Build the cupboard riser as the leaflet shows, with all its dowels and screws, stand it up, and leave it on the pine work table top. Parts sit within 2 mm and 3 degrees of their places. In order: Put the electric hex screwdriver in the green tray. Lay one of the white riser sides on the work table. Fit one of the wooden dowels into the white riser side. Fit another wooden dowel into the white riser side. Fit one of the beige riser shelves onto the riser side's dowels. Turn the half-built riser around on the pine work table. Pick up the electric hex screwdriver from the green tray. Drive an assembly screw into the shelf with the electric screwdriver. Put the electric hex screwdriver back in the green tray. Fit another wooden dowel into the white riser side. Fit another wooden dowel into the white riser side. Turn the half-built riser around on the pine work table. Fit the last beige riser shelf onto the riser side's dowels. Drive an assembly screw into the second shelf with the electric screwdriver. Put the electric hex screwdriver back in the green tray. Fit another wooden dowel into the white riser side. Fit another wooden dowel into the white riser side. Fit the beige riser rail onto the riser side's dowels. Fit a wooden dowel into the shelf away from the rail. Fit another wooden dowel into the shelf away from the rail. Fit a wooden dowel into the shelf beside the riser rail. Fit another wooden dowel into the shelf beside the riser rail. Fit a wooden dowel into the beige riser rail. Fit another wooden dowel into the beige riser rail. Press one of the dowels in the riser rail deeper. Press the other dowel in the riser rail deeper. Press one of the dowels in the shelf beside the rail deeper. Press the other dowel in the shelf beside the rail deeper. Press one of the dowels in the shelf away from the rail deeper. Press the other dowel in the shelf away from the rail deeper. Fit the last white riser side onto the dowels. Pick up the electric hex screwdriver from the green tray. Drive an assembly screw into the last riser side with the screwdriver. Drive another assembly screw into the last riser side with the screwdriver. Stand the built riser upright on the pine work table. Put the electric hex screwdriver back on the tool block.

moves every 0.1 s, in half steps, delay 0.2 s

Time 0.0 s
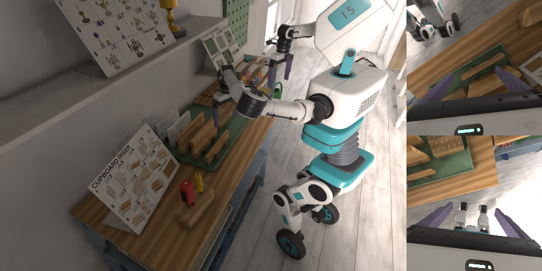C539 R593656547500600500580500560128e660600579 L519680497500600500420500439128e533609423

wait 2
R499502496498502502500
R496504487494506501500
R494504477489512502500e502498500
R491504468485516504500e504496499
R488504460481520503500e506498501
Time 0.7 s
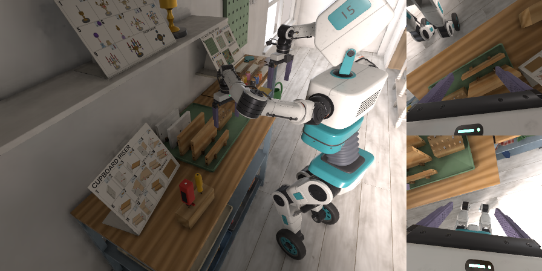C539 R593656545499600497582502558128e660600579 L519680497500600500420500439128e533609423

R485504451475526504500e506500503
R482502445469532503500e508498503
R479498438465536501500e508498503
R476492431462542500500e507500505
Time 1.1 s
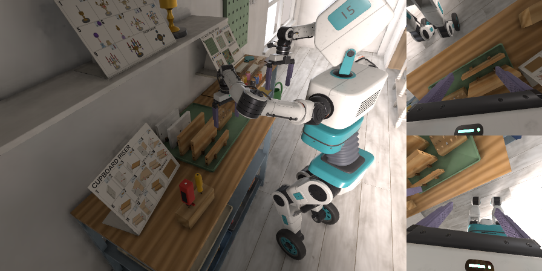C539 R590657536494598482590513541128e661599579 L519680497500600500420500439128e533609423

R471486429456548497500e509500506
R465476430451554492500e509500506
R458468433447560490500e511500506
R451460440444566485500e513500506
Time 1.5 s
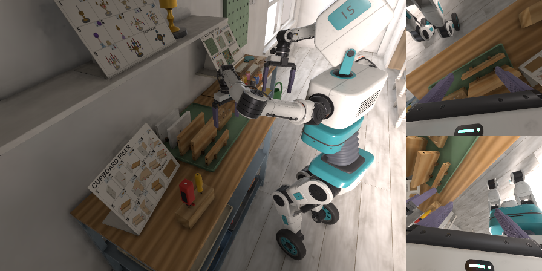C539 R584655521485589457598518504128e663599580 L519680497500600500420500440128e533609423

R443450451438572480500e513500506
R435444465431576475500e515498508
R426440484427578472500e515500508
R418440509424582468500e515500508
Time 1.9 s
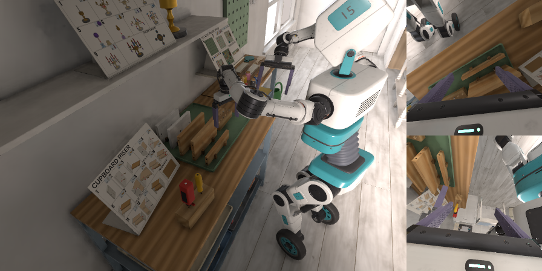C539 R573646508467568434587495451128e664598580 L519680497500600500420500439128e533609423

R414444535419586463500e515500508
R411452563413590460500e517500507
R415466592409592459500e517500507
R423478617403594458500e517498505
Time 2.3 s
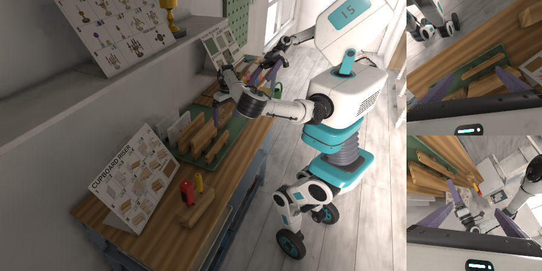C539 R555633512437540433537440429128e667598582 L519680497500600500420500440128e533609423

R441492630399592458500
R464504626399588460500
R487512611401582462500
R503520600400578466500
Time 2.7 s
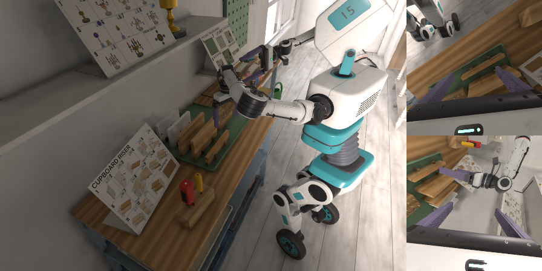C539 R540630537410526464477403488128e671597582 L519680497500600500420500439128e533609423

R518532606401580470500
R532546631407588475500e519488497
R550554658420596481500e518488499
R568556675437600488500e517498505
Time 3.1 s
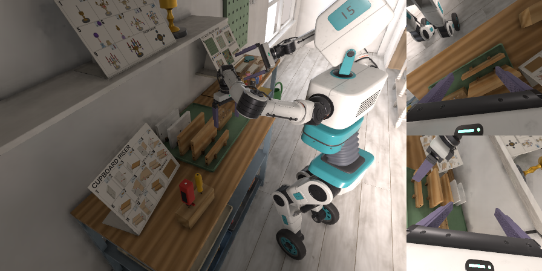C539 R542635561406535500475434571128e675594582 L519680497500600500420500439128e533609423

R587556680451598492500e517508511
R603552670460596498500e516512513
R615546654467594501500e514512512
R627540635475592504500
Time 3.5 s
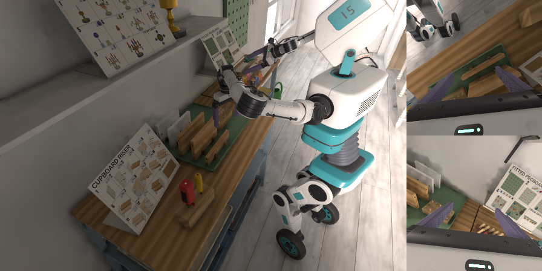C539 R558648598426551543535474590128e679594583 L519680497500600500420500440128e533609423

R634536616481588505500
R637532596485582506500
R636526578489578504500
R632520561495574505500
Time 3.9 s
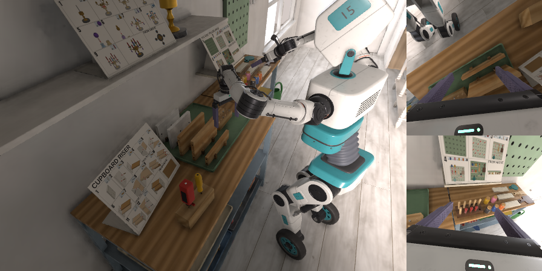C539 R586656625463560571585491552128e683597586 L519680497500600500420500439128e533609423

R627514544499570504500
R616510532502562502500
R606506523504556503500
R595502515506550501500
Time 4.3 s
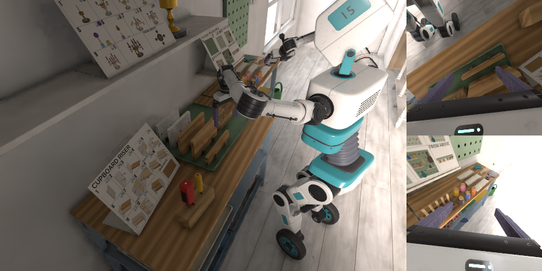C539 R611660636497563578600496506128e686600588 L519680497500600500420500439128e533609423

R582498509506544501500
R570498503506536499500e505512509
R559498501506530499500
R545496499504524499500
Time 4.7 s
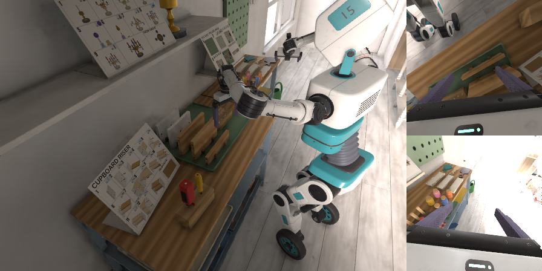C539 R634661640528560575594499465128e688601589 L519680497500600500420500439128e533609423

R533496499504518499500
R520498499502512498500
hold
hold
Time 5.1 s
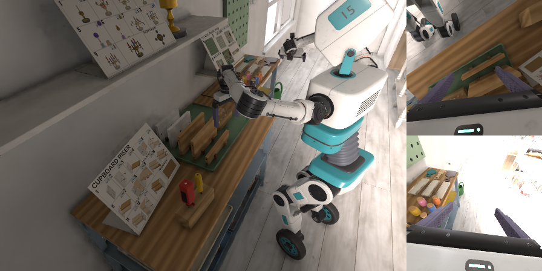C539 R643660640540558571588500452128e689602590 L519680497500600500420500440128e533609423

R500500500
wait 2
B498500503
B494500511
B487500522
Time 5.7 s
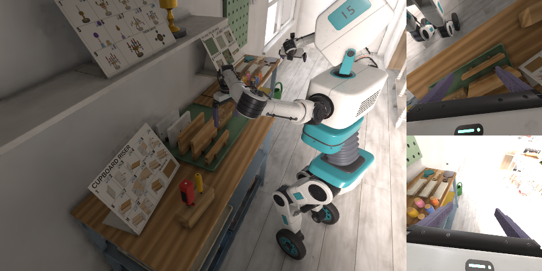C539 R644660640542557571586499450128e688603590 L519680497500600500420500439128e533609423

R499498496 B480499534
R499498496 L501500496 B473499545
B468499555
L501500496 B463498563
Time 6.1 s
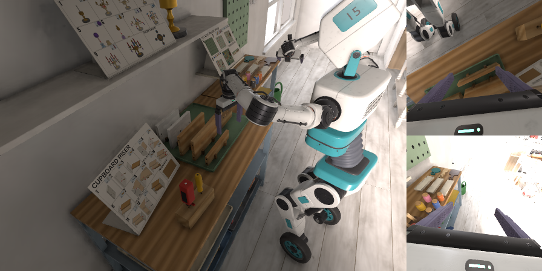C539 R635660633536557574590499456128e685602588 L522680481500600500425500433128e540609412

R498498500 B460497569
B457497574
R500500500 B455497577
B455497577
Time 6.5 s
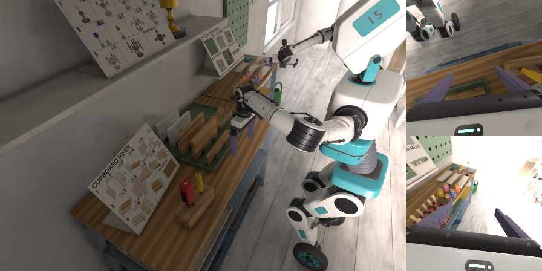C539 R616660614521557579597499475128e673603580 L535680443500600500440500420128e565609380

R500500498500498502500 B456497576
L500498500 B457497574
R500500502 B460497569
B464497562
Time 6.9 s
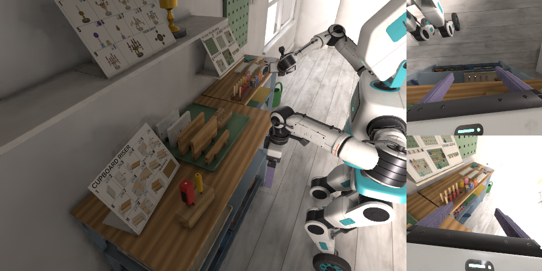C539 R598660587501558582600500499128e663603568 L559680402500600500460500408128e603610348

R500502502500500500500 L499500504 B469498554
B474499545
R500502502 B480500535
B486500523
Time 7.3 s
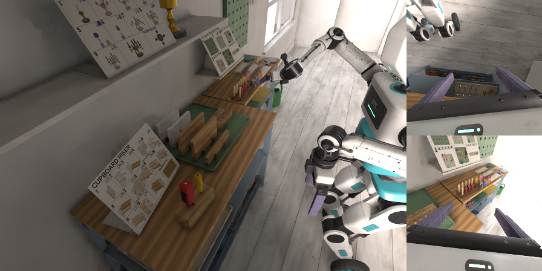C539 R590660564487557581599500516128e656603556 L585680375500600500477500403128e640610328

R499502504 L498500502 B494500511
R501502504 L495500503 B501500507
B508500513
B515500525
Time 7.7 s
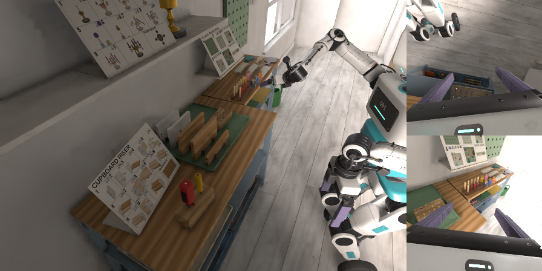C539 R588660556482557580597500523128e654603551 L594679367500600500483500401128e655609323

R496500497 L500502498 B521501537
R496500497 L500502498 B527501548
B532502558
R498500498 L500500498 B537502566
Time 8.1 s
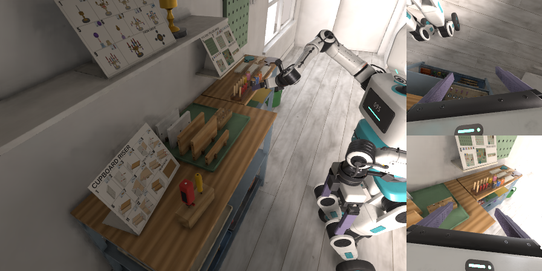C539 R572660547475558578595500531128e642603548 L594680359500600500492500400128e657609321

B540503571
L500502498 B542503575
R500500498 B543503577
B543503576
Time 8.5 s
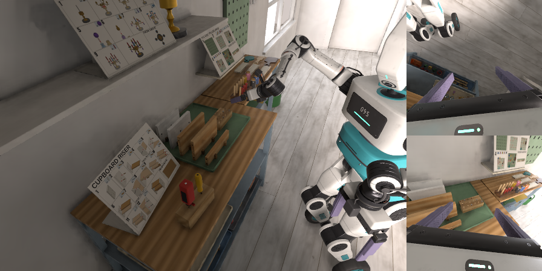C539 R537661518460558571587500549128e607603535 L597680338500600500512500401128e667609315

B542503574
B540503570
B536502564
B532502556
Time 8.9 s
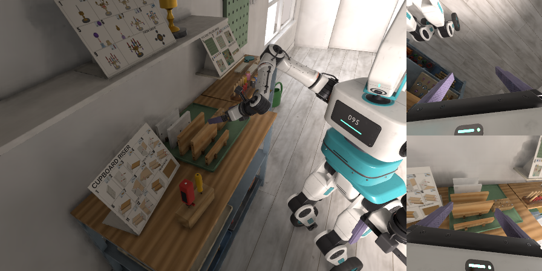C539 R506661478445558560573500568128e570603510 L606680317500600500534500406128e679609310

B526501547
R500500502 B520501537
R501498504 L500498502 B514500525
R501498504 B507500513
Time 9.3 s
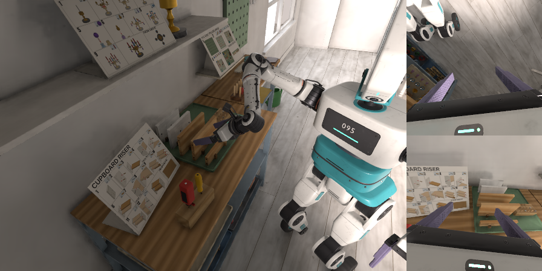C539 R490661447436557551562500579128e547603487 L615680304500600500549500413128e689609308

R499500504 L498500502
hold
hold
hold
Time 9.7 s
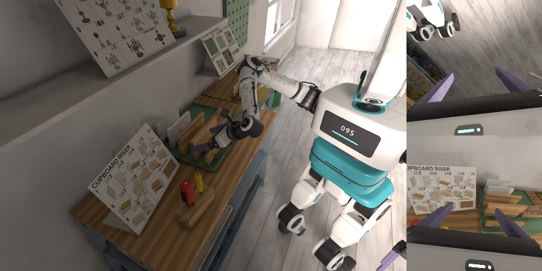C539 R488660440434557548559500581128e541603480 L617680301500600500552500415128e692609308

L500500500
hold
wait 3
L500500498
L503500496498502502500
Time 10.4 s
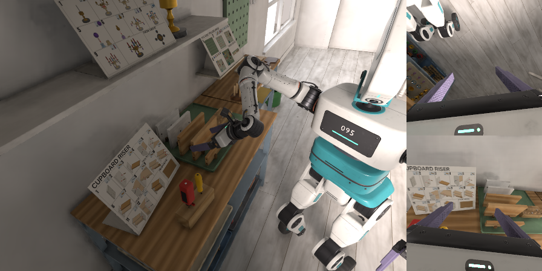C539 R488660440434557548559500581128e541603480 L617680301500600500552500415128e692609308

L505500495496506501500
L507500493496508501500e510498504
L508500489494508501500e513496506
L510500487491510503500e515500506
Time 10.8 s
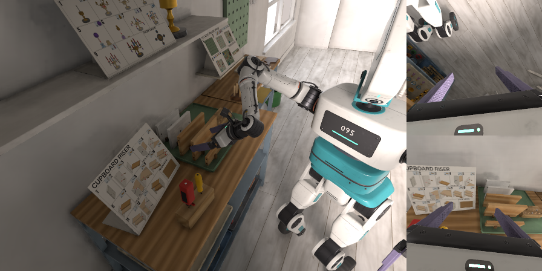C539 R488660440434557548559500581128e541603480 L617680301499600498549499413128e693610308

L512500488491514503500e519504505
L512498486489516502500e521504505
L512500486488518502500e521506505
L510500485488518502500e523508506
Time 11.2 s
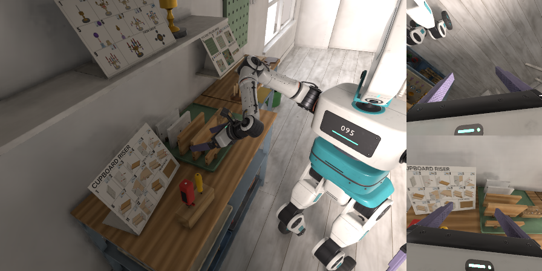C539 R488660440434557548559500581128e541603480 L619680298497600493543495410128e696610310

L510500485487520504500e525510508
L510500485485524504500e527510508
L508502487485526504500e527516506
L502502490483528503500e525516506
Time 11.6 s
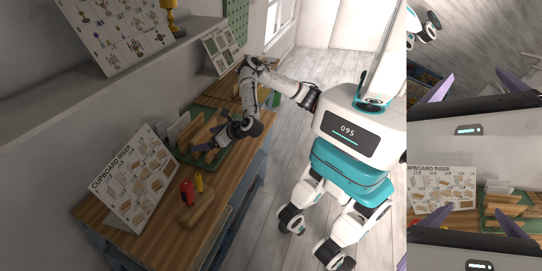C539 R488661440434557548559500581128e541603480 L622680295492598483528486405128e701612311

L496502489481532505500e525520506
L486502488478534509500e525524506
L468502485475536514500e524528504
L441502479474536524500e518532501
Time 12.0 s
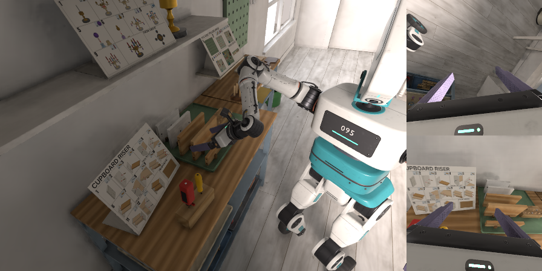C539 R488660440434558548559500581128e541603480 L622680292483595473506474404128e707616312

L413498472472536534500
L401494472475532541500
L398490480479528543500
L403486489483526544500
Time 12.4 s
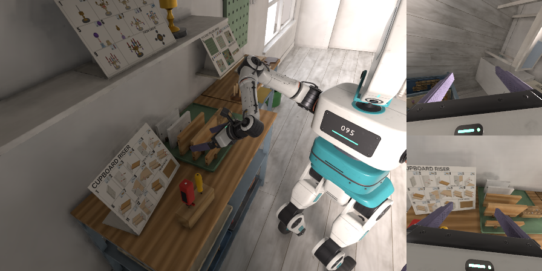C539 R488660440434557548559500581128e541603480 L607680287457582463489454412128e712623312

L409484498485528542500
L417484511486530540500
L427486527488532539500
L439488543490536537500
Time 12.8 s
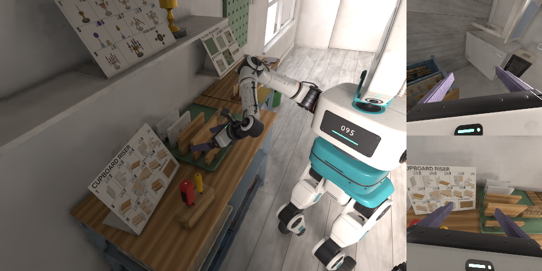C539 R488660440434557548559500581128e541603480 L587677286427559466487440421128e711630311

L450494561492542535500
L462500577493546533500
L475506593493548529500
L491512610496552526500
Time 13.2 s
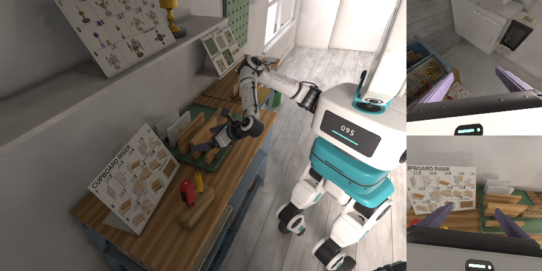C539 R488660440434557548559500581128e541603480 L575676297407535487483430430128e710634309

L507516621494556525500
L524522629490560523500
L536524631482564525500
L546526635471570532500e479546491
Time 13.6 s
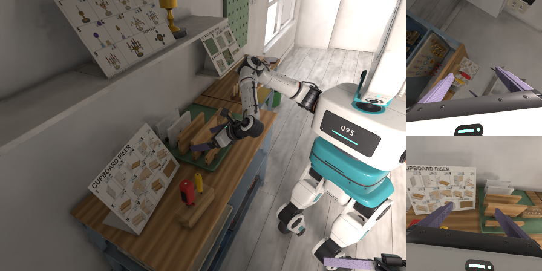C539 R488660440434557548559500581128e541603480 L574678321404517524472422443128e709640308

L545526625455570542500e464548486
L531522598443562552500e450540482
L511520569438552557500e444534481
L498516548438544559500e442526483
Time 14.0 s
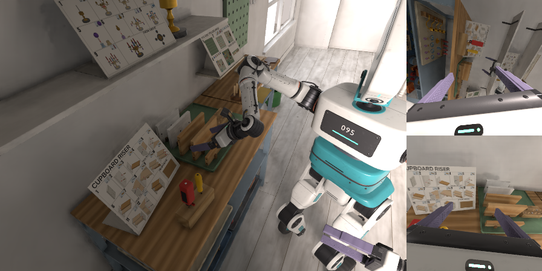C539 R488661440434557548559500581128e541602480 L583684348425507565476405482128e704649306

L492516539442540558500e442520485
L491516531445538554500e444506485
L490518525447536552500e441498487
L491520519449538551500e441496489
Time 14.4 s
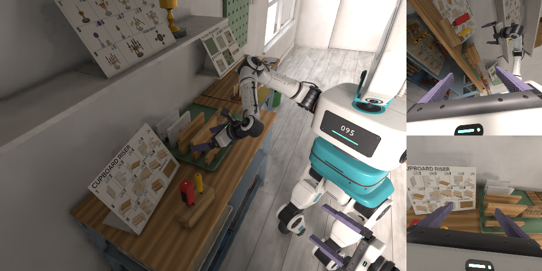C539 R488660440434557548559500581128e541603480 L583688359446512583521406527128e692655303

L494522515454538547500e445486489
L495524507457536544500e447482492
L494522501457536542500e450482494
L496522497460536538500e456476495
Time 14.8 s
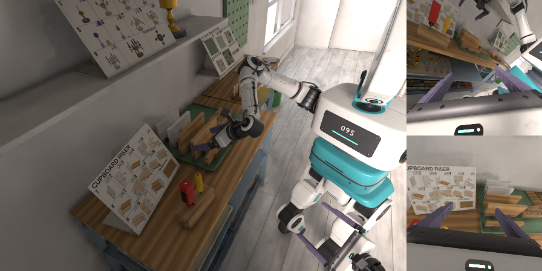C539 R488661440434557548559500581128e541603480 L581692363463527589563436545128e679654300

L497520491464534533500e456476497
L496518487467532529500e464474498
L496516485470530526500e468472499
L497514483472526522500e474474500
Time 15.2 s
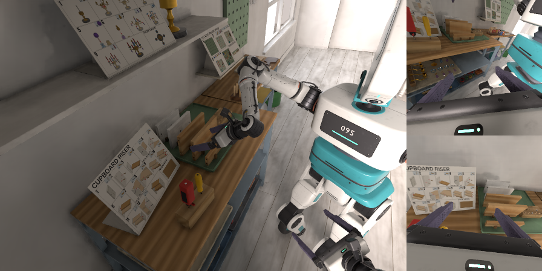C539 R488660440434557548559500581128e541603480 L580697362477544587587470538128e669649299

L497510481477524519500e473480502
L497508481479520515500e475482502
L496508485482516511500e482480501
L498506488486514510500e488484500
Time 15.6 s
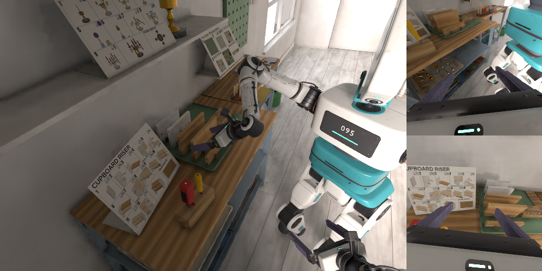C539 R488660440434557548559500581128e541603480 L580700358486557581597491523128e663644299

L500502490491510507500
L499502494493506503500
L500502498496504501500
hold
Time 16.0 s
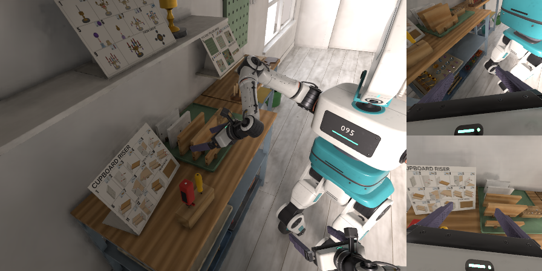C539 R488660440434557548559500581128e541603480 L579701355489564576599499515128e660641300

L500500500
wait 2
R493506483500500500460
R486512461500500500460
R478516434500500500460
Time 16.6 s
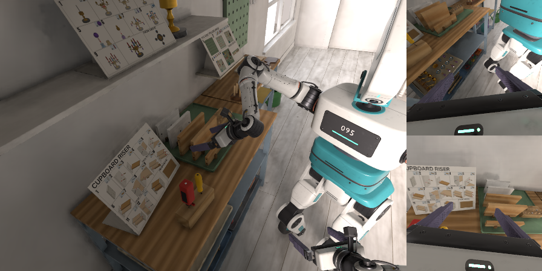C539 R488660440434557548559500581128e541603480 L579701355490565576599500514128e659640300

R471520416500498500500
R468520408500498500460
R466516406500498502478e513530405
R467516404500496502500e519534404
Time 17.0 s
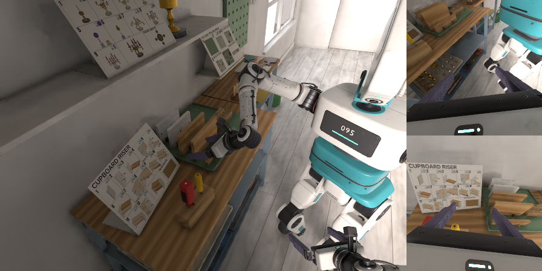C539 R483664428434558548559499581098e540607467 L579701355490565576599500514128e659640300

R468518406e525544405
R471524416
R472526431
R479524454
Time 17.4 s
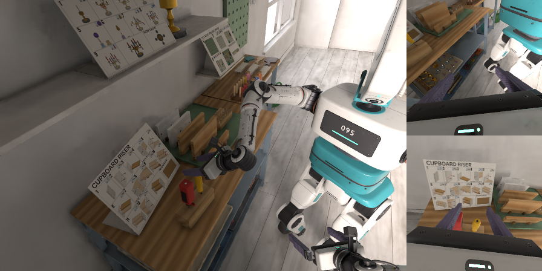C539 R476668407434558548558499581076e544615445 L579701355490565576599500514128e659640300

R488522476
R493512491
R497504495
hold
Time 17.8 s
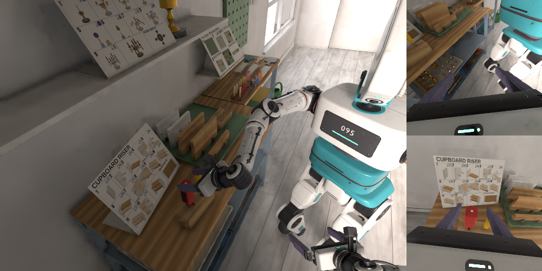C539 R472673397434558548558499581076e549626432 L579701355490565576599500514128e659640300

R500500500
R500502502
R498514500498498500500
R496530499
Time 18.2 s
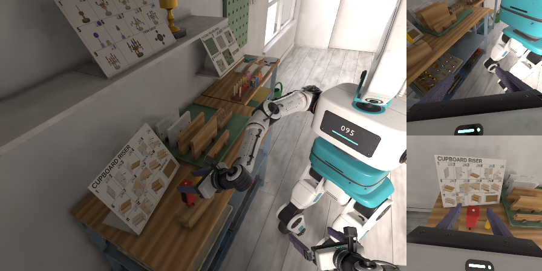C539 R472674396433557547558500582076e550626432 L579701355490564576599500514128e659640300

R494546499498498500500
R494556499
R493562503
R493564505
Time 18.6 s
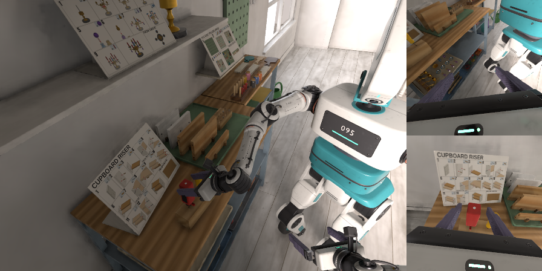C539 R471678396433558546557500582076e548629433 L579701355490564576599500514128e659640300

R493560503
R495550503
R498538502
R498526502
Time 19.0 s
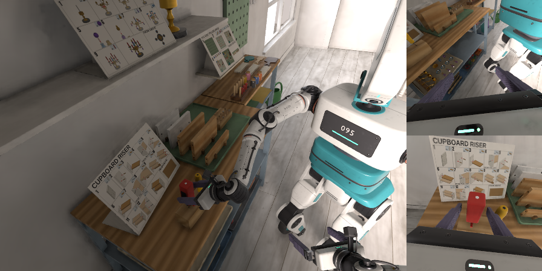C539 R470693397433558546557501582076e548637432 L579701355490565576599500514128e659640300

R498514500
hold
hold
R500500500500500500460
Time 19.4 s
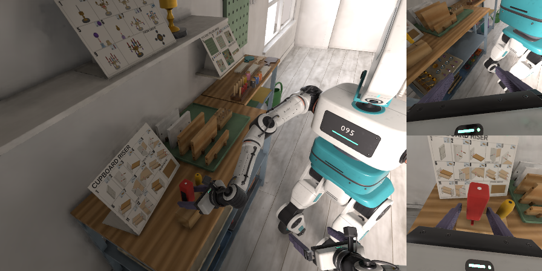C539 R469699398433558546557501582076e548641431 L579701355490564576599500514128e659640300

R500500500500500500460
R500500500500500500460
R500500500500500500460
R500500500500500500460
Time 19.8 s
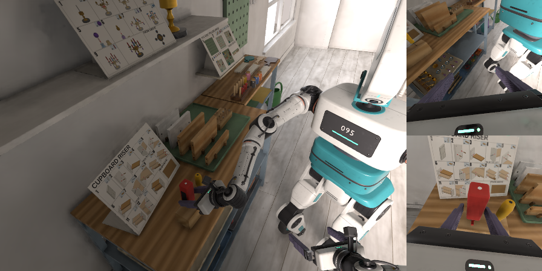C539 R469699397433558546556501583063e548641431 L579701355490564576599500514128e659640300

R500500500500500500490
R500500500500500500490
R500500500500500500490
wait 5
R500478500
R500454500
R500426502
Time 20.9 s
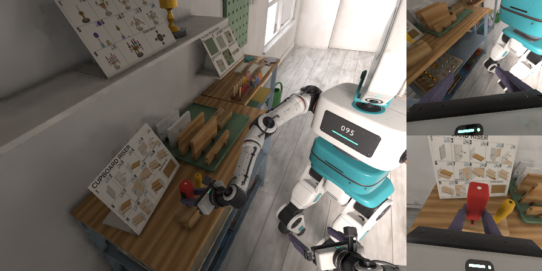C539 R469699397433558546556501583042e548641431 L579701355490564576599500514128e659640300

R499412504
R497412508500500500500
R496422515502496498500
R488432541505488493500e476436561
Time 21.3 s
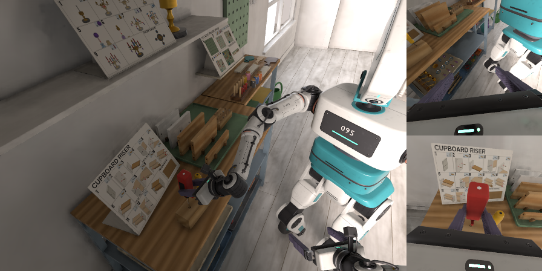C539 R469684398433558545556501583042e547633434 L579701355490564576599500514128e659640300

R482438566508480489500
R476450585510476487500
R477462592512474486500
R479470596513472484500e481462619
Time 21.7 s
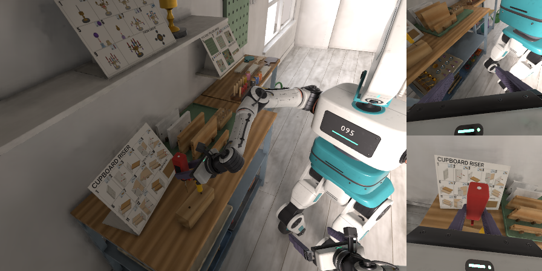C539 R466669408431560540546494589042e542620447 L579701355490564576599500514128e659640300

R481474598515472484500e493468620
R482478600514472486500e500480617
R484482601514470486500e508488617
R490484602516470486500e514496616
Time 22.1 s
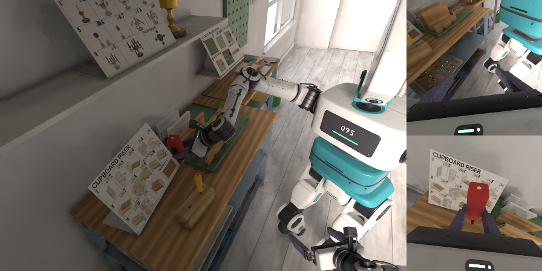C539 R462664427430564532527482595042e537611474 L579701355490564576599500514128e659640300

R496486601516472488500e521504611
R503490600518472491500
R506494600520470491500e529536610
R515496599519470493500
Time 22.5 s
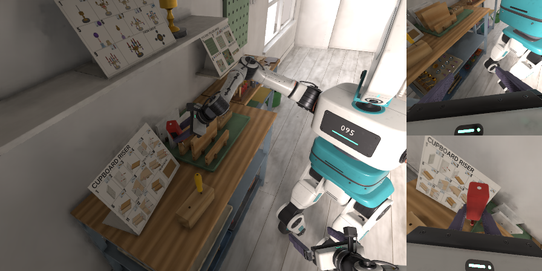C539 R459661451431568523500469595042e541610500 L579701355490564576599500514128e659640300

R525502601519472493500
R535504597521472495500
R544508594523472496500
R552512591523474496500
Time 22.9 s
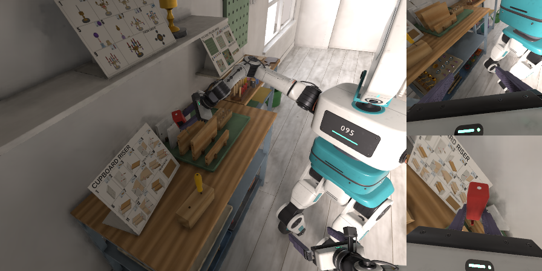C539 R464661473430569516477456587042e549619523 L579701355490564576599500514128e659640300

R557514588521476495500
R562516585521480493500
R564518583524482492500
R566520583524484488500e560584530
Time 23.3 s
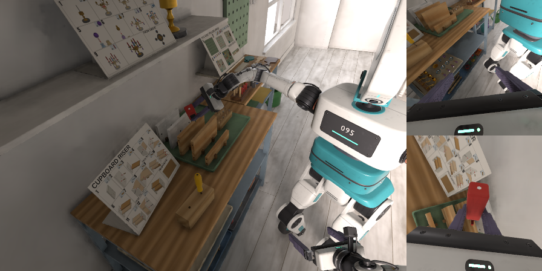C539 R475664493429569513459444572042e562636541 L579701355490564576599500514128e659640300

R568520586523484485500
R568522586523486481500
R567522588525488480500
R565520587526490478500
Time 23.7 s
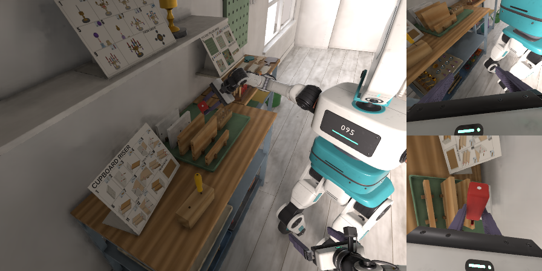C539 R490668511433573516445438556042e576655548 L579701355490564576599500514128e659640300

R565520591526490476500e552516514
R560516594526488476500e560494520
R556512594526486476500e567476523
R549506589523486479500e568466521
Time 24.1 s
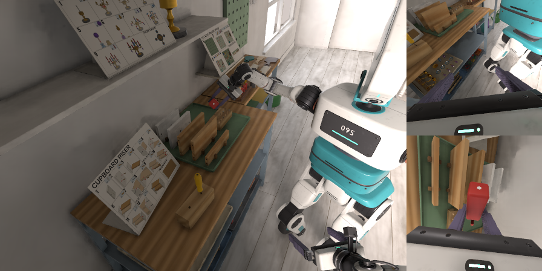C539 R504673530444579525431439538042e588663551 L579701355490564576599500514128e659640300

R540502579519488483500e558468515
R527500559512490486500e543472511
R514498539507492491500e527476506
R505498517505496497500e517484505
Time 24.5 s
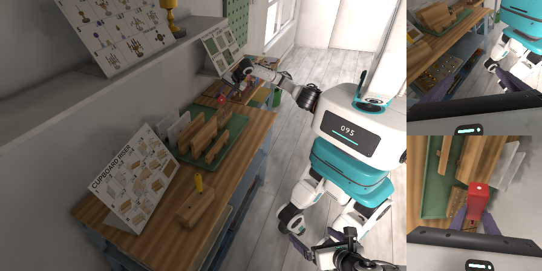C539 R514675549454582532419446522042e603658555 L579701355490564576599500514128e659640300

R501498504
hold
hold
B501500495
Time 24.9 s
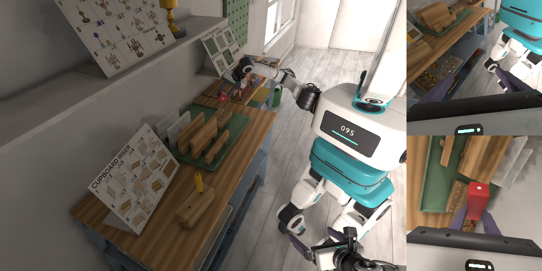C539 R515675552455583533417448518042e607654556 L579701355490564576599500514128e659641300

B503500482
R502498500 B507500464
R502498502 B510500449
L498500502 B511499442
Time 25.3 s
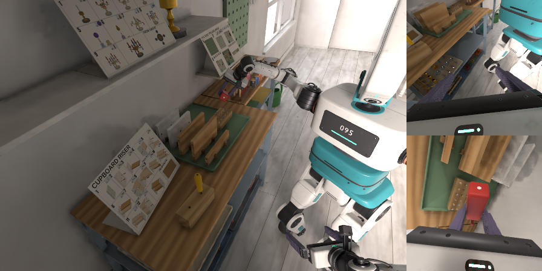C539 R518675556456583535417448521042e609654557 L576701357492564576599500510128e656640299

R502498500 B511499443
B509499452
R500498498 B506500468
L502500498 B504500486
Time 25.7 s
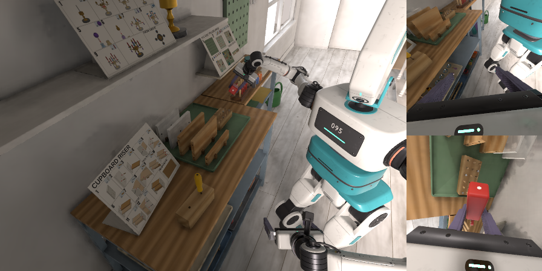C539 R537675575463583541422448535042e626654560 L559701369505564576600500493128e629640298

R498498498 L503500496 B508500497
B519500498
R496498497 B533500494
B545500490
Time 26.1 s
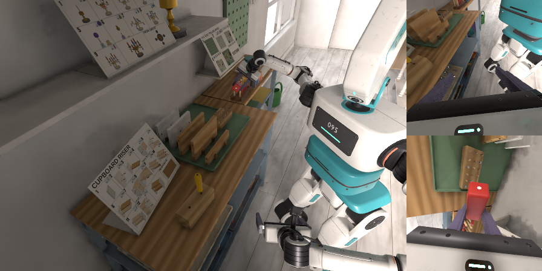C539 R540675579464583543424447538042e631654560 L554701372508565576599500489128e619640299

B554499488
B560499487
B561499486
B559500487
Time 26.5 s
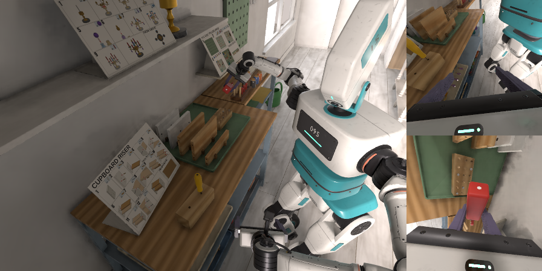C539 R525675576466583544425447540042e616654555 L533701369511565576599500486128e598640294

B553500488
B544499490
R502498500 B533499493
B520500496
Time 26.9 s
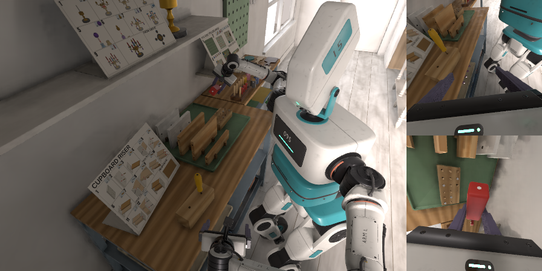C539 R506675573468583546426448543042e597654549 L506701366514564575598500482128e568640289

hold
hold
hold
hold
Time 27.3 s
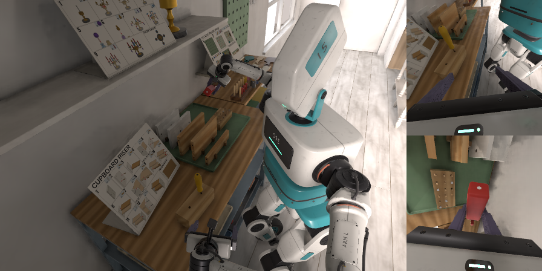C539 R501675573468583546427448544042e589654547 L498701365515564575598500481128e556641287

hold
hold
hold
R495512503503494494500
R489526508506488489500
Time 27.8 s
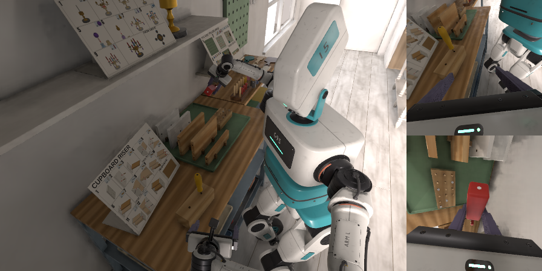C539 R501675573468583546427448544042e589654547 L499701365514564575598500481128e557641287

R480540513509482483500
R475548516511478480500
R475550518511474480500
R475548520511474480500e477488506
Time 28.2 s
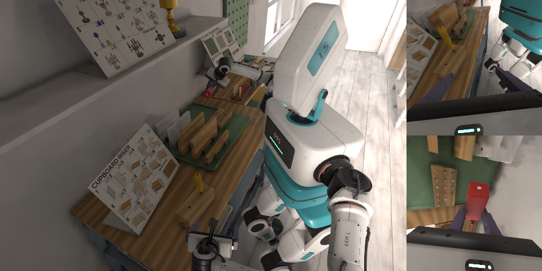C539 R499681575471584546420452535042e588652548 L499701365514565575598500481128e557641287

R475546520514474478500e470488508
R473542518514474478500e470488508
R475542518512476478500e467488507
R475544518512476478500
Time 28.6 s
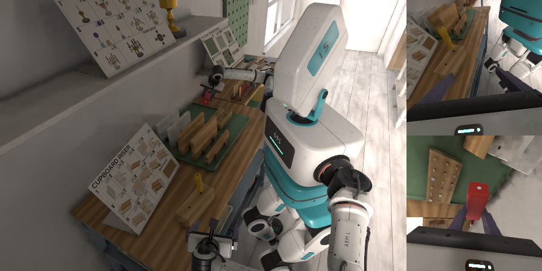C539 R493692579476584549408465515042e583648549 L499701365514565575598500481128e557641287

R475546518512474478500
R475550518512474478500
R475556518512474478500
R475564518511476480500
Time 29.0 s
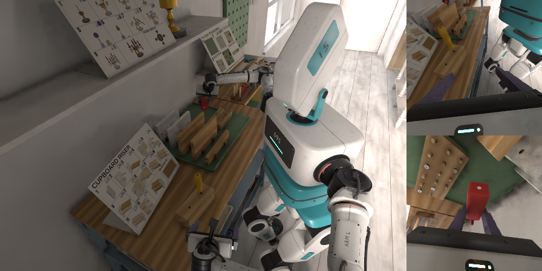C539 R487702583481583552402481494042e575645551 L499701365514565575598500481128e557640287

R480568513508482485500
R487568508506488491500
R495558503e476502498
R500548500e484508498
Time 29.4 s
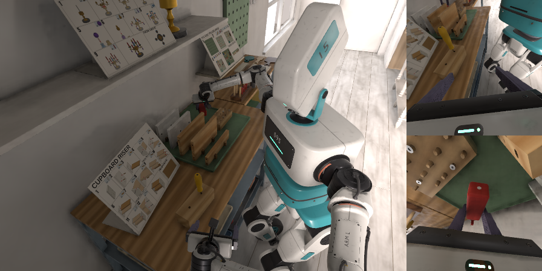C539 R482716587485581556403498477042e565643551 L499701365514565575598500481128e557640287

R500532498500500500500
R500520498500500500528
R502510498
hold
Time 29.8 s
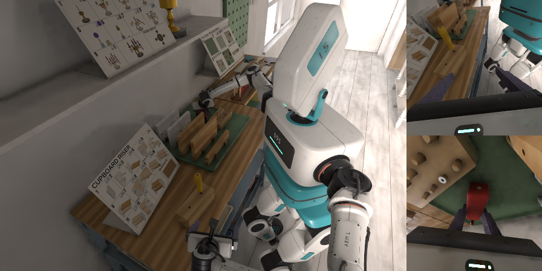C539 R481727588485581557403500474042e561643551 L499701365514565575598500481128e557640287

R500502500
hold
hold
hold
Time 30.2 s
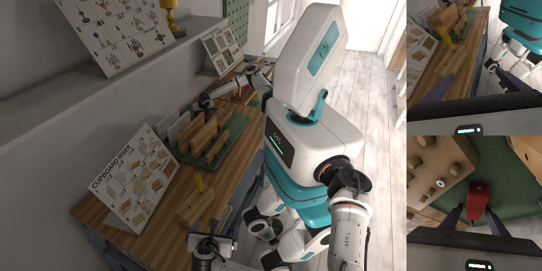C539 R481729588485581557403500474070e560643551 L499701365514564575598500481128e557641287

hold
R500478500
R500454500500500500460
R500434498500500500460
R499422496500500500460
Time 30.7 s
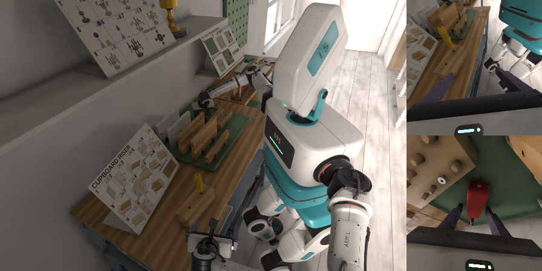C539 R481727588485581557403500474070e561643551 L499701365514564575598500481128e557641287

R491420478495504503500
R484422459489508508460
R475428439484510512460
R471436425482512513475
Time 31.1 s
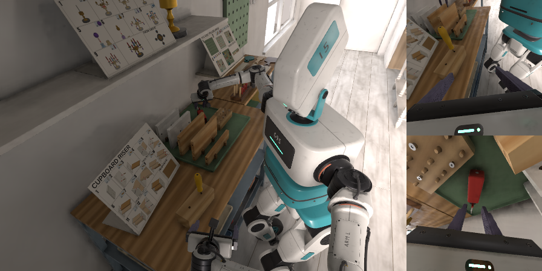C539 R480709584484582555403497476033e565643551 L499701365514564575598500481128e557641287

R467444416478512513500e474504498
R468450410476514512500e468504497
R470454406476514512500e464500496
R471460402474514512500
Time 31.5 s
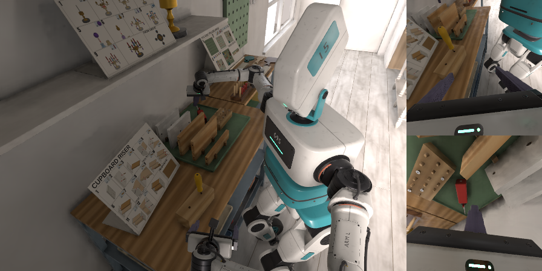C539 R474697570480587545402486484000e562643551 L499701365514564575598500481128e557641287

R473466399472514510500
R476472397473514506500
R478478395473514506500
R481484392471514504500
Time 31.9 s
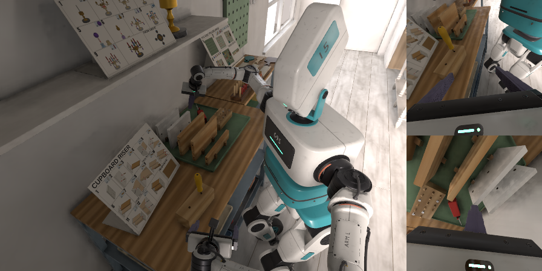C539 R468687546476593528403475501000e554642550 L499701365514564575598500481128e557641287

R483490390469512501500
R485496388470512499500
R487504389472512500500
R487510389472512500500
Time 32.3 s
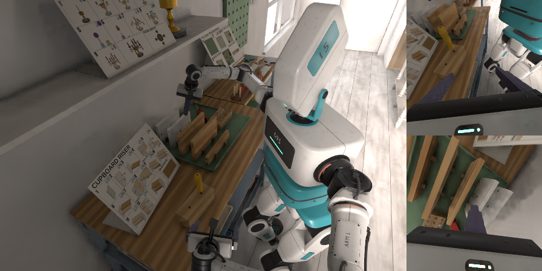C539 R463684522476596510405474516000e545640548 L499701365514565575598500481128e557640287

R487514391472512498500
R487518393474512498500
R484522394476512498500e464492482
R484526394476512498500e463488480
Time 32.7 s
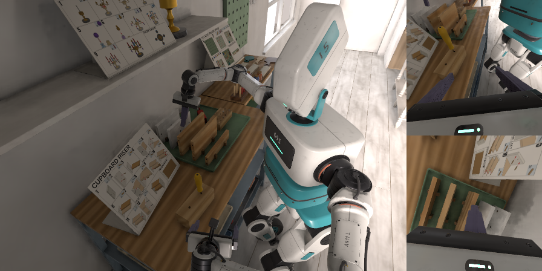C539 R460686498477597493407480530000e537638545 L499701365514565575598500481128e557640287

R482530396478512499500
R481534400480512499500
R479538402482512499500
R475540403484512499500
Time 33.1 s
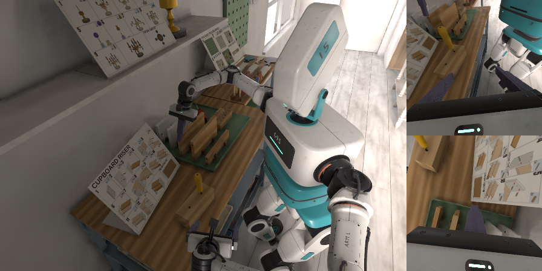C539 R457692475477595480410487541000e528636541 L499701365514565575598500481128e557640287

R474542405486512500500
R474544407486512502500
R472546409486512502500
R470548410488514500500e450514448
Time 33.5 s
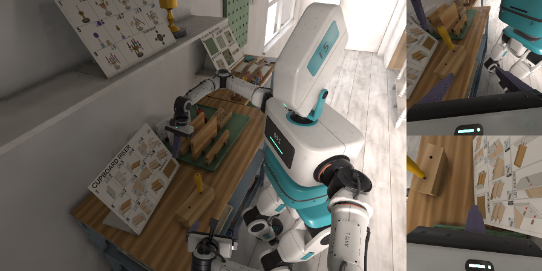C539 R452701454476593471414493551000e517637533 L499701365514565575598500481128e557640287

R469552414490514500500e450514444
R470554418491512503500
R473554427491510503500
R477552440493510503500
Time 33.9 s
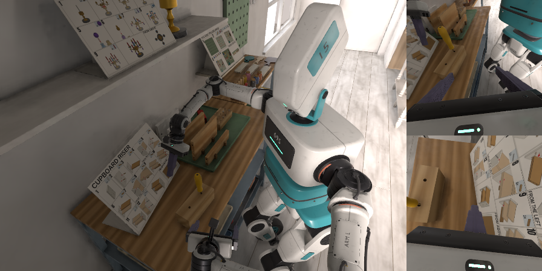C539 R446712435473590466420498559000e506641521 L499701365514565575598500481128e557640287

R484544463
R489530482498504502500
R495516493
R498506500
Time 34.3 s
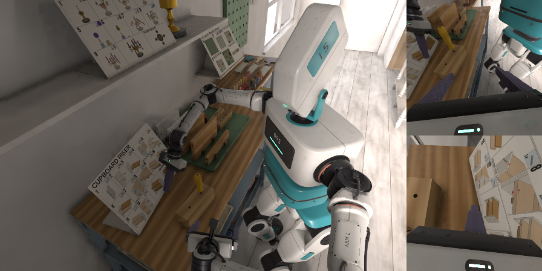C539 R442722424471589465423500564000e499646511 L499701365514565575598500481128e557641287

hold
hold
hold
R491512503
R485522506
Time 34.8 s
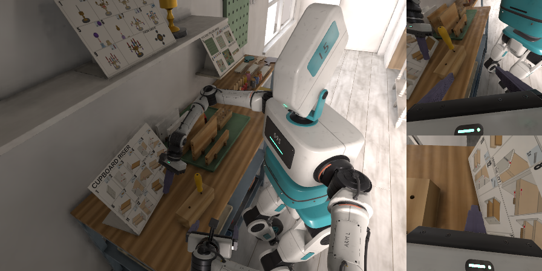C539 R441724423470588464424500565000e499648510 L499701365514564575598500481128e557641287

R481524507
R478516509
R477508506
R477500506
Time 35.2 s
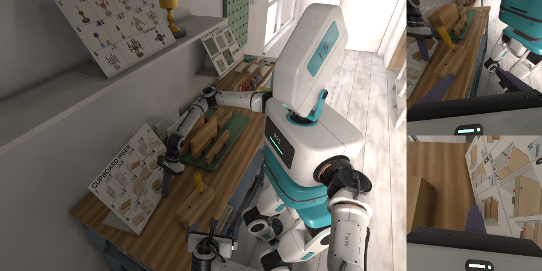C539 R438728424470588464424500565000e498650509 L499701365514564575598500481128e557641287

R476498508
R476500510
R476500508e495494491
R476500508
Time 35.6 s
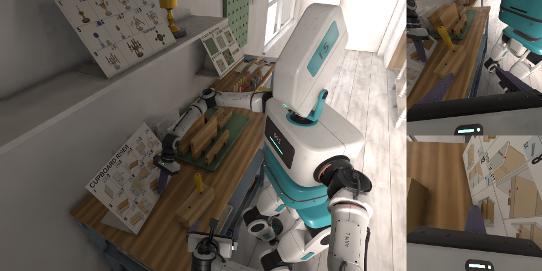C539 R433728426470588464424500564000e498650508 L499701365514564575598500481128e557641287

R478500509
R485502506
R491500503
hold
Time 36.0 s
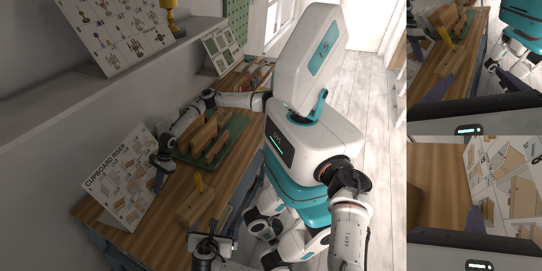C539 R428728427470588464423500564000e497650506 L499701365514564575598500481128e557640287

hold
R509486497
R521470493500500500540
R530456491500500500540
R538454490500500500540
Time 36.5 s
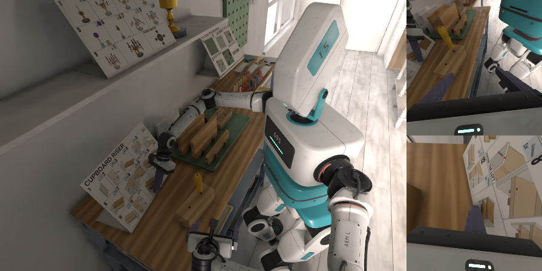C539 R428727427470588464424500564000e497650506 L499701365514564575598500481128e557640287

R553460498500500502540
R569468509502498502540
R582472519502498502540e530478551
R589476524502496500540e534482552
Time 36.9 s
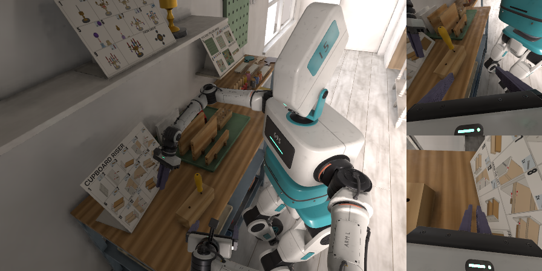C539 R437718426469588464424499565024e499645512 L499701365514564575598500481128e557640287

R590476530502494498540e538484553
R590476532503492494523
R592480523503490492500
R592486506503490492500
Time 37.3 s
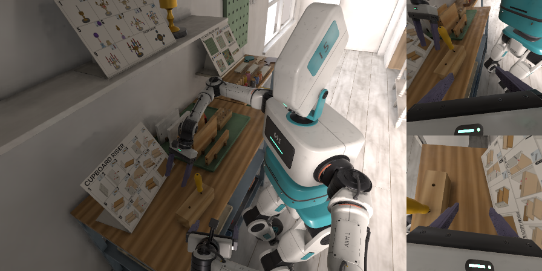C539 R456712431468588465422497563103e507641523 L499701365514564575598500481128e557640287

R591494486501492496500
R590502470498496498500
R581510464496498499500
R564512464496498501500e482504483
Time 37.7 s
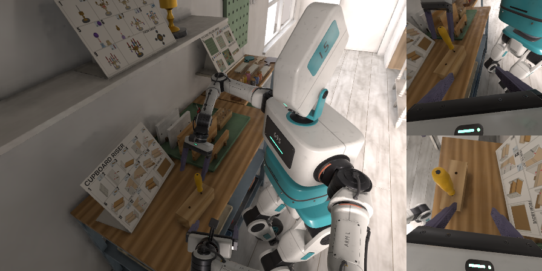C539 R475708433473589464418499558105e513640529 L499701365514564575598500481128e557640287

R545514471
R525510480498498500500
R510508489
R503504496
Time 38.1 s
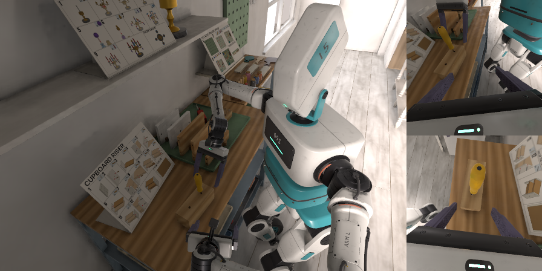C539 R489711425473588462418499557105e509642526 L499701365514565575598500481128e557641287

hold
hold
R495516493
R488532486500502500500
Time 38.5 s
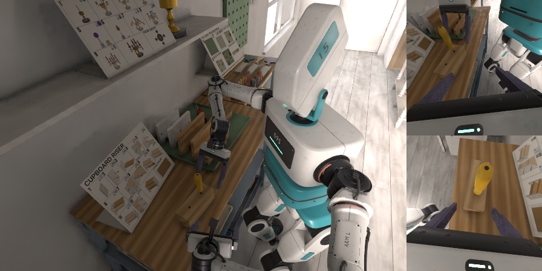C539 R491712424473588461417500556105e508642525 L499701365514564575598500481128e557641287

R485546479
R485552477
R487544482
R490530486
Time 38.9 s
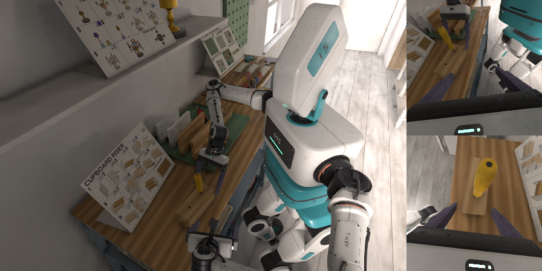C539 R488719421473588461418500557105e506646521 L499701365514565575598500481128e557641287

R495516493
hold
hold
R500498500500500500460
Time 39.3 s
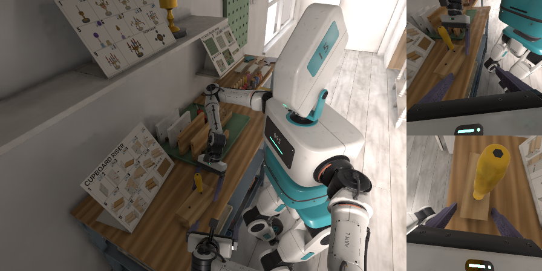C539 R487725418473588461418500557105e504650518 L499701365514565575598500481128e557641287

R500500500500500500460
R500500500500500500460
hold
R500500500500500500460
R500500500500500500460
R500500500500500500490
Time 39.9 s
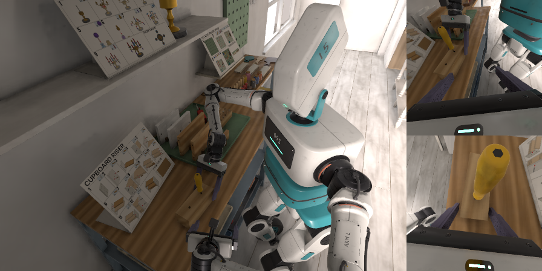C539 R487725418473588461418500557079e504650518 L499701365514564575598500481128e557641287

R500500500500500500490
R500500500500500500490
hold
hold
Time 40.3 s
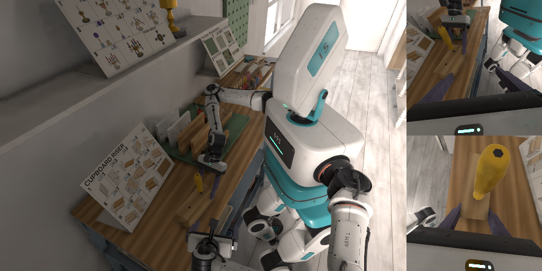C539 R487725418473588461418500557070e504650518 L499701365514564575598500481128e557641287

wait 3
R481500493500496500500
R462500486500494500500e490490486
R444500481500494500500e485484479
R440500480500494500500
R436500480500494500500
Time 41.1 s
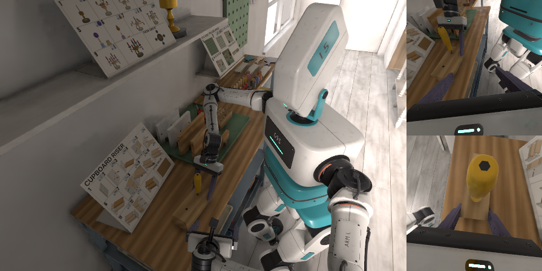C539 R481725416475588460416500554070e503649517 L499701365514565575598500481128e557641287

R436500480500494500500
R437500478500494500500
R439500478500494502500
R436500480500494502500
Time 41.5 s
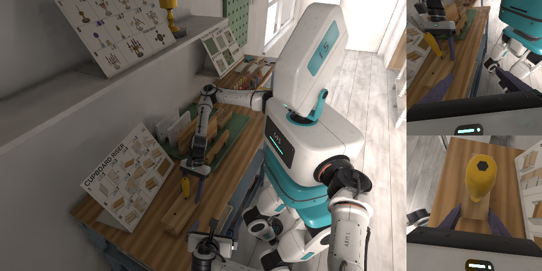C539 R468725412478588459413500549070e499647511 L499701365514565575598500481128e557640287

R436500480500494500500
R436500480500494500500
R439500478500494502500
R439500478500494502500e486502459
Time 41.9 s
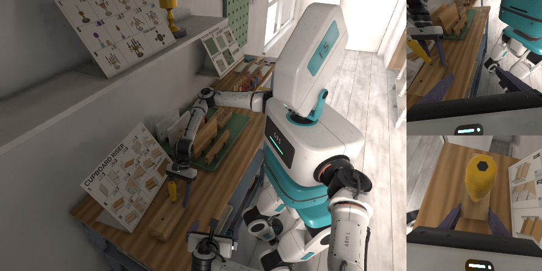C539 R454725407480588458410501543070e496648504 L499701365514565575598500481128e557640287

R437500478500494502500e485502453
R436500480500494502500
R440500480500494502500
R450500484500496500500
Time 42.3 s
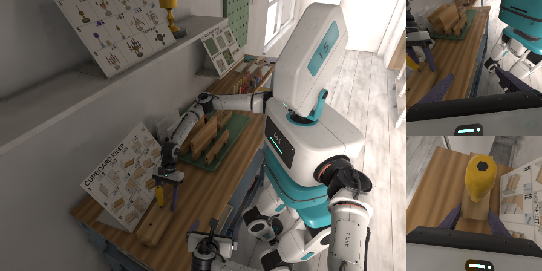C539 R441725402483588457407500537070e493649495 L499701365514565575598500481128e557641287

R464500486500498502535
R481500493
hold
hold
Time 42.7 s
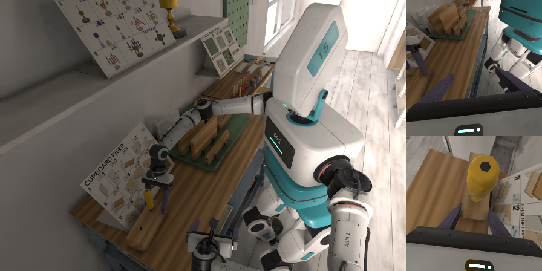C539 R432725399485588456406500533070e491652485 L499701365514565575598500481128e557641287

hold
R498500502500500500500
hold
hold
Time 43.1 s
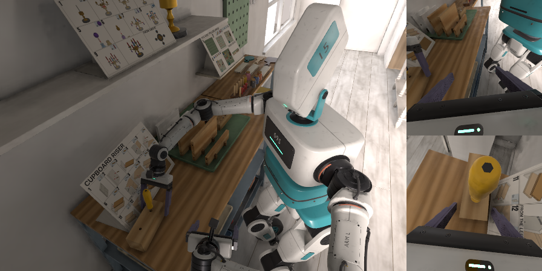C539 R432725399484588456406500534105e491652485 L499701365514564575598500481128e557641287

hold
hold
R504480511
R509458522
R509440530
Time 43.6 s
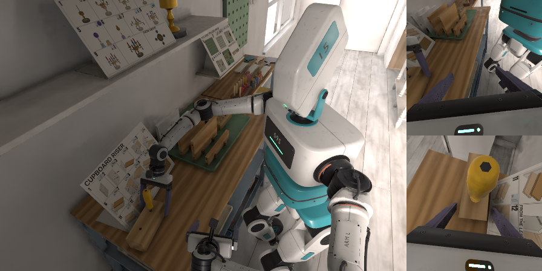C539 R432725399484588456406500534105e491652485 L499701365514564575598500481128e557641287

R511438532500502498460e508460542
R509448534499512496460e510466542
R507468533497522493460e509478536
R503480533497530491500
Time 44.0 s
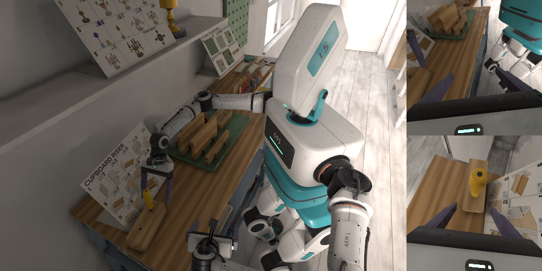C539 R434712406483588456407500536105e492645493 L499701365514564575598500481128e557641287

R503482535497534491467
R502482537497536491500
R502484539495538491500
R502486539495536491500
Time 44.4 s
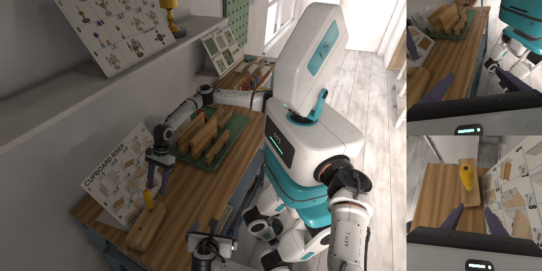C539 R435707413478588458418506556064e494641500 L499701365514564575598500481128e557640287

R502486539497536491500
R504486539497536491500
R504484539495536491500
R504484541495536491500e514480525
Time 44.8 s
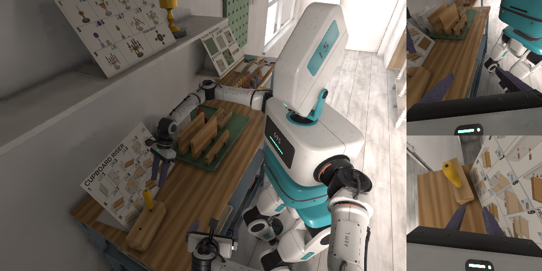C539 R435704422472589463437513577051e497639507 L499701365514564575598500481128e557640287

R504484541498536489500e515480523
R503484543498536489500
R503484545495538491500
R505486547495538491500
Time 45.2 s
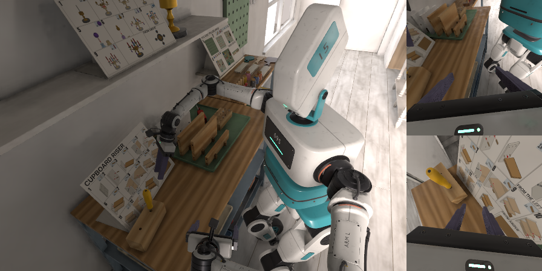C539 R436701430469589467458518589051e500635513 L499701365514564575598500481128e557641287

R504484549497536491500
R504482553497536491500
R505482556497536491500
R507482560497536491500
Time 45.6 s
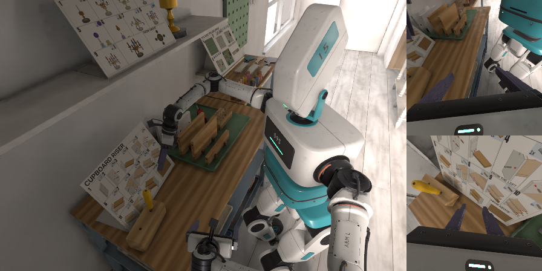C539 R437697441466591474489523597051e504634518 L499701365514564575598500481128e557641287

R506480562497536491500
R506480566495536491500e524488526
R508482568496536489500
R509482568498536489500
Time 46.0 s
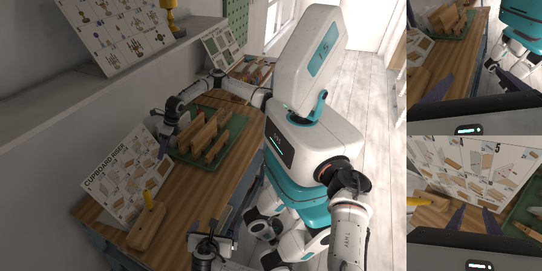C539 R438693455466592481518526595051e509633524 L499701365514564575598500481128e557641287

R509484570497536491500
R509486570497538491500
R509486570497538491500
R508488566497536491500
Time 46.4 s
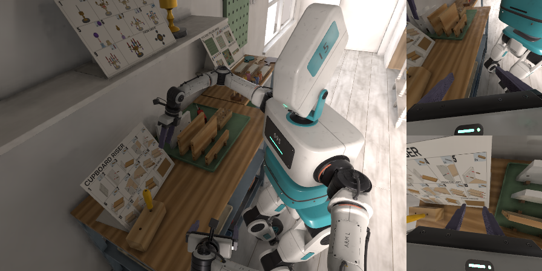C539 R440689470468594488545526585051e514631530 L499701365514564575598500481128e557641287

R508492564497536491500
R508494562497536491500
R509496558497536491500
R509498556497538491500e515494510
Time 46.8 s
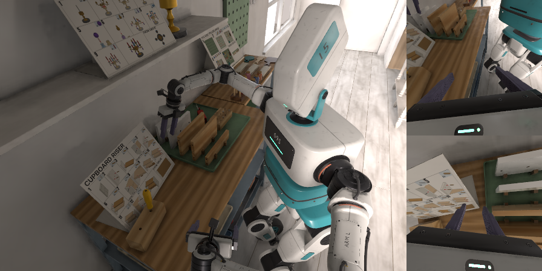C539 R442687484471596494568525569051e519632534 L499701365514564575598500481128e557641287

R510498554497538491500
R510500550497536491500
R510502550497536491500
R509502548497536491500
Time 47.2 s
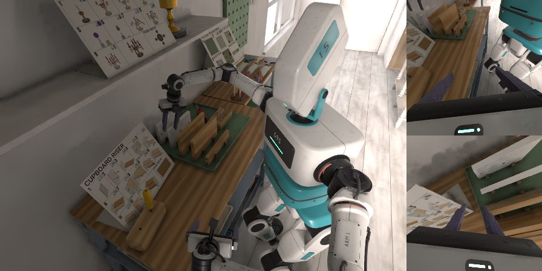C539 R444686496476597498586522546051e523632537 L499701365514564575598500481128e557640287

R509502546495536491500
R509502544495536491500
R509504544497538491500
R511504544497538491500
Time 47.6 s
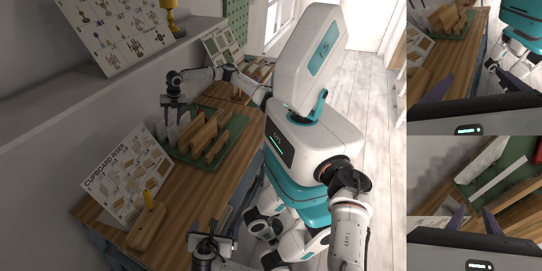C539 R446686507483599501597517520051e525632538 L499701365514564575598500481128e557640287

R509504544497536491500
R510506542497536491500
R510506540497536493500
R510506540497536493500
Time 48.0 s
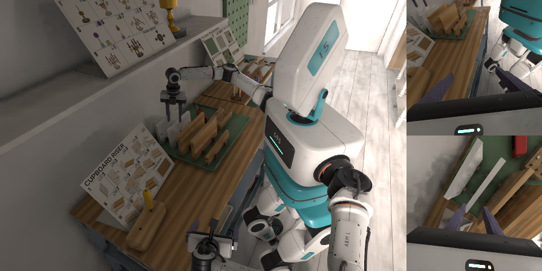C539 R449687516490599502599510492051e525633539 L499701365514564575598500481128e557640287

R510508540497536491500
R508510538497534491500
R507510533497532493500
R506510525499524496500
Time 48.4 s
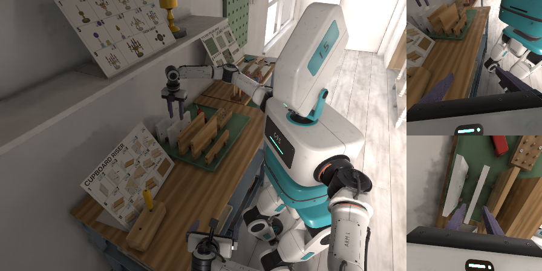C539 R451689525496600501594504465051e526634539 L499701365514564575598500481128e557640287

R506510515499516496500
R503506509
R500502502
R500500500502500500500
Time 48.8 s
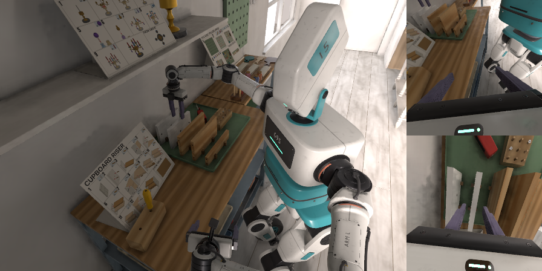C539 R452691530500600500587500450051e526634539 L499701365514564575598500481128e557640287

hold
hold
R500514500e500494500
R500530500
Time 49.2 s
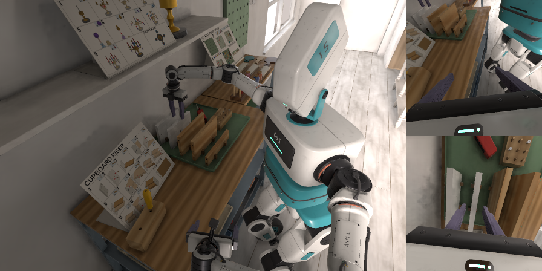C539 R452691530500600500587500450051e526634539 L499701365514564575598500481128e557640287

R500540502
R500544502
R500538500
R500526500
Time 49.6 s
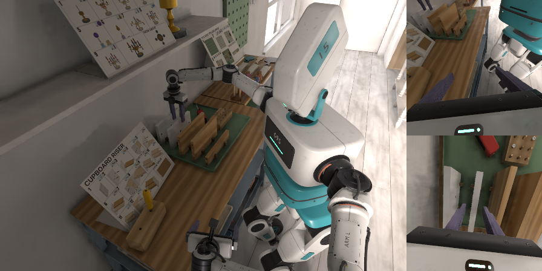C539 R452698530500600500587500450051e526635540 L499701365514564575598500481128e557641287

R500514500
hold
hold
R500498500500500500460
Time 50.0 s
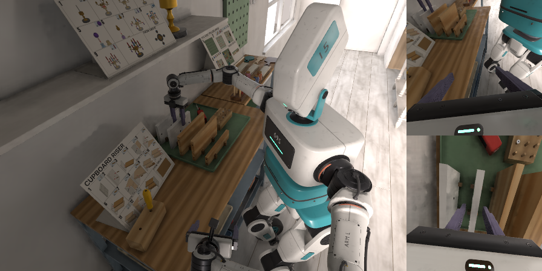C539 R452703530500600500587500450051e526636540 L499701365514564575598500481128e557640287

R500500500500500500460
R500500500500500500460
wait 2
R500500500500500500467
hold
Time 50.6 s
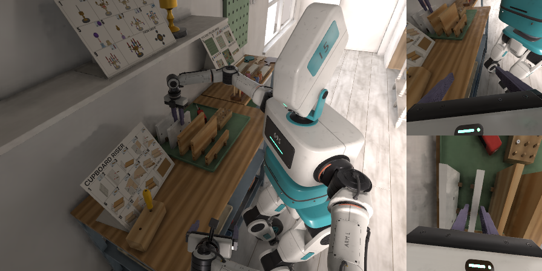C539 R452703530500600500587500450023e526636540 L499701365514564575598500481128e557641287

hold
R500498500
R500484500
R500468500
R498454498
R500448500
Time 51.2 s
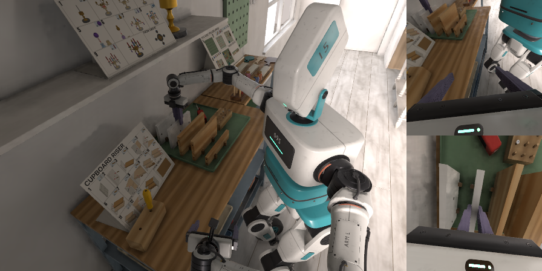C539 R452702530500600500587500450018e526636540 L499701365514564575598500481128e557641287

R500456500
R500470500
R500484500
hold
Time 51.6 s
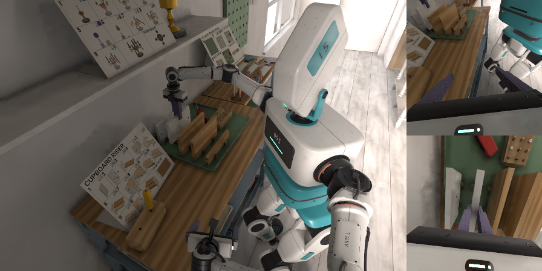C539 R452692530500600500587500450018e526634539 L499701365514564575598500481128e557640287

hold
hold
R502496484499494506500 L492510515500500500462
R505490470498486510500 L479520533498500500500
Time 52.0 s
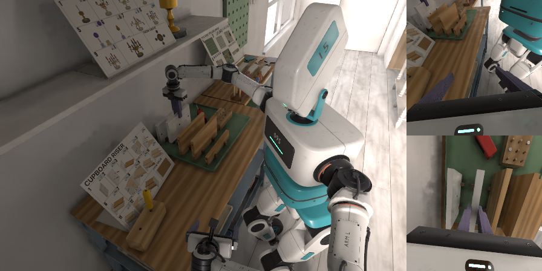C539 R452691530500600500587500450018e526634539 L499701365514564575598500481128e557641287

R507476459502478514500 L466530551496498501500
R506462448505474519500 L453538566496498501500
R505448444506474523500 L446542572496498501500
R505442444508476524500 L444540574493498503500
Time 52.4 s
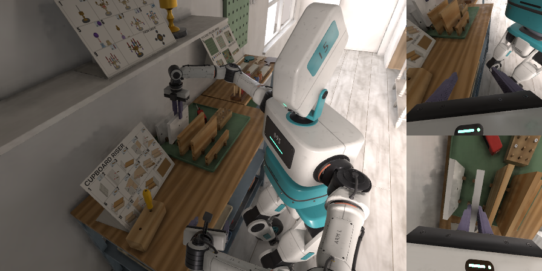C539 R453688523491600501592509461018e529634541 L493706374514566574598500482093e551642291

R504440446508476526500 L444540574493498503500e435512563
R504438446508476526500e515492506 L448542573495496503500e441512564
R504438446508476524500 L455540566496496501500
R507440442508474524500 L465536557496498501500
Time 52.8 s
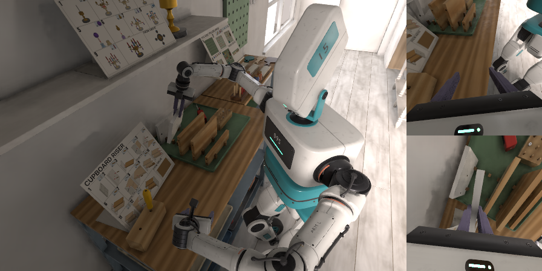C539 R454675511471596505594529480018e534635544 L481715390513569571598499482090e536646304

R509450441507472521500 L477530541
R509456441505472521500 L490520527
R514468437503470519500 L496510512500498502500
R516480436502466514500 L499504504
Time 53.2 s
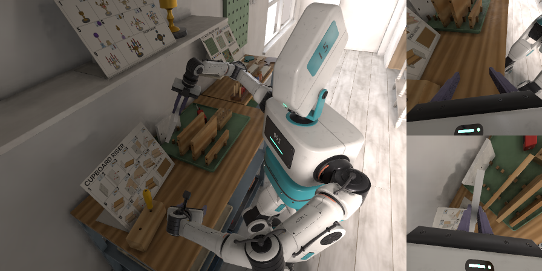C539 R455664499455589503589545501018e536633544 L475722401513570570599499483090e527650316

R520496438498464510500
R521510441497464508500
R523522441497466504500
R525530441496464501500
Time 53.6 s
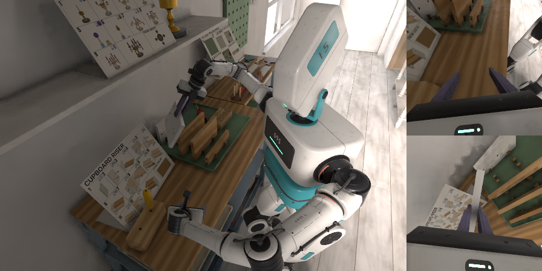C539 R459661485447584491581554523018e537634545 L475723402512570570599500484090e527651317

R525538443494464499500
R525544447494464499500
R526548447494464499500
R526550447494466499500
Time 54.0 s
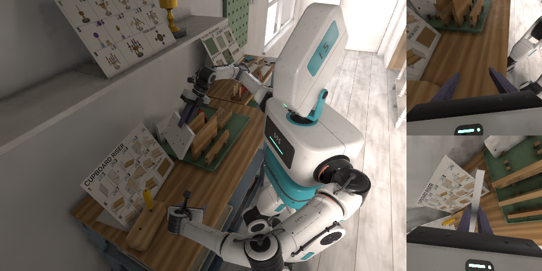C539 R464669472451583474572555542018e540636546 L475723402512571570599500484090e527651317

R525552445494466499500
R525552445494464499500
R525552445494464499500
R523550445494464501500
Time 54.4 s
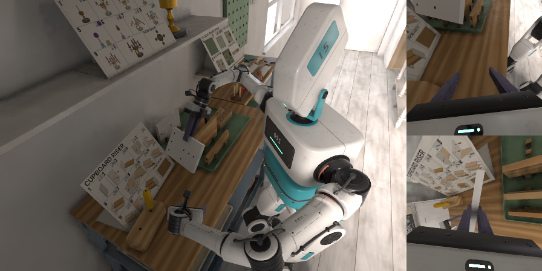C539 R470680460461582458559557557018e541638547 L475723402512571570599500484090e527651317

R521550443491466503500
R521550443493466505500e476498488
R521548443493464505500e468496483
R519546442493464507500
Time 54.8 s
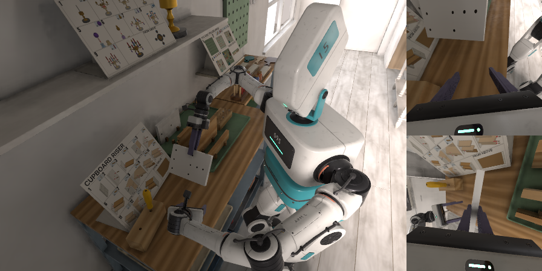C539 R474692448474580445541560568018e538639546 L475723402512571570599500484090e527651317

R517546444493468507500
R516544450493472507500
R510536463495480505500
R508526477497488504500
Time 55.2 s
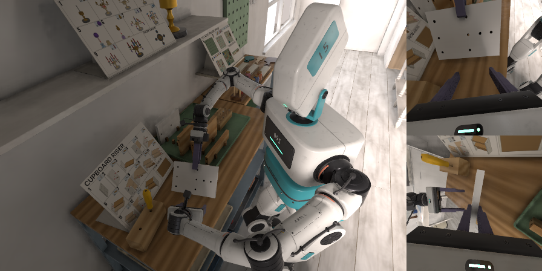C539 R478703435486576436520565573018e529639542 L475723402512571570599500484090e527651317

R504512490498494502500
hold
hold
hold
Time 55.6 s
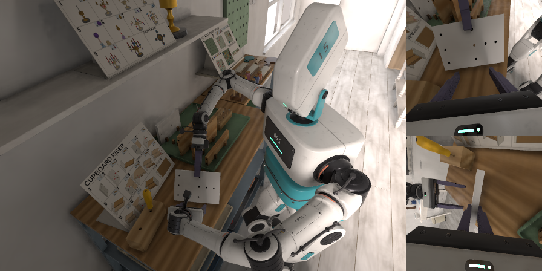C539 R480708431490574434512567573018e524641539 L475723402512571570599500484090e527651317

hold
hold
hold
R502496500
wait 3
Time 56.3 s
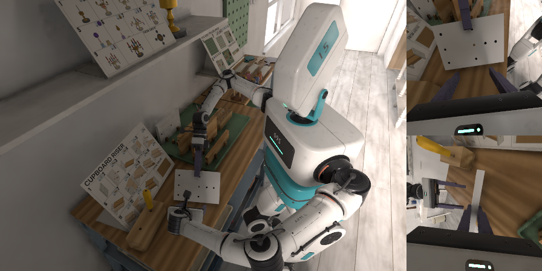C539 R480708431489574434512567573017e524641539 L475723402512570570599500484090e527651317

R500504500 L502512512
R500512500 L504524525
R500514500 L506528527
R500512498500500502540 L502524525
R500506498500500502540 L503520521
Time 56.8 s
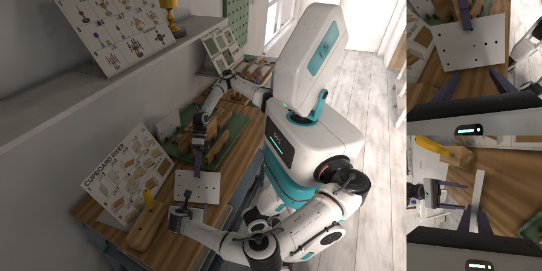C539 R480708431489574434512567573017e524641539 L475725404512570570599500484090e526652318

R502502500500500500540 L502516514
R500500502500500500540 L501508506
R500502502500500500536
R502514502
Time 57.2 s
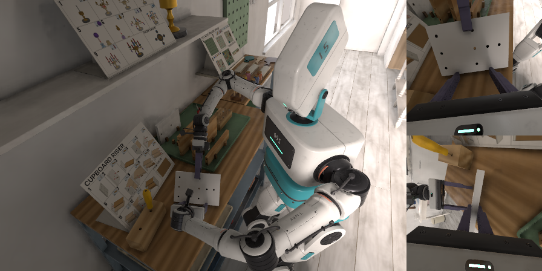C539 R480711431489574434512567573026e524642538 L476730409512570570599500484090e525655322

R503530507
R502540512
R501544516
R501544516
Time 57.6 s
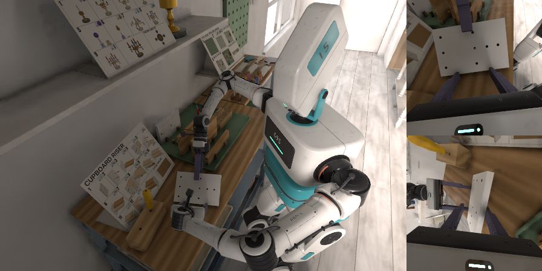C539 R480714432489574434512567574062e524643538 L476730409511570570599500484090e525655321

R504542515e500504500
R503530519
R503516521
R505508521
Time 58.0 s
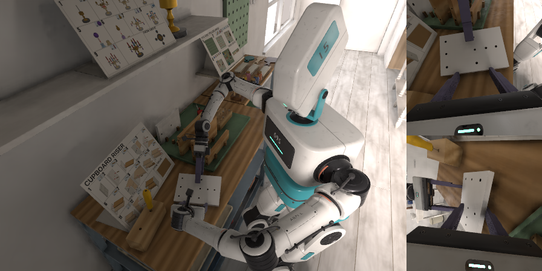C539 R481724435489574434512567573062e525645539 L476730409511570570599500484090e525655321

R503502519
R501500516
R502498514
R503500509
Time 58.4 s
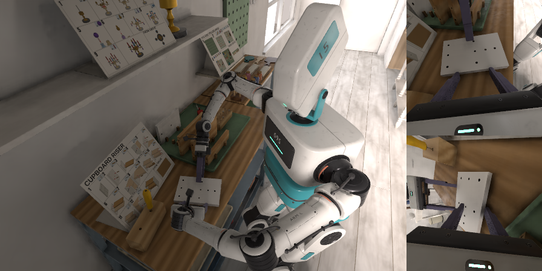C539 R481726440489574434512567573062e528645541 L476731409512570570599500484090e525655322

hold
hold
hold
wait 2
R498502500
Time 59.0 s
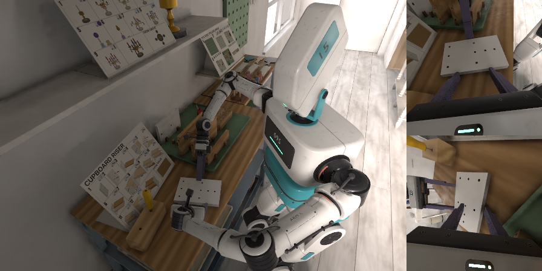C539 R481726442489574434512567573062e529645542 L476730409512570570599500484090e525655322

hold
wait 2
R504484515 L498486488
R506466529500500500460 L496472473500500500460
R510446542500500500460 L499456455500500500460
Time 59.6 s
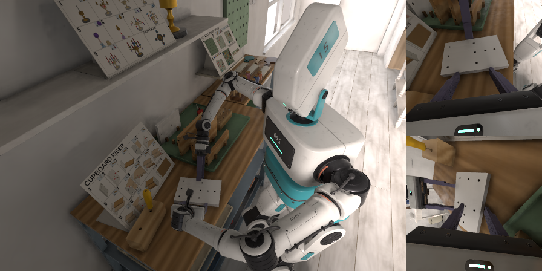C539 R481726441489574434512567573062e529645541 L476730409512570570599500484090e525655322

R513430549502498500460 L503446442502500500460
R521418546508496501467 L511440433504500501500
R528414541512496504500 L517438430504500499500e535466447
R536416544514494504500e558498515 L522438426505500497471e539466447
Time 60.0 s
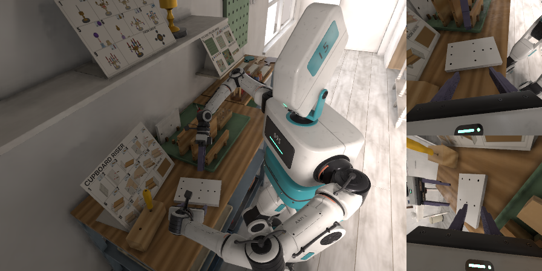C539 R483715450489575435512566574030e540643547 L476722400511570570599500484090e528650314

R543422549517492505500e557506513 L526440427507502497500e542472450
R551436559519488505500e557512509 L528442427506502499500
R556450568521484505500 L523440429506502499500
R561474578522480503500 L520446436
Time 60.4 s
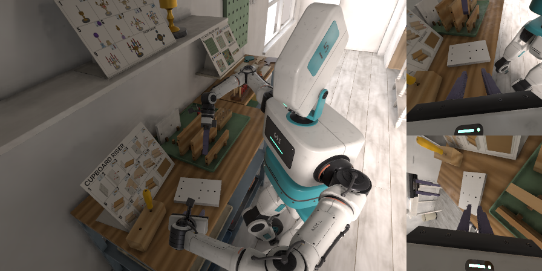C539 R491697460488581442506559581018e554642550 L480709385511568573599500484044e537644302

R561496587522480503500 L517456446504500499500
R559510590520480501500 L512466461
R556520592520478501500e570520493 L508478475
R550528593520478501500e566520490 L504490488
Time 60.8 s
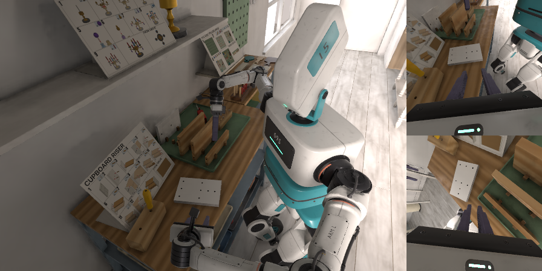C539 R503691477491588454493545589018e569645551 L485697371511565575599501484044e546640294

R546534594520478501500e565512486
R544536596520478499500e557508485
R539538597520478501500
R531538600520478501500
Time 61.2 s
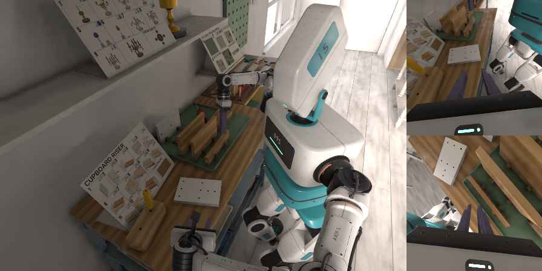C539 R515696496496594466478532592018e585649549 L486694367512564576599500484044e548639293

R523534601520478499500
R510530605520478499500e515496496
R497524607522476501500e502498500
R478518604522476503500e481492507
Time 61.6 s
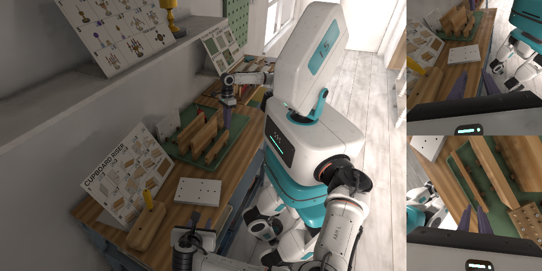C539 R521704518499598478463520591018e595649546 L486694367512564576599500484044e548638293

R462512599520478501500e470490513
R455514582518482501500e457490516
R456518564516486502500e462492512
R467522539510492502500
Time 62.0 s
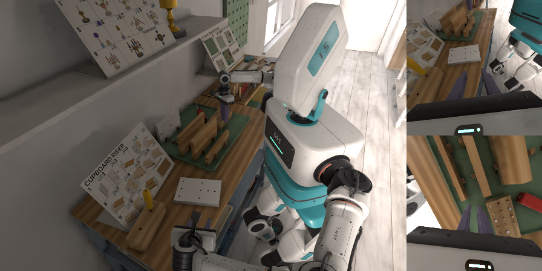C539 R518708540501600492448507585018e592648547 L486694367512564576599500484044e548639293

R481522517506496503500
R491516505
hold
R500500500
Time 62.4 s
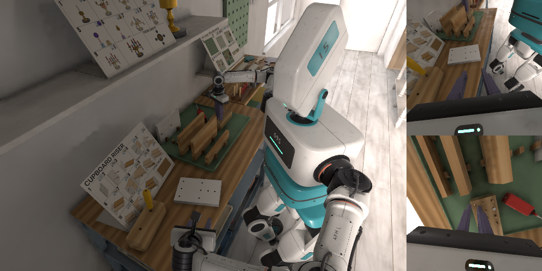C539 R511712549501600499442501581018e586646549 L486694367512564576599500484044e548639293

hold
R500502500
R498516500
R498528500
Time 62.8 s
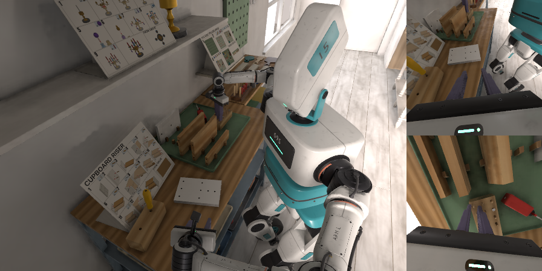C539 R511713549500600500442500581018e586646549 L486694367512564576599500484044e548639293

R500532500
R500526500
R500514500
hold
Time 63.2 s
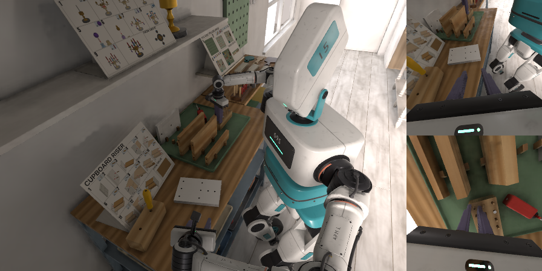C539 R511718549500600500442500581018e586646549 L486694367512564576599500484044e548639293

hold
R500500500500500500482
hold
hold
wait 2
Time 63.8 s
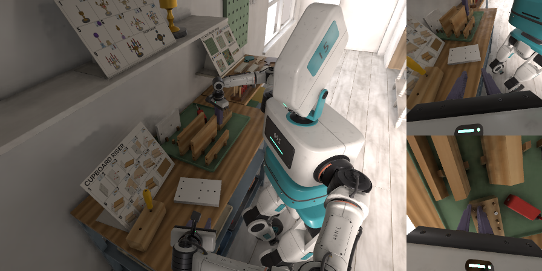C539 R511720549500600500442500581018e586646549 L486694367512564576599500484044e548639293

hold
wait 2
R500478500
R500454498e504506499
R507440493498500498500
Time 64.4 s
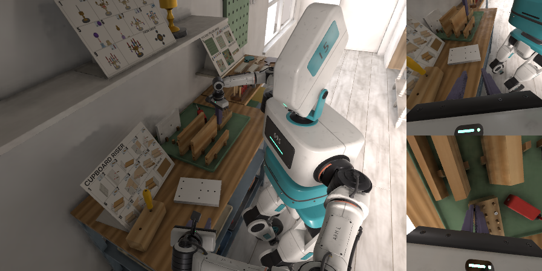C539 R511720549500600500442500581006e586646549 L486694367512564576599500484044e548639293

R515438484
R529448458497500495500
R539462431495500495500
R533478408493500495500e511486498
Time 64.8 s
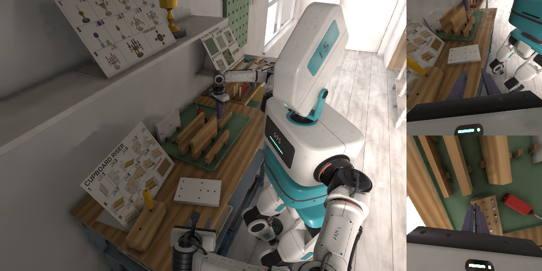C539 R512708548500600500441500581006e587646549 L486694367512564576599500484044e548639293

R518490396493500495500
R497498390493500495500
R481502390494502497500
R466504391496504499500
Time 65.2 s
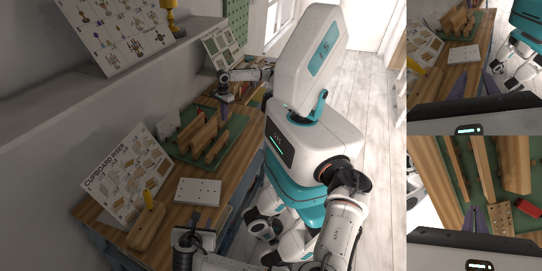C539 R519702529503600496442505581006e589644548 L486694367512564576599500484044e548639293

R458504396498504500500
R453506398498504502500
R451508401498504502500
R448508403
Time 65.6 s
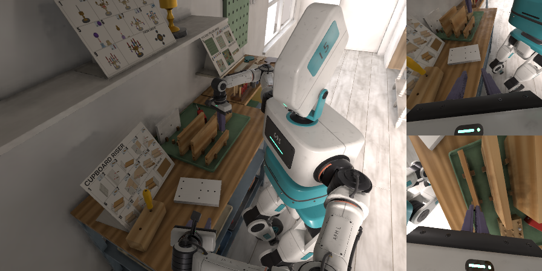C539 R512703506504600495443507582006e572642551 L486694367512565575599500484044e548639293

R447508402500502502500
R449508401499502504500
R451508401499502504500e386494452 Le500500502
R453508401499502504500e392492440
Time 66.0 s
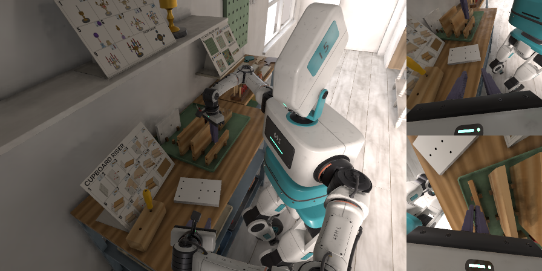C539 R501704485504600495445507583006e544641548 L486694367512565575599500484044e548639293

R453510401501502504500e397496433
R459510400502500502500e404500426
R464510397502498502500e412500417
R470512396e421502411
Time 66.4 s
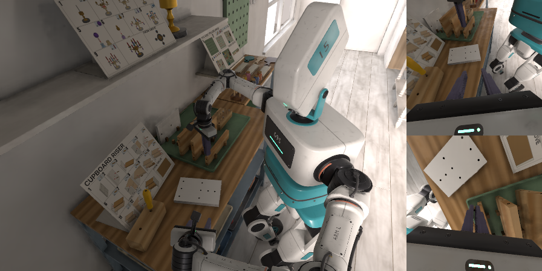C539 R492706466502600496446505584006e520640535 L486694367512565575599500484044e548639293

R474514395502498502500e430504406
R478516395502496502500e439504399
R482520398502494502500e449508401
R486526407502494502500e462510407
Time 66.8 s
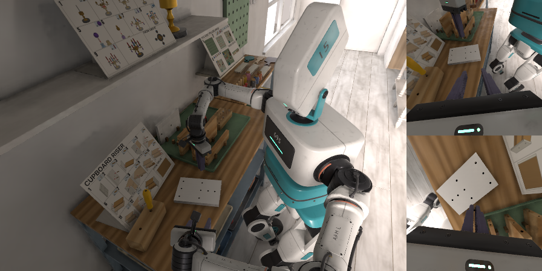C539 R484709441501600498445502584006e501640515 L486694367512565575599500484044e548639293

R492532420
R496532447500498502500
R498526471
R500516490498498500500
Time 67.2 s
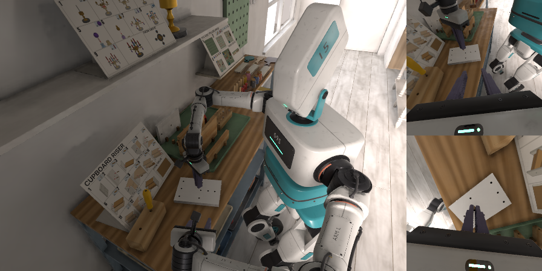C539 R481714421501600500442500582006e492642494 L486694367512564575599500484044e548639293

hold
hold
hold
R498512502500500502500
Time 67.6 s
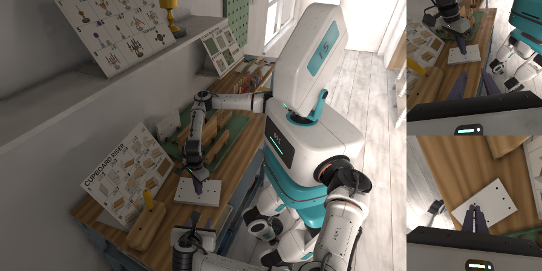C539 R481718417500600500442500581006e491644491 L486694367512564576599500484044e548639293

R498524502
R498526500
R498522500
R500516500
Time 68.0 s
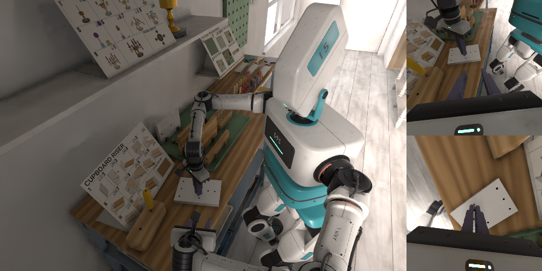C539 R480721417500600500442500581006e491646491 L486694367512564576599500484044e548639293

R502510500
R500512500
R500514500
R500510500
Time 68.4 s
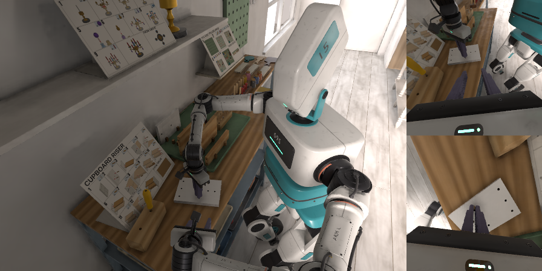C539 R480724417500600500442500581006e492648491 L486694367512564576599500484044e548639293

hold
hold
R500514500
R500522500
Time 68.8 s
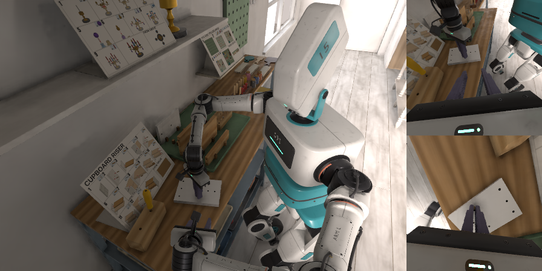C539 R480726417499600500442500581006e492648491 L486694367512564576599500484044e548639293

R500526500
R500530500
R500528500
hold
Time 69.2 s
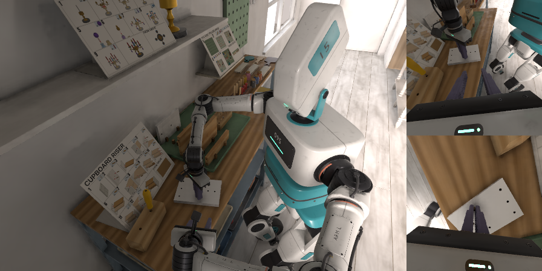C539 R480728417499600500442500581006e492649491 L486694367512564576599500484044e548639293

R500514502
R500504502
R500500500
R500498500500500500512
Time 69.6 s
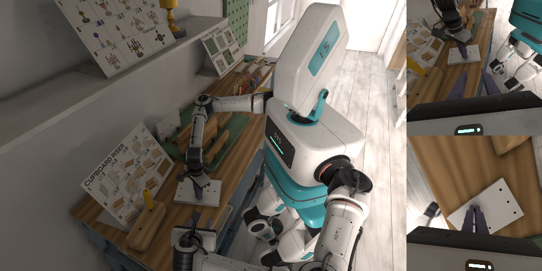C539 R480728417499600499442500581006e492650491 L486694367512564576599500484044e548639293

hold
hold
hold
hold
hold
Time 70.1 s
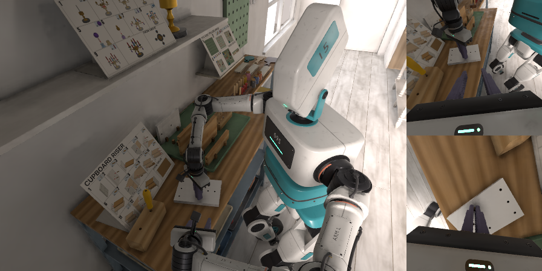C539 R480728417499600499442500581010e492650491 L486694367512564576599500484044e548639293

hold
hold
R500480500
R502460502e499474506
R502450512
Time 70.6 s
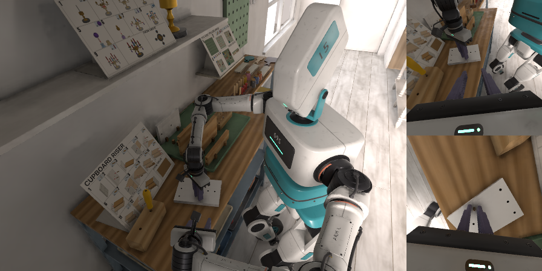C539 R480727417499600500442500581018e492649491 L486694367512564576599500484044e548639293

R506452529500498498500
R511456558501498496500
R517462584501496494500
R521468596
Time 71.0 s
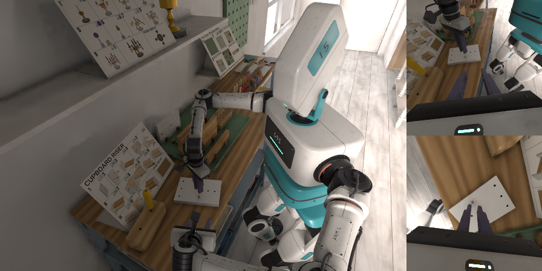C539 R481717421500600499441500581018e492644494 L486694367512564576599500484044e548639293

R525474599501498496500
R527480599501498494500e553486587 Le500502500
R529482600
R531486598501498496500
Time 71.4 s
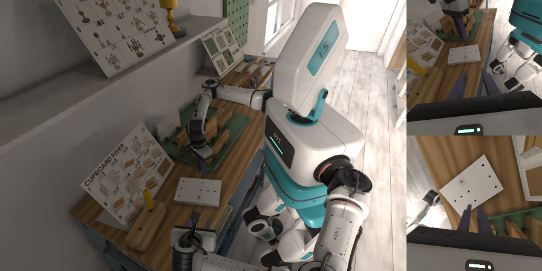C539 R486710442503600499439502580018e500641513 L486694367512564576599500484044e548639293

R533488598
R537490599500502498500
R539490597
R542492596500504498500
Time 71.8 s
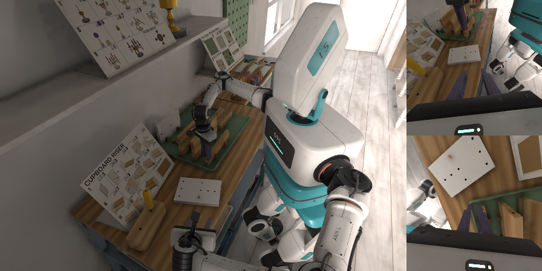C539 R493707464504600499439504579018e516640532 L486694367512564576599500484044e548639293

R544494594
R546496594500504500500
R546496594500506502500
R546498592500508502500e628508522
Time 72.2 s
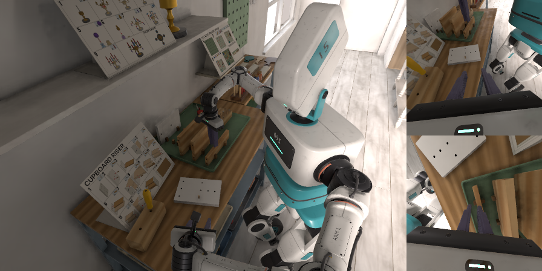C539 R502705484505600498441505580018e539640546 L486694367512564576599500484044e548639293

R544500592500508502500e626514510 Le498496500
R542500596500506502500e622514497
R539500597500506502500e611512487
R533502598502506502500
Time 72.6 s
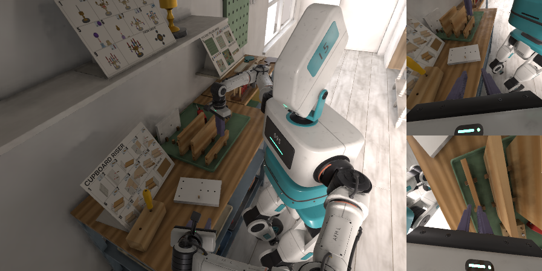C539 R512705505502600496445505583018e568642551 L486694367512564576599500484044e548639293

R523502601502504502500
R506502604502502502500
R490504604504498503500e517500495
R468506598506494501500e483504505
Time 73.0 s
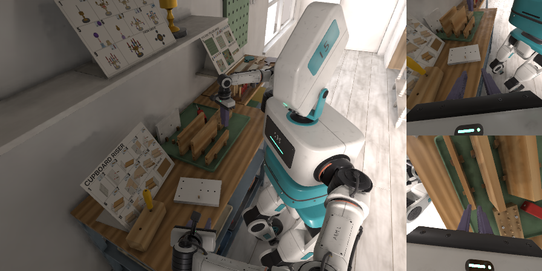C539 R518705526500600495448504585018e590644548 L486694367512564576599500484044e548639293

R451510590506492499500e457502514
R442520572506492499500
R445528554506492499500
R462528533
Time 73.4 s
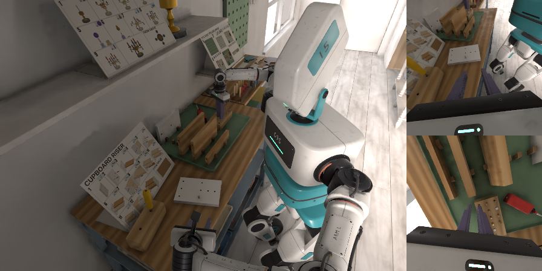C539 R511707547500600498444502583018e588644548 L486694367512564576599500484044e548639293

R479528515
R491518505
R496506499502498500500
hold
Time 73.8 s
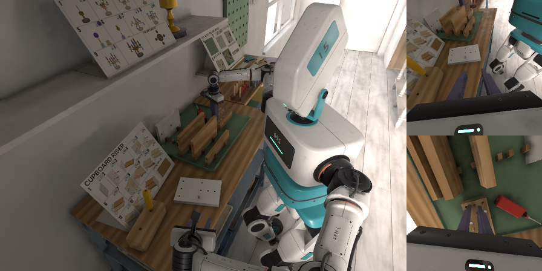C539 R505712553501600499442501581018e580643550 L486694367512564576599500484044e548639293

hold
hold
hold
R498514498
R498528498
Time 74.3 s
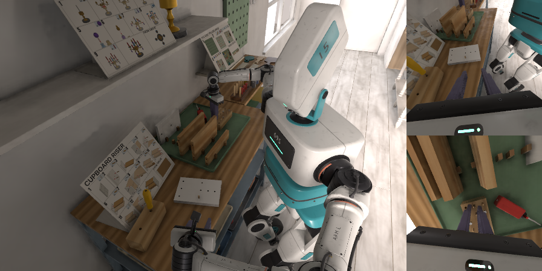C539 R504713553500600500441500581018e579643550 L486694367512564576599500484044e548639293

R500532500
R500526500
R500514500
hold
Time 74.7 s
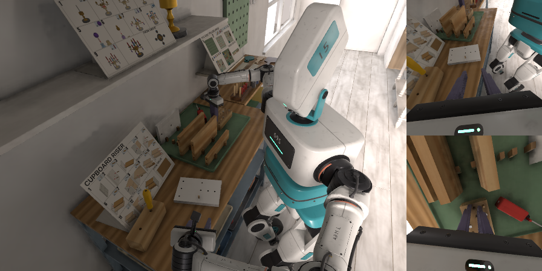C539 R504718553501600500441500581018e579643551 L486694367512564576599500484044e548639293

hold
R500500500500500500482
hold
hold
hold
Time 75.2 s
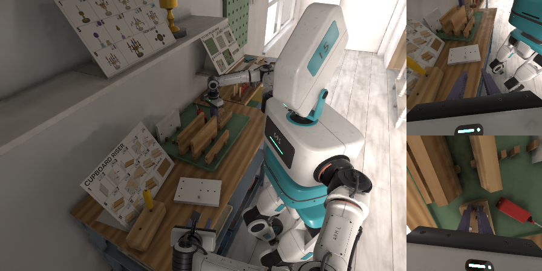C539 R504720553500600500441500581018e578643551 L486694367512564576599500484044e548639293

hold
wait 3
R500480500
R502458500
R509448495e512506498
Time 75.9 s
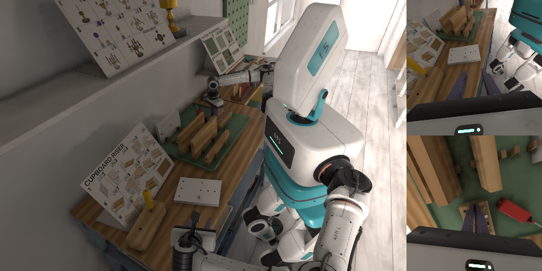C539 R504719553501600500441500581006e578643551 L486694367512564576599500484044e548639293

R517446484496502497500
R534444465493504495500
R551444443489504492500
R554448426487504492500
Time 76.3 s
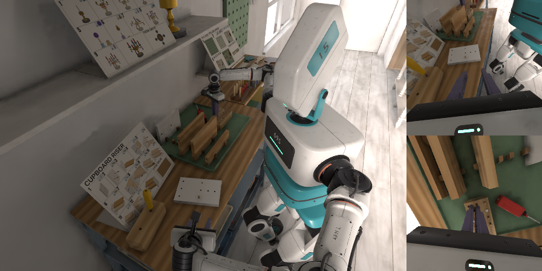C539 R507708550501600499442502582006e581643550 L486694367512564576599500484044e548639293

R546456412487504492500e523488496
R528470401489504494500
R511484392491502494500
R491498391492500497500
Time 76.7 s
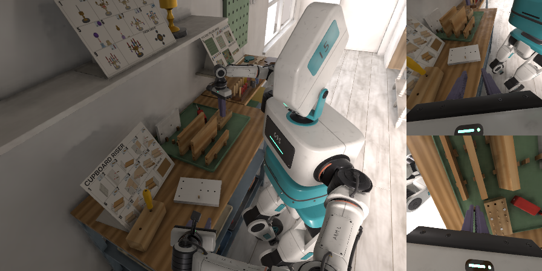C539 R517697534505599491445510583006e587642549 L486694367512564576599500484044e548639293

R476506393
R466514395496498501500
R461518399e412500506
R457520400499498504500e400504503
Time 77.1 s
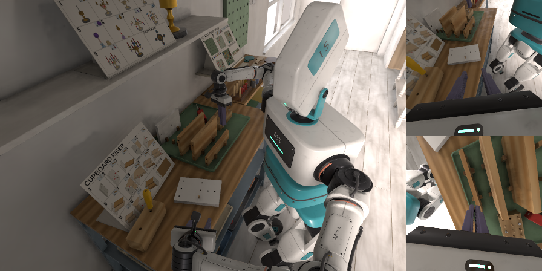C539 R515696514507599488445514583006e579640550 L486694367512564576599500484044e548638293

R455522402
R455522402501498504500
R455524402501498504500
R456524404503498505500
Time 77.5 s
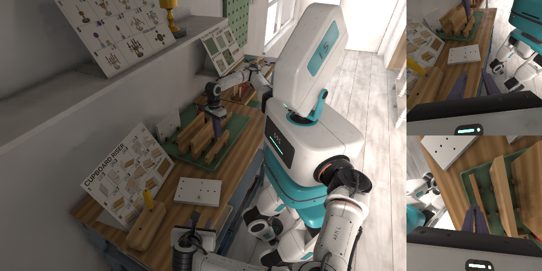C539 R505701490505599489444512582006e558640551 L486694367512564575599500484044e548639293

R456522404503498505500
R458522404506498503500
R458522404506500503500e390504428
R460524405505500505500
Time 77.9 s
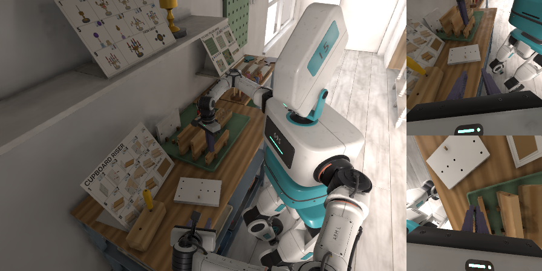C539 R496706469503600492442508581006e531642543 L486694367512565575599500484044e548639293

R462526407505498505500
R467530414506498503500
R471532427506500503500
R479530450
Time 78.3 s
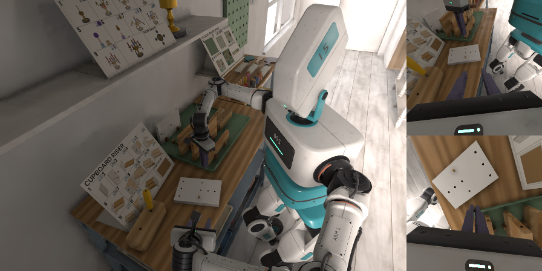C539 R487712448501600498441503581006e508644525 L486694367512565575599500484044e548639293

R488526474500500502500
R496514489
hold
hold
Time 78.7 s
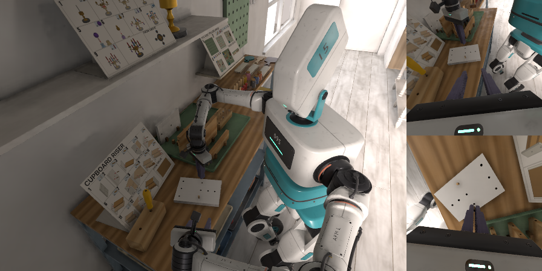C539 R484718439500600500442500581006e500647512 L486694367512565575599500484044e548639293

hold
R500514502
R500528502
R500528502500500502500
R498520500
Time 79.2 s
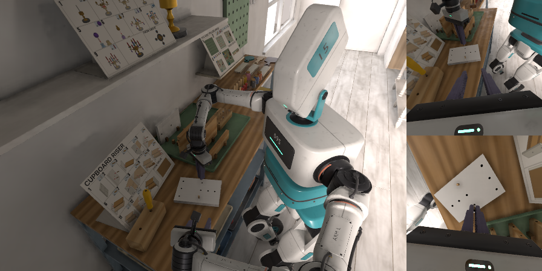C539 R484719439500600500442500581006e500647512 L486694367512564576599500484044e548639293

R500516500
R500512500
R500512500
R500514500
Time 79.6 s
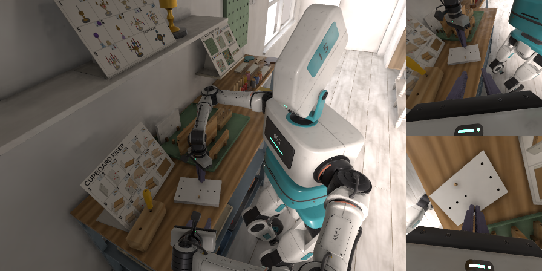C539 R483724439499600500442500581006e500650512 L486694367512564576599500484044e548639293

hold
R500506500
hold
hold
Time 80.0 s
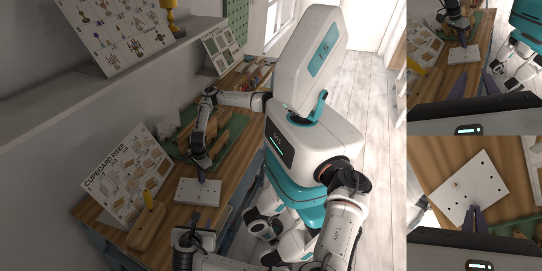C539 R483726439499600500442500581006e500651512 L486694367512564576599500484044e548639293

R500514500
R500524500
R502528502 L498500500
R502530502
R502528502
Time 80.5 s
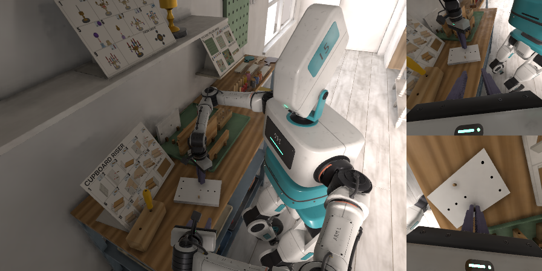C539 R483727439499600500442500581006e500651512 L486694367512564576599500484044e548639293

R502524502
R502514502
R502502500 L498500500
R502498500
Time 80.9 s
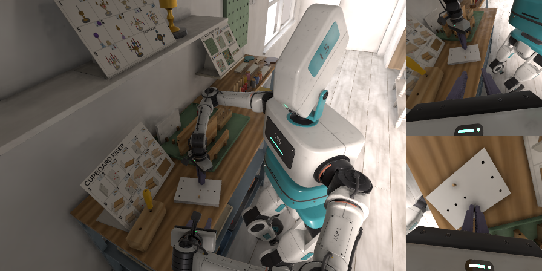C539 R483728439499600499442500581006e500652512 L486694367512564576599500484044e548639293

R500496500500500498512
hold
R500496500
hold
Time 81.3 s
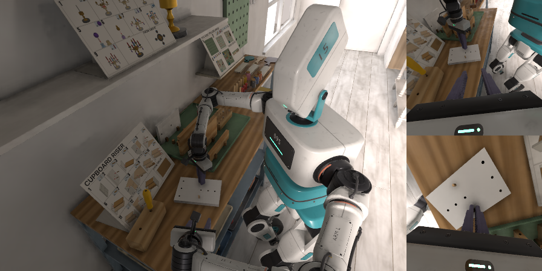C539 R483728439499600500442500581006e500652512 L486694367512564576599500484044e548639293

hold
hold
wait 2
R500480500 L498504514509500497500
R500460502502500500532e496474497 L493506529517500497500
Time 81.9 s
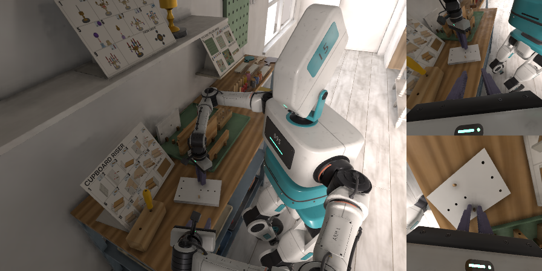C539 R483728439500600500442500581018e500652512 L486694367512564576599500484044e548639293

R493450507510496500500 L491510545523500497500
R488450512517492497500 L489512555529500496500
R481452519525488494500 L485514556533500495500
R474454524529486494500 L484514552535500495500
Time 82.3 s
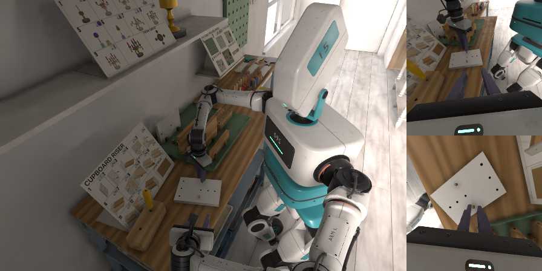C539 R483720440499600503441497580018e499647511 L485695373513556582599500484044e546643295

R472456526531484495500 L486512550535500495500
R469456528533482499500e481460451 L486512550533498495500
R463456531530480503500e488438458 L485512554533498495500
R458456536526480504500e497430469 L487512557533500495500e476554551
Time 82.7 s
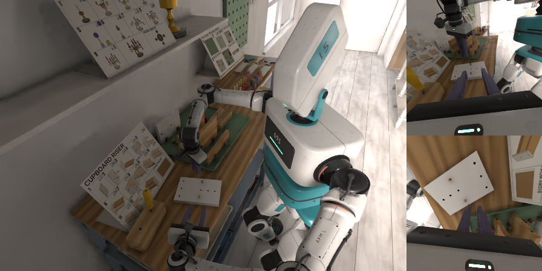C539 R478710444502597522432485572024e495641502 L482698384516533593599500483044e541656301

R460460550520480503500e509434497 L489512559529500494500
R469462566512482500500e518448527 L491508557525500496500
R491466582506486489500e528456551 L495506546519498497500
R512468591501492478500e533470562 L497502532510498500500
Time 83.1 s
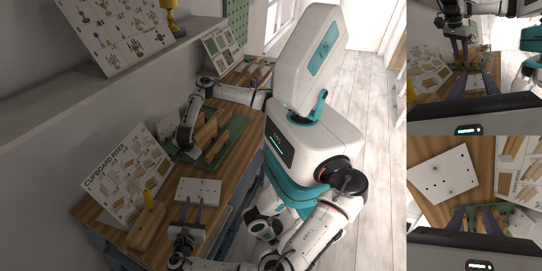C539 R469701453496591541423471557050e494628496 L479700397516509598599500484044e535668312

R526470595500496472500e536478564 L499502516
R532474594501498468500e536482556 L499500506500500500500
R533478586503500468500e529492545 L500500500
R531484574502500472500e523502536
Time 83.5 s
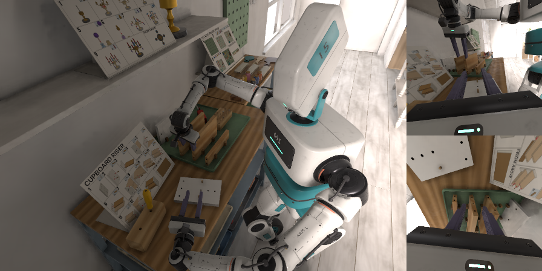C539 R471694472505590542416481550050e501621509 L478701404516500599599501484044e534673317

R522494554501500480500
R515500535502500488500
R509502518
hold
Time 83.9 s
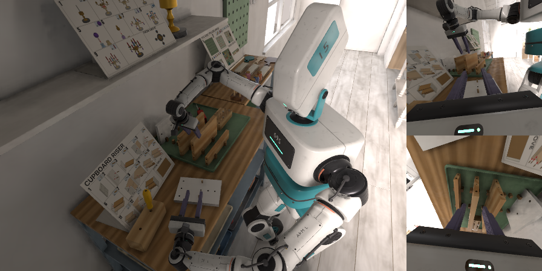C539 R477690488523588542413498550050e507620518 L478701404516500599599500484044e534673317

hold
hold
R503516507
R508534515
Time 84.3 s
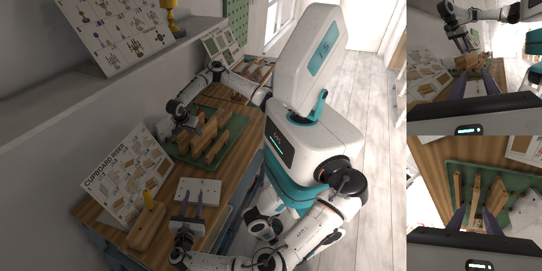C539 R478691490525587543413500550050e507621519 L478701404516500599599500484044e534673317

R514552525
R518560529
R517562531
R516556529
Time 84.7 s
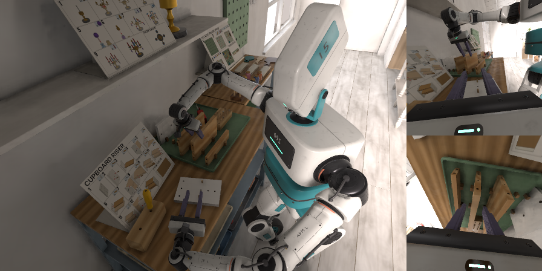C539 R480699494525587543413500550050e508624522 L478701404516500599599500484044e534673317

R513544522
R510530516
R505516507
hold
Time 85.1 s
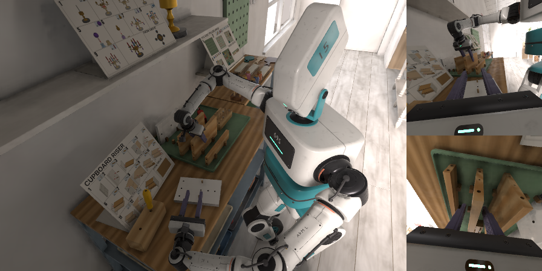C539 R484710499525587544413500550050e511629526 L478701404516500599599500484044e534673317

hold
R500498500500500498460
R500498500500500498460
R500500500500500500460
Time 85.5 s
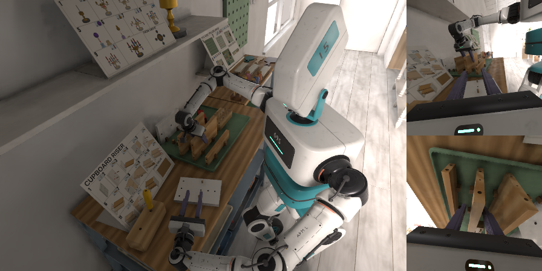C539 R484711500525587543413500550050e511630527 L478701404516500599599500484044e534673317

Re500490498
R500500500500500500460
R498500500500500500476
hold
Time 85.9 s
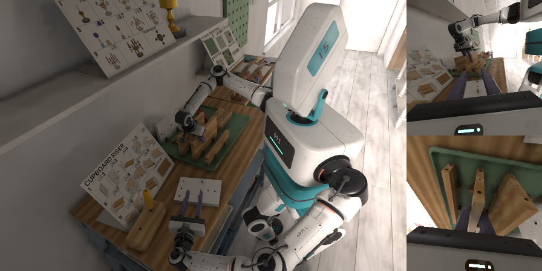C539 R484711500525586544413500550018e511629527 L478701404516500599599500484044e534673317

hold
R500498498
R500484498
R500468500
R500454500
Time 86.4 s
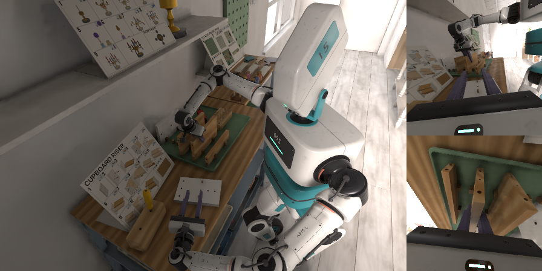C539 R484711500525586543413500550018e511629526 L478701404516500599599500484044e534673317

R500450500
R500458500
R500470500
R500484500
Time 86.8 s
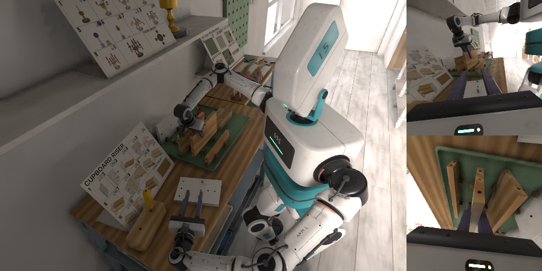C539 R484702500525587543413500550018e513627528 L478701404516500599599500484044e534673317

hold
hold
R496488487493498503500
R492474470485496506500
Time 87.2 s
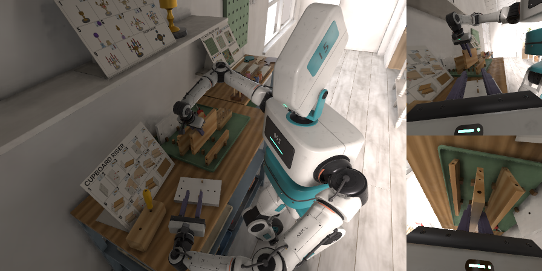C539 R484699500525587543413500550018e513626528 L478701404516500599599500484044e534673317

R485446453478494511500
R479424442473494516500
R475410439473492518500
R475408441473492516500e514470502
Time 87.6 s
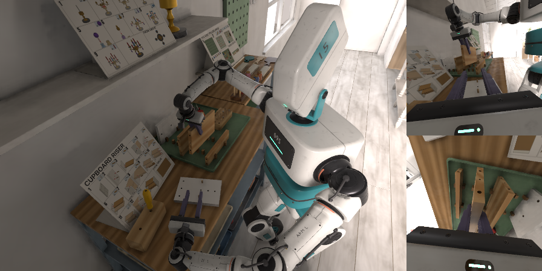C539 R481691492518593532412501547018e515624529 L478701404516500599599500484044e534673317

R473408441473492516500e511468498
R473406439473492516500e507472495
R475408437473492516500e505476495
R478412436471490518500e507478497
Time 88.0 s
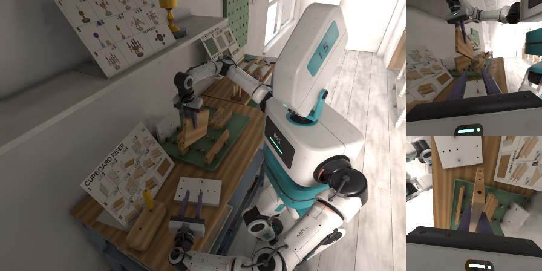C539 R475671479504599512409498542018e518618530 L478701404516500599599500484044e534673317

R482424434469490517500e508486501
R488440437467490515500e509496506
R494466438468490513500e512510514
R501488441468490513500e515522523
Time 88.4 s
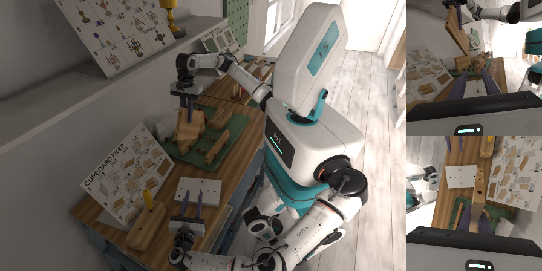C539 R471654465491599488407495536018e520614529 L478701404516500599599500484044e534673317

R511512443466490509500e521534532
R519530446465488507500
R524550451465488505500
R526560453465490505500
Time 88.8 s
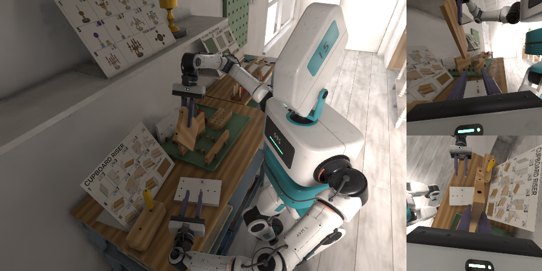C539 R472653452484591463405495529018e523618533 L478701404516500599599500484044e534673317

R527560456465490505500
R527556456465490505500
R525550457465492505500
R521544459465492505500
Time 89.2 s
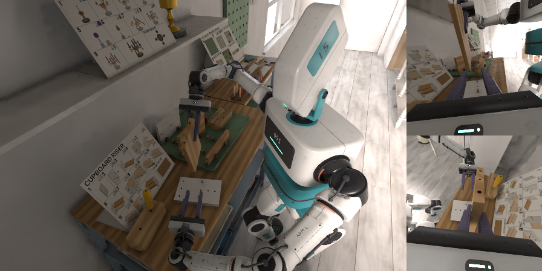C539 R477665442484577438403498522018e530630541 L478701404516500599599500484044e534673317

R518538462465492505500
R515538466469494503500
R510536477479498503500
R506532489490498500500
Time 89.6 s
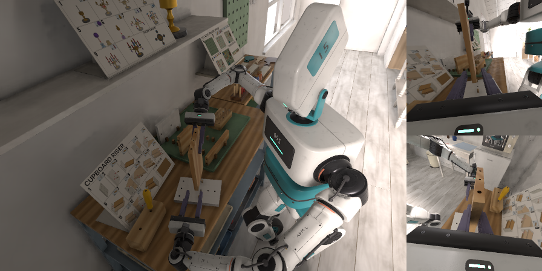C539 R481674433486557419401499517018e538638546 L478701404516500599599500484044e534673317

R503520496496498499500
R500506500498500500500
hold
hold
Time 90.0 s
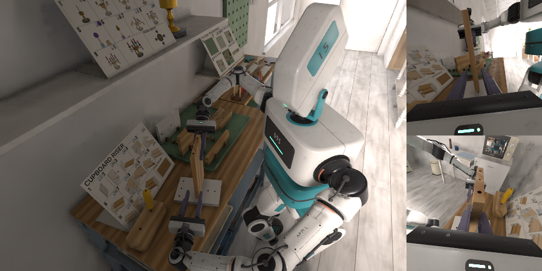C539 R482680431487551415401500516018e539640546 L478701404516500599599500484044e534673317

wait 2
R502496500498500500500
R502496500496500499500
R502498500
R500504502
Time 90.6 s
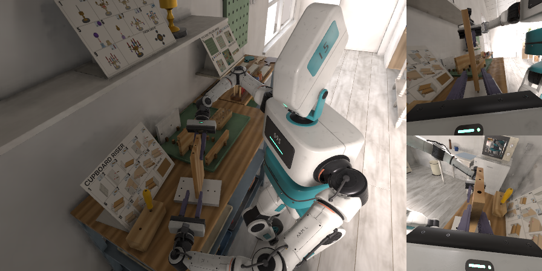C539 R482680431486551415401500516018e539640546 L478701404516500599599500484044e534673317

R500506500
R500506498
R500506498
R502506500
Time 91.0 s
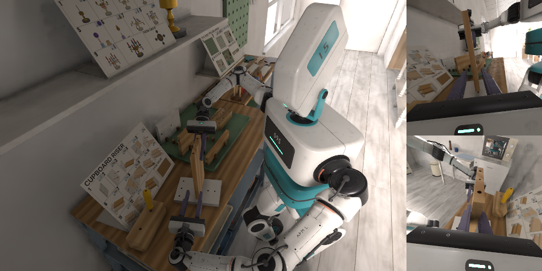C539 R482681431486550414401501516018e539641546 L478701404516500599599500484044e534673317

R502508500
R500508500
R500508500
hold
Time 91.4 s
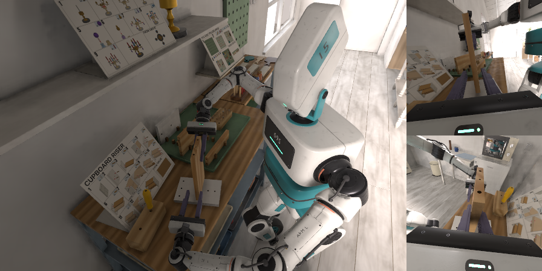C539 R482682431486550414401500516018e539641546 L478701404516500599599500484044e534673317

hold
R500514500
R500520500
R500526500
R502532500 L498502500
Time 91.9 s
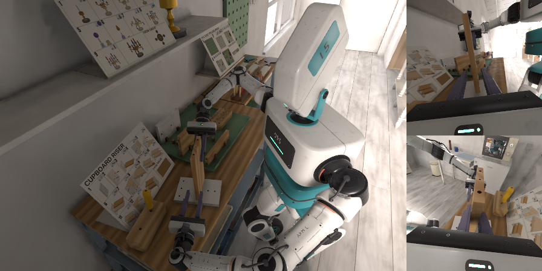C539 R482682431486550414401501516018e539641546 L478701404516500599599501484044e534673317

R502536500
R502540500
hold
hold
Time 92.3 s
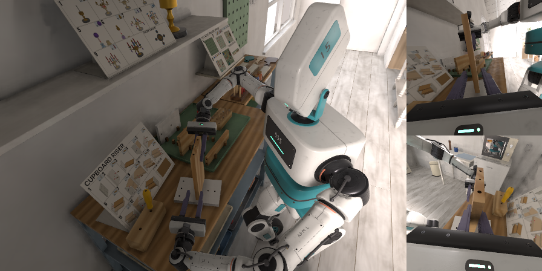C539 R482682431486549414401500516018e539641546 L479701404516500599599501484044e534673317

R502528500 L496500515500502498500
R502518500500500500500 L497500532500504498500
R502508500 L500500549498504498500
R500502500500500500523 L505498556
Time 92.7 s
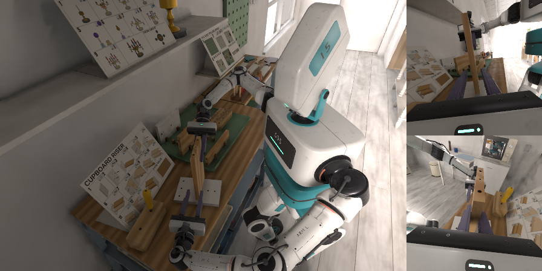C539 R482682430486549414401500517018e539641546 L478701406517499599599500483044e533673318

R500500500 L509498556
R502494502 L510498550
R504486515 L508500540
R505476531 L506500527500500500460
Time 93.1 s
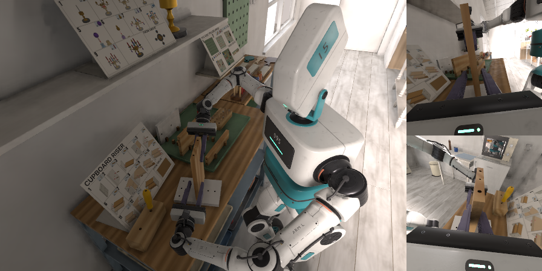C539 R482683431486550414401500516018e539641546 L480701418518500598598499482044e532674322

R510472550 L502502512500500500460
R510466564 L499502504500500500460
R510464564
R509468556e545512507 L500500500500500500473
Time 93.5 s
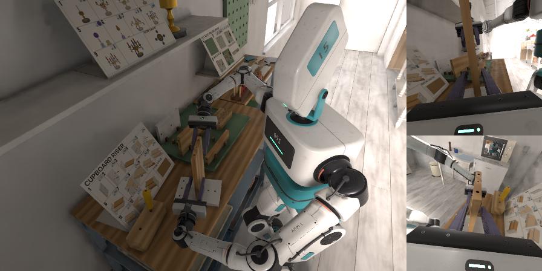C539 R484677439485549414401500517041e546641549 L481701423518500598598499482037e531675324

R508478542e532514503
R504486527
R502494512
hold
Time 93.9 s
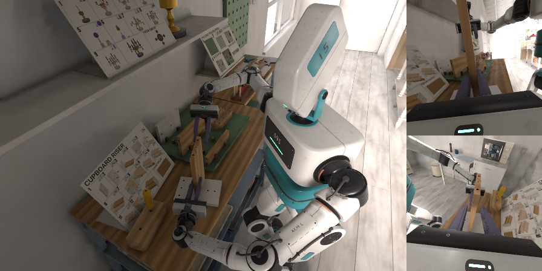C539 R486671450485549414401500517041e557644551 L481701423518500598598499482017e531675324

R500500500
hold
L500502500
L500506500
L500512500
L500518500
L500520502
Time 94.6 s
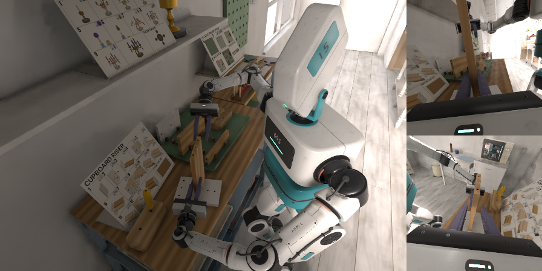C539 R486670451486549414401500517041e557644551 L481701423518500598598499482017e531675324

L500522502
L500524502
hold
hold
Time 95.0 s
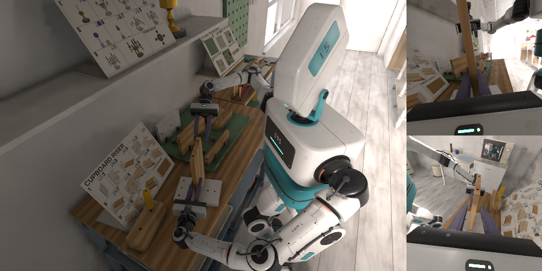C539 R486670451486549414401500517041e557644551 L481701422518499598598499482017e531676325

hold
L500516502
L500512502
L500506502
L500502502
hold
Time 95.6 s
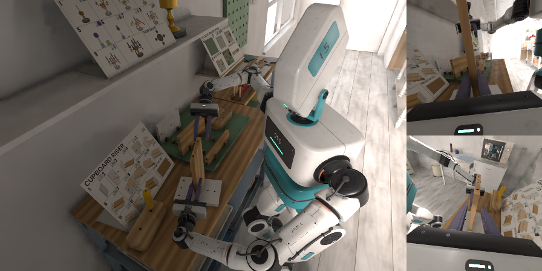C539 R486670451486549414401500517041e557644551 L481702422518499598598500482017e531676325

hold
R501508522508498499529 L500490502e497486493
R499518546518498501500 L500476502e498480488
R499522569526496502500 L502450502e495472481
R503524585534496503500 L503430505502504498500
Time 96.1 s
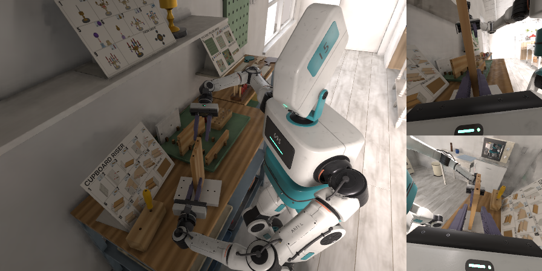C539 R486671453486551415401500516041e558644551 L481701423518500598598500482017e531675324

R503524596536496504500 L505428507503506494500
R501522599536496504500 L505436509502506486500
R500520601538496504500 L503452509501504478500
R502518604538498504500e506506499 L503468507497502469500
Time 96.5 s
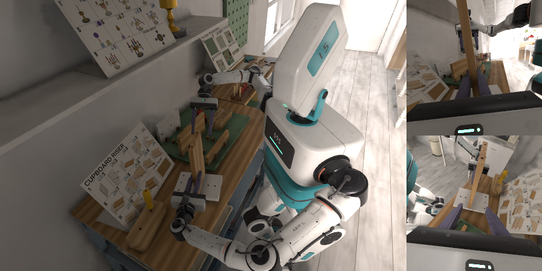C539 R486676470487568428401494513070e561644551 L481690424521502598598497479017e529668321

R502516606538498504500e508506501 L504484503493500456500
R501512608538496504500e508500501 L500492500491500444500
R501512609538496504500e502500498 L498498500489500429500
R499512611538496504500e508500501 L500496502484500419500
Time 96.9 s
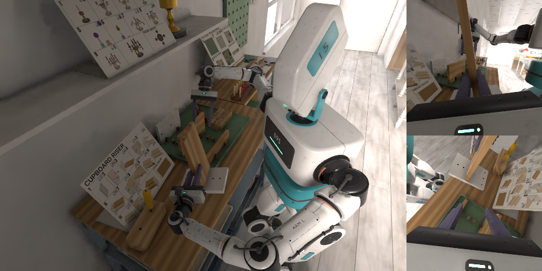C539 R486680492486585449401488509070e563645551 L482683425523501597594472479017e528663320

R498514613538496504500e508498501 L502498500480500408500
R501516611538496502500e506500501 L502498500479500402500
R499518607538494502500e508502499 L500494500480498398500
R498524605538494502500 L500496502480500398500
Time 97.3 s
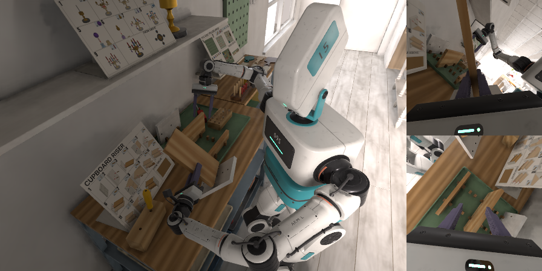C539 R486682516484595473401484502070e565645551 L482683425523500597560421486017e526659321

R497532599538494502500 L500496500478500397500
R498538593538494500500 L500500500478500397500
R498540587539492498500 L500496500478500395500e491470509
R499544583537492498500 L502496500478502397500
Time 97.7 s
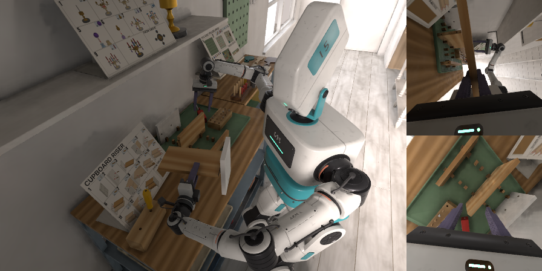C539 R486687539484599499402484493070e567645551 L482683425523500597488401503017e525654322

R496550578537492498500 L500496500479502404500
R496552574537492498500 L500496500482500410500
R495554572537492498500 L500496500486500423500
R495558572537492498500 L500496500488502435500
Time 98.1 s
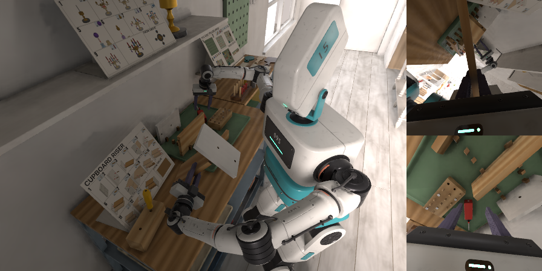C539 R486695555485597521402488485070e569644551 L482683425523500597429432517017e523648324

R494560566533492497500 L500502500491502452500e494488515
R495556558529492496500e486498498 L500508500493500465500
R495542542520494499500e488504500 L502518500496500475500e502514502
R496528526510498500500 L502526500499500482500e502532502
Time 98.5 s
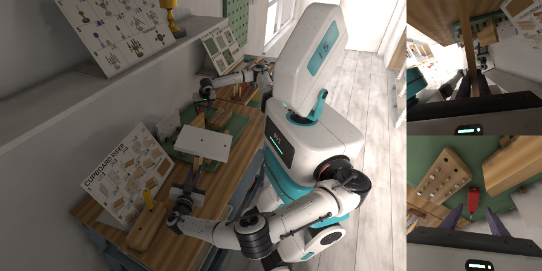C539 R485709572486587547403497477070e568642551 L481683425523500597404486523017e522645326

R498514512504500501500 L500532500502500490500e503538505
L500532500
L502524500502500498500
L502512500
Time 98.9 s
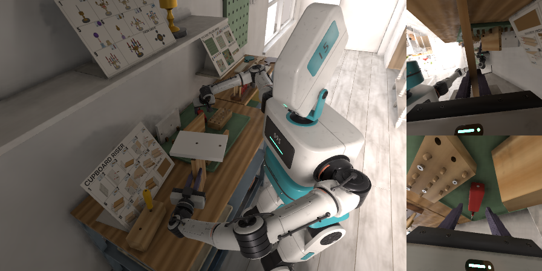C539 R484716579485582556403500474070e566642551 L482689425523500597403500523017e522650327

L500504500
L500504500
L500506500
hold
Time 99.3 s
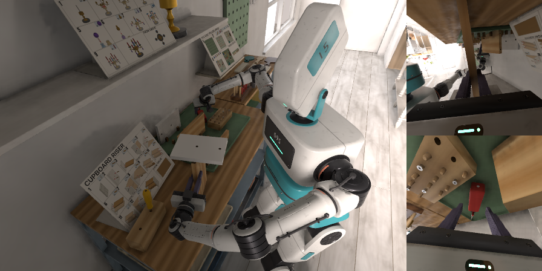C539 R484716579485582556403500474070e566642551 L482693425523500597403501523017e522652328

hold
R495512507
R491522517
R490532523
R492538527
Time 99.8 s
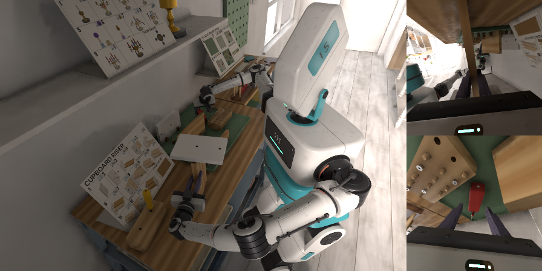C539 R484717580485582556403500474070e565642551 L482693425523500597403501523017e521653329

R492538525
R493532521
R494524515
R496516512
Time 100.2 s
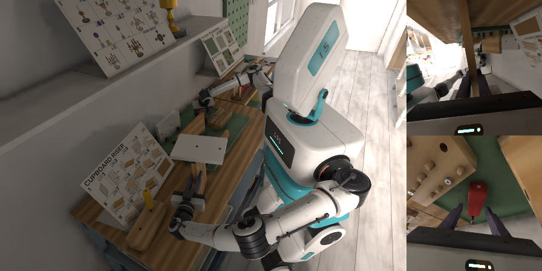C539 R482725585486582556403500474070e561642551 L482693425523500597403501523017e521653329

R499508506
hold
R500500500
R500500500500498500460
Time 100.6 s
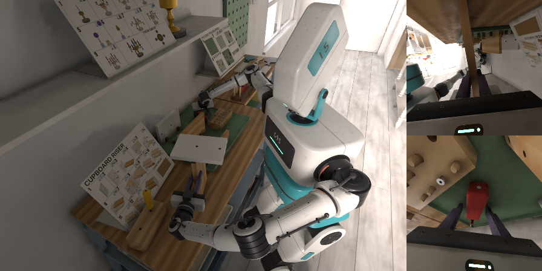C539 R481729588485582556403500474070e559642551 L482693425523500597403501523017e521653329

R500500500500498500460
R500500500500500500460
hold
R498500500500500500460
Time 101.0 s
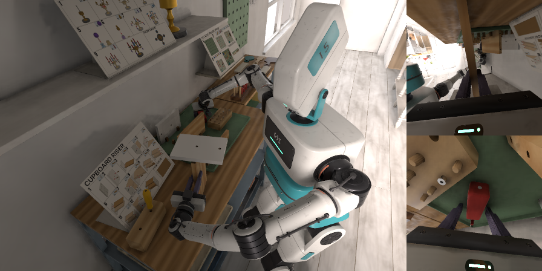C539 R481729588485582555404500473070e560642551 L482693425523500597403501523017e522653329

R498502500500500500490
R498502500500500500490
R498500500500500500490
hold
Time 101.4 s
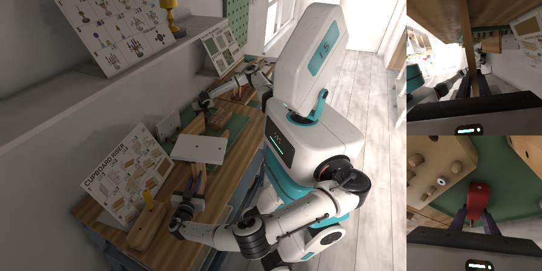C539 R481729588485582556404500474042e560642551 L482693425523500597403501523017e521653329

hold
hold
hold
R500480500
R500456500498500500500
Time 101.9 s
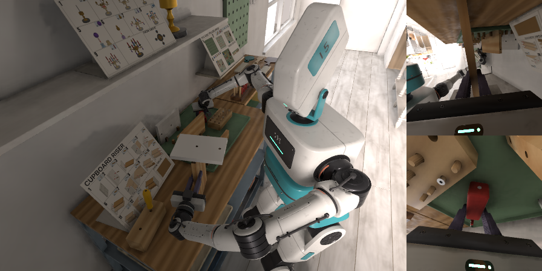C539 R481729588485582556404500474042e559642551 L482693425523500597403501523017e522653329

R502436498496502501500
R503430494493504503500e526506500
R506440489485508506500
R509452483475512506500
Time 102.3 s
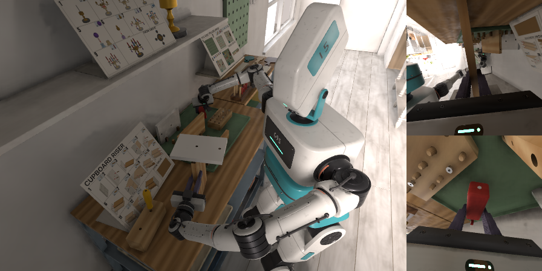C539 R481719587485583554403499474042e563642551 L482693425523500597403501523017e521653329

R511462481468514507500
R509464479468514509500
R512466478468514509500
R510466477468514509500
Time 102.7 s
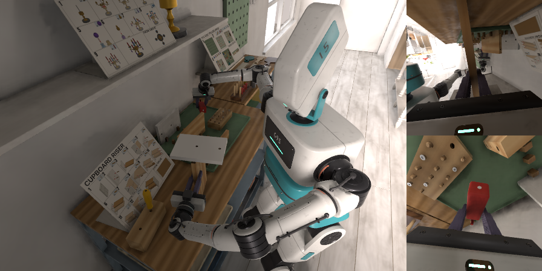C539 R483709584484591538402490484042e568643551 L482693425523500597403501523017e521653329

R512466478468514509500
R514464478470516509500
R514462476470516509500
R516460474468516509500e512516498
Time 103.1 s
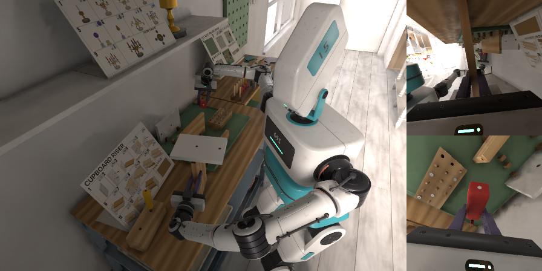C539 R486701579480597517402480498042e572644551 L482693425523500597403501523017e522653329

R518458473470516509500
R522456473470518509500
R524458473470518509500
R522462475470518509500
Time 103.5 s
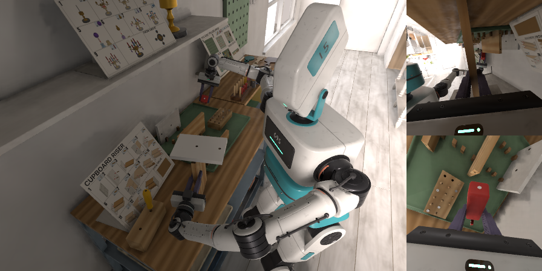C539 R489694574475597500404475514042e575647551 L482693425523500597403501523017e521653328

R520468479470518509500
R517472480468516507500
R515478484468516507500
R512482486468516507500
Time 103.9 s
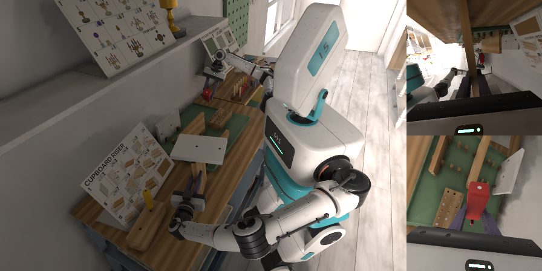C539 R495685568465592481410473535042e580649550 L482693425523500597403501523017e521653328

R510484485467514505500
R508486487467514505500
R506486489468514507500
R508488489468514507500
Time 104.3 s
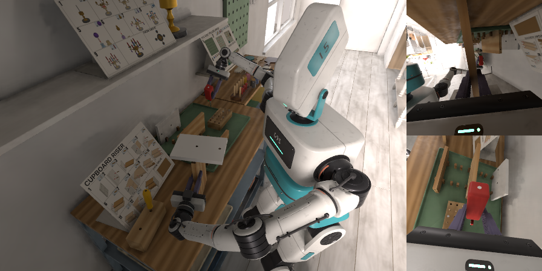C539 R497681565458583463416480550042e583652549 L482693425523500597403501523017e521653328

R508492489467514505500
R506494491467514505500e505526493
R505500493471514506500e509528491
R503504492473512506500
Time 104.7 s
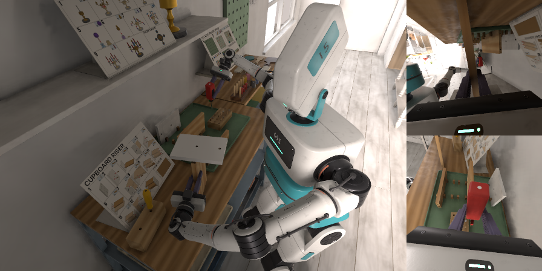C539 R499680563450570449423490563042e585655548 L482693425523500597403501523017e521653328

R503512496481508505500
R500516498488506502500
R500512498
hold
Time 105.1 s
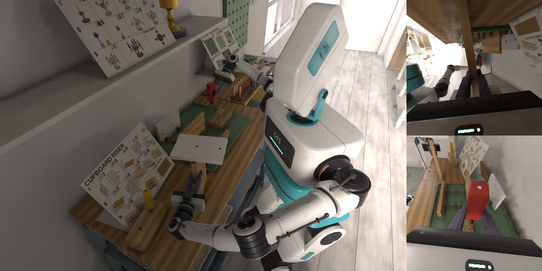C539 R499681562443558442428499570042e587660546 L482693425523500597403501523017e522653329

hold
hold
R503502505
R507506507502500500500
R505508505
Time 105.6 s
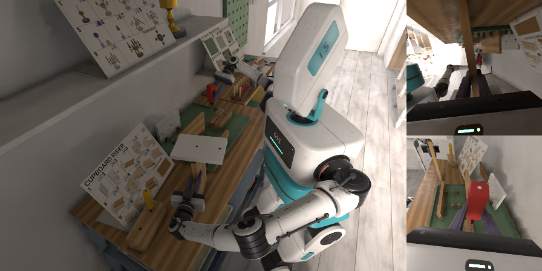C539 R499683561442558442429500571042e587661546 L482693425523500597403501523017e522653329

R502506500
R498504498
R497504495
R497504495
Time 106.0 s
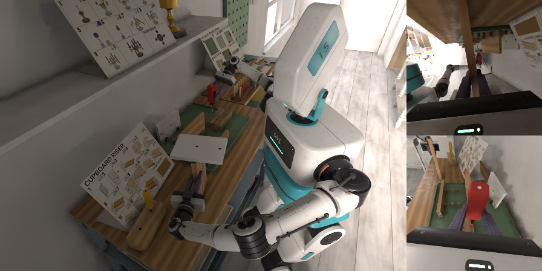C539 R500684562442558443429500571042e588661546 L482693425523500597403501523017e522653329

R497504495
R498504500
R500508502
hold
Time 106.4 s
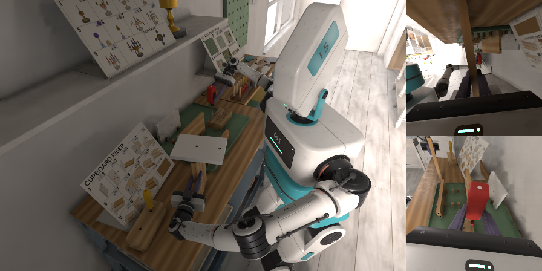C539 R500685561442558443429499571042e588662546 L482693425523500597403501523017e521653329

R500506500
hold
hold
hold
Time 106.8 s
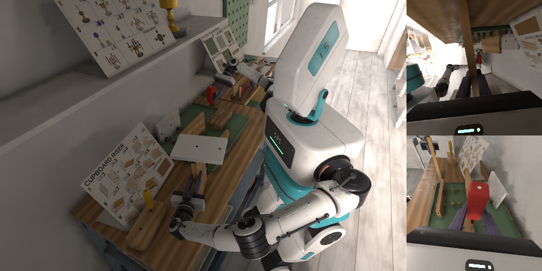C539 R500686561442558443429499571042e588662545 L482693425523500597403501523017e522653329

hold
R500506502
hold
hold
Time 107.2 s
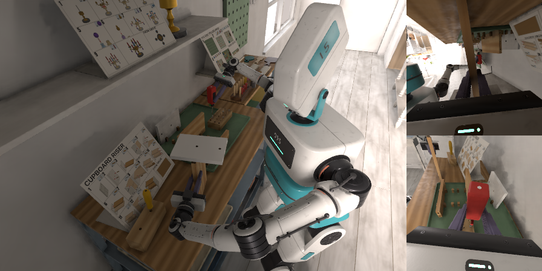C539 R500686561442558443429499571042e588662545 L482693425523500597403500523017e522653329

hold
R500506500
hold
hold
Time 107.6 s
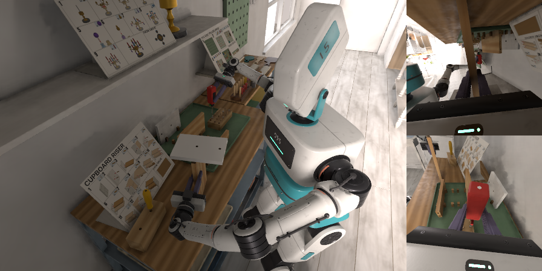C539 R500686562442558442429499571042e588662546 L482693425523500597403500523017e522653329

hold
hold
hold
hold
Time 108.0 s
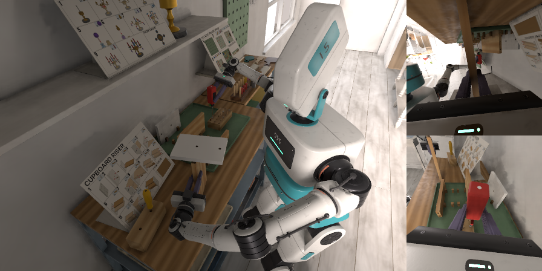C539 R500686561442557442429499570042e588662545 L482693425523500597403501523017e522653329

hold
hold
hold
hold
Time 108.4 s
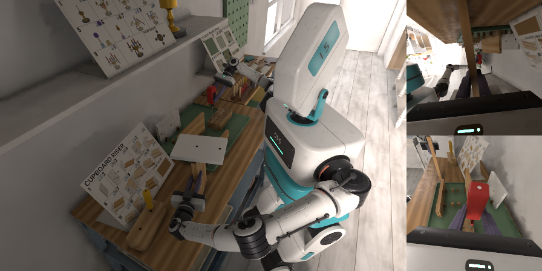C539 R500686561442558442429499570042e588662545 L482693425523500597403500523017e522653329

hold
hold
hold
hold
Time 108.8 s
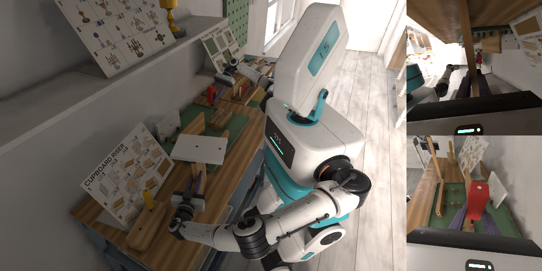C539 R500686561442558442429499570042e588662545 L482693425523500597403501523017e522653329

hold
hold
hold
hold
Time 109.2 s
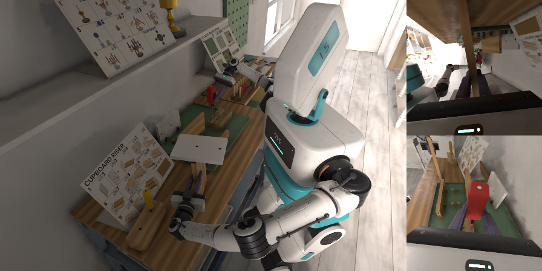C539 R500686561442558442429499571042e588662545 L482693425523500597403501523017e522653329

R500484500
R500458500
R498430500
R499420496
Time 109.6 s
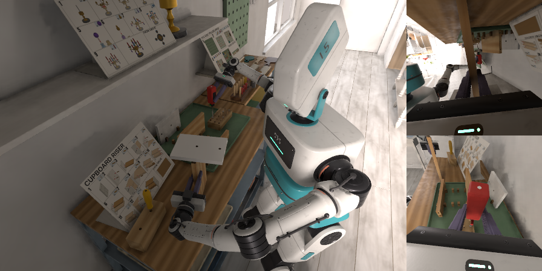C539 R500685562442558443429500571042e588662546 L482693425523500597403501523017e522653328

R497428481500498500500
R498440461500494500500
R496442435498492502500
R495440416498490502500
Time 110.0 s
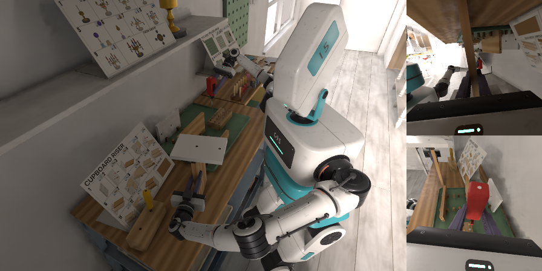C539 R500670560443559443429499570042e586657547 L482693425523500597403501523017e522653329

R495442406498490502500
R493444404498490502500
R493444406498490502500
R491444405498490502500e483496505
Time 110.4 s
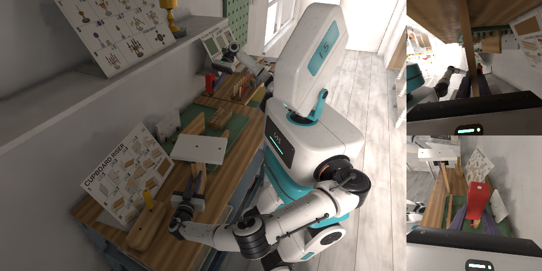C539 R499658543446559439425499566042e588656547 L482693425523500597403501523017e522653329

R487444405498492502500e472494508
R487442405500492502500
R486444407500494502500
R484444406500496502500
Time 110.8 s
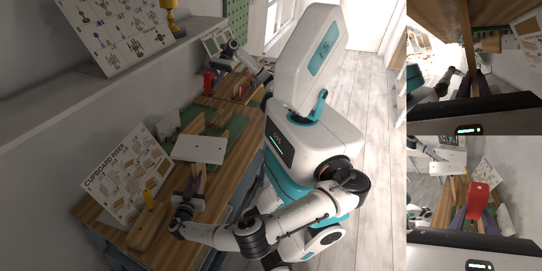C539 R497646523450558436421499561042e585655548 L482693425523500597403501523017e522653329

R482444408500496502500
R480446408500496502500
R480446406500496502500
R480448406
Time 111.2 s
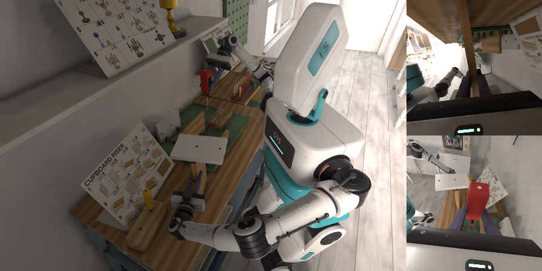C539 R493634502452559435419498558042e576650550 L482693425523500597403501523017e522653329

R483450404500498502500
R483454404500496502500
R481456402
R481460400498496502500
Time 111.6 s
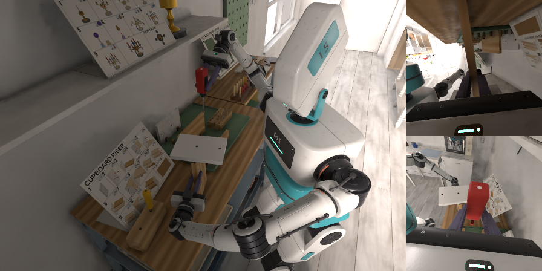C539 R489623482453559434418497557042e561642551 L482693425523500597403501523017e522653329

R484466398498496502500
R486470397498496500500e417456463
R486474395498496500500
R488482395498494500500
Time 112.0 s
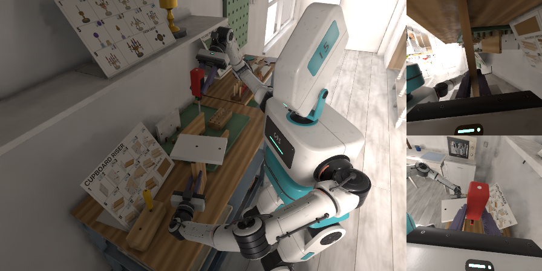C539 R485615460454559433416497554042e540633546 L482693425523500597403501523017e522653329

R489496401496494497500
R491506416496496497500
R495516444
R496520471498498500500
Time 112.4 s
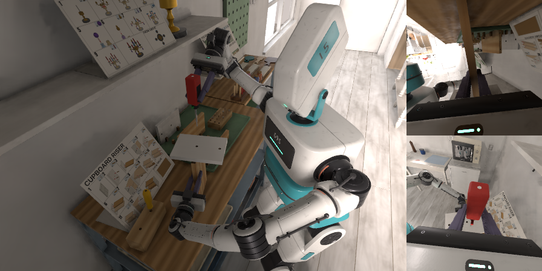C539 R483611437458559431414498551042e523624536 L482693425523500597403501523017e522653329

R497514491
hold
hold
hold
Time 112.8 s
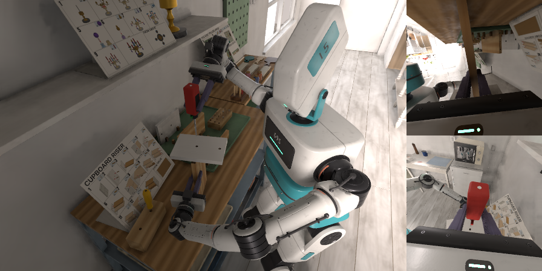C539 R482615428459558430413499550042e519624533 L481693425523500597403501523017e522653328

R503508521
R505520545500502500500
R509534572500504500500
R510544589500506500500
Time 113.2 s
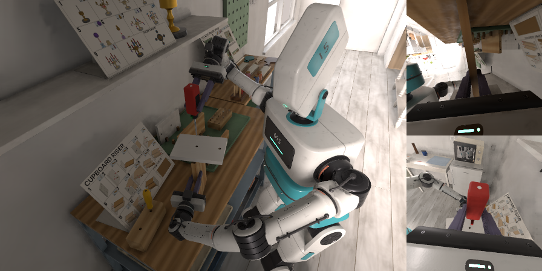C539 R482616431459558430413499550042e521625534 L481693425523500597403501523017e522653329

R513546595500506500500
R515546598500504500500
R513546597500504500500
R513544599500506498500e612536524
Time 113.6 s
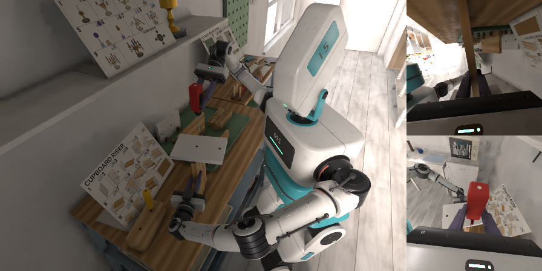C539 R485626451456558431416499554042e539634546 L481693425523500597403501523017e522653328

R513544599502506498500e603536512 Le502510500
R513544599502506500500e597532501
R512542601500506500500e590530494
R512542601500506498500e578528490
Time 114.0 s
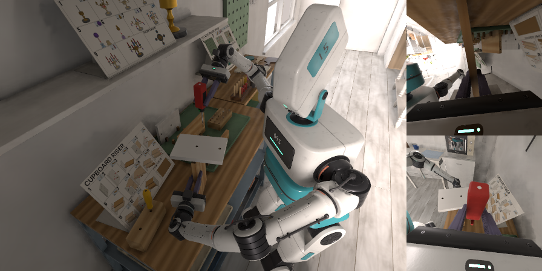C539 R488636472453558433418499557042e564643551 L482693425523500597403501523017e522653328

R512540601502506498500e567524488
R512540601502506498500e553524488
R512538601500506500500e545524487
R512540601500506500500
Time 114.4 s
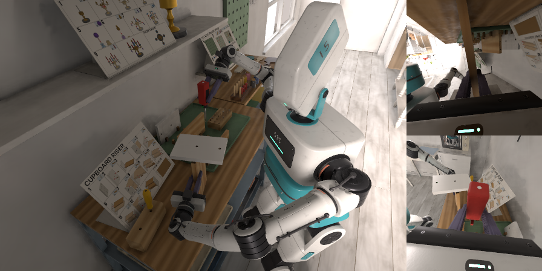C539 R491645494451558435420500560042e582649549 L482693425523500597403501523017e522653329

R513542599502506500500
R513542599502508498500
R511544599
R511546597500506500500
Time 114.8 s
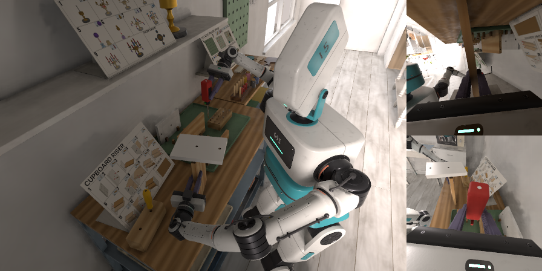C539 R494654516448558437423499563042e591654546 L482693425523500597403501523017e522653328

R511548597500506500500
R513548597502506500500
R511552595502506498500e489506502
R510554591502506498500e483510503
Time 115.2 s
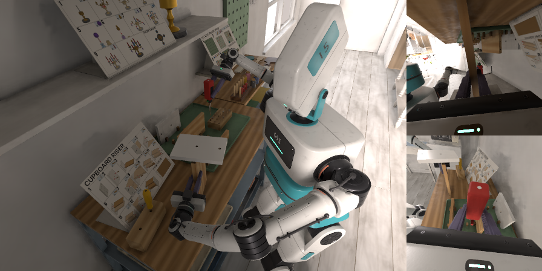C539 R497664538446558439425500566042e594655545 L482693425523500597403501523017e522653328

R507554582500506500500e481506505
R508552568500506500500
R505544545
R501530522
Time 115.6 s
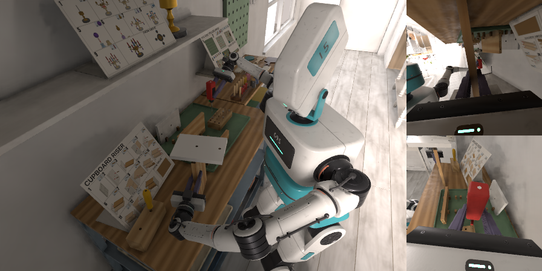C539 R499676557443557441428500569042e591657546 L481693425523500597403501523017e522653328

R499514508
R500504502
hold
hold
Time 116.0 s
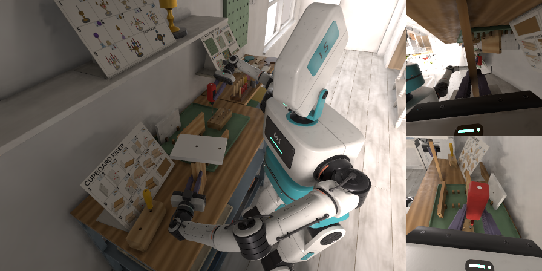C539 R500682561443558442429500570042e589657546 L481693425523500597403501523017e522653328

hold
hold
R498496500
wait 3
R502508502
R503516505
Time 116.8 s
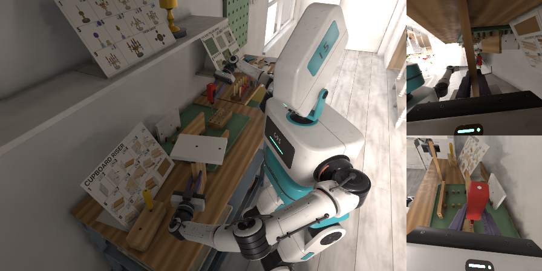C539 R500682561443558442429500570042e589657547 L481693425523500597403501523017e522653328

R502512502
R498506498
R495504495
R495504495
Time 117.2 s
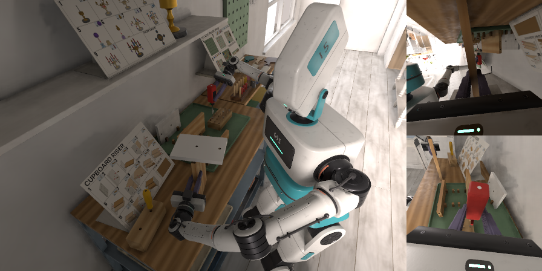C539 R500684562443558442429500570042e589658546 L481693425523500597403501523017e522653328

R498504498
R500506500
R502506502
hold
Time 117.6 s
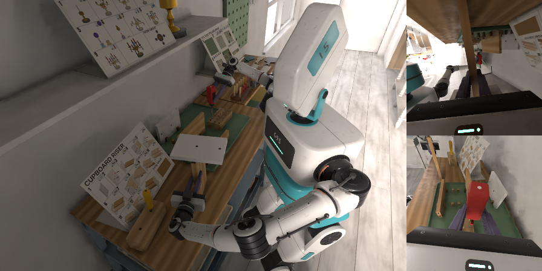C539 R499685561443558442429500570042e589658546 L481693425523500597403501523017e522653328

R500504500
hold
hold
hold
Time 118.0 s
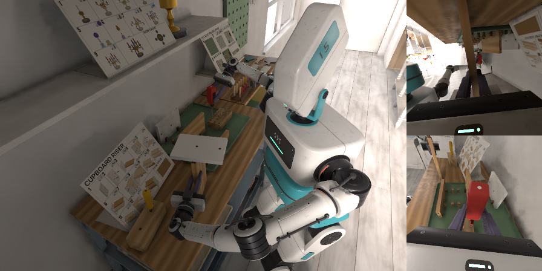C539 R500686561442558442429500570042e589659546 L482693425523500597403500523017e522653328

hold
hold
hold
hold
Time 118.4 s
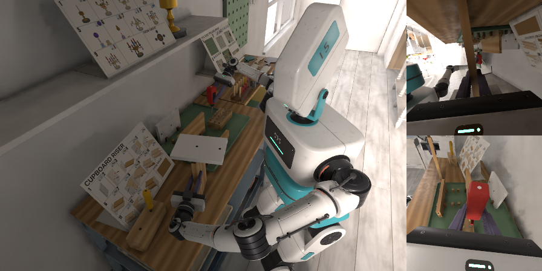C539 R500686561443558442429500570042e589658546 L482693425523500597403500523017e522653328

hold
hold
hold
hold
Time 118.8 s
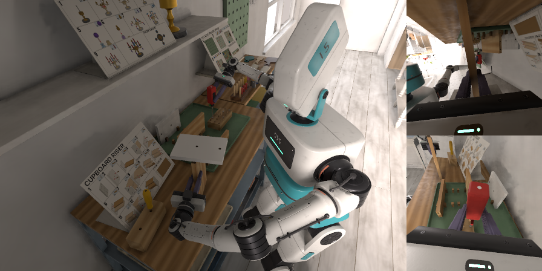C539 R500686561443558442429499570042e589658546 L482693425523500597403500523017e522653328

hold
hold
hold
R500494500
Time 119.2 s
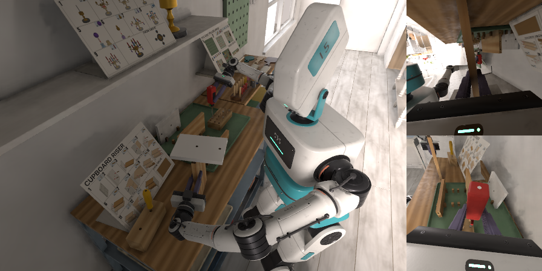C539 R500686561443558442429499570042e589658546 L482693425523500597403500523017e522653328

R500480500500500500500
R498462500
R498452500
R498450500
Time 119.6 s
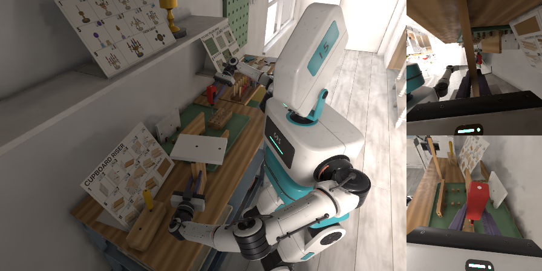C539 R500684561443558442429500570042e589658546 L481693425523500597403501523017e522653328

R500450500
R500458500
R500468498
R498482500
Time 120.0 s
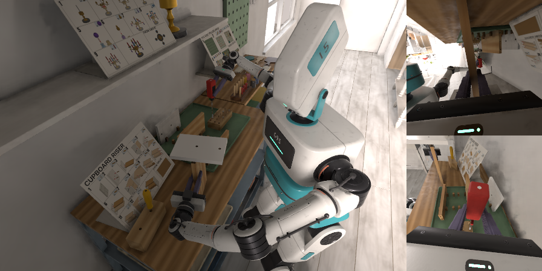C539 R500674561443558442429499570042e588655547 L481693425523500597403501523017e522653328

hold
R500498500
hold
R501498496
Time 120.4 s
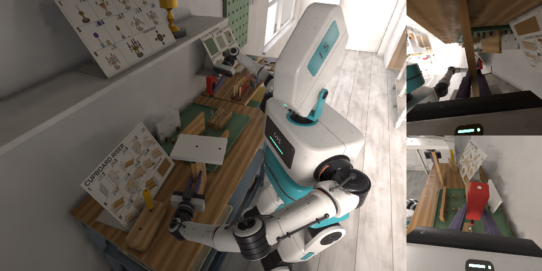C539 R500670561443558442429499570042e587653548 L481693425523500597403501523017e522653328

R497490479
R495480457500498500500
R491468430500496500500
R488460411498494500500
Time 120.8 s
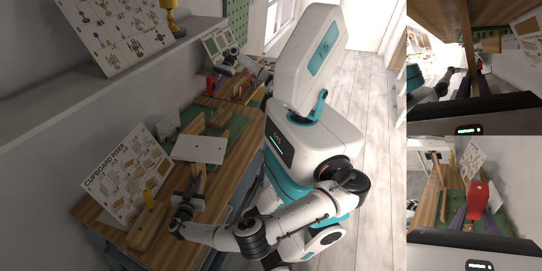C539 R499669558443558442429499570042e588654547 L481693425523500597403501523017e522653328

R487454403498494500500
R489452401498494500500
R489450401498492500500
R489448401498492500500
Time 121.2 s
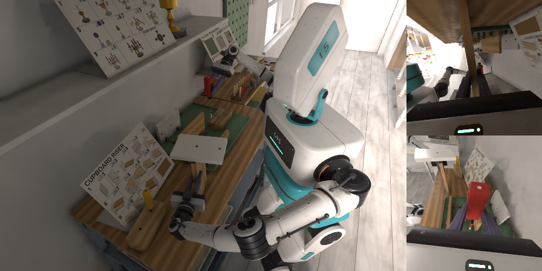C539 R497660539445559440426500568042e592654546 L481693425523500597403501523017e522653328

R487446403498494500500
R487442405498494500500
R488440409498492500500
R488438409e449486514
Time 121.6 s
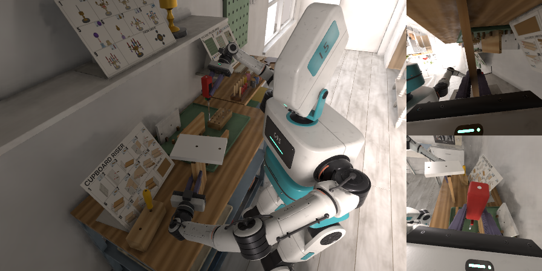C539 R494649518449559438423501564042e590652547 L481693425523500597403501523017e522653328

R488438409498494502500e443486513
R488438409500494502500
R488438411500494502500
R488440409500494502500
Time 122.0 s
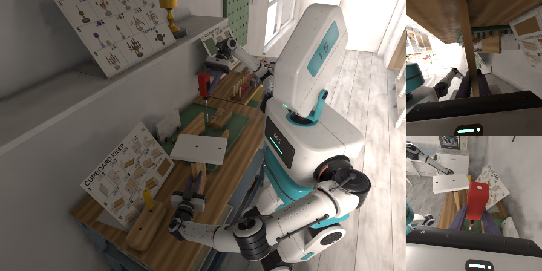C539 R492636498451559435420501561042e580648550 L481693425523500597403501523017e522653328

R486442409498492502500
R486444407498492502500
R487448405498494502500
R487452401500496502500
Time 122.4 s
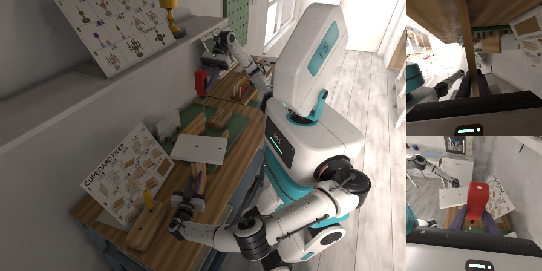C539 R489623478454559434418500557042e562641551 L481693425523500597403501523017e522653328

R486458399500494502500
R484466398498494502500e406460457
R484472396498494502500e420460455
R486480397498494502500
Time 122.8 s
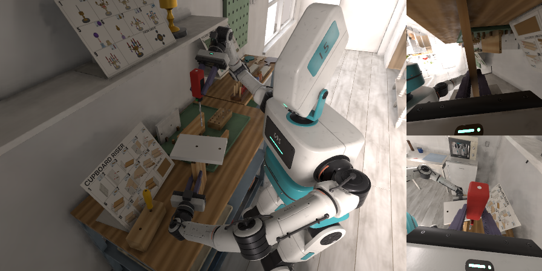C539 R486614456457559432415499553042e538634545 L481693425523500597403501523017e522653328

R487494403
R487508417498496500500
R493518444
R494522473
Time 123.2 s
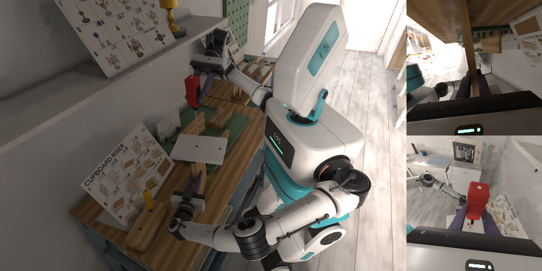C539 R483611434459559430414499551042e521626535 L481693425523500597403501523017e522653328

R497514493
R500504500
hold
hold
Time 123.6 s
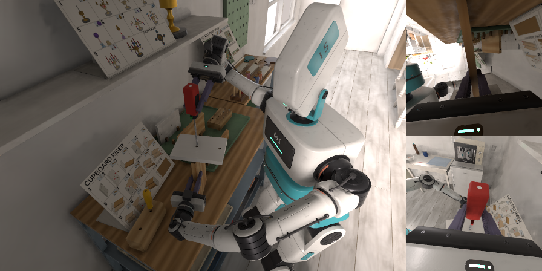C539 R482615429460558430413500550042e517626531 L481693425523500597403501523017e522653328

hold
hold
hold
R500500502
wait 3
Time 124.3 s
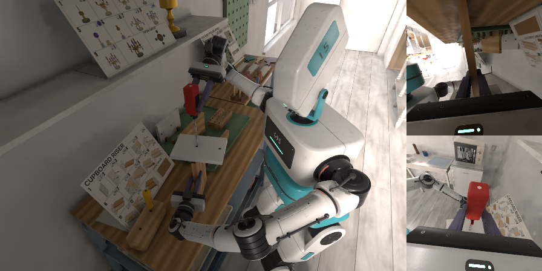C539 R482615429460558430413500550042e517626532 L481693425523500597403501523017e522653328

R496508499
R494516499
R496522501
R500524502
R500530500
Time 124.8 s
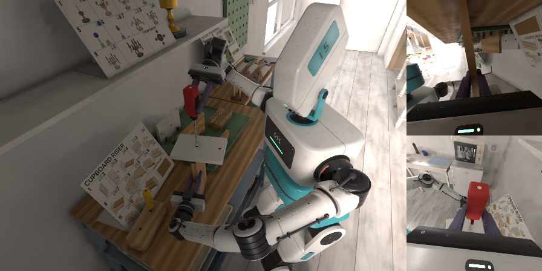C539 R481617429460559430413500550042e518627532 L481693425523499597403501523017e522653328

R500530500
R500524500
R500516500
R498514500
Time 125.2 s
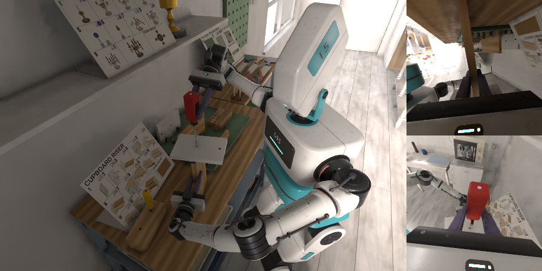C539 R481623429460558430413500550042e520630535 L481693425523499597403501523017e522653328

R498518500
R496520497
R497524495
hold
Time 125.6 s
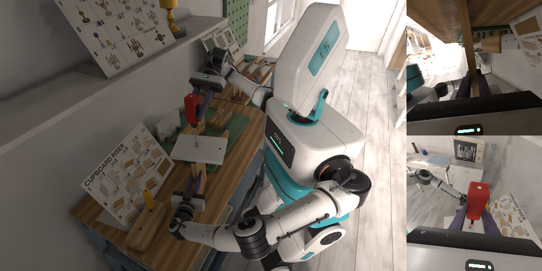C539 R481625429459557429413500550042e521631536 L482693425523500597403500523017e522653329

R494526497
hold
R494526497
R494526497
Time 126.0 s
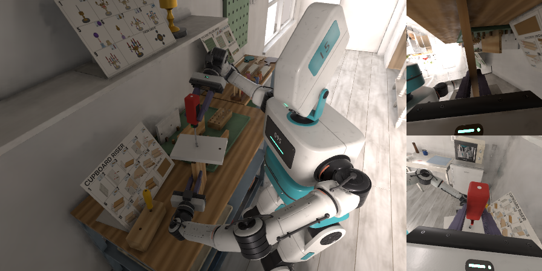C539 R482625429459557429413499549042e521631536 L482693425523500597403500523017e522653329

hold
R495526495
hold
R495524495
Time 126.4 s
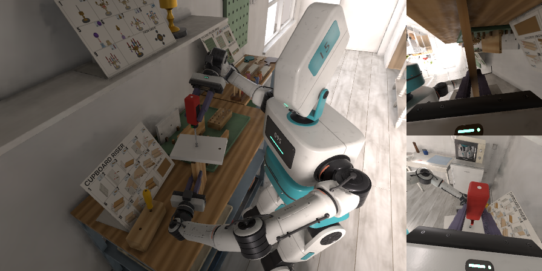C539 R482626429460558429413500549042e521632536 L481693425523499597403501523017e522653329

R494524497
R494524497
R494524497
hold
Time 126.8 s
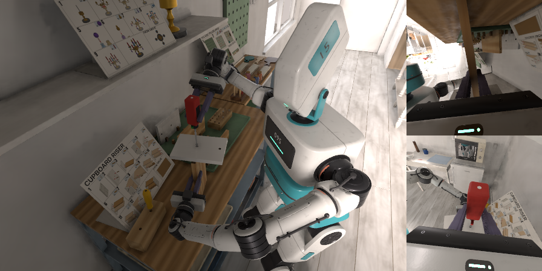C539 R482626429460558429413500548042e521632536 L482693425523499597403501523017e522653329

R492524497
R492524497
hold
R494524497
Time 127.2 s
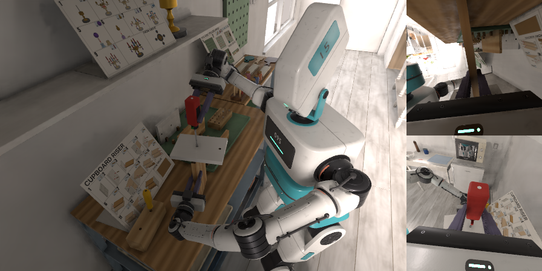C539 R482627429461558429412500548042e522632536 L482693425523499597403501523017e521653329

hold
hold
R492522497
R492522497
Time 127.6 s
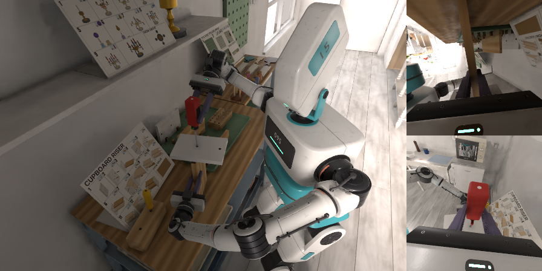C539 R482628429461558428412500548042e522632536 L482693425523499597403500523017e521653329

R492522497
R492522497
R492522499
R492522499
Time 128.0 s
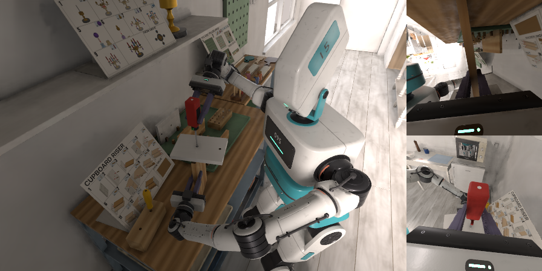C539 R482628428461558428412500548042e522632536 L482693425524499597403500524017e521653329

R492522499
R492522497
R492522497
R492522497
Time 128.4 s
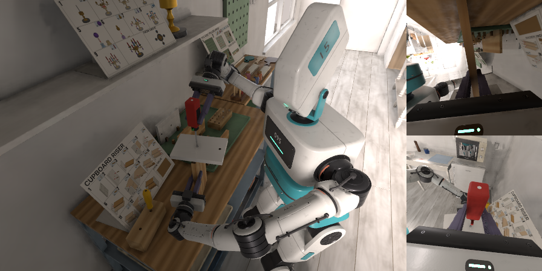C539 R482629429461558428412500547042e522633537 L482693425524499597403500524017e521653329

R492522499
R492522499
R492522499
R492522499
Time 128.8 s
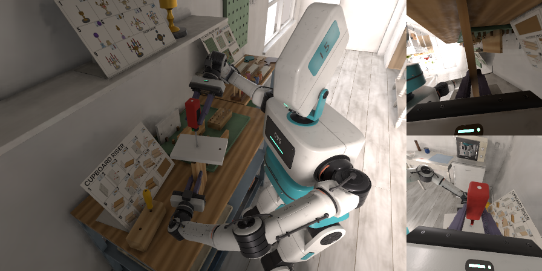C539 R482629428462558428412500547042e522633537 L482693425524499597403500524017e521654329

R492522499
R492522499
R492522499
R492522499
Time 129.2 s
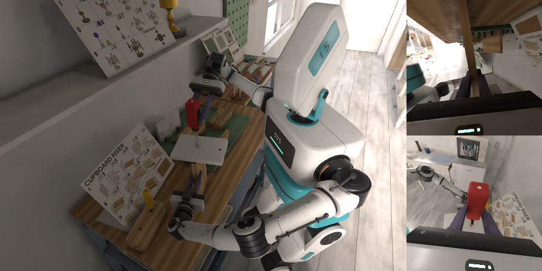C539 R482630429462558428412500547042e523633537 L482693425524499597403500524017e521654330

R492522499
hold
R492522499
hold
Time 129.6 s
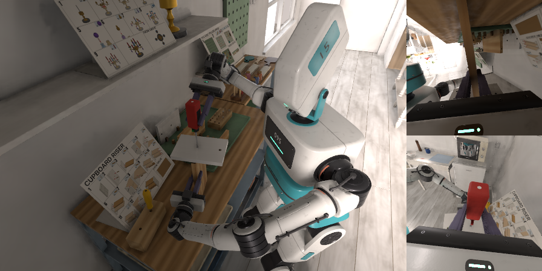C539 R482630428462558428411500547042e523634537 L482693425525499597403500525017e521654330

R490522498
hold
hold
R492522499
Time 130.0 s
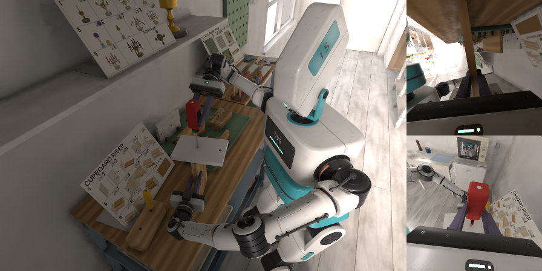C539 R482631428462558428411500546042e523634537 L482693425525499597403500525017e521654330

hold
hold
R490522498
hold
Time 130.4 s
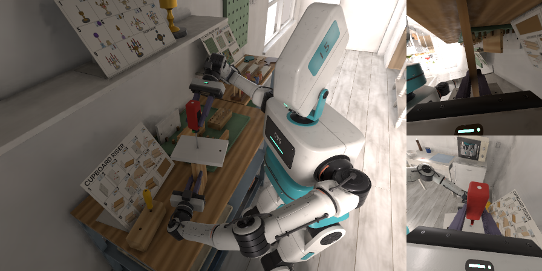C539 R482631428463558428411500546042e523634537 L482693425525499597403500525017e521654330

hold
R490522500
hold
hold
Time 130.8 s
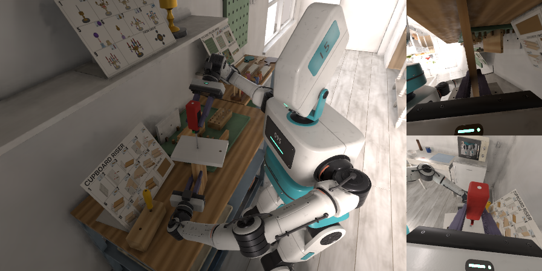C539 R482632428463558428411500546042e523634537 L482693425525499597403500525017e521654330

R490522498
hold
R488522500
hold
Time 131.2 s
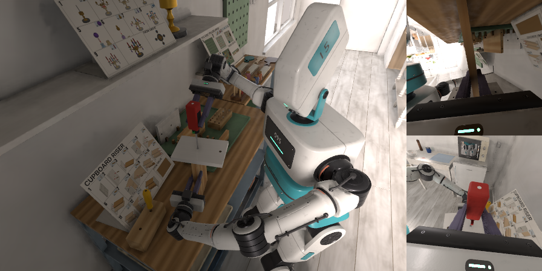C539 R482632428463558427411500545042e523634538 L482693425526499597403500526017e521654330

hold
R488524500
hold
R490526500
hold
R488526500
hold
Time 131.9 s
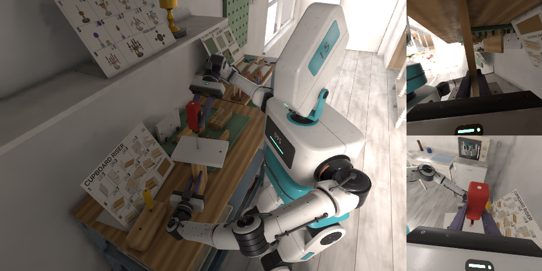C539 R482632428463558427411500545042e524634538 L482693425526499597403500526017e521654331

hold
hold
hold
hold
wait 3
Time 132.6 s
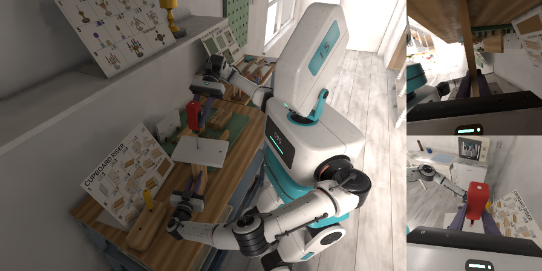C539 R482632428463558427411500545042e524634538 L482693425526499597403500526017e521654331

R492506501502506500500
R496484501500504500500e498488498
R501460508502502502500
R507440519501500504500
R516460543511496506500
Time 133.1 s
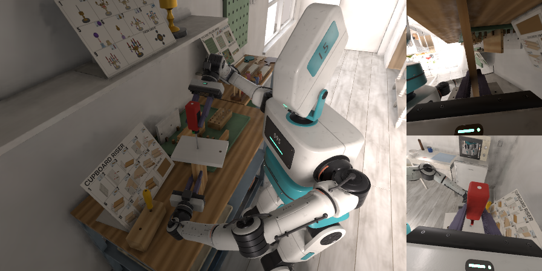C539 R482632428465559427410501544042e523634538 L482693425526499597403500526017e521653330

R514494565519492507500
R513520587525490508500
R513536599529490509500 L501506496
R512548605529488509500 L501500496
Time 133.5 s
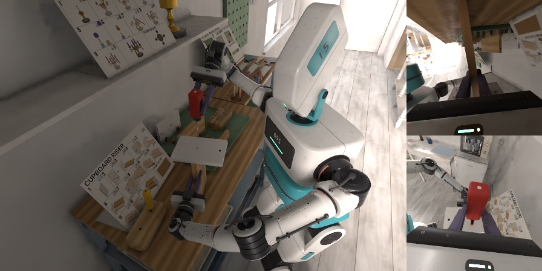C539 R485625439464564432409492541042e525631538 L481693425523499597403500523017e522654329

R512552605529488509500 L501492496
R510552603527490506500 L502478502
R510552603528490504500 L503462509502500500500
R508552604526492504500 L505454517505502507500
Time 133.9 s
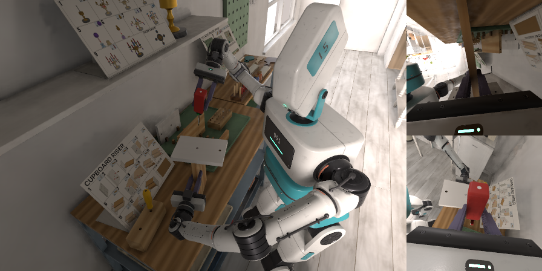C539 R487635462464575444407478530042e538635546 L482692425523500597403501523017e522653328

R506550604526492504500 L505460521508502513500
R506546606524492502500e559512513 L505470521509502522500
R504542606522494499500e551514508 L502482514512502528500
R504542606522496499500 L503490507514500541500e500500502
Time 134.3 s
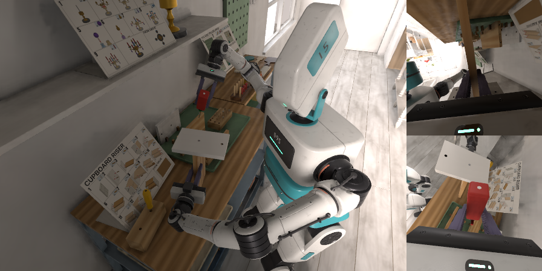C539 R488646485465583457406470519042e555638550 L482684429523500597403493523017e522648327

R502544606525496498500 L502496502516498553500e505506493
R502544606523496496500 L500496500520498568500
R498544605523496496500 L502498498524500579500
R497546607525496496500 L500496498526500589500
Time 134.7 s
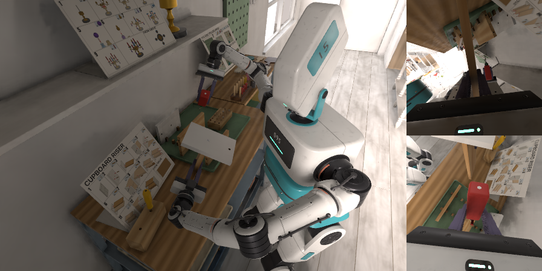C539 R489656508468590470405469510042e565640551 L483683430524500597413456521017e522648327

R496546605527496496500 L500496500526498595500
R494548602527496494500 L500496500527496595500
R494552602530496492500e504500501 L502496500527498595500e509524491
R492556600532496493500 L500498498527500597500
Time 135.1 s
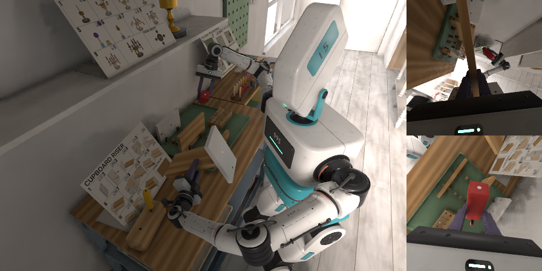C539 R488666531472595485404472501042e571640551 L482683430524500597464407509017e523654325

R491560598533494493500 L500496500527500597500
R489564595535494493500 L500496500529500598500
R487566593535494493500 L502496500529500596500
R488568587537492494500 L502496500526498591500e508522499
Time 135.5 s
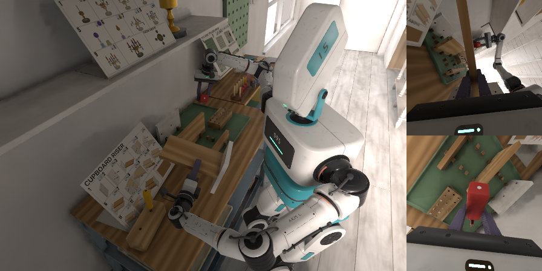C539 R487679553479597507403479491042e572639551 L482683430524500597540409491017e525659324

R487568583537492494500e492496501 L502496500525498585500
R486570577537492494500e482502501 L502496498521500572500
R484576574537492494500 L502500500517502559500
R485580569535492495500 L502504500515502547500
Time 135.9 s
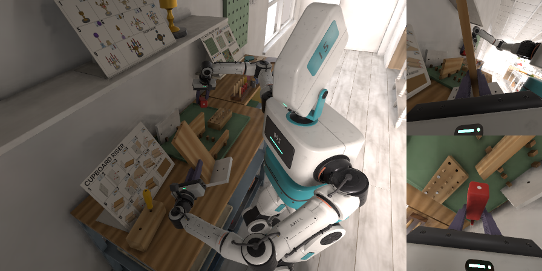C539 R484695572483593532402489482042e571637551 L483683430523499597588458478017e527665323

R487584559531492495500 L502518500511500536500
R490582541523494497500 L500538500508498524500
R491578521514496500500 L500554500508500515500
R495566507 L502568500505500509500
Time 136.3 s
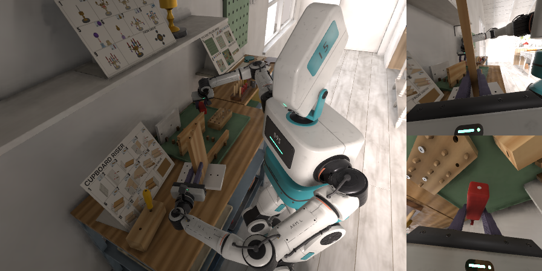C539 R482713586486584553403500475042e565637551 L482687430524500597597492476017e528669325

R496554499502500500500 L502570500
R498536498 L502552498
R501524496500500500528 L502528500
R500510498 L500512500
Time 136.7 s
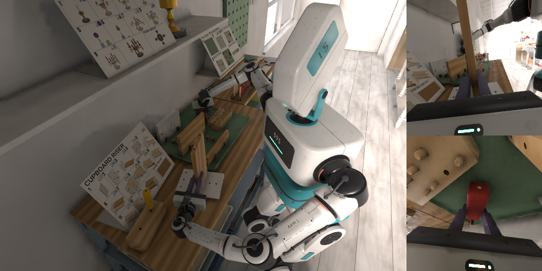C539 R481727588486581557403501474042e559638551 L483702430524500597597498476017e529676330

L502506500
L500504500
hold
hold
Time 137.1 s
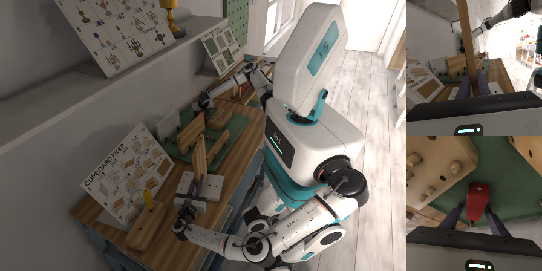C539 R481729588485581556403501474070e558639551 L483704430524500597597499476017e529678332

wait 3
R500478500
R500454500500500500460
R500436500500500500460
R501432496498500500460
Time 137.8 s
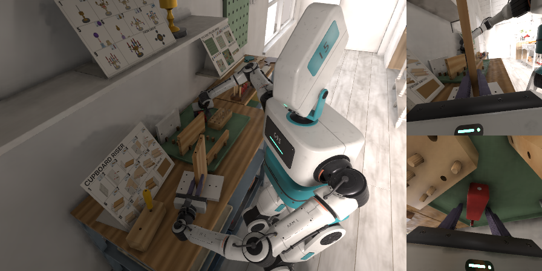C539 R481727588485581557404501474070e558638551 L483704430524500597597500476017e529678332

R508446487490506500500e526500502
R514468476480512499460
R517484468474516500472
R520492463470518499500
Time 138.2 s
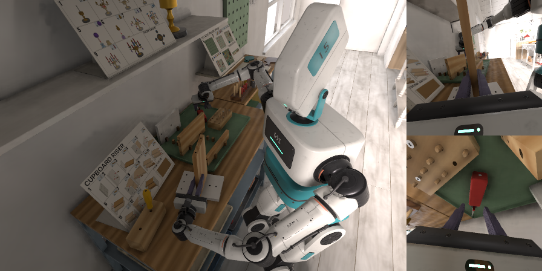C539 R482714587486583554403499475046e564637551 L483704430524500597597500476017e529678333

R523494459468518499500
R523496457468518499500
R521496457468518499500
R521496459468518499500
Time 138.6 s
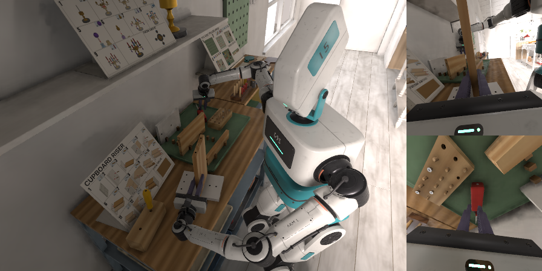C539 R486711579492593536401496488018e566637551 L483704430524500597597500476017e529678333

R521496459468518499500
R523498459468520499500
R521498457468520499500
R519498456468518499500e514510500
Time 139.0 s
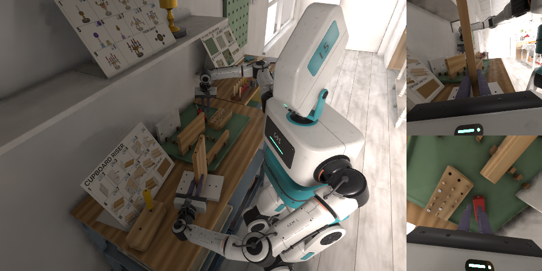C539 R491711570495599514400495503018e569637551 L483704430524500597597500476017e529678333

R518500460470516499500
R518504464472516500500
R512510474478512501500
R506514485486506500500
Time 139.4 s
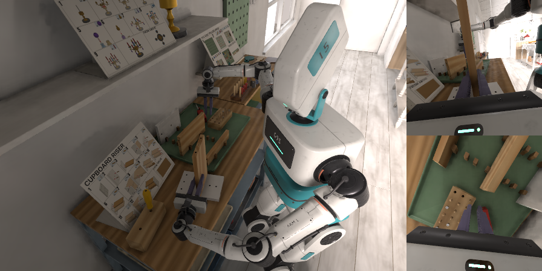C539 R496710560496600491402498518018e572639551 L483704430524500597597500476017e529678333

R503510492
hold
R500500500500502500500
hold
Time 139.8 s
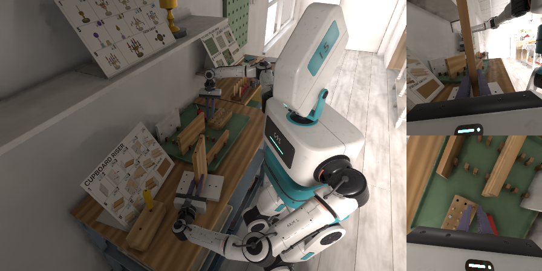C539 R497712556495598480403500523018e573639551 L483704430524500597597500476017e529678333

hold
R500516498
R503530496
R500532498
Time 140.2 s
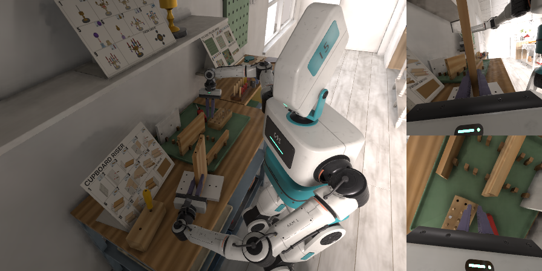C539 R497712556495598480403500524018e573639551 L483704430524500597597500476017e529678333

R500526500
R500516500
hold
hold
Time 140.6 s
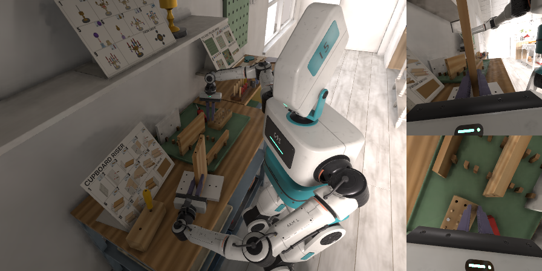C539 R498719556495598480403500524018e573639551 L483704430524500597597500476017e529678333

R500500500500500500482
hold
hold
hold
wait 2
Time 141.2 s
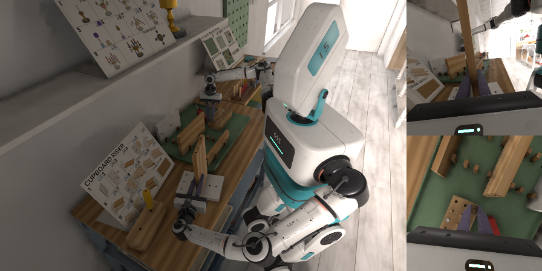C539 R498719556495598480403500524012e573639551 L483704430524500597597500476017e529678333

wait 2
R500480500
R500460498
R501452492
R503456480500498500500
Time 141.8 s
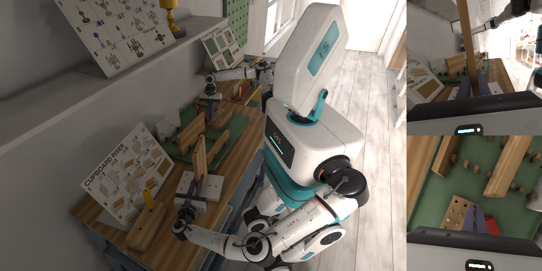C539 R498718556495598480403500524006e573639551 L483704430524500597597500476017e529678333

R507464453500498502500
R510470425499498504500e529502496
R505474406499496504500e523508497
R498478396497496504500
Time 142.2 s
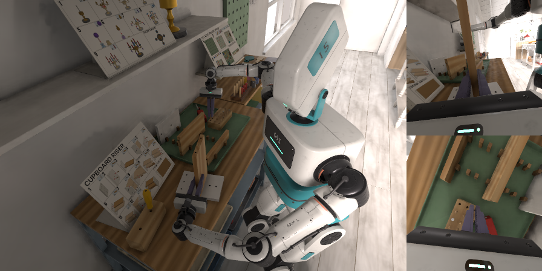C539 R499708551494598480403499524006e577638551 L483704430524500597597500476017e529678333

R489482393
R478486393496498499500
R466492397496498497500
R455498402496500497500
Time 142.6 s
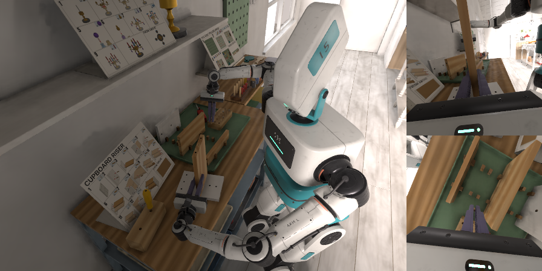C539 R498703529491598480403496522006e579639550 L483704430524500597597500476017e529678333

R444502408495500495500
R437504413495500495500
R430506416497502493500
R430508418499502494500
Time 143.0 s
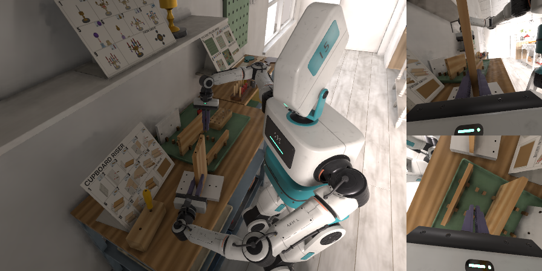C539 R489702508494597478402499521006e562639551 L483704430524500597597500476017e529678333

R430512420499502496500
R430514420499502496500
R432516418499502496500
R436516415498502498500e413508448
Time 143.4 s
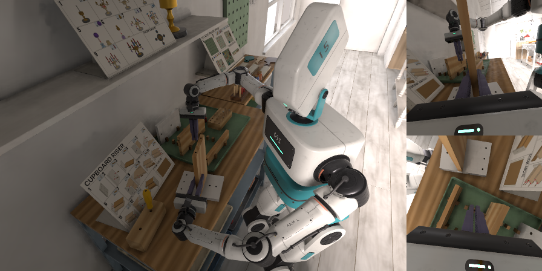C539 R474704490499597477403505522006e538641546 L483704430524500597597500476017e529678333

R443518410e424504445
R452518407500502500500
R467520402
R480522398501500504500
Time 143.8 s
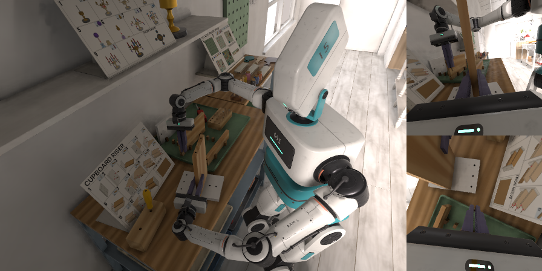C539 R460707471502597476403508523006e518644534 L483704430524500597597500476017e529679333

R492522397503500507500
R502522397503500507500
R509522406503500507500e466506448
R513522419503500509500e473502455
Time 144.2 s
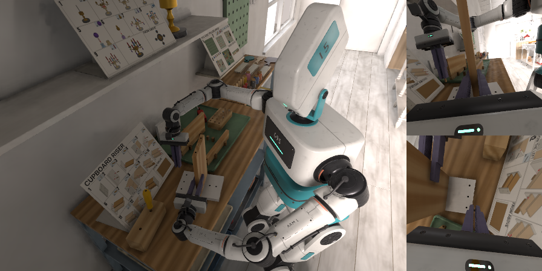C539 R455712449501597477403506524006e505646521 L483704430524500597597500476017e529679333

R513520443e481502467
R512518465501500504500
R504508485
hold
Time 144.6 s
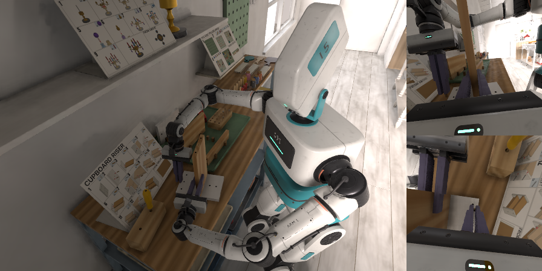C539 R458717432496598480403501524006e499647510 L483704430524500597597500476017e529679333

hold
R500512502
R500524502
R500526500
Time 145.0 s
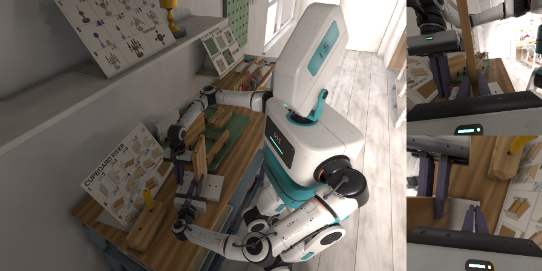C539 R458718430495598480403500524006e498648509 L483704430524500597597500476017e529678333

R498522500
R498516500
R500512500
R500512500
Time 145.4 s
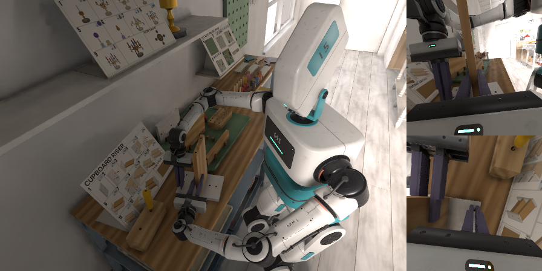C539 R458723430495598480403500524006e498650509 L483704430524500597597500476017e529678333

R500514500
hold
hold
R500516500
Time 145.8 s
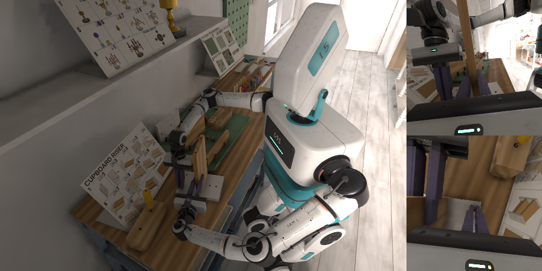C539 R458725430495598480403500524006e498651509 L483704430524500597597500476017e529678333

R500524500
R500528500
R500532500
R500530502
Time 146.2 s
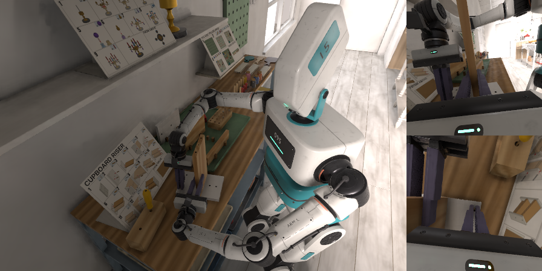C539 R458726430494598480403500524006e499652509 L483705430524501597597500476017e529678333

R500526502
R500516502
R500506500
R500502500
R500500500500500498512
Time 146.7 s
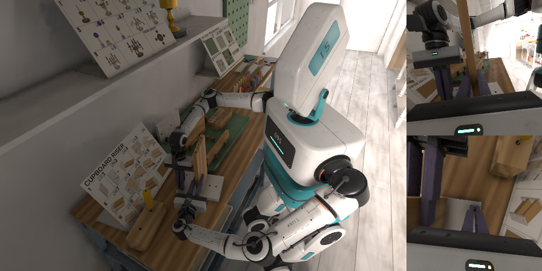C539 R458727430494598479403499524006e499652509 L483705430524501597597500476017e529678333

hold
hold
hold
hold
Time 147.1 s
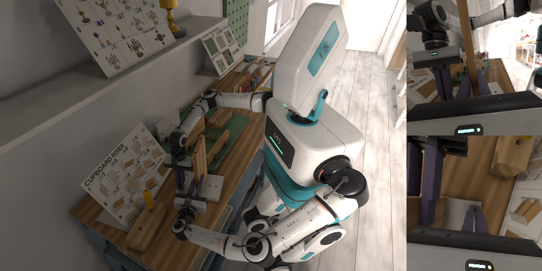C539 R458727430495598480403500524006e498652509 L483704430524500597597500476017e529679333

hold
hold
hold
R500482500
R500462502
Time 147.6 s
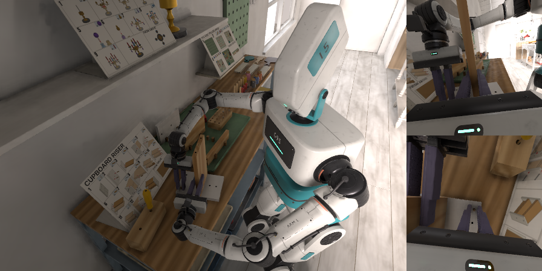C539 R458727430495598480403500524018e498652509 L483704430524500597597500476017e529679333

R498458512
R496468528498498498500
R495476556495496495500
R495482582491496494500e539490563
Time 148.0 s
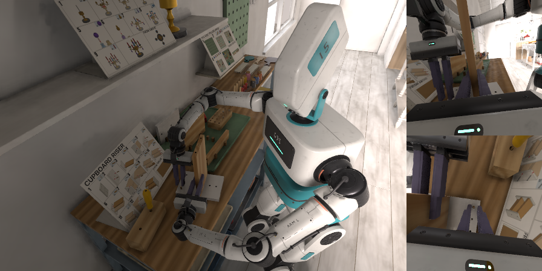C539 R458720432495598480403500524018e499650510 L483704430524500597597500476017e529679333

R501486597491496494500e551490573
R508486603491496494500e558490572
R518490602492498497500
R525492599494500499500
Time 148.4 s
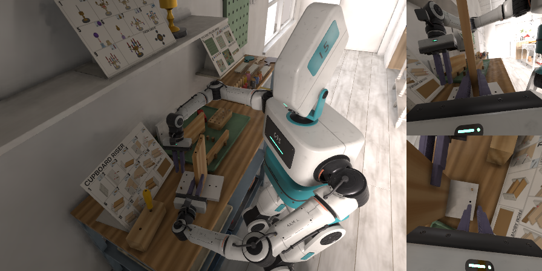C539 R458716450499596473402505521018e507648522 L483704430524500597597500476017e529678333

R535492597496500501500
R542492596497500504500
R550494591499502504500
R555494588501502504500
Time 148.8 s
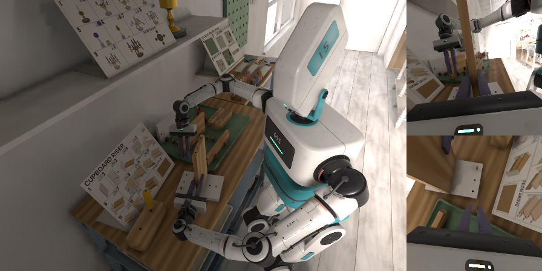C539 R464714472499595469402505520018e522646537 L483704430524500597597500476017e529678333

R557494586501502504500
R559496586501502506500
R561496587499504506500
R562496585499502504500e601480516
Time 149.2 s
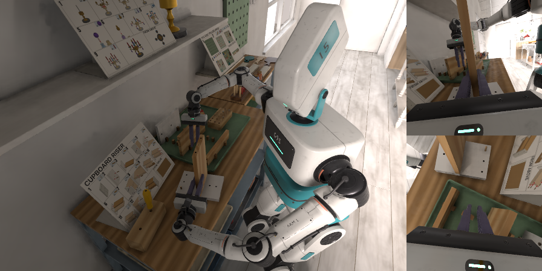C539 R477712491494595469402501522018e543642548 L483704430524500597597500476017e529678333

R559494586500502502500e594484507
R557494586500502502500e591486500
R557496590500502502500e584488495 Le498496502
R555496590e574490491
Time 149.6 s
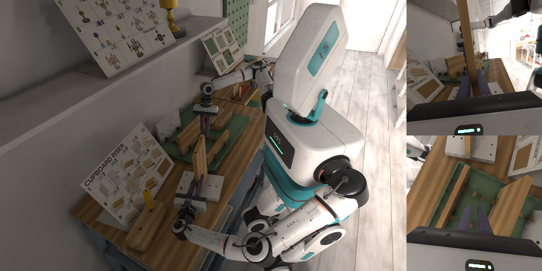C539 R490711510490594469403497524018e566637551 L483704430524500597597500476017e529679333

R552496591498500500500e556494491
R550498593496500497500
R548498593496500497500
R546500592496500497500
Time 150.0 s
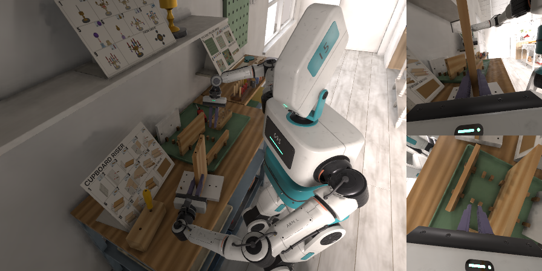C539 R502710530488594467403497525018e582635550 L483704430524500597597500476017e529678332

R541502585
R537506575498498498500
R524510554498498498500
R513512532
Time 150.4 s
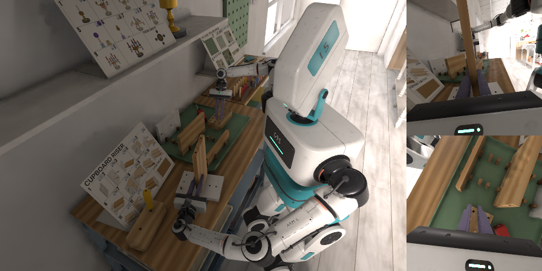C539 R512710549490593464403498525018e588635548 L483704430524500597597500476017e529678332

R506508513500500498500
R501502504
hold
hold
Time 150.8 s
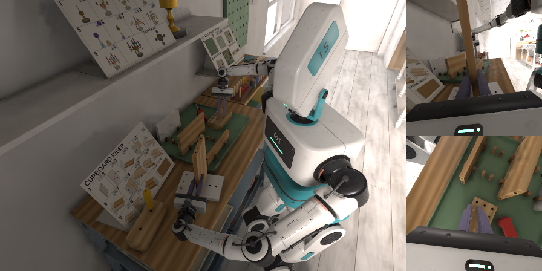C539 R515712555491593463403500524018e588635548 L483704430524500597597500476017e529678332

R500516500
R498530500
R498532500
R500526500
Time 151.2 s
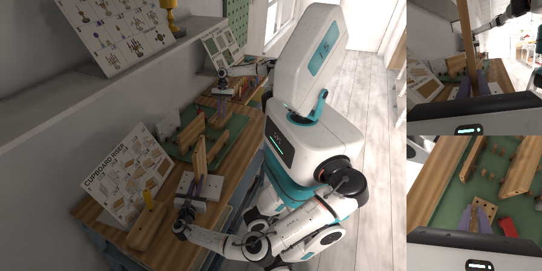C539 R515714555491593463403500524018e587635549 L483704430524500597597500476017e529678333

R500514500
hold
hold
R500500502500500500482
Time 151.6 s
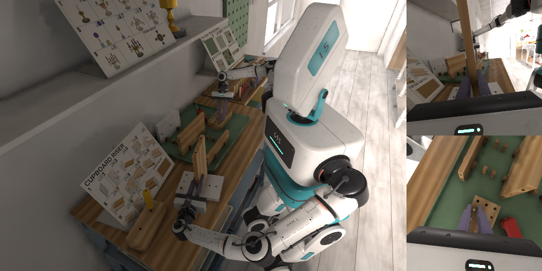C539 R514719555491593463403500524018e586636549 L483704430524500597597500476017e529678332

hold
R500502500
hold
hold
hold
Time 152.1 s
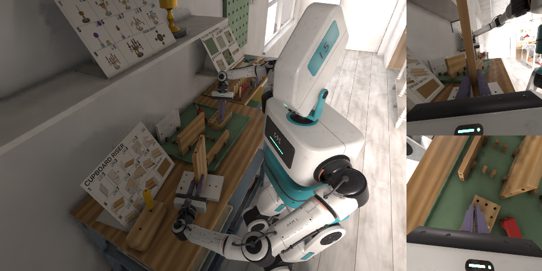C539 R515719555491593463403500524006e586636549 L483704430524500597597500476017e529678333

hold
hold
R498480500
R498458498
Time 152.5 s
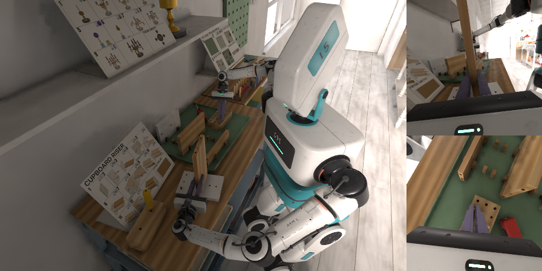C539 R515719555491593463403500524006e586636549 L483704430524500597597500476017e529678333

R497448493
R493452483
R478464458
R466476432e496502501
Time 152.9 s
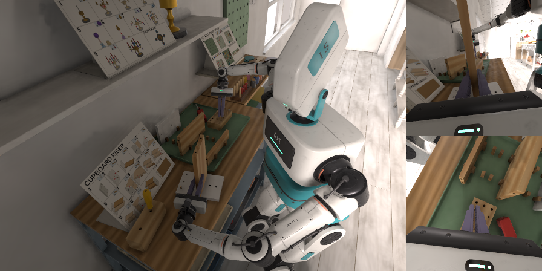C539 R514710554491593464403500524006e587635548 L483704430524500597597500476017e529678333

R457486414e487506504
R454494406
R452500403
R452502403
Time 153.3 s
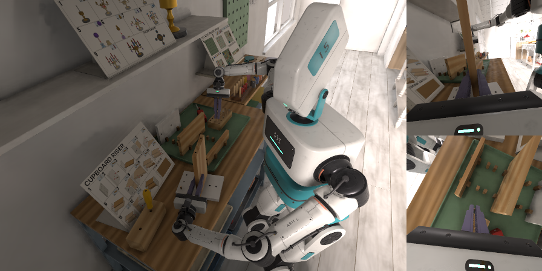C539 R506705539491593464403500524006e586635549 L483704430524500597597500476017e529677333

R452504405
R452506405
R452506403
R454504406
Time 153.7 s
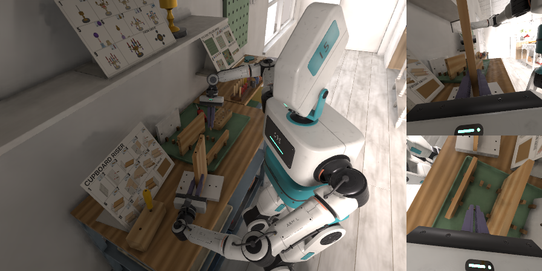C539 R496706518491593464403500524006e578635550 L483704430524500597597500476017e529677333

R454506406
R452508405
R452508403
R452508403
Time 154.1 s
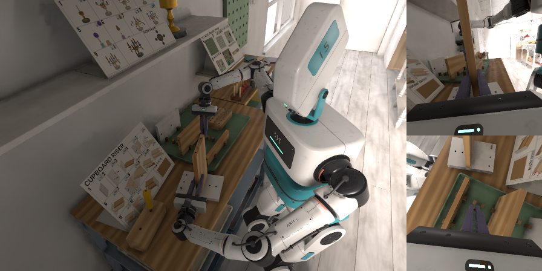C539 R486707497491593464403500524006e563637551 L483704430524500597597500476017e529677333

R452508405
R454508408
R454512406
R454516408
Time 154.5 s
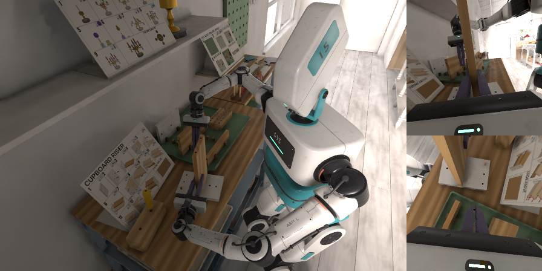C539 R476709476492593464403500524006e543642548 L483704430524500597597500476017e529677333

R458520417e422516453
R465524430e438510458
R475526452
R488526476
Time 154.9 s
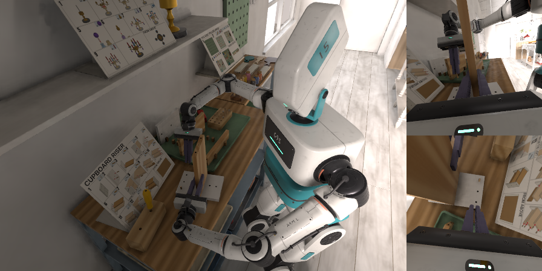C539 R466713457492593464403501524006e524647538 L483704430524500597597500476017e529677333

R497516491
hold
hold
hold
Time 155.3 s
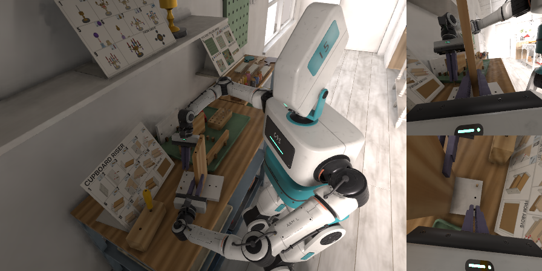C539 R464717452491593463403500524006e518648534 L483704430524500597597500476017e529677333

R498514500
R496526499
R498528500
R500522500
R500514500502500500500
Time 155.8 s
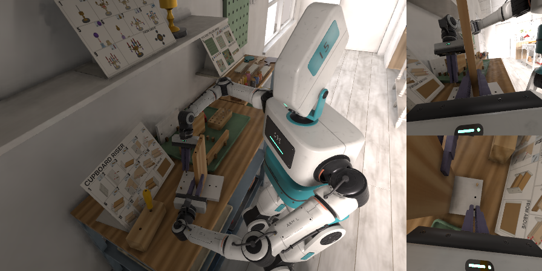C539 R464720452491593463403500524006e518649534 L483704430524500597597500476017e529677333

R500510500
R500512500 L500500500
R500516500
hold
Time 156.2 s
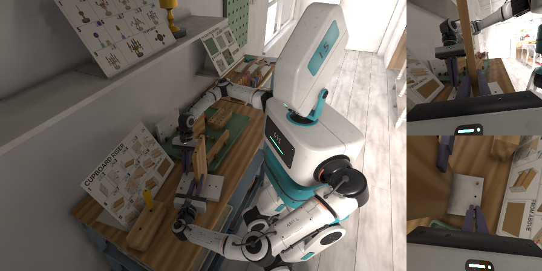C539 R464723452491593464403500524006e518650533 L483704430524500597597500476017e529677333

hold
hold
R500514502
R500524502
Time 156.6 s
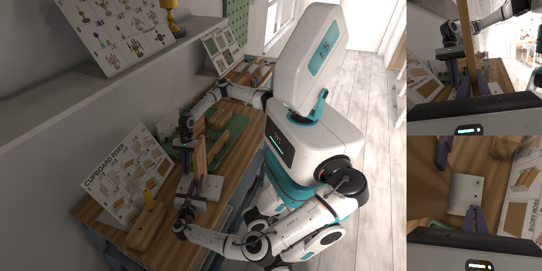C539 R464725452491593464403500524006e518651533 L483705430524501597597500476017e529677333

R500528502
R500532502
R500530502
R500524502
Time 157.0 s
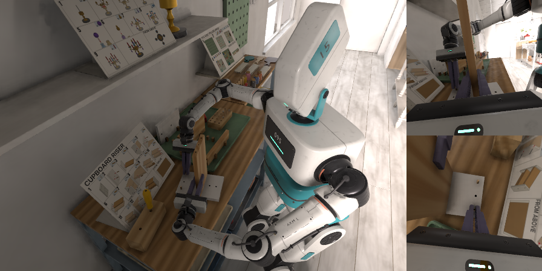C539 R464726452491593463403500524006e518652533 L483705430524501597597500476017e529677333

R500514502
R500504502
R500500500
R498498500500500498512
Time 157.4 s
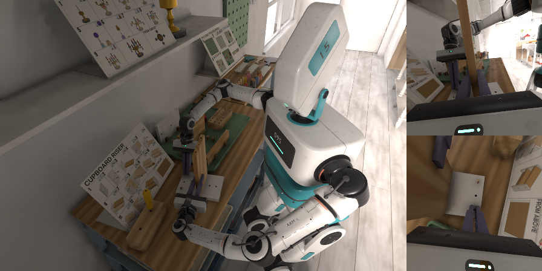C539 R464727452491593463403500524006e518652533 L483705430524501597597500476017e529677333

hold
hold
hold
R500500500
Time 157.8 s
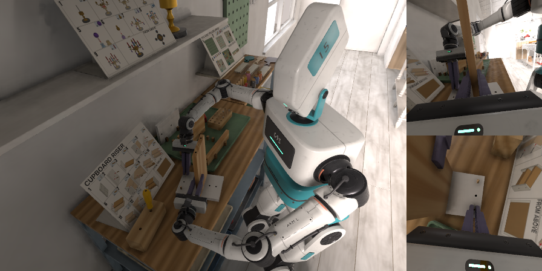C539 R464727452492593464403501524012e518652533 L483704430524500597597500476017e529678332

hold
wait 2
R500480500
R498458500502500498532
R492446499507500491500
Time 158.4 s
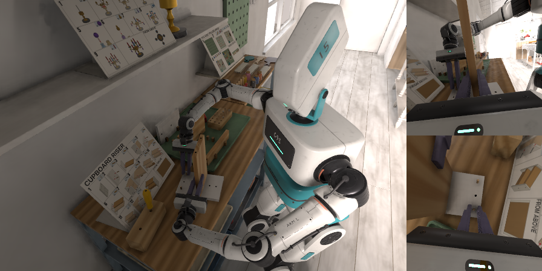C539 R464726452492593464403501524018e518652533 L483704430524500597597500476017e529677332

R485444496511498480500
R477446492515496472500e437476439
R473448492519496471500
R471448493523498471500
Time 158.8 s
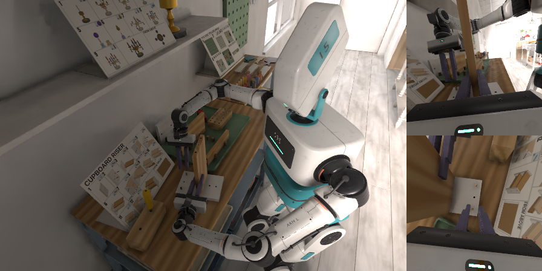C539 R461714452501595469403509523035e513649529 L483704430524500597597500476017e529677332

R468450495527498472500
R466456499529498480500
R465460503534498491500
R469472517536500504500
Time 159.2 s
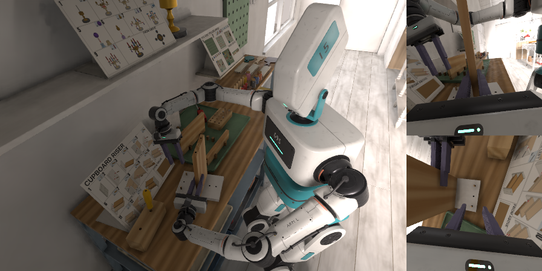C539 R455703450523596486406526524050e499643511 L483704430524500597597500476017e529678332

R477482533534504513500
R489490555533506519500
R501488573534506517500e513474530
R512486593531508511500e516464539
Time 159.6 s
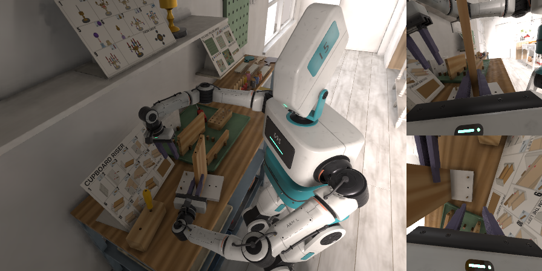C539 R449697455519598510406515531050e493637497 L483704430524500597597500476017e529678332

R520482604530512505500e524450542
R525480611527514498500e524452538
R530480608524514492500e525458532
R529482600520514491500e522468528
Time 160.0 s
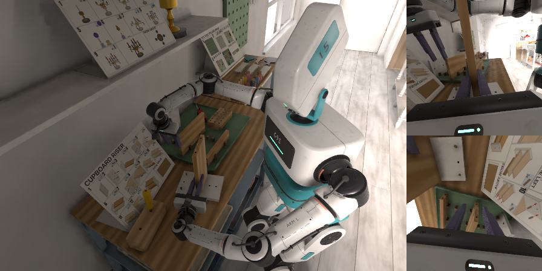C539 R452694476514594531408500539050e497629505 L483704430524500597597500476017e529677332

R527486587516512490500e520484527
R520494564511508492500
R512500540509506495500
R505502519
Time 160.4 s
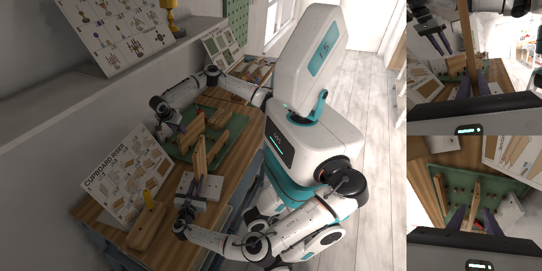C539 R458690497523588541412500548050e502623513 L483704430524500597597500476017e529678332

hold
hold
hold
hold
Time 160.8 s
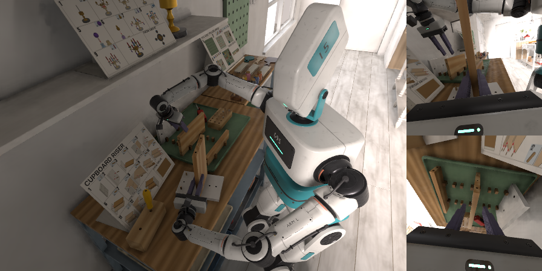C539 R459691500525586544413500550050e503623514 L483704430524500597597500476017e529678332

R505516507
R510534516
R514550527
R517560531
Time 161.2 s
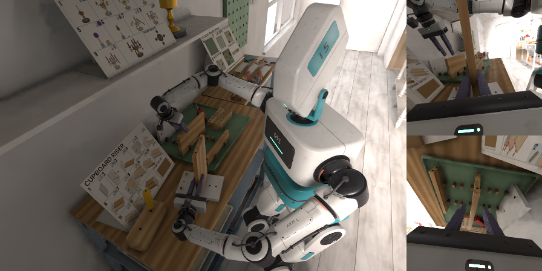C539 R460693501525586544413500550050e503624515 L483704430524500597597500476017e529678332

R519562531
R516558529
R513546522
R510532516
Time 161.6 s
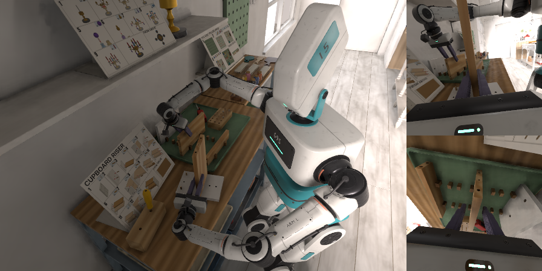C539 R464705508525586544413500550050e506629520 L483704430524500597597500476017e529678332

R505516507
hold
hold
R498500500500500500460
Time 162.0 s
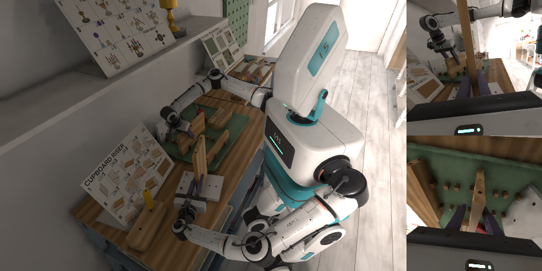C539 R466711511525586544413500550050e508632523 L483704430524500597597500476017e529678332

R498500500500500500460
R500500500500500500460
Re502492500
R500500500500500500460
hold
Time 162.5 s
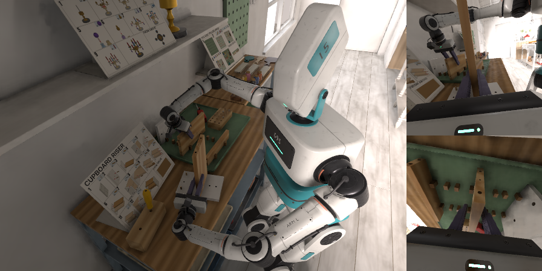C539 R466711511525586544413500550031e508632523 L483704430524500597597500476017e529678332

R498498498
R498484498
R500468500
R500456500
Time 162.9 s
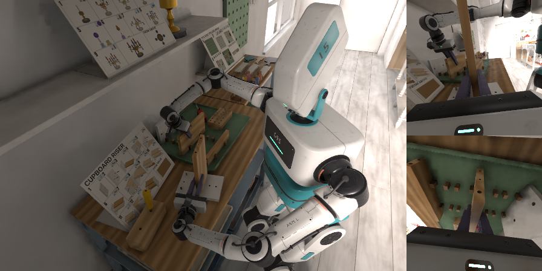C539 R466711510525587544413500550018e507631523 L483704430524500597597500476017e529678332

R500450500
R498456500
R500470500
R500486500
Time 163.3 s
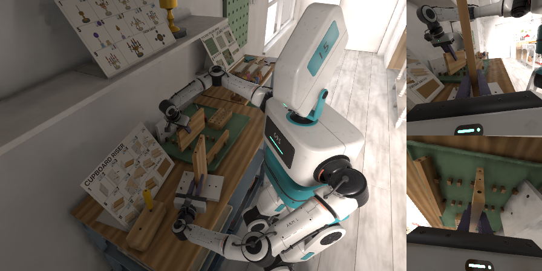C539 R466702510525587543413500550018e509628524 L483704430524500597597500476017e529678332

hold
hold
R496488485495498503500
R494472471487496508500
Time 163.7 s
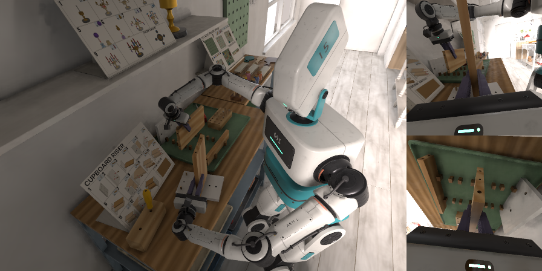C539 R466699510525587543413500550018e509627524 L483704430524500597597500476017e529678332

R489446456484492514500
R486426447483490518500e517470509
R483412443482490522500e517466507
R483408443482490522500e517466505
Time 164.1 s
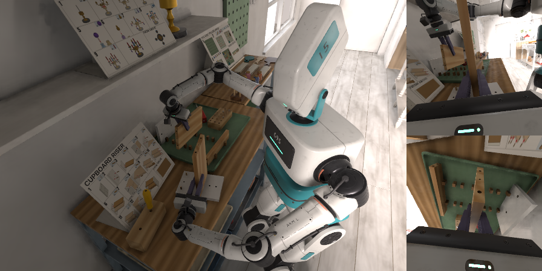C539 R464691503516592535411498546018e512626526 L483704430524500597597500476017e529678332

R484410445483490520500
R485412441483490520500
R487418439478490521500
R491428442475490520500
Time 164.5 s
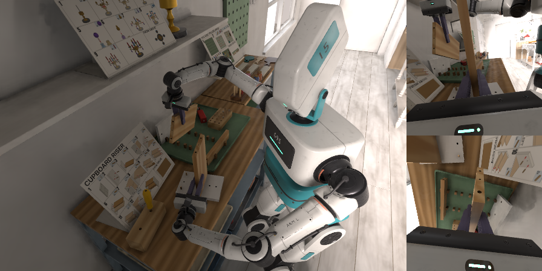C539 R460672491498597522409489540018e515619527 L483704430524500597597500476017e529678332

R496450447471490518500
R500470451468492513500
R503490456466492509500
R507504459467492507500
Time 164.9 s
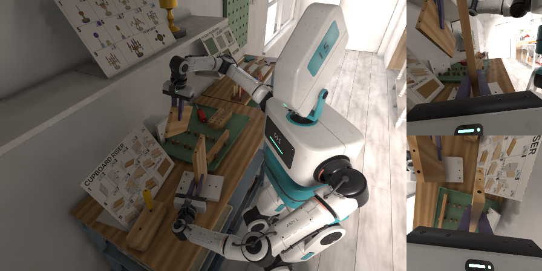C539 R459659478482598501408483536018e518616529 L483704430524500597597500476017e529678332

R510514461467494507500
R510518463465494505500
R511524467465494503500
R511528467465494503500
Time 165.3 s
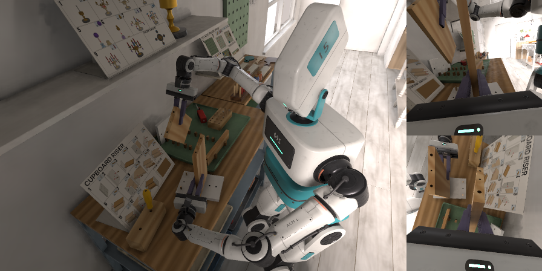C539 R460660469477594475407487535018e524623536 L483704430524500597597500476017e529678332

R509532467465492503500
R510532465465492501500
R508528463465492501500
R504526460465492503500
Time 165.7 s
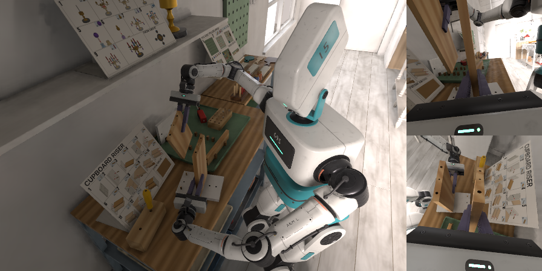C539 R462667462477583449406494533018e531632542 L483704430524500597597500476017e529678332

R501524458465492505500
R499522455467492507500
R495524453468492507500
R493528456473494506500
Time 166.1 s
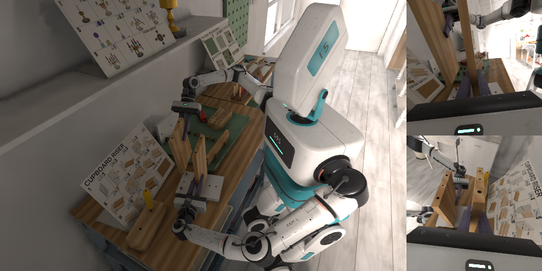C539 R463672453479566428404500528018e537637545 L483704430524500597597500476017e529678332

R492530470481496503500
R494528485491498503500
R499516494
R500504498
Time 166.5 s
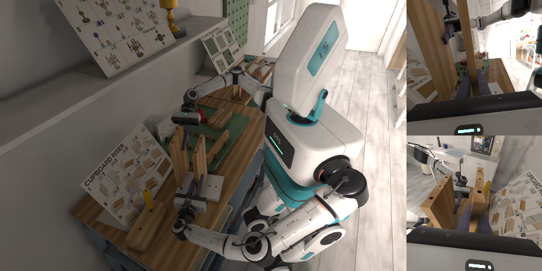C539 R462679445480551417403500524018e537640545 L483704430524500597597500476017e529678332

hold
R500498500498500500500
hold
hold
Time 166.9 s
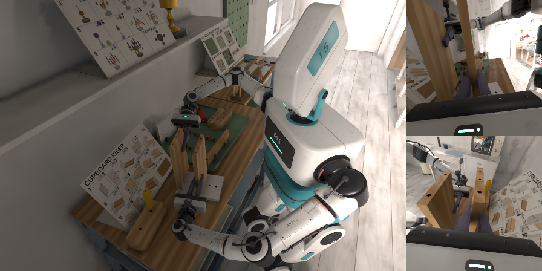C539 R461680445480551417403500524018e536640545 L483704430524500597597500476017e529678332

R500502500498500500500
R502504500
R502506500498500502500
R500506500
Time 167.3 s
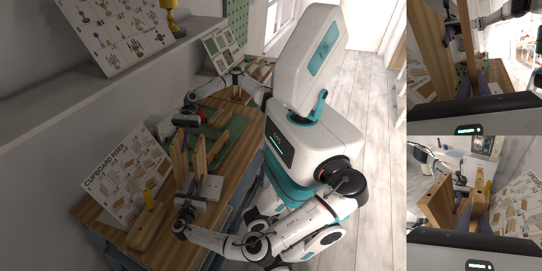C539 R462680445480550416403500524018e536640545 L483704430524500597597500476017e529678332

R500506498498500500500
R500506498
R500506498
R500508500
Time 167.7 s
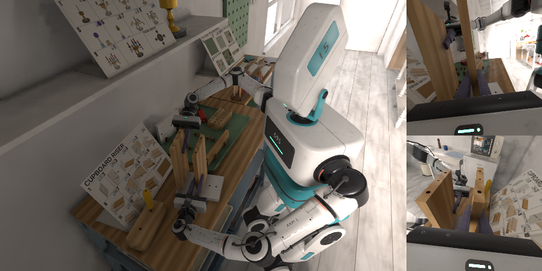C539 R462682445479550416403500524018e536641545 L483704430524500597597500476017e529678332

R500510500
R500510498
R500510498
hold
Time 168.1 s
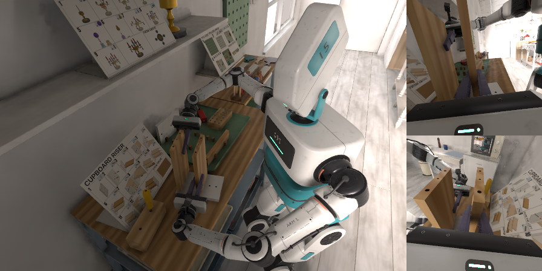C539 R462683445479550416403500524018e536641545 L483704430524500597597500476017e529677332

R500510498
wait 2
R499516494e494494497 Le502504502
R497522491
R498526489
R498530489
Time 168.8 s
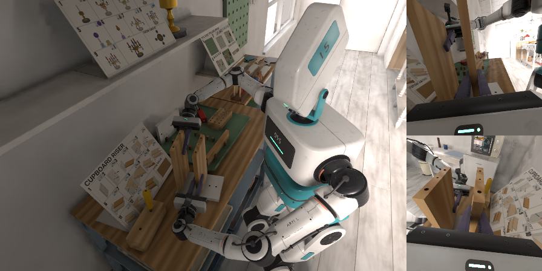C539 R462684445479550416403500524018e536640545 L483704430524500597597500476017e529677333

R499532492
R499534492
hold
hold
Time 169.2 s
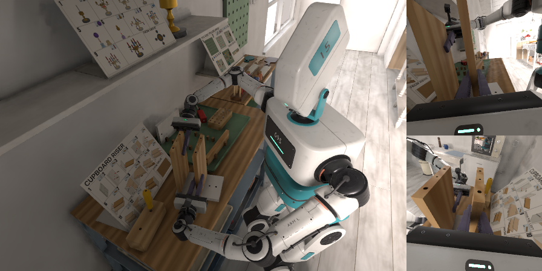C539 R462684444480550416403500523018e535640544 L483704430523500597597500477017e529678332

R499522494
R499514496
R498506498500500500500
R498502500500500500523
R498500500
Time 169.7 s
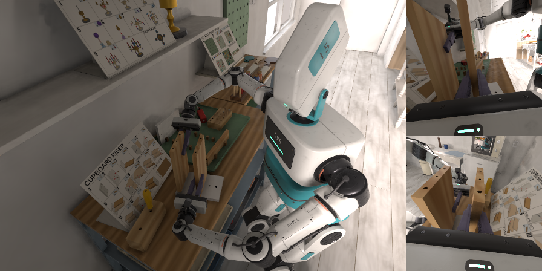C539 R461684444480550416403500523018e535640545 L483704430523500597597500477017e529678332

L500500500503502496500
hold
hold
hold
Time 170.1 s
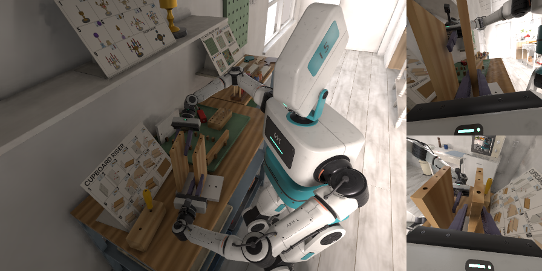C539 R461684444480550416403500523041e535640545 L483704430524500597597500476017e529678332

R501500504
R505490519
R510476540
R514464563
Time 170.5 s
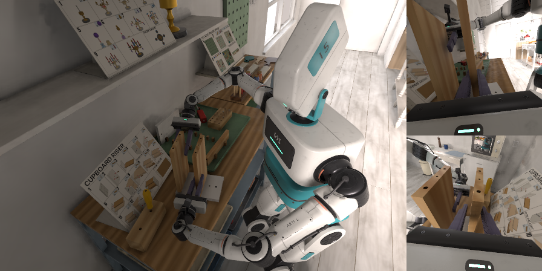C539 R461684444480550416403500523041e535640545 L483704430524500597597500476017e529678332

R516456577500500500529
R518456580502500500500
R518466578506498499500 L500498502
R517490584516494499500 L500488502
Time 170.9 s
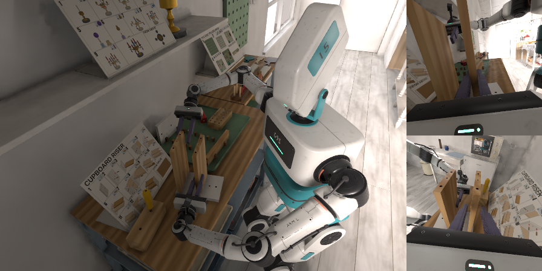C539 R465676459479550416403500524041e545641548 L483704430524500597597500476017e529678332

R518512594526492500500 L500472500
R517526596534492501500 L501442496
R518532594538492500500 L500416490504500501500
R516536590538492500500 L497412483505498497500
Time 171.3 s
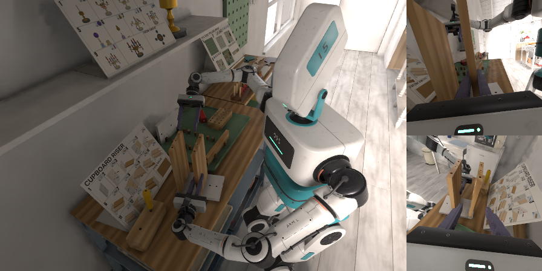C539 R469675478482561423402496520070e552642550 L483702430524501597597496476017e529677331

R517538588538490500500 L495424479504498488500
R515536583538490500500 L497442481501500480500
R514534581538492500500 L498462486498500473500
R514536579538492500500e500504498 L499482492496500459500
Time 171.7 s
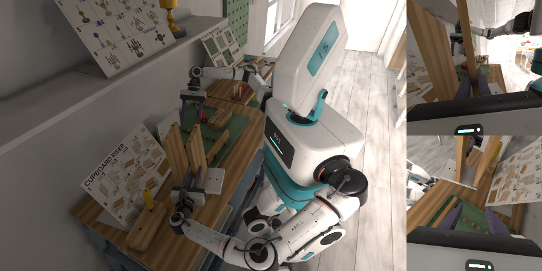C539 R472682497486580442401492512070e554642550 L482686426523500597597489477017e529669323

R514534579538492500500e502506498 L500490498492500446500
R514532577538492500500e504504499 L502494500489500431500
R514530575538492500500e506502501 L502492500486500423500
R513530575538490500500 L500496500485500413500
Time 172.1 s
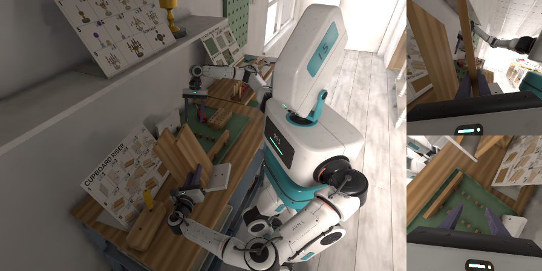C539 R475689515489593466401489503070e555643550 L481683425523501597586453480017e528666321

R513532575538490500500 L500494500483500404500
R513530575538492502500 L500494500481500402500e491472503
R514528577538492502500 L502492500481500402500
R514530581538492500500 L500494502481500402500
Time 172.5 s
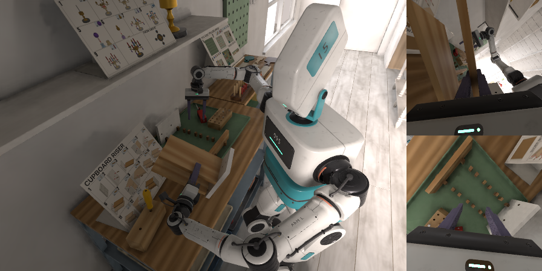C539 R478696531490599493401490493070e557643551 L482683425523500597534406492017e527661321

R512530581538492500500 L500494502481500400500
R511530583538492502500e520508499 L500494500482500398500
R513530585536492502500 L502494498480500398500
R510530589536492502500 L500494500481500402500
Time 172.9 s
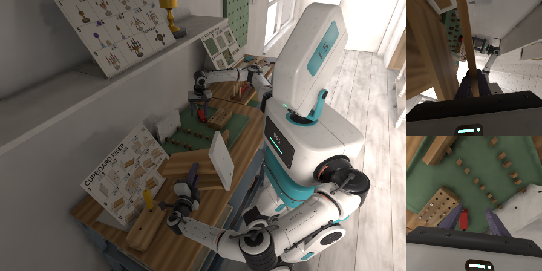C539 R481703549490597520402493484070e561643551 L481683425523500597460409509017e525655322

R512534591536492500500 L500494502484500410500e492470511
R509536586534492501500 L500494500486500423500
R506536578530494503500 L500494500488502435500
R503530557520496501500 L500496500492502450500
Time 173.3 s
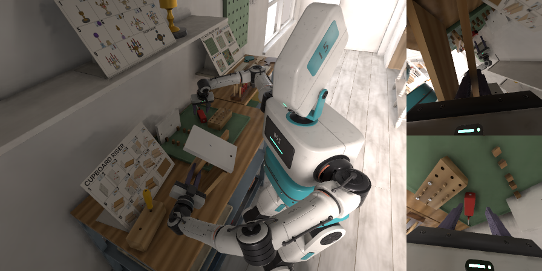C539 R483710568487589545403498477070e565643551 L482683425522500597411459520017e523649323

R501524535510498500500 L500504500496500461500
R499512516504498501500 L500510500498498471500
L502518500499500480500
R502500500 L502522500
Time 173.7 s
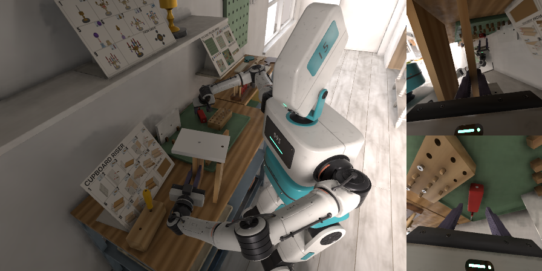C539 R483716579486582555403501474070e566642551 L481685425523500597403493522017e522647325

L500522500503500494500
L500514500503500494500
L502504500
L502502500
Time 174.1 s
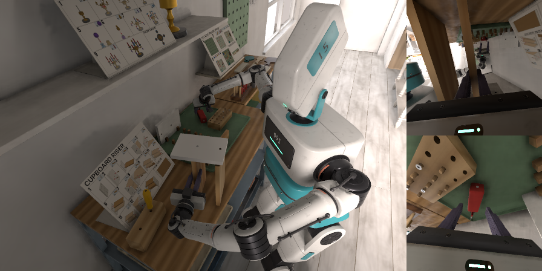C539 R483716579485582555404500473070e566642551 L481690425523500597403499523017e522650327

L502502500
L502502500
hold
hold
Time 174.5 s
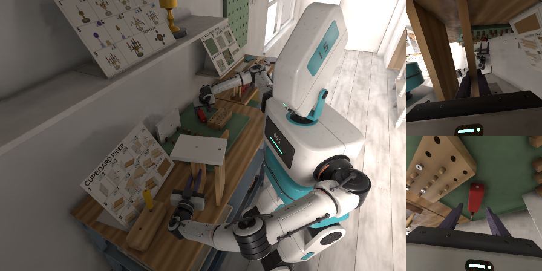C539 R483716579485582555404500474070e566642551 L481691425523500597403501523017e522651328

hold
R499508508
R495520519500502500500
R494532525
R494536527
R494536525
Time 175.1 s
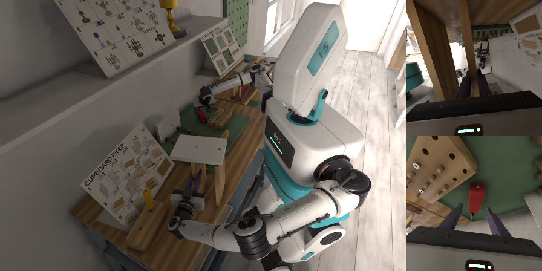C539 R483718581485582555403500474070e565642551 L481691425523500597403501523017e522651328

R495530521
R496524515
R496516512
R497508506
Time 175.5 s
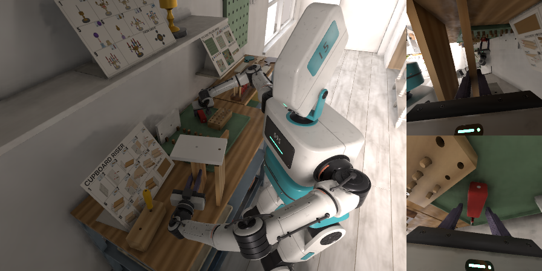C539 R482726587486582555403500475070e561642551 L481691425523500597403501523017e522651328

hold
hold
R502498500500500500460
R502498500500500500460
R500500500500500500460
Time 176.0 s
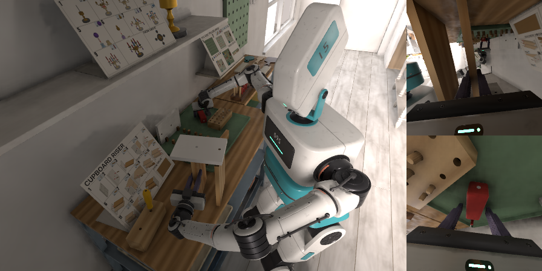C539 R481728588486582555403500474070e559642551 L481691425523500597403501523017e522651328

R500500500500500500460
R500500500500500500460
R500500500500500500490
R500500500500500500490
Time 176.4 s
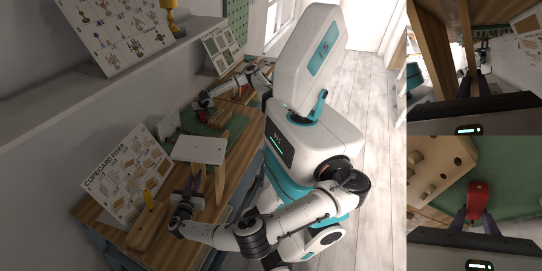C539 R481728588486582555403500474042e560642551 L481691425523500597403501523017e522651328

R500500500500500500490
hold
hold
hold
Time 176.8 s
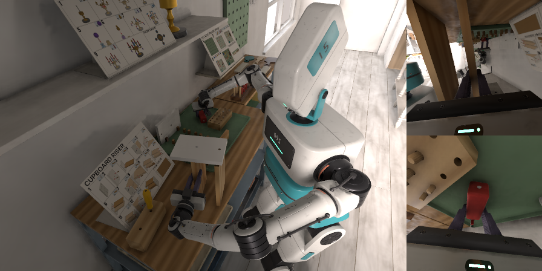C539 R481728588485582555403500475042e560642551 L481691425523500597403501523017e522651328

hold
hold
hold
hold
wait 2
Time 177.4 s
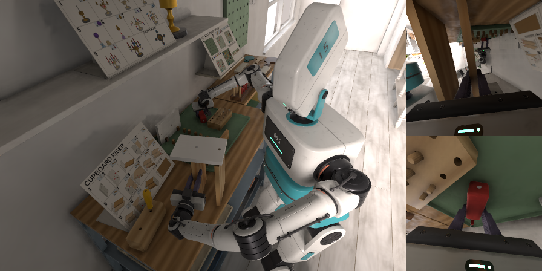C539 R481728588485582555403500474042e560642551 L481691425523500597403501523017e522651328

hold
R500478500
R500456500
R502438498498500502500e528506500
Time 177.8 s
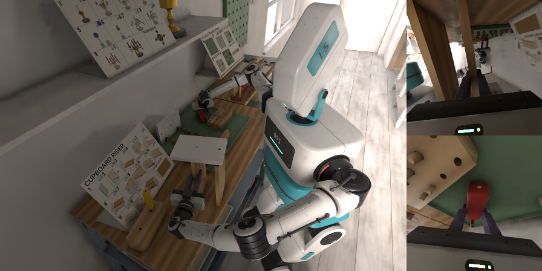C539 R481728588486582555403500474042e560642551 L481691425523500597403501523017e522651328

R507432495495502503500e534510501
R516442490487508506500
R528456486476514508500
R535466485472516510500
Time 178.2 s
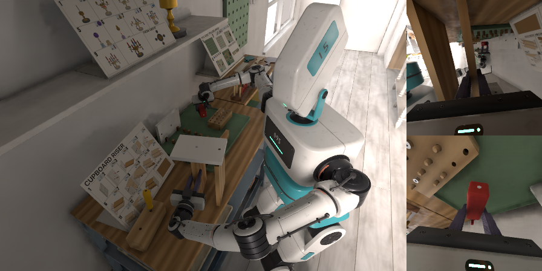C539 R482715588485584553403498476042e565643551 L481691425523500597403501523017e522651328

R535470481470516509500
R536470479468516509500
R536468479468516509500
R536468477468518507500
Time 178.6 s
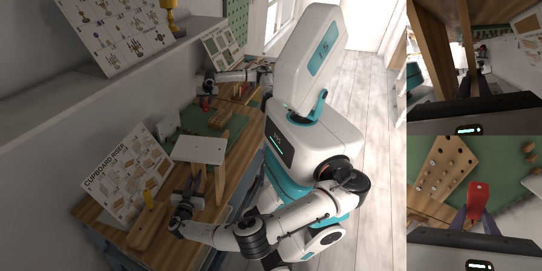C539 R489708584484592535402487489042e574645551 L481691425523500597403501523017e522651328

R536466475468518507500
R536462475469516505500
R536458475469516505500e519516495
R537456473469516505500
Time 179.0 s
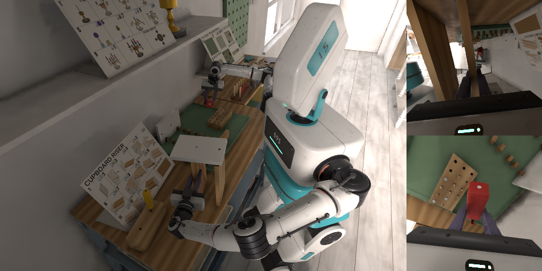C539 R496702580481597517402481504042e581647550 L481691425523500597403501523017e522651328

R535456473467516505500
R533458473467516505500
R529462472469516505500
R526464476469516505500e515496496
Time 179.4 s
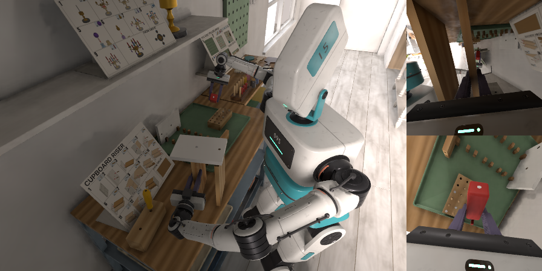C539 R505692573477597493405479522042e585649549 L481691425523500597403501523017e522651328

R524466477467516507500e517490497
R520472479468516507500e521486495
R517474480468516507500e523488494
R515476482468516509500e519494495
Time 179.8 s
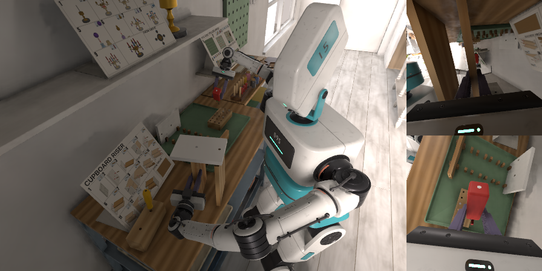C539 R510685568471592474409482538042e589649548 L481691425523500597403501523017e522651328

R515480484468516509500e519502493
R512484486470516509500e524498492
R512486488470516509500e524504490
R510488487470518509500
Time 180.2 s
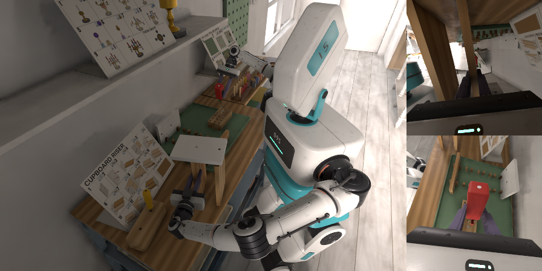C539 R513681564461581457416487553042e594648546 L481691425523500597403501523017e522651328

R510492487470516509500
R508498489470516509500
R507504491474514510500
R505512495481510507500
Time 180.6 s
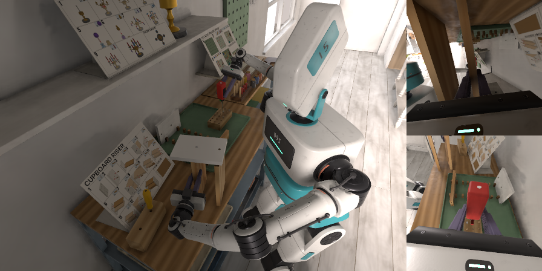C539 R516679562449567446424495565042e598651544 L481691425523500597403501523017e522651328

R505516497489506504500
R502512498
hold
R500498498500500500500
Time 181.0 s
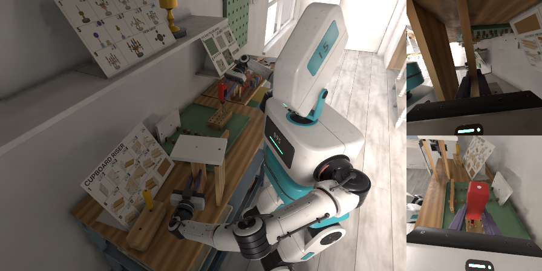C539 R516682561442558442429500571042e601656542 L481691425523500597403501523017e522651328

hold
R502498500
R504506503
R506512503
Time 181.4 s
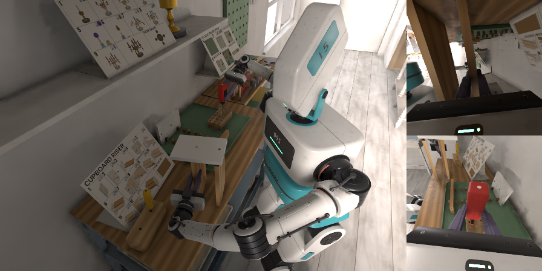C539 R516682560442558442429500571042e602656541 L481691425523500597403501523017e522651328

R504510501
R500506498500500498500
R497504495
R497504495
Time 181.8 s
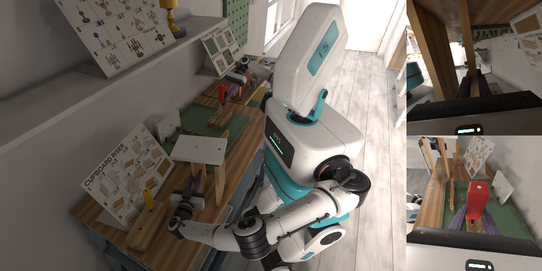C539 R517685561442558442429500571042e602657541 L481691425523500597403501523017e522651328

R498504498
R502506500
R502504502
R502504502
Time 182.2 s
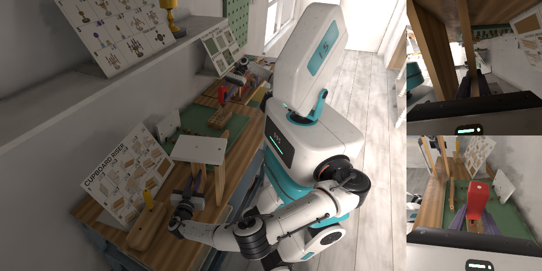C539 R516686560443558442429500570042e602657541 L481691425523500597403501523017e522651328

hold
hold
hold
hold
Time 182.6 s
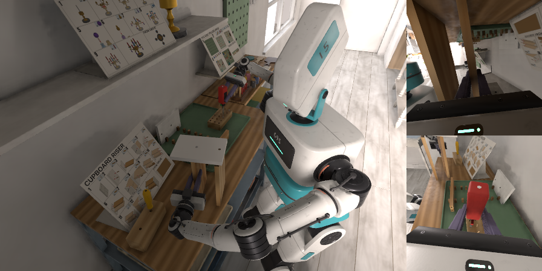C539 R517686560442558442429500571042e602658541 L481691425523500597403501523017e522651328

hold
R500494500500500500500
R500482500
R498462498
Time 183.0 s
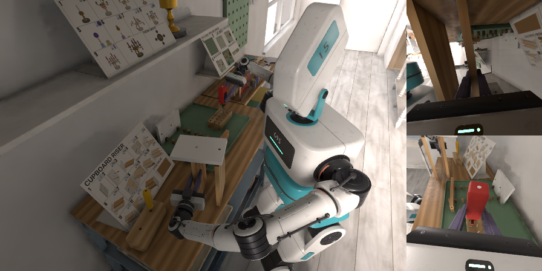C539 R517686560443558442429500571042e602658541 L481691425523500597403501523017e522651328

R500450498
R500448498
R500450500
R502458500
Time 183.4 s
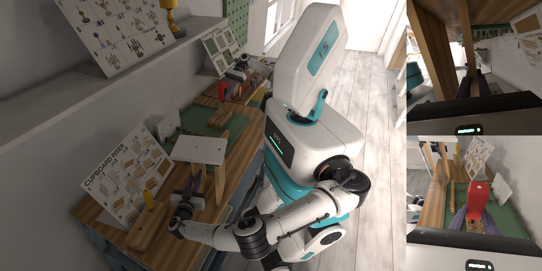C539 R517679560443558442429500571042e601655542 L481691425523500597403501523017e522651328

R502468500
R500482498
R500492498
hold
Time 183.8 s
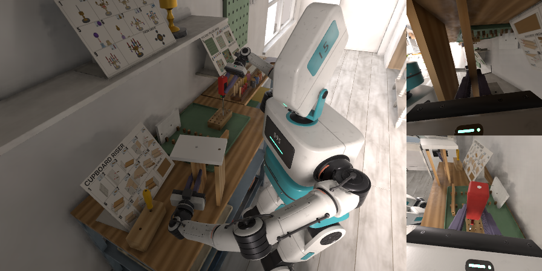C539 R517670560443558442429500571042e601652543 L481691425523500597403501523017e522651328

hold
hold
hold
hold
hold
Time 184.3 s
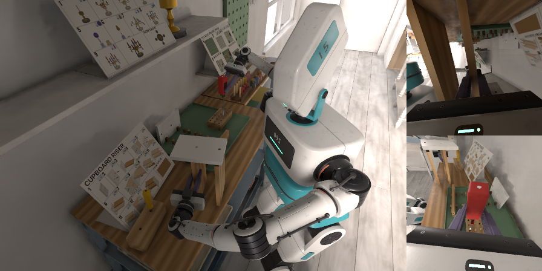C539 R517670560443558442429500571042e601652543 L481691425523500597403501523017e522651328

R499490480500496500500
R497480455500492500500
R495468430500486498500
R493460414500480498500
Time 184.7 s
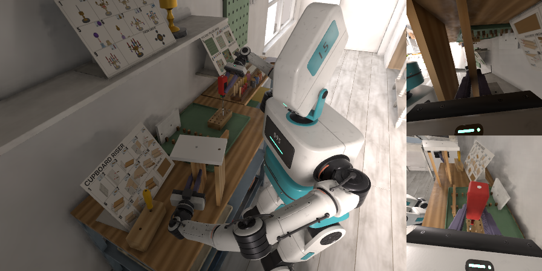C539 R516669557444558441428500569042e601652543 L481691425523500597403501523017e522651328

R490454407500476498500
R491452405500474498500
R489452405500474498500
R489452405500476498500
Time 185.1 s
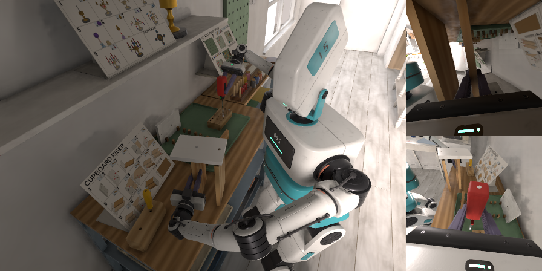C539 R514660539454560434418501558042e602651543 L481691425523500597403501523017e522651328

R488450407498478500500
R490448409498480500500
R490446411498482500500
R488444411498486500500
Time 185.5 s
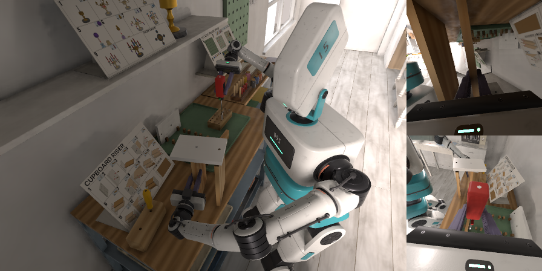C539 R512650518468561428409502542042e596648545 L481691425523500597403501523017e522651328

R490444411498488500500
R490444411498490500500
R490444411498494502500
R492444412496496501500
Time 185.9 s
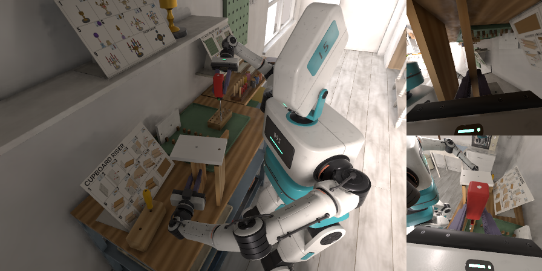C539 R510640501475561425406503534042e587644549 L481691425523500597403501523017e522651328

R494446410495496503500
R492448408495494503500
R494450408496492501500
R495452406496490501500
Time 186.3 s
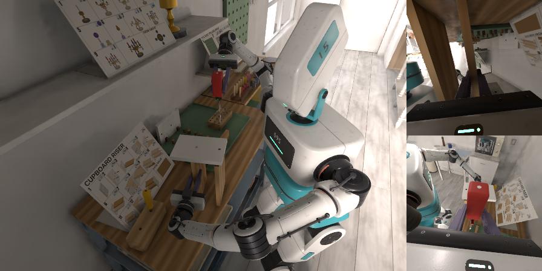C539 R508629482478561424405503530042e574640551 L481691425523500597403501523017e522651328

R497456404496488501500
R497458402498488502500
R499462403497486504500
R499466401497484504500
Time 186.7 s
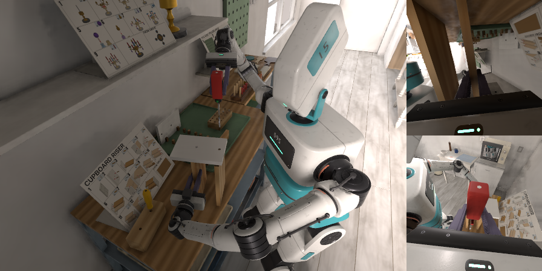C539 R506618458484559421402502522042e550637549 L481691425523500597403501523017e522651328

R500472399498482502500e398474439
R501480401498480502500
R502494411498482502500
R501506429498486502500
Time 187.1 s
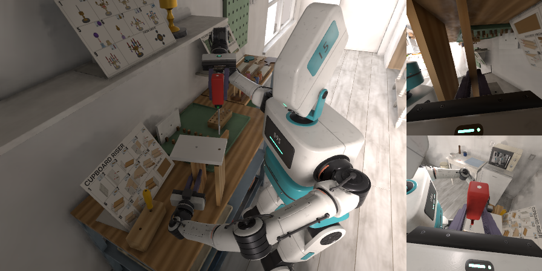C539 R506612437493559420400501509042e523632537 L481691425523500597403501523017e522651328

R501516456498492500500
R501522480498496500500
R499514494
R500504500
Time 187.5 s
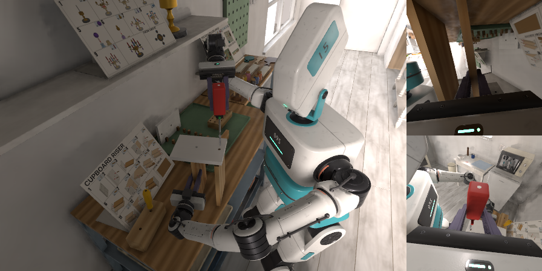C539 R506613424500559419400501500042e512630528 L481691425523500597403501523017e522651328

hold
hold
hold
R498506500
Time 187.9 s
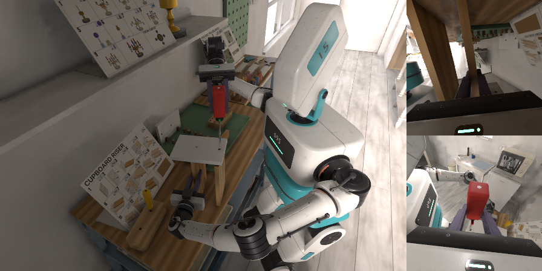C539 R506615423500558419400500500042e512631528 L481691425523500597403501523017e522651328

R496516499
R496524499
R500526500
R502528500
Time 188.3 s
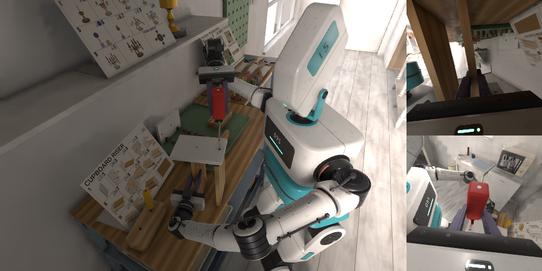C539 R506618423501558419400501500042e513632529 L481691425523500597403501523017e522651328

R500530502
R500526502
R502518500e511506510
R500514498e509500507
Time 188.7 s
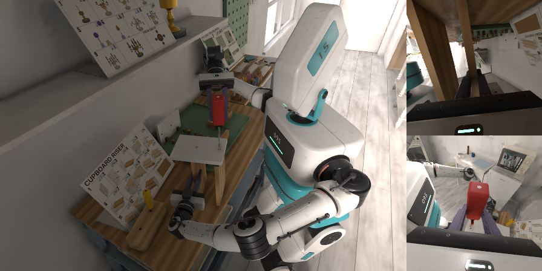C539 R505624423500558419400501500042e515636532 L481691425523500597403501523017e522651328

R501520496
R499524496
R499526496504500499500
R499528496
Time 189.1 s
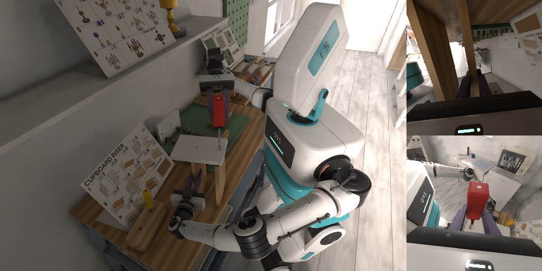C539 R506625423500557418400500500042e517636533 L482691425523500597403501523017e522651328

R499528496
R499528496
hold
R497528493
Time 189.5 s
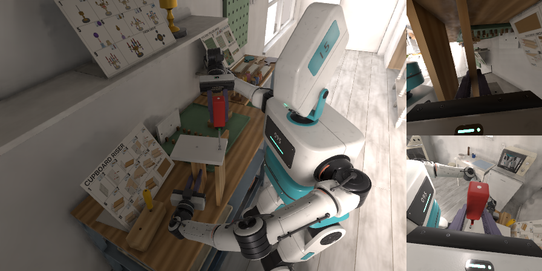C539 R506625423501557418400500499042e517637533 L482691425523500597403501523017e522652328

hold
R497528493
hold
R497526495
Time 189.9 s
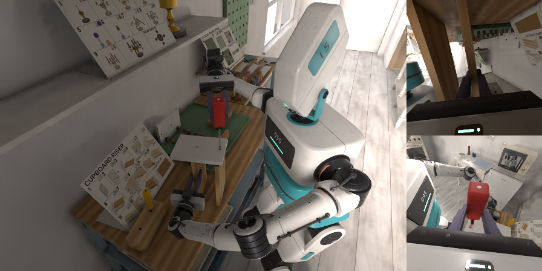C539 R506626423501558418400501499042e517637533 L482691425523500597403501523017e522652328

R497526495
R497526495
R497526493
R497526493
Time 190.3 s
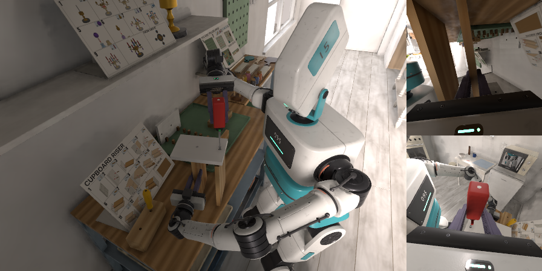C539 R506627423502557418400501498042e517637533 L482691425524500597403501524017e521652328

hold
R497526495
hold
R497526495
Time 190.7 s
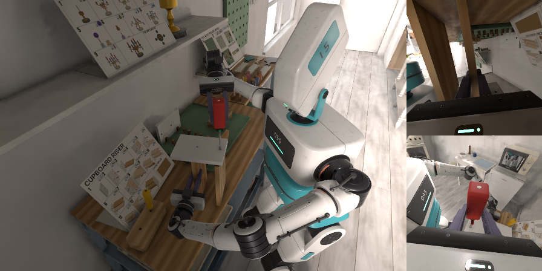C539 R506627423502558418400501498042e517637533 L482691425524499597403501524017e521652328

hold
hold
R495524495
R495524495
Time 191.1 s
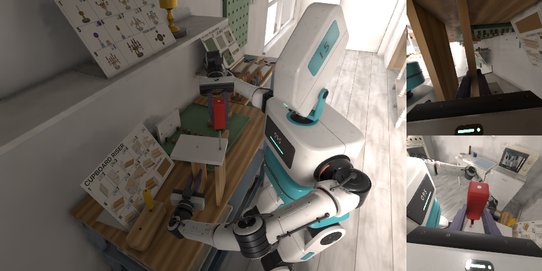C539 R506628423502557418400501498042e518638534 L482691425524500597403501524017e521652328

R497524495
R497524495
R497524495
R495524495
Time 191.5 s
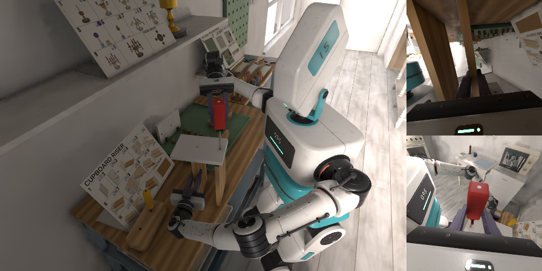C539 R506628423502557418400501497042e518638534 L482691425524500597403501524017e521652328

R495524495
R495524495 L498502498502496498500
R495524495
R495524495
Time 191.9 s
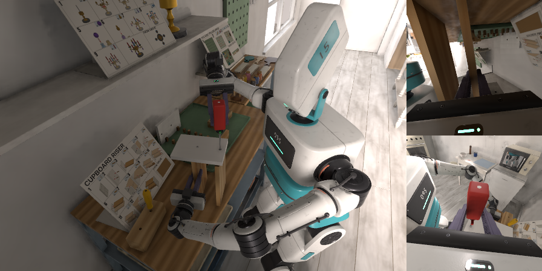C539 R506629423503558418400501497042e518638534 L482691425524500597403501524017e521652329

R495524495
R495524495
R495524495
R494524497
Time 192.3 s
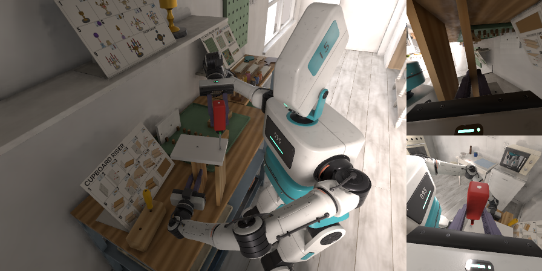C539 R506630423503558418400501497042e518638534 L482691425524499597403501524017e521652329

R494524497
R495524495
R495524495
R495524495 L498502498
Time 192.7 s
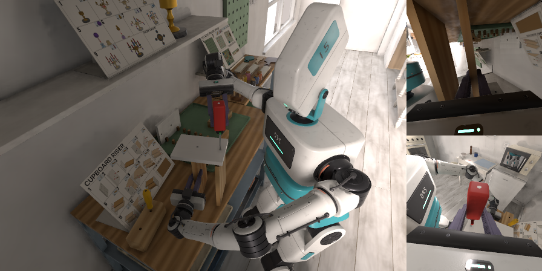C539 R506630423503557418400501496042e519639534 L482691425524500597403501524017e521652329

hold
R495524495
L496502497
R494524497
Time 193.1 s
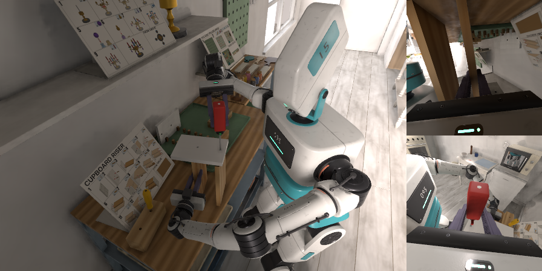C539 R506631423504557418400501496042e519639534 L482691425525500597403500525017e521652329

hold
R494524497 L498500498
L496500497
L496500497
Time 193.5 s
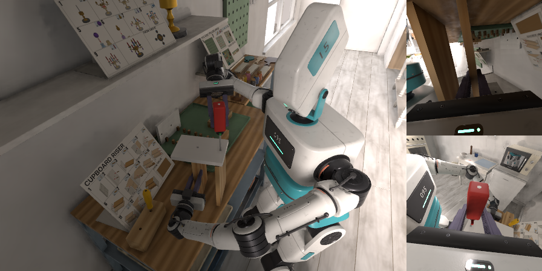C539 R506631423504557418400501496042e519639535 L482692425525500597403500525017e521652329

R493524495 L496500497
L496500497
R494524497 L496500497
L496500497
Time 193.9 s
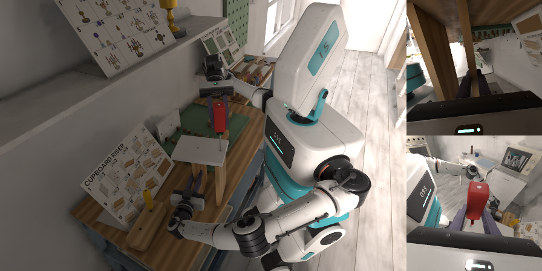C539 R506631423504557418400501496042e519639535 L482692425525500597403500525017e521653329

L496500497
R493524495 L496500497
L496500497
R492524497 L496500497
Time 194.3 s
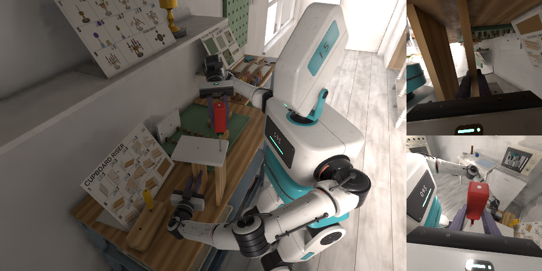C539 R507632423504557418400501495042e519640535 L482693425525500597403500525017e521653330

hold
L495502495
R492524497
R492526497 L497504495
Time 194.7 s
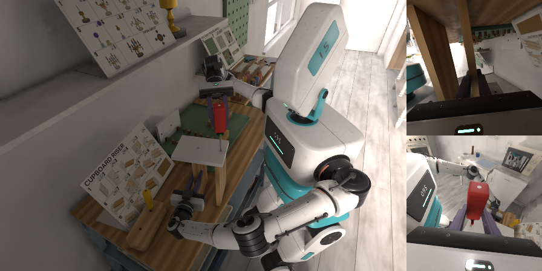C539 R507632423505557418400501495042e519640535 L482693425526500597403500526017e521653330

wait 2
R490528496 L495506495
hold
R491530494
hold
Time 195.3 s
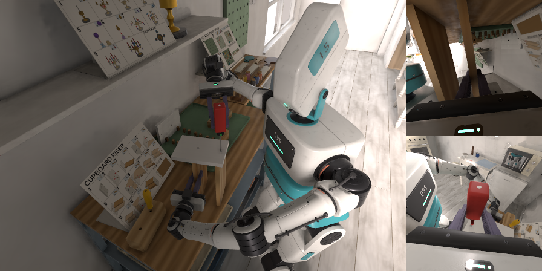C539 R507632423505557418400501495042e520640535 L482693425526500597403500526017e521653330

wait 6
R494510497504508501500
R496488499502506500500
R499466506500504500500
R501446516500502500500
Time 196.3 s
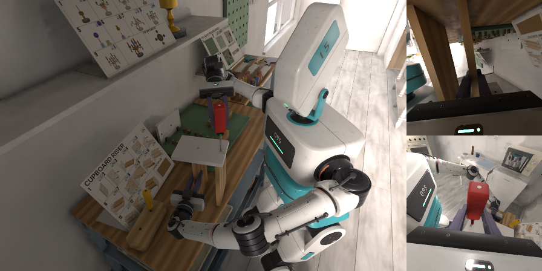C539 R507632423505557418400501494042e519640535 L482693425526500597403500526017e521653330

R500448538504502499500 L495510493
R491478559510498502500
R477510579512498504500e536502528
R473530595515498504500e549504536
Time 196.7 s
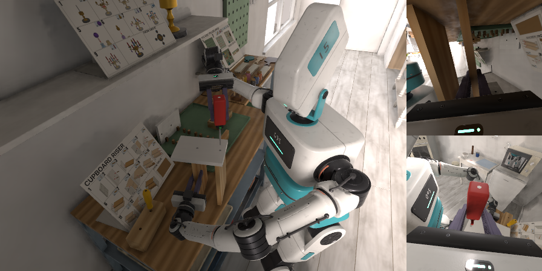C539 R507625427505559419400500495042e517637533 L482693425523498597403501523017e522654328

R474540599517498505500e551506534
R473546597519498505500e548506530 L495506495
R473550595519498505500e547504526 L495502495
R475552595519498505500e551502526 L495494495
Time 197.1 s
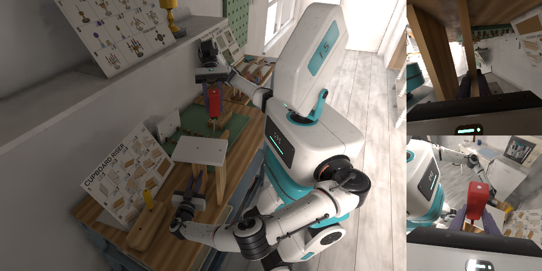C539 R502629446504567426400498493042e527638540 L482693425523498597403501523017e522653328

R477554596519500505500 L493478491500500500500
R477556594521502505500 L494460489502502500500
R481558594521502505500 L494452487505504505500
R481558594521502505500 L494458485509506509500
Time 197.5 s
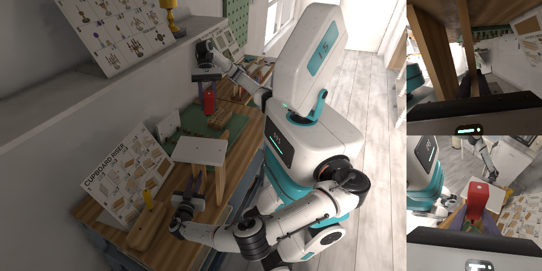C539 R496641466502577436400495492042e538639546 L482692424523500597403501523017e522652327

R483560593523504506500 L492470487511506518500
R484560591523506508500 L493478491514504527500
R485560593523506508500 L499488496516500539500
R489560593525506508500e547492507 L500492498518498551500
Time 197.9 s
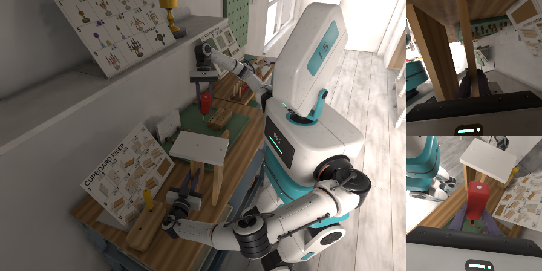C539 R492654487497586449401493492042e549637549 L480684421527500596404490527017e521649328

R492562592527506506500 L502494500522498564500
R490562592527506506500 L502494500527498575500e505514493
R491562594529504507500 L502494500529498584500
R493560594530502505500 L500496498530500590500
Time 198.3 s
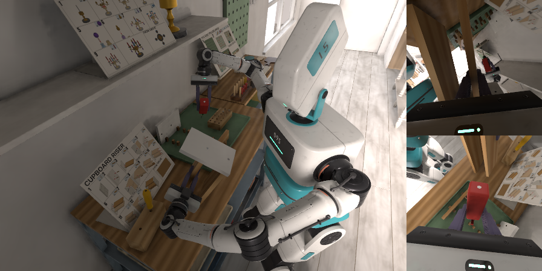C539 R489668507491594466401488495042e560635551 L479683421527500596418448524017e522651326

R493558594532500505500 L500496498532500594500
R493558594532500503500 L500496500532498594500
R493556594532500503500 L502492500532498594500
R491554596534498503500 L502492500532498594500e507518497
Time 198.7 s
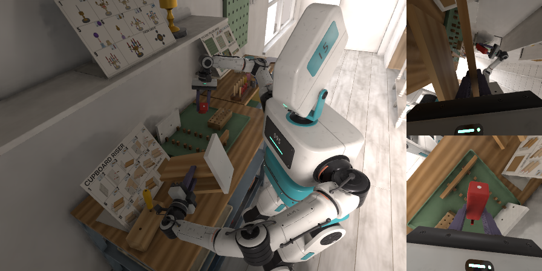C539 R487682527487598488401486494042e567633551 L479683421528500596474404508017e523655325

R491554596534496501500 L502494500533498596500
R493554596535494499500 L502494500531500596500
R491552596535494499500 L502494500530500592500
R491552596535494499500 L502492500529500586500
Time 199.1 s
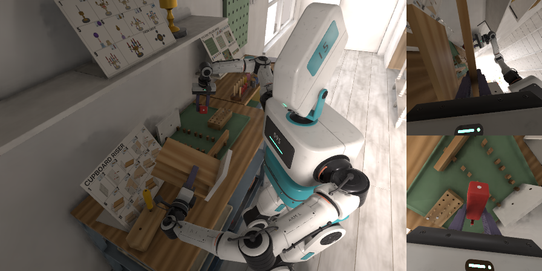C539 R485694548486598512401487489042e569630551 L479683421527500596547413487017e525659324

R491552596535492499500 L502494500525500573500
R489552593535492499500 L500494500523500562500
R490550588533492497500 L502504500519500549500
R490550577531492499500 L502516500514500537500
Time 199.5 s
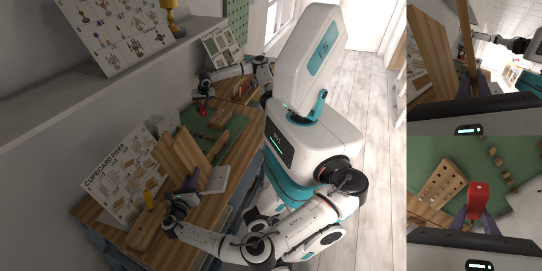C539 R483706570486592536402493481042e567629551 L479683421527500596589463475017e526664324

R494548554522494499500 L502536500510500526500e502518514
R495546530512498500500 L502552500509500518500
R496544512506500501500 L502566500507500509500
R500544502 L502568500
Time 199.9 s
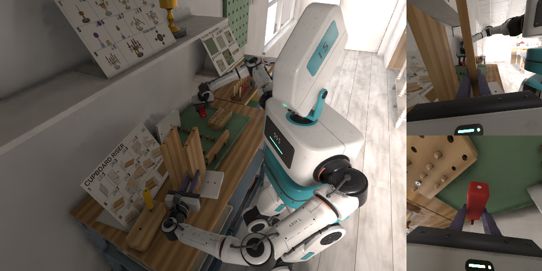C539 R482718587486583554403500475042e561632551 L479688421527500596596494473017e527668326

R500534498 L502550500
R500522498500500500528 L502528500
R502510498 L502510500
L502504500
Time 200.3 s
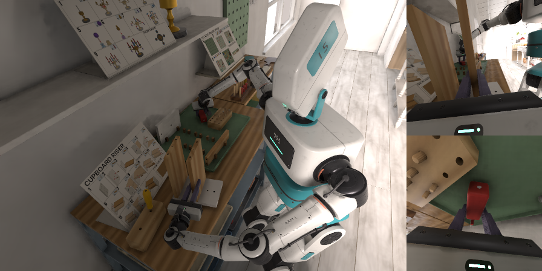C539 R481727588485581557403500474042e556635550 L479703421528500596596497472017e527675333

hold
R500504500500500500500
hold
hold
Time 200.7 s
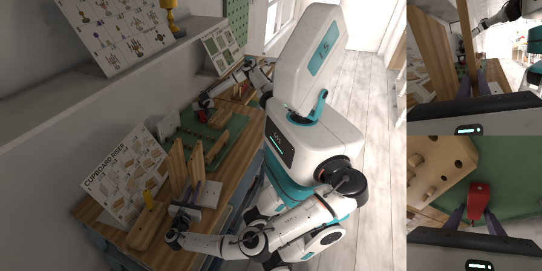C539 R482729588485581556403500474069e556635550 L479704421528500596596499472017e527676335

hold
hold
hold
R500478498
R500454498500500500460
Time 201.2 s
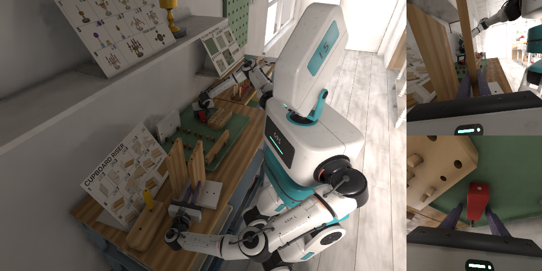C539 R481729588485581556403500475070e556635550 L480705421528500596596500472017e527676335

R500434500500500500460e528488502
R500428500500502500460
R507440495495510503460
R512462490491520509476
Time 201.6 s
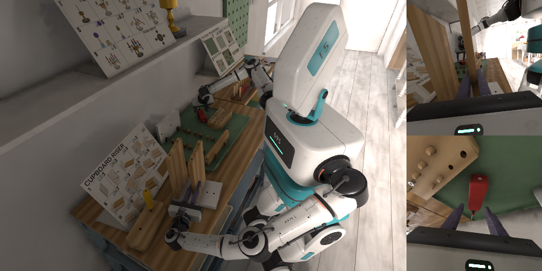C539 R481718588485581556403500475053e559633551 L480705421528500596596500472017e527676335

R514478486490528511500
R517484484488530512500
R517490484488532512500 L500498500
R516494486488532512500
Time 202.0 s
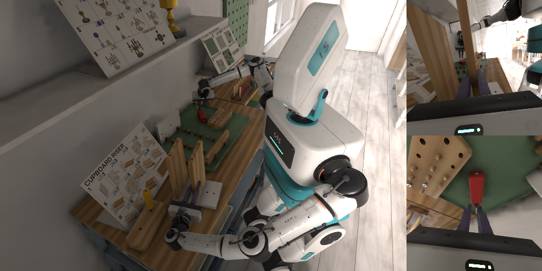C539 R484710585489584553401492490018e563631551 L480705421528500596596500472017e527676335

R515496484486532512500
R517496484486532512500
R517496484488532514500
R517498482488532512500
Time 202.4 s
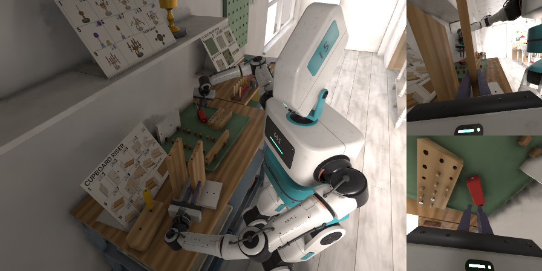C539 R487709583492587548402484512018e565630551 L480705421528500596596500472017e527676335

R517498482488532512500
R515498482486532512500
R517498484486532512500
R515498484488532512500
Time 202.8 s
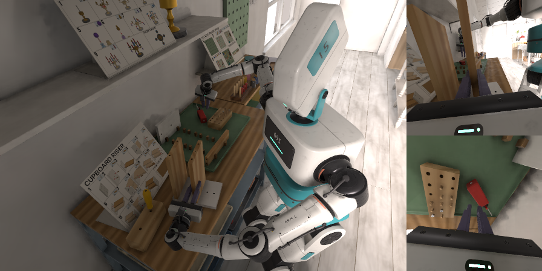C539 R491708579494591540412476540018e568630551 L480705421528500596596500472017e527676335

R515498484488532512500e522504499
R515498482486532514500
R515500482486532512500
R515498484488532512500
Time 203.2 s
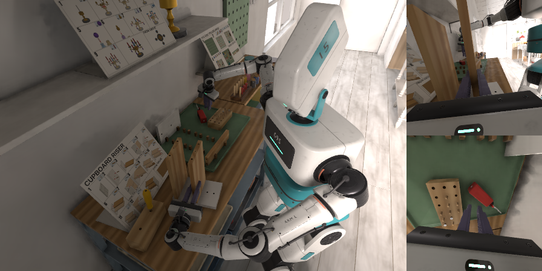C539 R495708575494594533427473563018e572629550 L480705421528500596596500472017e527676335

R515498484488530512500
R517498484488530512500
R515500482486532512500
R513500482486532514500
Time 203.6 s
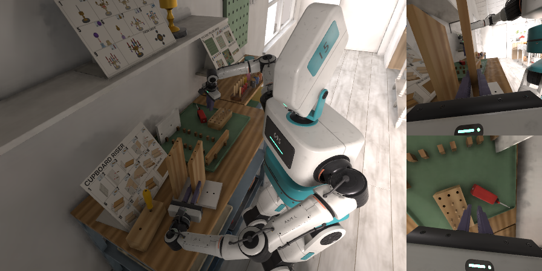C539 R498707571491596525447474580018e577629550 L479705421528500596596500472017e527676335

R513500484488532514500
R515498484488532512500
R515498484486532512500
R513500484486532512500
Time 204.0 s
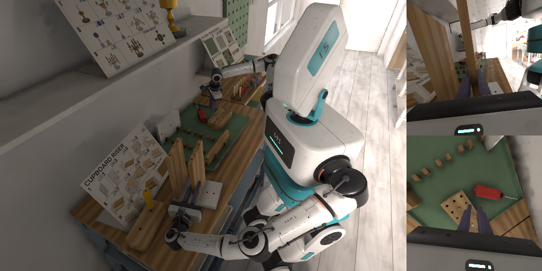C539 R501707568487597519471478593018e583628549 L479705421528500596596500472017e527676335

R513500484488532512500e532508493
R513502484488530512500
R513502484486530514500
R513506484486532514500
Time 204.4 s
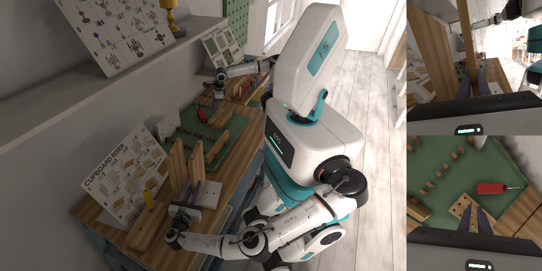C539 R504707564481597513496486599018e589628547 L479705421528500596596500472017e527676335

R512510486488530512500
R510514487488526510500
R507518491491520507500
R505520495495512505500
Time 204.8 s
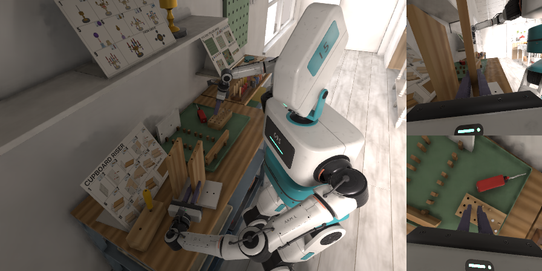C539 R507709561474596509520496598018e596629545 L479705421528500596596500472017e527676335

R503512496
hold
R500500500
hold
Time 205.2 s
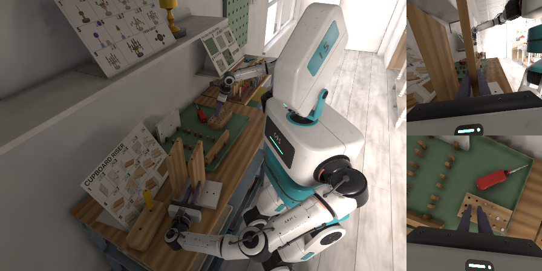C539 R507712560472596508527500596018e599629544 L479705421528500596596500472017e527676335

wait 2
R500516500
R498530500
R498534502
R500528502
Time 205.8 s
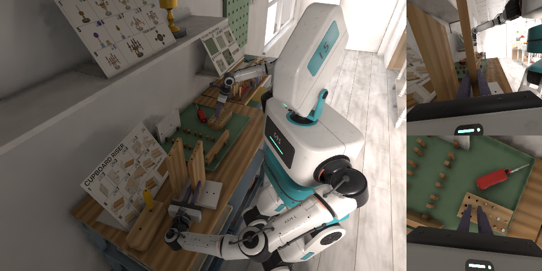C539 R507714560472596508527500596018e598630544 L479705421528500596596500472017e527676335

R502516500
hold
hold
R500500500500500500482
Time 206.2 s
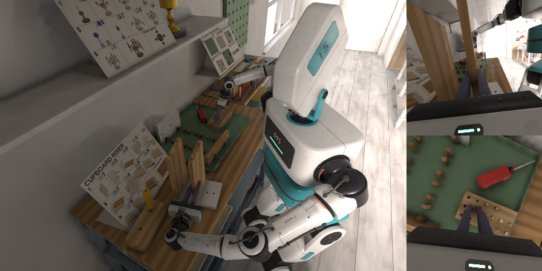C539 R507719560472596508527500596018e597630545 L479705421528500596596500472017e527676335

hold
hold
hold
hold
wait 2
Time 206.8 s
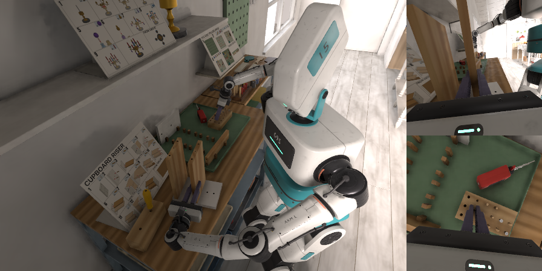C539 R507719560472596508527500596006e597630545 L479705421528500596596500472017e527676335

hold
R500480500
R498460500e511500496
R499452494
R494456485498502498500
R486466459497502495500
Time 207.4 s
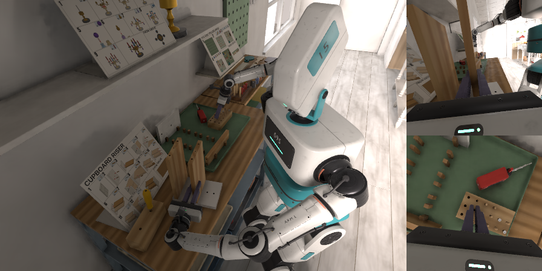C539 R507715560472596508527500596006e598630544 L479705421528500596596500472017e527676335

R477476430495502493500
R473482413495504491500
R473486405494504489500e446504520
R473492399492504489500e434510520
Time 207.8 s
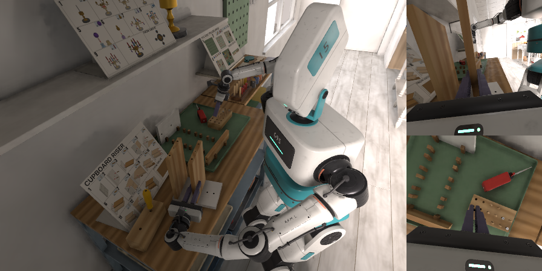C539 R504707551474596507529501596006e595628545 L479705421528500596596500472017e527676335

R476494397492504489500e426512519
R480496398494502487500e420518518
R482498398494502487500e415524515
R488500395494504487500
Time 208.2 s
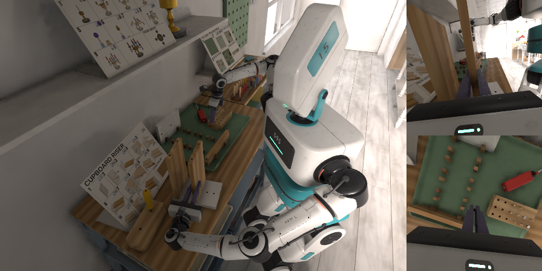C539 R499705530483599503532503595006e582629549 L479705421528500596596500472017e527676335

R494502394494504487500
R504506395495504483500
R512508397495504483500
R524512399495502483500
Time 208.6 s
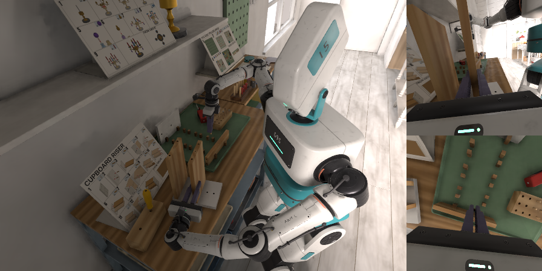C539 R496704507493600500535503594006e562635551 L479705421528500596596500472017e527675335

R536516402497500481500 L500498500505500497500
R543520406499500482500
R547522408499500484500
R547524410500500490500
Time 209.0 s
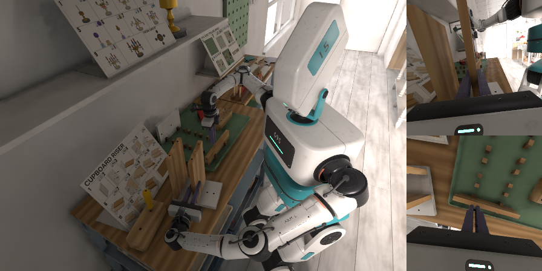C539 R501707485506600497537500593006e542642547 L479705421528500596596500472017e527675336

R541524409503498496500
R521522406505496505500e408540429
R499520403504494511500e405534410
R475514403505494519500
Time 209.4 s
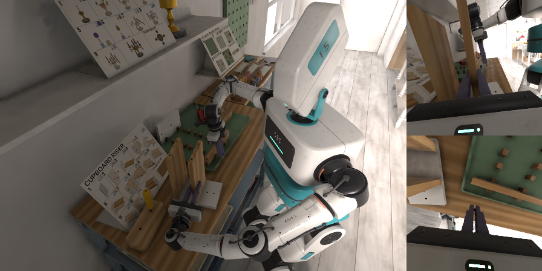C539 R511712465514599499536496593006e524651537 L479705421528500596596500472017e527675336

R456510406506494527500
R443508410505494531500
R436506415505494533500e445494400
R437506425503494531500e457476414
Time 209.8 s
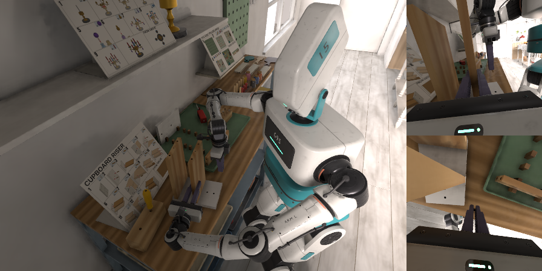C539 R506715444501600504532496595006e504657516 L479705421528500596596500472017e527676335

R441504436504494529500e469480428
R455506454503494521500
R472508473500496514500
R485506490
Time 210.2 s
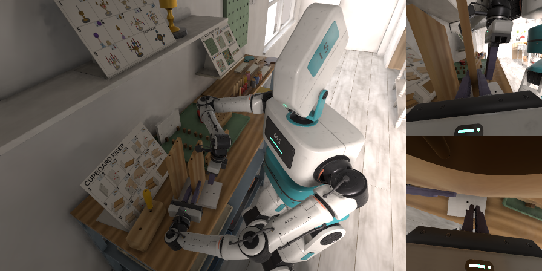C539 R493717428478597508529498596006e494655496 L479705421528500596596500472017e527676335

R496502497500500502500 L502498500
hold
hold
R498512502
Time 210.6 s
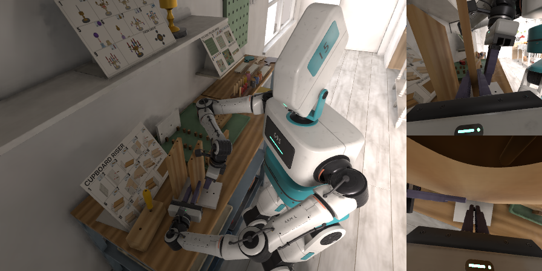C539 R489718424472596508527500596006e493655492 L479705421528500596596500472017e527676335

R497522504
R499524504
R500520502
R500514500
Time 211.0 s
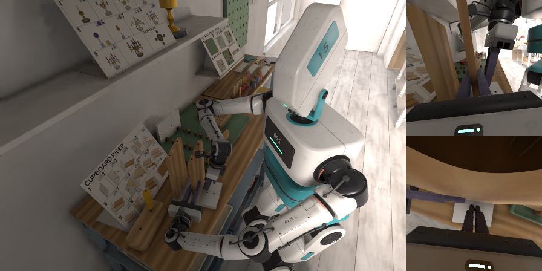C539 R489720424472596508528500596006e493656493 L479705421528500596596500472017e527676335

R500512500
R500512500
R500514500
R500510500
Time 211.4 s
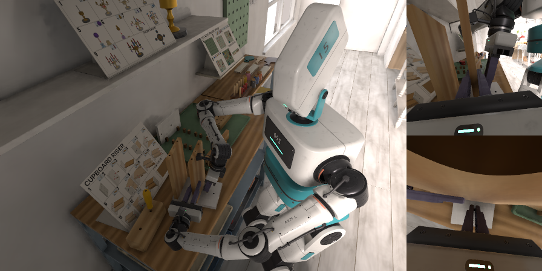C539 R489724425472596508528500596006e494658493 L479705421528500596596500472017e527676335

hold
hold
R500514500
R500524500
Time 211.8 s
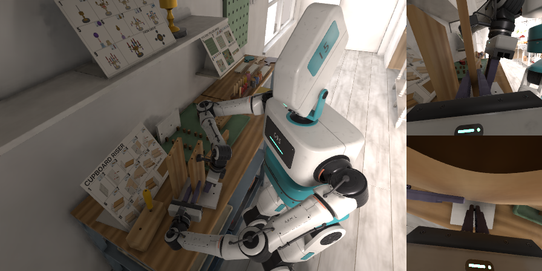C539 R489725425472596508527500596006e494659493 L479705421528501596596500472017e527676335

R500528500
R500530500
hold
hold
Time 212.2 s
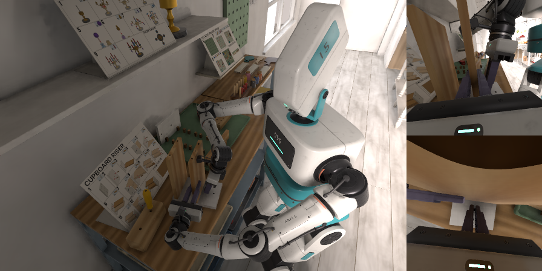C539 R489727425471595508528500596006e494660493 L479705421528500596596500472017e527676335

R500514500
R500504500
R500500500
R500498500498500498512
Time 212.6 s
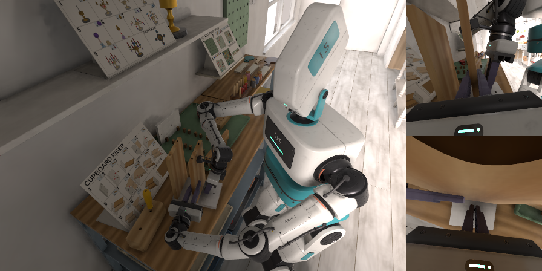C539 R489727425471595509528500596006e494660493 L479705421528500596596500472017e527676335

hold
R500500500
hold
hold
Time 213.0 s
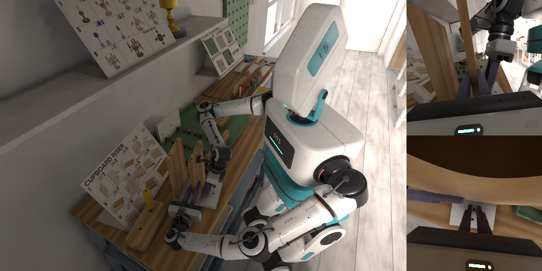C539 R489727425472596508527500596018e494660493 L479705421528500596596500472017e527676335

hold
R500480500
R502462502
R509460509503500496500e495476503
R519466521504500490500e498474512
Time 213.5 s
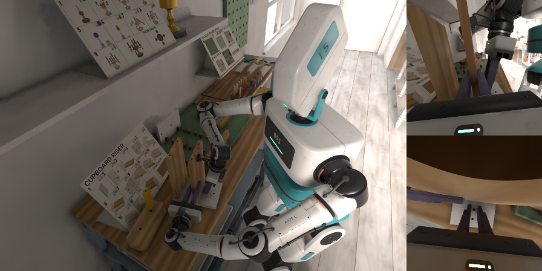C539 R489724425472596508528500596018e494660493 L479705421528500596596500472017e527676335

R535472548506502485500e505476533
R549474573507504479500e513466559
R555476586506504475500e523462572
R552480591508502473500
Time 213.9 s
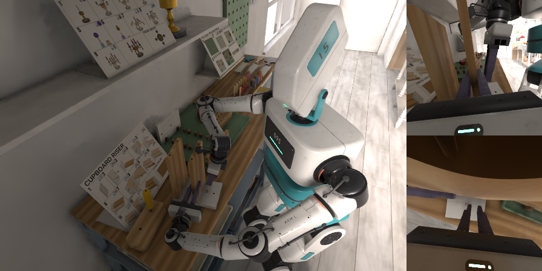C539 R495717432480597511528495596018e494655497 L479705421528500596596500472017e527676335

R545482598508502475500
R535482601506502477500
R524484603505502481500
R512486603502502484500
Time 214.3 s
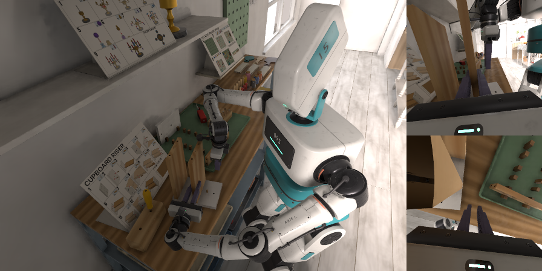C539 R504713450496599515528486595018e501649514 L479705421528500596596500472017e527676335

R500488603502502488500
R488488603501500492500
R480490602501500494500
R476494600498500498500
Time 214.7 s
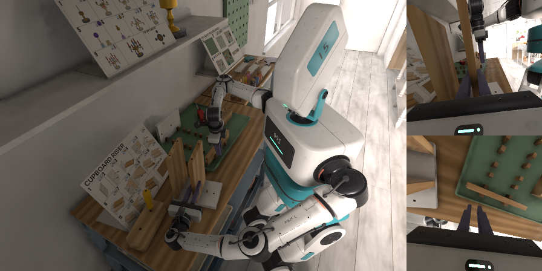C539 R507709475509598516527482595018e519646534 L479705421528500596596500472017e527676335

R476496600498500502500
R476496601497500506500
R476496601499498508500
R478498600498498510500
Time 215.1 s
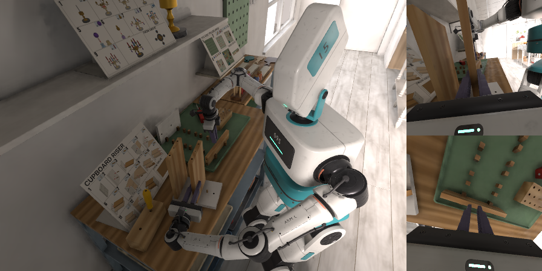C539 R502708497510599514527484595018e539642546 L479705421528500596596500472017e527676335

R486500601498498512500
R494502602498500514500
R502502604498500516500e596492505
R508502601498498516500e595496499
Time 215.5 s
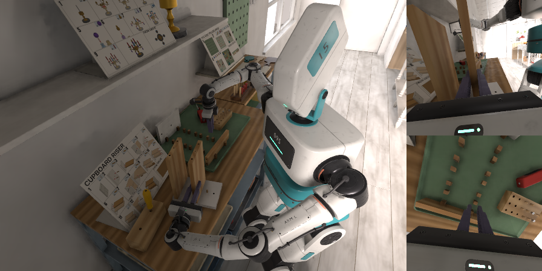C539 R498708519502599511527489596018e558639551 L479705421528500596596500472017e527676335

R517504600499498518500e593494490
R523504599499500518500
R529504596499500518500
R534506594499498520500
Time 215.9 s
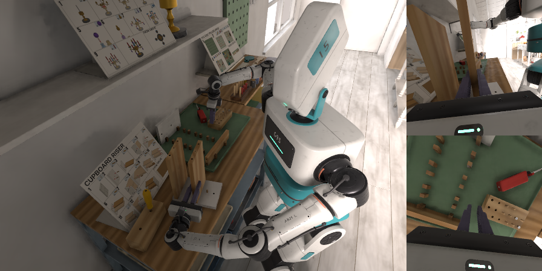C539 R501709541490599509527494596018e579637550 L479705421528500596596500472017e527675336

R535508585501498518500
R531510572501500516500
R522512550500500512500e537514484
R515510531e522518491
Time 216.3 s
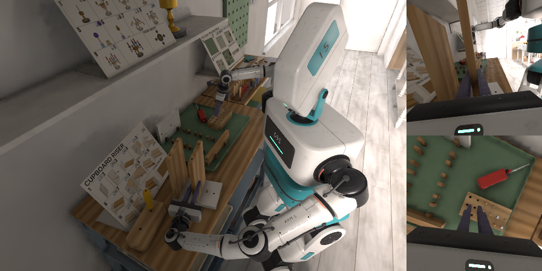C539 R508710560476597508527499596018e597636545 L479705421528500596596500472017e527676335

R508506513502500502500e509508495
hold
R500500500
hold
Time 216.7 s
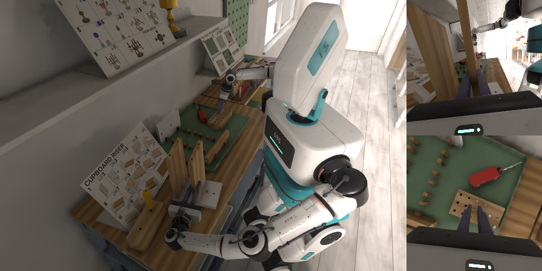C539 R511712566472596508527500596018e602639543 L479705421528500596596500472017e527676335

hold
R500514500
R500528500
R500532500
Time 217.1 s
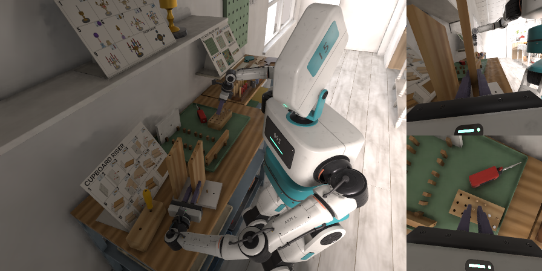C539 R511712566472596508527499596018e602639543 L479705421528500596596500472017e527676335

R500528498
R500516498
hold
hold
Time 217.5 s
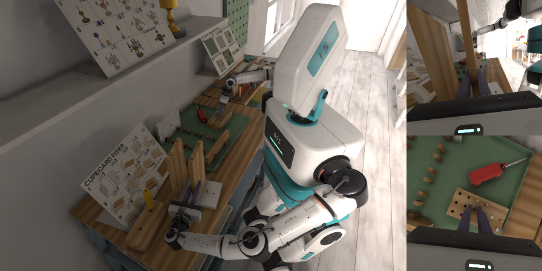C539 R511719566472596508527499596018e601639543 L479705421528500596596500472017e527676335

R500500500500500500482
hold
hold
hold
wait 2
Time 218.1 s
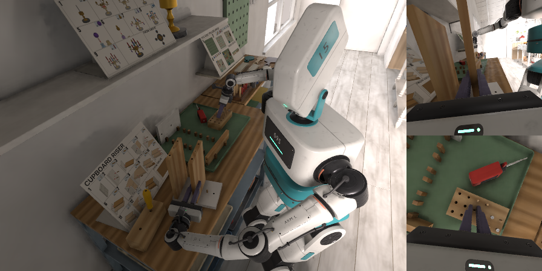C539 R511719566472596508527499596007e601639543 L479705421528500596596500472017e527676335

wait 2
R500480500
R500458500
R501448494
R497450483e502498498
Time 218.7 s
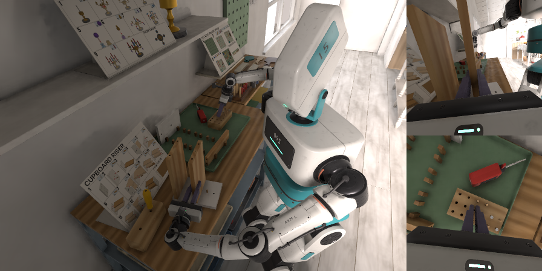C539 R511716566472596509527499596006e602639543 L479705421528500596596500472017e527676335

R493456456498500498500
R489462427499500494500
R488472409498500489500
R489480401498500489500
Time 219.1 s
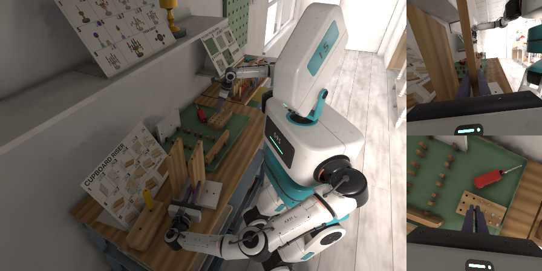C539 R510706560473596508527499596006e603637543 L479705421528500596596500472017e527676335

R490486397496500489500e455496517
R492490396494500485500e444504524
R496496396493502483500
R502502395493504479500
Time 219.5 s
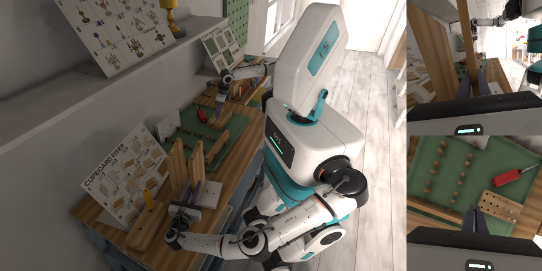C539 R508701538481598507527498596006e596634545 L479705421528500596596500472017e527676335

R506508396492504476500
R511512394490504474500
R513518395490506472500e392520507
R514522397492506472500
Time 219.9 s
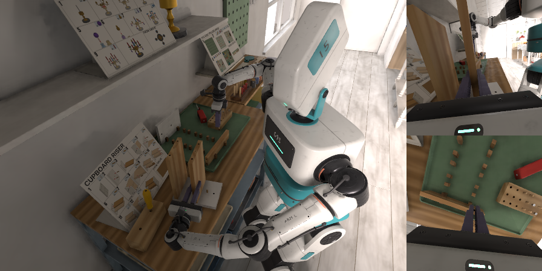C539 R508702515498600502530499595006e578634550 L480705421528500596596500472017e527675336

R512524399491504478500
R510524398492504485500
R504522397495504491500
R498520396
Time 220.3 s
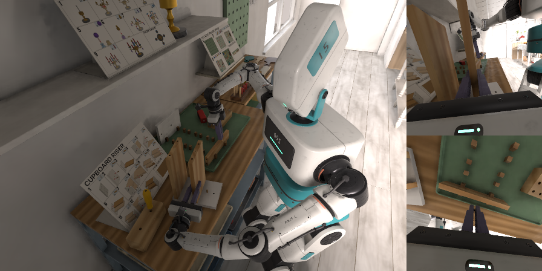C539 R511707493515599497533498594006e555639550 L479705421528500596596500472017e527676335

R492518397499500504500
R486516399500498512500
R481514400503498517500e402520440
R479512402505498521500e402520426
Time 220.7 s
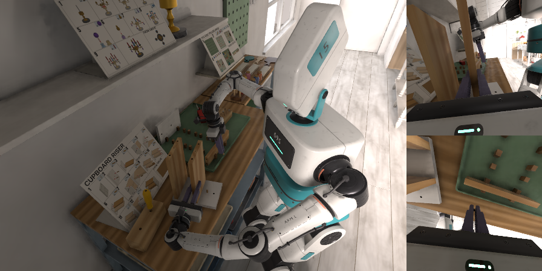C539 R510711471516599496534498594006e532645543 L480705421528500596596500472017e527676335

R473510401504496525500e406522412
R473510401506496525500
R471510400508496528500
R471508402508496530500
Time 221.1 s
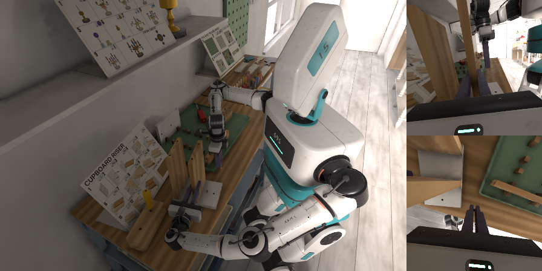C539 R505714449500600501532499595006e511650526 L480705421528500596596500472017e527676335

R472508410506494527500
R476508423506494525500e464504397
R482510447505496519500e475486425
R487510466502498512500e485476455
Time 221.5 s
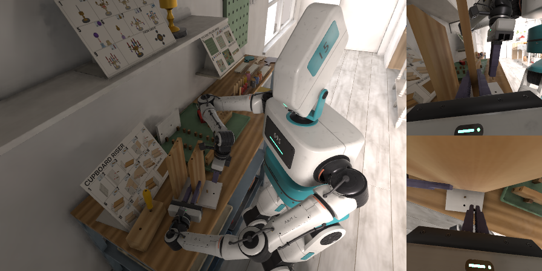C539 R499716429480598507529499596006e495654500 L479705421528500596596500472017e527676335

R494506485e495486481
R499502496e499492496
Re500496502
hold
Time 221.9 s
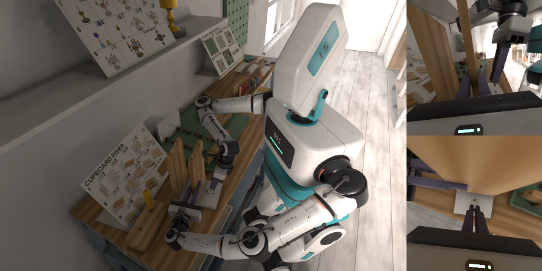C539 R497717423472596508528500596006e491651488 L479705421528500596596500472017e527676335

R500502500
R500512498
R502522498
R502524498
R500522500
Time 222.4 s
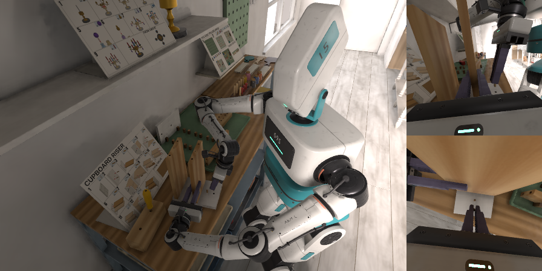C539 R496718423472596508527500596006e491651488 L479705421528500596596500472017e527676335

R500516500
R500510500
R500512500
R500514500
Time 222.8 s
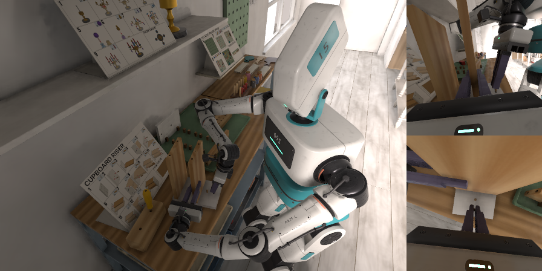C539 R497723422472596508527500596006e492654488 L480705421528500596596500472017e527676335

R500510500
hold
hold
hold
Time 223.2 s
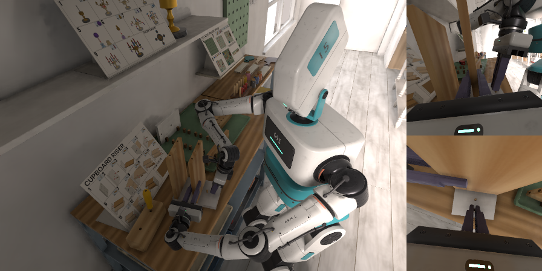C539 R497725422472596508527500596006e492655488 L480705421528500596596500472017e527676335

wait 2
R500512500
R500522500
R500526500
R500528500
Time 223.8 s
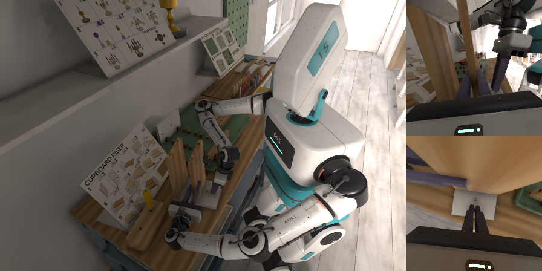C539 R497726422472596508527500596006e492655488 L480705421528500596596500472017e527676335

R500526500
R500522500
R500512500
R500502500
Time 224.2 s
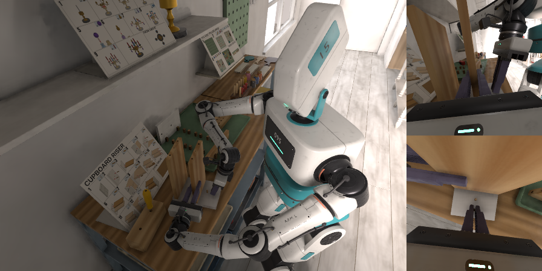C539 R497727422471595508528500596006e492656488 L480705421528500596596500472017e527676336

R500498500
R500496500500500500512
R500496500500500500500
hold
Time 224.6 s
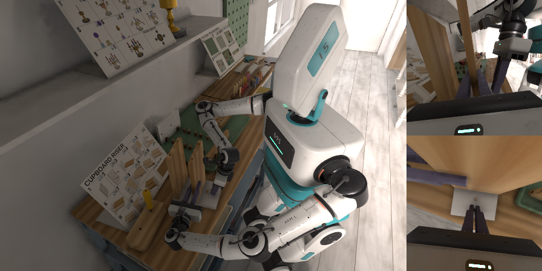C539 R497727422472596508527500596006e492656488 L480705421528500596596500472017e527676335

R500498500
hold
hold
R500480500
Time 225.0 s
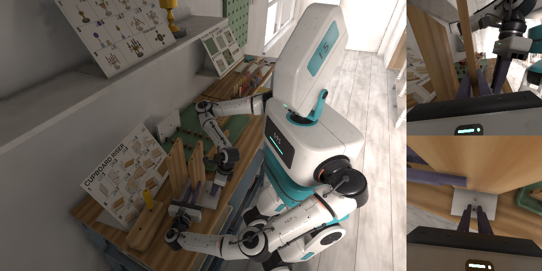C539 R497727422472596508527500596018e492656488 L480705421528500596596500472017e527676335

R500462502500500500532
R502460511497504495500
R508470526493508491500
R513476549488514486500e520484580
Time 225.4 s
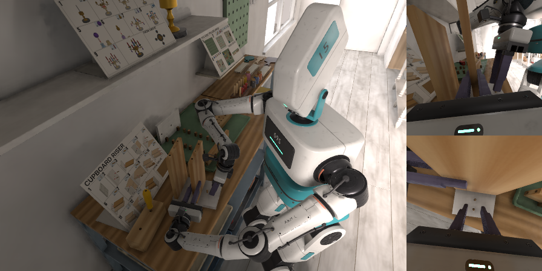C539 R497722423473596508528500596049e492654488 L480705421528500596596500472017e527676335

R516482565483518481500
R519484572479520478500
R521486574481522477500
R520488576481524477500
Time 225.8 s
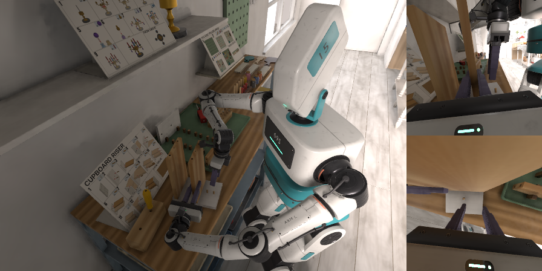C539 R500717434484599500539506592050e496651505 L480705421528500596596500472017e527676335

R520488576481522477500
R518488576481522479500
R518488576481524479500
R520486578481526479500
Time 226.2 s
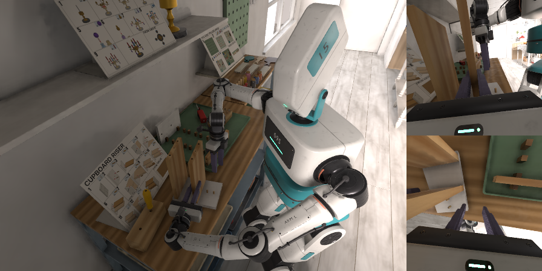C539 R504714450500599486555512583050e515649531 L480705421528500596596500472017e527676335

R520484580481526481500
R518484580483526481500
R518486580483526481500
R520486580482526483500
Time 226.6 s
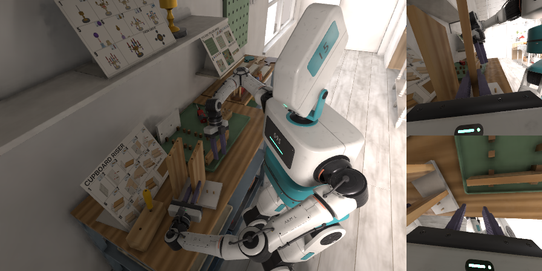C539 R509710467510595470571514569050e542642547 L480705421528500596596500472017e527676335

R519484582482528485500e598478505
R520484580484530485500
R518486578484530487500
R518490576486530488500
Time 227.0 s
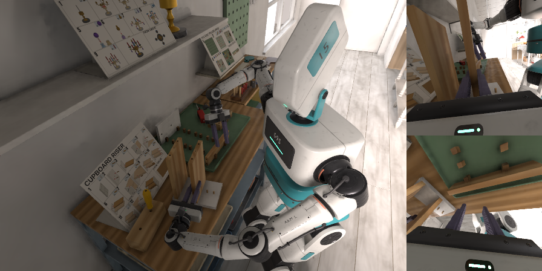C539 R513707485513588455586513550050e566636551 L480704421528500596596500472017e527676335

R519492574485530490500
R517494570485532492500e554498488
R516498565485532492500
R515502559487532494500
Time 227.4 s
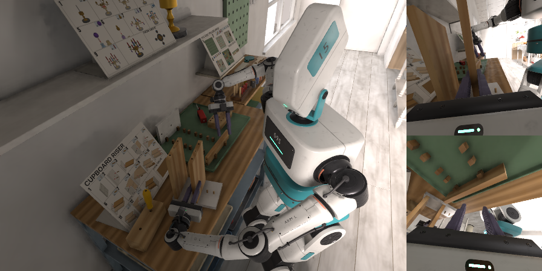C539 R517705502508581442596510527050e582632549 L480704421528500596596500472017e527676335

R516506555486534496500
R514508551486534496500
R513512547486534496500
R512514542486532498500
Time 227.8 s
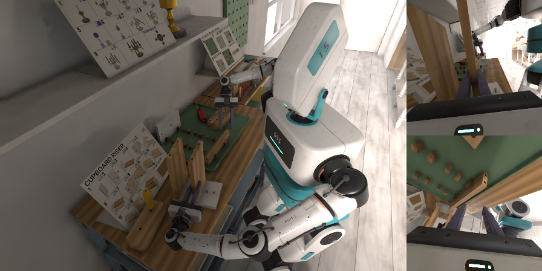C539 R520705514495574433600508501050e593632546 L480704421528500596596500472017e527676336

R512516540486532498500
R510518538486534498500
R511520536486534500500
R509522532486532500500
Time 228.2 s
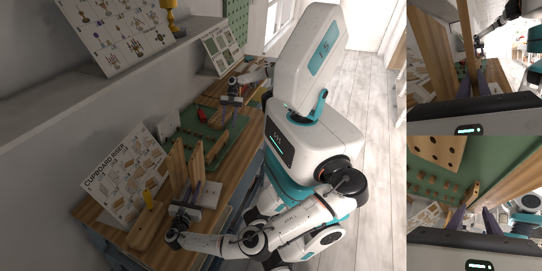C539 R523708524478566428597505476050e599633544 L480704421528500596596500472017e527676335

R508524526488528498500e522524489
R504520515492522499500
R501514506494514499500
R500508502
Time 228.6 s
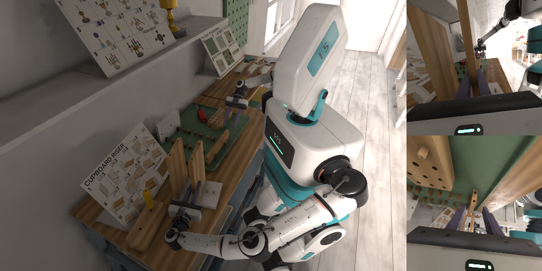C539 R525713530462559429589501454050e605638541 L480704421528500596596500472017e527676335

R498504500500502500500
hold
hold
hold
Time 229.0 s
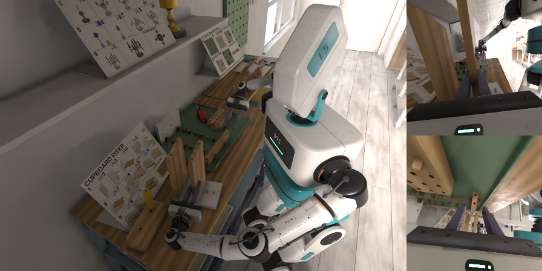C539 R525714530459558429586500450050e606639541 L480704421528500596596500472017e527676335

R493506491
R487516480
R481526467
R478530462
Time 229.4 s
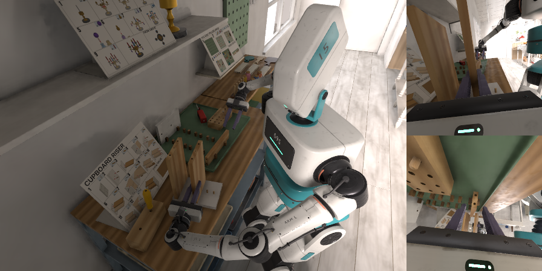C539 R524716529459558429586500450050e606640541 L480704421528500596596500472017e527676335

R478530462
R481528467
R486522473
R491514482
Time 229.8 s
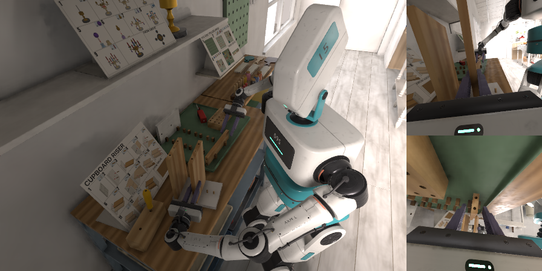C539 R519722521459558429587500450050e604642542 L480704421528500596596500472017e527676335

R494506489
hold
hold
R500500502500500500460
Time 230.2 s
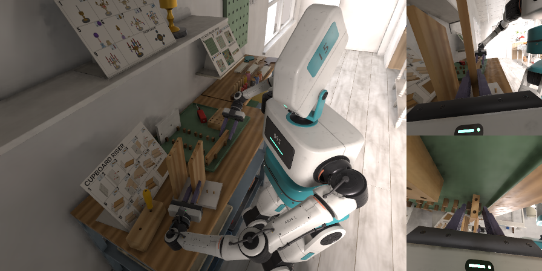C539 R517724517459558429587500450050e603643543 L480704421528500596596500472017e527676335

R500500502500500500460
R500500500500500500460
hold
R500500500500500500461
hold
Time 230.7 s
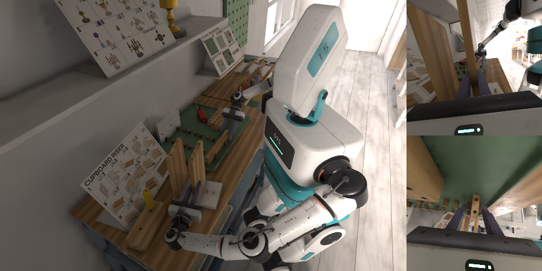C539 R517724517459558429587500450039e603643543 L480704421528500596596500472017e527676335

R500498500
R500486500
R500470500
R500456498
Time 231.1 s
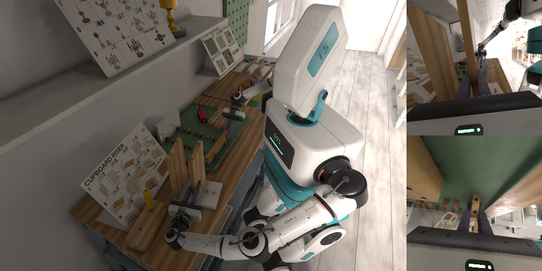C539 R517724518459558429587500450018e603643543 L480704421528500596596500472017e527676335

R500450498
R500460500
R500472500
hold
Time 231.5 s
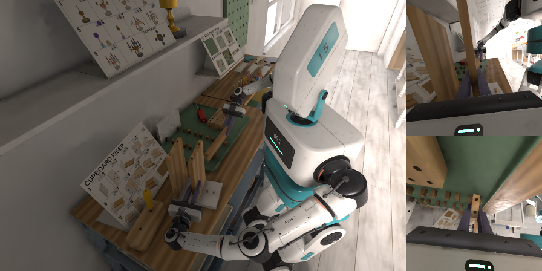C539 R517716518459558430587500450018e605639541 L480704421528500596596500472017e527676335

hold
hold
R500498500
hold
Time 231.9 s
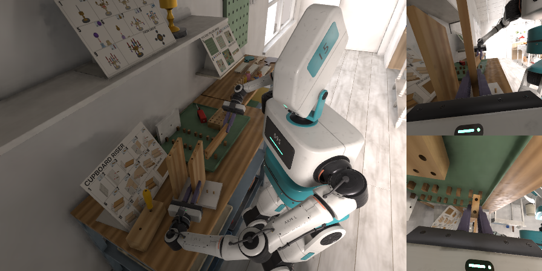C539 R517713518459558430587500450018e606637541 L480704421528500596596500472017e527676335

R499498496500498502500
R495492483503494505500
R489482468507488507500
R482466449508478511500
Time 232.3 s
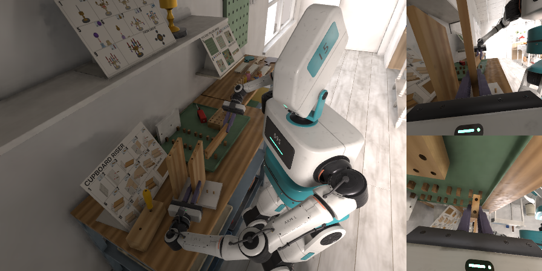C539 R517712517459558429587500450018e606637541 L480704421528500596596500472017e527676335

R473454429506472515500
R466448420501468518500
R464444419497468518500e462516520
R466442420495468517500e456516521
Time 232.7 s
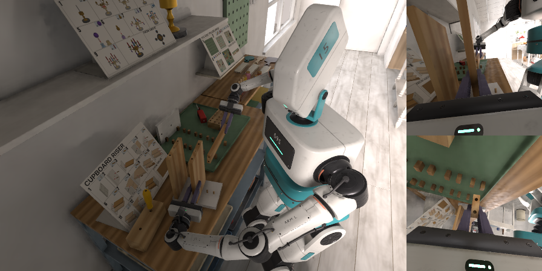C539 R513706507466560427593510464018e604635542 L480704421528500596596500472017e527676335

R466442418496468515500e444516524
R469442416496468515500
R470442418496468515500
R475444417498468516500
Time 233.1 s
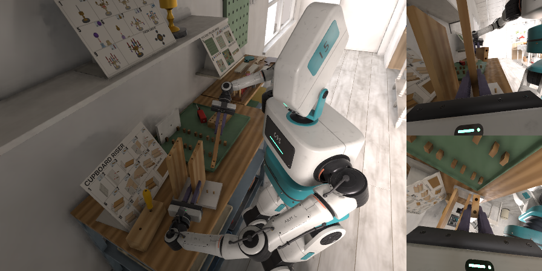C539 R506694489478555420597521488018e594638547 L480704421528500596596500472017e527676336

R479446416500468514500
R485450417504468513500
R493454418510470514500
R502462421514472512500
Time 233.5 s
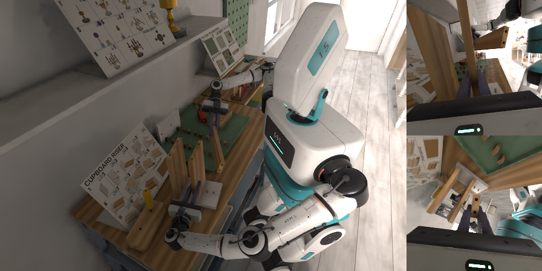C539 R500682471493553416594532512018e576640551 L480704421528500596596500472017e527676336

R509470429518476513500
R514478437522480514500
R517484444526484512500
R518488452528486513500
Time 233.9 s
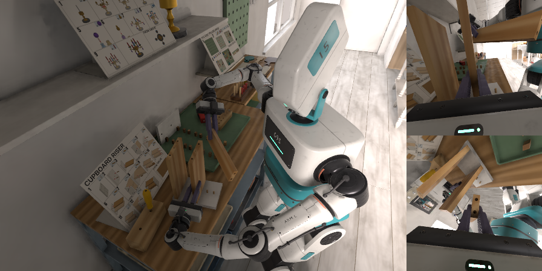C539 R500674454505563423586537536018e557640551 L480704421528500596596500472017e527676335

R517492458528486513500
R514494464526488514500
R511494467526490514500
R508494473528490517500e419466447
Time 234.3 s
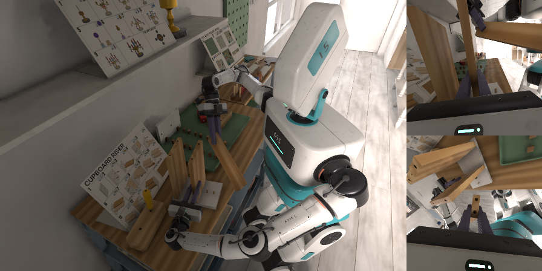C539 R504671443505580440577535554018e538638546 L480704421528499596596500472017e527676336

R504494474528490517500e424460442
R500492476527490518500e429456434
R497492479527490520500
R493492481525490520500
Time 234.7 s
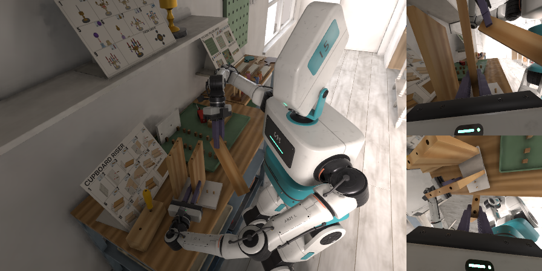C539 R506670437498591459568531567018e520632535 L480704421528500596596500472017e527675336

R491492480525490520500
R489490480525488520500
R485488481525488520500
R482488483525488522500
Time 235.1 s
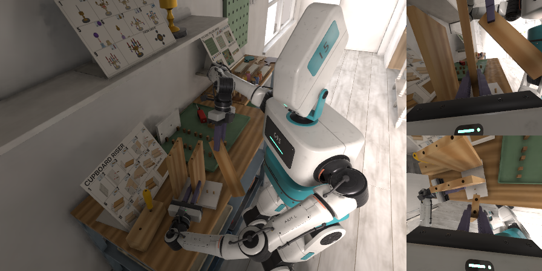C539 R504669433486597478558526577018e507622520 L480704421528499596596500472017e527676335

R482488483525488522500
R480490483523486522500
R478490482523486522500e500452437
R478492484525486522500e509442441
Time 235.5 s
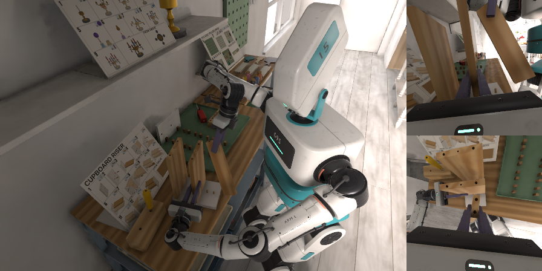C539 R501666429471596496547518587018e501613503 L480704421528499596596500472017e527676335

R478494484523486522500e517444442
R478500486521486520500e520450449
R478506486520486517500e520456452
R483514491514490512500e514470462
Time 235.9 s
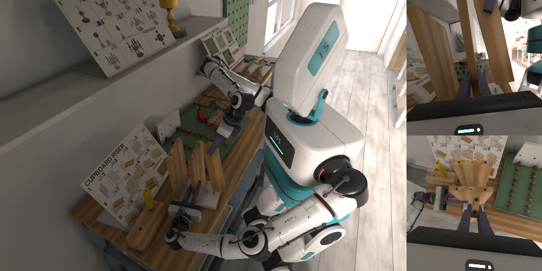C539 R496665425455589510535508593018e502602490 L480704421528499596596500472017e527676335

R491520494507494507500e508486475
R496514499
hold
R500500500500500500500
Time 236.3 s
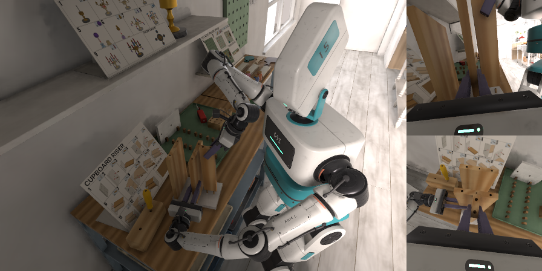C539 R492667423446582516528500596018e505595482 L480704421528499596596500472017e527676336

hold
hold
R504502501502502502500
R506504499
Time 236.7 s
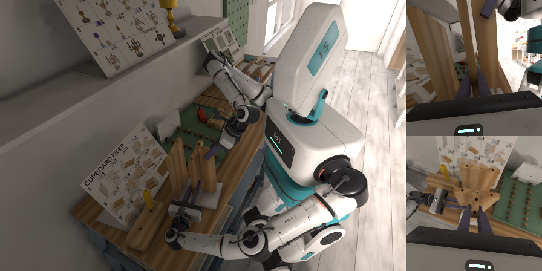C539 R492668423445582515527500596018e505595482 L480704421528499596596500472017e527676335

R504504499
R502506500
R500508500
R498506500
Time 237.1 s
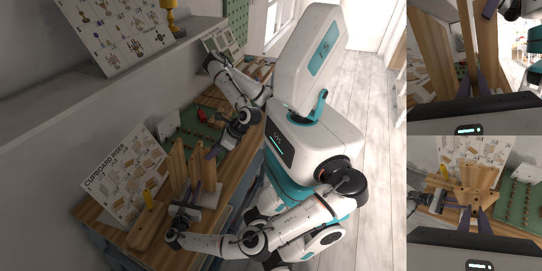C539 R493669423445582517528500596018e505595480 L480704421528499596596500472017e527676336

R498506500
R500508500
R502510500
R500510500
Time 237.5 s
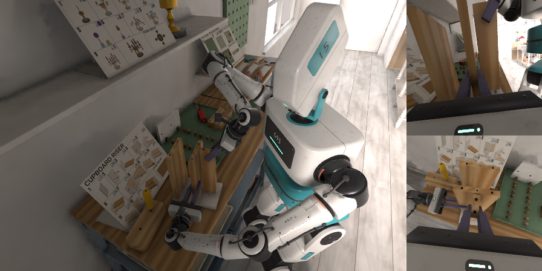C539 R493670423445582516528500596018e504595480 L480704421528499596596500472017e527676336

R500512500
hold
hold
R498516502
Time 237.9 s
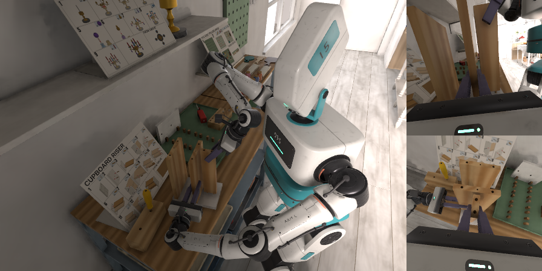C539 R493671423444582516528500596018e504596479 L480704421528499596596500472017e527676336

R498524502
R498530502
R498534502
R498536502
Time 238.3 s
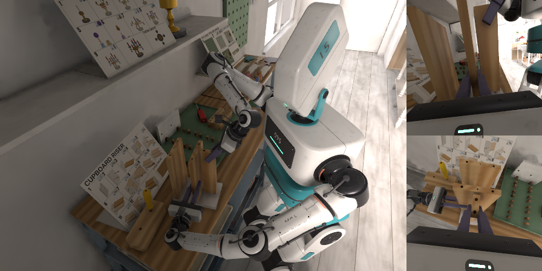C539 R493672423444582516528500596018e504596479 L480704421528499596596500472017e527676336

R498538502
hold
R498536502
hold
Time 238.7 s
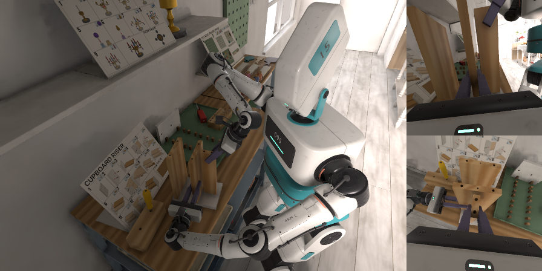C539 R493673423444581516528500596018e503597478 L480704421528499596596500472017e527676336

R498536502500500498500
hold
hold
R500526502
R500516500500500498500
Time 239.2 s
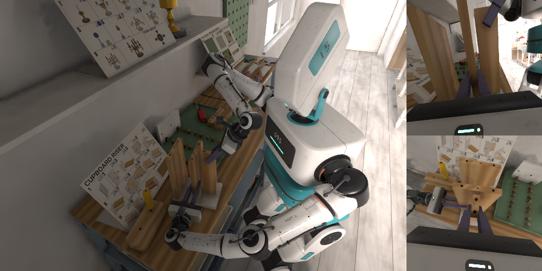C539 R493673423443581517528500596018e503597478 L480704421528499596596500472017e527676336

R500508500
R500502498500500500523
R500500498
hold
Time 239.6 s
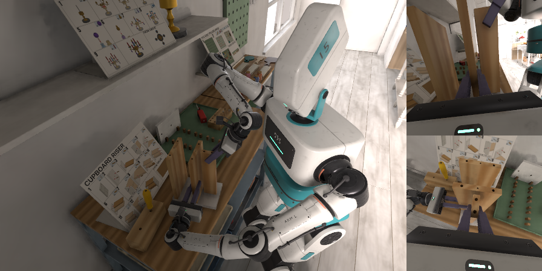C539 R493673423443581517528500596018e503597478 L480704421528499596596500472017e527676335

hold
hold
hold
R500498500
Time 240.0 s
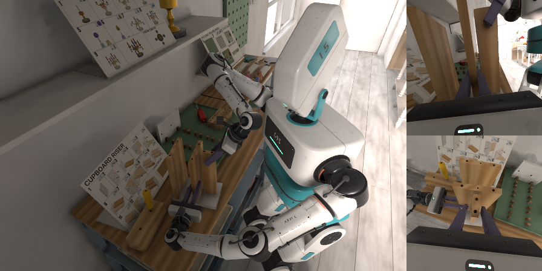C539 R493673423443581517528500596041e504596478 L480704421528499596596500472017e527676335

R500478500
R500454500500500500478
R500436500e523472520
R499430504500500498500
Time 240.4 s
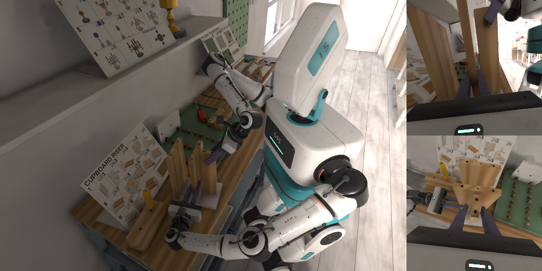C539 R493671423443580517528500596041e504596478 L480704421528499596596500472017e527676335

R497442520499500496500
R495464542493502491500
R495486572490502484500
R496502592487502478500
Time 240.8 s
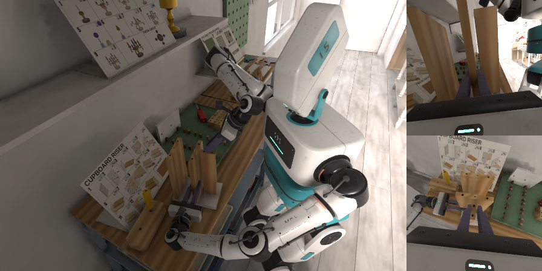C539 R493657424444582516528500596019e508591485 L480704421528499596596500472017e527676336

R494516602487502478500
R496524605489502478500
R496532603491502480500
R496536603493500483500e562578605
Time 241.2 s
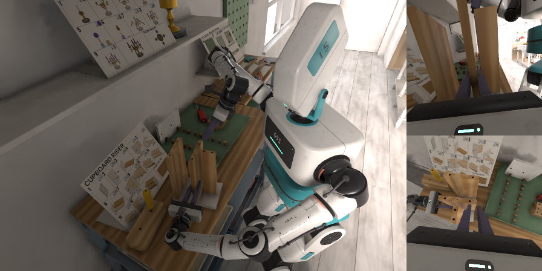C539 R492656443457590508529505595019e512601512 L480704421528499596596500472017e527676335

R496542601494500485500
R497546599496500487500
R497550597498500488500
R499552597500500490500
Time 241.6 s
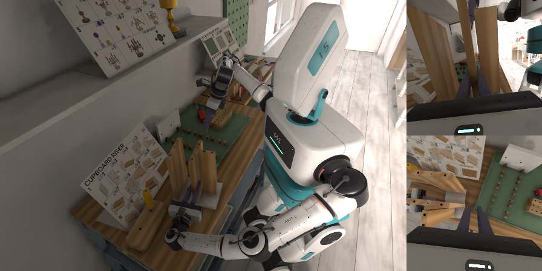C539 R492664465469595502530508595019e525619535 L480704421528499596596500472017e527676335

R501554597501500492500
R501554595503500494500
R503554594503498494500
R505554596503498494500
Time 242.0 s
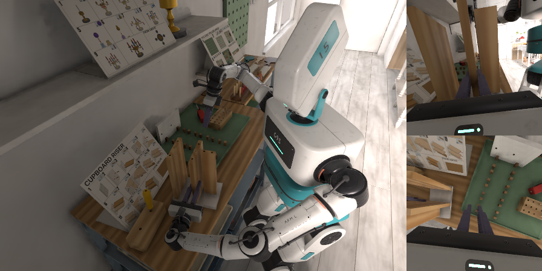C539 R492675486477597500530508595019e543636547 L480704421528499596596500472017e527676335

R507552596503498494500e576550508
R509550599e571546501
R511546599503500494500e563536498
R514542601503500492500e552526494
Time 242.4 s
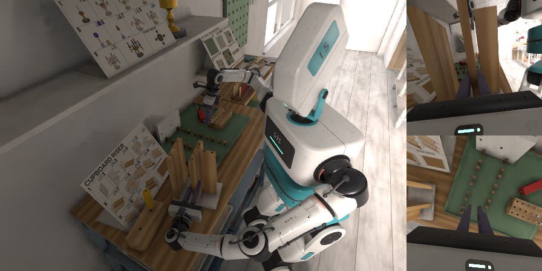C539 R493687507481598500529505596019e561648551 L480704421528499596596500472017e527676336

R514538601503498492500e545518495
R518538602503498492500e539516494
R518534602501500492500
R518532602502500490500
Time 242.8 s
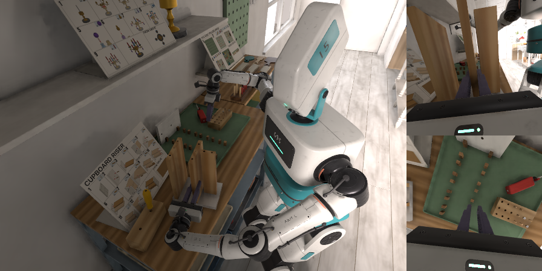C539 R496697529486599500528503596019e573654550 L480704421528499596596500472017e527676336

R520532602502500490500
R521530600502500490500e502500500
R520530592502500490500
R516532579501500492500
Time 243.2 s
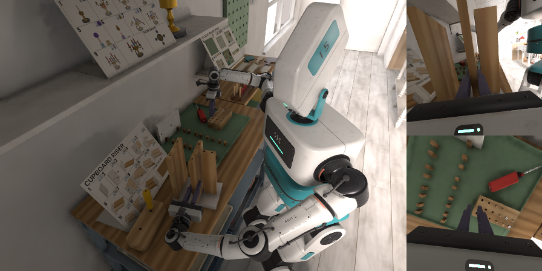C539 R501704551493600500528502596019e578655549 L480704421528498596596500472017e527676336

R512528554501500494500
R505524531
R500514512
hold
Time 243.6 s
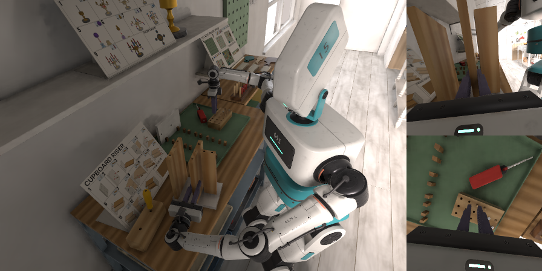C539 R505711568500600499528501596019e577654550 L480704421528498596596500472017e527676335

hold
hold
hold
hold
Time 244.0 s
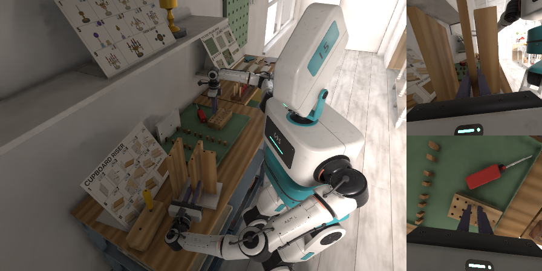C539 R505713570500600500528500596019e577654550 L480704421528498596596500472017e527676335

R498500500
hold
hold
hold
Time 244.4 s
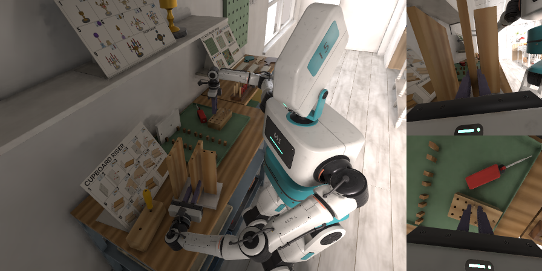C539 R505713570500600500528500596019e577654550 L480704421528498596596500472017e527676336

hold
hold
R498516500
R498530500
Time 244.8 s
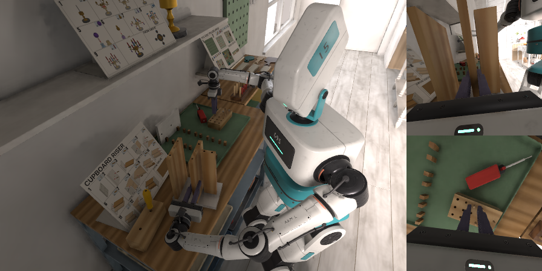C539 R505713570500600500528500596019e577654550 L480704421528498596596500472017e527676336

R500534500
R502528500e502508498
R502516500e502508498
Re500502500
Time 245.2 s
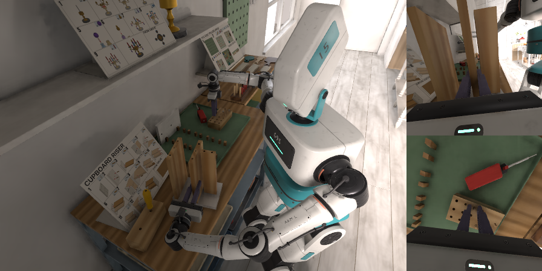C539 R505718570500600500528500596019e577654550 L480704421528498596596500472017e527676336

hold
R498500500500500500482
hold
hold
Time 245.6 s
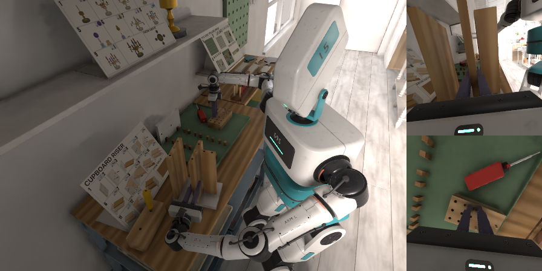C539 R505720570500600500528500596019e578655549 L480704421528498596596500472017e527676335

hold
hold
hold
hold
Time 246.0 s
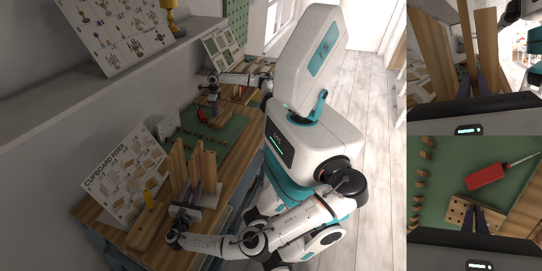C539 R505720570500600500528500596006e578654550 L480704421528497596596500472017e527677336

hold
hold
hold
hold
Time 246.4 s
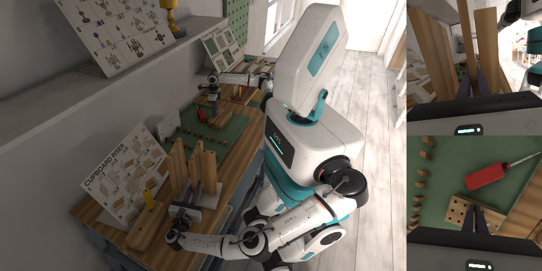C539 R505720570500600500528500596006e578654550 L480704421528497596596500472017e527677336

R500478500
R500458498
R497450491
R493452481
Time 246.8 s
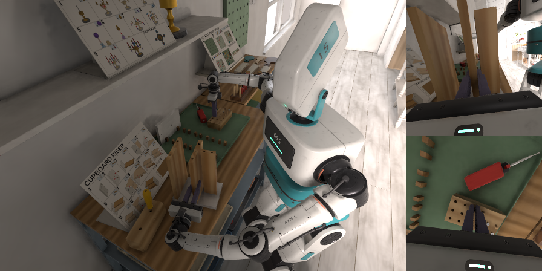C539 R505718570500600500528500596006e578654550 L480704421528497596596500472017e527677336

R483456451500498500500e486500502
R474460423500496500500
R468466408498496500500e477482504
R469470402498496500500e471476506
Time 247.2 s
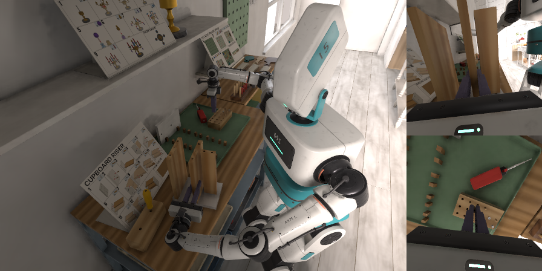C539 R503708565499600500528500596006e576653550 L480704421528497596596500472017e527677336

R467472400498496500500
R468474398496496501500
R468474398
R468474398496498501500
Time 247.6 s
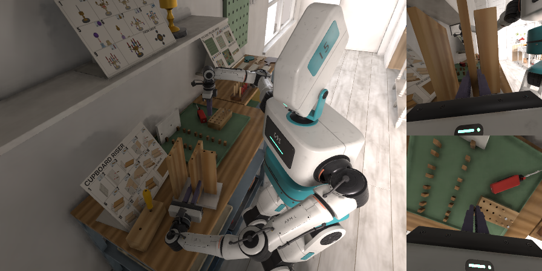C539 R497700544499600501525499597006e570649551 L480704421528497596596500472017e527677336

R469474398496496499500
R469474398496496501500
R471472398496498501500
R473470399494498501500
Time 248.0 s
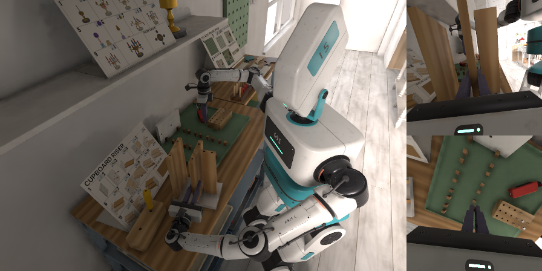C539 R490695522499600499522501597006e558645551 L480704421528497596596500472017e527676336

R474468397494498501500
R474466397494498501500
R477464399492498501500e432458467
R481460400490500500500
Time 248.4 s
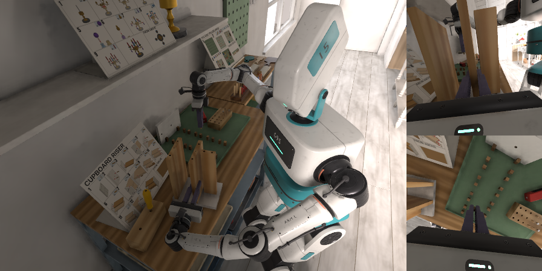C539 R484688499498600496521504598006e542639547 L480704421528497596596500472017e527676336

R483454400490502500500
R485452401490502498500
R485448402490502498500
R484446406490504500500
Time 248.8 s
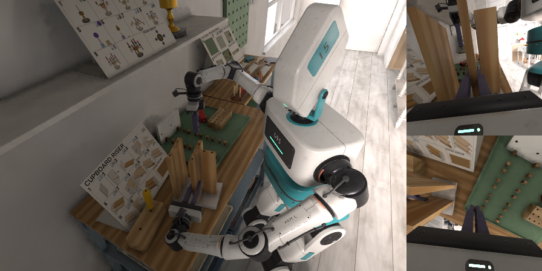C539 R479679477498600490521510597006e528630540 L480704421528497596596500472017e527677336

R482444408494504499500
R476444409496504499500e448450431
R465448412500504500500e450448419
R456454416504504499500e450452407
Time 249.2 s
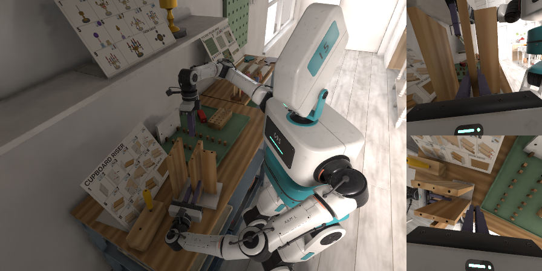C539 R476667457498599485524515596006e515621528 L480704421528497596596500472017e527677336

R448462417510504500500
R444468418512504500500
R445476427514502500500
R447484437514502500500
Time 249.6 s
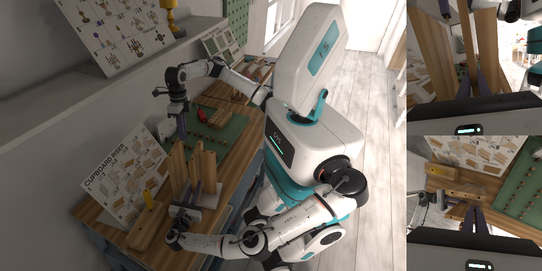C539 R467657438500599489527511596006e504610507 L480704421528497596596500472017e527676336

R458494455512500502500
R472502473508500501500
R485504492
hold
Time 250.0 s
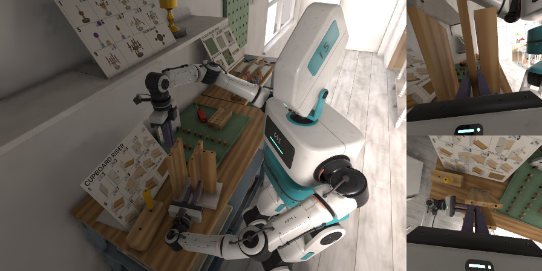C539 R456653424501600499528501596006e498606483 L480704421528497596596500472017e527676336

hold
hold
hold
hold
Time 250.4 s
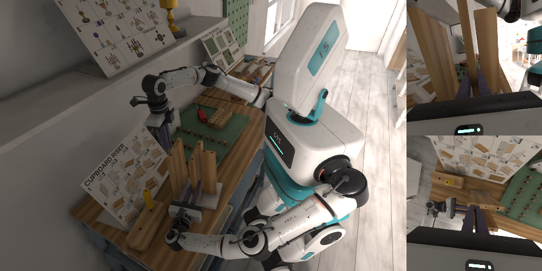C539 R455654423500600500528500596006e498607480 L480704421528497596596500472017e527676336

R500512498500500502500
R503524496
R502528498
R500522500500500500500
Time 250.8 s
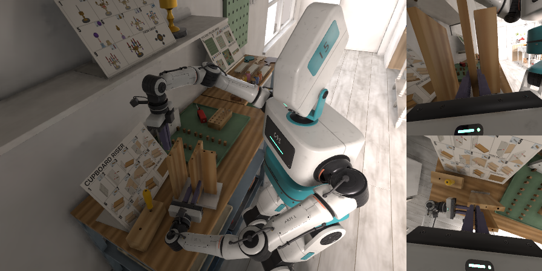C539 R455654422500600500528500596006e497607481 L480704421528497596596500472017e527676336

R500516500
R500512500e502498502
R500512500
R500512500
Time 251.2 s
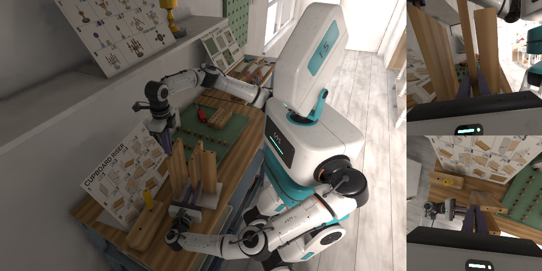C539 R455659422499600500528500596006e497609483 L480704421528497596596500472017e527676336

R500510500
hold
hold
R498514498
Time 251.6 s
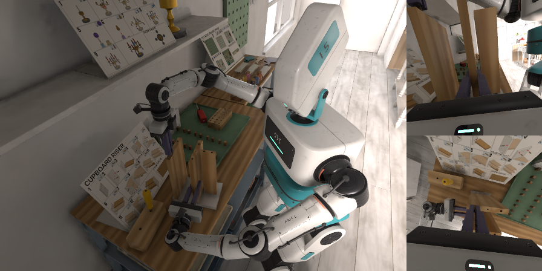C539 R455661422499600500528500596006e497609483 L480704421528497596596500472017e527677336

R498522498
R498526498
R498528498
R498526498
hold
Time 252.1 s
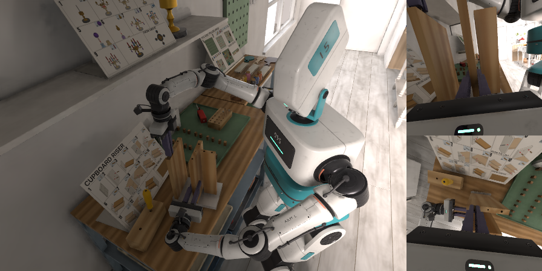C539 R455662422499600500528500596006e497609484 L480704421528497596596500472017e527677336

R498514498
R498506498
R498504498
R498502498500500500512
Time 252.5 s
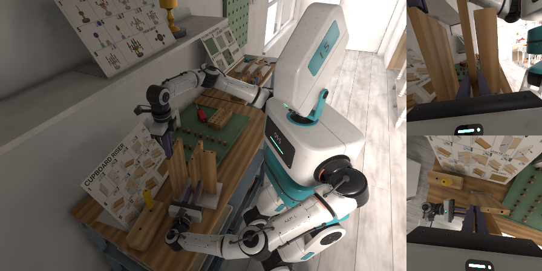C539 R455663422499600500528500596006e497610484 L480704421528497596596500472017e527677336

hold
hold
hold
hold
hold
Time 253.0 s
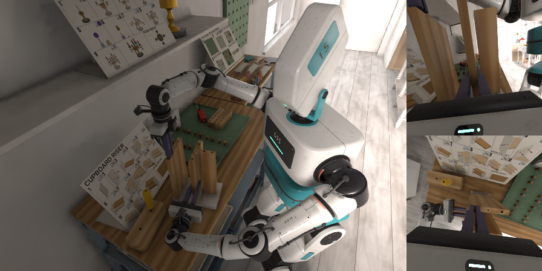C539 R455663422499600500528500596016e497610483 L480704421528497596596500472017e527677336

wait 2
R500480500
R500462502
R505456509500498500500
R511466522500494502500
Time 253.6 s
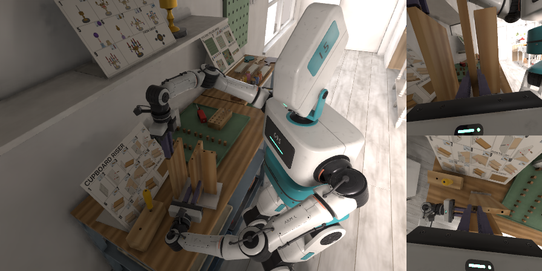C539 R455661422499600500528500596018e497609483 L480704421528497596596500472017e527677336

R521482548497488506500e516488563
R531496574497482508500e525498597
R537510589497478508500e531512610
R538520591499476508500
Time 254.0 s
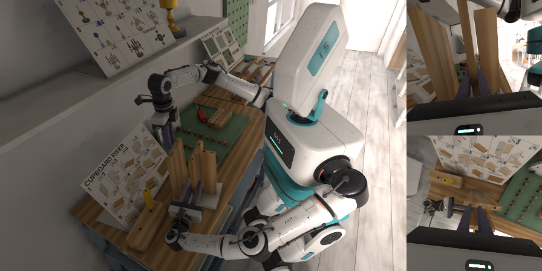C539 R458654427497600500524501597018e499606489 L480704421528497596596500472017e527676336

R540526591499476508500
R540528591499476508500
R540532591499476506500
R539536589499476506500
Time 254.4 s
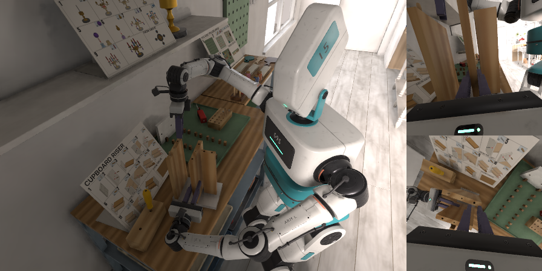C539 R466658447490599496506504600018e507611513 L480704421528497596596500472017e527677336

R537540589499476504500
R537542589501476504500
R537544587502474502500
R537544587502474502500
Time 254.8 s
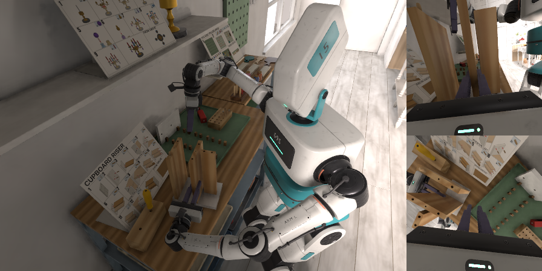C539 R474665466485599493488506599018e520622533 L480704421528497596596500472017e527677336

R535546586502476502500
R535546586502476502500
R535546586504476501500
R537544587504476501500
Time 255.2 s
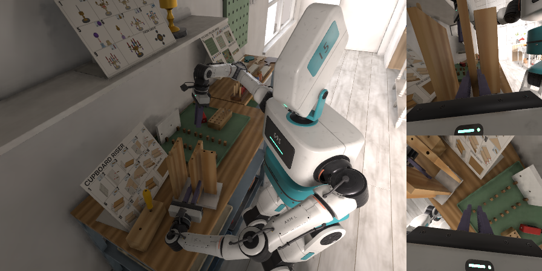C539 R483675485484598490469505595018e539635546 L480704421528497596596500472017e527677336

R539544585502476502500e593554513
R539542587502478502500e587556503
R539542587502478502500
R539540587502478502500
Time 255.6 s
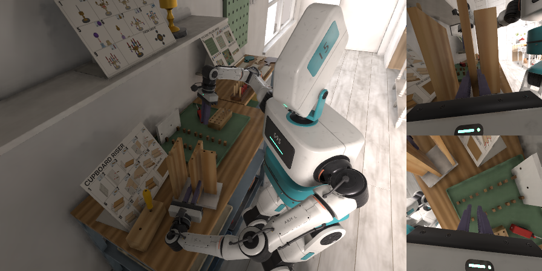C539 R490683502484598488454503589018e559647551 L480704421528497596596500472017e527677336

R541538589502480500500e578520490
R541534589502482500500e571508489
R541532589502482502500e571502487
R543530590499482504500e563496486
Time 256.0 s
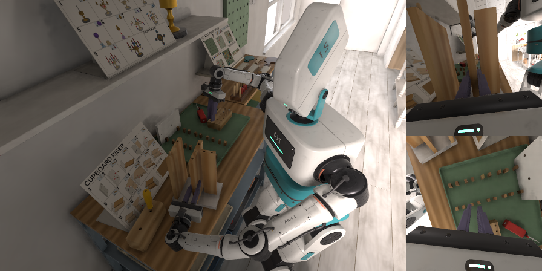C539 R499693523485598485439502579018e578655549 L480704421528497596596500472017e527676336

R543530590500484502500e551500486
R543530590502484502500e536504488
R543532588502484502500e528508488
R543532588500486502500e520508491
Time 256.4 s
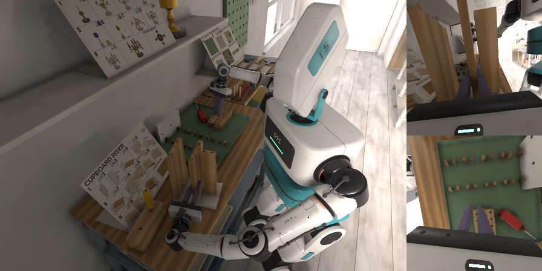C539 R509700543485597482429501570018e591656546 L480704421528497596596500472017e527677336

R540532579500486502500
R534532566500488502500
R523528546
R512524528502496500500
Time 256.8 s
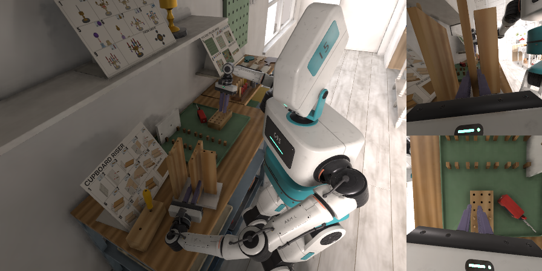C539 R518707561485597480421501562018e595657544 L480704421528497596596500472017e527677336

R504514513
hold
hold
hold
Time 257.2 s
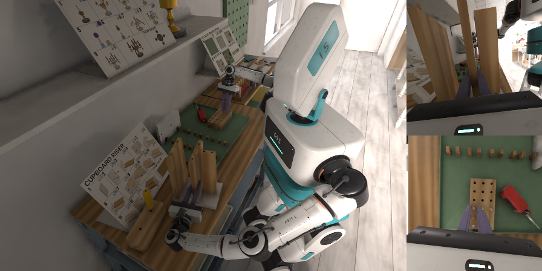C539 R522712568485597479419500559018e596657544 L480704421528497596596500472017e527677336

hold
hold
hold
hold
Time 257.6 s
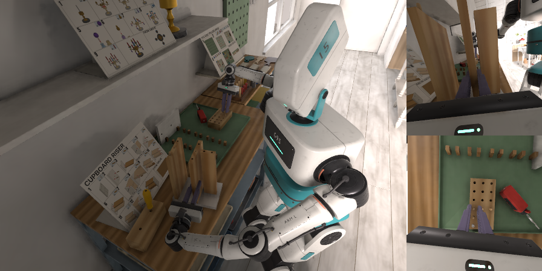C539 R522712568485597480419500559018e596657544 L480704421528497596596500472017e527677336

hold
hold
hold
hold
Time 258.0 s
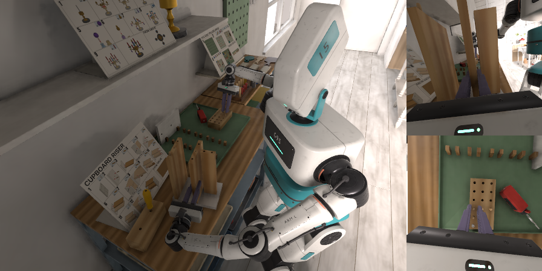C539 R522712568485597480419500559018e596657544 L480704421528497596596500472017e527677336

hold
hold
hold
hold
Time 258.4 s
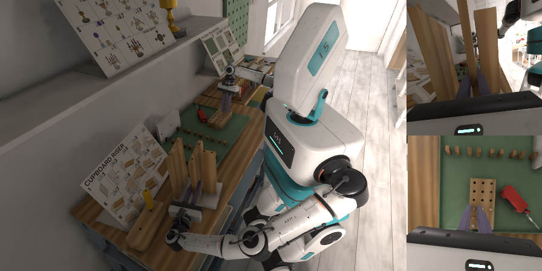C539 R522712568485597480419500559018e596657544 L480704421528497596596500472017e527677336

R500516498
R500530498
R500534500
R500528500
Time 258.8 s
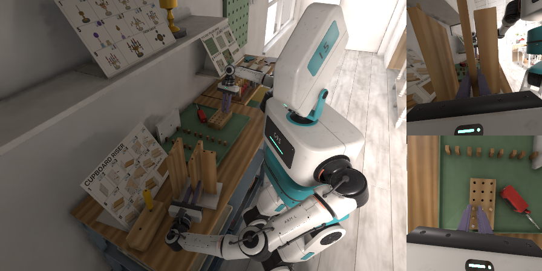C539 R522713568485597480419500559018e596657544 L480704421528497596596500472017e527677336

R500516500
R500506500
hold
R500500500500500500482
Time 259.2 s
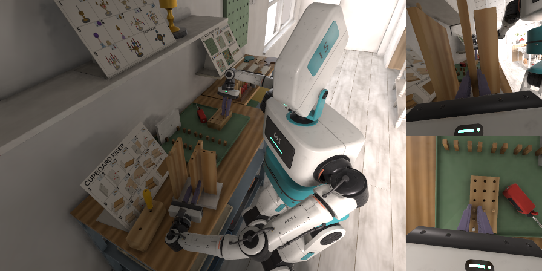C539 R522719568485597479419500559018e596658544 L480704421528497596596500472017e527677336

hold
hold
hold
hold
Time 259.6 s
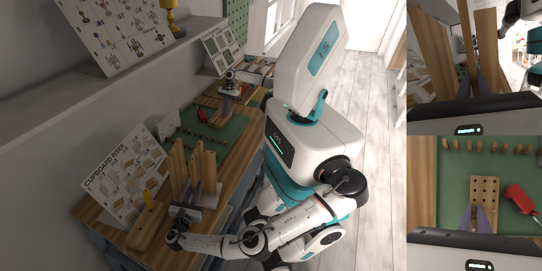C539 R522719568485597479419500559007e596658543 L480704421528497596596500472017e527677336

hold
hold
hold
hold
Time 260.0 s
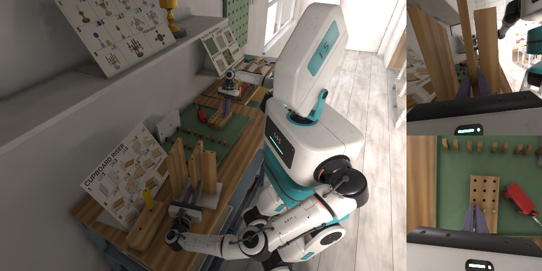C539 R522719568485597479419500559006e596658544 L480704421528497596596500472017e527677336

hold
hold
hold
hold
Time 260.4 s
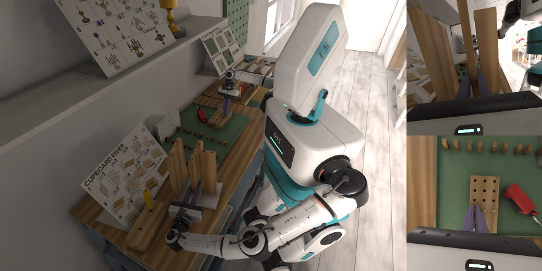C539 R522719568485597479419500559006e596658544 L480704421528497596596500472017e527677336

hold
hold
hold
hold
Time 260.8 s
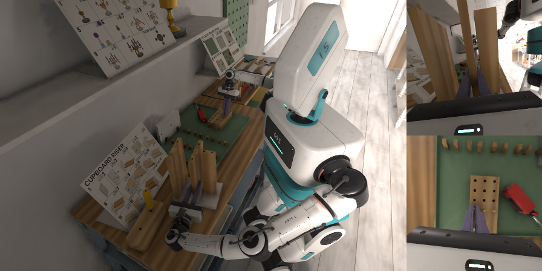C539 R522719568485597479419500559006e596658544 L480704421528497596596500472017e527676336

hold
hold
hold
hold
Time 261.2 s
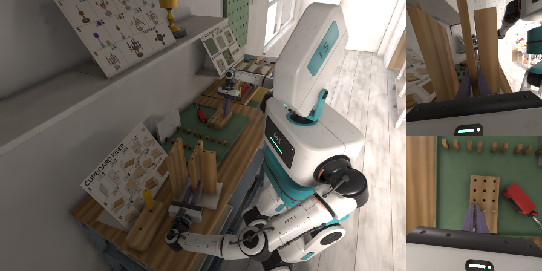C539 R522719568485597479419500559006e596658544 L480704421528497596596500472017e527676336

hold
hold
hold
hold
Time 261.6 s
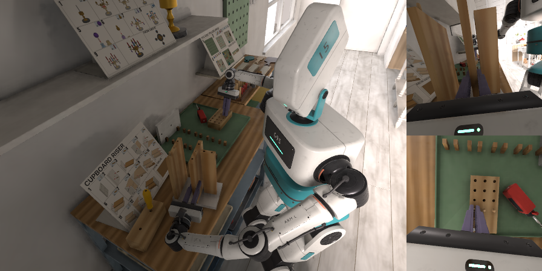C539 R522719568485597479419500559006e596658544 L480704421528497596596500472017e527676336

hold
hold
hold
hold
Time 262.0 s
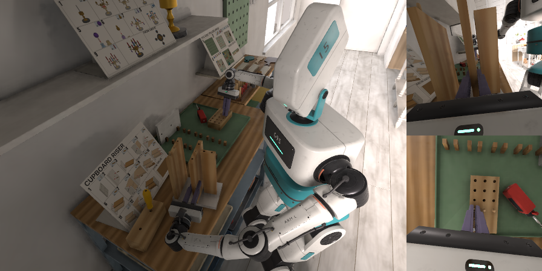C539 R522719568485597479419500559006e596658544 L480704421528497596596500472017e527676336

hold
hold
hold
R500480500e500500500
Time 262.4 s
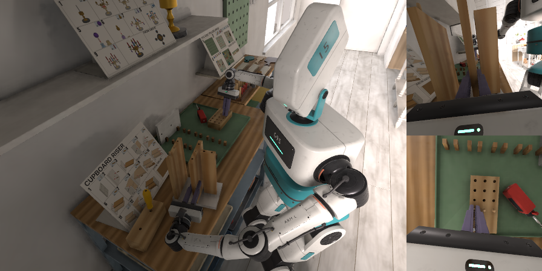C539 R522719568485597479419500559006e596658544 L480704421528497596596500472017e527676336

R498460498e498498502
R497452493
R492454485
R478458460498500502500
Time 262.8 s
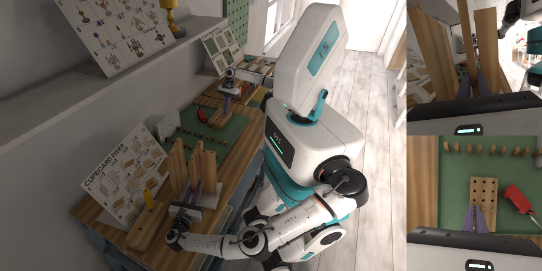C539 R522715568485597480419500559006e596658544 L480704421528497596596500472017e527677336

R464464436
R456468420498500502500
R453468412e481502507
R451470409498500502500e472502510
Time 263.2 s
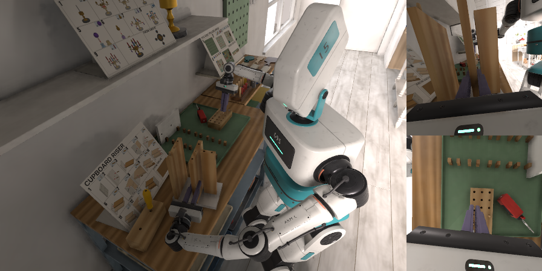C539 R517705560484597479419499559006e595656544 L480704421528497596596500472017e527677336

R450470409495498503500e468498511
R451470409e464492512
R451468411e453488515
R451466411496500501500e445484516
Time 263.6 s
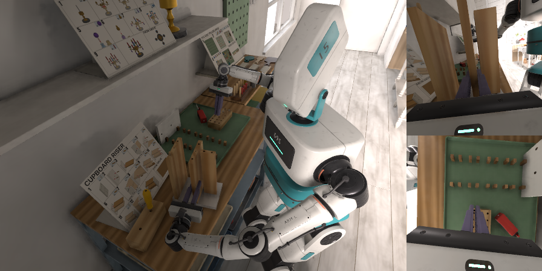C539 R507699540483596478419499559006e590656547 L480704421528497596596500472017e527677336

R451464411495500503500e443484513
R453462412e435478512
R455460412498498502500e428474509
R457458412
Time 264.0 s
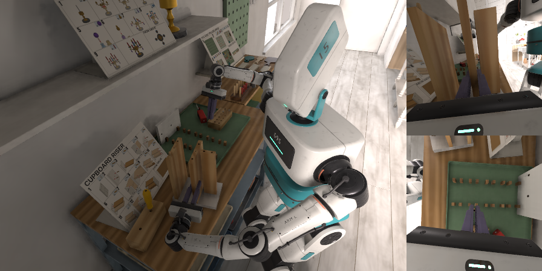C539 R496691521482595477419499559006e578653550 L480704421528497596596500472017e527677336

R456456416
R459456415
R459452415
R459452415
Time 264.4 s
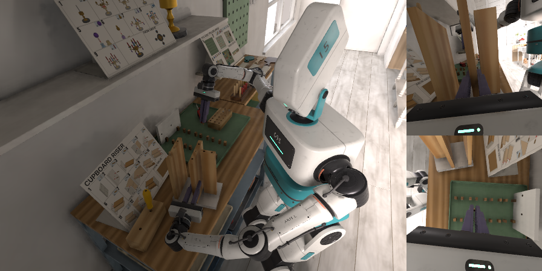C539 R487682502481595476419499558006e561646551 L480704421528497596596500472017e527676336

R461452415498500500500
R463452415
R463450415500500500500
R463450415500500498500e419448449
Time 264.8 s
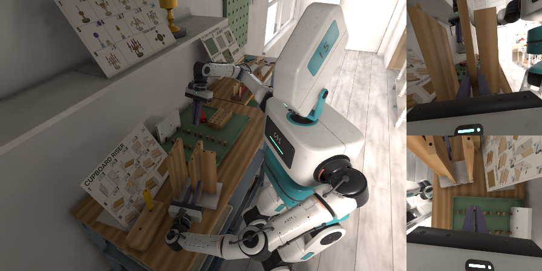C539 R478672483482595476419499558006e541636547 L480704421528497596596500472017e527676336

R463452415502500498500
R463454413502500498500
R465456414
R468462420502502500500
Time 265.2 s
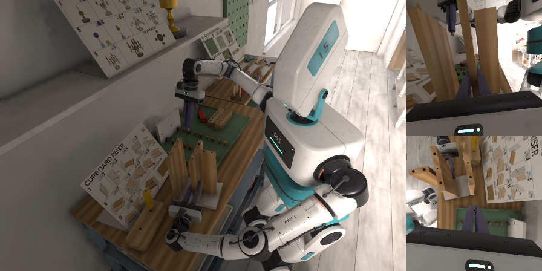C539 R470661465483596477419500558006e523625536 L480704421528497596596500472017e527677336

R470472431502502500500
R478488448
R487502468500500500500e486486473
R494504487
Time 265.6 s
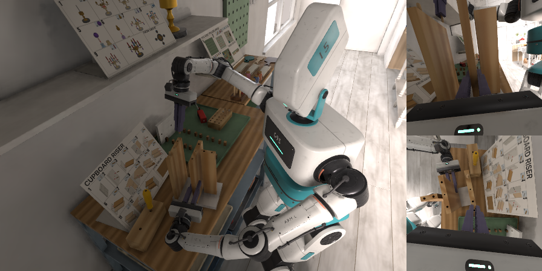C539 R463653447485597479419500559006e510617520 L480704421528497596596500472017e527677336

hold
hold
hold
hold
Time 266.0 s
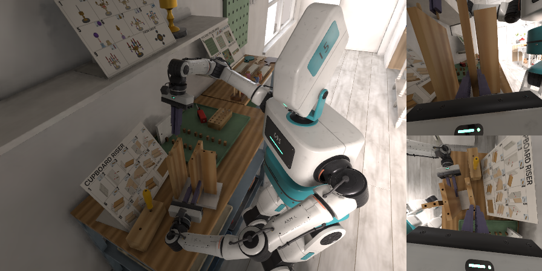C539 R461653443485597479419500559006e508615517 L480704421528497596596500472017e527677336

hold
hold
hold
hold
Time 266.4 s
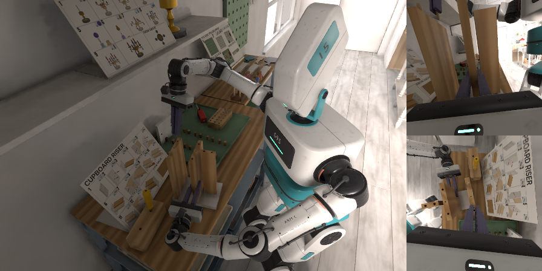C539 R461653443485597479419500559006e508615517 L480704421528497596596500472017e527677336

hold
hold
hold
hold
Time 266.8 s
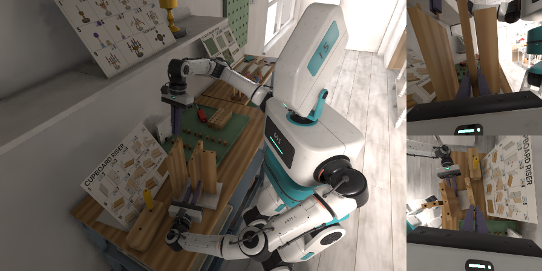C539 R461653443485597479419500559006e508615517 L480704421528497596596500472017e527677336

hold
hold
hold
hold
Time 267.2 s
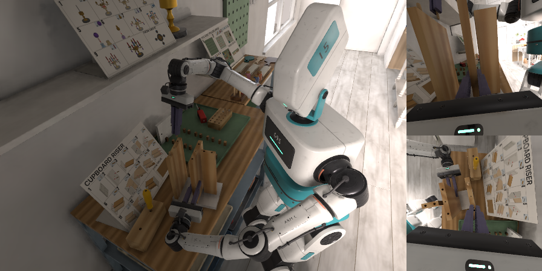C539 R461653443485597479419500559006e508615517 L480704421528497596596500472017e527677336

hold
hold
hold
R500512498500500498500
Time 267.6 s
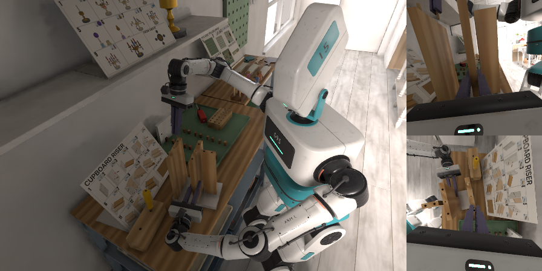C539 R461653443485597479419500559006e508615517 L480704421528497596596500472017e527677336

R502522498
R500524500
R500522502
R500516500
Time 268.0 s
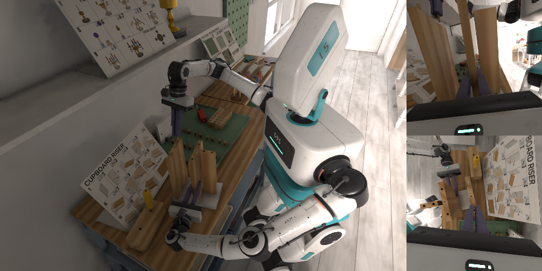C539 R461656443485597479419500559006e508616517 L480704421528497596596500472017e527677336

R500510500
R500512500
R500516500
hold
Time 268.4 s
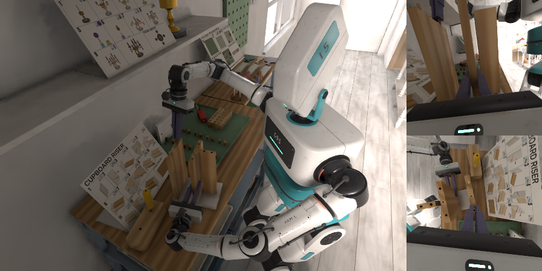C539 R461659443485597479419500559006e508618518 L480704421528497596596500472017e527677336

R500506500
hold
hold
R498512498
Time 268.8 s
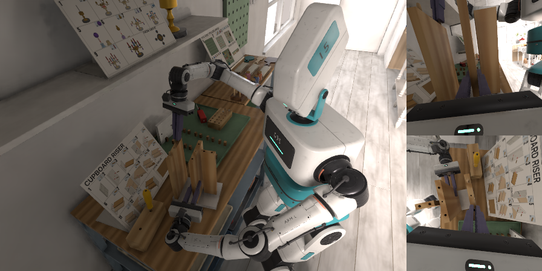C539 R461660443485597479419500559006e508619519 L480704421528497596596500472017e527677336

R498520498
R498524498
R498526498
R500524500
hold
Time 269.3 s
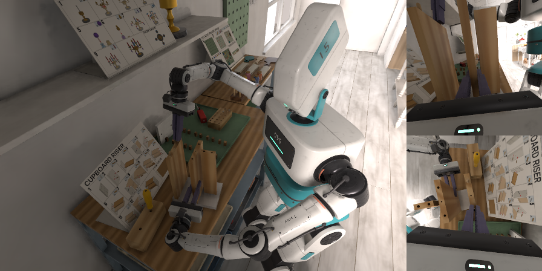C539 R461661443485597479419500559006e508619519 L480704421528497596596500472017e527677336

R498512498
R498502498
R498498498
R498496498500500500512
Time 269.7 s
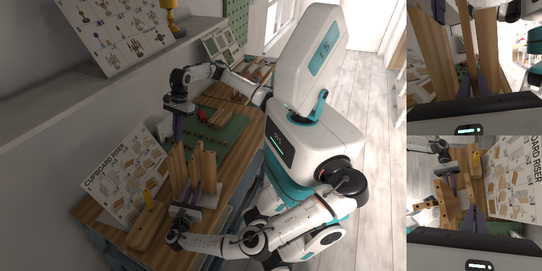C539 R461662443485597479419500559006e508620519 L480704421527497596596500473017e527677336

hold
hold
hold
hold
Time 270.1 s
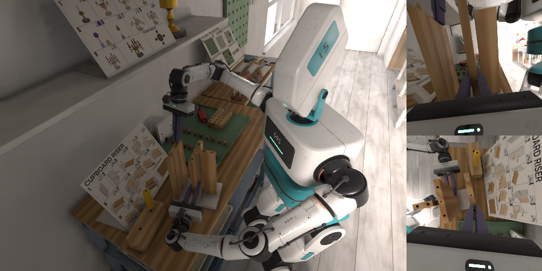C539 R461662443485597480419500559014e508620519 L480704421527497596596500473017e527677336

hold
R500480500
R502462502
R505460509
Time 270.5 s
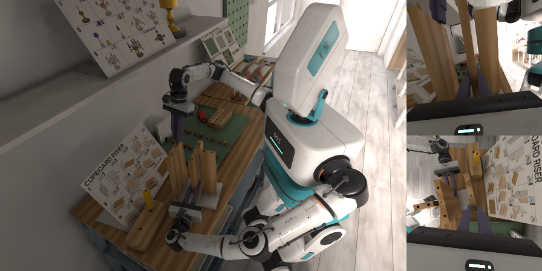C539 R461661443485597480419500559018e507619519 L480704421527497596596500473017e527677336

R509472522
R519490549e529502537
R529508573e545516560
R537522589
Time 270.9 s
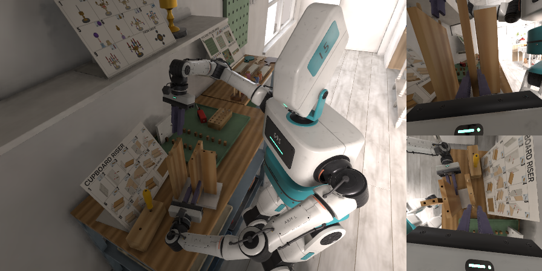C539 R463654447485597479419500559018e508617519 L480704421527497596596500473017e527677336

R538532593
R538536593
R538536593
R538538591
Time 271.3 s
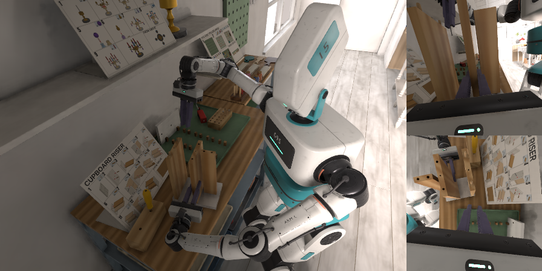C539 R470659466485597479419500559018e520623533 L480704421527497596596500473017e527677336

R538540591
R538538591
R538538591
R538540591
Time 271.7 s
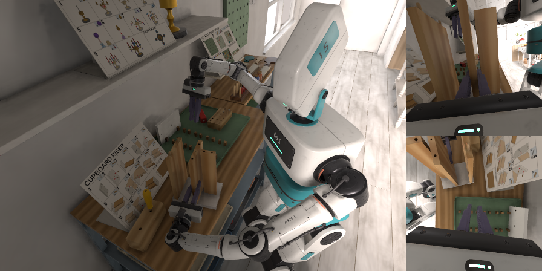C539 R479667486485597479419500559018e537634545 L480704421527497596596500472017e527677336

R538540591
R538540591e579544510
R538540591e574544506
R536540591e567540498
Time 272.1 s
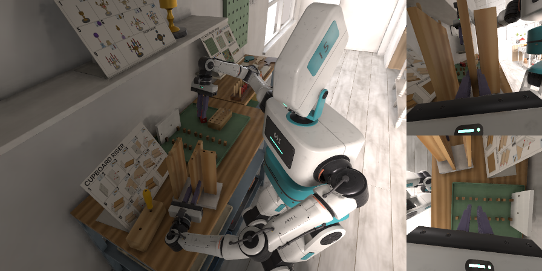C539 R487676506485597479419500559018e555643550 L480704421527497596596500472017e527677336

R536540591e567528496
R537542589e570510495
R538542591e566498494
R536540591e558490493
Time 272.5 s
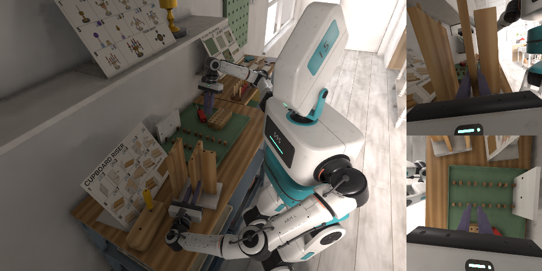C539 R496685525485597479419500559018e571651551 L480704421527497596596500472017e527676336

R538542591
R536542591
R537544589
R537546589
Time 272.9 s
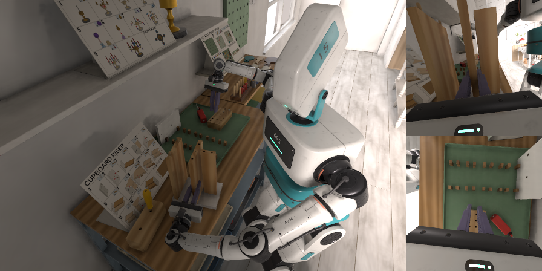C539 R504694545485597479419501559018e584651549 L480704421527497596596500473017e527677336

R537548587502500500500e515510494
R533548576
R525546563
R516540543
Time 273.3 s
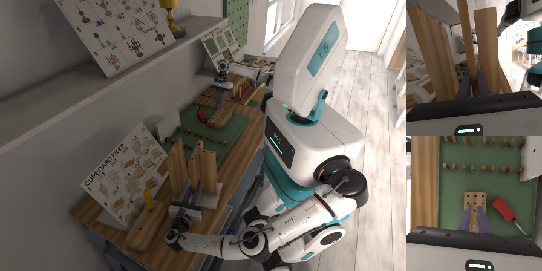C539 R511703562485597479419501559018e589652547 L480704421527497596596500473017e527677336

R508530524
R503516509
hold
hold
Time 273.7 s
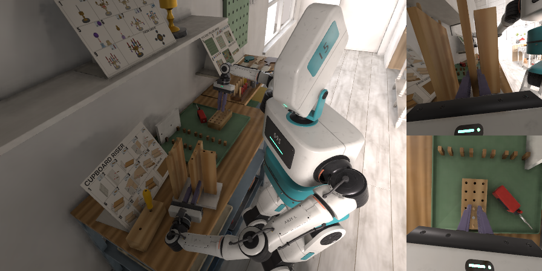C539 R515712572485597479419500559018e589653547 L480704421527497596596500473017e527677336

hold
R500516500
R500530498
R500532500
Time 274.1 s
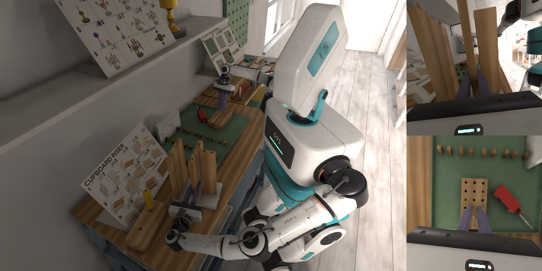C539 R515712572485597479419500559018e589653547 L480704421527497596596500472017e527677336

R500526500
R500516500
hold
hold
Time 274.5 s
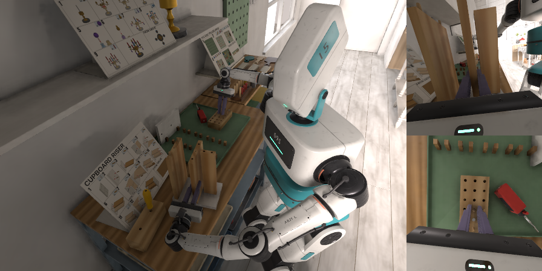C539 R515719572485597479419500559018e590654547 L480704421527497596596500472017e527677336

R500500500500500500482
hold
hold
hold
hold
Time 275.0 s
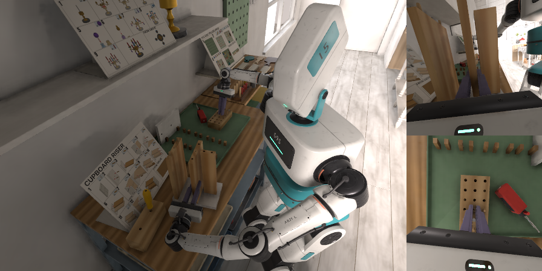C539 R515719572485597479419500559007e590654547 L480704421527497596596500472017e527677336

hold
R500480500
R498460500e500496500
R497452493e496498501
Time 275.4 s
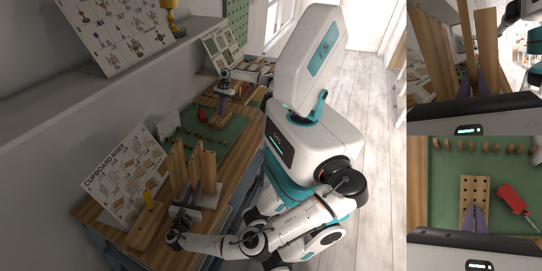C539 R515719572485597479419500559006e590654547 L480704421527497596596500472017e527677336

R492456485
R482456461
R470456435
R464456419
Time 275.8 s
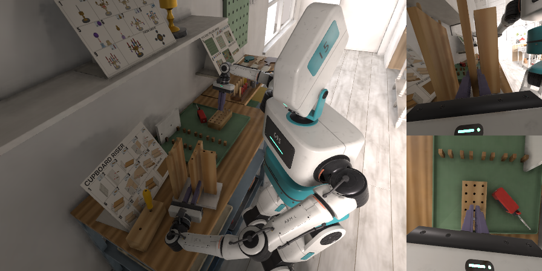C539 R514708569485597480419500559006e590653547 L480704421528497596596500472017e527677336

R463456413
R463456411496498499500e477500506
R463458411
R461458411
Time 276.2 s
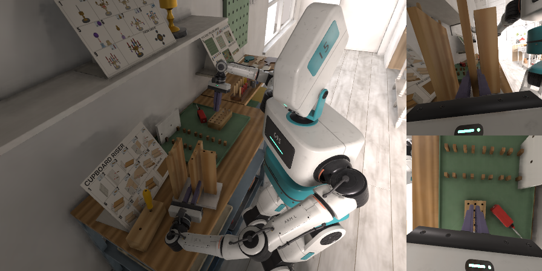C539 R506699552485597480419500559006e588651548 L480704421528497596596500472017e527677336

R464458409496500501500
R466458408
R468458410
R470458408498500502500e444492505
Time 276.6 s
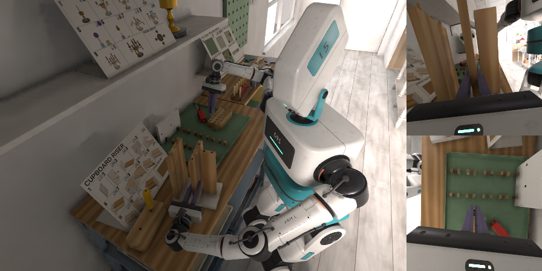C539 R498689532485596478419500559006e580649550 L480704421528497596596500472017e527677336

R470458406
R472458407495498503500
R474460407495498503500
R474458407495500503500
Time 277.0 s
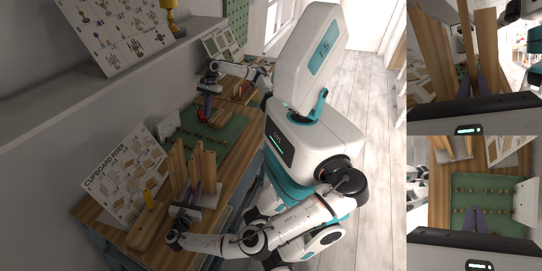C539 R492680512484596478419500558006e568646551 L480704421528497596596500472017e527676337

R476458405497500504500
R479460404497498504500
R481462404497498504500
R481462404495500503500
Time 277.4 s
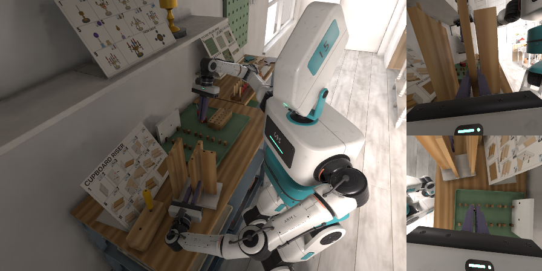C539 R486671491482595476419499558006e553641550 L480704421528497596596500472017e527676336

R483464402
R485464402498500502500
R485466401
R487468401500500502500e424456442
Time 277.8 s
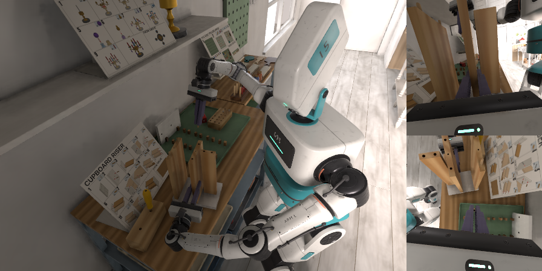C539 R482663470480595475419498558006e536634544 L480704421528497596596500472017e527676336

R487472401e431454437
R490474399500500500500e434454429
R492478399501500496500
R494480398503500496500
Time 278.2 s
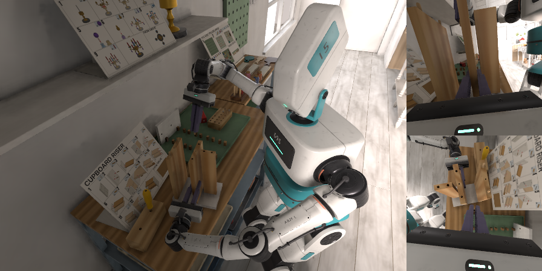C539 R480656448480595475419498558006e518624532 L480704421527497596596500472017e527677336

R494484400503500496500
R495490406503500496500
R497496418503502496500e471474425
R497502441e484482447
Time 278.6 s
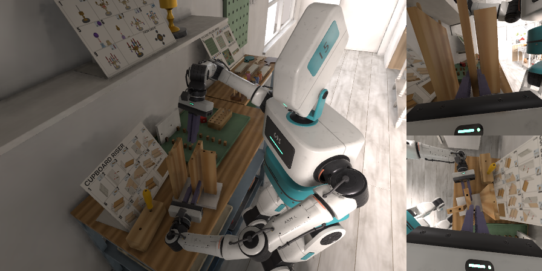C539 R478652426483596478419499558006e505615512 L480704421527497596596500472017e527677336

R499506465500500498500
R498504486
R499502496
hold
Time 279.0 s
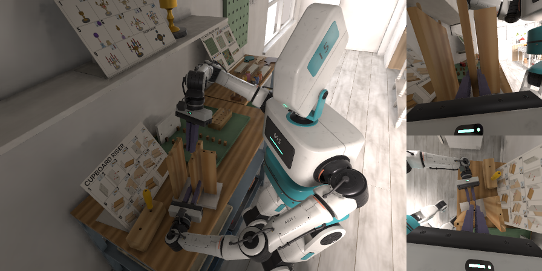C539 R478653415485597480419500559006e500611499 L480704421527497596596500472017e527677336

hold
hold
hold
hold
hold
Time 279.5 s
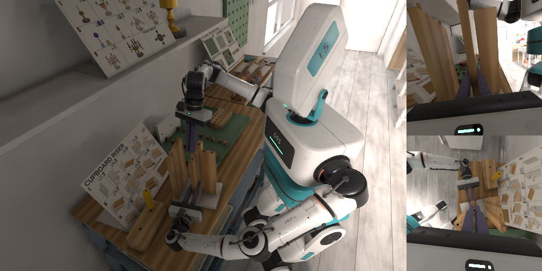C539 R478653415485597479419500559006e500612499 L480704421527497596596500472017e527677336

hold
hold
hold
hold
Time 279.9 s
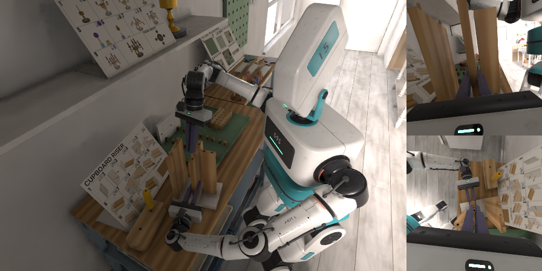C539 R478653415485597479419500559006e500612499 L480704421527497596596500472017e527677336

hold
hold
hold
hold
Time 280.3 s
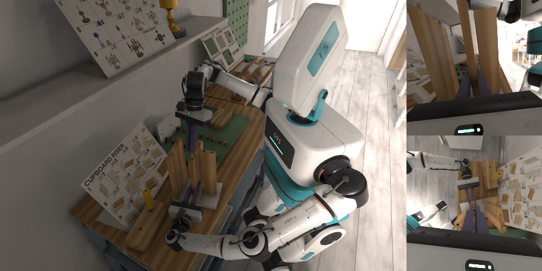C539 R478653415485597479419500559006e500612499 L480704421527497596596500472017e527677336

hold
hold
hold
hold
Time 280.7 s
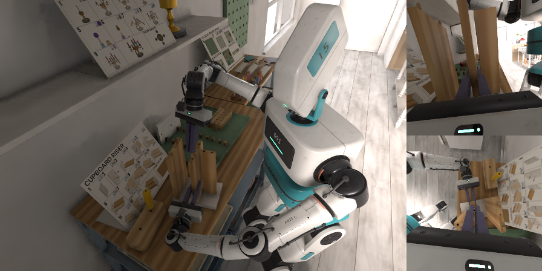C539 R478653415485597479419500559006e500612499 L480704421527497596596500472017e527677336

R500512500
R502522500
R502524500
R500520500
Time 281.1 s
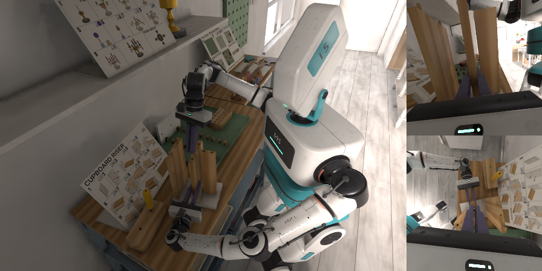C539 R478655415485597479419500559006e500612499 L480704421527497596596500473017e527677336

R498516502
R500512502
R500512500
R500514500
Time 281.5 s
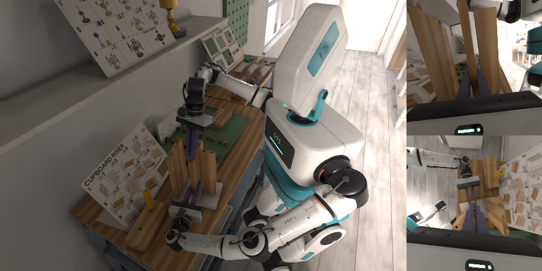C539 R478659415485597479419500559006e499614500 L480704421527497596596500473017e527677336

R500510500
hold
hold
hold
R500514500
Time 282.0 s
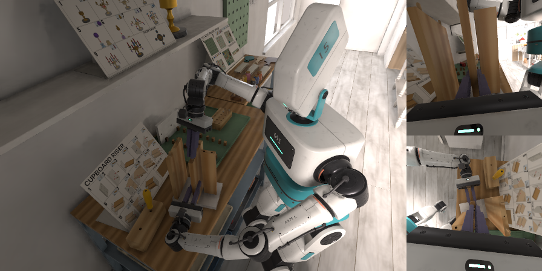C539 R478660415485597479419500559006e499615501 L480704421527497596596500473017e527677336

R500522500
R500526500
R500528500
R500526500
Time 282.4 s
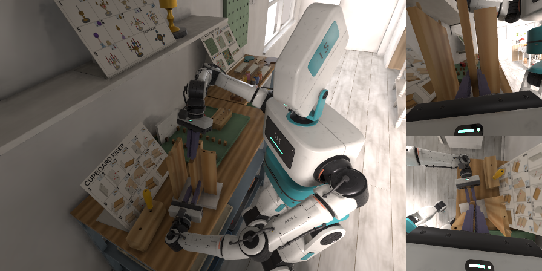C539 R478661415485596479419500559006e499616501 L480704421527497596596500473017e527677336

hold
R500514500
R500506500
R500500500
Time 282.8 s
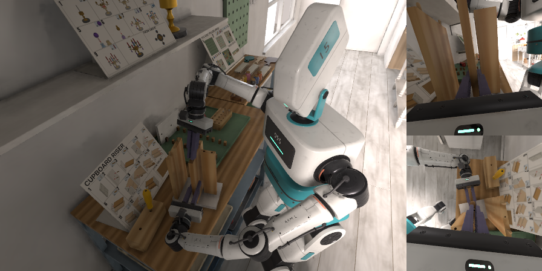C539 R478662415484596479419500559006e499616501 L480704421527497596596500473017e527677336

R500498498502500500512
hold
R500500498500500500500
hold
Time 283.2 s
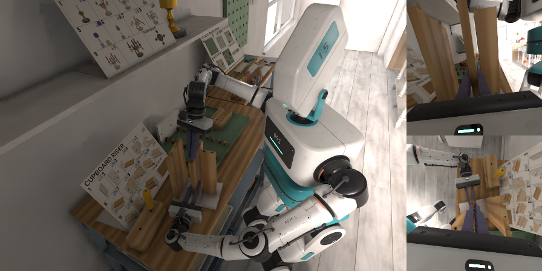C539 R478662415485597480419499559006e499616501 L480704421528497596596500472017e527677335

hold
hold
hold
hold
hold
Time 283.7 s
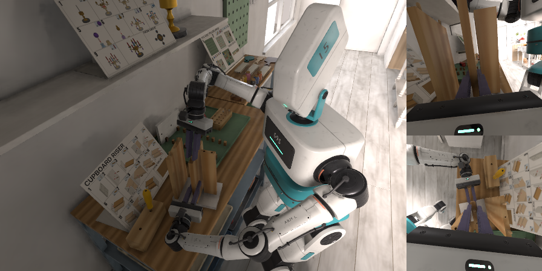C539 R478662415485597479419500559018e499616501 L480704421528497596596500472017e527677336

hold
hold
hold
hold
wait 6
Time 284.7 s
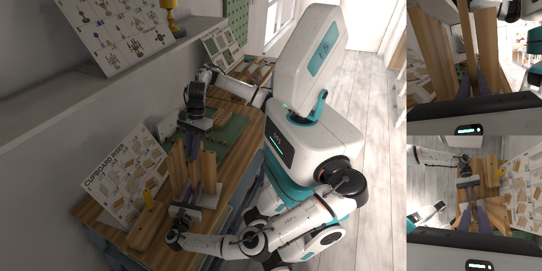C539 R478662415485597480419500559018e499616501 L480704421528497596596500472017e527677336

hold
hold
R500480500
R500462502e507478497
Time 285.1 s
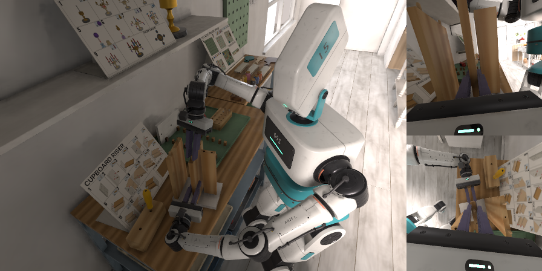C539 R478662415485597480419500559018e499616501 L480704421528497596596500472017e527677336

R502458511
R506466525
R512482554
R518496580
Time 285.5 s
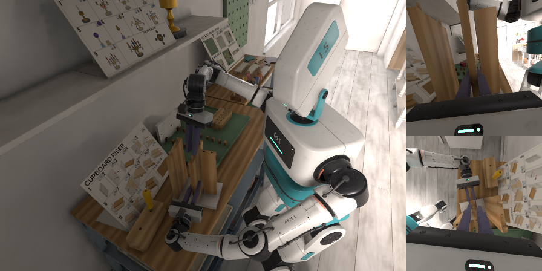C539 R478655416485597479419500559018e500613500 L480704421528497596596500472017e527677336

R519510596
R521518600
R521524600e555534588
R519528600e564536585
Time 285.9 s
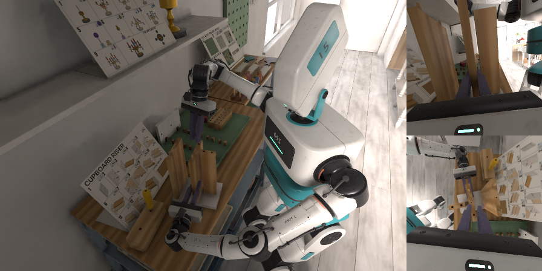C539 R482655434484596479419500559018e506616514 L480704421528497596596500472017e527677336

R519530600500500500500
R519532600
R517534598
R515538598
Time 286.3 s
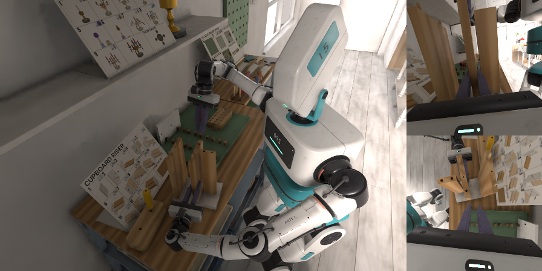C539 R486661456484596478419500559018e519625533 L480704421528497596596500472017e527677336

R513540597
R513540597500498500500
R513542595
R513544595
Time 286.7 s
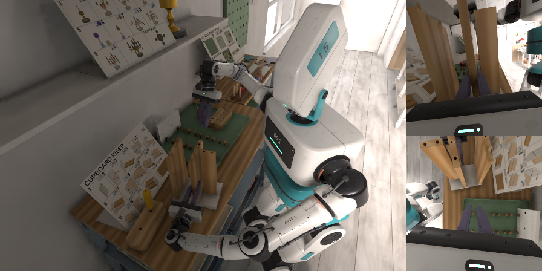C539 R489669477484596478419500558018e538635546 L480704421528497596596500472017e527677336

R513544595
R511542595e576530506
R513542595
R513544595
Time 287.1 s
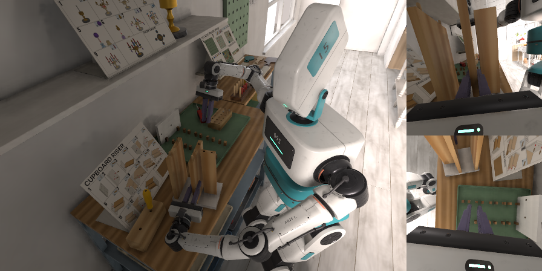C539 R493678498484596477418500558018e559643551 L480704421528497596596500472017e527677336

R515544596
R515540596
R517540596e546514493
R519538598e533514493
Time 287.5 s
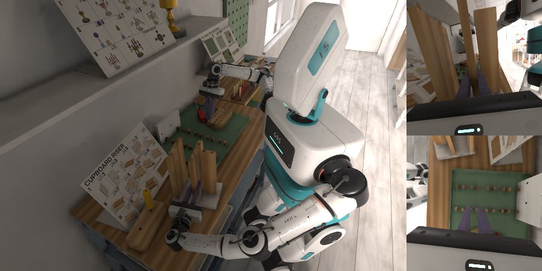C539 R496688519484596477418500558018e574648551 L480704421528497596596500472017e527676336

R519536598e527508494
R521536596504500501500e521502495
R521536596e515504496
R521534596e509506497
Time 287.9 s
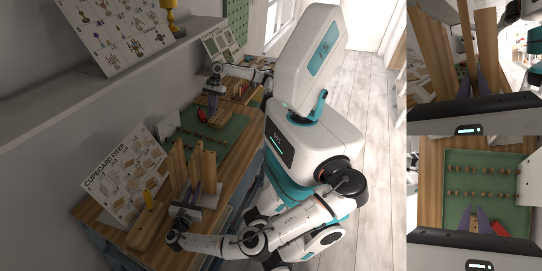C539 R500696540484596477418500558018e582650549 L480704421528497596596500472017e527677336

R523534599502502498500
R524536595
R521536586
R519534574
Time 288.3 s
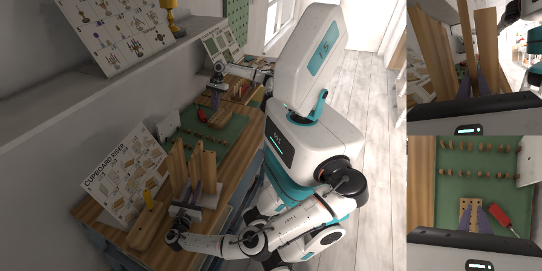C539 R504703559485596478419500558018e584651549 L480704421528497596596500472017e527677336

R512530551
R506524527
R500512510
R499504504502502500500
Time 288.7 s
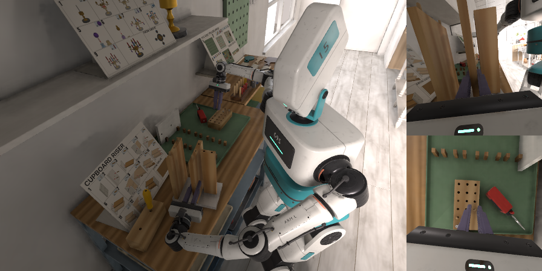C539 R509711575485596478419500558018e583650549 L480704421528497596596500472017e527677336

hold
hold
hold
hold
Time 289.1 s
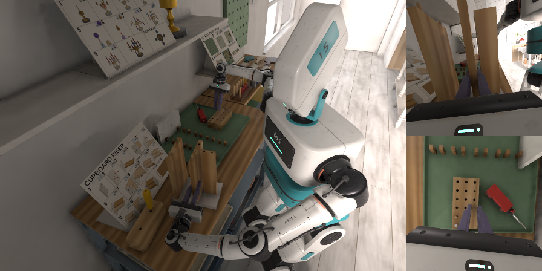C539 R509712576485597479419500559018e582650549 L480704421528497596596500472017e527677336

hold
hold
hold
R498516498
R498530498
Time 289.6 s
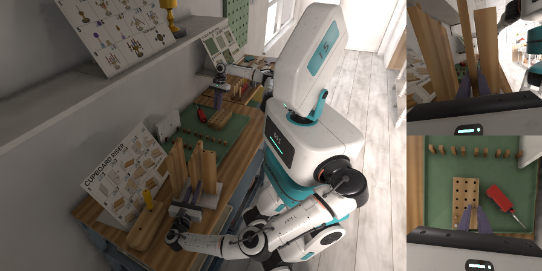C539 R509712576485597479419500559018e583650549 L480704421528497596596500472017e527677336

R498534500
R500528500e498510500
R500516500e498510500
hold
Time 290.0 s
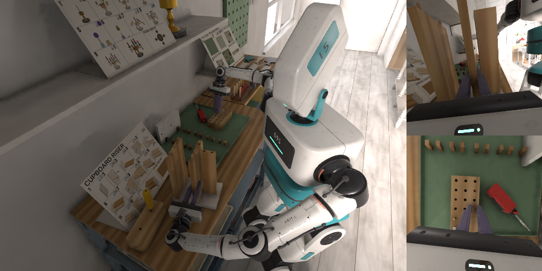C539 R509718575485597479419500559018e582651549 L480704421528497596596500472017e527677336

hold
R500500500500500500482
hold
hold
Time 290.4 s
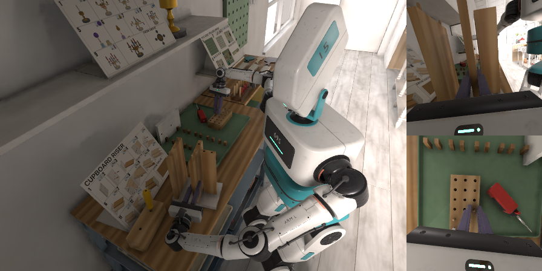C539 R509719575485597479419500559018e582652549 L480704421528497596596500472017e527677336

hold
hold
hold
hold
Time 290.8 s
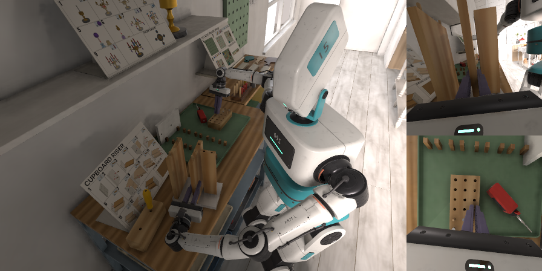C539 R509719575485597479419500559006e582652549 L480704421528497596596500472017e527677336

hold
R500478500
R500458498
R497448493
R493448483
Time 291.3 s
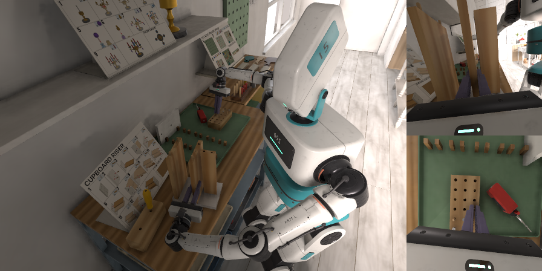C539 R509719575485597479419500559006e582652549 L480704421528497596596500472017e527677336

R483450453
R473456425498500502500
R470464410e498508500
R468468406496498501500
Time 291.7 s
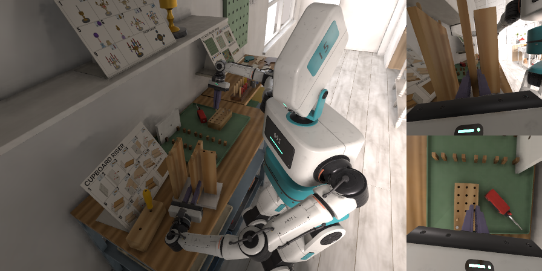C539 R507706570485597480419500559006e583650549 L480704421528497596596500472017e527677336

R467470404
R467472400496498501500
R469472400
R471472400496500501500
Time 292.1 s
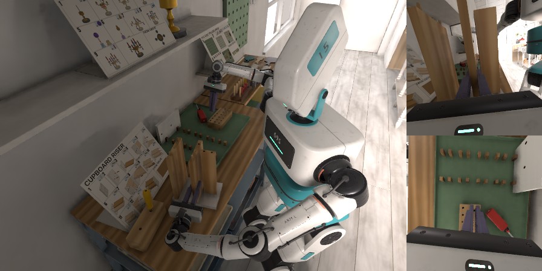C539 R500698550484596479419499559006e582650549 L480704421528497596596500472017e527677336

R473470401e467500505
R475466401496498501500
R479462402
R483458402496498499500
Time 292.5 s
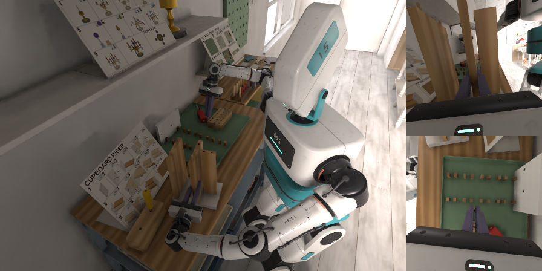C539 R494693531483596477419500558006e577649550 L480704421528497596596500472017e527677336

R487454405496500499500
R490452407496500497500
R494448408
R497448406
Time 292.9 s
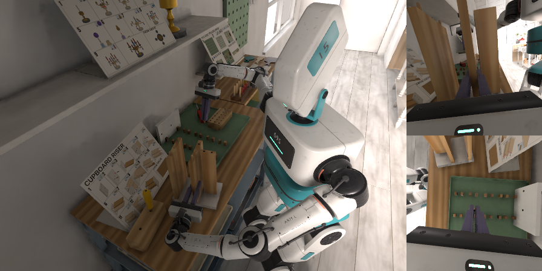C539 R489683507483595475418500558006e565645551 L480704421528497596596500472017e527677336

R498448407
R498450407498498498500
R497452406
R493454406500500498500e413454462
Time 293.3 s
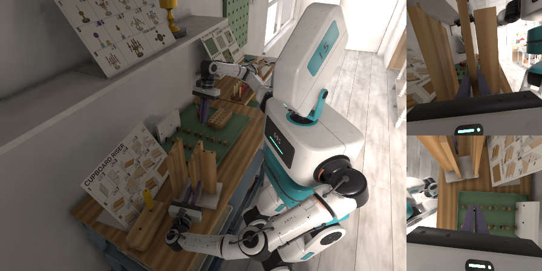C539 R488672487484595475418501558006e550640549 L480704421528497596596500472017e527677336

R493456404502502500500
R491460401502502500500
R489464401502500500500
R489466403502500500500e430448430
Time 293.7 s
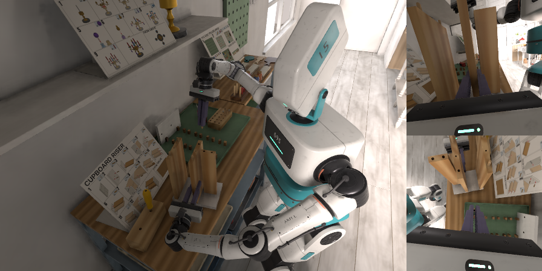C539 R487662466485596476418502558006e530630541 L480704421528497596596500472017e527677336

R490470409
R490476422500502500500
R491488442
R496498463500500502500
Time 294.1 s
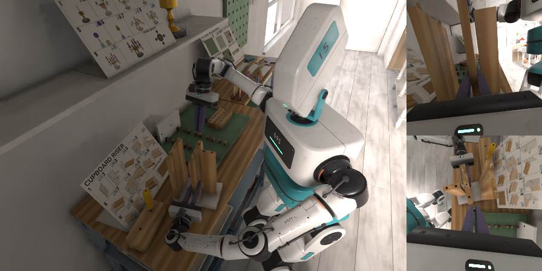C539 R485655448485597479419501558006e514619526 L480704421528497596596500472017e527677336

R499502482
R499502494500500500500
R500500500
hold
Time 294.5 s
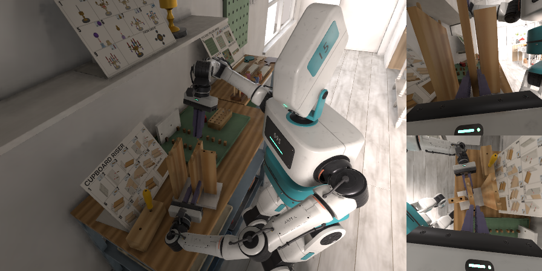C539 R484653436485597479419500559006e509616519 L480704421528497596596500472017e527677336

hold
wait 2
R502500502
hold
hold
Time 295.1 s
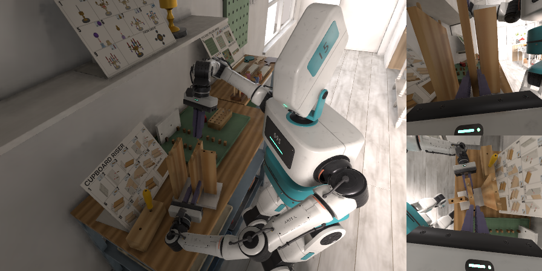C539 R484653436485597479419500559006e509616518 L480704421528497596596500472017e527677336

hold
R500510500
R502522502
R502524502
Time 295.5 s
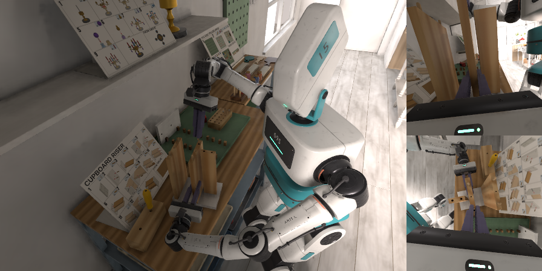C539 R484653436485597479419500559006e509616519 L480704421528497596596500472017e527677336

R500520500
R500516500
R500512500
R500512500
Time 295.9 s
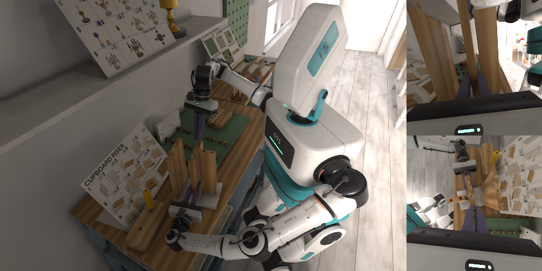C539 R484657437485597479419500559006e509618520 L480704421528497596596500472017e527677336

R500514500
hold
R500506500
hold
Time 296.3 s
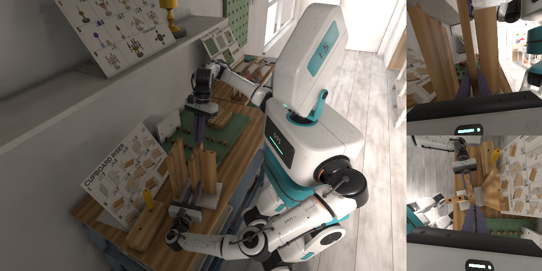C539 R484660437485597479419500559006e509619520 L480704421528497596596500472017e527677336

R500504500502500500500
hold
hold
R498510500
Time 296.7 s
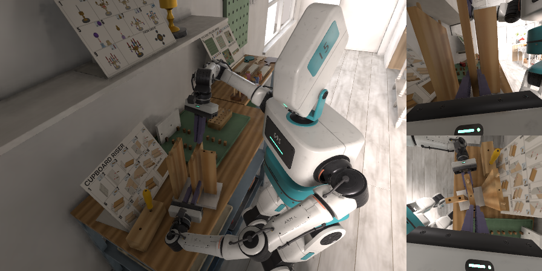C539 R484660437485597480419500559006e509619520 L480704421528497596596500472017e527677336

R498516500
R500522500
R500524500e503500505
R500522502e501504504
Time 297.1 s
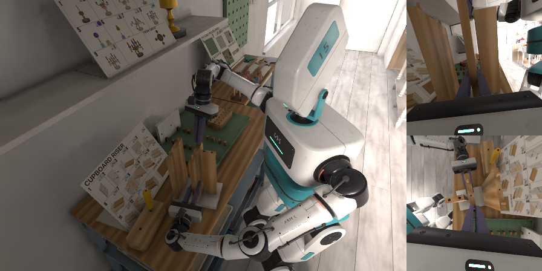C539 R484661437485597479419500559006e509620521 L480704421528497596596500472017e527677336

Re500504502
R500508502
R500498502
R500496502
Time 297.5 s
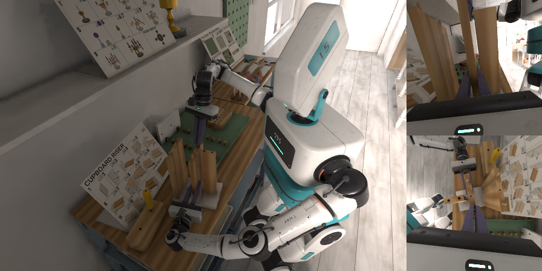C539 R484662436484596479419500559006e509620521 L480704421528497596596500472017e527677336

R500494502500500500512
hold
hold
hold
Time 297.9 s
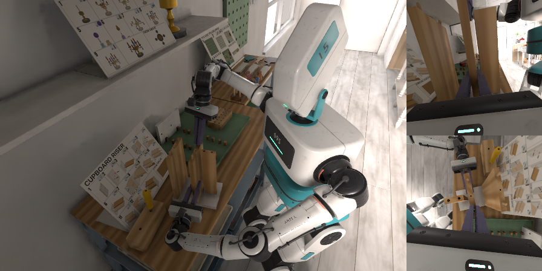C539 R484663437485597479419500559006e509619521 L480704421528497596596500472017e527677336

hold
hold
hold
hold
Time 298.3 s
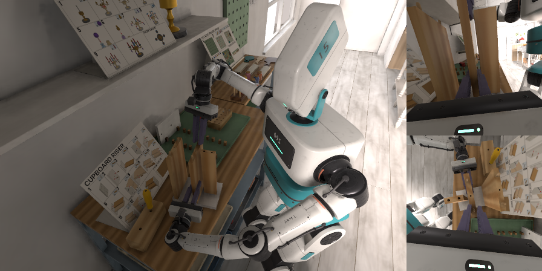C539 R484662437485597479419500559018e509619521 L480704421528497596596500472017e527677336

hold
hold
hold
hold
R500480500
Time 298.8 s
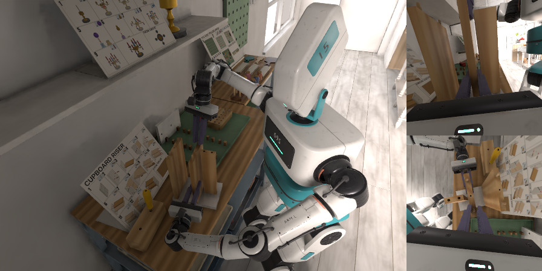C539 R484662437485597479419500559018e509619521 L480704421528497596596500472017e527677336

R502460500
R504458511
R508470526
R516490553
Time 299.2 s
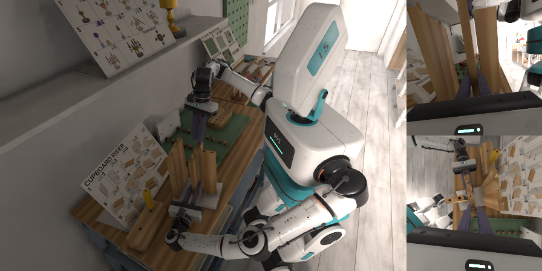C539 R484658437485597479419500559018e509618520 L480704421528497596596500472017e527677336

R524510581
R529524596
R531532598
R529534598
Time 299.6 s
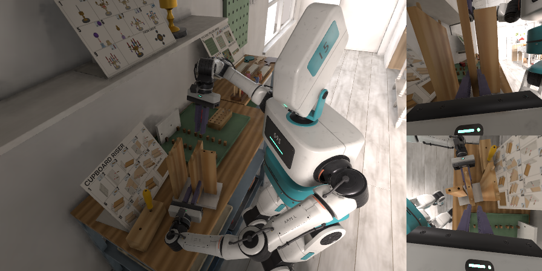C539 R487655448484596479419500559018e516620528 L480704421528497596596500472017e527676336

R529536598
R529538598
R529538598
R529538598
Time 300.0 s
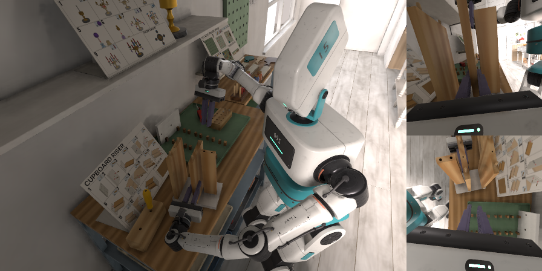C539 R494662469484596479419500559018e534632543 L480704421528497596596500472017e527677336

R529538598e600550520
R529538598e597552511
R529538596
R529540596e594526495
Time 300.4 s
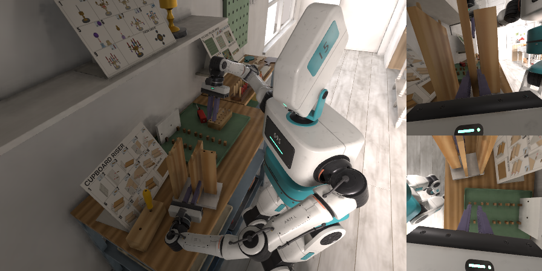C539 R500671490485596479419500559018e557643551 L480704421528497596596500472017e527677336

R529542596e601504492
R529540598e595486487
R529538598e584478483
R527538597e572478481
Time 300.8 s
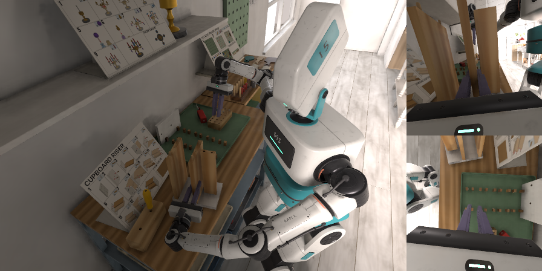C539 R506679511485596478419500559018e579649550 L480704421528497596596500472017e527676336

R529540598e553490482
R529542598e537504486
R527542595e528506488
R527542595e520508491
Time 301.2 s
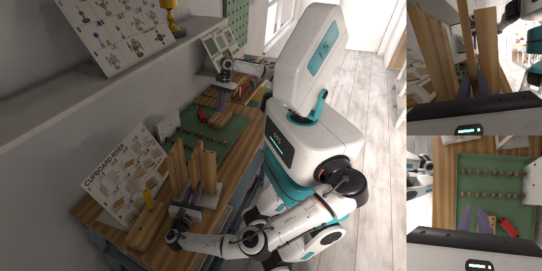C539 R513688533485596478419500559018e595646546 L480704421528497596596500472017e527677336

R528542593
R528546593
R528548591
R523548583
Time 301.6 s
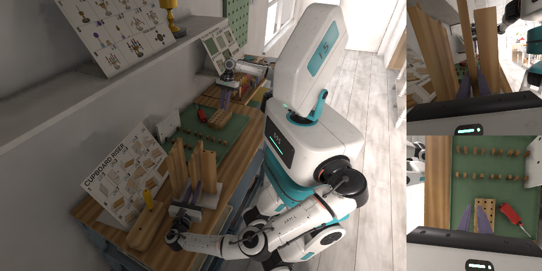C539 R519697553485596478419500559018e599648544 L480704421528497596596500472017e527677336

R517548570
R511540546
R506530523
R501516508
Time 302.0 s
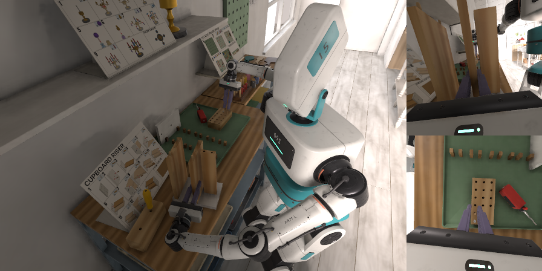C539 R525708571485596478419500559018e598648545 L480704421528497596596500472017e527677336

hold
R498500500
hold
hold
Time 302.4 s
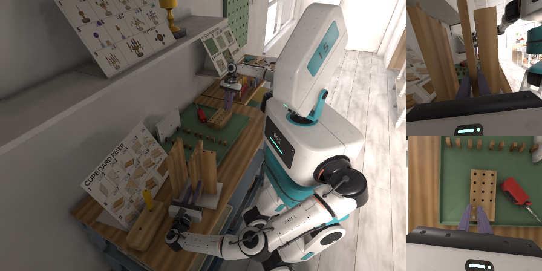C539 R526712575485597479419500559018e597649545 L480704421528497596596500472017e527677336

hold
hold
hold
hold
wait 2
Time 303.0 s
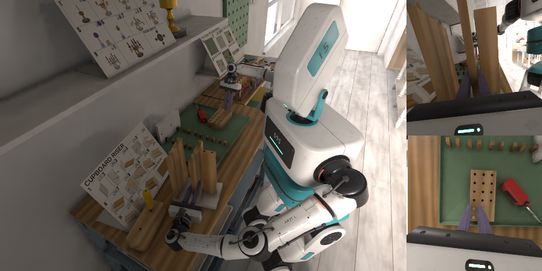C539 R525712574485597479419500559018e597649545 L480704421528497596596500472017e527677336

hold
hold
R500516500e498512500
R500530500
R500532502
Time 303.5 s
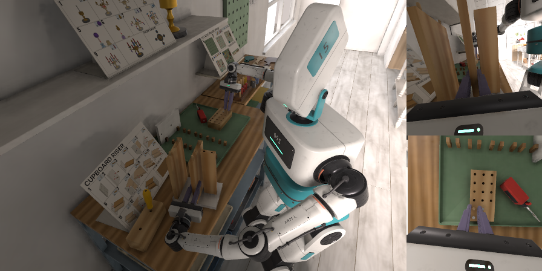C539 R525712574485597479419500559018e597649545 L480704421528497596596500472017e527677336

R500526502
R500516500
R500506500
hold
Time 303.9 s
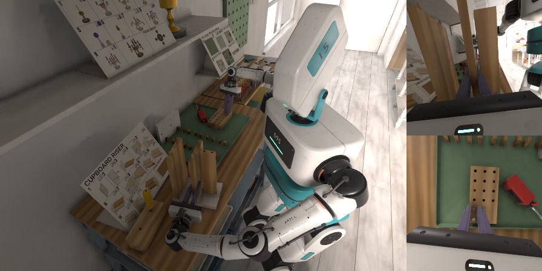C539 R525718575485597479419500559018e597651545 L480704421528497596596500472017e527677336

R500500500500500500482
hold
hold
hold
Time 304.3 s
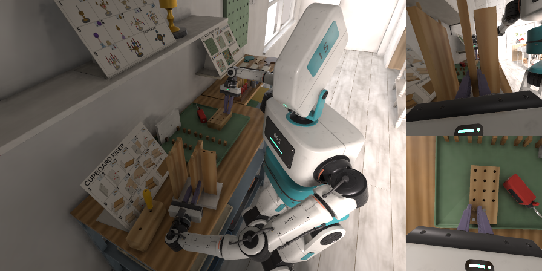C539 R525719575485597479419500559017e597652545 L480704421528497596596500472017e527677336

hold
hold
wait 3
R500480500
R500458498
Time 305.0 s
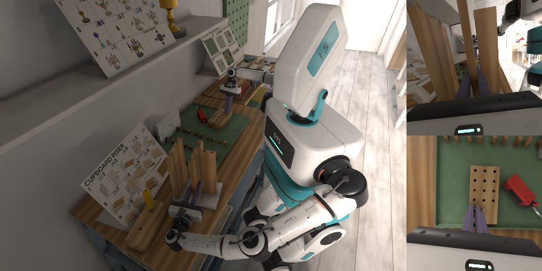C539 R525719575485597479419500559006e597651545 L480704421528497596596500472017e527677336

R499448492
R495452481
R485458455
R475464427
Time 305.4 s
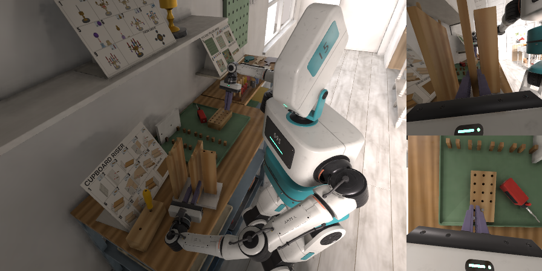C539 R525710573485597480419500559006e597649545 L480704421528497596596500472017e527677336

R470468408498498502500e509504495
R469472400496498501500e502506498
R467474400e496506501
R468476398496500501500
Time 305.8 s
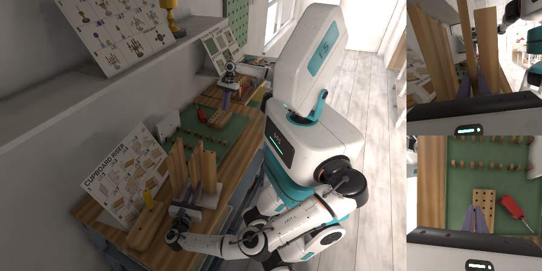C539 R520703557484597479419499558006e599648544 L480704421528497596596500472017e527677336

R469476398494498501500
R471476398494498501500
R471472398494498501500e472498512
R474470397494498499500e457498516
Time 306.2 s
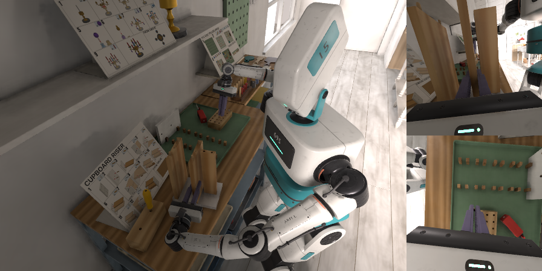C539 R513697535484596477419500558006e598648545 L480704421528497596596500472017e527676336

R475468399494498499500e453496517
R480464398492498499500e449492516
R481460400492498499500e439490515
R483458400492498499500e427490513
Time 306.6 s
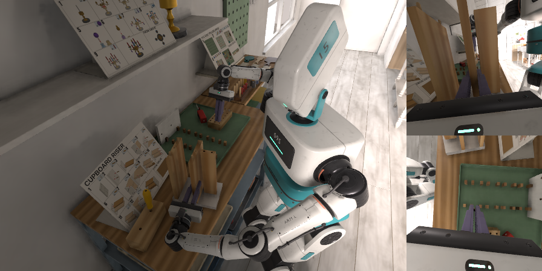C539 R507691513485595474418502557006e589647548 L480704421528497596596500472017e527677336

R485456401492498499500e423490512
R487454403494498497500
R487452403494498497500
R487452405
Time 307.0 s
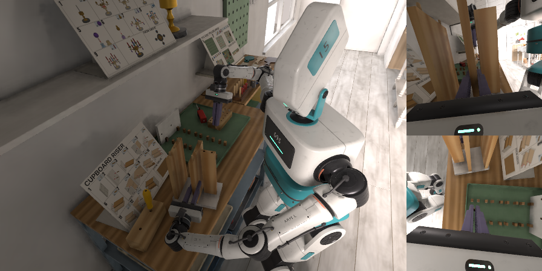C539 R504682494486594470417505556006e574645551 L480704421528497596596500472017e527676336

R487452405
R485452404
R482452406500500500500
R480454406502500500500
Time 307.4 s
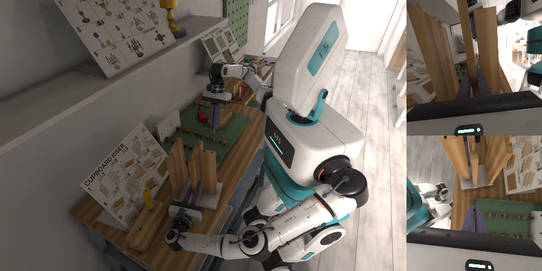C539 R501671470487594469417507555006e550639550 L480704421528497596596500472017e527677336

R478456405504502501500e388450430
R478456405506502501500
R476458405506502503500
R476462407506502503500
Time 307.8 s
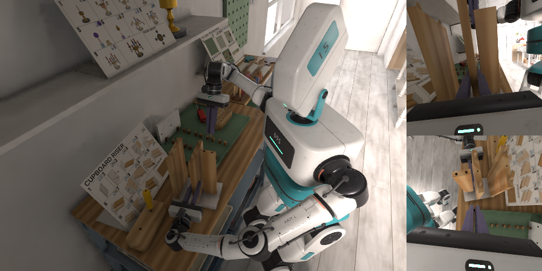C539 R496661450487595472417506556006e524630537 L480704421528497596596500472017e527677336

R477466413506502503500
R480472422506502503500
R485484443504502503500
R491494464502502502500
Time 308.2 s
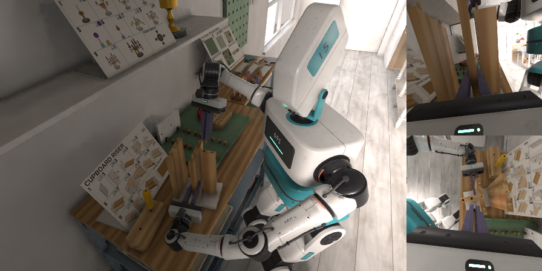C539 R491653430486596477418502558006e506619517 L480704421528497596596500472017e527677336

R497498483
R499500496500500500500
R498500500
hold
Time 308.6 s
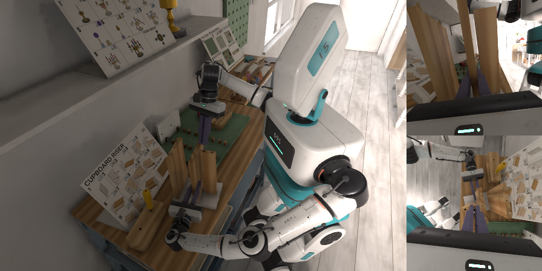C539 R490651423485597479419500559006e502615507 L480704421528497596596500472017e527677336

hold
hold
hold
R502510502
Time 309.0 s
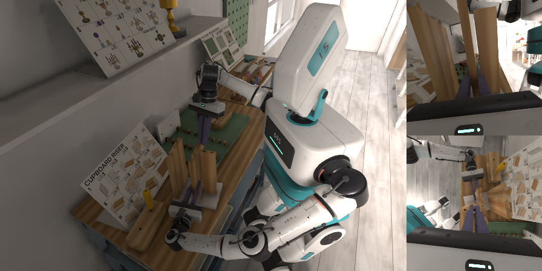C539 R489651423485597479419500558006e501615507 L480704421528497596596500472017e527677336

R502522502e503504509
R502524500
R500520500
R500516500
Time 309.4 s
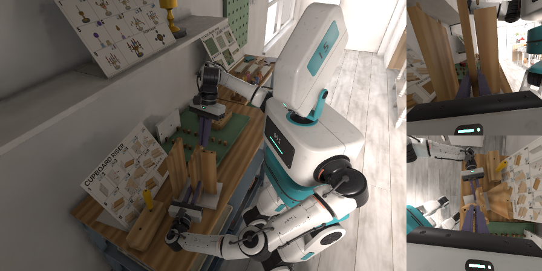C539 R490654424485597479419500559006e502616508 L480704421528497596596500472017e527677336

R500512500
R500512500
R500514500
hold
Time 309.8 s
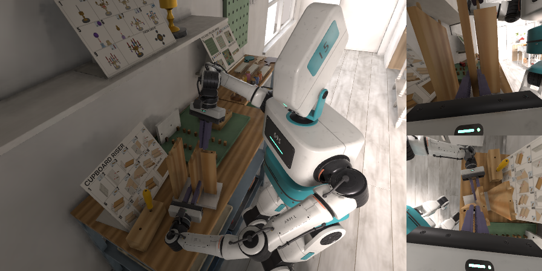C539 R490657424485597479419500558006e502617508 L480704421528497596596500472017e527676336

R502506500
hold
hold
hold
R502512502
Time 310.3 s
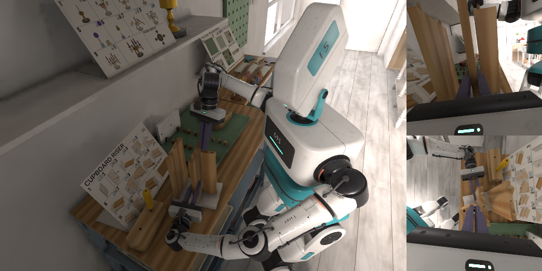C539 R490658424484597479419500559006e501618509 L480704421528497596596500472017e527677336

R502518502
R500522500
R500524500
R502522502
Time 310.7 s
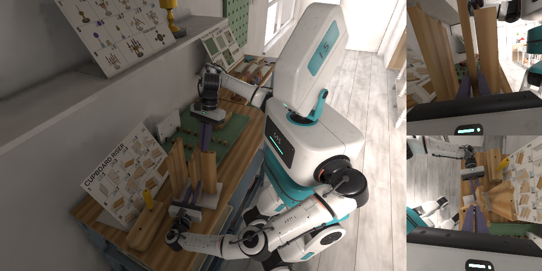C539 R490659424484596479419500559006e501619509 L480704421528497596596500472017e527677336

hold
R502510502
R502502502
R500498500
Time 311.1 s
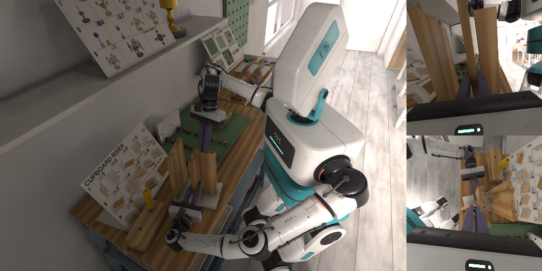C539 R490660424484596478419500559006e501619509 L480704421528497596596500472017e527677336

R500494500502500498512
R500494502500500500500
hold
hold
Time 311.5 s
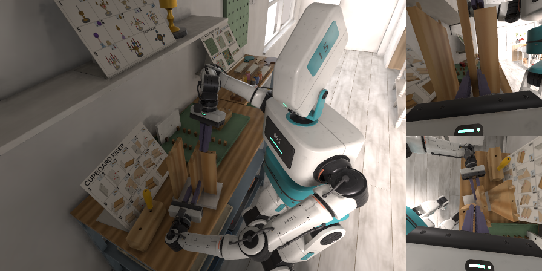C539 R490661424485597480419500559006e501619509 L480704421528497596596500472017e527677336

R502496500
hold
hold
hold
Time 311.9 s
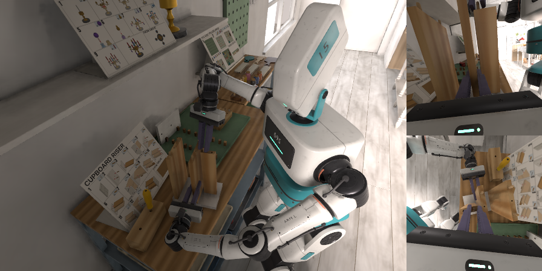C539 R490660424485597479419500558018e501619509 L480704421528497596596500472017e527676336

hold
hold
hold
hold
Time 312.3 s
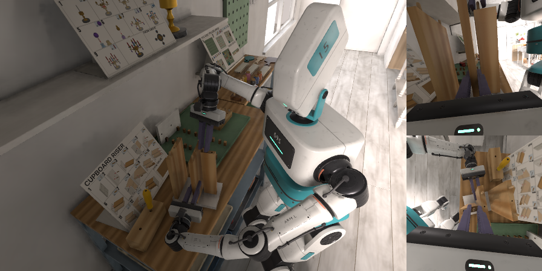C539 R490660424485597479419500558018e501619509 L480704421528497596596500472017e527677336

hold
hold
R500480500
R500462502
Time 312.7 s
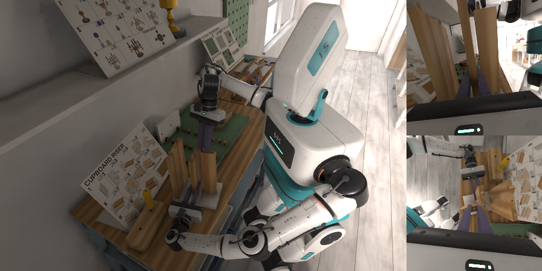C539 R490660424485597479419500558018e501619509 L480704421528497596596500472017e527677336

R502460511
R506470525
R512488553
R516504579
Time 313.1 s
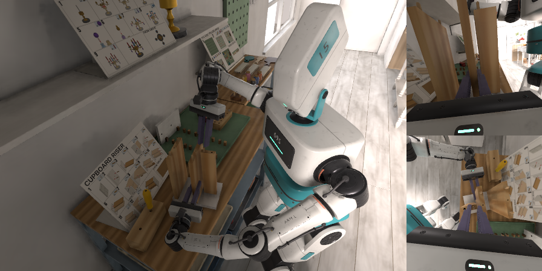C539 R490654425485597479419500558018e502617509 L480704421528497596596500472017e527676336

R519518596e553528585
R521526600
R521530600
R521532600
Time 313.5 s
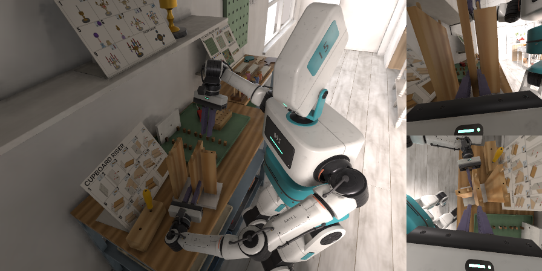C539 R494655443485596479419500559018e510621522 L480704421528497596596500472017e527676336

R521532598
R521534598
R519534598
R519534598
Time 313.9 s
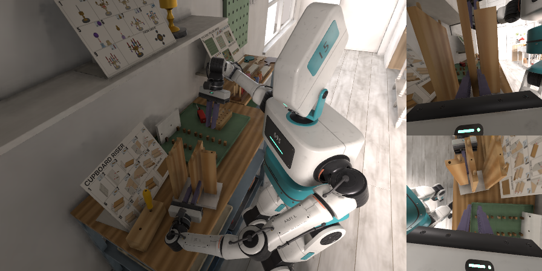C539 R498662464485596478419500558018e528631540 L480704421528497596596500472017e527676336

R521534598
R521534600e610538519
R521534600e602534508
R519534598e599534503
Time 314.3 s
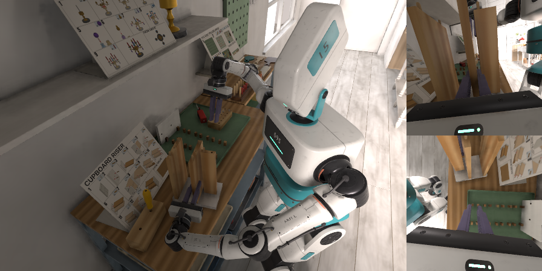C539 R502669486485596478419500558018e552639550 L480704421528497596596500472017e527676336

R519536598
R521538598e589510490
R519536598e583494487
R519534598e571488485
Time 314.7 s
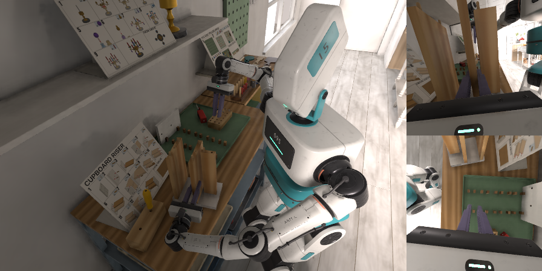C539 R507677508485596478419501558018e575647551 L480704421528497596596500472017e527677336

R521534598e555494484
R521536598
R519536598
R519536598
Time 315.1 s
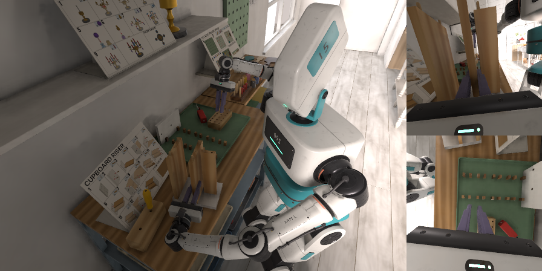C539 R511685529485596478419501558018e591646548 L480704421528497596596500472017e527677336

R519536598e515506494
R519538596e502508498
R519540596e498506500
R519540596e491504503
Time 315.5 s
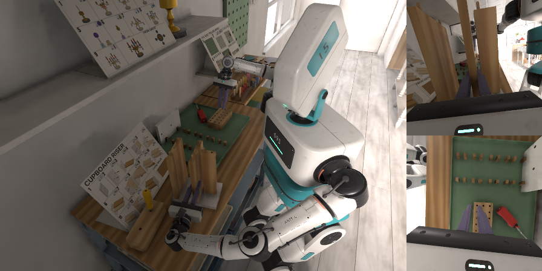C539 R516693550485596478419501558018e596646546 L480704421528497596596500472017e527677336

R517542596
R516542594
R515544585
R511544571
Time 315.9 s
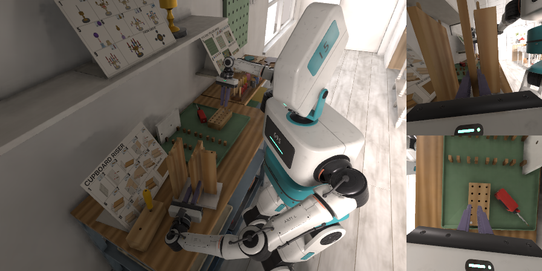C539 R520702571485596478419501558018e594647546 L480704421528497596596500472017e527676336

R505538545
R500528524
R498514510
R497504504502502500500
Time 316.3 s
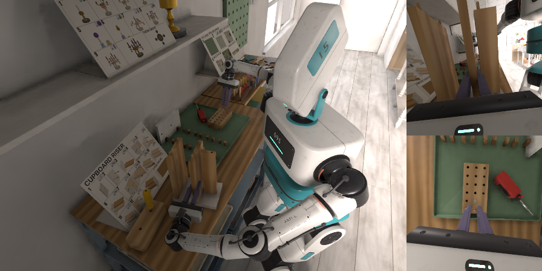C539 R523711584485596478419501558018e589648548 L480704421528497596596500472017e527676336

R498500500
hold
R500502500
R498514500
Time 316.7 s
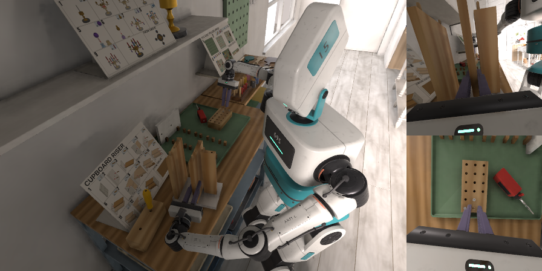C539 R523712585485597479419500559018e588648548 L480704421528497596596500472017e527676336

R498528498
R498532498
R500528500
R500516500
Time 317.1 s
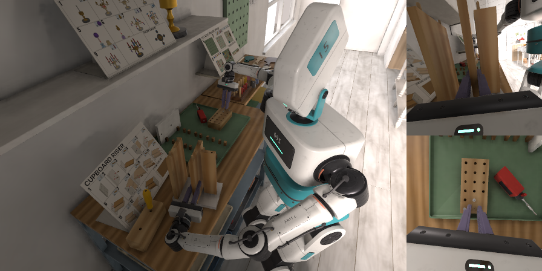C539 R522716585485597479419500559018e588649548 L480704421528497596596500472017e527676336

hold
hold
R500498500500500500482
R500500500
hold
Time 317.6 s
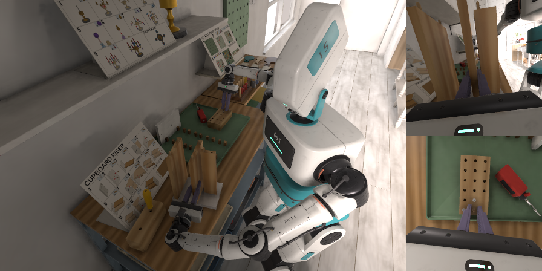C539 R522719585485597479419500559018e588650548 L480704421528497596596500472017e527676336

hold
hold
hold
hold
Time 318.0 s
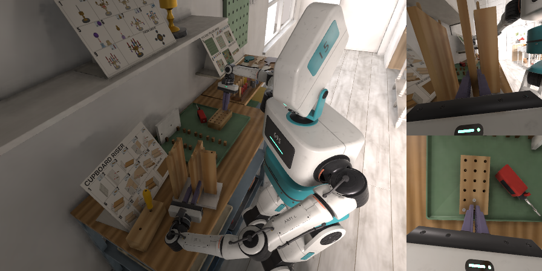C539 R522719585485597479419500559006e588650548 L480704421528497596596500472017e527676336

R500480500
R500458498
R499450494
R497454483
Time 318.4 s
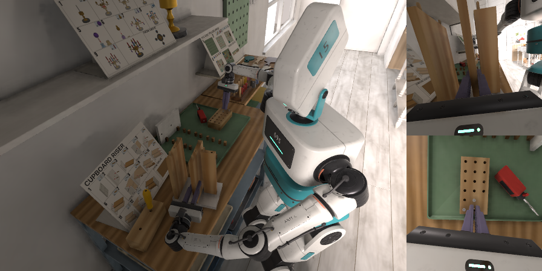C539 R522716585485597479419500559006e588649548 L480704421528497596596500472017e527676336

R487460453e517502495
R479468426
R474472407
R473476401498502500500
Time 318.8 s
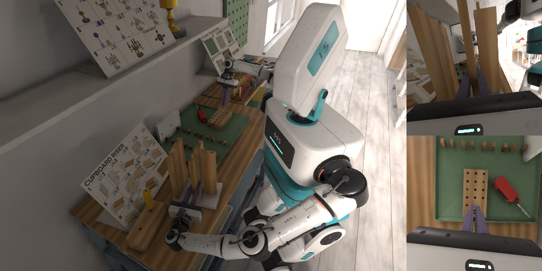C539 R520706578485597480419499559006e591647547 L480704421528497596596500472017e527677336

R471478398
R472478396e507506497
R472480396496500501500
R472480396
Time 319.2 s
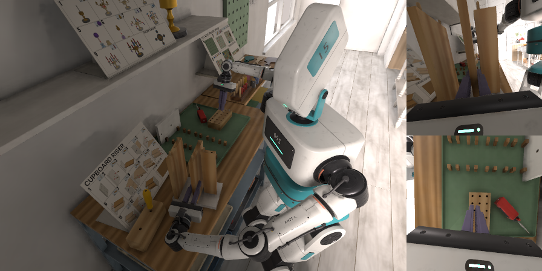C539 R514701556485597481420499560006e595647546 L480704421528497596596500472017e527677336

R472480396
R474478397e478502509
R474476397496498501500
R474474397495498503500
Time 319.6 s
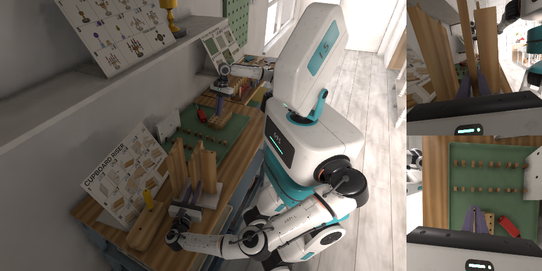C539 R508697534484597480420500560006e593647547 L480704421528497596596500472017e527676336

R476472397495498503500
R477468399495498503500e447498514
R477466399495498503500 Le498492488
R479464400494496501500
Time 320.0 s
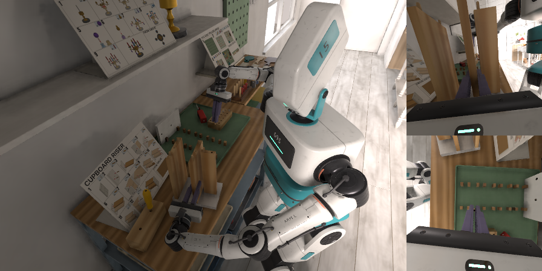C539 R503691512483596478419499559006e585646549 L480704421528497596596500472017e527676336

R481458400493496503500
R485458401
R489456403497498504500
R491454403
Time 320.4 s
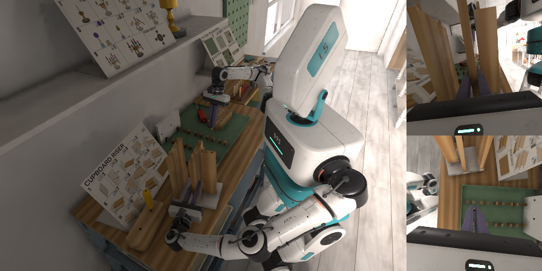C539 R499682490481595475418499558006e569643551 L480704421528497596596500472017e527676335

R493452404498498500500
R493452404e386466464
R495452404
R499452405
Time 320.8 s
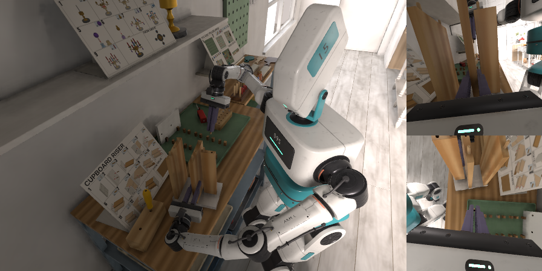C539 R497672469481595474418499557006e545639548 L480704421528497596596500472017e527676336

R501454403500500498500
R501452405503500496500
R501454405503502496500e419442410
R503456405502502498500e436440407 Le504500490
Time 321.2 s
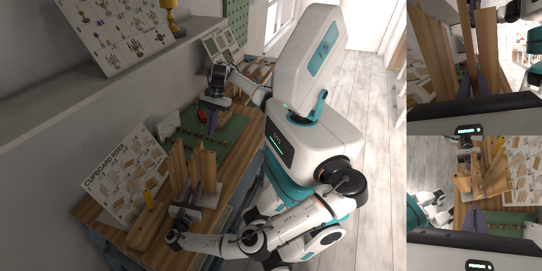C539 R496662448482595475418499557006e521629535 L480704421528497596596500472017e527676336

R504462412502502498500e449448411
R502470421503502496500e462458419
R501480441 Le504500488
R502490462500502500500
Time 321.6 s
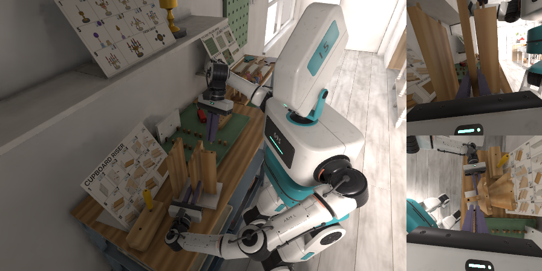C539 R497653428484596479419499558006e506616515 L480704421528497596596500472017e527675336

R501498482
R501500494
hold
hold
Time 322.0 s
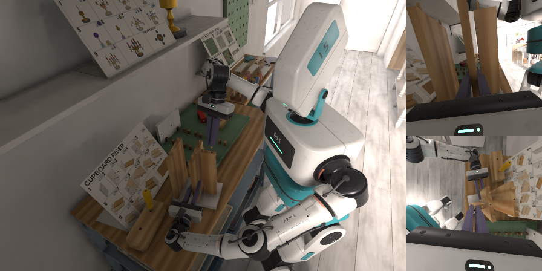C539 R497651421484597480419499559006e502612505 L480704421528497596596500472017e527676336

hold
hold
R500512502500500498500
R502524502
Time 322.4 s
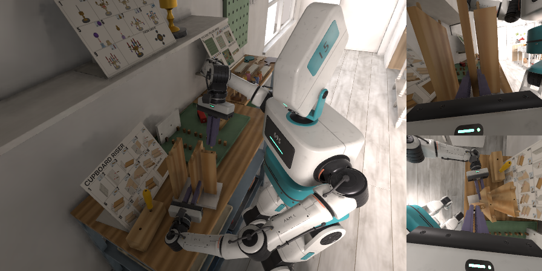C539 R497651421484597479419500559006e502612505 L480704421528497596596500472017e527676336

R502526502
R500520502
R500514500
R500510500
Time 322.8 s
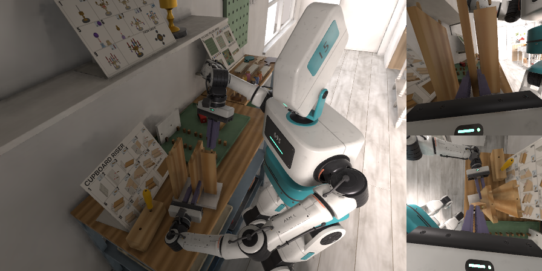C539 R497655421485597480419500559006e502614506 L480704421528497596596500472017e527675336

R500512500
R500514500
R500510500
R502506500500500498500
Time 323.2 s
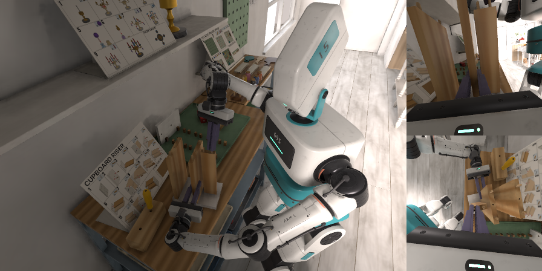C539 R497658421485597479419500559006e501615507 L480704421528497596596500472017e527676336

hold
hold
hold
R500512500
R500520500
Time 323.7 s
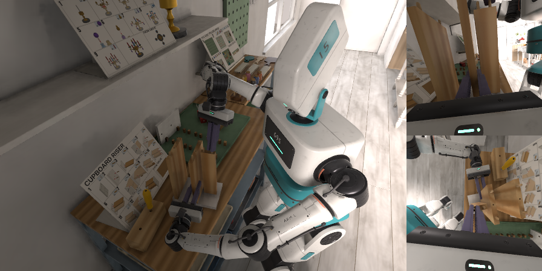C539 R497658421485597479419500559006e501616507 L480704421528497596596500472017e527676336

R500524502
R500526502
R500524502
hold
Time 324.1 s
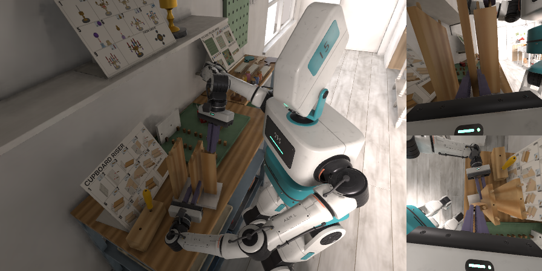C539 R497660421485597479419501559006e501616507 L480704421528497596596500472017e527676336

R500510500
R502502502
R502498502
R500496502502500498512
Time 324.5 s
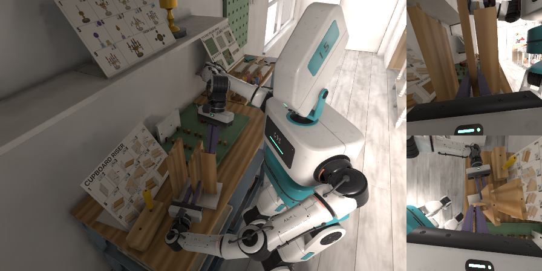C539 R497661421485597479419501559006e501617507 L480704421528497596596500472017e527676336

R500496500
R502496500500500500500
hold
hold
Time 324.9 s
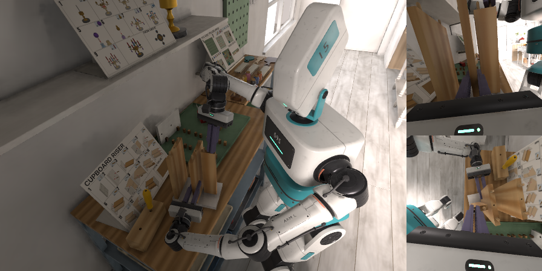C539 R497660421486597480419501559006e501617507 L480704421528497596596500472017e527675336

hold
hold
hold
hold
R500490500
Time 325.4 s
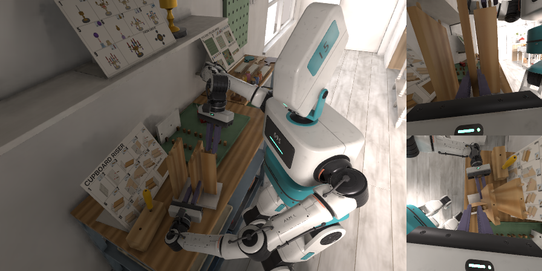C539 R497660421486597479419501559018e501617507 L480704421528497596596500472017e527675336

R500478500
R500476500
R500480500
hold
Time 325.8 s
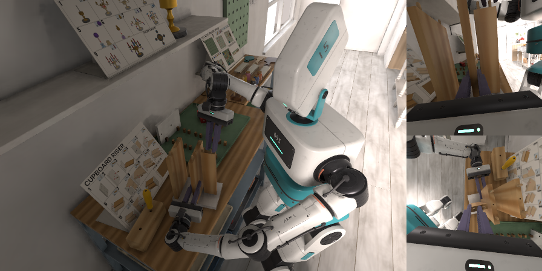C539 R497658421486597479419501559018e501616507 L480704421528497596596500472017e527676336

R500496500
hold
R500500500500500500482
hold
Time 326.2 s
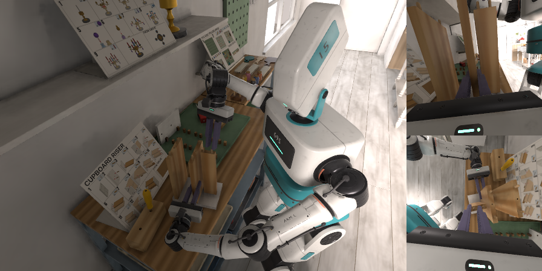C539 R497655421486597479419501559018e501614506 L480704421528497596596500472017e527676336

hold
hold
hold
hold
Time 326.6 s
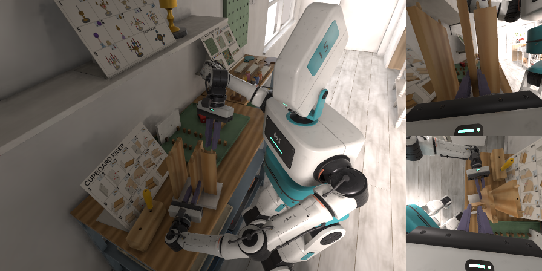C539 R497655421486597479419501559014e501614506 L480704421528497596596500472017e527675336

R502506502
R503516505500498502500
R503524505
R502530502
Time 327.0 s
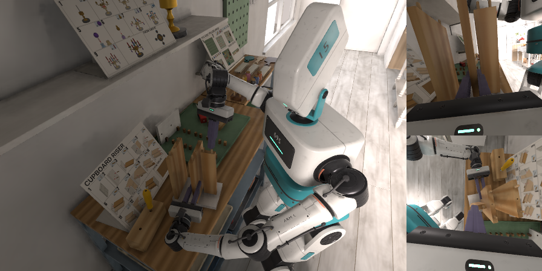C539 R497655421486597479419501559000e501615506 L480704421528497596596500472017e527675336

R500540502e501510506
R500554502
R500554502
R499552504
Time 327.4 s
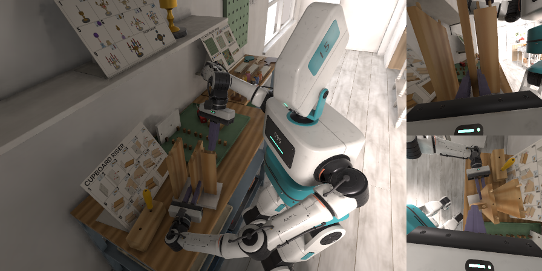C539 R498659422484596478419500559000e502616508 L480704421528497596596500472017e527676337

R499540504
R500520502
R498500502
R496480501
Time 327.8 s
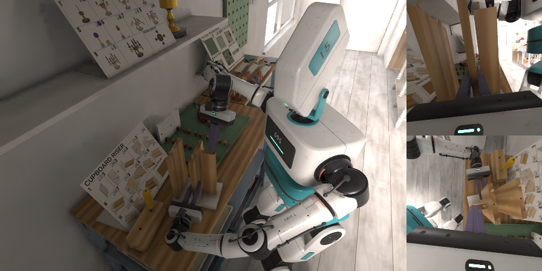C539 R498660422483596477419500559000e502617509 L480704421528497596596500472017e527676337

R485470504
R468480509
R462498512
R470510509
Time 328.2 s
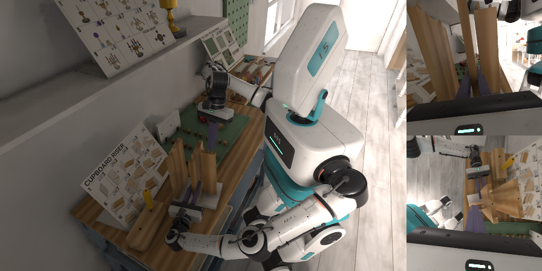C539 R497657422485597479419500558000e502616508 L480704421528497596596500472017e527676336

R485518504
R494528501
R498540502
R500552502
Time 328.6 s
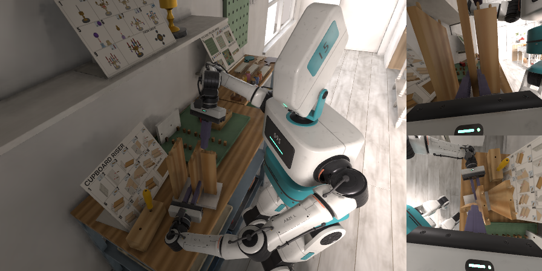C539 R490657424485597479419500558000e502618509 L480704421528497596596500472017e527676336

R500554502
R500552502
R500540502
R502520502
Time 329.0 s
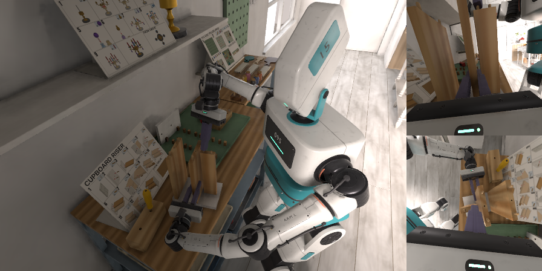C539 R490660424483596477419500559000e502620511 L480704421528497596596500472017e526676337

R500500500
R498480500e502482490
R494472511
R489482531
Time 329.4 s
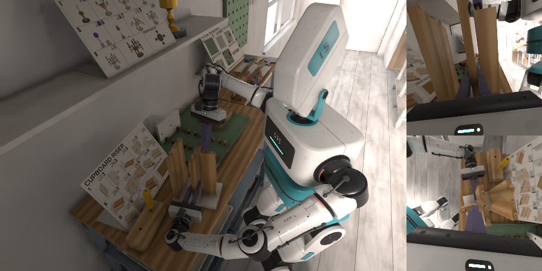C539 R490660424485596479419500558000e502619510 L480704421528497596596500472017e527676336

R480498548
R477506555
R480510548
R489514531
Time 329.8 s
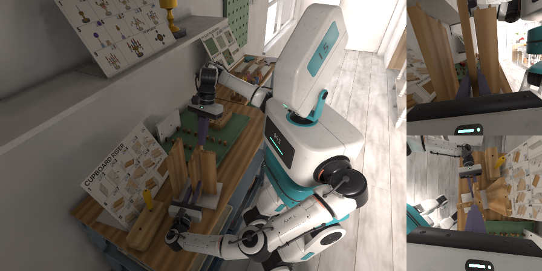C539 R487657430485597479419500558000e504619514 L480704421528497596596500472017e527676336

R496522514
R497530504
R498542502
R500554502
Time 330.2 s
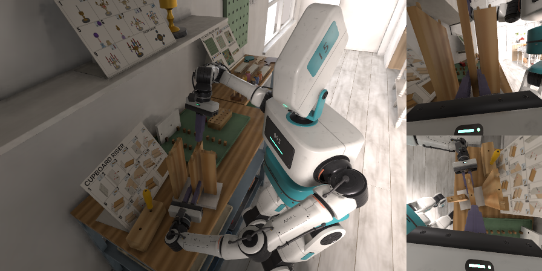C539 R485659437485596478419500558000e508623520 L480704421528497596596500472017e527676336

R500554502
R500552502
R500540502
R500524502
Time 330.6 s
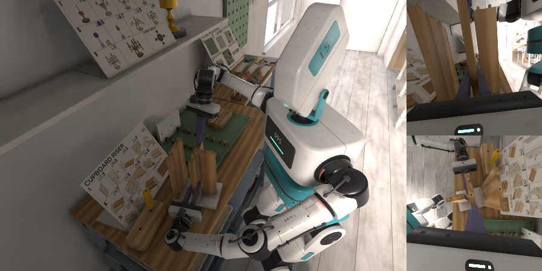C539 R485661437483596477419499559000e508625522 L480704421528497596596500472017e526676337

R498504500e494488487
R496484497
R494474485
R493480468
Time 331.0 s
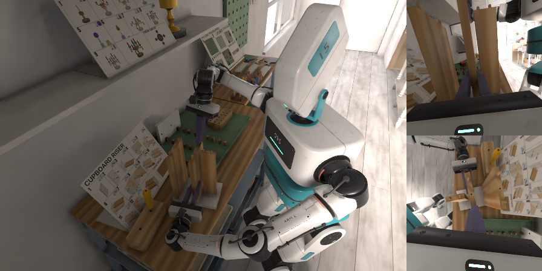C539 R485661438485596479419500558000e508624521 L480704421528497596596500472017e527676336

R486492449
R480498432
R481500428
R482500434
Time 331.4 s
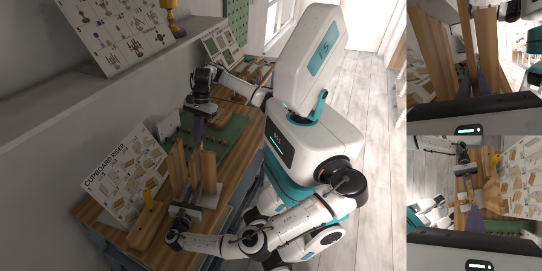C539 R482658431485597479419500558000e504620514 L480704421528498596596500472017e527676336

R487504451
R492512472
R496520487
R499528496e499506504
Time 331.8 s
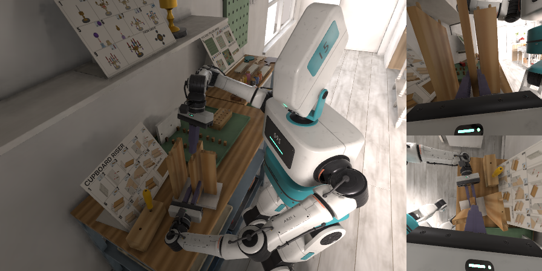C539 R479658417485597480419500558000e498618501 L480704421528498596596500472017e527676336

R500540498
R500552498
R500556498
R500554500
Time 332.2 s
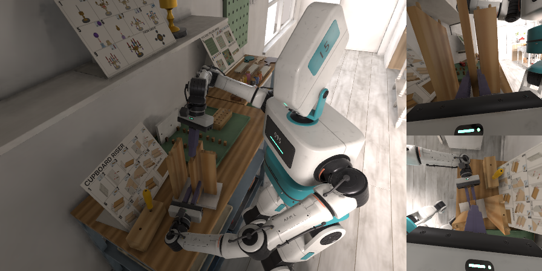C539 R478660416484596478419500559000e498619502 L480704421528498596596500472017e527675337

R500544500
R500530498
R500514498
R498496498
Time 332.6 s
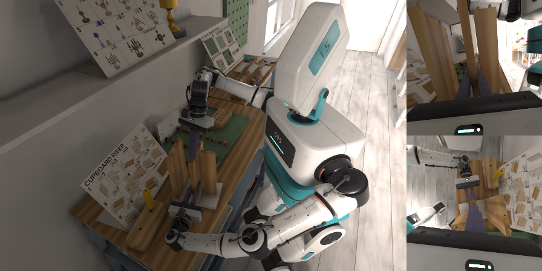C539 R478661416482596477419499559000e498620503 L480704421528498596596500472017e526675337

R498482498
R500476498
R502482500
R500492502
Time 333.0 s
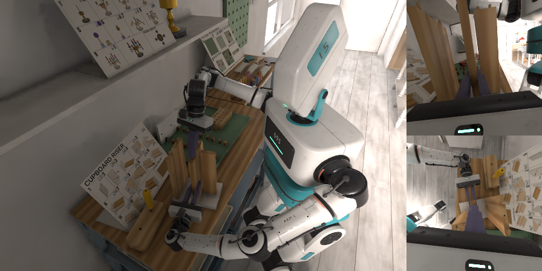C539 R478660416485597479419500558000e498619500 L480704421528498596596500472017e527675336

hold
hold
hold
hold
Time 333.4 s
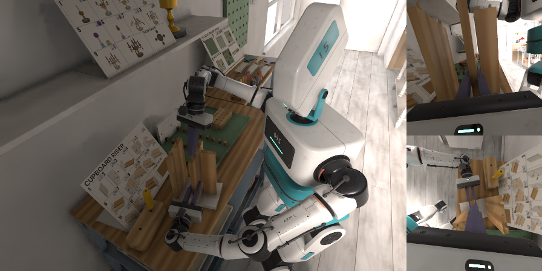C539 R478658416485597479419500558000e498618500 L480704421528498596596500472017e527675336

R481500505
R460500512
R438502519
R426502521e500502500
R426502521
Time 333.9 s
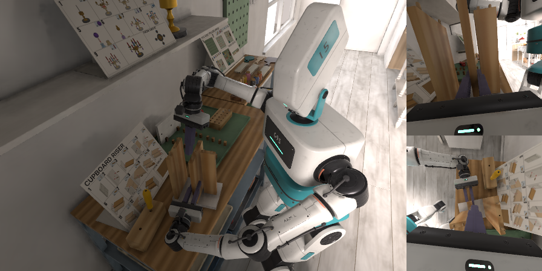C539 R474657417485597479419500558000e498618500 L480704421528498596596500472017e527675336

R434500518
R455506513
R474516508
R489524502
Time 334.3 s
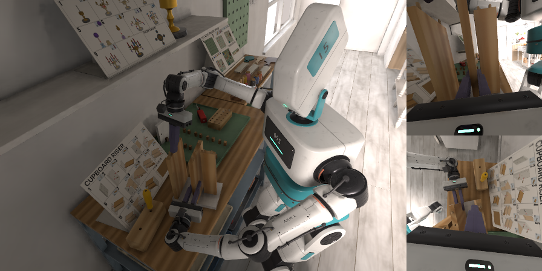C539 R459658421486597479419501558000e497619500 L480704421528498596596500472017e527676336

R498534502
R500548502
R498558502
R498558502
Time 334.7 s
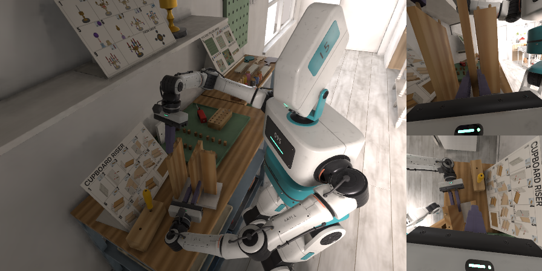C539 R456659422484596478419500558000e497621500 L480704421528498596596500472017e527676336

hold
R498536502
R498516502
R498496500
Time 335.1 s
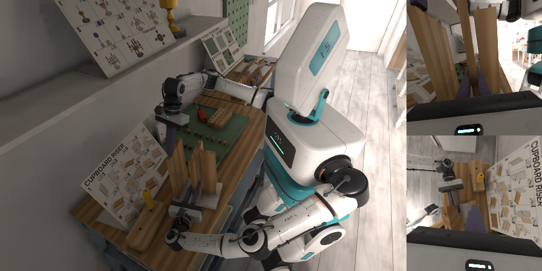C539 R456661422483596477419499558000e497623502 L480704421527498596596500473017e527676337

R499480504
R507476521
R514486543
R517496561e522500552
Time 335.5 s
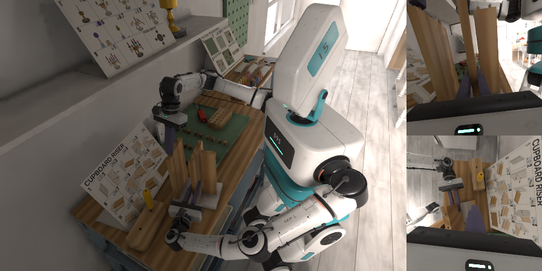C539 R455660423485597479419500558000e497621500 L480704421528498596596500472017e527676335

R519498570e529502561
R520498568
R517502557
R512508538
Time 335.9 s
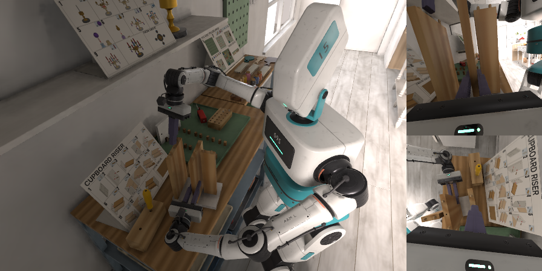C539 R458658433485597479419500558000e501622510 L480704421528498596596500472017e527675336

R507514521
R503524509
R501536504
R500550502
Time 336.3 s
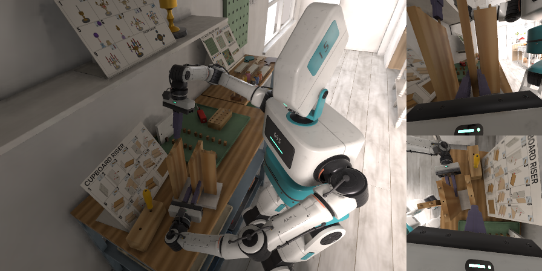C539 R461659443484596478419500558000e505624518 L480704421528498596596500472017e527675336

R500558502
R500558502
hold
R500538502
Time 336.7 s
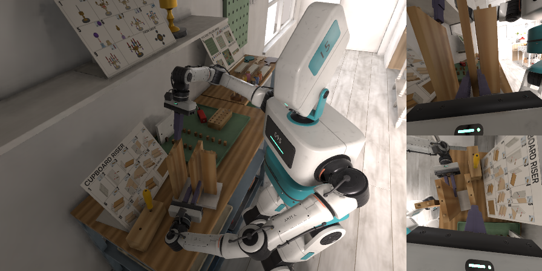C539 R462661444482596477419499559000e506626520 L480704421527498596596500473017e527675337

R498522502
R496502501
R496484501
R496472499
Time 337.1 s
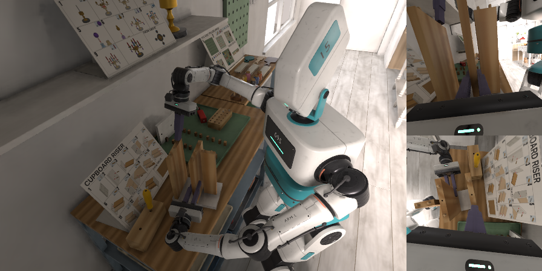C539 R462661444484596478419500558000e506626520 L480704421527498596596500473017e527675336

R500474498
R500486498
R500496500
hold
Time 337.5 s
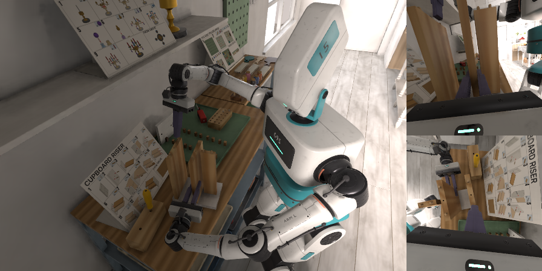C539 R461657444485597479419500558000e505624517 L480704421528498596596500472017e527675336

hold
R500488502500500500540e502488498
R499478506502500500540
R498490524502500500540
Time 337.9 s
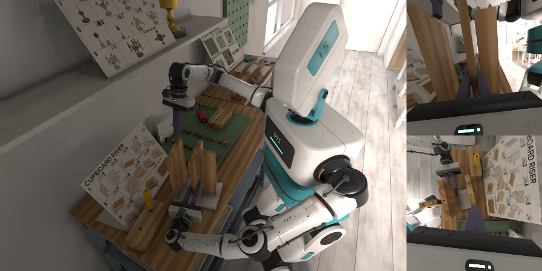C539 R461657444485597479419500558000e505624517 L480704421528498596596500472017e527675336

R496514548504500499540
R493534572507500497529
R493546584509500497500
R492554588509500497500
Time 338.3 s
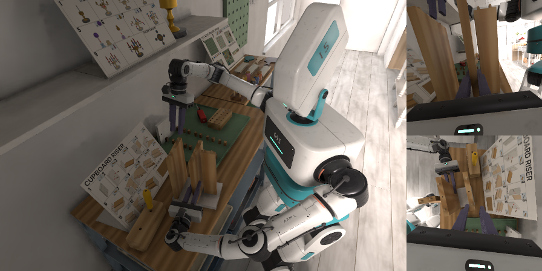C539 R461655449485597481419499558040e507623520 L480704421528498596596500472017e527675336

R490556588509500497500
R489558585509500495500
R485562583507500495500e532518531
R480564578505498493500
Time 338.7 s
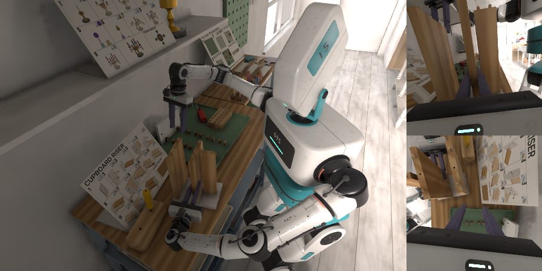C539 R459666468487598486419498558050e514630529 L480704421528498596596500472017e527675336

R472562575504496490500
R462554575504496490500
R455542578503496492500
R454528584505496495500
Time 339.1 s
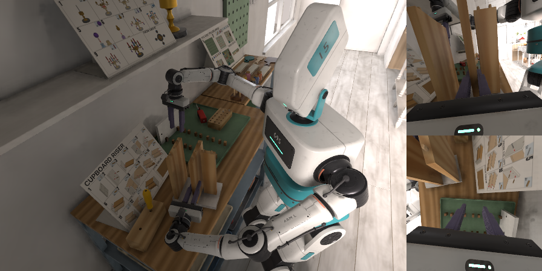C539 R455680485493599490418500557050e518634534 L480704421528498596596500472017e527675336

R455520590507496497500
R457514592506496499500
R457510592506496499500
R459508595508496499500e479490477
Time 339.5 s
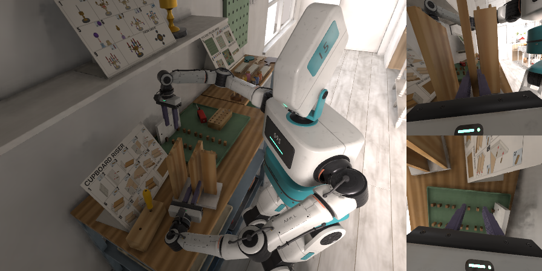C539 R445687504499600492416503554050e516636532 L480704421528498596596500472017e527675336

R459510593508496501500e474488472
R462508585508496503500
R466510574508496501500
R475510553
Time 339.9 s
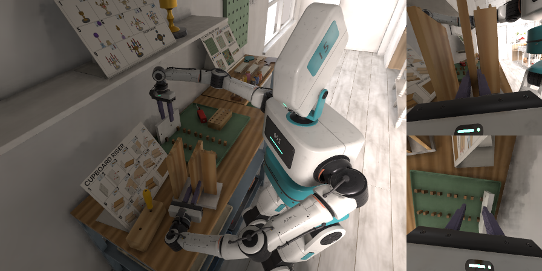C539 R437690524501600496414503551050e510634527 L480704421528498596596500472017e527675336

R485510532
R491506517504500503500
hold
hold
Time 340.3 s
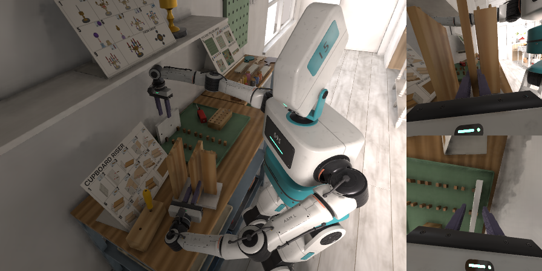C539 R432692536501600499413501550050e504634518 L480704421528498596596500472017e527675336

hold
hold
hold
hold
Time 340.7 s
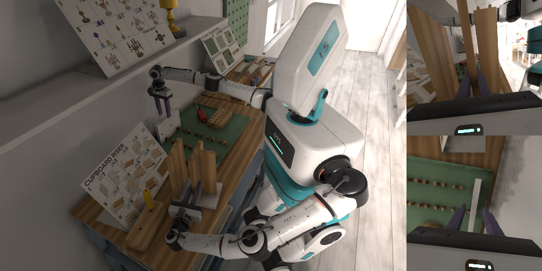C539 R431692537500600500413500550050e504634518 L480704421528498596596500472017e527675336

hold
hold
hold
hold
hold
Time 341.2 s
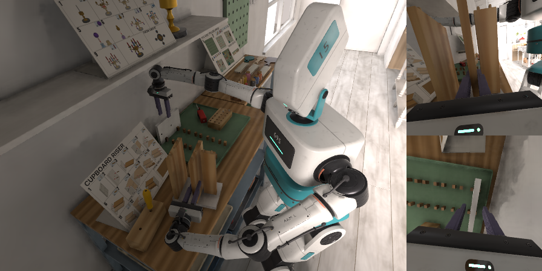C539 R431692537500600500413500550050e504634518 L480704421528498596596500472017e527675336

hold
hold
hold
R500516498
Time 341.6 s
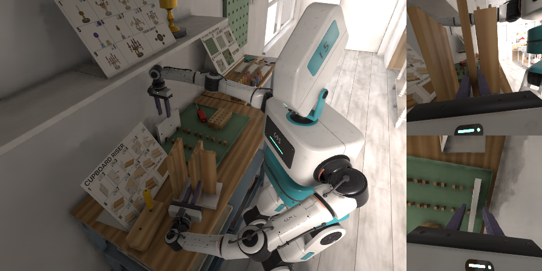C539 R431692537500600500413500550050e504634518 L480704421528498596596500472017e527675336

R498532498
R498550498
R500560498
R500560500
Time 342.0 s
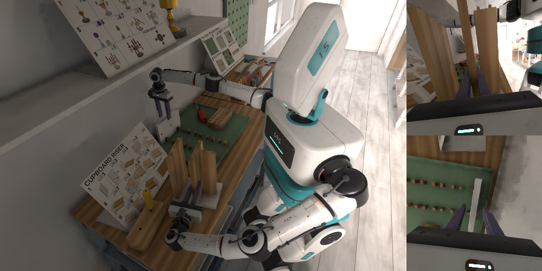C539 R431697537500600500413500550050e504636519 L480704421528498596596500472017e527675336

R500554500
R500542500
R500530500
R500516500
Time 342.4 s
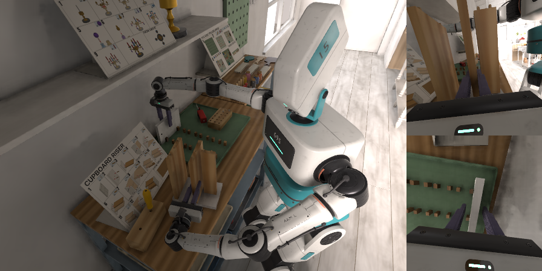C539 R431709536500600500413500550050e505642520 L480704421528497596596500472017e527675336

hold
hold
R500498500500500500460
R500500500500500498460
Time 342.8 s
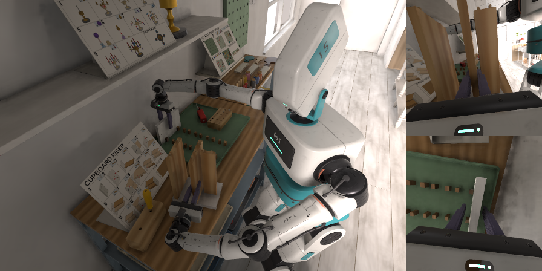C539 R431712536500600500413500550050e505643520 L480704421528498596596500472017e527676336

R500500500500500498460
R500500500500500500460
R500500500500500500480
hold
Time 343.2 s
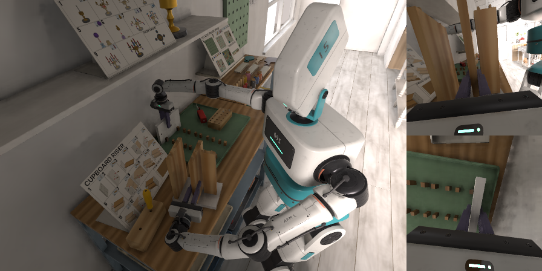C539 R431712536501600500413500550018e504643519 L480704421528497596596500472017e527675336

R500498500
R500484500
R500468500
R498454500
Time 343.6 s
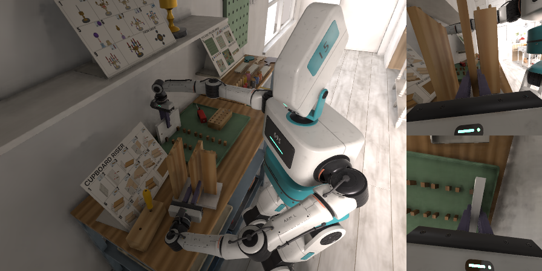C539 R431712536501600500413501550018e504643519 L480704421528497596596500472017e527675336

R500448498
R500456498
R500470500
R500484500
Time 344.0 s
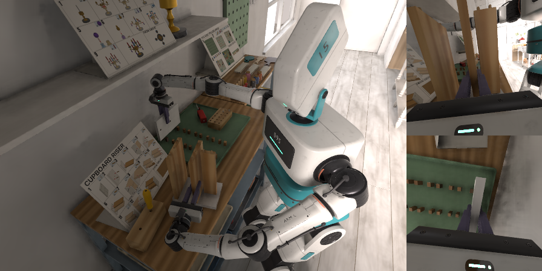C539 R431703536501600500413501550018e504640519 L480704421528497596596500472017e527676336

hold
hold
hold
hold
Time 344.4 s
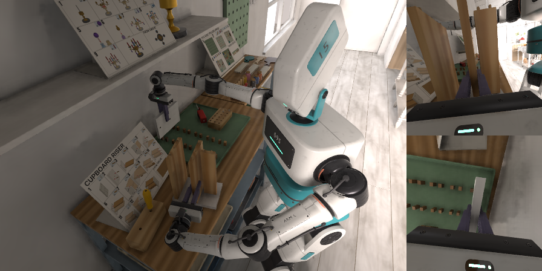C539 R431700536501600500413501550018e504638519 L480704421528497596596500472017e527675336

hold
hold
hold
hold
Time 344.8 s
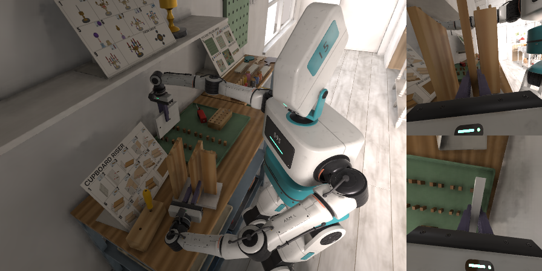C539 R431700536501600500413501550018e504638519 L480704421528497596596500472017e527676336

hold
hold
Re500510500
hold
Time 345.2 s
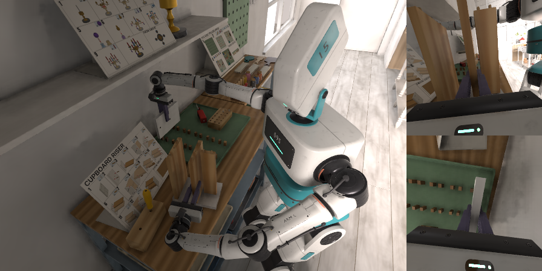C539 R431700536501600500413501550018e504638519 L480704421528497596596500472017e527676336

R502494498500502502500
R513478496493506503500e518504527
R528466492487510504500e537508546
R543462486481516507500
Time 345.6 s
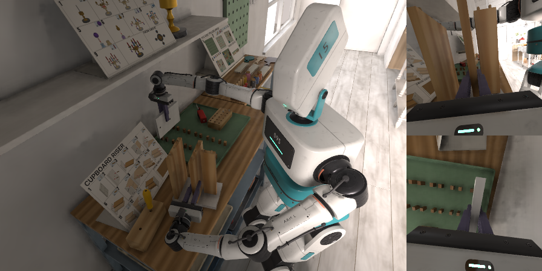C539 R432699536500600499414500551018e505640520 L480704421528497596596500472017e527676336

R556464480474520510500
R560468479472522512500
R560470479470522509500
R558472477470522509500
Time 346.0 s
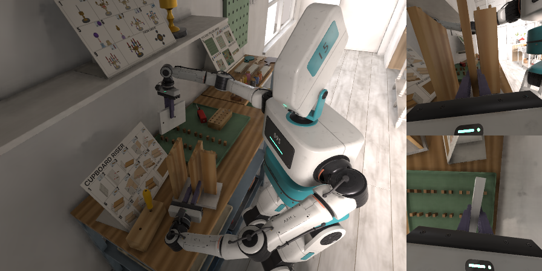C539 R441692533492598485421503561018e517642533 L480704421528497596596500472017e527676336

R557472474470524509500
R557470474470524508500
R555470472470522508500
R555470472472522508500
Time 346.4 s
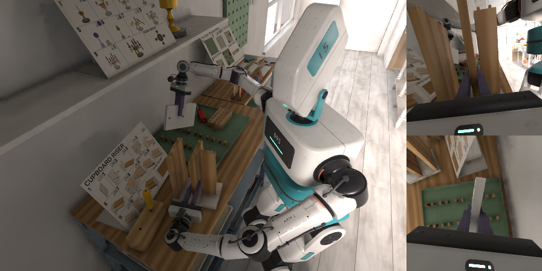C539 R454687528480592467432511573018e538642546 L480704421528497596596500472017e527676336

R553466472472524508500
R551464472470526508500
R549462471470524508500
R547458469471524506500e590492496
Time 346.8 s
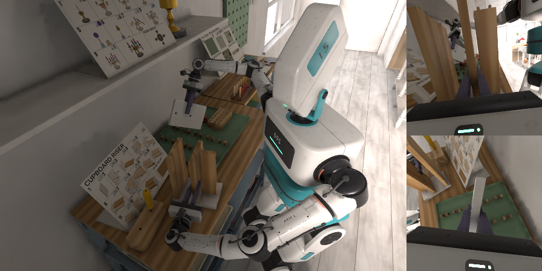C539 R465680522467582454445522580018e559636551 L480704421528497596596500472017e527676336

R546454465471526504500e584498491
R542448462471526504500e577502488
R539440458471524502500e571500485
R532428452472524500500
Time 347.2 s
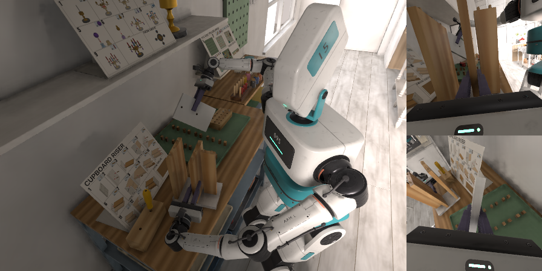C539 R475671515453570446460538584018e579633550 L480704421528497596596500472017e527676336

R523420445474524496500
R514414439477522492500
R504412436477518490500
R494412434480514489500
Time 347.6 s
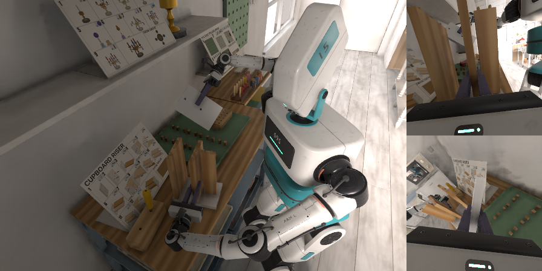C539 R481656504443560443477554581018e592632547 L480704421528497596596500472017e527676336

R486412433482512487500
R479416430482508485500
R475420429482506485500e426464507
R473428429484502485500e420466504
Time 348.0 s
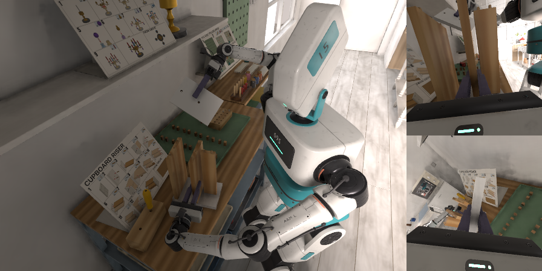C539 R480637490443558442491566575018e587626547 L480704421527497596596500472017e527676336

R475436429484500485500e415476501
R475448429482498487500e417490499
R477460430481496489500e430486493
R477468430480494489500
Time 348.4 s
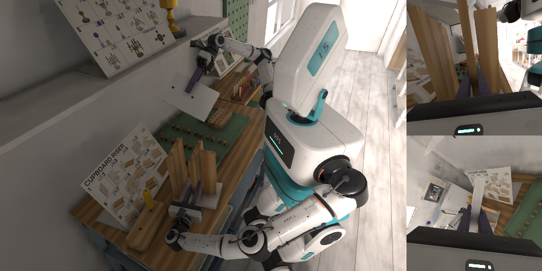C539 R474623474450559436502574567018e569619548 L480704421527497596596500472017e527676336

R480486422473492490500
R485506415467490493500
R495530418464488494500
R501548427464488496500
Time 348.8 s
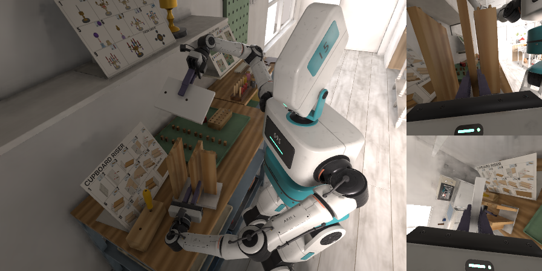C539 R469620458459551425507584554018e556614546 L480704421527497596596500472017e527676336

R507556442467490501500
R512558451471492502500
R516562452471490502500e461674492
R518572450469490503500
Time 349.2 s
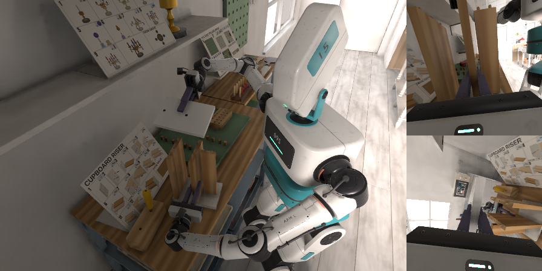C539 R469631443466532411505595532018e548629548 L480704421528497596596500472017e527676336

R519580458467492503500
R520576465469494503500
R517566472477496503500
R511546481486496500500
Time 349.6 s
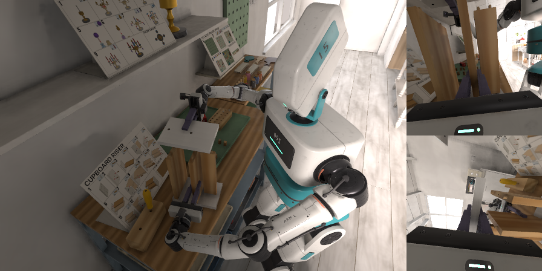C539 R473647434471510405502600509018e544665544 L480704421528497596596500472017e527676336

R507526491492498499500
hold
R502502500 L500500500
hold
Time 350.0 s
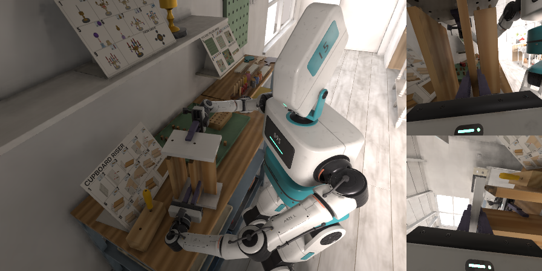C539 R475656430473500404501600500018e549682537 L480704421528497596596500472017e527676336

hold
hold
hold
hold
hold
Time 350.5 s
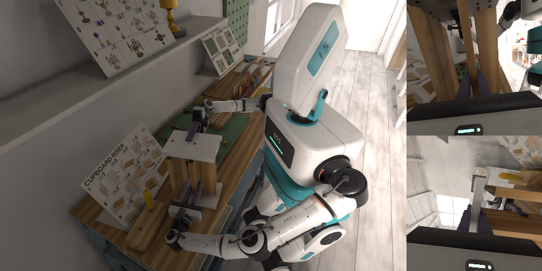C539 R475656430473501404501600500018e550682537 L480704421528497596596500472017e527676336

R500500500498500502500
R500500498497500504500
R500502500
R500504500
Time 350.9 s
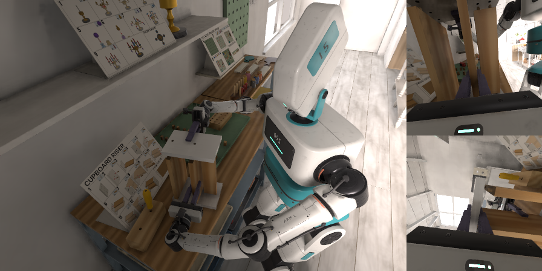C539 R475656430473500404500600500018e550683537 L480704421528497596596500472017e527676336

R500506500
R500506500
R500506500
R502508500
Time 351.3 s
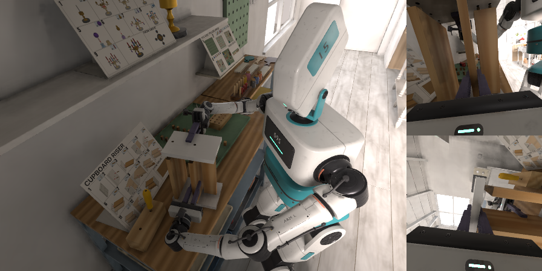C539 R475657430473499404500600500018e550684536 L480704421528497596596500472017e527676336

R502512500
R500514500
R500512498
hold
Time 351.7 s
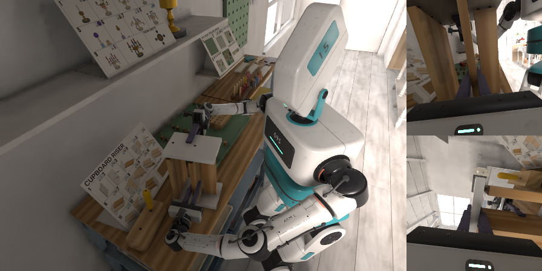C539 R475659430473499404501600498018e551685535 L480704421528497596596500472017e527676336

hold
R500512498
R500516498
R500520498
R500522498
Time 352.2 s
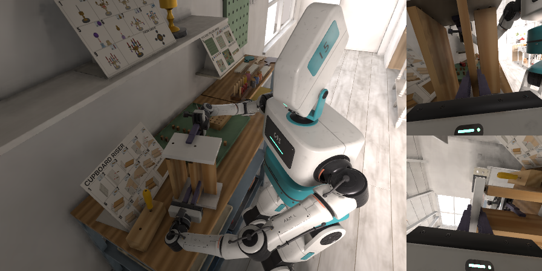C539 R475659430473498404501600498018e551686535 L480704421528497596596500472017e527676336

R500524498
R500526498
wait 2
R500518498
R498510498500500500500
R498504500
R498502500500500500523
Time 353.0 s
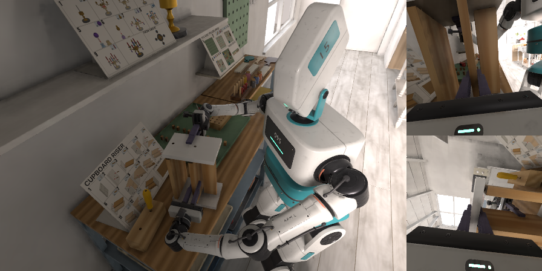C539 R475660430473499404501600498018e551686535 L480704421528497596596500472017e527676336

R498500500
hold
hold
hold
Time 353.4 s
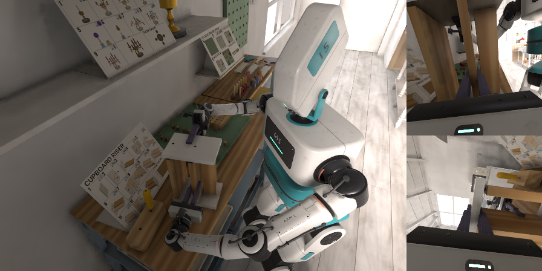C539 R475660430473499404501600499018e551686535 L480704421528497596596500472017e527676336

hold
R502500502
R507500521
R513502545
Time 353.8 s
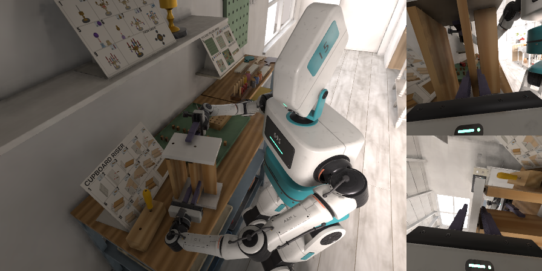C539 R474660430473499404501600499041e551686535 L480704421528497596596500472017e527676336

R520502568
R523502583500500500529e558504505
R522504576504496503500
R519506560510492504500
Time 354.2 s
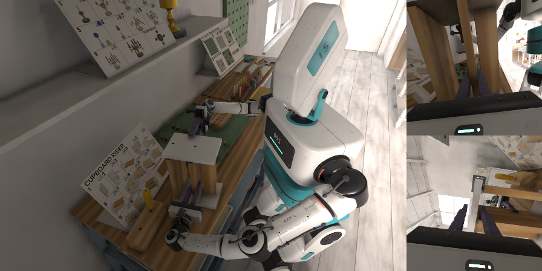C539 R477660442473499404501600498041e558687535 L480704421528497596596500472017e527676336

R517508545519486507500
R516512539525480510500
R512514536528478513500
R511516536528478513500
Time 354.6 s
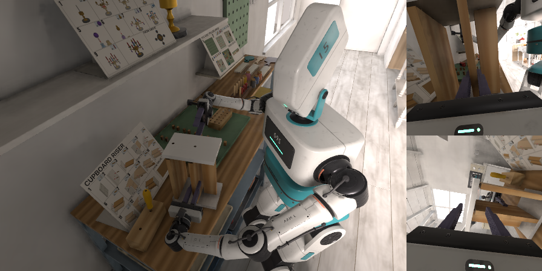C539 R482661454480507402496600508070e564685537 L480704421528497596596500472017e527676336

R511516536529478511500
R509518536529478511500
R507518535529478511500
R504520537529478511500e473436520
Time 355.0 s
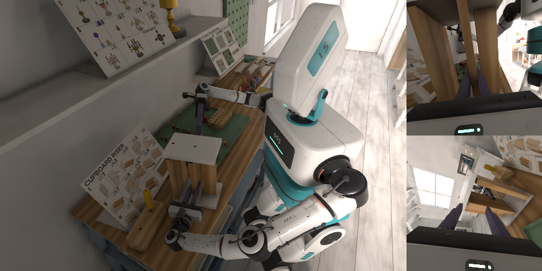C539 R484665462494527404485595528070e557676542 L480704421528497596596500472017e527676336

R504522539529478511500
R502524541529478511500
R499524542529478511500
R497524542529478511500
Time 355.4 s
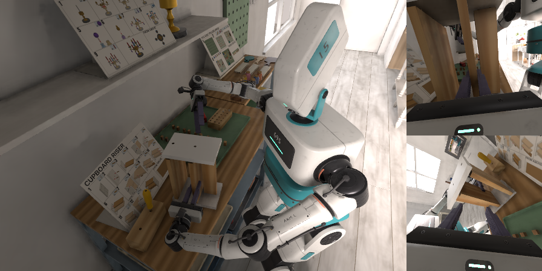C539 R485669470507547412472586543070e551664546 L480704421528497596596500472017e527676336

R495526544529478511500
R493528547529478511500
R492528551527478510500e480372489
R492528551527478508500e478408482
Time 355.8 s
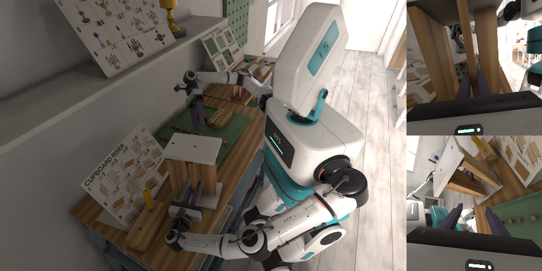C539 R484675480516565426457572554070e546646548 L480704421528497596596500472017e527676336

R490530553527476510500
R489530555529476511500
R491530557529476511500
R491530559527474508500
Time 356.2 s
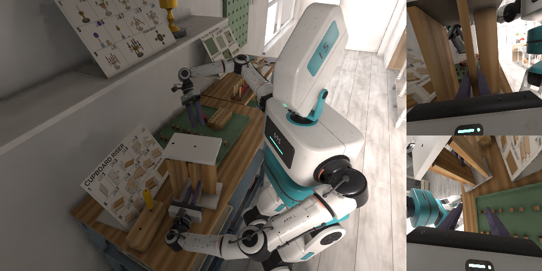C539 R482681492523580444442557558070e541625545 L480704421528497596596500472017e527676336

R492530562525474508500
R494530562525474510500
R496528564525474510500
R496528564525474508500
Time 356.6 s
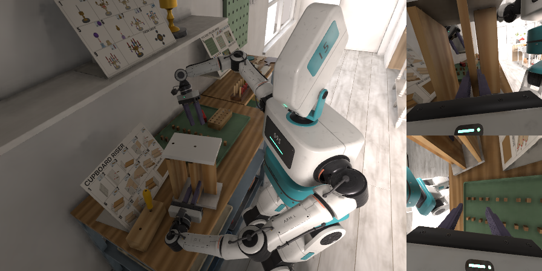C539 R481687503526589462430544556070e537618542 L480704421528497596596500472017e527676336

R498526566525474508500
R500526567525472508500
R500526567525472508500
R500524567523472508500
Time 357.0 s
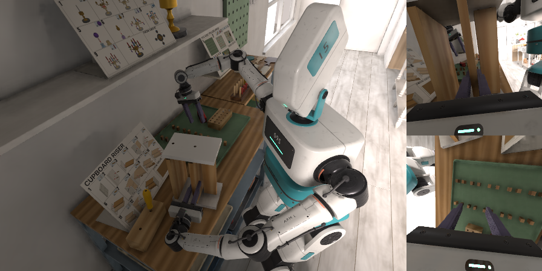C539 R480694519525596487415528545070e536617541 L480704421528497596596500472017e527676336

R503524569523472508500e517504509
R503524569523472508500e520508511
R503522569523472508500e524514514
R505522570523472506500
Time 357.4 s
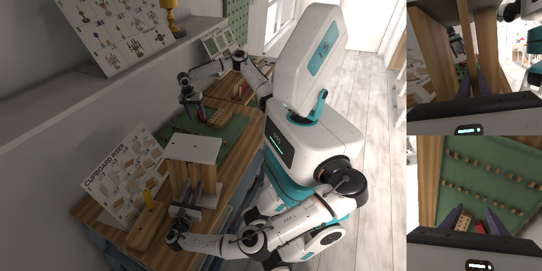C539 R481699534520598509406516530070e539618542 L480704421528497596596500472017e527676336

R505522570523470508500
R505522572523470508500
R507522572523472508500
R507522574525472506500
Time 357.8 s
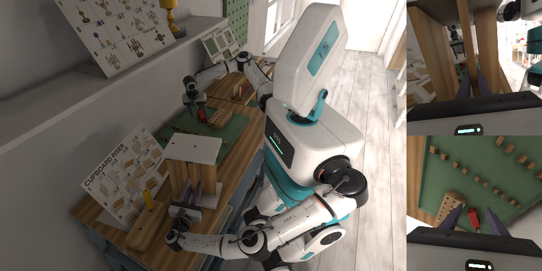C539 R481704549510595529401507510070e545621545 L480704421528497596596500472017e527676336

R507522574523472508500
R507526574523472508500
R505528572521474507500
R504528567519476507500
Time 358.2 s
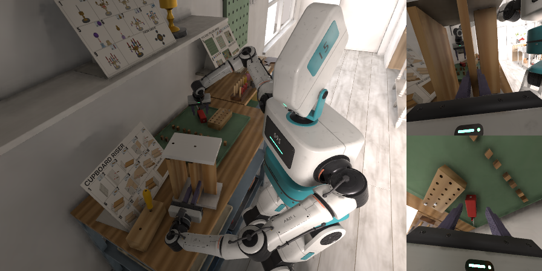C539 R483709565497589546401502490070e550615545 L480704421528497596596500472017e527676336

R502524551514484504500
R501520533508490501500
R499512516
hold
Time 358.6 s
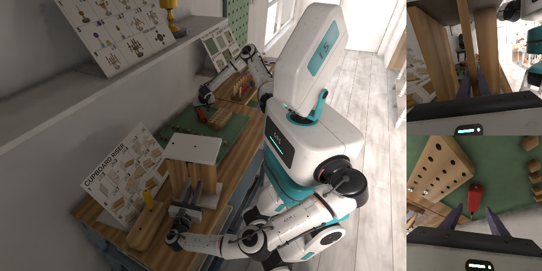C539 R484715578486582555403500475070e552613544 L480704421528497596596500472017e527676336

hold
hold
hold
hold
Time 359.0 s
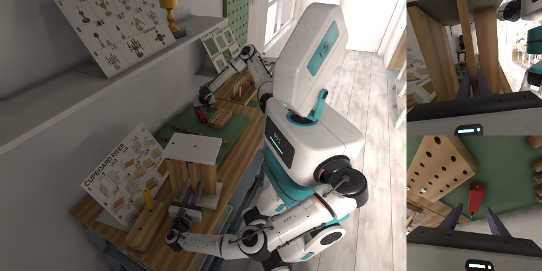C539 R483716579485582555404501474070e552613545 L480704421528497596596500472017e527676336

hold
hold
hold
hold
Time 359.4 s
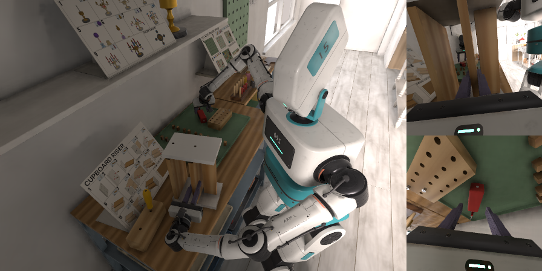C539 R483716579485582555404501474070e552613545 L480704421528497596596500472017e527676336

hold
R498512510
R495522519500502502500
R494534525
R493538529
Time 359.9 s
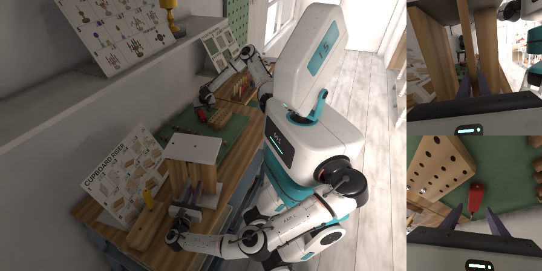C539 R483717580485582555403500474070e551614545 L480704421528497596596500472017e527676336

R494538527
R494532523
R495524517
R496518512
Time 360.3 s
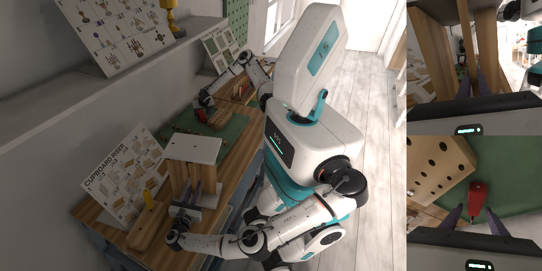C539 R482725586485582555403500475070e549621547 L480704421528497596596500472017e527676336

R499510506
R500502502
hold
R500500500500500500460
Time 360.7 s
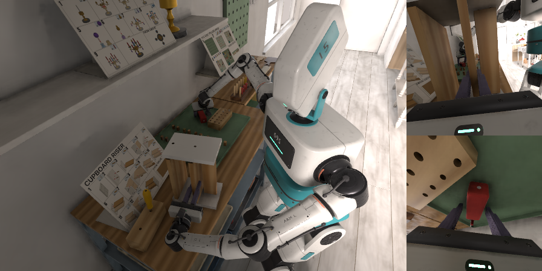C539 R481729588485582555403500475070e549625547 L480704421528497596596500472017e527676336

R500500500500500500460
R500500500500500500460
hold
R500500500500500500460
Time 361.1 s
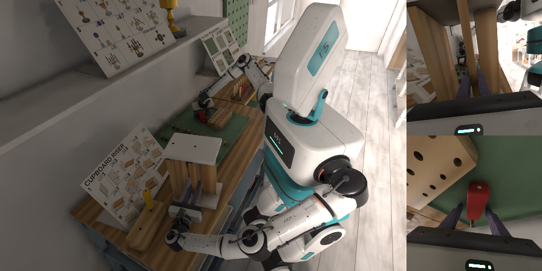C539 R481729588485582555403500475070e549625547 L480704421528497596596500472017e527676336

R500500500500500500460
R500500500500500500490
R500500500500500500490
R500500500500500500490
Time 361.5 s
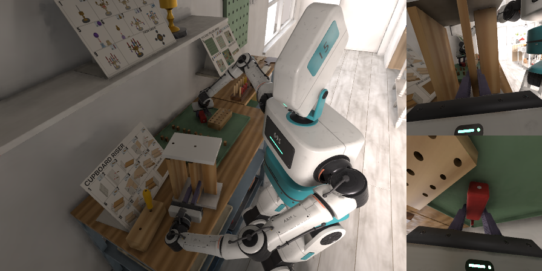C539 R481729588485582555403500475042e549625547 L480704421528497596596500472017e527676336

hold
hold
hold
hold
hold
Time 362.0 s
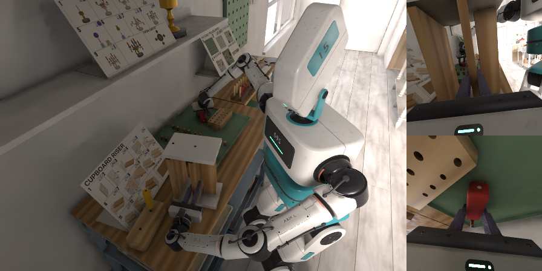C539 R481729588485582555403500475042e549625547 L480704421528497596596500472017e527676336

hold
hold
hold
hold
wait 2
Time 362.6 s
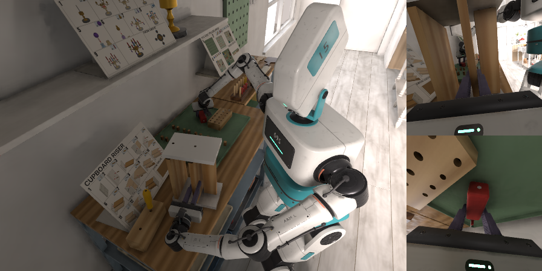C539 R481729588485582555403500475042e549625547 L480704421528497596596500472017e527676336

hold
hold
hold
hold
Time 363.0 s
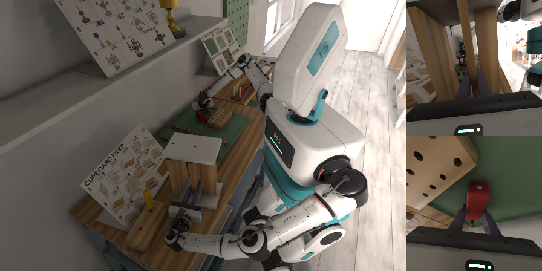C539 R481729588485582555403500475042e549625547 L480704421528497596596500472017e527676336

hold
hold
hold
hold
hold
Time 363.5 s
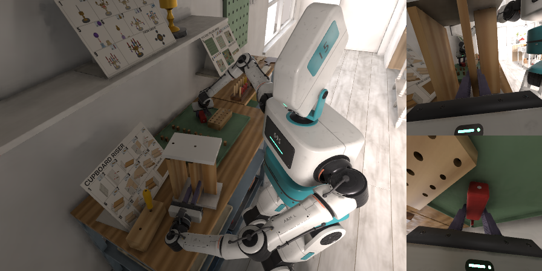C539 R481729588485582555403500475042e549625547 L480704421528497596596500472017e527676336

hold
hold
hold
R500478500 L500502500494500501526
R500456500
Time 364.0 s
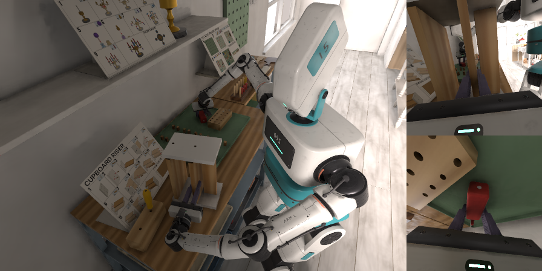C539 R481729588485582555403500475042e549625547 L480704421528497596596500472017e527676336

R500434500498502502500
R505430497493504503500
R509440495487510508500 L498502500
R513456494480516511500 L497502495
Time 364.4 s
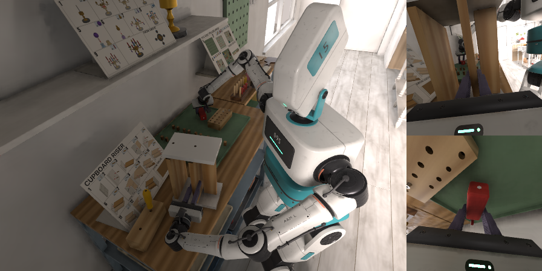C539 R481721588485582555403499475042e550619546 L480704421528498596596500472028e527676336

R515468494475518514500 L493502479
R517470495475520514500 L488500458
R519472495475520514500 L483498439
R519472495473520514500 L481498430498500500500
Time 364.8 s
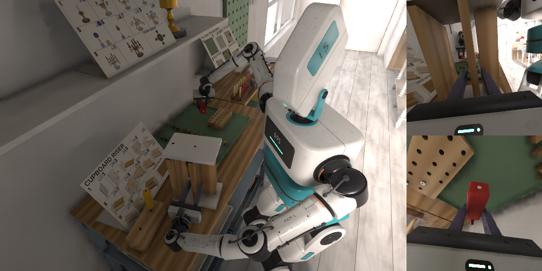C539 R484711587483588545402489486042e556609544 L479705419528499596596499472043e527675335

R519472495473520514500 L487494443499500494500
R517470497473520514500 L498488463498498488500
R516468499474520512500 L508480477495496479500
R518464501474520512500 L513472482494496471500
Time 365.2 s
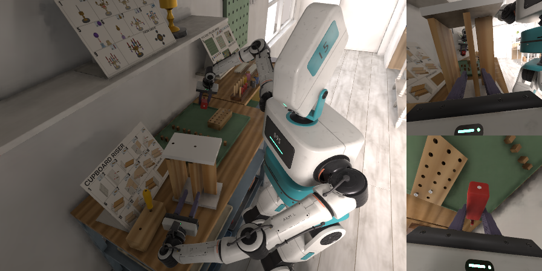C539 R488705586479593530403477504042e565607543 L475704406527500596596497473043e525674337

R519456505472520512500 L516468486495496465500
R521450509472520512500 L516466490495494465500
R523450510472520510500 L516464490493494465500
R525458506474520510500 L516464490493494465500
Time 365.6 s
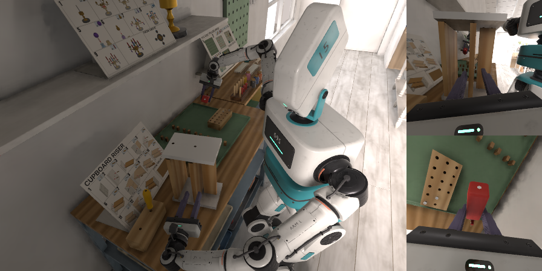C539 R492698586473595514408471524042e573608544 L478699402524498597594477476043e530671323

R524466500474522512500 L518466491495494465500
R525472494474522512500e529502494 L516464490495494465500
R526476492476522512500e531502495 L516462490495496465500
R524480490475522514500e537508496 L516460490495496465500
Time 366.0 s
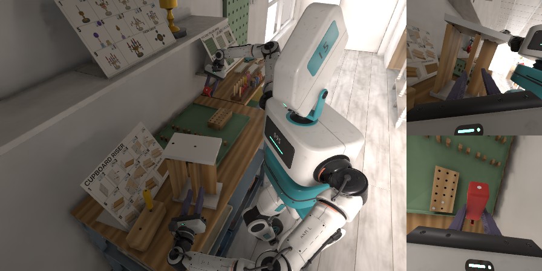C539 R497689587466594499416470544042e579611544 L481691400519497598586452482043e535667311

R524482490475522514500e543518497 L514458488495494467500
R524482488475522514500e547528497 L514454486495494467500
R524482488475522514500e549534496 L511448483495496465500
R524484488475522514500e547536495 L509444483497496465500
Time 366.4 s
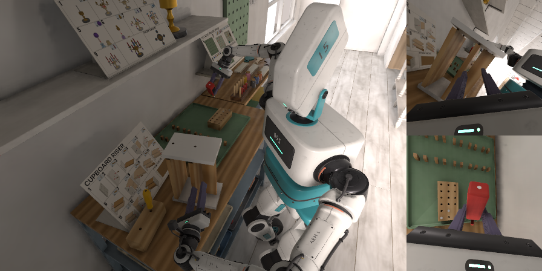C539 R502684586455588488428472563042e587613543 L484682398514497599571430488043e541661303

R524486488475522514500e548540493 L507450483497496465500
R524486488475522514500e548542491 L507456483497496465500
R524488488475520514500e546546489 L506462485497496465500
R524490488475520514500e545550487 L508470489498496463500
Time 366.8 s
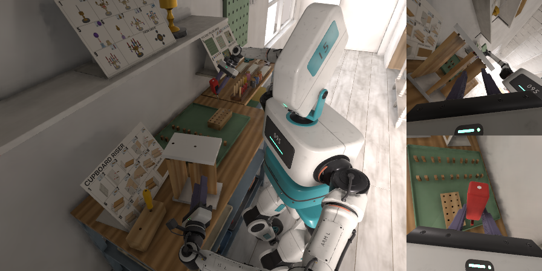C539 R506681583444581482441477577042e598621542 L486672395510497599553415492043e546653296

R522492487475522514500e543550484 L507474491498496463500
R522496489475522514500e544552479 L507474493495496465500
R522500489477520515500e540554478 L509480495495496467500
R520506491480518513500e536556479 L508482501496496471500
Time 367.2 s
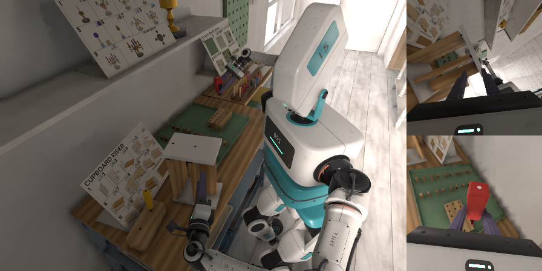C539 R512679580431569478459488590042e609631539 L488664392505497600524403496043e550648292

R513512492484512510500 L506486513497498477500
R509518495491506505500 L504492527498500486500
R504512499496504501500 L503498547
L501498559
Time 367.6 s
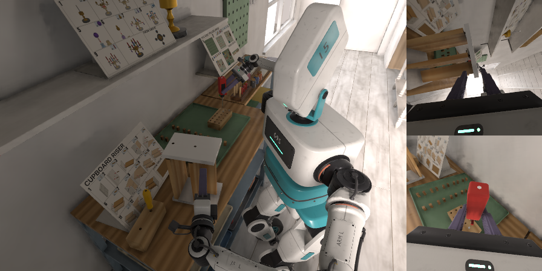C539 R516681578422559478472499596042e616642534 L489660392502500600503400500043e552643290

L500500563500498500500
R500498500 L501500561
L502500551
L501500535
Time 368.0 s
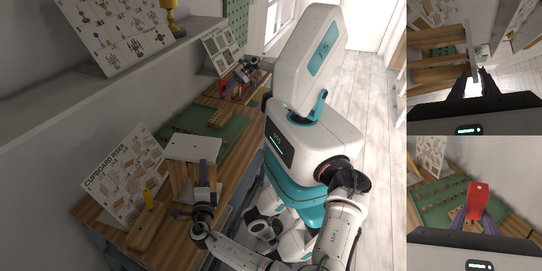C539 R517683578421558479474500597042e617643533 L490660404502500600500400500043e548643293

L499500516
hold
hold
L500500500500500500460
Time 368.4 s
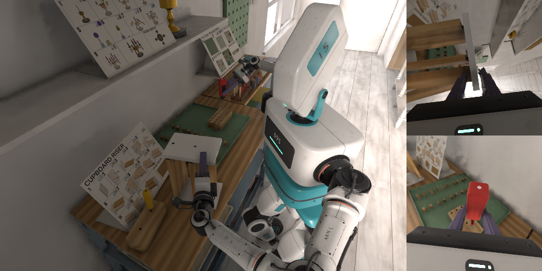C539 R517683578421558479474500597042e617643534 L490660412501500600500400500043e544644296

L500500500500500500460
R500498500500500502500 L500500500500500500460
hold
L500500500500500500467
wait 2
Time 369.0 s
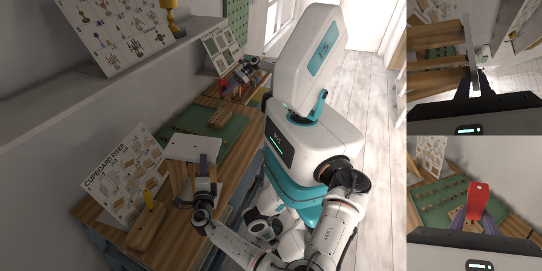C539 R517683578421557479474500597042e617644533 L490660413501500600500400500017e544644296

hold
hold
hold
hold
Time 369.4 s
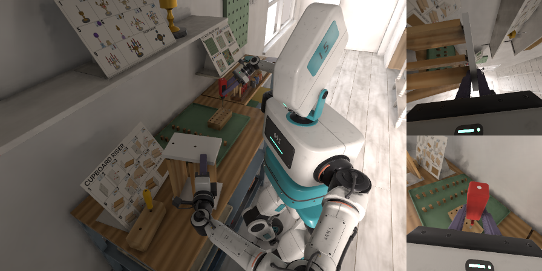C539 R517683578421557479474500597042e617644533 L490660413501500600500400500017e544644296

hold
R506502503
R509506506500500498500
R508508503
R500506500
R496504499
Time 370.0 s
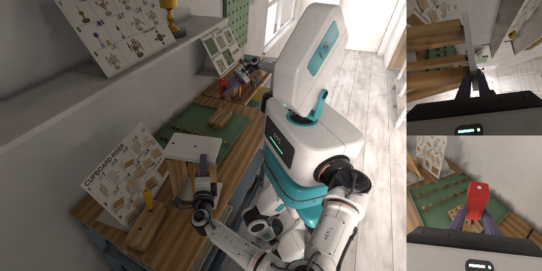C539 R518683579421558479474500597042e617644533 L490660413501500600500400500017e544644296

R496504497
R496504497
R494504497
R496504499
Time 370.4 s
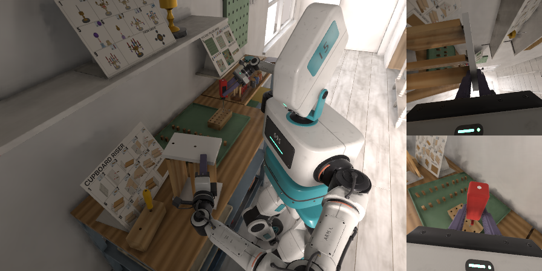C539 R517685579421558479474500597042e616644534 L490660413501500600500400500017e544644296

R500508500
R502510500
hold
R502510500
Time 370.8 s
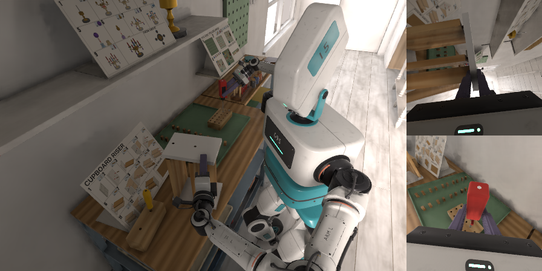C539 R517685579421558479474500597042e616645534 L490660413501500600500400500017e544644296

hold
hold
hold
R500494500
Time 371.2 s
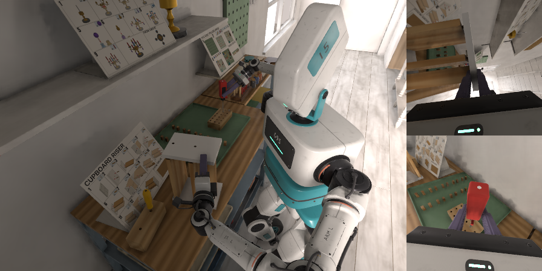C539 R517686578421558479474500597042e616645534 L490660413501500600500400500017e544644296

R500482500500500500500
R500464500
R500452498
R500448500
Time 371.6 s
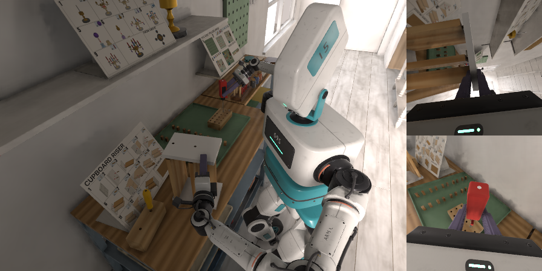C539 R517685579421558479474500597042e616645534 L490660413501500600500400500017e544644296

R500450500e498496502
R500458500e498506502 Le498496502
R500468500500500500500e495508503
R498480500
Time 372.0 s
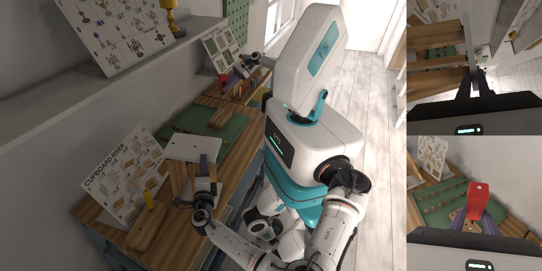C539 R517674578421558479474500597042e616641534 L490660413501500600500400500017e544645296

hold
hold
hold
R495490481500494500500e498510502
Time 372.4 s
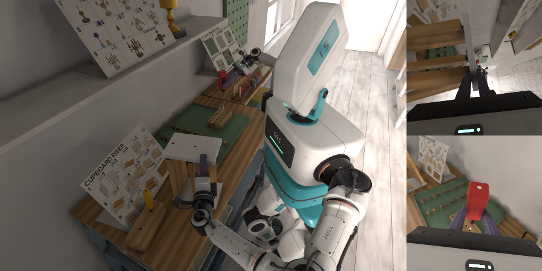C539 R517670578421558479474500597042e616642534 L490660413501500600500400500017e544644296

R484478459498486500500e491514507
R468464436496478499500e479508515
R455454424494470501500e461504528
R450448421492466501500e443506538
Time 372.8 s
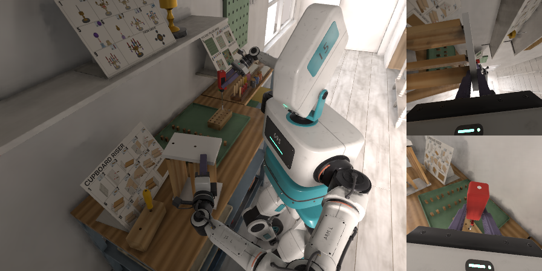C539 R514667573423558473468501595042e615644535 L490660413501500600500400500017e544644296

R447444425490464500500
R446442429492464501500
R447442427492466501500
R449440423491468503500
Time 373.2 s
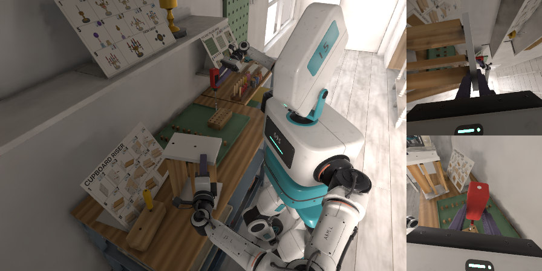C539 R503656556433556451444507583042e604644542 L490660413501500600500400500017e544644296

R456440422491468503500
R464440417491472505500
R471440414493478505500
R482442410497482506500
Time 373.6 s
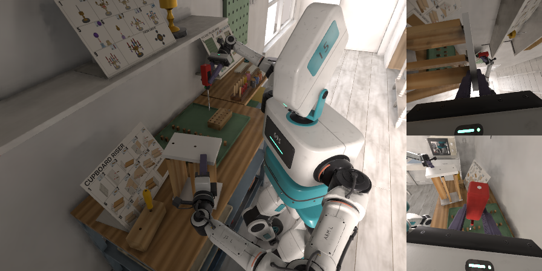C539 R493643539447552433426510566042e588640548 L490660413501500600500400500017e544644296

R491446405499484506500
R499450405499488508500
R503454405501490508500
R505456404501492506500
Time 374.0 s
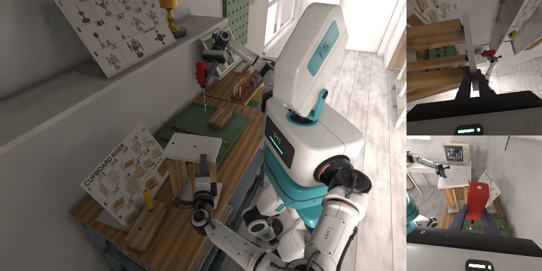C539 R489631519455549426417508556042e580639550 L490660413501500600500400500017e544644296

R505460402501492506500
R505462402503492507500
R503462401503490507500
R501464401503488505500
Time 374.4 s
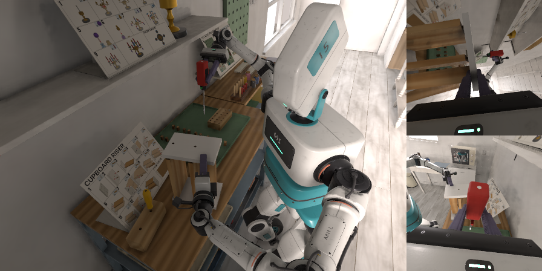C539 R490624501457549424414504551042e577639551 L490660413501500600500400500017e544644296

R499466401504486503500
R495468400504484503500
R492468399504482503500
R488468399502480500500
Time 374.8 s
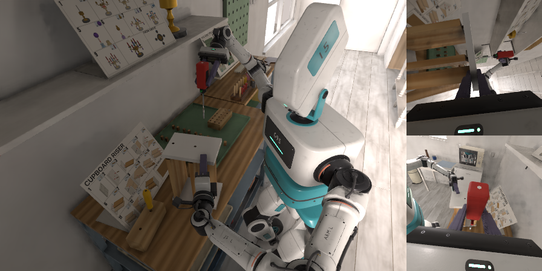C539 R491615476463551423410499543042e563637551 L490660413501500600500400500017e544644296

R486470399502478500500
R483474400502478498500
R481478400504476499500
R479482400504474499500
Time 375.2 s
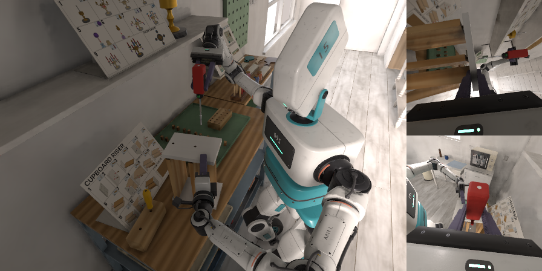C539 R488609454475554419404498528042e532636543 L490660413501500600500400500017e544644296

R479488400504474499500
R479500412502476498500
R481512428500480498500
R486520457500486498500
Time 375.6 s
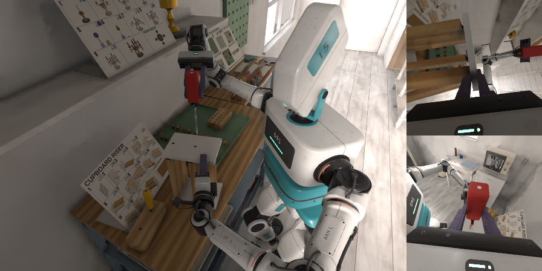C539 R483606432492558419400499509042e509631525 L490660413501500600500400500017e544644296

R493522481
R499514494500498500500
hold
hold
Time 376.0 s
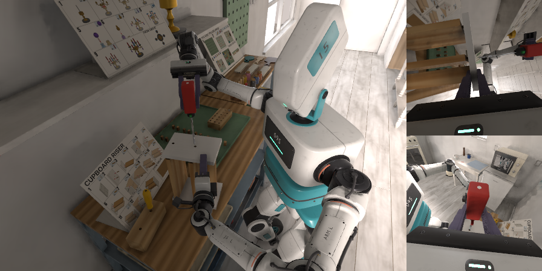C539 R481611424500558419400500500042e503632517 L490660413501500600500400500017e544644296

hold
R502508502
R504516503
R504522503
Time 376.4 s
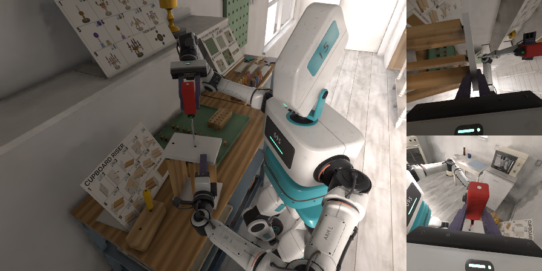C539 R481611424501559419400500500042e503632517 L490660413501500600500400500017e544644296

R502524502e511514518
R500528500
R500530500
R500526500
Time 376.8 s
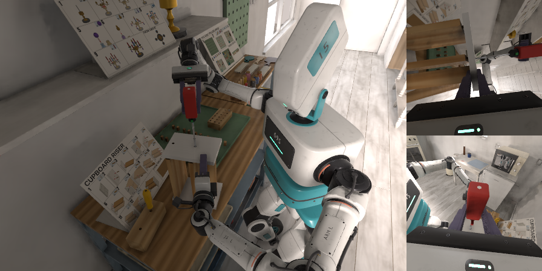C539 R482616424500558419400500500042e504635519 L490660413501500600500400500017e544644296

R500518502
R500514500
R498518498
R499522496 L500500500
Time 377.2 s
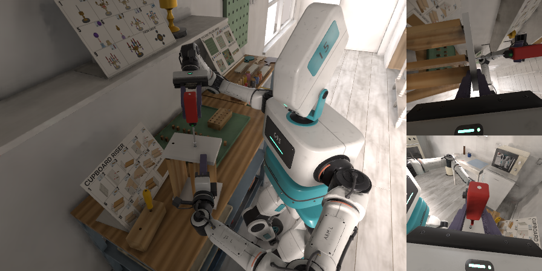C539 R482620424500557418400500500042e506638522 L490660413501500600500400500017e544644296

R499526496
hold
hold
R497526495
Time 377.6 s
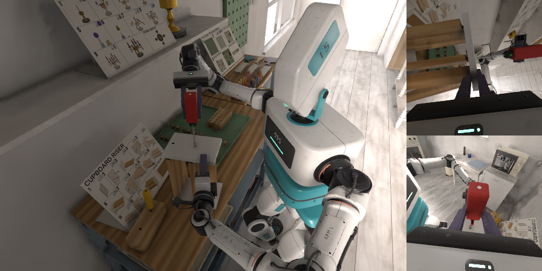C539 R482621424500557418400499499042e506639522 L490660413501500600500400500017e544644296

R497528495
hold
hold
R497526493
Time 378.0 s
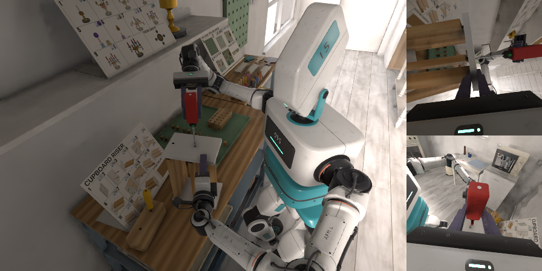C539 R482621424500557418400499499042e506639522 L490660413501500600500400500017e544644296

R497526493
R497526495
R497526495
hold
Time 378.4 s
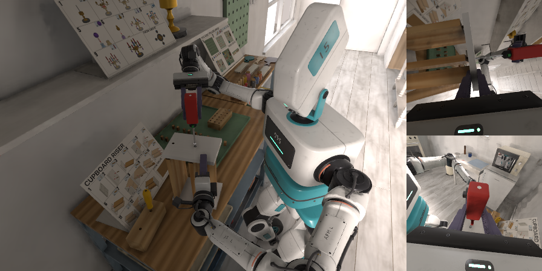C539 R482622424501558418400499499042e506639522 L490660413501500600500400500017e544644296

R497526493
hold
hold
R497524495
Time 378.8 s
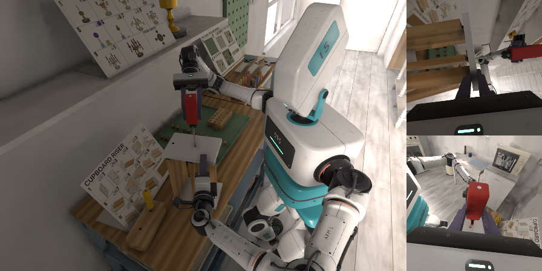C539 R482622424501558418400499498042e506640522 L490660413501500600500400500017e544644296

R499524496
R499524496
R497524495
R497524495
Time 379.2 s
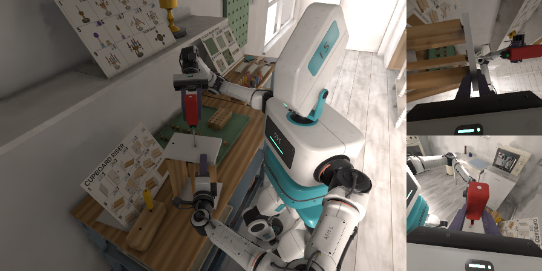C539 R482623424501558418400499498042e507640523 L490660412501500600500400500017e544644296

R497524495
hold
R497524495
R497524495
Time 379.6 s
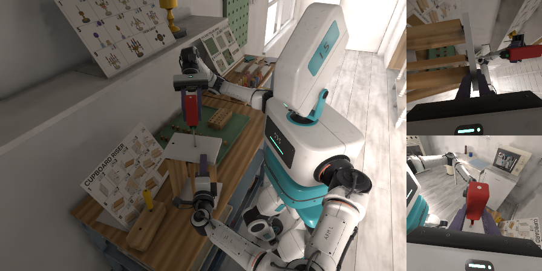C539 R482624424501558418400499498042e507640523 L490660412501500600500400500017e544644296

hold
R497524495
hold
R497524495
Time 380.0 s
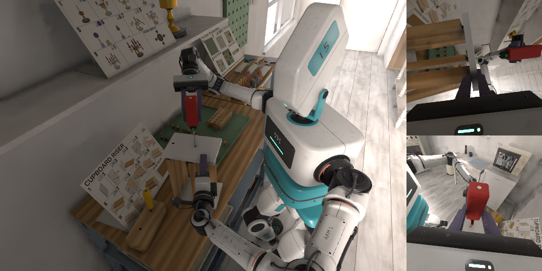C539 R482624424501558418400499498042e507641523 L490660412501500600500400500017e544644296

hold
R497524495
R497524495
R497526495
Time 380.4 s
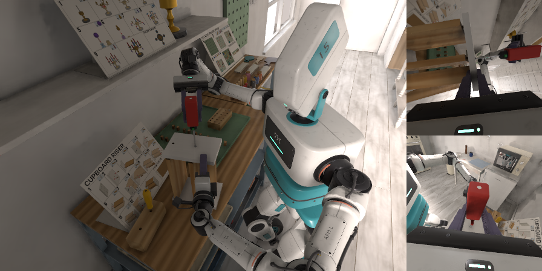C539 R482625424502558418400499497042e507641523 L490660412501500600500400500017e544644296

R497526495
R497528495
R497528493
R495530493
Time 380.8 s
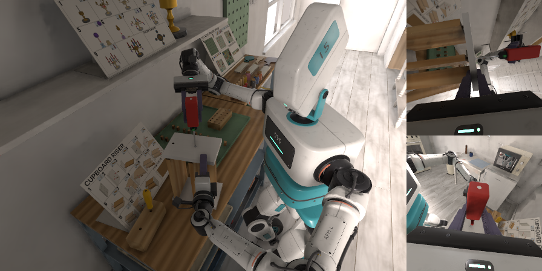C539 R482625424502558418400499497042e507641523 L490660412501500600500400500017e544644296

R495530493
R495532493
R495532493
R495534493
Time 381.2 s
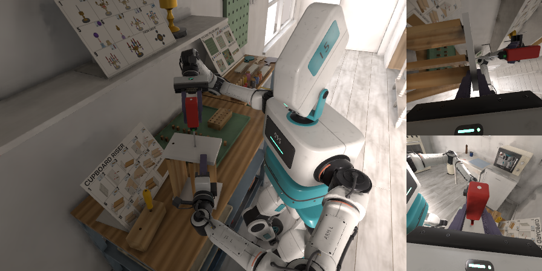C539 R482626424502558418400498497042e507642523 L490660412501500600500400500017e544644296

R495534493 L500498500
R495536493 L500498500
hold
L500498500
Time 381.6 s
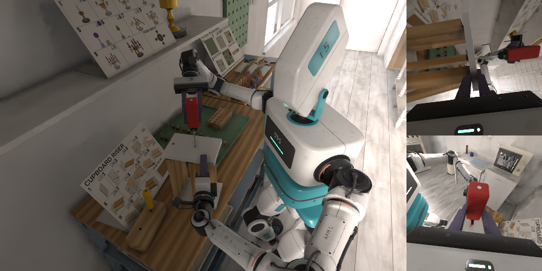C539 R482626424502557418400498496042e507642524 L490660412501500600500400500017e544644296

R495536491
L500498500
hold
R493536493 L500498500
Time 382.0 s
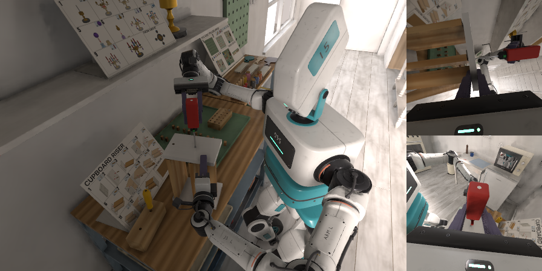C539 R482627424502557418400498496042e508642524 L490661412501500600500400500017e544644296

hold
hold
R493536493 L500498500
hold
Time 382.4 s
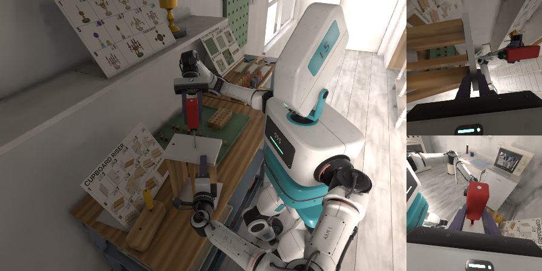C539 R482627424502557418400498496042e508643524 L490661412502500600500400500017e544645296

R495538493 L500500500
hold
R493540491 L500502500
R493540491
R493542491
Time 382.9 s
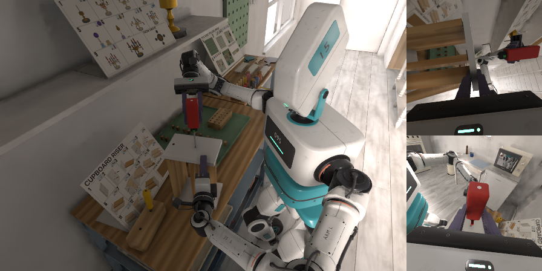C539 R482627424502557418400498496042e508643524 L490661412502500600500400500017e544645296

L500504500
hold
R493544491 L500506500
hold
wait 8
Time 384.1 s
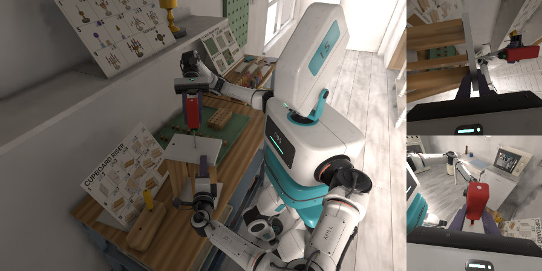C539 R482627424501557418400498497042e508643525 L490661412502500600500400500017e543645297

hold
R496530497
R500516502
R500508502
R502502502
R502500502
hold
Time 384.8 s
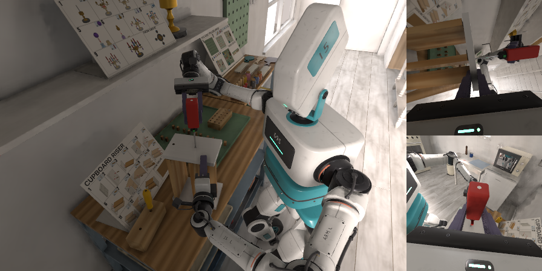C539 R482627425502557418400498497042e508643525 L490661412502500600500400500017e543645296

hold
hold
R500508502
R500516502
R500522500
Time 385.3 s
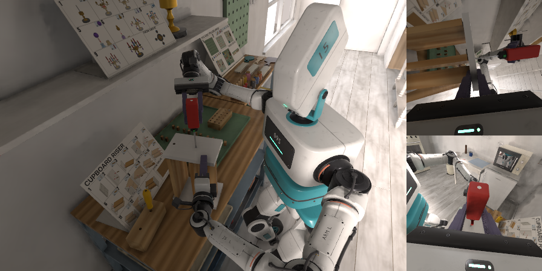C539 R482627424501557418400499498042e508643524 L490661413503500600500400500017e543645297

R500530498
R499536496e510506512
R497542493
hold
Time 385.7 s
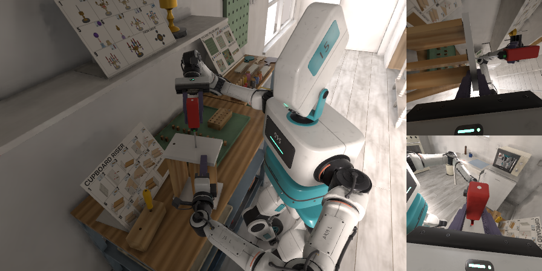C539 R483627425501556417400498498042e509643525 L490661413503500600500400500017e543645297

hold
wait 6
R498528498
R500516502
R501508504
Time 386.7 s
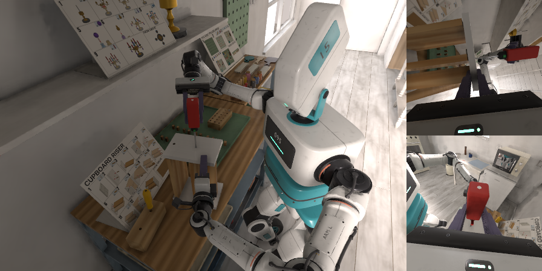C539 R483627425500556417400498498042e509643526 L490661413503500600500400500017e543645297

R501502504
R502500502
hold
R503500505
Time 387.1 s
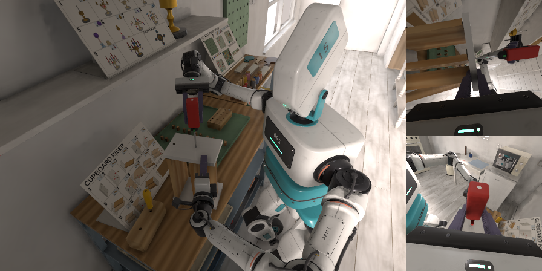C539 R483627425501556417400498498042e509643526 L490661413503500600500400500017e543645297

hold
R503508505
R502516502
R502522500
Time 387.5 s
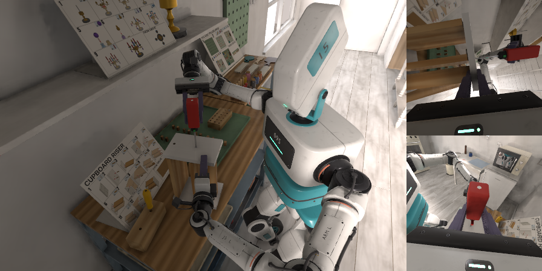C539 R483627425501557418400499498042e509642525 L490661413503500600500400500017e543645297

R500530498 L496506497
R501536496
R499542496
hold
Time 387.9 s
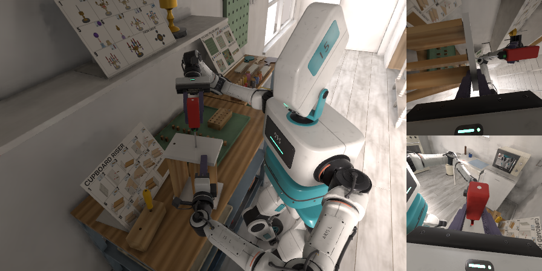C539 R483627425500556417400498498042e510643526 L490661413503500600500400500017e543645297

hold
R497542493
hold
hold
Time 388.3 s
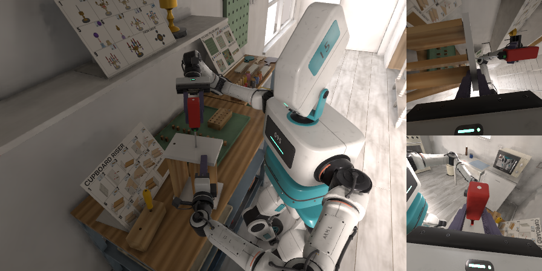C539 R483627425501556417400497496042e510643526 L490661413503500600500400500017e543645297

hold
hold
hold
hold
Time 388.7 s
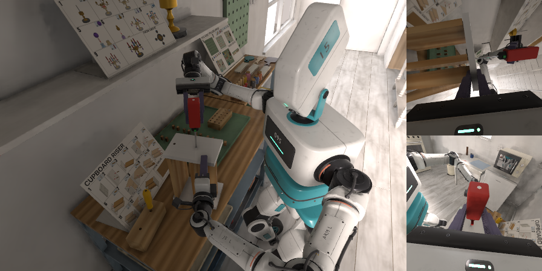C539 R484627425502556417400497496042e510643526 L490661413503500600500400500017e543645297

hold
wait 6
R498528498
R500516502
R501508504
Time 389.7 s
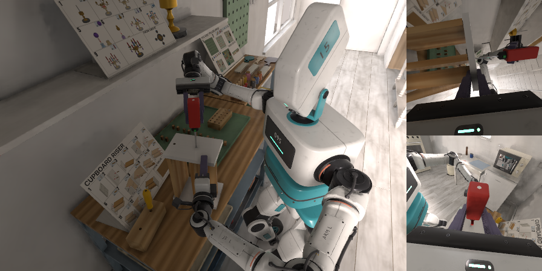C539 R483627425501556417400497496042e510643526 L490661413503500600500400500017e543645297

R501502504
R501500504
hold
hold
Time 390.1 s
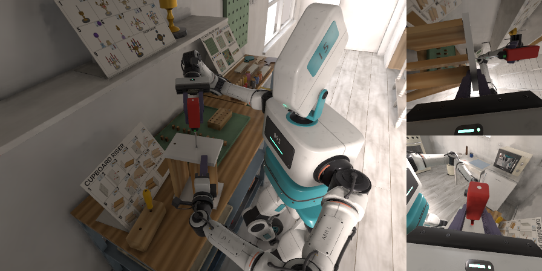C539 R483627425502557418400498497042e509643526 L490661413504500600500400500017e543645297

R501502504
R501508504
R502516502
R502524500
R500530498
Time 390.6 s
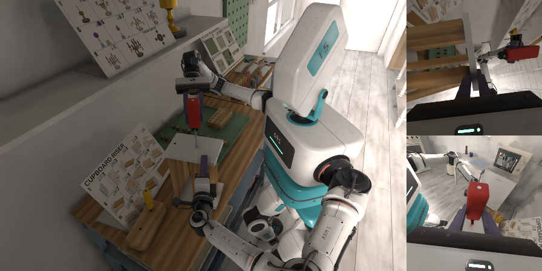C539 R483627425501557418400498497042e509643526 L490661413504500600500400500017e543645297

R499536496
R499542496
hold
hold
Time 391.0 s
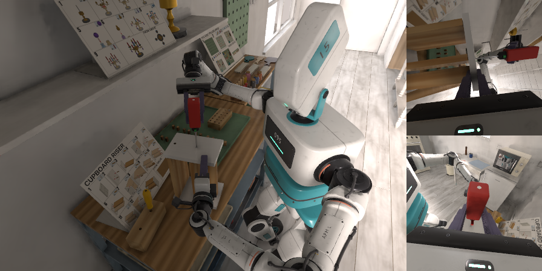C539 R484627425501556417400497497042e510643526 L491661413504500600500400500017e543645297

hold
hold
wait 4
R495528493509506491500
R493516493511506492500
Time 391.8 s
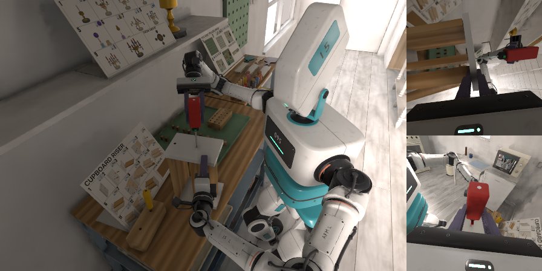C539 R484627426500555417400497497042e510644527 L491661413504500600500400500017e543645297

R495506495507506493500
R496500499
R498498502
R498498502500506498500
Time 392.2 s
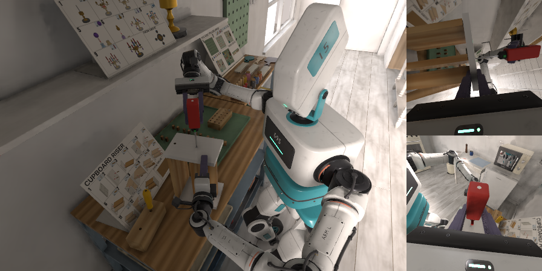C539 R483627425502558419400499497042e508642524 L490661413504500600500400500017e543645297

hold
R500500502
R500506500502506498500 L495504495500494500500
R500514500506506499500
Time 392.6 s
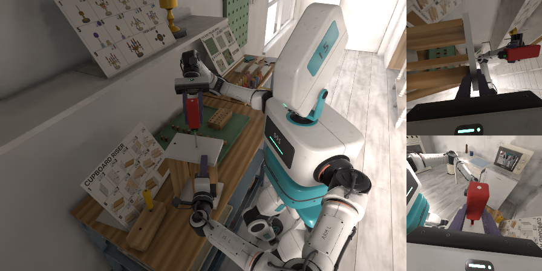C539 R483627425502558418400500497042e508643524 L490661413504500600500400500017e543645297

R498522498509506497500e503492505
R498530500509506497500
R496536499511506496500
R496542497
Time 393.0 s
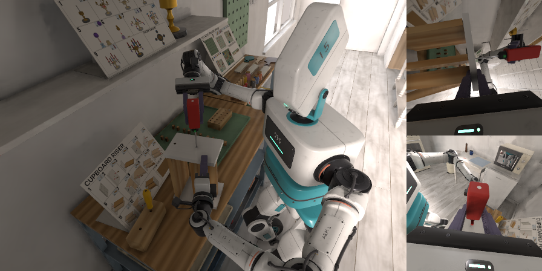C539 R483627424501559419400499497042e508642524 L490661413504500600500400500017e543645297

R496544499
R496544499
hold
hold
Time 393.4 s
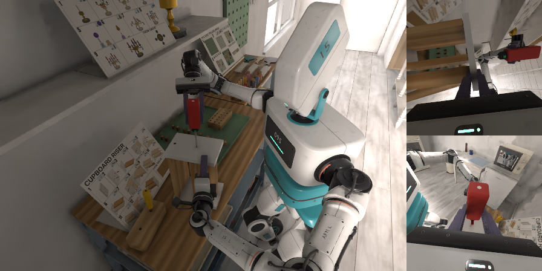C539 R484627424501558419400498497042e508641525 L491661413504500600500400500017e543645297

hold
hold
hold
hold
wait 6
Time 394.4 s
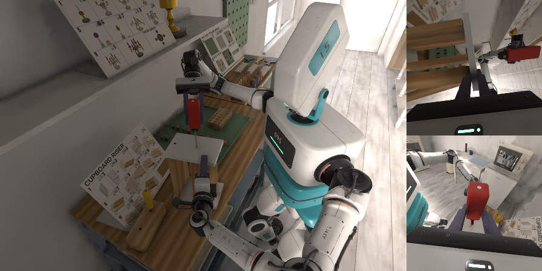C539 R484627424501559419400498497042e508642525 L491661413504500600500400500017e543645297

R496522499509504495500 L496502497500496500500
R498502500507502497500 L500500498500500500500
R501476504502502498500
R506454511500502502500 L500500498
R515456535499504504500
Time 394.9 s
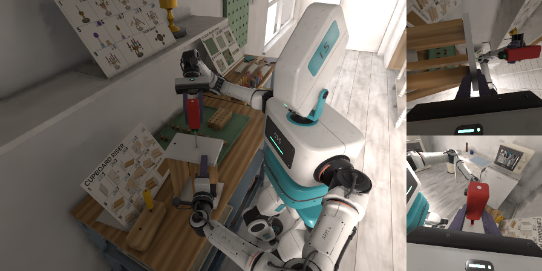C539 R483627424502559420400499497042e508641524 L490661413504500600500400500017e543645297

R518480553502510502500
R522500580504516501500
R526512595504518501500
R529520602506518501500
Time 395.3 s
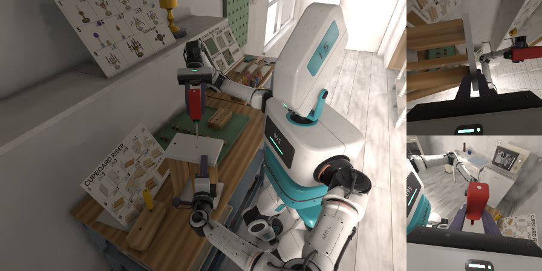C539 R485620431497560420400498501042e510638527 L490661413504500600500400500017e543645297

R531526602506518499500 L500500498500500500527
R529528602504516499500
R529530602504516501500
R527532599504516501500e666470540
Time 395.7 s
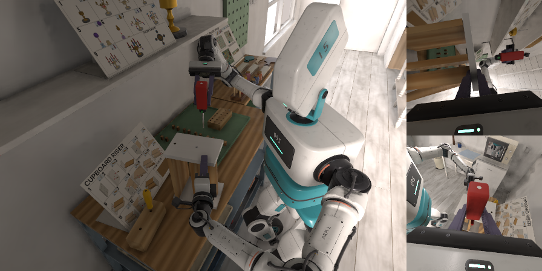C539 R491624452486563423401497516042e531639542 L490661413504500600500400500017e543645297

R527534597504514499500e651478518
R525536599500514498500e635486501
R525540599500514498500e615498492 L500500498
R527538599500512500500e599504485 L499500480
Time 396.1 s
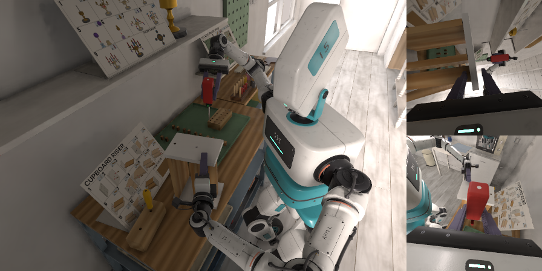C539 R497631474477564427404496527042e565634551 L491661412504500600500400500044e543645297

R525540597500512500500e584510483 L499502457
R526542595500512500500 L496502435
R526544595498512498500 L496500422
R526544595498514498500 L497500429500500502500e525492482
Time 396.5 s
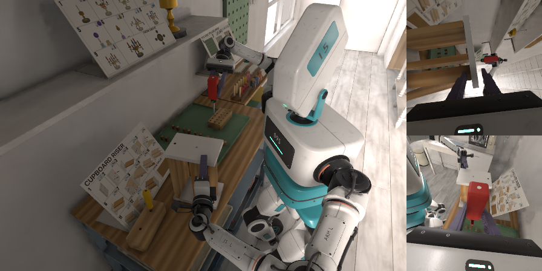C539 R503640496470563428407497536042e588634548 L490661408504500600500400500044e545644295

R526544595498516500500 L499502443501502506500
R526544595498516500500 L499506467502504514500
R526544595498518500500 L496510487504504525500
R526544595498520500500 L497516504503506531500
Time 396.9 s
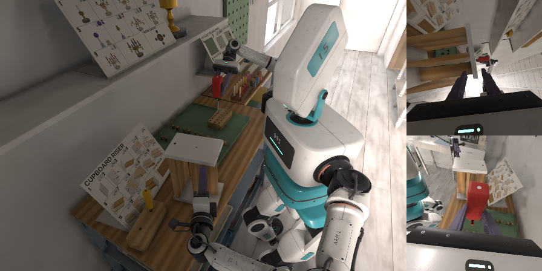C539 R509649516463561430411498546042e600639544 L490661393504500600502400500044e551643291

R527542595498520500500 L499516508503506533500
R527542595498522500500e518506489 L504520515504506529500e491512509
R527542595500524500500 L505526517504506525500e484516514
R527542597500526500500 L501536516504506525500e479526519
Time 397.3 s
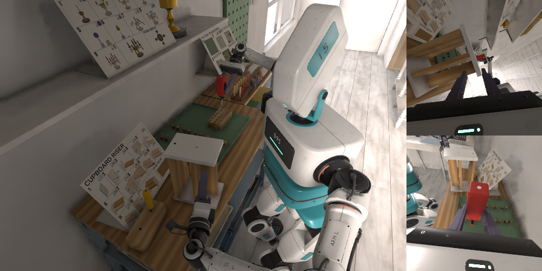C539 R514659537453560435419499558042e605642541 L489664392508499600523403497044e549647292

R527542597500528500500 L496542515504506529500
R527542595498528500500 L490542513505504531500
R528544593500528500500 L486538510507504533500
R525544587500526500500 L485536508507504535500
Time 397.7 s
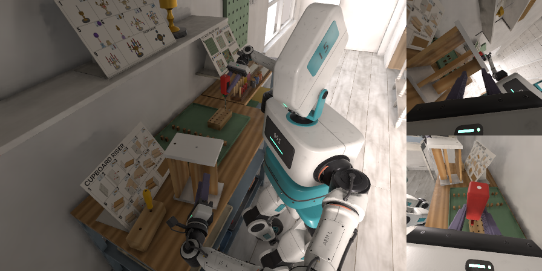C539 R520669558441559444431500572042e608644540 L489671396513498599542410493044e545652296

R522540576500522500500 L485534508507504535500
R514534551500516500500 L485534508507504533500
R506526527502510500500 L483532507507506533500
R500512512 L483532505507506535500
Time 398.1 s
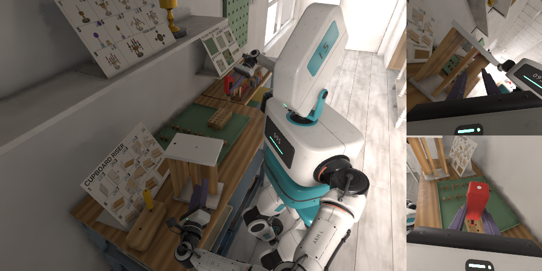C539 R527678577432558456446500584042e606648540 L486679398517497598564424486044e540659302

L483532507509504536500
L485532508507504533500
L485532508507504533500
L485530508507504535500
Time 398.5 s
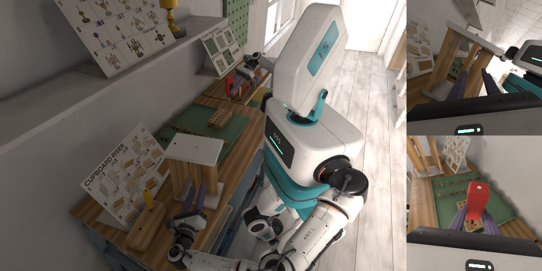C539 R527682581430558459450500586042e606649540 L482686399522496597581445480044e535665311

L485532508507504535500
L483530507507504535500
L484532510507504533500
L486530510507504532500
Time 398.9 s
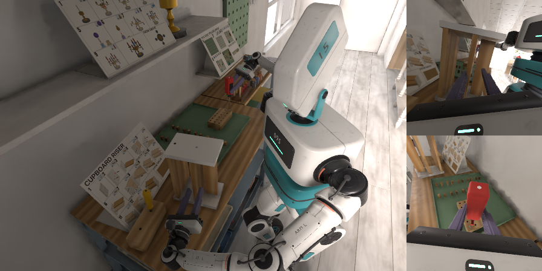C539 R527682581430558459450500586042e606649540 L479693401526497596591469474044e531670320

L488526510506504529500
L490520511504504523500
L494512511502502514500
L499506508501500506500
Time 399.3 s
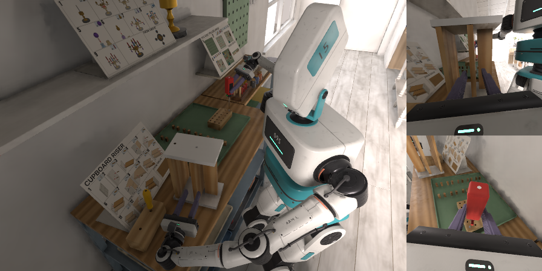C539 R527682581430558459450500586042e606649540 L476700403530499595595493470044e526672334

L500502500500500502500
hold
hold
R506504499498500500500
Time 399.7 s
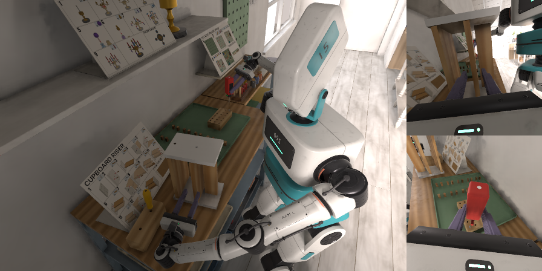C539 R527682581430558459450500586042e606649540 L475701405531500595595500469044e524673340

R508510499
R506510499
R500506498
R498504498
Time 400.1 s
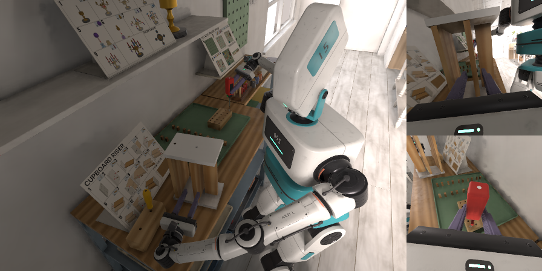C539 R528683581430558459449501586042e606650540 L475701405531500595595500469044e524672340

R496502497
R496502497
R496504497
R498506498
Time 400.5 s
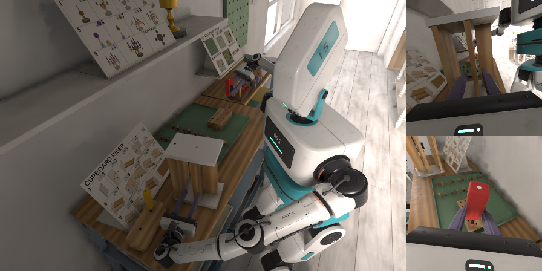C539 R528685581430558459450501586042e606651540 L475701405531500595595500469044e524672340

R502508500
R502506502
hold
hold
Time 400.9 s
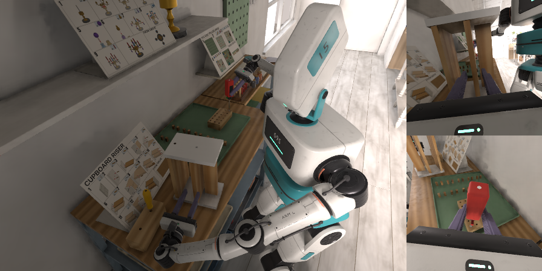C539 R527686580430558459450500586042e606651540 L475701405531500595595500469044e524672339

R500506500
hold
hold
hold
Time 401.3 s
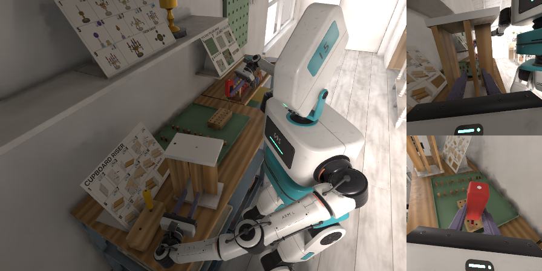C539 R527686580429558459449500586042e606652540 L475701404531500595595500469044e524672340

hold
hold
hold
R500494500
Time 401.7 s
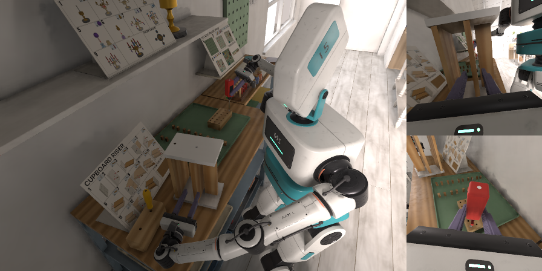C539 R527686580429557458449500586042e606652540 L475701404531500595595500469044e524672340

R500482500500500500500e504484499
R500464498
R502452498
R500448500
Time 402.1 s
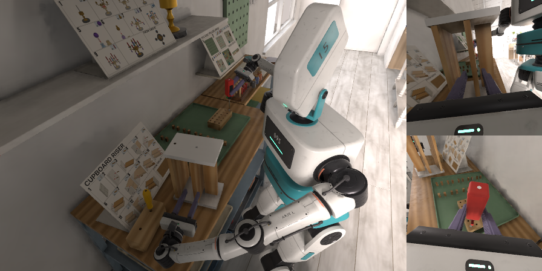C539 R527685580430558459450500586042e606650540 L475701405531500595595500469044e524672340

R498450500500500500500
R500456500
R500466500
R500482500
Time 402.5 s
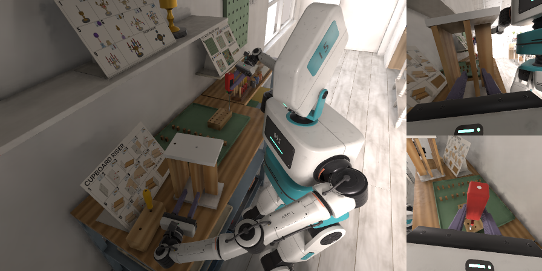C539 R528674580430558459450500586042e606646540 L475701405531500595595500469044e524672340

hold
hold
R491490480500498500500
R482482461500494500500
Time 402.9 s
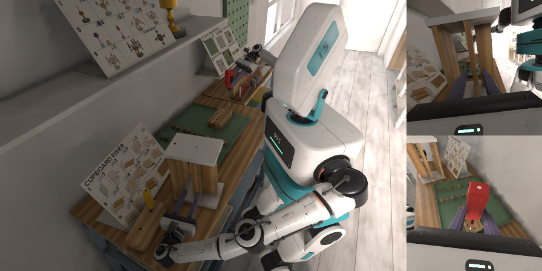C539 R528670580430558459450500586042e606644541 L475701405531500595595500469044e524672340

R469470438498490502500
R461460423495486503500e509492495
R457454414493482505500e500488502
R455452412493480505500e489496508
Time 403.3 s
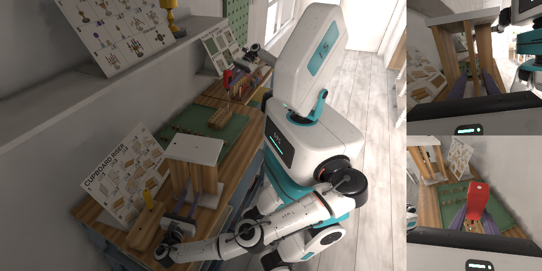C539 R524667573431558456446501584042e608644540 L475701405531500595595500469044e524672340

R453450414493480505500e475518514
R453450416493480503500e469518517
R454450418495480503500e471500516
R456448418497482504500e476492512
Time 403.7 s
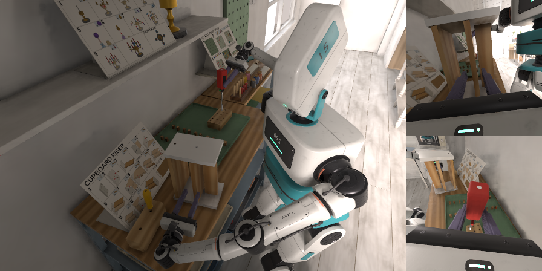C539 R514657554437554444435503576042e606644541 L475701405531500595595500469044e524672339

R456448418497486504500
R456450418497488504500
R458450419500490502500
R458450419502492502500
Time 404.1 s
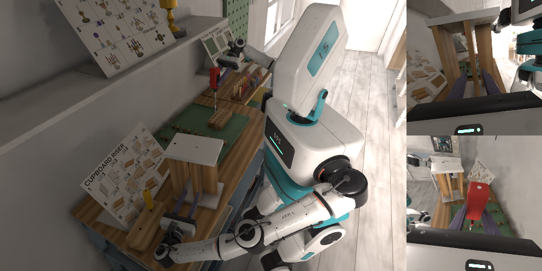C539 R504646536444552435426503567042e600642544 L475701405531500595595500469044e524672339

R458452417502492502500
R458452417502494502500
R460454417502494500500
R460454417
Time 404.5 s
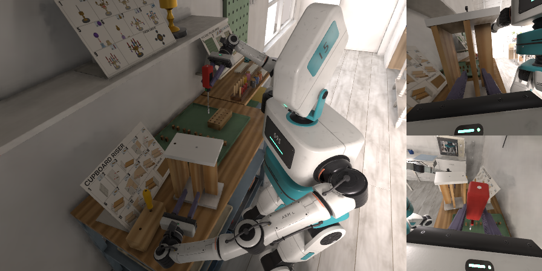C539 R494636518448552432421501562042e592639547 L475701405531500595595500469044e524672339

R461456415502496500500
R461458413502496500500 L502500502
R461460411502496502500 L504498515
R461460413502496502500 L508498528
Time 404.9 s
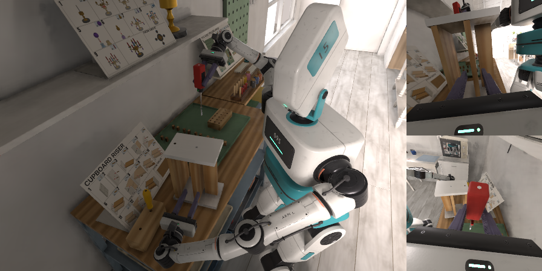C539 R485626499451554432419500559042e578635550 L475701405531500595595500469044e524673339

R463462411500496500500 L514498543
R464464409500496500500 L516498553
R464466409500496500500e336526448 L518498555e504500488
R464466407500496500500e357506433 L517500549
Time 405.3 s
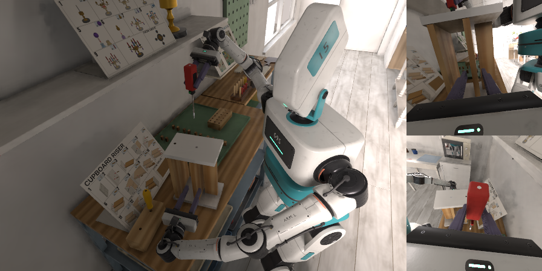C539 R477618480453556432417499556042e554636550 L477701410531500595595500469044e526673336

R465470403500494500500e385490431 L514500539
R465474401500494500500e406480430 L510500526500500500460
R465480403500496500500e423478433 L504500513500500500460
R466484406500496500500e439478438 L501500504500500500460
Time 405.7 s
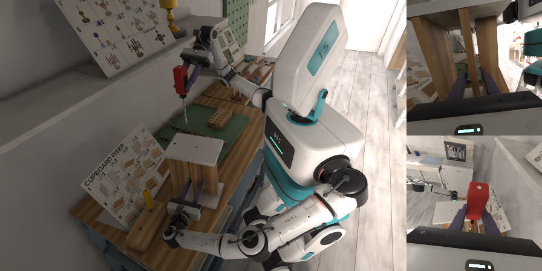C539 R469612460456557431416499554042e522638537 L481701421531500595595500469044e526674334

R471496414498496500500 L500500500500500500466
R475508429
R483518455498498500500
R493522479
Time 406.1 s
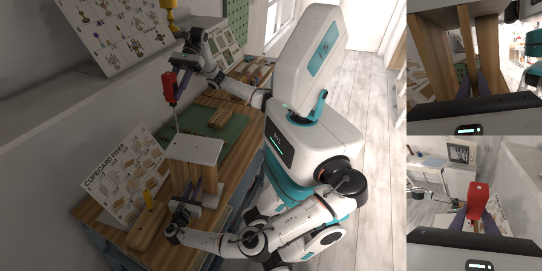C539 R462609440459558430414500551042e507633523 L481701423531500595595500469017e526674334

R499514494
R500504500
hold
hold
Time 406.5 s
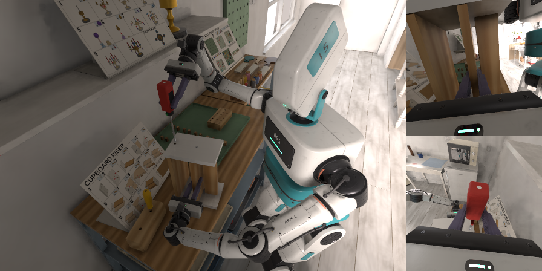C539 R459613433459558429414501550042e505635520 L481701423531500595595500469017e526674334

R498508498
R497518495
R498526498
R500526500
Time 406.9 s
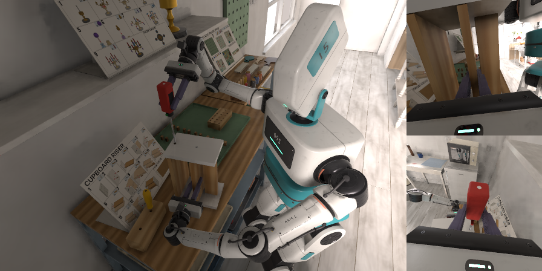C539 R459615433459558429414501550042e505636521 L481701423531500595595500469017e526674334

R502524500
R500518500
R500516498504500499500
R500516498507500497500
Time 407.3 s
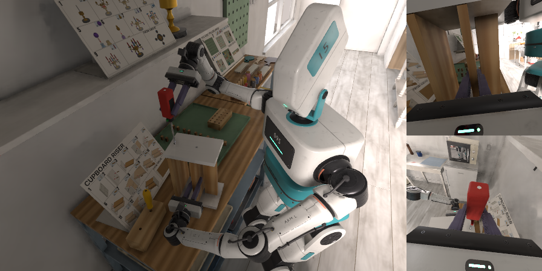C539 R459620432459558429414501550042e507639523 L481701423531500595595500469017e526674334

R498520498
R498524500505500495500
hold
R498526500
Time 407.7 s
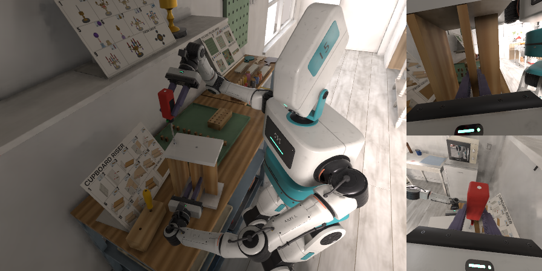C539 R459620432459558430413500550042e507639523 L481701423531500595595500469017e526674335

hold
R498526500
hold
R496526499
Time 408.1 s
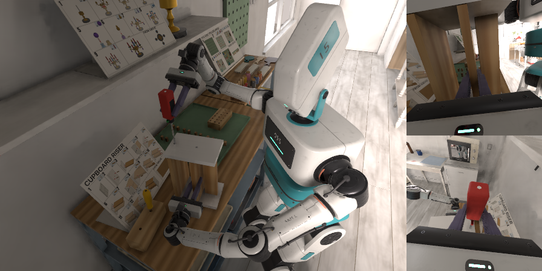C539 R459621432460558429413500550042e507640523 L481701423531500595595500469017e526674335

hold
R498526500
hold
R498524500
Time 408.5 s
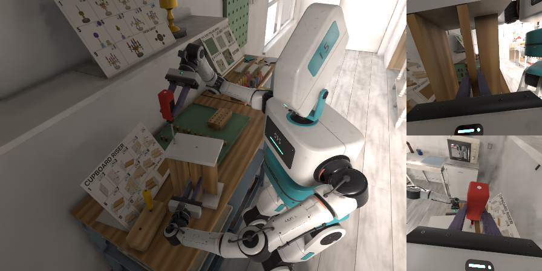C539 R459621432460558429413500549042e507640523 L481701423531500595595500469017e526674335

hold
R498524502
R498524502
hold
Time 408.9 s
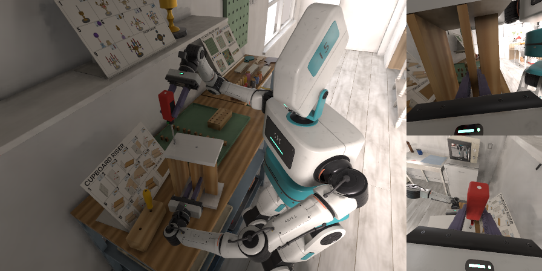C539 R459622432460558429413500549042e507640523 L481701423531500595595500469017e526674335

R498524500
hold
hold
R496522501
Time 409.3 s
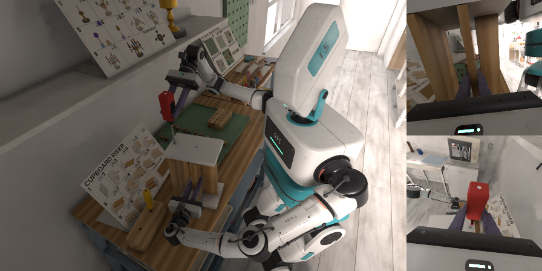C539 R459623432460558429413500549042e507641523 L481701423531500595595500469017e526674335

R498522502
R498522502
hold
R498522502
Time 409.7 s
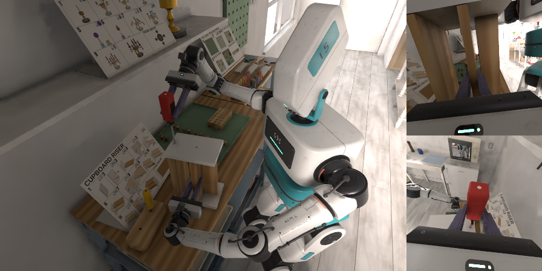C539 R459623432460558429413500549042e507641523 L481701423531500595595500469017e526674335

hold
R498520502
R498520502
R498520502
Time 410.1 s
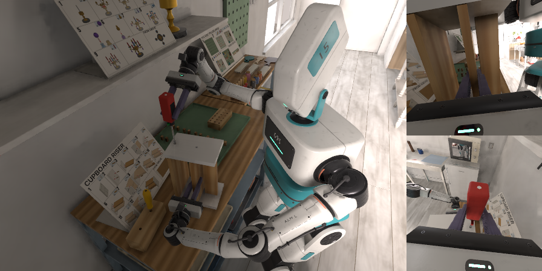C539 R459624432461559429413500548042e508641524 L481701423531500595595500469017e526674335

R498520502
R498520502
R498520502
R498520502
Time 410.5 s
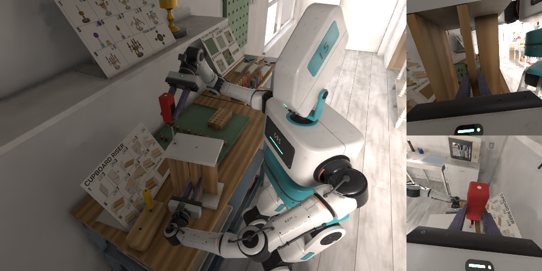C539 R459625432461559429412500548042e508642524 L481701423531500595595500469017e526674335

R498520502
R498520502
R498520502
R498520502
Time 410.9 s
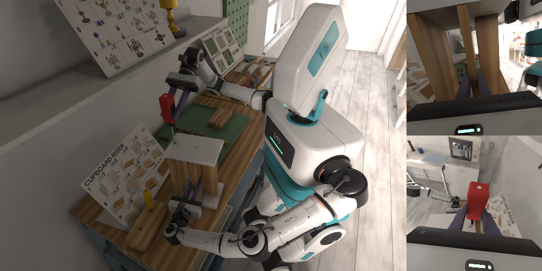C539 R459625432461559429412500548042e508642524 L481701423531500595595500469017e526674335

R498520502
R498520502
R498520502
R498520502
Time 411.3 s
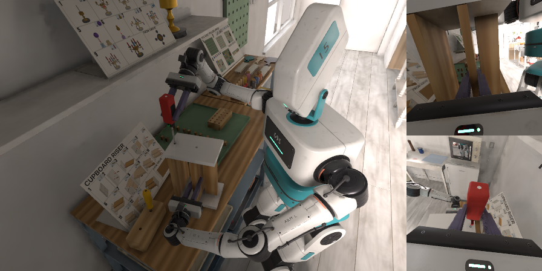C539 R459626432461559429412500548042e508642524 L481701423531500595595500469017e526674335

R498520502
R496520501
R496520501
R498520502
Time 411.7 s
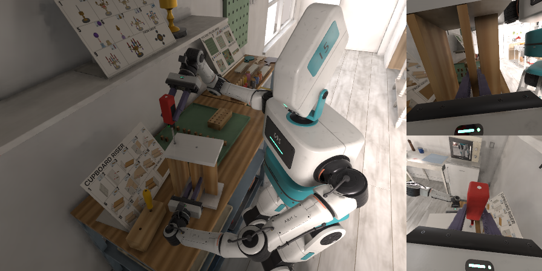C539 R459626432461559429412500548042e508642524 L481701423531500595595500469017e526674335

R498520502505506497500
R498522502
hold
R495522503
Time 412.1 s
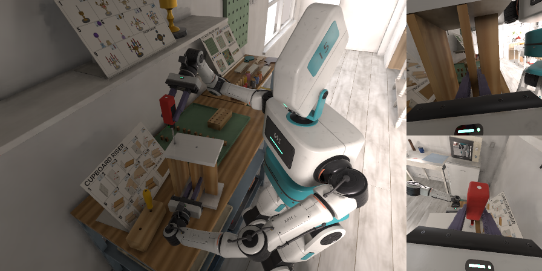C539 R459626432462559429412499547042e508643524 L481701423531500595595500469017e526674335

R495524503
R496524501505508495500
R496526501
R496528501
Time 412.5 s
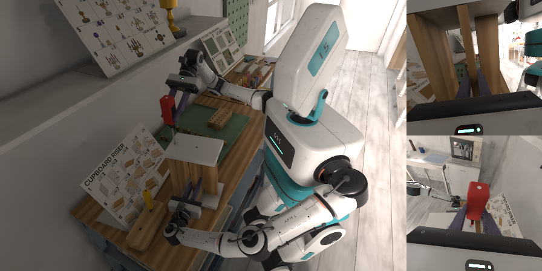C539 R459627432462558428412499547042e508643525 L481701423531500595595500469017e526674335

R496528501
R494530501
R494532501507508493500
R494532501
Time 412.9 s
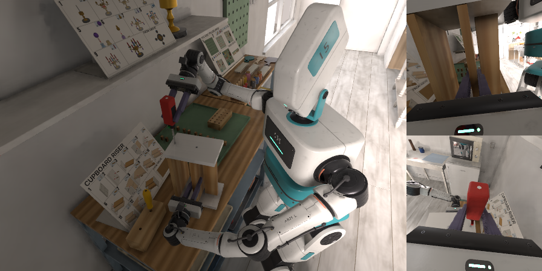C539 R459627432461558429412499547042e509643525 L481701423532500595595500468017e526674335

R496532501
R496534501
hold
hold
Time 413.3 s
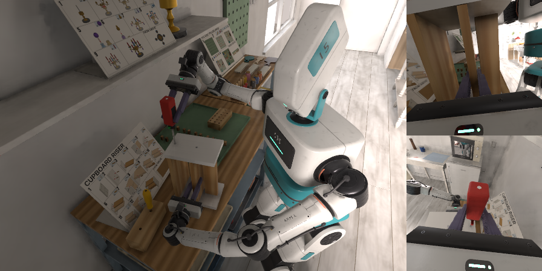C539 R459628432462559429411499546042e508643525 L481701423532500595595500468017e526674336

hold
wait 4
R496514501505508495500
R498496502503506496500
R500474502500504498500
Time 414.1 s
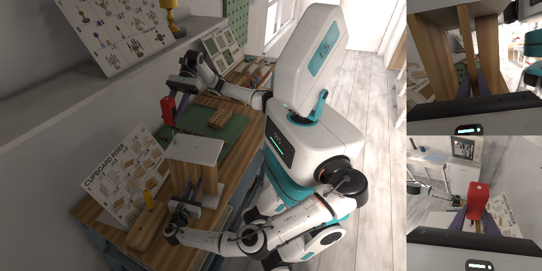C539 R459628432462559429411499546042e509643525 L481701423532500595595500468017e526674336

R506452501498502502500
R523450497 L498500500
R538478490
R557496485498502500500
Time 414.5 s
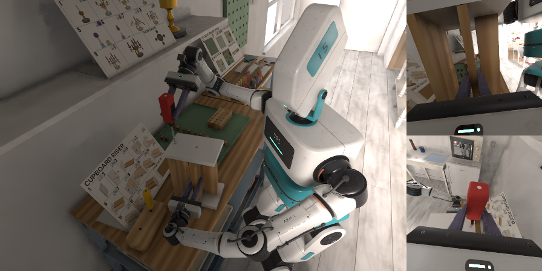C539 R459623432462559429412499547042e507641523 L481701423532500595595500468017e526674335

R574502481498504500500e514492516
R576504480498504500500e512490514
R566506482498502498500e509490509
R544510489498500498500e507496507
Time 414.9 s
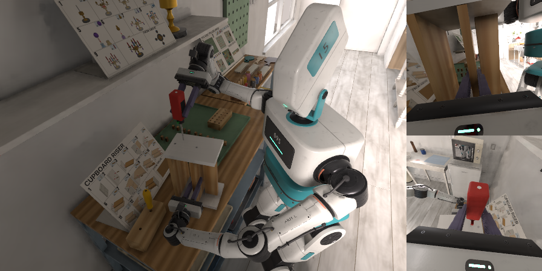C539 R471621429460558429413499549042e508638524 L481701423531500595595500469017e526674335

R523514494e507506509
R509510497e505506507
R502504500500500500500e500504500
R502498500e497500495
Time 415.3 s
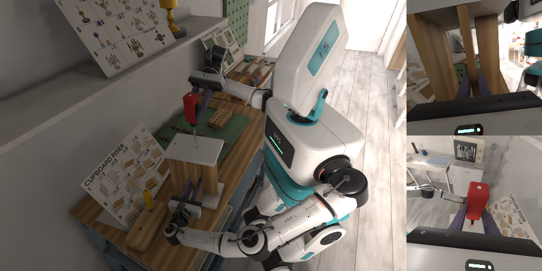C539 R481623426460558429413500550042e510638526 L481701423531500595595500469017e526674335

hold
R500500500
R500506498
R500512498
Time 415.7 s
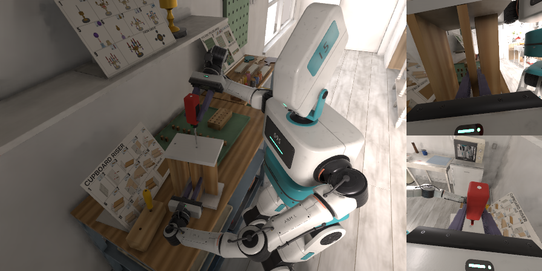C539 R482623426460558429413500550042e509638526 L481701423531500595595500469017e526674335

R500512498
R500508498
R500504498
R499504496
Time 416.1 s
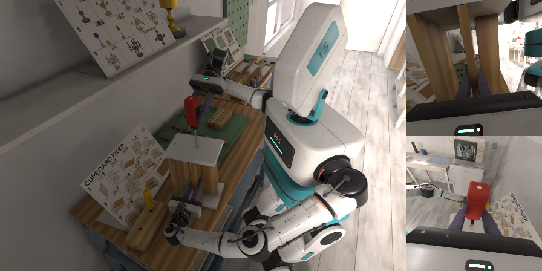C539 R481625425460558429413500550042e510639526 L481701423531500595595500469017e526674335

R499504496
R499504496
R499506496
R500510498
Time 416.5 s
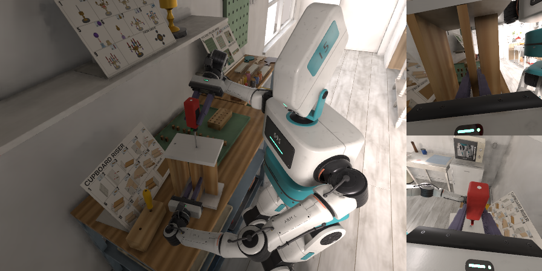C539 R481627425460558429413500550042e510640526 L481701423531500595595500469017e526674335

hold
R498512500
R498512498
hold
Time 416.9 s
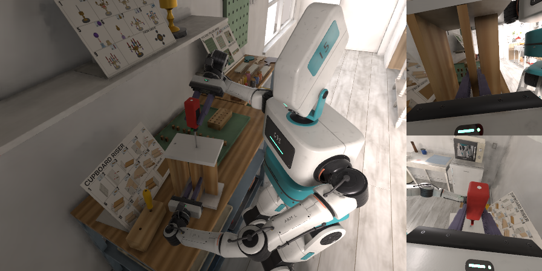C539 R482627425459558429413500550042e510640526 L481701423531500595595500469017e526674335

R498512500
R496518499
R496524499
R496528499
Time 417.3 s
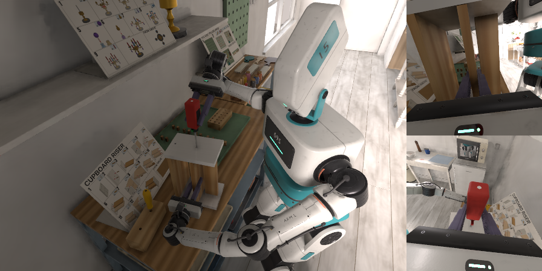C539 R482627424462558428412499547042e510641527 L481701423532500595595500468017e526674336

R494530499
hold
hold
R492530497
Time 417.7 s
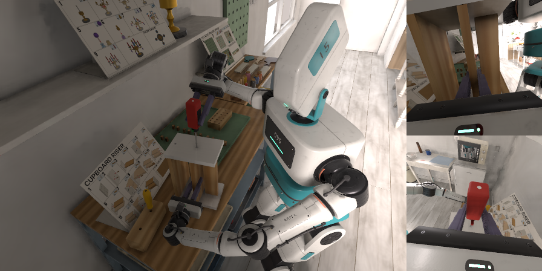C539 R482627425461557427411499546042e511641528 L481701423532500595595500468017e526674336

hold
hold
hold
hold
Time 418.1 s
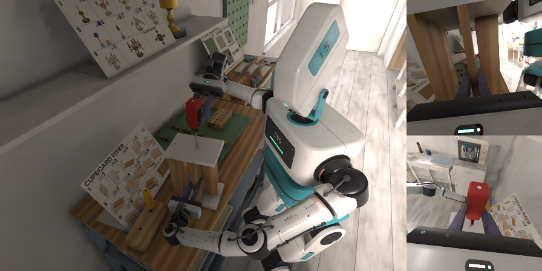C539 R482628425461557427411499546042e511641528 L481701423532500595595500468017e526674336

hold
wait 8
R494510497503506496500
R496490499500504498500
R500460500500502500500
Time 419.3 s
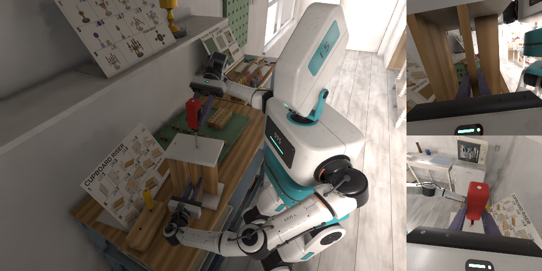C539 R482628425461557427411499546042e511641528 L481701423532500595595500468017e526674336

R504428503
R506408501497500504500
R502402500 L498498500
R500396500 L498490500
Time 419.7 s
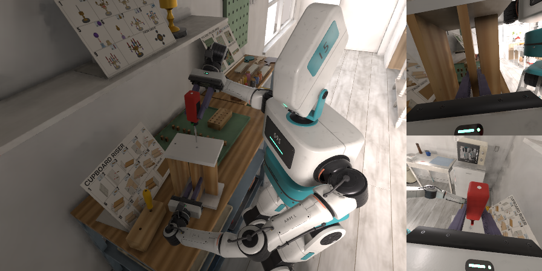C539 R482618425461558428412499547042e508637524 L481701423532500595595500468017e526674335

R500396498 L498476500
R500406498 L498454500
R502418498 L500434500
R504438501e505456481 L504420501
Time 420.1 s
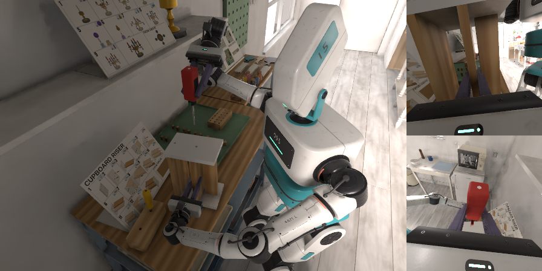C539 R482596425462557428411499546042e503623514 L481699423531503595595498469017e526673333

R502460500e507470491 L504420501
R502482500 L502426500507500495500
R502494500 L500438500504500488500
L502454500501500480500
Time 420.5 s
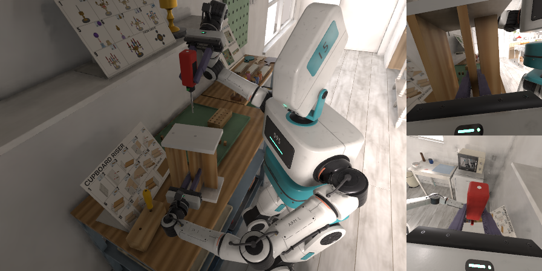C539 R482584425461557428412499547042e504612509 L481685423531503595595498469017e526667327

L502464500498500471500
L500478500494500459500
L500486500490500448500e495490503
L502492500486498435500e496488499
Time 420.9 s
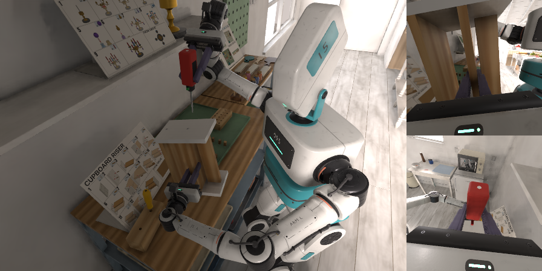C539 R482584425461557427412499547042e504612508 L481678423531503595593477471017e526662324

L502490500482498424500e496484499
L502488500479498414500e496488501
L504488501478500407500e493488507
L502488500478500405500e493486509
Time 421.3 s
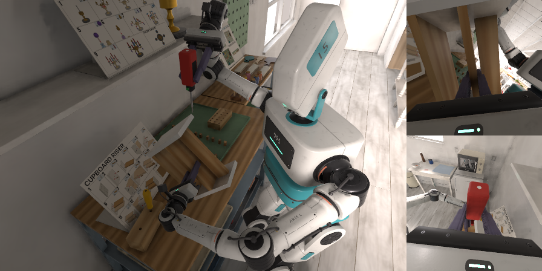C539 R482584425461557427412499547042e504612508 L481678423531503595565427481017e525658324

L502488500476498405500e491482507
L500490500476498405500e495482503
L500488500476498405500e495486505
L502488500476500405500e494486509
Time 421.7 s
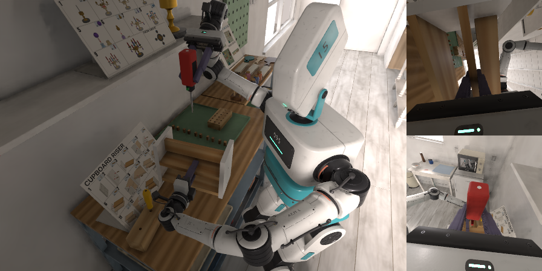C539 R482584425461557427412499547042e504612509 L481678423531503595496400504017e523653325

L502488500476498405500e495480507
L502490500477498403500e494482509
L500490500475498403500
L500488500475498403500
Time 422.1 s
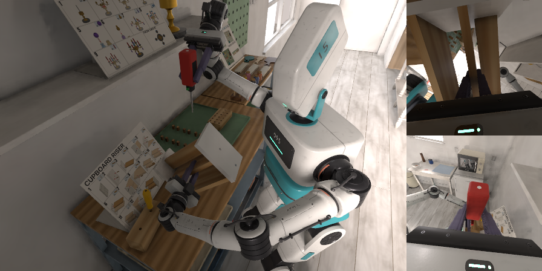C539 R482584425461557427412499547042e504612509 L481678423531503595430433525017e522648326

L500490502475498403500
L502490502477498401500
L502490500475498401500
L500490500475498401500e500502502
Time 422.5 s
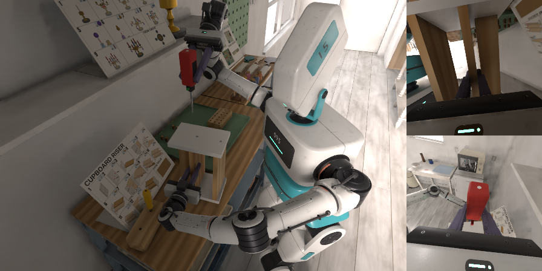C539 R482584425461557427412499547042e504612509 L481678423531503595405505531017e521643328

L500488500475498401500e500508498
L500490500476498405500e503514494
L502490500479498414500
L502490500483500426500
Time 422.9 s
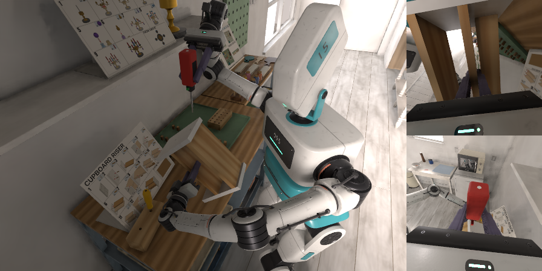C539 R482584425461557427412499547042e504612509 L481678423531503595436574519017e520642329

L502492502488500437500
L499500508491498452500
L498508516495496465500
L498516528498496473500
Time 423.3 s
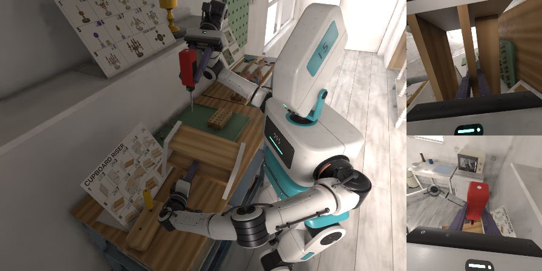C539 R482584425461557427412499547042e504612508 L481678423531502595482598504017e520641330

L496520538501494480500
L495532548502492488500
L494542552505490497500
L496550554504490499500
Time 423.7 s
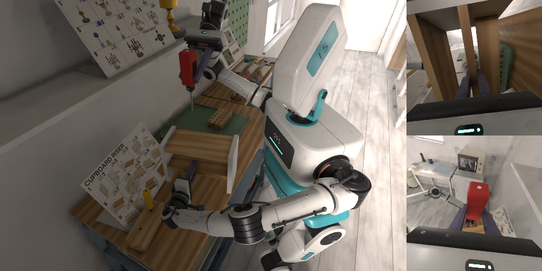C539 R482584425461557427412499547042e504612508 L480684429527502596499600498017e519644333

L494554552505492497500
L495556548507494497500
L495554542507494497500
L498530524505494497500
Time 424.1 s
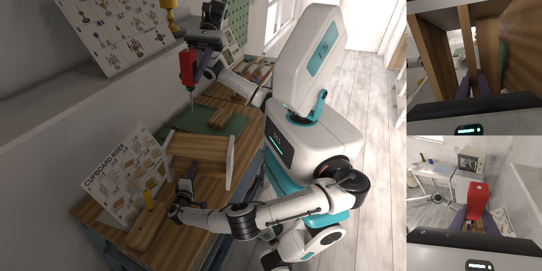C539 R482584425461557427412499547042e504612508 L478697441521503598498600497017e518653340

L501504508
hold
hold
hold
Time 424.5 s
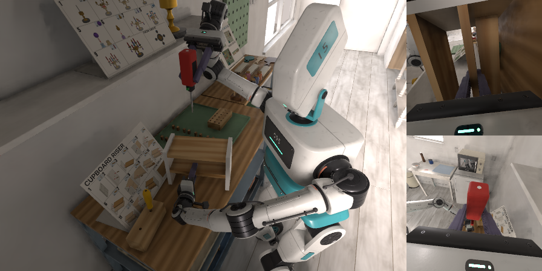C539 R482584425461557427412499547042e504612508 L478704445518503598498600497017e519660346

hold
R504496499 L504488501
L504486501
R504496499
hold
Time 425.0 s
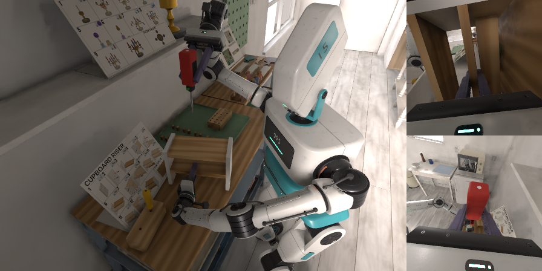C539 R482584425461557427412499547042e504612508 L478704445518503598499600497017e519660346

hold
hold
L501504506
L500518512507498495500
L500520510
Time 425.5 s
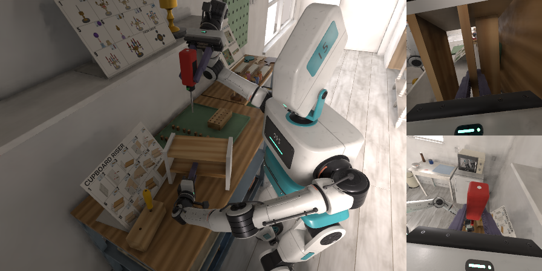C539 R482584425461557427412499547042e504612508 L478704445518503598499600497017e518660346

L499512504
L502504500507500497500
L502502500507500497500
L502500500
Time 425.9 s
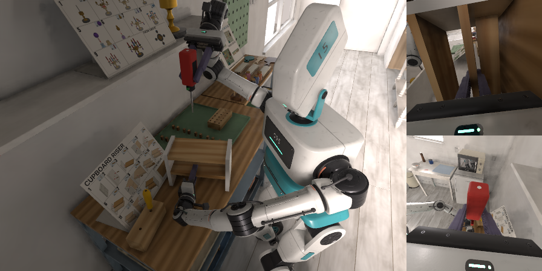C539 R482584425461557427412499547042e504612508 L478709447518502598500600498017e519665350

hold
hold
hold
hold
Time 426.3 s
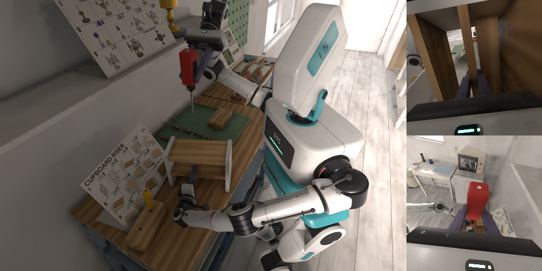C539 R482584424461557427412499547042e504612508 L478710447518500598500600500017e520667351

hold
L502502500500500500529
hold
hold
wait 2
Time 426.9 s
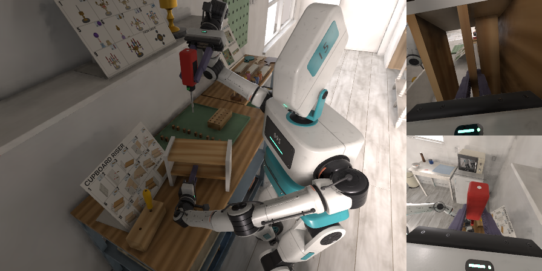C539 R482584424461557427412499547042e504612508 L478710447517500598500600500017e520667351

hold
L499502496
L497500481
L494500461
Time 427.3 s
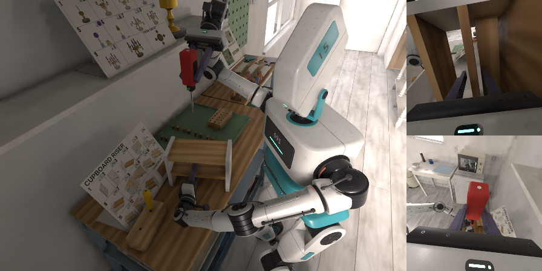C539 R482584424461557427412499547042e504612508 L478710447518500598500600500046e520667351

L489494440
L487488425500500500533
L487468425
L488448433
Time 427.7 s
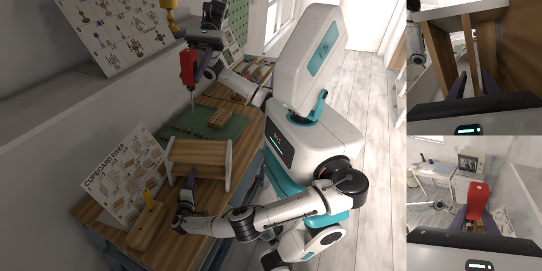C539 R482584424461557427412499547042e504612508 L476709437517500598500600500046e520667347

L490438446
L492440458
L496452473
L499468484
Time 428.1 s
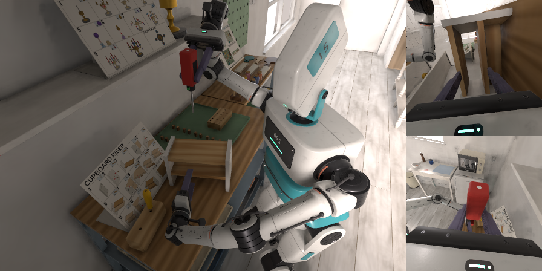C539 R482584424461557427412499547042e504612508 L474698424517500599500600500079e521659335

L499484492
hold
hold
hold
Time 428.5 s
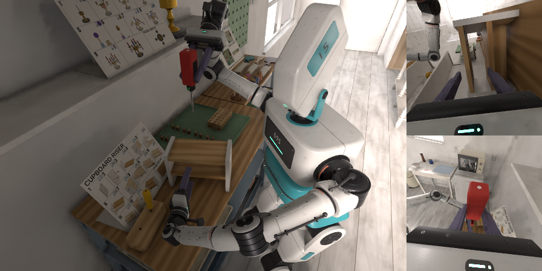C539 R482584424461557427412499547042e504612508 L473693421517500598500600500079e521653330

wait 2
L500502500
hold
L500502500
hold
L500500500
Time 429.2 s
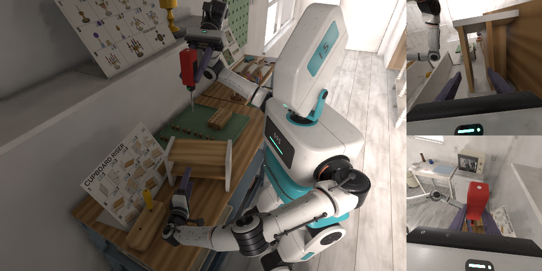C539 R482584424461557427412499547042e504612508 L473693421517500598500600500079e521654331

hold
L504500488498502502525
L509502467493504507500
L516504440488506512500
L522506414483508518500
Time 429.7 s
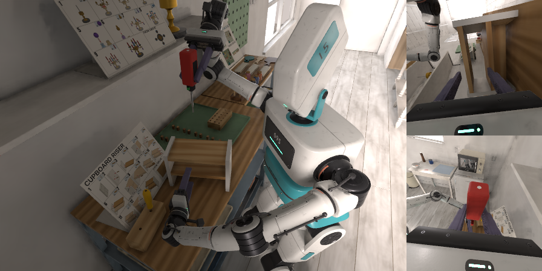C539 R482584425461557427412499547042e504612508 L473693420518501598500600499079e521654330

L526506399478510521500e526464437
L527506393478512523500e530466440
L527506393478512521500e530462448
L527508393478512521500e532470448
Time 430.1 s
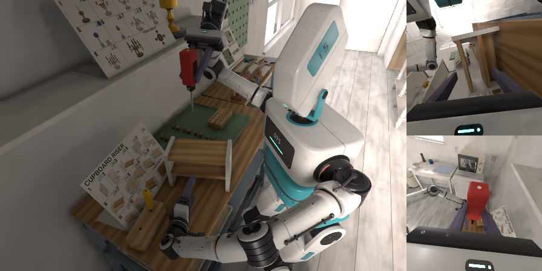C539 R482584424461557427412499547042e504612508 L477694403522515596487598488104e525646320

L527508393478512523500e536472451
L525508393476512523500e538476453
L525506393477512521500e539476458
L525506391478512521500e538478462
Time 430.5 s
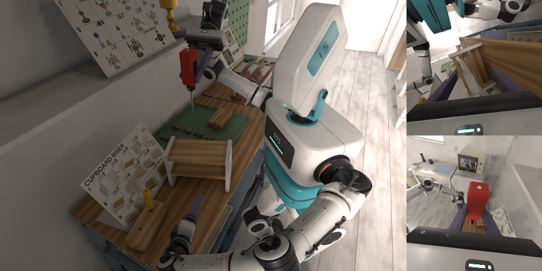C539 R482584424461557427412499547042e504612508 L483696379525534591469592474104e532639308

L525508391478512521500e540488462
L523508392478512521500
L523506392477512521500
L523506390476512523500
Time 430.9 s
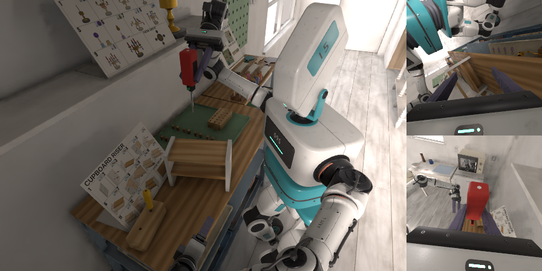C539 R482584425461557427412499547042e504612508 L488698355525553581453580463104e542635298

L523506390478512523500
L523506390478510521500e545496471
L523506390477510521500e545496473
L521506390477512521500e544492479
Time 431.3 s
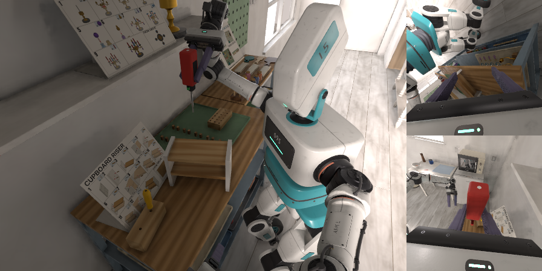C539 R482584425461557427412499547042e504612508 L493699331521569569437563455104e551631292

L521504392477512521500e541488482
L521504392478510521500e543490483
L521504390478510521500
L519504390476512523500
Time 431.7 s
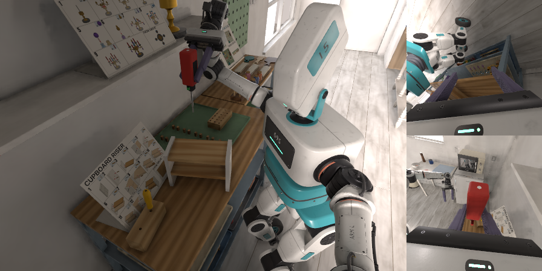C539 R482584425461557427412499547042e504612508 L498700307513583555424544452104e561630286

L519504390476512523500
L519502390478510521500
L519502394478510521500
L515502403479510519500
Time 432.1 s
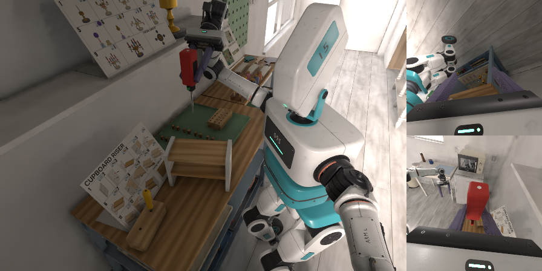C539 R482584424461557427412499547042e504612508 L502701283502592540415522453104e570629283

L512502423483506516500
L508500447488504510500
L505500468493502505500
L502500488
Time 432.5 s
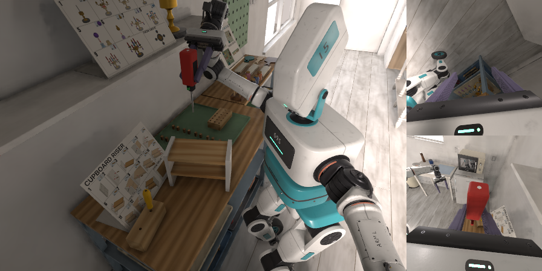C539 R482584424461557427412499547042e504612508 L506701263491596527410504457104e577631281

L500500498498500500500
hold
hold
B499500497
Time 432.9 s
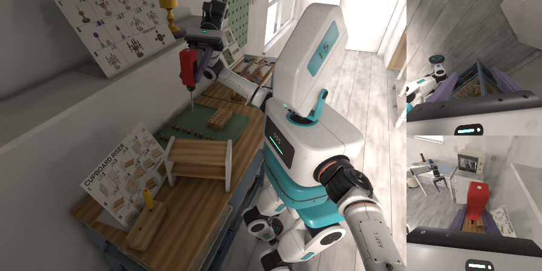C539 R482584424461557427412499547042e504612508 L506701259489597524409500458104e578631281

B499500489
B500500478
L500500502 B501500466
R499500504 L498500502 B500500456
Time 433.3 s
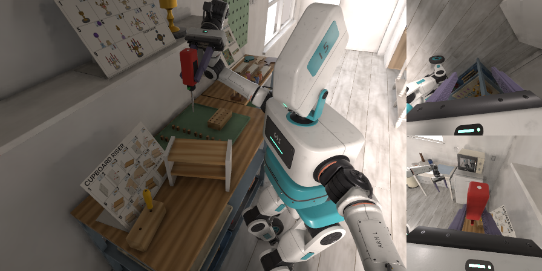C539 R483584426460557428412499548042e505612510 L505701260490597524409500459104e577631281

L498500502 B500500446
B500500438
L498500502 B500500431
B500500427
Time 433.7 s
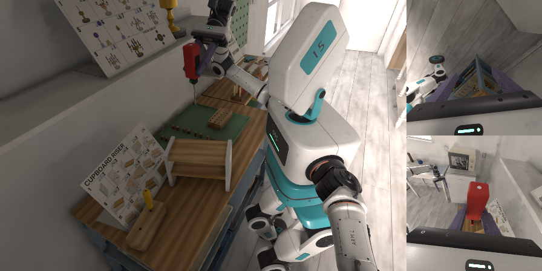C539 R485584440451557434419499559042e518612520 L485701272493597525404500471104e559631284

B500500424
B500500422
R502498500 B500500423
B500500425
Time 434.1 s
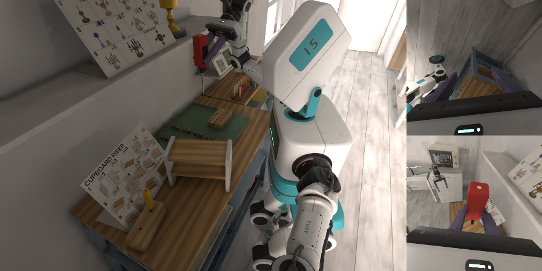C539 R492584463438557446434499575042e542612534 L455701300499597526400501492104e530631295

B500500430
B500500436
B500500444
B500500453
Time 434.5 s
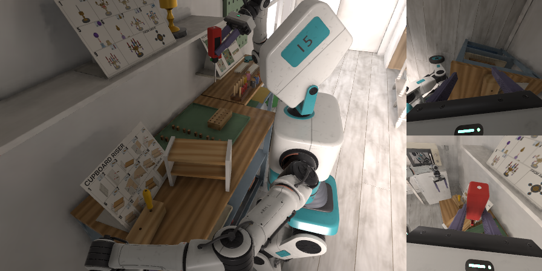C539 R505584485427557461452499588042e569612542 L432701334505597525401501515104e504631312

L500500498 B500500463
R498498498 B500500474
L501500496 B500500485
R498498498 L501500496
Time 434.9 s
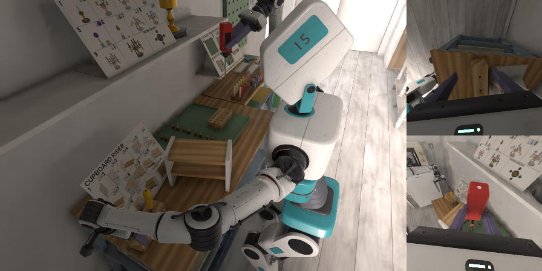C539 R516584497422557472466499594042e588612545 L422701358508597524404501530104e490631326

hold
hold
hold
hold
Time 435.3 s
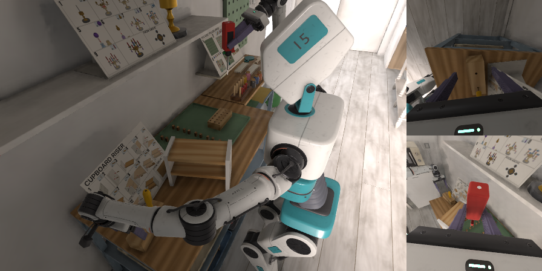C539 R518584498422557474468499595042e591612544 L420701362509597524405500532104e488631328

L499512504
L500524510500502500500
L500534514
L499536516
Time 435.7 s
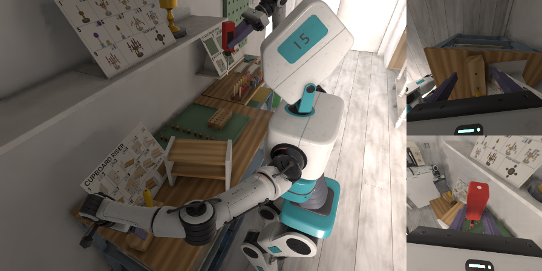C539 R518584498422557474468499595042e591612544 L420703363509597524405500532104e487631328

L500530512
L501520506
L502510502
hold
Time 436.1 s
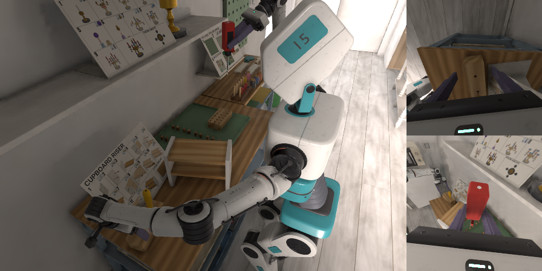C539 R518584499422557474468499595042e591612544 L420710366509597524406501533104e486633330

hold
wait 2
L501516506500502500500
L502536511
L504552513
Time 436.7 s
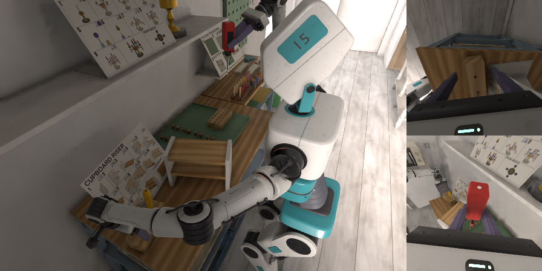C539 R518584499422557474468499595042e591612544 L421711366509597524406500533104e486634330

L504556515
L504546513
L503532509
L501516504
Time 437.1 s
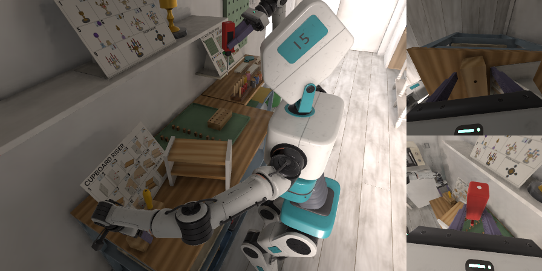C539 R518584499422557474468499595042e591612544 L421721368509597524406501534104e485637331

hold
hold
L500500498500500500460
L500500498500500500460
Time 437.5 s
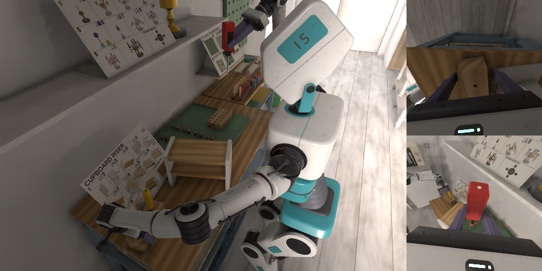C539 R518584499422557474468499595042e591612544 L422725370509597524406500534104e484638332

L500500500500500500460
hold
L500500500500500500460
L500500500500500500460
L500500500500500500490
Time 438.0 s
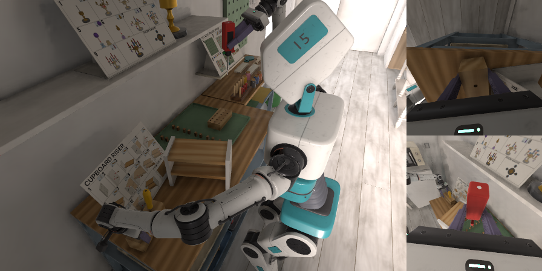C539 R518584499422557474468499595042e591612544 L422725370509597524406500534070e484638332

L500500500500500500490
L500500500500500500490
hold
hold
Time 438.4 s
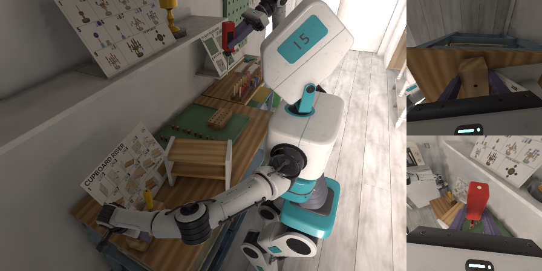C539 R518584499422557474468499595042e591612544 L422725370509597524406500534070e484638332

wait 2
L519500507500502500500
L536500516500506500500
L553500523500510500500
L559500525500512500500
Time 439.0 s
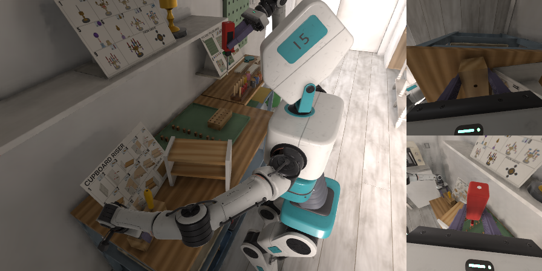C539 R518584498422557474468499595042e591612544 L424725371509597524406500534070e485638331

L561500526500512500500
L559500525500512498500
L559500525500512498500
L561500526502512500500
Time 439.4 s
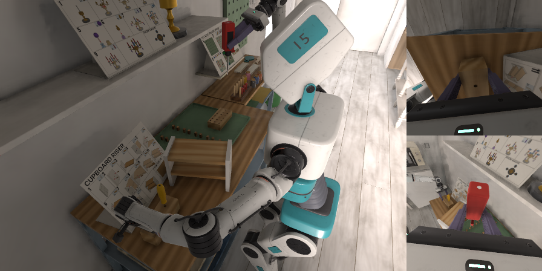C539 R518584499422557474468499595042e591612544 L436725376510597523409500541070e490637324

L561500526502510500500
L561500526502510498500
L558500527502512498500
L558500527502512498500
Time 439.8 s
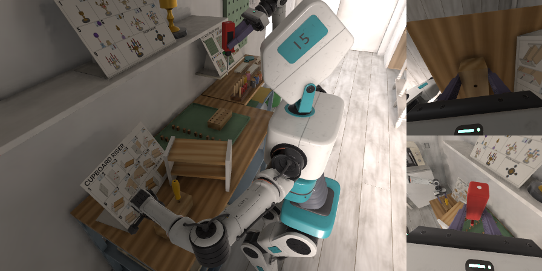C539 R518584498422557474468499595042e591612544 L449725382512597522412500547070e494638319

L558500527502510498500
L557500525502510498500
L546500519502510498500
L532500515502506498535
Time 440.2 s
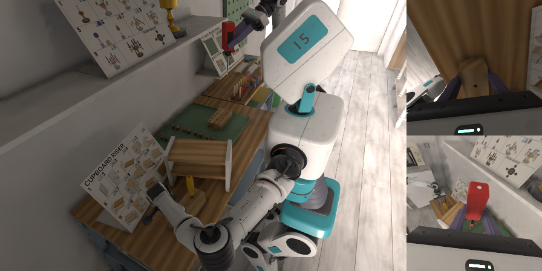C539 R518584499422557474468499595042e591612544 L461725387513597521416500554070e497639316

L517500509
L508500503502502498500
hold
hold
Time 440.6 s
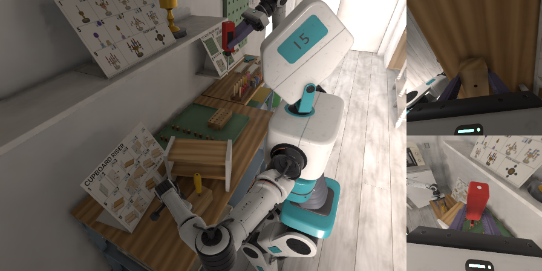C539 R518584499422557474468499595042e591612544 L467725390514597521418500557070e498639316

hold
hold
hold
L497478495
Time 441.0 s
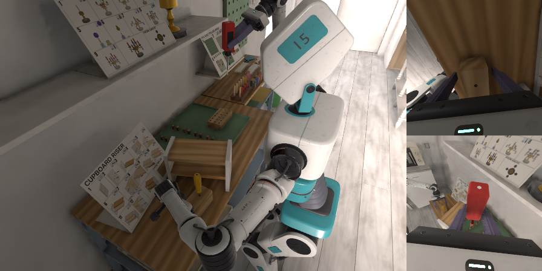C539 R518584499422557474468499595042e591612544 L467725390515597521418500557105e498639316

L494452489
L488430484
L488420484
L491416491
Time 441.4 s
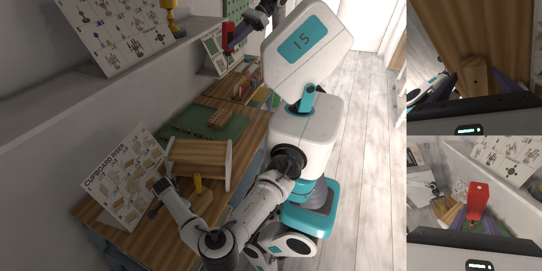C539 R518584499422557474468499595042e591612544 L466718388515596522418500557105e499639314

L498418498
L500436500
L502460500
L500482500
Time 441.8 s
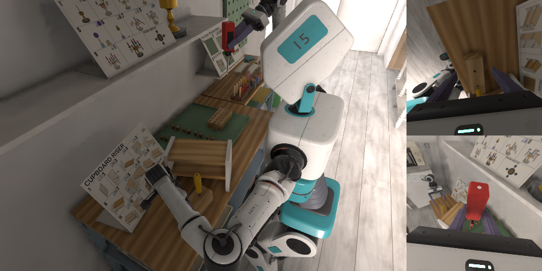C539 R518584499422557474468499595042e591612544 L465700387515596522418500557105e501638313

L500494500
hold
hold
B499500500
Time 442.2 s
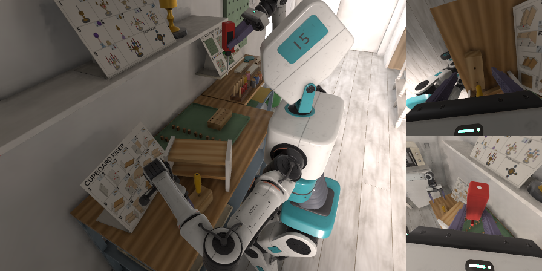C539 R518584499422557474468499595042e591612544 L465697387515596521418500557105e501638313

B492500502
B480500506
B466500510
B453499512
B445499514
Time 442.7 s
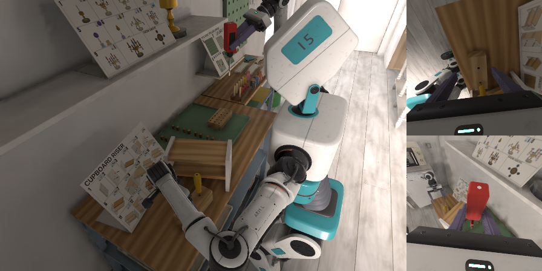C539 R521584495422557473467499594042e593612542 L470697383515596521417500557105e505637310

B441499516
B441499516
B445500515
B452500512
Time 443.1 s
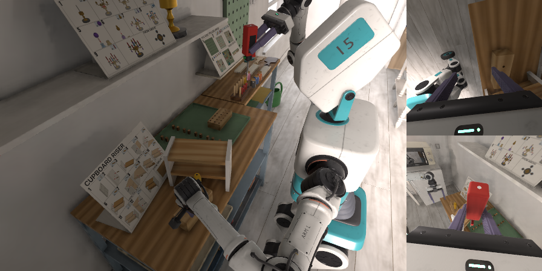C539 R539584480423557470463499593042e608612531 L493697365514596522415500553105e529638296

B463500510
B477499506
B491500503
B500500508
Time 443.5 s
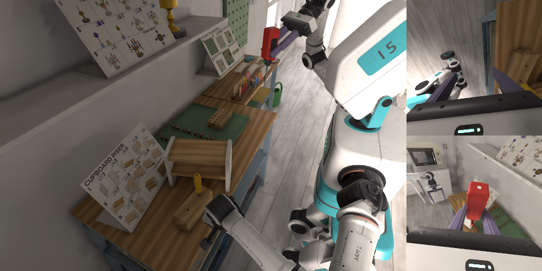C539 R554584468424556468460499592042e622612521 L512697351513596523413500550105e552638282

B503500519
B503500533
R501498496 L503500496 B503500546
B504500557
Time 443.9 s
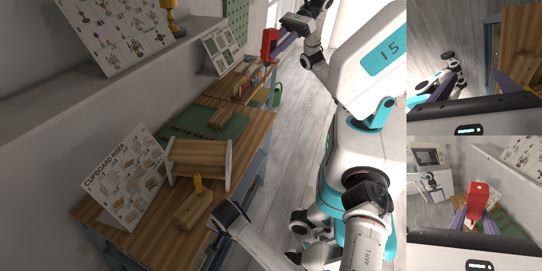C539 R551584465426557464456499590042e620612520 L513697347512597523411500546105e557638279

B504500565
B505501571
B505501574
R500498498 L500500498 B505500573
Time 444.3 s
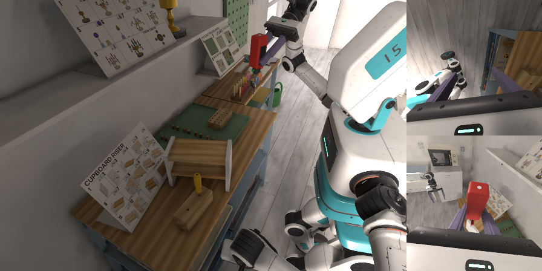C539 R538584449433557452441499581042e597612516 L522697326508596525404500530105e576638268

B505500570
B505500565
B504500557
B503500546
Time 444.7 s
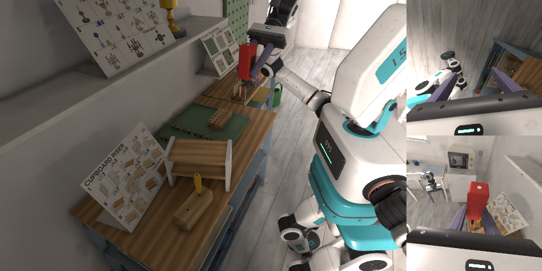C539 R526584427445557438425499566042e569612505 L538697304502596526400500508105e603638259

L500500502 B503501533
R501498504 B502500520
L498500502
R501498504
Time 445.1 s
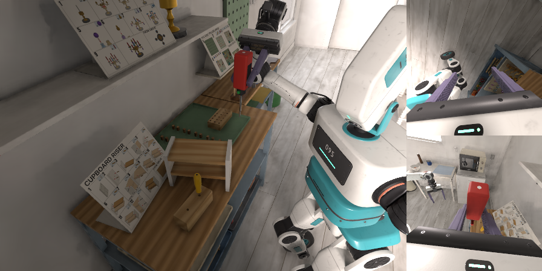C539 R522584413454557432417499556042e553612495 L549697292498596526400500495105e621638256

hold
hold
hold
hold
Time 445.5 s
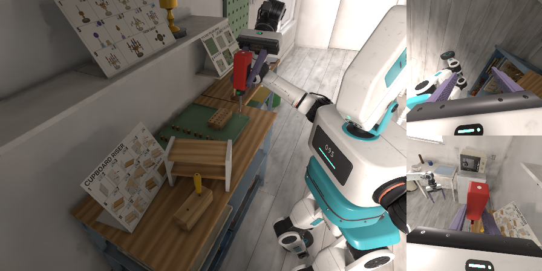C539 R522584413454557432417499555042e551612494 L549697292499596526400500495105e622638256

R490516496500508500500
R477538490500516500500
R462560486500524500500
R452574484498532500500
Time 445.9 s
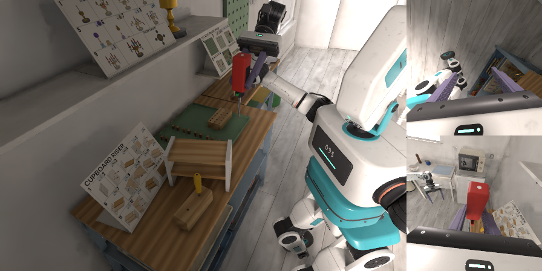C539 R520587412451557434419499559042e551613494 L549697292499596526400500495105e622638256

R448580482498534500500
R450580482500534498500
R450580482500536498500
R450578482500536500500
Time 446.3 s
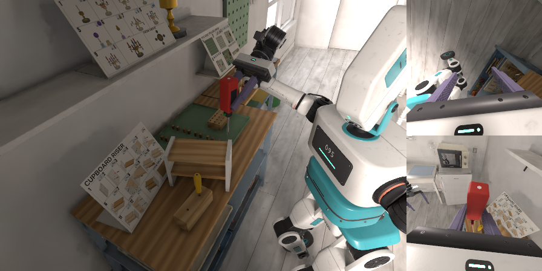C539 R510603409437556447435499576042e550619496 L549697292499596526400500495105e622638256

R452576482500534500500
R452572484500534500500
R452572484500536500500
R452570482500536500500e475506452
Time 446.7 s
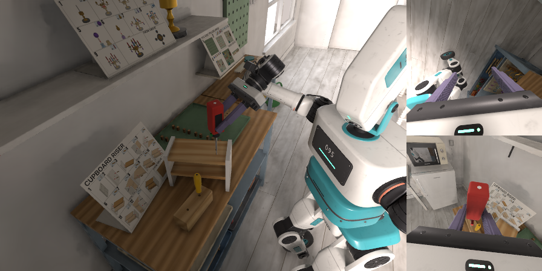C539 R499620405425557465458500591042e546623492 L549697292499597526400500495105e622638256

R454572483500536500500
R454572485500534500500
R454574485498534498500
R454578485498536498500
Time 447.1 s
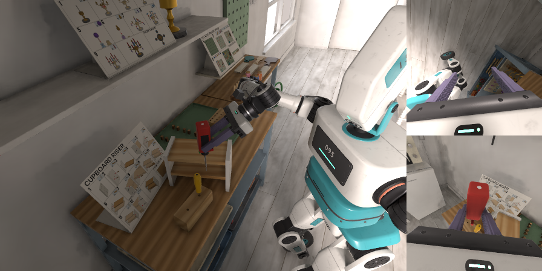C539 R488637401419557487484500599042e540625481 L549697292499597526400500495105e622638256

R456580483500536500500
R456582483502534500500e485528431
R458586485500534500500e489530429
R460588486500534500500e493538430
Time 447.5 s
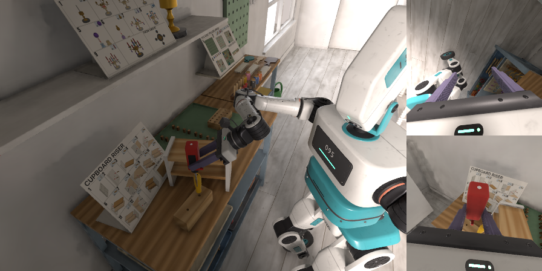C539 R478654398419558509511500599042e535631467 L549697292499597526400500495105e622638256

R466582487500528500500e496540435
R473572490500522500500e500534449
R485554494498512500500
R492536497500506500500
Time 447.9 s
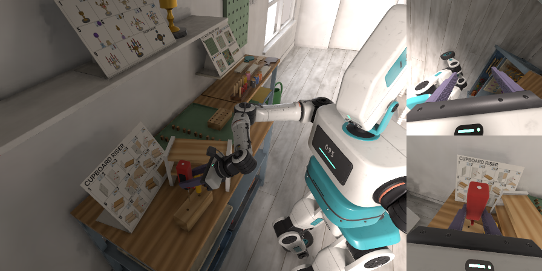C539 R469672395423558528534500594042e533639451 L549697292499596526400500495105e622637256

R498514500
hold
hold
hold
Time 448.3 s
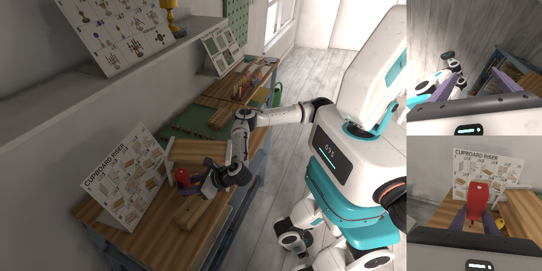C539 R468679394425558531538500592042e533643447 L549697292499596526400500495105e622637256

hold
hold
R498498502
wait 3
R498506502
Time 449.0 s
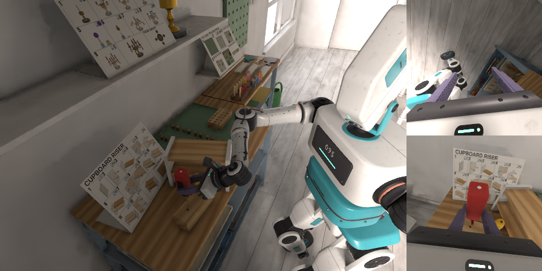C539 R468679394425558531538500592042e533643447 L549697292499596526400500495105e622637256

R496514501
R496516501
R498510500500500502500
R500506500
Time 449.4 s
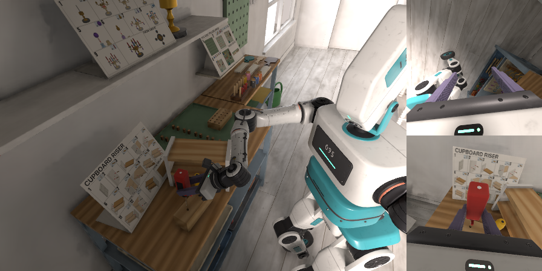C539 R467681394425558531538500592042e533644447 L549697292499596526400500495105e622637256

R500506500
R498506500
R498504500
R500506500
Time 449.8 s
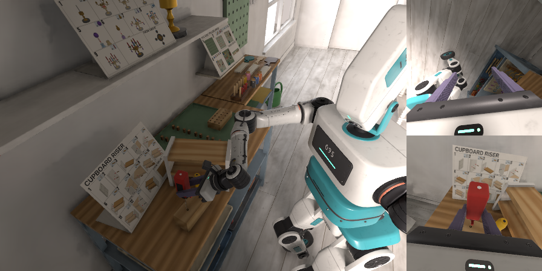C539 R466683394425558531538500592042e534645447 L549697292499596526400500495105e622637256

R502508500
R502512500
R500514500
hold
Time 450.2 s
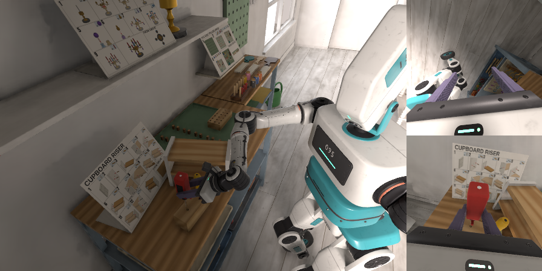C539 R466685394425558531538500592042e534646447 L549697292499596526400500495105e622637256

R500502500
hold
hold
R500516500
R500536500
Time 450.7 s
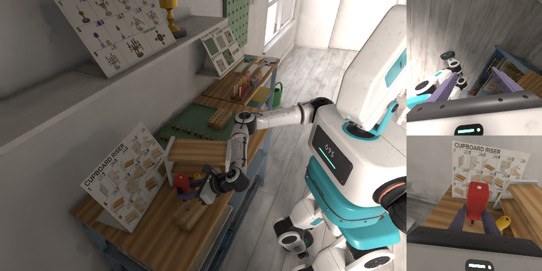C539 R466687394425558531538500592042e534648447 L549697292499596526400500495105e622637256

R500546500e502518498
R502552500e502518498
R498564502
R494538501500500500524
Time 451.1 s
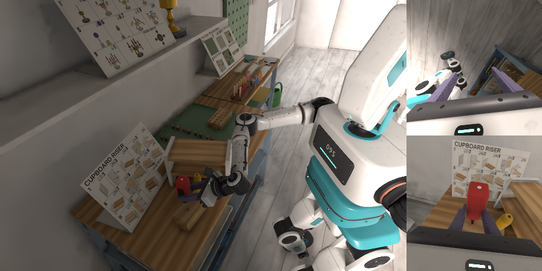C539 R467691394424557531538500592042e534649447 L550696292498596526400500495105e622637256

R500506500
hold
hold
hold
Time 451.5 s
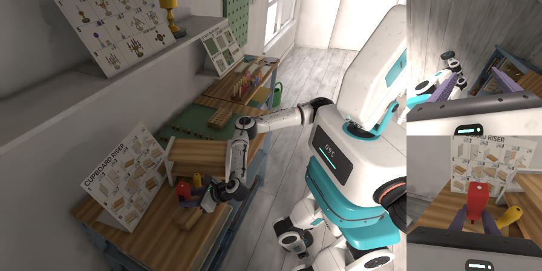C539 R466699394425558531538500592042e534653446 L549697292499596526400500495105e622637256

hold
hold
hold
hold
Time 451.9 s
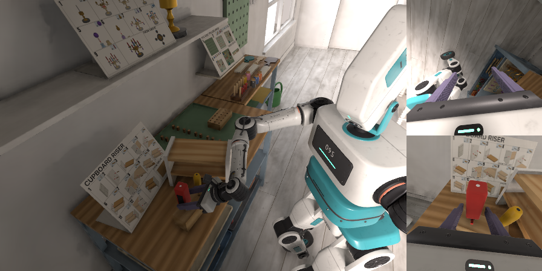C539 R466699394425558531538500592066e534653446 L549697292499596526400500495105e622637256

R502482500
R504462499
R507440497
R509426497
R509420497e496452499
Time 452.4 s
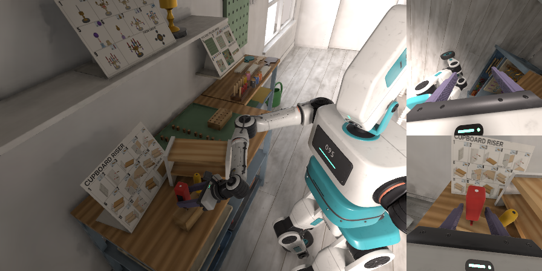C539 R467694394425558531538500593066e534652447 L549697292499596526400500495105e622637256

R507420497500500500514
R505422495498498500500
R503426492498496500500
R499434492496492497500
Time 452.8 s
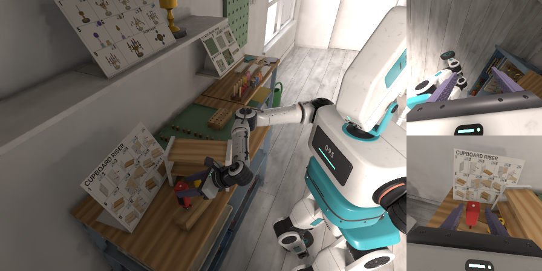C539 R469677393424558530537500593066e533643447 L549697292499596526400500495105e622638256

R500442490495490495500
R515448494498498500500
R531452497504508503500e505466481
R531462497506510503500e506466475
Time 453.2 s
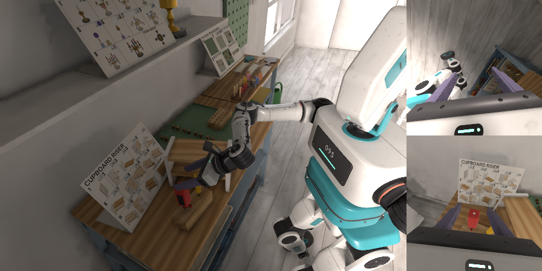C539 R469663392424561524533503595080e534636448 L549697292499596526400500495105e622638256

R521474497504508503500e505476481
R510490502e503484492
R502498500e501494496
hold
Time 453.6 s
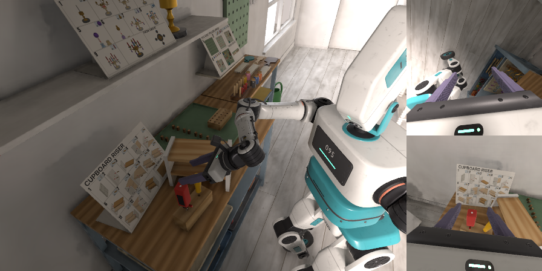C539 R474656391425558530538501593080e535630444 L549697292499596526400500495105e622638256

hold
hold
hold
hold
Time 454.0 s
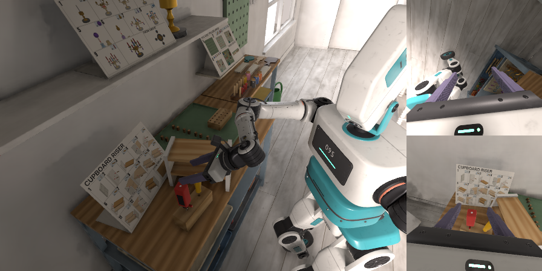C539 R475655391425558531538500592080e535629444 L549697292499596526400500495105e622637256

hold
hold
hold
hold
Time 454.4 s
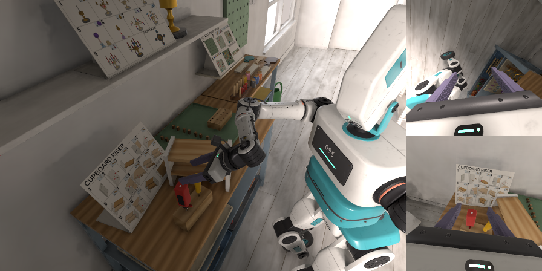C539 R475655391425558531538500592080e535629444 L549697292499596526400500495105e622637256

hold
hold
hold
hold
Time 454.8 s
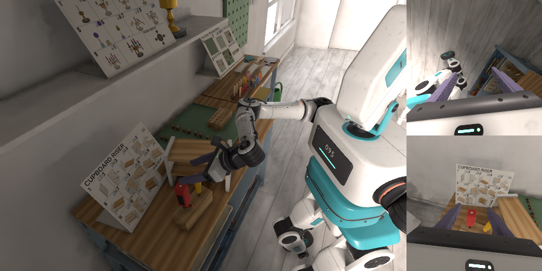C539 R475655391425558531538500592080e535629444 L549697292499596526400500495105e622637256

done
